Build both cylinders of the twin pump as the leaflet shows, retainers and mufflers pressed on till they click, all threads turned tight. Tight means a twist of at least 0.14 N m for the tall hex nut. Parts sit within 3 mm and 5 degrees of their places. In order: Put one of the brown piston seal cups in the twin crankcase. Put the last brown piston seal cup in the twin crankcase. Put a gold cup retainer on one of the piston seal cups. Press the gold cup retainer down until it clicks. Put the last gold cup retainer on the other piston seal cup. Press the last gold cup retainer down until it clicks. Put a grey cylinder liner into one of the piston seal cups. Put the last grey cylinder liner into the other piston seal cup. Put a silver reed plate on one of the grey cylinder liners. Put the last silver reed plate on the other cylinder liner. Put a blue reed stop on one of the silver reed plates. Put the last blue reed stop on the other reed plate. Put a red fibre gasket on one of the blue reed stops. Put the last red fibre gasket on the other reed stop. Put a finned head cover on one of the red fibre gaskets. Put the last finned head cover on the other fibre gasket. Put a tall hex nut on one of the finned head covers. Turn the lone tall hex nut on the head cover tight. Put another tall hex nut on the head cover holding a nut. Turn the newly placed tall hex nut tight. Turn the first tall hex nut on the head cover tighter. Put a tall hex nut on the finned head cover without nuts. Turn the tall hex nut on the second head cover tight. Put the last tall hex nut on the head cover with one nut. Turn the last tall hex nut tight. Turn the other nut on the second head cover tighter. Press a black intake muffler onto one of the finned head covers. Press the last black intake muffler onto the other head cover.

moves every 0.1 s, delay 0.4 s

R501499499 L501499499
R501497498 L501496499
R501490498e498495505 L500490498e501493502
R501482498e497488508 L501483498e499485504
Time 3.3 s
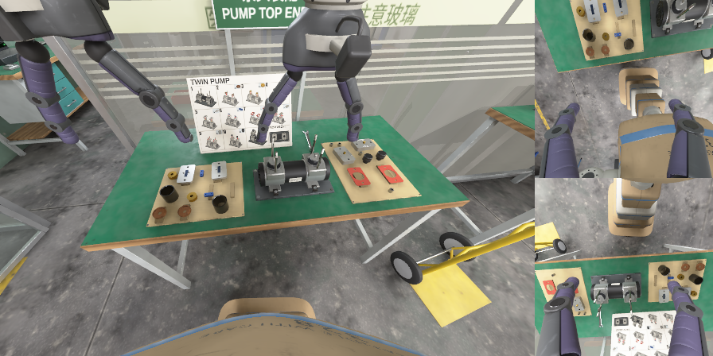C548 R515539306500600500400500499126t500426646i500574647e555473264 L453530295500600500600500501126t500575646i500426647e417468251

R500477499e495483506 L501477499e501479503
R500473499e492482501 L501472499e506478500
R501474498e493482500 L501474498e505479501
R501477498e496481500 L501476498e503480502
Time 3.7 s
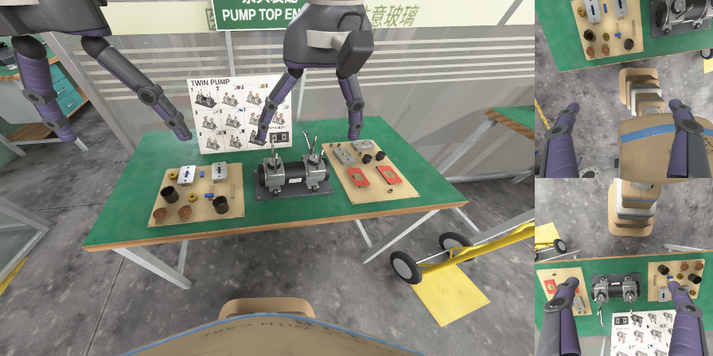C549 R515538306500600500400500499126t500426646i500574647e554475264 L453530295500600500600500501126t500575646i500426647e417469251

R501479499e498481501 L500478499e502480502
R501479499e498480501 L501479499e502479501
R501479499e499480501 L501479499e501480502
R501481498e501480503 L501481498e498480504
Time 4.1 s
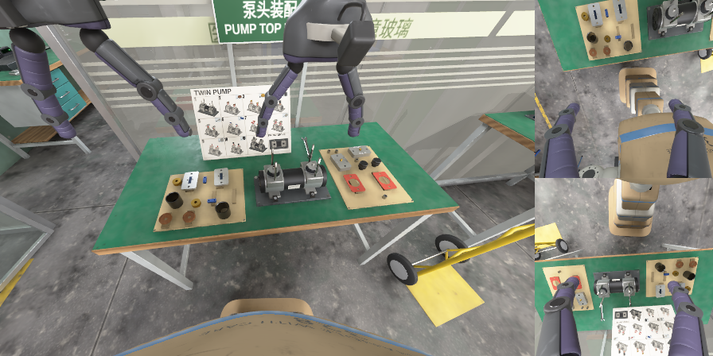C548 R514537306500600500400500499126t500426646i500574647e552476266 L453529295500600500600500501126t500575646i500426647e418469252

R501487498e505484506 L501487498e494485506
L501494499
hold
hold
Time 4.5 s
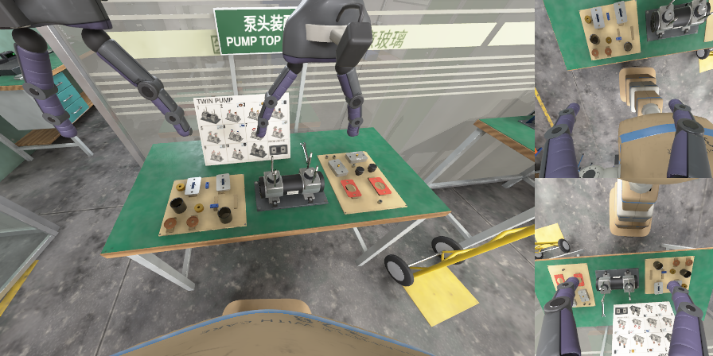C548 R514537307500600500400500499126t500426646i500574647e552476266 L453529296500600500600500501126t500575646i500426647e418469253

hold
hold
B501499498
B505494489
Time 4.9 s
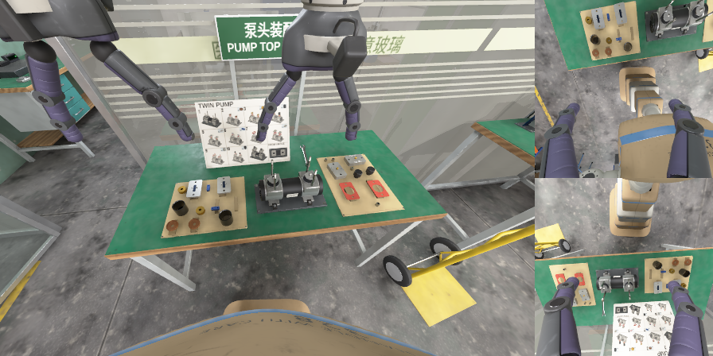C549 R514539307500600500400500499126t500426646i500574647e553476268 L453531296500600500600500501126t500575646i500426647e417469254

B513484474
B521473458
B526465445
B530460437
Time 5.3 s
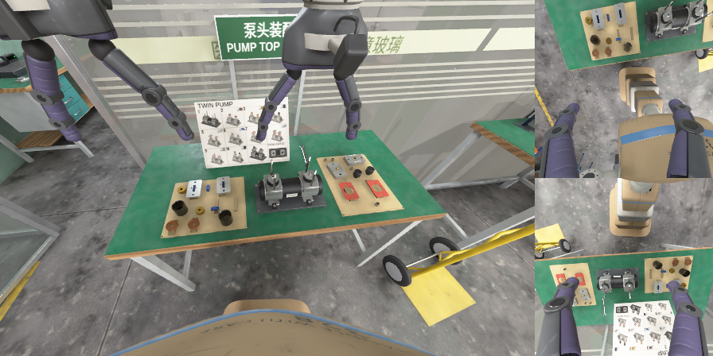C548 R515539307500600500400500499126t500426646i500574647e553476268 L453530296500600500600500501126t500575646i500426647e417469254

B531458434
B530460437
B526465444
B520473457
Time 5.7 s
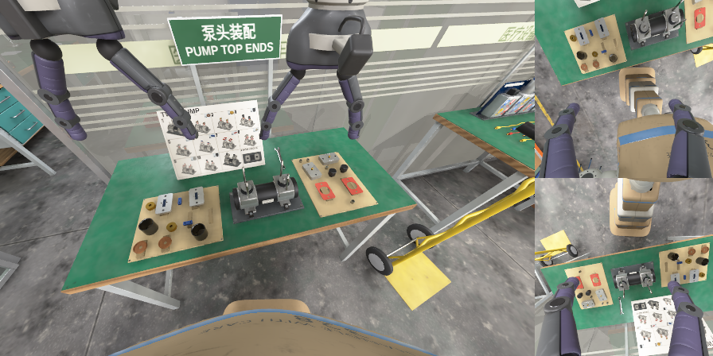C548 R516539308500600500400500499126t500426646i500574647e552476268 L454531297500600500600500501126t500575646i500426647e416469251

B512484475
B505494490
hold
hold
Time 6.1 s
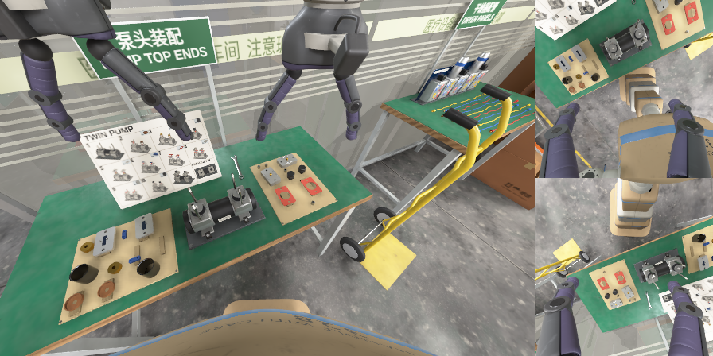C549 R514539307500600500400500499126t500426646i500574647e551475266 L453530295500600500600500501126t500575646i500426647e414468250

hold
hold
hold
hold
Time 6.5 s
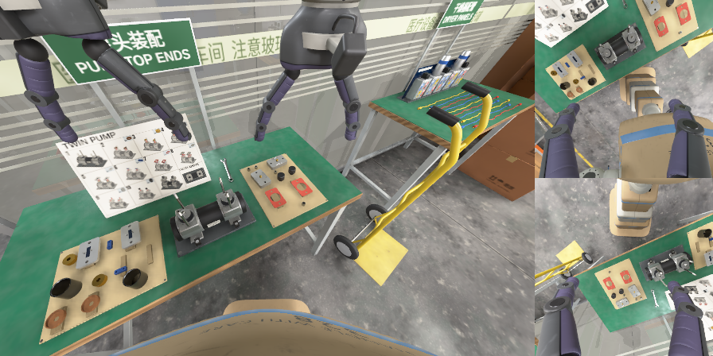C548 R514539306500600500400500499126t500426646i500574647e553476267 L452530295500600500600500501126t500575646i500426647e416468253

hold
hold
hold
R510506499t500508500i500492500 L494509501500493500500t500492500i500508500e491503503
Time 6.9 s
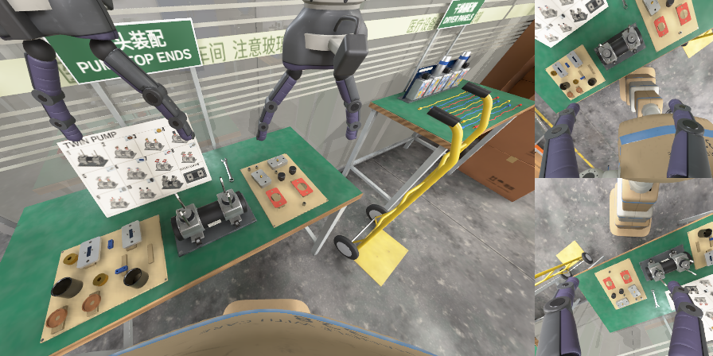C549 R514539307500600500400500499126t500426646i500574647e553476267 L453530296500600500600500501126t500575646i500426647e417469254

R520513499t500512500i500488500e529500508 L487520504500485500500t500488500i500512500e481506504
R529519500t500511500i500489500e538498505 L481530506500479500500t500489500i500511500e473511509
R534523499t500508499i500490499e540499503 L477535507501475500500t500492500i500511500e469516515
R537525498t500506500i500489500e541504505 L474538507501472500500t500494500i500511500
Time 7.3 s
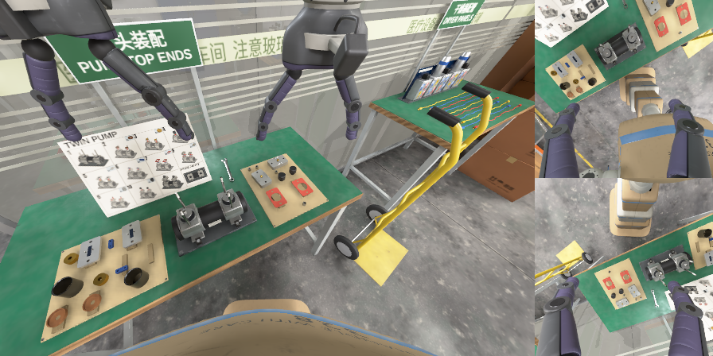C548 R515539307500600500400500499126t500426646i500573647e554476268 L453531296500600500600500502126t500574646i500426647e417469254

R538526499t500505500i500489500 L473540507500471500500t500495500i500511500
R539527499t500506500i500488500 L472541508500471500500t500494500i500511500
R540527499t500507500i500490500 L472541508501470500500t500493500i500511500
R539526499t500508500i500496500 L473540508501470501500t500492500i500511500
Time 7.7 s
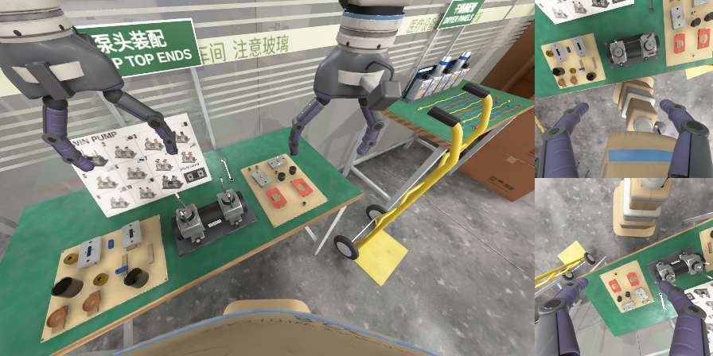C548 R528549307500600500400500499101t500440646i500558647e569476270 L443545299500600500593500536102t500560646i500442647e405473258

R539527499t500508500i500497500 L472540508500470501500t500492500i500511500
R539527499t500502500i500499500 L472540508500471500500t500492500i500510500
R538526500t500505500i500483498 L473540508501472500500t500492500i500505500e484524508
R535524500t500501500i500499500 L472541508501471501500t500492500i500504500e484527508
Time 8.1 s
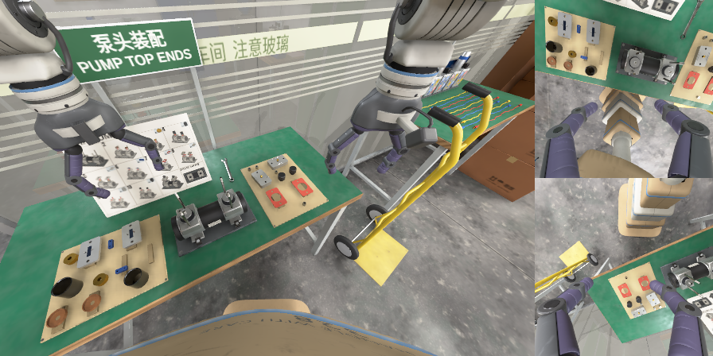C549 R545561307500600500400500499080t500448646i500545647e587480273 L431564303501600500568499573080t500552646i500455647e392484264

R530520499t500503500 L472540508501470501500t500491500
R521514499 L472540508501471501500t500492499i500515497
R514509498 L472540507501471500500t500496500i500501500
R507504498t500501500 L470541504501469500500t500499500
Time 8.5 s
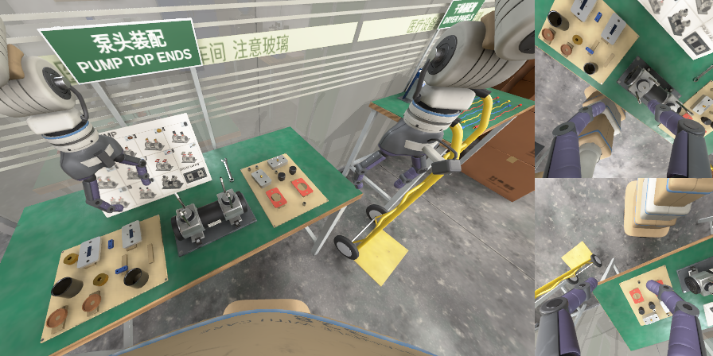C549 R559572308500600500400500499071t500453646i500541647e601488273 L420580307501600500536500593062t500543646i500465647e384496268

R502500499 L470539500501468500500e486531499
L468537491501466501500e482533492
L468533483501466501500e480530484
L469529475501466500500e478529476
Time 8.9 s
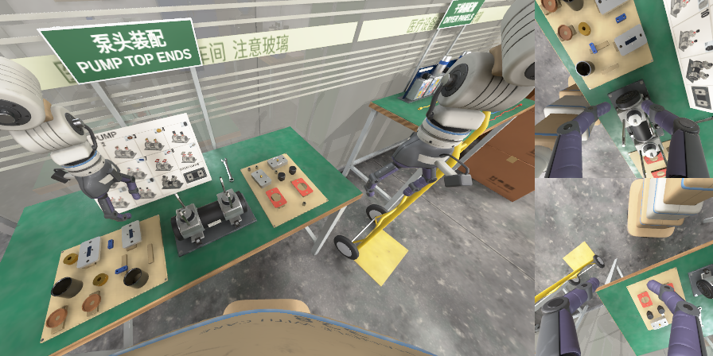C549 R570580307500600500400500499070t500456646i500543647e608493272 L406601312501600500485500599046t500534646i500472646e377508271

L471523468500467500500e478526470
L471519462500468500500
L472516458500469500500
L475514458500470500500
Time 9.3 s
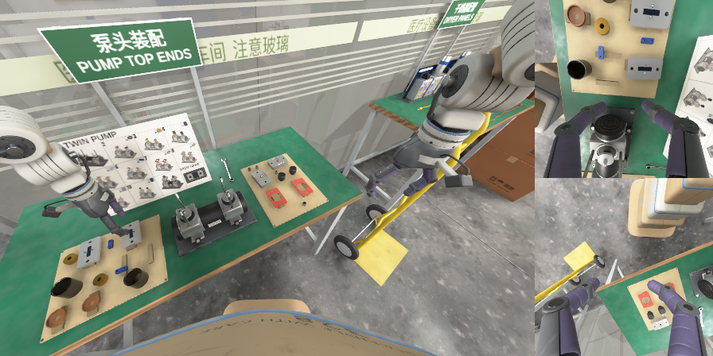C549 R570580308500600500400500499070t500456646i500543647e609493272 L392618307500600500438500579050t500534646i500467647e369522267

L475514457500470501500
L475513458500471501500
L475513458500471500500
L474513457500470500500
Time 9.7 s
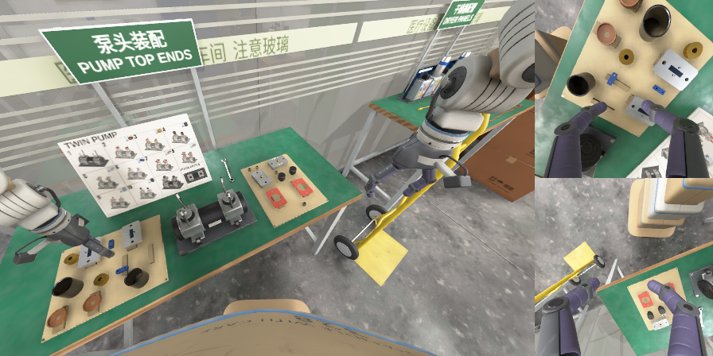C549 R570580308500600500400500499070t500456646i500543647e609493272 L379627291500600500408500540050t500534646i500467647e359532250

L475513459500471500500
L477513462500473500500
L481512468500476501500
L487511478500484501500
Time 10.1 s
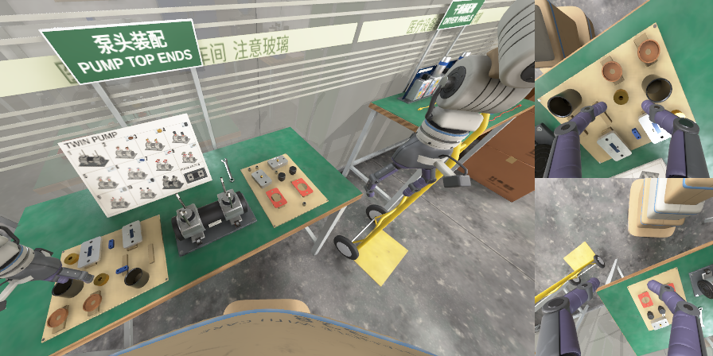C548 R570580308500600500400500499070t500456646i500543647e609493272 L367634273500600500400500496050t500534646i500467647e355539229

L493510487499493500500
L497506494
hold
L501498499501500501500
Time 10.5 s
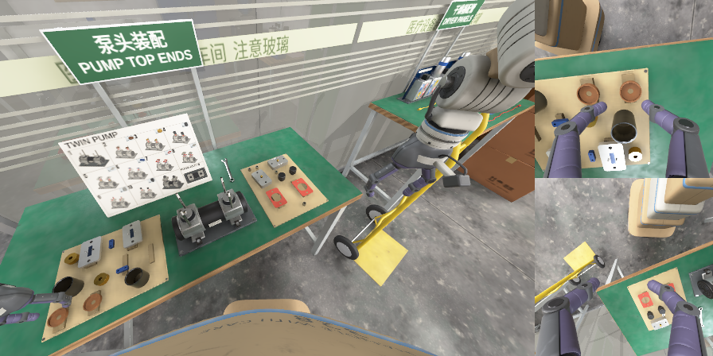C548 R570580308500600500400500499070t500456646i500543647e609493273 L357640258500600500409500458050t500534646i500467647e357542212

hold
L502498499500500500500
hold
hold
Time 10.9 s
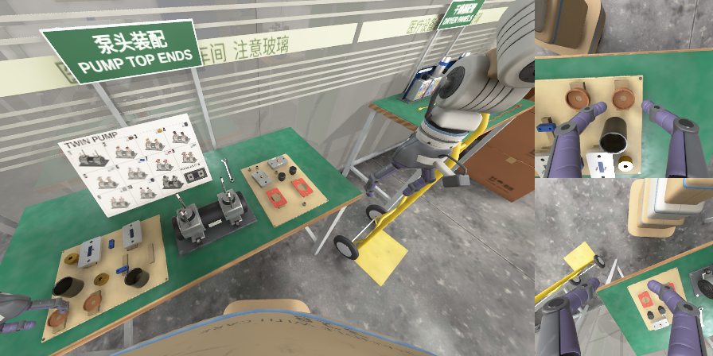C548 R570580308500600500400500499070t500456646i500543647e609493273 L356643255500600500411500455050t500534646i500467647e357543211

hold
R502499498 L501497499
R502498497 L502497499
R502498498
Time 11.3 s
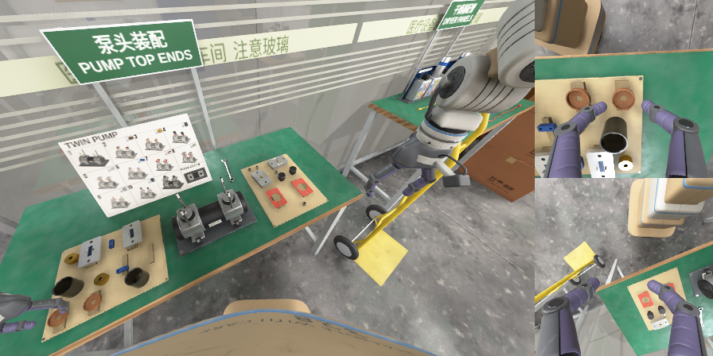C548 R570580308500600500400500499070t500456646i500543647e609493273 L356643255500600500411500454050t500534646i500467647e357543211

hold
hold
hold
hold
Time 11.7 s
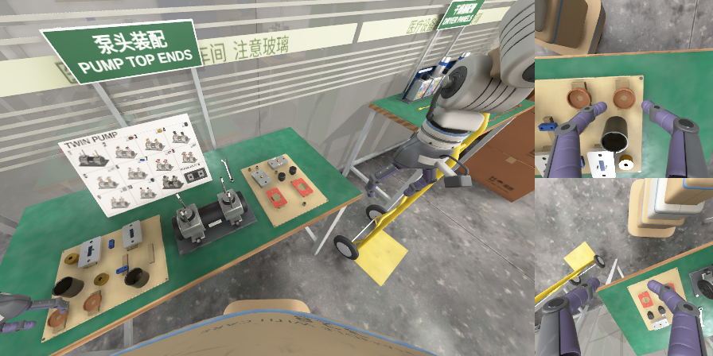C548 R570580308500600500400500499070t500456646i500543647e609493272 L356642256500600500411500454050t500534646i500467647e357543211

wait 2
L500507500e498497507
L499516500e496494516
L499515500e496493516
L500510499t500495500i500506500
L501506499
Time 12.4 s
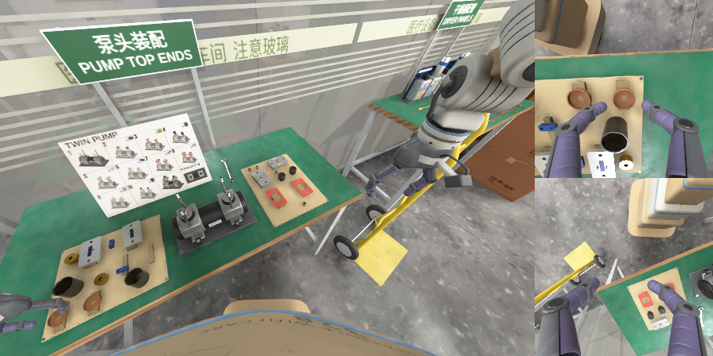C548 R570580308500600500400500499070t500456646i500543647e609493272 L356643256500600500411500454050t500534646i500467647e357543211

Lt500495500i500506500
L501499499t500494500i500506500
Lt500494500i500506500
Lt500498499i500503499
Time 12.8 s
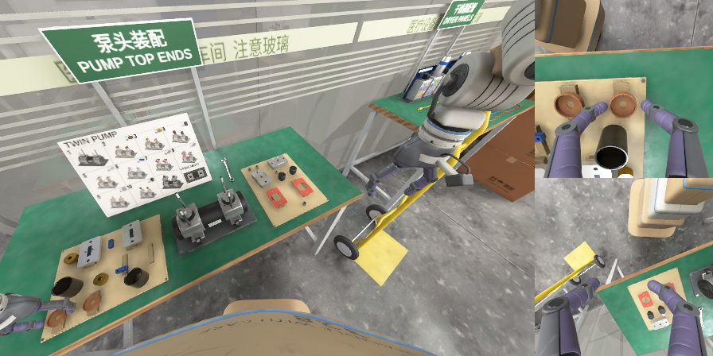C548 R570579308500600500400500499070t500456646i500543647e609493272 L355649256500600500411500454045t500532646i500470647e356540217

L502497500t500496498i500509497
L505487502t500492497i500514495e500497497
L511477506t500491498i500514496e500495496
L522473514t500490497
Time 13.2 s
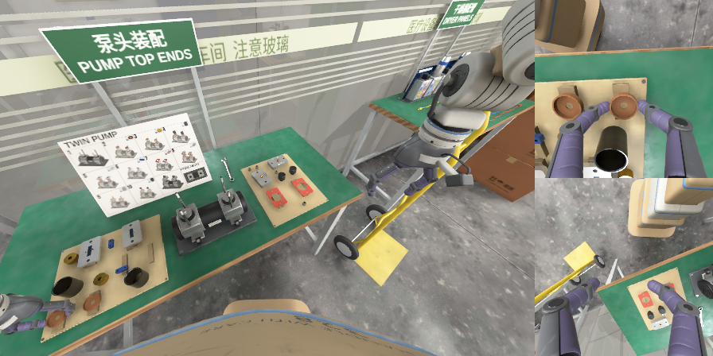C548 R570579308500600500400500499070t500456646i500543647e609493272 L355649256500600500411500454037t500527647i500473648e356540217

L532474523
L538474528
L539475529t500491498
L539476528
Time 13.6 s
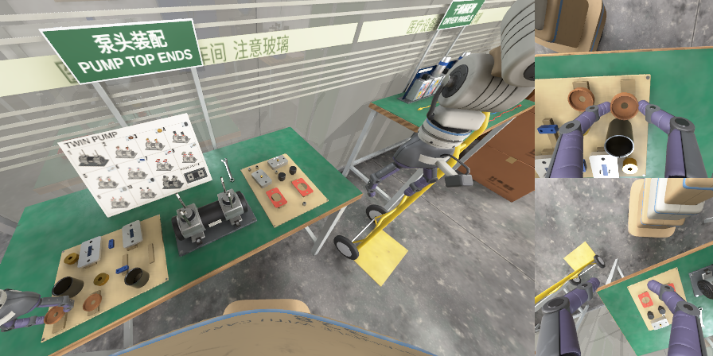C548 R570580308500600500400500499070t500456646i500543647e609493272 L358645257500600500411500454036t500528646i500475646e356539216

L539475527
L540475528
L540475528
Re499501501 L540475528e513484551
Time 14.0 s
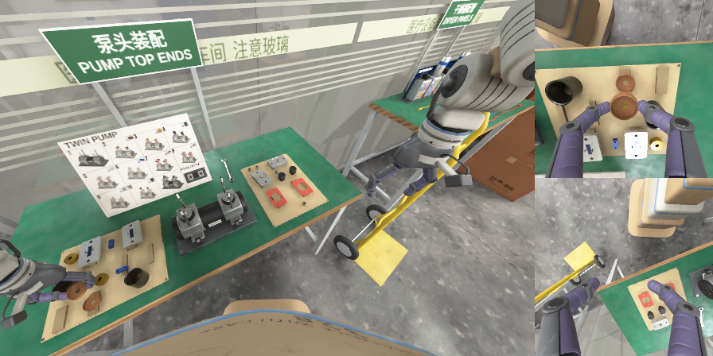C548 R570580308500600500400500499070t500456646i500543647e609493272 L375633270499600500411500454036t500527646i500475646e355538225

L541475528e519475552
L539475528e523470548
L540475528e528468545
L540474528e531469540
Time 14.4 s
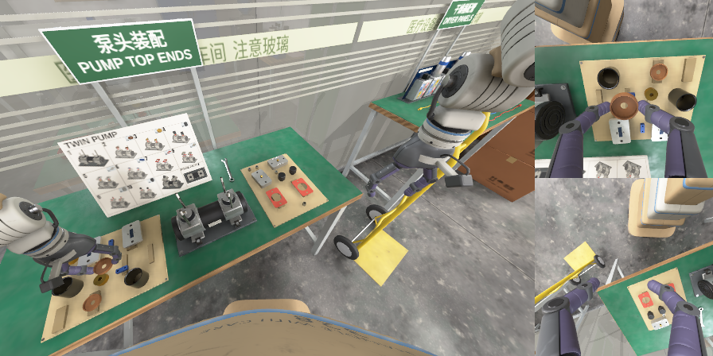C548 R570580308500600500400500499070t500456646i500543647e609493272 L392622283500600500411500455036t500527646i500475646e357536244

L539475529e534475536
L539476528e536476531
L541477529e540475529
L541484529e541482527
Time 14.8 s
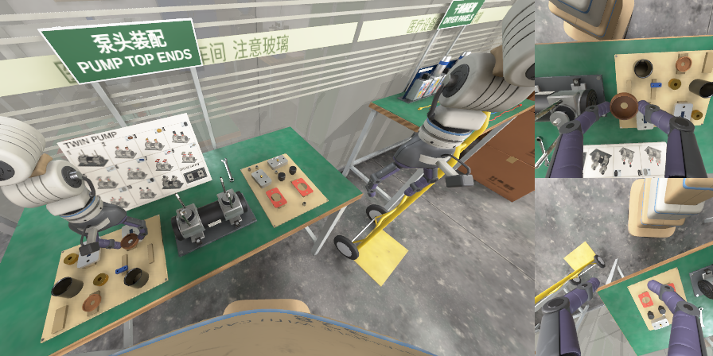C549 R570579308500600500400500499070t500456646i500543647e609493272 L409612295499600500411499454036t500527646i500475646e367524265

L542491530
L543495532
L543497532
L543498532
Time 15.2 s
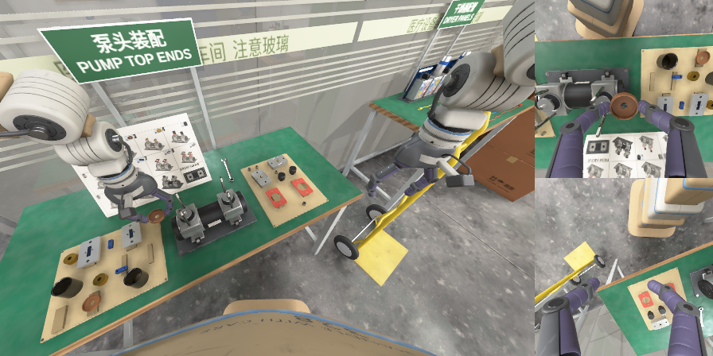C549 R570579307500600500400500499070t500456646i500543647e609493272 L426602308500600500411499454036t500527646i500475646e383512279

L542498531
L539498528
L534499524
L524503517
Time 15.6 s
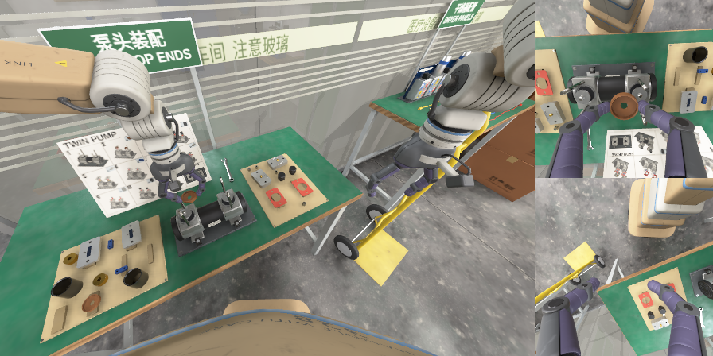C549 R570579307500600500400500499070t500456646i500543647e609493271 L445600322500600499411499454036t500527646i500475646e403510290

L513506510
L505505504
hold
hold
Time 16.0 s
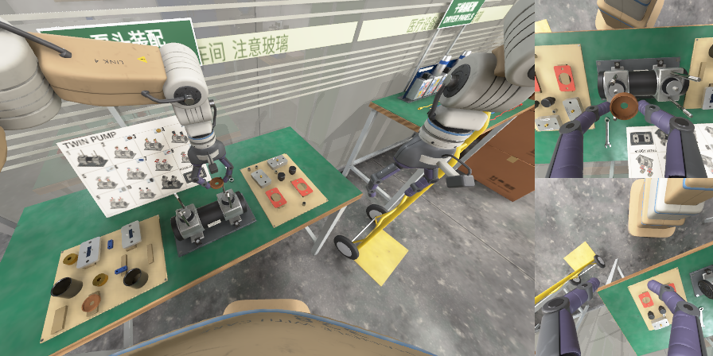C549 R570580307500600500400500499070t500456646i500543647e608493271 L462600334500600499411499455036t500527646i500475646e424513296

L498499498501499500500
hold
hold
hold
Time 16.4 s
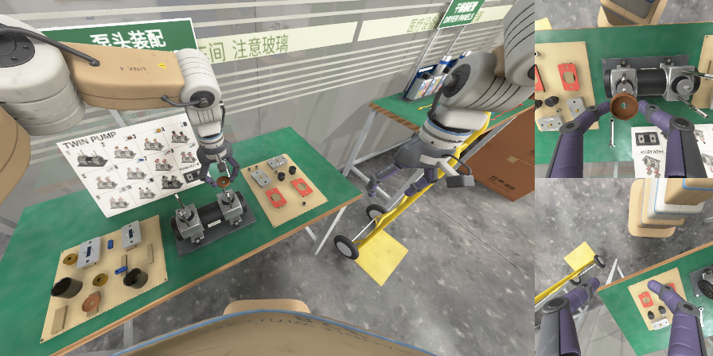C549 R570579307500600500400500499070t500456646i500543647e608493271 L464602336500600500411500455036t500527646i500475646e430515296

hold
hold
L497499498
hold
L498499498
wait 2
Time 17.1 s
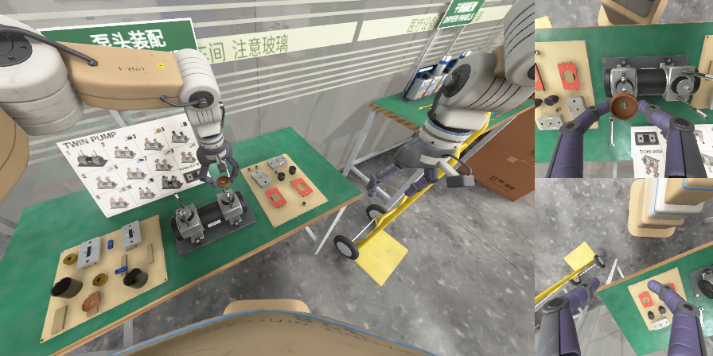C549 R570579307500600500400500499070t500456646i500543647e608493271 L464602336500600500411500454036t500527646i500475646e430515296

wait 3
L498507499
L498516500
L499523500
L499526499
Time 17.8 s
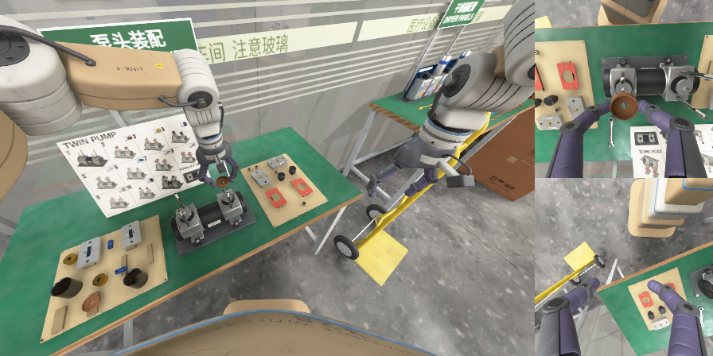C549 R570579307500600500400500499070t500456646i500543647e608493271 L464602336500600500411500454036t500527646i500475646e429515296

L499525499e503516503
L499520498e504512502
L499513498
L499508499
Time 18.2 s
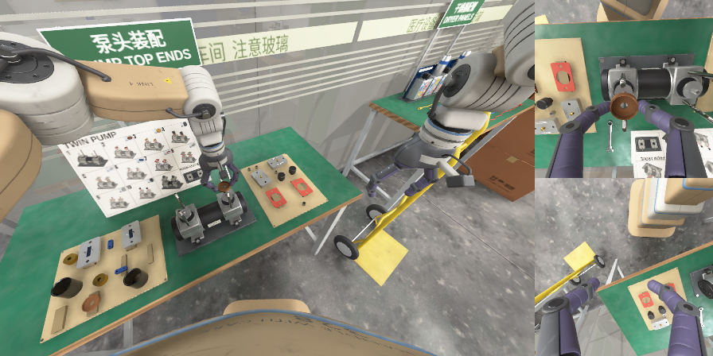C549 R570579307500600500400500499070t500456646i500543647e608493271 L463611337500600500411500454036t500527646i500475646e430520298

L498506498
L499506498
L499506499
L499506498
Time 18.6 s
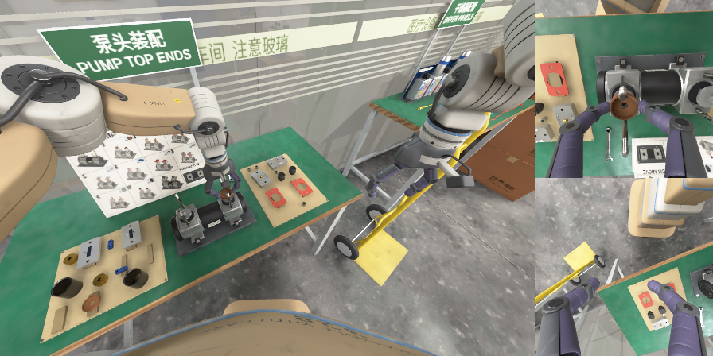C549 R570580307500600500400500499070t500456646i500543647e608493271 L464619337500600500411500454036t500527646i500475646e431525299

hold
hold
hold
Lt500496499i500507498
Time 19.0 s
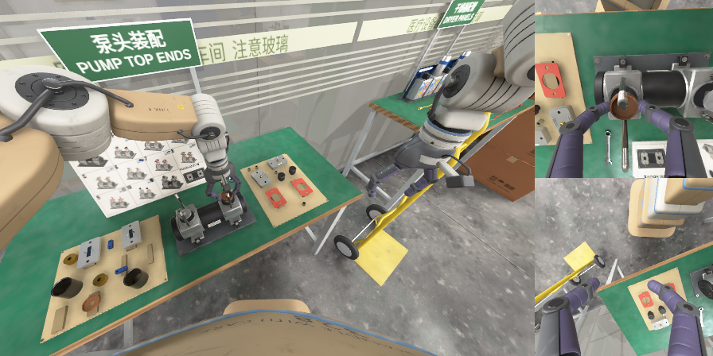C549 R570580307500600500400500499070t500456646i500543647e608493271 L463622337500600500411500454036t500527646i500475646e431527299

Lt500499500i500501500
Lt500502500i500498500
Lt500504500i500496500
Lt500506500i500493500
hold
Lt500502500i500496500
Li500499500
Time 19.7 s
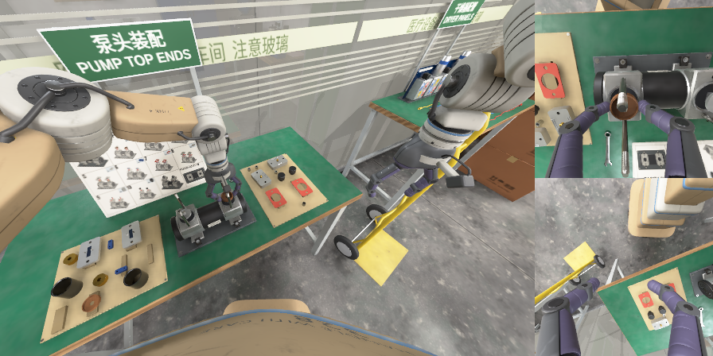C549 R570580307500600500400500499070t500456646i500543647e608493271 L463623337500600500411500454038t500528646i500473647e431528299

L498492498
L497480497
L491469492
L481462485
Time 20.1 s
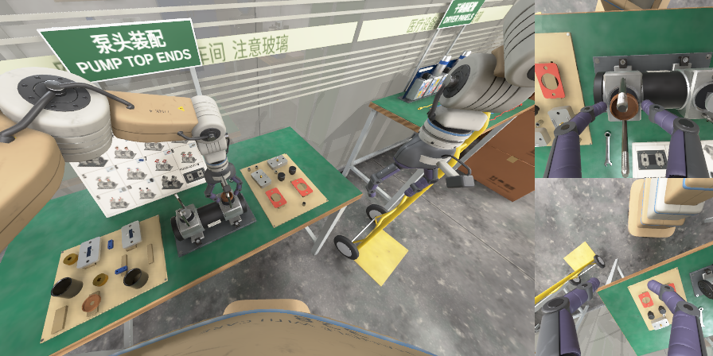C549 R570580307500600500400500499070t500456646i500543647e608493271 L463623337500600500411500454050t500534646i500467647e431528299

L472465477e464472491
L465472470e457476487
L461480467e455484485
L458486466e454489482
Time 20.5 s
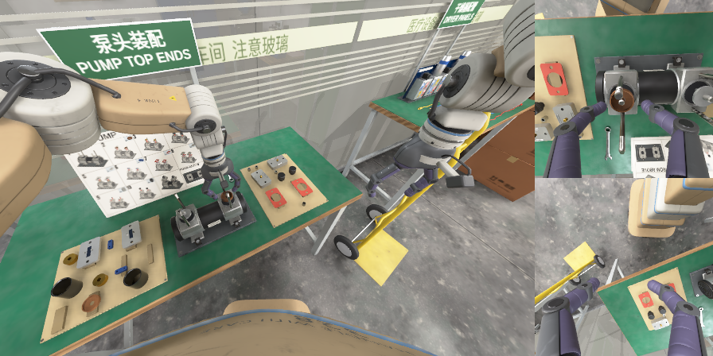C549 R570580307500600500400500499070t500456646i500543647e608493271 L462615335500600501411500454050t500534646i500467647e427523298

L456491464
L456495463
L458501465
L459509465
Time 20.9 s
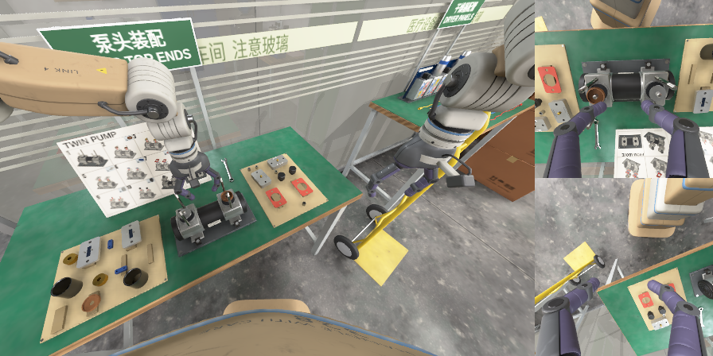C549 R570579307500600500400500499070t500456646i500543647e609493271 L448603325500600501411501454050t500534646i500467647e408512293

L460517466
L462522468499501500500
L463524469e471518473
L463526468
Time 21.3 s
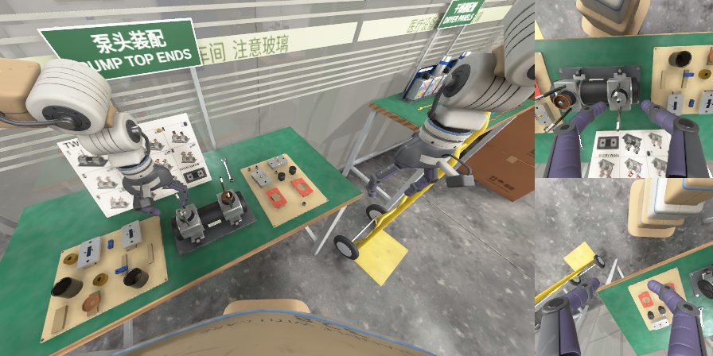C549 R570579307500600500400500499070t500456646i500543647e609493271 L430601310500600501411501454050t500534646i500467647e388511282

L465525469
L464525469
L464524469
L464525469
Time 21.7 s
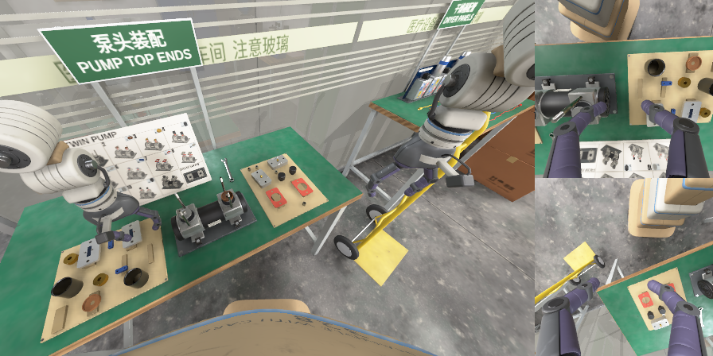C549 R570579307500600500400500499070t500456646i500543647e609493272 L413611296501600500411501454050t500534646i500467647e372519270

Re497500502 L464525469e486527452
L464525469
L466523471
L469522473
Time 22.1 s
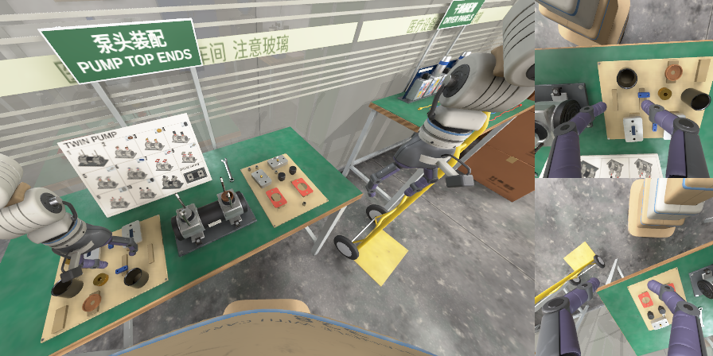C549 R570579307500600500400500499070t500456646i500543647e609493272 L397622283501600500411501455050t500534646i500467647e360529252

L475519479
L484516486t500501500e499499492
L493511493e500497500
L499504497
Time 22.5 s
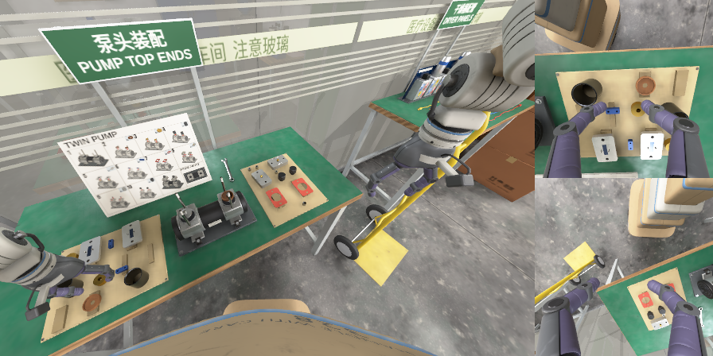C548 R570579308500600500400500499070t500456646i500543647e609493272 L381634270501600500411501454050t500534646i500467647e355539231

hold
hold
hold
hold
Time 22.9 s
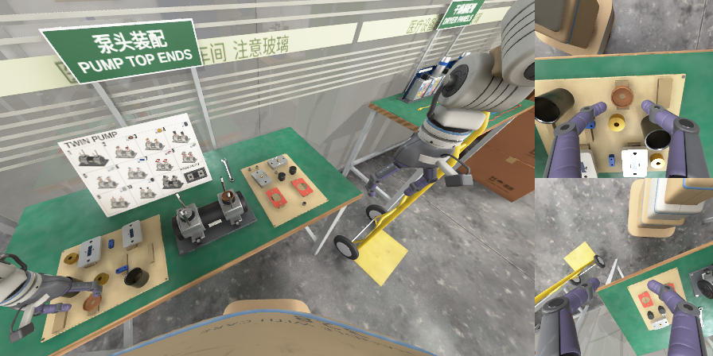C548 R570579308500600500400500499070t500456646i500543647e609493272 L373642264500600500411500454050t500534646i500467647e355539225

L502498500
L504498501
hold
hold
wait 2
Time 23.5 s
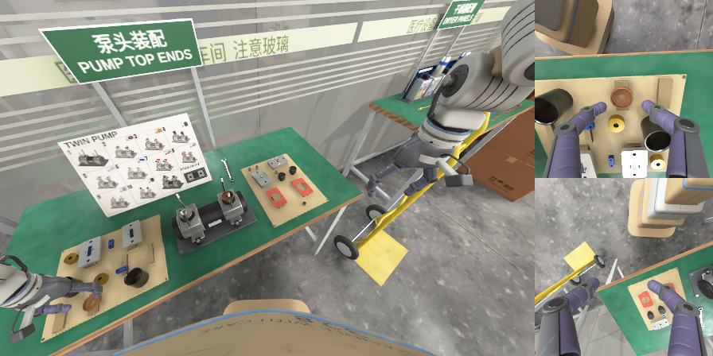C548 R570579308500600500400500499070t500456646i500543647e609493272 L373642264500600500411500454051t500534646i500467647e355540224

L501498499
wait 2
L501508498
L501516498
L500516498
L500511499t500495500i500505500
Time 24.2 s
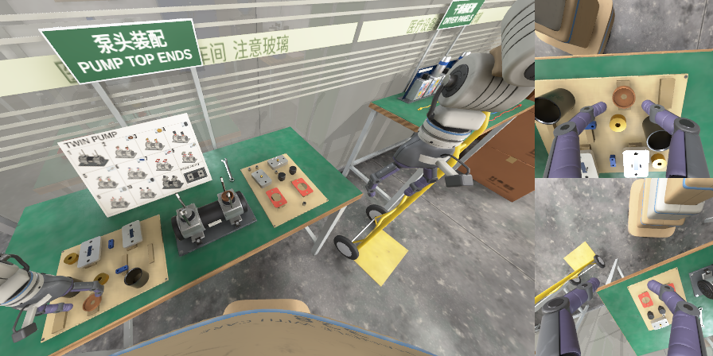C548 R570579308500600500400500499070t500456646i500543647e609493272 L374642264500600500411500454051t500534646i500467647e355540225

L501506499
Lt500495500i500505500
Lt500495500i500505500
Lt500495500i500505500
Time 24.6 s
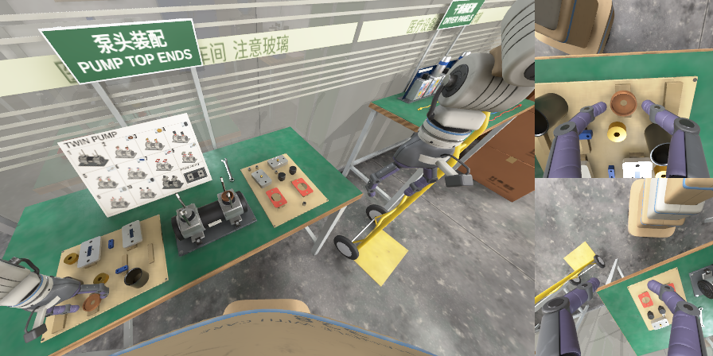C548 R570579308500600500400500499070t500456646i500543647e609493272 L373648264500600500411500454050t500534646i500467647e355540228

Lt500499500i500501500
L501497500t500497499i500506498
L504488502t500494498i500511497
L509478506t500491497i500514496
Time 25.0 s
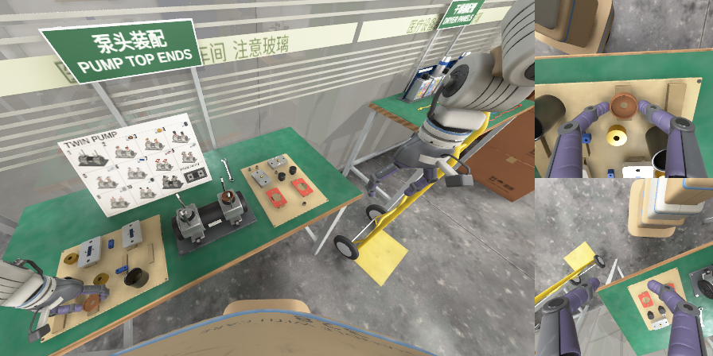C548 R570579308500600500400500499070t500456646i500543647e609493272 L374649264500600500411500454038t500528646i500473647e355540230

L517473515
L525473524t500491498
L531473529
L533473530
L533473530
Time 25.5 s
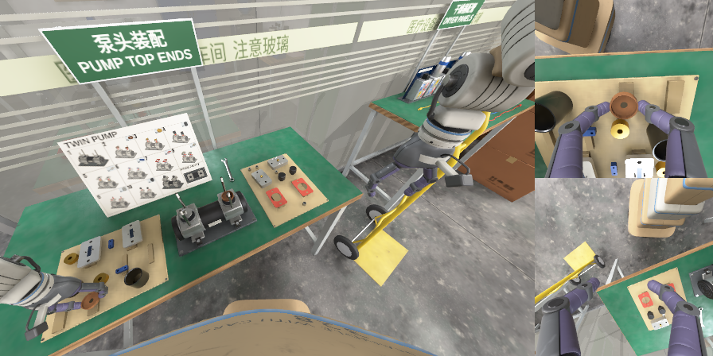C548 R570579308500600500400500499070t500456646i500543647e609493272 L375645266500600500411500454036t500527646i500474646e355540229

L533473530t500493498i500512497
L533473530t500496499i500507498
L532474530t500497499i500506499
L533473531t500496499e525477543
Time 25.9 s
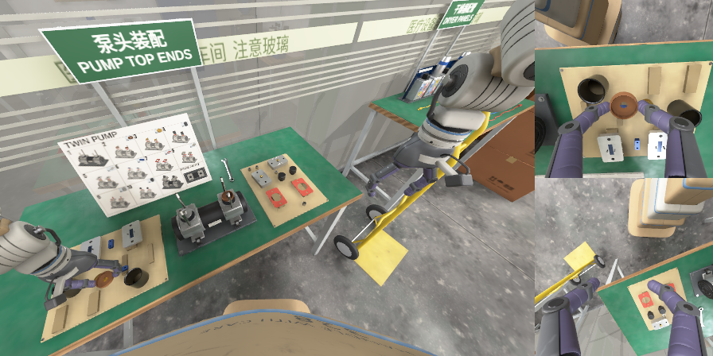C548 R570580308500600500400500499070t500456646i500543647e609493272 L387633278500600500411500454036t500527646i500474646e357538242

L533473531e530469541
L532474529e530470534
L533473530e533473531
L532474530e534475527
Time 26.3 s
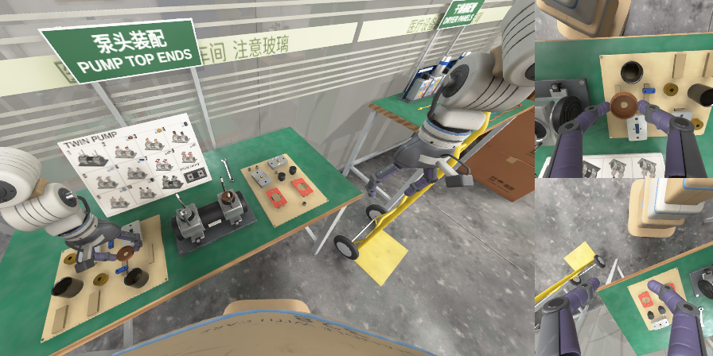C548 R570579308500600500400500499070t500456646i500543647e609493272 L400623289500600500411500454037t500527646i500474646e363533260

L531475530500500500500
L530478528
L527483525
L519493517
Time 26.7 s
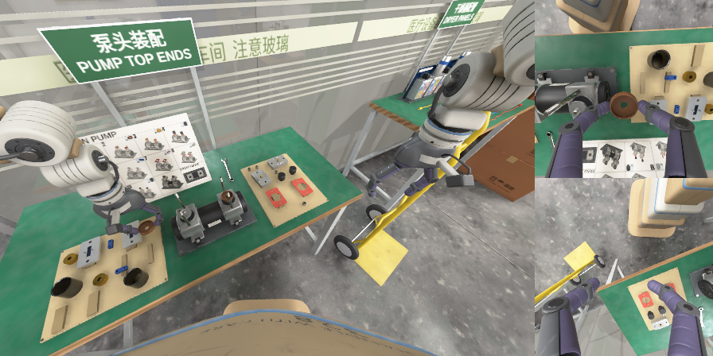C549 R570579307500600500400500499070t500456646i500543647e609493271 L416611305500600500411500454037t500527646i500474647e376520276

L512501510
L505502504
hold
hold
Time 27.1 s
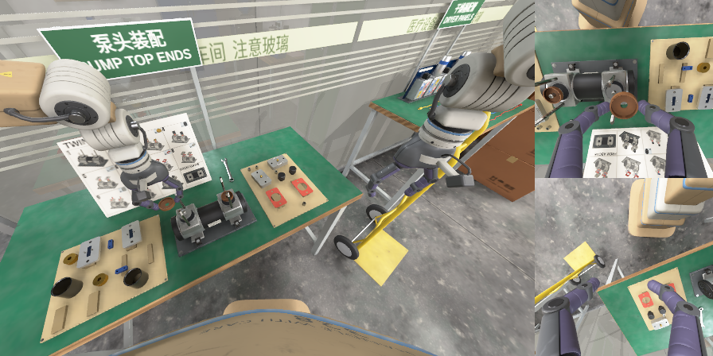C549 R570579307500600500400500499070t500456646i500543647e608493271 L429602317499600500411499454037t500527646i500474647e391513285

hold
hold
L499499499
L498500498
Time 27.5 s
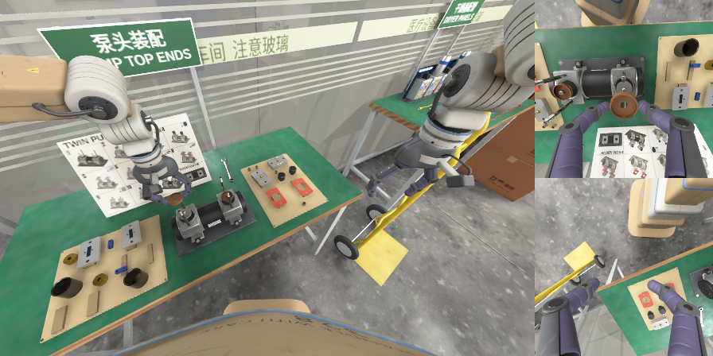C549 R570579307500600500400500499070t500456646i500543647e609493271 L432602320500600500411500454037t500527646i500474647e394513287

hold
hold
hold
hold
hold
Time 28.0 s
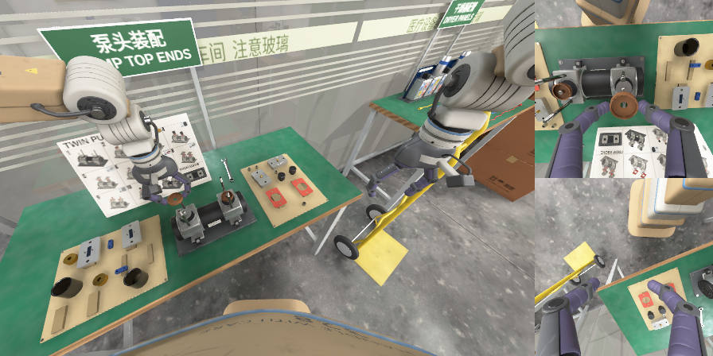C549 R570579307500600500400500499070t500456646i500543647e609493271 L432602320500600500411500454037t500527646i500474647e394514287

hold
L500509499
L500520500501500500500
L500527500
L500529499
L500525498e503514505
L500517498i500507498e504509504
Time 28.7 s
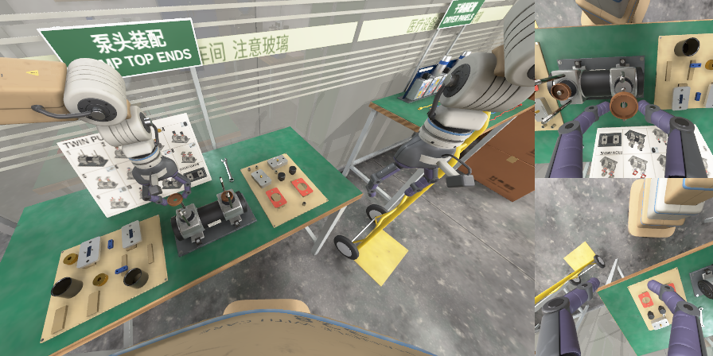C549 R570579307500600500400500499070t500456646i500543647e609493271 L431604320500600500411500454037t500527646i500474647e394515288

L500510499t500495499i500508498
L500508499
L500507499
L500506499
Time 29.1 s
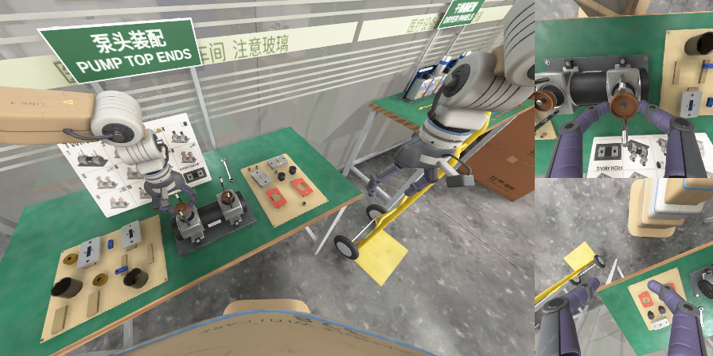C549 R570579307500600500400500499070t500456646i500543647e609493271 L432615321500600500411500454037t500527646i500474647e395522290

L500504498
hold
hold
hold
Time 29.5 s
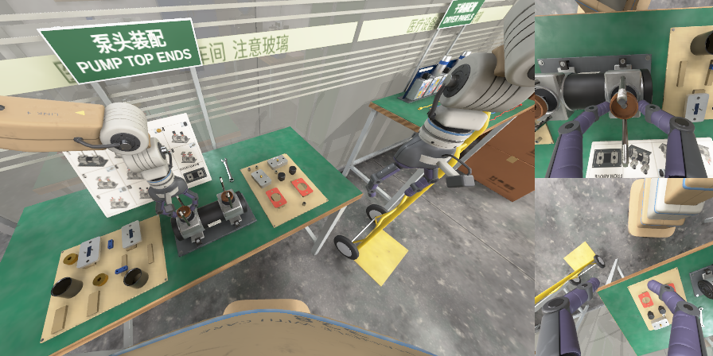C549 R570579307500600500400500499070t500456646i500543647e609493271 L432621321500600501411500454037t500527646i500474646e395524291

Lt500497499i500504499
Lt500499500i500501500
Lt500502500i500498500
Lt500504500i500496500
Lt500506500i500494500
hold
Lt500502500i500497500
hold
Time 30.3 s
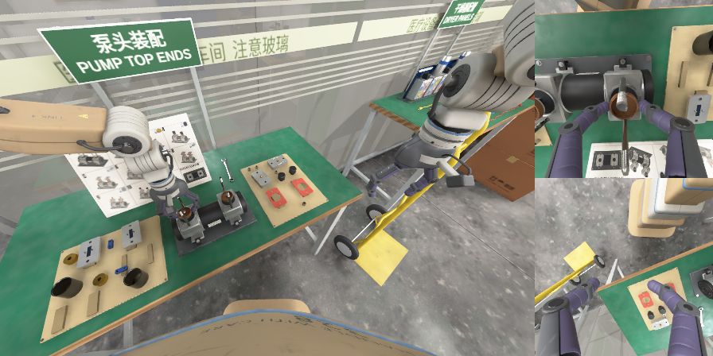C549 R570579307500600500400500499070t500456646i500543647e609493271 L432622320500600501411500454040t500529646i500472647e395525291

L498493498
L496481497
L487478490500498499500t500498500i500503500
L474484480500495500500t500494499i500508499
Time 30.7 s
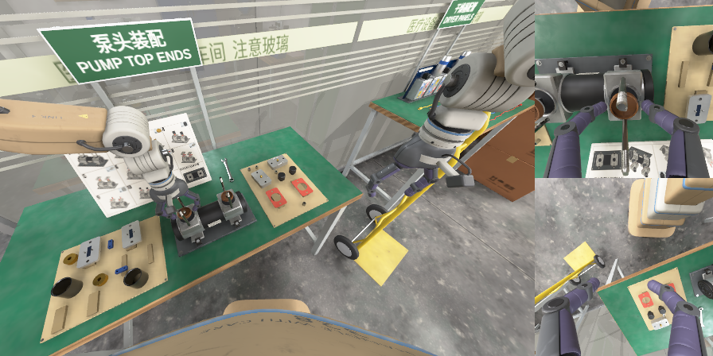C549 R570579307500600500400500499070t500456646i500543647e609493271 L432622320500600501411500454050t500534646i500467647e395525291

L463494474500494500500t500498500i500503500
L459505472499494500500t500495499i500507499e465503473
L459513471499493500500t500501500i500498500e469507473
L460517471500493500500
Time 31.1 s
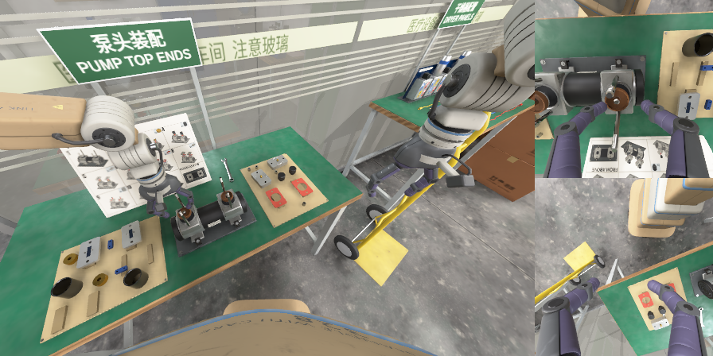C549 R570580307500600500400500499070t500456646i500543647e608493271 L427616318500600501412501452047t500533646i500468647e391522288

L461519472500494500500t500502501
L461520472499494501500e473520467
L462519473500493501500e478521466
L462518472500493501500e480518464
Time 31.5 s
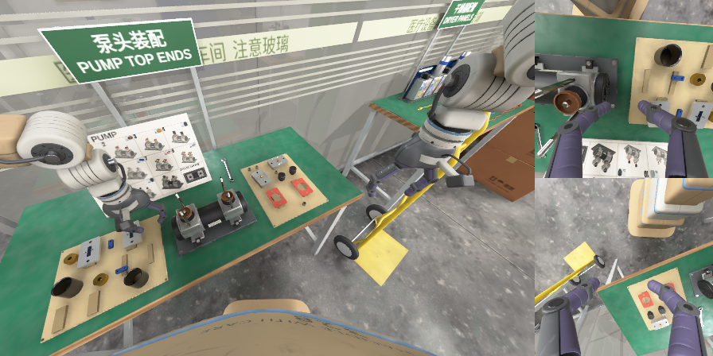C549 R570580307500600500400500499070t500456646i500543647e609493271 L410619306501600501417501444040t500529645i500473646e376523276

L461518472500494500500e483517462
L461518473500494500500
L464518473500494501500
L467517476500494501500
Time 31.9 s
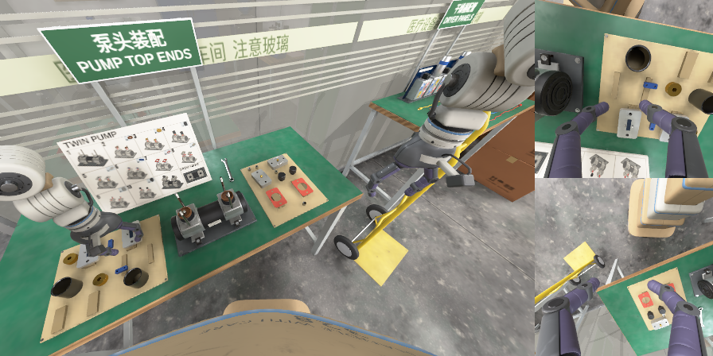C549 R570579307500600500400500499070t500456646i500543647e609493271 L393628294500600501423501436043t500531646i500470646e364530261

L475515482500495501500
L484513488
L493509493
L499503497
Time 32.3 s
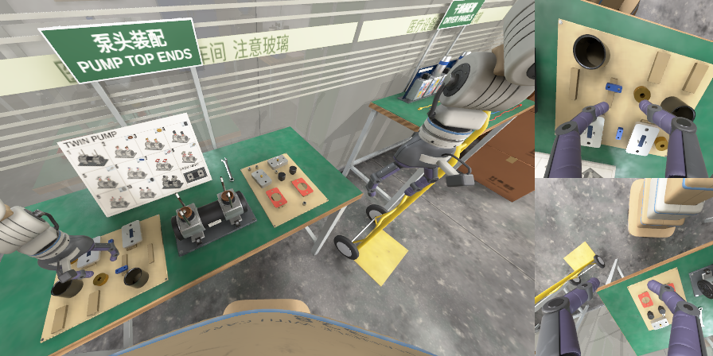C548 R570579308500600500400500499070t500456646i500543647e609493272 L376637283500600500429500429044t500531646i500470646e357537244

hold
hold
hold
hold
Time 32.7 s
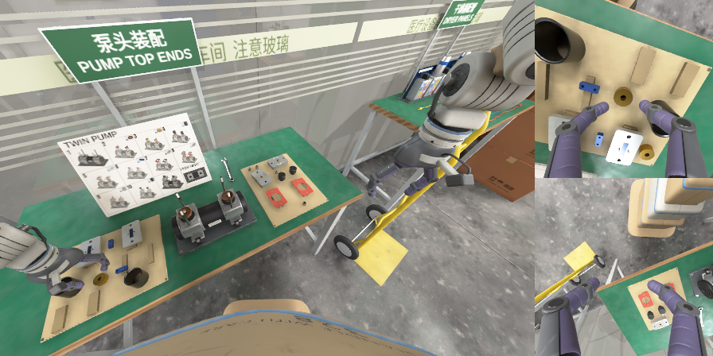C548 R570579308500600500400500499070t500456646i500543647e609493272 L370642279500600500432500427044t500531646i500470646e356539238

L502498499
L503498500
L502498500
hold
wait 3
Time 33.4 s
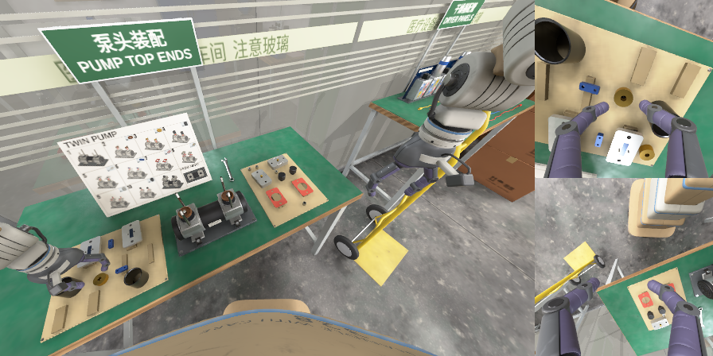C548 R570579308500600500400500499070t500456646i500543647e609493272 L370642279500600500432500427044t500531646i500470646e356539239

hold
L501508498
L500516498
L500515499
L501511499t500495500i500504501e502505505
L501506498e501505502
Lt500495500i500504500
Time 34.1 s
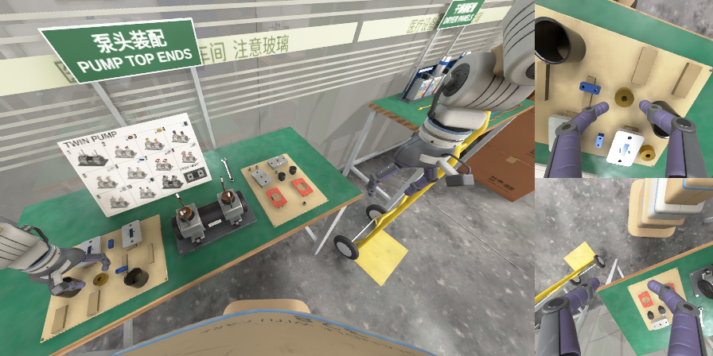C548 R570579308500600500400500499070t500456646i500543647e609493272 L370644279500600500432500427044t500531646i500470646e356539239

L500499499t500495500i500505500
Lt500495500i500505500
Lt500495500i500505500
L501498500t500499500i500501500
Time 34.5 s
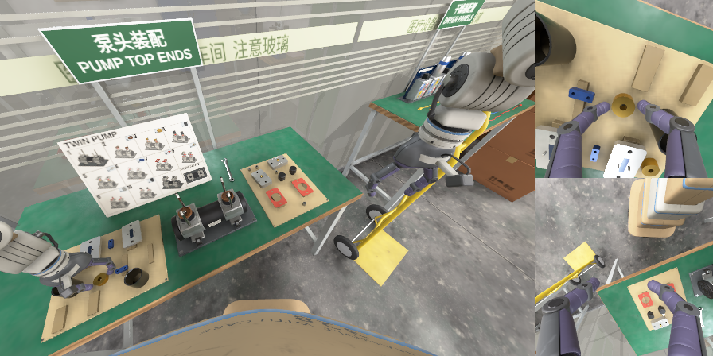C548 R570579308500600500400500499070t500456646i500543647e609493272 L370650279500600500432500427038t500527646i500473647e357541242

L504489501t500494498i500509498
L508478504t500489496i500516495
L518471510500501500500t500486495i500521493
L529470517500503500500
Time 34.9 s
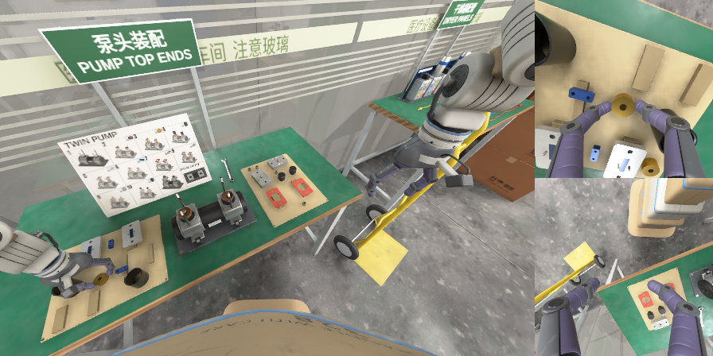C548 R570580308500600500400500499070t500456646i500543647e609493272 L370650279500600500432500427031t500523647i500475647e357541242

L535471520500504500500t500486495i500520493
L537472521499504500500
L537473521499504500500
L537472522500504500500
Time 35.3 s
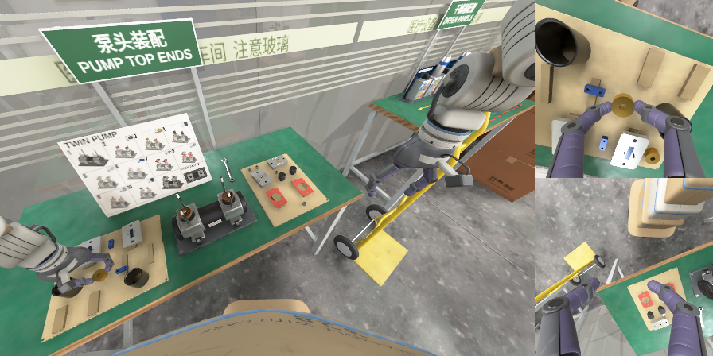C548 R570579308500600500400500499070t500456646i500543647e609493272 L372644280500600500432500427028t500522646i500477647e357540241

L537472522500504500500e517485536
L538472522500504499500e521479537
L538471522500504499500e526473537
L537471522500504500500e529470535
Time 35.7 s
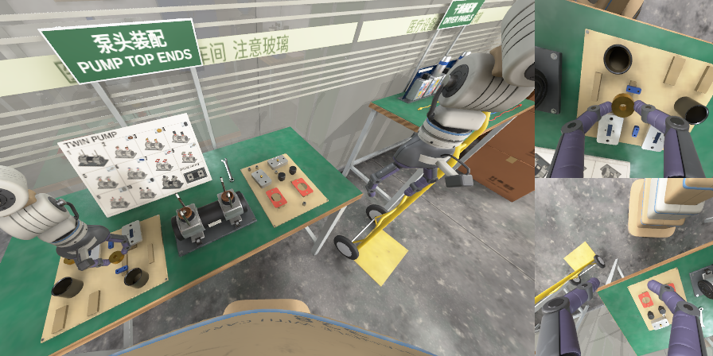C548 R570580308500600500400500499070t500456646i500543647e609493272 L387632289500600500428500431028t500521646i500477647e360537253

L536472522500504500500e531472531
L537472522500504500500e532475528
L537473521500504500500e534474524
L536474521500504499500e535477521
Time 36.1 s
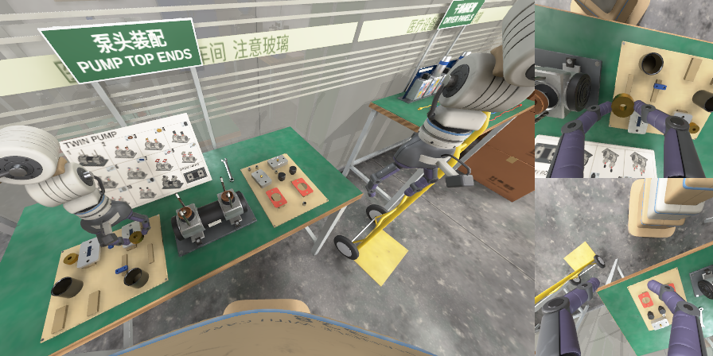C549 R570579307500600500400500499070t500456646i500543647e609493272 L406619301500600500423500436028t500521646i500477647e369528268

L538477523500504499500e537484521
L540483524500504500500e541490522
L542489525500505500500e545495522
L542494526501505500500e545499519
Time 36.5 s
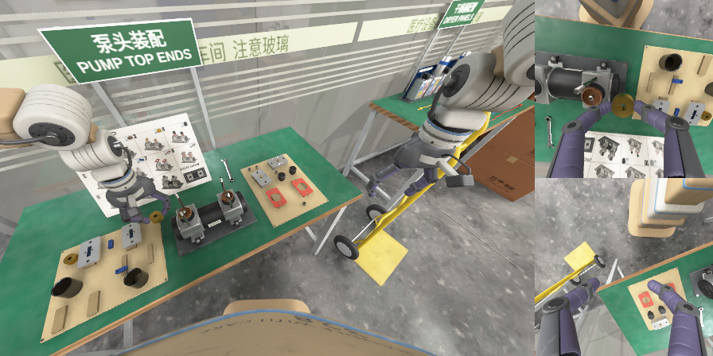C549 R570579307500600500400500499070t500456646i500543647e609493271 L421607310499600500419500441028t500521646i500477647e383516280

L543496526501504499500e548502517
L541496524501504499500
L537497522501504500500
L532498519501504500500
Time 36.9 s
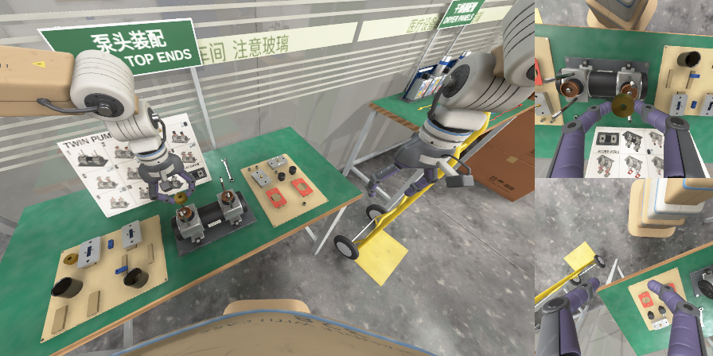C549 R570580307500600500400500499070t500456646i500543647e609493271 L436600320499600499416499445028t500521646i500477647e400511289

L522502513
L512505507501501499500
L504504503
hold
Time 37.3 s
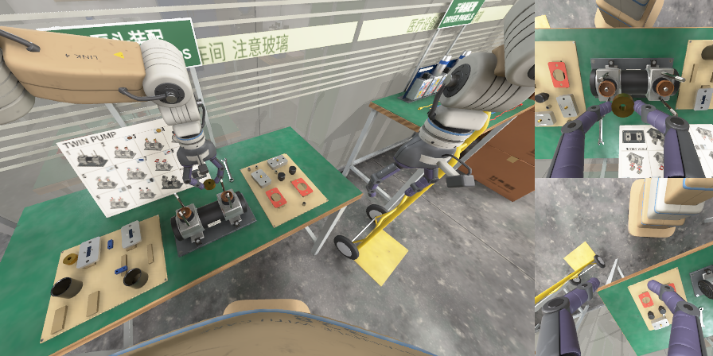C549 R570579307500600500400500499070t500456646i500543647e608493271 L455599331500600500413500451028t500521646i500477647e421512295

hold
hold
hold
hold
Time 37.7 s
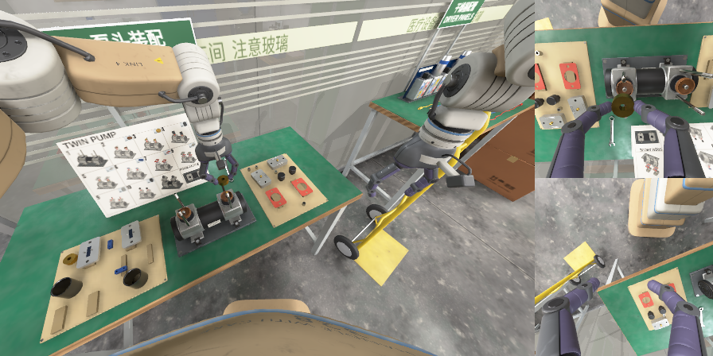C549 R570579307500600500400500499070t500456646i500543647e608493271 L464601337500600500411500454028t500521646i500477647e430514296

L498499498
L496499497
hold
hold
hold
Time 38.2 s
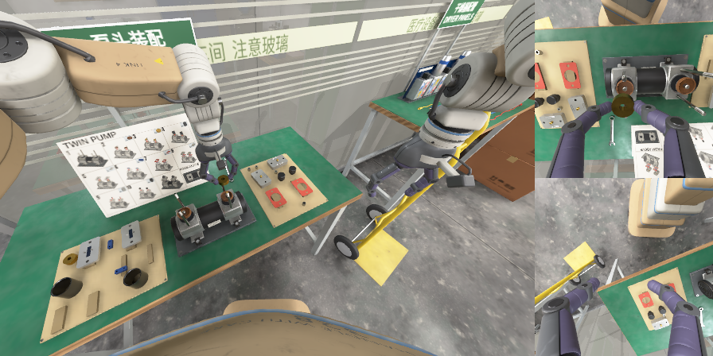C549 R570579307500600500400500499070t500456646i500543647e608493271 L464601337500600500411500454028t500521646i500477647e430514296

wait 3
L499507498
L499516498499500498500
L499523499
L498527499
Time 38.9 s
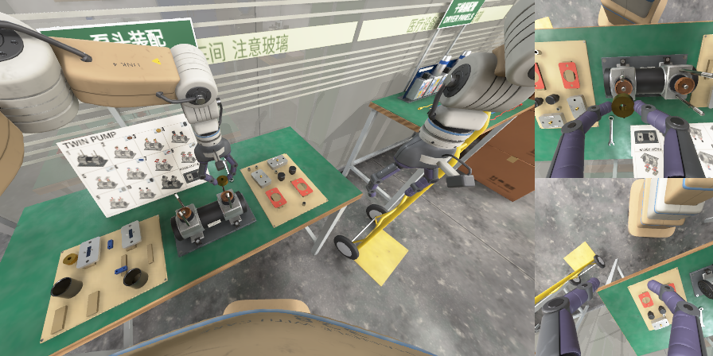C549 R570579307500600500400500499070t500456646i500543647e608493271 L463601337500600500411500454028t500521646i500477647e429514296

L499524498
L499520498
L499513498
L499507498
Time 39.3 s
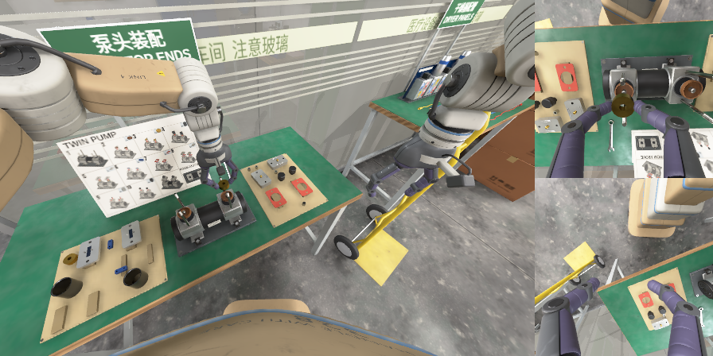C549 R570579307500600500400500499070t500456646i500543647e608493271 L463607337502600499411501454028t500521646i500477647e428519297

L499506498
L499505498
L499502498
Li500521492
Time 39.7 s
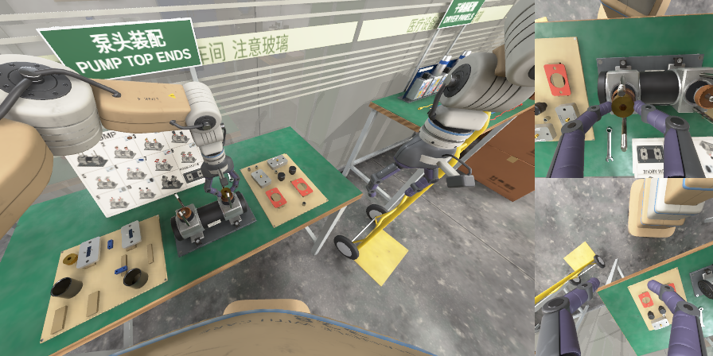C549 R570579307500600500400500499070t500456646i500543647e608493271 L463617337502600499411501454028t500521646i500477647e429525298

hold
hold
Lt500493498i500511497
Lt500499500i500500501
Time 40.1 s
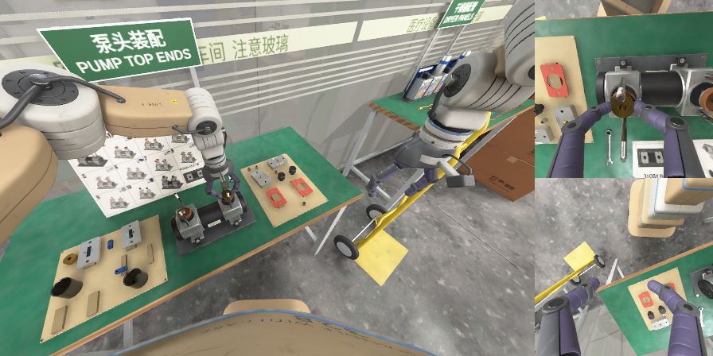C549 R570579307500600500400500499070t500456646i500543647e608493271 L463619336502600499411501454028t500521646i500477647e429527299

Lt500502500i500498500
Lt500504500i500496500
Lt500508499i500494499
Lt500507500
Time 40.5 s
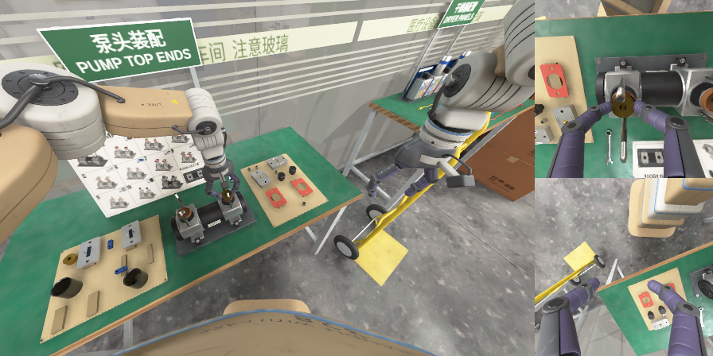C549 R570579307500600500400500499070t500456646i500543647e608493271 L463619336502600499411501454028t500521646i500477646e429527299

L498499499t500504500i500498500
hold
L499496499501500501500
L499490498
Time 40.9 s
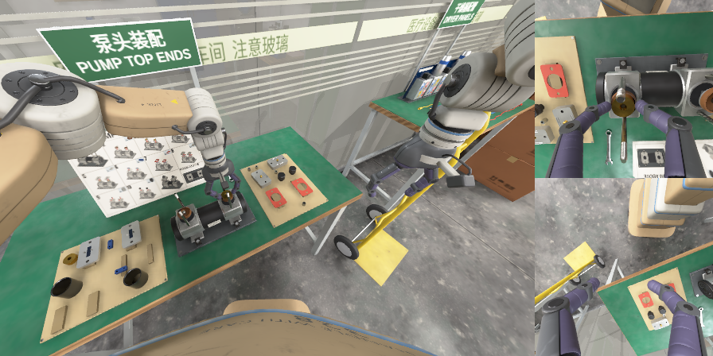C549 R570579307500600500400500499070t500456646i500543647e608493271 L463619336502600499411501454037t500526646i500473647e429527299

L499489498500500502500t500495500i500505500
L499493499500500501500
L500496499t500495500i500505500
Lt500495500i500505500
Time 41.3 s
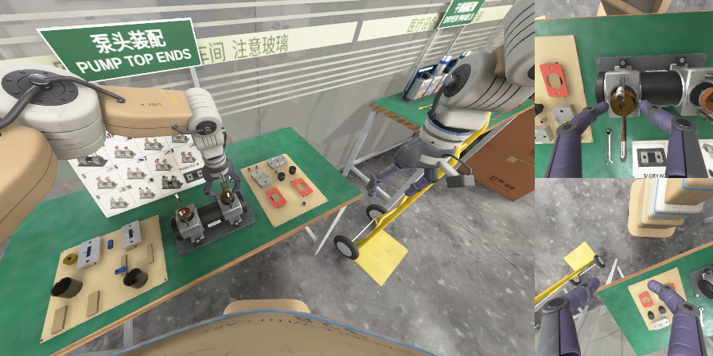C549 R570579307500600500400500499070t500456646i500543647e608493271 L463619337501600500411501454043t500530646i500471647e429526299

Lt500495500i500505500
Lt500495500i500505500
Lt500495500i500505500
Lt500495500i500505500
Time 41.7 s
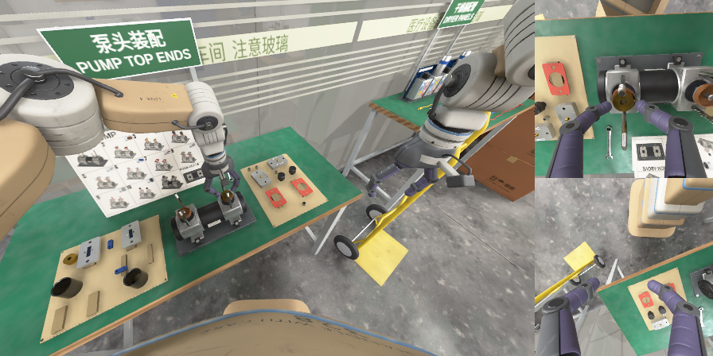C549 R570579307500600500400500499070t500456646i500543647e608493271 L463616337500600500411500454034t500525646i500475647e430525299

Lt500495500i500505500
Lt500495500i500506500
Lt500495500i500506500
Lt500495500i500506500
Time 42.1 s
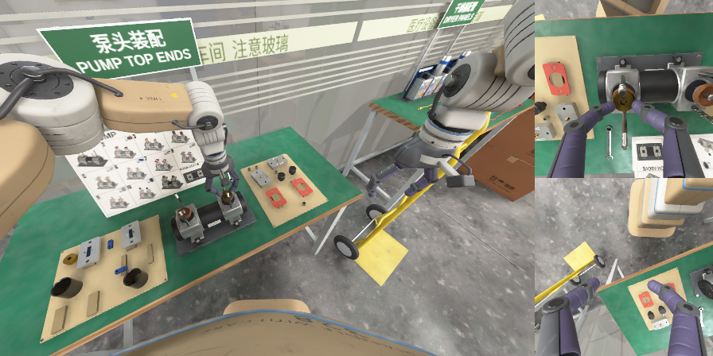C549 R570579307500600500400500499070t500456646i500543647e608493271 L463616337500600500411500454022t500519646i500481647e430525298

L499501498t500495500i500506500
L498504498t500495500i500506500
L498506498t500495500i500506500
L498508498t500497499i500505498
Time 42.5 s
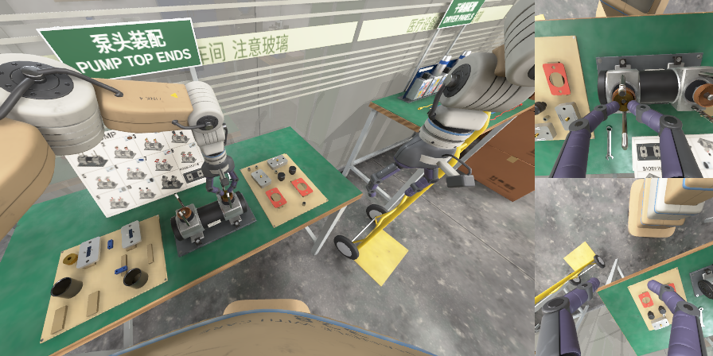C549 R570579307500600500400500499070t500456646i500543647e608493271 L463616337500600500411500454009t500513646i500487647e430525298

L498512498t500489495i500517492e505506501
L498515498t500481490i500528484
L499515498t500479489i500530482
Lt500481490
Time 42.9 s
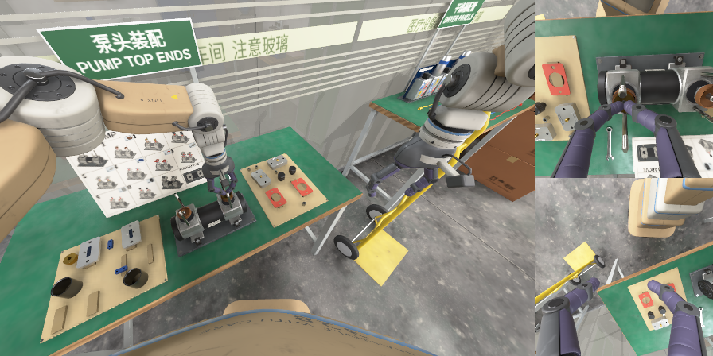C549 R570579307500600500400500499070t500456646i500543647e608493271 L463617337500600500411500454000t500508646i500492647e430525299

hold
hold
hold
L499502499
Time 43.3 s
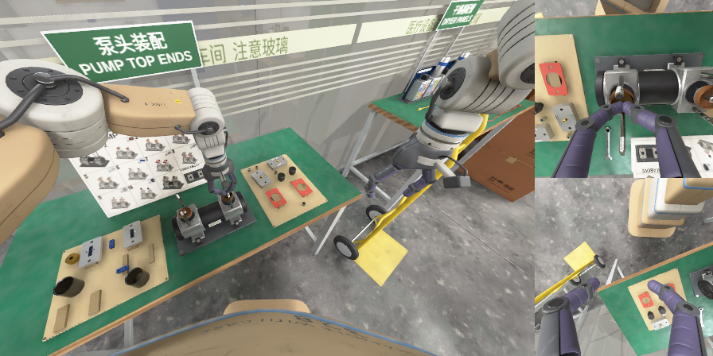C548 R570580308500600500400500499070t500456646i500543647e608494273 L463619338499600500411500454000t500505644i500495646e431526300

L496490498500501499500t500482491i500529483
L483479493500505500500t500492495i500517490
L469471486500509500500t500510500i500494498
L460472483500511499500t500523502i500477501
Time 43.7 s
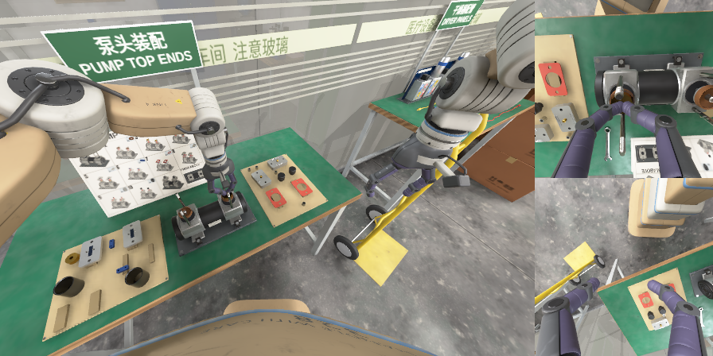C548 R570580308500600500400500499070t500456646i500543647e608494274 L463619338499600500411499454000t500505644i500495645e431526300

L455475483500512499500t500523502i500475502
L454480483499512500500e462481484
L454485484499512501500
L452492483499513501500
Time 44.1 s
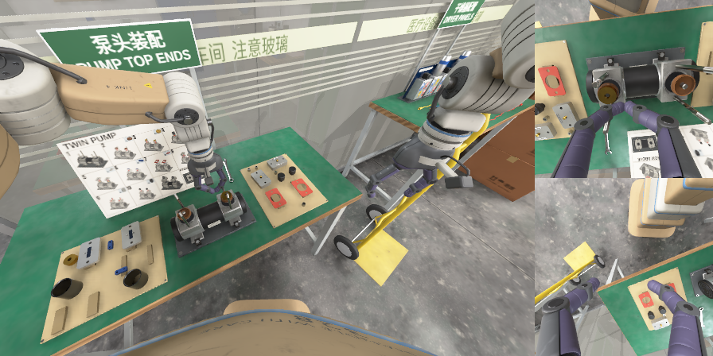C549 R570580307500600500400500499070t500456646i500543647e608493271 L454610333500600500407500463000t500510644i500493644e421519297

L452499482500513500500
L453506482500513500500
L453512483499513500500
L454516484499513501500e469515482
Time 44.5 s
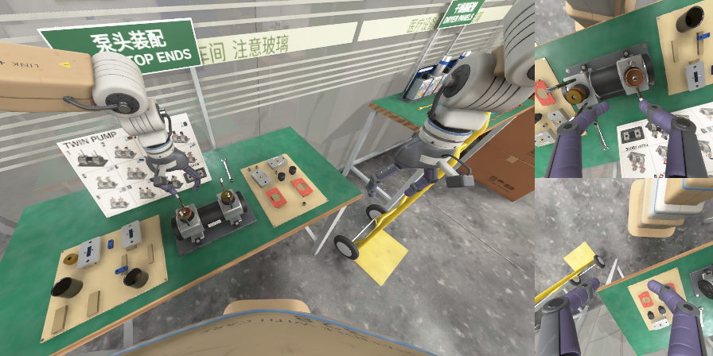C549 R570579307500600500400500499070t500456646i500543647e609493271 L434602327500600500402500481043t500530646i500471647e402510290

L456518484500512501500e470519481
L457518484500512500500e472521480
L456518484500512500500
L456519484500512501500e478519479
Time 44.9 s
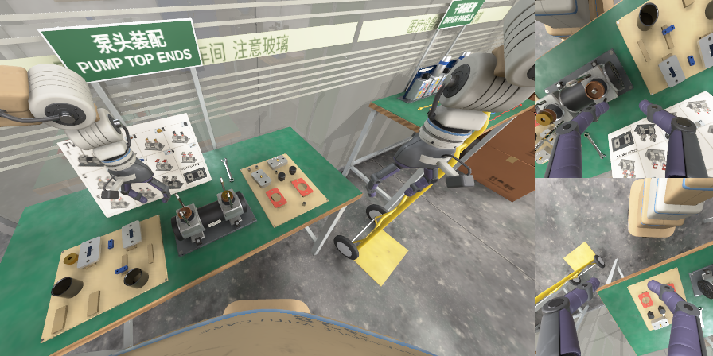C549 R570579307500600500400500499070t500456646i500543647e609493271 L413606320501600500400501501044t500531646i500470647e386512281

L455519484500513501500
L456518484500513501500
L457518484501512501500e485518479
L457518484501512501500e486521479
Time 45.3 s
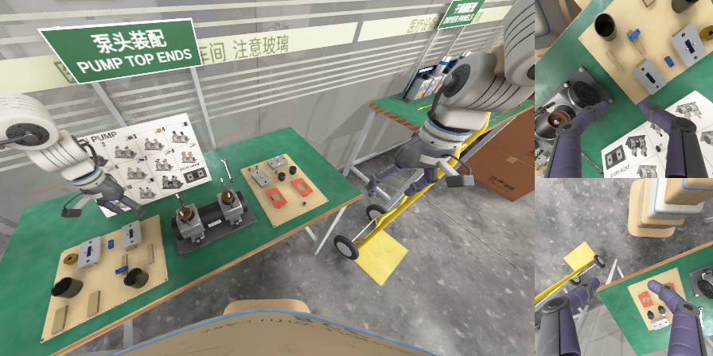C549 R570579307500600500400500499070t500456646i500543647e609493271 L394614314501600500402501519044t500531646i500470647e373520271

L456518483500513501500e491517484
L456518484500513500500e493514487
Re498502502 L457518484500513500500e495513490
L457518484501513501500e496514493
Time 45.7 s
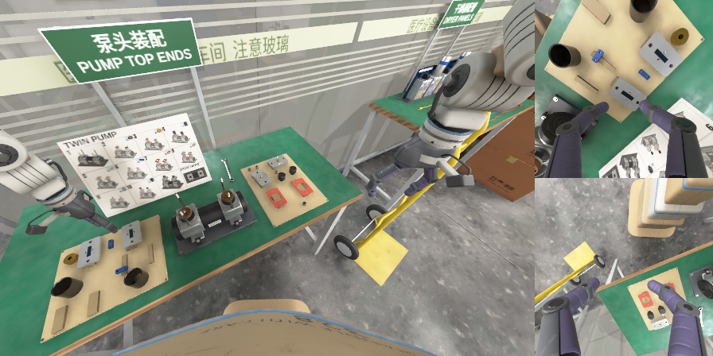C549 R570579307500600500400500499070t500456646i500543647e609493272 L374623307500600500407500537044t500531646i500470647e364528261

L458517485501512501500
L460517485500511501500
L468515488500510501500
L479513492501507501500
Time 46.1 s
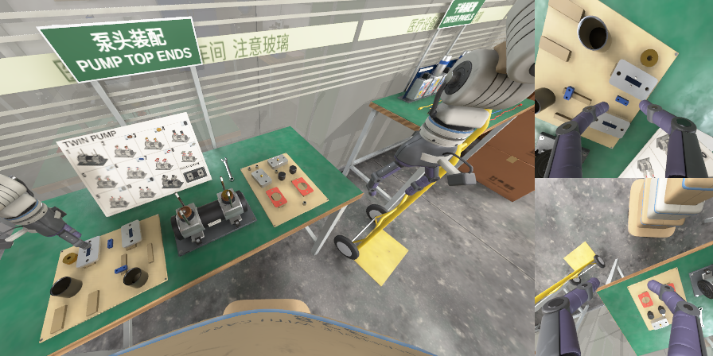C549 R570578307500600500400500499070t500456646i500543647e609493271 L357630301501600499415501552044t500531646i500470647e361534254

L488511495501503501500
L495506498
hold
hold
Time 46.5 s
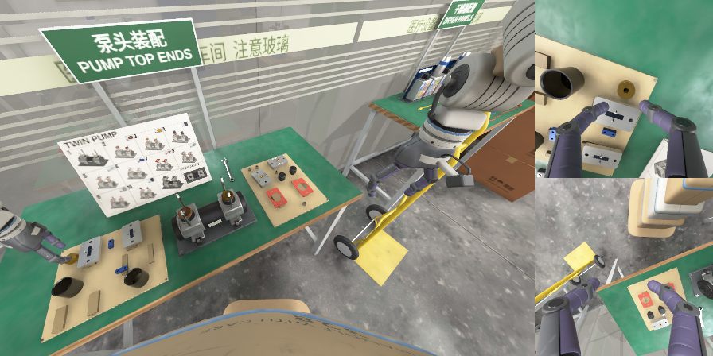C549 R570579308500600500400500499070t500456646i500543647e609493272 L338640295501600499425501567044t500531646i500470647e361539255

hold
hold
hold
L503498499
L504497499
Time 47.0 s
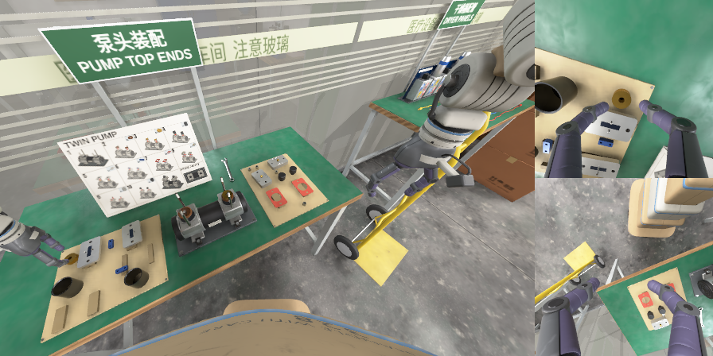C549 R570579308500600500400500499070t500456646i500543647e609493272 L336643295500600500427500568044t500531646i500470647e362542256

hold
hold
hold
hold
hold
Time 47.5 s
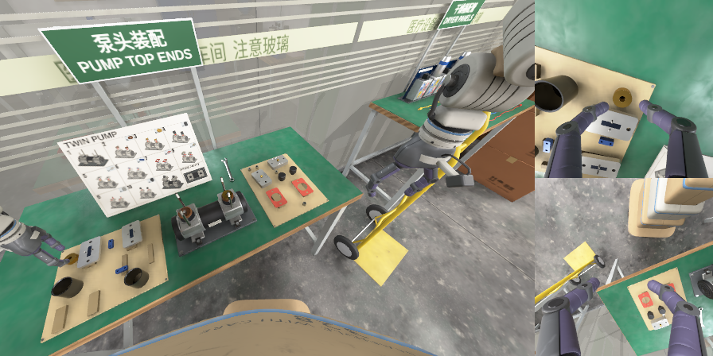C549 R570579308500600500400500499070t500456646i500543647e609493272 L336642295500600500426500568044t500531646i500470647e362541256

hold
L502507498
L502516498
L502516499
L501511499t500494500i500505500
L501505499
L501501499t500494500i500505500
Lt500494500i500505500
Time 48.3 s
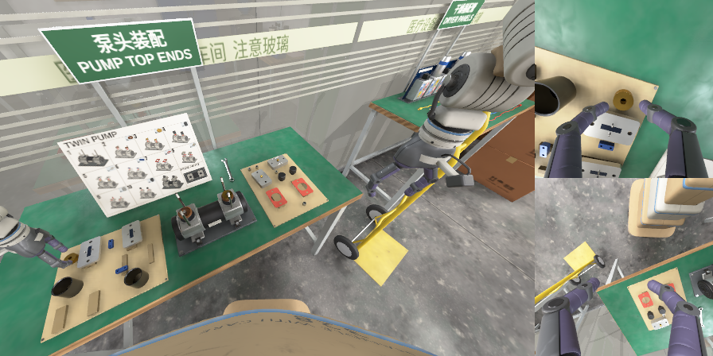C548 R570579308500600500400500499070t500456646i500543647e609493272 L337646294500600500426500568044t500531646i500470647e362543257

Lt500494500i500505500
Lt500494500i500505500
L502498499t500497499i500504499
L504488499t500492497i500511496
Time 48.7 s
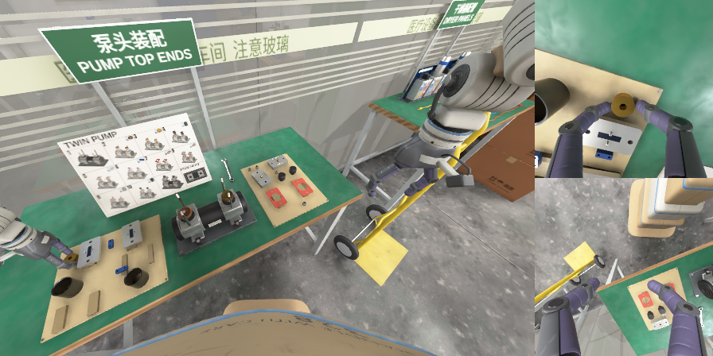C548 R570579308500600500400500499070t500456646i500543647e609493272 L336650294500600500426500568035t500526646i500474647e363546258

L509475501500499500500t500488495i500518493
L523469505500493500500t500486495i500520493
L537471508500486500500i500520493
L545473511500483500500
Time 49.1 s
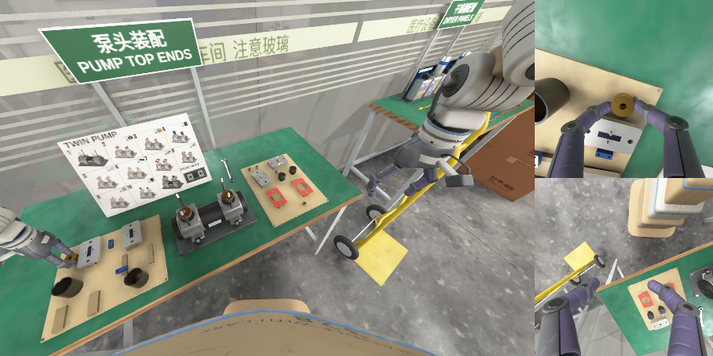C549 R570579308500600500400500499070t500456646i500543647e609493272 L337649294500600500426500568030t500522647i500476647e363545258

L548474512500482500500
L548476512499482499500
L549476512499482499500
L549476513500483499500
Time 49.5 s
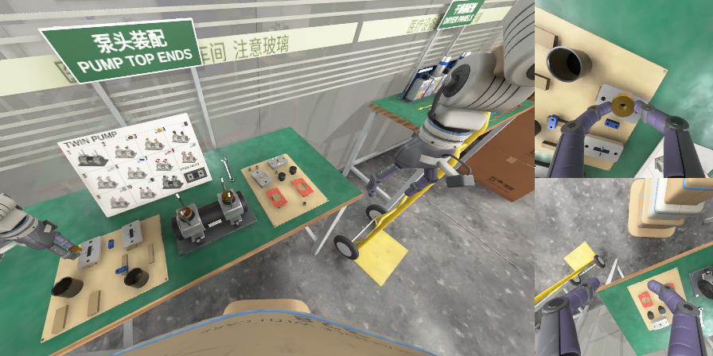C548 R571579308500600500400500499070t500456646i500543647e609493272 L348638298500600501418499557027t500521646i500477646e360539253

Re499500501 L549477512500483499500e510491522
Re499500501 L549477512500482499500e513484526
L549476512499482499500e517479529
L549476513499482500500e520478531
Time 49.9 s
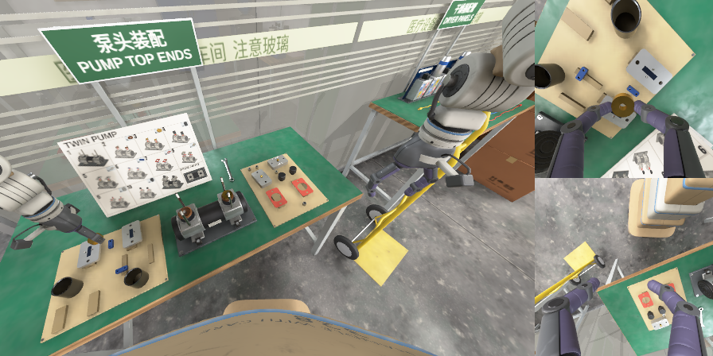C549 R570579308500600500400500499070t500456646i500543647e609493272 L369627303499600500405499533027t500521646i500477646e361536254

L549476513500482500500e524478531
L549476512500482499500e525479528
L548477511500482499500e529477527
L548476512500482499500e533479527
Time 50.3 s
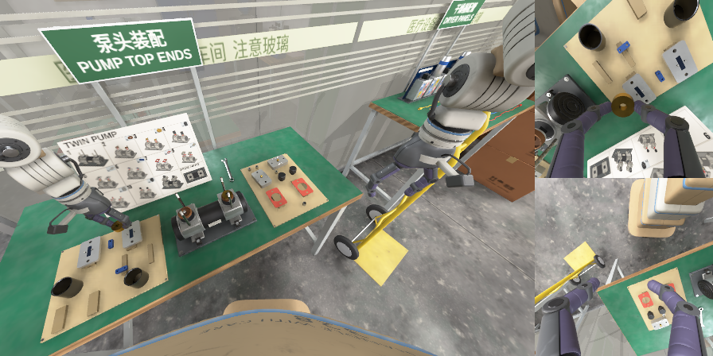C549 R570579307500600500400500499070t500456646i500543647e609493272 L390618309500600500400500507027t500521646i500477646e366530264

L547477512500482499500e534481524
L544478511500483499500e535481521
L538482509500486500500e531486517
L528491506500489500500
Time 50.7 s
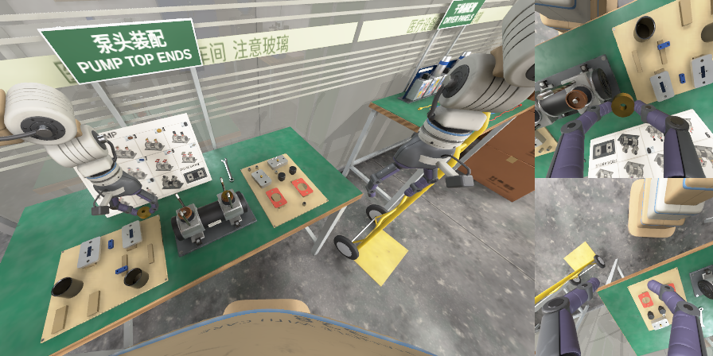C549 R570580307500600500400500499070t500456646i500543647e609493272 L411608315499600500402499481027t500521646i500477646e377520276

L518499504500493499500
L507500501
L501499499
hold
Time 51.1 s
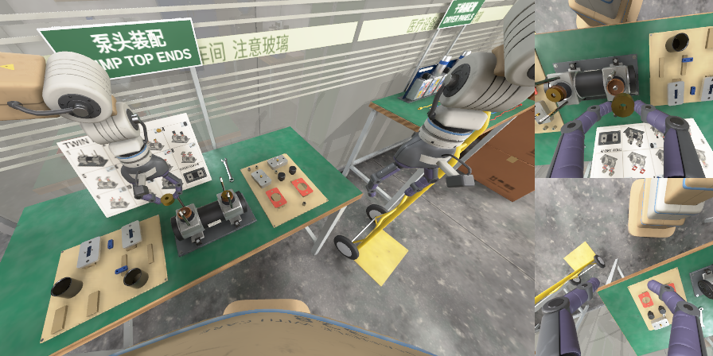C549 R570579307500600500400500499070t500456646i500543647e609493271 L429600319499600500409499458027t500521646i500477646e390512285

hold
hold
hold
L499499499
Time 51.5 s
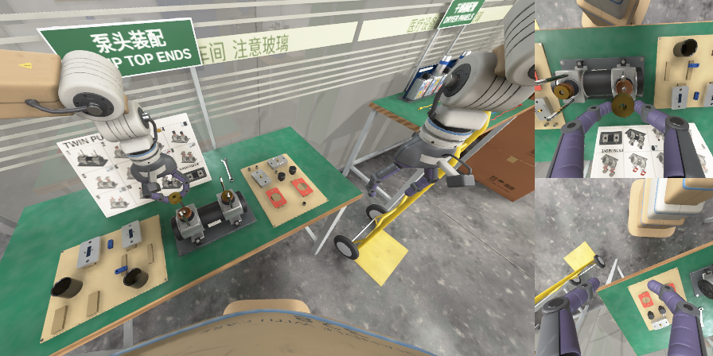C549 R570579307500600500400500499070t500456646i500543647e609493271 L432600320500600500411500454027t500521646i500477646e394512287

hold
L499499498
hold
hold
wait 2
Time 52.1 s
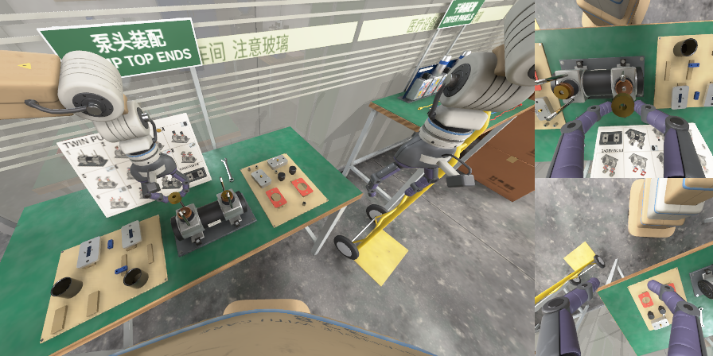C549 R570579307500600500400500499070t500456646i500543647e609493271 L432601320500600500411500455027t500521646i500477646e394512287

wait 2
L499507499499500500500
L499516500497500499500
L500523500
L500527499
L499525498
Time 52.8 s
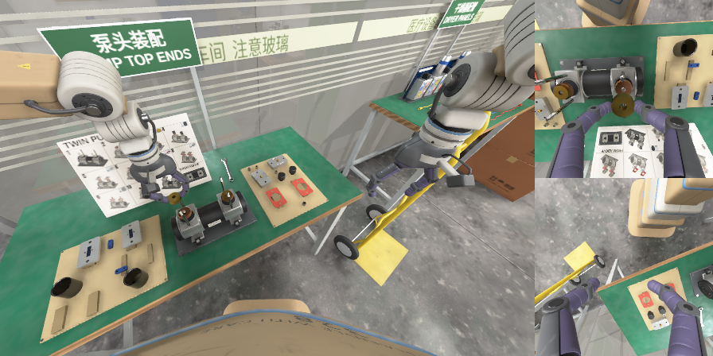C549 R570579307500600500400500499070t500456646i500543647e609493271 L432601320500600500411500455027t500521646i500477646e394512287

L500519498
L500513499
L500508499
L500506498
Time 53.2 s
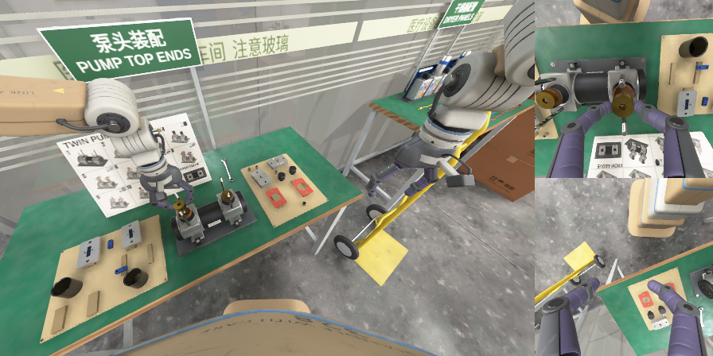C549 R570579307500600500400500499070t500456646i500543647e609493271 L431612320501600497411499455027t500521646i500477646e395519289

L500504499
L500502499
hold
hold
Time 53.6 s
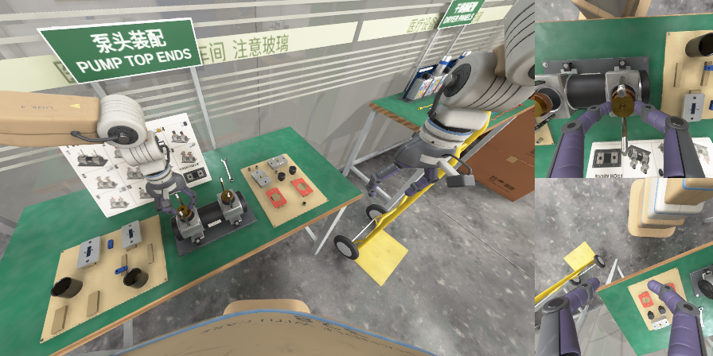C549 R570579307500600500400500499070t500456646i500543647e609493271 L431618320501600497411500455027t500521646i500477646e395523290

Lt500490497i500515496
Lt500497499i500505499
Lt500501500i500499500
Lt500503500i500497500
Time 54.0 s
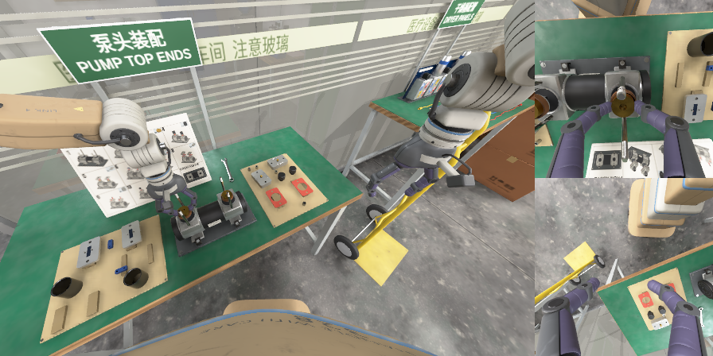C549 R570579307500600500400500499070t500456646i500543647e609493271 L431619320501600497411500455027t500521646i500477646e395524291

Lt500505500i500495500
Lt500508500i500493500
Lt500506500i500496500
Lt500503500i500499500
L499498499
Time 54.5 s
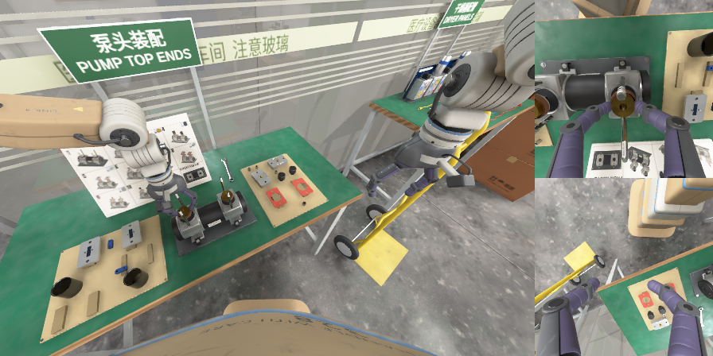C549 R570579307500600500400500499070t500456646i500543647e609493271 L431619320501600497411500455031t500523646i500475647e395524291

L500493499502500501500
L500488498503500501500t500495500i500505500e502490499
L500490498
L500495498t500495500i500505500
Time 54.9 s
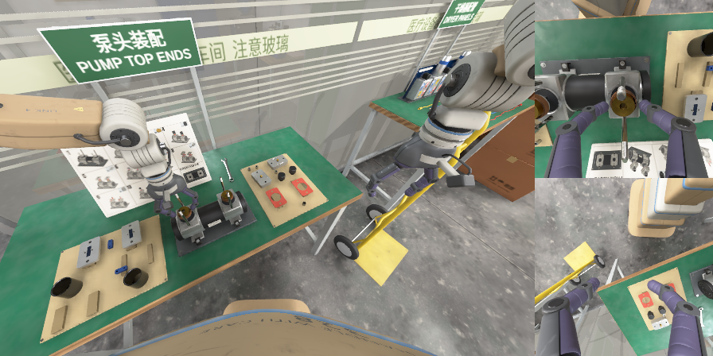C549 R570579307500600500400500499070t500456646i500543647e609493271 L431619320501600497411500455044t500530646i500470647e395524291

Lt500495500i500505500
L500498499t500495500i500505500
Lt500495500i500505500
Lt500495500i500505500
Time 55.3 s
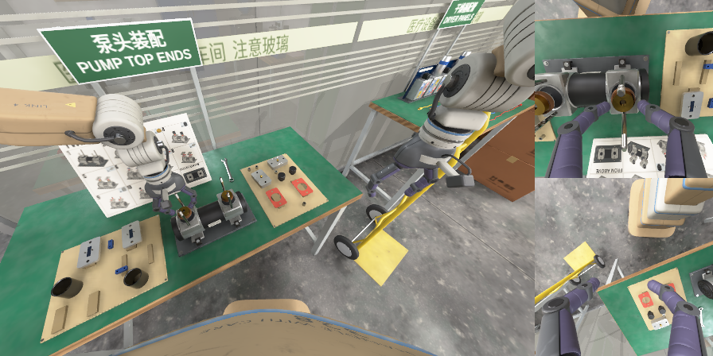C549 R570580307500600500400500499070t500456646i500543647e609493271 L431617320500600500411500455036t500527646i500474647e395521290

Lt500495500i500505500
Lt500495500i500505500
Lt500495500i500505500
Lt500495500i500505500
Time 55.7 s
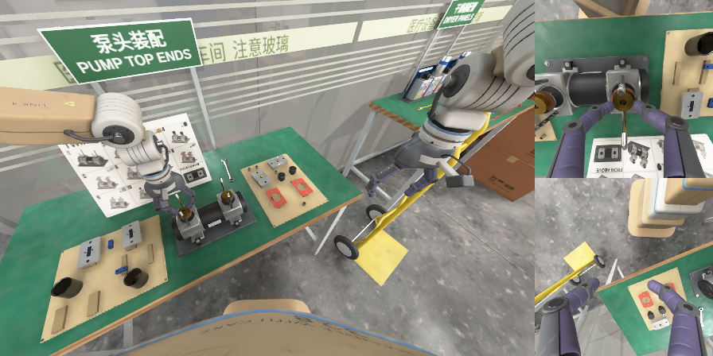C549 R570580307500600500400500499070t500456646i500543647e609493271 L431616320500600500411500455026t500521646i500478646e395521290

Lt500495500i500505500
L500499499t500495500i500505500
L500502499t500495500i500505500
L500506499t500495500i500505500
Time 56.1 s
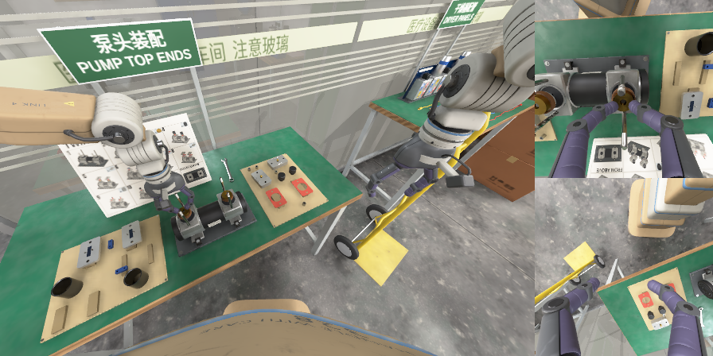C549 R570580307500600500400500499070t500456646i500543647e609493271 L432616320500600500411500455013t500514646i500485647e395521290

L500507499i500505500
L500510499t500495498i500507497
L500513498t500486493i500518491
L500515499t500479488i500528483
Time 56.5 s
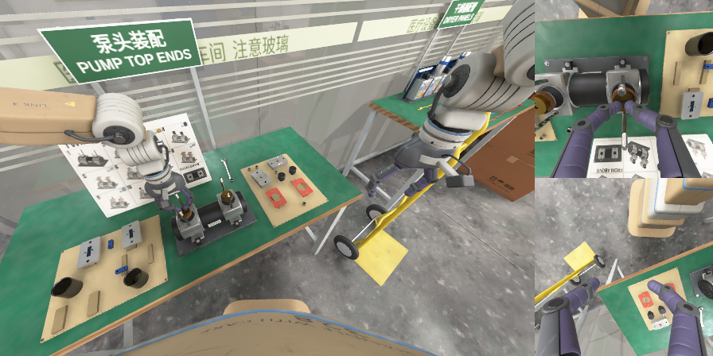C549 R570580307500600500400500499070t500456646i500543647e609493271 L432617320500600500411500455001t500508646i500490647e395521290

L502515499t500479489i500528483
hold
L503513500
hold
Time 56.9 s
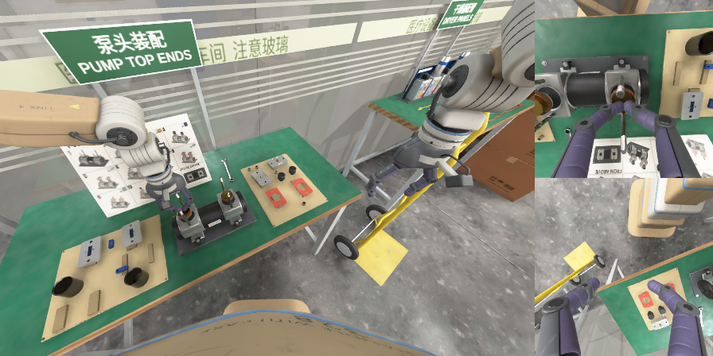C548 R570580308500600500400500499070t500456646i500543647e608493273 L431618321499600500411499454000t500506645i500494646e395522291

hold
L501501499
L496490496t500482491
L480487486t500493496i500515491
L464488475t500515501i500490500
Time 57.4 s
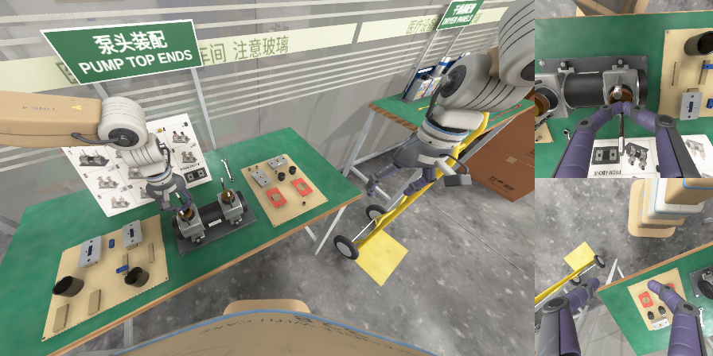C548 R570580308500600500400500499070t500456646i500543647e608493273 L431618321499600500411499454000t500504643i500494645e395523292

L457497470t500530501i500471501
L454505471t500528502i500469502e465504470
L455510473t500519500e467506468
L456512473e469510466
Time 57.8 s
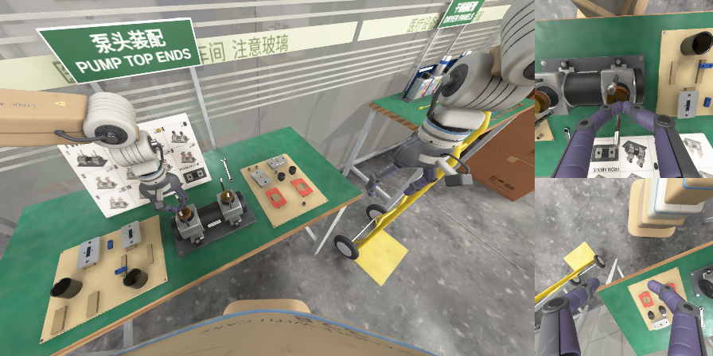C549 R570580307500600499400500499070t500456646i500543647e608493271 L427615318500600500411500455000t500505645i500494645e390521286

L455512472t500503500e472512464
L455512472e474515461
L456512472e477519460
L456511472e481519459
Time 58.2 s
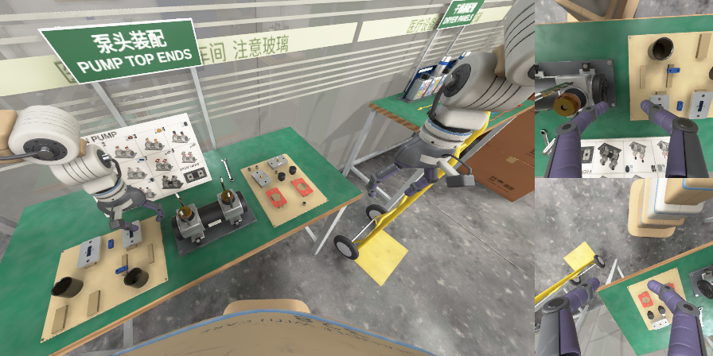C548 R570579307500600500400500499070t500456646i500543647e609493272 L408617307501600500411501455051t500534646i500467647e374522273

L455511472
L456512473
L457512473
L457512472
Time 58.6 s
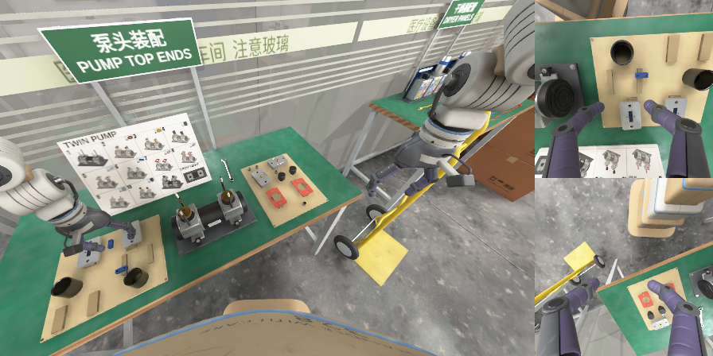C549 R570579307500600500400500499070t500456646i500543647e609493272 L388623295501600500411501455057t500537646i500464646e361529255

L460510475
L465510478
L476510485
L487510491
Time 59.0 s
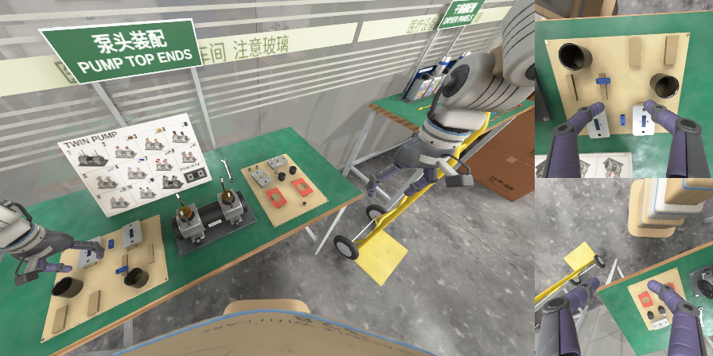C548 R570579308500600500400500499070t500456646i500543647e609493272 L368629283501600500411501455057t500537646i500464646e356536237

L495506495
hold
hold
L501498499
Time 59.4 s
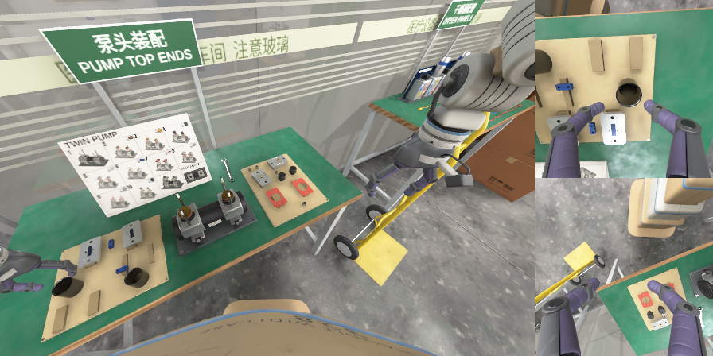C548 R570579308500600500400500499070t500456646i500543647e609493272 L353634274501600500411501455057t500537646i500463646e356539227

hold
hold
L502498500
hold
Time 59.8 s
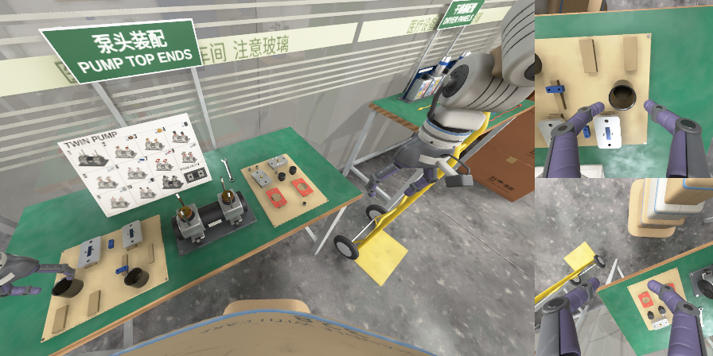C548 R570580308500600500400500499070t500456646i500543647e609493272 L351636273500600500411500455057t500537646i500463646e355540227

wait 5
L502508498
L503518497
L502518498
L501512499t500495500i500505500
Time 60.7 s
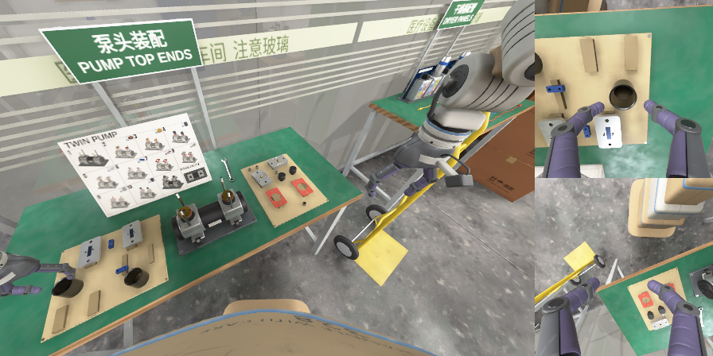C548 R570580308500600500400500499070t500456646i500543647e609493272 L352636274500600500411500455057t500537646i500463646e355540227

L501506499
L501501499t500495500i500505500
Lt500495500i500505500
Lt500495500i500505500
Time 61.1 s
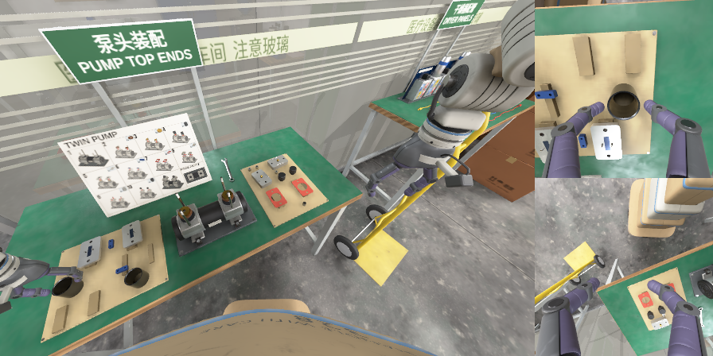C548 R570580308500600500400500499070t500456646i500543647e609493272 L352643273500600499411500455057t500537646i500464646e356539230

Lt500498500i500505500
L502496499t500495498i500508498
L505488501t500489497i500517496
L510478505t500483495i500523493
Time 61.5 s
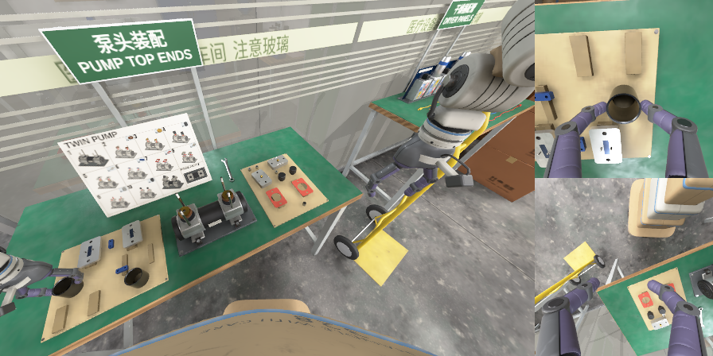C548 R570580308500600500400500499070t500456646i500543647e609493272 L352644273500600500411500455045t500531646i500469647e356539231

L522473511
L533474517t500483496i500523493
L539475522
L540475522
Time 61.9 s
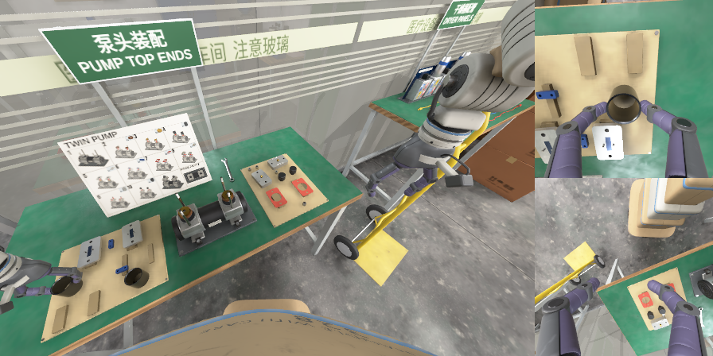C548 R570580308500600500400500499070t500456646i500543647e609493272 L354641274500600500411500455042t500530646i500471646e356539230

Re498500501 L541475523e504494530
L541476522e507494533
L542476521
L542475523
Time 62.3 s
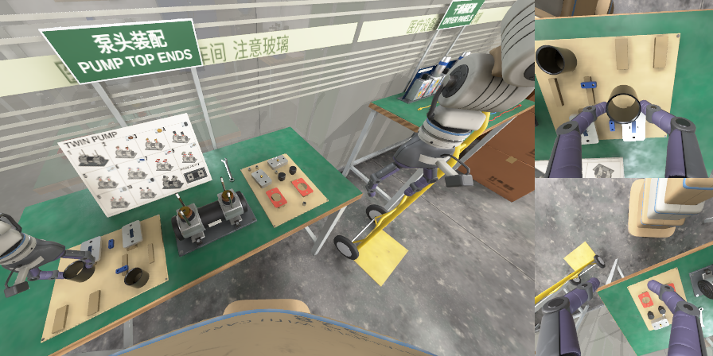C548 R570580308500600500400500499070t500456646i500543647e609493272 L368630282500600500411500455041t500529646i500471646e356538234

L542475523e517478541
L542475523e522469541
L540475522e525470538
L541475521e528472535
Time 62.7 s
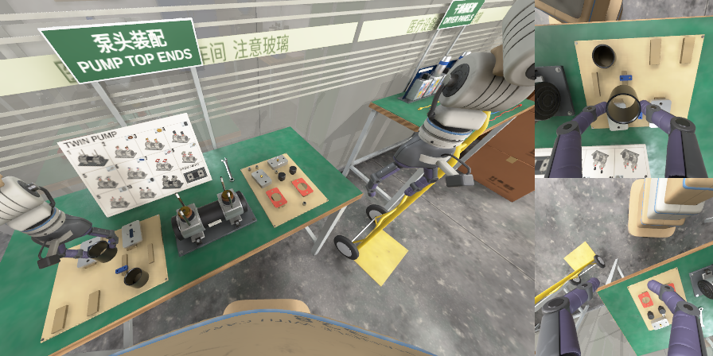C548 R570579308500600500400500499070t500456646i500543647e609493272 L385620292500600500411500455041t500529646i500471646e358534248

L541475522e532472533
L540475523
L540475523
L541478522e538478524
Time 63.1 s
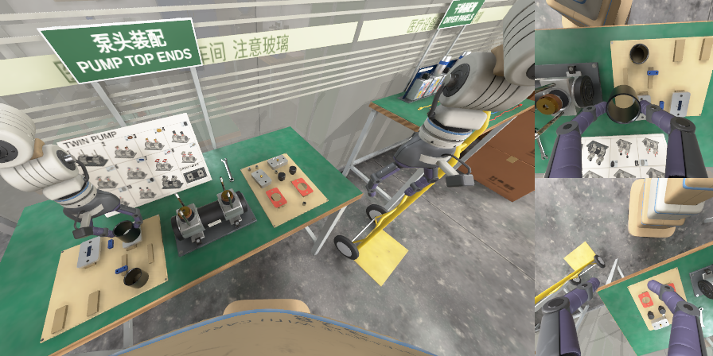C549 R570579307500600500400500499070t500456646i500543647e609493272 L403610302500600500411500455041t500529646i500471646e367523265

L541482522e541480523
L543485524e543488523
L544491524
L545495524
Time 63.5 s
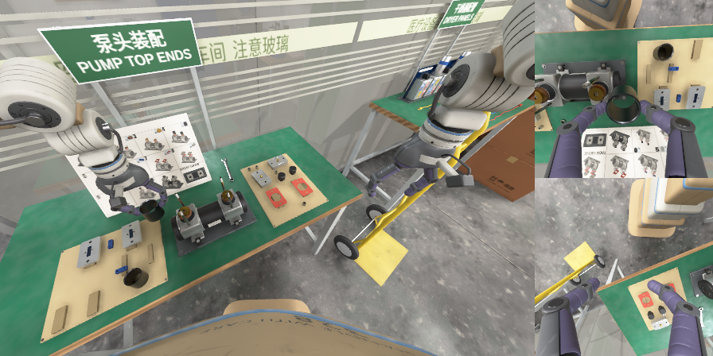C549 R570579307500600500400500499070t500456646i500543647e609493271 L421599312500600500411500455041t500529646i500471646e381513278

L544496524
L543496524
L540496522
L534498519
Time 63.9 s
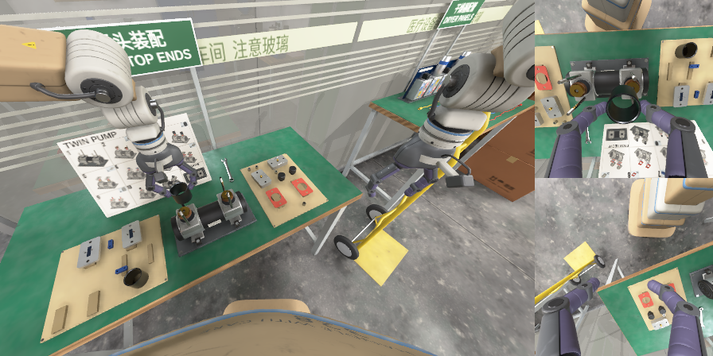C549 R570580307500600500400500499070t500456646i500543647e609493271 L440595323500600499411499455041t500529646i500471646e400507287

L523502513
L514505508
L505504503
hold
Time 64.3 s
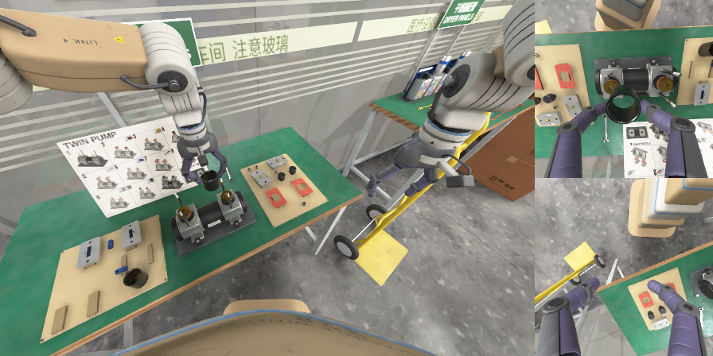C549 R570580307500600500400500499070t500456646i500543647e608493271 L458593333500600499411499455041t500529646i500471646e421508294

hold
hold
hold
hold
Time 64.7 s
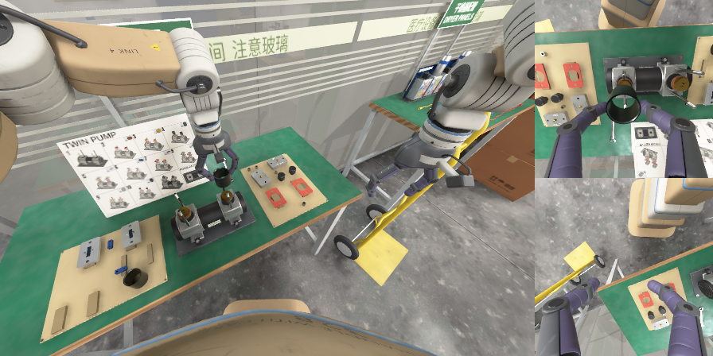C549 R570580307500600500400500499070t500456646i500543647e608493271 L464595337500600499411500455041t500529646i500471646e431511295

L498499498
L496499497
hold
hold
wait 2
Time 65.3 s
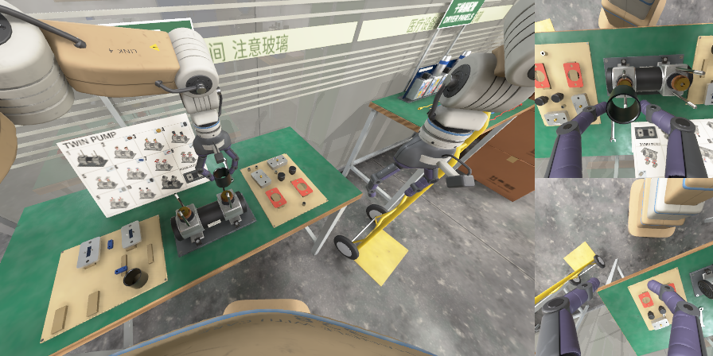C549 R570580307500600500400500499070t500456646i500543647e608493271 L464595337500600500411500455041t500529646i500471646e431511295

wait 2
L499508498
L499517499499500500500
L498524499
L499527498e501516504
L499526498e502516504
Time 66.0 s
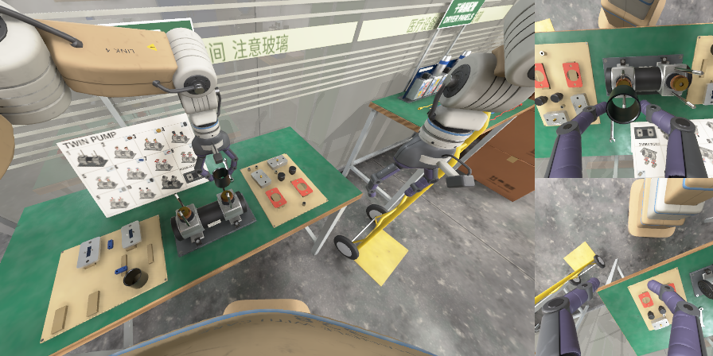C549 R570580307500600500400500499070t500456646i500543647e608493271 L463595337500600500411500455041t500529646i500471646e430511295

L499521498e502514503
L499514498
L499509499
L499507499
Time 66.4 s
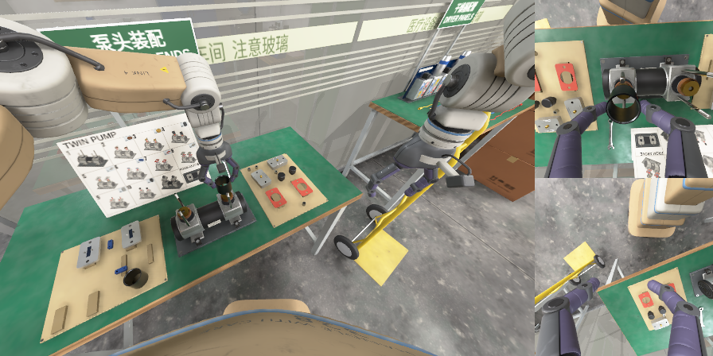C549 R570579307500600500400500499070t500456646i500543647e608493271 L463606337500600499411499455041t500529646i500471646e430517297

L499507498
L498509498
L498512498
L499511498
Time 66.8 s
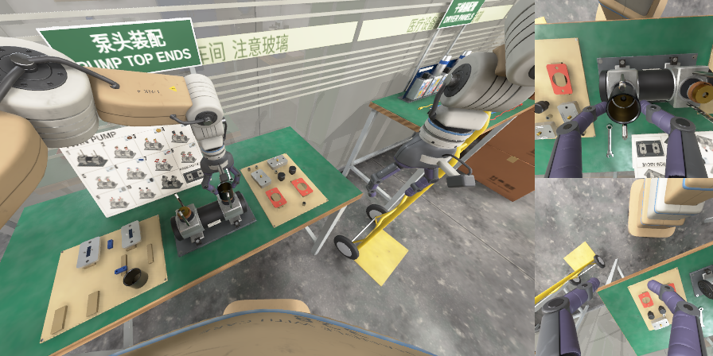C549 R570579307500600500400500499070t500456646i500543647e608493271 L463613337500600499411499455041t500529646i500471646e431521298

L499508499
L499504499
hold
L499499498
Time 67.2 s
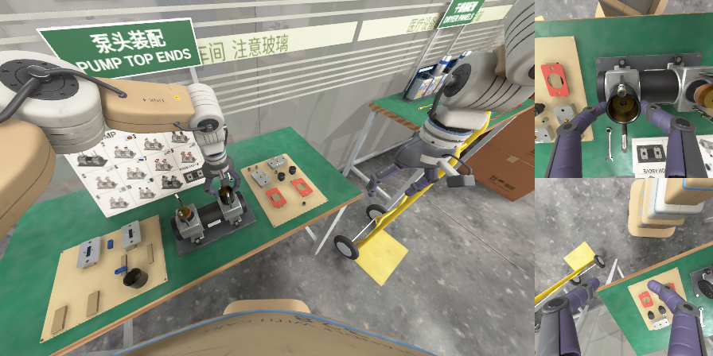C549 R570579307500600500400500499070t500456646i500543647e608493271 L463618337500600499411499455041t500529646i500471646e431525298

hold
Lt500488497i500518495
Lt500496499i500506499
Lt500501500i500499500
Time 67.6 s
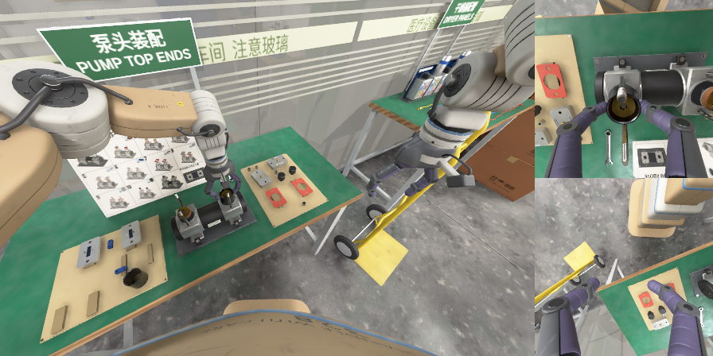C549 R570579307500600500400500499070t500456646i500543647e608493271 L463620337500600499411499455041t500529646i500471646e432526299

Lt500503500i500497500
Lt500505500i500495500
Lt500507500i500493500
Lt500505500i500495500
Li500498500
L499497498
L498486497
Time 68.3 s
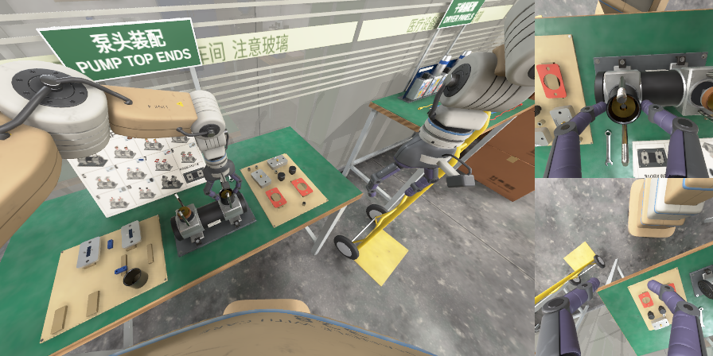C549 R570579307500600500400500499070t500456646i500543647e608493271 L463620337500600499411499455050t500534646i500467647e431526299

L495475495
L487468488
L479465480
L471471473e460474489
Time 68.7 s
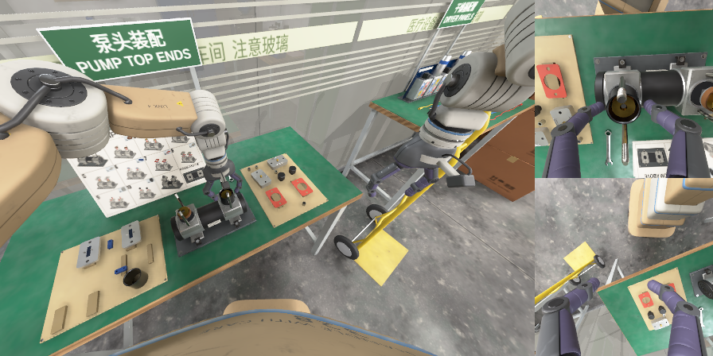C549 R570579307500600500400500499070t500456646i500543647e608493271 L463619337500600499411499455057t500537646i500463647e431526299

L464478467
L461486464
L460492463
L460496463
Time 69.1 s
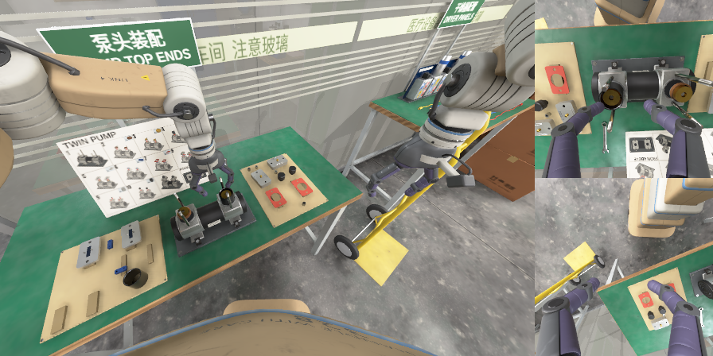C549 R570579307500600500400500499070t500456646i500543647e608493271 L457606331500600500411500455057t500537646i500463647e422517297

L461500463500500500500
L461506463
L462512465e465508477
L466520468
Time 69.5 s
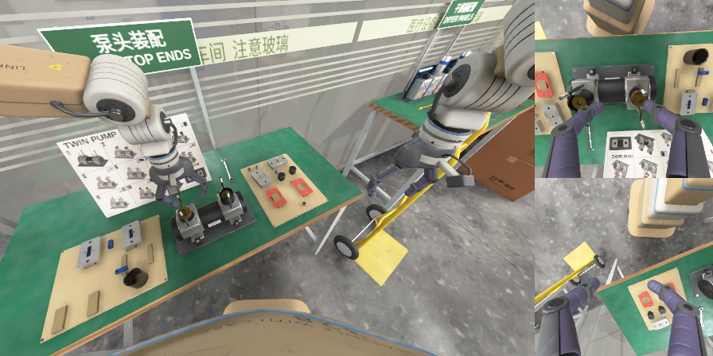C549 R570579307500600500400500499070t500456646i500543647e609493271 L441601317500600500411500455057t500537646i500463647e402510290

L469528470
L471531472
L471532472
L471532472
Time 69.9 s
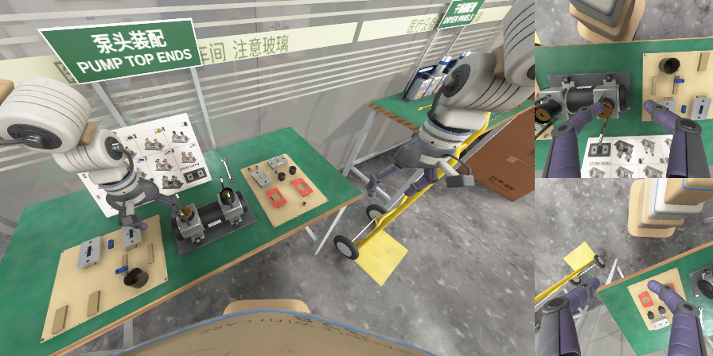C549 R570579307500600500400500499070t500456646i500543647e609493272 L424605302501600501411501455057t500537646i500463647e383512279

L471532472e478531472
L475529475e480531471
L478525479e485523474
Re498501502 L485520485e492516482
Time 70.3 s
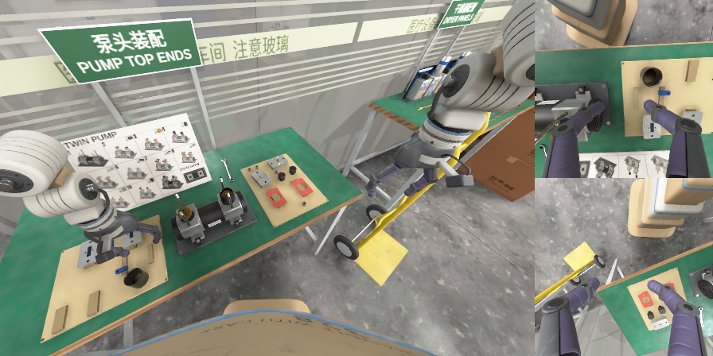C549 R570580307500600500400500499070t500456646i500543647e609493272 L411620290501600500411500455057t500537646i500463647e371523270

L493515492e498513492
L498508496
hold
hold
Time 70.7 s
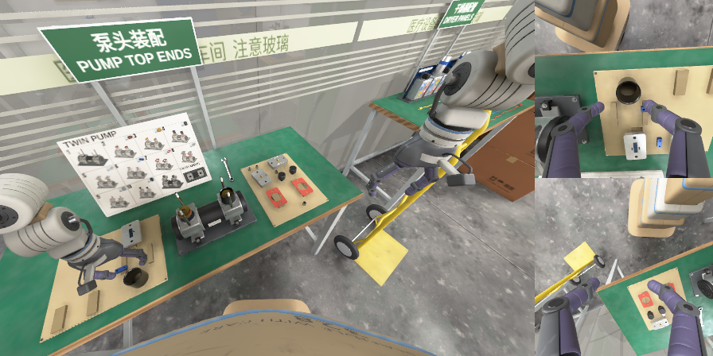C548 R570579308500600500400500499070t500456646i500543647e609493272 L400632280500600500411500455057t500537646i500463647e362534257

hold
hold
hold
L501498500
L502498501
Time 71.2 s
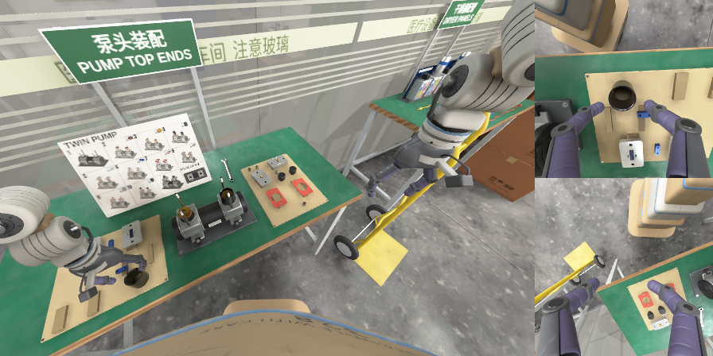C548 R570580308500600500400500499070t500456646i500543647e609493272 L399636279500600500411500455057t500537646i500463647e361538254

hold
hold
hold
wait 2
L501499499
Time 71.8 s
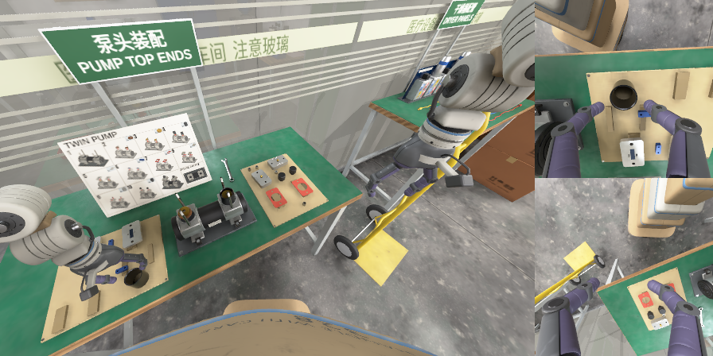C548 R570580308500600500400500499070t500456646i500543647e609493272 L399636279500600500411500455057t500537646i500463647e361538255

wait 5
L501509498
L501518497
L501518498
L501513499t500495500i500505500
L500506499
L500502499t500495500i500505500
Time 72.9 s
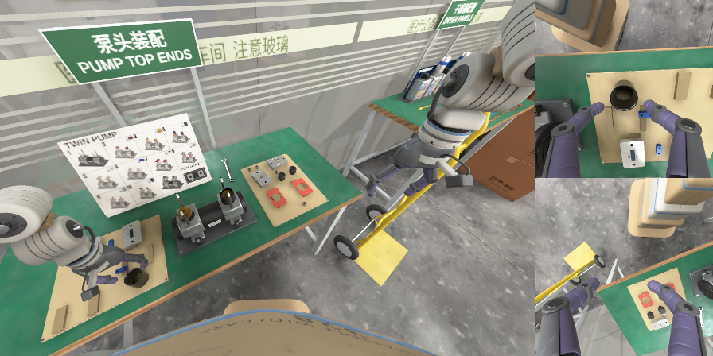C548 R570580308500600500400500499070t500456646i500543647e609493272 L399638279500600500411500455057t500537646i500463647e361539255

Lt500495500i500505500
Lt500495500i500505500
L501498499t500495500i500505500
L501496500t500495498i500508498
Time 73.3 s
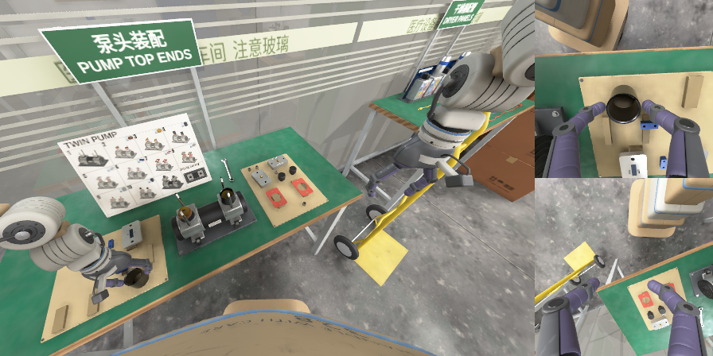C549 R570580308500600500400500499070t500456646i500543647e609493272 L400644279500600500411500455051t500534646i500467647e362542257

L503487502t500489497i500517496
L506476505t500484495i500524492
L512468513
L518464522t500483495i500524492
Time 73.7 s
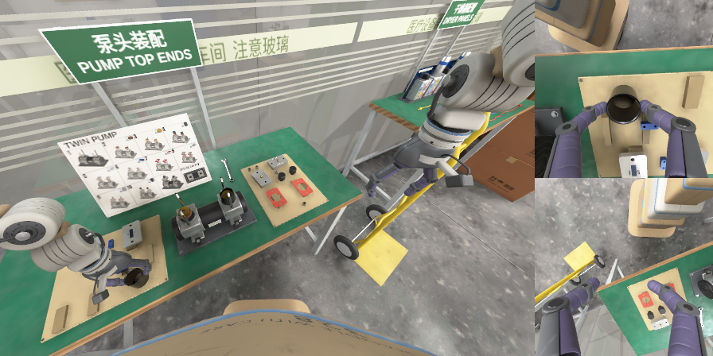C548 R570580308500600500400500499070t500456646i500543647e609493272 L399644279500600500411500455044t500530647i500469647e362542257

Re498500501 L522463527500500501500i500523493e517479530
L523463528
L523463528e521474528
L523463528e523469525
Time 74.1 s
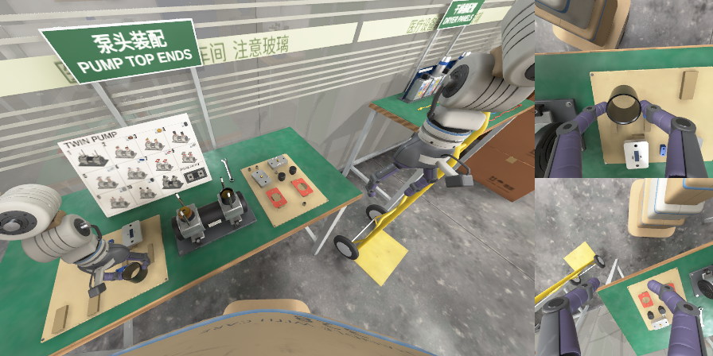C548 R570580308500600500400500499070t500456646i500543647e609493272 L402636282501600500411501455041t500529646i500471646e363538259

L524462529e527464523
L523463529e527468519
L524463529e529469517
L523464529e531470515
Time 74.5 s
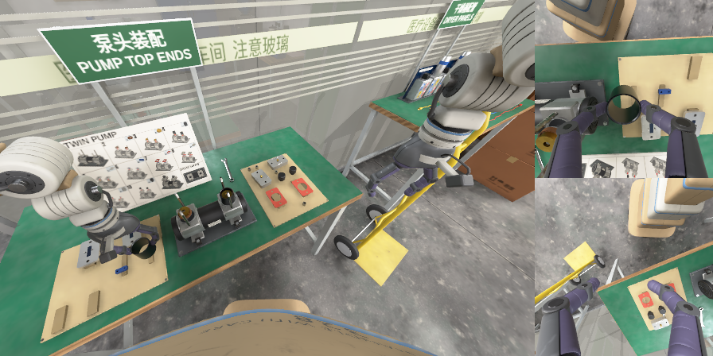C549 R570580307500600500400500499070t500456646i500543647e609493272 L412620294500600500411500454041t500529646i500471646e370529270

L522470528e530478514
L521478526e529487514
L517490520
L510499513
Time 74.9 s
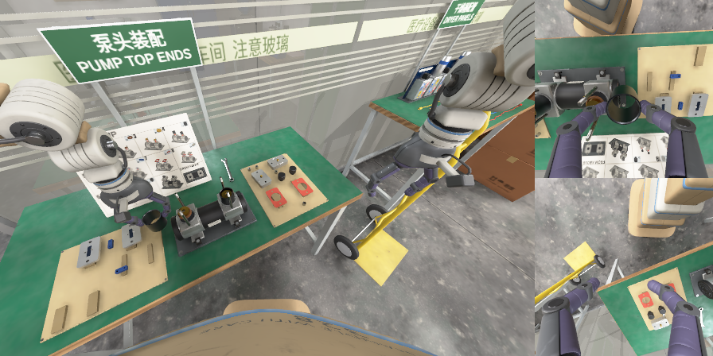C549 R570579307500600500400500499070t500456646i500543647e609493271 L422603308500600500411500455041t500529646i500471646e382514279

L504502505
hold
hold
hold
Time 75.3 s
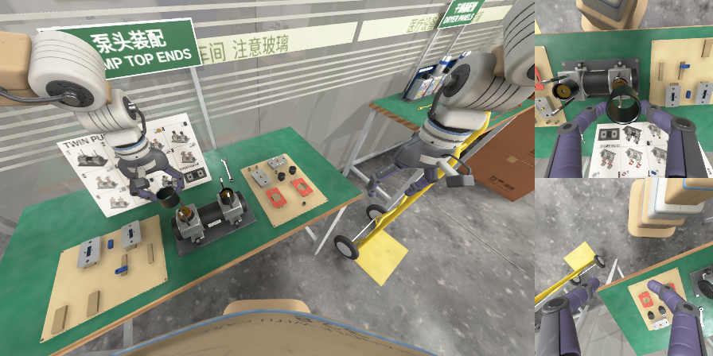C549 R570579307500600500400500499070t500456646i500543647e608493271 L431594319500600500411499455041t500529646i500471646e393507284

hold
hold
hold
L499499498
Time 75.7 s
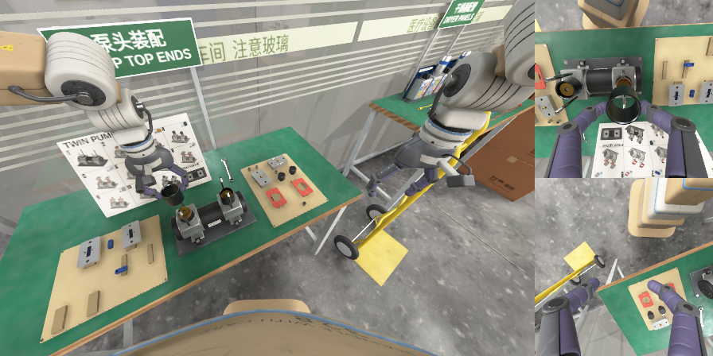C549 R570579307500600500400500499070t500456646i500543647e609493271 L432595320500600500411500455041t500529646i500471646e395507285

hold
hold
hold
hold
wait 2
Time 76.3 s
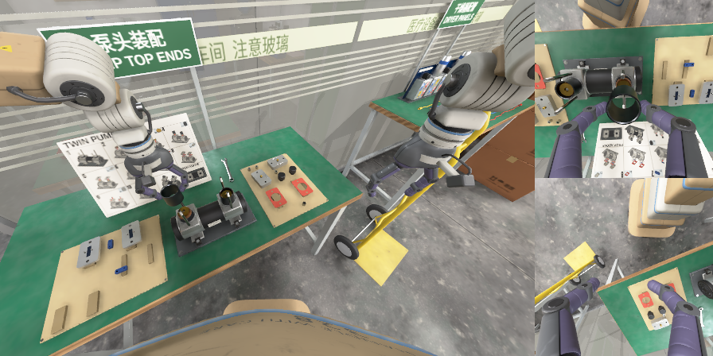C549 R570579307500600500400500499070t500456646i500543647e609493271 L432595320500600500411500455041t500529646i500471646e395507285

L500507499
L500517499499500499500
L500525499
L499528499
L500526499
L500521499
L500515498
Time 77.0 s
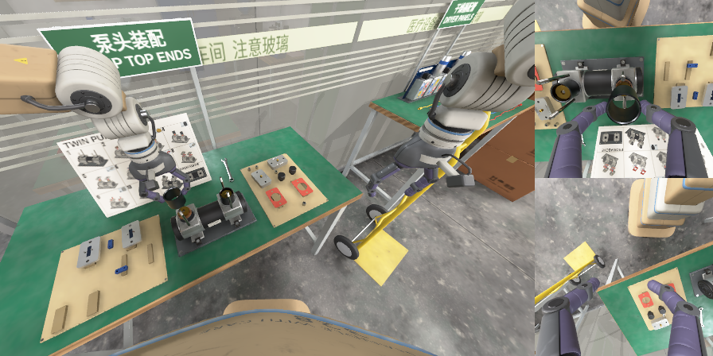C549 R570579307500600500400500499070t500456646i500543647e609493271 L432601320500600499411500455041t500529646i500471646e395510286

L500508498
L500506499
L500507499
L500510499
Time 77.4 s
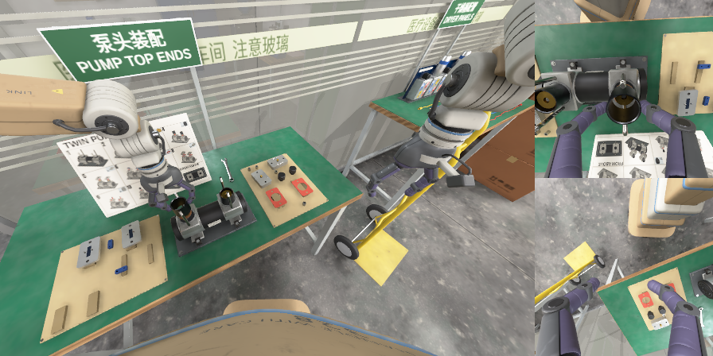C549 R570579307500600500400500499070t500456646i500543647e609493271 L432612320500600499411500455041t500529646i500471646e395517289

L499512499e503506503
L499511498
L500508498
hold
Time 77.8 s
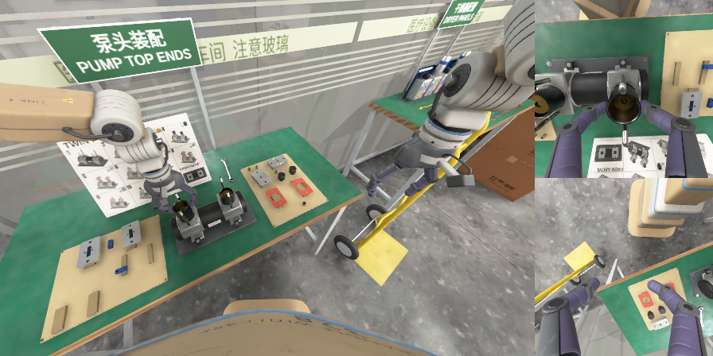C549 R570579307500600500400500499070t500456646i500543647e609493271 L432616321501600499411500455041t500529646i500471646e395520290

L500500499
hold
hold
Lt500488497i500518495
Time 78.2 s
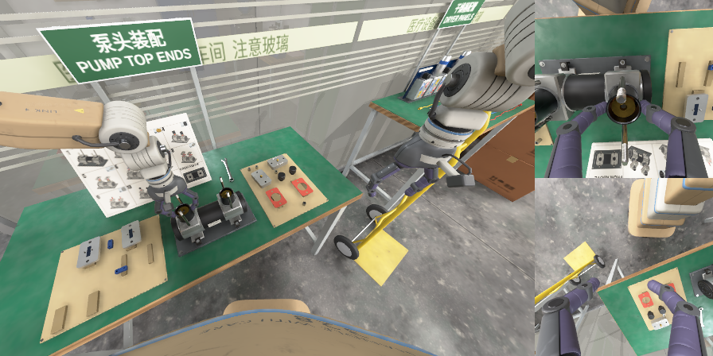C549 R570579307500600500400500499070t500456646i500543647e609493271 L432620320500600499411500455041t500529646i500471646e396522291

Lt500496499i500506499
Lt500501500i500499500
Lt500503500i500497500
Lt500505500i500495500
Lt500507500i500493500
Lt500505500i500495500
Li500498500
L500497499
L499487498
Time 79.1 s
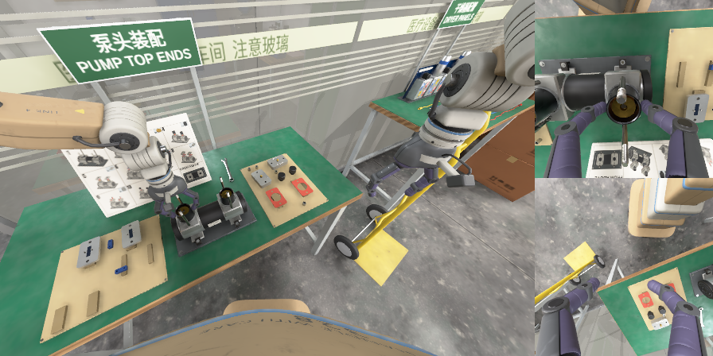C549 R570579307500600500400500499070t500456646i500543647e609493271 L432620321501600499411500455048t500532646i500468646e396522291

L496476498t500505500i500494500
L488467498500499500500
L479464496500499500500
L468469495500499500500i500498500
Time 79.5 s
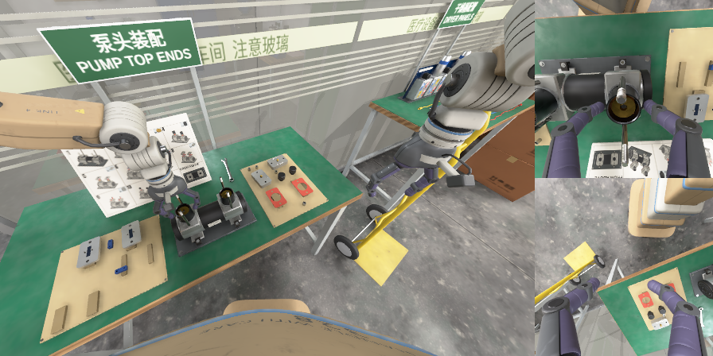C549 R570579307500600500400500499070t500456646i500543647e609493271 L432620321501600499411500455057t500537646i500464646e396522291

L460480494500499500500t500501500e478489480
L459503494500499501500e480501485
L461522495500499501500e482514490
L463531496500498501500
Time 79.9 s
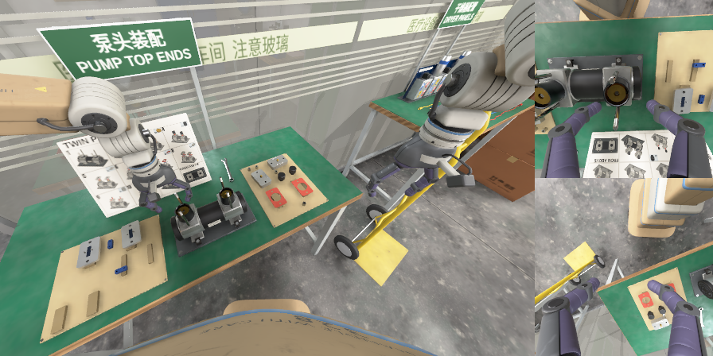C549 R570579307500600500400500499070t500456646i500543647e609493271 L426608320501600500411500454066t500542646i500459646e390515286

L463534495e483526492
L464533494e484526491
L464533494501499500500e485528490
L464533495501498500500e488527491
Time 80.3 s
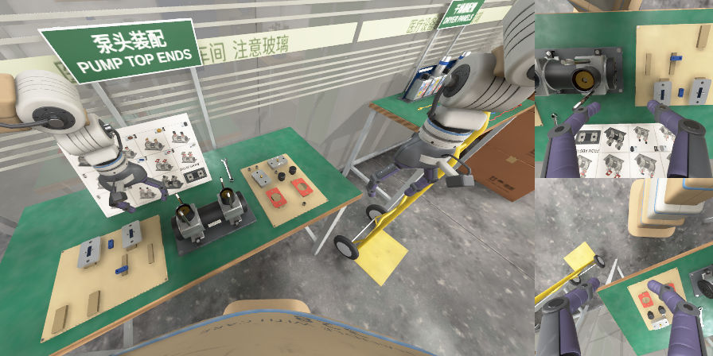C549 R570579307500600500400500499070t500456646i500543647e609493272 L409608318501600500412500452068t500542646i500458646e381515278

L465532495e493526493
L469529495501499501500e494522495
L474526495
L483520497
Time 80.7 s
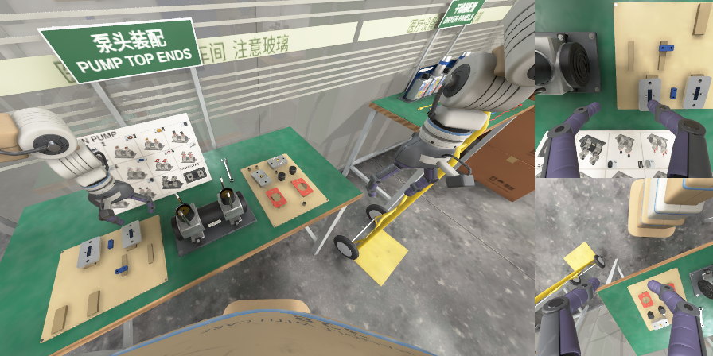C549 R570580307500600500400500499070t500456646i500543647e609493271 L393623317501600500413500451068t500542646i500458646e373527274

L491514498
L498506499
L501501499
hold
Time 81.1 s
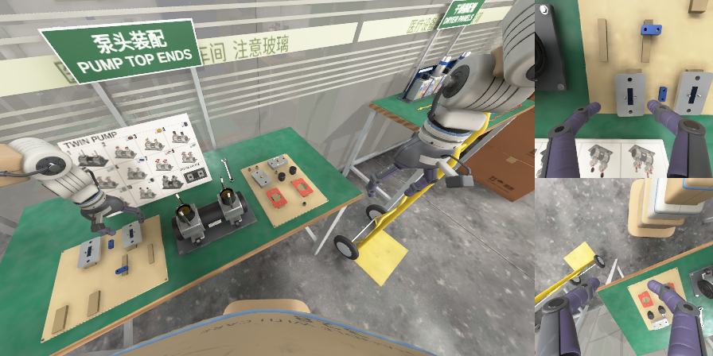C549 R570580307500600500400500499070t500456646i500543647e609493272 L379637315500600500414500449068t500543646i500458646e370536271

L501498499
hold
hold
hold
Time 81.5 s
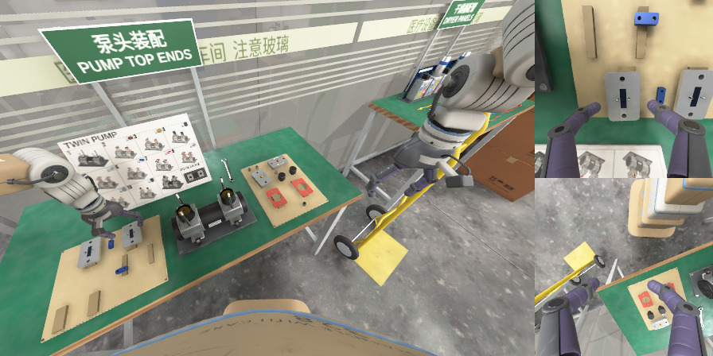C549 R570580307500600500400500499070t500456646i500543647e609493272 L377642315500600500414500449068t500543646i500458646e370539271

hold
hold
hold
L502498499
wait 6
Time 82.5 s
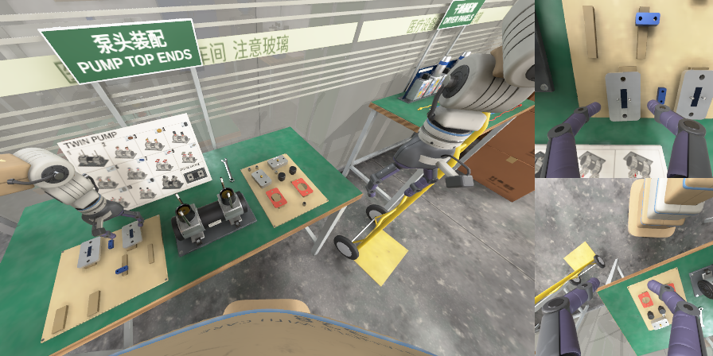C549 R570580307500600500400500499070t500456646i500543647e609493272 L377642315500600500414500449068t500543646i500458646e370539271

L500507499
L500516499
L500516498
L500510498t500495500i500505500
L500505499
L501502499t500495500i500505500
Lt500495500i500505500
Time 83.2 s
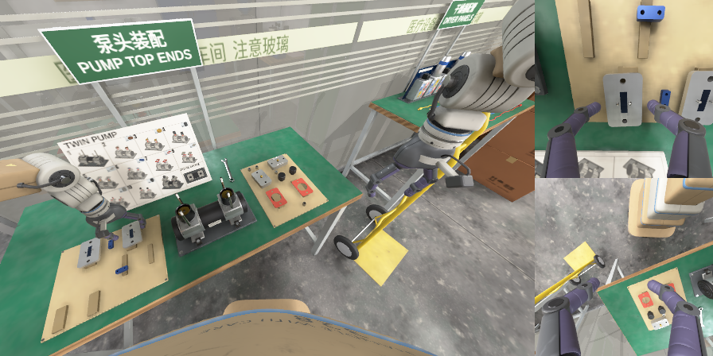C549 R570580307500600500400500499070t500456646i500543647e609493272 L377647315500600500414500449068t500543646i500458646e371541272

Lt500495500i500505500
Lt500495500i500505500
Li500507499
Lt500486497i500522495
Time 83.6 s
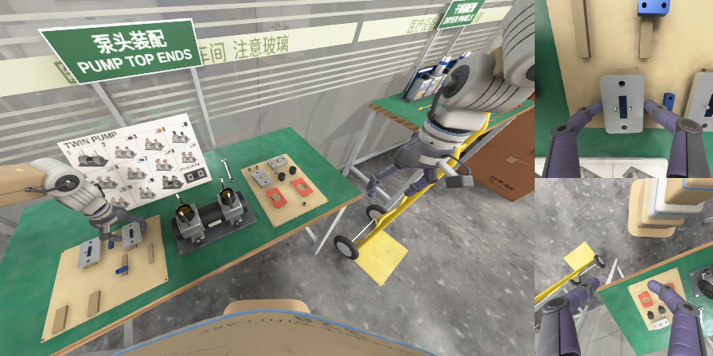C549 R570580307500600500400500499070t500456646i500543647e609493272 L377649315500600500414500449058t500537646i500463646e372543273

L501496499t500476493i500535488
L504486500t500473491i500538486
L509474501t500472490i500539485
L519465503t500472491
L529461506
L534460508499501500500e510479512
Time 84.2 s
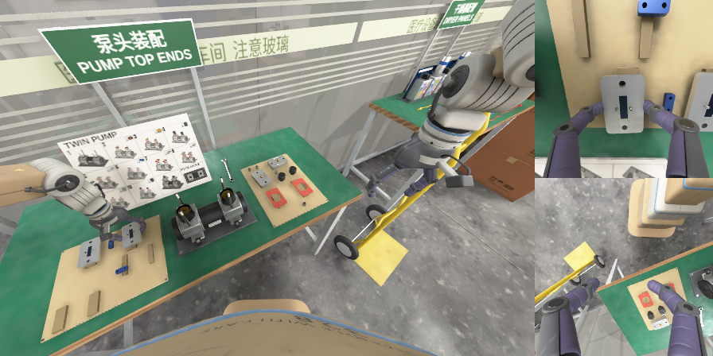C549 R570580307500600500400500499070t500456646i500543647e609493272 L377649315500600500414500449051t500534646i500467646e372543273

L536459508
L537459508
L537459508
L537459508500501500500e519475515
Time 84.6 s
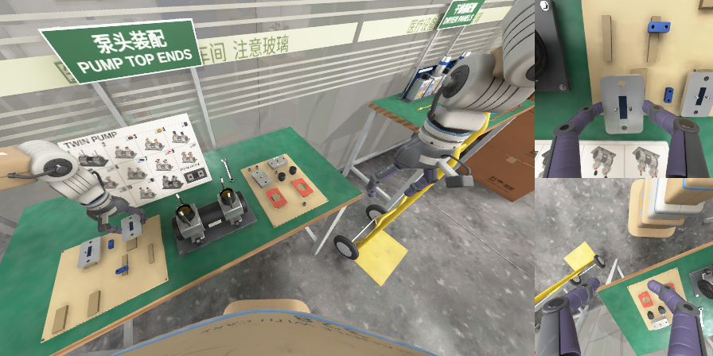C549 R570580307500600500400500499070t500456646i500543647e609493272 L384636317500600501414500449050t500533646i500466646e371537272

L537459508e524471516
L538462508e528471516
L539467509499501500500e531474516
L545478511e535483519
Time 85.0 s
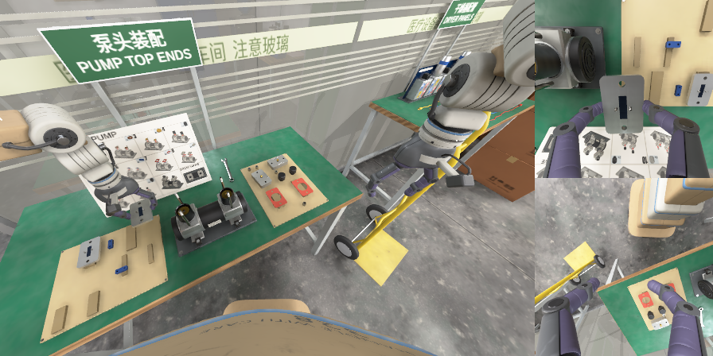C549 R570579307500600500400500499070t500456646i500543647e609493271 L400618320500600500413500450050t500533646i500466646e376527277

L549491512500501499500e538495522
L552497512e541499521
L552498512500501500500e547495518
L552498512e550497516
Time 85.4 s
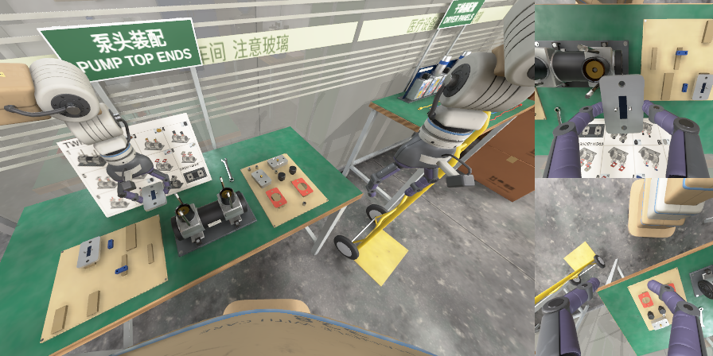C549 R570579307500600500400500499070t500456646i500543647e609493271 L416602325499600500413499451050t500533646i500466646e387514283

L550497512501501499500e548502513
L547498511501501499500e546504509
L540499509
L529502506500501500500
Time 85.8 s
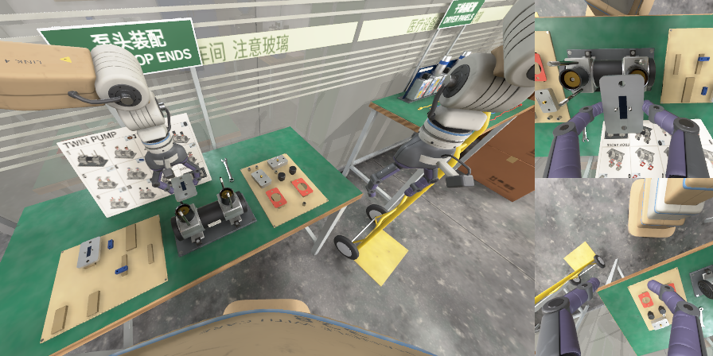C549 R570579307500600500400500499070t500456646i500543647e609493271 L439600330499600499412499452050t500533646i500466646e406512292

L516506503
L507505501501501499500
hold
hold
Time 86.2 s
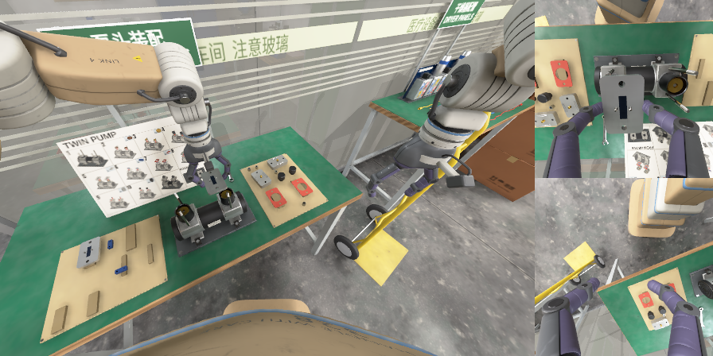C549 R570579307500600500400500499070t500456646i500543647e608493271 L459600336499600500412499453050t500533646i500466646e425513296

hold
hold
hold
L497498498
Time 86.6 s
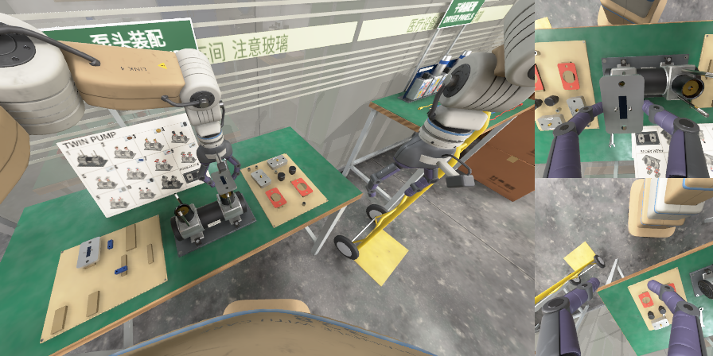C549 R570579307500600500400500499070t500456646i500543647e608493271 L464602337500600500411500454050t500533646i500466646e430515296

L496499498
hold
hold
hold
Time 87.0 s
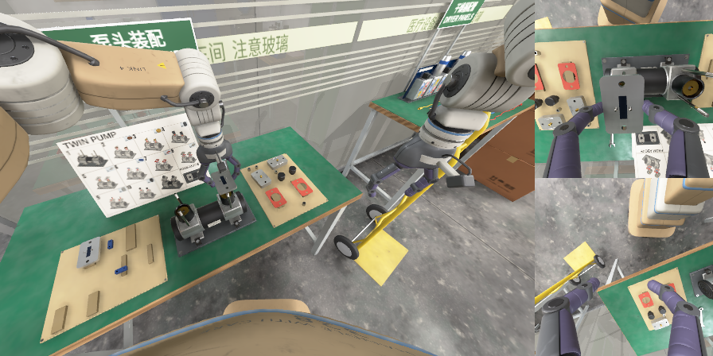C549 R570579307500600500400500499070t500456646i500543647e608493271 L464602337500600500411500455050t500533646i500466646e430515296

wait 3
L499502498
L499506498
L498507498
L498506498
L499505498
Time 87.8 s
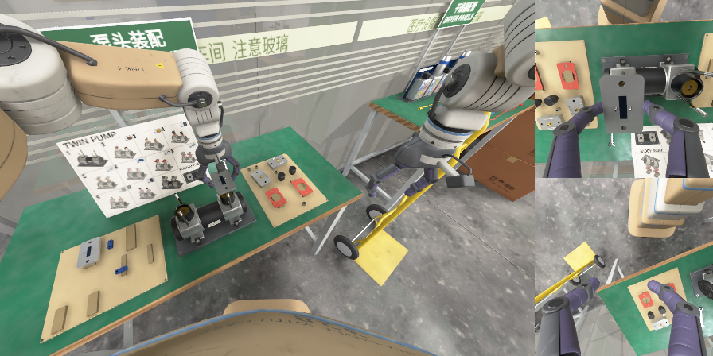C549 R570579307500600500400500499070t500456646i500543647e608493271 L463602337500600500411500454050t500533646i500466646e430515296

L499504498
L499502498
hold
hold
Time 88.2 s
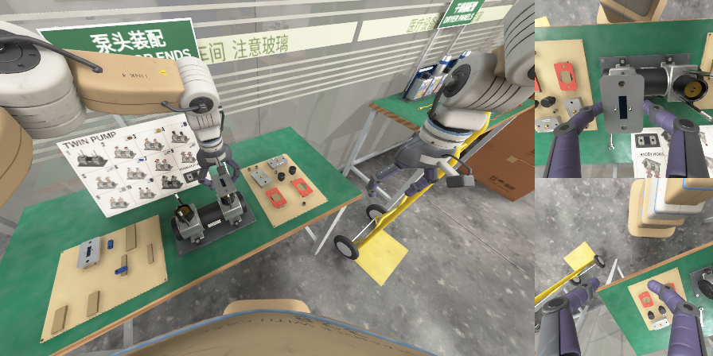C549 R570579307500600500400500499070t500456646i500543647e608493271 L463606337500600500411500454050t500533646i500466646e429517297

L499506499
L499514499
L499517498
L499515498
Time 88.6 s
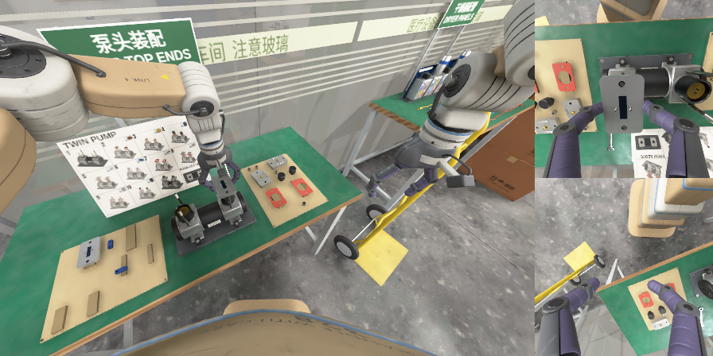C549 R570579307500600500400500499070t500456646i500543647e608493271 L463607337500600500411500454050t500533646i500466646e429518297

L499512498
L498508498
hold
hold
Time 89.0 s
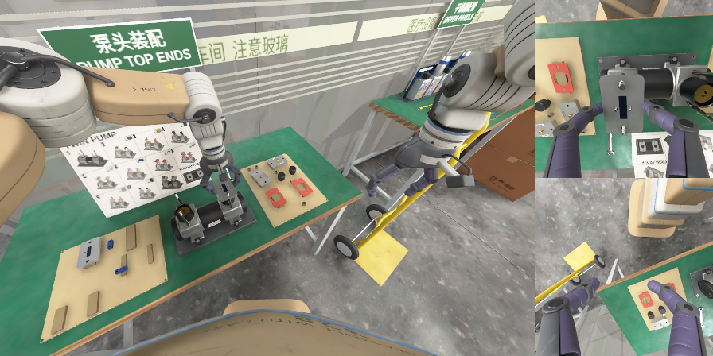C549 R570579307500600500400500499070t500456646i500543647e608493271 L463613337500600500411500454050t500533646i500466646e430522298

L499499499
hold
hold
Lt500479495i500531491
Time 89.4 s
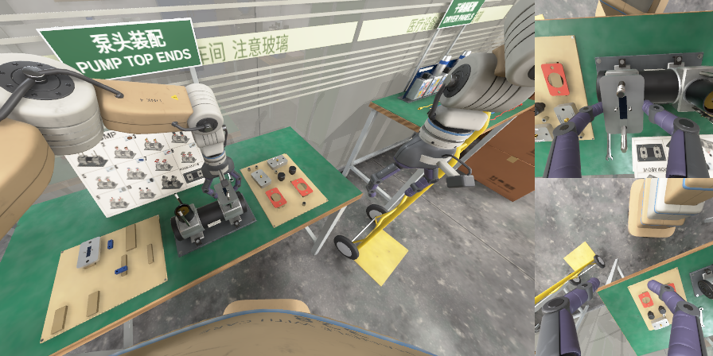C549 R570579307500600500400500499070t500456646i500543647e608493271 L463617337500600500411500455050t500533646i500466646e430525298

L499499498t500493499i500511498
Lt500501500i500499500
Lt500503500i500497500
Lt500504500i500496500
Lt500508500i500493500
Lt500506500i500495500
hold
L498497498t500499500i500501500
L495487497t500499500i500501500
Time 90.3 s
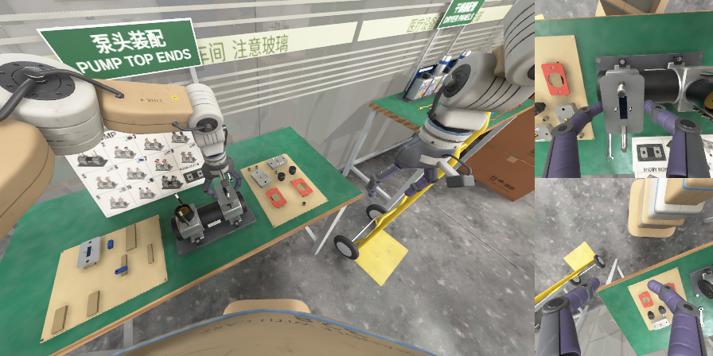C549 R570580307500600500400500499070t500456646i500543647e608493271 L463617337500600500411500454057t500536646i500463646e430525298

L489476495
L475474490
L461477485e462480492
L454480483
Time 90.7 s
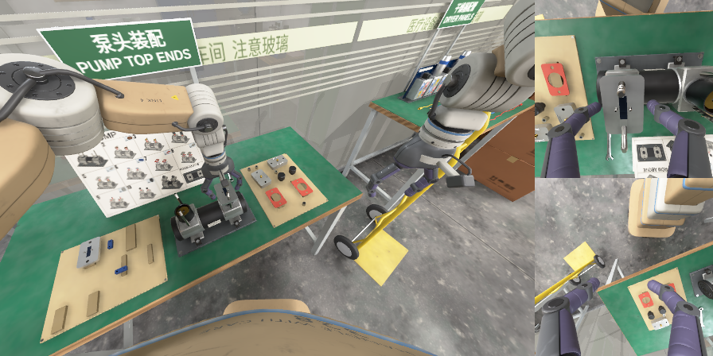C549 R570579307500600500400500499070t500456646i500543647e608493271 L463617337500600500411500455066t500542646i500459646e430524298

L451482483
L449487482
L449492481
L449495481
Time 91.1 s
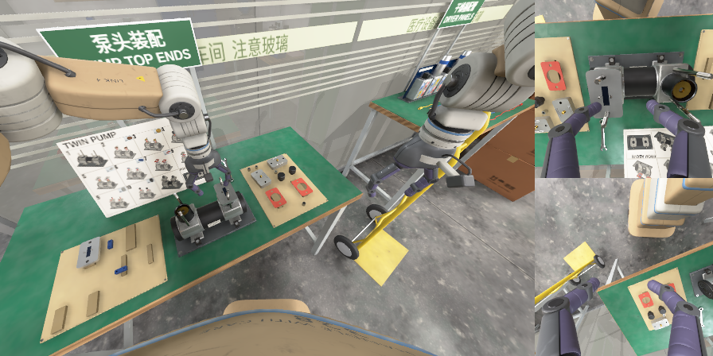C549 R570579307500600500400500499070t500456646i500543647e608493271 L453607333500600501411500455065t500541646i500459646e417516296

L448498482e463498477
L450506483e468503479
L452514483e470509480
L455520483e473514481
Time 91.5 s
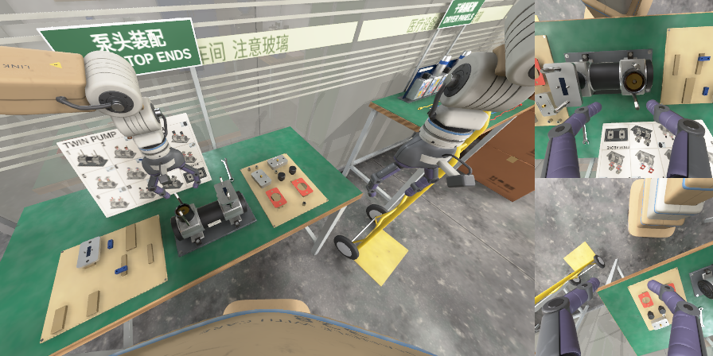C549 R570579307500600500400500499070t500456646i500543647e609493271 L432602326500600501411501455065t500541646i500459646e397512288

L456523484
L455524483e476522480
L455524483
L456524484
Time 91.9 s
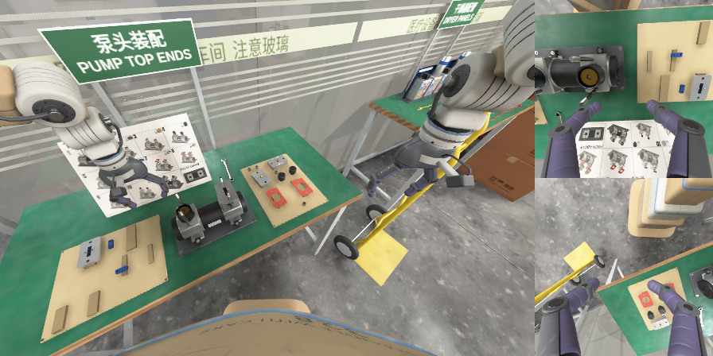C549 R570580307500600500400500499070t500456646i500543647e609493271 L410605319501600500411501455065t500541646i500459646e381514278

L456523485e484521481
L456523484e484525479
L455524483
L456523484
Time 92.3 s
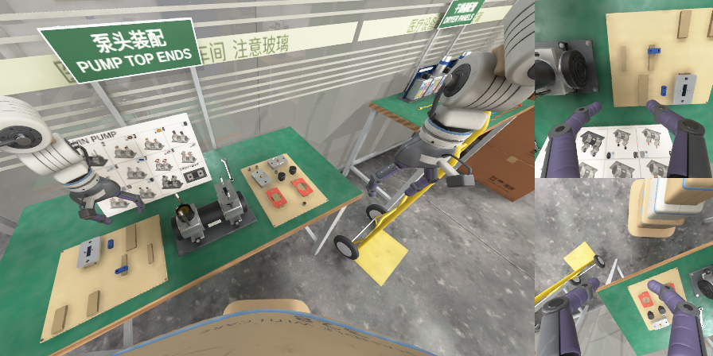C549 R570579307500600500400500499070t500456646i500543647e609493271 L390616312501600500411500455065t500541646i500459646e370522268

L457523484
L460522486
L465520487e499516496
L477516491
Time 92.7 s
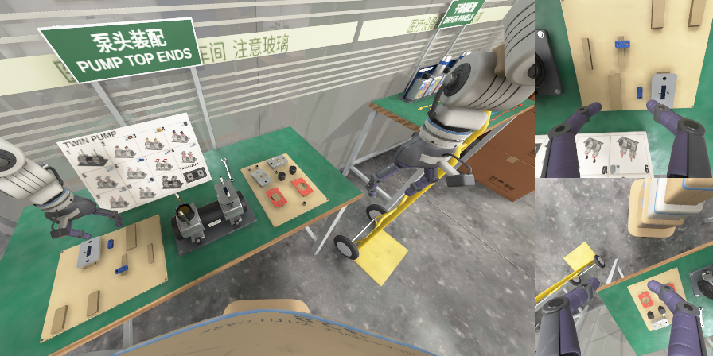C549 R570579307500600500400500499070t500456646i500543647e609493271 L370627306501600500411500454065t500541646i500459646e363531259

L487513494
L496506497
L500501498
hold
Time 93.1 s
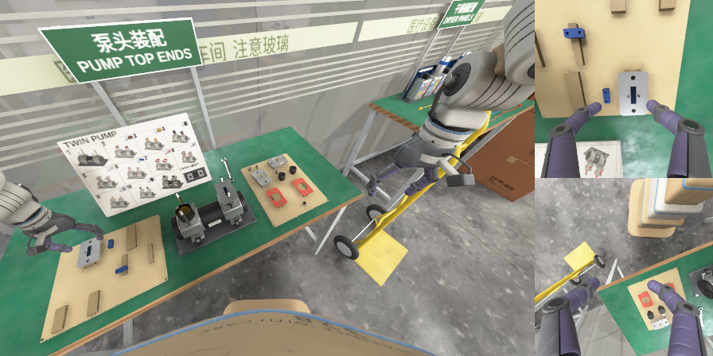C549 R570579308500600500400500499070t500456646i500543647e609493272 L352637300501600500411500455065t500541646i500459646e361537255

hold
hold
hold
L502498500
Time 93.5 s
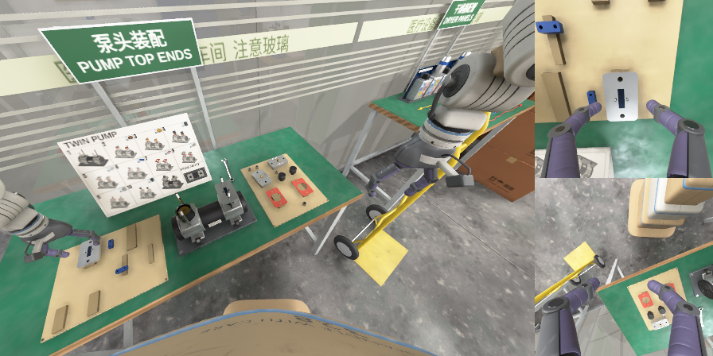C549 R570579307500600500400500499070t500456646i500543647e609493272 L349641299500600500411500455065t500541646i500459646e361540256

L503497500
L503497500
hold
hold
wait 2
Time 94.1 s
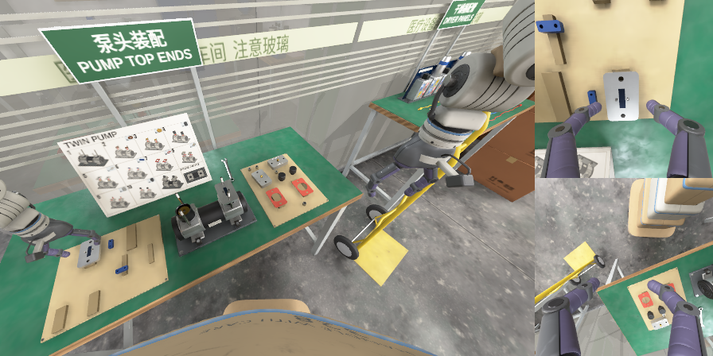C549 R570579308500600500400500499070t500456646i500543647e609493272 L349641299500600500411500455065t500541646i500459646e362540256

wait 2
L501508498
L500516498
L500516498
L501510499t500495500i500505500
L502505499
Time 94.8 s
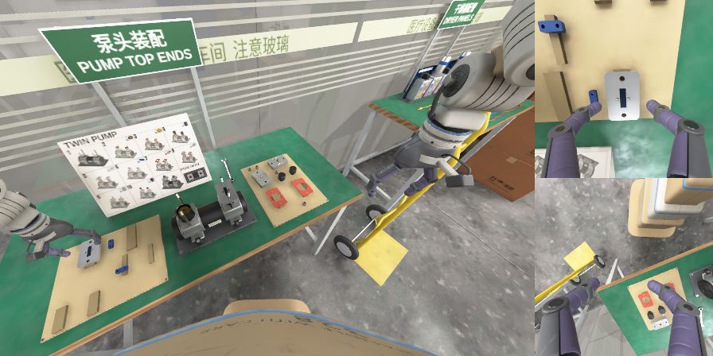C549 R570579308500600500400500499070t500456646i500543647e609493272 L349642299500600500411500454065t500541646i500459646e361540256

L501501499t500495500i500505500
Lt500495500i500505500
Lt500495500i500499500
Lt500499500i500501500
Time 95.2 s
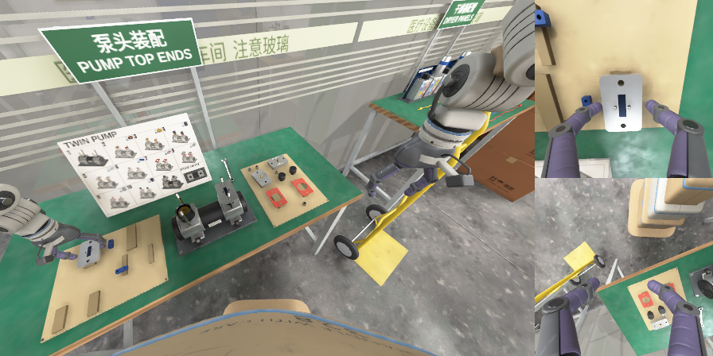C549 R570579307500600500400500499070t500456646i500543647e609493272 L349648299500600500411500454061t500539646i500462646e363543258

Lt500491498i500516497
L501499499t500481495i500532491
L502497499t500474492i500540486
L506487500
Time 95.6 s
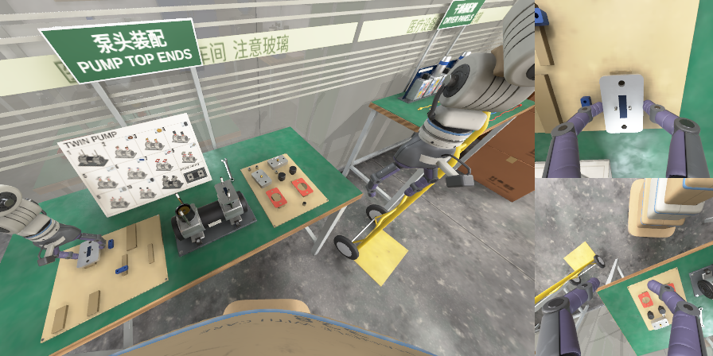C549 R570579307500600500400500499070t500456646i500543647e609493272 L349649299500600500411500454054t500534646i500463646e363544258

L512476502t500472491i500539486
L525471505
L537471508
L544471510
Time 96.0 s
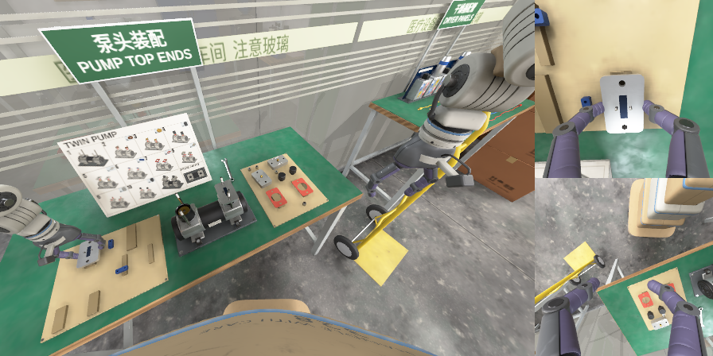C549 R570579307500600500400500499070t500456646i500543647e609493272 L349648299500600500411500454050t500533646i500467646e363544258

L546472511
L547473512
L546473511e510488519
L547472511e512487522
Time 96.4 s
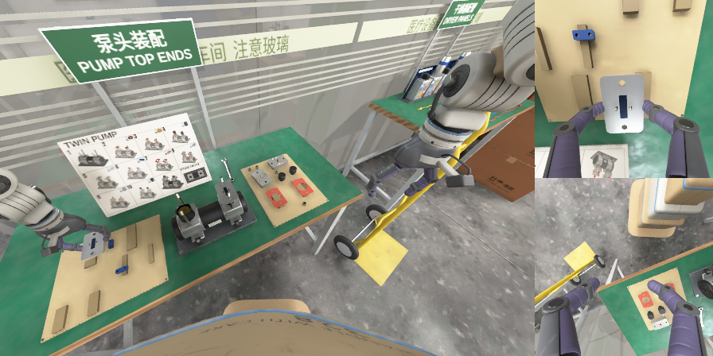C548 R570579308500600500400500499070t500456646i500543647e609493272 L361637302500600501411500454050t500533646i500467646e361539256

L547473511e517484526
L546473510e518481526
L546472511e522477527
L546473511e526474527
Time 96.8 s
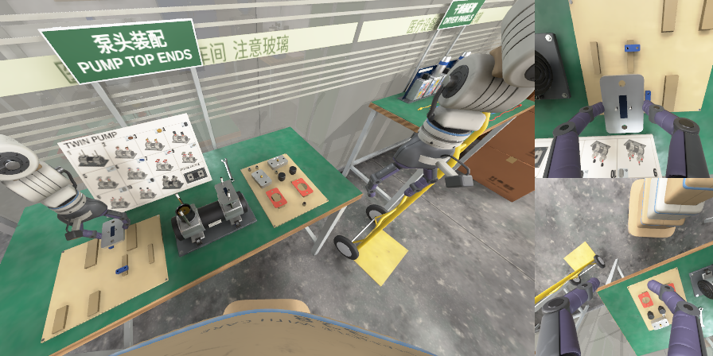C549 R570580307500600500400500499070t500456646i500543647e609493272 L381626308499600501411500454050t500533646i500467646e364535261

L545473511e529475526
L546472511e531477524
L546474510e534476522
L543479509e534481520
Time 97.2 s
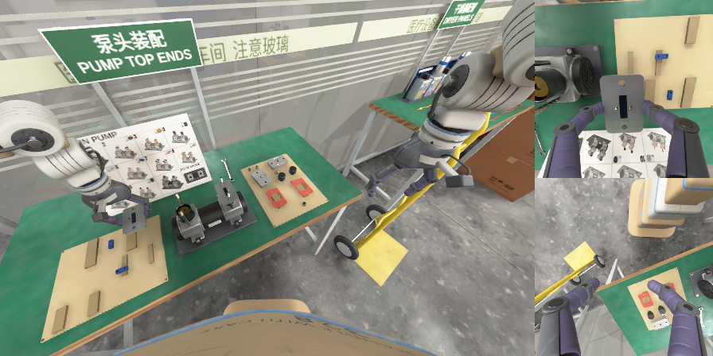C549 R570580307500600500400500499070t500456646i500543647e609493272 L401614313499600500411500454050t500533646i500467646e371526271

L539484509e531489518
L529494507e523498514
L518502504e515503510
L507503501e507503505
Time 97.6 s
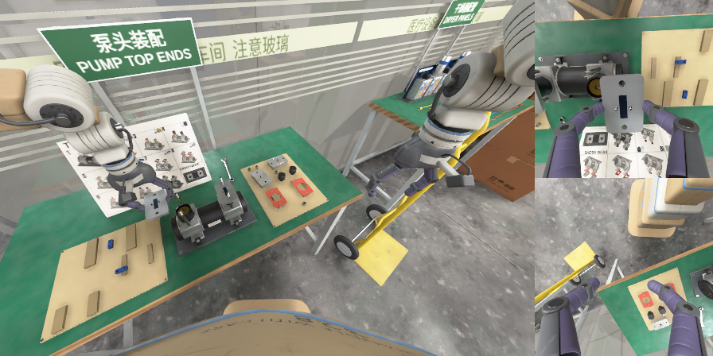C549 R570579307500600500400500499070t500456646i500543647e609493271 L421603318499600500411499454050t500533646i500467646e384515281

hold
hold
hold
hold
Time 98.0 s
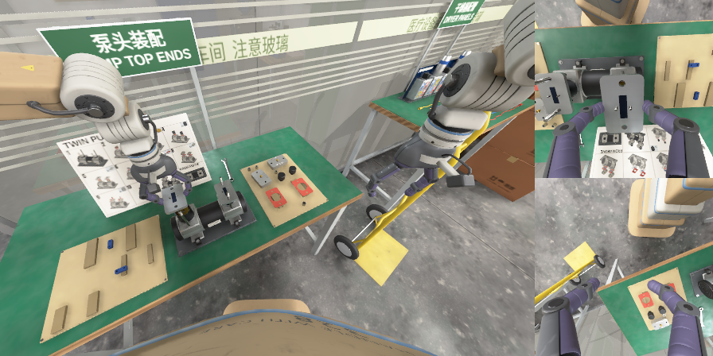C549 R570579307500600500400500499070t500456646i500543647e608493271 L432602321500600500411500454050t500533646i500467646e394512287

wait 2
L499499498
hold
L499499498
hold
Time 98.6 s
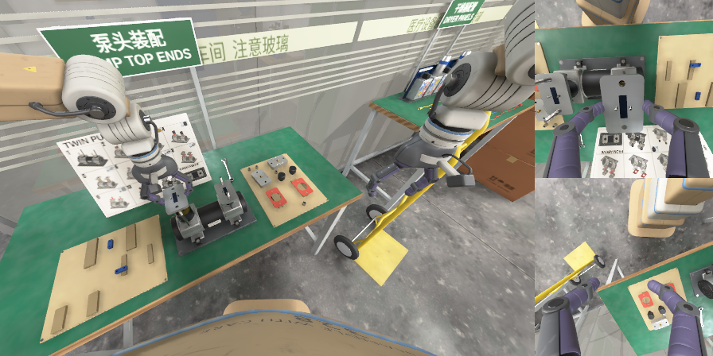C549 R570579307500600500400500499070t500456646i500543647e609493271 L432602321500600500411500454050t500533646i500467646e394512287

hold
hold
hold
hold
L500502499
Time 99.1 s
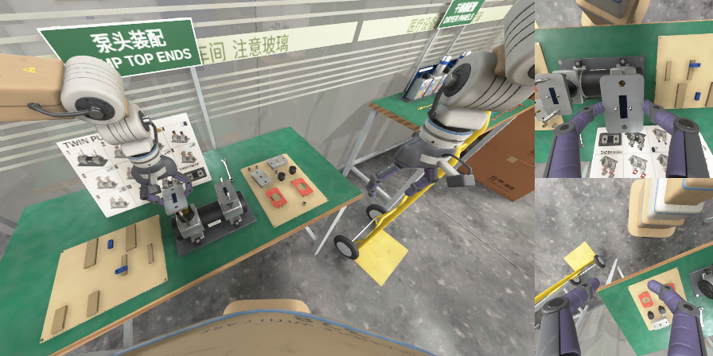C549 R570579307500600500400500499070t500456646i500543647e609493271 L431602320500600500411500454050t500533646i500467646e394512287

L500505499
L500506499
L500506499
L500505499
L500504499
L500502499
hold
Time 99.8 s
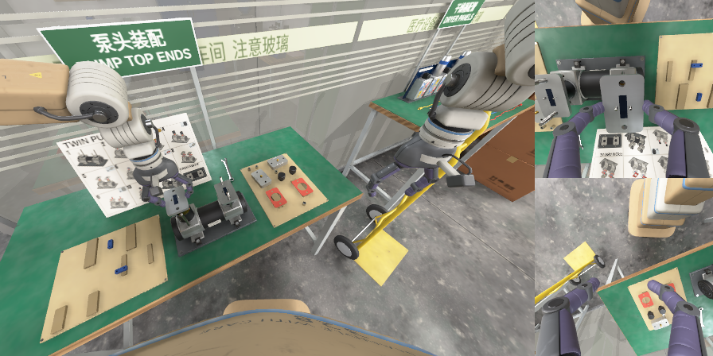C549 R570579307500600500400500499070t500456646i500543647e609493271 L432604320500600500411500454050t500533646i500467646e394514287

L500498498500500500500
hold
hold
hold
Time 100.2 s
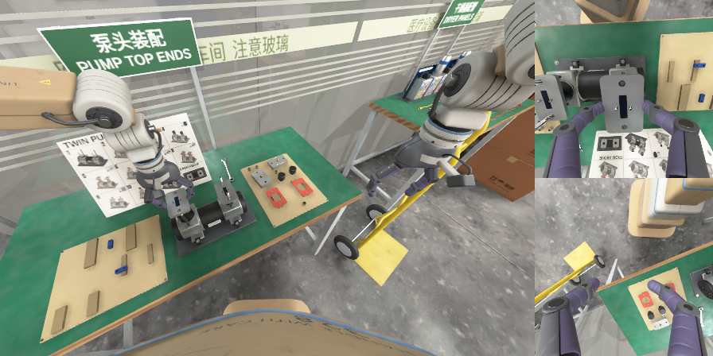C549 R570579307500600500400500499070t500456646i500543647e609493271 L432607320500600500411500455050t500533646i500467646e394515288

L500506499
L500514499
L499516499
L499515499
L500512498
L500508498
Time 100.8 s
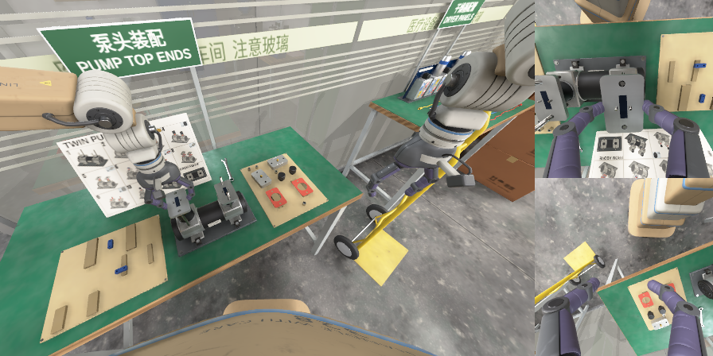C549 R570579307500600500400500499070t500456646i500543647e609493271 L432608320500600500411500455050t500533646i500467646e394516288

L500504499
L500500499
hold
hold
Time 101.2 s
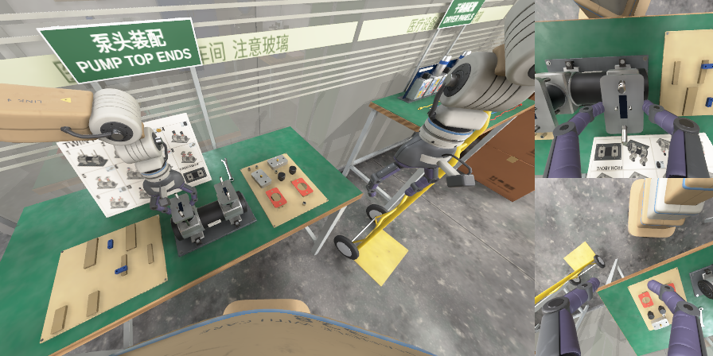C549 R570579307500600500400500499070t500456646i500543647e609493271 L432615320500600500411500454050t500533646i500467646e395520290

Lt500477493i500534489
Lt500483498i500529493
Lt500502504i500505503
Lt500526504i500477504
Lt500537500i500466501
Lt500531497i500463497
hold
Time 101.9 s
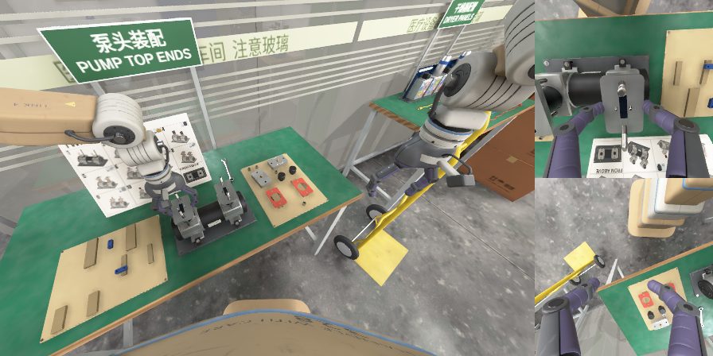C549 R570579307500600500400500499070t500456646i500543647e609493271 L431616320500600500411500455050t500533646i500467646e395521290

Lt500507498
hold
Lt500504499
L499497498t500495500i500505500
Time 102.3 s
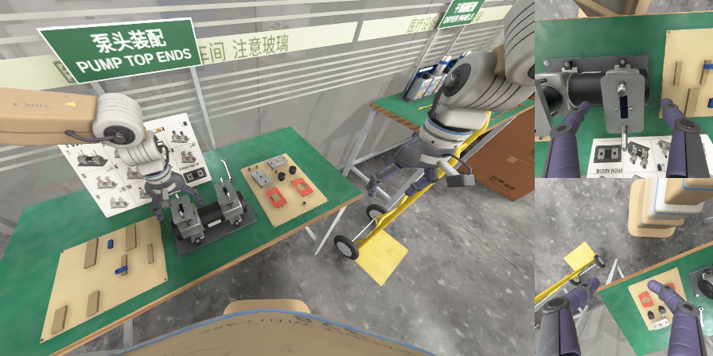C549 R570579307500600500400500499070t500456646i500543647e609493271 L431616320500600500411500454114t500568648i500437649e395521290

L495489495t500488500i500512500
L490481491i500511500
L479477483t500491499i500510499
L470477477t500493499i500510499e473485477
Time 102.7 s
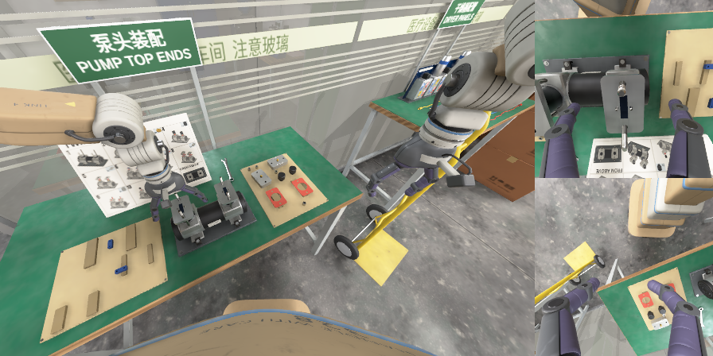C549 R570579307500600500400500499070t500456646i500543647e609493271 L431616320500600500411500455126t500575646i500427647e395521290

L466480474t500494500i500511500
L464487472t500494500i500512500
L466507474t500493500i500513496
L470526477t500492500i500512493
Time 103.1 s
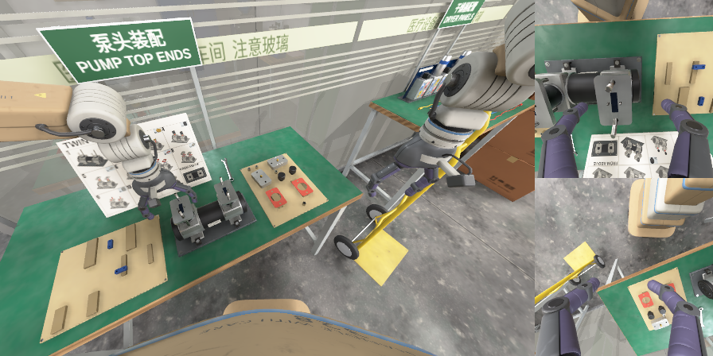C549 R570579307500600500400500499070t500456646i500543647e608493271 L426610317500600500411500454106t500562646i500440647e388518285

L472533478t500492500i500514485
L473535478t500492498i500512487
L473535478t500492495i500503493
L473535478t500492491i500503497e484528478
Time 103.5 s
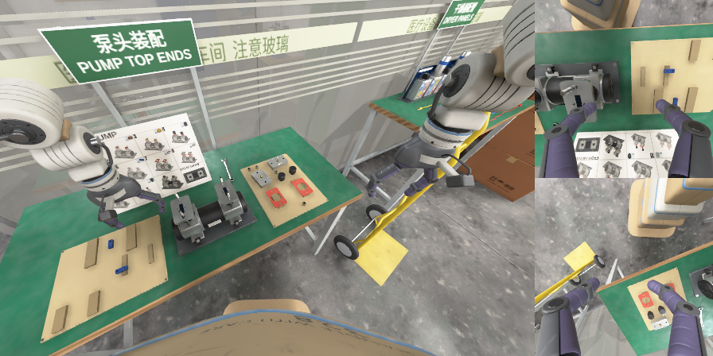C548 R570579307500600500400500499070t500456646i500543647e609493272 L411607306500600500411501454083t500554646i500454646e375517273

L472536478t500490488e484528476
Re498499502 L473535479t500489493e488525476
L476531481t500492500i500511496e491518479
L480528483t500502501i500501500e494514484
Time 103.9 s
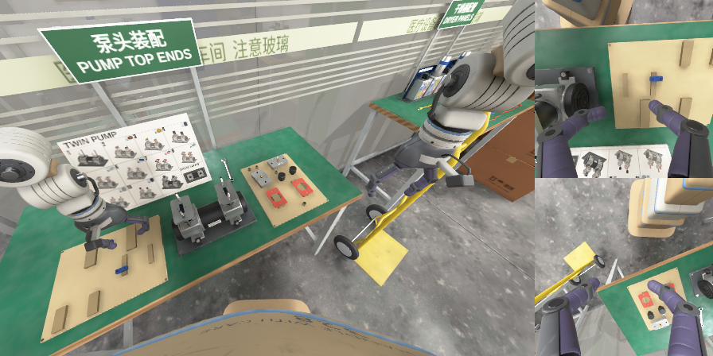C549 R570579307500600500400500499070t500456646i500543647e609493271 L399622297500600500411500455057t500543644i500469631e366527264

L487521489t500501495i500498501
L493515494t500500494
L498507497t500497496
Lt500497500i500508497
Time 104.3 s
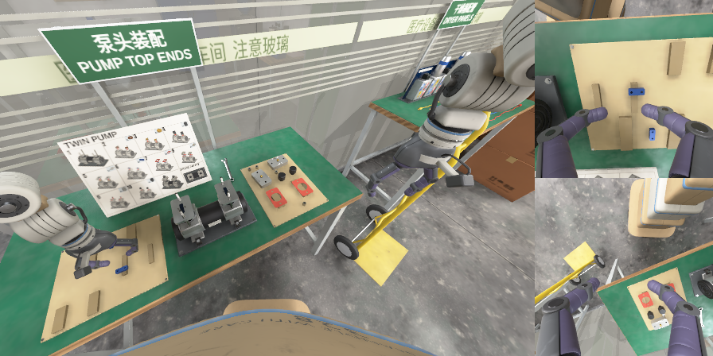C548 R570579308500600500400500499070t500456646i500543647e609493272 L389637289500600499411500455044t500532634i500471630e360538254

Lt500499500i500499500
Li500498501
hold
hold
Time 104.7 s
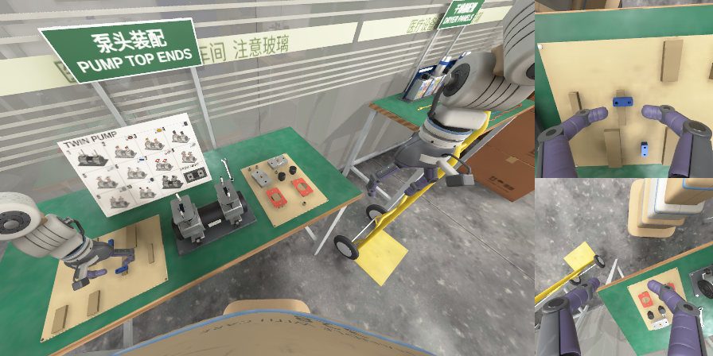C548 R570579308500600500400500499070t500456646i500543647e609493272 L383646285500600500411500455043t500531630i500471631e360540251

L502498500
hold
hold
hold
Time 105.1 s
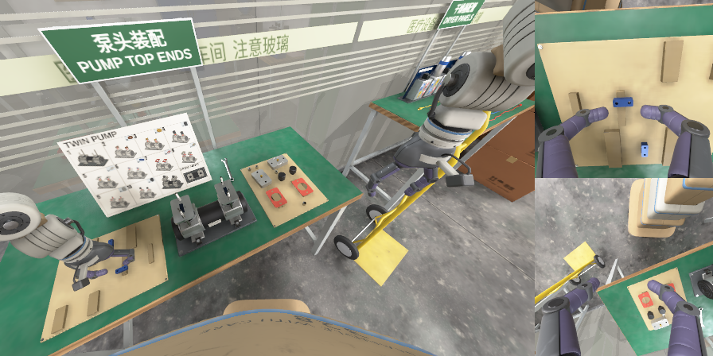C548 R570579308500600500400500499070t500456646i500543647e609493272 L383646285500600500411500454042t500530630i500472631e360540251

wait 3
L501506499
L501514498
L500514498
L500510499
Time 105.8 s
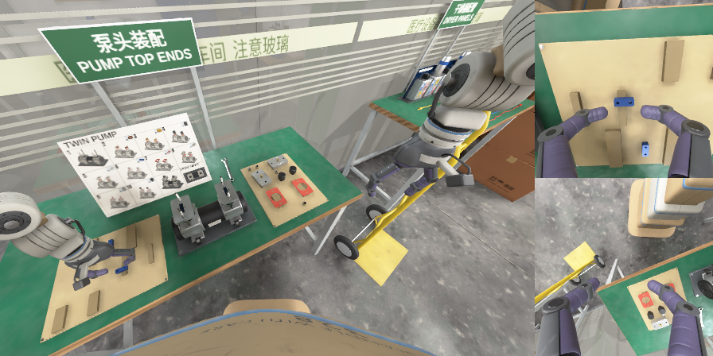C548 R570579308500600500400500499070t500456646i500543647e609493272 L384645285500600500411500454042t500530630i500471631e360540252

L500504499
L501501499
hold
hold
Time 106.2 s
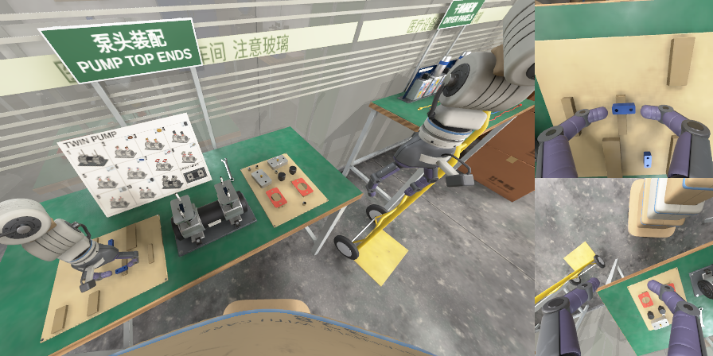C549 R570579308500600500400500499070t500456646i500543647e609493272 L384651285500600500411500454042t500530630i500471631e361542253

Lt500494500i500505500
hold
Lt500495500i500505500
Lt500497500i500505500
Li500505500
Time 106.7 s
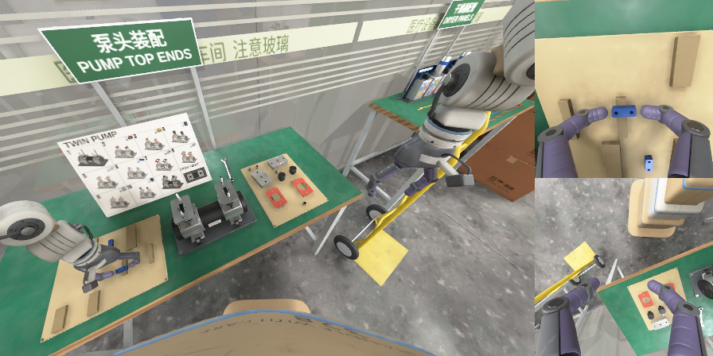C548 R570579308500600500400500499070t500456646i500543647e609493272 L384652285500600500411500455042t500530630i500471631e361543254

Lt500501500i500502500
Lt500501499i500503498
Lt500499498i500505497
L501497499
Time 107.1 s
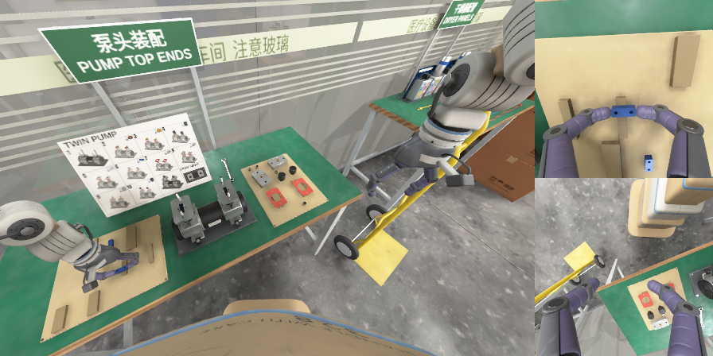C548 R570579308500600500400500499070t500456646i500543647e609493272 L384652285500600500411500455031t500524630i500477631e361543254

L504486501t500496499i500505499
L508474504
L518467510
L528464517
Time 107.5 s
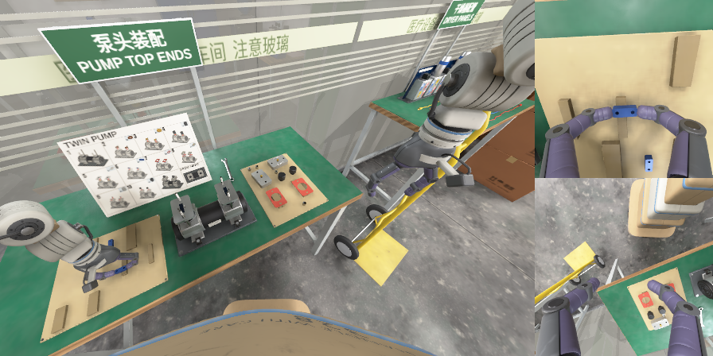C548 R570579308500600500400500499070t500456646i500543647e609493272 L384652285500600500411500454029t500525630i500479630e361543254

L534463521i500505498
L535463522
L535463521
L535463521
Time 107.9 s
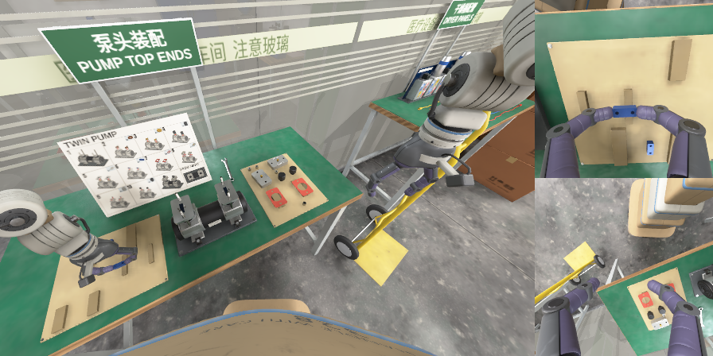C548 R570579308500600500400500499070t500456646i500543647e609493272 L388643288500600500411500454028t500524630i500479631e361540254

L535464521e524472531
L535464521e529465530
L536464522e533466528
L538468524e536470526
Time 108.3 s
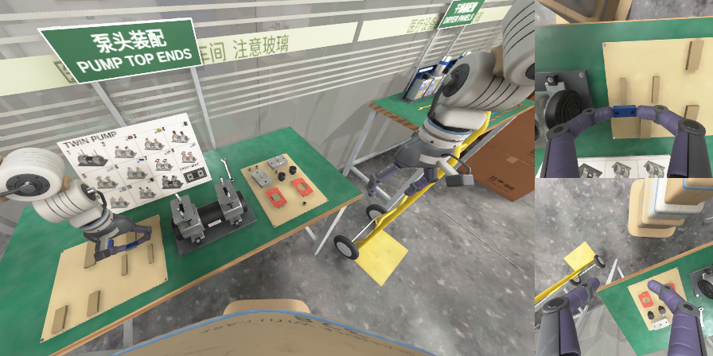C549 R570579307500600500400500499070t500456646i500543647e609493271 L402627297500600500411500454028t500524630i500479631e367534266

L540478525
L543486527
L545492528
L545494528
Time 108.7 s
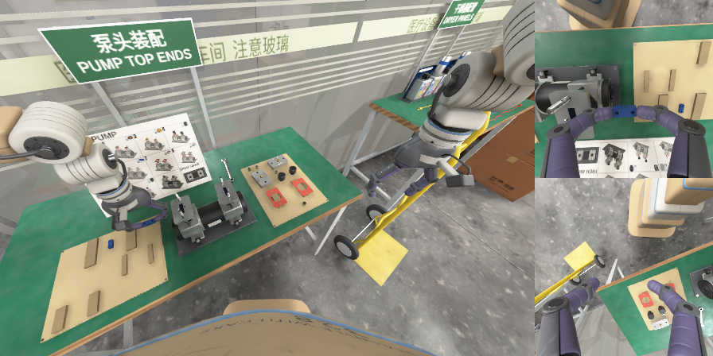C549 R570579307500600500400500499070t500456646i500543647e609493271 L418612307500600500411500454028t500524630i500479631e379521278

L546495529
L544495528
L540496525
L536498522
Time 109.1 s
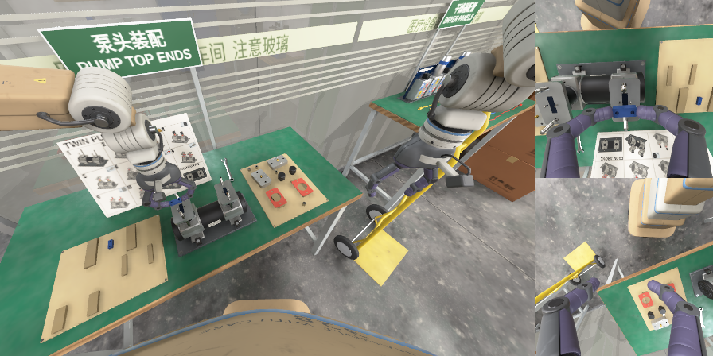C549 R570580307500600500400500499070t500456646i500543647e608493271 L436605319500600499411499454028t500524630i500479631e397516289

L526502516
L515505510
L505504504
hold
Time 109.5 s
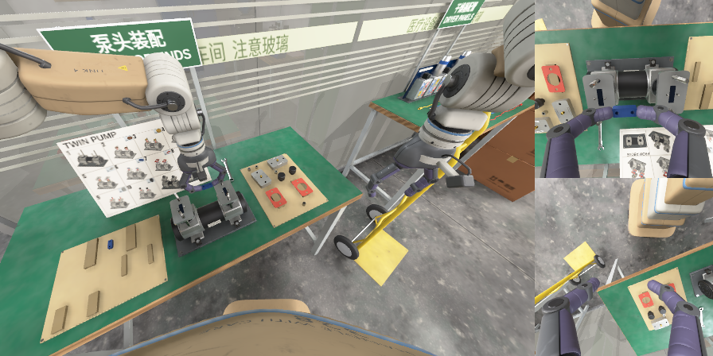C549 R570580307500600500400500499070t500456646i500543647e608493271 L456603332500600499411499454028t500524630i500479631e419517296

hold
hold
hold
hold
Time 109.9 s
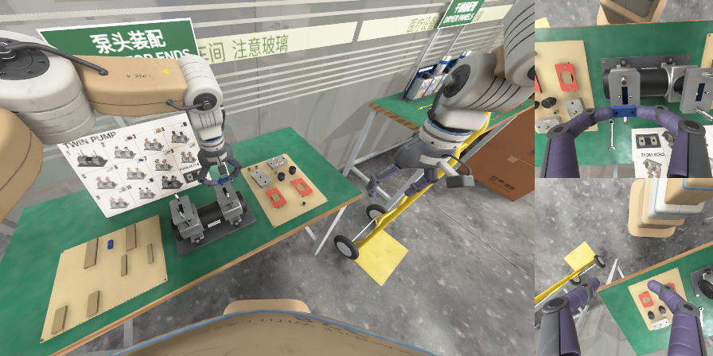C549 R570580307500600500400500499070t500456646i500543647e608493271 L464605337500600499411499455028t500524630i500479631e430519297

L498499498
L497499497
L497499497
hold
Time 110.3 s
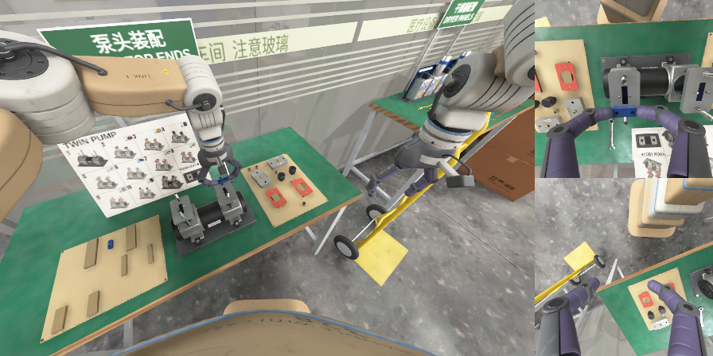C549 R570580307500600500400500499070t500456646i500543647e608493271 L464605337500600500411500455028t500524630i500479631e430519298

hold
hold
hold
hold
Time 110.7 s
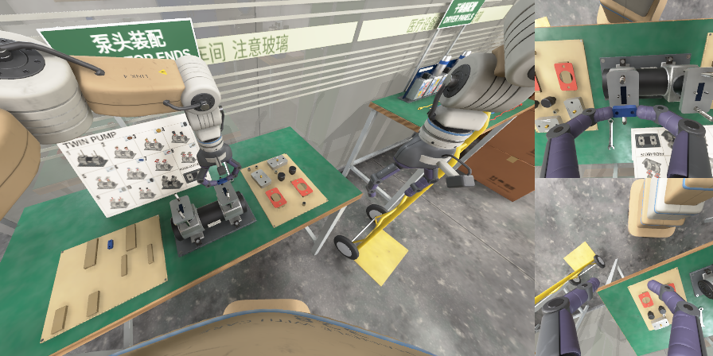C549 R570580307500600500400500499070t500456646i500543647e608493271 L463605337500600500411500455028t500524630i500479631e429519297

hold
L499508499
L500517499499500501500
L500521499
L500519499e504512502
L499515498e503507501
L499509498e502506501
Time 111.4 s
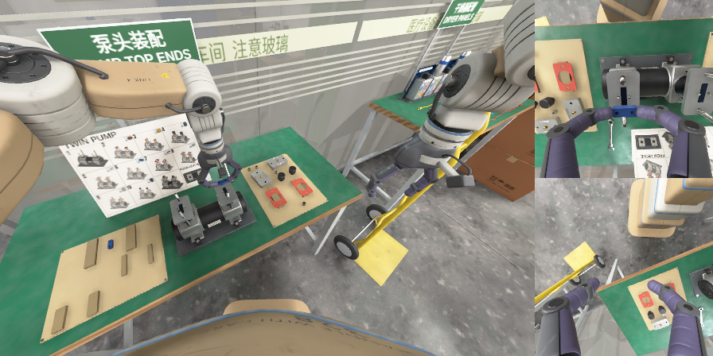C549 R570580307500600500400500499070t500456646i500543647e608493271 L463608337500600499411499454028t500524630i500479631e429520298

L499506498
L499506499
L499503499
hold
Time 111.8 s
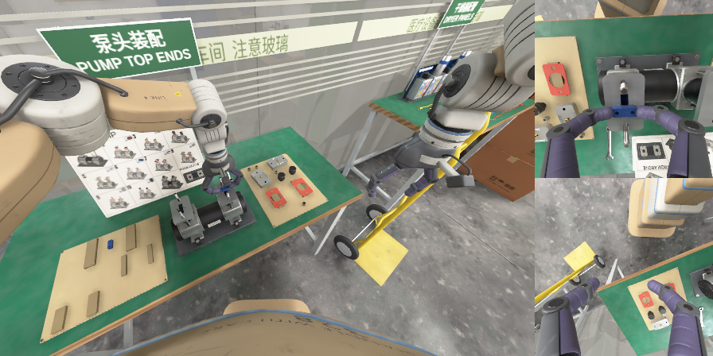C549 R570579307500600500400500499070t500456646i500543647e608493271 L464616337499600499411498455028t500524630i500479631e432525298

L498500498
hold
Lt500498499i500503499
Lt500499500i500501500
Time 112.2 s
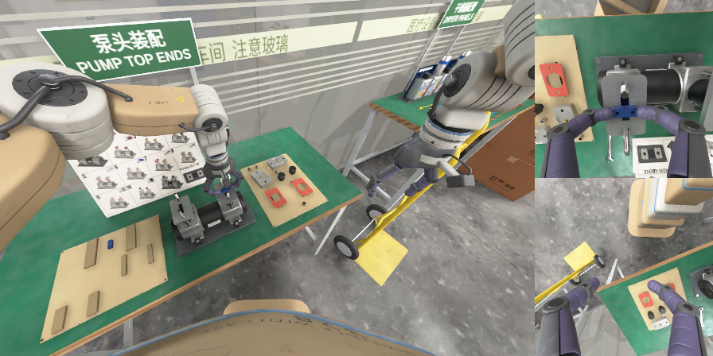C549 R570579307500600500400500499070t500456646i500543647e608493271 L464618337499600499411499455028t500524630i500480630e432527299

Lt500501500i500499500
Lt500503500i500497500
Lt500506500i500495500
Lt500506501i500492501
Lt500506501i500492501
Li500492502
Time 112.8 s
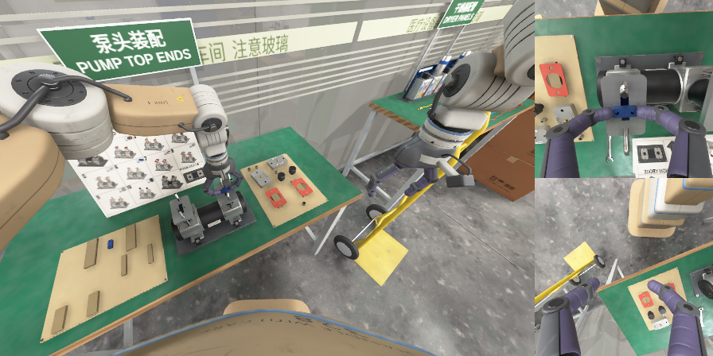C549 R570579307500600500400500499070t500456646i500543647e608493271 L464618337499600499411499455029t500524630i500479630e432527299

hold
Lt500503502i500499501
Lt500499501i500504500
Lt500498501i500506499
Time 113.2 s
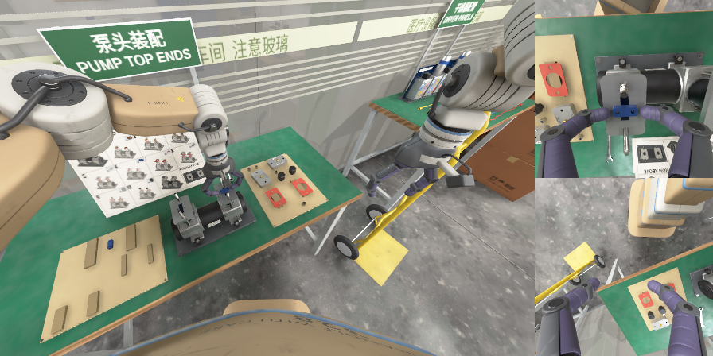C549 R570579307500600500400500499070t500456646i500543647e608493271 L463618337499600499411499454040t500530630i500474629e432527299

L498498498i500505499
L495489496500501499500t500497499i500502500
L488479494500504499500t500499500i500495502
L473477490500511500500
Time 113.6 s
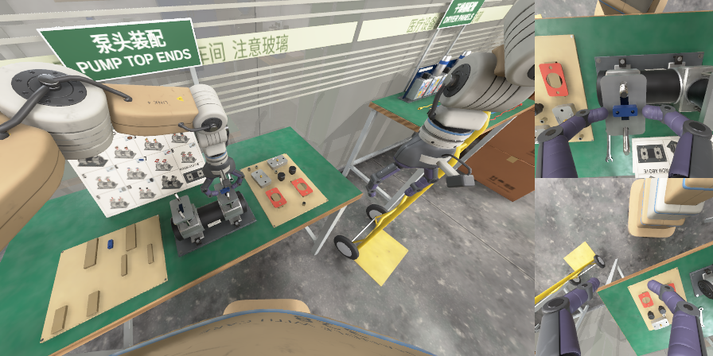C549 R570579307500600500400500499070t500456646i500543647e608493271 L463618337499600499411498454042t500532630i500473630e432527299

L459480486500518500500
L452484484500521500500
L450486484500521500500e458482486
L450490484500522500500
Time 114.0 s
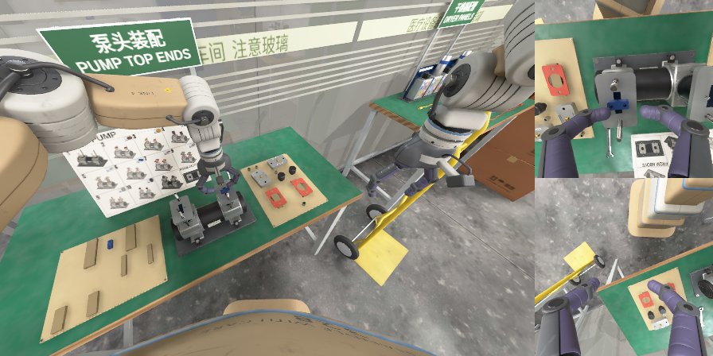C549 R570579307500600500400500499070t500456646i500543647e608493271 L460612336499600499409499459038t500529630i500474630e428523298

L450496483499522500500
L449503483499522500500
L450509483500522500500e463508482
L452517484500521500500e466515483
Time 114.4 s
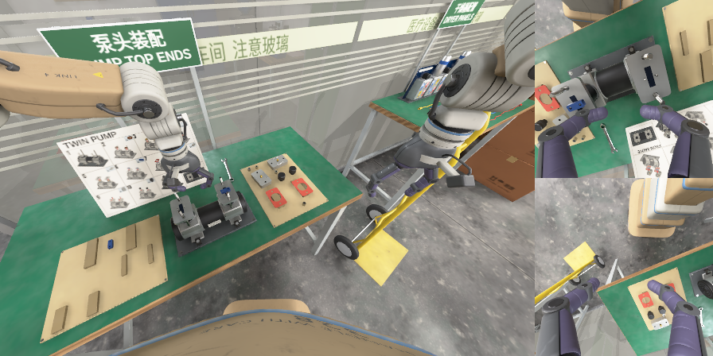C549 R570579307500600500400500499070t500456646i500543647e609493271 L440606330500600500401500489041t500529630i500471631e408515294

L456523485499519501500e471520485
L456527485500519501500e473522484
L457527486500519500500e475524483
L456527486500520500500e475527481
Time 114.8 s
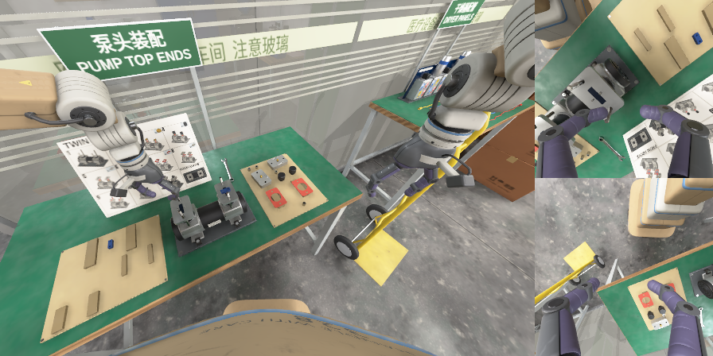C549 R570579307500600500400500499070t500456646i500543647e609493271 L418609323500600500403500522041t500529630i500471631e390514285

L458526486500519501500e479523482
L458527485501519501500e485520483
L457527485501519500500e486519482
Re498501502 L457526486500520500500e488519484
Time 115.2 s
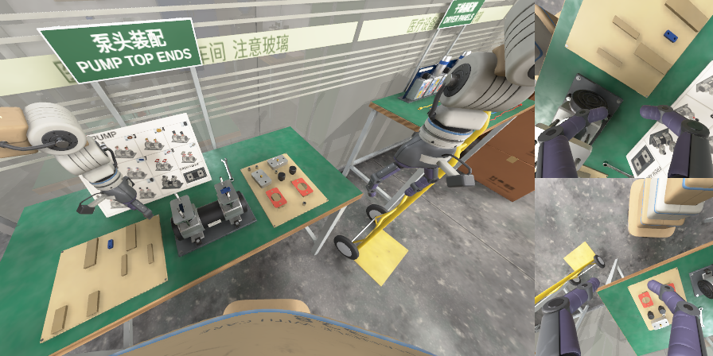C549 R570579307500600500400500499070t500456646i500543647e609493271 L398621317500600500413501549041t500529630i500471631e377524277

L459525487501519500500e492516488
L461525487501518501500e495514491
L467522489501516501500e497516495
L478517492500511500500e500515499
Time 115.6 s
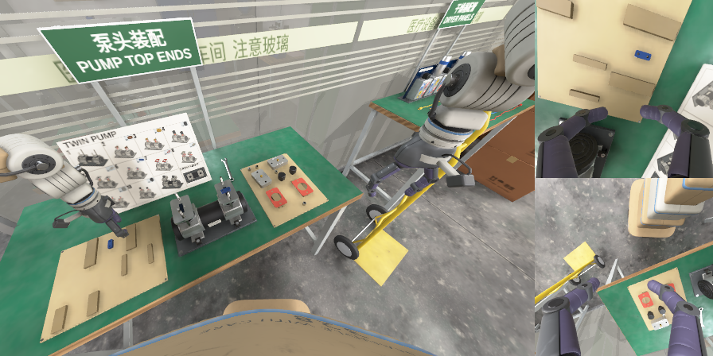C549 R570579307500600500400500499070t500456646i500543647e609493271 L379633312500600500430500572041t500529630i500471631e368533268

L488514495500506500500
L497506498
L500501498
hold
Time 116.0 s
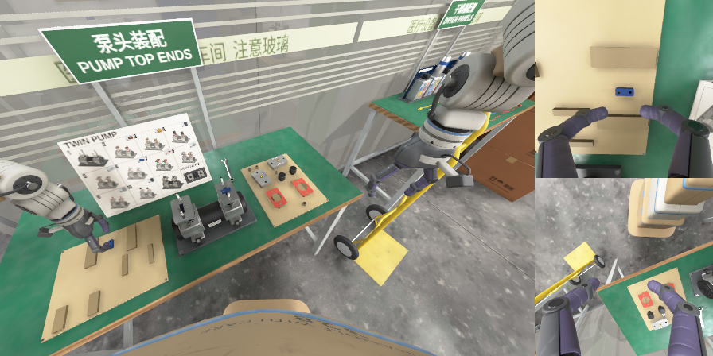C549 R570579307500600500400500499070t500456646i500543647e609493272 L363645307500600500451500587041t500529630i500471631e366540264

hold
hold
hold
L502498500
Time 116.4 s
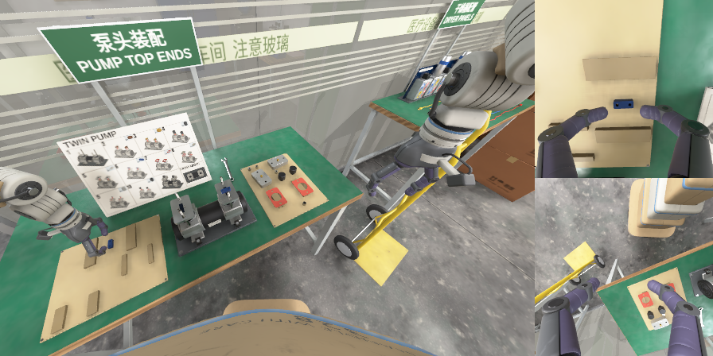C549 R570579307500600500400500499070t500456646i500543647e609493271 L361647306500600500454500589041t500529630i500471631e366542264

L504497500
hold
hold
hold
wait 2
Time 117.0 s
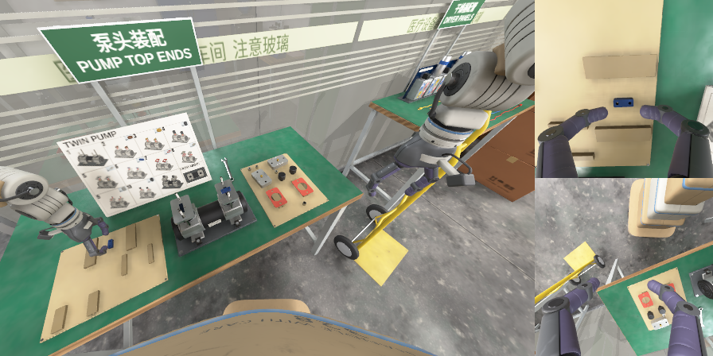C549 R570579307500600500400500499070t500456646i500543647e609493271 L362647307500600500454500589041t500529630i500471631e366542264

hold
L501506499
L501514499
L501514499
L501509499
L501504499
L501501499t500494500i500505500
hold
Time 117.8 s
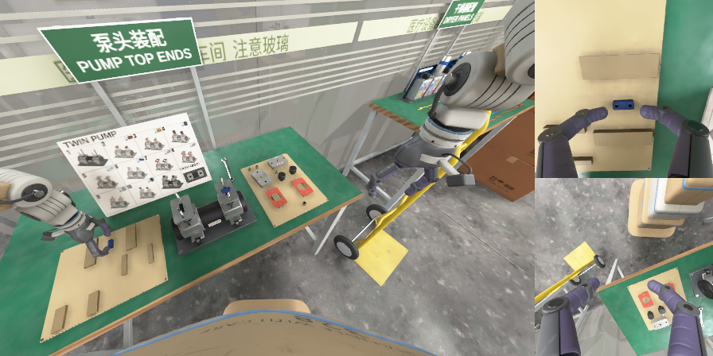C549 R570579307500600500400500499070t500456646i500543647e609493271 L362651307500600500454500589041t500529630i500471631e367544265

Lt500495500i500505500
Lt500497500i500505500
Li500505500
Lt500503500i500501500
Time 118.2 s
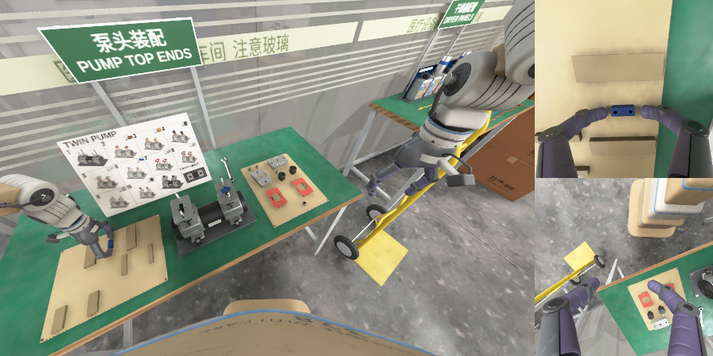C549 R570579307500600500400500499070t500456646i500543647e609493271 L362654307500600500454500589040t500528630i500472631e368546266

Lt500501499i500503499
Lt500499499i500504498
L501497499t500498499
L505487499500498500500t500496499i500505499
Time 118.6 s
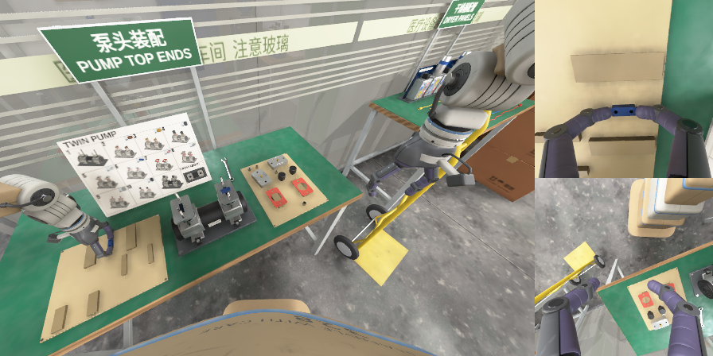C549 R570579307500600500400500499070t500456646i500543647e609493271 L362654307500600500454500589030t500524630i500477631e368546266

L511476501500494500500
L523470503500486500500
L536468506500477500500
L542469508500473500500i500505498
L545470508500472500500
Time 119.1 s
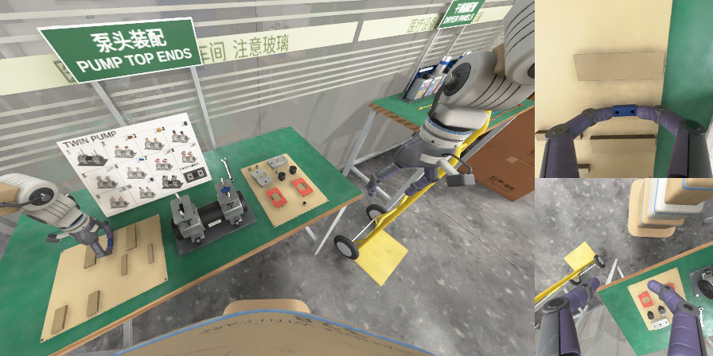C549 R570579307500600500400500499070t500456646i500543647e609493271 L362652307500600500452500588028t500524629i500479630e367545265

L547469508499471500500
L545470508499471500500e514488522
Re498499502 L546469509500471499500e517484523
Re498499501 L547469508500471499500e520479525
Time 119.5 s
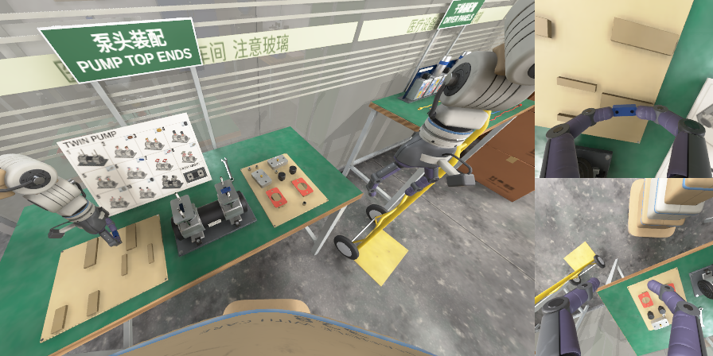C549 R570579307500600500400500499070t500456646i500543647e609493271 L376639310500600501428499570028t500524630i500479630e366540264

L546470507499471500500e524474526
L545469508499471500500e527472525
L546469508500470499500e531470523
L544470508500471499500e532472520
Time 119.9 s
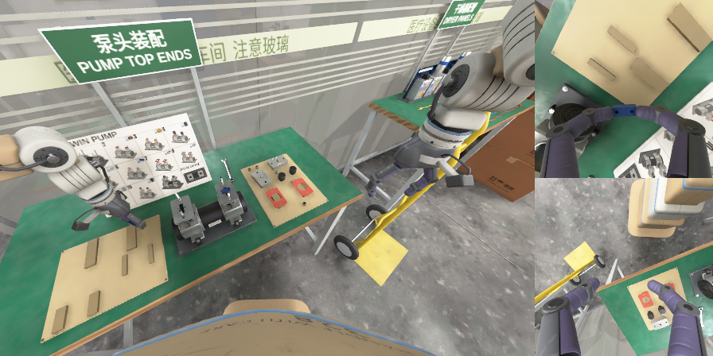C549 R570580307500600500400500499070t500456646i500543647e609493271 L396627314500600501406499533028t500523630i500479630e371535271

L540472507500473499500e530479517
L535478505500476499500e527485514
L526488504499483499500e522490511
L515497502500491499500e515496507
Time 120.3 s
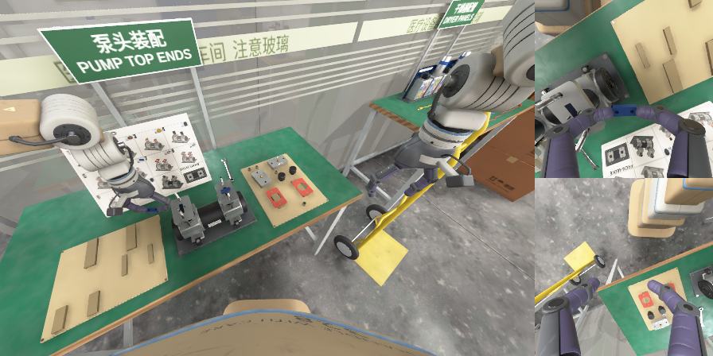C549 R570579307500600500400500499070t500456646i500543647e608492271 L415614317499600501400500490028t500523630i500479630e382523281

L506500500500496500500
hold
hold
hold
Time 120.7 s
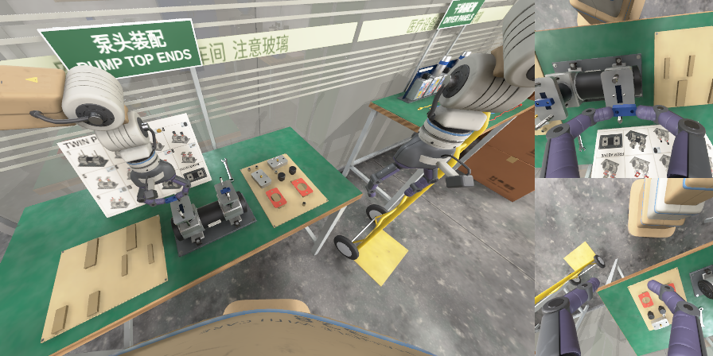C549 R570580307500600500400500499070t500456646i500543647e608493271 L429605320500600500409500459028t500523630i500479630e393515287

L500499499
hold
hold
hold
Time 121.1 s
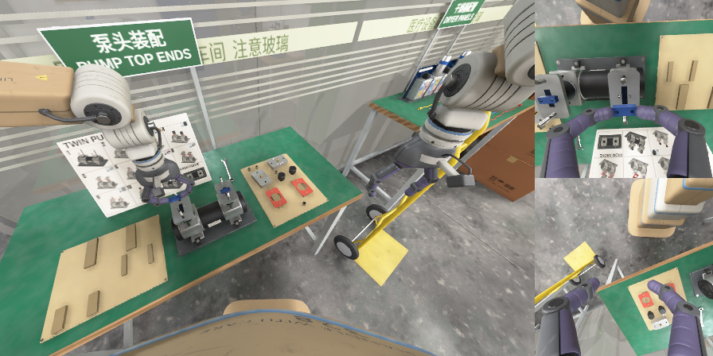C549 R570579307500600500400500499070t500456646i500543647e608492271 L432605320499600500411500454028t500523630i500479630e394514288

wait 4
L498499498
hold
hold
L500499499
hold
hold
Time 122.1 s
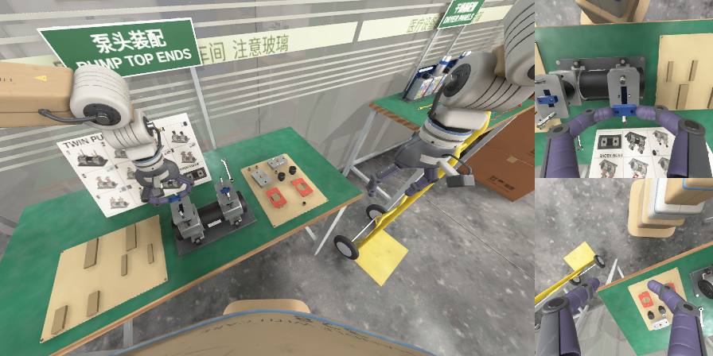C549 R570579307500600500400500499070t500456646i500543647e608492271 L431605320500600500411500454028t500523630i500479630e394514288

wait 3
L500508499
L500517500499500501500
L500520500
L500519499500500500500
L500513499
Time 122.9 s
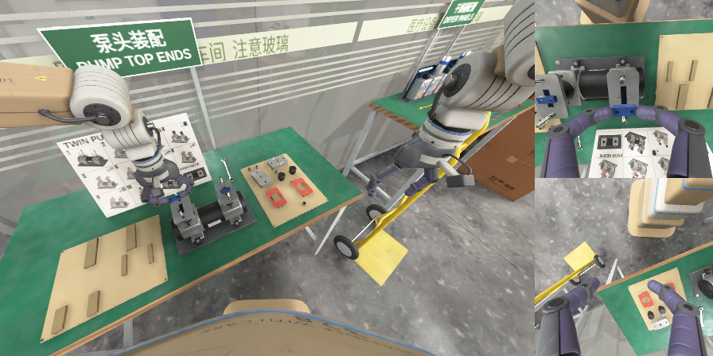C549 R570579307500600500400500499070t500456646i500543647e608492271 L432606321500600500411500454028t500523630i500479630e394515288

L500508499
L500507498
L500506498
L500503499
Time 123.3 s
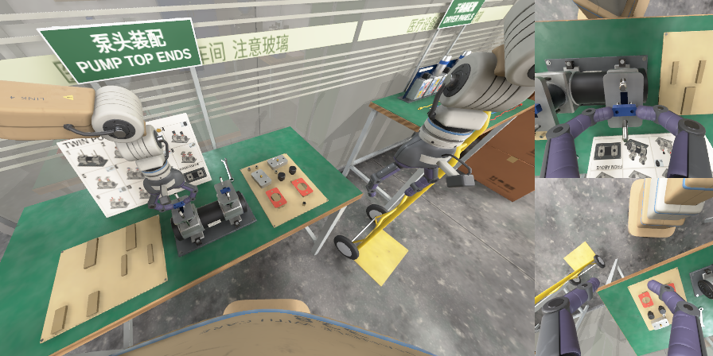C549 R570579307500600500400500499070t500456646i500543647e608492271 L431614321499600499411498454028t500523630i500479630e396520290

hold
hold
Lt500498500i500504499
Lt500499500i500501500
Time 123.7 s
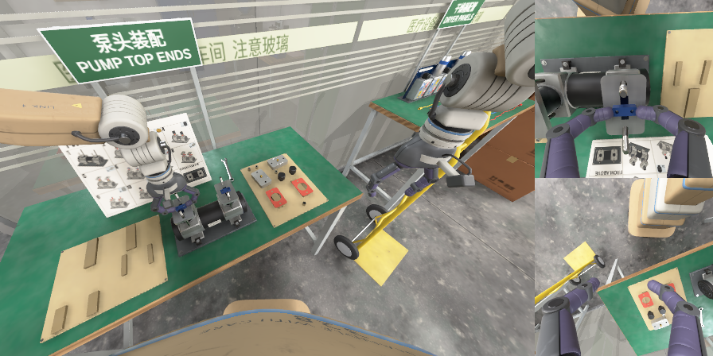C549 R570579307500600500400500499070t500456646i500543647e608492271 L432618321499600499411499454028t500523630i500479630e396522291

Lt500501500i500499500
Lt500503500i500497500
Lt500505500i500495500
Lt500506500i500493500
Lt500505500i500492501
Lt500504501i500493501
Lt500501500i500496501
Lt500501501i500502500
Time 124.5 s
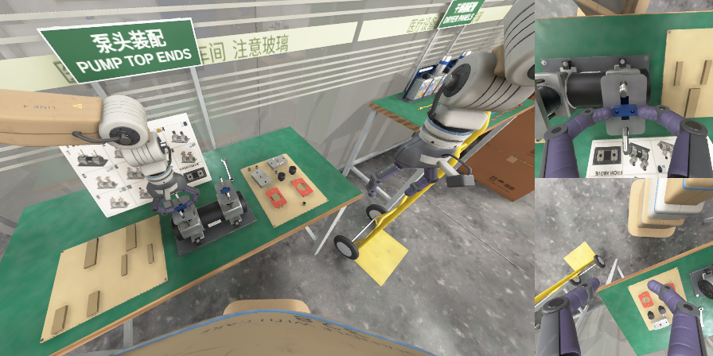C549 R570579307500600500400500499070t500456646i500543647e608492271 L432618321499600499411499454033t500527630i500477630e396522291

Lt500498501i500507499
hold
L499498498t500498500
L499489498i500496501
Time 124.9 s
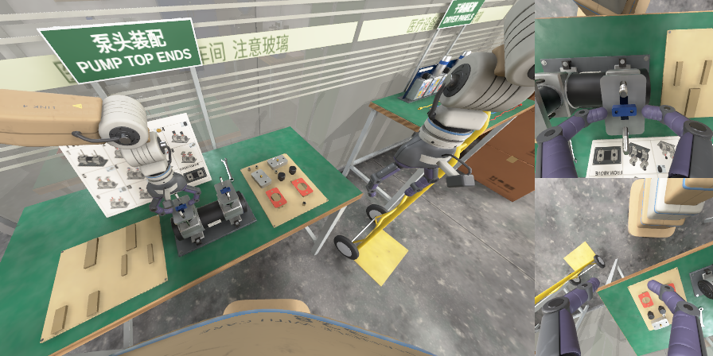C549 R570579307500600500400500499070t500456646i500543647e608492271 L432618321499600499411499454044t500532630i500471630e396522291

L499478498t500499499
L497468495
L494461491e492477489
L491457489e491469484
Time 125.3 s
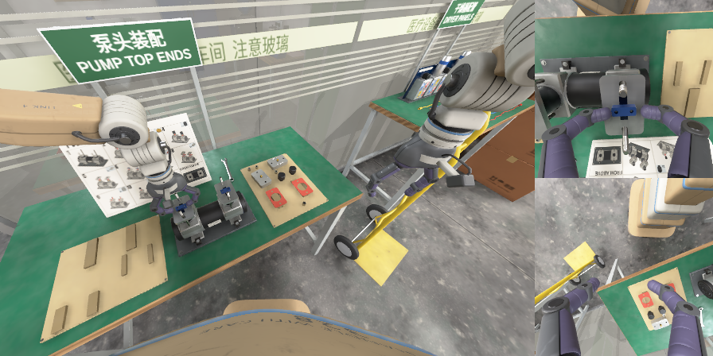C549 R570579307500600500400500499070t500456646i500543647e608492271 L432618321499600499411499454037t500530631i500477629e396522291

L489458488500500500500e492467481
L490461488e491473481
L492468489500500500500e495479485
L494475492e498481487
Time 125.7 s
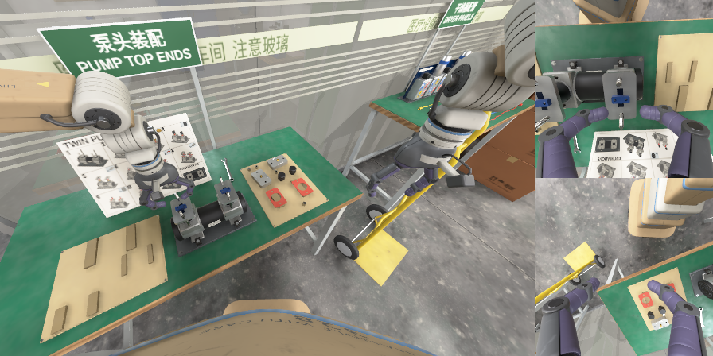C549 R570579307500600500400500499070t500456646i500543647e608492271 L430605319499600499411499454040t500529630i500472630e393515287

L495483494e500486491
L498491497
hold
L500499499
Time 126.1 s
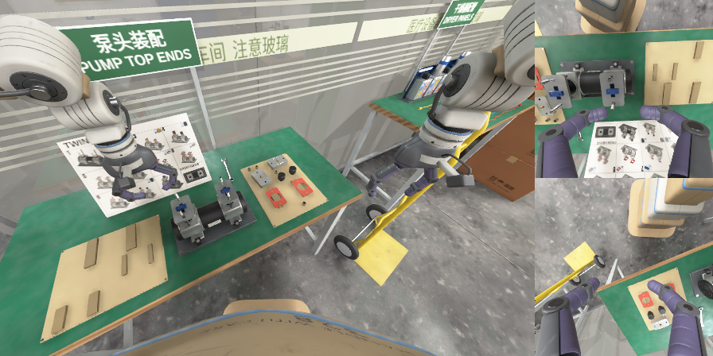C549 R570579307500600500400500499070t500456646i500543647e608492271 L426589315500600500411500454040t500529630i500472630e389503279

hold
hold
B500500505
B501500514
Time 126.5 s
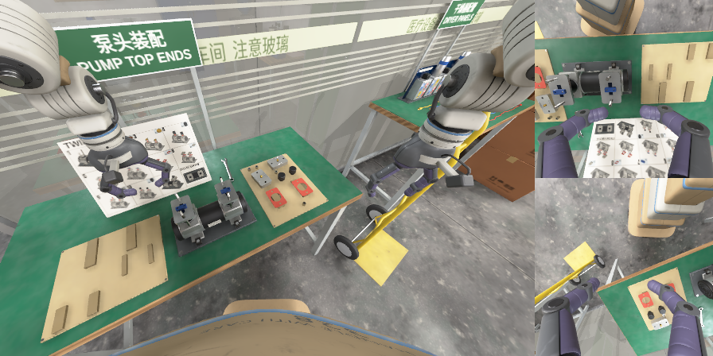C549 R570580307500600500400500499070t500456646i500543647e608493271 L425585313500600500411500454040t500529630i500472630e389499276

B501500524
B501499533
B502499542
B502500551
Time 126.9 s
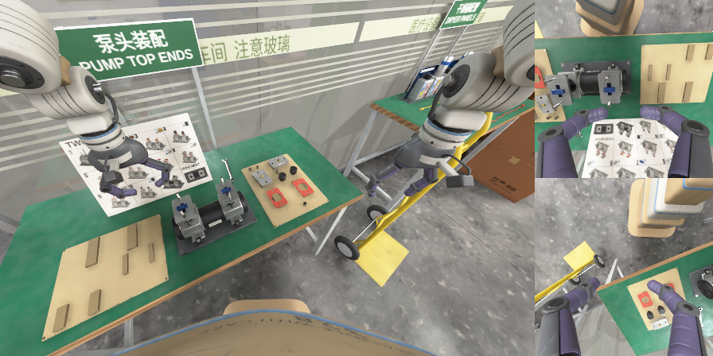C549 R570580307500600500400500499070t500456646i500543647e609493271 L425585313499600500411499454040t500529630i500472630e389499277

B502500558
B503499565
B503499570
B503500574
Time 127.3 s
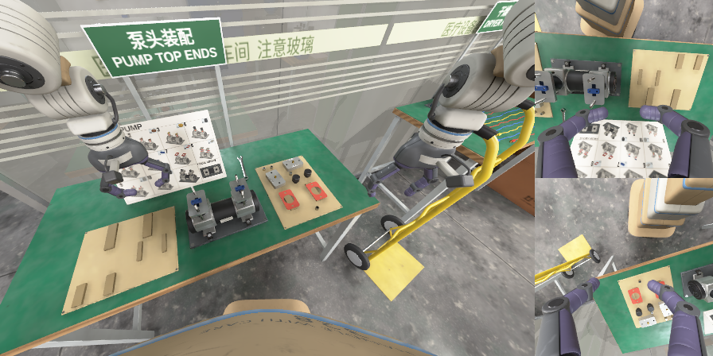C549 R570580307500600500400500499070t500456646i500543647e609493269 L425585313499600500411499454040t500529630i500472630e389499278

B503500577
B503499580
B503499579
B503499580
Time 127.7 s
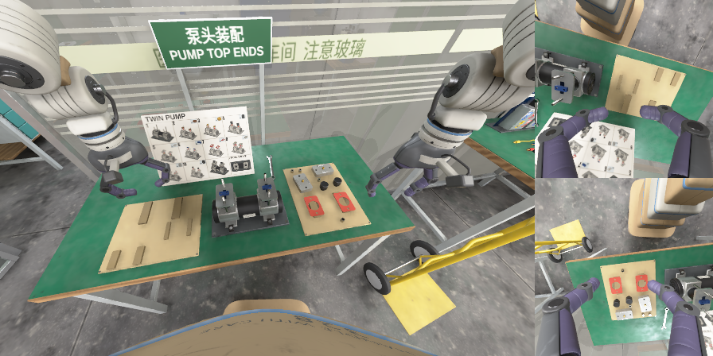C549 R570580307500600500400500499070t500456646i500543647e610493268 L425585313499600500411500454040t500529630i500472630e390499279

B503499577
B503500573
B503500568
B503499562
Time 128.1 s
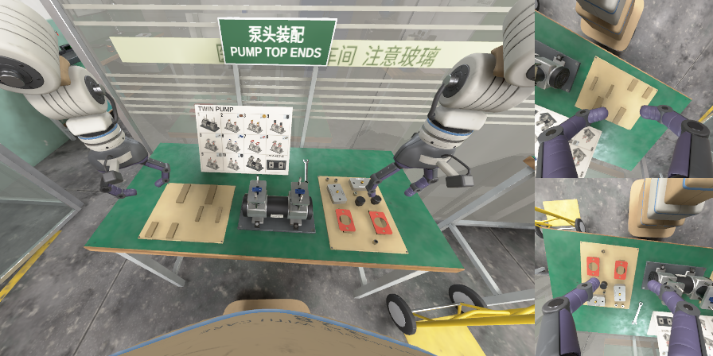C549 R570580307500600500400500499070t500456646i500543647e610492268 L425585313500600500411500454040t500529630i500472630e390499279

B502499557
B502500547
B502500538
B501500530
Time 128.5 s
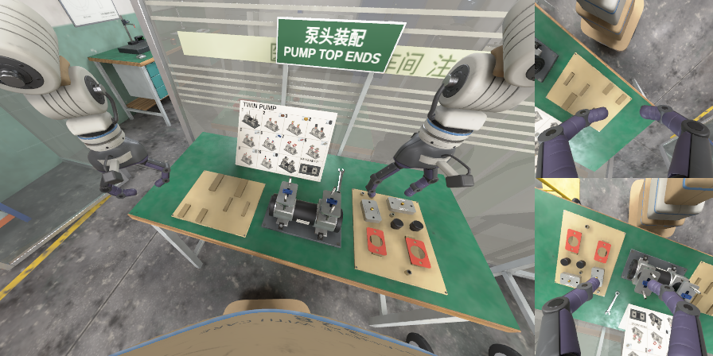C549 R570580307500600500400500499070t500456646i500543647e610492268 L425585313500600500411500454040t500529630i500472630e390499279

B500500521
B500500510
hold
hold
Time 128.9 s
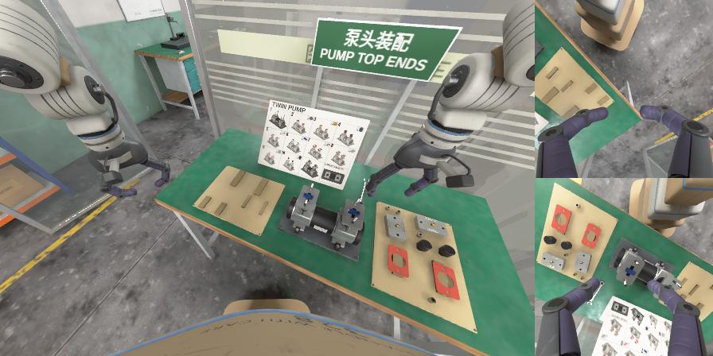C549 R570579307500600500400500499070t500456646i500543647e609492270 L425585313500600500411500454040t500529630i500472630e389499277

hold
hold
R501500499t500501500i500499500
R508507502500502500500t500503500i500496500
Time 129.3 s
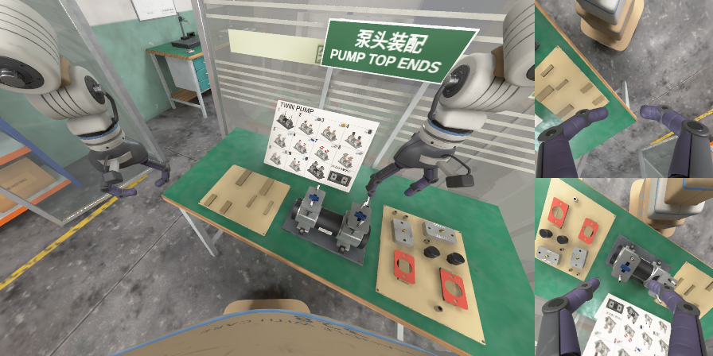C549 R570579307500600500400500499070t500456646i500543647e608492271 L425585313500600500411500454040t500529630i500472630e389499276

R517515505500505500500t500507499i500489499
R525524509500507500500t500500499i500500499
R531529511501508500500t500498500i500503500e516526506
R534532511501509500500e517529505
R535534509500509500500e516531504
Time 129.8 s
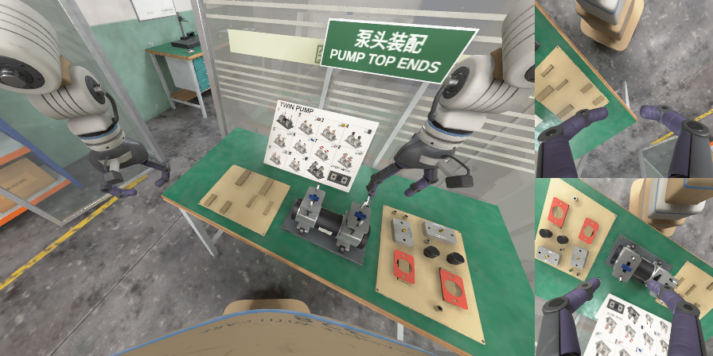C549 R572581308500600500400500500068t500457646i500542647e609494272 L425585313499600500411500454040t500529630i500472630e389499276

R533537503500510499500e517532501
R531539497501511499500e518533497
R527539488501510499500e519532492
R523539481501508500500e519533488
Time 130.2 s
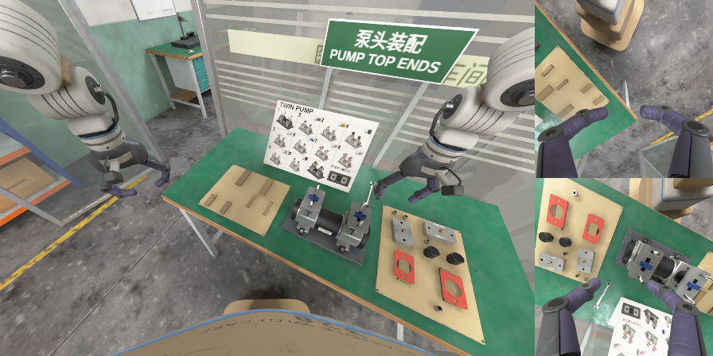C549 R584594313499600499401499512066t500458646i500541646e616504273 L425585313499600500411500454040t500529630i500472630e388499276

R519538474501508500500e520532483
R515537469501508499500e519530480
R511536466501508499500e517529478
R510534466501507500500e514527478
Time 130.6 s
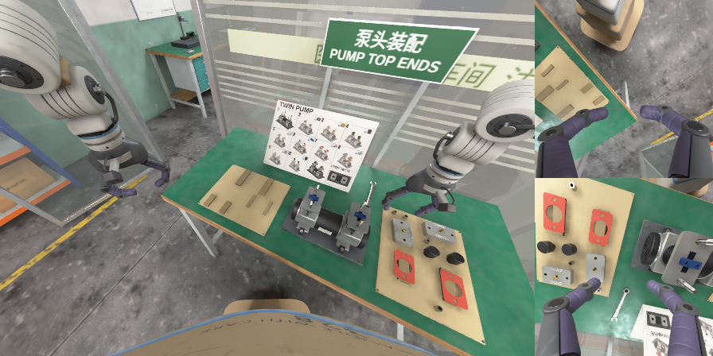C549 R598611312500600499404500527067t500458646i500541647e624518271 L425585313499600500411499454040t500529630i500472630e388499276

R509531468500506500500
R508526473500506500500
R505522481
R502515490e501510496
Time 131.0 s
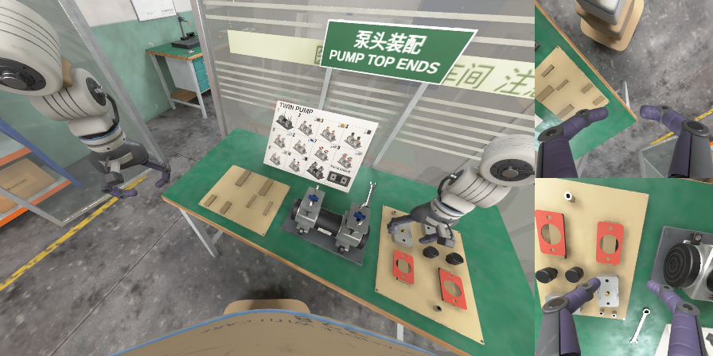C549 R605628300500600500408500538067t500458646i500541647e632532262 L425585313499600500411499454040t500529630i500472630e388499276

R500507496
R499501498500501500500
R499498499
hold
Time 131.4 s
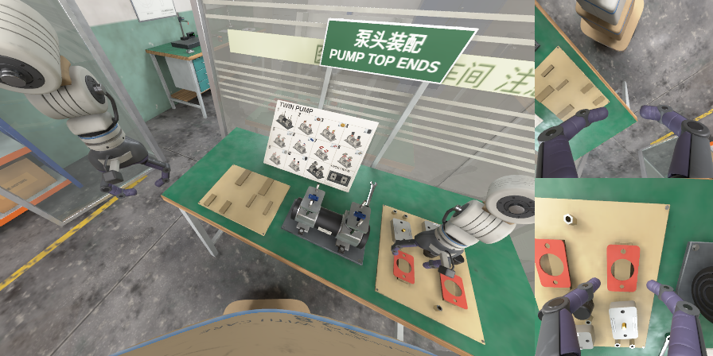C548 R608641289500600500411500546067t500458646i500541647e636538255 L425585314499600500411499454040t500529630i500472630e388499276

hold
hold
R498498499
R497498500
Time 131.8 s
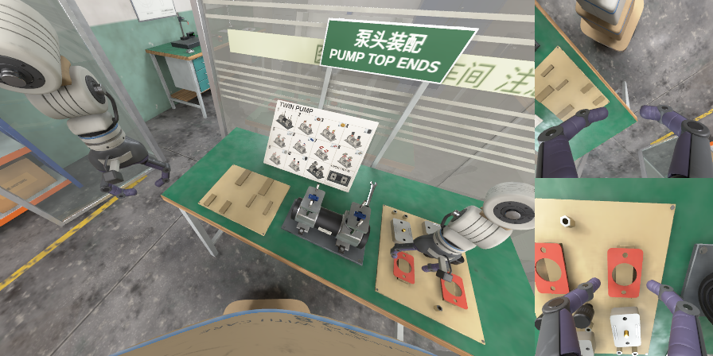C549 R609643288500600500411500546067t500458646i500541647e636540254 L425585314499600500411499454040t500529630i500472630e388499276

hold
hold
hold
hold
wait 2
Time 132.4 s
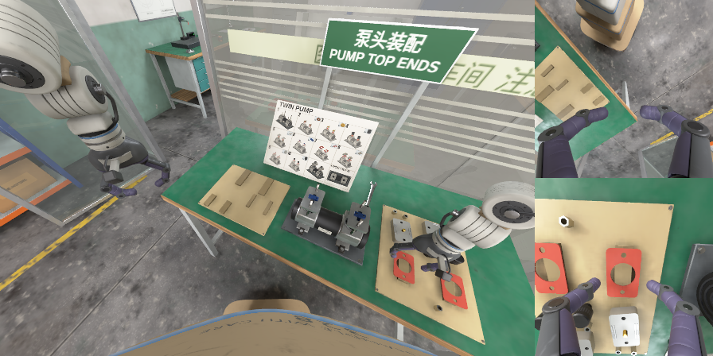C549 R608643288500600500411500546067t500458646i500541647e636540255 L425585314499600500411499454040t500529630i500472630e388499276

R500507497501499500500
R500515496
R500515497
R499510498t500505500i500495500
R499505498
R499501499t500505500i500495500
R499500499t500505500i500495500
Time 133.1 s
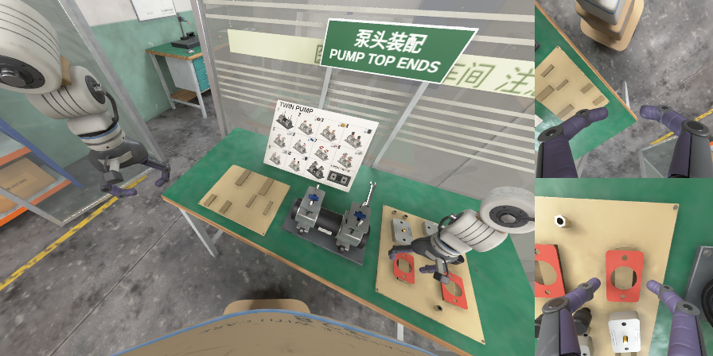C548 R608647287500600500411500545067t500458646i500541647e635541255 L425585314499600500411499454040t500529630i500472630e388499276

Rt500505500i500495500
Ri500495500
R500498499i500496500
R498488500t500506499i500490499
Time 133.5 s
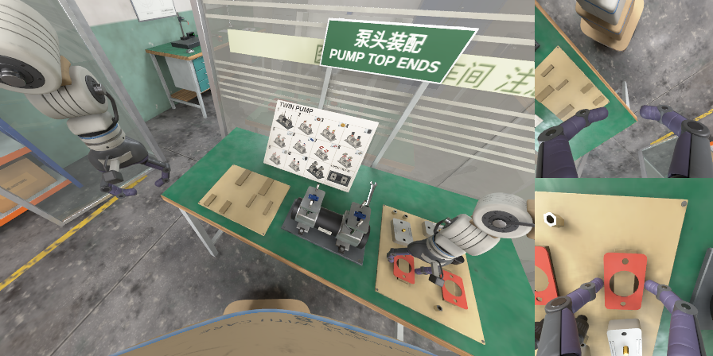C549 R608650287500600500411500545059t500462646i500538647e635543256 L425585314499600500411499454040t500529630i500472630e388499276

R494476502t500511498i500484497
R486466507t500512497i500484496
R478462511t500513497i500482496
R474459514
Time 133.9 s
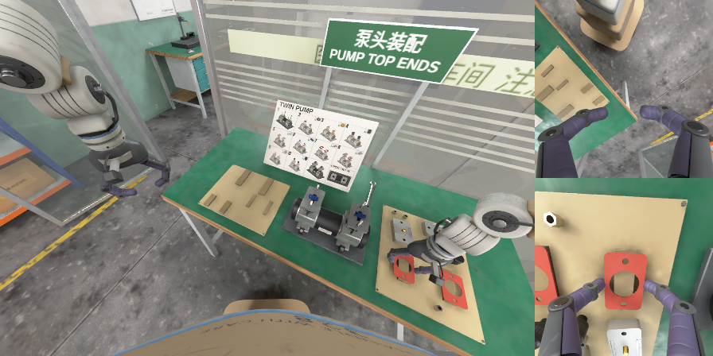C549 R608649287500600500411500546053t500465646i500536647e635543256 L425585314499600500411499454040t500529630i500472630e388499276

R472458515e488481525 Le501500501
R471458516
R471460515e482476527
R470461515e478468527
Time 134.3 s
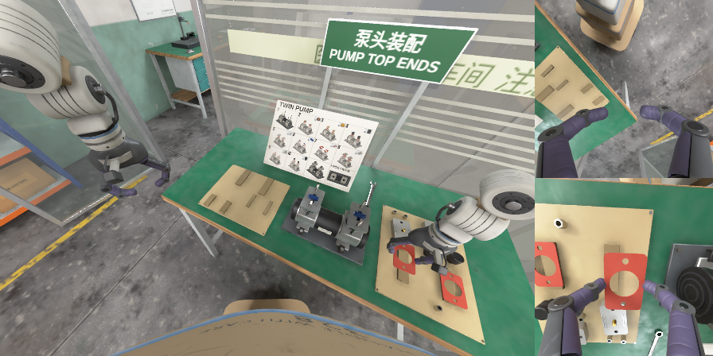C548 R603637290500600501411499545051t500467646i500535646e635539257 L425585314499600500411499454040t500529630i500472630e388499276

R469461516e474464526
R466465518e471465525
R464471520e468472525
R460480522e463482528
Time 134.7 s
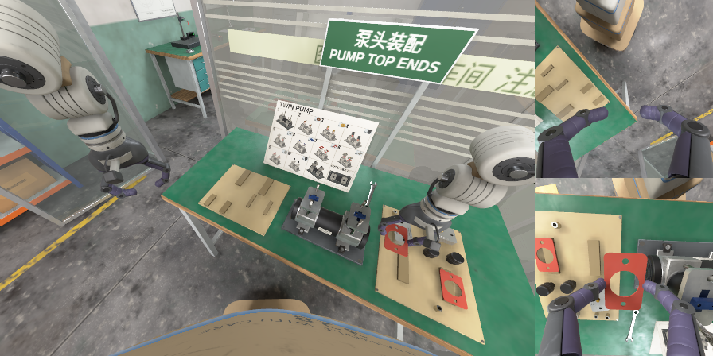C549 R589618298500600501411500546051t500467646i500534646e629530267 L425585313499600500411499454040t500529630i500472630e388499276

R456489524e460490529
R455494525
R456496524
R456496524
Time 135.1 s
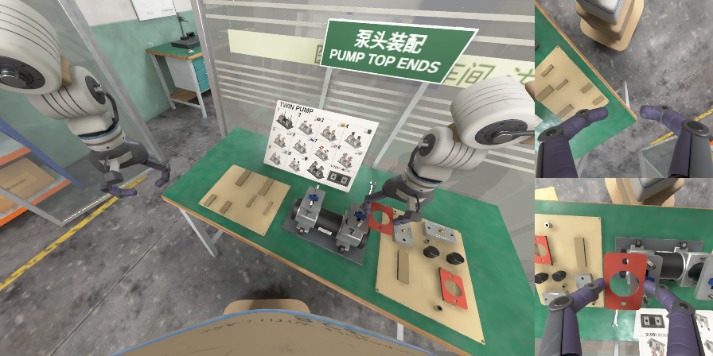C549 R575604307500600501411500546051t500467646i500534646e617515278 L425585313499600500411499454040t500529630i500472630e389499276

R456496524
R460497522
R466498519
R476502513
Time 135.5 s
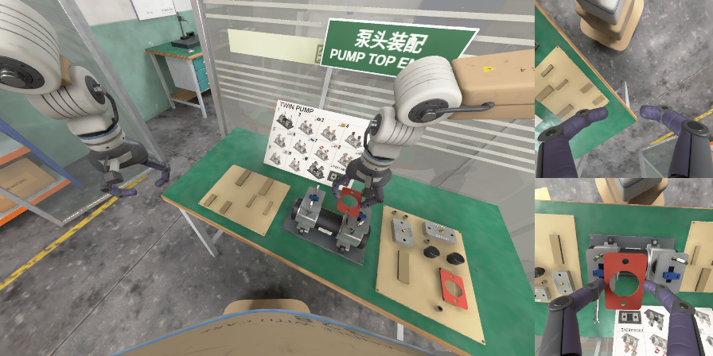C549 R555602318500600500411500546051t500467646i500534646e599512290 L425585313499600500411499454040t500529630i500472630e389499276

R487505506
R495504502
hold
R502499499
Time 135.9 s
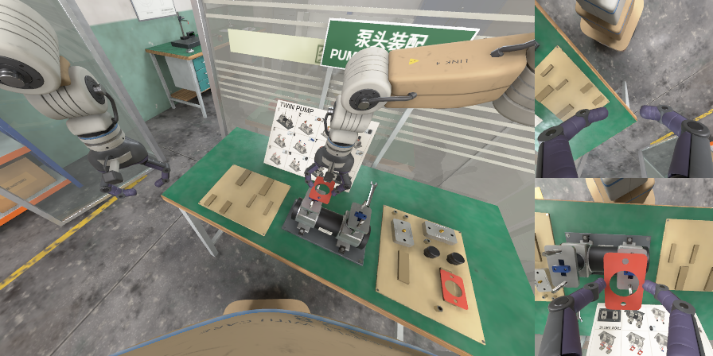C549 R540601327500600500411500546051t500467646i500534646e581513296 L425585313499600500411499454040t500529630i500472630e389499276

hold
hold
hold
R502499498
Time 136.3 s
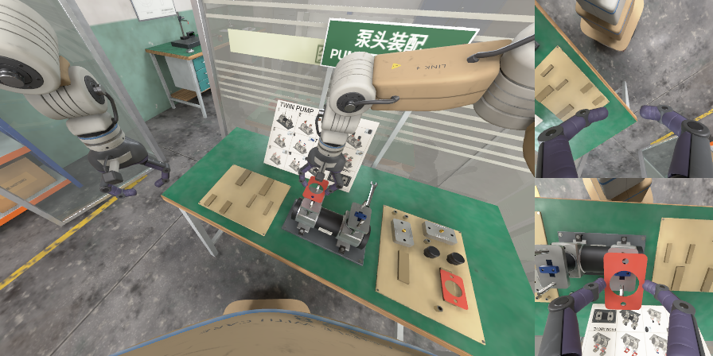C549 R536603329500600500411500545051t500467646i500534646e576515297 L425585313499600500411500454040t500529630i500472630e389499276

R503499498
hold
hold
hold
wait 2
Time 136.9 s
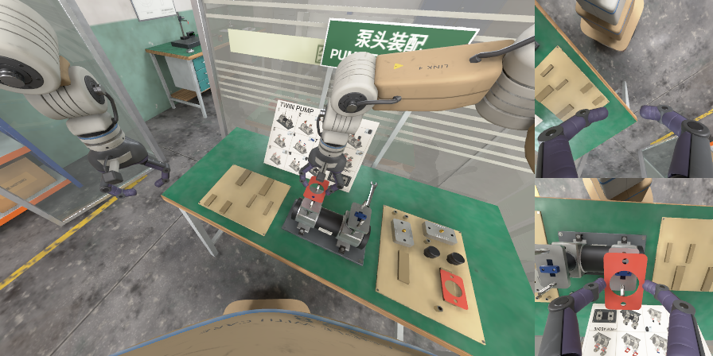C549 R537603329500600500411500546051t500467646i500534646e577515297 L425585313500600500411500454040t500529630i500472630e389499276

hold
R501504497
R501508497e499503501
R501508497
R500506498
R501505499
R501505499
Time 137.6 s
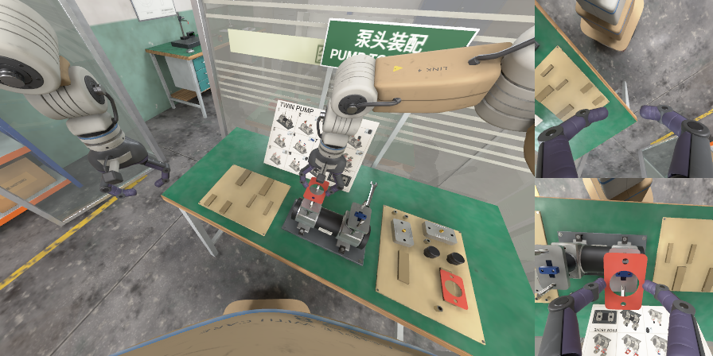C549 R537604329500600500411500546051t500467646i500534646e577515297 L425585313500600500411500454040t500529630i500472630e389499276

hold
hold
hold
R501505498
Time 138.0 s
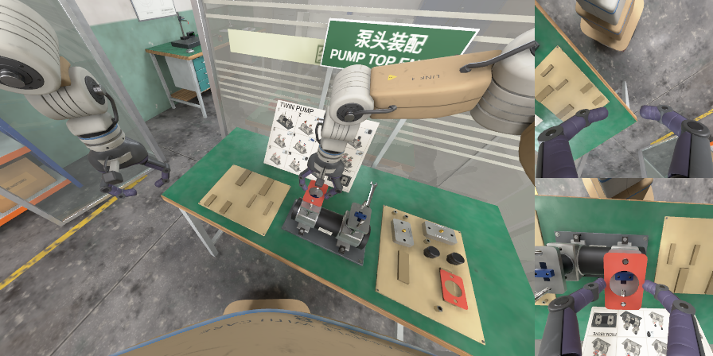C549 R537608329500600500411500545051t500467646i500534646e577517298 L425585313500600500411500454040t500529630i500472630e389499276

R501511498
R501513499
R501512499501500500500
R501509498
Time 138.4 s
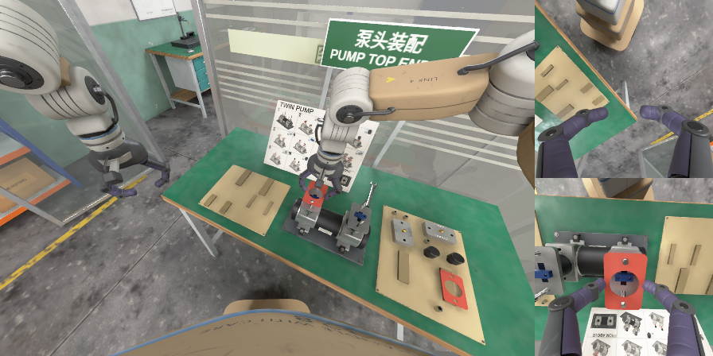C549 R537609329500600501411500545051t500467646i500534646e577517298 L425585313500600500411500454040t500529630i500472630e389499276

R501506498
hold
hold
hold
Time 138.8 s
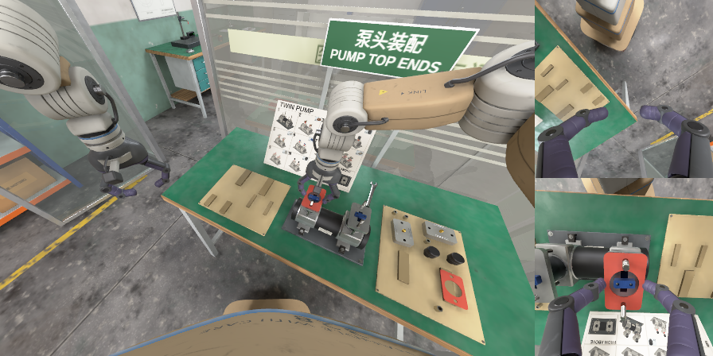C549 R537614329500600501411500545051t500467646i500534646e576521299 L425585313500600500411500454040t500529630i500472630e389499276

Rt500509499i500487498
Rt500503500i500495500
Rt500499500i500501500
Rt500497500i500503500
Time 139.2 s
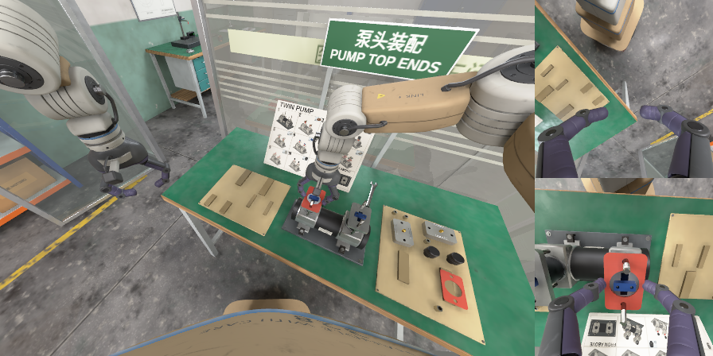C549 R537616329500600501411500545051t500467646i500534646e577522299 L425585313500600500411500454040t500529630i500472630e389499276

Rt500495500i500505500
Rt500492500i500507500
Rt500494500i500504500
Rt500497500
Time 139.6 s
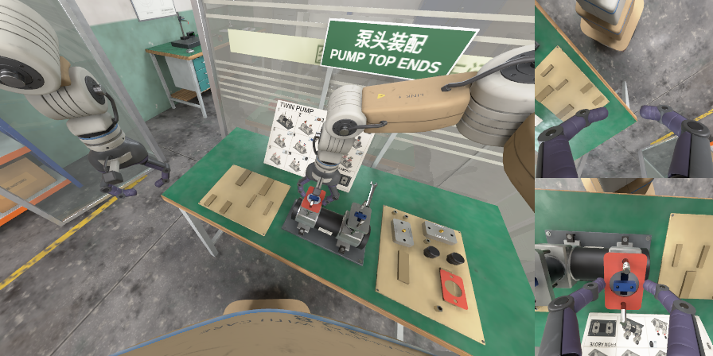C549 R537616329500600501411500545054t500465646i500536647e577522299 L425585313500600500411500454040t500529630i500472630e389499276

R501497498
R503488497
R508478495
R522479487
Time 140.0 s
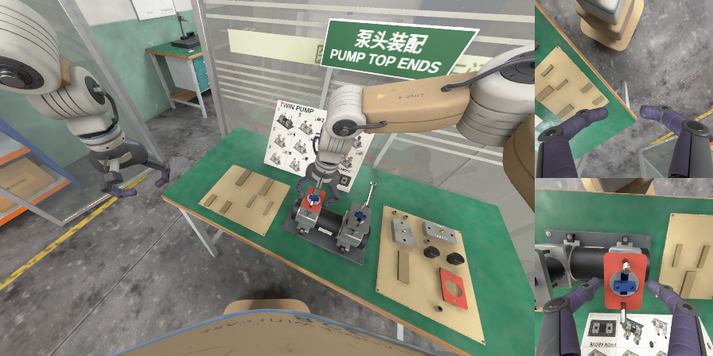C549 R537616329500600501411500545067t500458646i500542647e577522299 L425585313500600500411500454040t500529630i500472630e389499276

R536485479
R543491475e543490485
R545494474
R545494473
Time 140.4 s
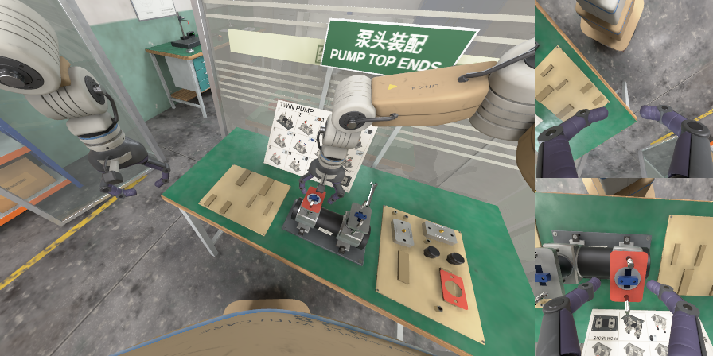C549 R539610327500600502411499545067t500458646i500542647e579519298 L425585313500600500411500454040t500529630i500472630e389499276

R545494474499500500500
R546496473
R545499474
R544506474e533506471
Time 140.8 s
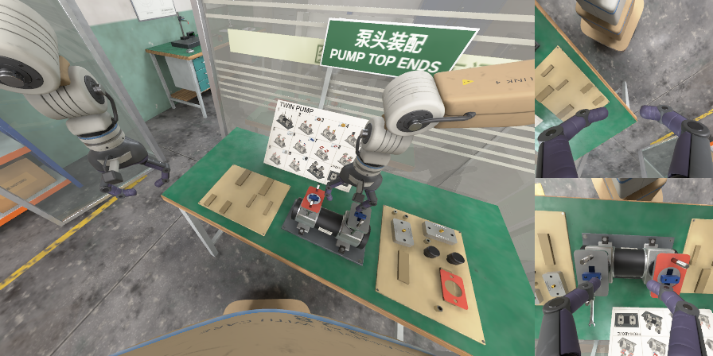C549 R557606317500600502411499545067t500458646i500542647e597515291 L425585313500600500411500454040t500529630i500472630e388499276

R541514475499500499500
R540519476
R540522476
R539522477
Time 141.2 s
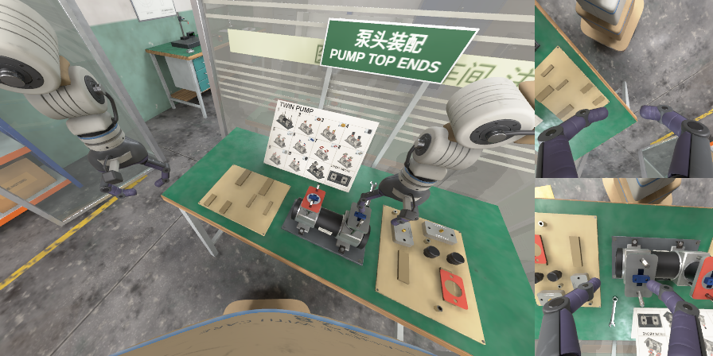C549 R577606306499600502411499545067t500458646i500542647e617516279 L425585313500600500411500454040t500529630i500472630e388499276

R539522477
R539522476
R539523476
R539523477
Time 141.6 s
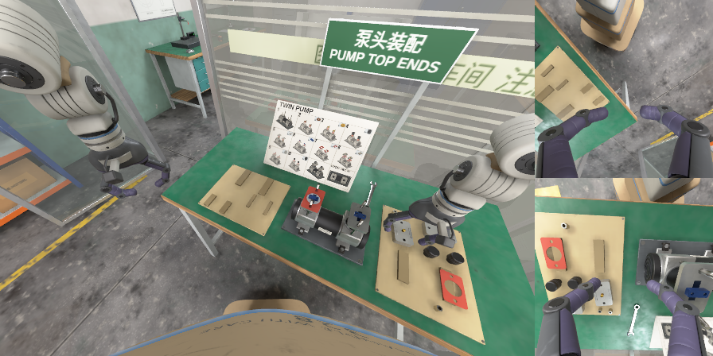C549 R595615295499600501411499545067t500458646i500542647e630523264 L425585313499600500411499454040t500529630i500472630e388499276

R539522476
R539522476
R539522477500500499500
R535520479
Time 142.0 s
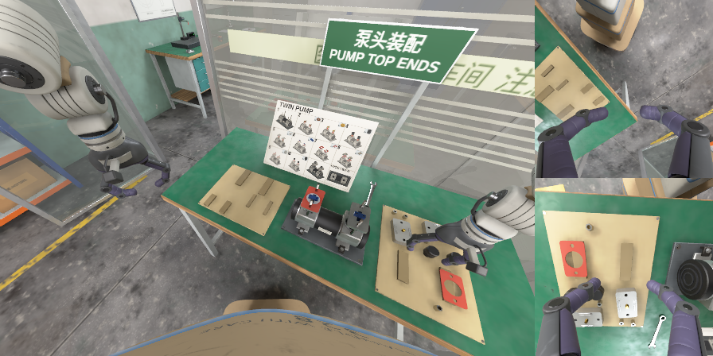C548 R612626286499600500411499546067t500458646i500542647e638533247 L425585314499600500411499454040t500529630i500472630e388499276

R529518483e501501489
R519515488e501498498
R511512493e501499503
R504506497e501500504
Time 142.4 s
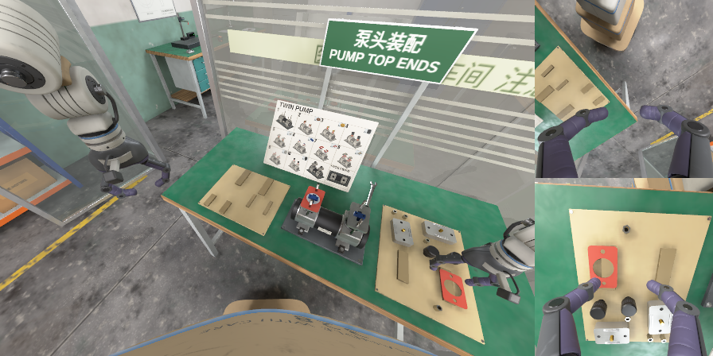C548 R629636276499600500411499546067t500458646i500542647e641539232 L425585314499600500411499454040t500529630i500472630e388499277

hold
hold
hold
R499499499
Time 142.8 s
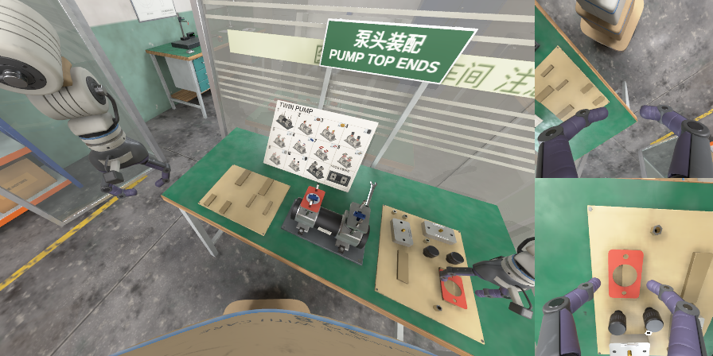C548 R637643271500600500411500546067t500458646i500542647e641540229 L425585314499600500411499454040t500529630i500472630e388499277

hold
hold
hold
hold
hold
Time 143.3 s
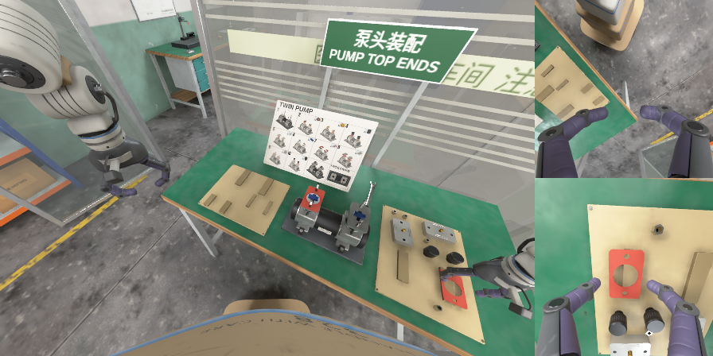C548 R637643271500600500411500546067t500458646i500542647e641539229 L425585314499600500411499454040t500529630i500472630e388499277

hold
hold
R497498500
hold
R498498499
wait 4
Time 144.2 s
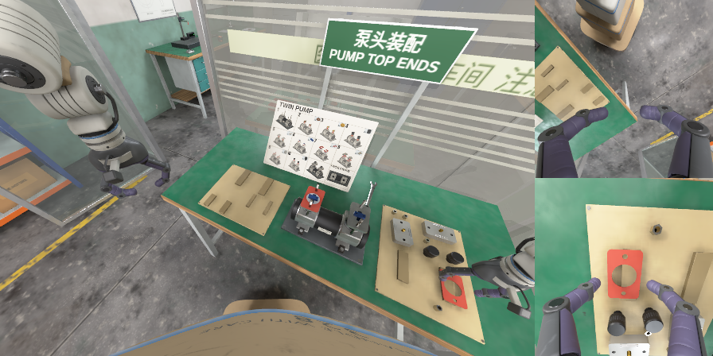C548 R637643272500600500411500546067t500458646i500542647e641539229 L425585314499600500411499454040t500529630i500472630e388499277

hold
R499506499
R500514499
R500514498
R499510499500499500500t500505500i500495500
R498505499
R499501499t500505500i500495500
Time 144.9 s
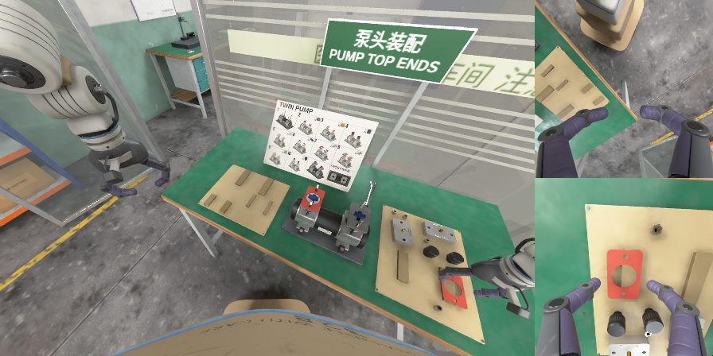C548 R637645272500600500411500546067t500458646i500542647e641539230 L425585314499600500411499454040t500529630i500472630e388499277

Rt500505500i500495500
Rt500505500i500495500
Ri500495500
R499498499i500497500
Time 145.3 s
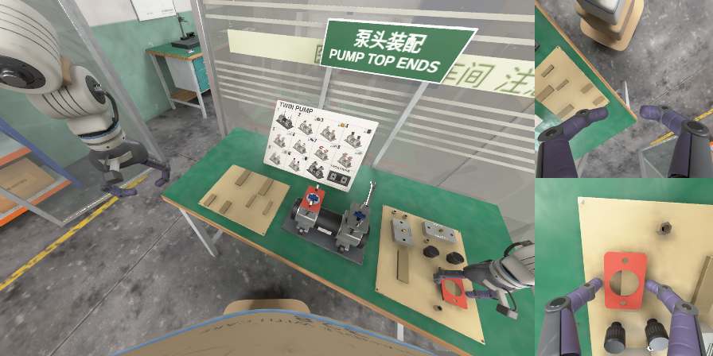C548 R637650271500600500411500545061t500461646i500539647e640540233 L425585314499600500411499454040t500529630i500472630e388499276

R496488501t500506499i500490499
R491477504t500510498i500484497
R480472510t500511497i500483496
R469472517t500513497i500482496
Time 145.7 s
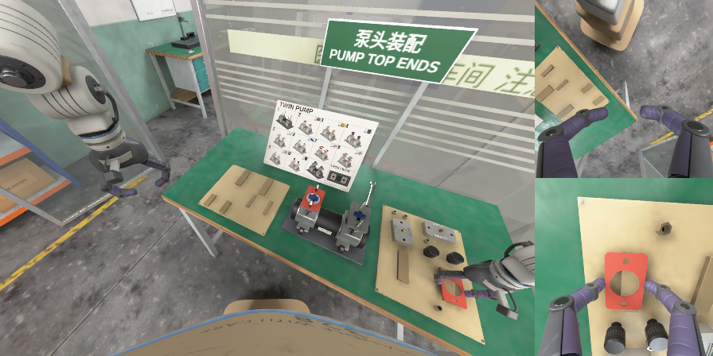C548 R637650271500600500411500545054t500466646i500537647e641540233 L425585314499600500411499454040t500529630i500472630e388499277

R463472521
R462472521
R462472521
R461472522
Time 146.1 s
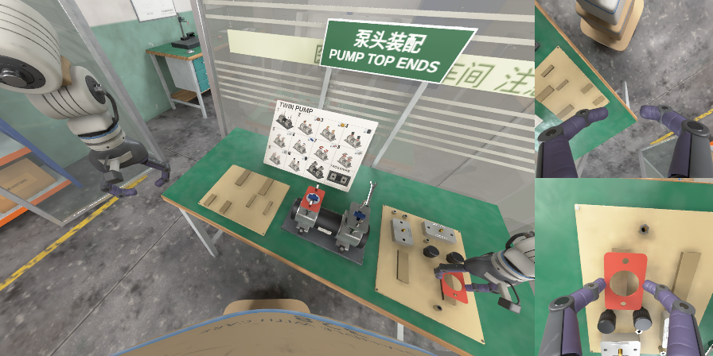C548 R631641275500600500411500545051t500467646i500535646e641539231 L425585314499600500411499454040t500529630i500472630e388499277

R460473522
R460473521
R461473521e484482540
R461472522e478473542
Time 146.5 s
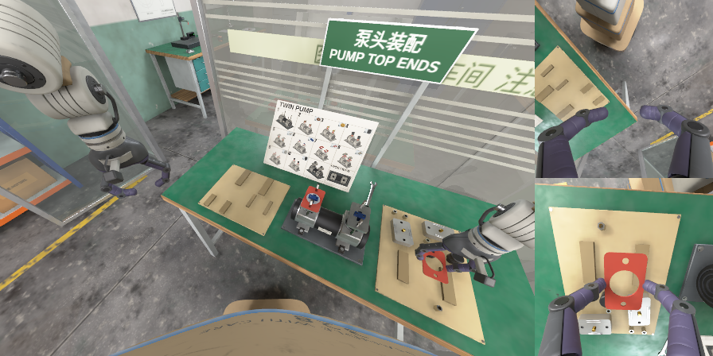C548 R615629285500600500411500545051t500467646i500535646e640537241 L425585314499600500411499454040t500529630i500472630e388499276

R461472522e475467539
R461473521500501500500e471468536
R461473521e468469532
R462474521e467472528
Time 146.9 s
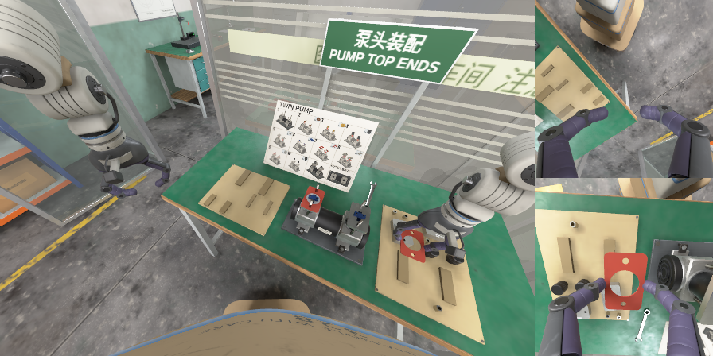C549 R598618295500600500411500545051t500467646i500535646e634533258 L425585314499600500411499454040t500529630i500472630e388499276

R464478520e468480525
R466485518e470488522
R475496513e477497517
R485503508500500501500e485502512
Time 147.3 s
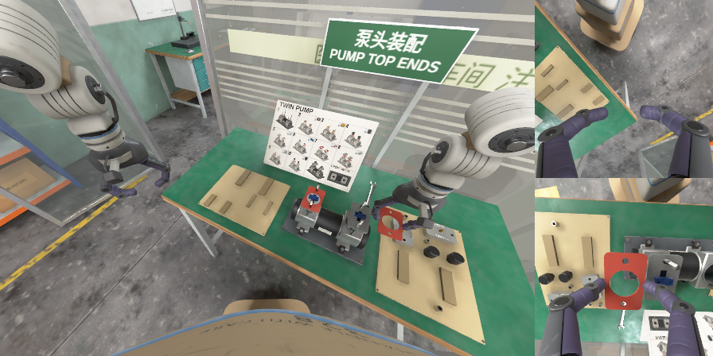C549 R581606305501600500411501546051t500467646i500535646e622518274 L425585313499600500411499454040t500529630i500472630e389499276

R494503503
hold
hold
hold
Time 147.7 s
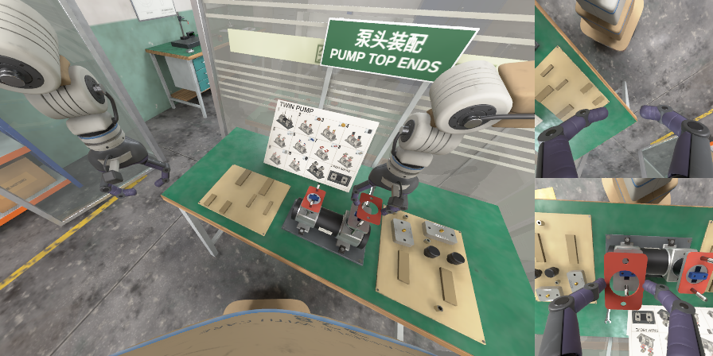C549 R569602312501600500411501546051t500467646i500535646e610512283 L425585313499600500411499454040t500529630i500472630e389499276

hold
hold
hold
R501499498
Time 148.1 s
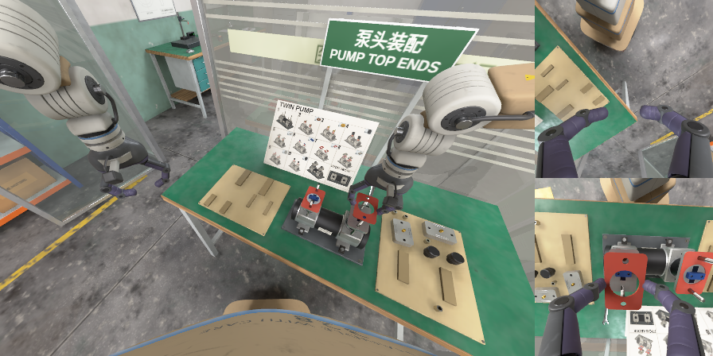C549 R568603313500600500411500546051t500467646i500535646e609513284 L425585313499600500411499454040t500529630i500472630e388499276

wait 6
R500503499
R501507499
R501507499500500501500
R500506499
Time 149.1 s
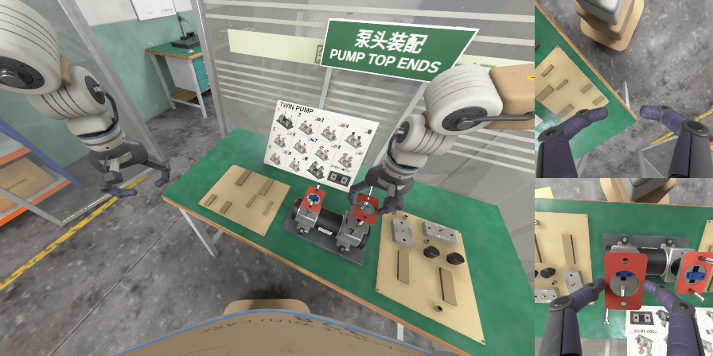C549 R568603312500600500411500546051t500467646i500535646e609513284 L425585313499600500411499454040t500529630i500472630e389499276

R500506499
R500505498
hold
hold
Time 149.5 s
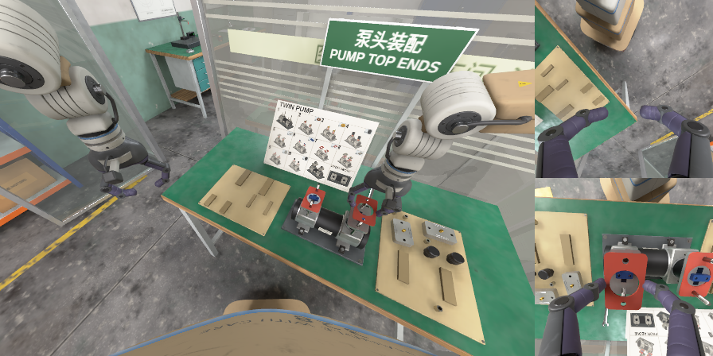C549 R569606312500600500411500546051t500467646i500535646e609514284 L425585313499600500411499454040t500529630i500472630e389499276

R500499499
hold
R500500499
R500505499
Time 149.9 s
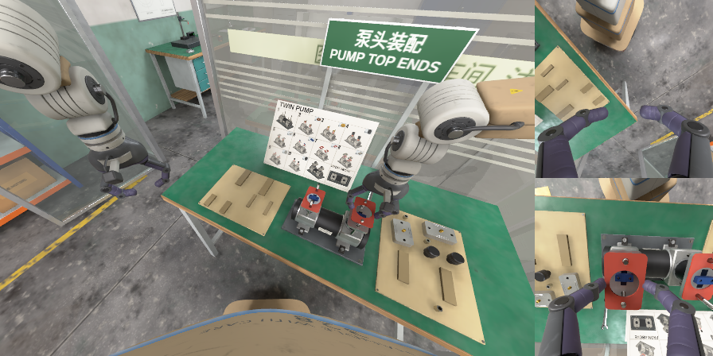C549 R569608312499600500411499546051t500467646i500535646e610516285 L425585313499600500411499454040t500529630i500472630e389499276

R500510499
R500512499
R500512499
R500509498
R500506498
hold
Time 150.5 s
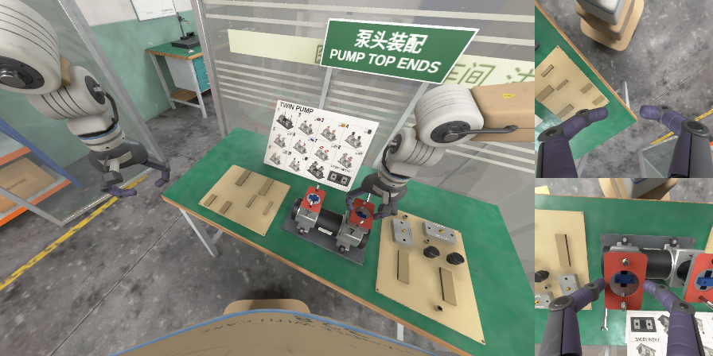C549 R569611312499600500411499546051t500467646i500535646e609518286 L425585313499600500411499454040t500529630i500472630e389499276

hold
hold
hold
Rt500506499i500491499
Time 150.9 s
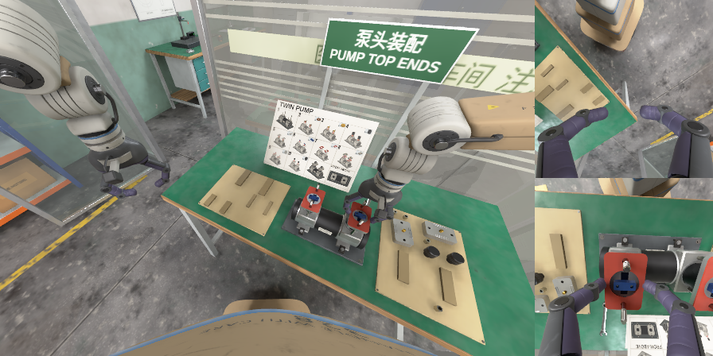C549 R569615312499600500411499546051t500467646i500535646e609520286 L425585313499600500411499454040t500529630i500472630e389499276

Rt500501500i500499500
Rt500498500i500502500
Rt500496500i500504500
Rt500492500i500507500
Rt500493500
Ri500503500
hold
R501493499
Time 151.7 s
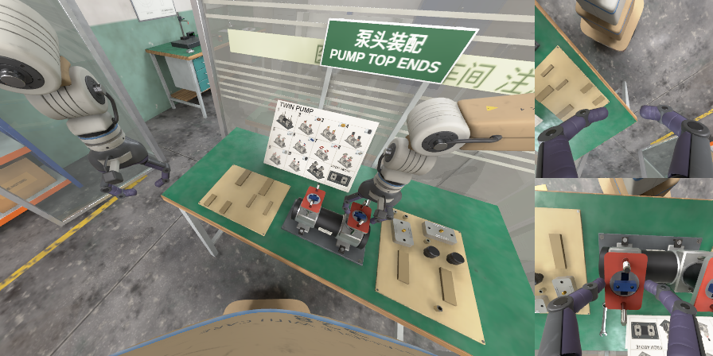C549 R569616312499600500411499546056t500465646i500537647e609521286 L425585313499600500411499454040t500529630i500472630e389499276

R504482499
R513472500500499500500
R526468500500498500500
R537477500500497499500e518488480
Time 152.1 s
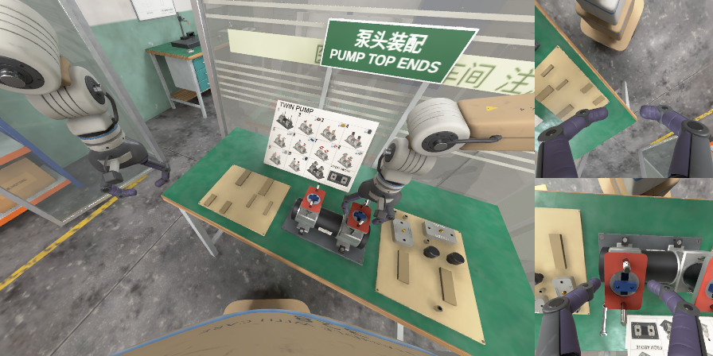C549 R569616312499600500411499546068t500458646i500542647e609521286 L425585313499600500411499454040t500529630i500472630e389499276

R544493501500497499500e519497481
R545510502500497500500
R541525502500497499500
R537532501500497499500
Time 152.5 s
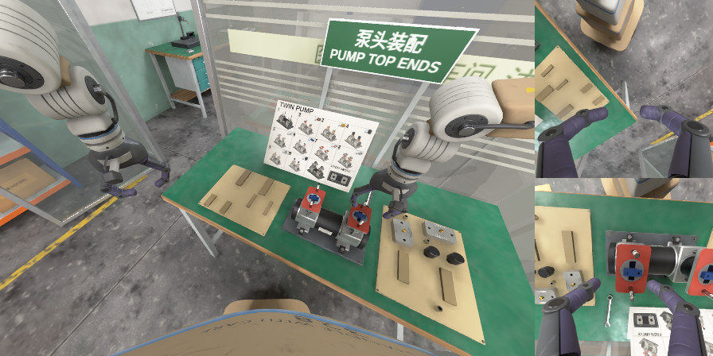C549 R575606313499600500410499544068t500458646i500542647e614516281 L425585313500600500411500454040t500529630i500472630e389499276

R537535501500498499500
R537535501501498499500e509525495
R537535501501497499500e509528495
R534533500e505526497
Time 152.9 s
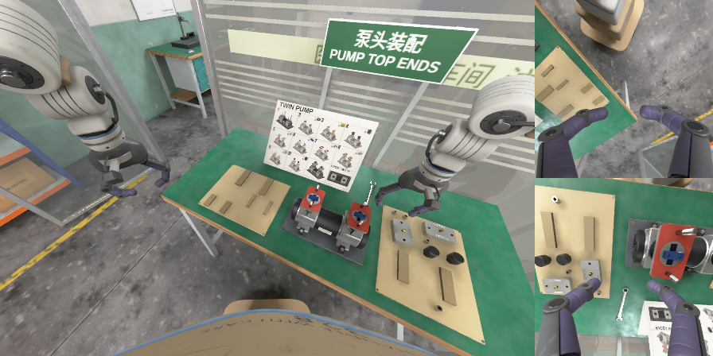C549 R593609314499600500408499540068t500458646i500542647e622518274 L425585313499600500411499454040t500529630i500472630e388499276

R530530500501498499500e502522499
R522525500e500519501
R512517500501499500500
R506511499
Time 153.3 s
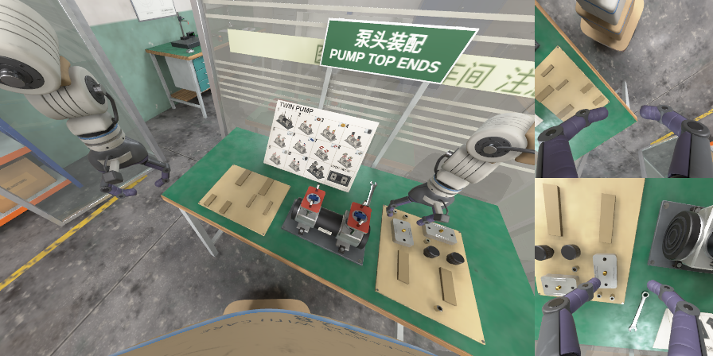C549 R610626315500600499407500536068t500458646i500542647e627529271 L425585313499600500411499454040t500529630i500472630e388499276

R501504499
hold
hold
hold
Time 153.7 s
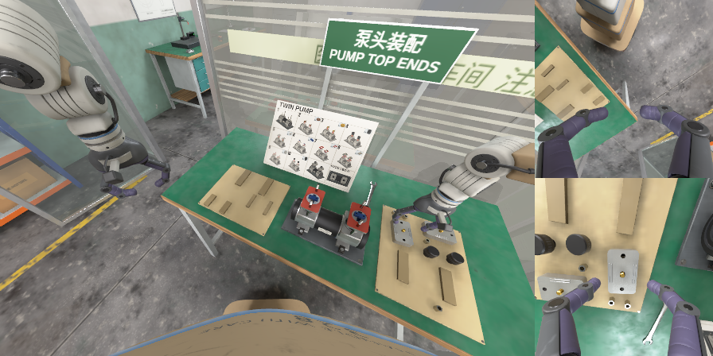C549 R620637315500600500406500534068t500458646i500542647e627537270 L425585313499600500411499454040t500529630i500472630e388499276

hold
hold
R498497499
hold
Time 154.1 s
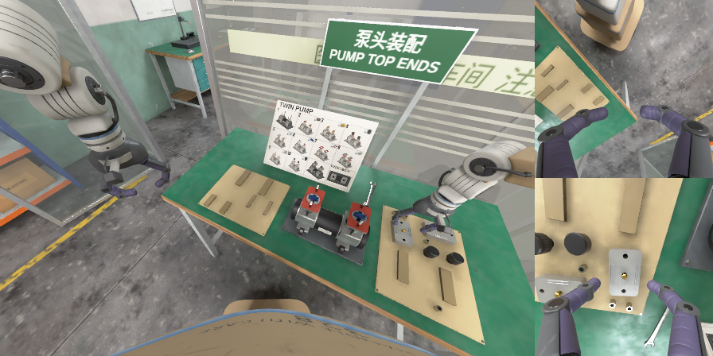C549 R621639315500600500406500534068t500458646i500542647e627538270 L425585313499600500411499454040t500529630i500472630e388499276

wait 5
R499507499
R500516499
R500519499
R499517499
R499513499
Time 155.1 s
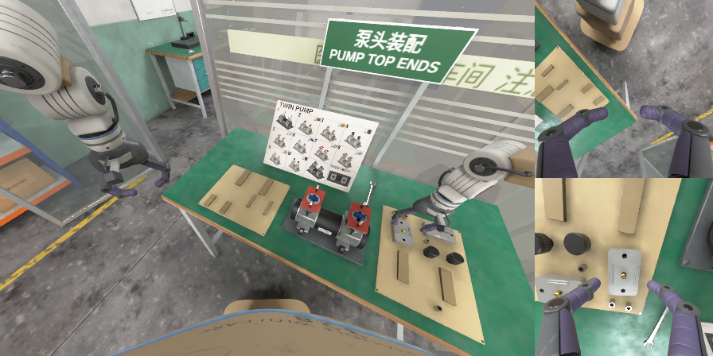C549 R620638315500600500406500534068t500458646i500542647e627537270 L425585313499600500411499454040t500529630i500472630e388499276

R499508499t500505500i500495500
R499504499
Rt500505500i500495500
Rt500505500i500495500
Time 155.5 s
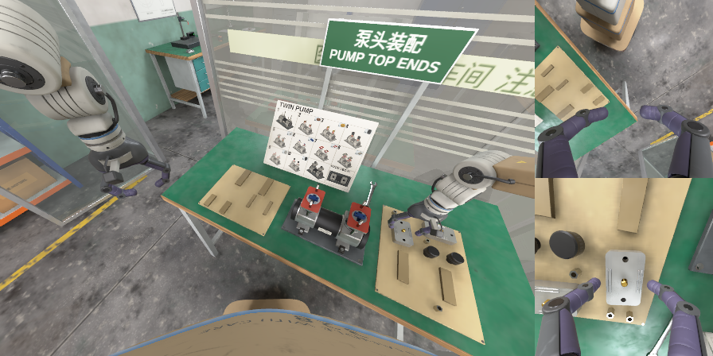C549 R621646315500600500406500534068t500458646i500542647e625542272 L425585313499600500411499454040t500529630i500472630e388499276

Rt500505500i500495500
Rt500501500i500495500
Rt500501500i500498500
Rt500513497i500482496
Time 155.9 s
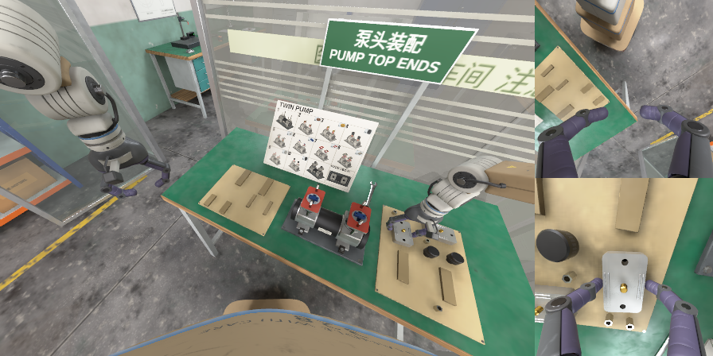C549 R620649315500600500406500534059t500462646i500538647e625544273 L425585313499600500411499454040t500529630i500472630e388499276

R499497499t500525493i500466489
R496487499t500532489i500456481
R492475500
R482466502500501500500t500532489i500455481
R473461503
R467458504500501500500t500531489e495478507
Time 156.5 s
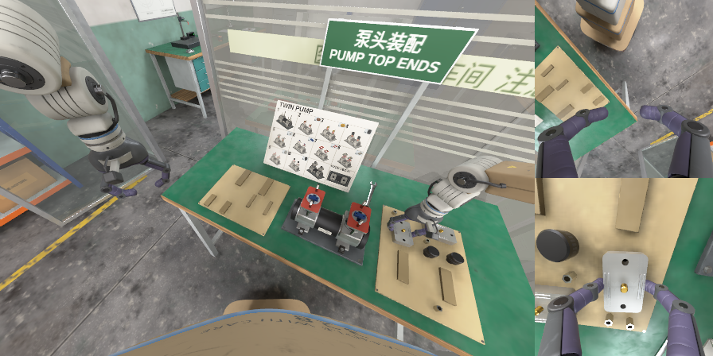C549 R620649315500600500406500534051t500466646i500534646e625544273 L425585313499600500411499454040t500529630i500472630e388499276

R465458504500502500500
R465459504
R465460504499501500500
R465459504499501500500e483476515
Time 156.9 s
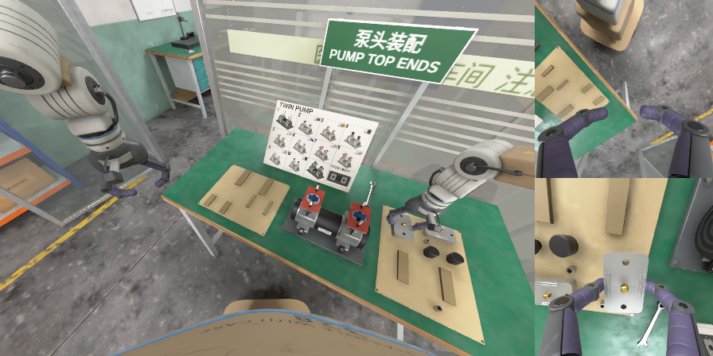C549 R613637316500600500406500535049t500467646i500534646e626537272 L425585313499600500411499454040t500529630i500472630e388499276

R464459505499502500500e479468515
R463461505e476469515
R460465505500502500500e473472515
R454476505500502500500e468477518
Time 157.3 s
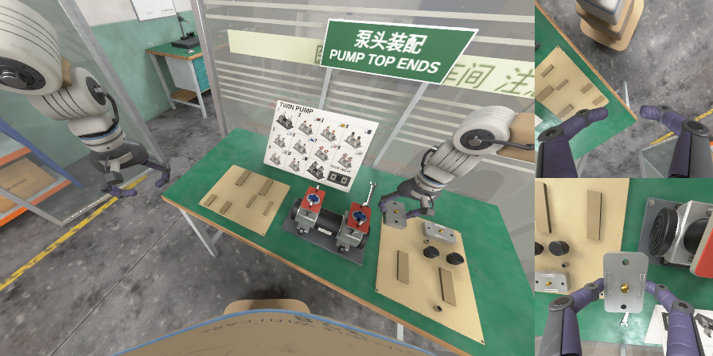C549 R601622318500600501407500537049t500467646i500534646e623529275 L425585313499600500411499454040t500529630i500472630e388499276

R451488506500502500500e464487521
R449493507500502501500e462495522
R448494507500502501500e460498521
R449495507500502501500e458499519
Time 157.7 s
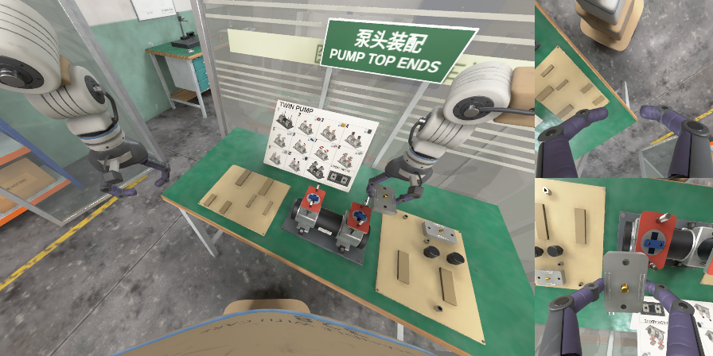C549 R583603321501600500408500540049t500467646i500534646e614515281 L425585313499600500411499454040t500529630i500472630e388499276

R449495506500502501500e455496515
R453495505500502501500e455495511
R461496505e461498508
R472501504501501500500
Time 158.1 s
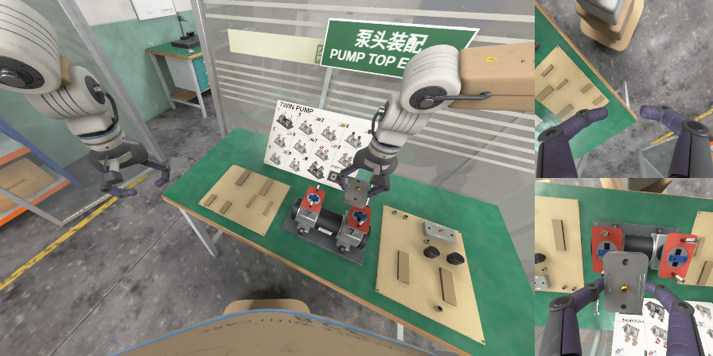C549 R561600325501600500409501543049t500467646i500534646e598511290 L425585313499600500411499454040t500529630i500472630e389499276

R484505501
R494504499
R500500499
R501498499500500501500
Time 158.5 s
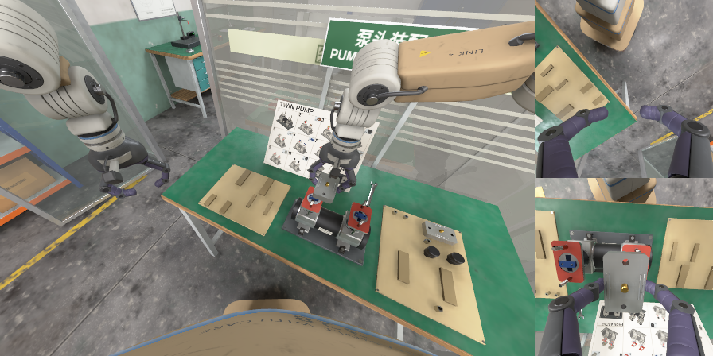C549 R541598328500600499411501545049t500467646i500534646e580509295 L425585313499600500411499454040t500529630i500472630e389499276

hold
hold
hold
hold
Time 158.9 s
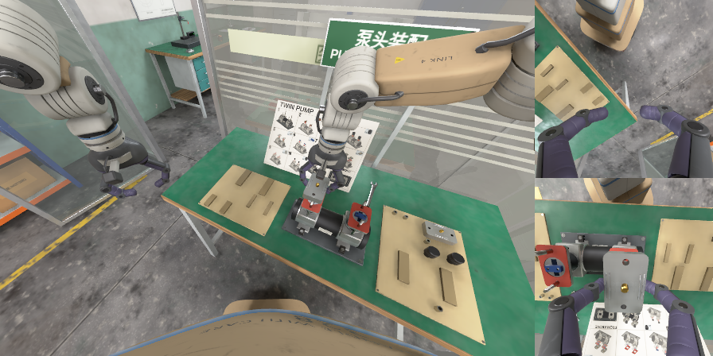C549 R536601329501600500411501546049t500467646i500534646e576511296 L425585313499600500411500454040t500529630i500472630e389499276

R502499498
R503499498
R503498498
R502498498
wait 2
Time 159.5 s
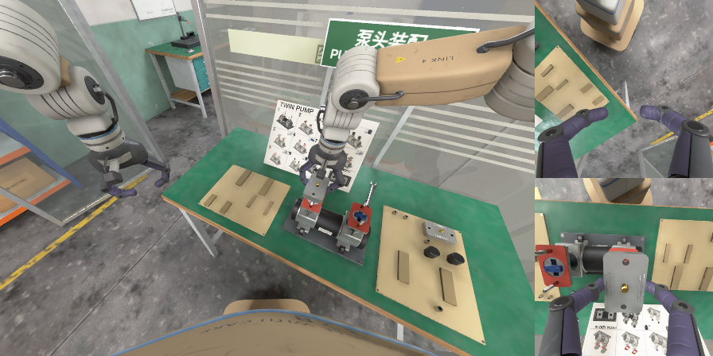C549 R536601329500600500411500546049t500467646i500534646e576511296 L425585313500600500411500454040t500529630i500472630e389499276

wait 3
R501502499
R501506499500500501500
R501506499
R501505499
R501505498
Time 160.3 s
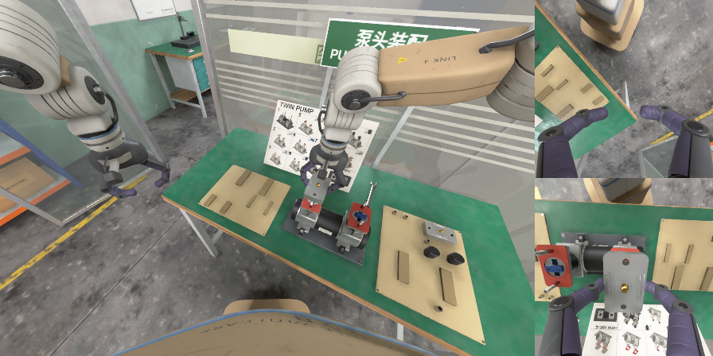C549 R537601329500600500411500546049t500467646i500534646e577511296 L425585313500600500411500454040t500529630i500472630e389499276

R501504498
hold
R501499499
hold
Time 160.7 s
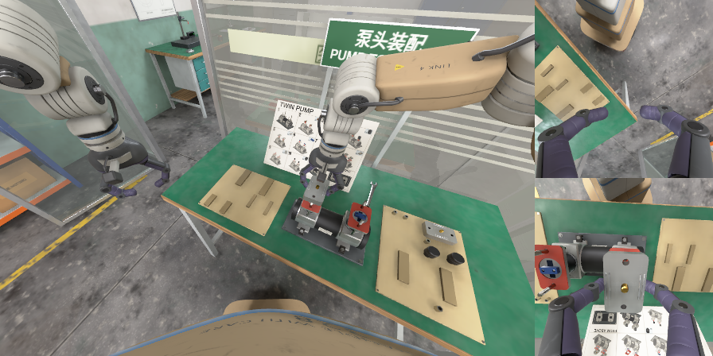C549 R537604329499600500411499546049t500467646i500534646e577513297 L425585313499600500411500454040t500529630i500472630e389499276

R501499498
R501500498
R501504498
R501509498
R501511499
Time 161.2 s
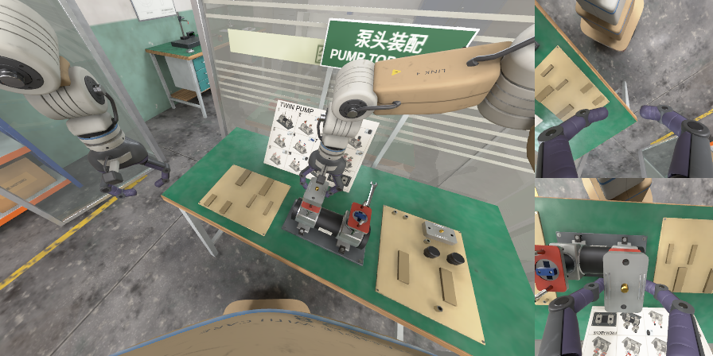C549 R537605329499600500411499546049t500467646i500534646e577514297 L425585313500600500411500454040t500529630i500472630e389499276

R501510499
R500508499
R500505498
hold
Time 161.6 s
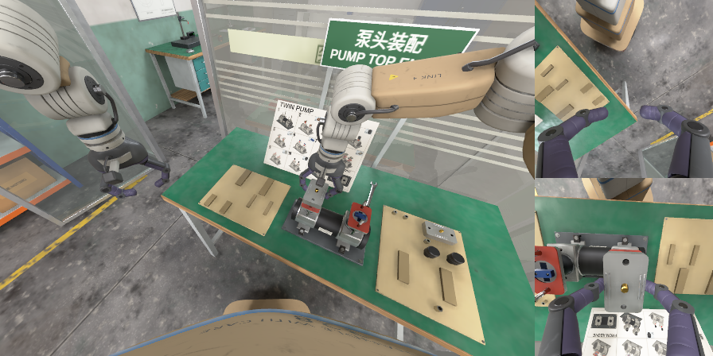C549 R537608329499600500411500546049t500467646i500534646e577516298 L425585313500600500411500454040t500529630i500472630e389499276

hold
R501499499t500524493i500464488
Rt500508499i500487498
Rt500499500i500501500
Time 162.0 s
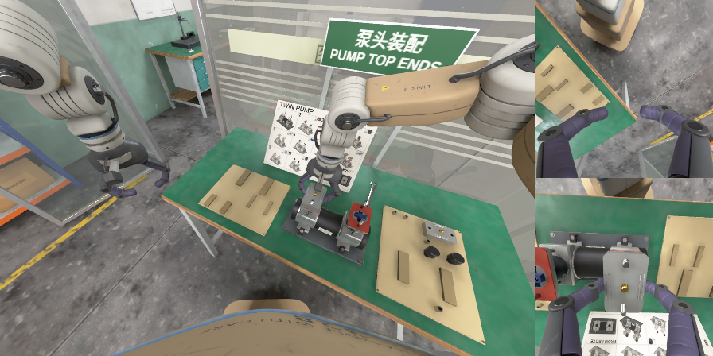C549 R537613329499600500411500546049t500467646i500534646e576519298 L425585313499600500411500454040t500529630i500472630e389499276

Rt500497500i500503500
Rt500496500i500504500
Rt500492500i500507500
Ri500505500
Rt500496500
R501497498
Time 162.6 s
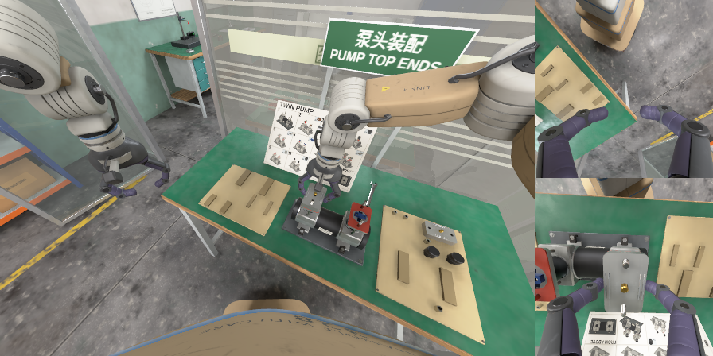C549 R537613329499600500411499546055t500464646i500536647e577519299 L425585313500600500411500454040t500529630i500472630e389499276

R502487498
R506476498t500494500i500506500
R520475496t500483500i500517500e515483493
R536480495e527484490
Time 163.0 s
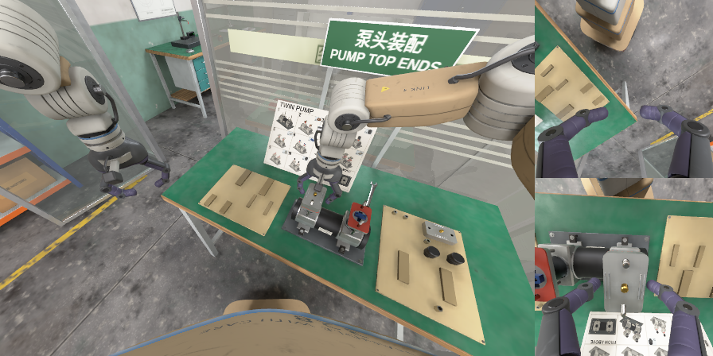C549 R537613329499600500411499546067t500458646i500541647e577519299 L425585313499600500411500454040t500529630i500472630e389499276

R548487493
R552493492499499500500
R552498492i500502500
R551502493
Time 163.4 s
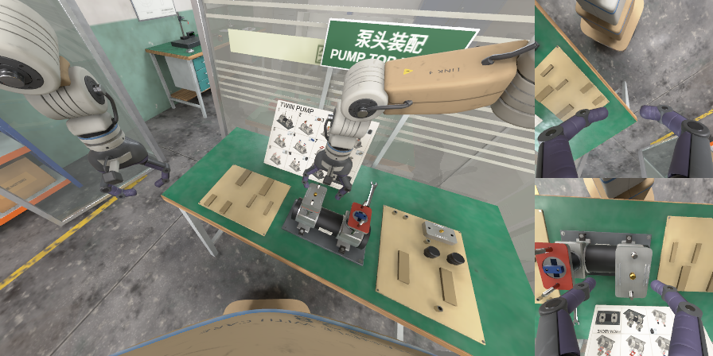C549 R543604328499600500411499546088t500447646i500552647e581514296 L425585313500600500411500454040t500529630i500472630e389499276

R550509493500499499500
R549515493e527508486
R549518493e526512486
R548517494e527518485
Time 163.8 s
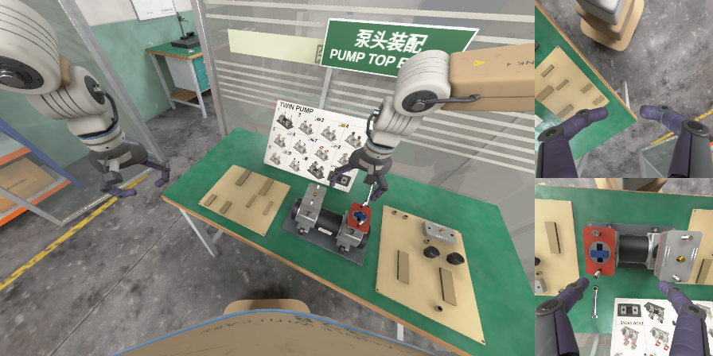C549 R565602325499600499411499545101t500441646i500559647e598511290 L425585313500600500411500454040t500529630i500472630e388499276

R548518493501499499500e524518485
R547517493e521517485
R547517493e519517485
R548518493500499500500e515516487
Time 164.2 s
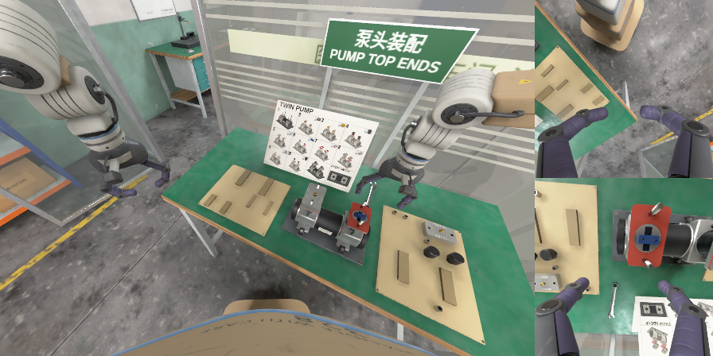C549 R586609323499600499410500544101t500441646i500559647e612515283 L425585313500600500411500454040t500529630i500472630e388499276

R548518494e513517488
R548517493500499499500e511518490
R548517493e508519493
R547517493e504516497
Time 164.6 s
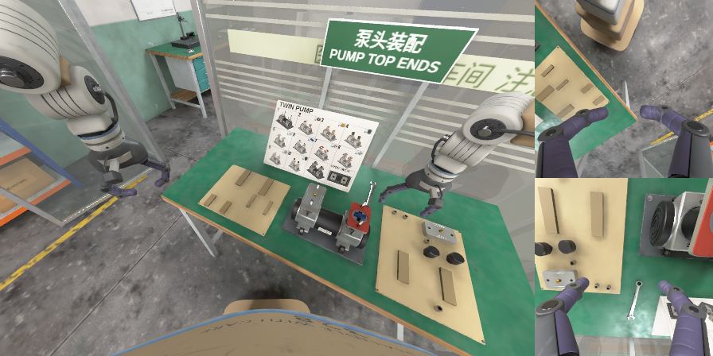C549 R607617320499600500410499543101t500441646i500559647e622523275 L425585313499600500411500454040t500529630i500472630e388499276

R547517493501499499500e501518498
R546517494
R542516494
R536515495
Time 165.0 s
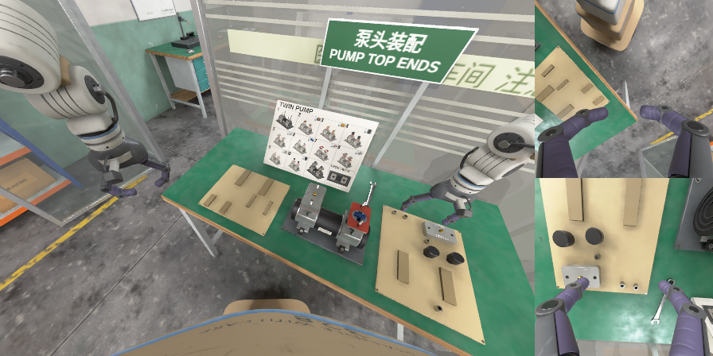C549 R626625318499600499409499542101t500441646i500559647e628530270 L425585313499600500411499454040t500529630i500472630e388499276

R524513497
R513510498501499499500
R505505498
R500500499500500499500
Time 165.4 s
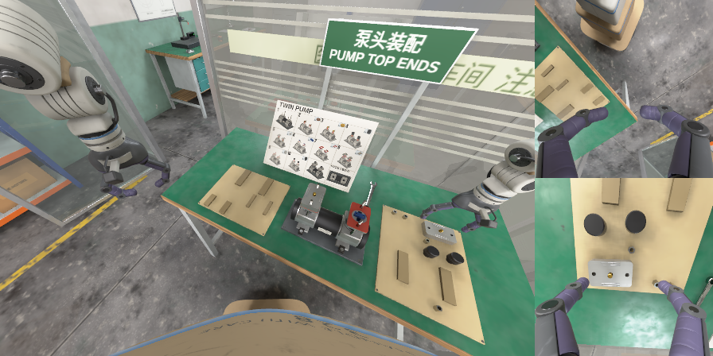C549 R649634315499600500409499541101t500441646i500559647e627538271 L425585313499600500411499454040t500529630i500472630e388499276

R498498499
hold
hold
R499498499
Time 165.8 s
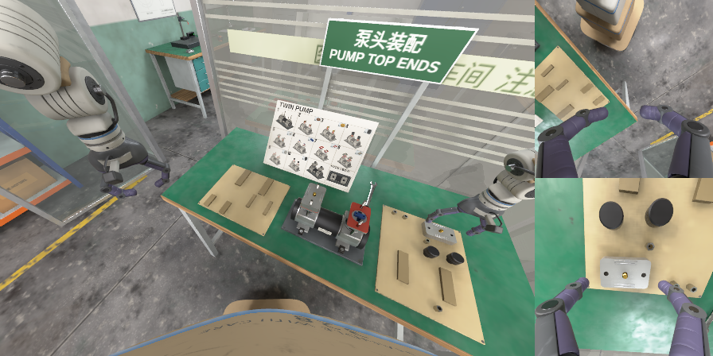C549 R654639314500600500408500540101t500441646i500559647e624543274 L425585313499600500411499454040t500529630i500472630e388499276

hold
hold
hold
hold
hold
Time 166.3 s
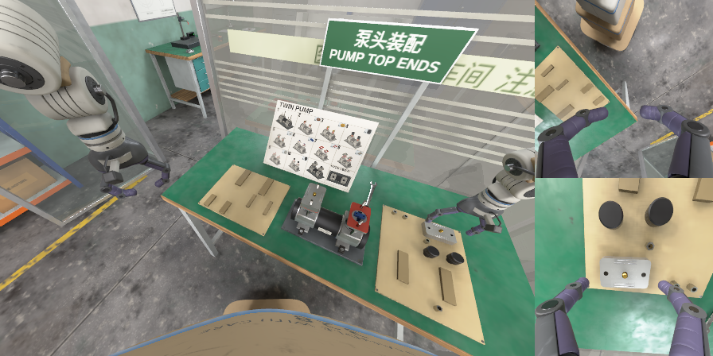C549 R654639315500600500408500540101t500441646i500559647e624544274 L425585313499600500411499454040t500529630i500472630e388499276

R497497498
R496497498
hold
hold
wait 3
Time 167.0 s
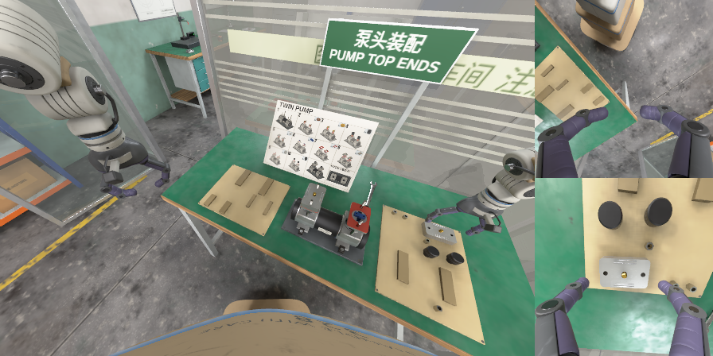C549 R654638315500600500408500540101t500441646i500559647e624543274 L425585313499600500411499454040t500529630i500472630e388499276

hold
R499507498
R499516498
R499518498
R499516498
R499513498
R498508499t500506500i500496500
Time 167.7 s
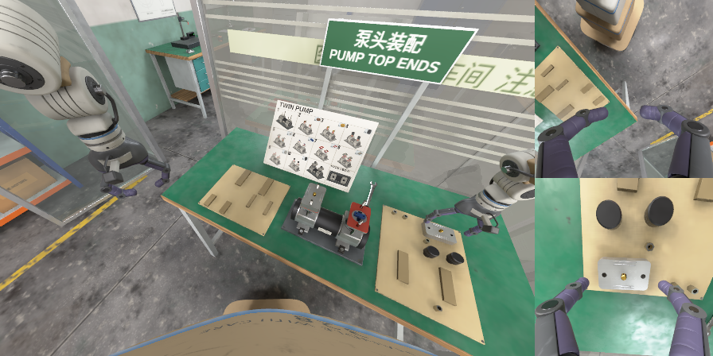C549 R654641315500600500408500540101t500441646i500559647e624544274 L425585313499600500411499454040t500529630i500472630e388499276

R499503498
R499501498i500496500
Ri500495500
hold
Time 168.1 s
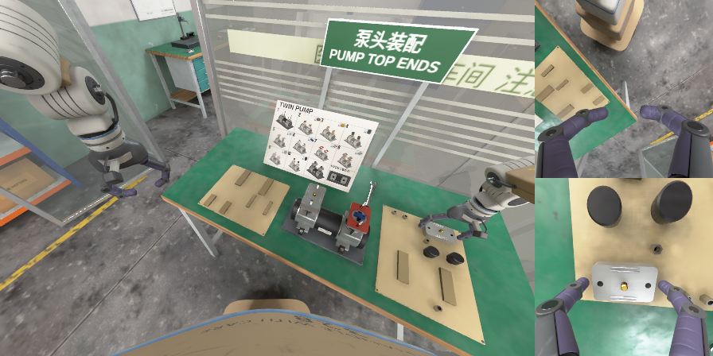C549 R654648314500600500408500540101t500441646i500559647e620551276 L425585313499600500411499454040t500529630i500472630e388499276

Rt500501500i500495500
Rt500503500i500501500
Ri500501500
R497496498t500505501i500489501
R493486498500498500500t500518500i500470498
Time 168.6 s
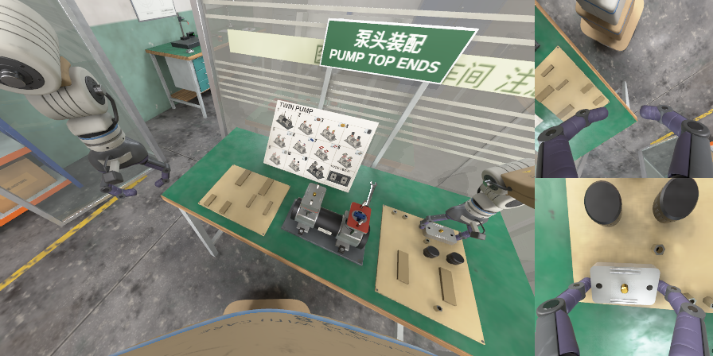C549 R654650315500600500408500540090t500447646i500553647e619553277 L425585313499600500411499454040t500529630i500472630e388499276

R487475498500495500500t500530497i500453491
R473470497500488500500t500534495i500452489
R460468496500480500500t500536494i500452488
R453468497500476500500i500452488
R452470497500476501500
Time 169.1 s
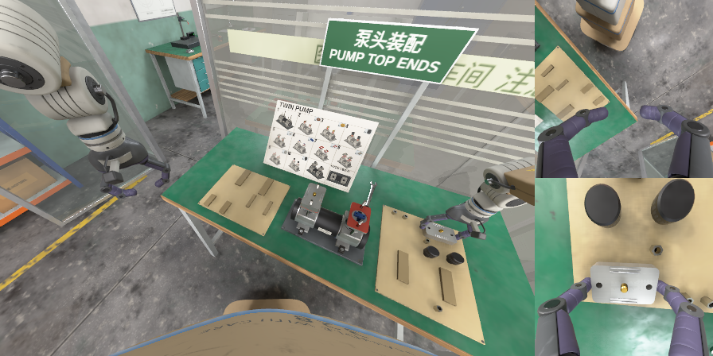C549 R653648315500600500408500539086t500448646i500551647e621550276 L425585313499600500411499454040t500529630i500472630e388499276

R452471497499476501500i500451488
R451471497499476501500
R451471497499476500500
R450470497499476500500
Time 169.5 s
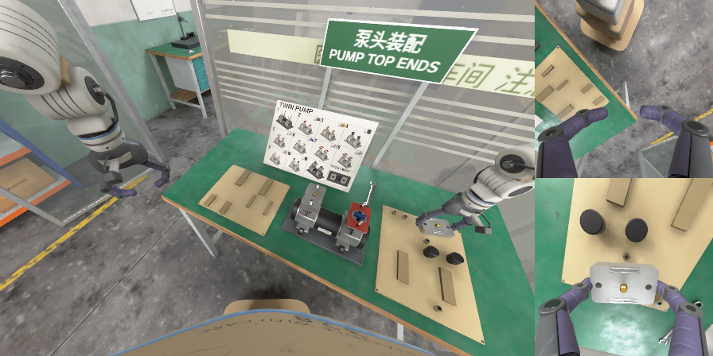C549 R638635314501600501401501514084t500449646i500550647e629538267 L425585313499600500411499454040t500529630i500472630e388499276

R451471497499477501500e489483514
R451471498499476501500e486477516
R451471497499476501500e483477518
R451471497499476501500e479474519
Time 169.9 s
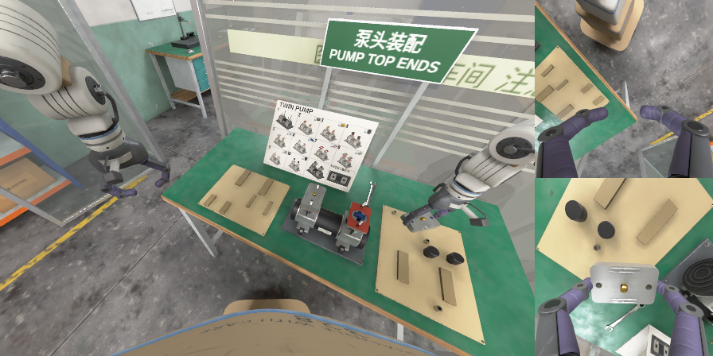C549 R618623314501600501402501478084t500449646i500550647e630532266 L425585313499600500411499454040t500529630i500472630e388499276

R451472497499476501500e474471520
R451473497499476500500e471472520
R453478497499477500500e471478519
R458485497499478501500e473486517
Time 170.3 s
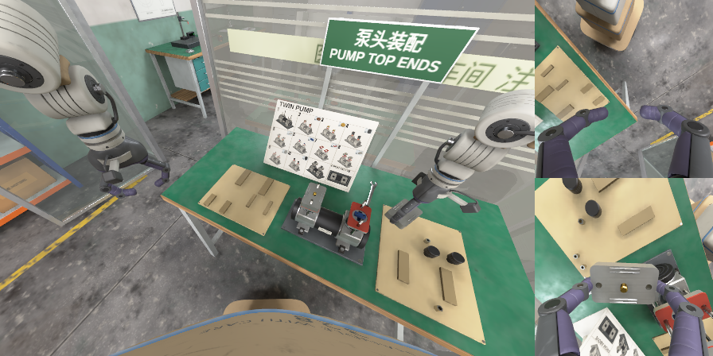C549 R597611313501600501416501445084t500449646i500550647e625523271 L425584313499600500411499454040t500529630i500472630e388499276

R470495497500485501500e480494513
R482501498500492501500
R493502499
R498500499
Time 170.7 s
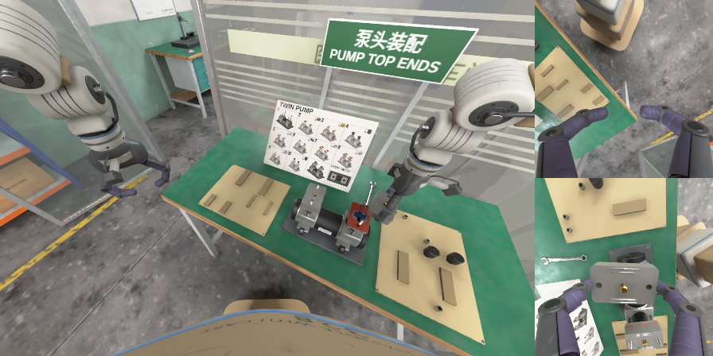C549 R577601313501600500441501419084t500449646i500550647e614512279 L425585313499600500411499454040t500529630i500472630e389499276

hold
hold
hold
hold
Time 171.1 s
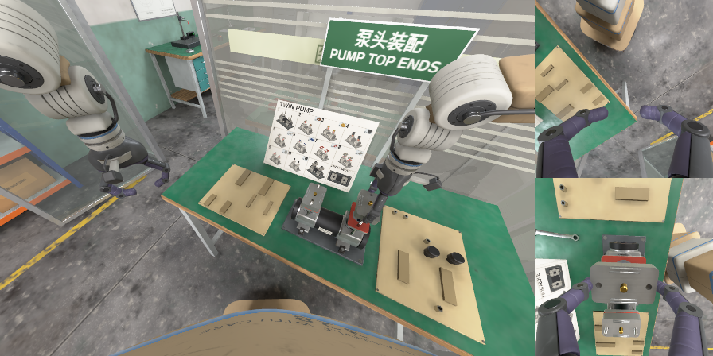C549 R568600312500600500454500411084t500449646i500550647e609510283 L425585313499600500411499454040t500529630i500472630e389499276

R501498499
R502498500
hold
hold
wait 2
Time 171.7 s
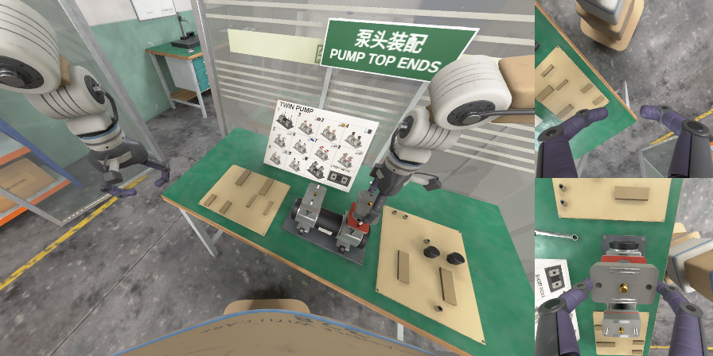C549 R568600312500600500454500411084t500449646i500550647e609510283 L425585313499600500411499454040t500529630i500472630e389499276

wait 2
R499502498500500499500
R499506498500500498500
R499506498
R500505498
R500505498
R500504499
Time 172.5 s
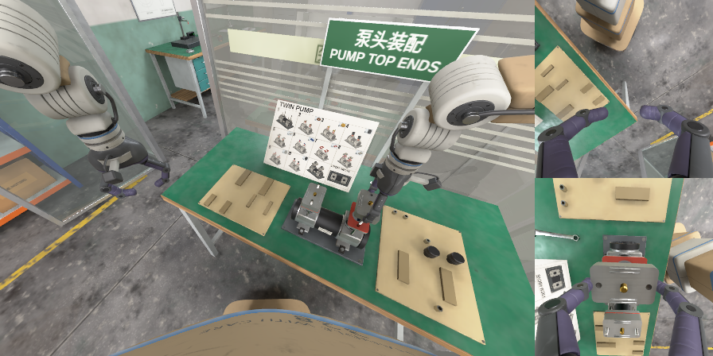C549 R568600313500600500454500411084t500449646i500550647e608510283 L425585313499600500411499454040t500529630i500472630e389499276

hold
hold
hold
R500504498500500499500
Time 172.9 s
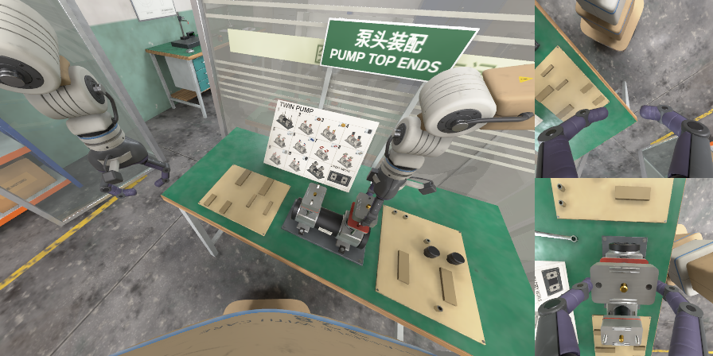C549 R568604312502600500454501411084t500449646i500550647e608512285 L425585313499600500411499454040t500529630i500472630e389499276

R500510498499500498500
R500512499499500498500
R500511499499500498500
R500508499
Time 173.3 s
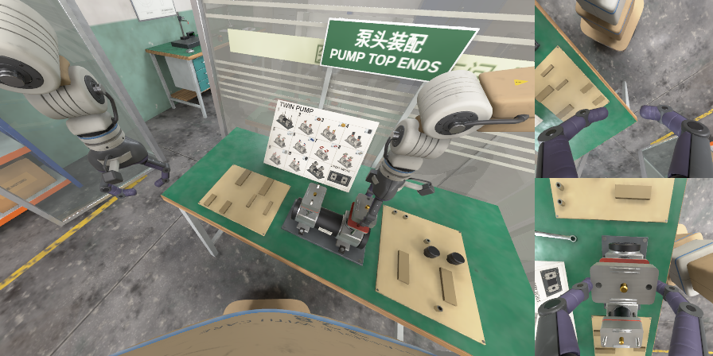C549 R568605312502600500454501411084t500449646i500550647e608513285 L425585313499600500411499454040t500529630i500472630e389499276

R500505499
hold
R500499498
hold
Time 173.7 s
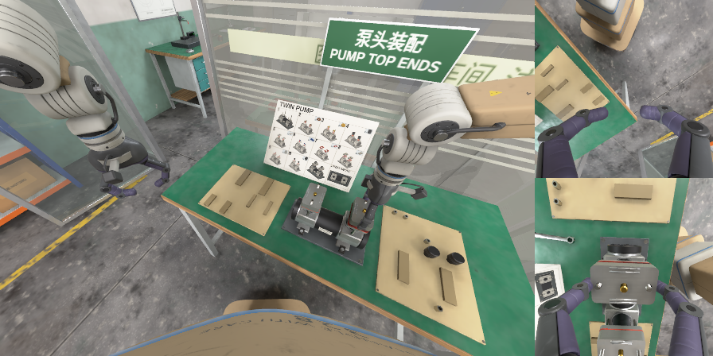C549 R568610312504600498454500411084t500449646i500550647e605516288 L425585313499600500411499454040t500529630i500472630e389499276

hold
Rt500518499i500474498
Rt500499500i500500501
Rt500498500i500502500
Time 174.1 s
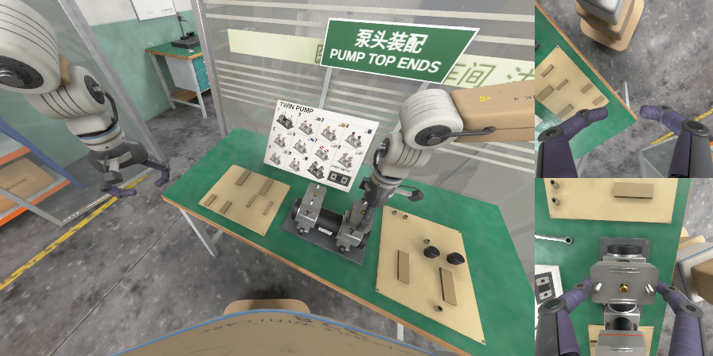C549 R568612312505600498454501411084t500449646i500550647e605517288 L425585313499600500411499454040t500529630i500472630e389499276

Rt500496500i500504500
Rt500492500i500508500
Ri500508500
Rt500497500i500503500
R500499499
R500492499t500501500
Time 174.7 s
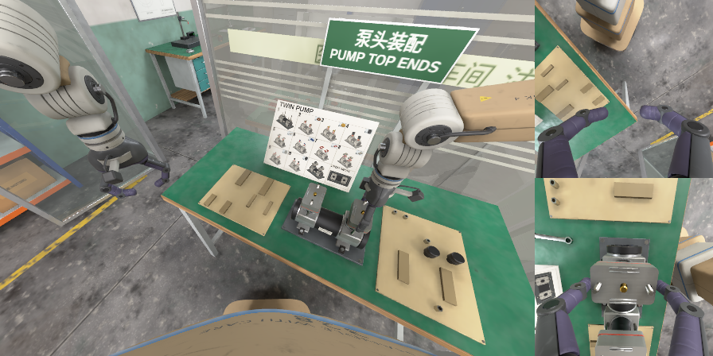C549 R568612312505600498454500411090t500446646i500553647e605517288 L425585313499600500411499454040t500529630i500472630e389499276

R501480499
R510474501500503500500t500514500i500490499
R525478506500507500500t500512500
R538488510500511501500t500509500i500489500
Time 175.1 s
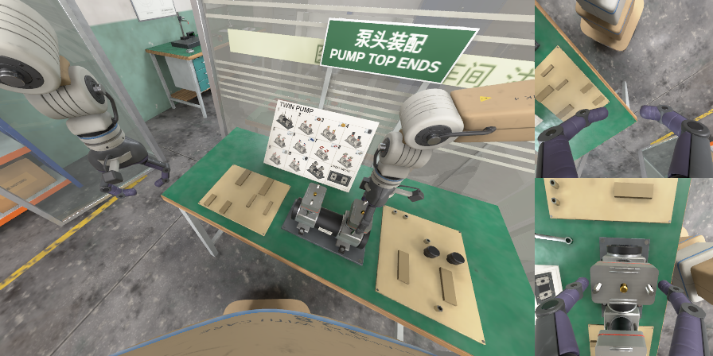C549 R568612312505600498454501411102t500440646i500559647e605517288 L425585313499600500411499454040t500529630i500472630e389499276

R546501512500514501500t500504500i500488500e520504486
R548513513501514501500t500503500i500488500
R545522512501513500500t500505500i500488500
R542528511501512500500t500507500i500488500
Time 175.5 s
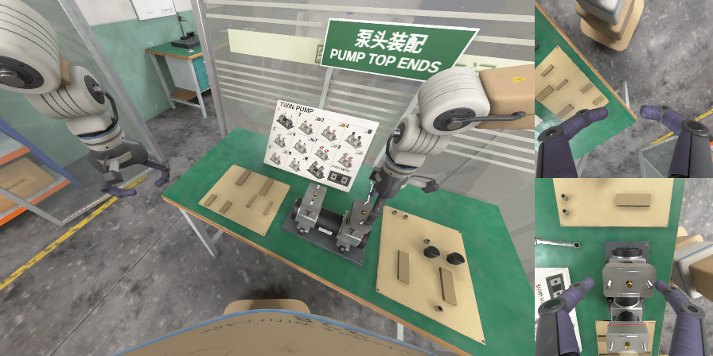C549 R574604314504600498450501414084t500450646i500551646e609512284 L425585313500600500411500454040t500529630i500472630e389499276

R542530511502512500500t500508500i500488500
R541531511502512500500t500511500i500488500
R541531511501512500500t500512500i500488500e502529504
R539531511502512500500t500512500i500495500e498530505
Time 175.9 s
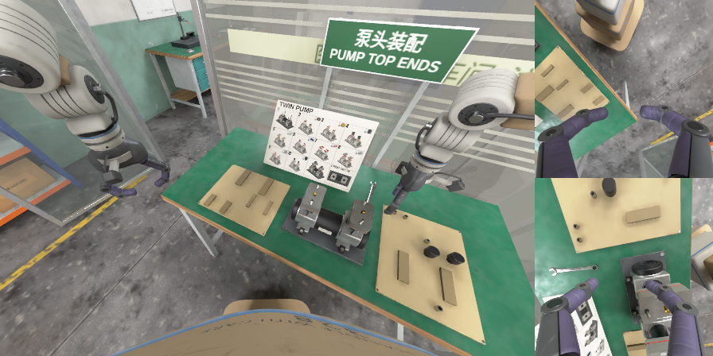C549 R593608320502600498433499425066t500455646i500538647e617517279 L425584313499600500411499454040t500529630i500472630e388499276

R540532511502512499500t500512500i500495500e495531508
R538530510502511499500t500507498i500489497e490530511
R534528509501511500500t500504500i500498500e482531515
R525524507501509500500t500508497i500489496
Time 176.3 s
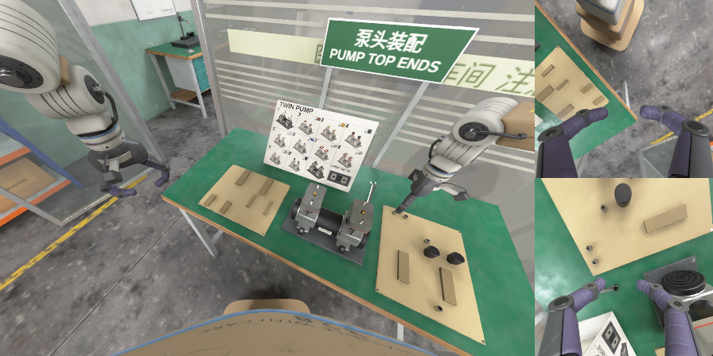C549 R611622325500600498421499439040t500468646i500524647e620527279 L425585313499600500411500454040t500529630i500472630e388499276

R515518505t500517494i500479491
R507511502502501499500t500499501i500504501
R501504500
hold
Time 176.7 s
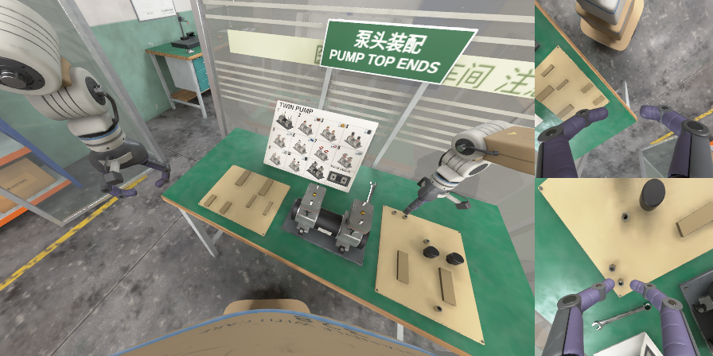C549 R626635329500600499412499452021t500478645i500516646e616540283 L425585313499600500411499454040t500529630i500472630e388499276

Rt500497501
hold
hold
hold
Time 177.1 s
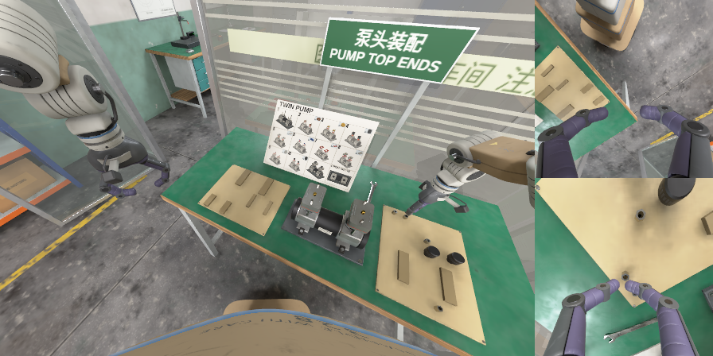C549 R633642331500600500410500457013t500483645i500513645e612546285 L425584313499600500411499454040t500529630i500472630e388499276

R497498497
R497498497500501500500
hold
hold
hold
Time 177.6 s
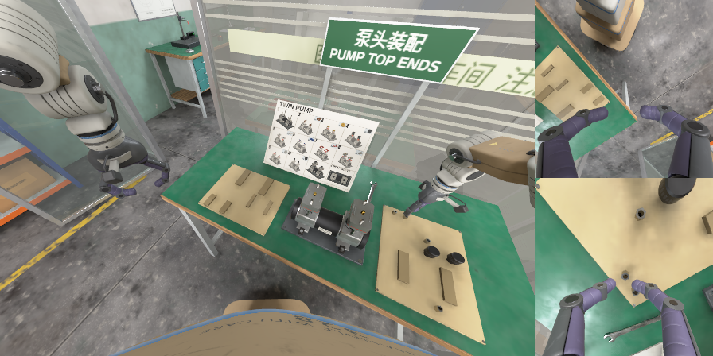C549 R633642331500600500410500457022t500480646i500519646e612546285 L425584313499600500411499454040t500529630i500472630e388499276

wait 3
R499507498
R499515498500501500500
R499515498
R499511498t500505500i500496500
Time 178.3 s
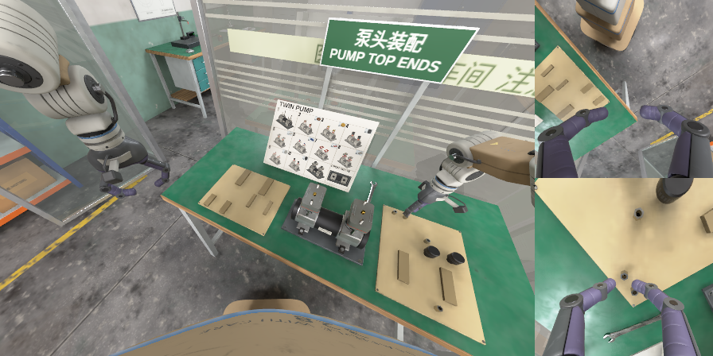C549 R632642331500600500409500458022t500480646i500519646e613546285 L425584313499600500411499454040t500529630i500472630e388499276

R498505497
R499501498t500505500i500496500
R499499498t500505500i500496500
Rt500505500i500496500
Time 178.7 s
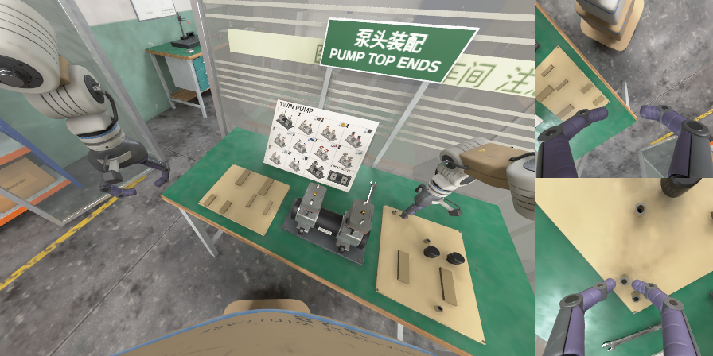C549 R632647331500600500409500459022t500480646i500519646e609551286 L425584313499600500411499454040t500529630i500472630e388499276

Rt500505500i500496500
R498496497t500503498i500495498
R495488497500498500500t500509495i500486493
R489478498500492500500t500514493i500477489
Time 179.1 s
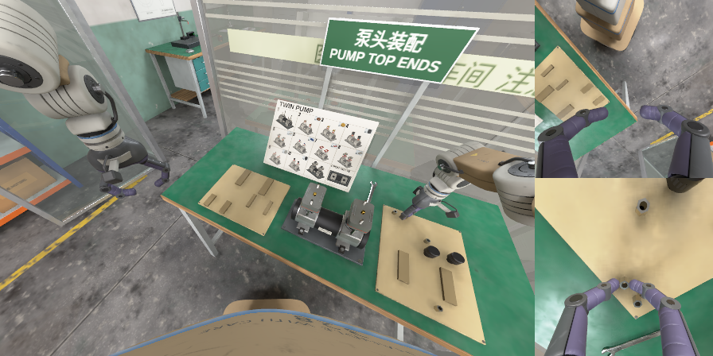C549 R632649331500600500409500459012t500486646i500515646e608553286 L425584313499600500411499454040t500529630i500472630e388499276

R476473499500476500500t500515493i500478489
R463473499500460500500
R456473500500452500500t500515493i500478490
R453474501499449500500
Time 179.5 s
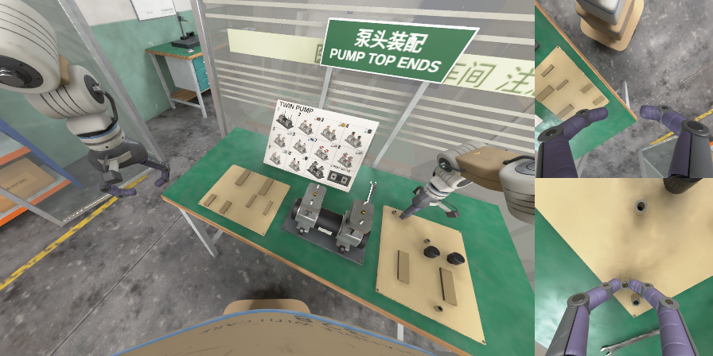C549 R632648331500600500409500458008t500488646i500513646e610551286 L425584313499600500411499454040t500529630i500472630e388499276

R452474501499449500500e490483508
R452474501499448500500e489485510
R454475500499450500500e486485510
R451474501500448501500
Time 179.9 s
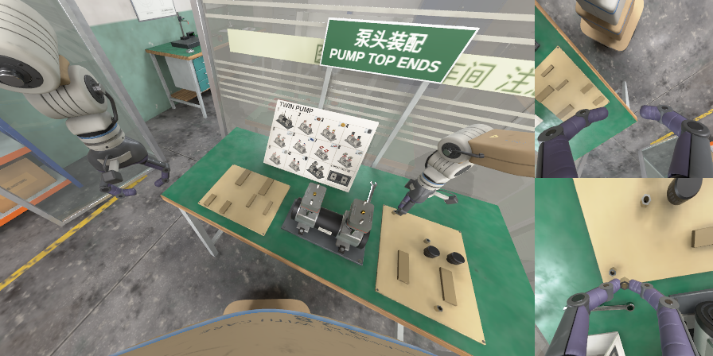C549 R618637332500600501443501418007t500489645i500513646e615538284 L425584313499600500411499454040t500529630i500472630e388499276

R452474501500448501500
R454474501499450500500
R454475501499450500500
R452475501499448500500
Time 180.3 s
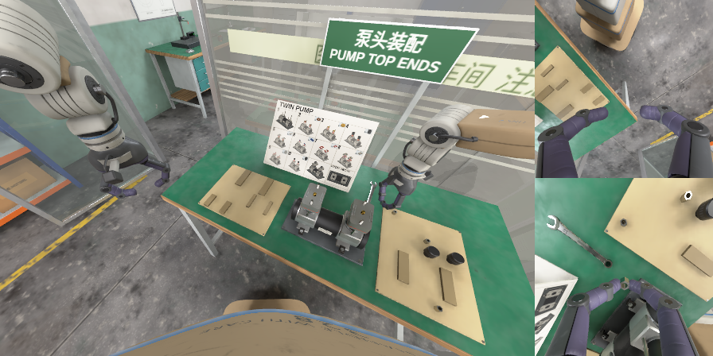C549 R600628333501600500507500400007t500489645i500512646e611530286 L425585313499600500411499454040t500529630i500472630e388499276

R453475501500448500500
R453474501500449501500
R453474501500449501500
R455476501500450500500
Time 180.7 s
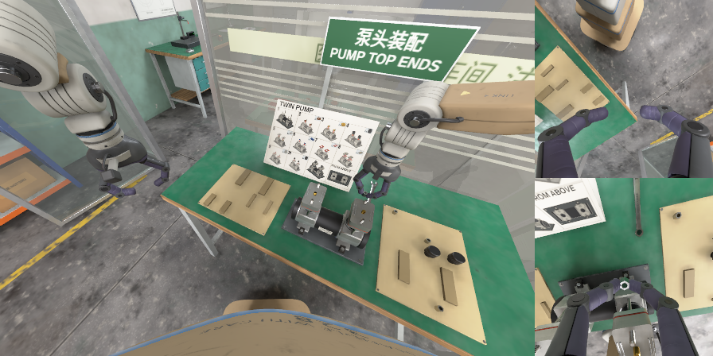C549 R577615334501600500581500441007t500489645i500512646e601521291 L425584313499600500411499454040t500529630i500472630e389499276

R461479501499455500500
R467483501499461501500
R477491500500473501500
R486499499500485500500
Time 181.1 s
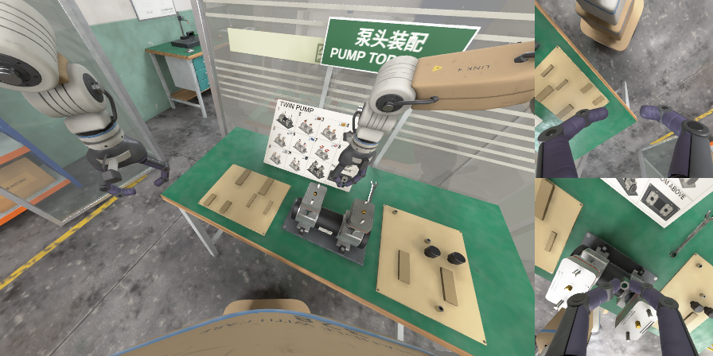C549 R556604335500600501599500517007t500489645i500512646e587511294 L425584313499600500411499454040t500529630i500472630e389499276

R495501499500494500500
hold
hold
hold
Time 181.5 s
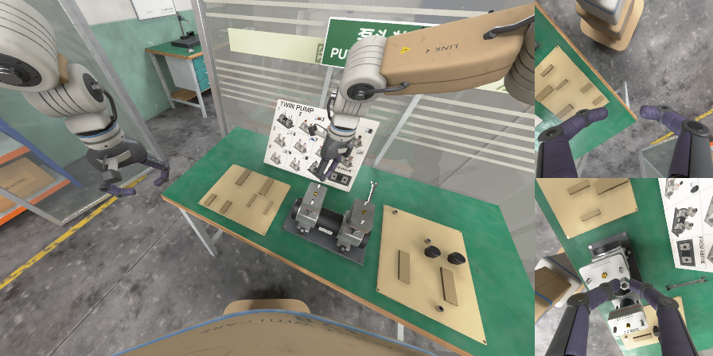C549 R543597336500600500576500565007t500489645i500512646e574506294 L425584313499600500411500454040t500529630i500472630e389498276

hold
R502500498
R503500499
hold
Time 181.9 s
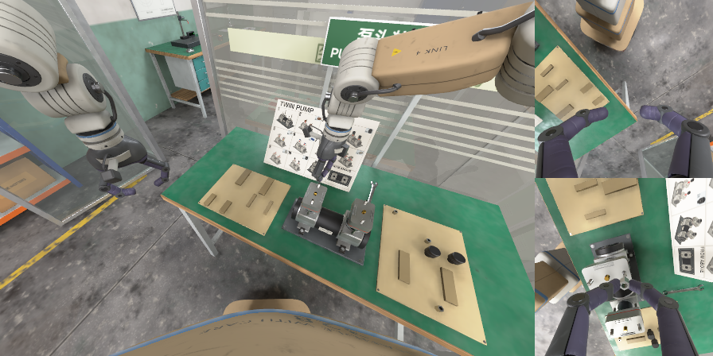C549 R540598336501600500570500571007t500489645i500512646e572506295 L425584313500600500411500454040t500529630i500472630e389499275

hold
R501499498
hold
hold
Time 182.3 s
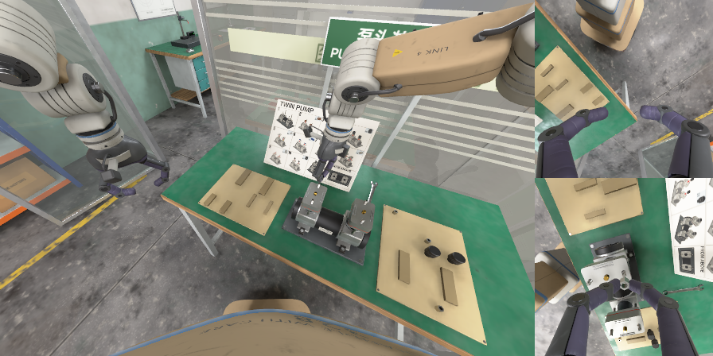C549 R541598337501600500570500571007t500489645i500512646e572506295 L425584313500600500411500454040t500529630i500472630e389499275

R501506498501500500500
R501512497
R501511497501500500500
R501508498
R501506498
R501505498
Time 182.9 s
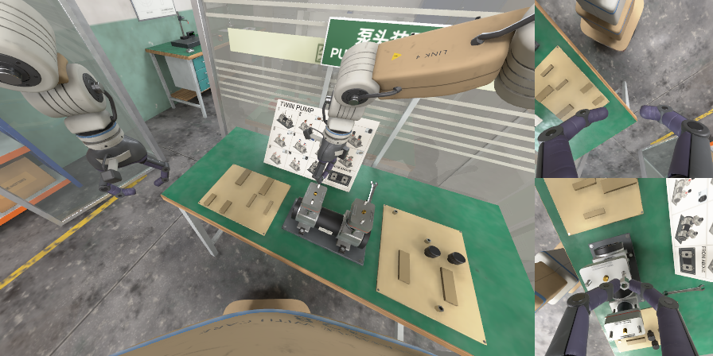C549 R541600336501600500570499571007t500489645i500512646e573507295 L425584313500600500411500454040t500529630i500472630e389499276

R501507498
R501508498501504500500
R501504498500523500500
R501501498500543501500
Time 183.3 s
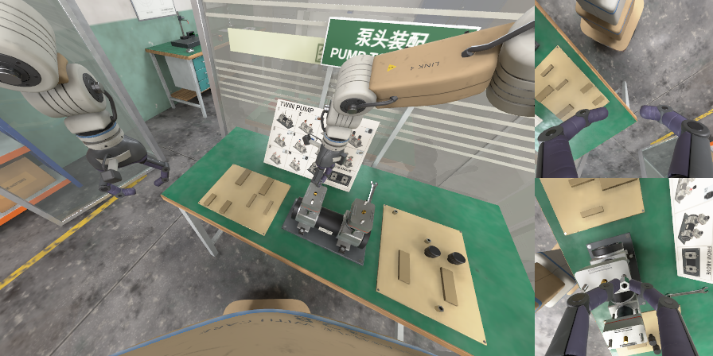C549 R541604336501600501570499571007t500489645i500512646e573510296 L425584313500600500411500454040t500529630i500472630e389499275

R500501498500552500500
R500501498500555500500
R500501498500555500500e498511504
R501500498500555500500
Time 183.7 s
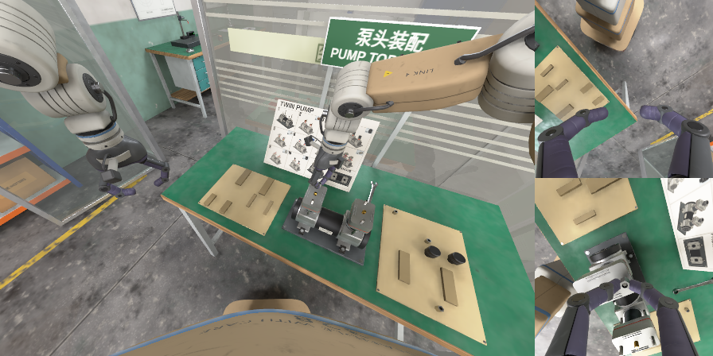C549 R541607336501600501580499560007t500489645i500513646e573512297 L425584313500600500411500454040t500529630i500472630e389499275

R501501498500556500500
R501501498500557500500e497508502
R501500498500556500500e495503501
R501501498500556500500e495503501
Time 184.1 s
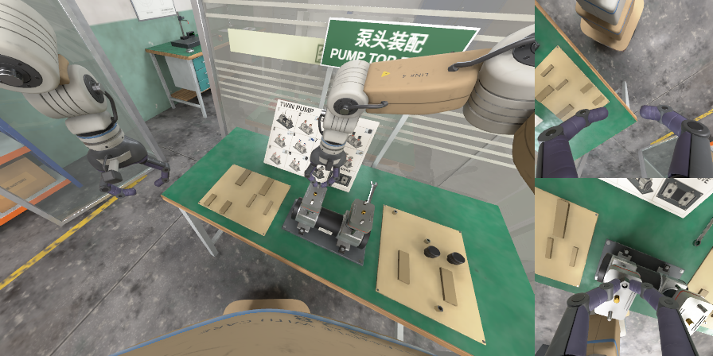C549 R540607336501600501597499476007t500489645i500513646e574517298 L425585313500600500411500454040t500529630i500472630e389499276

R501501498500554501500e497502501
R501500498500555501500
R501500498500556500500e497504501
R501501498500552500500e496499500
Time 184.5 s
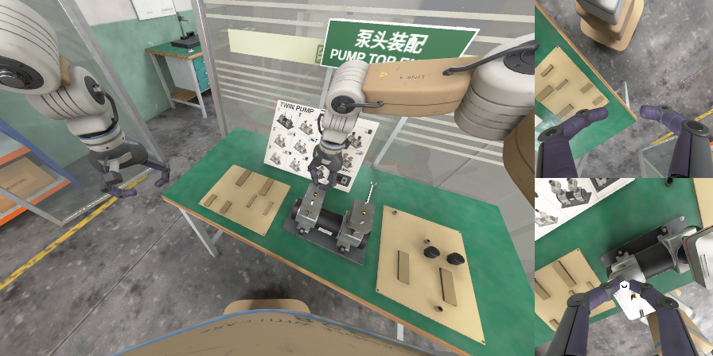C549 R540608337501600500547499412007t500489645i500512646e574519299 L425585313500600500411500454040t500529630i500472630e389499276

R501501498500532500500
R501500498500513500500
hold
hold
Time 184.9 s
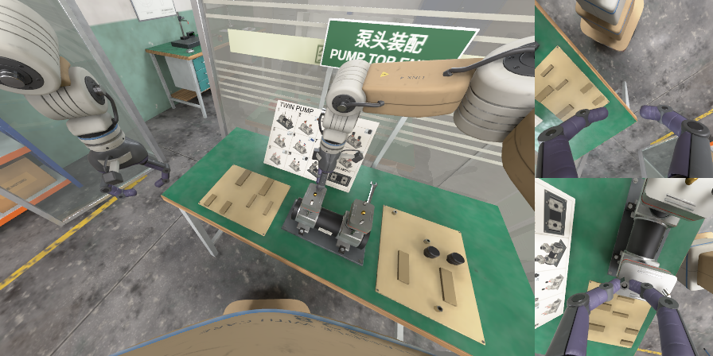C549 R540608337500600499478499403007t500489645i500512646e574520299 L425585313499600500411499454040t500529630i500472630e389499276

R501500498500524501500e498503501
R501501498500549501500e500504501
R501501498500559501500e500504501
R501500498500559500500e498504501
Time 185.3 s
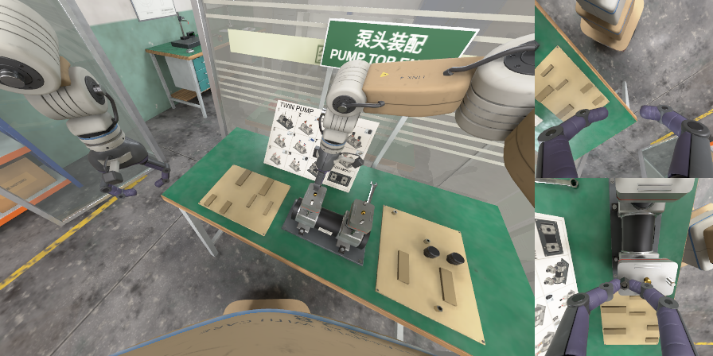C549 R540608337500600499450500413007t500489645i500512646e574519299 L425585313500600500411500454040t500529630i500472630e389499276

R501500498500559500500e499504501
R501501498500560501500e500500500
R501501498500559501500e500500500
R501500498500560500500e499504501
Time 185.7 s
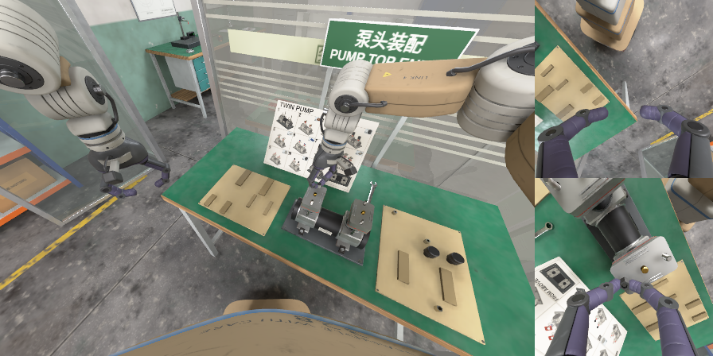C549 R541608337499600500407499464007t500489645i500512646e575520299 L425585313499600500411500454040t500529630i500472630e389499276

R501501498500560500500e499504501
R501501498500560501500e500501500
R501500498500560501500e499500500
R501500498500555500500
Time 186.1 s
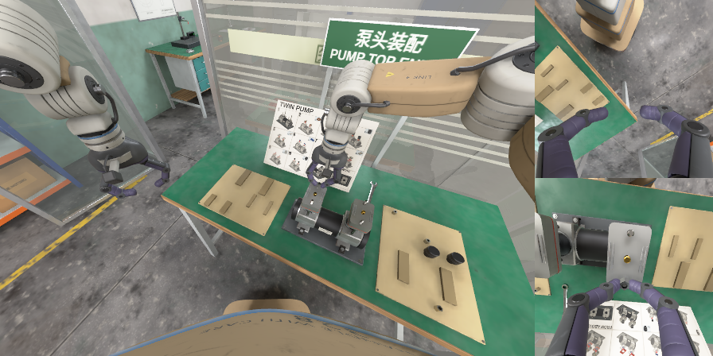C549 R541608337499600501413499550007t500489645i500512646e576520299 L425585313500600500411500454040t500529630i500472630e389499276

R501500498500535500500
hold
R501501498500503500500
hold
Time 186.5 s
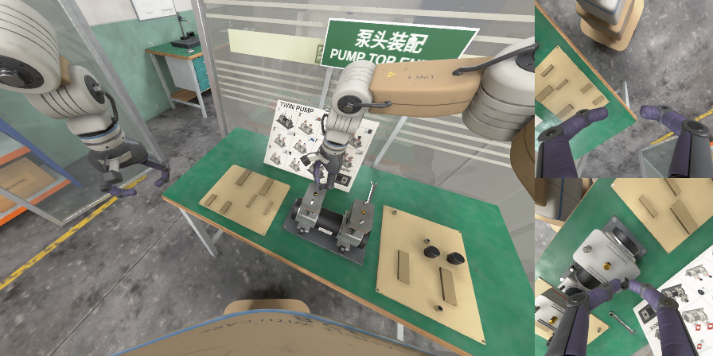C549 R541608337499600501483499599007t500489645i500512646e577520299 L425585313500600500411500454040t500529630i500472630e389499276

hold
R501499499500498500500t500511495i500483492
R500497499499492500500t500504499i500494498
R500496499499474499500t500499500i500501500
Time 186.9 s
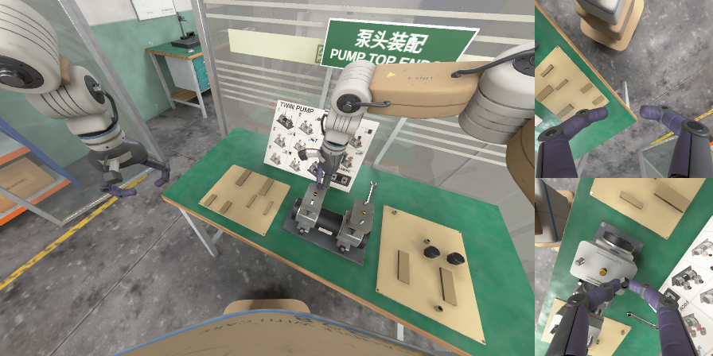C549 R541608336500600501504499600007t500489645i500512646e577521299 L425585313500600500411500454040t500529630i500472630e389499276

R500495499500455500500t500497500i500503500
R500496499500446500500t500497500i500504500e494489498
R501497498500445500500t500498499e492488498
R501498498500445500500i500501500
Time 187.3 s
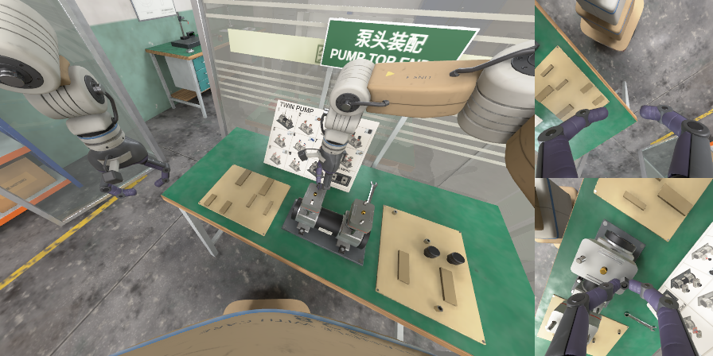C549 R541607336500600500494500600008t500488646i500513646e576521299 L425585313499600500411500454040t500529630i500472630e389499276

R501499498500445500500t500498500
R501499499500445500500
R501499498500444500500i500501500e495496499
R500498498500444500500t500499500e497500500
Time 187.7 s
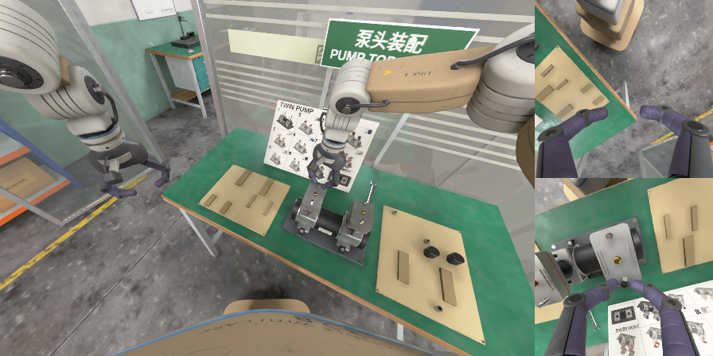C549 R541607336500600500424500565016t500484646i500517646e575516298 L425585313499600500411500454040t500529630i500472630e389499276

R501499498500443500500t500499500e498503501
R501499499500445500500e498503501
R501499499500445500500
R501499498500444500500e497502501
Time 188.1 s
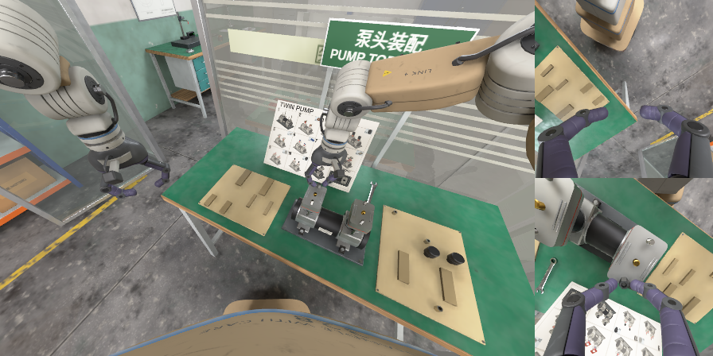C549 R541606336500600500401500487018t500483646i500517646e573513297 L425585313500600500411500454040t500529630i500472630e389499276

R501499498500444500500
R501499499500445500500e499503501
R501498499500445500500
R501499498500445500500e499503501
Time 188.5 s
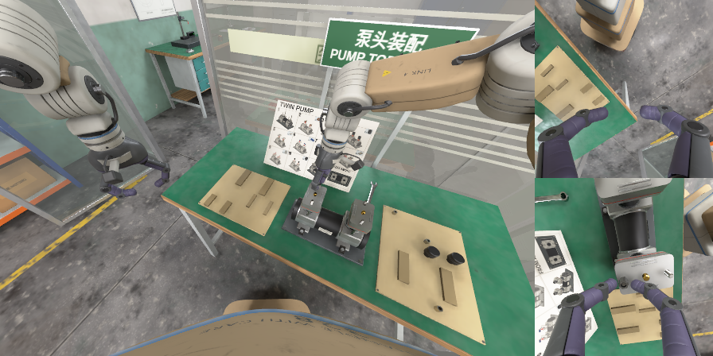C549 R541607336500600500436500424019t500482646i500518646e573512297 L425585313499600500411500454040t500529630i500472630e389499276

R501499498501443500500e500504501
R501499498500444500500
R501499498500445500500e497502501
R501499499500445500500e499505502
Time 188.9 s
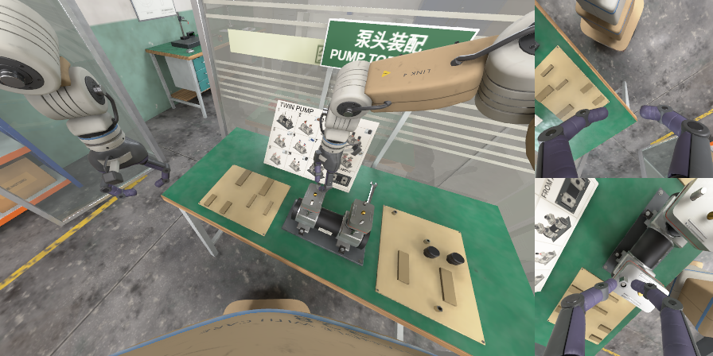C549 R541607336500600500525500403019t500482646i500518646e573513297 L425585313499600500411500454040t500529630i500472630e389499276

R501499499500444500500
R501500498500444500500e498501500
R501500498500446500500t500504500i500496500e500506502
R501501499500459501500
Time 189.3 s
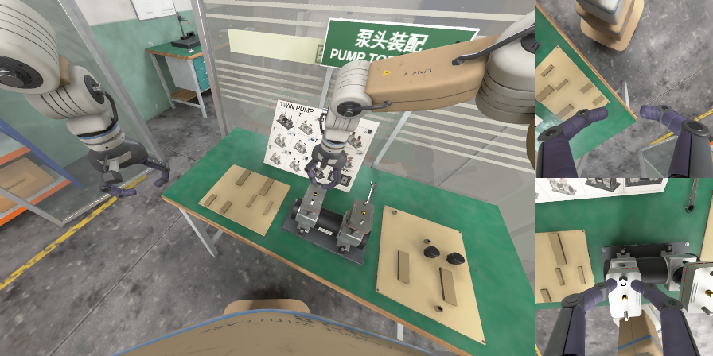C549 R541607336500600500589500454019t500482646i500518646e573512297 L425585313500600500411500454040t500529630i500472630e389499276

R501501499500473501500t500504500i500496500
R501500498500487500500t500504500i500496500
Rt500502500i500496500
Rt500502499i500497499
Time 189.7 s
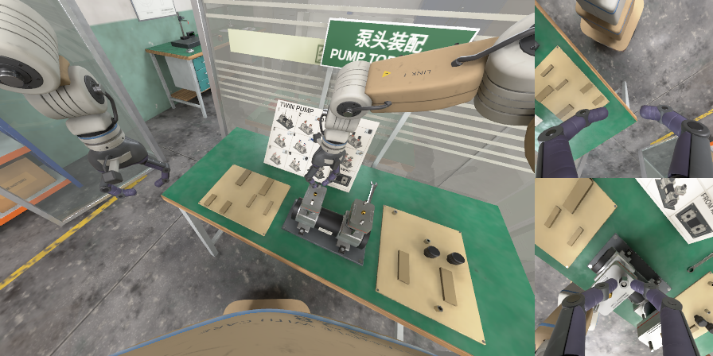C549 R541607336500600500595500532016t500484646i500516646e573513297 L425585313500600500411500454040t500529630i500472630e389499276

Rt500508497i500488495
R501499499500504500500t500513494i500479490
R501499499500524500500t500515493i500477489
R501498498500546500500t500516493i500477489
R501498498500556500500
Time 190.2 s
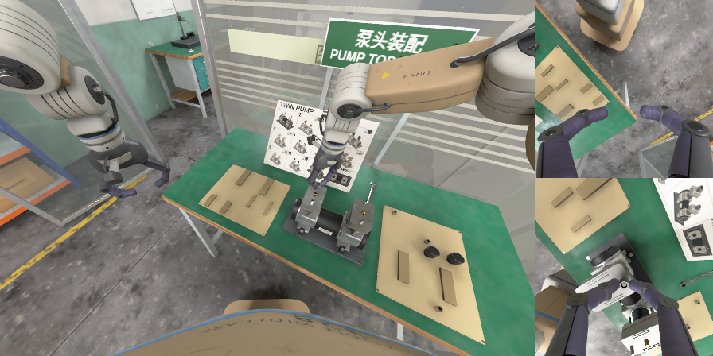C549 R541608336500600500588500547010t500487646i500514647e573513297 L425585313500600500411500454040t500529630i500472630e389499276

R501499499500559500500
R501498499501558500500
R501498498501559500500e500508502
R501499498500557500500e497504501
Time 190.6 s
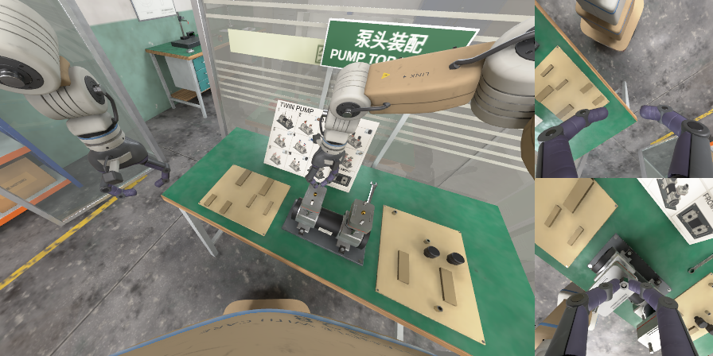C549 R541608336500600500599500515007t500488645i500512646e574515298 L425585313500600500411500454040t500529630i500472630e389499276

R501498498500558500500e496502501
R501498498500557500500e497499500
R501499498500559500500
R501498498500559500500e496503501
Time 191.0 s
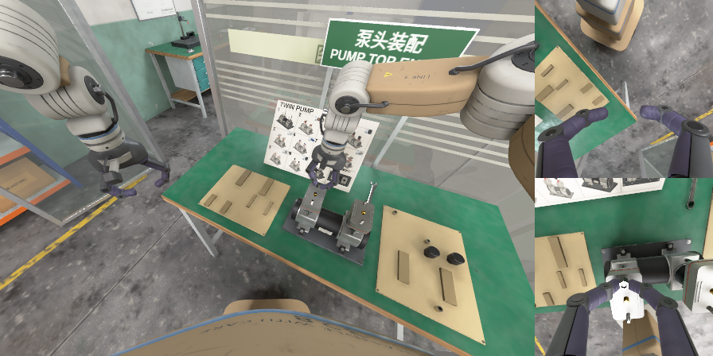C549 R540608336500600500574500433007t500488646i500512646e576519299 L425585313500600500411500454040t500529630i500472630e389499276

R501499498500559500500e497499500
R501499498500559500500e497500500
R501498498500558501500e499500500
R501498498500557501500e498499500
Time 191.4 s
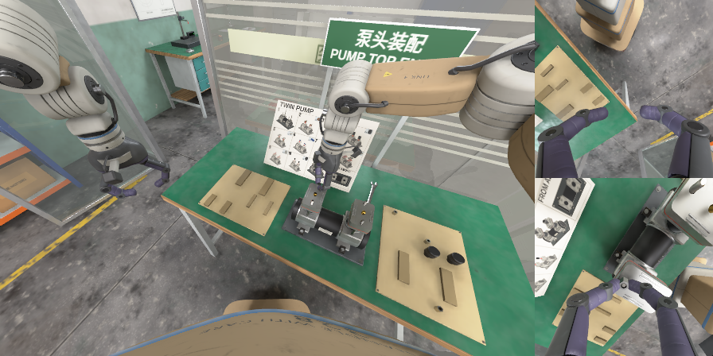C549 R540608336500600500497500400007t500488646i500512646e576520299 L425585313500600500411500454040t500529630i500472630e389499276

R501499498500557500500
R501499498500557500500e497503501
R501498498500558500500e497499500
R501498498500559500500e497500500
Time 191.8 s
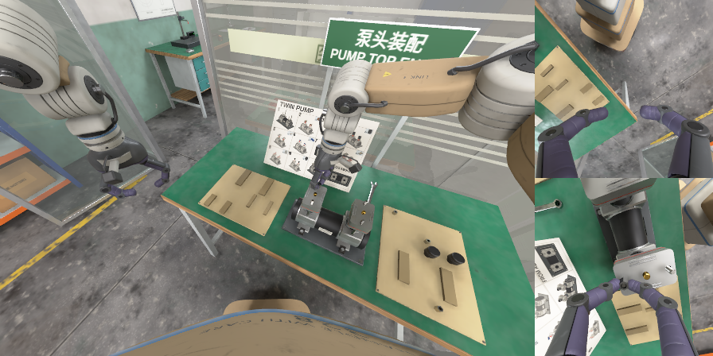C549 R541608337500600500427500431007t500488646i500512646e576519298 L425585313500600500411500454040t500529630i500472630e389499276

R501499498500559501500e498503501
R501499498500558501500e498499500
R501499498500559500500
R500498498500557500500e497503501
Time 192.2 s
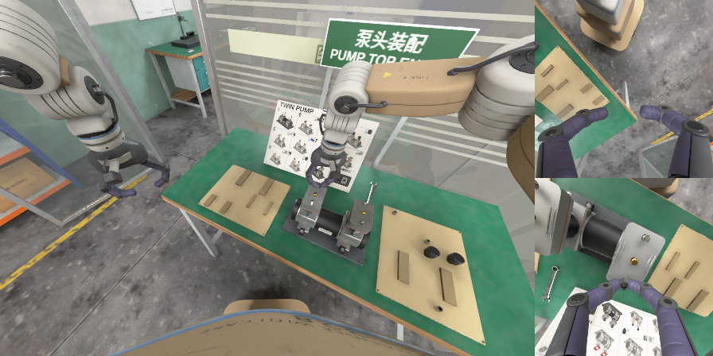C549 R541608337500600500400500510007t500488646i500512646e575519299 L425585313499600500411500454040t500529630i500472630e389499276

R500498498500553500500
R500499498500534500500
hold
R501498498
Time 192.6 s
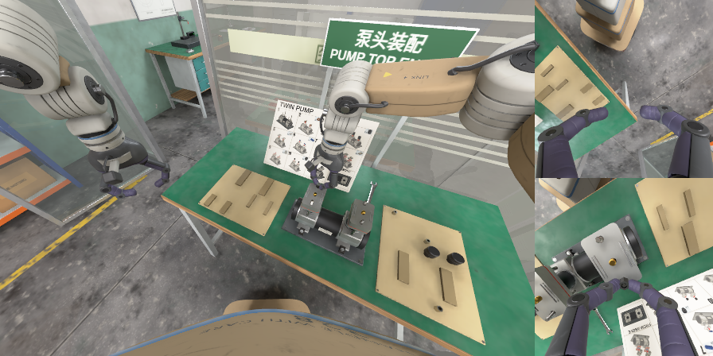C549 R541608337500600500455500589007t500488646i500512646e575520299 L425585313499600500411500454040t500529630i500472630e389499276

hold
Rt500511495i500483492
R500498498500498500500t500504499i500494498
R500498498500493500500t500499500i500501500
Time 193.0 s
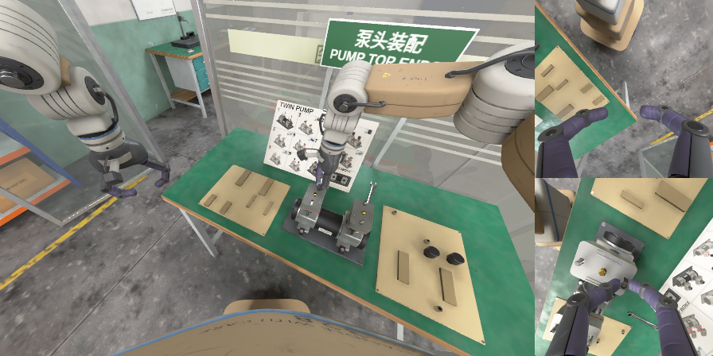C549 R541608336500600500504500600007t500488646i500512646e575521299 L425585313499600500411499454040t500529630i500472630e389499276

R501497498500474500500t500497500i500503500
R501496499500454500500t500495500i500504500e495490498
R501497499500445500500e494487497
R500498498500444500500
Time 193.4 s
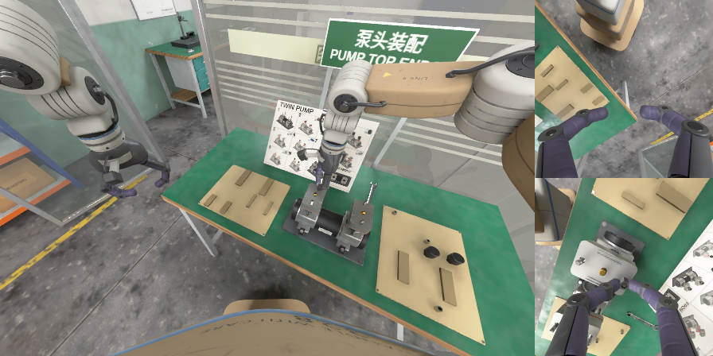C549 R541608336500600500501500600009t500488646i500513647e576521299 L425585313499600500411500454040t500529630i500472630e389499276

R501498498500444500500
R501498499500443501500t500499500i500501500
R501499498500443501500
R501499499500442500500e497500500
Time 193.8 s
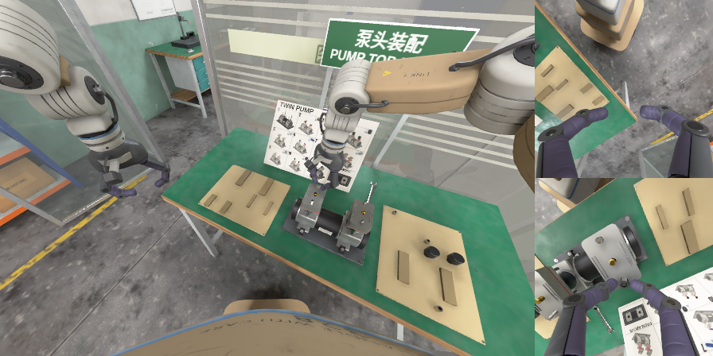C549 R541607337500600500438500579017t500483646i500517647e574517298 L425585313500600500411500454040t500529630i500472630e389499276

R501499498500443500500e498503501
R501499498500444500500e498502501
R501498499500444500500e497500500
R500499498500443500500e497503501
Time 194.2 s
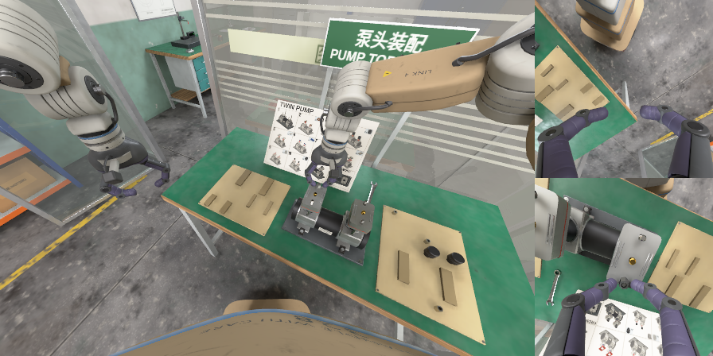C549 R541607336500600500400500504019t500482646i500518647e573513297 L425585313500600500411500454040t500529630i500472630e389499276

R500499498501443500500
R501499499501444500500e497500500
R501499498500444500500e498503501
R501499498500443500500e498503501
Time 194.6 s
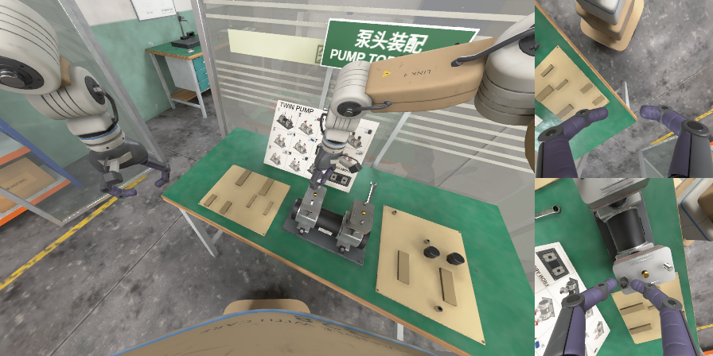C549 R541607336500600500431500427019t500482646i500518647e573513297 L425585313499600500411500454040t500529630i500472630e389499276

R501498499500442500500e498503501
R501499498500444500500
R501499498500445500500e498502501
R501498499500443500500e499503501
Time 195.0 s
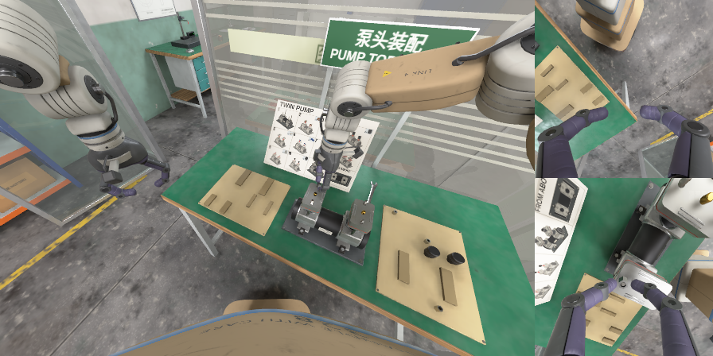C549 R541607336500600500510500401019t500482646i500518647e573513297 L425585313500600500411500454040t500529630i500472630e389499276

R502499499500443500500e498502501
R501499498500442500500e498501500
R501500498500442500500e498503501
R501501499500445500500t500506500i500495500
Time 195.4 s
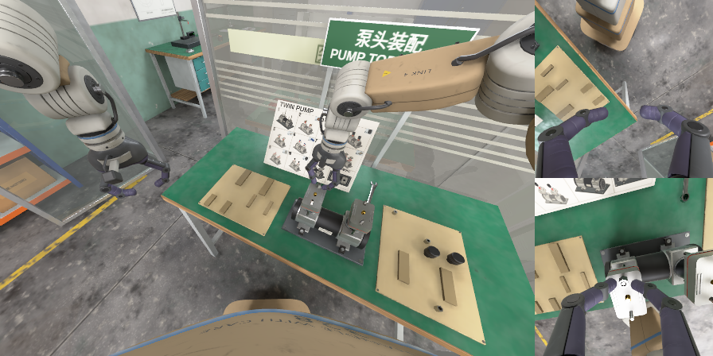C549 R541607336500600500581500442019t500482646i500518647e573513297 L425585313500600500411500454040t500529630i500472630e389499276

R501501499500458500500
R501500498500474501500t500506500i500495500
R501499498500487501500t500501500i500494500
Rt500503498i500495498
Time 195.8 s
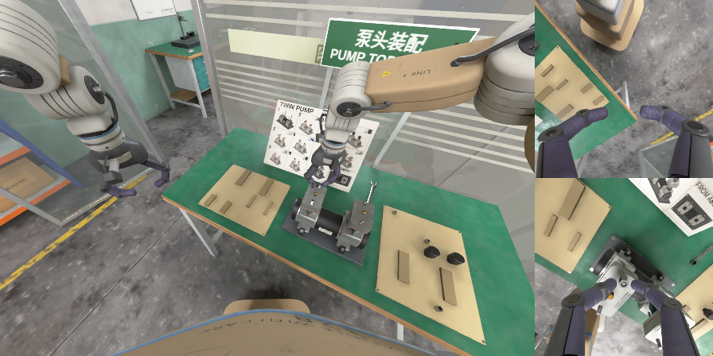C549 R541607336500600500597500524019t500482646i500518647e573513297 L425585313500600500411500454040t500529630i500472630e389499276

Rt500510496i500487494
Rt500516493i500479489
R501499499501504500500t500517492i500477488
R501499499501525500500
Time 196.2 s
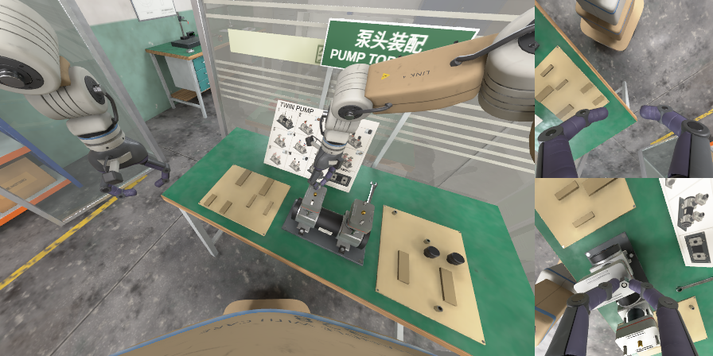C549 R541608336500600500583500556010t500486647i500513647e572512297 L425585313500600500411500454040t500529630i500472630e389499276

R501499499500547500500
R501499499500557500500
R501499499500558500500
R501499498500558500500
R501499498500559500500
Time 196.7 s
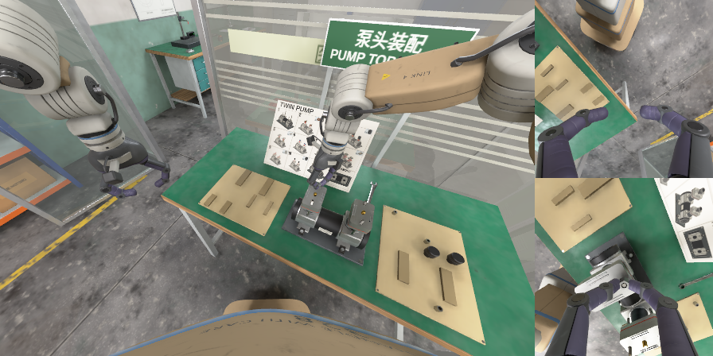C549 R541608336500600500591500542007t500488646i500512646e573512297 L425585313500600500411500454040t500529630i500472630e389499276

R502498498500559500500e499508502
R502499498500559500500e498504501
R502499498500560500500e497502501
R502498498500560500500e497499500
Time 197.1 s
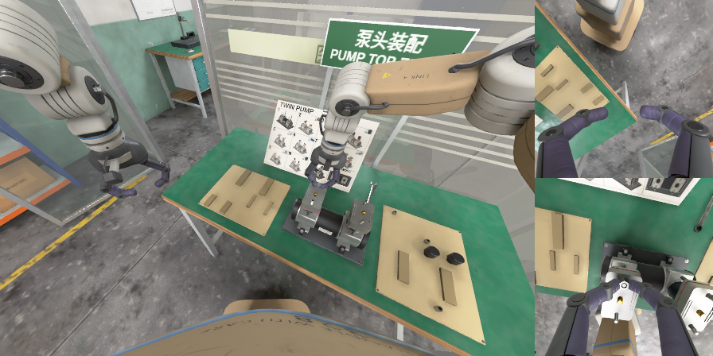C549 R540608336500600500591500458007t500488646i500512646e575518298 L425585313500600500411500454040t500529630i500472630e389499276

R502499498500560500500e496499500
R502499498500558500500
R501498497500559500500e497502501
R501498497500560500500e497499500
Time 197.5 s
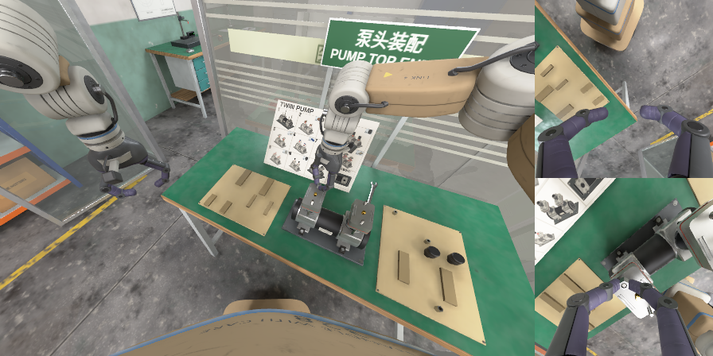C549 R541608336500600500525500403007t500488646i500512646e576520299 L425585313500600500411500454040t500529630i500472630e389499276

R501499497500560500500e497500500
R501499497500558501500e498500500
R501498497500558501500e497502501
R501498497499558500500e496503501
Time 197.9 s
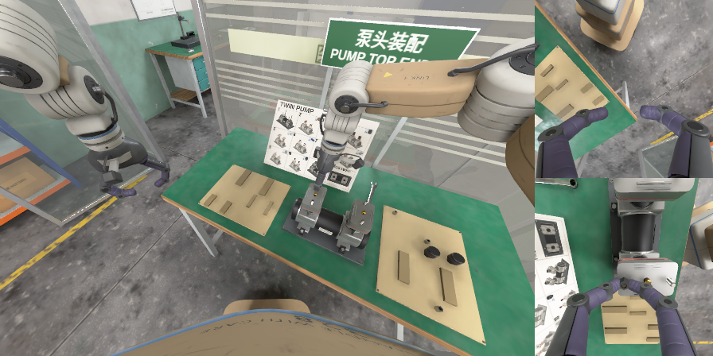C549 R541608337500600500450500414007t500488646i500512646e576520299 L425585313500600500411500454040t500529630i500472630e389499276

R501499497499559500500e495502501
R500499497500559500500e497500500
R500498497500558500500e498500500
R500498498500558501500e497502501
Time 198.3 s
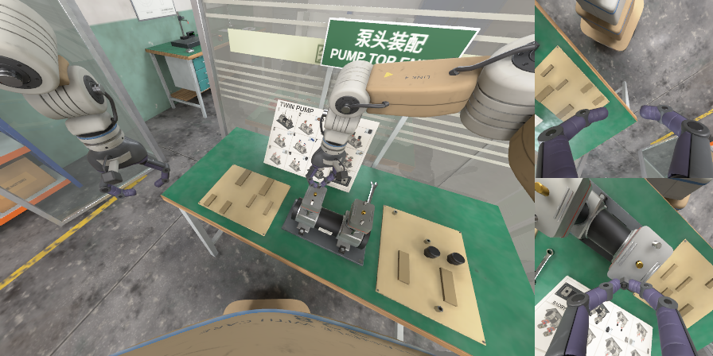C549 R541608337500600501400500497007t500488646i500512646e576519298 L425585313500600500411500454040t500529630i500472630e389499275

R500499498500558501500
R500499498500554500500e499506501
R500499498500535500500
R500498498
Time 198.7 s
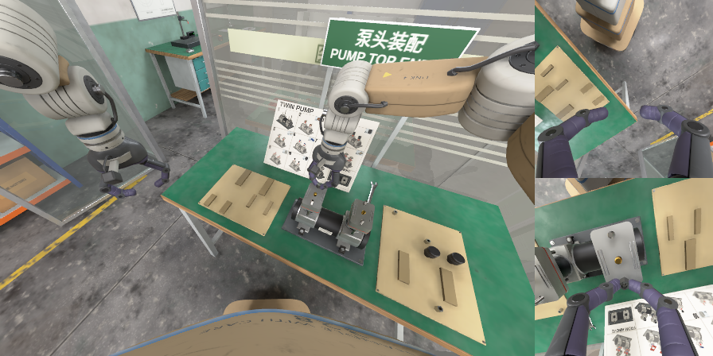C549 R541608336501600500435500576007t500489646i500512646e575519299 L425585313500600500411500454040t500529630i500472630e389499275

hold
hold
R500498498500498500500t500508497i500488495
R500498498500493500500t500501500i500499500
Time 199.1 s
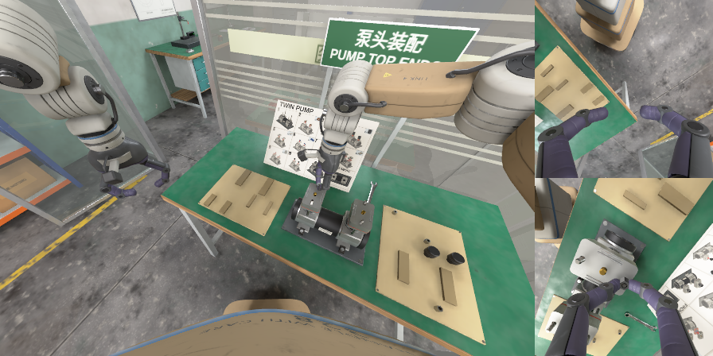C549 R541608336500600500502500600007t500489645i500512646e576521299 L425585313499600500411500454040t500529630i500472630e389499276

R500497499500474500500t500498500i500502500
R500496499500454500500t500496500i500504500
R501496498500446500500t500496499
R501497498500444500500
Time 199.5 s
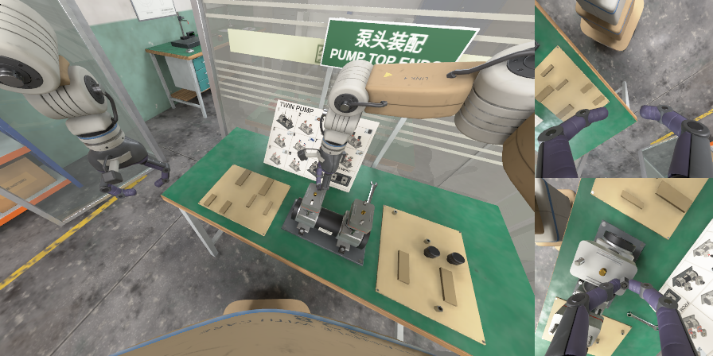C549 R541608336500600500503500600007t500488646i500512646e576521299 L425585313499600500411499454040t500529630i500472630e389499276

R501499498500445500500t500498500e494490498
R501499499500443500500i500501500
R501499499500445500500
R501499498500444500500t500499500
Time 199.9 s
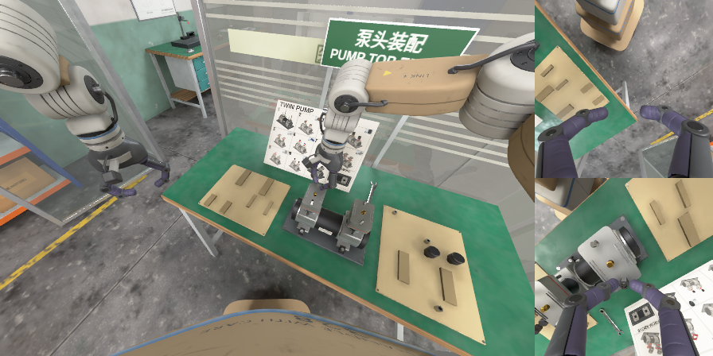C549 R541607336500600500447500585015t500484646i500516647e575518298 L425585313500600500411500454040t500529630i500472630e389499276

R501499498500445500500e498500500
R501498498500444501500
R501499499500443500500e499504501
R501499499500443500500
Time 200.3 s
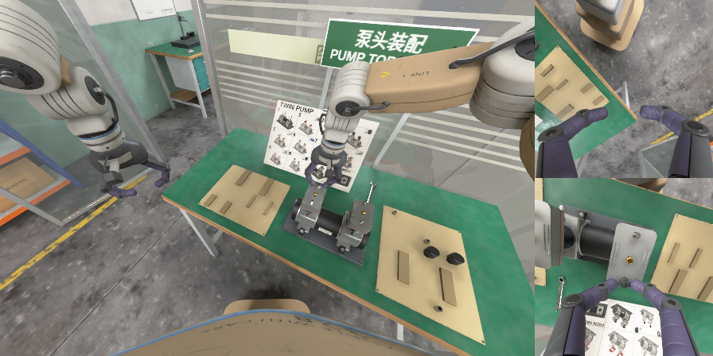C549 R541607337500600500401500517018t500482646i500517647e573514297 L425585313499600500411500454040t500529630i500472630e389499276

R501499498500444500500e498503501
R500498498500444500500e499503501
R501499498500444500500
R501499499500445500500e498501500
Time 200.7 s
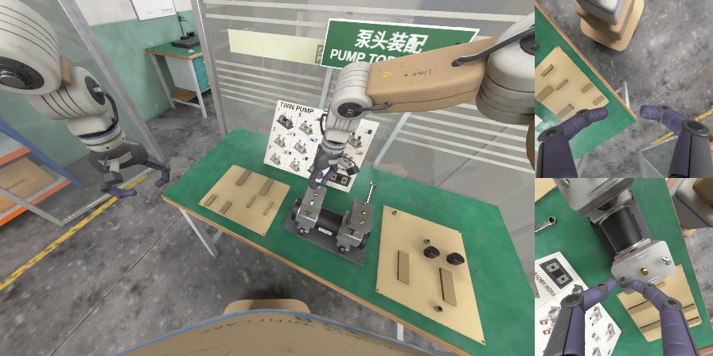C549 R541607337500600500421500438019t500482646i500518647e573513297 L425585313500600500411500454040t500529630i500472630e389499276

R501499498500445500500e499504501
R501499498500445500500
R501498499500445500500e498500500
R501499499501444500500e500503501
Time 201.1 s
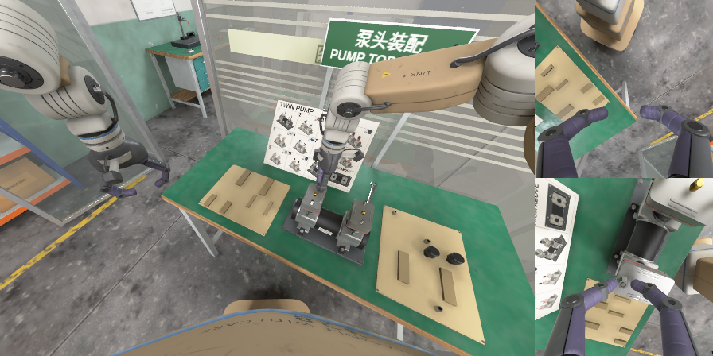C549 R541607336500600500495500400019t500482646i500518647e573513297 L425585313500600500411500454040t500529630i500472630e389499276

R501499498500444500500e499503501
R501499498500444500500e498502501
R501500499500444500500e498503501
R501501499500447500500t500504500i500495500
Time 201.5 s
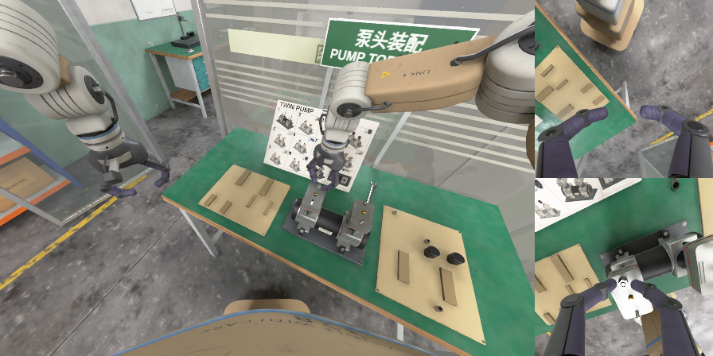C549 R541607336500600500571500429019t500482646i500518647e573513297 L425585313500600500411500454040t500529630i500472630e389499276

R501501498500458500500e498503501
R501500498500473500500t500504500i500495500
R501500498500487500500t500504500i500495500
Rt500504500i500500499
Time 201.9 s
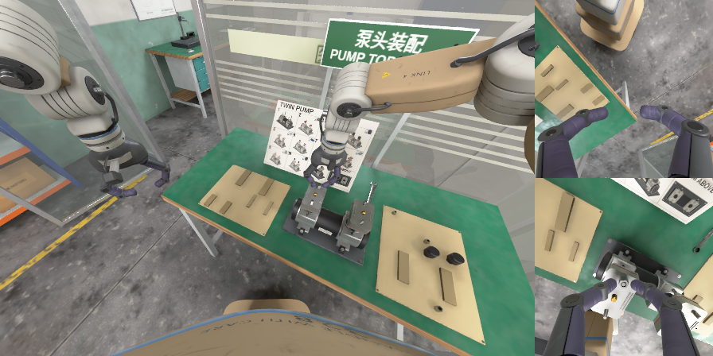C549 R541607336500600500600500505019t500482646i500518647e573513297 L425585313500600500411500454040t500529630i500472630e389499276

Rt500502499i500494498
R501499499t500508496i500485493
R501499499500505501500t500513494i500477489
R501499499500525501500t500514493i500476488
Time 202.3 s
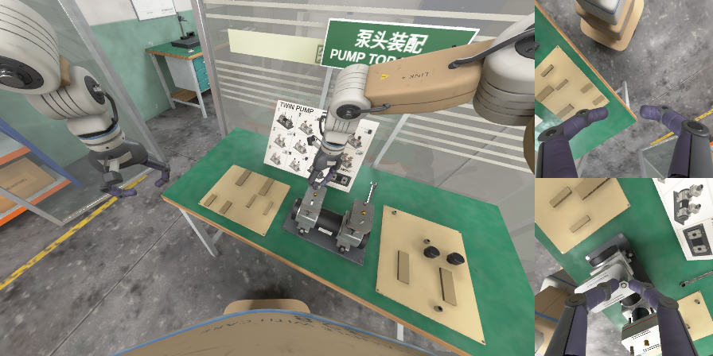C549 R541608336501600500587500548011t500486646i500513647e573513297 L425585313500600500411500454040t500529630i500472630e389499276

R500498498500546500500t500514493
R500498498500555500500
R500498499500557500500
R501498499500559500500
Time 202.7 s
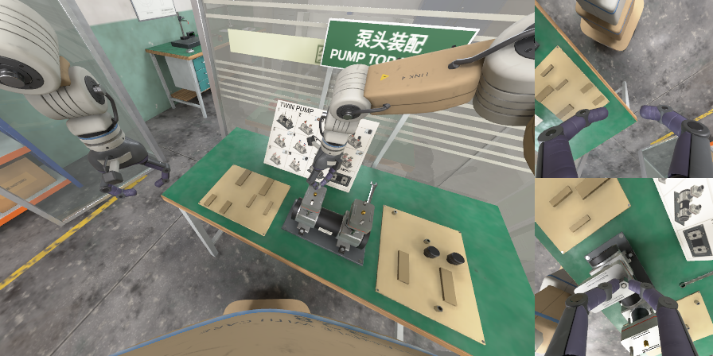C549 R541608336500600500588500548008t500487645i500512646e573513297 L425585313500600500411500454040t500529630i500472630e389499276

R501498498500557500500e499508502
R501498498500558500500e498503501
R501498499500557500500e497503501
R501498499500557500500e498500500
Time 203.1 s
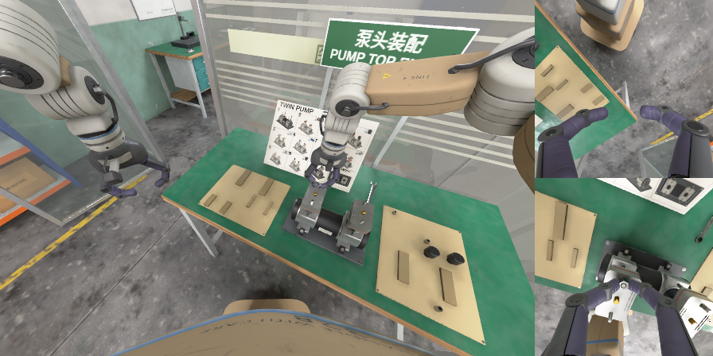C549 R541608336500600500596500471007t500488645i500511646e575518298 L425585313499600500411500454040t500529630i500472630e389499276

R501498498500559500500e496499500
R501498498500559500500e496502501
R502498498500558500500e497502501
R502499498500559500500e496498500
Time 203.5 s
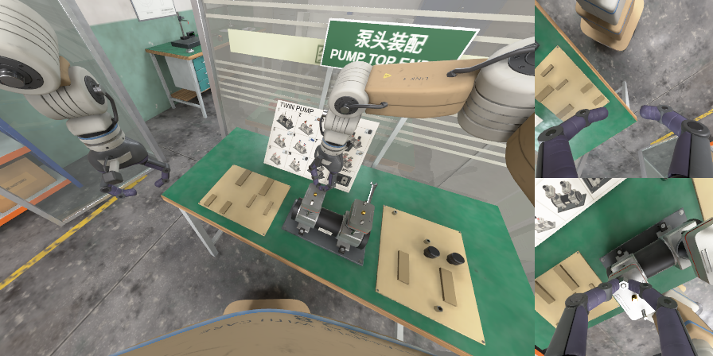C549 R540608336500600500549500413007t500487645i500511646e576520299 L425585313500600500411500454040t500529630i500472630e389499276

R502498498500557500500
R502498498500559500500e497502501
R502499498500558500500e497499500
R502498498500557500500
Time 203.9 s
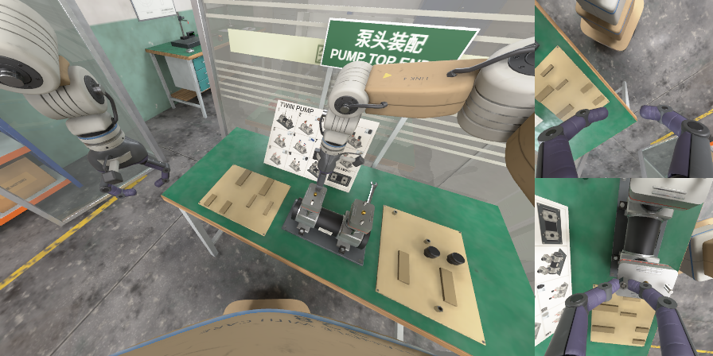C549 R540608336500600500454500411007t500487645i500511646e576520299 L425585313500600500411500454040t500529630i500472630e389499276

R502498497500558500500e497503501
R501499497500558500500e496498500
R501498497500558500500
R501498497500557501500e498503501
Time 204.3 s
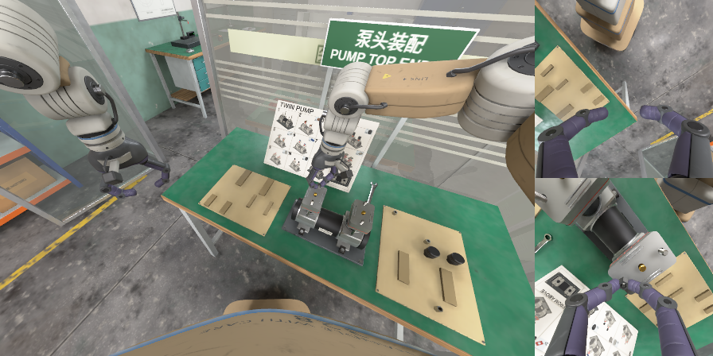C549 R540608337500600500405500467007t500487645i500511646e576520298 L425585313500600500411500454040t500529630i500472630e389499275

R501499497500558501500e497499500
R501498497500559500500
R501498497500553500500e499505501
R500498497500533500500
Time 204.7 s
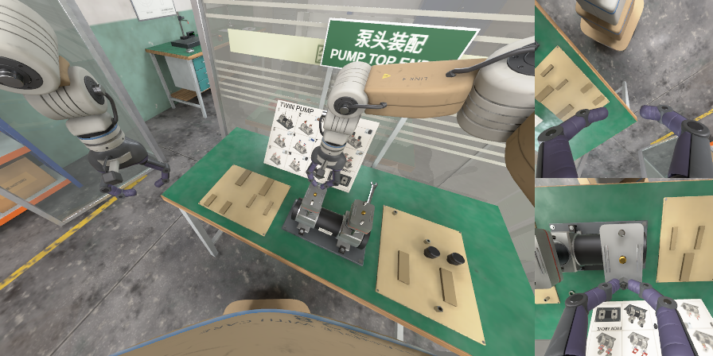C549 R541608337500600500421500561007t500487645i500511646e576520299 L425585313500600500411500454040t500529630i500472630e389499275

R500498498
hold
R500498497500500501500
hold
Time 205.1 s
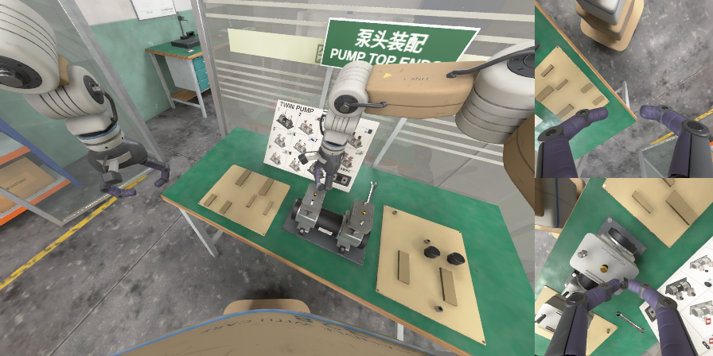C549 R541608336500600500494500600007t500488645i500511646e576521299 L425585313500600500411500454040t500529630i500472630e389499275

hold
R500498498500497500500t500511495i500483492
R500498498500492500500t500504499i500494498
R500496498500474500500t500499500i500501500
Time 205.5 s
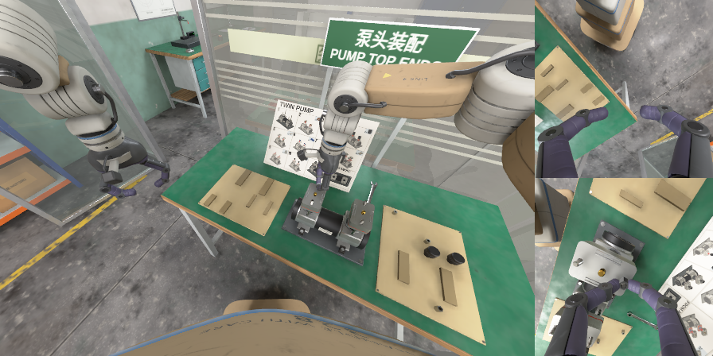C549 R541608336500600500505500600007t500488645i500511646e576521299 L425585313500600500411500454040t500529630i500472630e389499275

R500495498500454500500t500497500i500503500
R501496498500446500500t500496500i500503500
R501498498500445500500e493489498
R501499498500444500500t500500499
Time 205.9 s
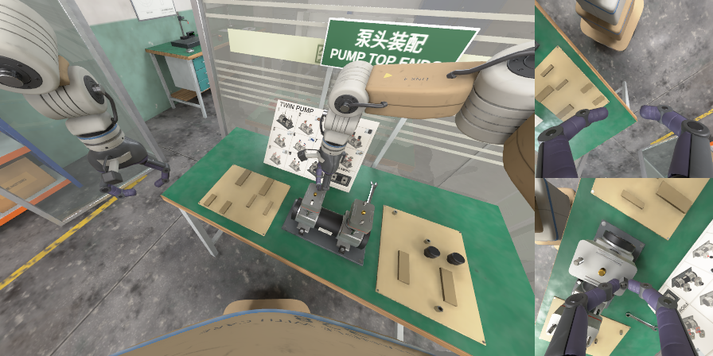C549 R541608336500600500500500600008t500487645i500512646e576521299 L425585313499600500411500454040t500529630i500472630e389499275

R501499499500444500500i500500499
R501499499500445500500t500499500i500502499
R501499498500443500500t500498501i500502500e495496499
R501498498500443500500e497500500
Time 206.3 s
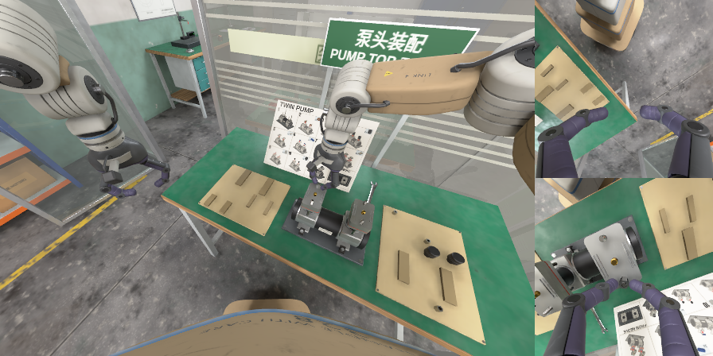C549 R541607336500600500431500573016t500483645i500516647e575517298 L425585313500600500411500454040t500529630i500472630e389499276

R500499498500443500500e498503501
R500499499500445500500e498503501
R501499499500443500500e498503501
R501499498500444500500
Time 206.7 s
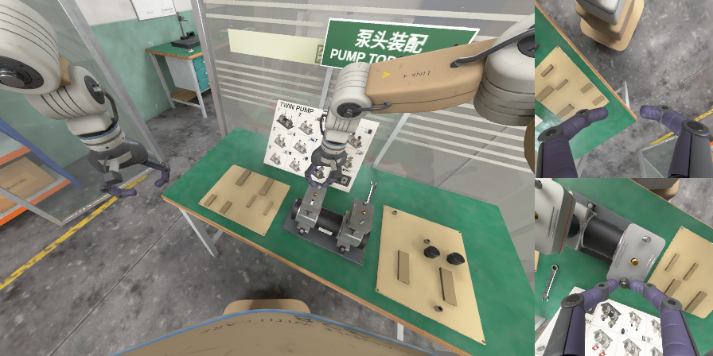C549 R541607336500600500400500497017t500483645i500517646e573513297 L425585313500600500411500454040t500529630i500472630e389499276

R501499498500443500500e498503501
R501498498501443500500
R501499499500445500500e498501500
R501498499500443500500e498503501
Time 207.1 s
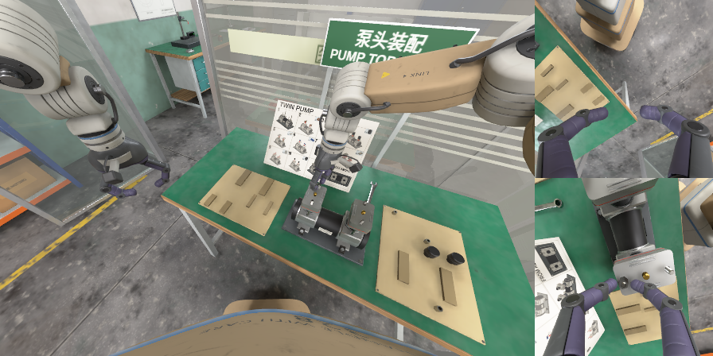C549 R541607336500600500436500423019t500482646i500517646e573514297 L425585313499600500411500454040t500529630i500472630e389499276

R501499498500445500500e499503501
R501499498500444500500
R501499498500444500500e497500500
R501498498500443500500e500504501
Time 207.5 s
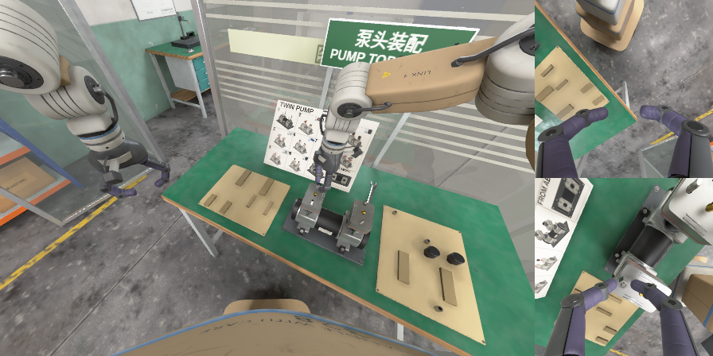C549 R541607337500600500517500401019t500482646i500517646e573513297 L425585313500600500411500454040t500529630i500472630e389499276

R501499499500444500500
R501500499500444500500e498502501
R501501499500446500500t500504500i500495500e500506502
R501501499500460501500
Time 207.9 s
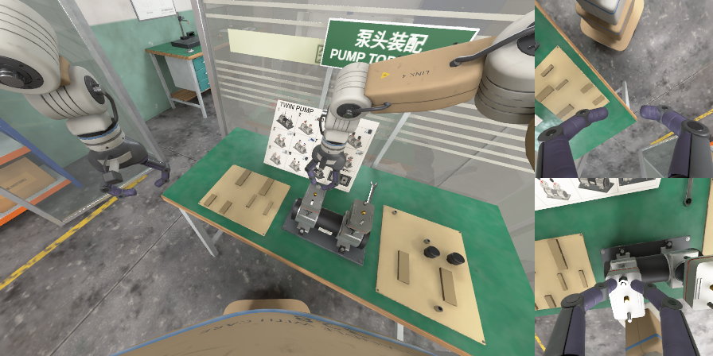C549 R541607336500600500579500438019t500482646i500517646e573513297 L425585313500600500411500454040t500529630i500472630e389499276

R501500499500473500500t500504500
R501499498500487500500t500504500i500495500
R501499498500496500500t500499500i500499500
Rt500505498i500490496
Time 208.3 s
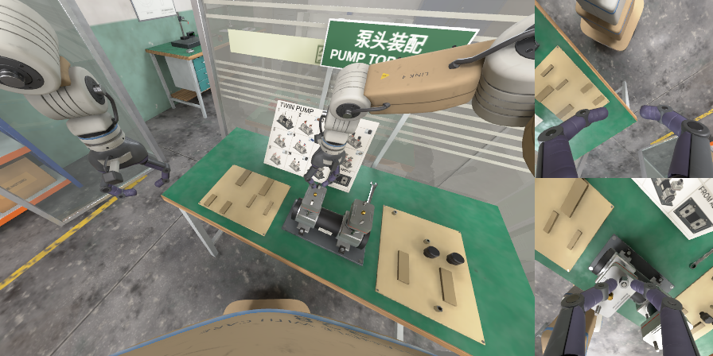C549 R541608336500600500596500527017t500483646i500517646e573514297 L425585313500600500411500454040t500529630i500472630e389499276

Rt500511495i500482491
R501499498500504500500t500516493i500477488
R500499498500523500500
R500499498500544500500i500478489
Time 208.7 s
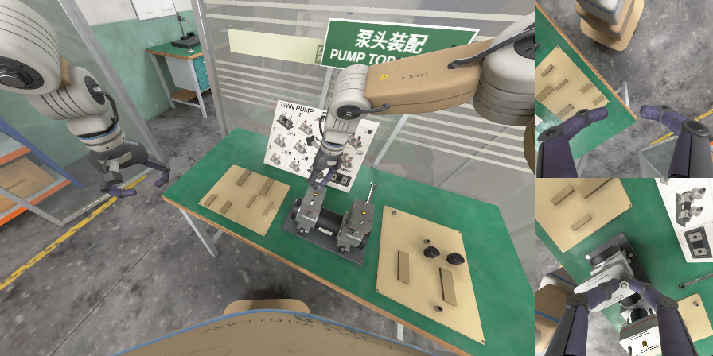C549 R541608336500600500587500550011t500486646i500514647e573513297 L425585313500600500411500454040t500529630i500472630e389499276

R501499498501553500500
R501499498501556500500
R501499498500557500500
R501499498500557500500
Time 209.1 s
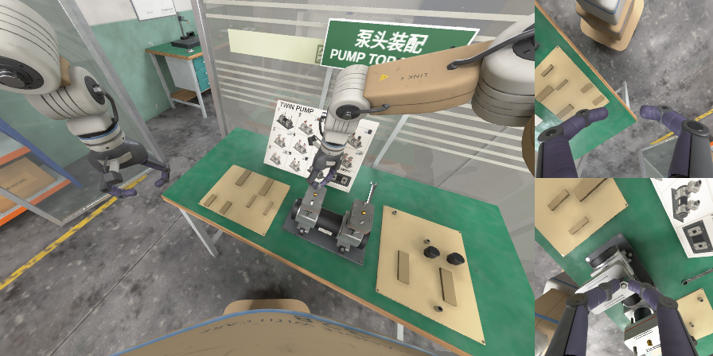C549 R541608336500600500590500544007t500488645i500512646e573514297 L425585313500600500411500454040t500529630i500472630e389499276

R501499498500555500500e499505501
R501499498500556500500e497500500
R501498498500555500500
R501498498500555500500e496502501
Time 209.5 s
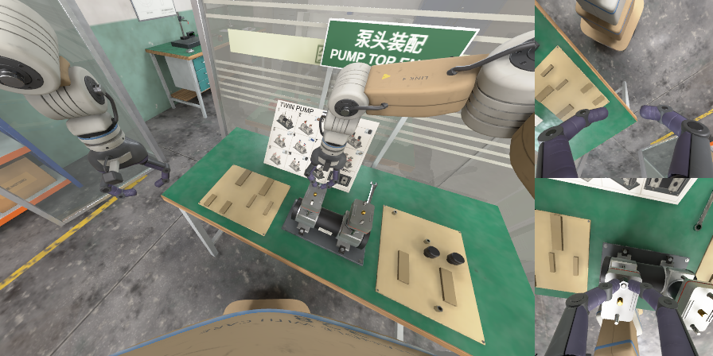C549 R541608336500600500590500456007t500488645i500512646e575519299 L425585313500600500411500454040t500529630i500472630e389499276

R501499498500556500500e497499500
R501499498500556500500e497499500
R501499498500556500500e498500500
R501499498500556500500
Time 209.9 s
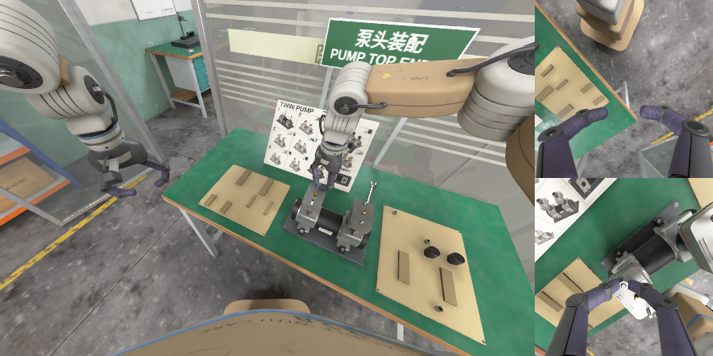C549 R541608336500600500528500404007t500487645i500511646e576520299 L425585313500600500411500454040t500529630i500472630e389499276

R501499498500555500500e498504501
R501499498500556500500e497499500
R501499498500557500500e497499500
R501499498500555500500e498501500
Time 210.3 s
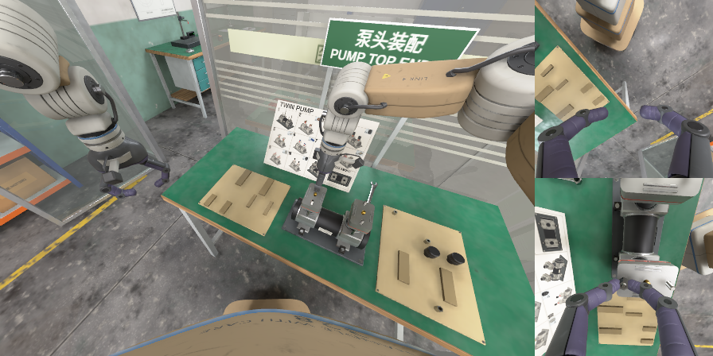C549 R540608336500600500446500416007t500487645i500511646e575520299 L425585313500600500411500454040t500529630i500472630e389499276

R501499498500556500500e498501500
R501499498500556500500e499501500
R501498498500556500500e498500500
R501499498500556500500e498500500
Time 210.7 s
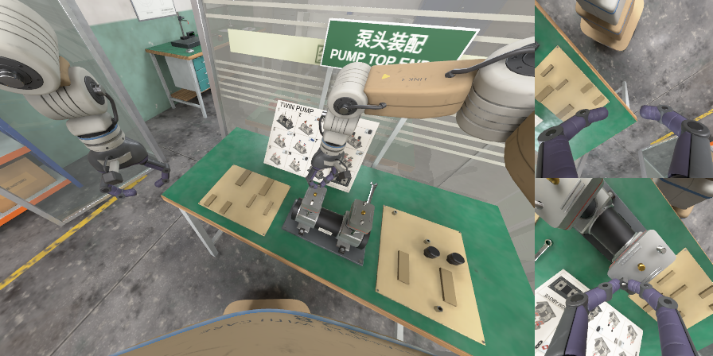C549 R541609337500600500401500484007t500488645i500511646e575520299 L425585313500600500411500454040t500529630i500472630e389499276

R501499498500556500500
R501498497500551500500e499501500
R501499497500532501500
R501499498500511500500
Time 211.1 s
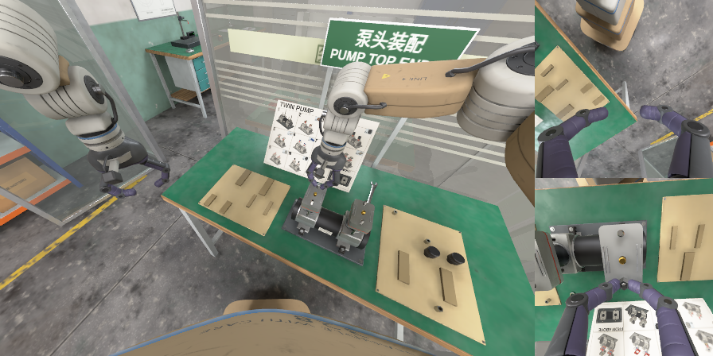C549 R541608337500600500422500563007t500488645i500511646e575520299 L425585313500600500411500454040t500529630i500472630e389499275

hold
hold
Rt500511495i500483493
Rt500504499i500494498
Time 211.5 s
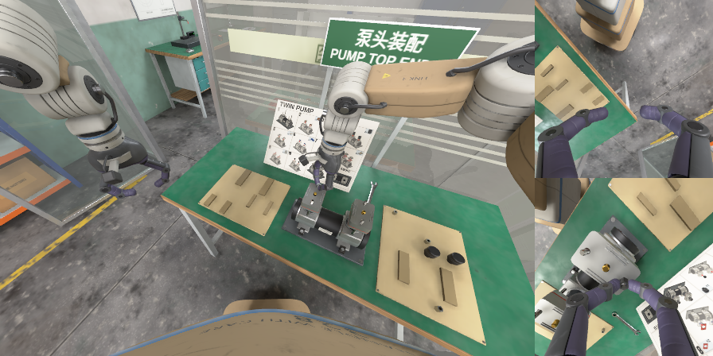C549 R541608336500600500481500598007t500488645i500512646e576520298 L425585313500600500411500454040t500529630i500472630e389499275

Rt500499500i500501500
Rt500497500i500503500
Rt500495500i500504500
Rt500494500i500505500
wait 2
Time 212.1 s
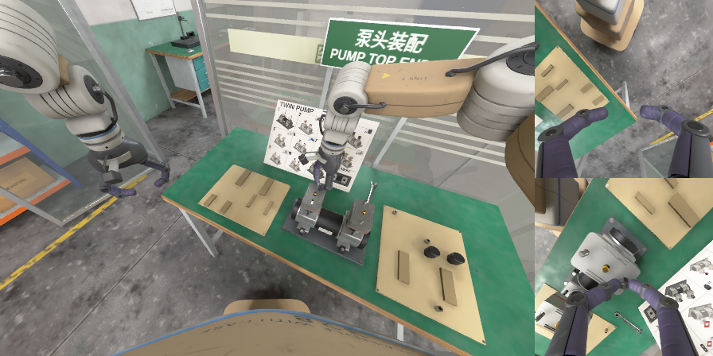C549 R541608336500600500482500598010t500487646i500514647e575520299 L425585313500600500411500454040t500529630i500472630e389499276

R501497498
R501487497
R504478495501498500500
R516481484501491500500
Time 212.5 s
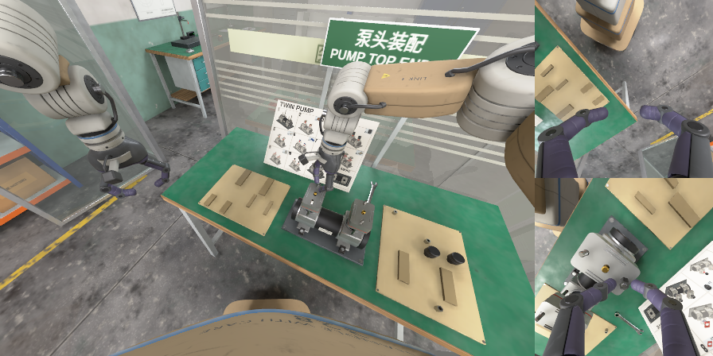C549 R541608337500600500482500598021t500481646i500518646e575520299 L425585313500600500411500454040t500529630i500472630e389499276

R528490472500483500500
R535496465499478501500e543489486
R537500464499476500500e542492484
R537501463499476500500
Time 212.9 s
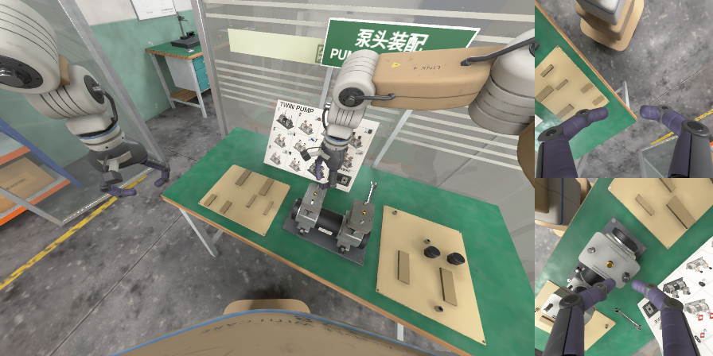C549 R542603335500600501479499598022t500480646i500519647e577517298 L425585313500600500411500454040t500529630i500472630e389499276

R537501463499476500500
R537501463499476500500
R537501463499476499500
R536503463499476499500
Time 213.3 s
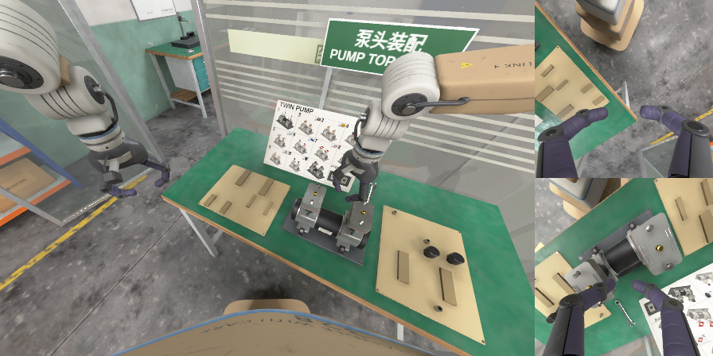C549 R556602321500600501448499585022t500480646i500519647e595512292 L425585313500600500411500454040t500529630i500472630e388499276

R536507464499476500500
R534514465499478500500
R531521468500480499500e526516473
R530525469500480499500
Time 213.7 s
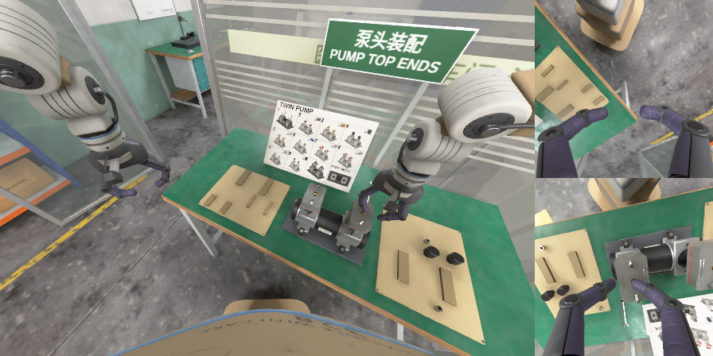C549 R572603305500600501421499562022t500480646i500519647e613513281 L425585313500600500411500454040t500529630i500472630e388499276

R530526469499480499500
R529525470499480499500
R530526469500480500500
R529526470501480500500
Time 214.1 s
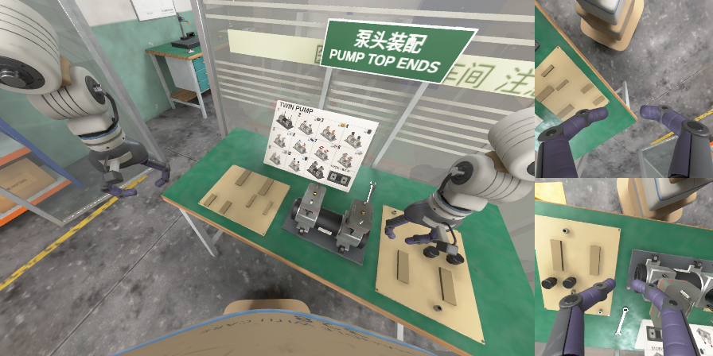C549 R587611291500600501405499532022t500480646i500519647e627519267 L425585313500600500411500454040t500529630i500472630e388499276

R530527469500479499500
R530526469500479499500
R529525470500480499500e504513456 Le502500501
R526523473500481499500e501504465
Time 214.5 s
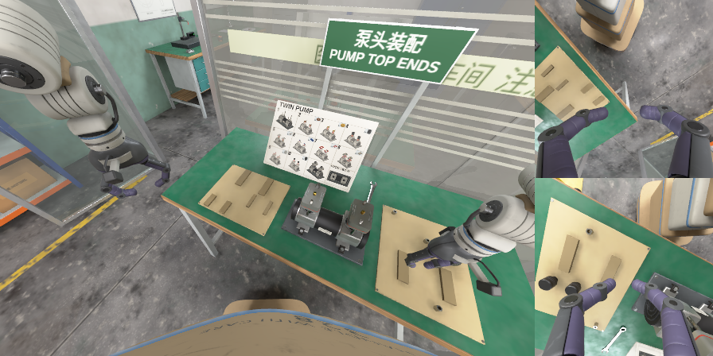C549 R600623278499600500400499503022t500480646i500519647e637530251 L425585313499600500411499454040t500529630i500472630e388499276

R522521477500483499500e500501474
R514518484501489500500e499499486
R508513490e499497497
R503506496
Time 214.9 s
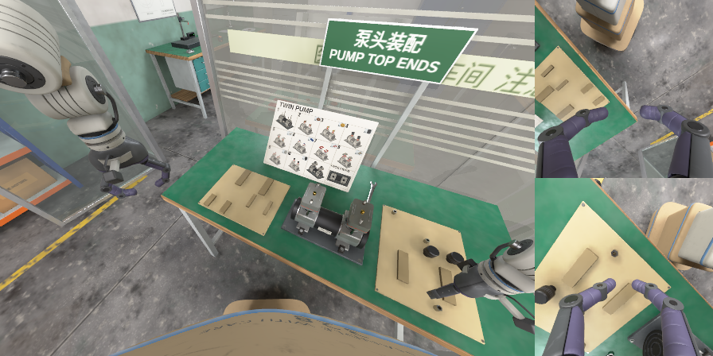C548 R613635265500600499404499473022t500480646i500519647e641540229 L425585314499600500411499454040t500529630i500472630e388499277

R500501499500499499500
hold
hold
hold
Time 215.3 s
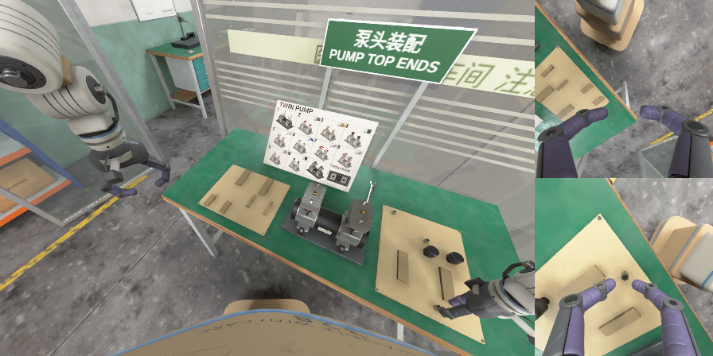C548 R619642259500600500408499461022t500480646i500519647e640539222 L425585314499600500411499454040t500529630i500472630e388499277

hold
R498498499
R497498500
R497498500
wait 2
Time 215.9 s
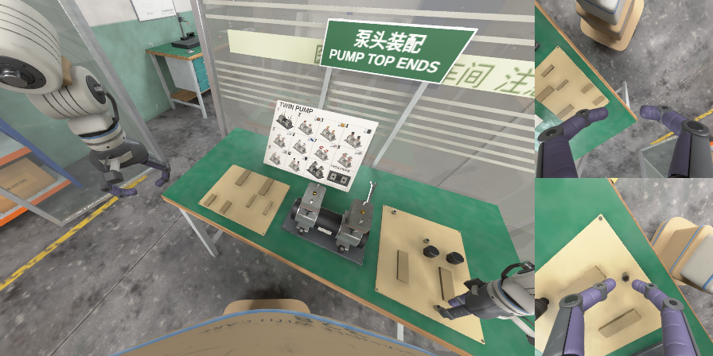C548 R619642259500600500408500460022t500480646i500519647e641539223 L425585314499600500411499454040t500529630i500472630e388499277

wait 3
R499507499501501500500
R499516499
R500515499
R500511499t500504500i500495500
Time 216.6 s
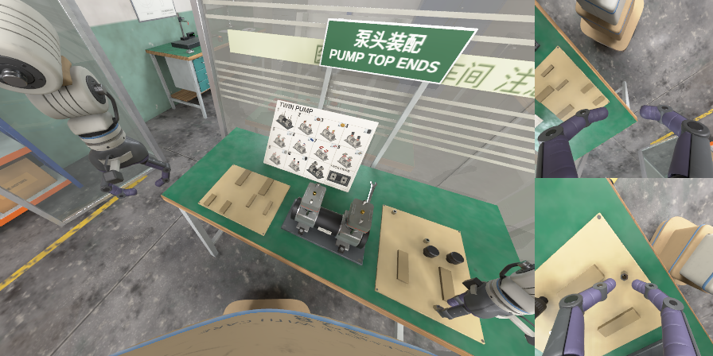C548 R618642259500600500408500460022t500480646i500519647e641539223 L425585314499600500411499454040t500529630i500472630e388499277

R499506499
R499501499500500500500t500504500i500495500
R499499499t500504500i500495500
Rt500504500i500495500
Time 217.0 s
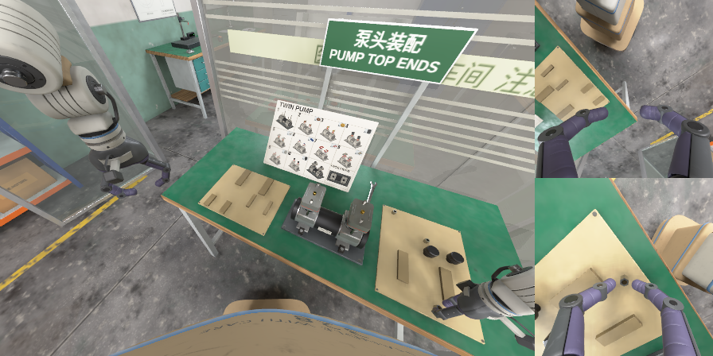C548 R618648259500600500408500461022t500480646i500519647e641540227 L425585314499600500411499454040t500529630i500472630e388499277

Rt500504500i500495500
R498497499t500502499i500494498
R496488501500498500500t500508496i500486493
R492478504500493500500t500514493i500478488
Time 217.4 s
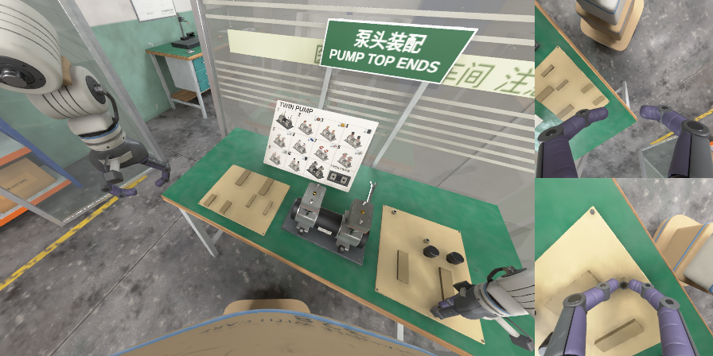C548 R618650259500600500408500461012t500485646i500514647e641540228 L425585314499600500411499454040t500529630i500472630e388499277

R483472511500480500500t500515493i500478488
R473470518500466500500t500516493i500478489
R468470521500459500500
R466470523500456500500t500515493
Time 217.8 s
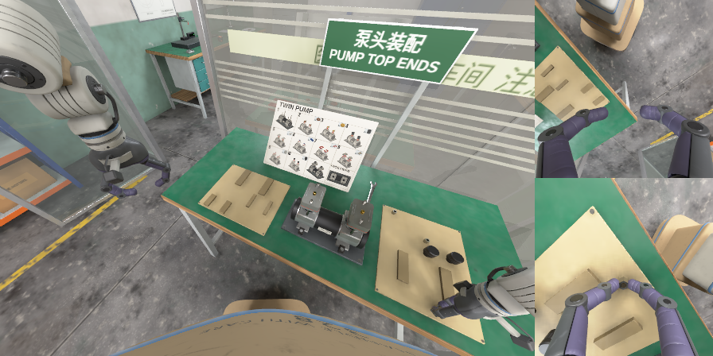C548 R618648260500600500408500460008t500486646i500512647e641540227 L425585314499600500411499454040t500529630i500472630e388499277

R465470523499456499500
R465470523500456499500
R465471523500457500500
R464470523499457500500e478475550
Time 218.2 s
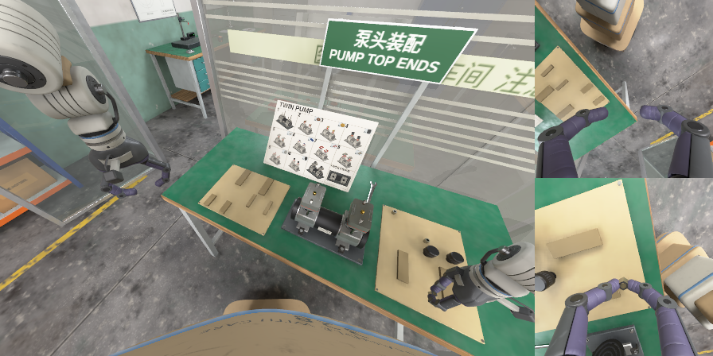C548 R608635267500600501435500424007t500487645i500511646e641539234 L425585314499600500411499454040t500529630i500472630e389499277

R464470523499457500500e474462549
R466470523500457500500e471461540
R466470523500458500500e470465533
R465470524500456501500e466466528
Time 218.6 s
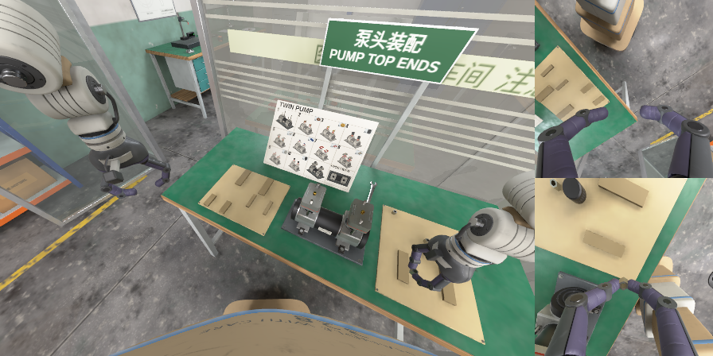C549 R593623278500600501496501400007t500487645i500511646e636536254 L425585314499600500411499454040t500529630i500472630e389499276

R465476524500456501500e466472524
R463481525500453501500
R462487525500452500500
R462491525500452500500
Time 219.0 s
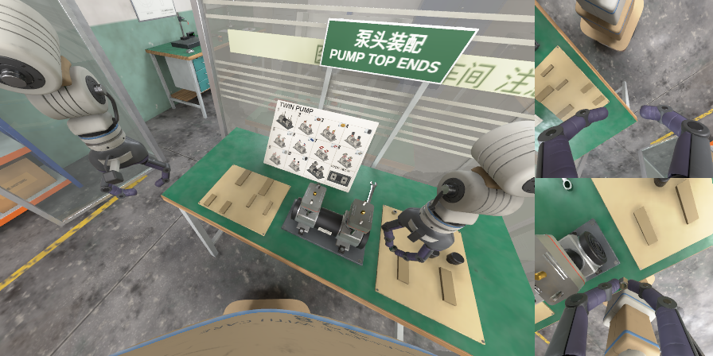C549 R578610288501600500559500419007t500487645i500511646e623520273 L425585313499600500411499454040t500529630i500472630e389499276

R461492526500451501500
R461492526500450501500e460491516
R463492526501451501500
R463491526501451501500
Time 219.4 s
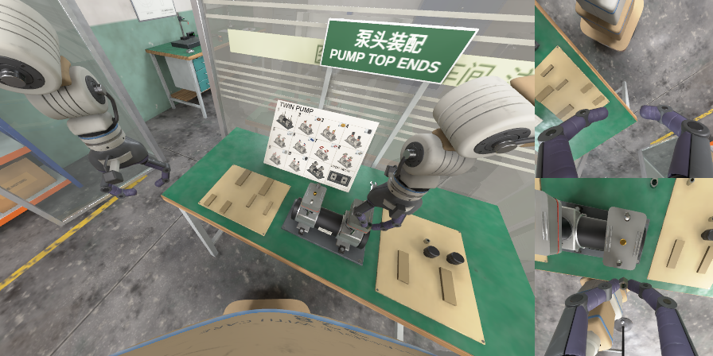C549 R562602300501600500597499476007t500487645i500511646e608510284 L425585313499600500411499454040t500529630i500472630e389499276

R467493522501455500500
R474496518501462500500
R483501512500476501500
R491504506501488501500
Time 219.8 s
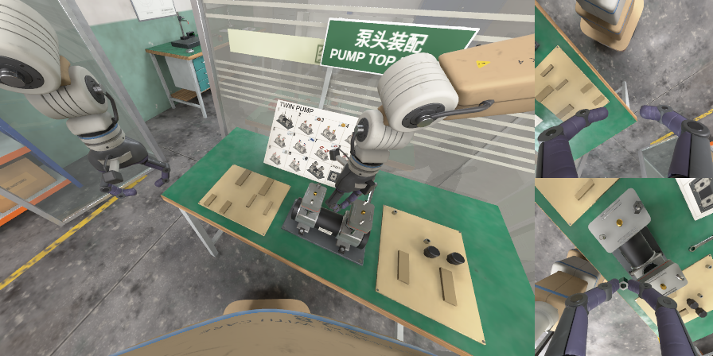C549 R547599310500600499592500539007t500487645i500511646e590507291 L425585313499600500411499454040t500529630i500472630e389499276

R497503502501495501500
hold
hold
R501499498
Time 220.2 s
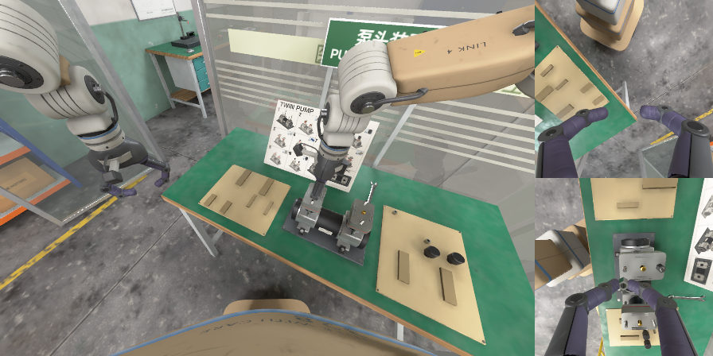C549 R534598320501600499550500587007t500487645i500511646e577505294 L425585313499600500411500454040t500529630i500472630e389499276

hold
hold
R502499498
R503499498
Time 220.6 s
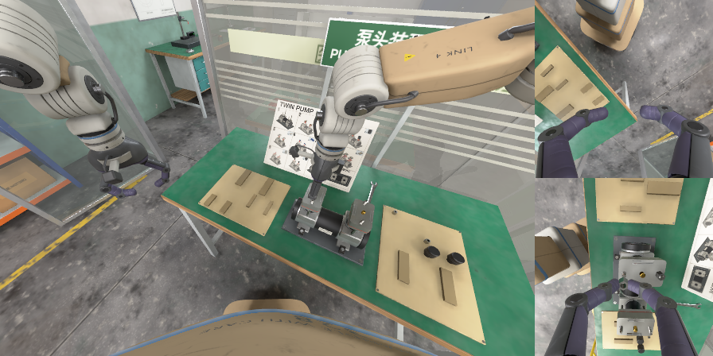C549 R532599321500600500546500589007t500487645i500511646e575506294 L425585313500600500411500454040t500529630i500472630e389499276

hold
hold
hold
hold
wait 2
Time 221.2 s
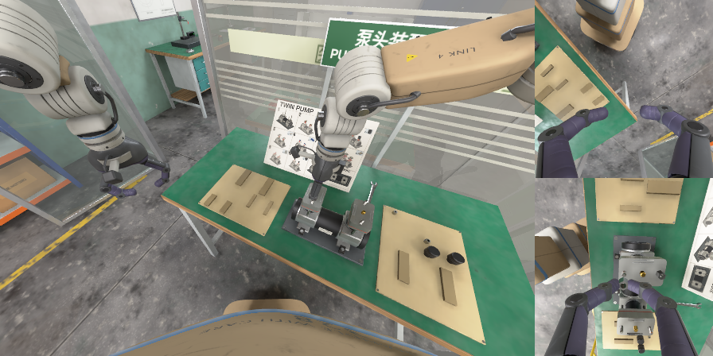C549 R533599321500600500546500589007t500487645i500511646e576506294 L425585313500600500411500454040t500529630i500472630e389499276

R502507499
R502513499
R501512499
R501508498
R501505499501500500500
R501505498
R501507498
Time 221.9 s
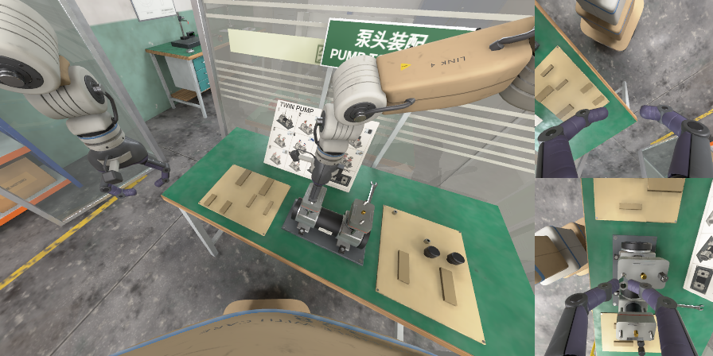C549 R533603321500600500546500589007t500487645i500511646e576508295 L425585313500600500411500454040t500529630i500472630e389499276

R501508499500504500500
R501505498500524500500
R501501498500546500500
R501501498500556500500
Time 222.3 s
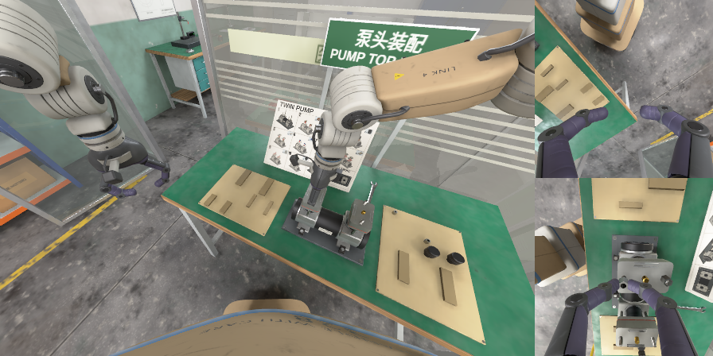C549 R533606321500600501546499589007t500487645i500511646e576510296 L425585313500600500411500454040t500529630i500472630e389499276

R501500498500559500500
R501500497500559500500e500510503
R501501498500558500500e500503501
R501501498500558500500
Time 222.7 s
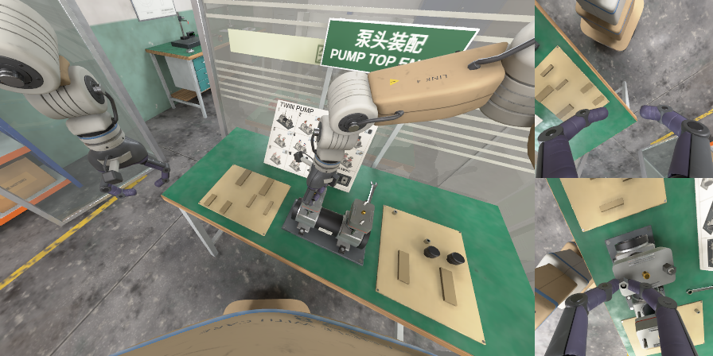C549 R533607321500600501573499568007t500487645i500511646e576513297 L425585313500600500411500454040t500529630i500472630e389499276

R501500498500558500500e497503501
R501500498500558500500e497499500
R501501498500558500500e497499500
R501500498500558500500
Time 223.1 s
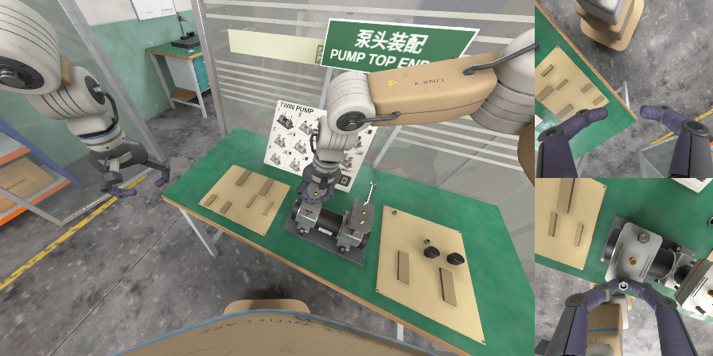C549 R533608321501600500599499487007t500487645i500511646e577517298 L425585313500600500411500454040t500529630i500472630e389499276

R501500498500559500500e498502501
R501501499500559500500e498499500
R501500499500559500500e498500500
R501500499500558500500e499504501
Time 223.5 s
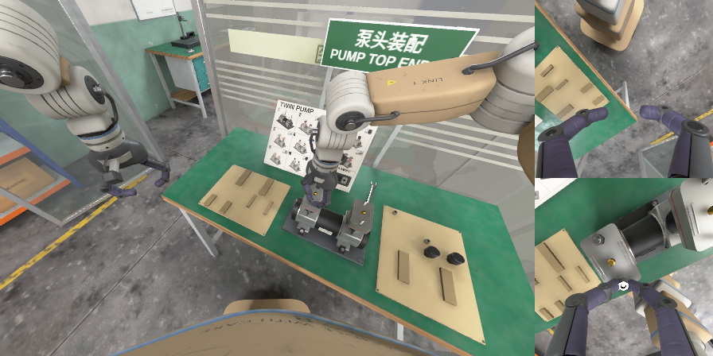C549 R533608321501600500545500411007t500487645i500511646e576516298 L425585313500600500411500454040t500529630i500472630e389499276

R501501499500559500500e501504501
R501500499500558500500e499503501
R501500499500558500500e499503501
R501501499500558500500e500500500
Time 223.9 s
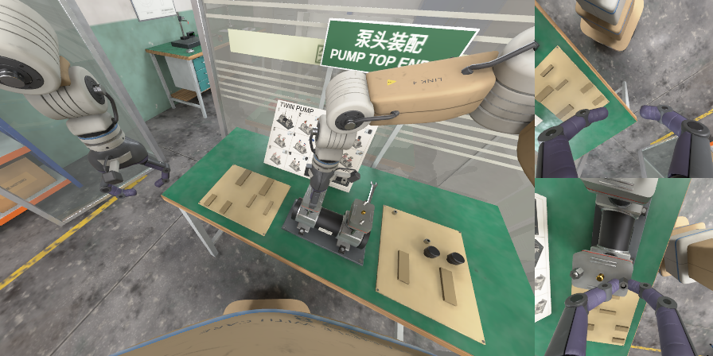C549 R532607321500600500460500409007t500487645i500511646e576516298 L425585313500600500411500454040t500529630i500472630e389499276

R502501499500558500500
R502500499500559500500e501501500
R502500499500558500500
R502501498500559500500e501500500
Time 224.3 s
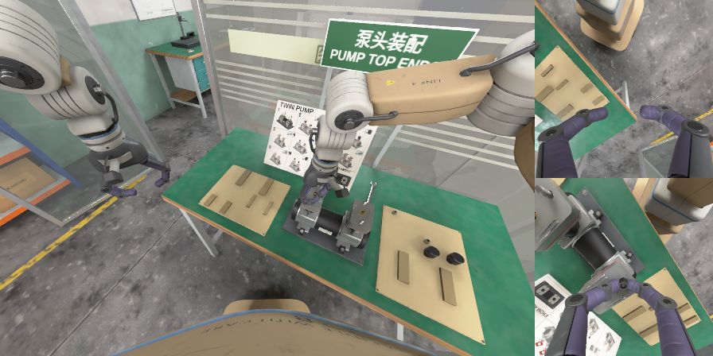C549 R532608321500600499404500472007t500487645i500511646e576517298 L425585313500600500411500454040t500529630i500472630e389499276

R502501498500560500500
R502500498500558500500
R502500498500554500500e502506501
R502500498501535500500
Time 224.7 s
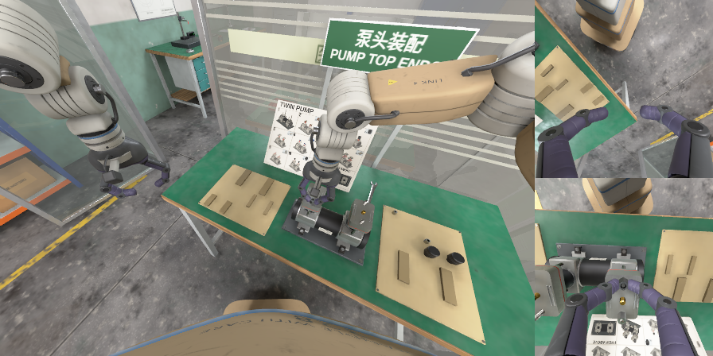C549 R533608321500600500417500556007t500487645i500511646e577518298 L425585313500600500411500454040t500529630i500472630e389499276

R502500498501513500500
hold
hold
R501499498499498500500t500512495i500484493
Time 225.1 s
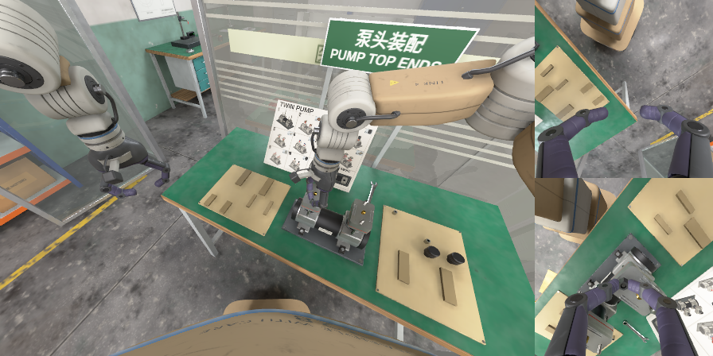C549 R533608321500600500482500598007t500487645i500511646e578519298 L425585313500600500411500454040t500529630i500472630e389499276

R501498498499493500500t500504499i500494498
R501496498500474500500t500499500i500501500
R501495498500455500500t500497500i500503500e495488498
R501496498500447500500t500496500e493488498
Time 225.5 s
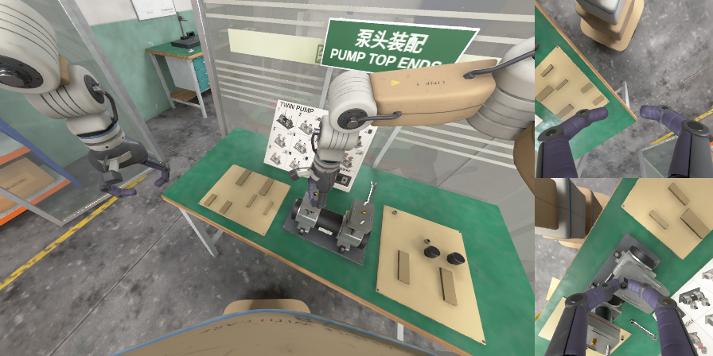C549 R533607321500600501487499599007t500487645i500511646e578519298 L425584313500600500411500454040t500529630i500472630e389499276

R500497498500444500500i500501499e493490498
R500499498500444500500t500499500
R501499499500444500500t500501499
R501499499500445500500t500501500i500502500e494490497
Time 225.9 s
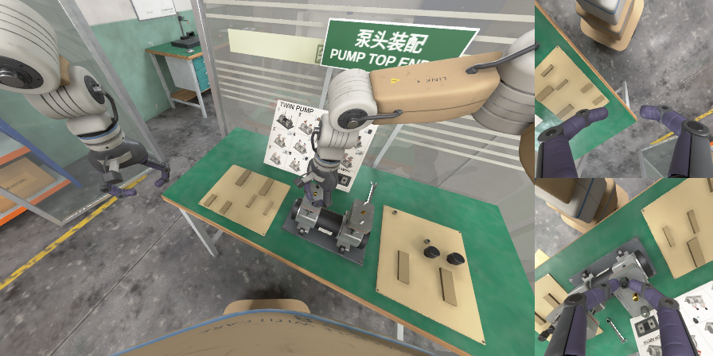C549 R533607321500600500443500582013t500485645i500515647e577517298 L425585313499600500411500454040t500529630i500472630e389499276

R501499499500444500500t500499501
R501498499500444500500t500498501i500502501
R501498498500444500500
R501499499500444500500
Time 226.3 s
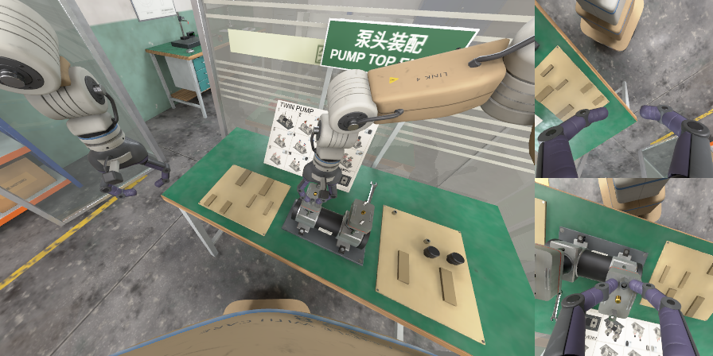C549 R533607321500600500403500522015t500483645i500515646e575513297 L425585313500600500411500454040t500529630i500472630e389499276

R501499499500444500500i500501500
R501499499500444501500
R501499498500444501500e500502501
R501499498500444500500e501504502
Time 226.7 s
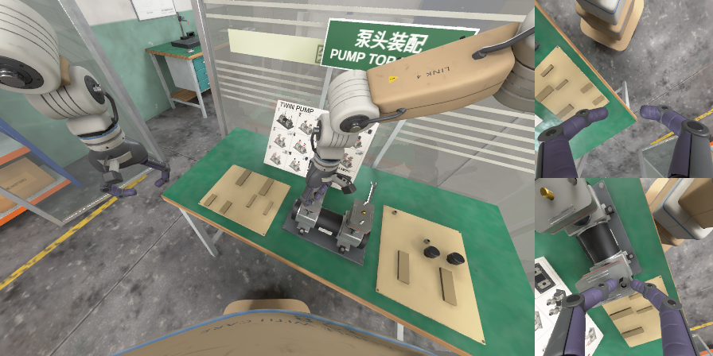C549 R533606321500600500425500434019t500482646i500517647e573508295 L425585313500600500411500454040t500529630i500472630e389499276

R501499499501445500500e499502501
R501499499500444500500e500502501
R501498498500444500500
R501499498500444500500e499501500
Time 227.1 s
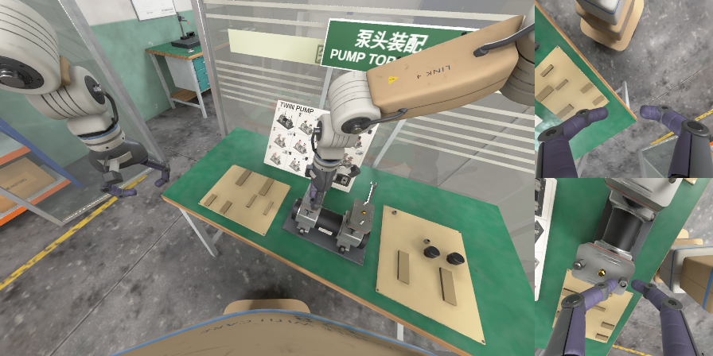C549 R533607321500600500500500400019t500482646i500518647e572506295 L425585313500600500411500454040t500529630i500472630e389499276

R501499499500445500500
R501499499500445500500e500503501
R501499499500443500500
R501500499500445500500e500504502
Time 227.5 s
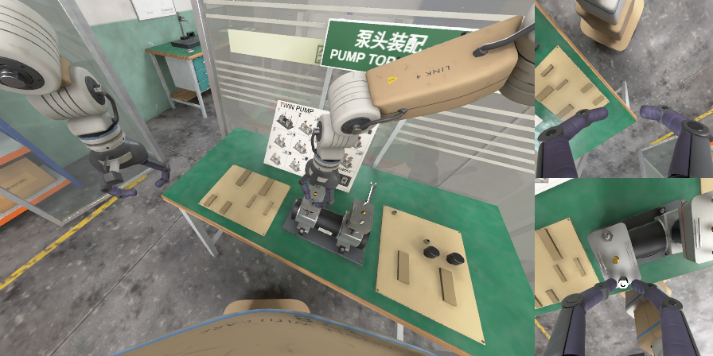C549 R533607321500600500567500426020t500482646i500518647e572506295 L425585313499600500411500454040t500529630i500472630e389499276

R501500499500447500500t500505500i500495500
R502501499500459500500
R501500499500474501500t500505500i500495500
R500500498500487501500t500499500i500495500
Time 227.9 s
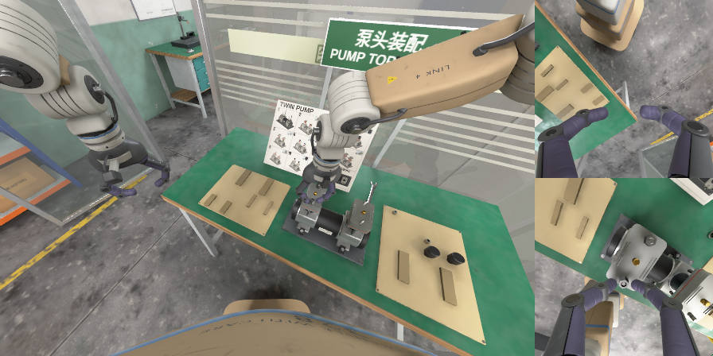C549 R533607321501600500599499512020t500482646i500518647e572506295 L425585313500600500411500454040t500529630i500472630e389499276

Rt500501500i500498500
R501499499t500507498i500490496
Rt500513494i500482491
R501499499500504500500t500516492i500476487
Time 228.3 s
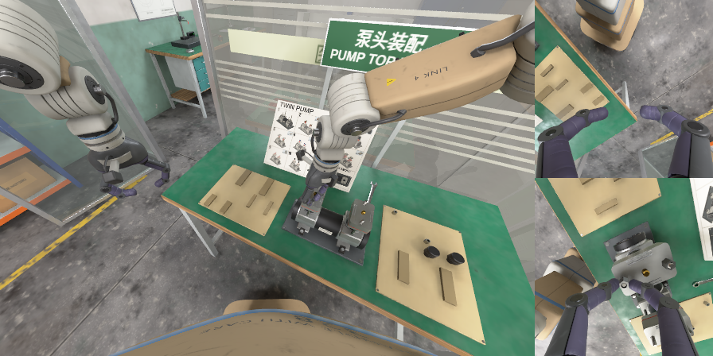C549 R533607321500600500580500561011t500486646i500514647e571506295 L425585313500600500411500454040t500529630i500472630e389499276

R501499499500524500500
R501498499501546500500t500515493i500477489
R501498499501554500500
R501498499500556500500
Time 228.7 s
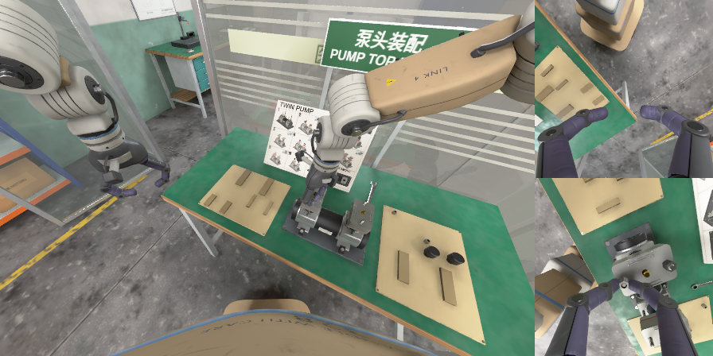C549 R533608321500600500579500561008t500488646i500512646e571506294 L425585313500600500411500454040t500529630i500472630e389499276

R501498499500557500500
R501498499500557500500
R501498499500557500500
R502498498500558500500
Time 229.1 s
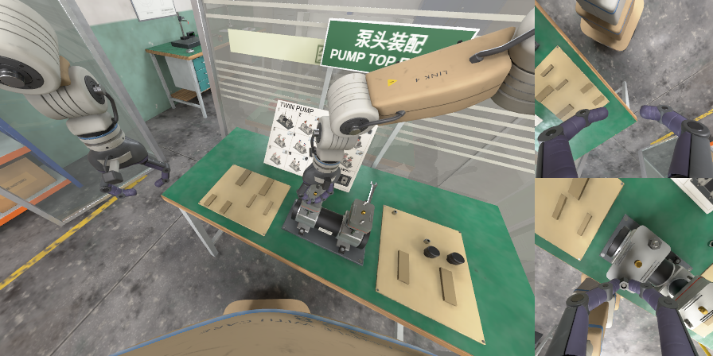C549 R533608321500600500600500499007t500488645i500512646e573509296 L425585313500600500411500454040t500529630i500472630e389499276

R502498498500557500500
R502498498500558500500e501507502
R502499498500557500500e499500500
R501499498500556500500
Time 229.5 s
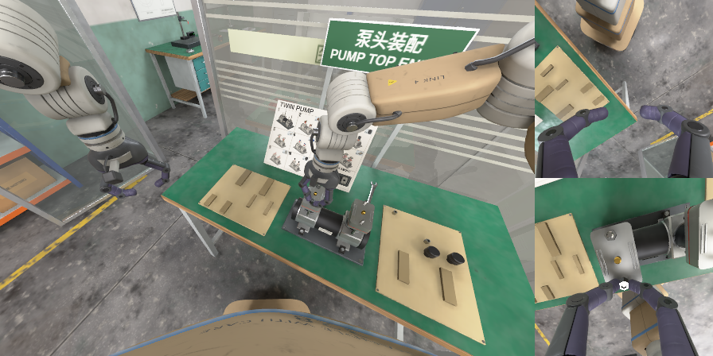C549 R533608321500600500565500424007t500488645i500512646e576514297 L425585313500600500411500454040t500529630i500472630e389499276

R501498498500556500500e497499500
R502498498500557500500
R502498498500557500500e498499500
R501499498500556500500
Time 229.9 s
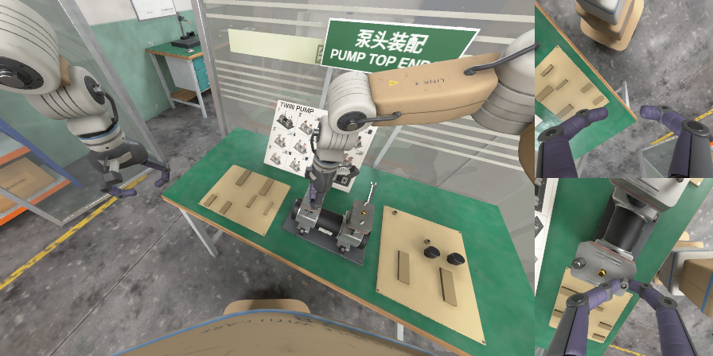C549 R533608321500600500484500401007t500488646i500512646e577516298 L425585313500600500411500454040t500529630i500472630e389499276

R501498498500558500500e498499500
R501498498500557501500
R501499498500557500500e498499500
R501499498500558500500
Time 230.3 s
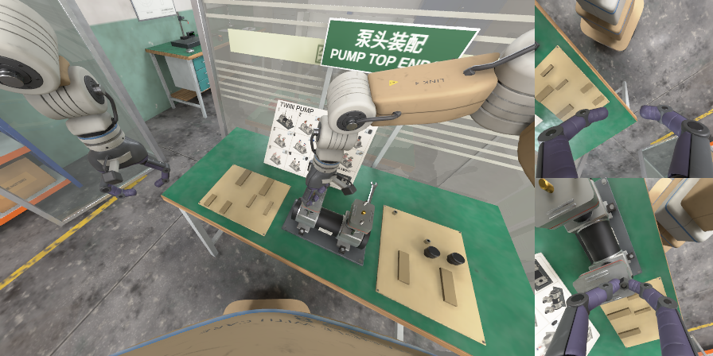C549 R533608321500600500415500448007t500488645i500512646e577517298 L425585313500600500411500454040t500529630i500472630e389499275

R501498498500557500500e499500500
R501498498500558501500e500500500
R501498498500557500500
R501498498500553500500
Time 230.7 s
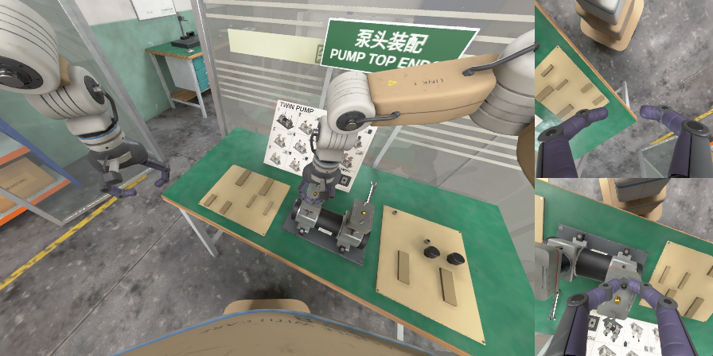C549 R533608321500600500405500531007t500488645i500512646e577517298 L425585313499600500411500454040t500529630i500472630e389499275

R501498498500534501500
hold
hold
hold
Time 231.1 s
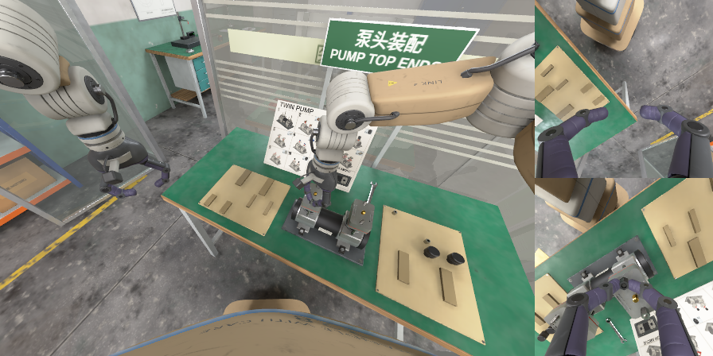C549 R533608321501600500461500592007t500488645i500512646e577518298 L425585313500600500411500454040t500529630i500472630e389499276

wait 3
R500497498
hold
hold
R500498498500498500500t500512495i500483492e497494499
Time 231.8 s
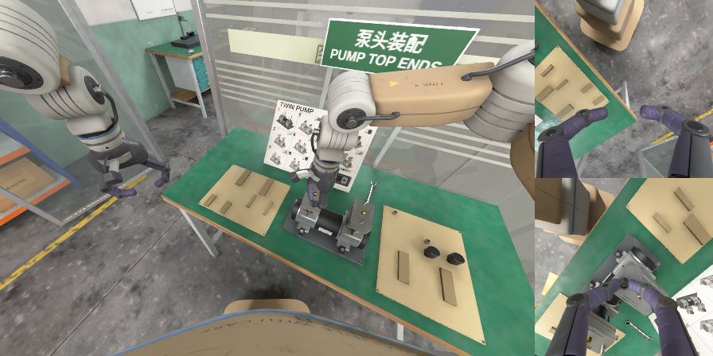C549 R533608321500600500479500598007t500488645i500512646e578520298 L425585313500600500411500454040t500529630i500472630e389499276

R500497498500493500500t500504499i500494498e494489498
R500496498500474500500t500499500i500501500
R500495498500454500500t500497500i500503500e494487497
R501496499500445500500t500495499i500504499e495490498
R501497499500443500500
R501499499500443500500t500498500
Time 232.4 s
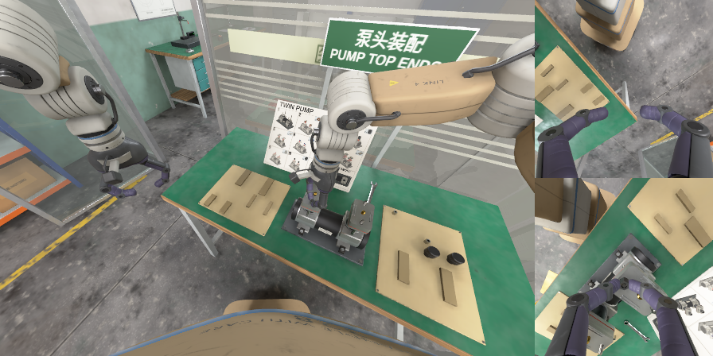C549 R533608321500600500475500597008t500488646i500513647e577517298 L425585313499600500411499454040t500529630i500472630e389499275

R501499499500443500500i500501500
R501499499500443500500t500499501
R501499498500443500500e493489496
R501498498500443500500
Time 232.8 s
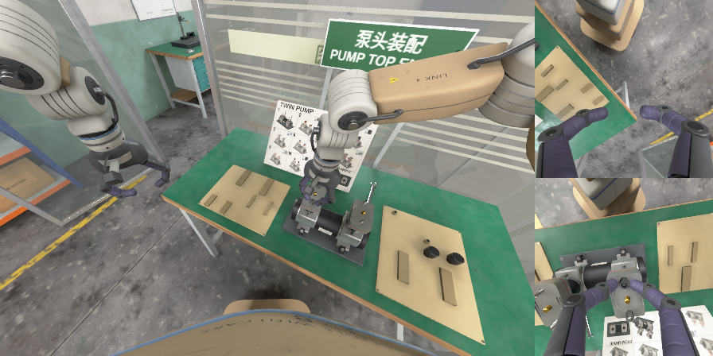C549 R533607321500600500421500562016t500484645i500516646e576513297 L425585313500600500411500454040t500529630i500472630e389499276

R501498499500444500500
R501499499500444500500
R501499499500443500500e499500500
R501499498500444500500
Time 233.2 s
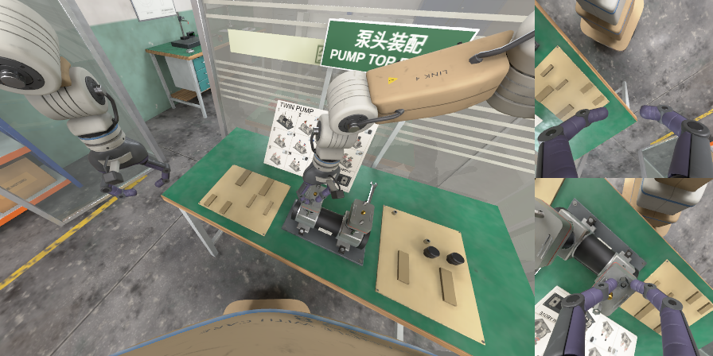C549 R533607321500600500405500470019t500482646i500517646e574509296 L425585313499600500411500454040t500529630i500472630e389499276

R501499498500443500500e500502501
R501499499500444500500
R501499499500443501500e500502501
R501499499500444501500e502504502
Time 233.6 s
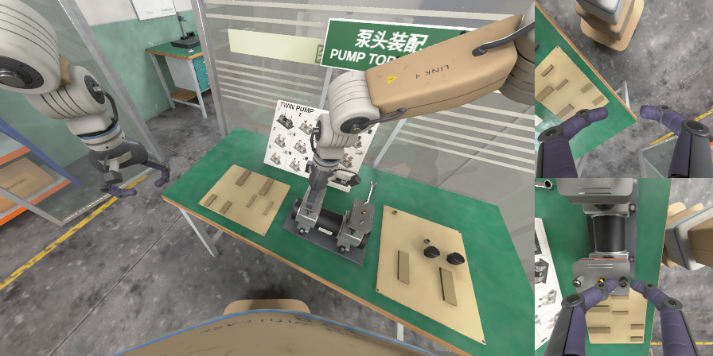C549 R533606321500600500460500409019t500482646i500517646e572506295 L425585313500600500411500454040t500529630i500472630e389499276

R502499498500444500500
R501499499501444500500e499501500
R501498499501442500500
R501498499500442500500e500503501
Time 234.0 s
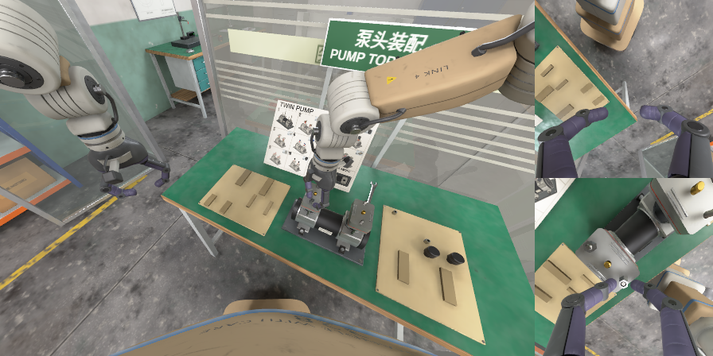C549 R532607321500600500544500410019t500482646i500517646e572506295 L425585313500600500411500454040t500529630i500472630e389499276

R501499499500443500500
R502500499500444500500e500503502
R501500498500446500500t500505500i500496501
R501501498500458500500e498502501
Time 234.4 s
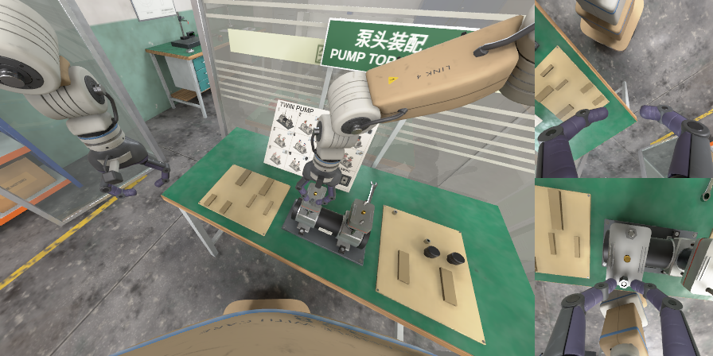C549 R533606321500600500596500473019t500482646i500517646e572506294 L425585313500600500411500454040t500529630i500472630e389499276

R501501499500474500500t500505500i500495500
R501500499500486500500t500505500i500494500
Rt500501500i500498500
Rt500506497i500490496
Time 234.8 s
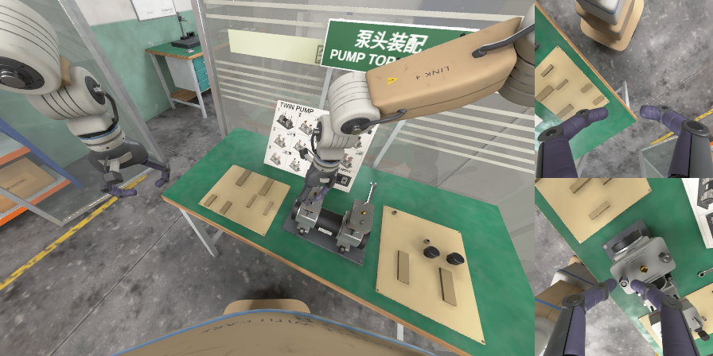C549 R533607321500600500584500555017t500483646i500517646e572506295 L425585313499600500411500454040t500529630i500472630e389499276

Rt500512494i500481491
Rt500516492i500476487
hold
Rt500516492i500476488
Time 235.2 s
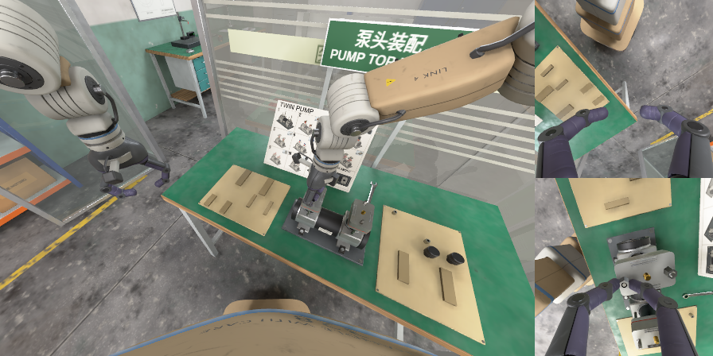C549 R533607321500600500567500574010t500487647i500514648e571506295 L425585313500600500411500454040t500529630i500472630e389499276

R501499499t500516493
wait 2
R501499499500525500500
R501499499500550500500
R501499499500558500500
R501499499501558500500
R501499499501559500500
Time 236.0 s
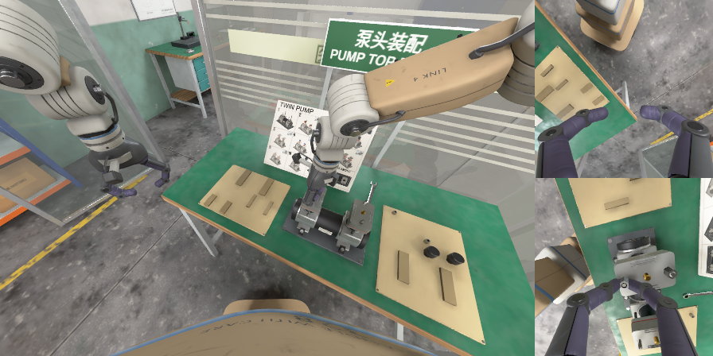C549 R533608321500600500571500570007t500488646i500512646e571506295 L425585313500600500411500454040t500529630i500472630e389499276

R501499499500559500500
R501499498500560500500
R501499498500558500500e503508502
R501499499500558500500
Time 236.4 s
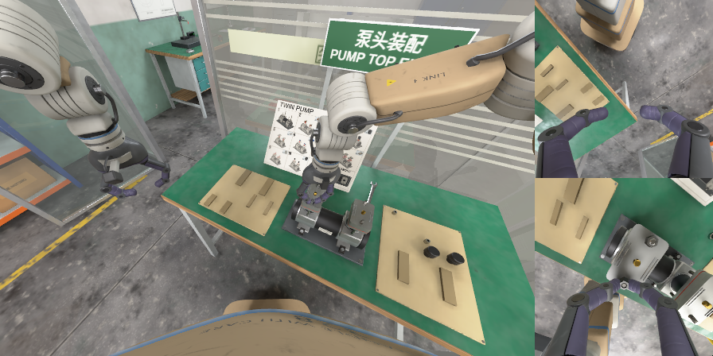C549 R533608321500600500600500491007t500488646i500512646e574511296 L425585313500600500411500454040t500529630i500472630e389499276

R501499498500559500500
R502499498500560500500e500503501
R501499498500558500500e498499500
R501499498500559500500e497499500
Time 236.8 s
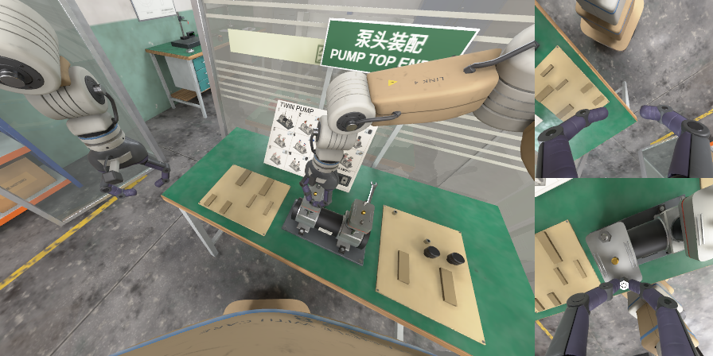C549 R532608321500600500556500417007t500488646i500512646e576515297 L425585313500600500411500454040t500529630i500472630e389499276

R501499498500559500500e499500500
R501499498500560500500e499500500
R501499498500560500500e498503501
R501499498500558500500e497502501
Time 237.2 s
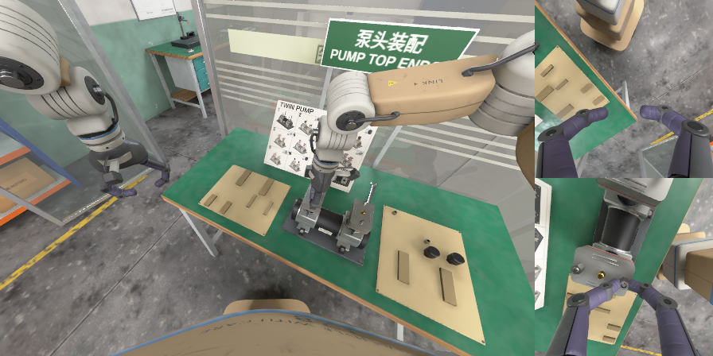C549 R532608321500600500471500404007t500488646i500512646e577517298 L425585313500600500411500454040t500529630i500472630e389499276

R501499498500558500500e500500500
R501499498500558500500e499500500
R501499498500559500500e500500500
R501499498500558500500e499500500
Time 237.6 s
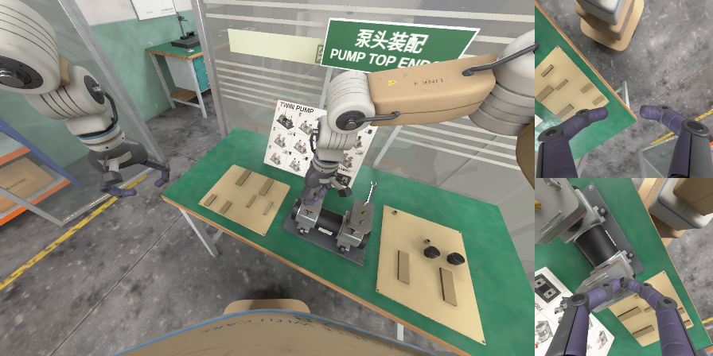C549 R533608321500600500407500464007t500488646i500512646e577517298 L425585313500600500411500454040t500529630i500472630e389499275

R501499498500559501500e498503501
R500499498500560501500e498502501
R500499498500555500500
R500499498500533500500
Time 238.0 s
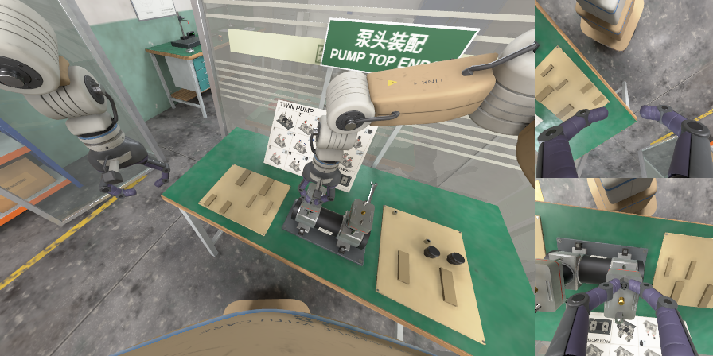C549 R533608321501600500408500539007t500488646i500512646e577517298 L425585313500600500411500454040t500529630i500472630e389499275

R501499498500513500500
hold
hold
R500499499501498500500t500512494i500482492
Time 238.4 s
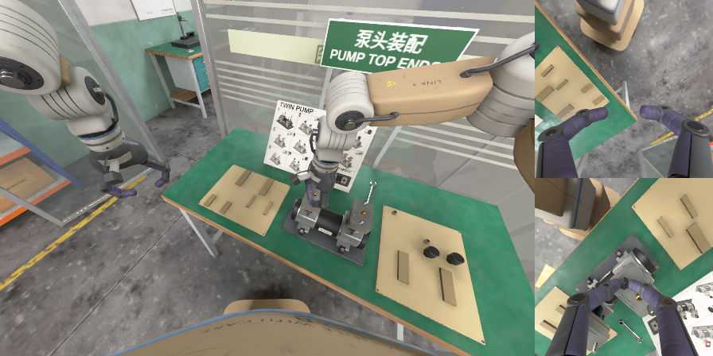C549 R533608321500600500469500595007t500488646i500512646e577518298 L425585313499600500411500454040t500529630i500472630e389499276

R500499499501492500500t500504498i500494498
R500497498500473500500t500499500i500501500e498492498
R500496498500455500500t500497500i500503500
R500496499500446500500t500495500i500504500
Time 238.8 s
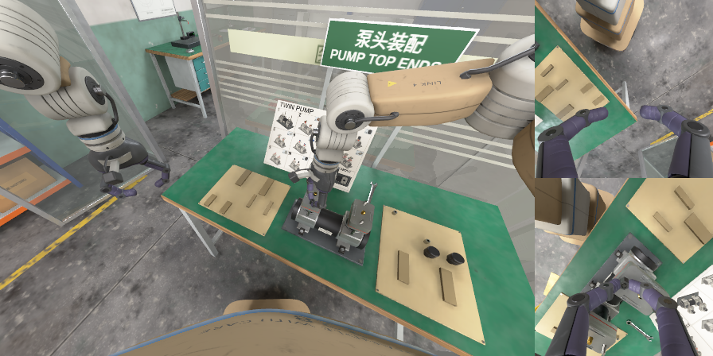C549 R533608321500600500480500598007t500488646i500512646e577519298 L425585313500600500411500454040t500529630i500472630e389499276

R501498499500444500500t500495500i500504500
R501499499500444500500t500496500i500503500e494489497
R501499499500444500500t500499500
R501498499500443500500
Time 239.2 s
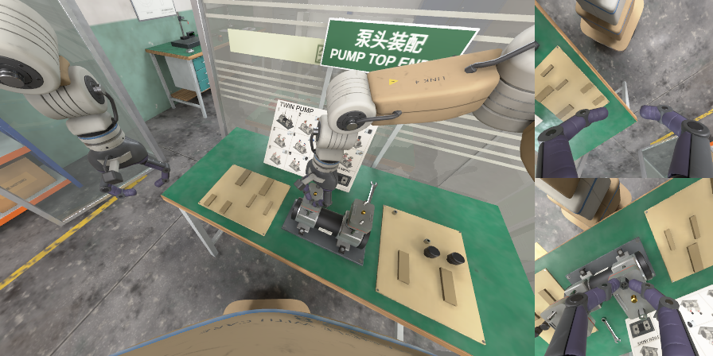C549 R532607321500600500437500578013t500485646i500515647e576516298 L425585313500600500411500454040t500529630i500472630e389499276

R501498499500443500500
R501499498500444500500e492490497
R501499498500444500500
R501499499500445500500e496497499
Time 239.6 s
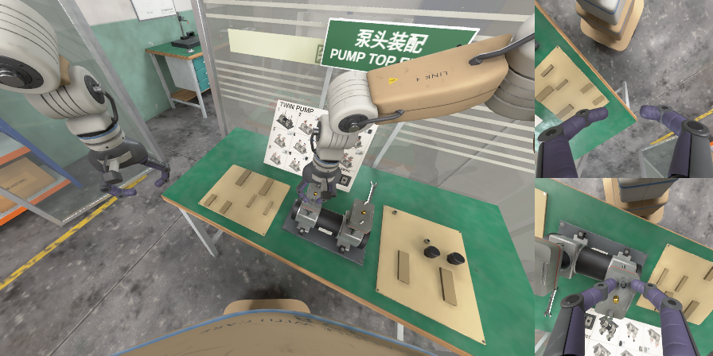C549 R532607321500600500400500504020t500481646i500518647e575511296 L425585313500600500411500454040t500529630i500472630e389499276

R501499499500445500500
R502499498500443500500e499502501
R501498498500444500500e501504502
R501499499500445500500
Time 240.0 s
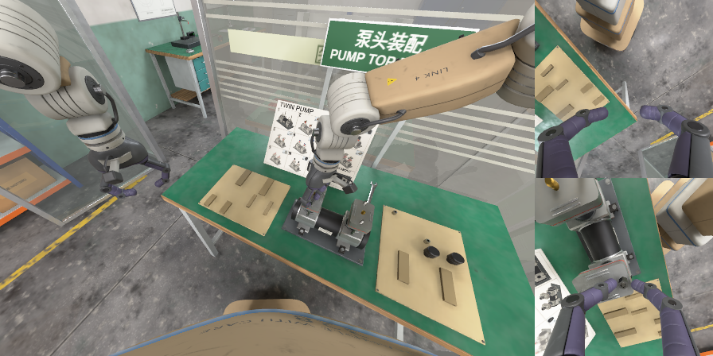C549 R532607321500600500431500428020t500482646i500518647e572507295 L425585313499600500411500454040t500529630i500472630e389499276

R501499499500444500500e499502501
R501499499501444500500
R501499499501444500500e500501500
R501498498500443500500
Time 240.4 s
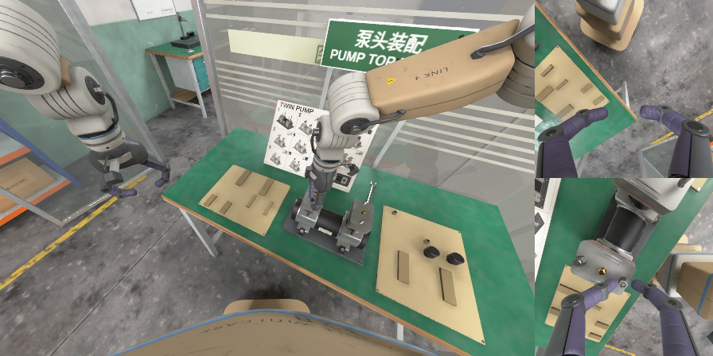C549 R533607321500600500509500400020t500482646i500518647e572507295 L425585313499600500411500454040t500529630i500472630e389499276

R501499498500445500500e500503501
R501499499500444500500e501504502
R502499499500443500500e500503501
R501500499500444500500e499503501
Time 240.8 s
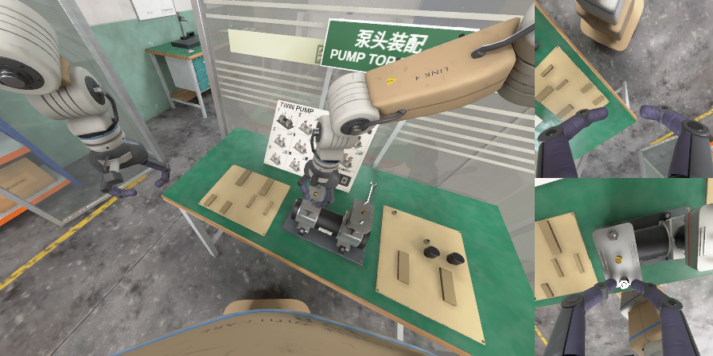C549 R533607321500600500581500441020t500482646i500518647e572506295 L425585313500600500411500454040t500529630i500472630e389499276

R501501499500446500500t500505500i500494500
R501500499500459500500
R501500498500474500500t500505500i500494500
R501500498500487500500t500501500i500494500
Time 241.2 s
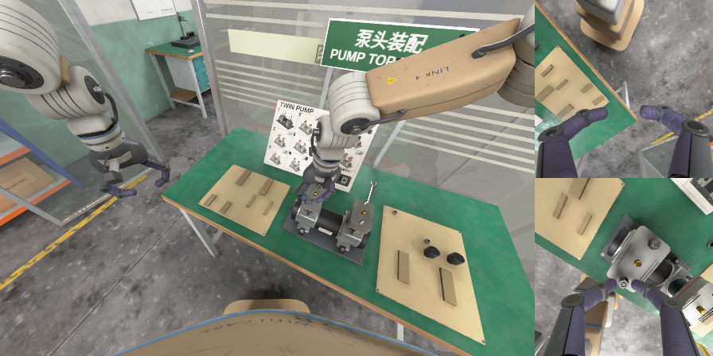C549 R533607321500600500598500522020t500482646i500518647e572506295 L425585313500600500411500454040t500529630i500472630e389499276

R501499499t500503499i500493497
Rt500509496i500485493
Rt500515493i500477488
R500499498500504501500t500516493i500477488
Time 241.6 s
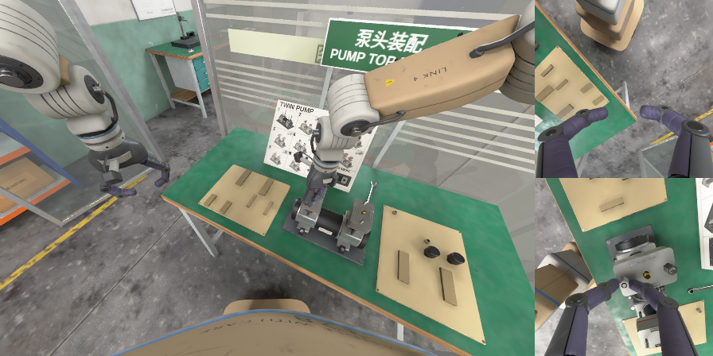C549 R533608321500600500573500569011t500486646i500514647e571506295 L425585313500600500411500454040t500529630i500472630e389499276

R500499498500524500500i500477488
R501498499500546500500
R501498499501556500500
R501499499501558500500
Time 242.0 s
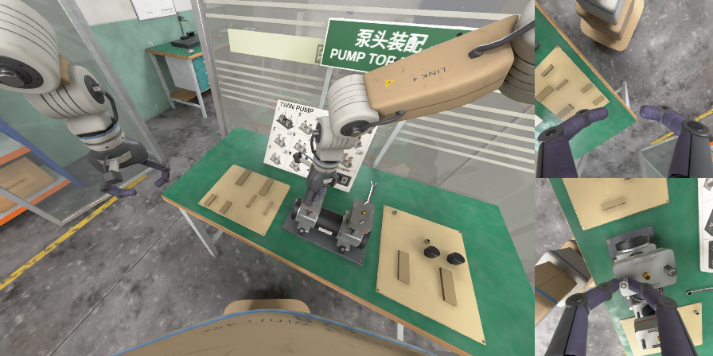C549 R533608321500600500572500569007t500488645i500512646e571506294 L425585313499600500411500454040t500529630i500472630e389499276

R501499499500559500500
R501499499500558500500
R501499499500559500500
R501498498500557500500
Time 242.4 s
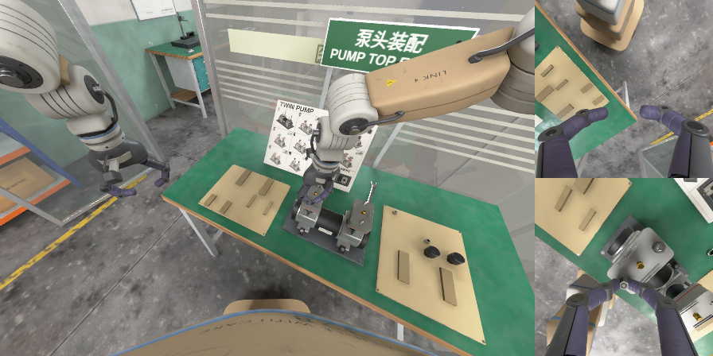C549 R533608321500600500600500508007t500488646i500512646e573509296 L425585313500600500411500454040t500529630i500472630e389499276

R501499499500559500500
R501499499500558500500e501507502
R501498498500558500500e498502501
R501499498500559500500
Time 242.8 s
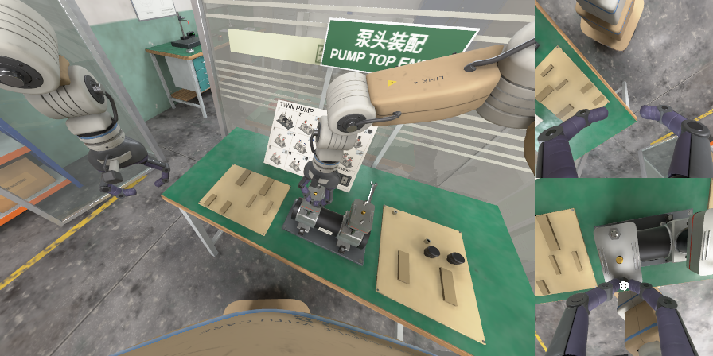C549 R533608321500600500570500428007t500488646i500512646e576514297 L425585313500600500411500454040t500529630i500472630e389499276

R501499498500559500500e498500500
R501498498500557500500
R501498498500557500500e498499500
R501499498500559500500
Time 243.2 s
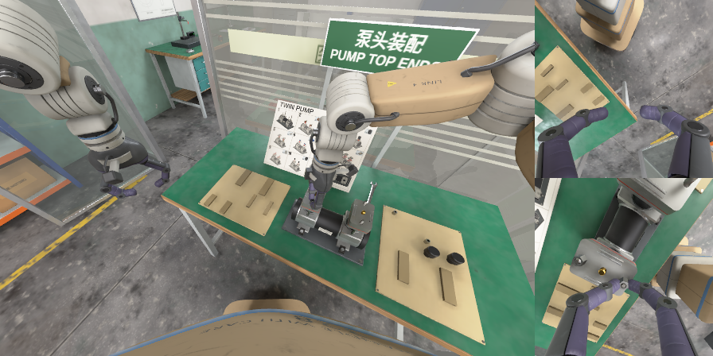C549 R532608321500600500489500401007t500488646i500511646e577517298 L425585313500600500411500454040t500529630i500472630e389499276

R501499498500558500500e498499500
R501498498500559500500
R501498498500558500500e498499500
R501499498500559501500e499500500
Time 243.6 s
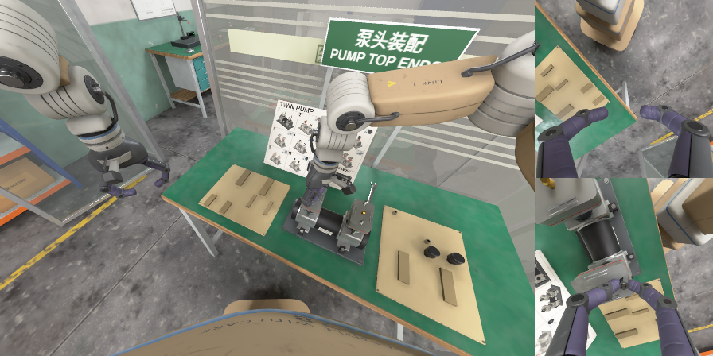C549 R532608321500600500417500444007t500488646i500511646e577518298 L425585313500600500411500454040t500529630i500472630e389499275

R501499498500559500500e499499500
R501498498500558500500
R501498498500558500500e501508502
R501499498500554501500e500501500
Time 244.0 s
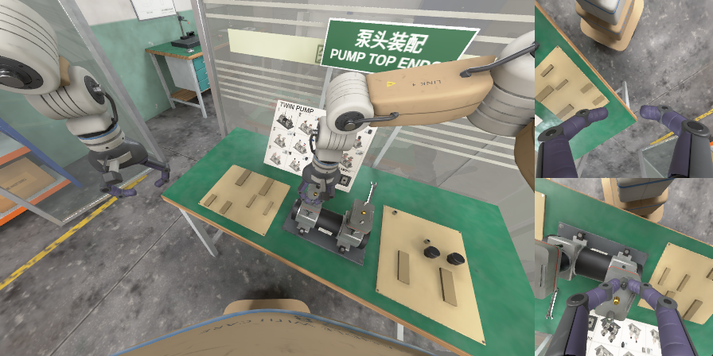C549 R533608321500600500404500529007t500488646i500511646e577517298 L425585313500600500411500454040t500529630i500472630e389499275

R501499498500534500500
R500498498
hold
hold
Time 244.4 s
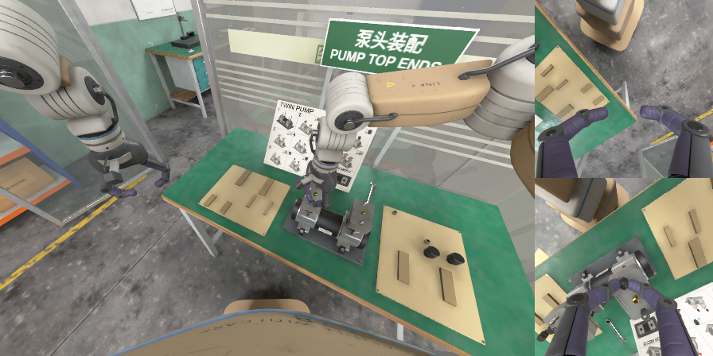C549 R533608321500600500460500592007t500488646i500512646e577519298 L425585313499600500411500454040t500529630i500472630e389499275

R501498498501498501500t500508497i500488495
R501498498501493501500t500501500i500499500
R500497498500474500500t500498500i500502500
R500496499500454500500t500496500i500503500e493489498
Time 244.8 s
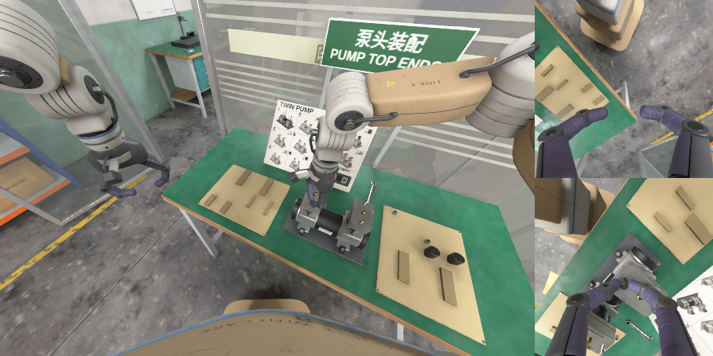C549 R533608321501600500479501598007t500488646i500512646e577518298 L425585313500600500411500454040t500529630i500472630e389499275

R501496499500444500500t500496499i500503499e493486497
R501497499500444500500t500497500e494489497
R501499499500443500500
R501499499500443500500i500501500
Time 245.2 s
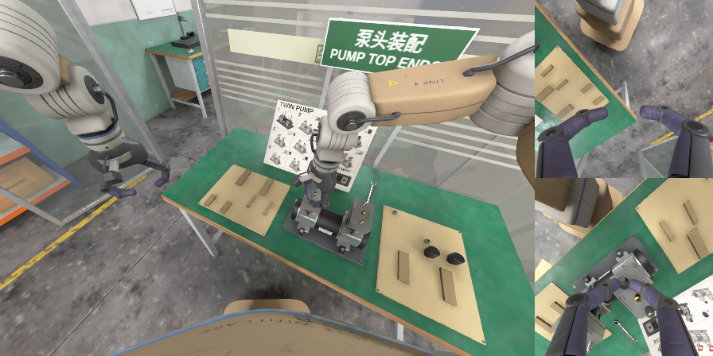C549 R532608321500600500453500588011t500486646i500514647e577517298 L425585313499600500411500454040t500529630i500472630e389499276

R501499499500443500500t500499500i500501500
R501499499500442500500e492489497
R501499498500443500500
R501498498500443500500e496495498
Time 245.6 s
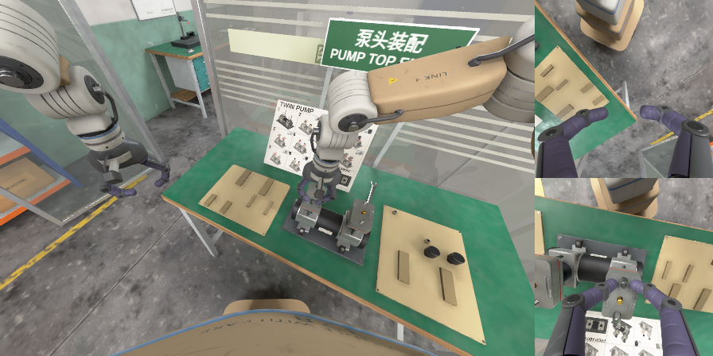C549 R533607321500600500403500524017t500482646i500517646e575512297 L425585313500600500411500454040t500529630i500472630e389499276

R501499498500443500500
R501498499500444500500e499500500
R501498499500444500500
R501499499500444500500e500502501
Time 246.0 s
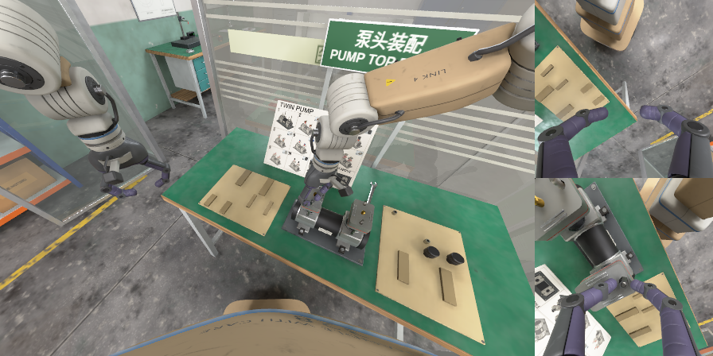C549 R533608321500600500419500441019t500482646i500517646e572508295 L425585313499600500411500454040t500529630i500472630e389499276

R501499498500443500500
R501499498500444500500e500502501
R501499499500443500500e501505502
R501499499500444500500
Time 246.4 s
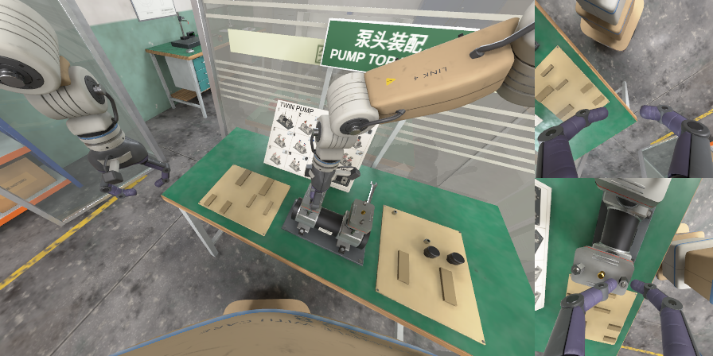C549 R533607321500600500492500400019t500482646i500517646e572506295 L425585313500600500411500454040t500529630i500472630e389499276

R501499499500444501500e500501500
R501499499500444501500
R501499499500442500500e500502501
R501498499501443500500
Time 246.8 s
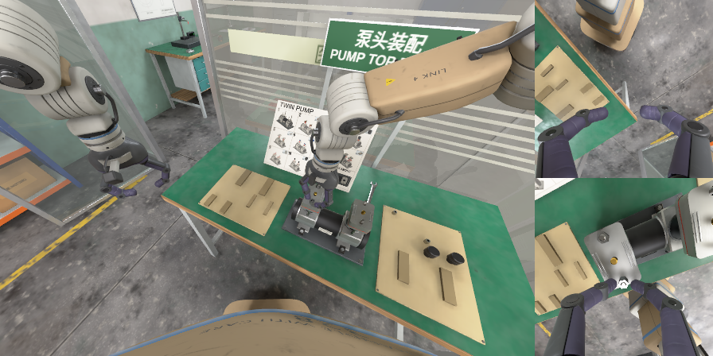C549 R533607321500600500570499429019t500482646i500517646e572507295 L425585313500600500411500454040t500529630i500472630e389499276

R501500498500443500500e499502501
R501501498500446500500t500504500i500496500
R501501499500459500500e499502501
R501500499500473500500t500504500
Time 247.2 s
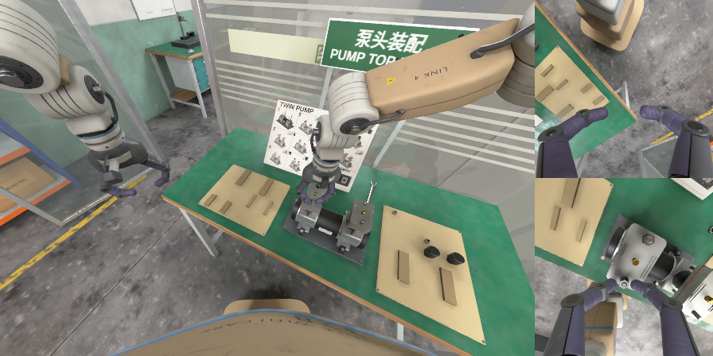C549 R532607321500600500600500506019t500482646i500517646e572507295 L425585313500600500411500454040t500529630i500472630e389499276

R501500499500487500500t500504500i500496500
Rt500504500i500496500
Rt500501500i500499500
Rt500513494i500481491
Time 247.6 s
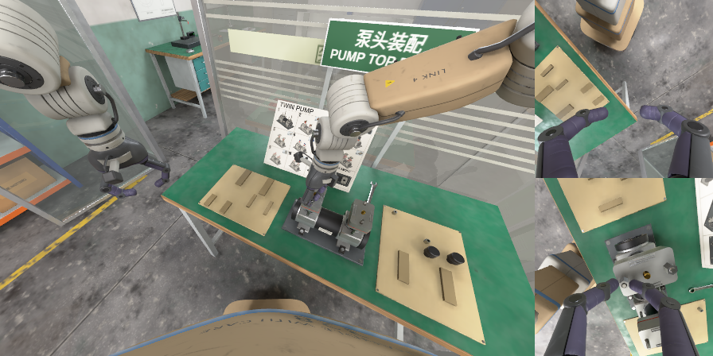C549 R533608321500600500572500569013t500485646i500515646e572507295 L425585313500600500411500454040t500529630i500472630e389499276

R501499499500504500500t500525485i500464476
R501499498500524500500t500533478i500455464
R501499498500545500500i500456466
R501498499500555500500i500455466
R501498499501556500500
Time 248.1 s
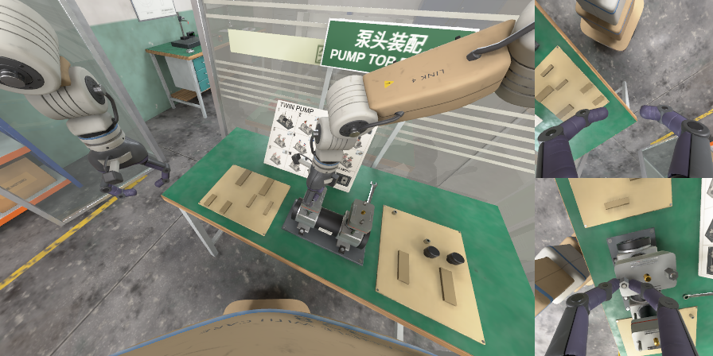C549 R533608321500600500567500574010t500487646i500513647e571507295 L425585313500600500411500454040t500529630i500472630e389499276

R501498498501557500500
R501498498500557500500
R501498498500556500500
R501498498500557500500e503508502
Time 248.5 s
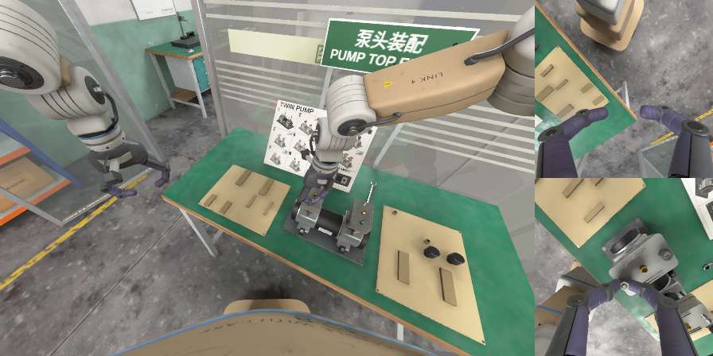C549 R533608321500600499596500527006t500489645i500512645e573510296 L425585313500600500411500454040t500529630i500472630e389499276

R501498498500557500500
R501498498500557500500
R501498498501557500500e500503501
R501498498501556500500
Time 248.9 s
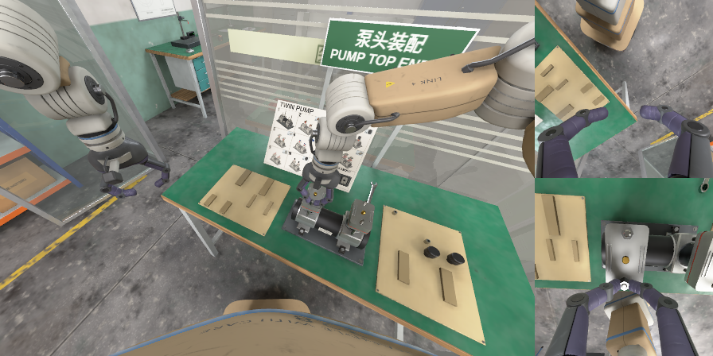C549 R532609321500600500584500446005t500489645i500511645e576515297 L425585313500600500411500454040t500529630i500472630e389499275

R501498498500556500500e498500500
R501498498500557501500e498500500
R501498498500556500500e498499500
R501498498500556500500e498502501
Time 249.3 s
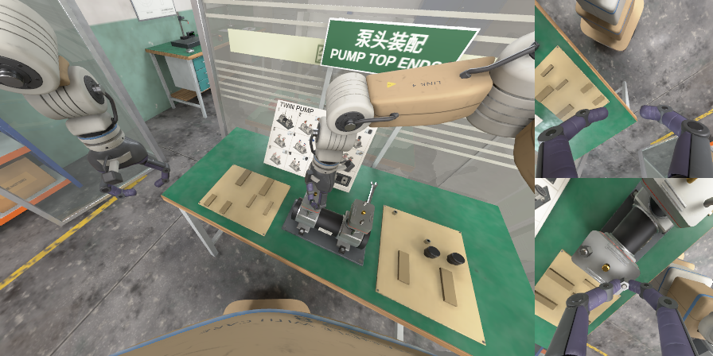C549 R532609321500600500514500401005t500489645i500511645e577517298 L425585313500600500411500454040t500529630i500472630e389499275

R500498498500558500500e498499500
R501498498500554501500
R500498498500532500500e499500500
hold
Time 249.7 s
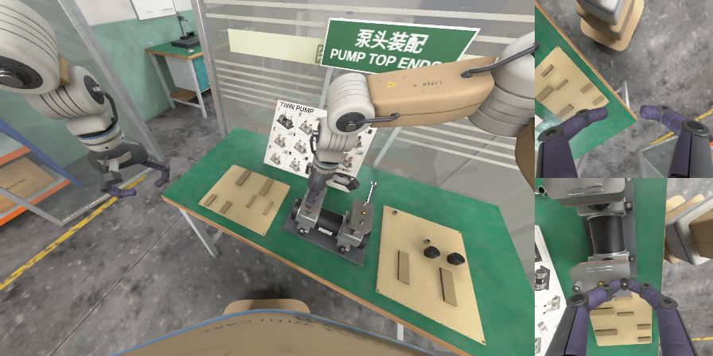C549 R533609321500600500435500424005t500489645i500511645e577517298 L425585313500600500411500454040t500529630i500472630e389499275

R500498498500501500500
hold
R500498498500503500500
R500498498500516500500
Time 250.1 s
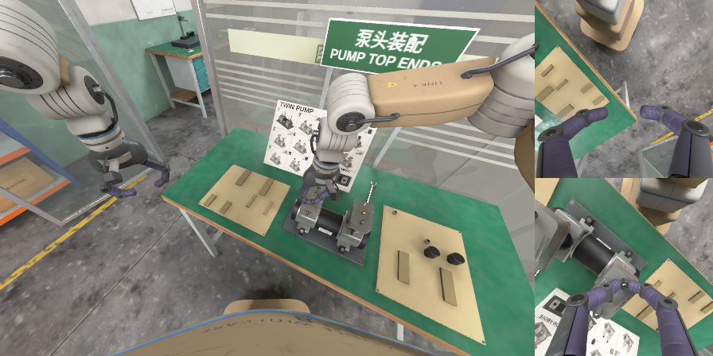C549 R533609321500600500401500485005t500489645i500511645e577518298 L425585313499600500411499454040t500529630i500472630e389499275

R500498498500531500500e499500500
R500498498500537500500
R500498498500536500500e499503501
R500498498500523501500
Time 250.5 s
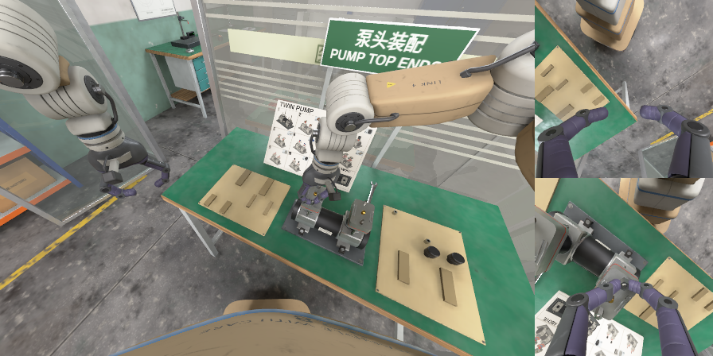C549 R533609321500600500401500489005t500489645i500511645e577517298 L425585313499600500411500454040t500529630i500472630e389499275

R500498498500508500500
hold
hold
hold
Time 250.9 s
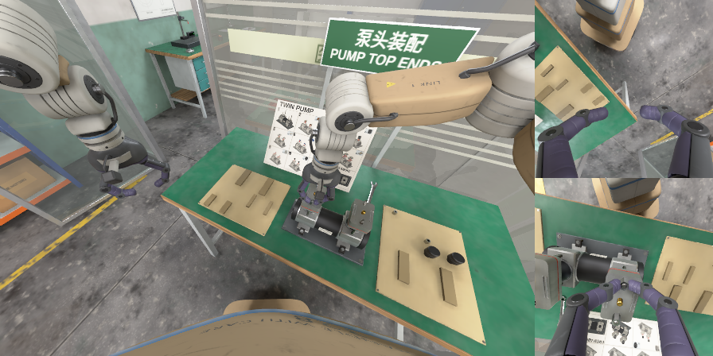C549 R533608321500600500407500538005t500489645i500511645e577518298 L425585313499600500411500454040t500529630i500472630e389499275

R500498498501514500500e498495499
R500498498501529500500
R500498498500535500500
R501498499500533501500e500501500
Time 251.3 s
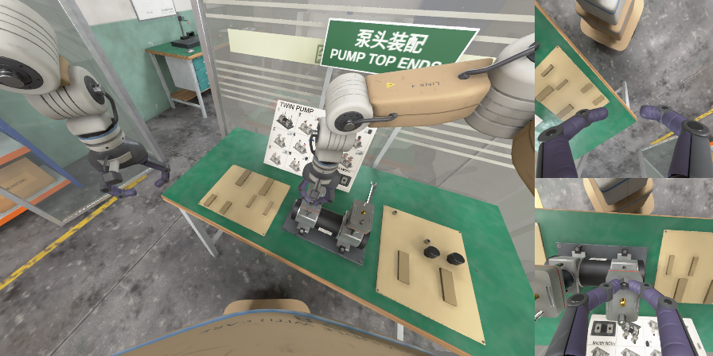C549 R533609321500600500411501545005t500489645i500511645e577518298 L425585313499600500411500454040t500529630i500472630e389499275

R501498499500520501500
hold
hold
hold
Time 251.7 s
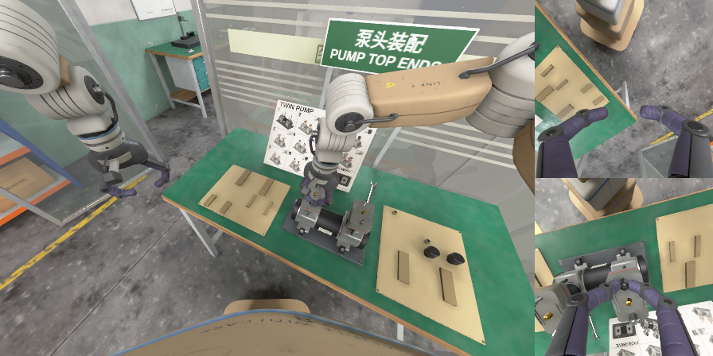C549 R533609321501600500426500568005t500489645i500511645e577518298 L425585313499600500411500454040t500529630i500472630e389499276

hold
R500498498500509500500
R500498498500516500500
R500498499500512500500
hold
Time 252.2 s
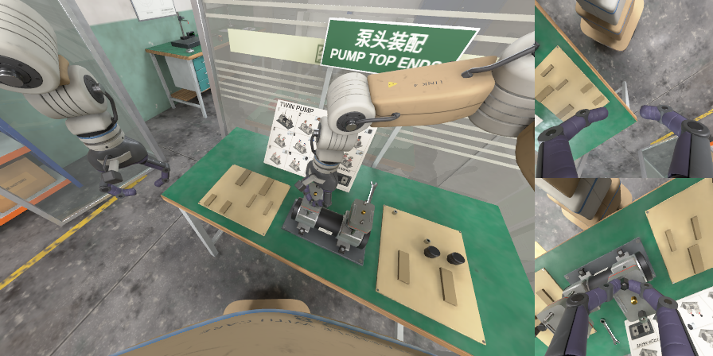C549 R533608321500600500445500583006t500489645i500511645e577518298 L425584313500600500411500454040t500529630i500472630e389499276

hold
hold
hold
R501498499500508500500
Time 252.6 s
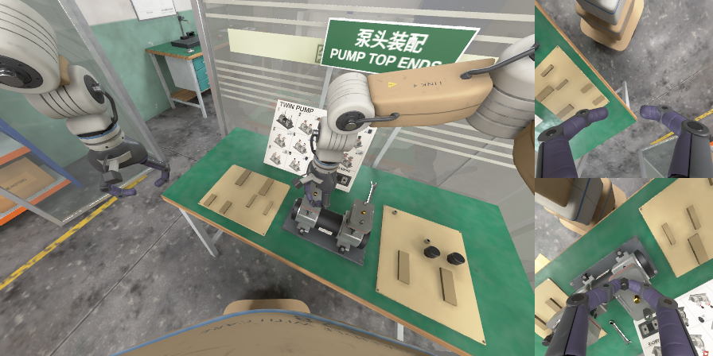C549 R533608321500600500458500591006t500489645i500511645e577519298 L425584313499600500411499454040t500529630i500472630e389499276

R501498499500514500500
R500498499500511500500
hold
hold
hold
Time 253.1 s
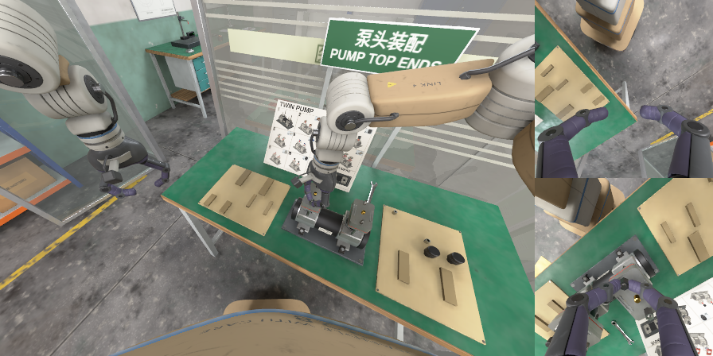C549 R533608321500600500462500593006t500489645i500511645e577519298 L425584313499600500411500454040t500529630i500472630e389499276

hold
R501498499500506500500
R501498498500512500500
R500498498500509500500
hold
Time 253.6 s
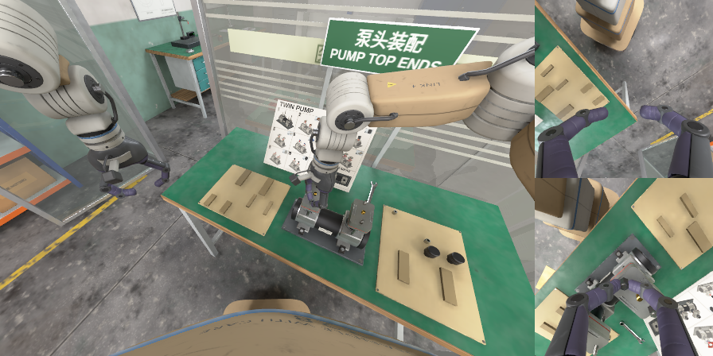C549 R533608321500600500471500596006t500489645i500511645e577519299 L425584313499600500411500454040t500529630i500472630e389499276

hold
hold
hold
R501498499500506500500
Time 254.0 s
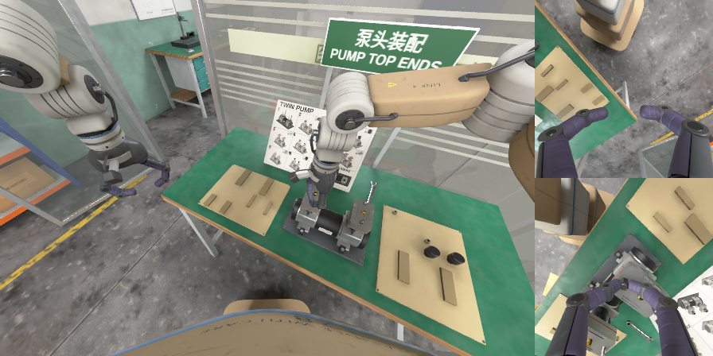C549 R533608321500600500480500598006t500489645i500511645e578520299 L425585313499600500411500454040t500529630i500472630e389499276

R501498499500510500500
R501498499501507500500
hold
R500498499500501500500
hold
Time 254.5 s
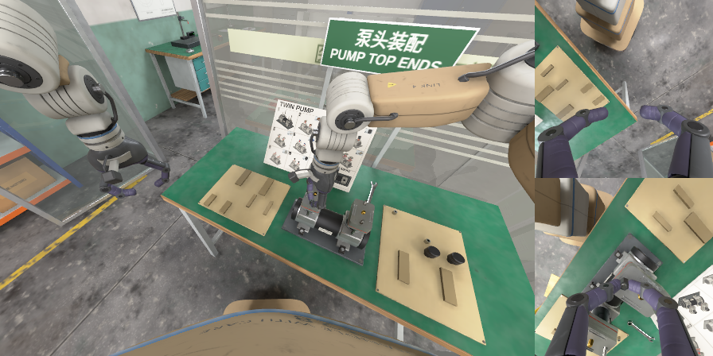C549 R533608321500600500484500599006t500489645i500511645e578520299 L425584313499600500411500454040t500529630i500472630e389499276

hold
Rt500517491i500474486
Rt500501500i500499500
Rt500498500i500502500
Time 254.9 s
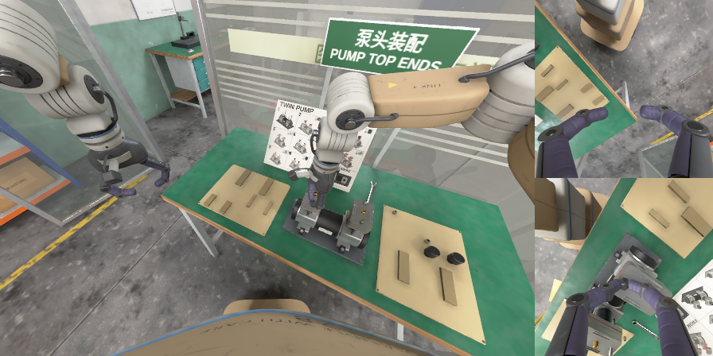C549 R533608321500600500490500599006t500489645i500512645e578521299 L425584313500600500411500454040t500529630i500472630e389499276

R501498498500501500500t500497500i500504500
Rt500497499
hold
Rt500498500i500502500
Rt500498501i500502501
R501495499500499500500t500498501i500502501e497492499
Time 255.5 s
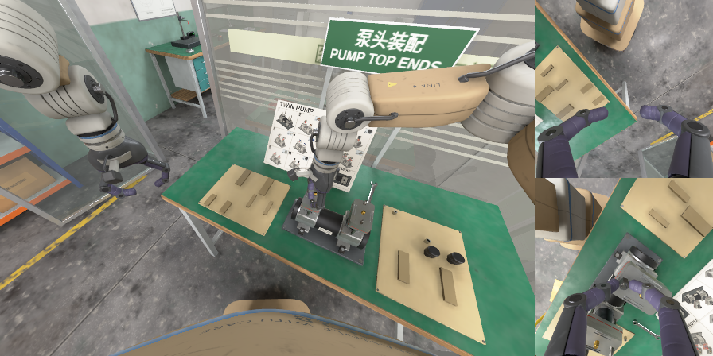C549 R533608321500600500490500600013t500485645i500515646e578521299 L425585313500600500411500454040t500529630i500472630e389499276

R501487500500496500500t500498501i500502501e497481496
R504485504500487500500e496482496
R507491510500473500500i500501500e497489497
R509497516500462500500t500499500e494495499
R510499519500455500500e494498500
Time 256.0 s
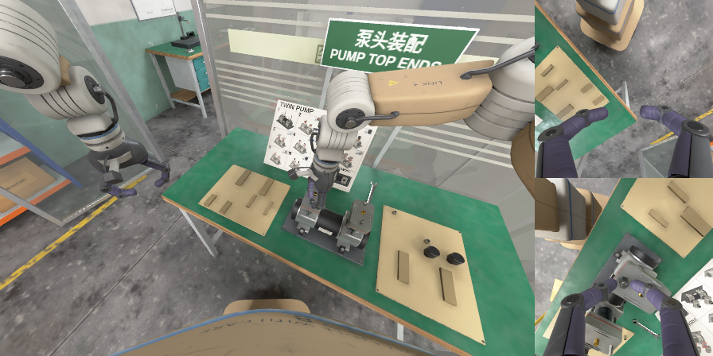C549 R533607321500600500489500599019t500482646i500518647e578519298 L425585313499600500411500454040t500529630i500472630e389499276

R511499519500453500500
R511499518500454500500
R510499515501459500500
R508500512501466500500
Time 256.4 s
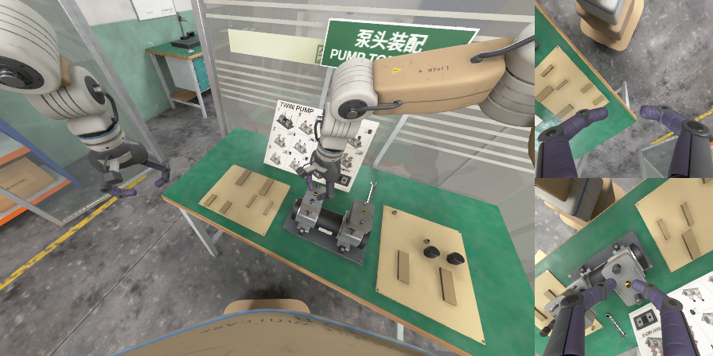C549 R535604327500600500447500585021t500481646i500519647e576513297 L425585313500600500411500454040t500529630i500472630e389499276

R506503507500477500500
R503508503500490500500
R501509500
R501505498
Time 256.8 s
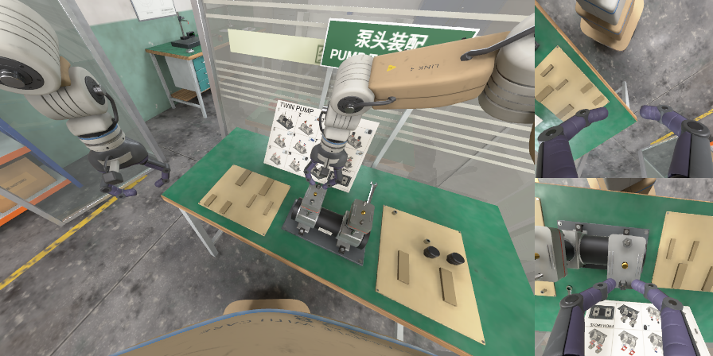C549 R540604335500600500406500535021t500480646i500519647e574512297 L425585313499600500411500454040t500529630i500472630e389499276

R501500498
hold
hold
hold
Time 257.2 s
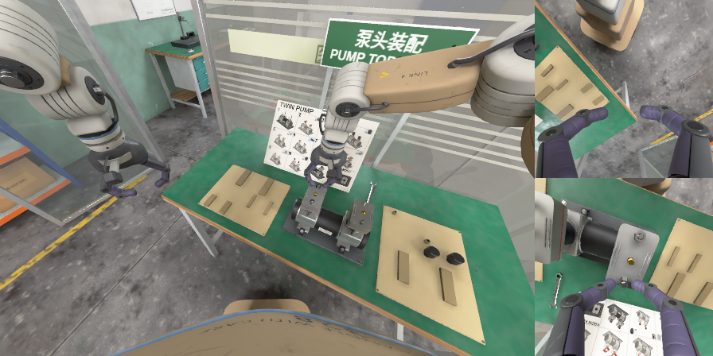C549 R540608337500600500402500521021t500480646i500519647e573514297 L425585313500600500411500454040t500529630i500472630e389499276

R501500499500482500500
R501501499500467500500t500505500i500495500e498504501
R501501498500475500500
R501500498500491500500t500505500i500495500
Rt500505500i500495500
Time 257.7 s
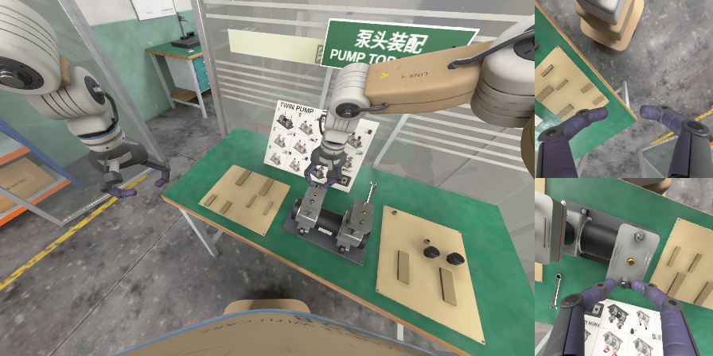C549 R541608337500600500402500518021t500480646i500519647e573514297 L425585313500600500411500454040t500529630i500472630e389499276

Rt500505500i500495500
Rt500501500i500498500
Rt500513493i500480490
Rt500526485i500463476
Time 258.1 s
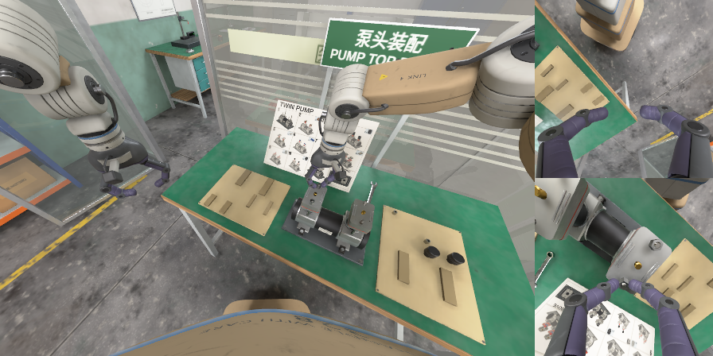C549 R541608337500600500401500489011t500486646i500514647e573514298 L425585313500600500411500454040t500529630i500472630e389499276

R501499498500502500500t500534477i500454463
R501498498501512500500
R501498498501521500500
R500498498500516500500t500532479
Ri500454464
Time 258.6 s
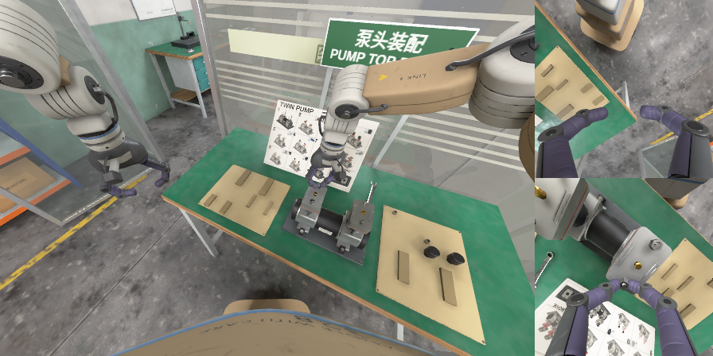C549 R541608337500600500401500489006t500488645i500511646e573514298 L425585313500600500411500454040t500529630i500472630e389499276

hold
hold
hold
R501498499500514500500
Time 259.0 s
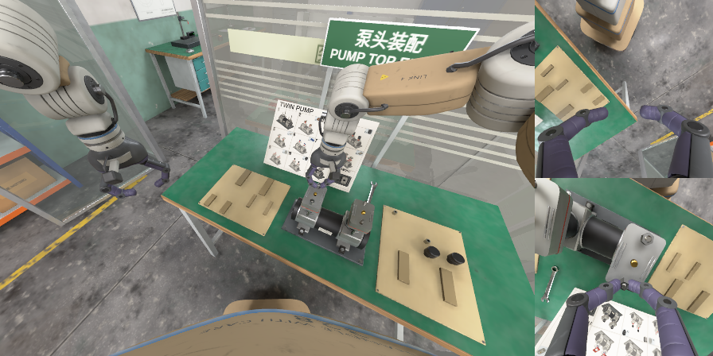C549 R541609336500600500401500510005t500489645i500511646e573516298 L425585313499600500411500454040t500529630i500472630e389499275

R501498499500525500500
R501498498500518500500
R501498498500507500500
hold
hold
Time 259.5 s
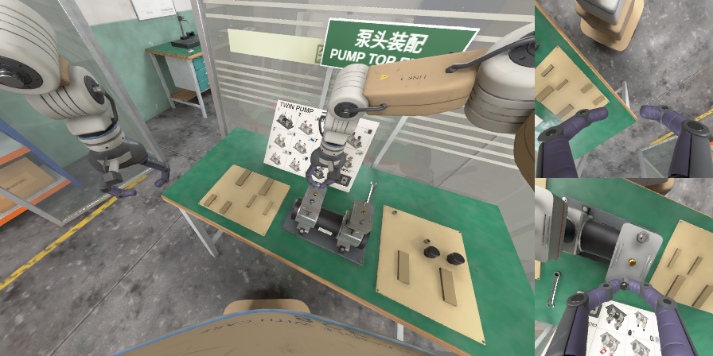C549 R541609337500600500403500523006t500489645i500511646e574516298 L425585313499600500411500454040t500529630i500472630e389499276

hold
R500498499501508500500
R500498499501515500500
R501498498500511500500
R501498498500505500500
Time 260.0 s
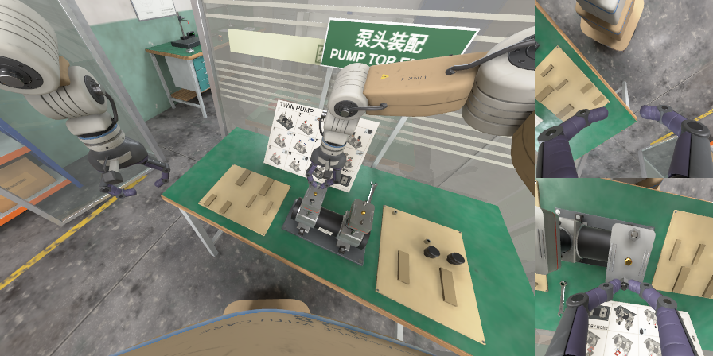C549 R541609336500600500406500533006t500489645i500511646e574517298 L425585313499600500411500454040t500529630i500472630e389499275

hold
hold
hold
hold
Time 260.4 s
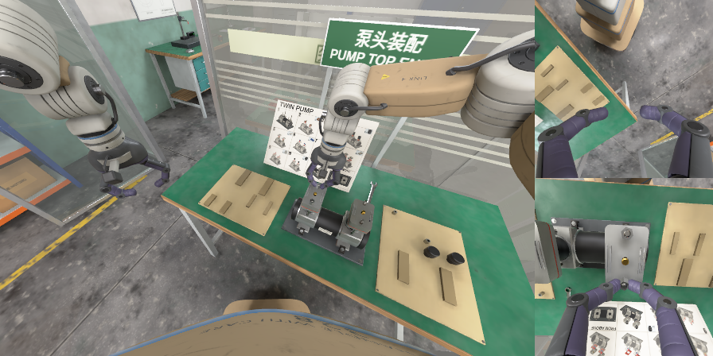C549 R541609337500600500411500546006t500489645i500511646e575518298 L425585313499600500411500454040t500529630i500472630e389499276

R500498499500507500500
R500498499500512500500
R500498498500509500500
hold
hold
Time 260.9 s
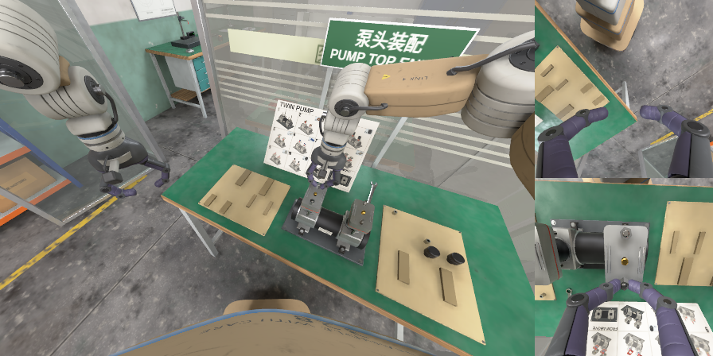C549 R541609336500600500412500548006t500489645i500511646e575518298 L425585313499600500411500454040t500529630i500472630e389499276

R501498499500501500500
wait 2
R500498499500506500500
R500498498500511500500
R501498498500508500500
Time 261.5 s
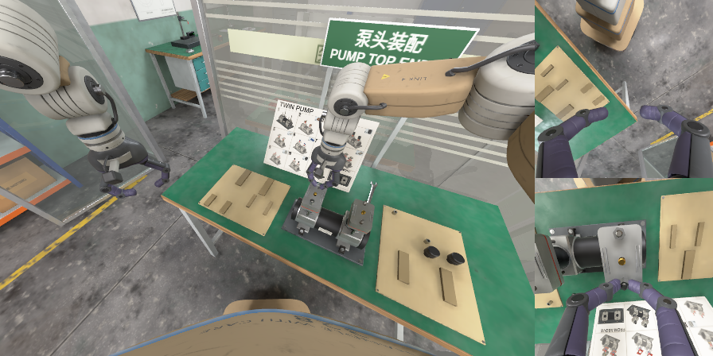C549 R541609337500600500418500557006t500489645i500511646e575519299 L425585313499600500411500454040t500529630i500472630e389499276

hold
hold
hold
hold
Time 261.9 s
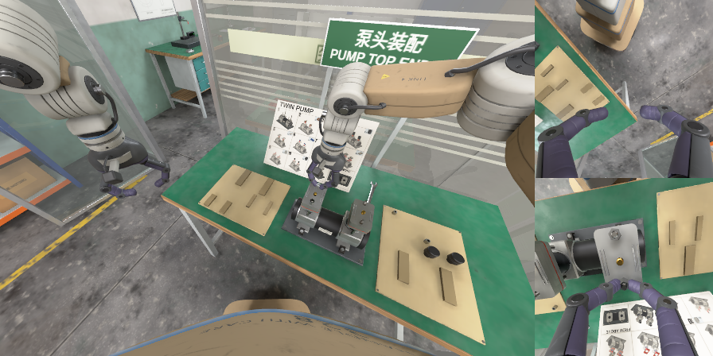C549 R541609337500600500423500564006t500489645i500511646e575520299 L425585313499600500411500454040t500529630i500472630e389499276

R500498499501506500500
R500498499501510500500
R501498498500507500500e497499500
hold
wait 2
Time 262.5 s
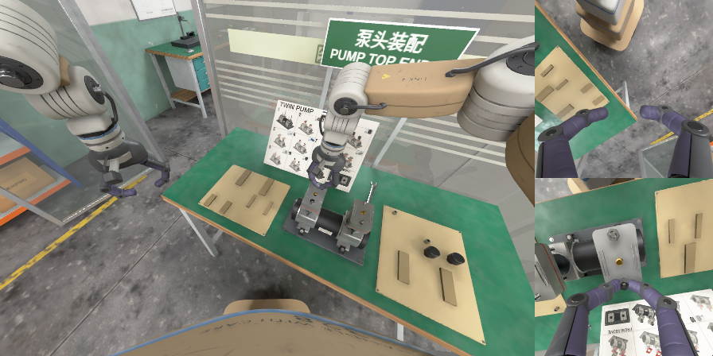C549 R541609336500600500424500565006t500489645i500511646e575520299 L425585313499600500411500454040t500529630i500472630e389499276

hold
Rt500517492i500473486
R500498499t500499500i500499500
Rt500498500i500502500
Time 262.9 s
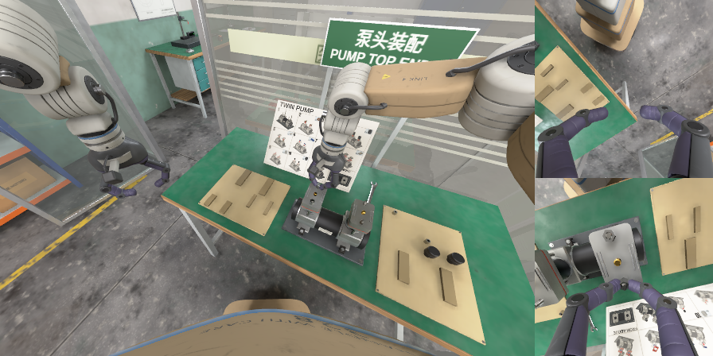C549 R541609336500600500429500570006t500489645i500511646e575519299 L425585313499600500411500454040t500529630i500472630e389499276

Rt500497500i500504500
Rt500495500i500506500
Rt500494500i500506500
R501499498t500496500i500504500
hold
R502492498
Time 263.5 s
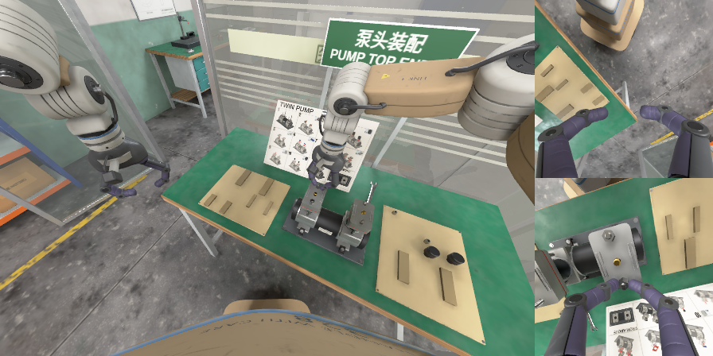C549 R540608337500600500429500571012t500485646i500514646e575519299 L425585313500600500411500454040t500529630i500472630e389499276

R504481497
R515479494500496500500
R531485489500490500500
R544494486500487500500
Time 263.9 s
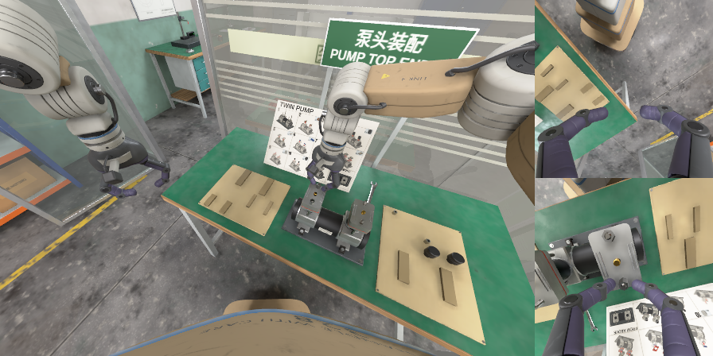C549 R541608337500600500429500571022t500480646i500519646e575519299 L425585313500600500411500454040t500529630i500472630e389499276

R550501485500486500500
R551504484499485500500e539497485
R549503484499485500500e536497483
R549504483500485500500e536500481
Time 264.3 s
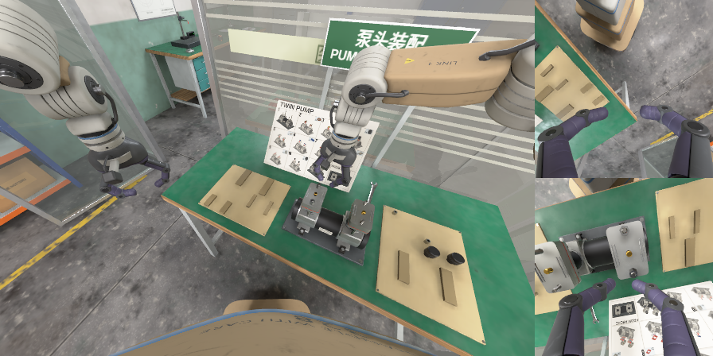C549 R547602335500600501424500566023t500480646i500519646e583514296 L425585313500600500411500454040t500529630i500472630e389499276

R549505484500485500500e533502480
R549509485500485499500
R546516485500486499500
R543521486500487499500e525519484
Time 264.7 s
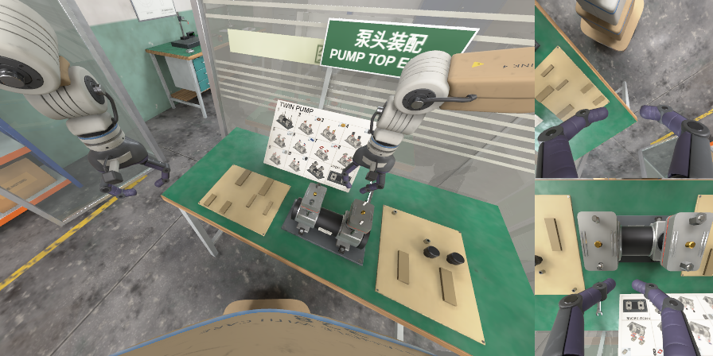C549 R566603329500600500413500550023t500480646i500519646e601513289 L425585313500600500411500454040t500529630i500472630e388499276

R543524486499487499500e524523484
R542525486500487500500e520522484
R542526486500487500500e518522484
R542526486500487499500e516521484
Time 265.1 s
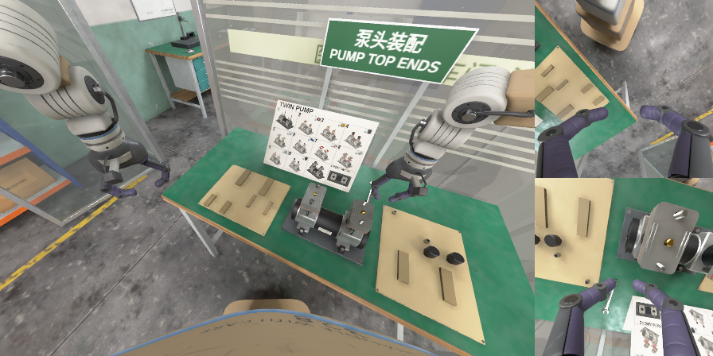C549 R589608322500600501404499526023t500480646i500519646e616515279 L425585313499600500411500454040t500529630i500472630e388499276

R541526487501487499500e512522486
R540525487501487499500e511521486
R542525486500487499500e508519489
R540524487500488499500e505517492
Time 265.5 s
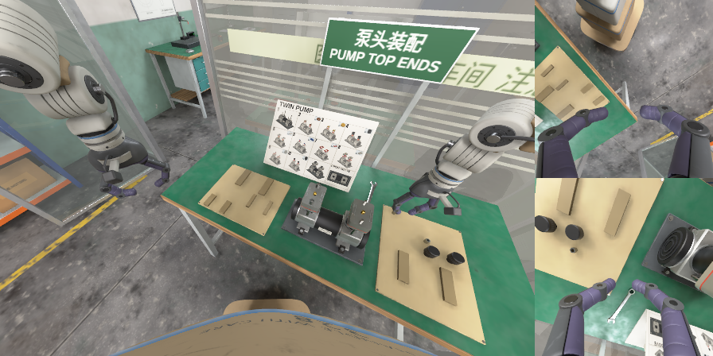C549 R608619316499600500400499507023t500480646i500519646e626525271 L425585313499600500411499454040t500529630i500472630e388499276

R535522489501488500500e503513495
R526519491501490500500
R515515494
R507511496500498499500
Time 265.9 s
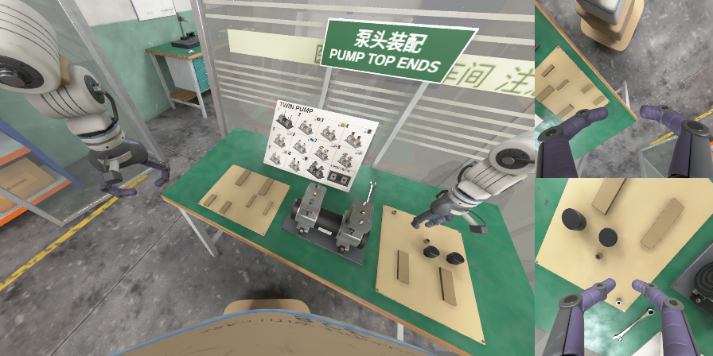C549 R624630311500600500400500490023t500480646i500519646e631534264 L425584313499600500411499454040t500529630i500472630e388499276

hold
hold
hold
hold
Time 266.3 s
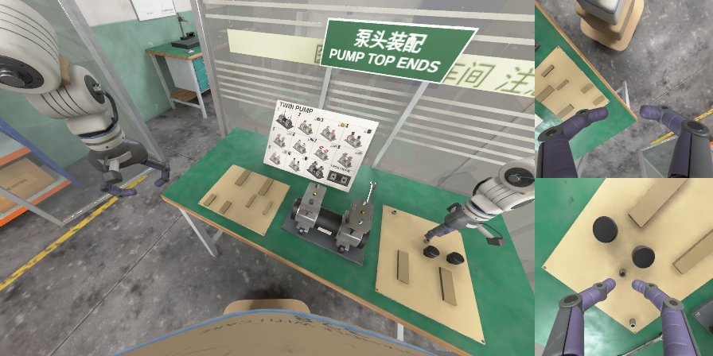C549 R639641307499600500403499475023t500480646i500519646e632539263 L425584313499600500411499454040t500529630i500472630e388499276

hold
hold
R497498500
hold
hold
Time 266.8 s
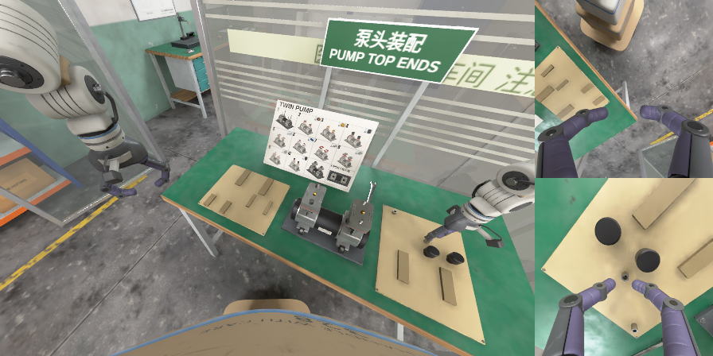C549 R639642307500600500403500474023t500480646i500519646e632539263 L425584313499600500411499454040t500529630i500472630e388499276

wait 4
R499507499501501500500
R499515499501502500500
R499515498
R499510499t500504500i500495500
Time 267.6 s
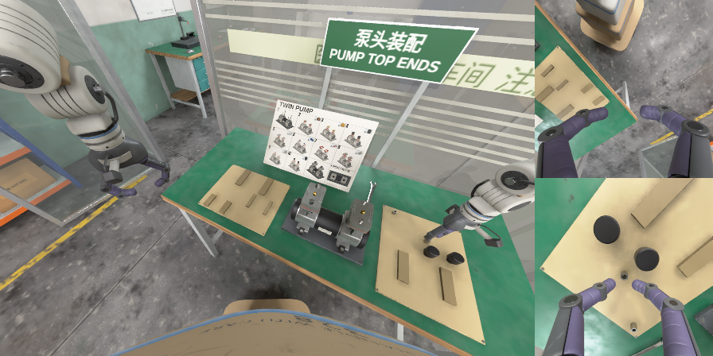C549 R639642307500600500403500474023t500480646i500519646e632539263 L425584313499600500411499454040t500529630i500472630e388499276

R499505499
R499501499i500495500
Rt500504500i500495500
Ri500495500
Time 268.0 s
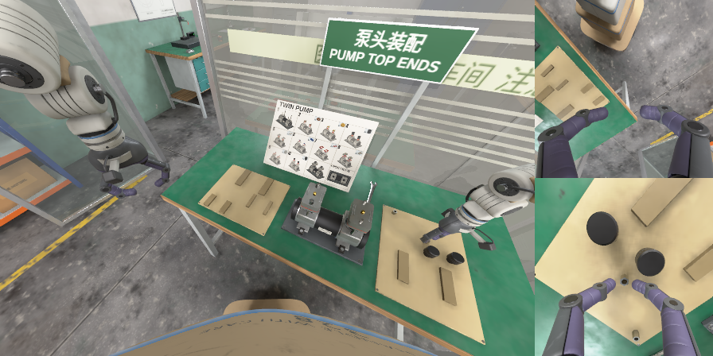C549 R639647307500600500403500476023t500480646i500519646e631542265 L425584313499600500411499454040t500529630i500472630e388499276

Rt500504500i500495500
R499496498t500502499i500496498
R499487499t500508497i500487494
R497476499500497500500t500513494i500479489
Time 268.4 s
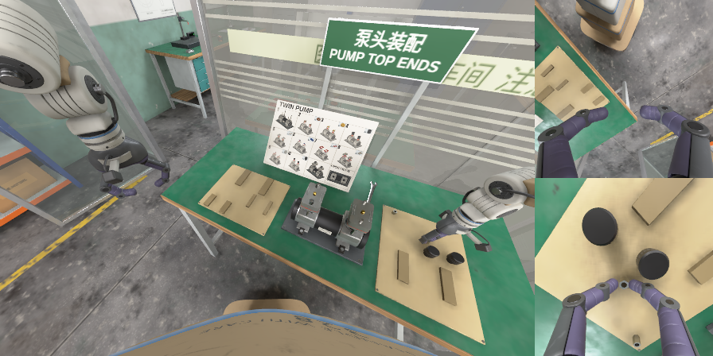C549 R639649307500600500403500476013t500484646i500514647e630543265 L425584313499600500411499454040t500529630i500472630e388499276

R488470501500484500500t500515493i500478489
R480469503500469500500t500516493i500478489
R473472504499459500500t500515493
R469475504499454499500
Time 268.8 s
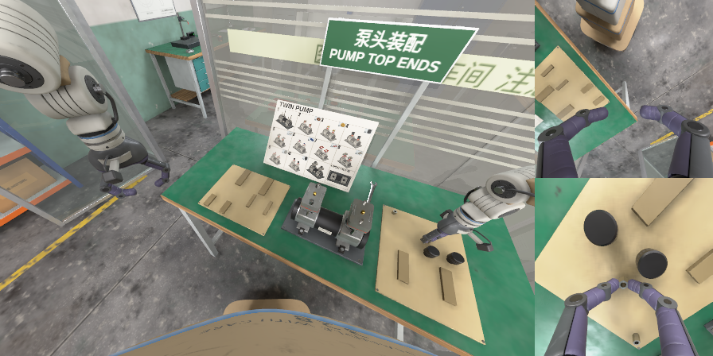C549 R639647307500600501403500476009t500486646i500512646e631542264 L425584313499600500411499454040t500529630i500472630e388499276

R467475505500450500500
R467476505500449500500
R468477504499451500500
R468476505499451500500
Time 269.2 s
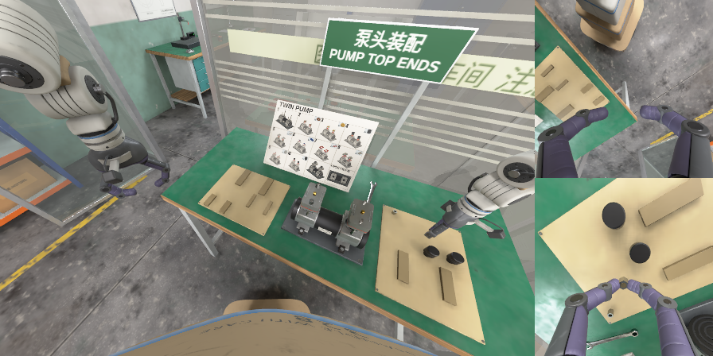C549 R631635309500600500420500439007t500487645i500511646e632536263 L425584313499600500411499454040t500529630i500472630e388499276

R468476505500450500500
R467476505500450500500
R468476504499451500500
R468476505499450500500
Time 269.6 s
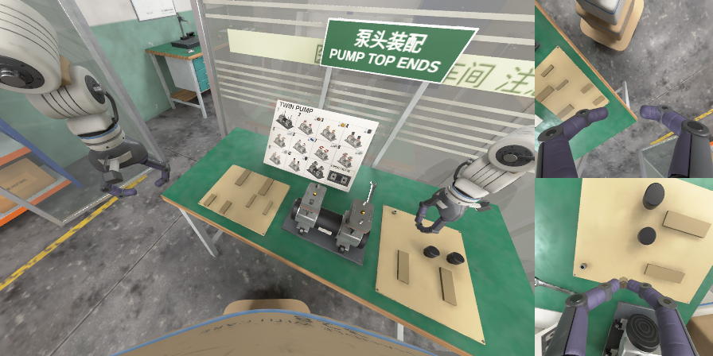C549 R618625311500600500484500401007t500487645i500511646e630530265 L425584313499600500411499454040t500529630i500472630e388499276

R468477505500451501500e483480515
R467476505500450501500e482481515
R468476505500450500500e480482515
R468478504500450500500e479483515
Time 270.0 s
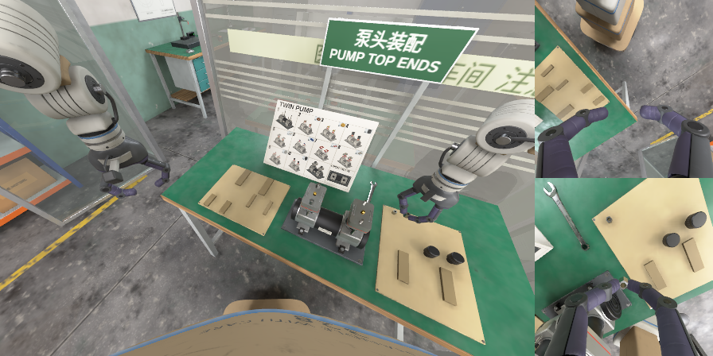C549 R604615314501600500556500417007t500487645i500511646e626524270 L425584313499600500411499454040t500529630i500472630e388499276

R468480505500450500500e478483514
R469483505500451500500
R472486504499455500500
R477489503499462500500
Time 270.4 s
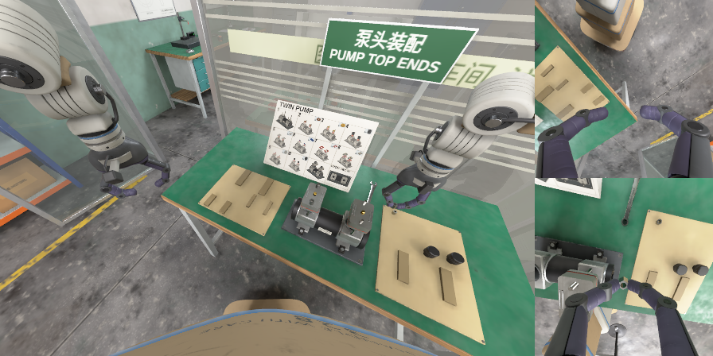C549 R590606317500600500597500478007t500487645i500511646e619516276 L425585313499600500411499454040t500529630i500472630e389499276

R484496501500474501500
R490502500500486501500
R496503500
hold
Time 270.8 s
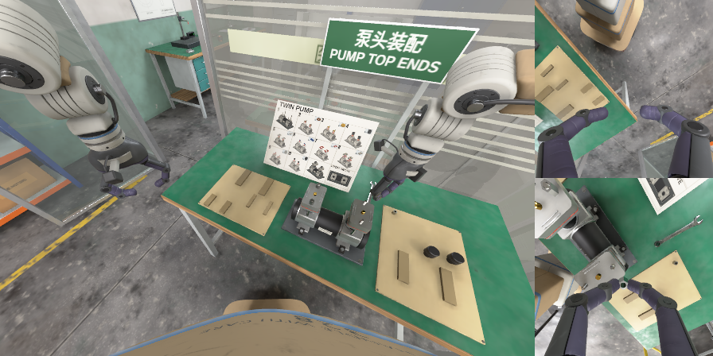C549 R577599319501600500587499549007t500487645i500511646e610509281 L425585313499600500411499454040t500529630i500472630e389499276

R500499499500500500500
hold
hold
hold
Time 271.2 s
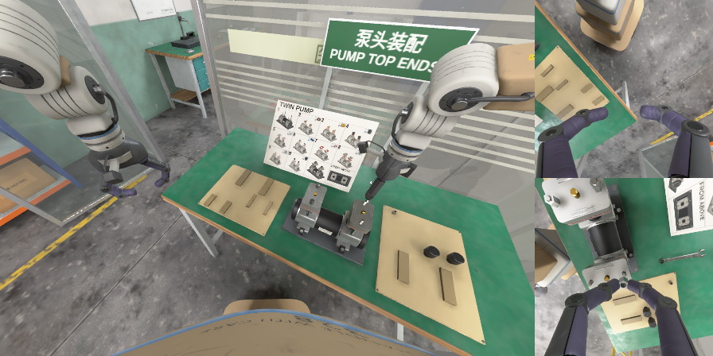C549 R572599320500600500572500570007t500487645i500511646e607508284 L425585313499600500411499454040t500529630i500472630e389499276

hold
hold
hold
hold
R502499498
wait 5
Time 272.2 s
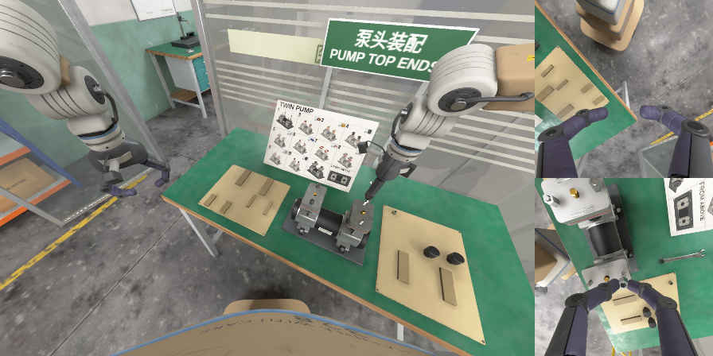C549 R572599320500600500572500570007t500487645i500511646e607508284 L425585313499600500411499454040t500529630i500472630e389499276

hold
R500505498501500500500
R500512498
R500511498
R500508499
R500506499
R500505498
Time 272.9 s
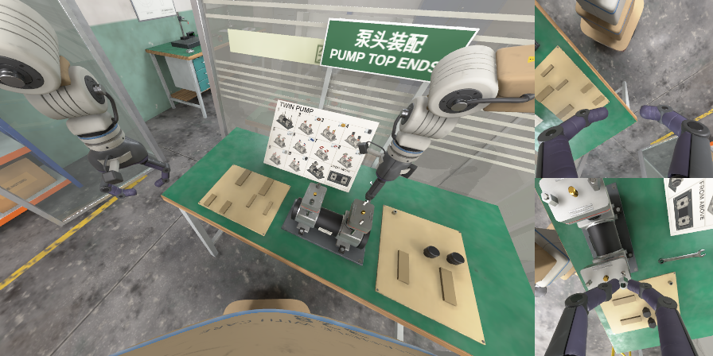C549 R573600320500600500572500570007t500487645i500511646e607509284 L425585313499600500411499454040t500529630i500472630e389499276

R500506498
R500507499500504500500
R500504499500523500500
R500501498500544500500
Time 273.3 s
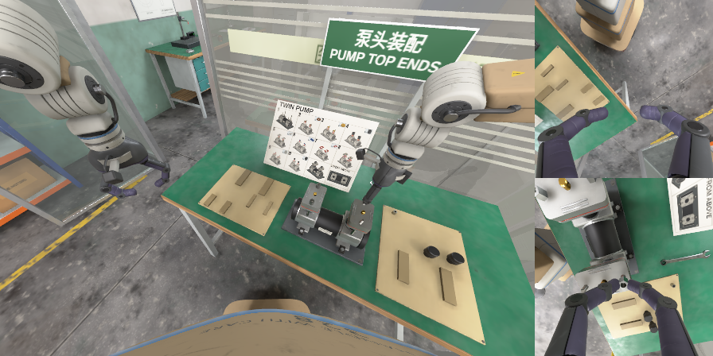C549 R573605320500600500572500570007t500487645i500511646e607512285 L425585313499600500411499454040t500529630i500472630e389499276

R500500498501554500500e500505502
R500500498501557500500
R499500498500557500500
R499500498500558501500
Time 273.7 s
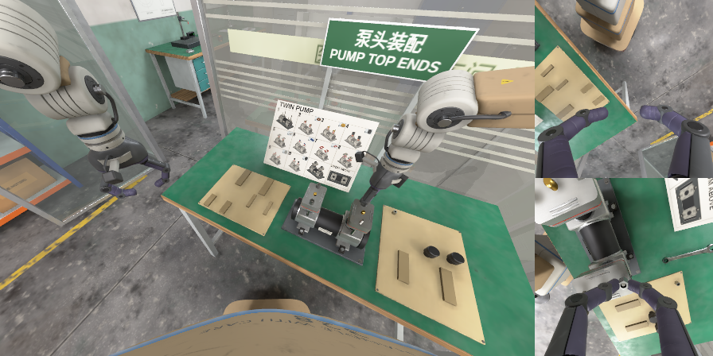C549 R573607320500600500581500558007t500487645i500511646e607514286 L425585313499600500411499454040t500529630i500472630e389499276

R499500498500557501500
R499500499500556500500e496499502
R499500499500557500500
R499500499500557500500e498502502
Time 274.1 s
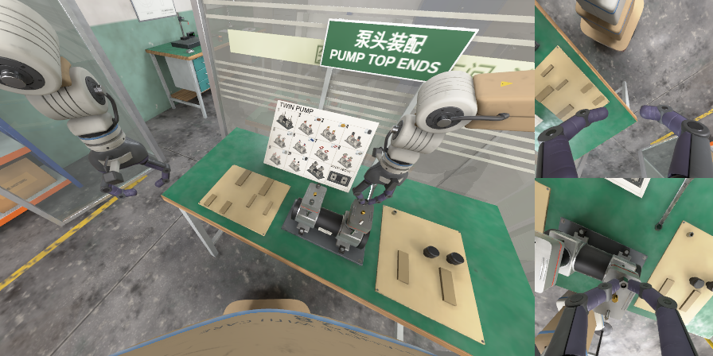C549 R572607320501600500598499479007t500487645i500511646e608516286 L425585313499600500411499454040t500529630i500472630e389499276

R499500499500557500500e497499502
R499500499500557500500
R500500499500558500500e498502502
R500500499500556500500e497499502
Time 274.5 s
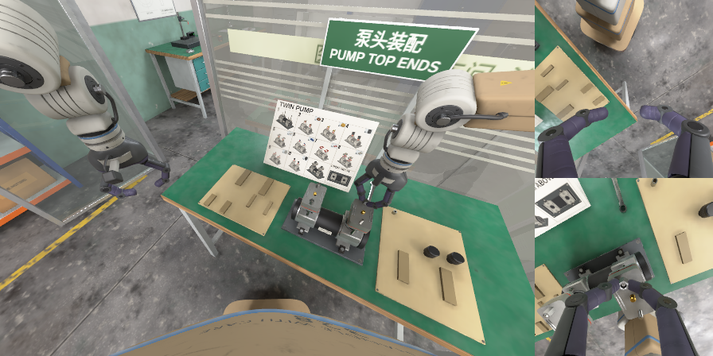C549 R572607320500600500549500413007t500487645i500511646e608517286 L425585313499600500411499454040t500529630i500472630e389499276

R500500499500558500500e497500502
R500500500500557501500
R500500500500557501500e500504501
R501500499500558500500e497497501
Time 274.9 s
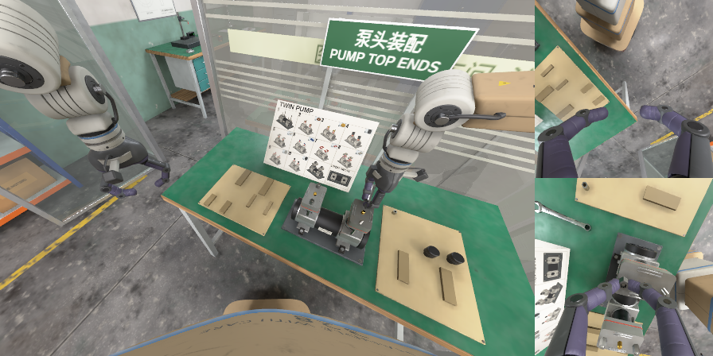C549 R572607320500600500467500405007t500487645i500511646e608517286 L425585313499600500411499454040t500529630i500472630e389499276

R500500499500557500500
R500500499500557500500
R501500499500557500500e499500501
R501500499500557500500
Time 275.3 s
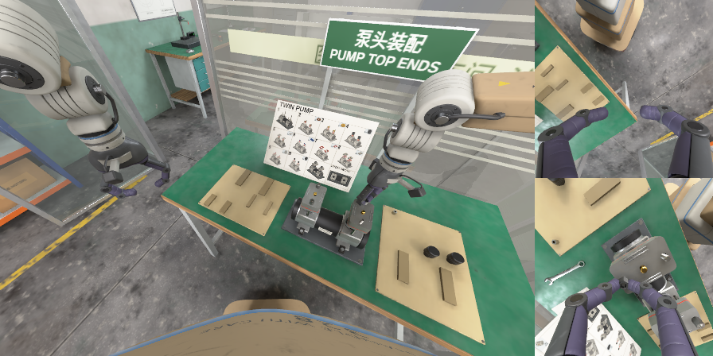C549 R572607321500600500407500463007t500487645i500511646e608518286 L425585313499600500411499454040t500529630i500472630e389499276

R501500499500557500500e499502501
R501500498501557500500e499498500
R501500498501558500500
R501500498500554501500e500504501
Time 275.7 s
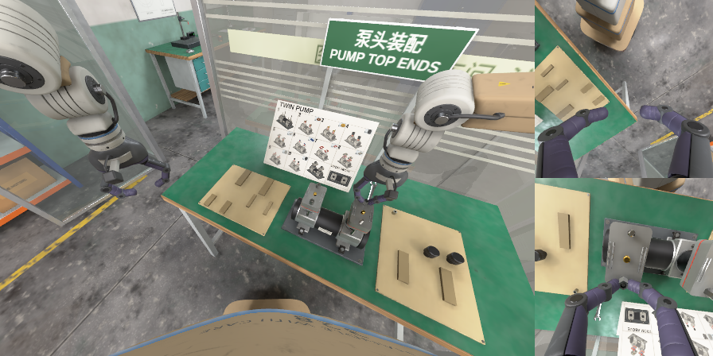C549 R572608321500600500411500545007t500487645i500511646e608518286 L425585313499600500411499454040t500529630i500472630e389499276

R501500498500534501500
R500500499500513500500
hold
Rt500515493i500479490
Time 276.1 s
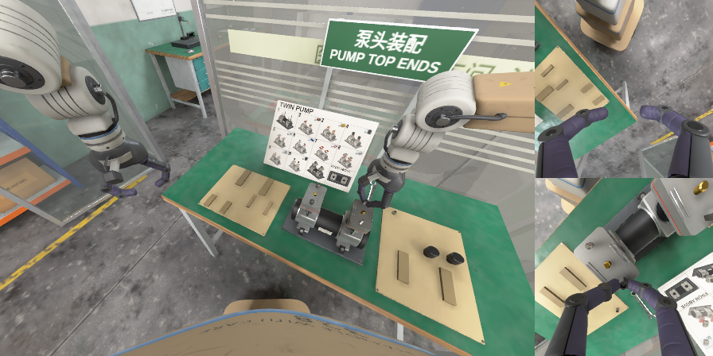C549 R573608321500600501475499597007t500487645i500511646e609518286 L425585313499600500411500454040t500529630i500472630e389499276

Rt500512495i500484493
R500499498500498500500t500504498i500494498
R499498498500493500500t500499500i500501500
R499497498500474500500t500497500i500503500
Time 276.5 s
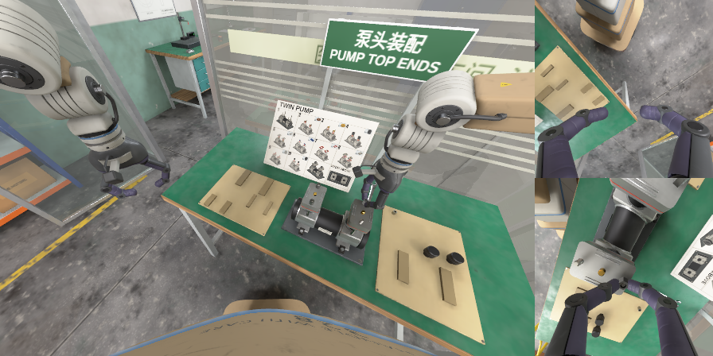C549 R573608321500600500505500600007t500487645i500511646e609518286 L425585313499600500411499454040t500529630i500472630e389499276

R499495498500454500500t500497500i500503500
R499496499500446500500e494491501
R500498499500445499500
R500498498500445499500i500501500
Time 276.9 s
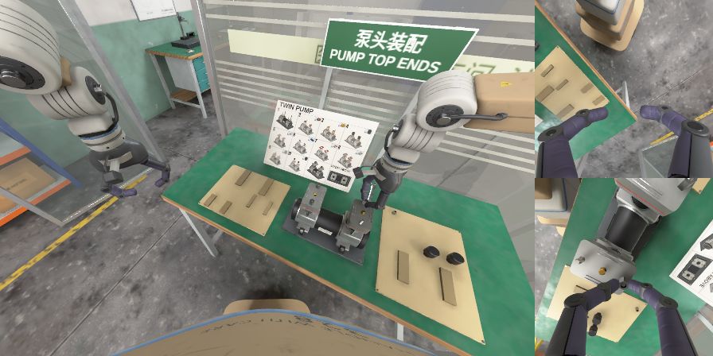C549 R572607320500600500495500600010t500486645i500513646e609518286 L425585313499600500411499454040t500529630i500472630e389499276

R500498498500444500500i500502500
R500499499500444500500t500499501i500502500e495493501
R500499499500444500500i500502500
R500498499500445500500e498500501
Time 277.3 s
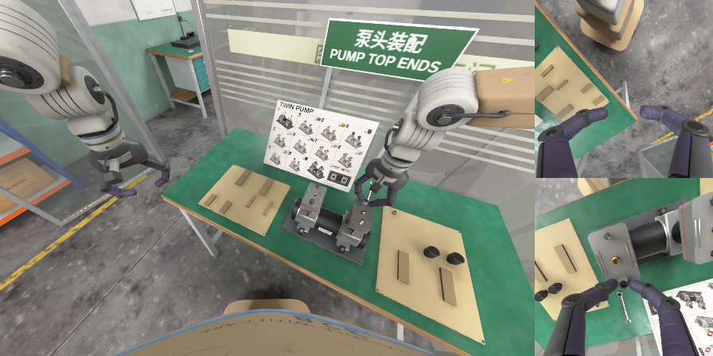C549 R572606320500600500425500566015t500483645i500515646e608515286 L425585313499600500411499454040t500529630i500472630e389499276

R500498499500444500500t500499500
R500499498500445500500
R500499498500444500500e499502502
R500499499500445500500
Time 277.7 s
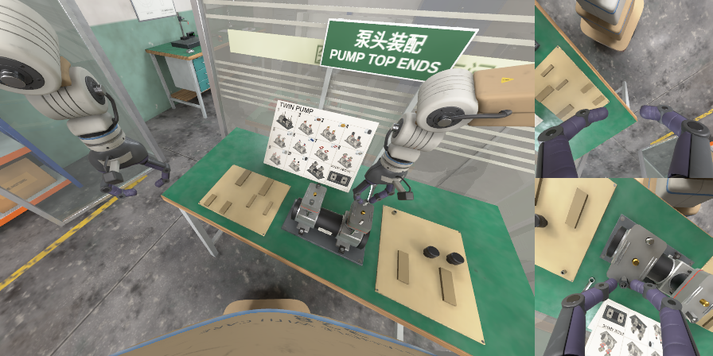C549 R572607320500600500401500487018t500482646i500517646e607512286 L425585313499600500411499454040t500529630i500472630e389499276

R500499499500445500500
R500498499501443500500e498501501
R500498498501444500500
R500499498500445500500
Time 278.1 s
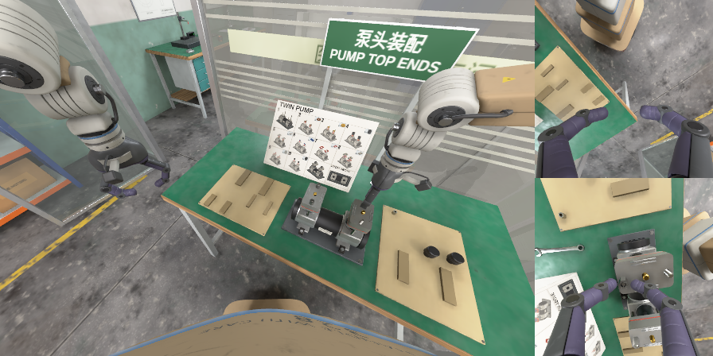C549 R572607320500600500443500418019t500481646i500518646e607513285 L425585313499600500411499454040t500529630i500472630e389499276

R500499499500445500500e498501502
R500499499500445500500
R500499499500444500500e498501502
R500498499501445500500e499504502
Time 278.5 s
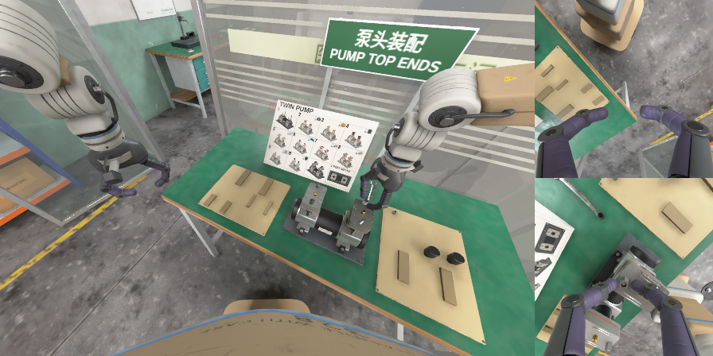C549 R572606320500600500524500403019t500481646i500518646e607512285 L425585313499600500411499454040t500529630i500472630e389499276

R500499498501445500500
R500500498500444500500
R500500499500447500500t500505500i500496500e499503502
R500500499500459500500
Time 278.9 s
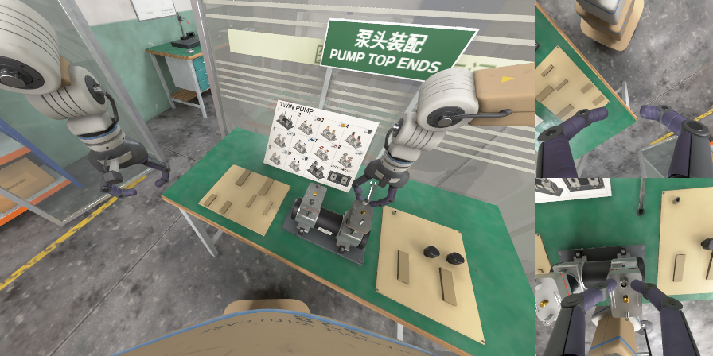C549 R572607320500600500588500453019t500481646i500518646e606512285 L425585313499600500411499454040t500529630i500472630e389499276

R501501499500473500500t500505500i500496500
R500500499500487500500t500505500i500495500
Rt500499500
Rt500501499i500499499
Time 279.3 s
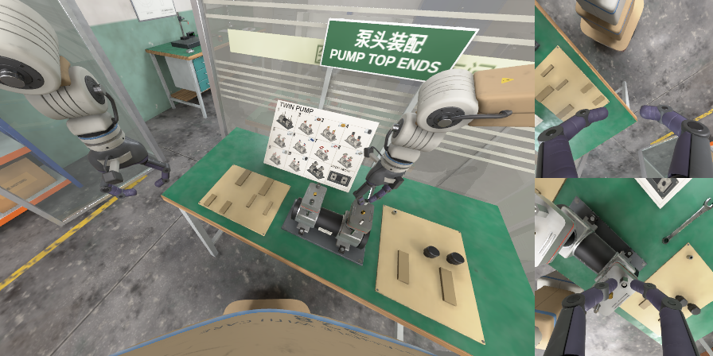C549 R572607320500600500595500531015t500484646i500516646e607512286 L425585313499600500411499454040t500529630i500472630e389499276

R500499498500500500500t500507497i500490496
R500499498500504500500t500514494i500482491
R500499499500524500500t500517493i500477489
R500499499500546500500
R500498498501556500500
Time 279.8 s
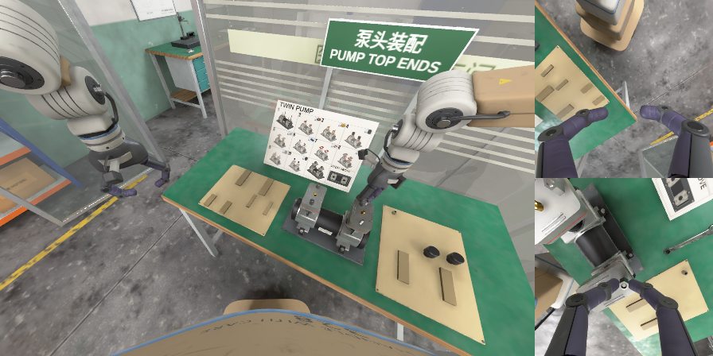C549 R572607320500600500589500547011t500486646i500513647e607513286 L425585313499600500411499454040t500529630i500472630e389499276

R500498498501558500500t500515493
R500499499500559500500
R500499499500559500500e499505502
R500498498500558500500
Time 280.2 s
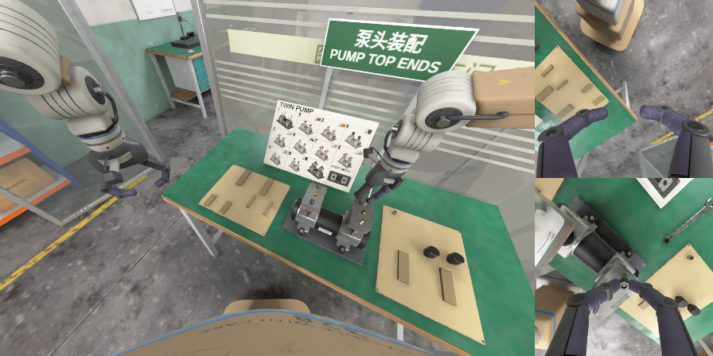C549 R572608320500600500599500513007t500488646i500512646e607514286 L425585313499600500411499454040t500529630i500472630e389499276

R500498498500557500500e497499502
R500499499500558500500
R500499498500557500500
R500498498500559500500e497498501
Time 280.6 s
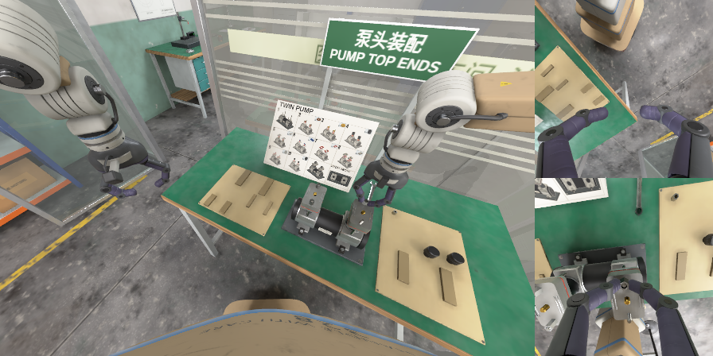C549 R572607320500600500573500432007t500488646i500512646e609517286 L425585313499600500411499454040t500529630i500472630e389499276

R500498498500559500500
R500499499500557500500e498502502
R500499499500557501500e496498502
R500498498500559500500
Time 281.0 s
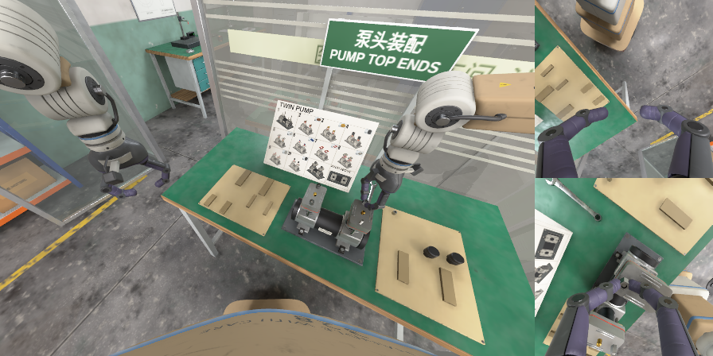C549 R572608320500600500496500400007t500488646i500512646e609519286 L425585313499600500411499454040t500529630i500472630e389499276

R499498499500558500500
R499499499500557500500e499500501
R500499499500557500500e497496501
R500498499500559500500
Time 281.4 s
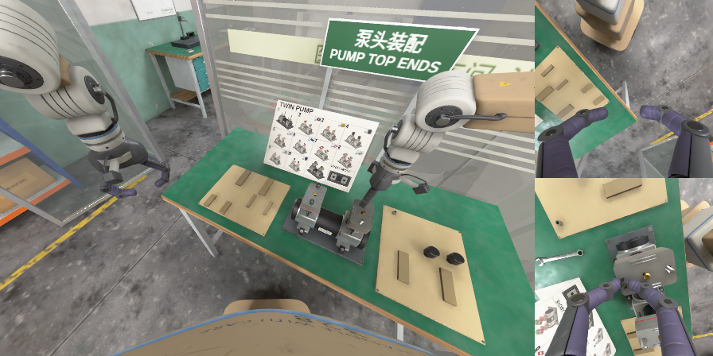C549 R572608320500600500420500440007t500488646i500512646e608517286 L425585313499600500411499454040t500529630i500472630e389499276

R500498499500559500500e499501501
R500499499501558500500e498499501
R500499499501558500500
R500498499500557501500e500504501
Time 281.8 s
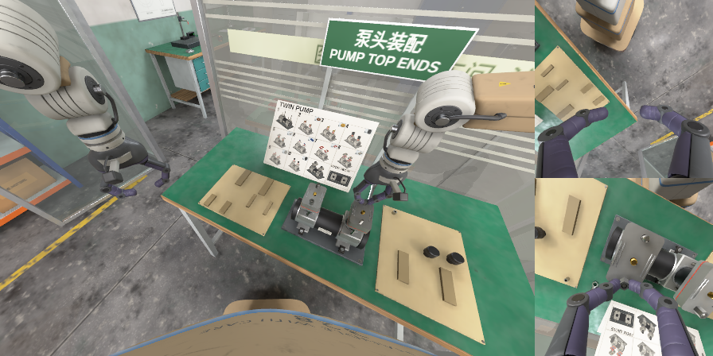C549 R572608320500600500402500522007t500488646i500512646e608517286 L425585313499600500411499454040t500529630i500472630e388499276

R500498499500554501500e497498501
R500499499500534500500
R500498499500512500500
R500498499
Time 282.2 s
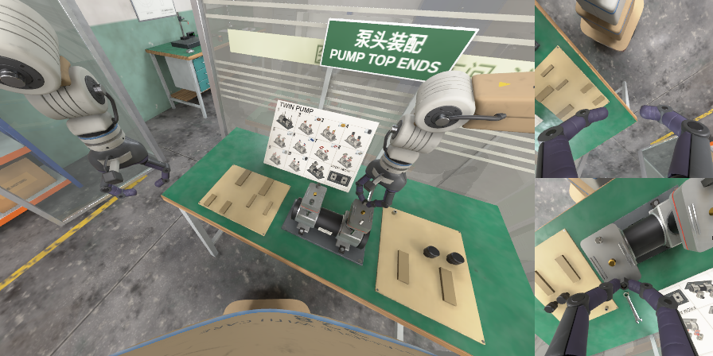C549 R572608320500600500455500589007t500488646i500512646e609518286 L425585313499600500411499454040t500529630i500472630e389499276

hold
Rt500512495i500483492
R500498499501498500500t500504499i500494498
R500498499500492500500t500499500i500501500
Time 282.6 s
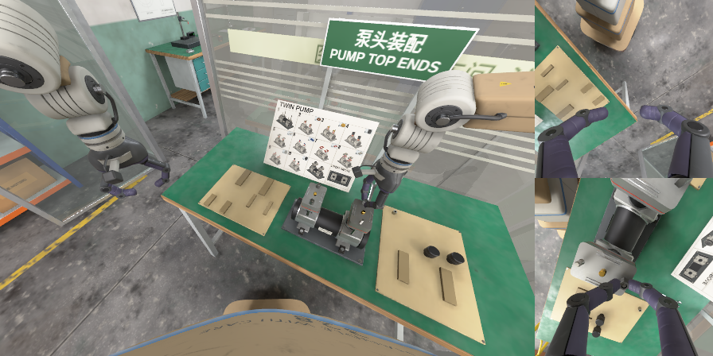C549 R572608320500600500506500600007t500488646i500512646e609517286 L425585313499600500411499454040t500529630i500472630e389499276

R500497499500474500500t500497500i500503500e496494501
R500496499500455500500t500496500i500504500
R500497498500447499500
R500498498500444500500t500499499i500502500
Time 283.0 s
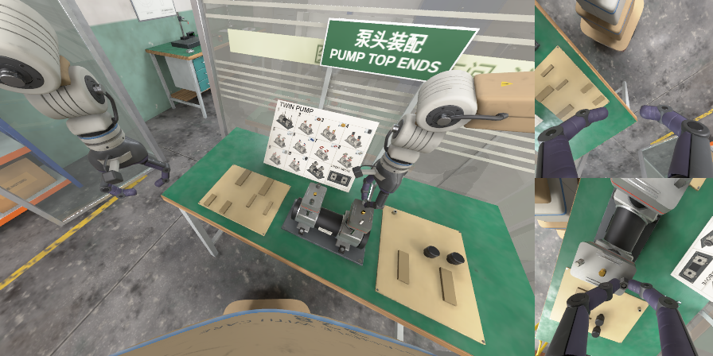C549 R572607320500600500503500600008t500487646i500512646e609517286 L425585313499600500411499454040t500529630i500472630e389499276

R500498498500444500500t500499500i500501500e495492500
R500499499500445500500t500499500i500501500
R500499499500443500500i500501500
R500498499500444500500t500499500e498501502
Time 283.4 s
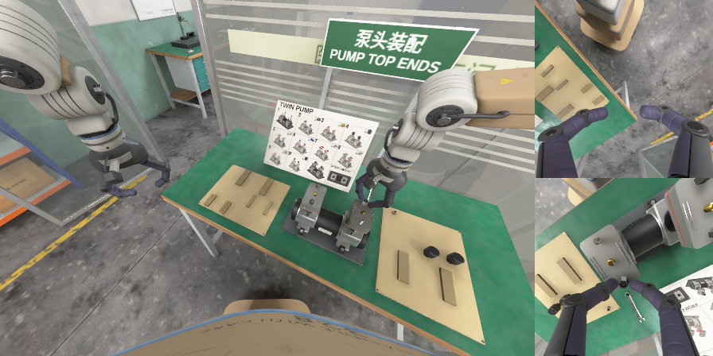C549 R572607320500600500440500580016t500483646i500516646e608515286 L425585313499600500411499454040t500529630i500472630e389499276

R500498499500445500500
R500499498500445500500e498502502
R500499498501444500500
R500499498501445500500
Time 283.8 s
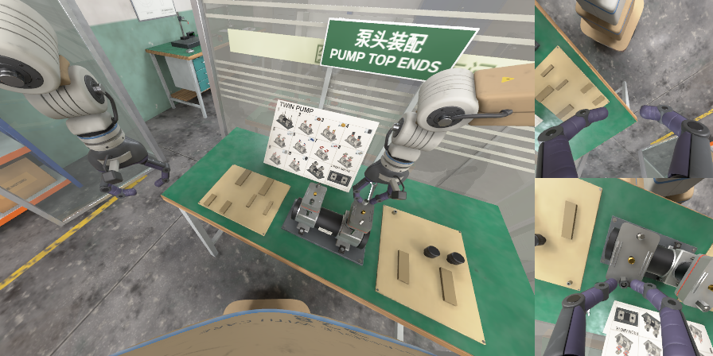C549 R572607320500600500400500507018t500482646i500517646e607512285 L425585313499600500411499454040t500529630i500472630e389499276

R500498499500444500500e498502502
R499498499500444500500
R500499499500444500500
R500499498500444499500e499502502
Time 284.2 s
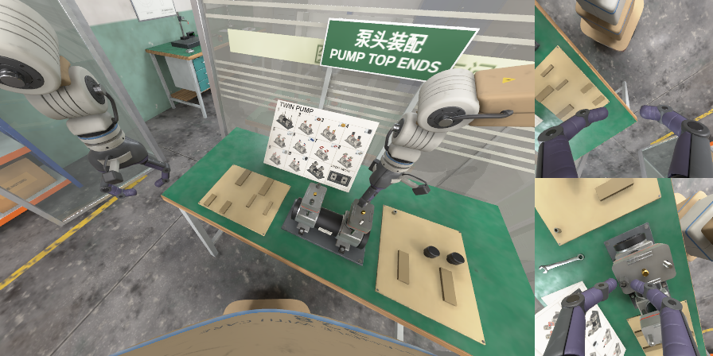C549 R572607320500600500428500431019t500482646i500517646e607512285 L425585313499600500411499454040t500529630i500472630e389499276

R500499498501445500500
R500499499500444500500
R500498499500445500500e498502502
R500498499500443500500
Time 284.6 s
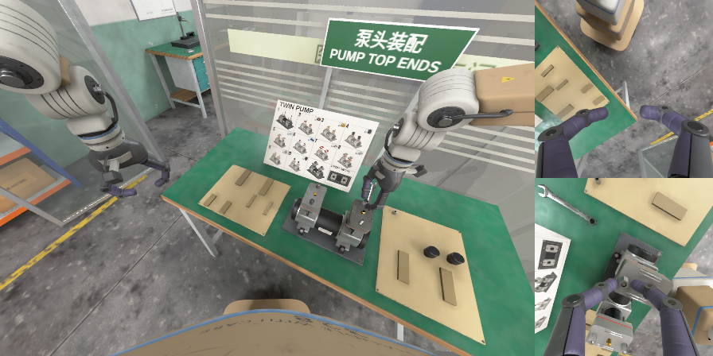C549 R572607320500600500503500400019t500482646i500518646e606512285 L425585313499600500411499454040t500529630i500472630e389499276

R501499498500444500500
R500499498501443500500e499502501
R500500499501444500500
R500501499500446500500t500505500i500495500
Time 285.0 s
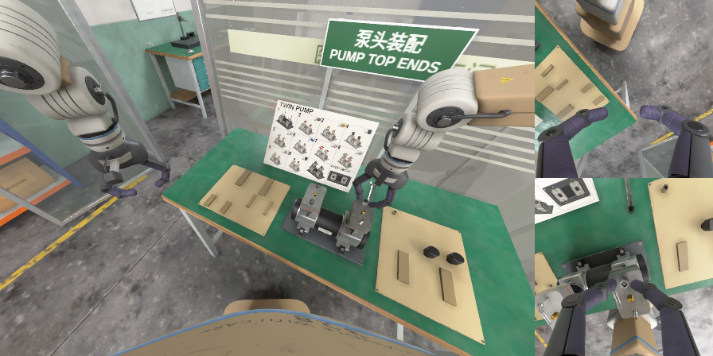C549 R572607320500600500570500428019t500482646i500518646e607513286 L425585313499600500411499454040t500529630i500472630e389499276

R500500499500459500500e499503502
R500500499500473500500t500505500
R500500499500487500500t500505500i500495500
Rt500503499i500496499
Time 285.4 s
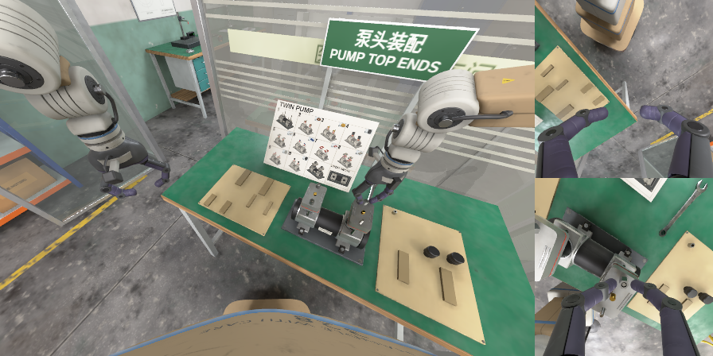C549 R572607320500600500599500515019t500482646i500517646e607512285 L425585313499600500411499454040t500529630i500472630e389499276

Rt500509496i500487494
Rt500514493i500479489
R501499498500504500500t500515492i500477488
R500499498500524500500t500516493i500477489
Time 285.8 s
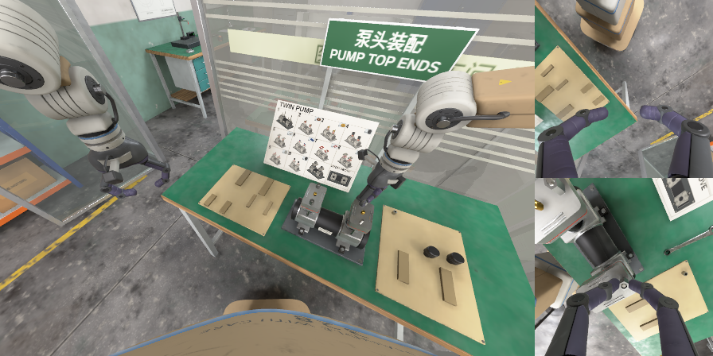C549 R572608320500600500588500548010t500487647i500513647e607513286 L425585313499600500411499454040t500529630i500472630e389499276

R500498498500546500500
R500498498500556500500
R500499498500558500500
R500499498500558500500
R500499498500557500500
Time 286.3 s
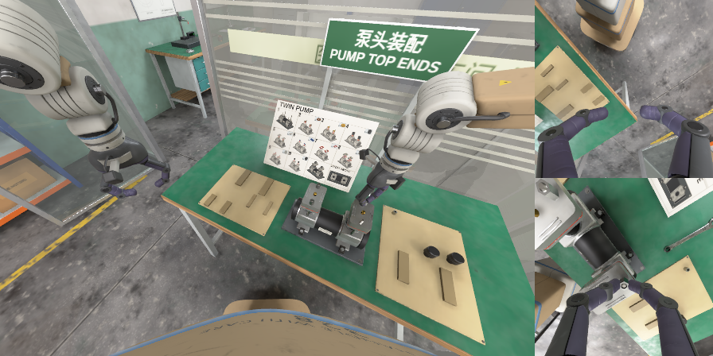C549 R572608320500600500594500533007t500488645i500512646e607514286 L425585313499600500411499454040t500529630i500472630e389499276

R500498498500558500500e496499502
R500498498500558500500
R500499498500558500500
R500499499500559500500e496498502
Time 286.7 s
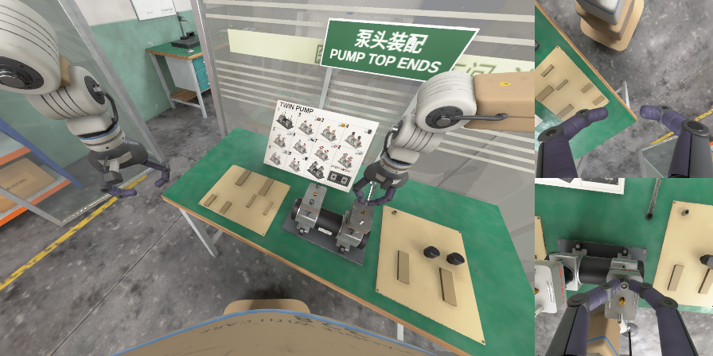C549 R572608320500600500587500451007t500488646i500512646e609517286 L425585313499600500411499454040t500529630i500472630e389499276

R499499499500557500500
R499498499500558500500
R500498499500558500500e497499502
R500499499500558500500
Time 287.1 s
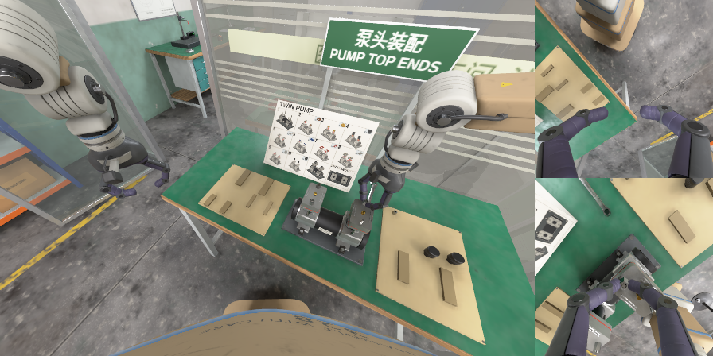C549 R572608320500600500517500401007t500488646i500512646e609518286 L425585313499600500411499454040t500529630i500472630e389499276

R499499499500558500500e499500501
R499499499500558500500e497497501
R500499499500558500500
R500498499500558500500e500503501
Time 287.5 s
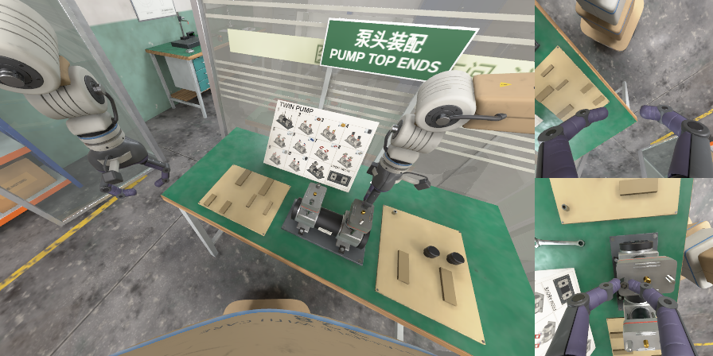C549 R572608320500600500444500417007t500488646i500512646e608518286 L425585313499600500411499454040t500529630i500472630e389499276

R500499499500557500500e498499501
R500499499501558500500e498498501
R500498499501559500500
R500499499500559501500e499501501
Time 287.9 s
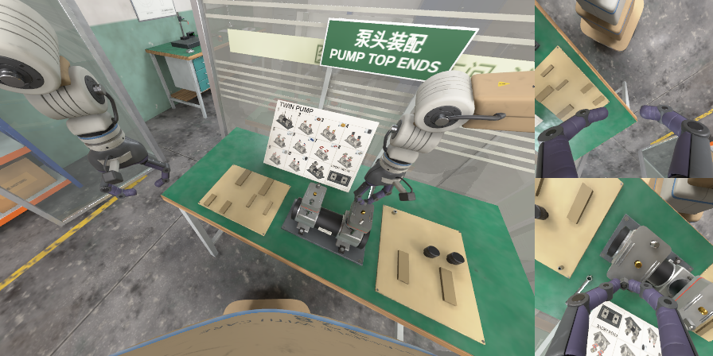C549 R572608320500600500400500501007t500488646i500512646e608518286 L425585313499600500411499454040t500529630i500472630e389499276

R500499499500558501500e497498501
R500499499500554500500
R500498499500534500500
hold
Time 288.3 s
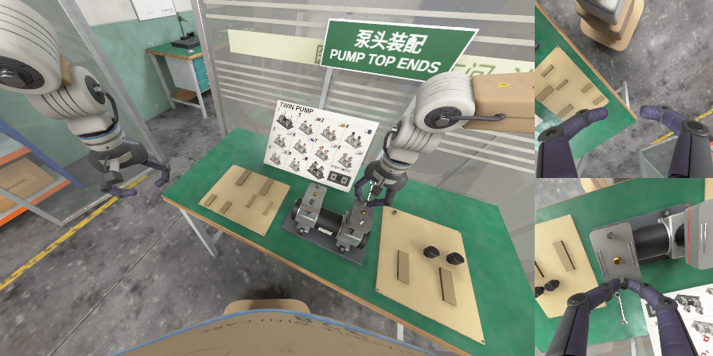C549 R572608320500600500436500577007t500488646i500512646e609518286 L425585313499600500411500454040t500529630i500472630e389499276

hold
hold
R500499499500498500500t500508496i500488495
R500498499500493500500t500499500i500499500
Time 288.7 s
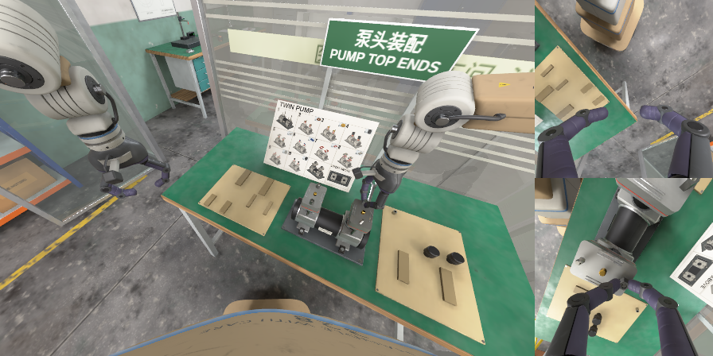C549 R572608320500600500503500600007t500488646i500512646e609518286 L425585313499600500411499454040t500529630i500472630e389499276

R500497499500474500500t500498500i500502500
R500496499501455500500t500496500i500504500e496492500
R500496498501445500500t500496500i500505500e495490500
R500497498500444500500i500503500
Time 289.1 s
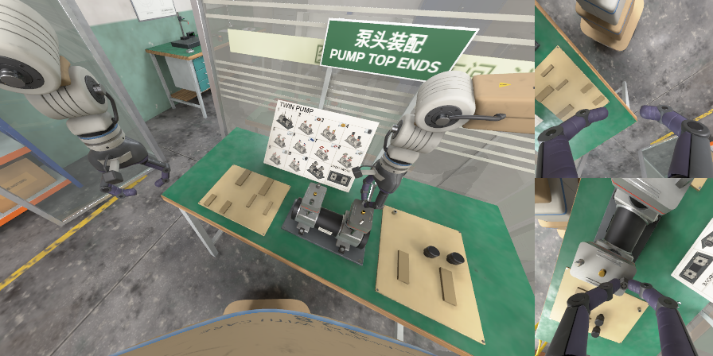C549 R572608320500600500503500600007t500488646i500512646e609518286 L425585313499600500411499454040t500529630i500472630e389499276

R500499499500444499500i500502500
R500499499500444499500
R500499498500444500500e494493501
R500498498500443500500e496496501
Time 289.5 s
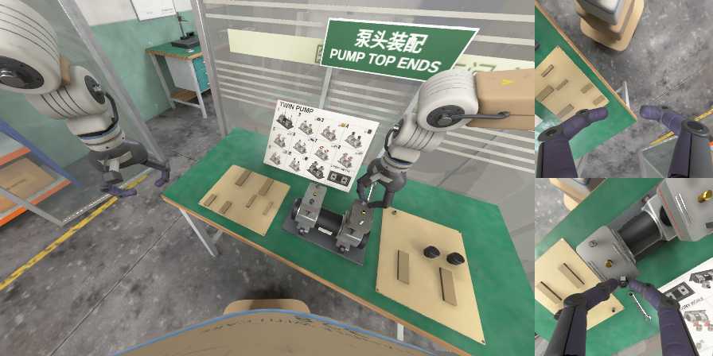C549 R572607320500600501448499586016t500483646i500516647e608515286 L425585313499600500411499454040t500529630i500472630e389499276

R500498499500444500500
R500499499500444500500
R500499499500444500500e499503502
R500498498500444500500
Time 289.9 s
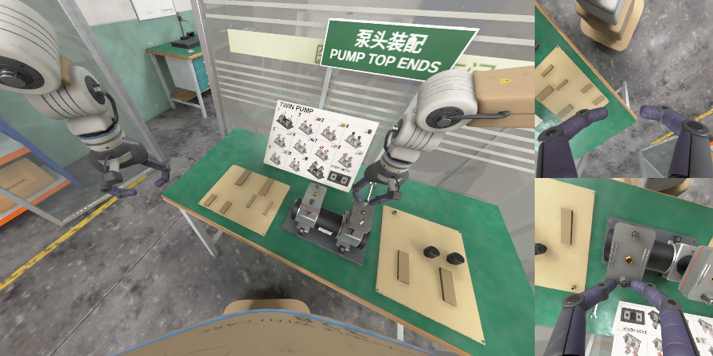C549 R572607320500600500402500518019t500482646i500517647e607513285 L425585313499600500411499454040t500529630i500472630e389499276

R500499498500445500500
R499499498500444500500e498502502
R500499499500444500500
R501499499501445500500
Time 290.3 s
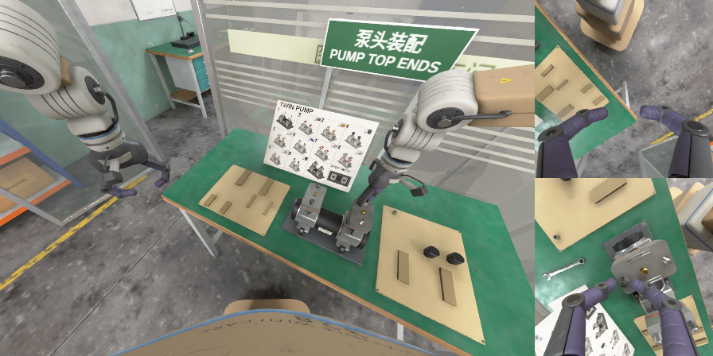C549 R572607320500600500422500438019t500482646i500517647e607513286 L425585313499600500411499454040t500529630i500472630e389499276

R500498499501445500500e499502501
R500498498500445500500
R500499498500444499500
R500499499501444500500e498502502
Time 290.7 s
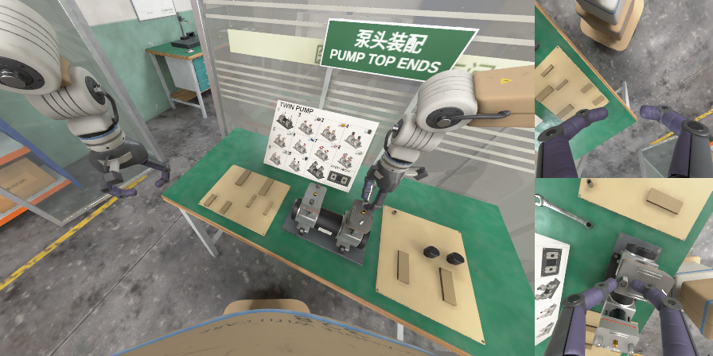C549 R572607320500600500494500400019t500482646i500517647e607513286 L425585313499600500411499454040t500529630i500472630e389499276

R500498499500444500500
R500499499500444500500
R500500499500443500500e499503502
R500500499500446500500t500506500i500495500
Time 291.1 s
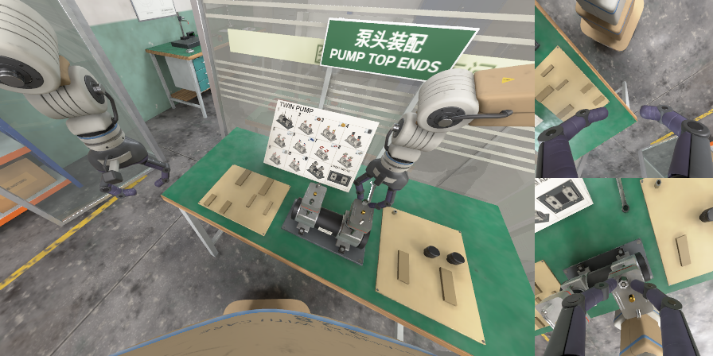C549 R572607320500600500570500429019t500482646i500517647e606512286 L425585313499600500411499454040t500529630i500472630e389499276

R500500499500459500500
R500500498500474500500t500506500i500495500
R500500498500487500500t500501499i500495500
Rt500504498i500495498
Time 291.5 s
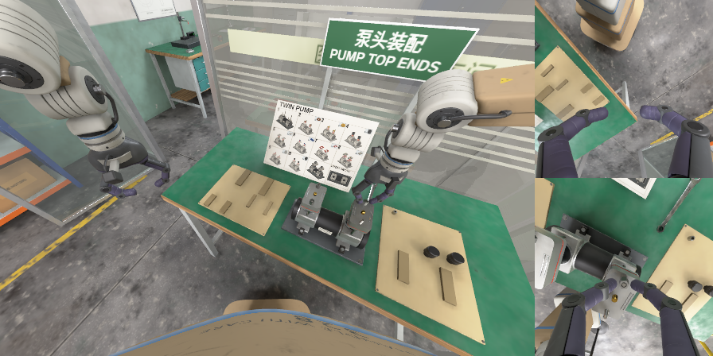C549 R572607320500600500600500506019t500482646i500517647e607512286 L425585313499600500411499454040t500529630i500472630e389499276

Rt500510496i500486494
Rt500516493i500479489
R500499499500504500500t500517492i500477488
R500499499501525500500
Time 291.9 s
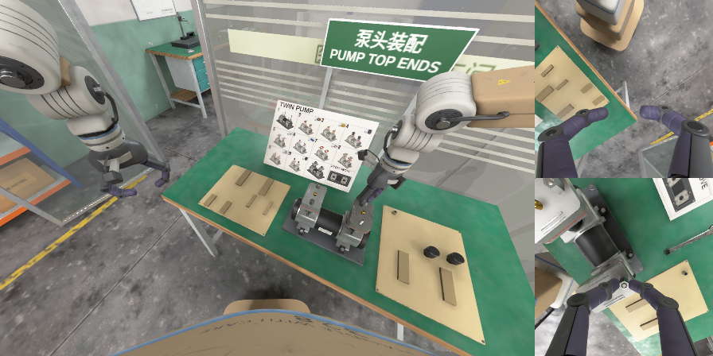C549 R572608320500600500588500548010t500487647i500514647e606512286 L425585313499600500411499454040t500529630i500472630e389499276

R500498499501547500500
R500499499500556500500
R500499499500557500500
R500498498500557500500
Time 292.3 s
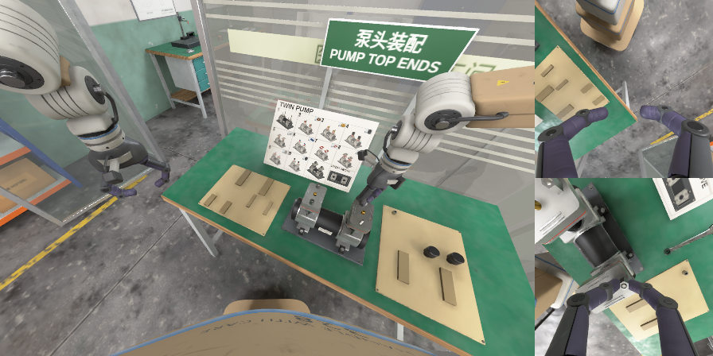C549 R572608320500600500591500542007t500488646i500512646e606512286 L425585313499600500411499454040t500529630i500472630e389499276

R500498498500559500500
R500499499500558500500e501504501
R500498499500558500500
R500498498500558500500e497497501
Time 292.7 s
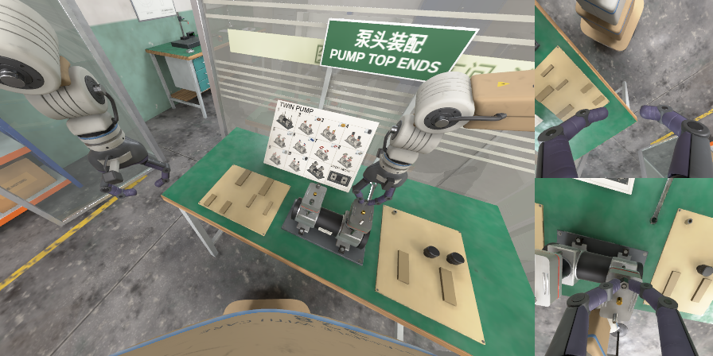C549 R572608320500600500592500461007t500488646i500512646e608516286 L425585313499600500411499454040t500529630i500472630e389499276

R500499498500557500500
R500499499500558500500
R500498499500559500500e497500502
R500498498500558500500
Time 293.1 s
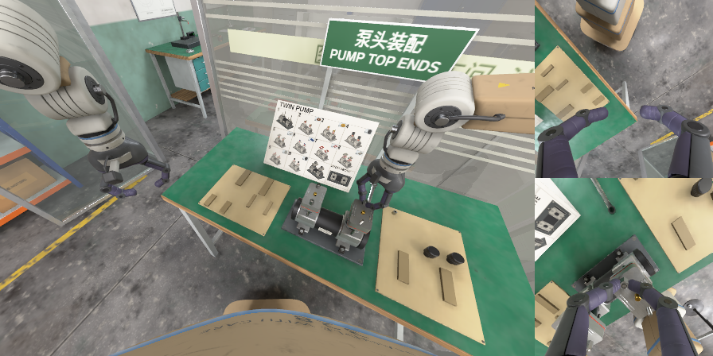C549 R572608320500600500538500408007t500488646i500512646e609518286 L425585313499600500411499454040t500529630i500472630e389499276

R500499498500559500500e497501502
R500499499500557500500e497496501
R500498499500557500500
R500498499500559500500
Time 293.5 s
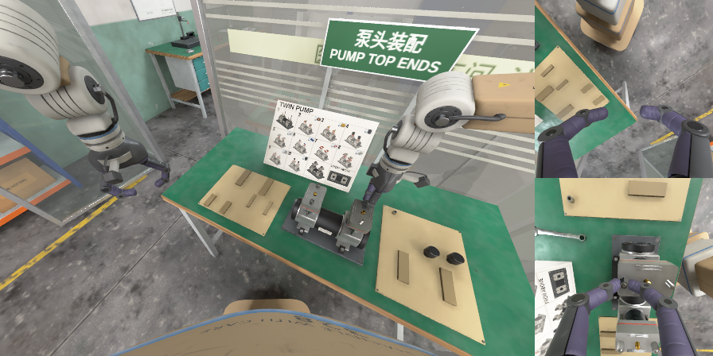C549 R572608320500600500444500417007t500488646i500512646e609518286 L425585313499600500411499454040t500529630i500472630e389499276

R500499499500560500500e498499501
R500498499500559500500
R500498499500558500500e499501501
R500499499500558500500e498498501
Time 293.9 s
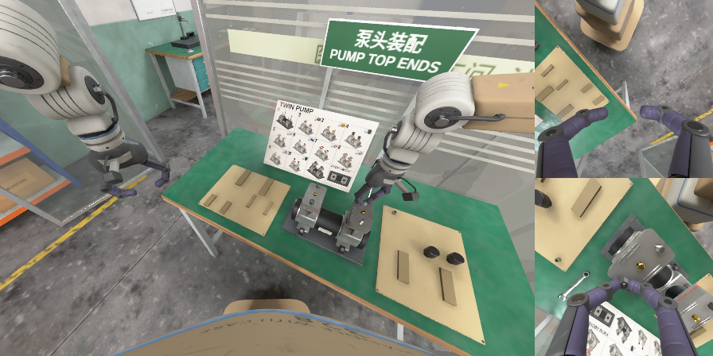C549 R572608320500600500401500488007t500488646i500512646e609518286 L425585313499600500411499454040t500529630i500472630e389499276

R500499499501559500500
R500498499501558500500
R500498499500554500500e501504501
R500498499500535500500
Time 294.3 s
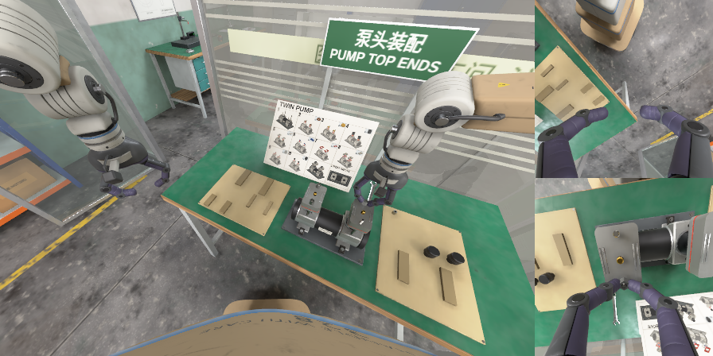C549 R572608320500600500421500561007t500488646i500512646e609518286 L425585313499600500411499454040t500529630i500472630e389499276

hold
hold
hold
R500498499500498500500t500508497i500488495
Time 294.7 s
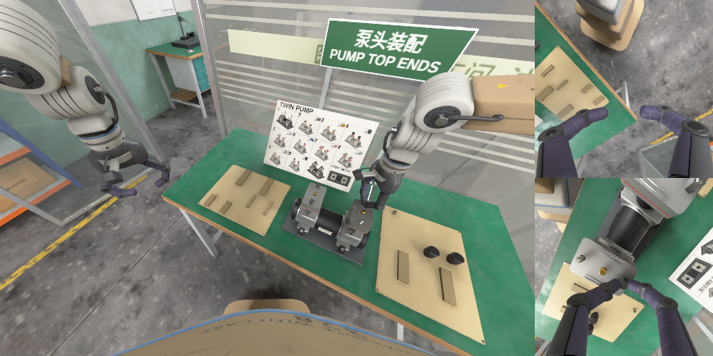C549 R572608320500600500501500600007t500488646i500512646e609519286 L425585313499600500411499454040t500529630i500472630e389499276

R500498499500493500500t500501500i500499500
R500497499500474500500t500498500i500502500
R500496499500454500500t500496500i500504500
R500496499500446500500i500504499e496492500
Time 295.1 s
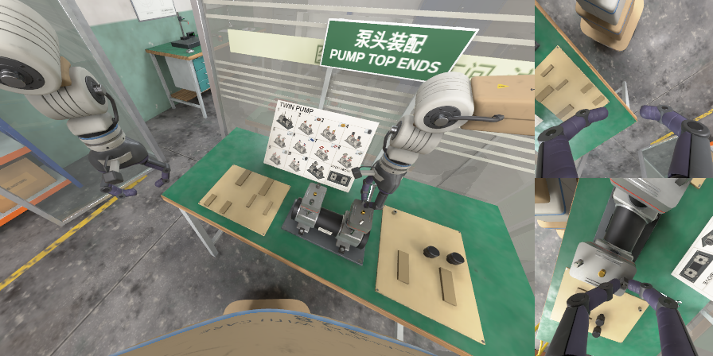C549 R572608320500600500505500600007t500488646i500512646e609519286 L425585313499600500411499454040t500529630i500472630e389499276

R500498498500443500500i500503500e495490500
R500498498500443500500t500499499
R499498498500443500500t500499499
R500499499500444500500t500499500i500501500
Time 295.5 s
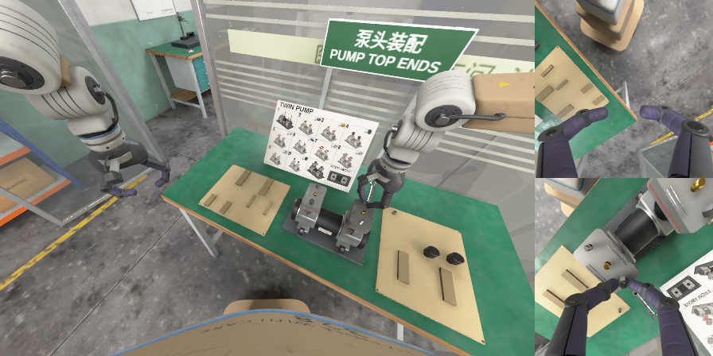C549 R572607320500600500459500591014t500484646i500515646e609518286 L425585313499600500411499454040t500529630i500472630e389499276

R500499499500444500500t500499500
R500499499500445500500
R500499499500444500500t500499500
R500499498500444500500
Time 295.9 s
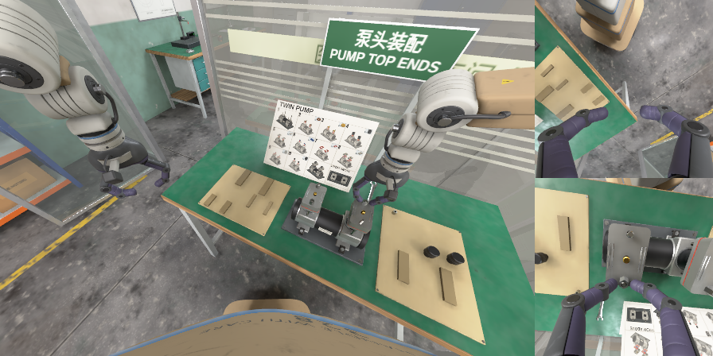C549 R572607320500600500404500528017t500483645i500517646e608515286 L425585313499600500411499454040t500529630i500472630e389499276

R500498498500444500500
R500498498501445500500e499504502
R499499499501444500500
R500499499500443499500
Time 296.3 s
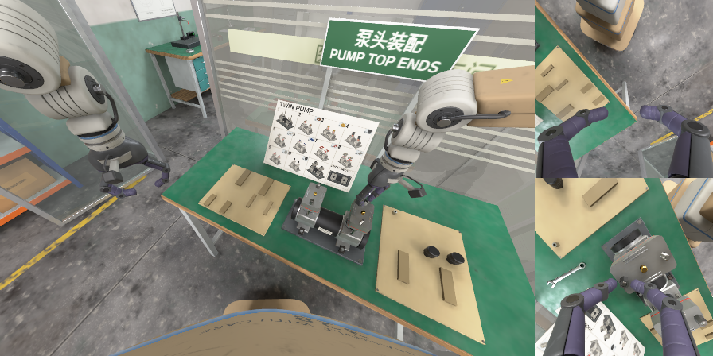C549 R572607320500600500416500446019t500482646i500518646e607513286 L425585313499600500411499454040t500529630i500472630e389499276

R500498499500444499500e498501502
R500498498500444500500
R500499498500444500500
R500499499500443500500e499502501
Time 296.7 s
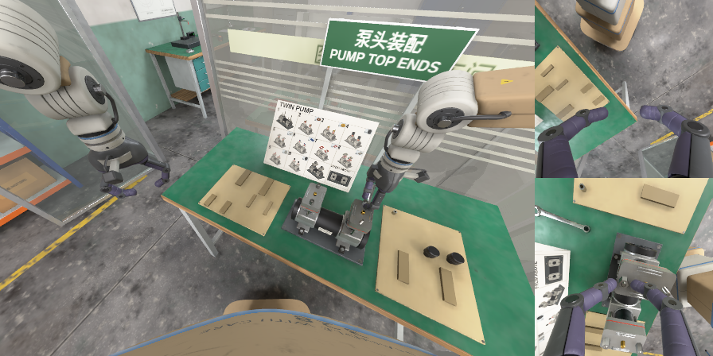C549 R572607320500600500484500401019t500481646i500518646e607513286 L425585313499600500411499454040t500529630i500472630e389499276

R500499499500443500500
R501499498500444500500e500502501
R500498498500443500500
R500500499500444500500
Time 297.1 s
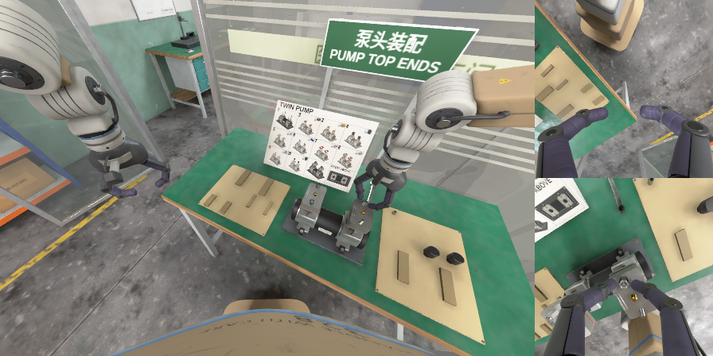C549 R572607320500600500563500423019t500481646i500518646e606512286 L425585313499600500411499454040t500529630i500472630e389499276

R500501499500446500500t500504500i500496500e499504502
R500500499500458500500
R501500499500474500500t500504500i500496500
R500500499500487500500t500504500i500496500
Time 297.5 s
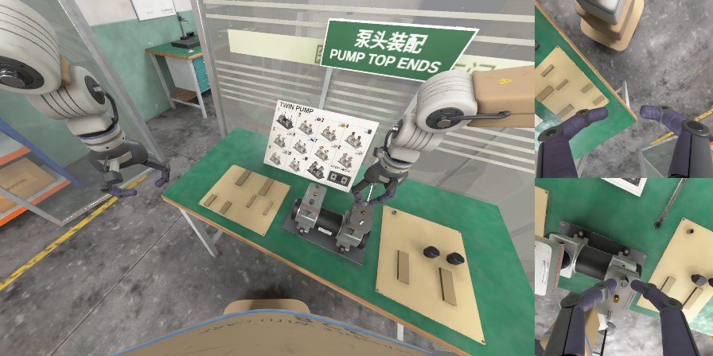C549 R572607320500600500600500496019t500481646i500518646e607513286 L425585313499600500411499454040t500529630i500472630e389499276

Rt500502500i500496500
Rt500500501i500500501
Rt500505498i500491497
R500499498500504500500t500512495i500483492
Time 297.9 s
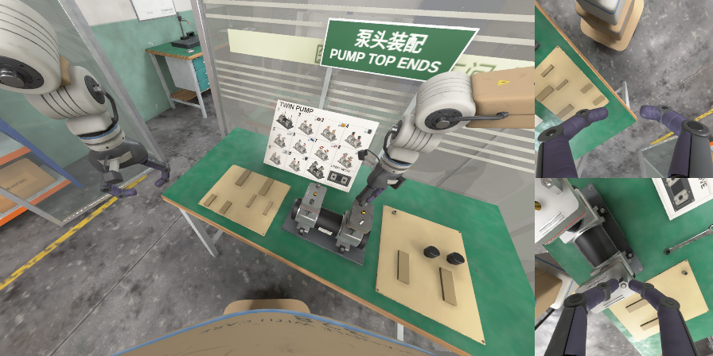C549 R572608320500600500587500549012t500485646i500514646e607513286 L425585313499600500411499454040t500529630i500472630e389499276

R500499498500523500500t500516492i500477488
R500499498501544500500
R500498499501554500500t500516493i500477489
R500498499500556500500
R500498499500555500500
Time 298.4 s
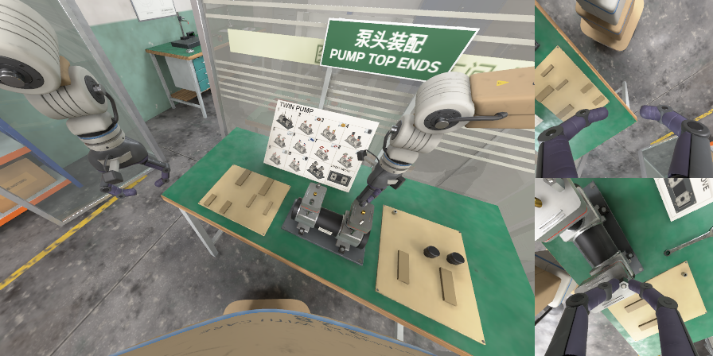C549 R572608320500600500588500548008t500487646i500512646e606513286 L425585313499600500411499454040t500529630i500472630e389499276

R500498499500555500500
R500498499500557500500e500502501
R500499498501557500500e497497501
R500499498501556500500
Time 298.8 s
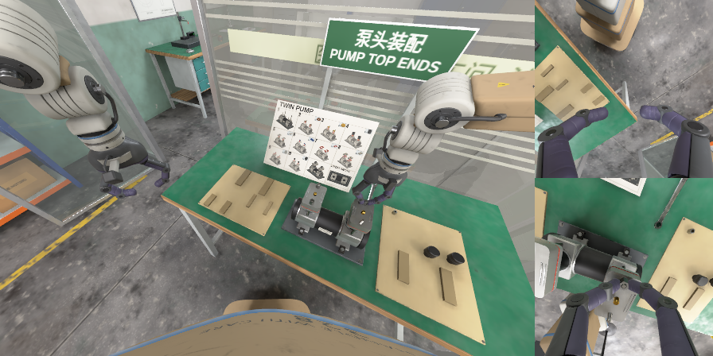C549 R572608320500600500597500475007t500488646i500512646e608516286 L425585313499600500411499454040t500529630i500472630e389499276

R500498499500555500500e498502502
R500498499500555500500e496498502
R500498499500556500500
R500498499500557500500e500502501
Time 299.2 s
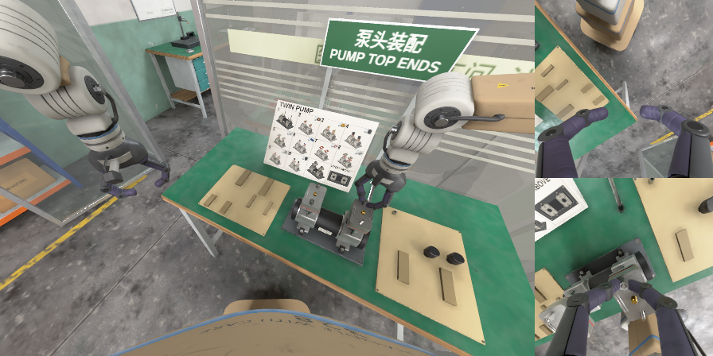C549 R572608320500600500546500411007t500488646i500512646e608518286 L425585313499600500411499454040t500529630i500472630e389499276

R500499499500556500500e498497501
R500499499500556500500
R500498499500556500500
R500498499500556500500e498498501
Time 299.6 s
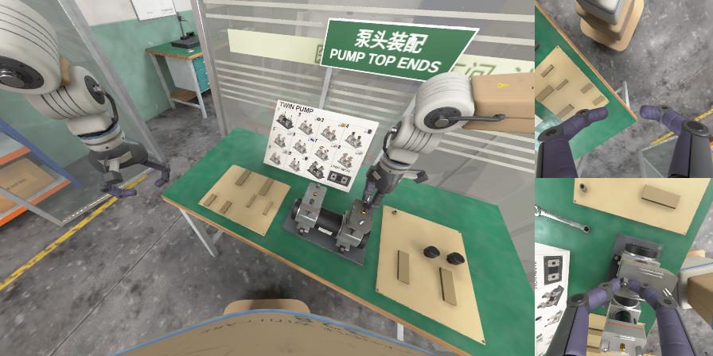C549 R572608320500600500464500407007t500488646i500512646e609518286 L425585313499600500411499454040t500529630i500472630e389499276

R500498499500556500500
R500499499501557500500e499502501
R500499499501557500500e499498500
R500498499500555500500
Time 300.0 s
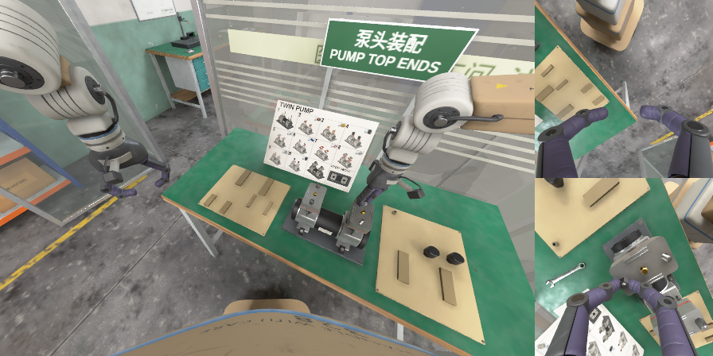C549 R572608320500600500406500465007t500488646i500512646e609519286 L425585313499600500411499454040t500529630i500472630e389499276

R500498499500556500500e498502502
R500499499500555500500e498498501
R500499499500552500500
R500498499500534500500e499501501
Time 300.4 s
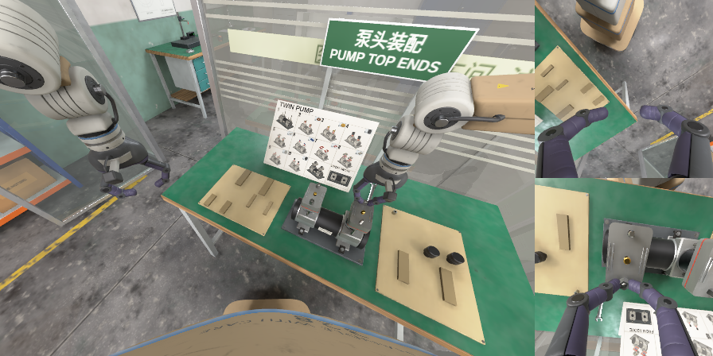C549 R572608320500600500412500547007t500488646i500512646e608518286 L425585313499600500411499454040t500529630i500472630e389499276

hold
hold
R500498499501500500500
hold
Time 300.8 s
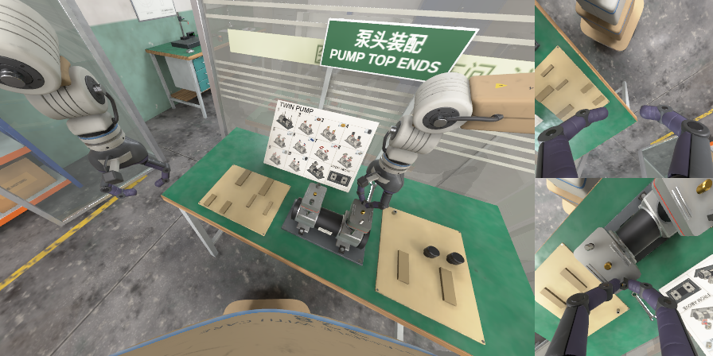C549 R572608320500600500474500596007t500488646i500512646e608518287 L425585313499600500411499454040t500529630i500472630e389499276

hold
Rt500512495i500482492
Rt500504499i500494498
Rt500499500i500501500
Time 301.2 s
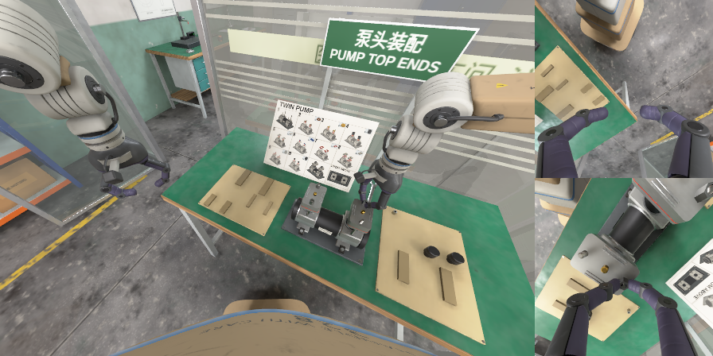C549 R572608320500600500484500599007t500488646i500512646e608518286 L425585313499600500411499454040t500529630i500472630e389499276

Rt500497500i500503500
Rt500496499i500505499
R500499498t500494499i500507499
Ri500505500
Rt500498500
R500497499
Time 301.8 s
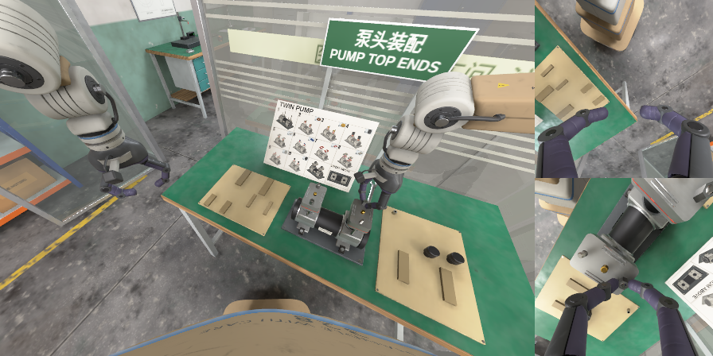C549 R572608320500600500484500599012t500485646i500514647e608518286 L425585313499600500411499454040t500529630i500472630e389499276

R503488499500497500500
R508481501500492500500
R520488505500477500500
R531502508500461500500e507497494
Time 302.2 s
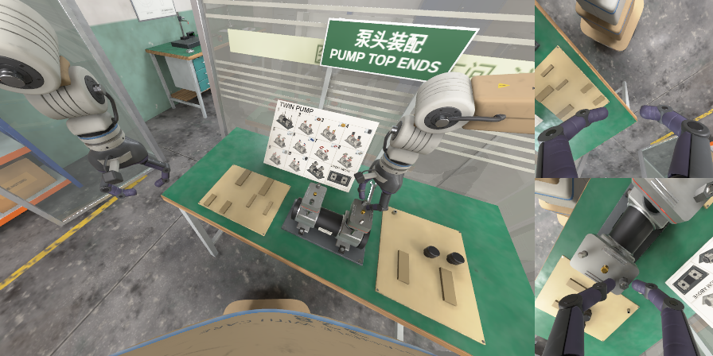C549 R572608320500600500484500599022t500480646i500519646e609518286 L425585313499600500411499454040t500529630i500472630e389499276

R537517510500453500500e507504496
R540527511500451500500e507514499
R541531511500451499500e508525501
R540531511501450499500e508529501
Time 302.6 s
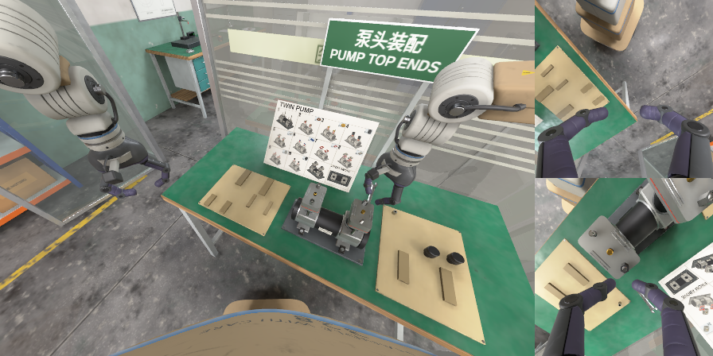C549 R579604322500600500460500592022t500480646i500519646e611515284 L425585313499600500411500454040t500529630i500472630e389499276

R540531511501450500500e505529502
R539532511501451500500e499528505
R539532511501450499500e494528508
R537530510501452499500e489528510
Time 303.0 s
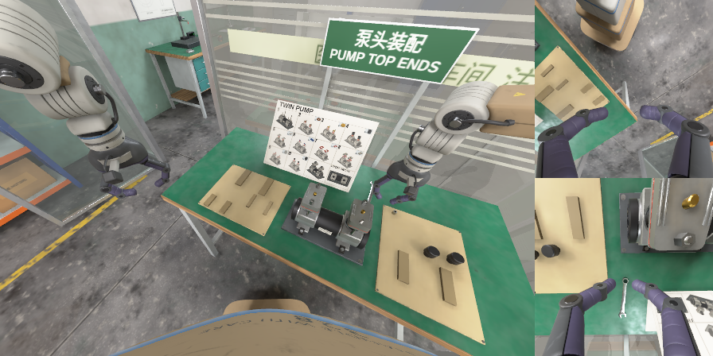C549 R596616327500600499409500542022t500480646i500519646e614521282 L425585313499600500411499454040t500529630i500472630e389499276

R533527509501456499500e485528511
R527524508501462499500e480529512
R517520505501475499500
R508515502501488500500
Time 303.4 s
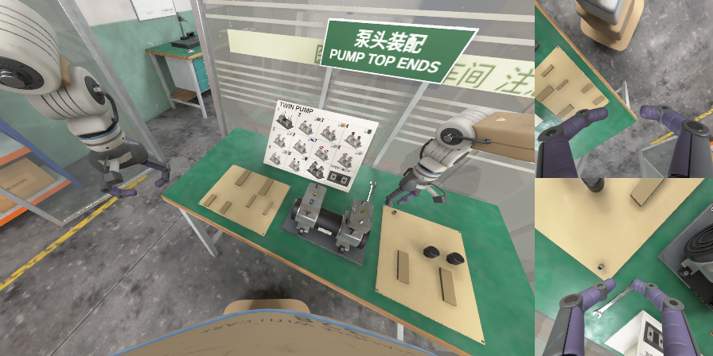C549 R613630332499600499405499470022t500480646i500519646e615533284 L425585313499600500411499454040t500529630i500472630e388499276

R503507500
hold
hold
hold
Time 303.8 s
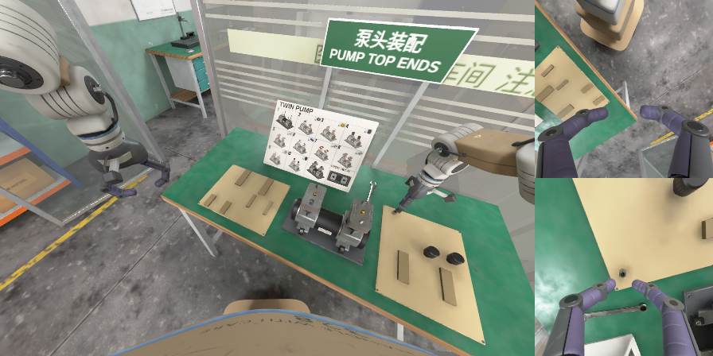C549 R624641336500600499429499430022t500480646i500519646e608544288 L425585313499600500411499454040t500529630i500472630e388499276

hold
hold
R497498497
hold
hold
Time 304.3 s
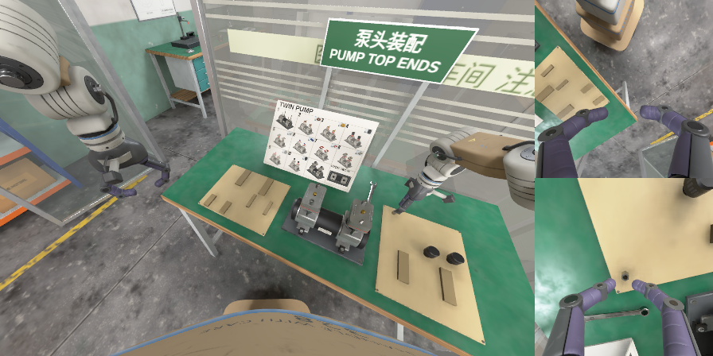C549 R625642336500600500430500429022t500480646i500519646e607546289 L425585313499600500411499454040t500529630i500472630e388499276

hold
hold
hold
hold
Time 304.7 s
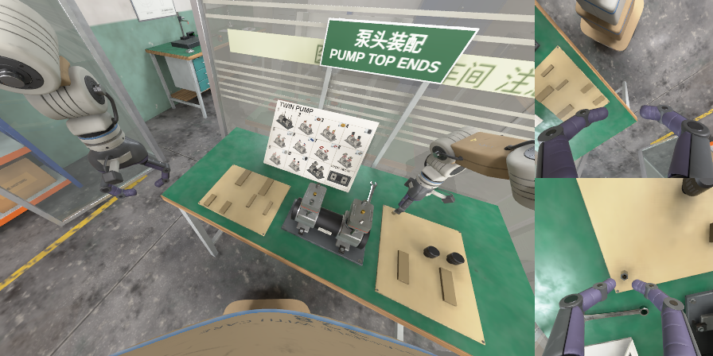C549 R624642336500600500430500429022t500480646i500519646e607546288 L425585313499600500411499454040t500529630i500472630e388499276

R499507498
R499515498
R499515498
R498511498t500504500i500496500
R499505498
R499501498t500504500i500496500
Rt500504500i500496500
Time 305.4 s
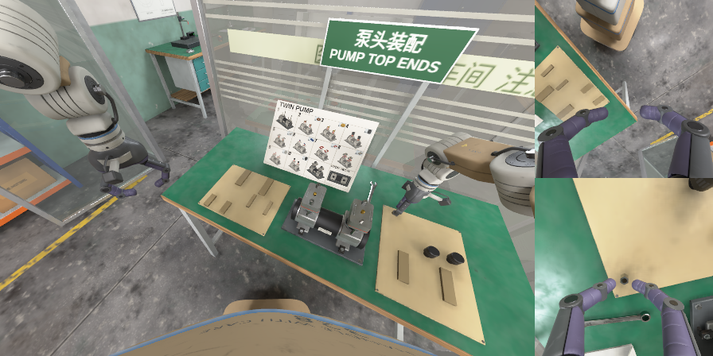C549 R624647336500600500430500429022t500480646i500519646e605549289 L425585313499600500411499454040t500529630i500472630e388499276

Rt500504500i500496500
Rt500504500i500496500
R499496497t500501500i500499500
R496487496500498499500t500505498i500490496
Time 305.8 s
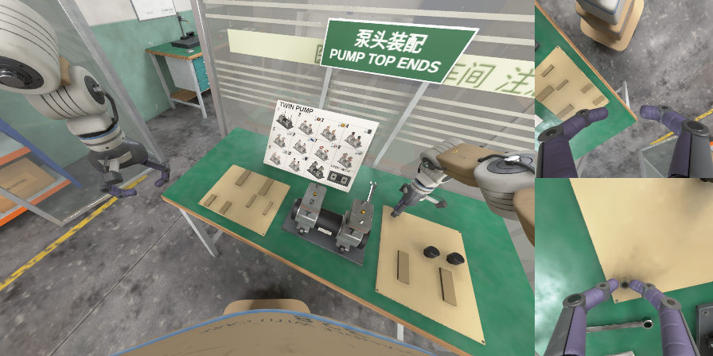C549 R624650336500600500430500429014t500485646i500515646e602553290 L425585313499600500411499454040t500529630i500472630e388499276

R492476494500493500500t500511494i500481491
R484470489500477500500t500515492i500477488
R477468485500461500500i500478489e524470487
R471465483500452500500
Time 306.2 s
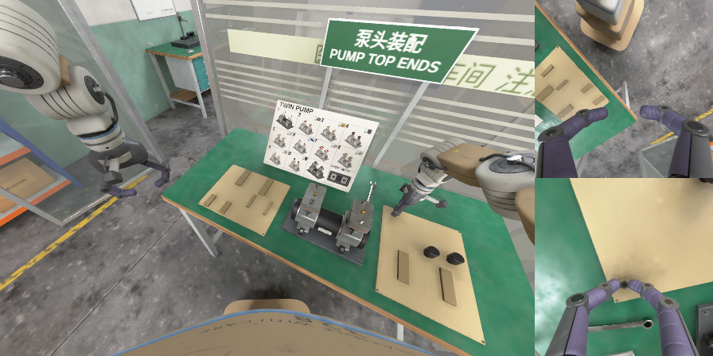C549 R624649336500600500430500429010t500487646i500514647e603553289 L425585313499600500411499454040t500529630i500472630e388499276

R468465482499449500500t500514494
R468467481499450500500i500478489e507478492
R468466482499449500500e504480494
R468465482499449500500
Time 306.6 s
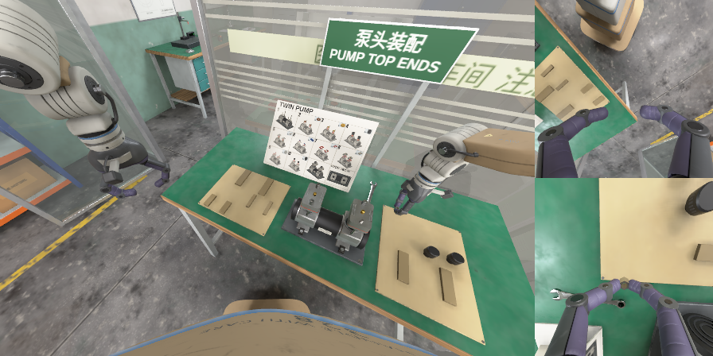C549 R617636332500600501465501406007t500488645i500512646e614540285 L425585313499600500411499454040t500529630i500472630e388499276

R469466482498450500500
R469467482498450500500
R467466482499448501500
R468469482499449500500e491475501
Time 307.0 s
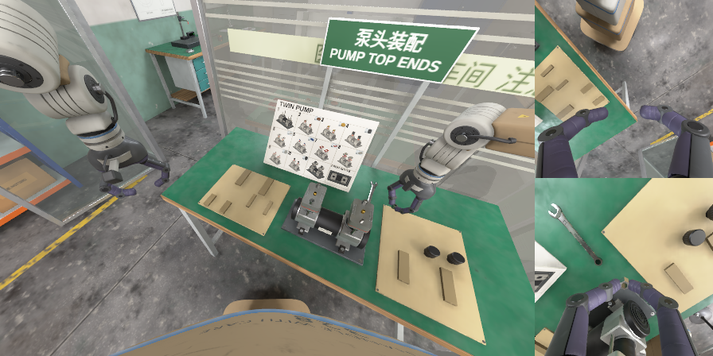C549 R603621325501600502540501409007t500488645i500512646e620528279 L425584313499600500411499454040t500529630i500472630e388499276

R468473482498449500500e487475504
R469481482498451500500e487481505
R469486482499450500500
R469489483499451500500
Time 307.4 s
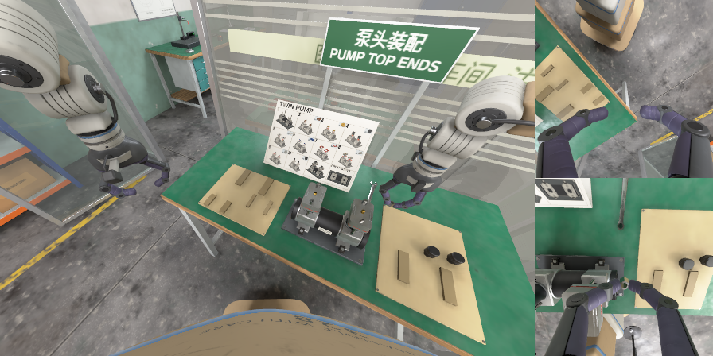C549 R590607318500600502593500462007t500488645i500512646e620519277 L425584313499600500411499454040t500529630i500472630e389499276

R469490483499450500500
R473491485499454501500
R477494486499460501500
R485499490499474500500e489496506
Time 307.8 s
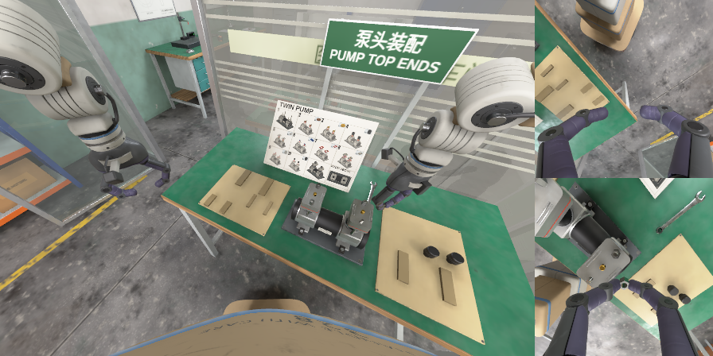C549 R578601312501600501596499527007t500488645i500512646e615510278 L425585313499600500411499454040t500529630i500472630e389499276

R491504494500487500500e492498505
R496503497500495501500
hold
hold
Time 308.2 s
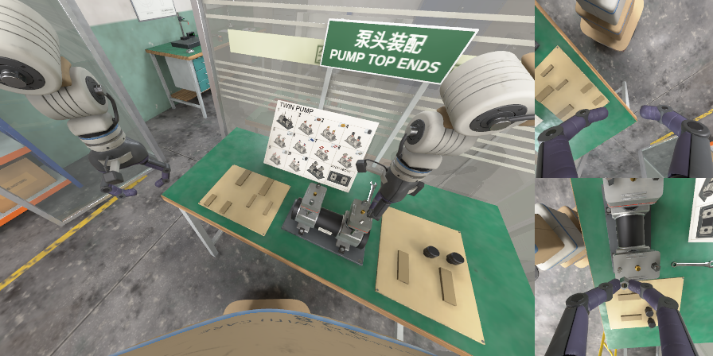C549 R566598305500600500553500585007t500488645i500512646e610506281 L425585313499600500411499454040t500529630i500472630e389499276

hold
hold
R500499499
R501500500
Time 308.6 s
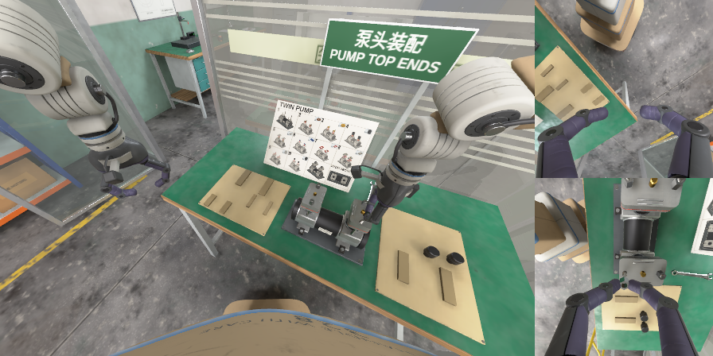C549 R564599304500600500546500589007t500488645i500512646e608506282 L425585313499600500411499454040t500529630i500472630e389499276

hold
hold
hold
hold
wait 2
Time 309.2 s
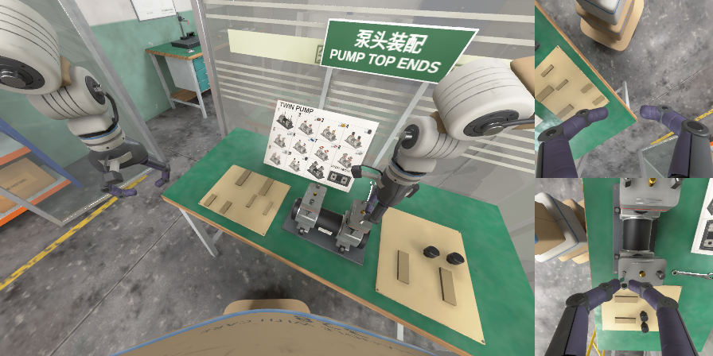C549 R564599305500600500547500588007t500488645i500512646e608506282 L425585313499600500411499454040t500529630i500472630e389499276

R500505498501500499500
R500512497502500499500
R500512498
R501508499
R501505499
R500505498
R500507498
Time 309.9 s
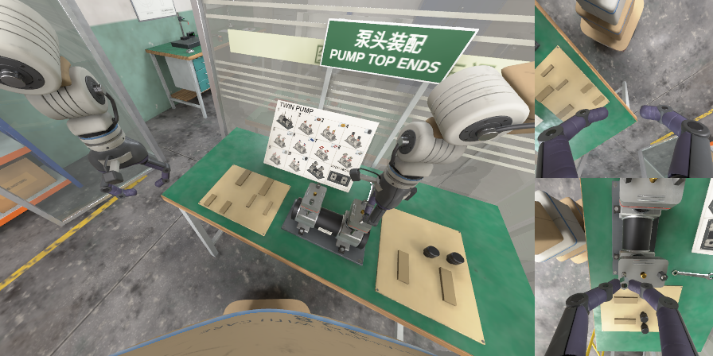C549 R564602304501600501547499588007t500488645i500512646e607508283 L425585313499600500411499454040t500529630i500472630e389499276

R500507499500504500500
R500504499501524500500
R500501498501546500500
R500500498500557500500e497503503
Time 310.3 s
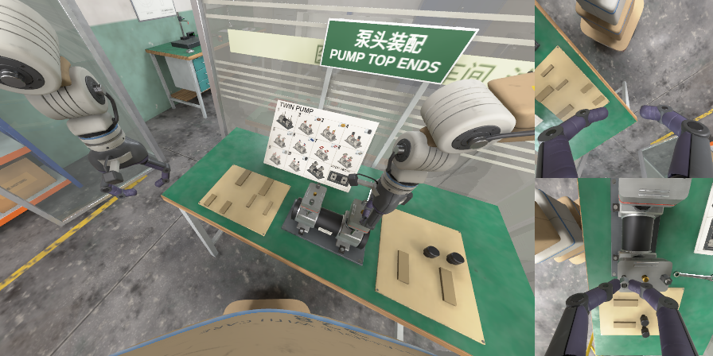C549 R565605304501600502547498588007t500488645i500512646e607510284 L425585313499600500411499454040t500529630i500472630e389499276

R499500498500559500500
R499500499500559500500
R500500499500558501500
R500500499500558501500e500503501
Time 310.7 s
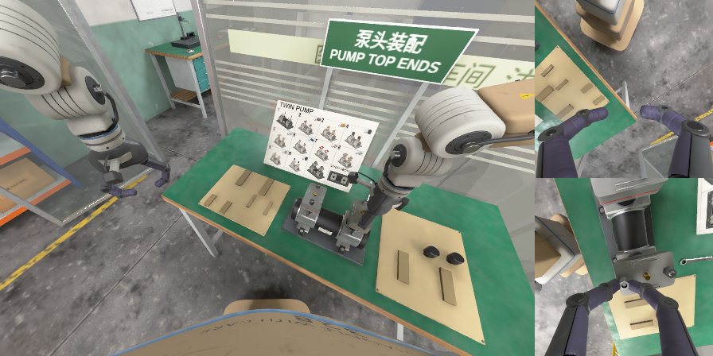C549 R565608304501600502574498567007t500488645i500512646e607512285 L425585313499600500411500454040t500529630i500472630e389499276

R500500499500559500500
R499500499500559499500
R500500499500559500500
R500500499500559500500
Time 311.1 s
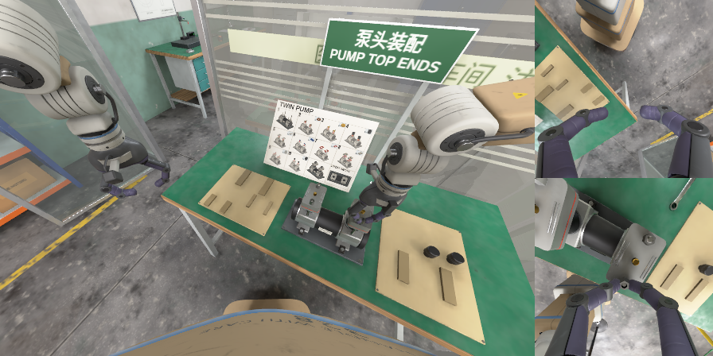C549 R564607304502600500599498486007t500488645i500512646e607513286 L425585313499600500411500454040t500529630i500472630e389499276

R500500499500558500500e500503501
R500500499500560500500
R500500499500558500500
R501500499500560500500e501500499
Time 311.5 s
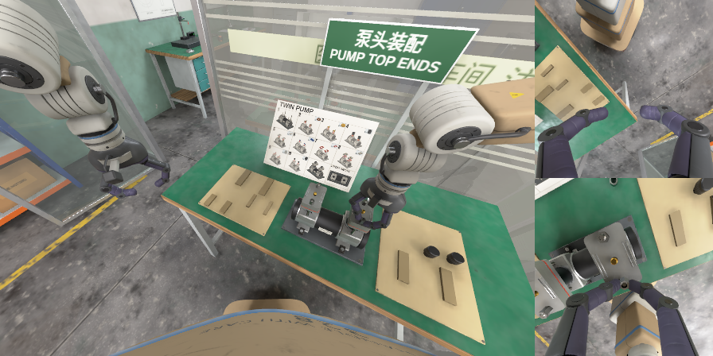C549 R564607305501600499552498414007t500488645i500512646e608515286 L425585313499600500411500454040t500529630i500472630e389499276

R501500499500560500500e499496499
R501500499500559500500
R501500499500559501500
R501500499500559501500e503504499
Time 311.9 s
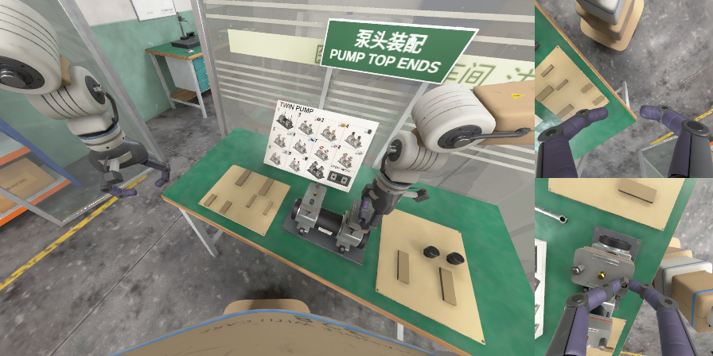C549 R564608305500600498468498405007t500488645i500512646e609517286 L425585313499600500411499454040t500529630i500472630e389499276

R501500498500560500500
R501500498500558500500
R501500498500560500500e499500500
R501500498500560500500e497494500
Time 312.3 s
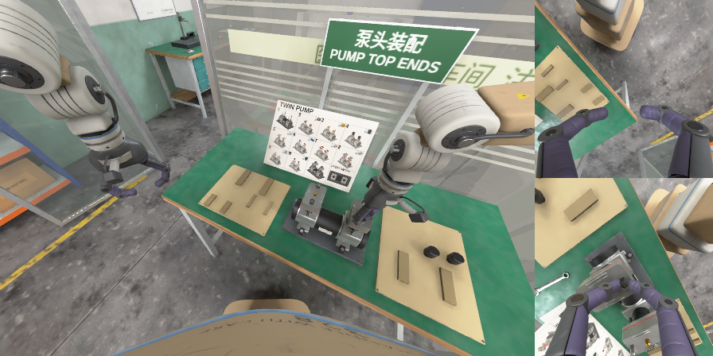C549 R564608305498600499407498464007t500488645i500512646e610517285 L425585313499600500411500454040t500529630i500472630e389499276

R500500498500559500500
R500500498500558500500
R501500498500555500500e500501501
R500500498500535500500
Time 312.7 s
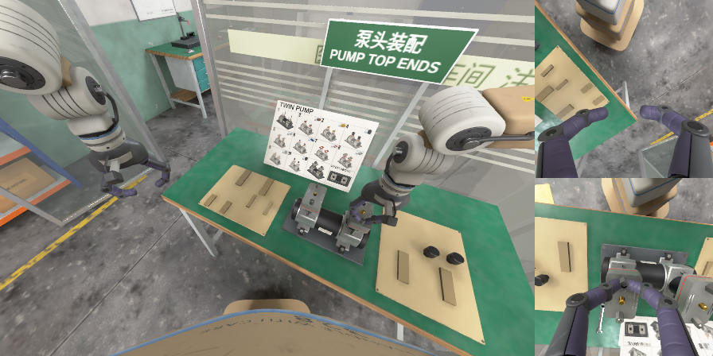C549 R565608305498600500408498540007t500488645i500512646e611517285 L425585313499600500411499454040t500529630i500472630e389499276

hold
hold
hold
R500499499499498500500t500507497i500489496
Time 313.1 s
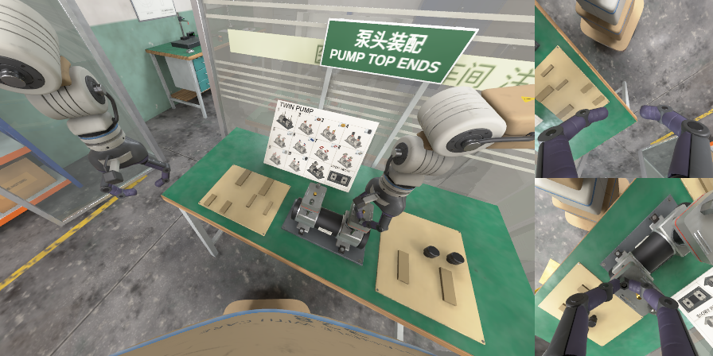C549 R565608305499600502481498598007t500488645i500512646e610517285 L425585313499600500411499454040t500529630i500472630e389499276

R499498499499493500500t500499500i500499500
R499496499499474499500t500498500i500502500
R499495499499455499500t500497500i500503500
R499496499500446500500
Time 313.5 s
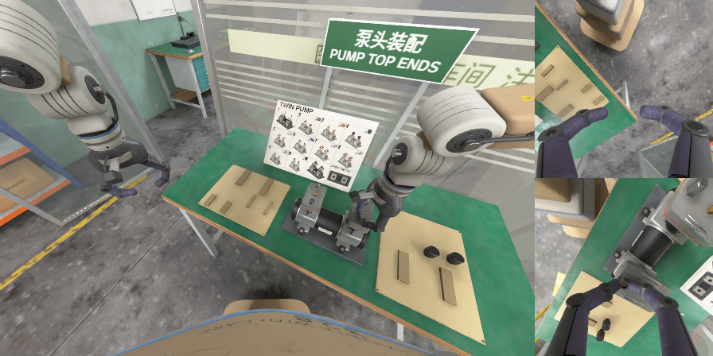C549 R565608305500600502492498600007t500488645i500512646e610516285 L425585313499600500411499454040t500529630i500472630e389499276

R500498499500445500500e498495500
R500499499500445500500
R500498499500445500500t500499500i500501500
R500499498500443500500t500498500i500502500e498496500
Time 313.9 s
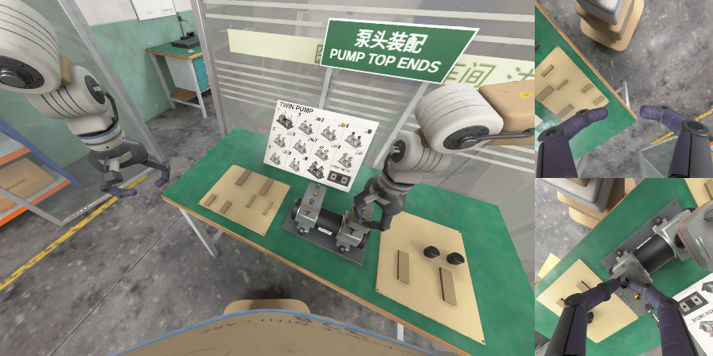C549 R564607305501600500455500589013t500485645i500515646e609516285 L425585313499600500411499454040t500529630i500472630e389499276

R500499498500444500500
R500498499500444500500
R500499499500443500500t500499501
R500499499500443500500e495495501
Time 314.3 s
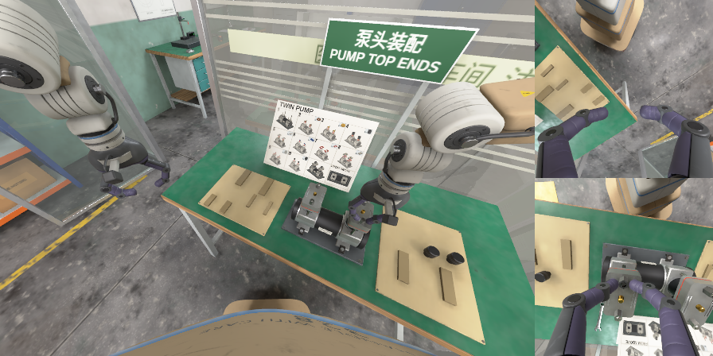C549 R564606305500600500404500527015t500484645i500516646e609514285 L425585313499600500411499454040t500529630i500472630e389499276

R500499499500445500500
R500498499500444500500
R500498498500444500500
R500499498501444500500e497496500
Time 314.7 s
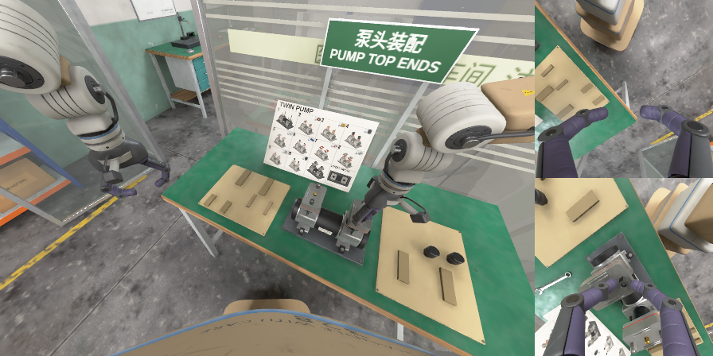C549 R564606305500600500416500445018t500482646i500517646e608513285 L425585313499600500411499454040t500529630i500472630e389499276

R500499499501443500500
R500499499500443500500
R500499499500444500500
R500499499500444500500e497494500
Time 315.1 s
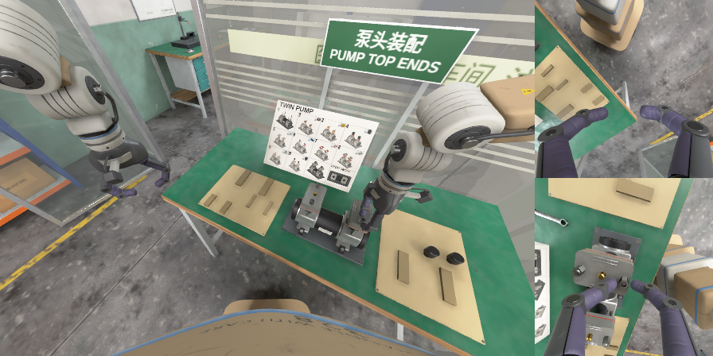C549 R564606305500600500484500401019t500482646i500517646e607511285 L425585313499600500411499454040t500529630i500472630e389499276

R500498498500444500500
R500498499500444500500e501504501
R500499499500444500500
R501500499500444500500
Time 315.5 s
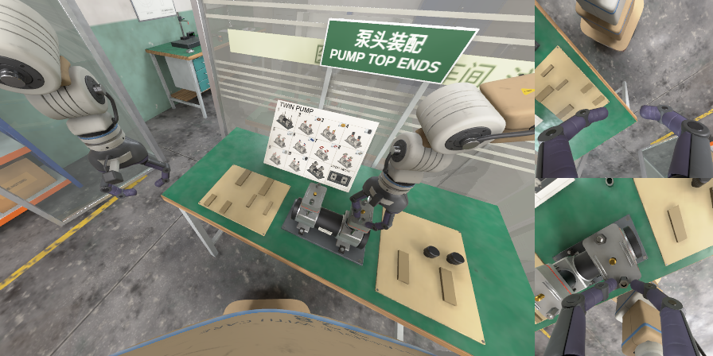C549 R564607305500600500564500423019t500482646i500517646e607510284 L425585313499600500411499454040t500529630i500472630e389499276

R501501499501446500500t500506500i500496501
R500501499501458500500
R500500498500474500500t500506500i500496500
R500500498500487500500t500501500i500494500
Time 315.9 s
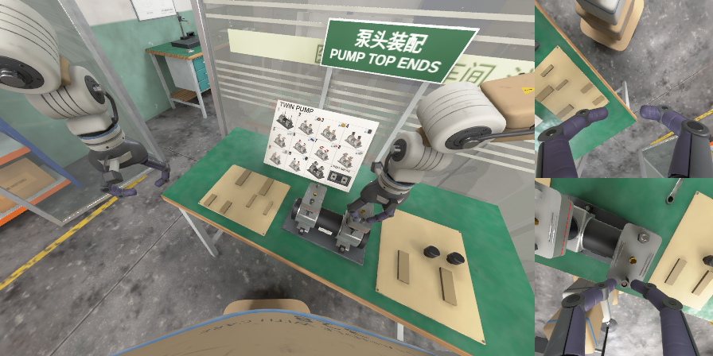C549 R564606305500600500600500496019t500482646i500517646e607509284 L425585313499600500411499454040t500529630i500472630e389499276

Ri500497499
Rt500507497i500491496
Rt500514494i500483492
R500499499500504500500t500518491i500477488
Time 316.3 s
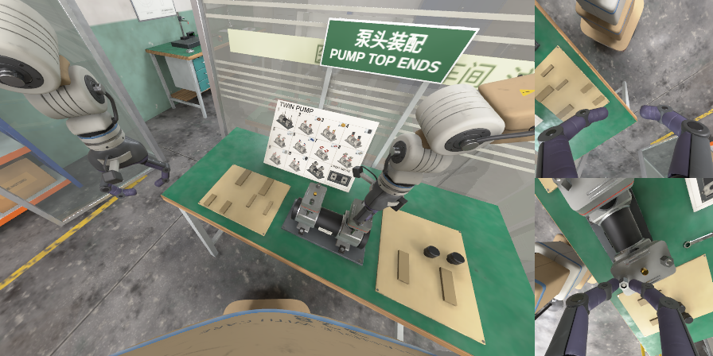C549 R564607305500600500583500556011t500486647i500514647e606509285 L425585313499600500411499454040t500529630i500472630e389499276

R500498499500525500500e498500501
R500498499500547500500t500517492
R500498499500557500500
R500498499500558500500
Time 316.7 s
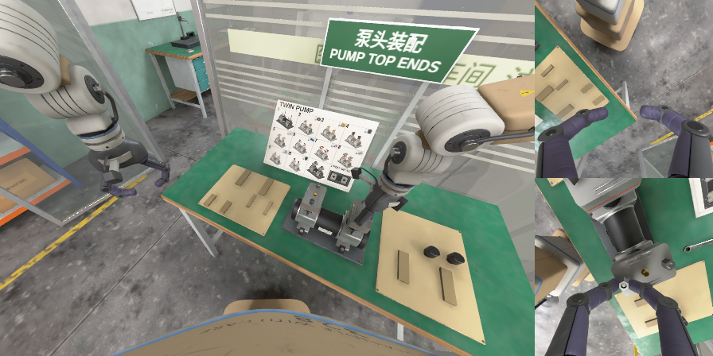C549 R564607305500600500581500559008t500487646i500512646e606509284 L425585313499600500411499454040t500529630i500472630e389499276

R500498499500557500500e501502501
R500498498500559500500
R500498498501558500500
R500498499500558500500e500503501
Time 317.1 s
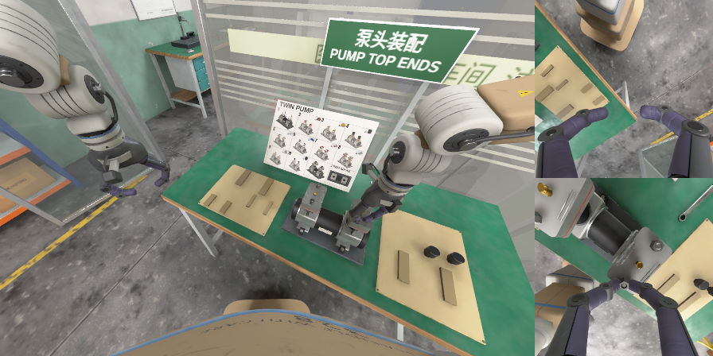C549 R564607305500600500600500504007t500488646i500512646e607510285 L425584313499600500411499454040t500529630i500472630e389499276

R500498499500557500500
R500498498500558500500
R500499498500558500500
R500498498500558500500e500502501
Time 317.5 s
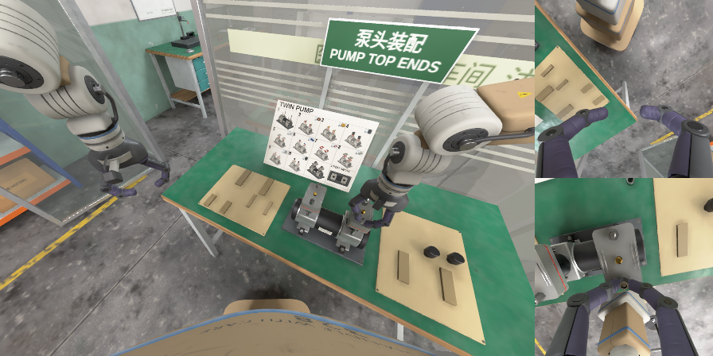C549 R564607305500600500568500426007t500488646i500512646e608512285 L425585313499600500411499454040t500529630i500472630e389499276

R500498498500559500500
R500499498500557500500
R500498499500558500500e498504502
R500498499500558500500
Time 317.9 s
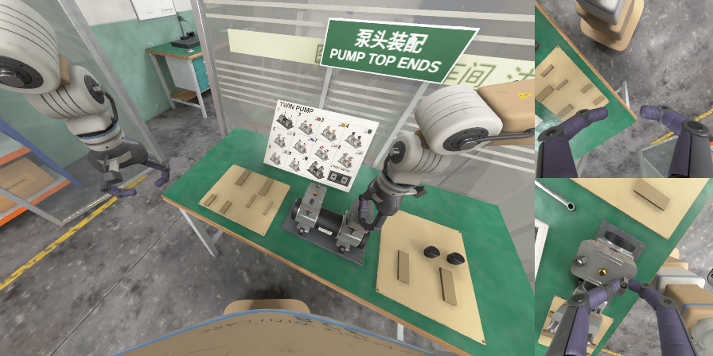C549 R564608305500600500487500401007t500488646i500512646e608514285 L425585313499600500411499454040t500529630i500472630e389499276

R500498498500557500500
R500498498500558500500e499502501
R499499499500558500500e497497501
R499498499500558500500e498493500
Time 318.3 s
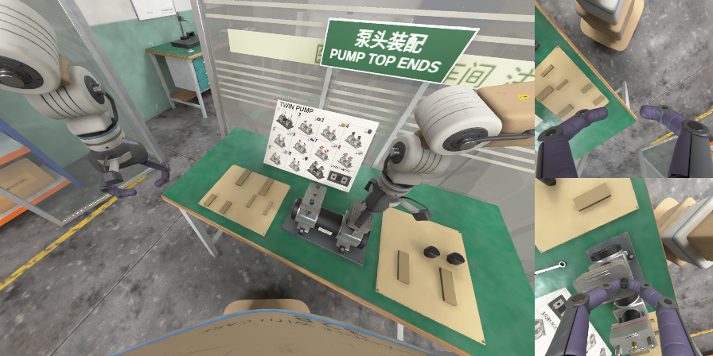C549 R564608305500600500415500447007t500488646i500512646e609515285 L425585313499600500411499454040t500529630i500472630e389499276

R500498499500558500500
R500499499501557500500
R500498499501559500500e500503501
R500498499500554500500
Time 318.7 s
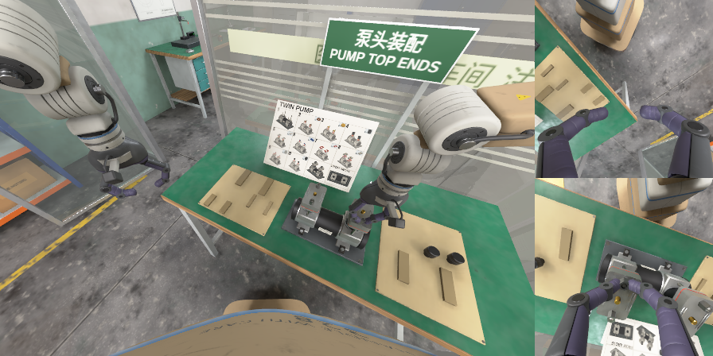C549 R564608305500600500405500530007t500488646i500512646e609516285 L425585313499600500411499454040t500529630i500472630e389499276

R500498499500535500500
R500498499500513500500
hold
hold
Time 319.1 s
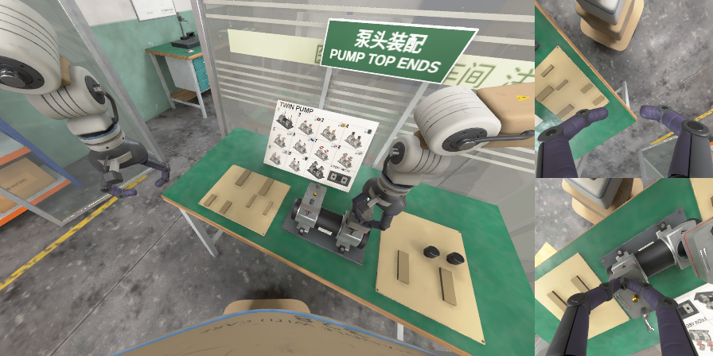C549 R564608305500600500462500592007t500488646i500512646e609516285 L425585313499600500411499454040t500529630i500472630e389499276

R500498499500498500500t500508496i500488495
R500498499500492500500t500499500i500499500
R500497499500474500500t500498500i500502500
R500495498500455500500t500497500i500504500e498494499
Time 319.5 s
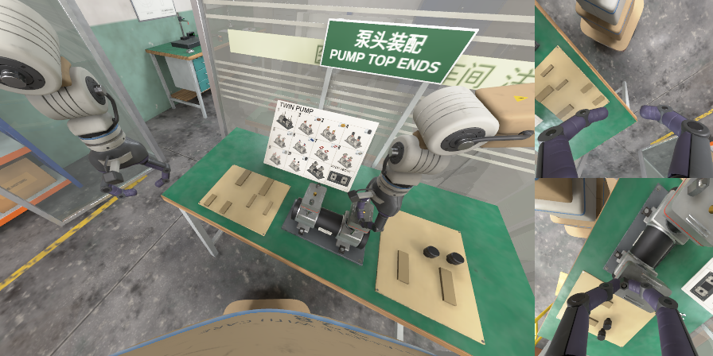C549 R564608305500600500492500600007t500488646i500512646e609517286 L425585313499600500411499454040t500529630i500472630e389499276

R500496498500445500500t500497500i500504500e498493499
R500498499500443500500e498495500
R500499499500444500500t500498500
R500499499500444500500
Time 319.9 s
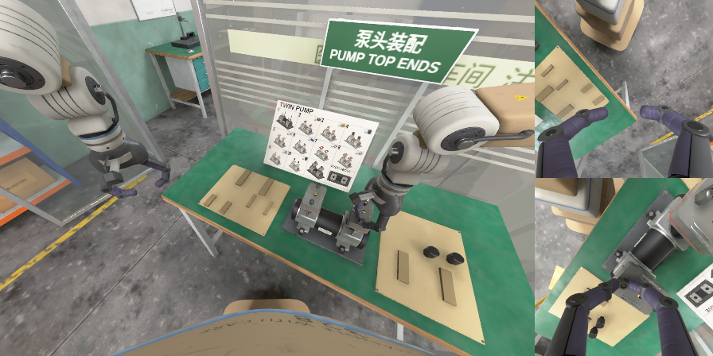C549 R564608305500600500474500597011t500486646i500513647e609517286 L425585313499600500411499454040t500529630i500472630e389499276

R499499499500444500500t500499500i500501500
R500499499500444500500e497495500
R500499498500444500500
R500498498500445500500
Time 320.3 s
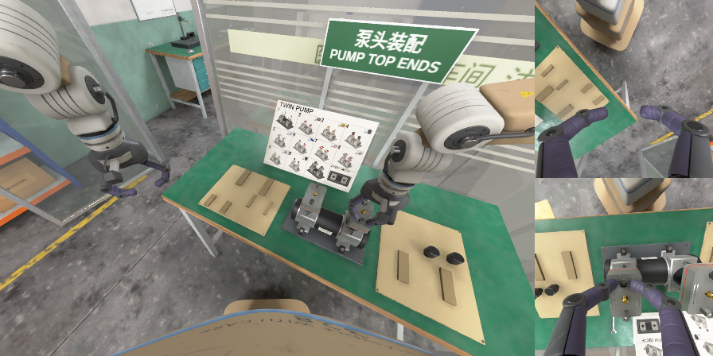C549 R564607305500600500411500545017t500483646i500517647e609514285 L425585313499600500411500454040t500529630i500472630e389499276

R500498499500444500500
R500499499500443500500e496495501
R500499499500444500500
R500498498500443500500
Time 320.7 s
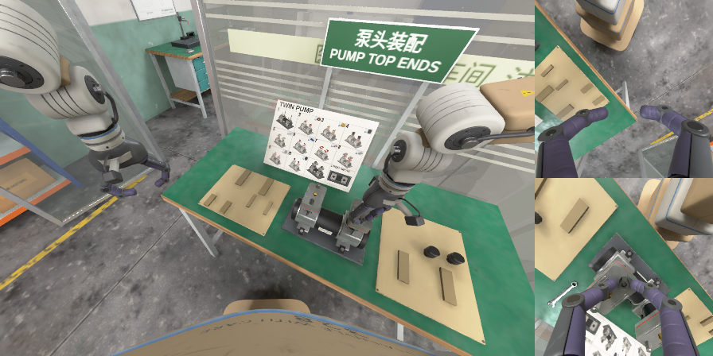C549 R564607305500600500404500473019t500482646i500518647e608513285 L425585313499600500411499454040t500529630i500472630e389499276

R500499498501444500500
R500499499501443500500e496496500
R500499499500444500500
R500498499500444500500
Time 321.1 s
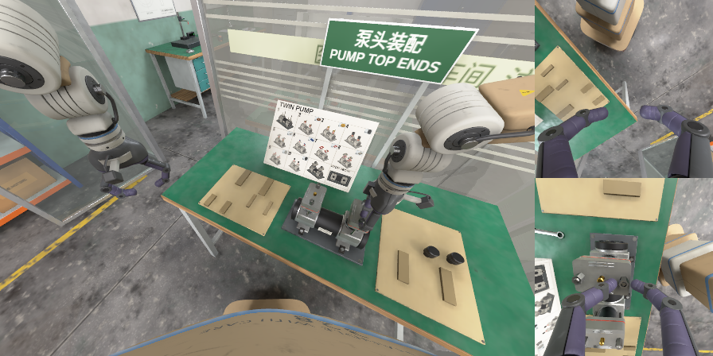C549 R564607305500600500467500406019t500482646i500518647e607511285 L425585313499600500411499454040t500529630i500472630e389499276

R500498499500444500500
R500499499500443500500
R500499499500445500500e500503502
R500499499501443500500
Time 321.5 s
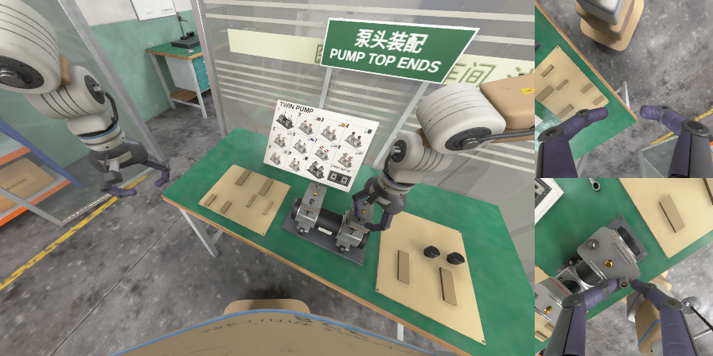C549 R564607305500600500549500413019t500482646i500518647e606509284 L425584313499600500411499454040t500529630i500472630e389499276

R501500498501444500500
R501501498500447500500t500506500i500495500
R500501499500458500500
R500500499500473500500t500506500i500495500e496497501
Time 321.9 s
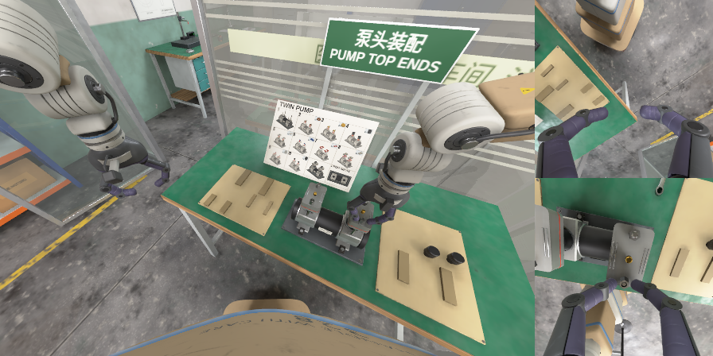C549 R564607305500600500598500479019t500482646i500518647e606509285 L425585313499600500411499454040t500529630i500472630e389499276

R500499499500488500500t500501500i500495500
R500499499500496500500t500504498i500496498
Rt500510495i500487494
R500499499500500500500t500516493i500479490
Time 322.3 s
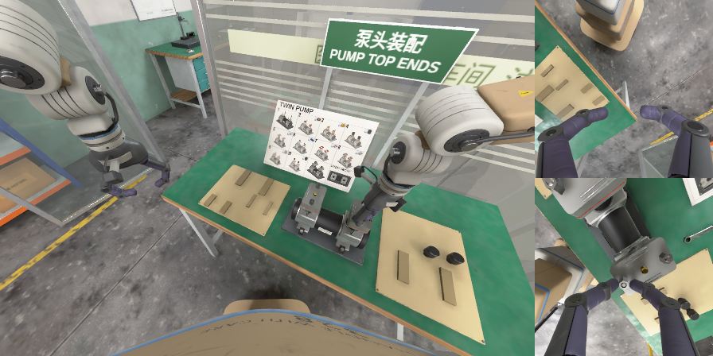C549 R564608305500600500586500552012t500486646i500515647e606510285 L425585313499600500411499454040t500529630i500472630e389499276

R500499499500504500500t500517492i500477488
R500499499500524500500
R500498499500546500500
R500498498500556500500
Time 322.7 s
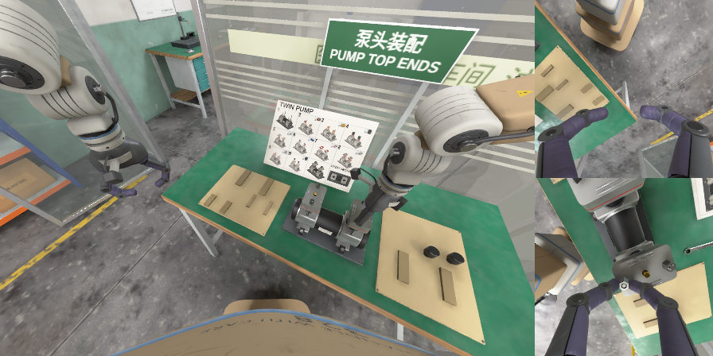C549 R564608305500600500579500561008t500487646i500513646e606509285 L425585313499600500411499454040t500529630i500472630e389499276

R500499498500558500500i500478489e501503501
R500499498500559500500
R500498498500558500500
R500499498500558500500
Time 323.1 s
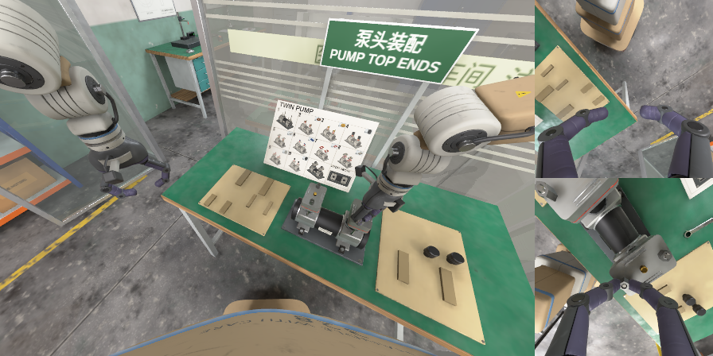C549 R564608305500600500596500529007t500488646i500512646e606510285 L425585313499600500411499454040t500529630i500472630e389499276

R500499498500559500500e498504502
R500498498500558500500
R500498498500558500500
R500499498500559500500e498504502
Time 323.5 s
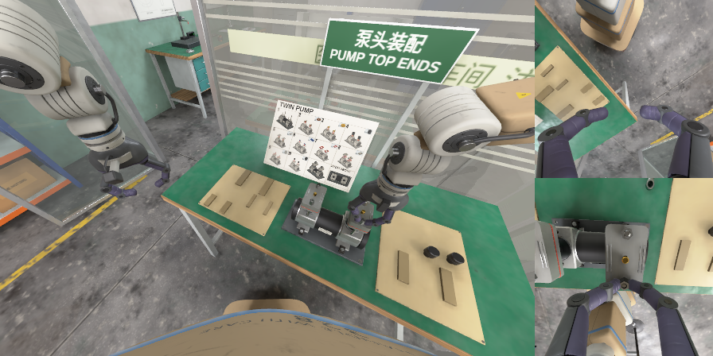C549 R564608305500600500584500445007t500488646i500512646e607512285 L425585313499600500411499454040t500529630i500472630e389499276

R500499498500558500500
R499498498500559500500
R499498498500558500500
R500499499500558500500e498503502
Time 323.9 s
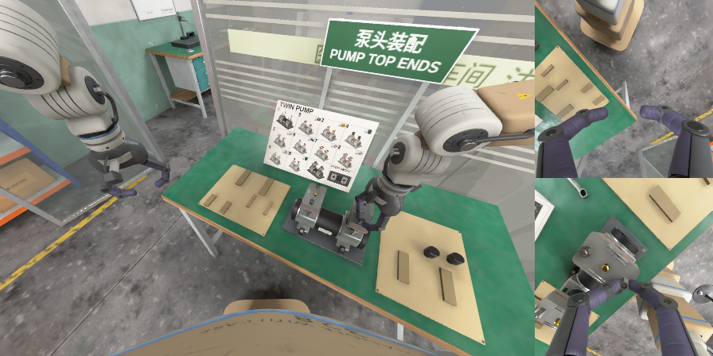C549 R564608305500600500511500401007t500488646i500512646e608514285 L425585313499600500411499454040t500529630i500472630e389499276

R499499499500559500500
R499498499500558500500
R500498499500559500500e500503501
R500499499500558500500
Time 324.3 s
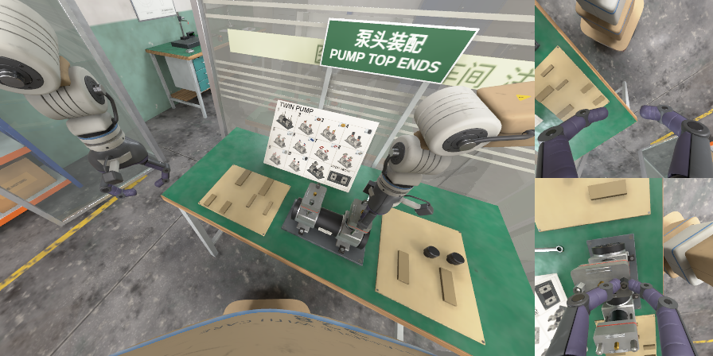C549 R564608305500600500431500428007t500488646i500512646e609515285 L425585313499600500411499454040t500529630i500472630e388499276

R499499499500559500500e499495500
R500498499501559500500
R500498499501557500500e500499500
R500499499500558501500
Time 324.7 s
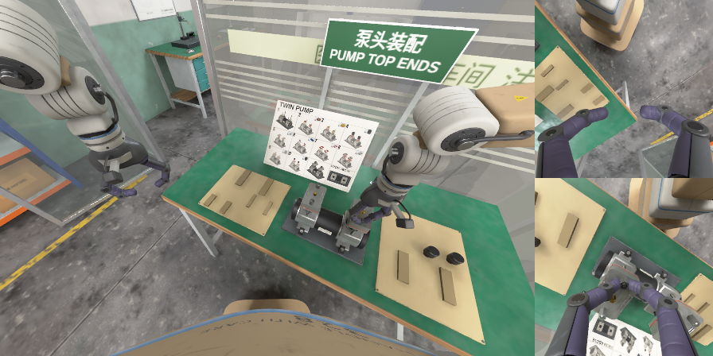C549 R564608305500600500400500508007t500488646i500512646e609517286 L425585313499600500411499454040t500529630i500472630e389499276

R500499499500554500500
R500498499500534500500
hold
hold
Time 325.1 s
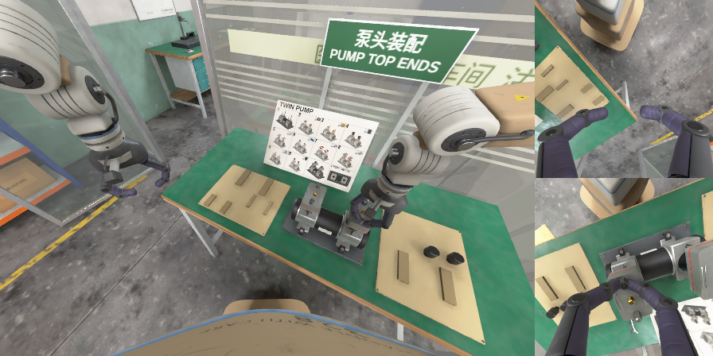C549 R564608305500600500443500582007t500488646i500512646e609516286 L425585313499600500411499454040t500529630i500472630e389499276

hold
R500499499500498500500t500508497i500488495
R500498499500493500500t500499500i500499500
R500497499500474500500t500498500i500502500e497494500
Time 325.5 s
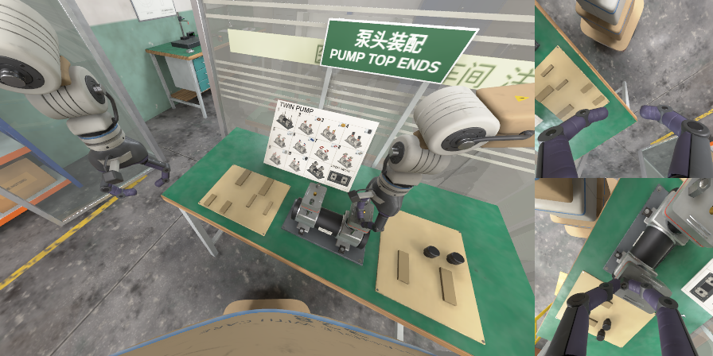C549 R564608305500600500491500600007t500488646i500512646e609517285 L425585313499600500411499454040t500529630i500472630e389499276

R500496499500454500500t500496500i500504500
R500496499500445500500i500504500
R500498499500445500500
R500499498500445500500i500501500e497496501
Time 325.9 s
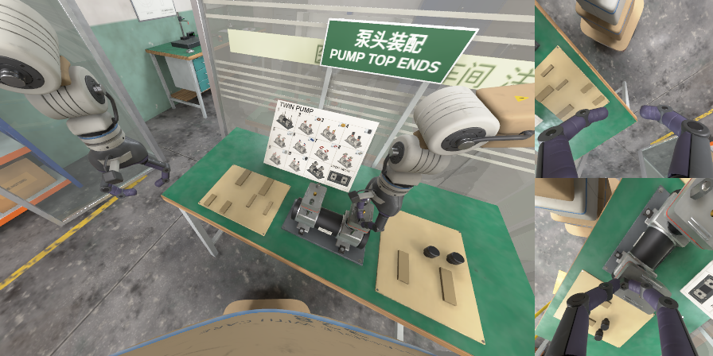C549 R564608305500600500487500599008t500487646i500513646e609517286 L425585313499600500411499454040t500529630i500472630e389499276

R500499498500444500500t500499500i500501500
R500499499500443500500t500498500
R500499499500444500500e498496500
R500498499500444500500
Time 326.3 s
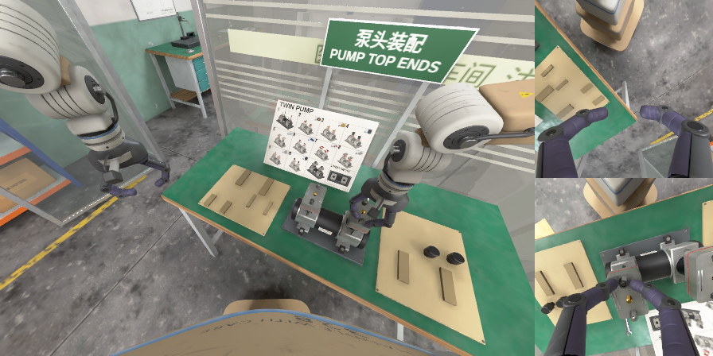C549 R564607305500600500429500571016t500484646i500516646e609515285 L425585313499600500411499454040t500529630i500472630e389499276

R500498498500443500500
R500499498500443500500
R500499499501445500500e497495500
R500499499501444500500
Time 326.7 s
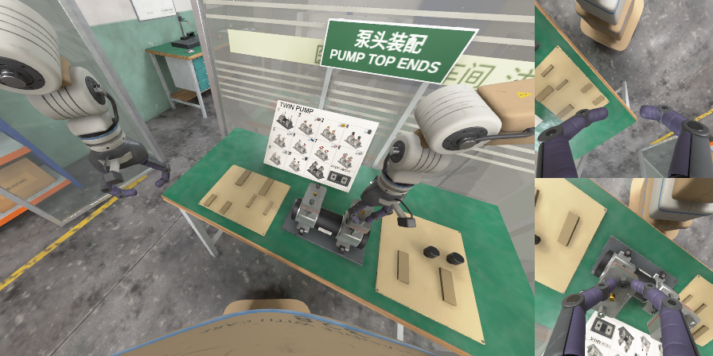C549 R564607305500600500401500484019t500482646i500517647e608513285 L425585313499600500411499454040t500529630i500472630e389499276

R499498499500443500500
R500499498500444500500
R500499499500443500500e497494500
R500499499500444500500
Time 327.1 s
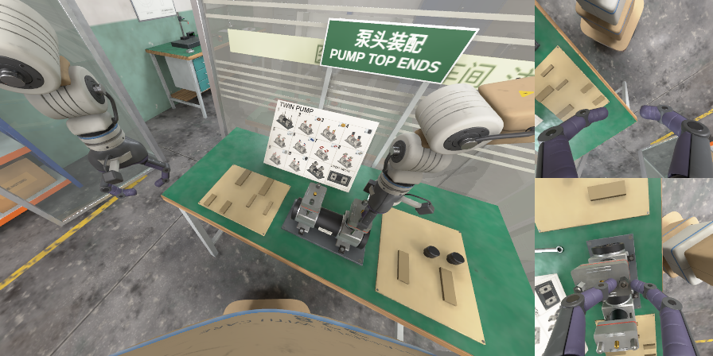C549 R564607305500600500447500415019t500481646i500518647e607512285 L425585313499600500411499454040t500529630i500472630e389499276

R500498499500444500500
R500498498500445500500
R501499499501444500500e501504501
R501499499501444500500
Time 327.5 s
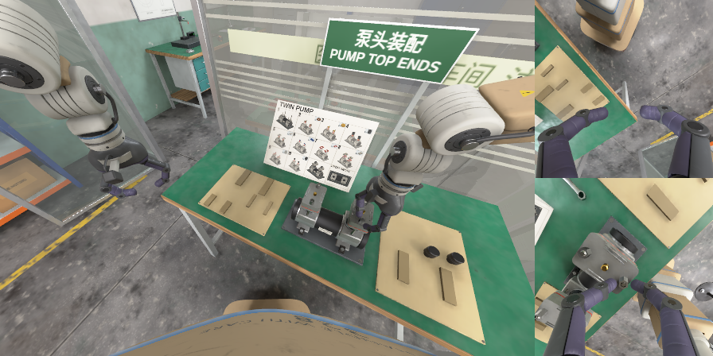C549 R564607305500600500529500404019t500481646i500518647e607510285 L425585313499600500411499454040t500529630i500472630e389499276

R500499499500444500500
R500500499500445500500
R500501499500447500500t500505500i500495500
R500500498500459500500
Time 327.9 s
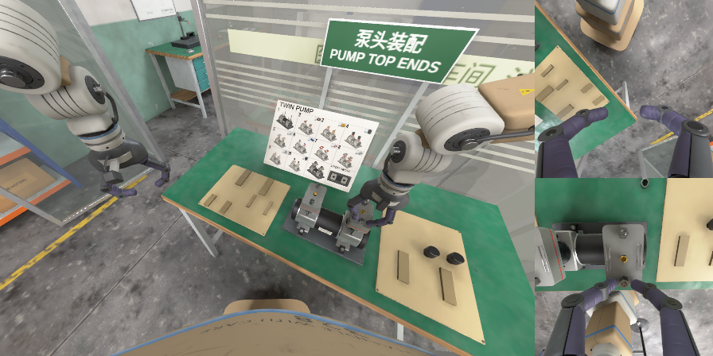C549 R564607305500600500591500458019t500481646i500518647e607510285 L425585313499600500411499454040t500529630i500472630e389499276

R500500498500473500500t500505500i500495500e501506502
R500500499500487500500t500505500i500495500
Rt500505500i500499500
Rt500504498i500494497
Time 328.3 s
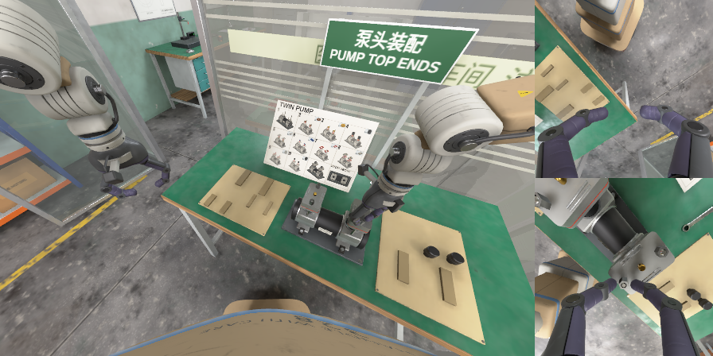C549 R564608305500600500592500540018t500482646i500517647e606510285 L425585313499600500411499454040t500529630i500472630e389499276

Rt500509495i500485493
R500499499500504500500t500515492i500477488
R500499499500524500500t500516492i500476488
R500499499500546500500i500477489
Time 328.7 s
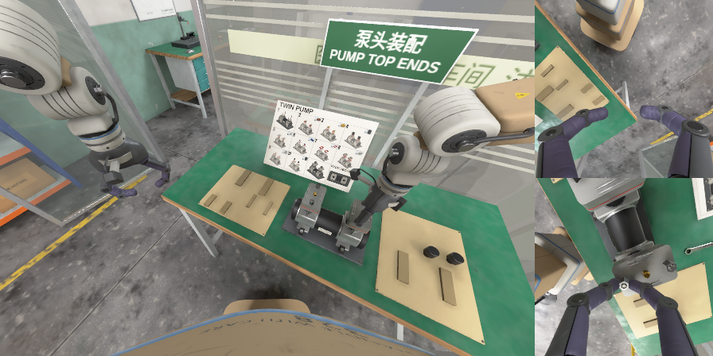C549 R564608305500600500579500561010t500487647i500514647e607511285 L425585313499600500411499454040t500529630i500472630e389499276

R500498499501557500500
R500498498501559500500
R500499499500559500500e500503501
R500499499500559500500
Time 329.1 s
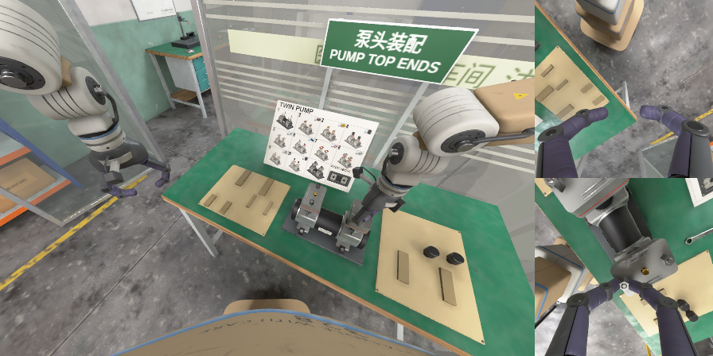C549 R564608305500600500592500540007t500488646i500512646e607512285 L425585313499600500411499454040t500529630i500472630e389499276

R500498498500560500500
R500498498500559500500
R500499499500558500500e500501501
R500498499500557500500
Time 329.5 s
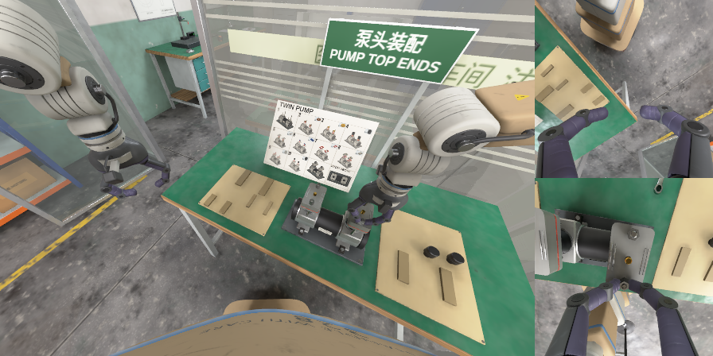C549 R564608305500600500589500455007t500488645i500512646e608514285 L425585313499600500411499454040t500529630i500472630e389499276

R500498498500559500500
R500499498500560500500
R500499498500559500500
R500498498500558500500e499501501
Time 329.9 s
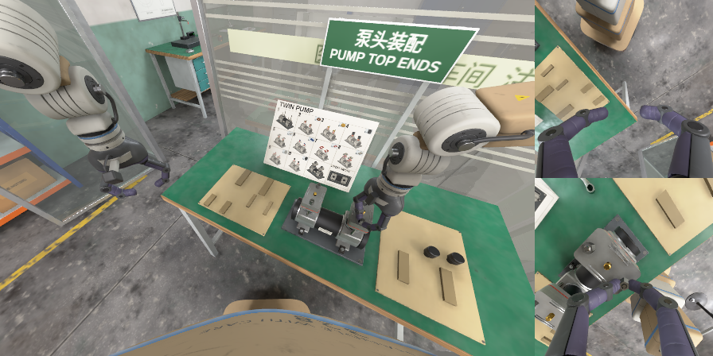C549 R564608305500600500522500403007t500488645i500512646e608515285 L425585313499600500411499454040t500529630i500472630e389499276

R499498499500557500500e496494501
R499499499500557500500e496494501
R500498498500558500500
R500498499500559500500
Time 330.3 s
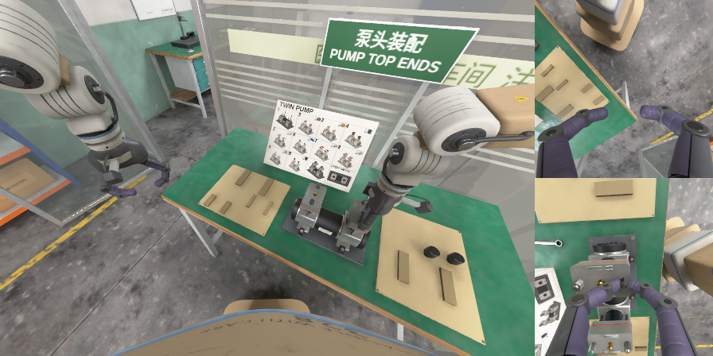C549 R564608305500600500437500422007t500488646i500512646e609517285 L425585313499600500411499454040t500529630i500472630e389499276

R500499499500560500500e500503501
R500499499501558500500
R499498499501557500500e499499501
R500498499500558500500e497496501
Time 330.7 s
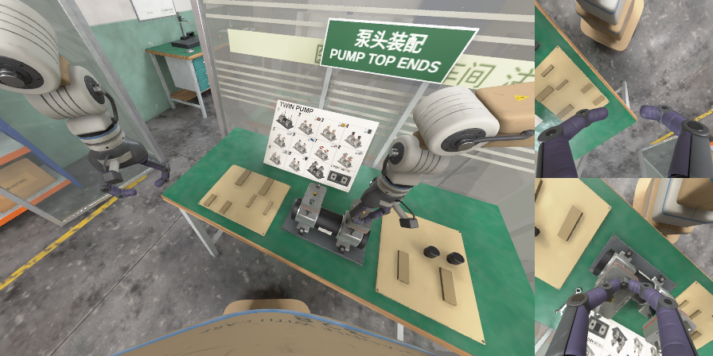C549 R564608305500600500400500498007t500488646i500512646e609516285 L425585313499600500411499454040t500529630i500472630e389499276

R500499499500559501500e498497500
R500498499500556500500
R500498499500535500500
hold
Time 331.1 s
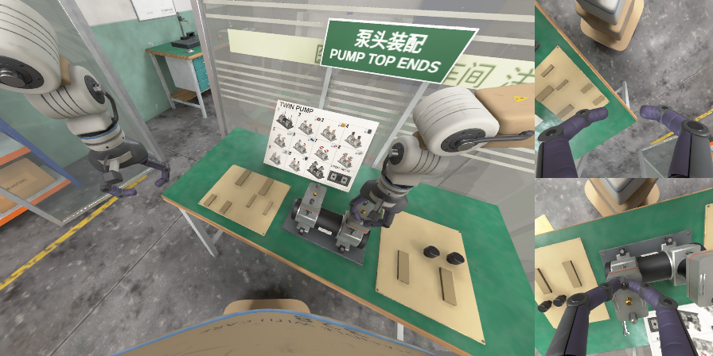C549 R564608305500600500434500575007t500488646i500512646e609517286 L425585313499600500411499454040t500529630i500472630e389499276

hold
hold
R500499499500498500500t500508497i500488496
R500498499500493500500t500499500i500499500
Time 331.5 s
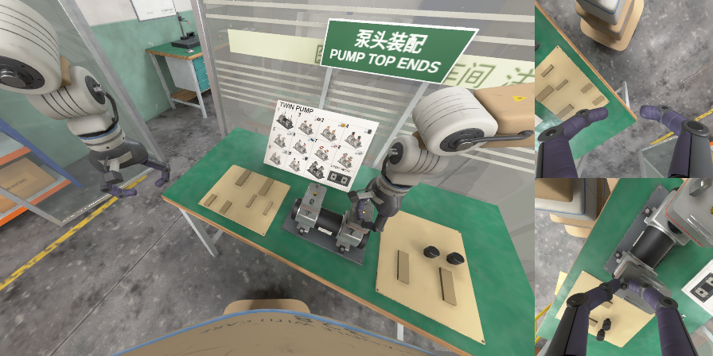C549 R564608305500600500492500600007t500488646i500512646e609516286 L425585313499600500411499454040t500529630i500472630e389499276

R500497499500474500500t500498500i500502500
R500496499500454500500t500496500i500504500
R500496498500445500500e497494500
R500497498500444500500e497493500
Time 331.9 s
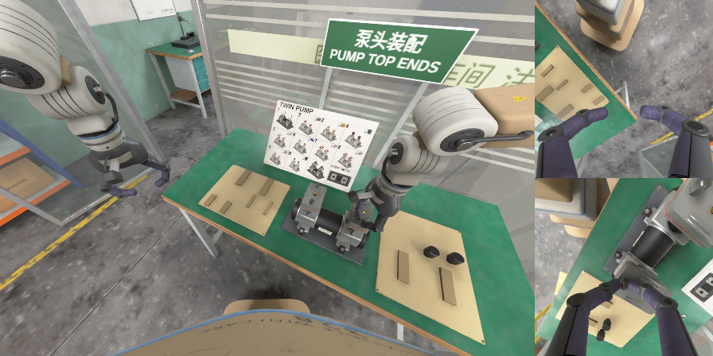C549 R564608305500600500491500600007t500488646i500512646e609516286 L425585313499600500411499454040t500529630i500472630e389499276

R499499499500444500500
R499499499500443500500t500499500i500501500
R500499499500444500500i500501500e498496500
R501499499500444500500t500499500i500501500
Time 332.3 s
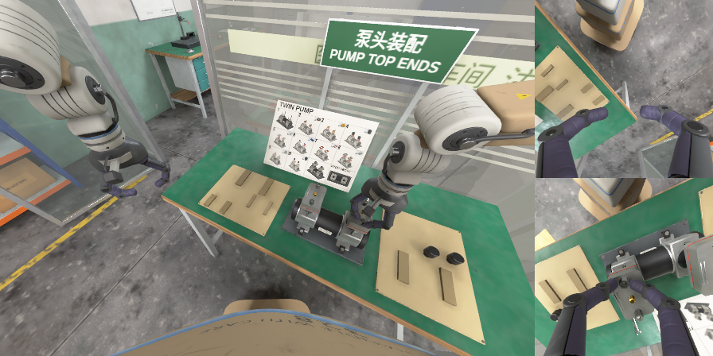C549 R564607305500600500430500572016t500483646i500516647e609515285 L425585313499600500411499454040t500529630i500472630e389499276

R500498499500444500500t500499500i500501500
R500498498500444500500e497496500
R500499498500444500500
R500499499500444500500
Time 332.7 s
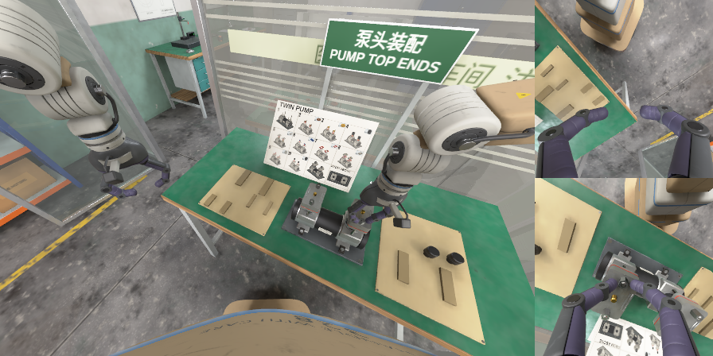C549 R564607305500600500400500495018t500482646i500517647e608513285 L425585313499600500411499454040t500529630i500472630e389499276

R500499499500444500500e496496501
R500499499500444500500
R500499499500444500500
R500498498501445500500
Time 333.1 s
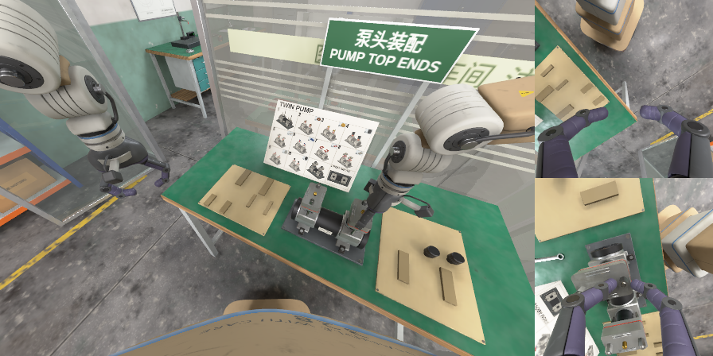C549 R564607305500600500438500422019t500482646i500518647e607511285 L425585313499600500411499454040t500529630i500472630e389499276

R500498498501443500500
R500499499500444500500
R500499499500445500500
R500499499500445500500
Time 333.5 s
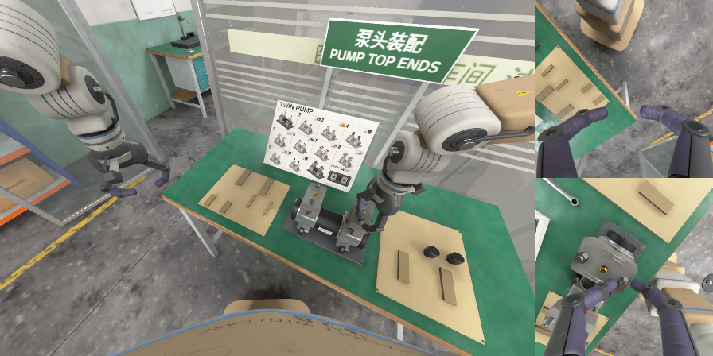C549 R564607305500600500517500401019t500482646i500518647e606510285 L425585313499600500411499454040t500529630i500472630e389499276

R500499499500443500500
R500499499500443500500
R500499499500444500500
R500500498500446500500t500505500i500495500e502506502
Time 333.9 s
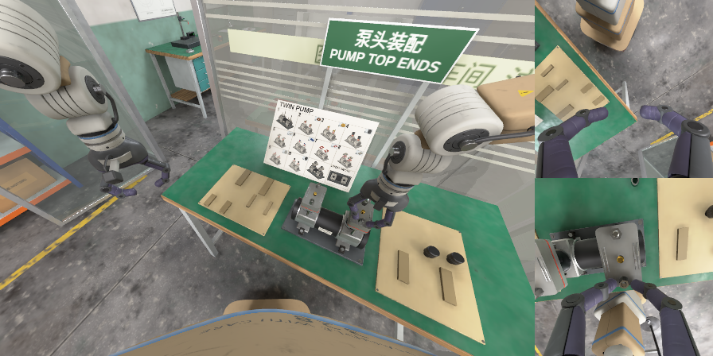C549 R564607305500600500585500447019t500482646i500518647e606510285 L425585313499600500411499454040t500529630i500472630e389499276

R501501498500459500500
R501501499500474500500t500505500i500495500
R500500499500487500500t500505500i500494500
Rt500501499i500498499
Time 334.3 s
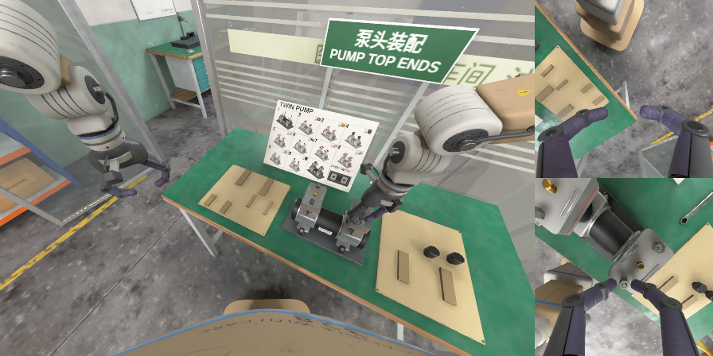C549 R564607305500600500596500530019t500482646i500518647e606509285 L425585313499600500411499454040t500529630i500472630e389499276

R500499499t500514494i500479490
Rt500526485i500462475
Rt500533478i500454463
R500499499500504500500i500455464
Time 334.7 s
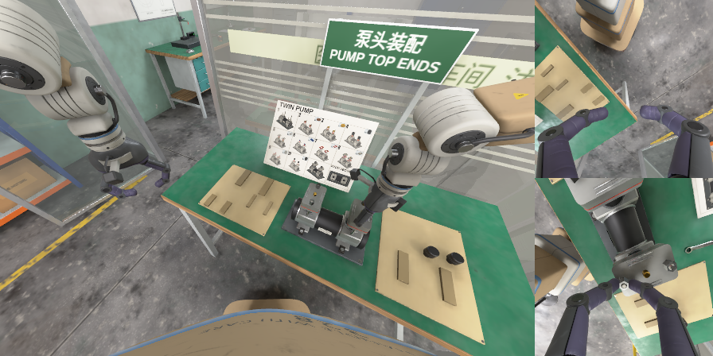C549 R564608305500600500580500560010t500487647i500513647e607511285 L425585313499600500411499454040t500529630i500472630e389499276

R500498499500522500500t500533478i500454464
R500498499501542500500
R500498499501552500500t500532479
R500498499500555500500e500502501
R500498499500555500500
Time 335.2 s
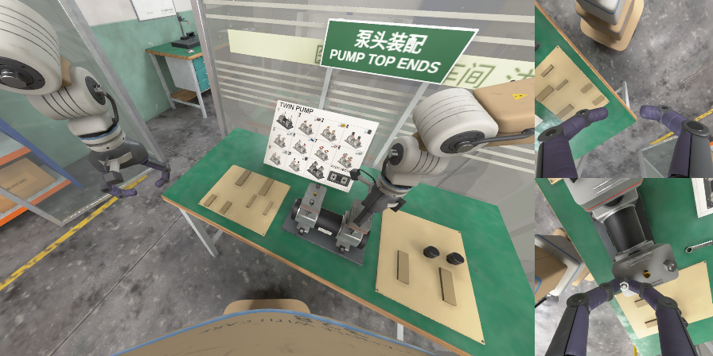C549 R564609305500600500581500558005t500489645i500511646e607511285 L425585313499600500411499454040t500529630i500472630e389499276

R500498499500554500500
R500498498500554500500
R500498498500553500500e501501500
R500498498500554500500
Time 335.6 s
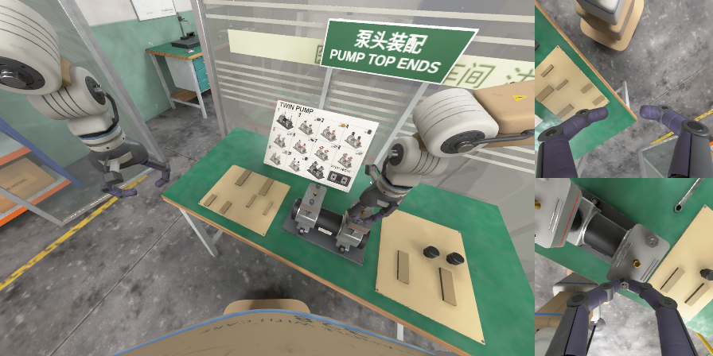C549 R564609305500600500600500491005t500489645i500511646e607513285 L425585313499600500411499454040t500529630i500472630e389499276

R500498498500554500500
R500498498500554500500
R500498498500554500500
R500498498500554500500e499501501
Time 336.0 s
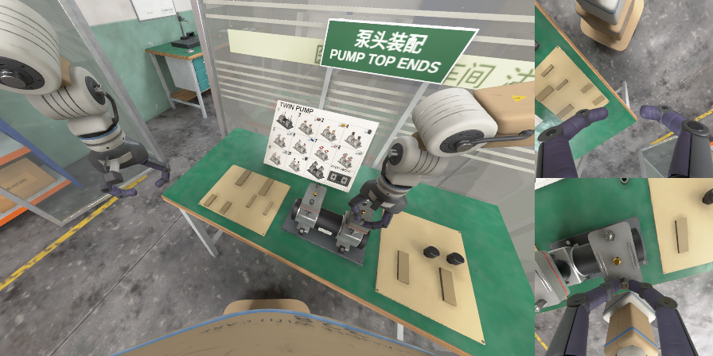C549 R564609305500600500562500422005t500489645i500511646e608514285 L425585313499600500411499454040t500529630i500472630e389499276

R500498498500553500500
R499498498500553500500
R499498498500554500500
R500498499500554500500e499502501
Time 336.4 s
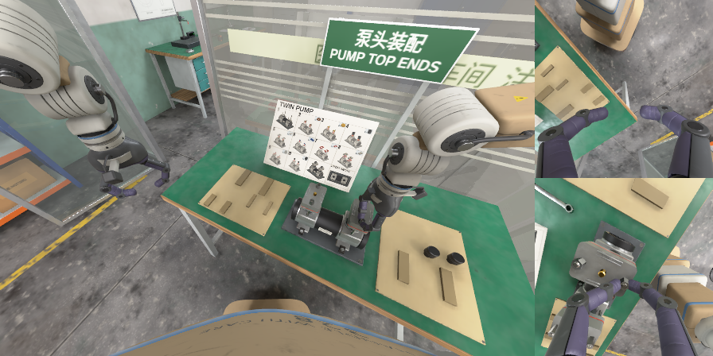C549 R564608305500600500485500401005t500489645i500511646e609516285 L425585313499600500411499454040t500529630i500472630e389499276

R499498499500551500500e496494501
R499498498500531500500
R499498499500510500500
R499498499500502500500
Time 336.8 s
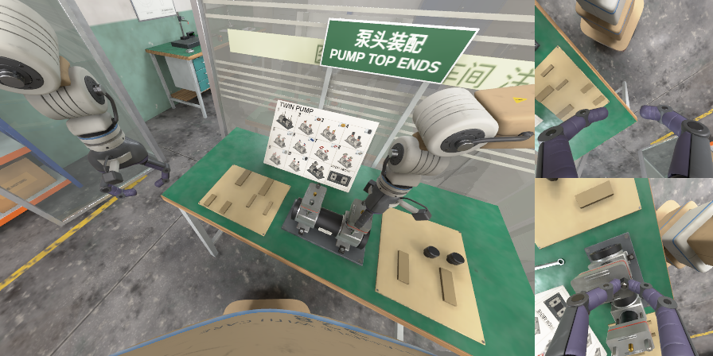C549 R564609305500600500418500442005t500489645i500511646e609518285 L425585313499600500411499454040t500529630i500472630e388499276

hold
hold
R499498499500516500500
R499498499500533500500e498500501
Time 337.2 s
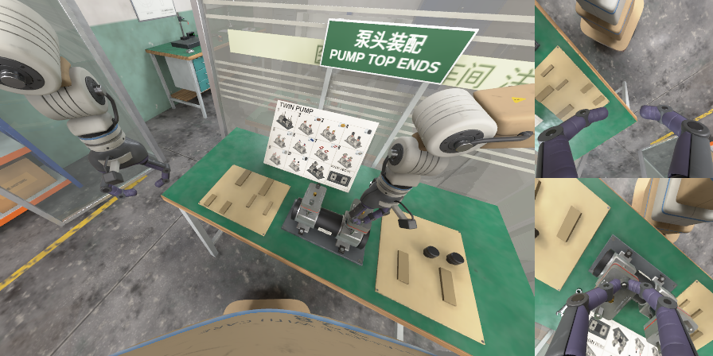C549 R564609305500600500401500487005t500489645i500511646e609516286 L425585313499600500411499454040t500529630i500472630e389499276

R499498499500539500500
R499498499501536500500
R499498499501523500500
R499498499500508500500
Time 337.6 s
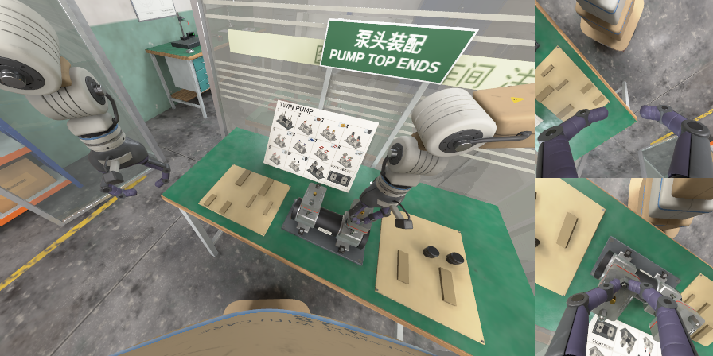C549 R564609305500600500400500505005t500489645i500511646e609517286 L425585313499600500411499454040t500529630i500472630e388499276

hold
hold
hold
R499498499500514500500
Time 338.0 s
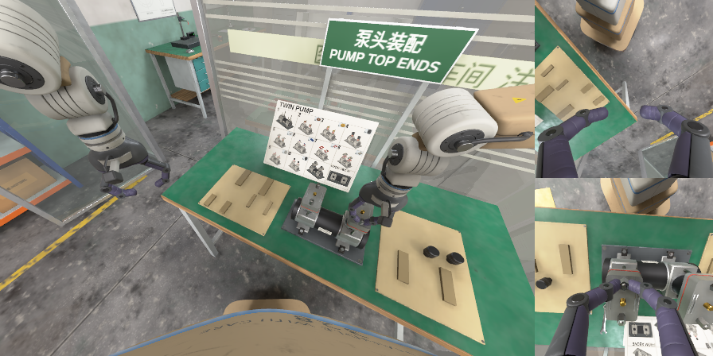C549 R564609305500600500411500545005t500489645i500511646e609517286 L425585313499600500411499454040t500529630i500472630e388499276

R499498499500529500500
R499498499500534500500e498500501
R500498499501532500500
R500498499501520500500
hold
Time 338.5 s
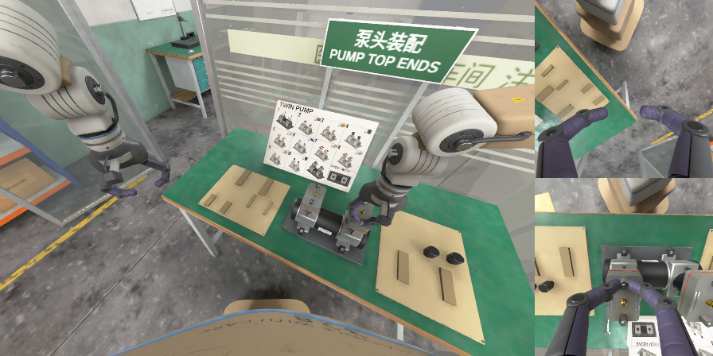C549 R564609305500600500415500553005t500489645i500511646e609517286 L425585313499600500411499454040t500529630i500472630e389499276

hold
hold
hold
R499498499500509500500
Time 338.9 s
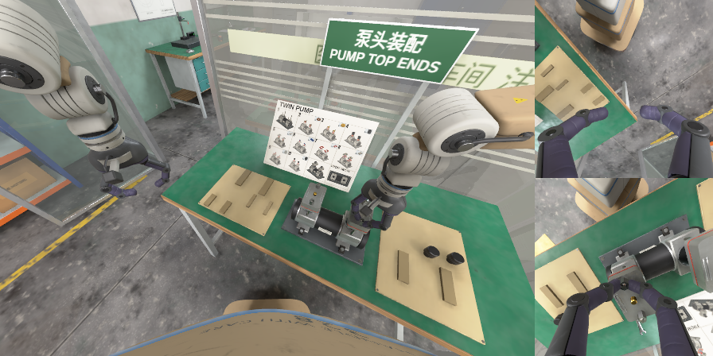C549 R564609305500600500445500583005t500489645i500511646e609518286 L425585313499600500411499454040t500529630i500472630e389499276

R499498499500516500500
R500498499500511500500
hold
hold
hold
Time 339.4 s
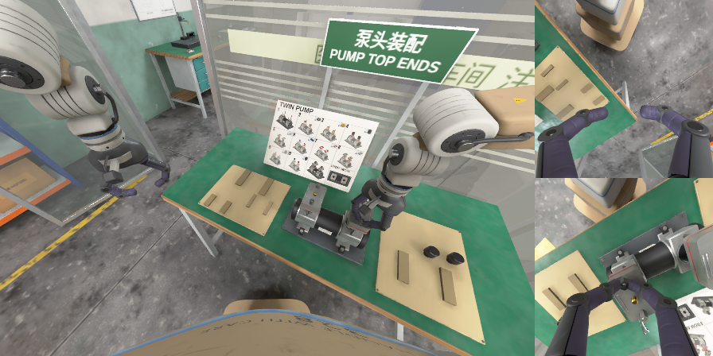C549 R564609305500600500450500586005t500489645i500511646e609518286 L425585313499600500411499454040t500529630i500472630e389499276

hold
R499498499500509500500
R499498499500516500500
R500498499500511500500
R500498499500504500500
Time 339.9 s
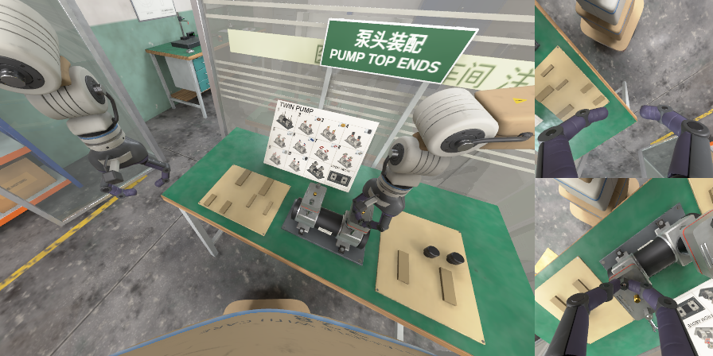C549 R564609305500600500458500591005t500489645i500511646e609518286 L425585313499600500411499454040t500529630i500472630e389499276

hold
hold
hold
R500498499500507500500
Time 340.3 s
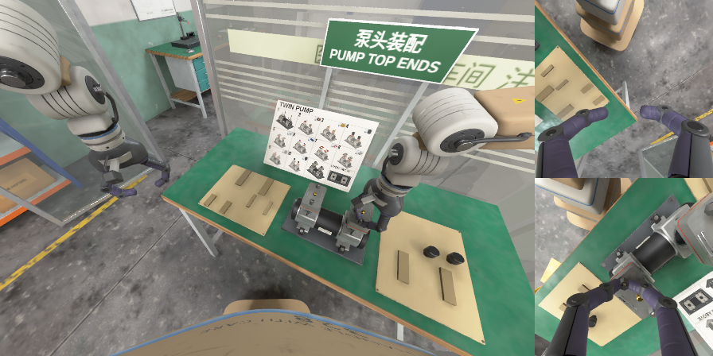C549 R564609305500600500471500596006t500489645i500511646e609519286 L425585313499600500411499454040t500529630i500472630e389499276

R500498499500513500500
R500498499500510500500
hold
hold
hold
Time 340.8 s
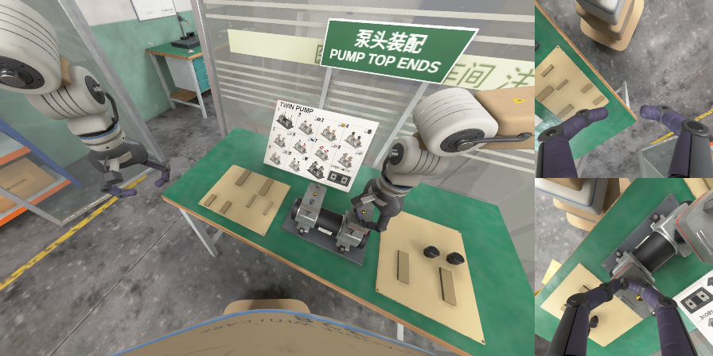C549 R564609305500600500475500597006t500489645i500511646e610519286 L425585313499600500411499454040t500529630i500472630e389499276

hold
R500498499500507500500
R500498499500512500500e497497501
R500498499500508500500
hold
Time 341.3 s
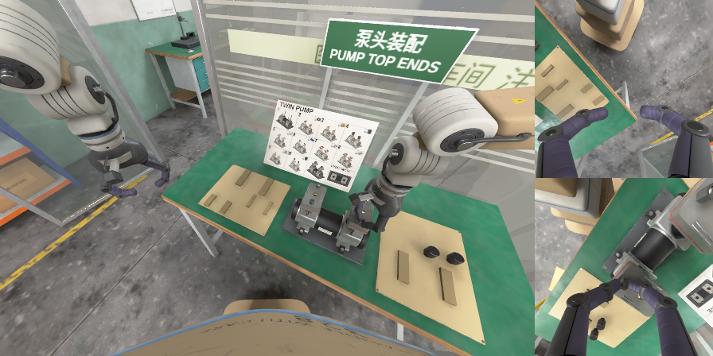C549 R564609305500600500483500599006t500489645i500511646e610519286 L425585313499600500411499454040t500529630i500472630e389499276

hold
hold
hold
Rt500518491i500473486
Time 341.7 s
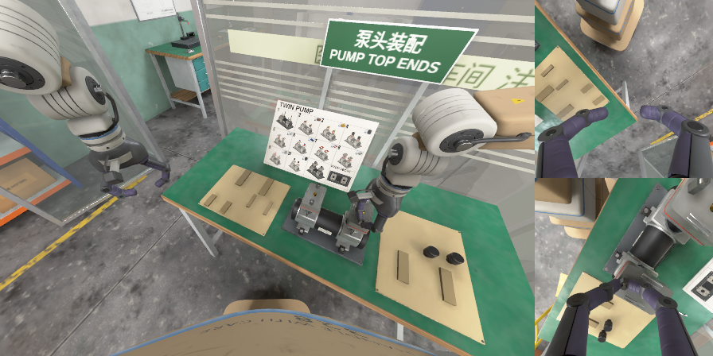C549 R564609305500600500493500600006t500489645i500511646e609518286 L425585313499600500411499454040t500529630i500472630e389499276

Rt500499500i500499500
Rt500498500i500502500
Rt500497500i500504500
R500499499500501500500t500495500i500505500
Rt500494500i500505500
Rt500496500
Rt500499500
R500494499500499500500
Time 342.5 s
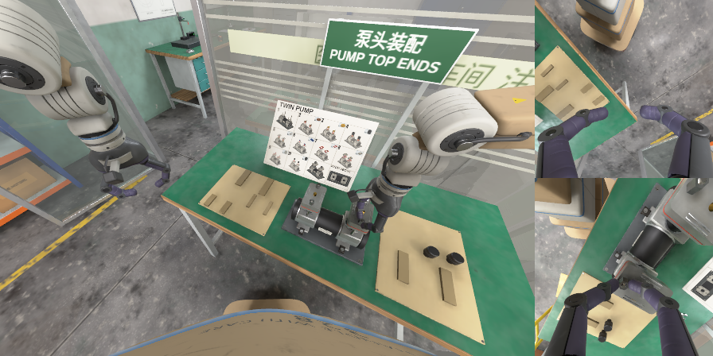C549 R564609305500600500494500600012t500485646i500514646e610518286 L425585313499600500411499454040t500529630i500472630e389499276

R501486500500496500500e497486497
R503485504500486500500e497483496
R505491510500472500500e498490498
R508497516500461500500
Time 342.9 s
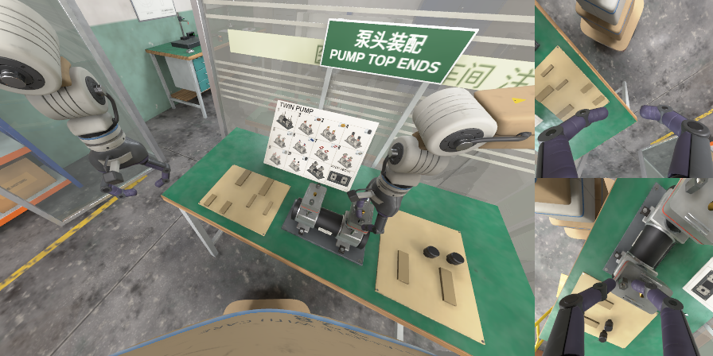C549 R564609305500600500495500600022t500480646i500519646e610518286 L425585313499600500411499454040t500529630i500472630e389499276

R510499519500454500500
R510499519501453500500
R510499518501453500500
R508499515501458499500
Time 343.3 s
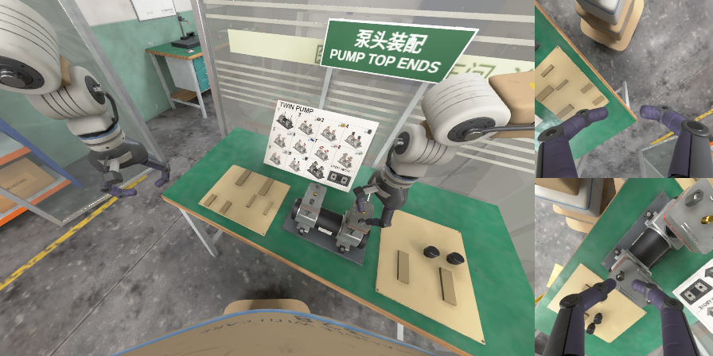C549 R566604307500600500473500596021t500481646i500519646e609513284 L425585313499600500411500454040t500529630i500472630e389499276

R507500512501466499500
R505503508500477500500
R502508503500490500500
R500509500
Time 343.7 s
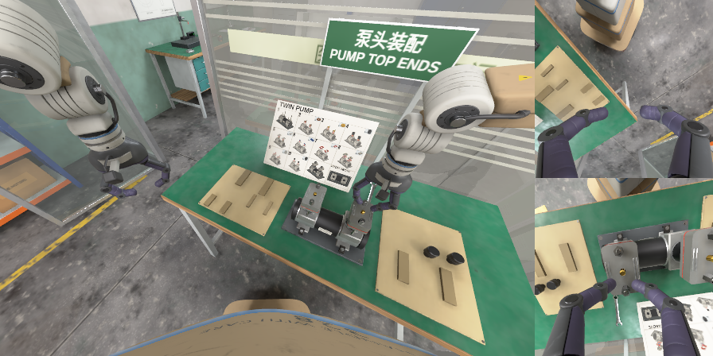C549 R570604315500600500422500563021t500481646i500519646e608513284 L425585313499600500411499454040t500529630i500472630e389499276

hold
hold
hold
hold
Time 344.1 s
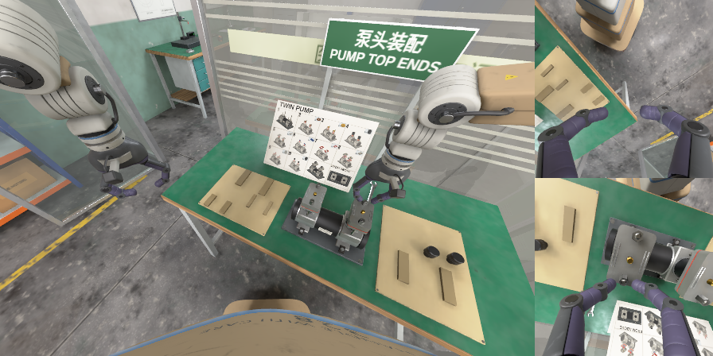C549 R572606320500600500403500523021t500481646i500519646e607514286 L425585313499600500411499454040t500529630i500472630e389499276

hold
R500500498500481500500
R500502498500465500500t500504500i500495500
R500501499500475500500
R500499499t500504500
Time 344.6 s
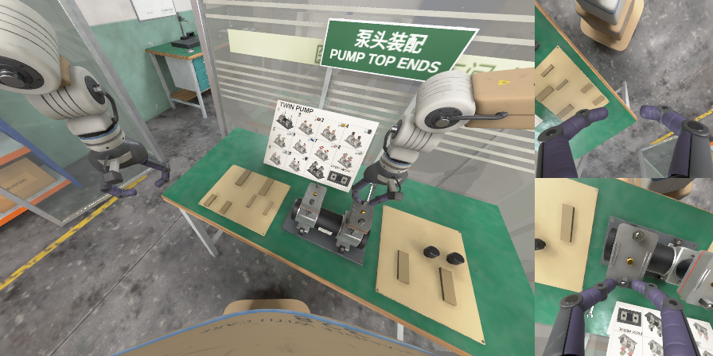C549 R572608320500600500403500523021t500481646i500519646e607514286 L425585313499600500411499454040t500529630i500472630e389499276

Rt500504500i500495500
Rt500504500i500495500
Rt500499500i500495500
Rt500506498i500490496
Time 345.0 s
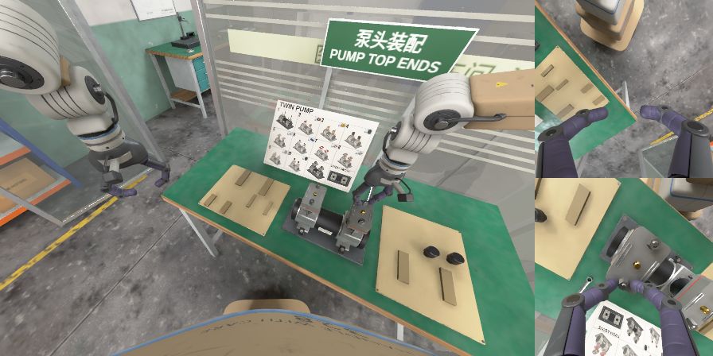C549 R572608320500600500400500491016t500484646i500516646e607514286 L425585313499600500411499454040t500529630i500472630e389499276

Rt500520490i500472484
Rt500531481i500458469
Rt500533478i500455464
R500498499500501500500t500533479
R500498499500512500500e498499501
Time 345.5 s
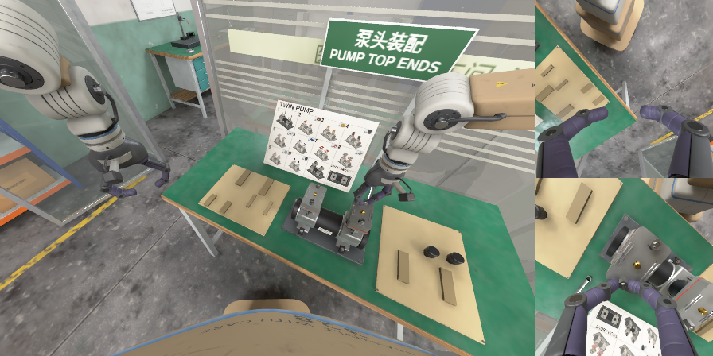C549 R572608320500600500401500490008t500486646i500511647e607514286 L425585313499600500411499454040t500529630i500472630e389499276

R500498499501521500500
R500498499501516500500
hold
hold
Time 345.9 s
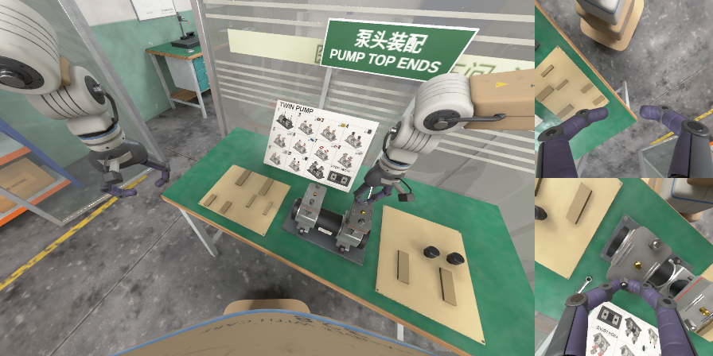C549 R572609320500600500400500493005t500488645i500511646e607514286 L425585313499600500411499454040t500529630i500472630e389499276

hold
hold
R500498499500514500500
R500498499500525500500
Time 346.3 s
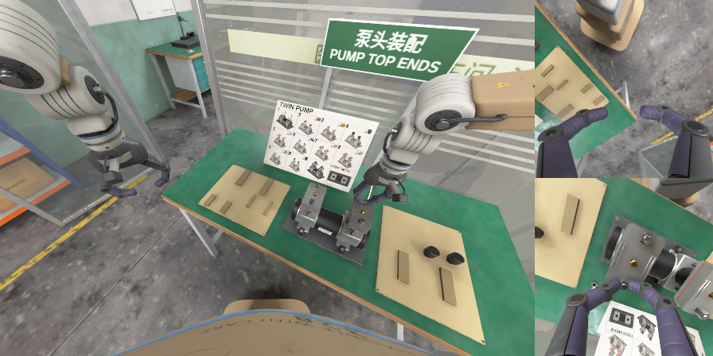C549 R572609320500600500401500511005t500489645i500511646e607514286 L425585313499600500411499454040t500529630i500472630e389499276

R500498499500518500500
hold
hold
hold
hold
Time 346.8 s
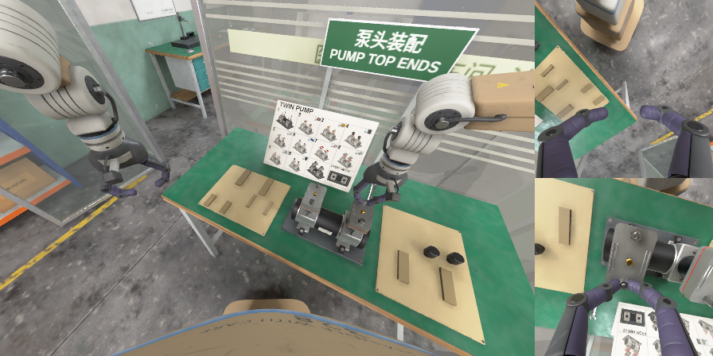C549 R572609320500600500405500532006t500489645i500511646e608515286 L425585313499600500411499454040t500529630i500472630e389499276

R500498499500509500500
R500498499500517500500
R500498499500512500500
R500498499500504499500
hold
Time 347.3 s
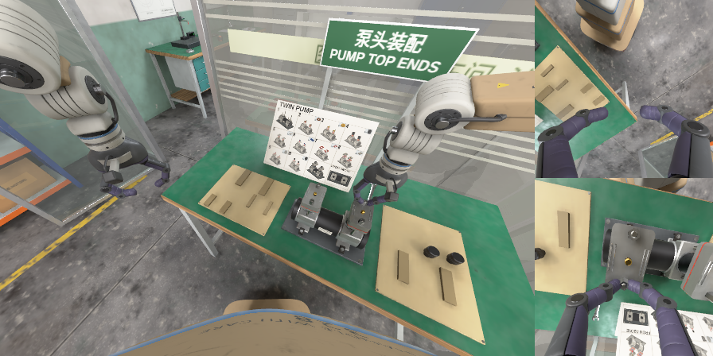C549 R572609320500600500406500535006t500489645i500511646e608516286 L425585313499600500411499454040t500529630i500472630e389499276

hold
hold
R500498498500508500500
R500498498500514500500e498499501
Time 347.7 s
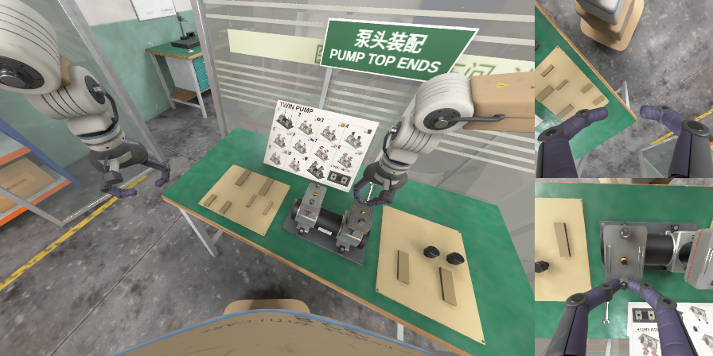C549 R572609320500600500412500548006t500488645i500511646e608516286 L425585313499600500411499454040t500529630i500472630e389499276

R500498499500510500500
hold
hold
hold
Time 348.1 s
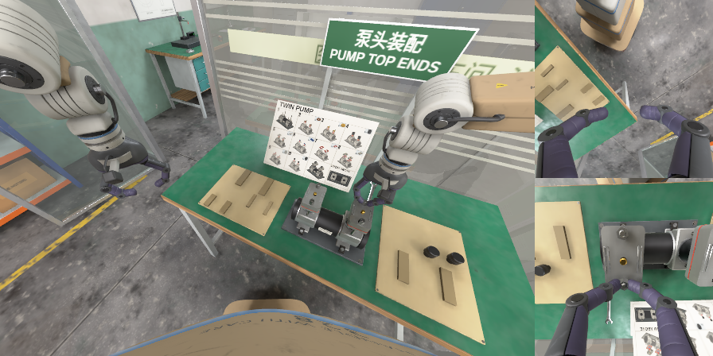C549 R572609320500600500416500554006t500489645i500511646e608516286 L425585313499600500411499454040t500529630i500472630e389499276

hold
hold
hold
R499497498
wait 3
R500497499500507500500
R500497499500512500500
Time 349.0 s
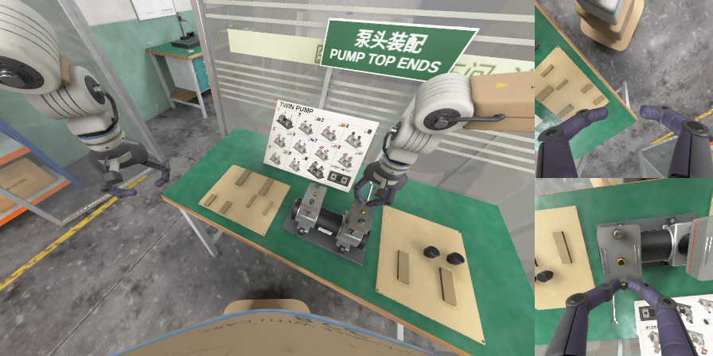C549 R572608320500600500419500558006t500488645i500511646e608516286 L425585313499600500411499454040t500529630i500472630e389499276

R499497499500509500500
hold
hold
hold
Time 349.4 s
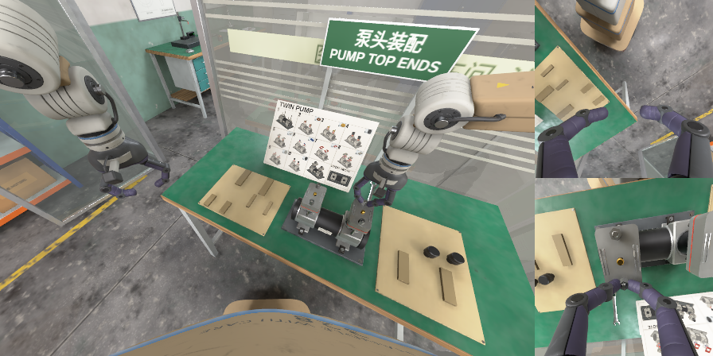C549 R572608320500600500422500563006t500488645i500511646e608516286 L425585313499600500411499454040t500529630i500472630e388499276

hold
R499497498500506500500
R499497498500510500500
R500497499500507500500
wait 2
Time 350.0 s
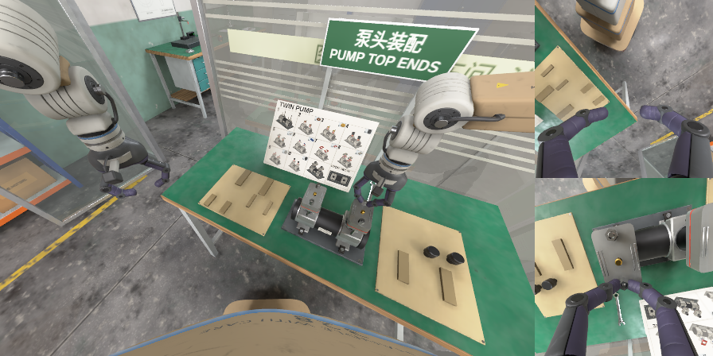C549 R572608320500600500426500567006t500488645i500511646e608516286 L425585313499600500411499454040t500529630i500472630e388499276

hold
hold
hold
hold
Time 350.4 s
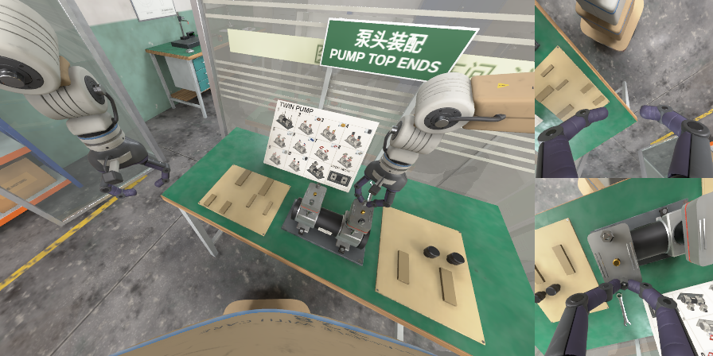C549 R572608320500600500432500573006t500488645i500511646e608517286 L425585313499600500411499454040t500529630i500472630e388499276

hold
R499496498
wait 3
R499497499500506499500
R499497499500510499500t500531480i500454463
R499496499501508500500
hold
R500497498500501500500
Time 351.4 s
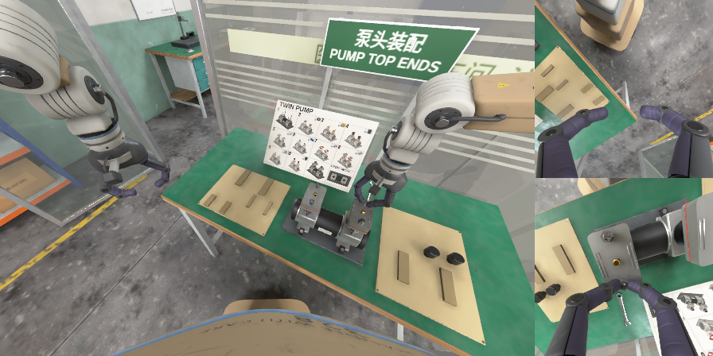C549 R572608320500600500433500574006t500488645i500511646e608517286 L425585313499600500411499454040t500529630i500472630e388499276

hold
hold
Rt500517492i500473486
Rt500501500i500499500
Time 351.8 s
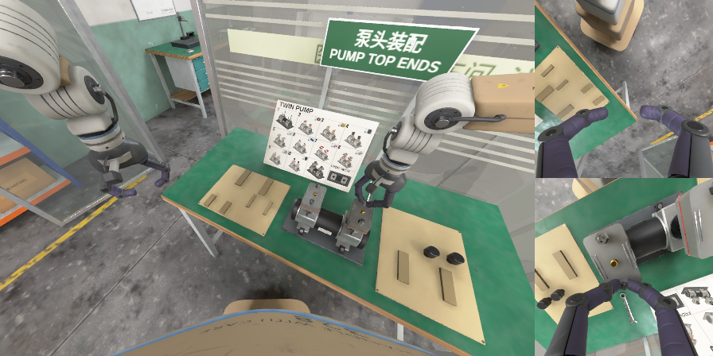C549 R572608320500600500439500579006t500488645i500511646e608517286 L425585313499600500411499454040t500529630i500472630e388499276

Rt500498500i500502500
Rt500496500i500503500
R500498499t500494499i500506499
Rt500494500i500506499
Rt500497501
Ri500502500
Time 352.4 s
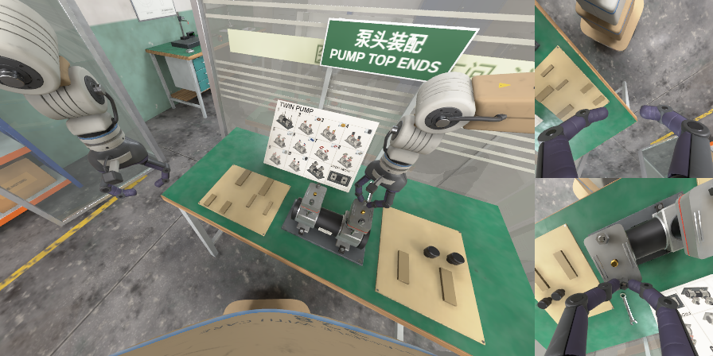C549 R572608320500600500439500579010t500486646i500513647e608517286 L425585313499600500411499454040t500529630i500472630e389499276

R501492498t500490501i500511501
R502481497
R512480494500498500500
R529488488500495500500t500497500e520493482
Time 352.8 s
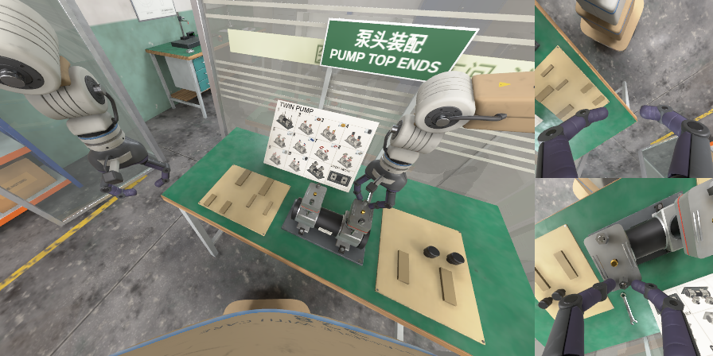C549 R572608320500600500439500579021t500480645i500518646e608517286 L425585313499600500411499454040t500529630i500472630e389499276

R542499484500493500500
R546509482500493500500
R546516482500493500500
R544519483500493499500
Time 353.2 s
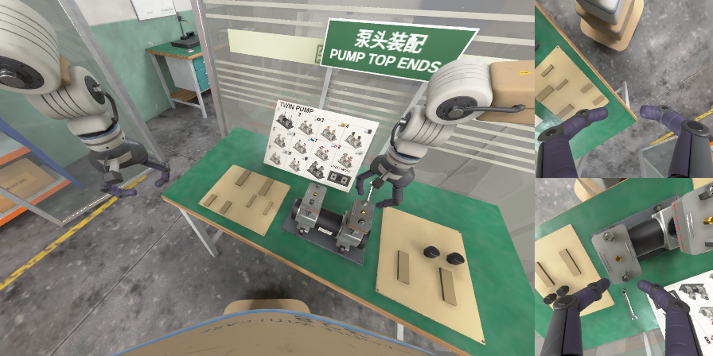C549 R575602319500600500438500579041t500471646i500529647e611514283 L425585313499600500411499454040t500529630i500472630e389499276

R544521483500492499500
R544521482500492499500
R543520482500493499500
R544520483500493499500
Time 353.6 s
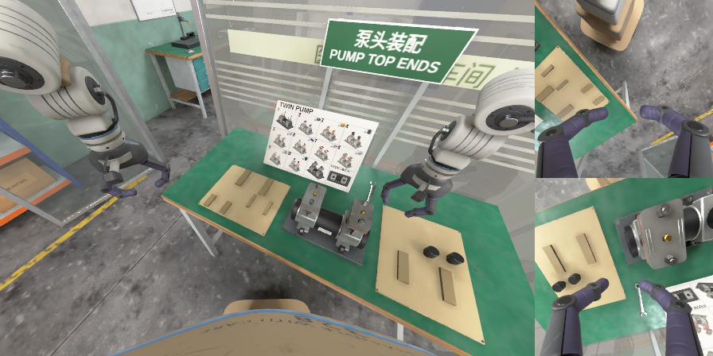C549 R593606312499600501431499572043t500470646i500530647e624517272 L425585313499600500411499454040t500529630i500472630e388499276

R543520483500493500500
R543520483500493499500
R543520483500493499500e508516483
R543520483500492499500e507517485
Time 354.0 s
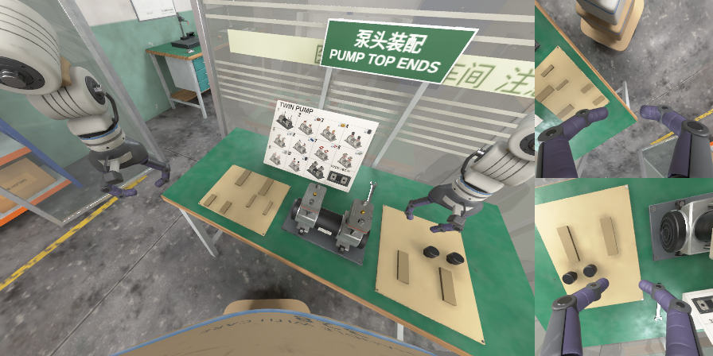C549 R613616305500600500423500564043t500470646i500530647e633525260 L425585313499600500411499454040t500529630i500472630e388499276

R541519483500493499500
R536516486501494499500
R527514489501495499500
R516514492500497499500
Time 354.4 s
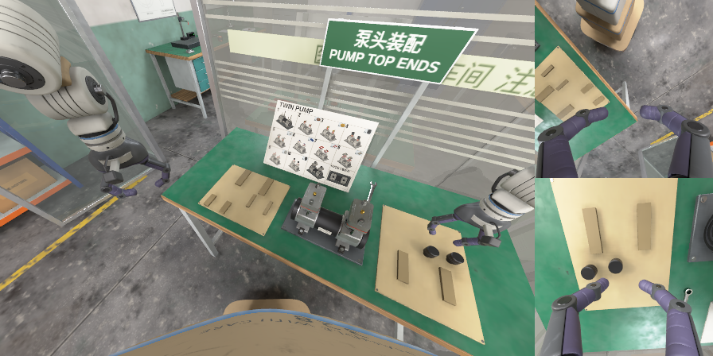C549 R632625298499600500417500555043t500470646i500530647e637532250 L425585313499600500411499454040t500529630i500472630e388499276

R507509496
R502503499
hold
hold
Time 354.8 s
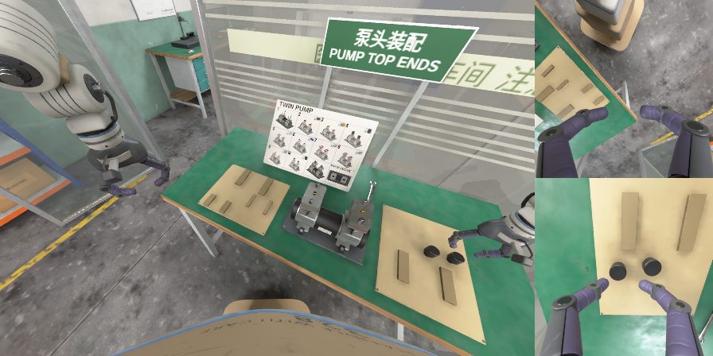C548 R648633292499600500412500547043t500470646i500530647e638536246 L425584314499600500411499454040t500529630i500472630e388499276

hold
hold
hold
R498499499
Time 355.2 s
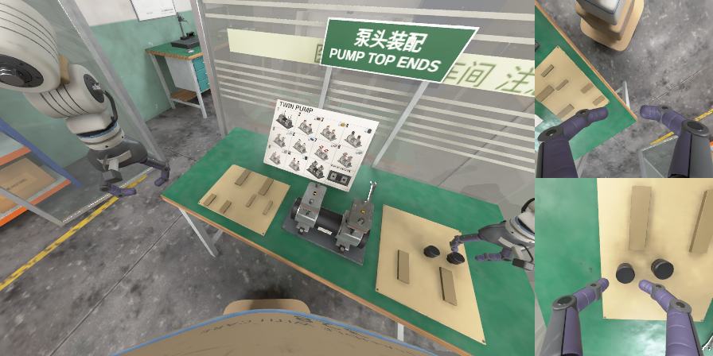C549 R650636291500600500411500546043t500470646i500530647e638537247 L425584314499600500411499454040t500529630i500472630e388499276

hold
R498498499
hold
hold
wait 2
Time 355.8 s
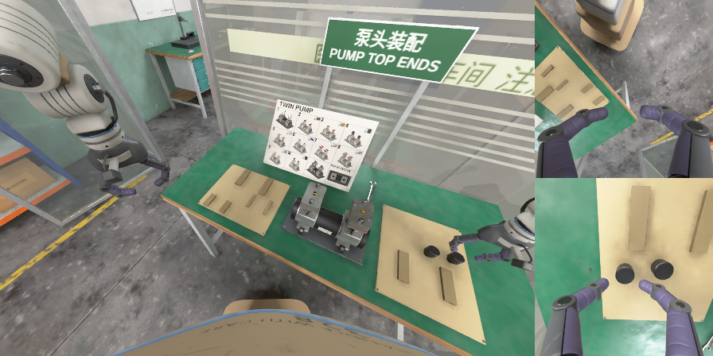C549 R650636291500600500411500546043t500470646i500530647e638537247 L425584314499600500411499454040t500529630i500472630e388499276

hold
R498509498
R498519498500499500500e497510508 Le502500502
R498519499
R499513499501500500500t500506500i500495500
R499506499
R499501498t500506500i500495500
R499499499t500506500i500495500
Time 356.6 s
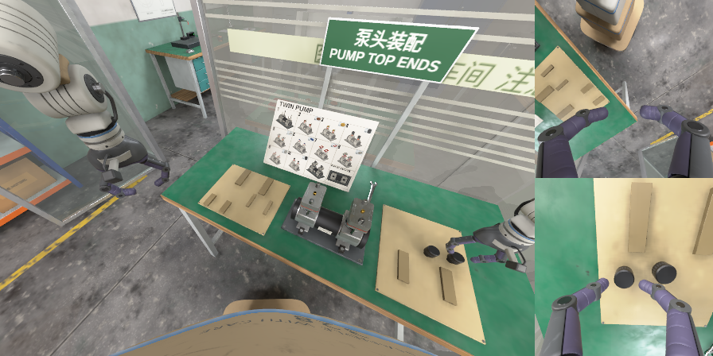C548 R650641291500600500411500546043t500470646i500530647e638539249 L425584314499600500411499454040t500529630i500472630e388499276

Rt500506500i500495500
Rt500503499i500495499
R499496499t500508496i500485495
R496486500t500514494i500476491
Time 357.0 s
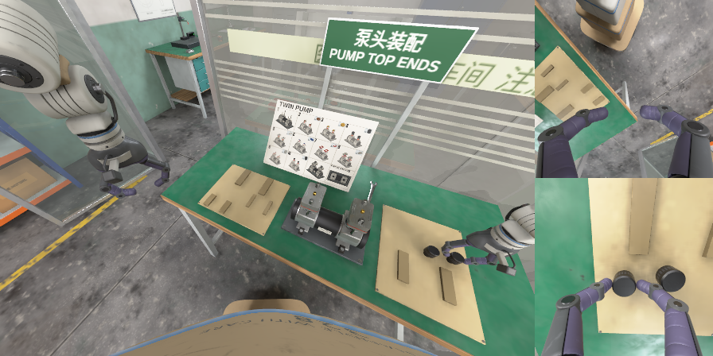C549 R650645291500600500411500546034t500475646i500526647e637540250 L425584313499600500411499454040t500529630i500472630e388499276

R492475502t500516493i500475490
R480468505t500517494
R467467509
R459468512
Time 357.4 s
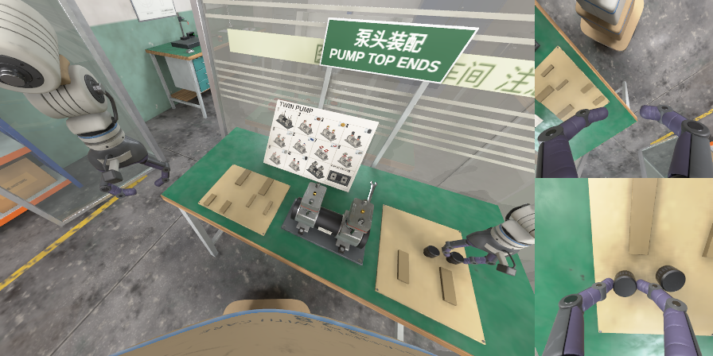C549 R650645291500600500411500546029t500478646i500524647e637540249 L425584314499600500411499454040t500529630i500472630e388499276

R455471513t500516494
R454472514
R454472514
R454472513e489485527 Le501500502
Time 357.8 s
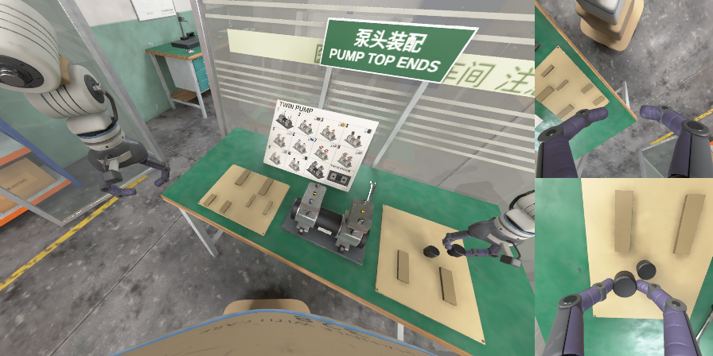C548 R642633294500600501411500546027t500479645i500523646e638537246 L425584314499600500411499454040t500529630i500472630e388499276

R454473513e485477530
R454473513e483472530
R454472513e479472531
R454471514e475471531
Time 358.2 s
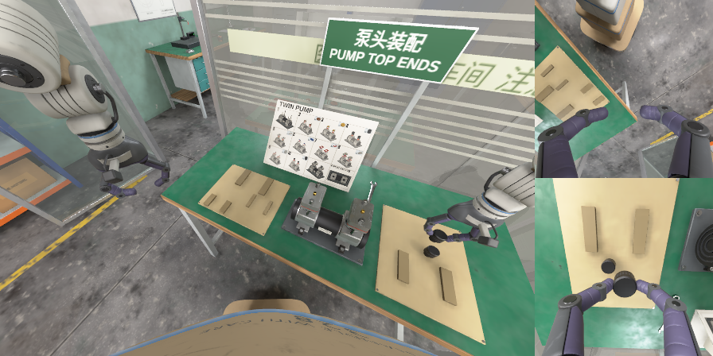C549 R622621300501600501411500546027t500479646i500523646e637534252 L425584314499600500411499454040t500529630i500472630e388499276

R454472514e473474529
R454473514e469474528
R453476513e466474526
R452481514e464481526
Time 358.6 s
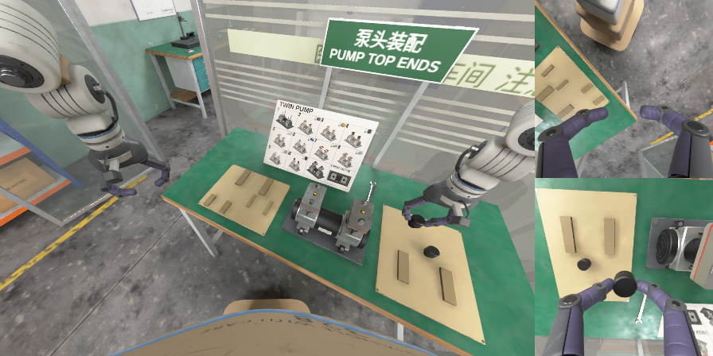C549 R603610307501600501411500546027t500479646i500523646e630523264 L425584313499600500411499454040t500529630i500472630e388499276

R450486515e461488527
R449490515
R448492515
R450493515
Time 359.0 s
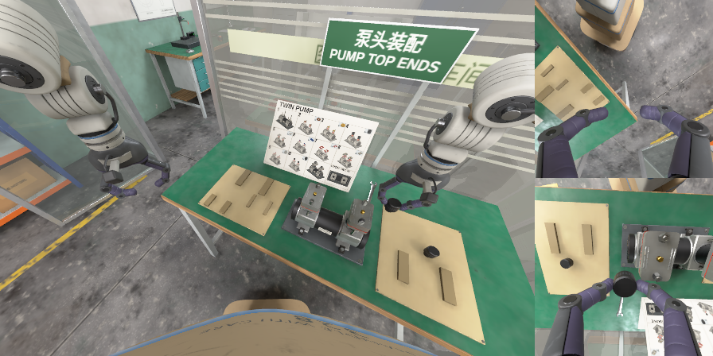C549 R583599313501600501411500546027t500479646i500523646e617511276 L425585313499600500411499454040t500529630i500472630e389499276

R451494515e453497518
R454494513e452492512
R460496511e457494508
R472500508
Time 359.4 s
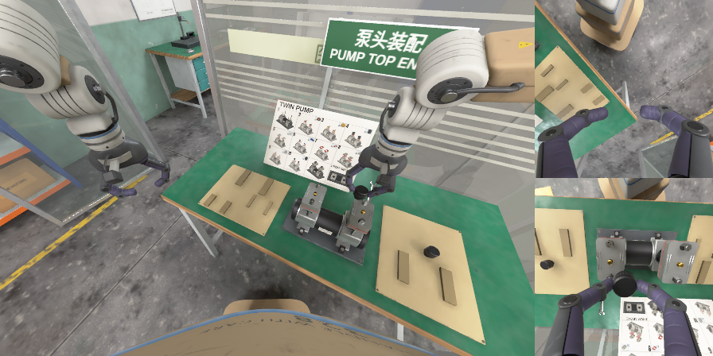C549 R561594321501600500411501546027t500479646i500523646e600507287 L425585313499600500411499454040t500529630i500472630e389499276

R484504505
R493504502
hold
hold
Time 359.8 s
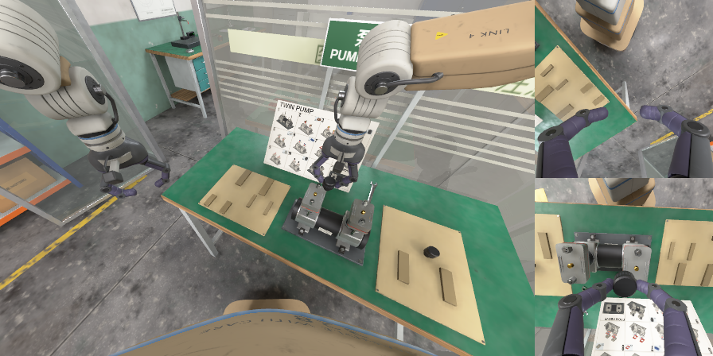C549 R541593327501600500411501546027t500479646i500523646e580505293 L425585313499600500411499454040t500529630i500472630e389499276

hold
hold
hold
R502499498
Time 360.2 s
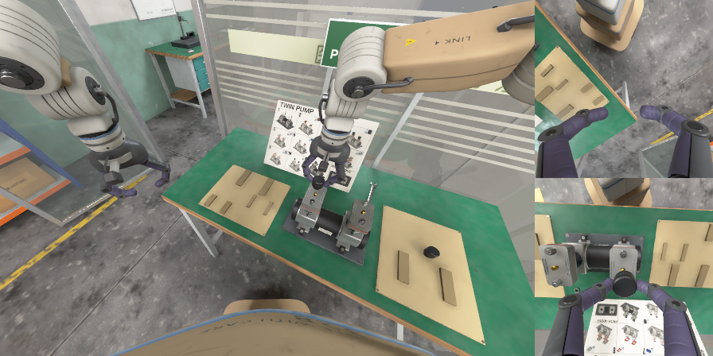C549 R536594329500600500411500546027t500479646i500523646e575506294 L425585313499600500411499454040t500529630i500472630e389499276

R503499498
R503499498
hold
hold
hold
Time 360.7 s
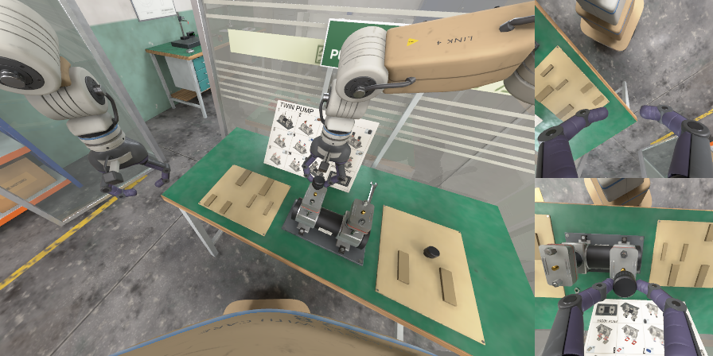C549 R536594329500600500411500546027t500479646i500523646e576506294 L425585313500600500411500454040t500529630i500472630e389499276

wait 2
R501508499500500501500t500524490i500463482
R502516499t500532483i500454471
R502515499501500501500t500533483i500453471
R502511498
R501508498i500453471
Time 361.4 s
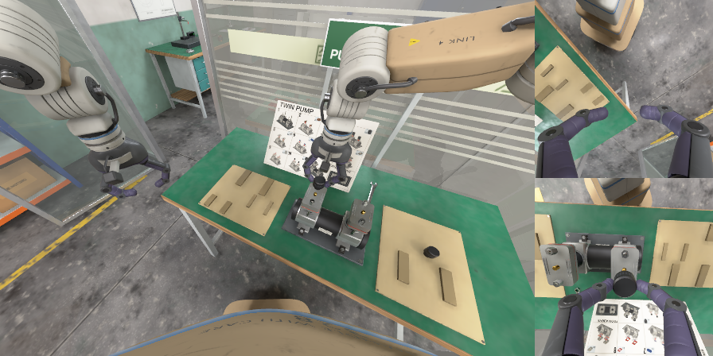C549 R537594329500600500411500546027t500479646i500523646e576506294 L425585313500600500411500454040t500529630i500472630e389499276

R501506498
R500506499
R501507499
R501508499
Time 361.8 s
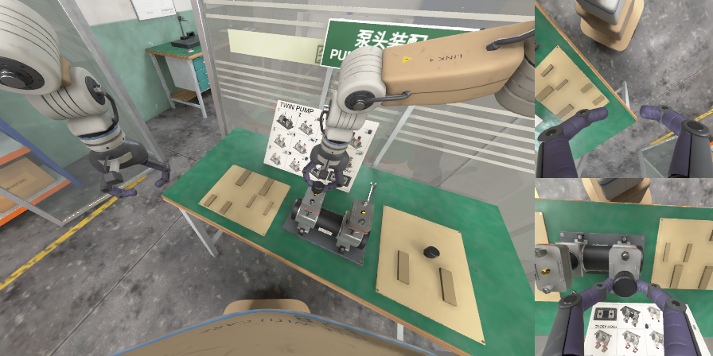C549 R537601329499600501411499546026t500479645i500522646e577510296 L425585313500600500411500454040t500529630i500472630e389499276

R501508498
R501511498
R501514499
hold
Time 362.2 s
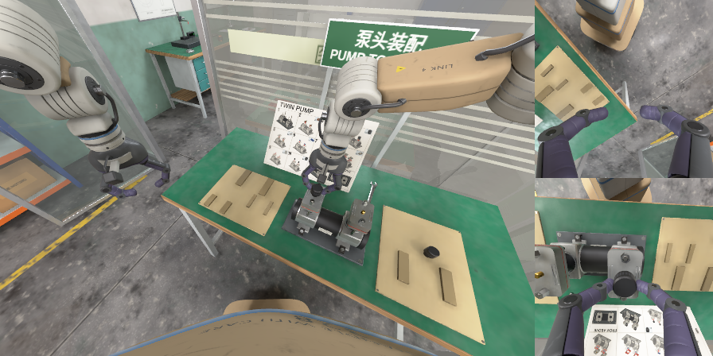C549 R537604329499600501411499546026t500480645i500522646e577513297 L425585313500600500411500454040t500529630i500472630e389499276

R501513498
hold
hold
R501507498t500531485i500457476
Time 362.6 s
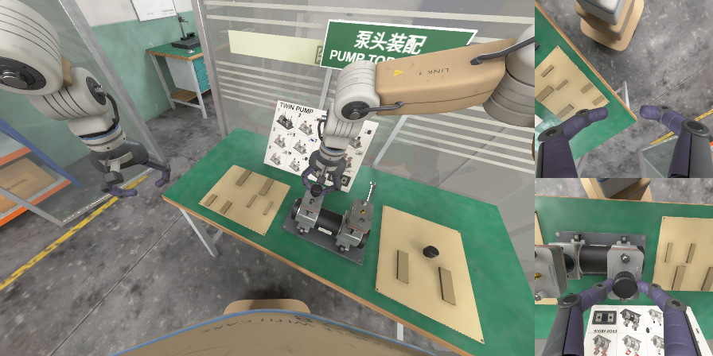C548 R537605330499600502411498546026t500480645i500522645e577514298 L425585314500600500411500454040t500529630i500472630e389499277

R501502498t500527488i500462481
R501498498t500524490i500465484
R501495498t500522492i500468487
Rt500520492i500470487
R501496498t500520492i500471488
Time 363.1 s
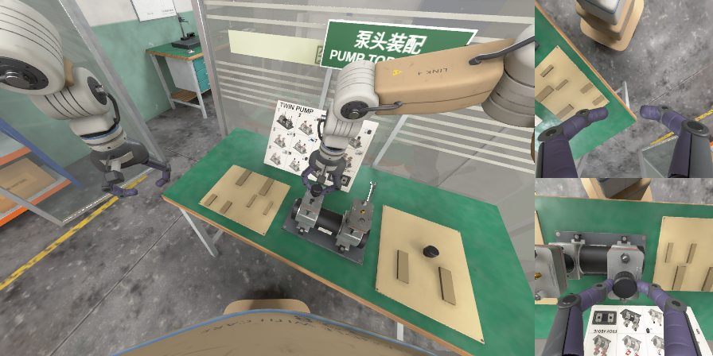C548 R537605330499600501411499546026t500480645i500522645e577513298 L425585314500600500411500454040t500529630i500472630e389499277

Rt500519493i500472489
Rt500518493i500473489
Ri500474489
Rt500517494i500474490
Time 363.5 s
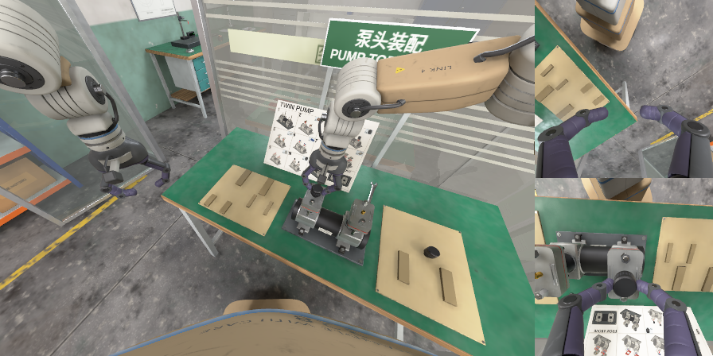C549 R537604329499600501411499546027t500479645i500523646e577513297 L425585313500600500411500454040t500529630i500472630e389499276

Rt500513495i500480493
Rt500504498i500493498
Rt500499500i500501500
Rt500497500i500503500
Rt500496500i500505500
Rt500493500i500506500
Ri500503500
hold
R501497498
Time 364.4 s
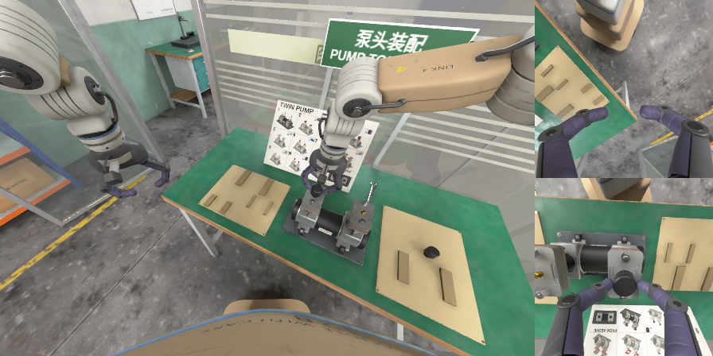C549 R537604329499600501411498546032t500477646i500526647e578513296 L425585313500600500411500454040t500529630i500472630e389499276

R503488497
R508479496e505486494
R523480491e519486491
R538487486e533490488
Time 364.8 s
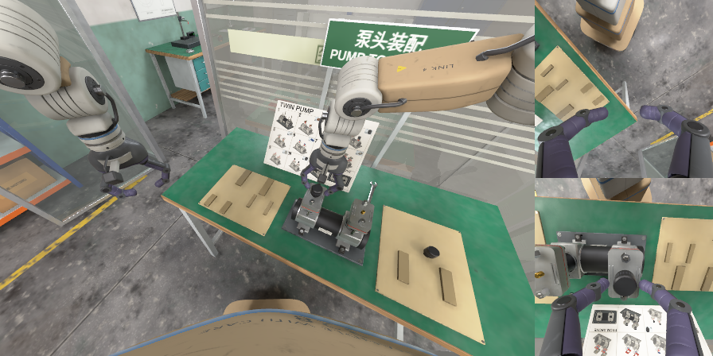C549 R537604329499600501411499546043t500470646i500530647e578512297 L425585313500600500411500454040t500529630i500472630e389499276

R547497484
R549503484
R549506483
R549508482499500499500
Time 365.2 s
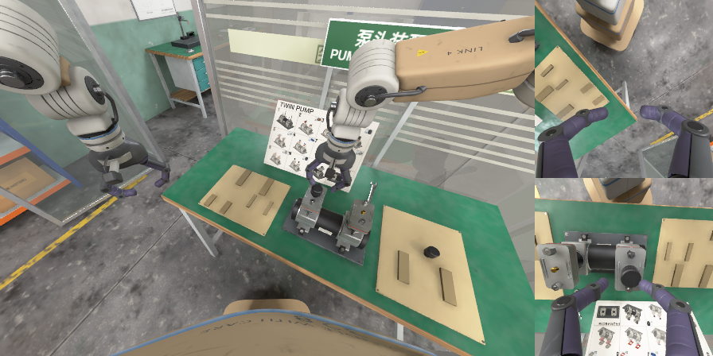C549 R542597327499600501411498546043t500470646i500530647e583507294 L425585313500600500411500454040t500529630i500472630e389499276

R548508483e533505481
R548508483e533505478
R547509484
R548512484
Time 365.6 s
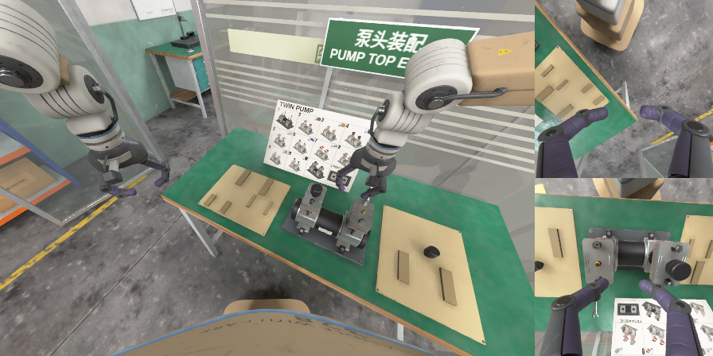C549 R562598320498600501411498546043t500470646i500530647e602507286 L425584313500600500411500454040t500529630i500472630e389499276

R544518484
R542524485e524524480
R541526486e521524480
R541526486e519525479
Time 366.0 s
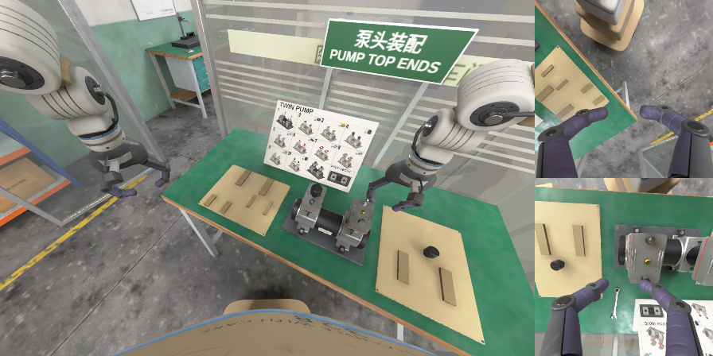C549 R583602314499600501411499546043t500470646i500530647e617511276 L425585313500600500411500454040t500529630i500472630e389499276

R540525486e515525481
R540526485e512524482
R540526486500500499500e511523482
R539525486e507520485
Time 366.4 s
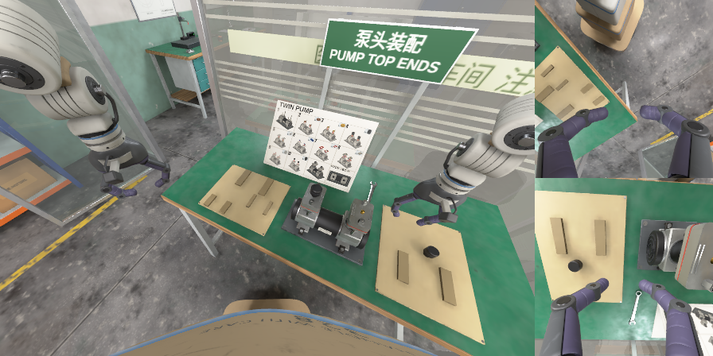C549 R602613307499600500411499546043t500470646i500530647e629520265 L425585313499600500411499454040t500529630i500472630e388499276

R535523487e506516488
R529521489e502511491
R520518492e501508498
R511513495
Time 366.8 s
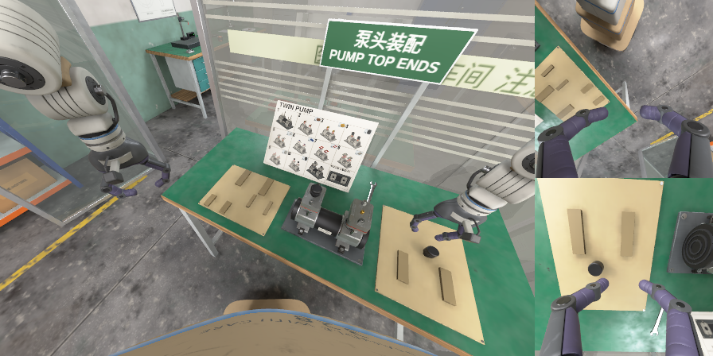C549 R620625301499600500411499546043t500470646i500530647e635531256 L425585313499600500411499454040t500529630i500472630e388499276

R504506497
hold
hold
hold
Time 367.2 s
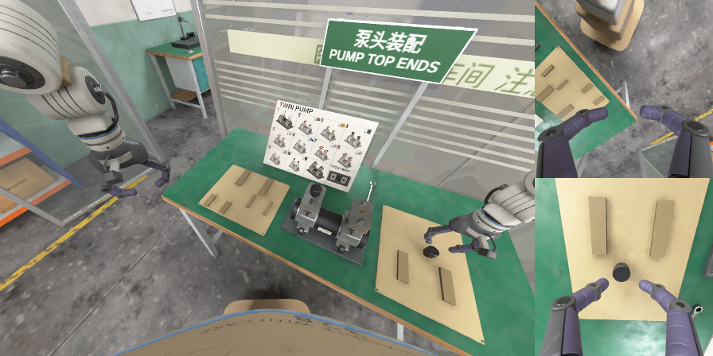C548 R633635297499600500411499546043t500470646i500530647e637536251 L425585314499600500411499454040t500529630i500472630e388499276

R499498499500500499500
hold
hold
hold
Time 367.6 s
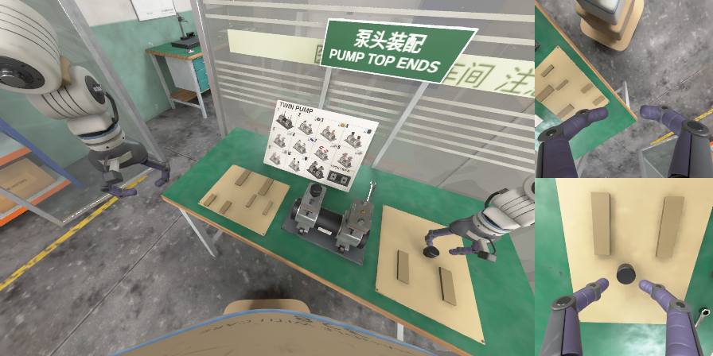C549 R635637296499600500411500546043t500470646i500530647e637537251 L425585313499600500411499454040t500529630i500472630e388499276

hold
hold
hold
R497498500
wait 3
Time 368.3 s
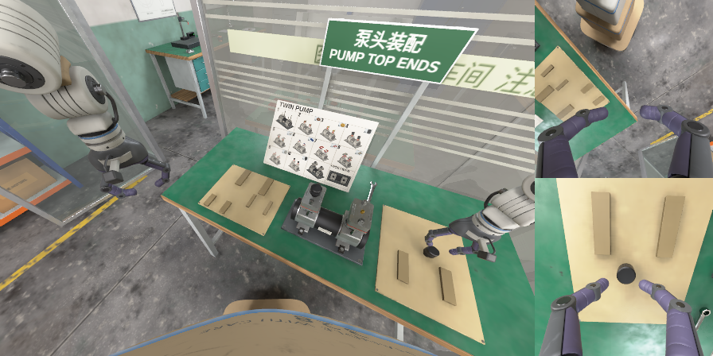C549 R635637296500600500411500546043t500470646i500530647e637537251 L425585313499600500411499454040t500529630i500472630e388499276

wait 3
R498509498
R498519498
R498519499
R499513499t500505500i500495500
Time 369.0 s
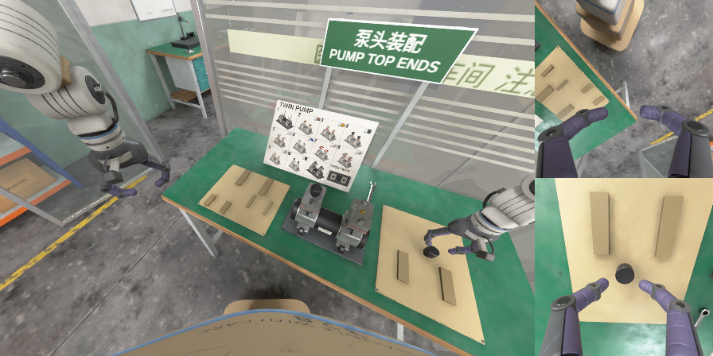C549 R634637297500600500411500546043t500470646i500530647e637537251 L425585313499600500411499454040t500529630i500472630e388499276

R499507498
Rt500505500i500495500
R499499499t500505500i500495500
Rt500505500i500495500
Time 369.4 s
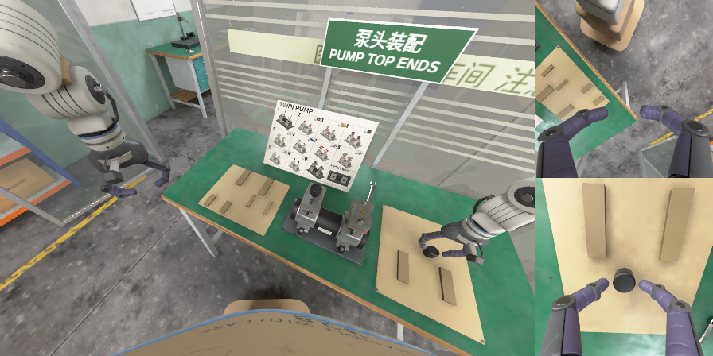C549 R634644296500600500411500546043t500470646i500530647e636539254 L425585314499600500411499454040t500529630i500472630e388499276

Rt500500501i500499500
R498496500t500505498i500490497
R495487500t500512496i500481493
R490476501t500517493i500475490
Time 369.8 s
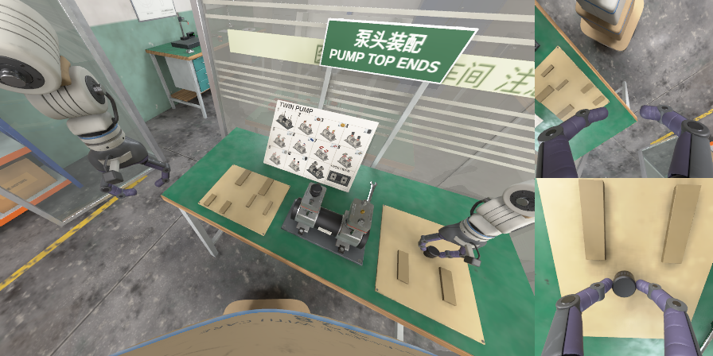C549 R634646296500600500411500546031t500476646i500524647e636540255 L425585313499600500411499454040t500529630i500472630e388499276

R479469503t500516494
R467467506t500517494i500476491
R461466508t500516494
R459466509
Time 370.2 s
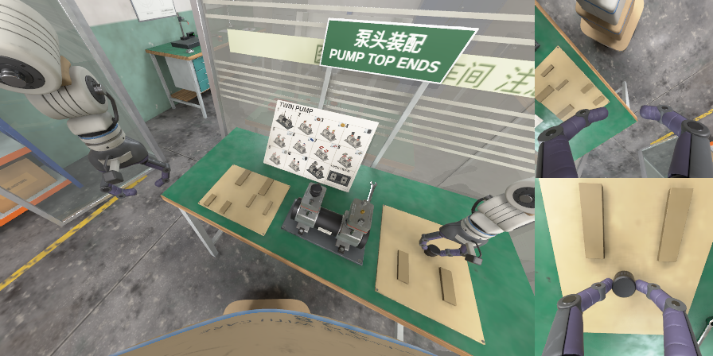C549 R632642297500600500411500546028t500477646i500522646e636539254 L425585313499600500411499454040t500529630i500472630e388499276

R459466509
R459466508
R459467508e484478526
R458466509e481468527
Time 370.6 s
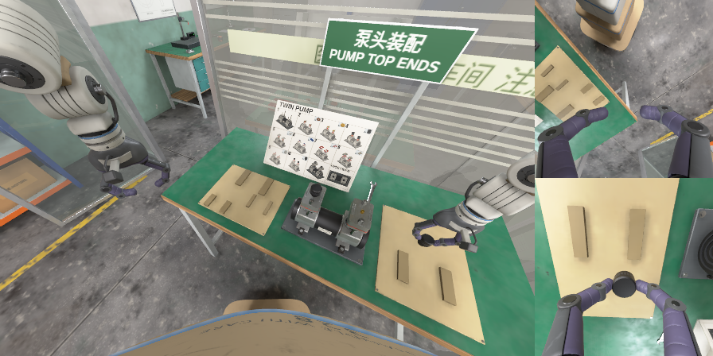C549 R619628300501600500411500546027t500478645i500522646e636535255 L425585314499600500411499454040t500529630i500472630e388499276

R458465509e478467526
R458466508e475467524
R458468508e472470523
R457469509e470471521
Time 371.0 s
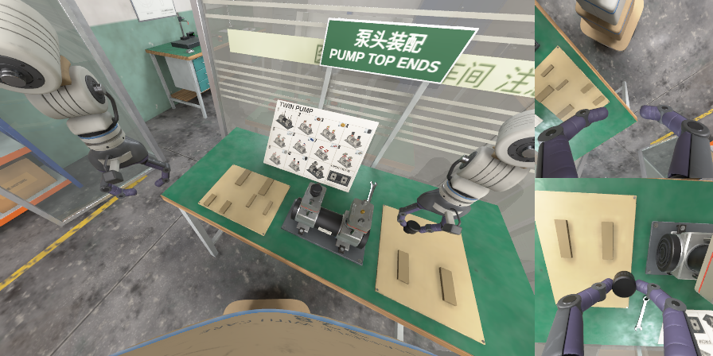C549 R601614304501600500411500546027t500478645i500522646e631528263 L425584313499600500411499454040t500529630i500472630e388499276

R459474509500500501500e468473519
R464481507e472481516
R472489505e479491513
R483498503
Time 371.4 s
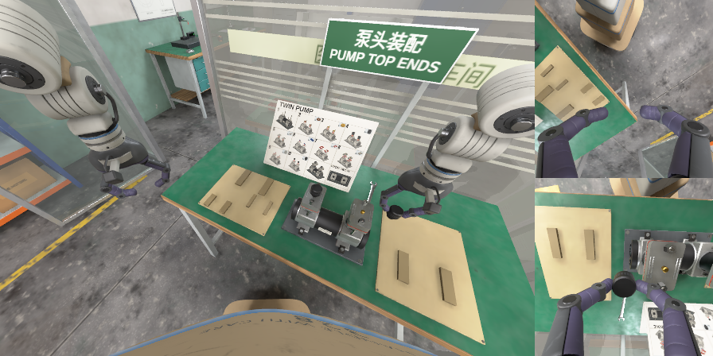C549 R583600309501600500411501546027t500478645i500522646e621514273 L425585313499600500411499454040t500529630i500472630e389499276

R492501501
hold
hold
hold
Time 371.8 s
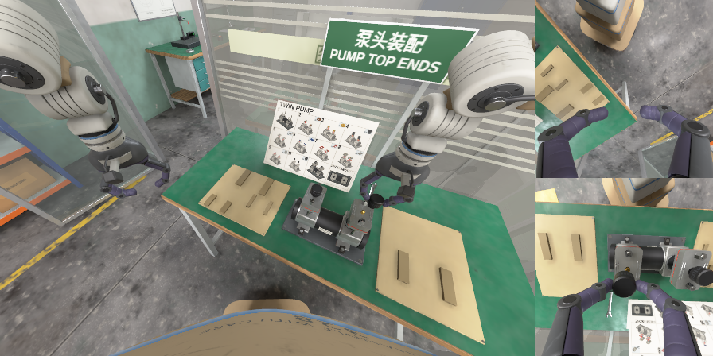C549 R570594312501600500411501546027t500478645i500522646e610506280 L425585313499600500411499454040t500529630i500472630e389499276

hold
R501499499
hold
hold
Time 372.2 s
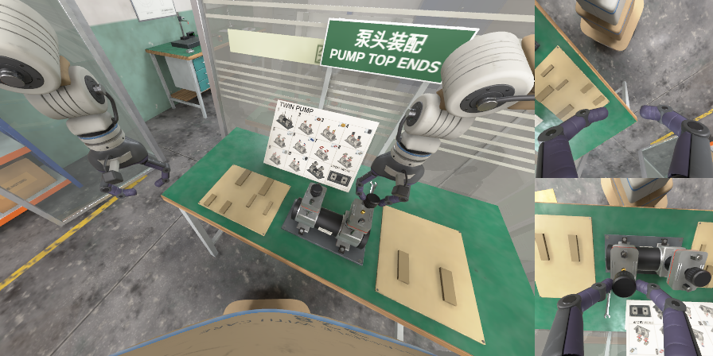C549 R568594312500600500411500546027t500478645i500522646e608506281 L425585313499600500411499454040t500529630i500472630e389499276

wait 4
R500508499t500525489i500464482
R500517499t500533483i500454472
R500516499t500533482i500454471
R501511499500500499500i500453471
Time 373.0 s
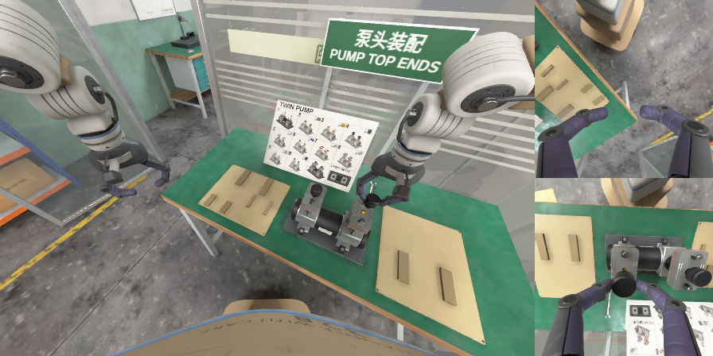C549 R568594312500600500411500546027t500478645i500522646e609506281 L425585313499600500411499454040t500529630i500472630e389499276

R500507498
R500506498500500500500t500532483
R500506499
R500507499
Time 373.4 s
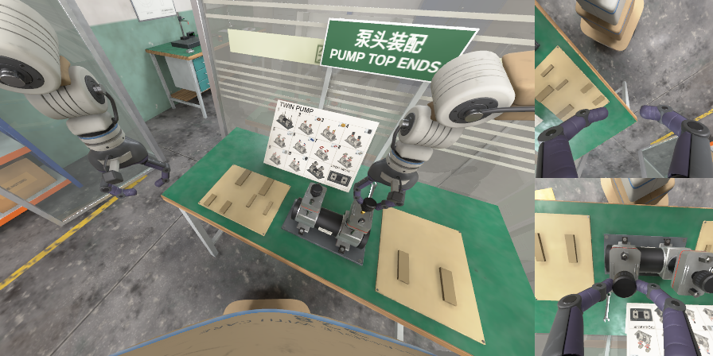C549 R568600313500600500411500546026t500479645i500522646e608509283 L425585313499600500411499454040t500529630i500472630e389499276

R500508499
R500508499
R500511498
R500514498
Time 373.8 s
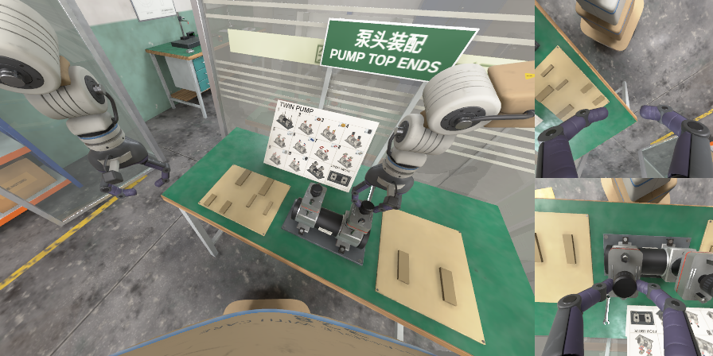C549 R568603313501600500411501546026t500479645i500522646e608511284 L425585313499600500411499454040t500529630i500472630e389499276

hold
hold
hold
R501507498t500531486i500457476
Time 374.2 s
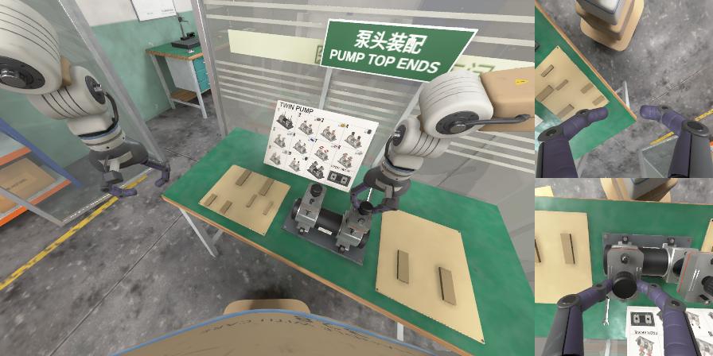C548 R569605313501600500411501546026t500479644i500522645e608513285 L425585314499600500411500454040t500529630i500472630e389499277

R501502498t500527489i500462481
R501499498t500524491i500466485
R501496498t500522492i500469486
R500496498t500520493i500471488
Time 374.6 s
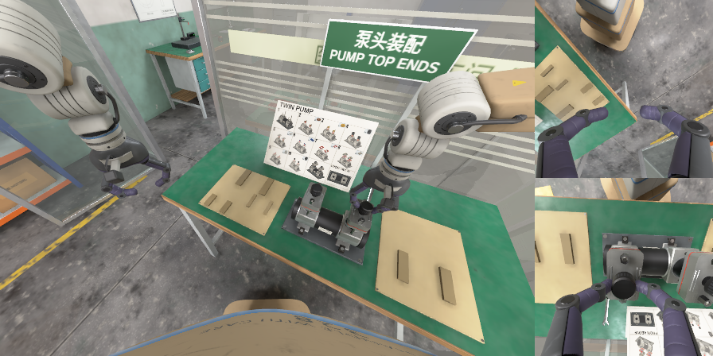C548 R569605314501600500411501546026t500478644i500521645e608513286 L425585314500600500411500454040t500529630i500472630e389499277

R500497498t500519493i500472488
Ri500473489
Rt500518493
Rt500517494i500474490
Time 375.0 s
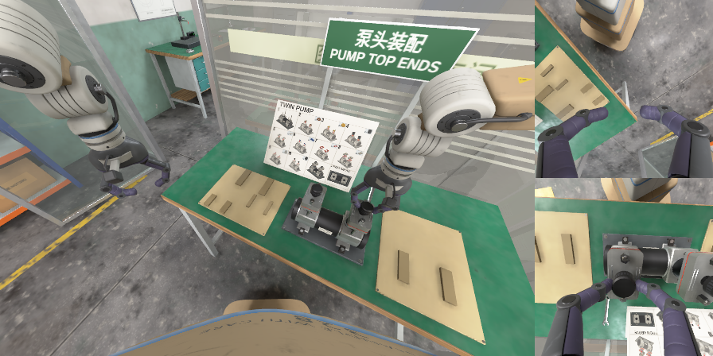C549 R568604313501600500411501546027t500478645i500522646e608512284 L425585313499600500411499454040t500529630i500472630e389499276

hold
Rt500513496i500480493
Rt500504499i500493498
Rt500499500i500501500
Rt500497500i500503500
Rt500495500i500504500
Rt500494500i500506500
Rt500496500i500504500
hold
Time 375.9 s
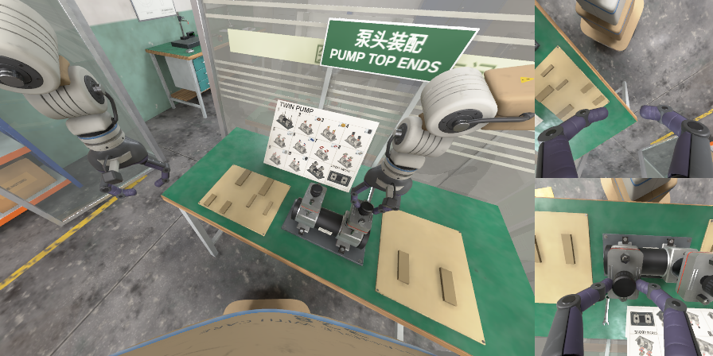C549 R568604312501600500411501546030t500477646i500523647e608512284 L425585313499600500411499454040t500529630i500472630e389499276

R500497499e498496500
R500486499e497491498
R500474500e498485495
R501465503
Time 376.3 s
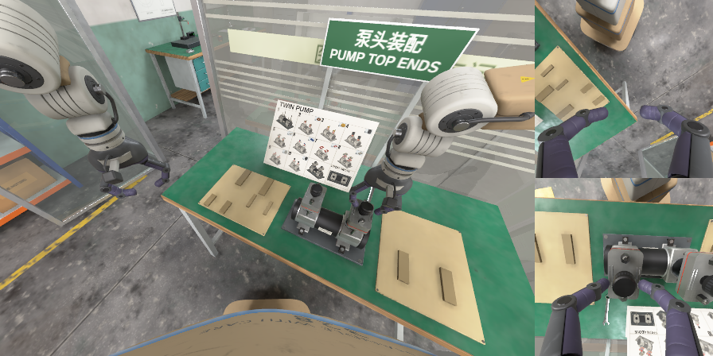C549 R568604313501600500411501546042t500471646i500529647e608512284 L425585313499600500411499454040t500529630i500472630e389499276

R501462505
R501469505500500501500e494482493
R500477505e492482494
R500488502e493490498
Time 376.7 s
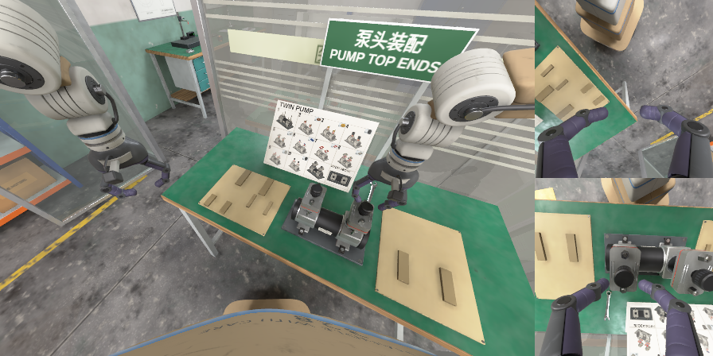C549 R569597313501600500411501546042t500470646i500529647e608508283 L425585313499600500411499454040t500529630i500472630e389499276

hold
hold
hold
hold
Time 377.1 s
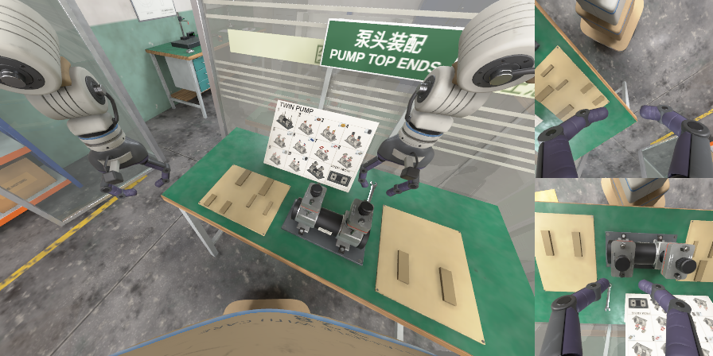C549 R569585316500600500411500546042t500470646i500529647e607500279 L425585313499600500411499454040t500529630i500472630e389499276

hold
hold
hold
hold
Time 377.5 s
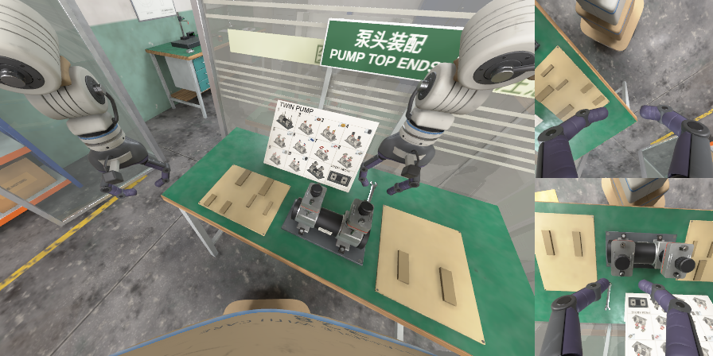C549 R569585316500600500411500546042t500470646i500529647e606499279 L425585313499600500411499454040t500529630i500472630e389499276

hold
hold
hold
hold
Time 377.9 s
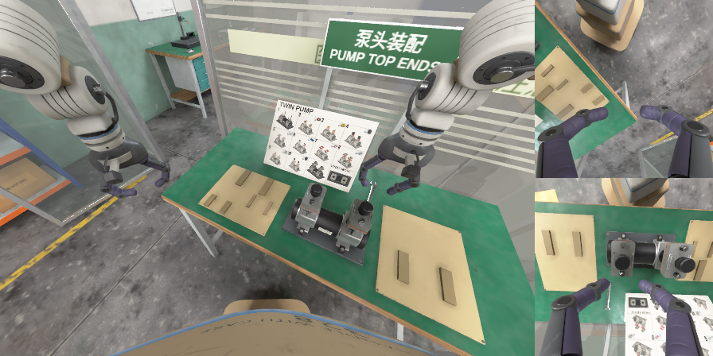C549 R569585316500600500411500546042t500470646i500529647e606499279 L425585313499600500411499454040t500529630i500472630e389499276

done
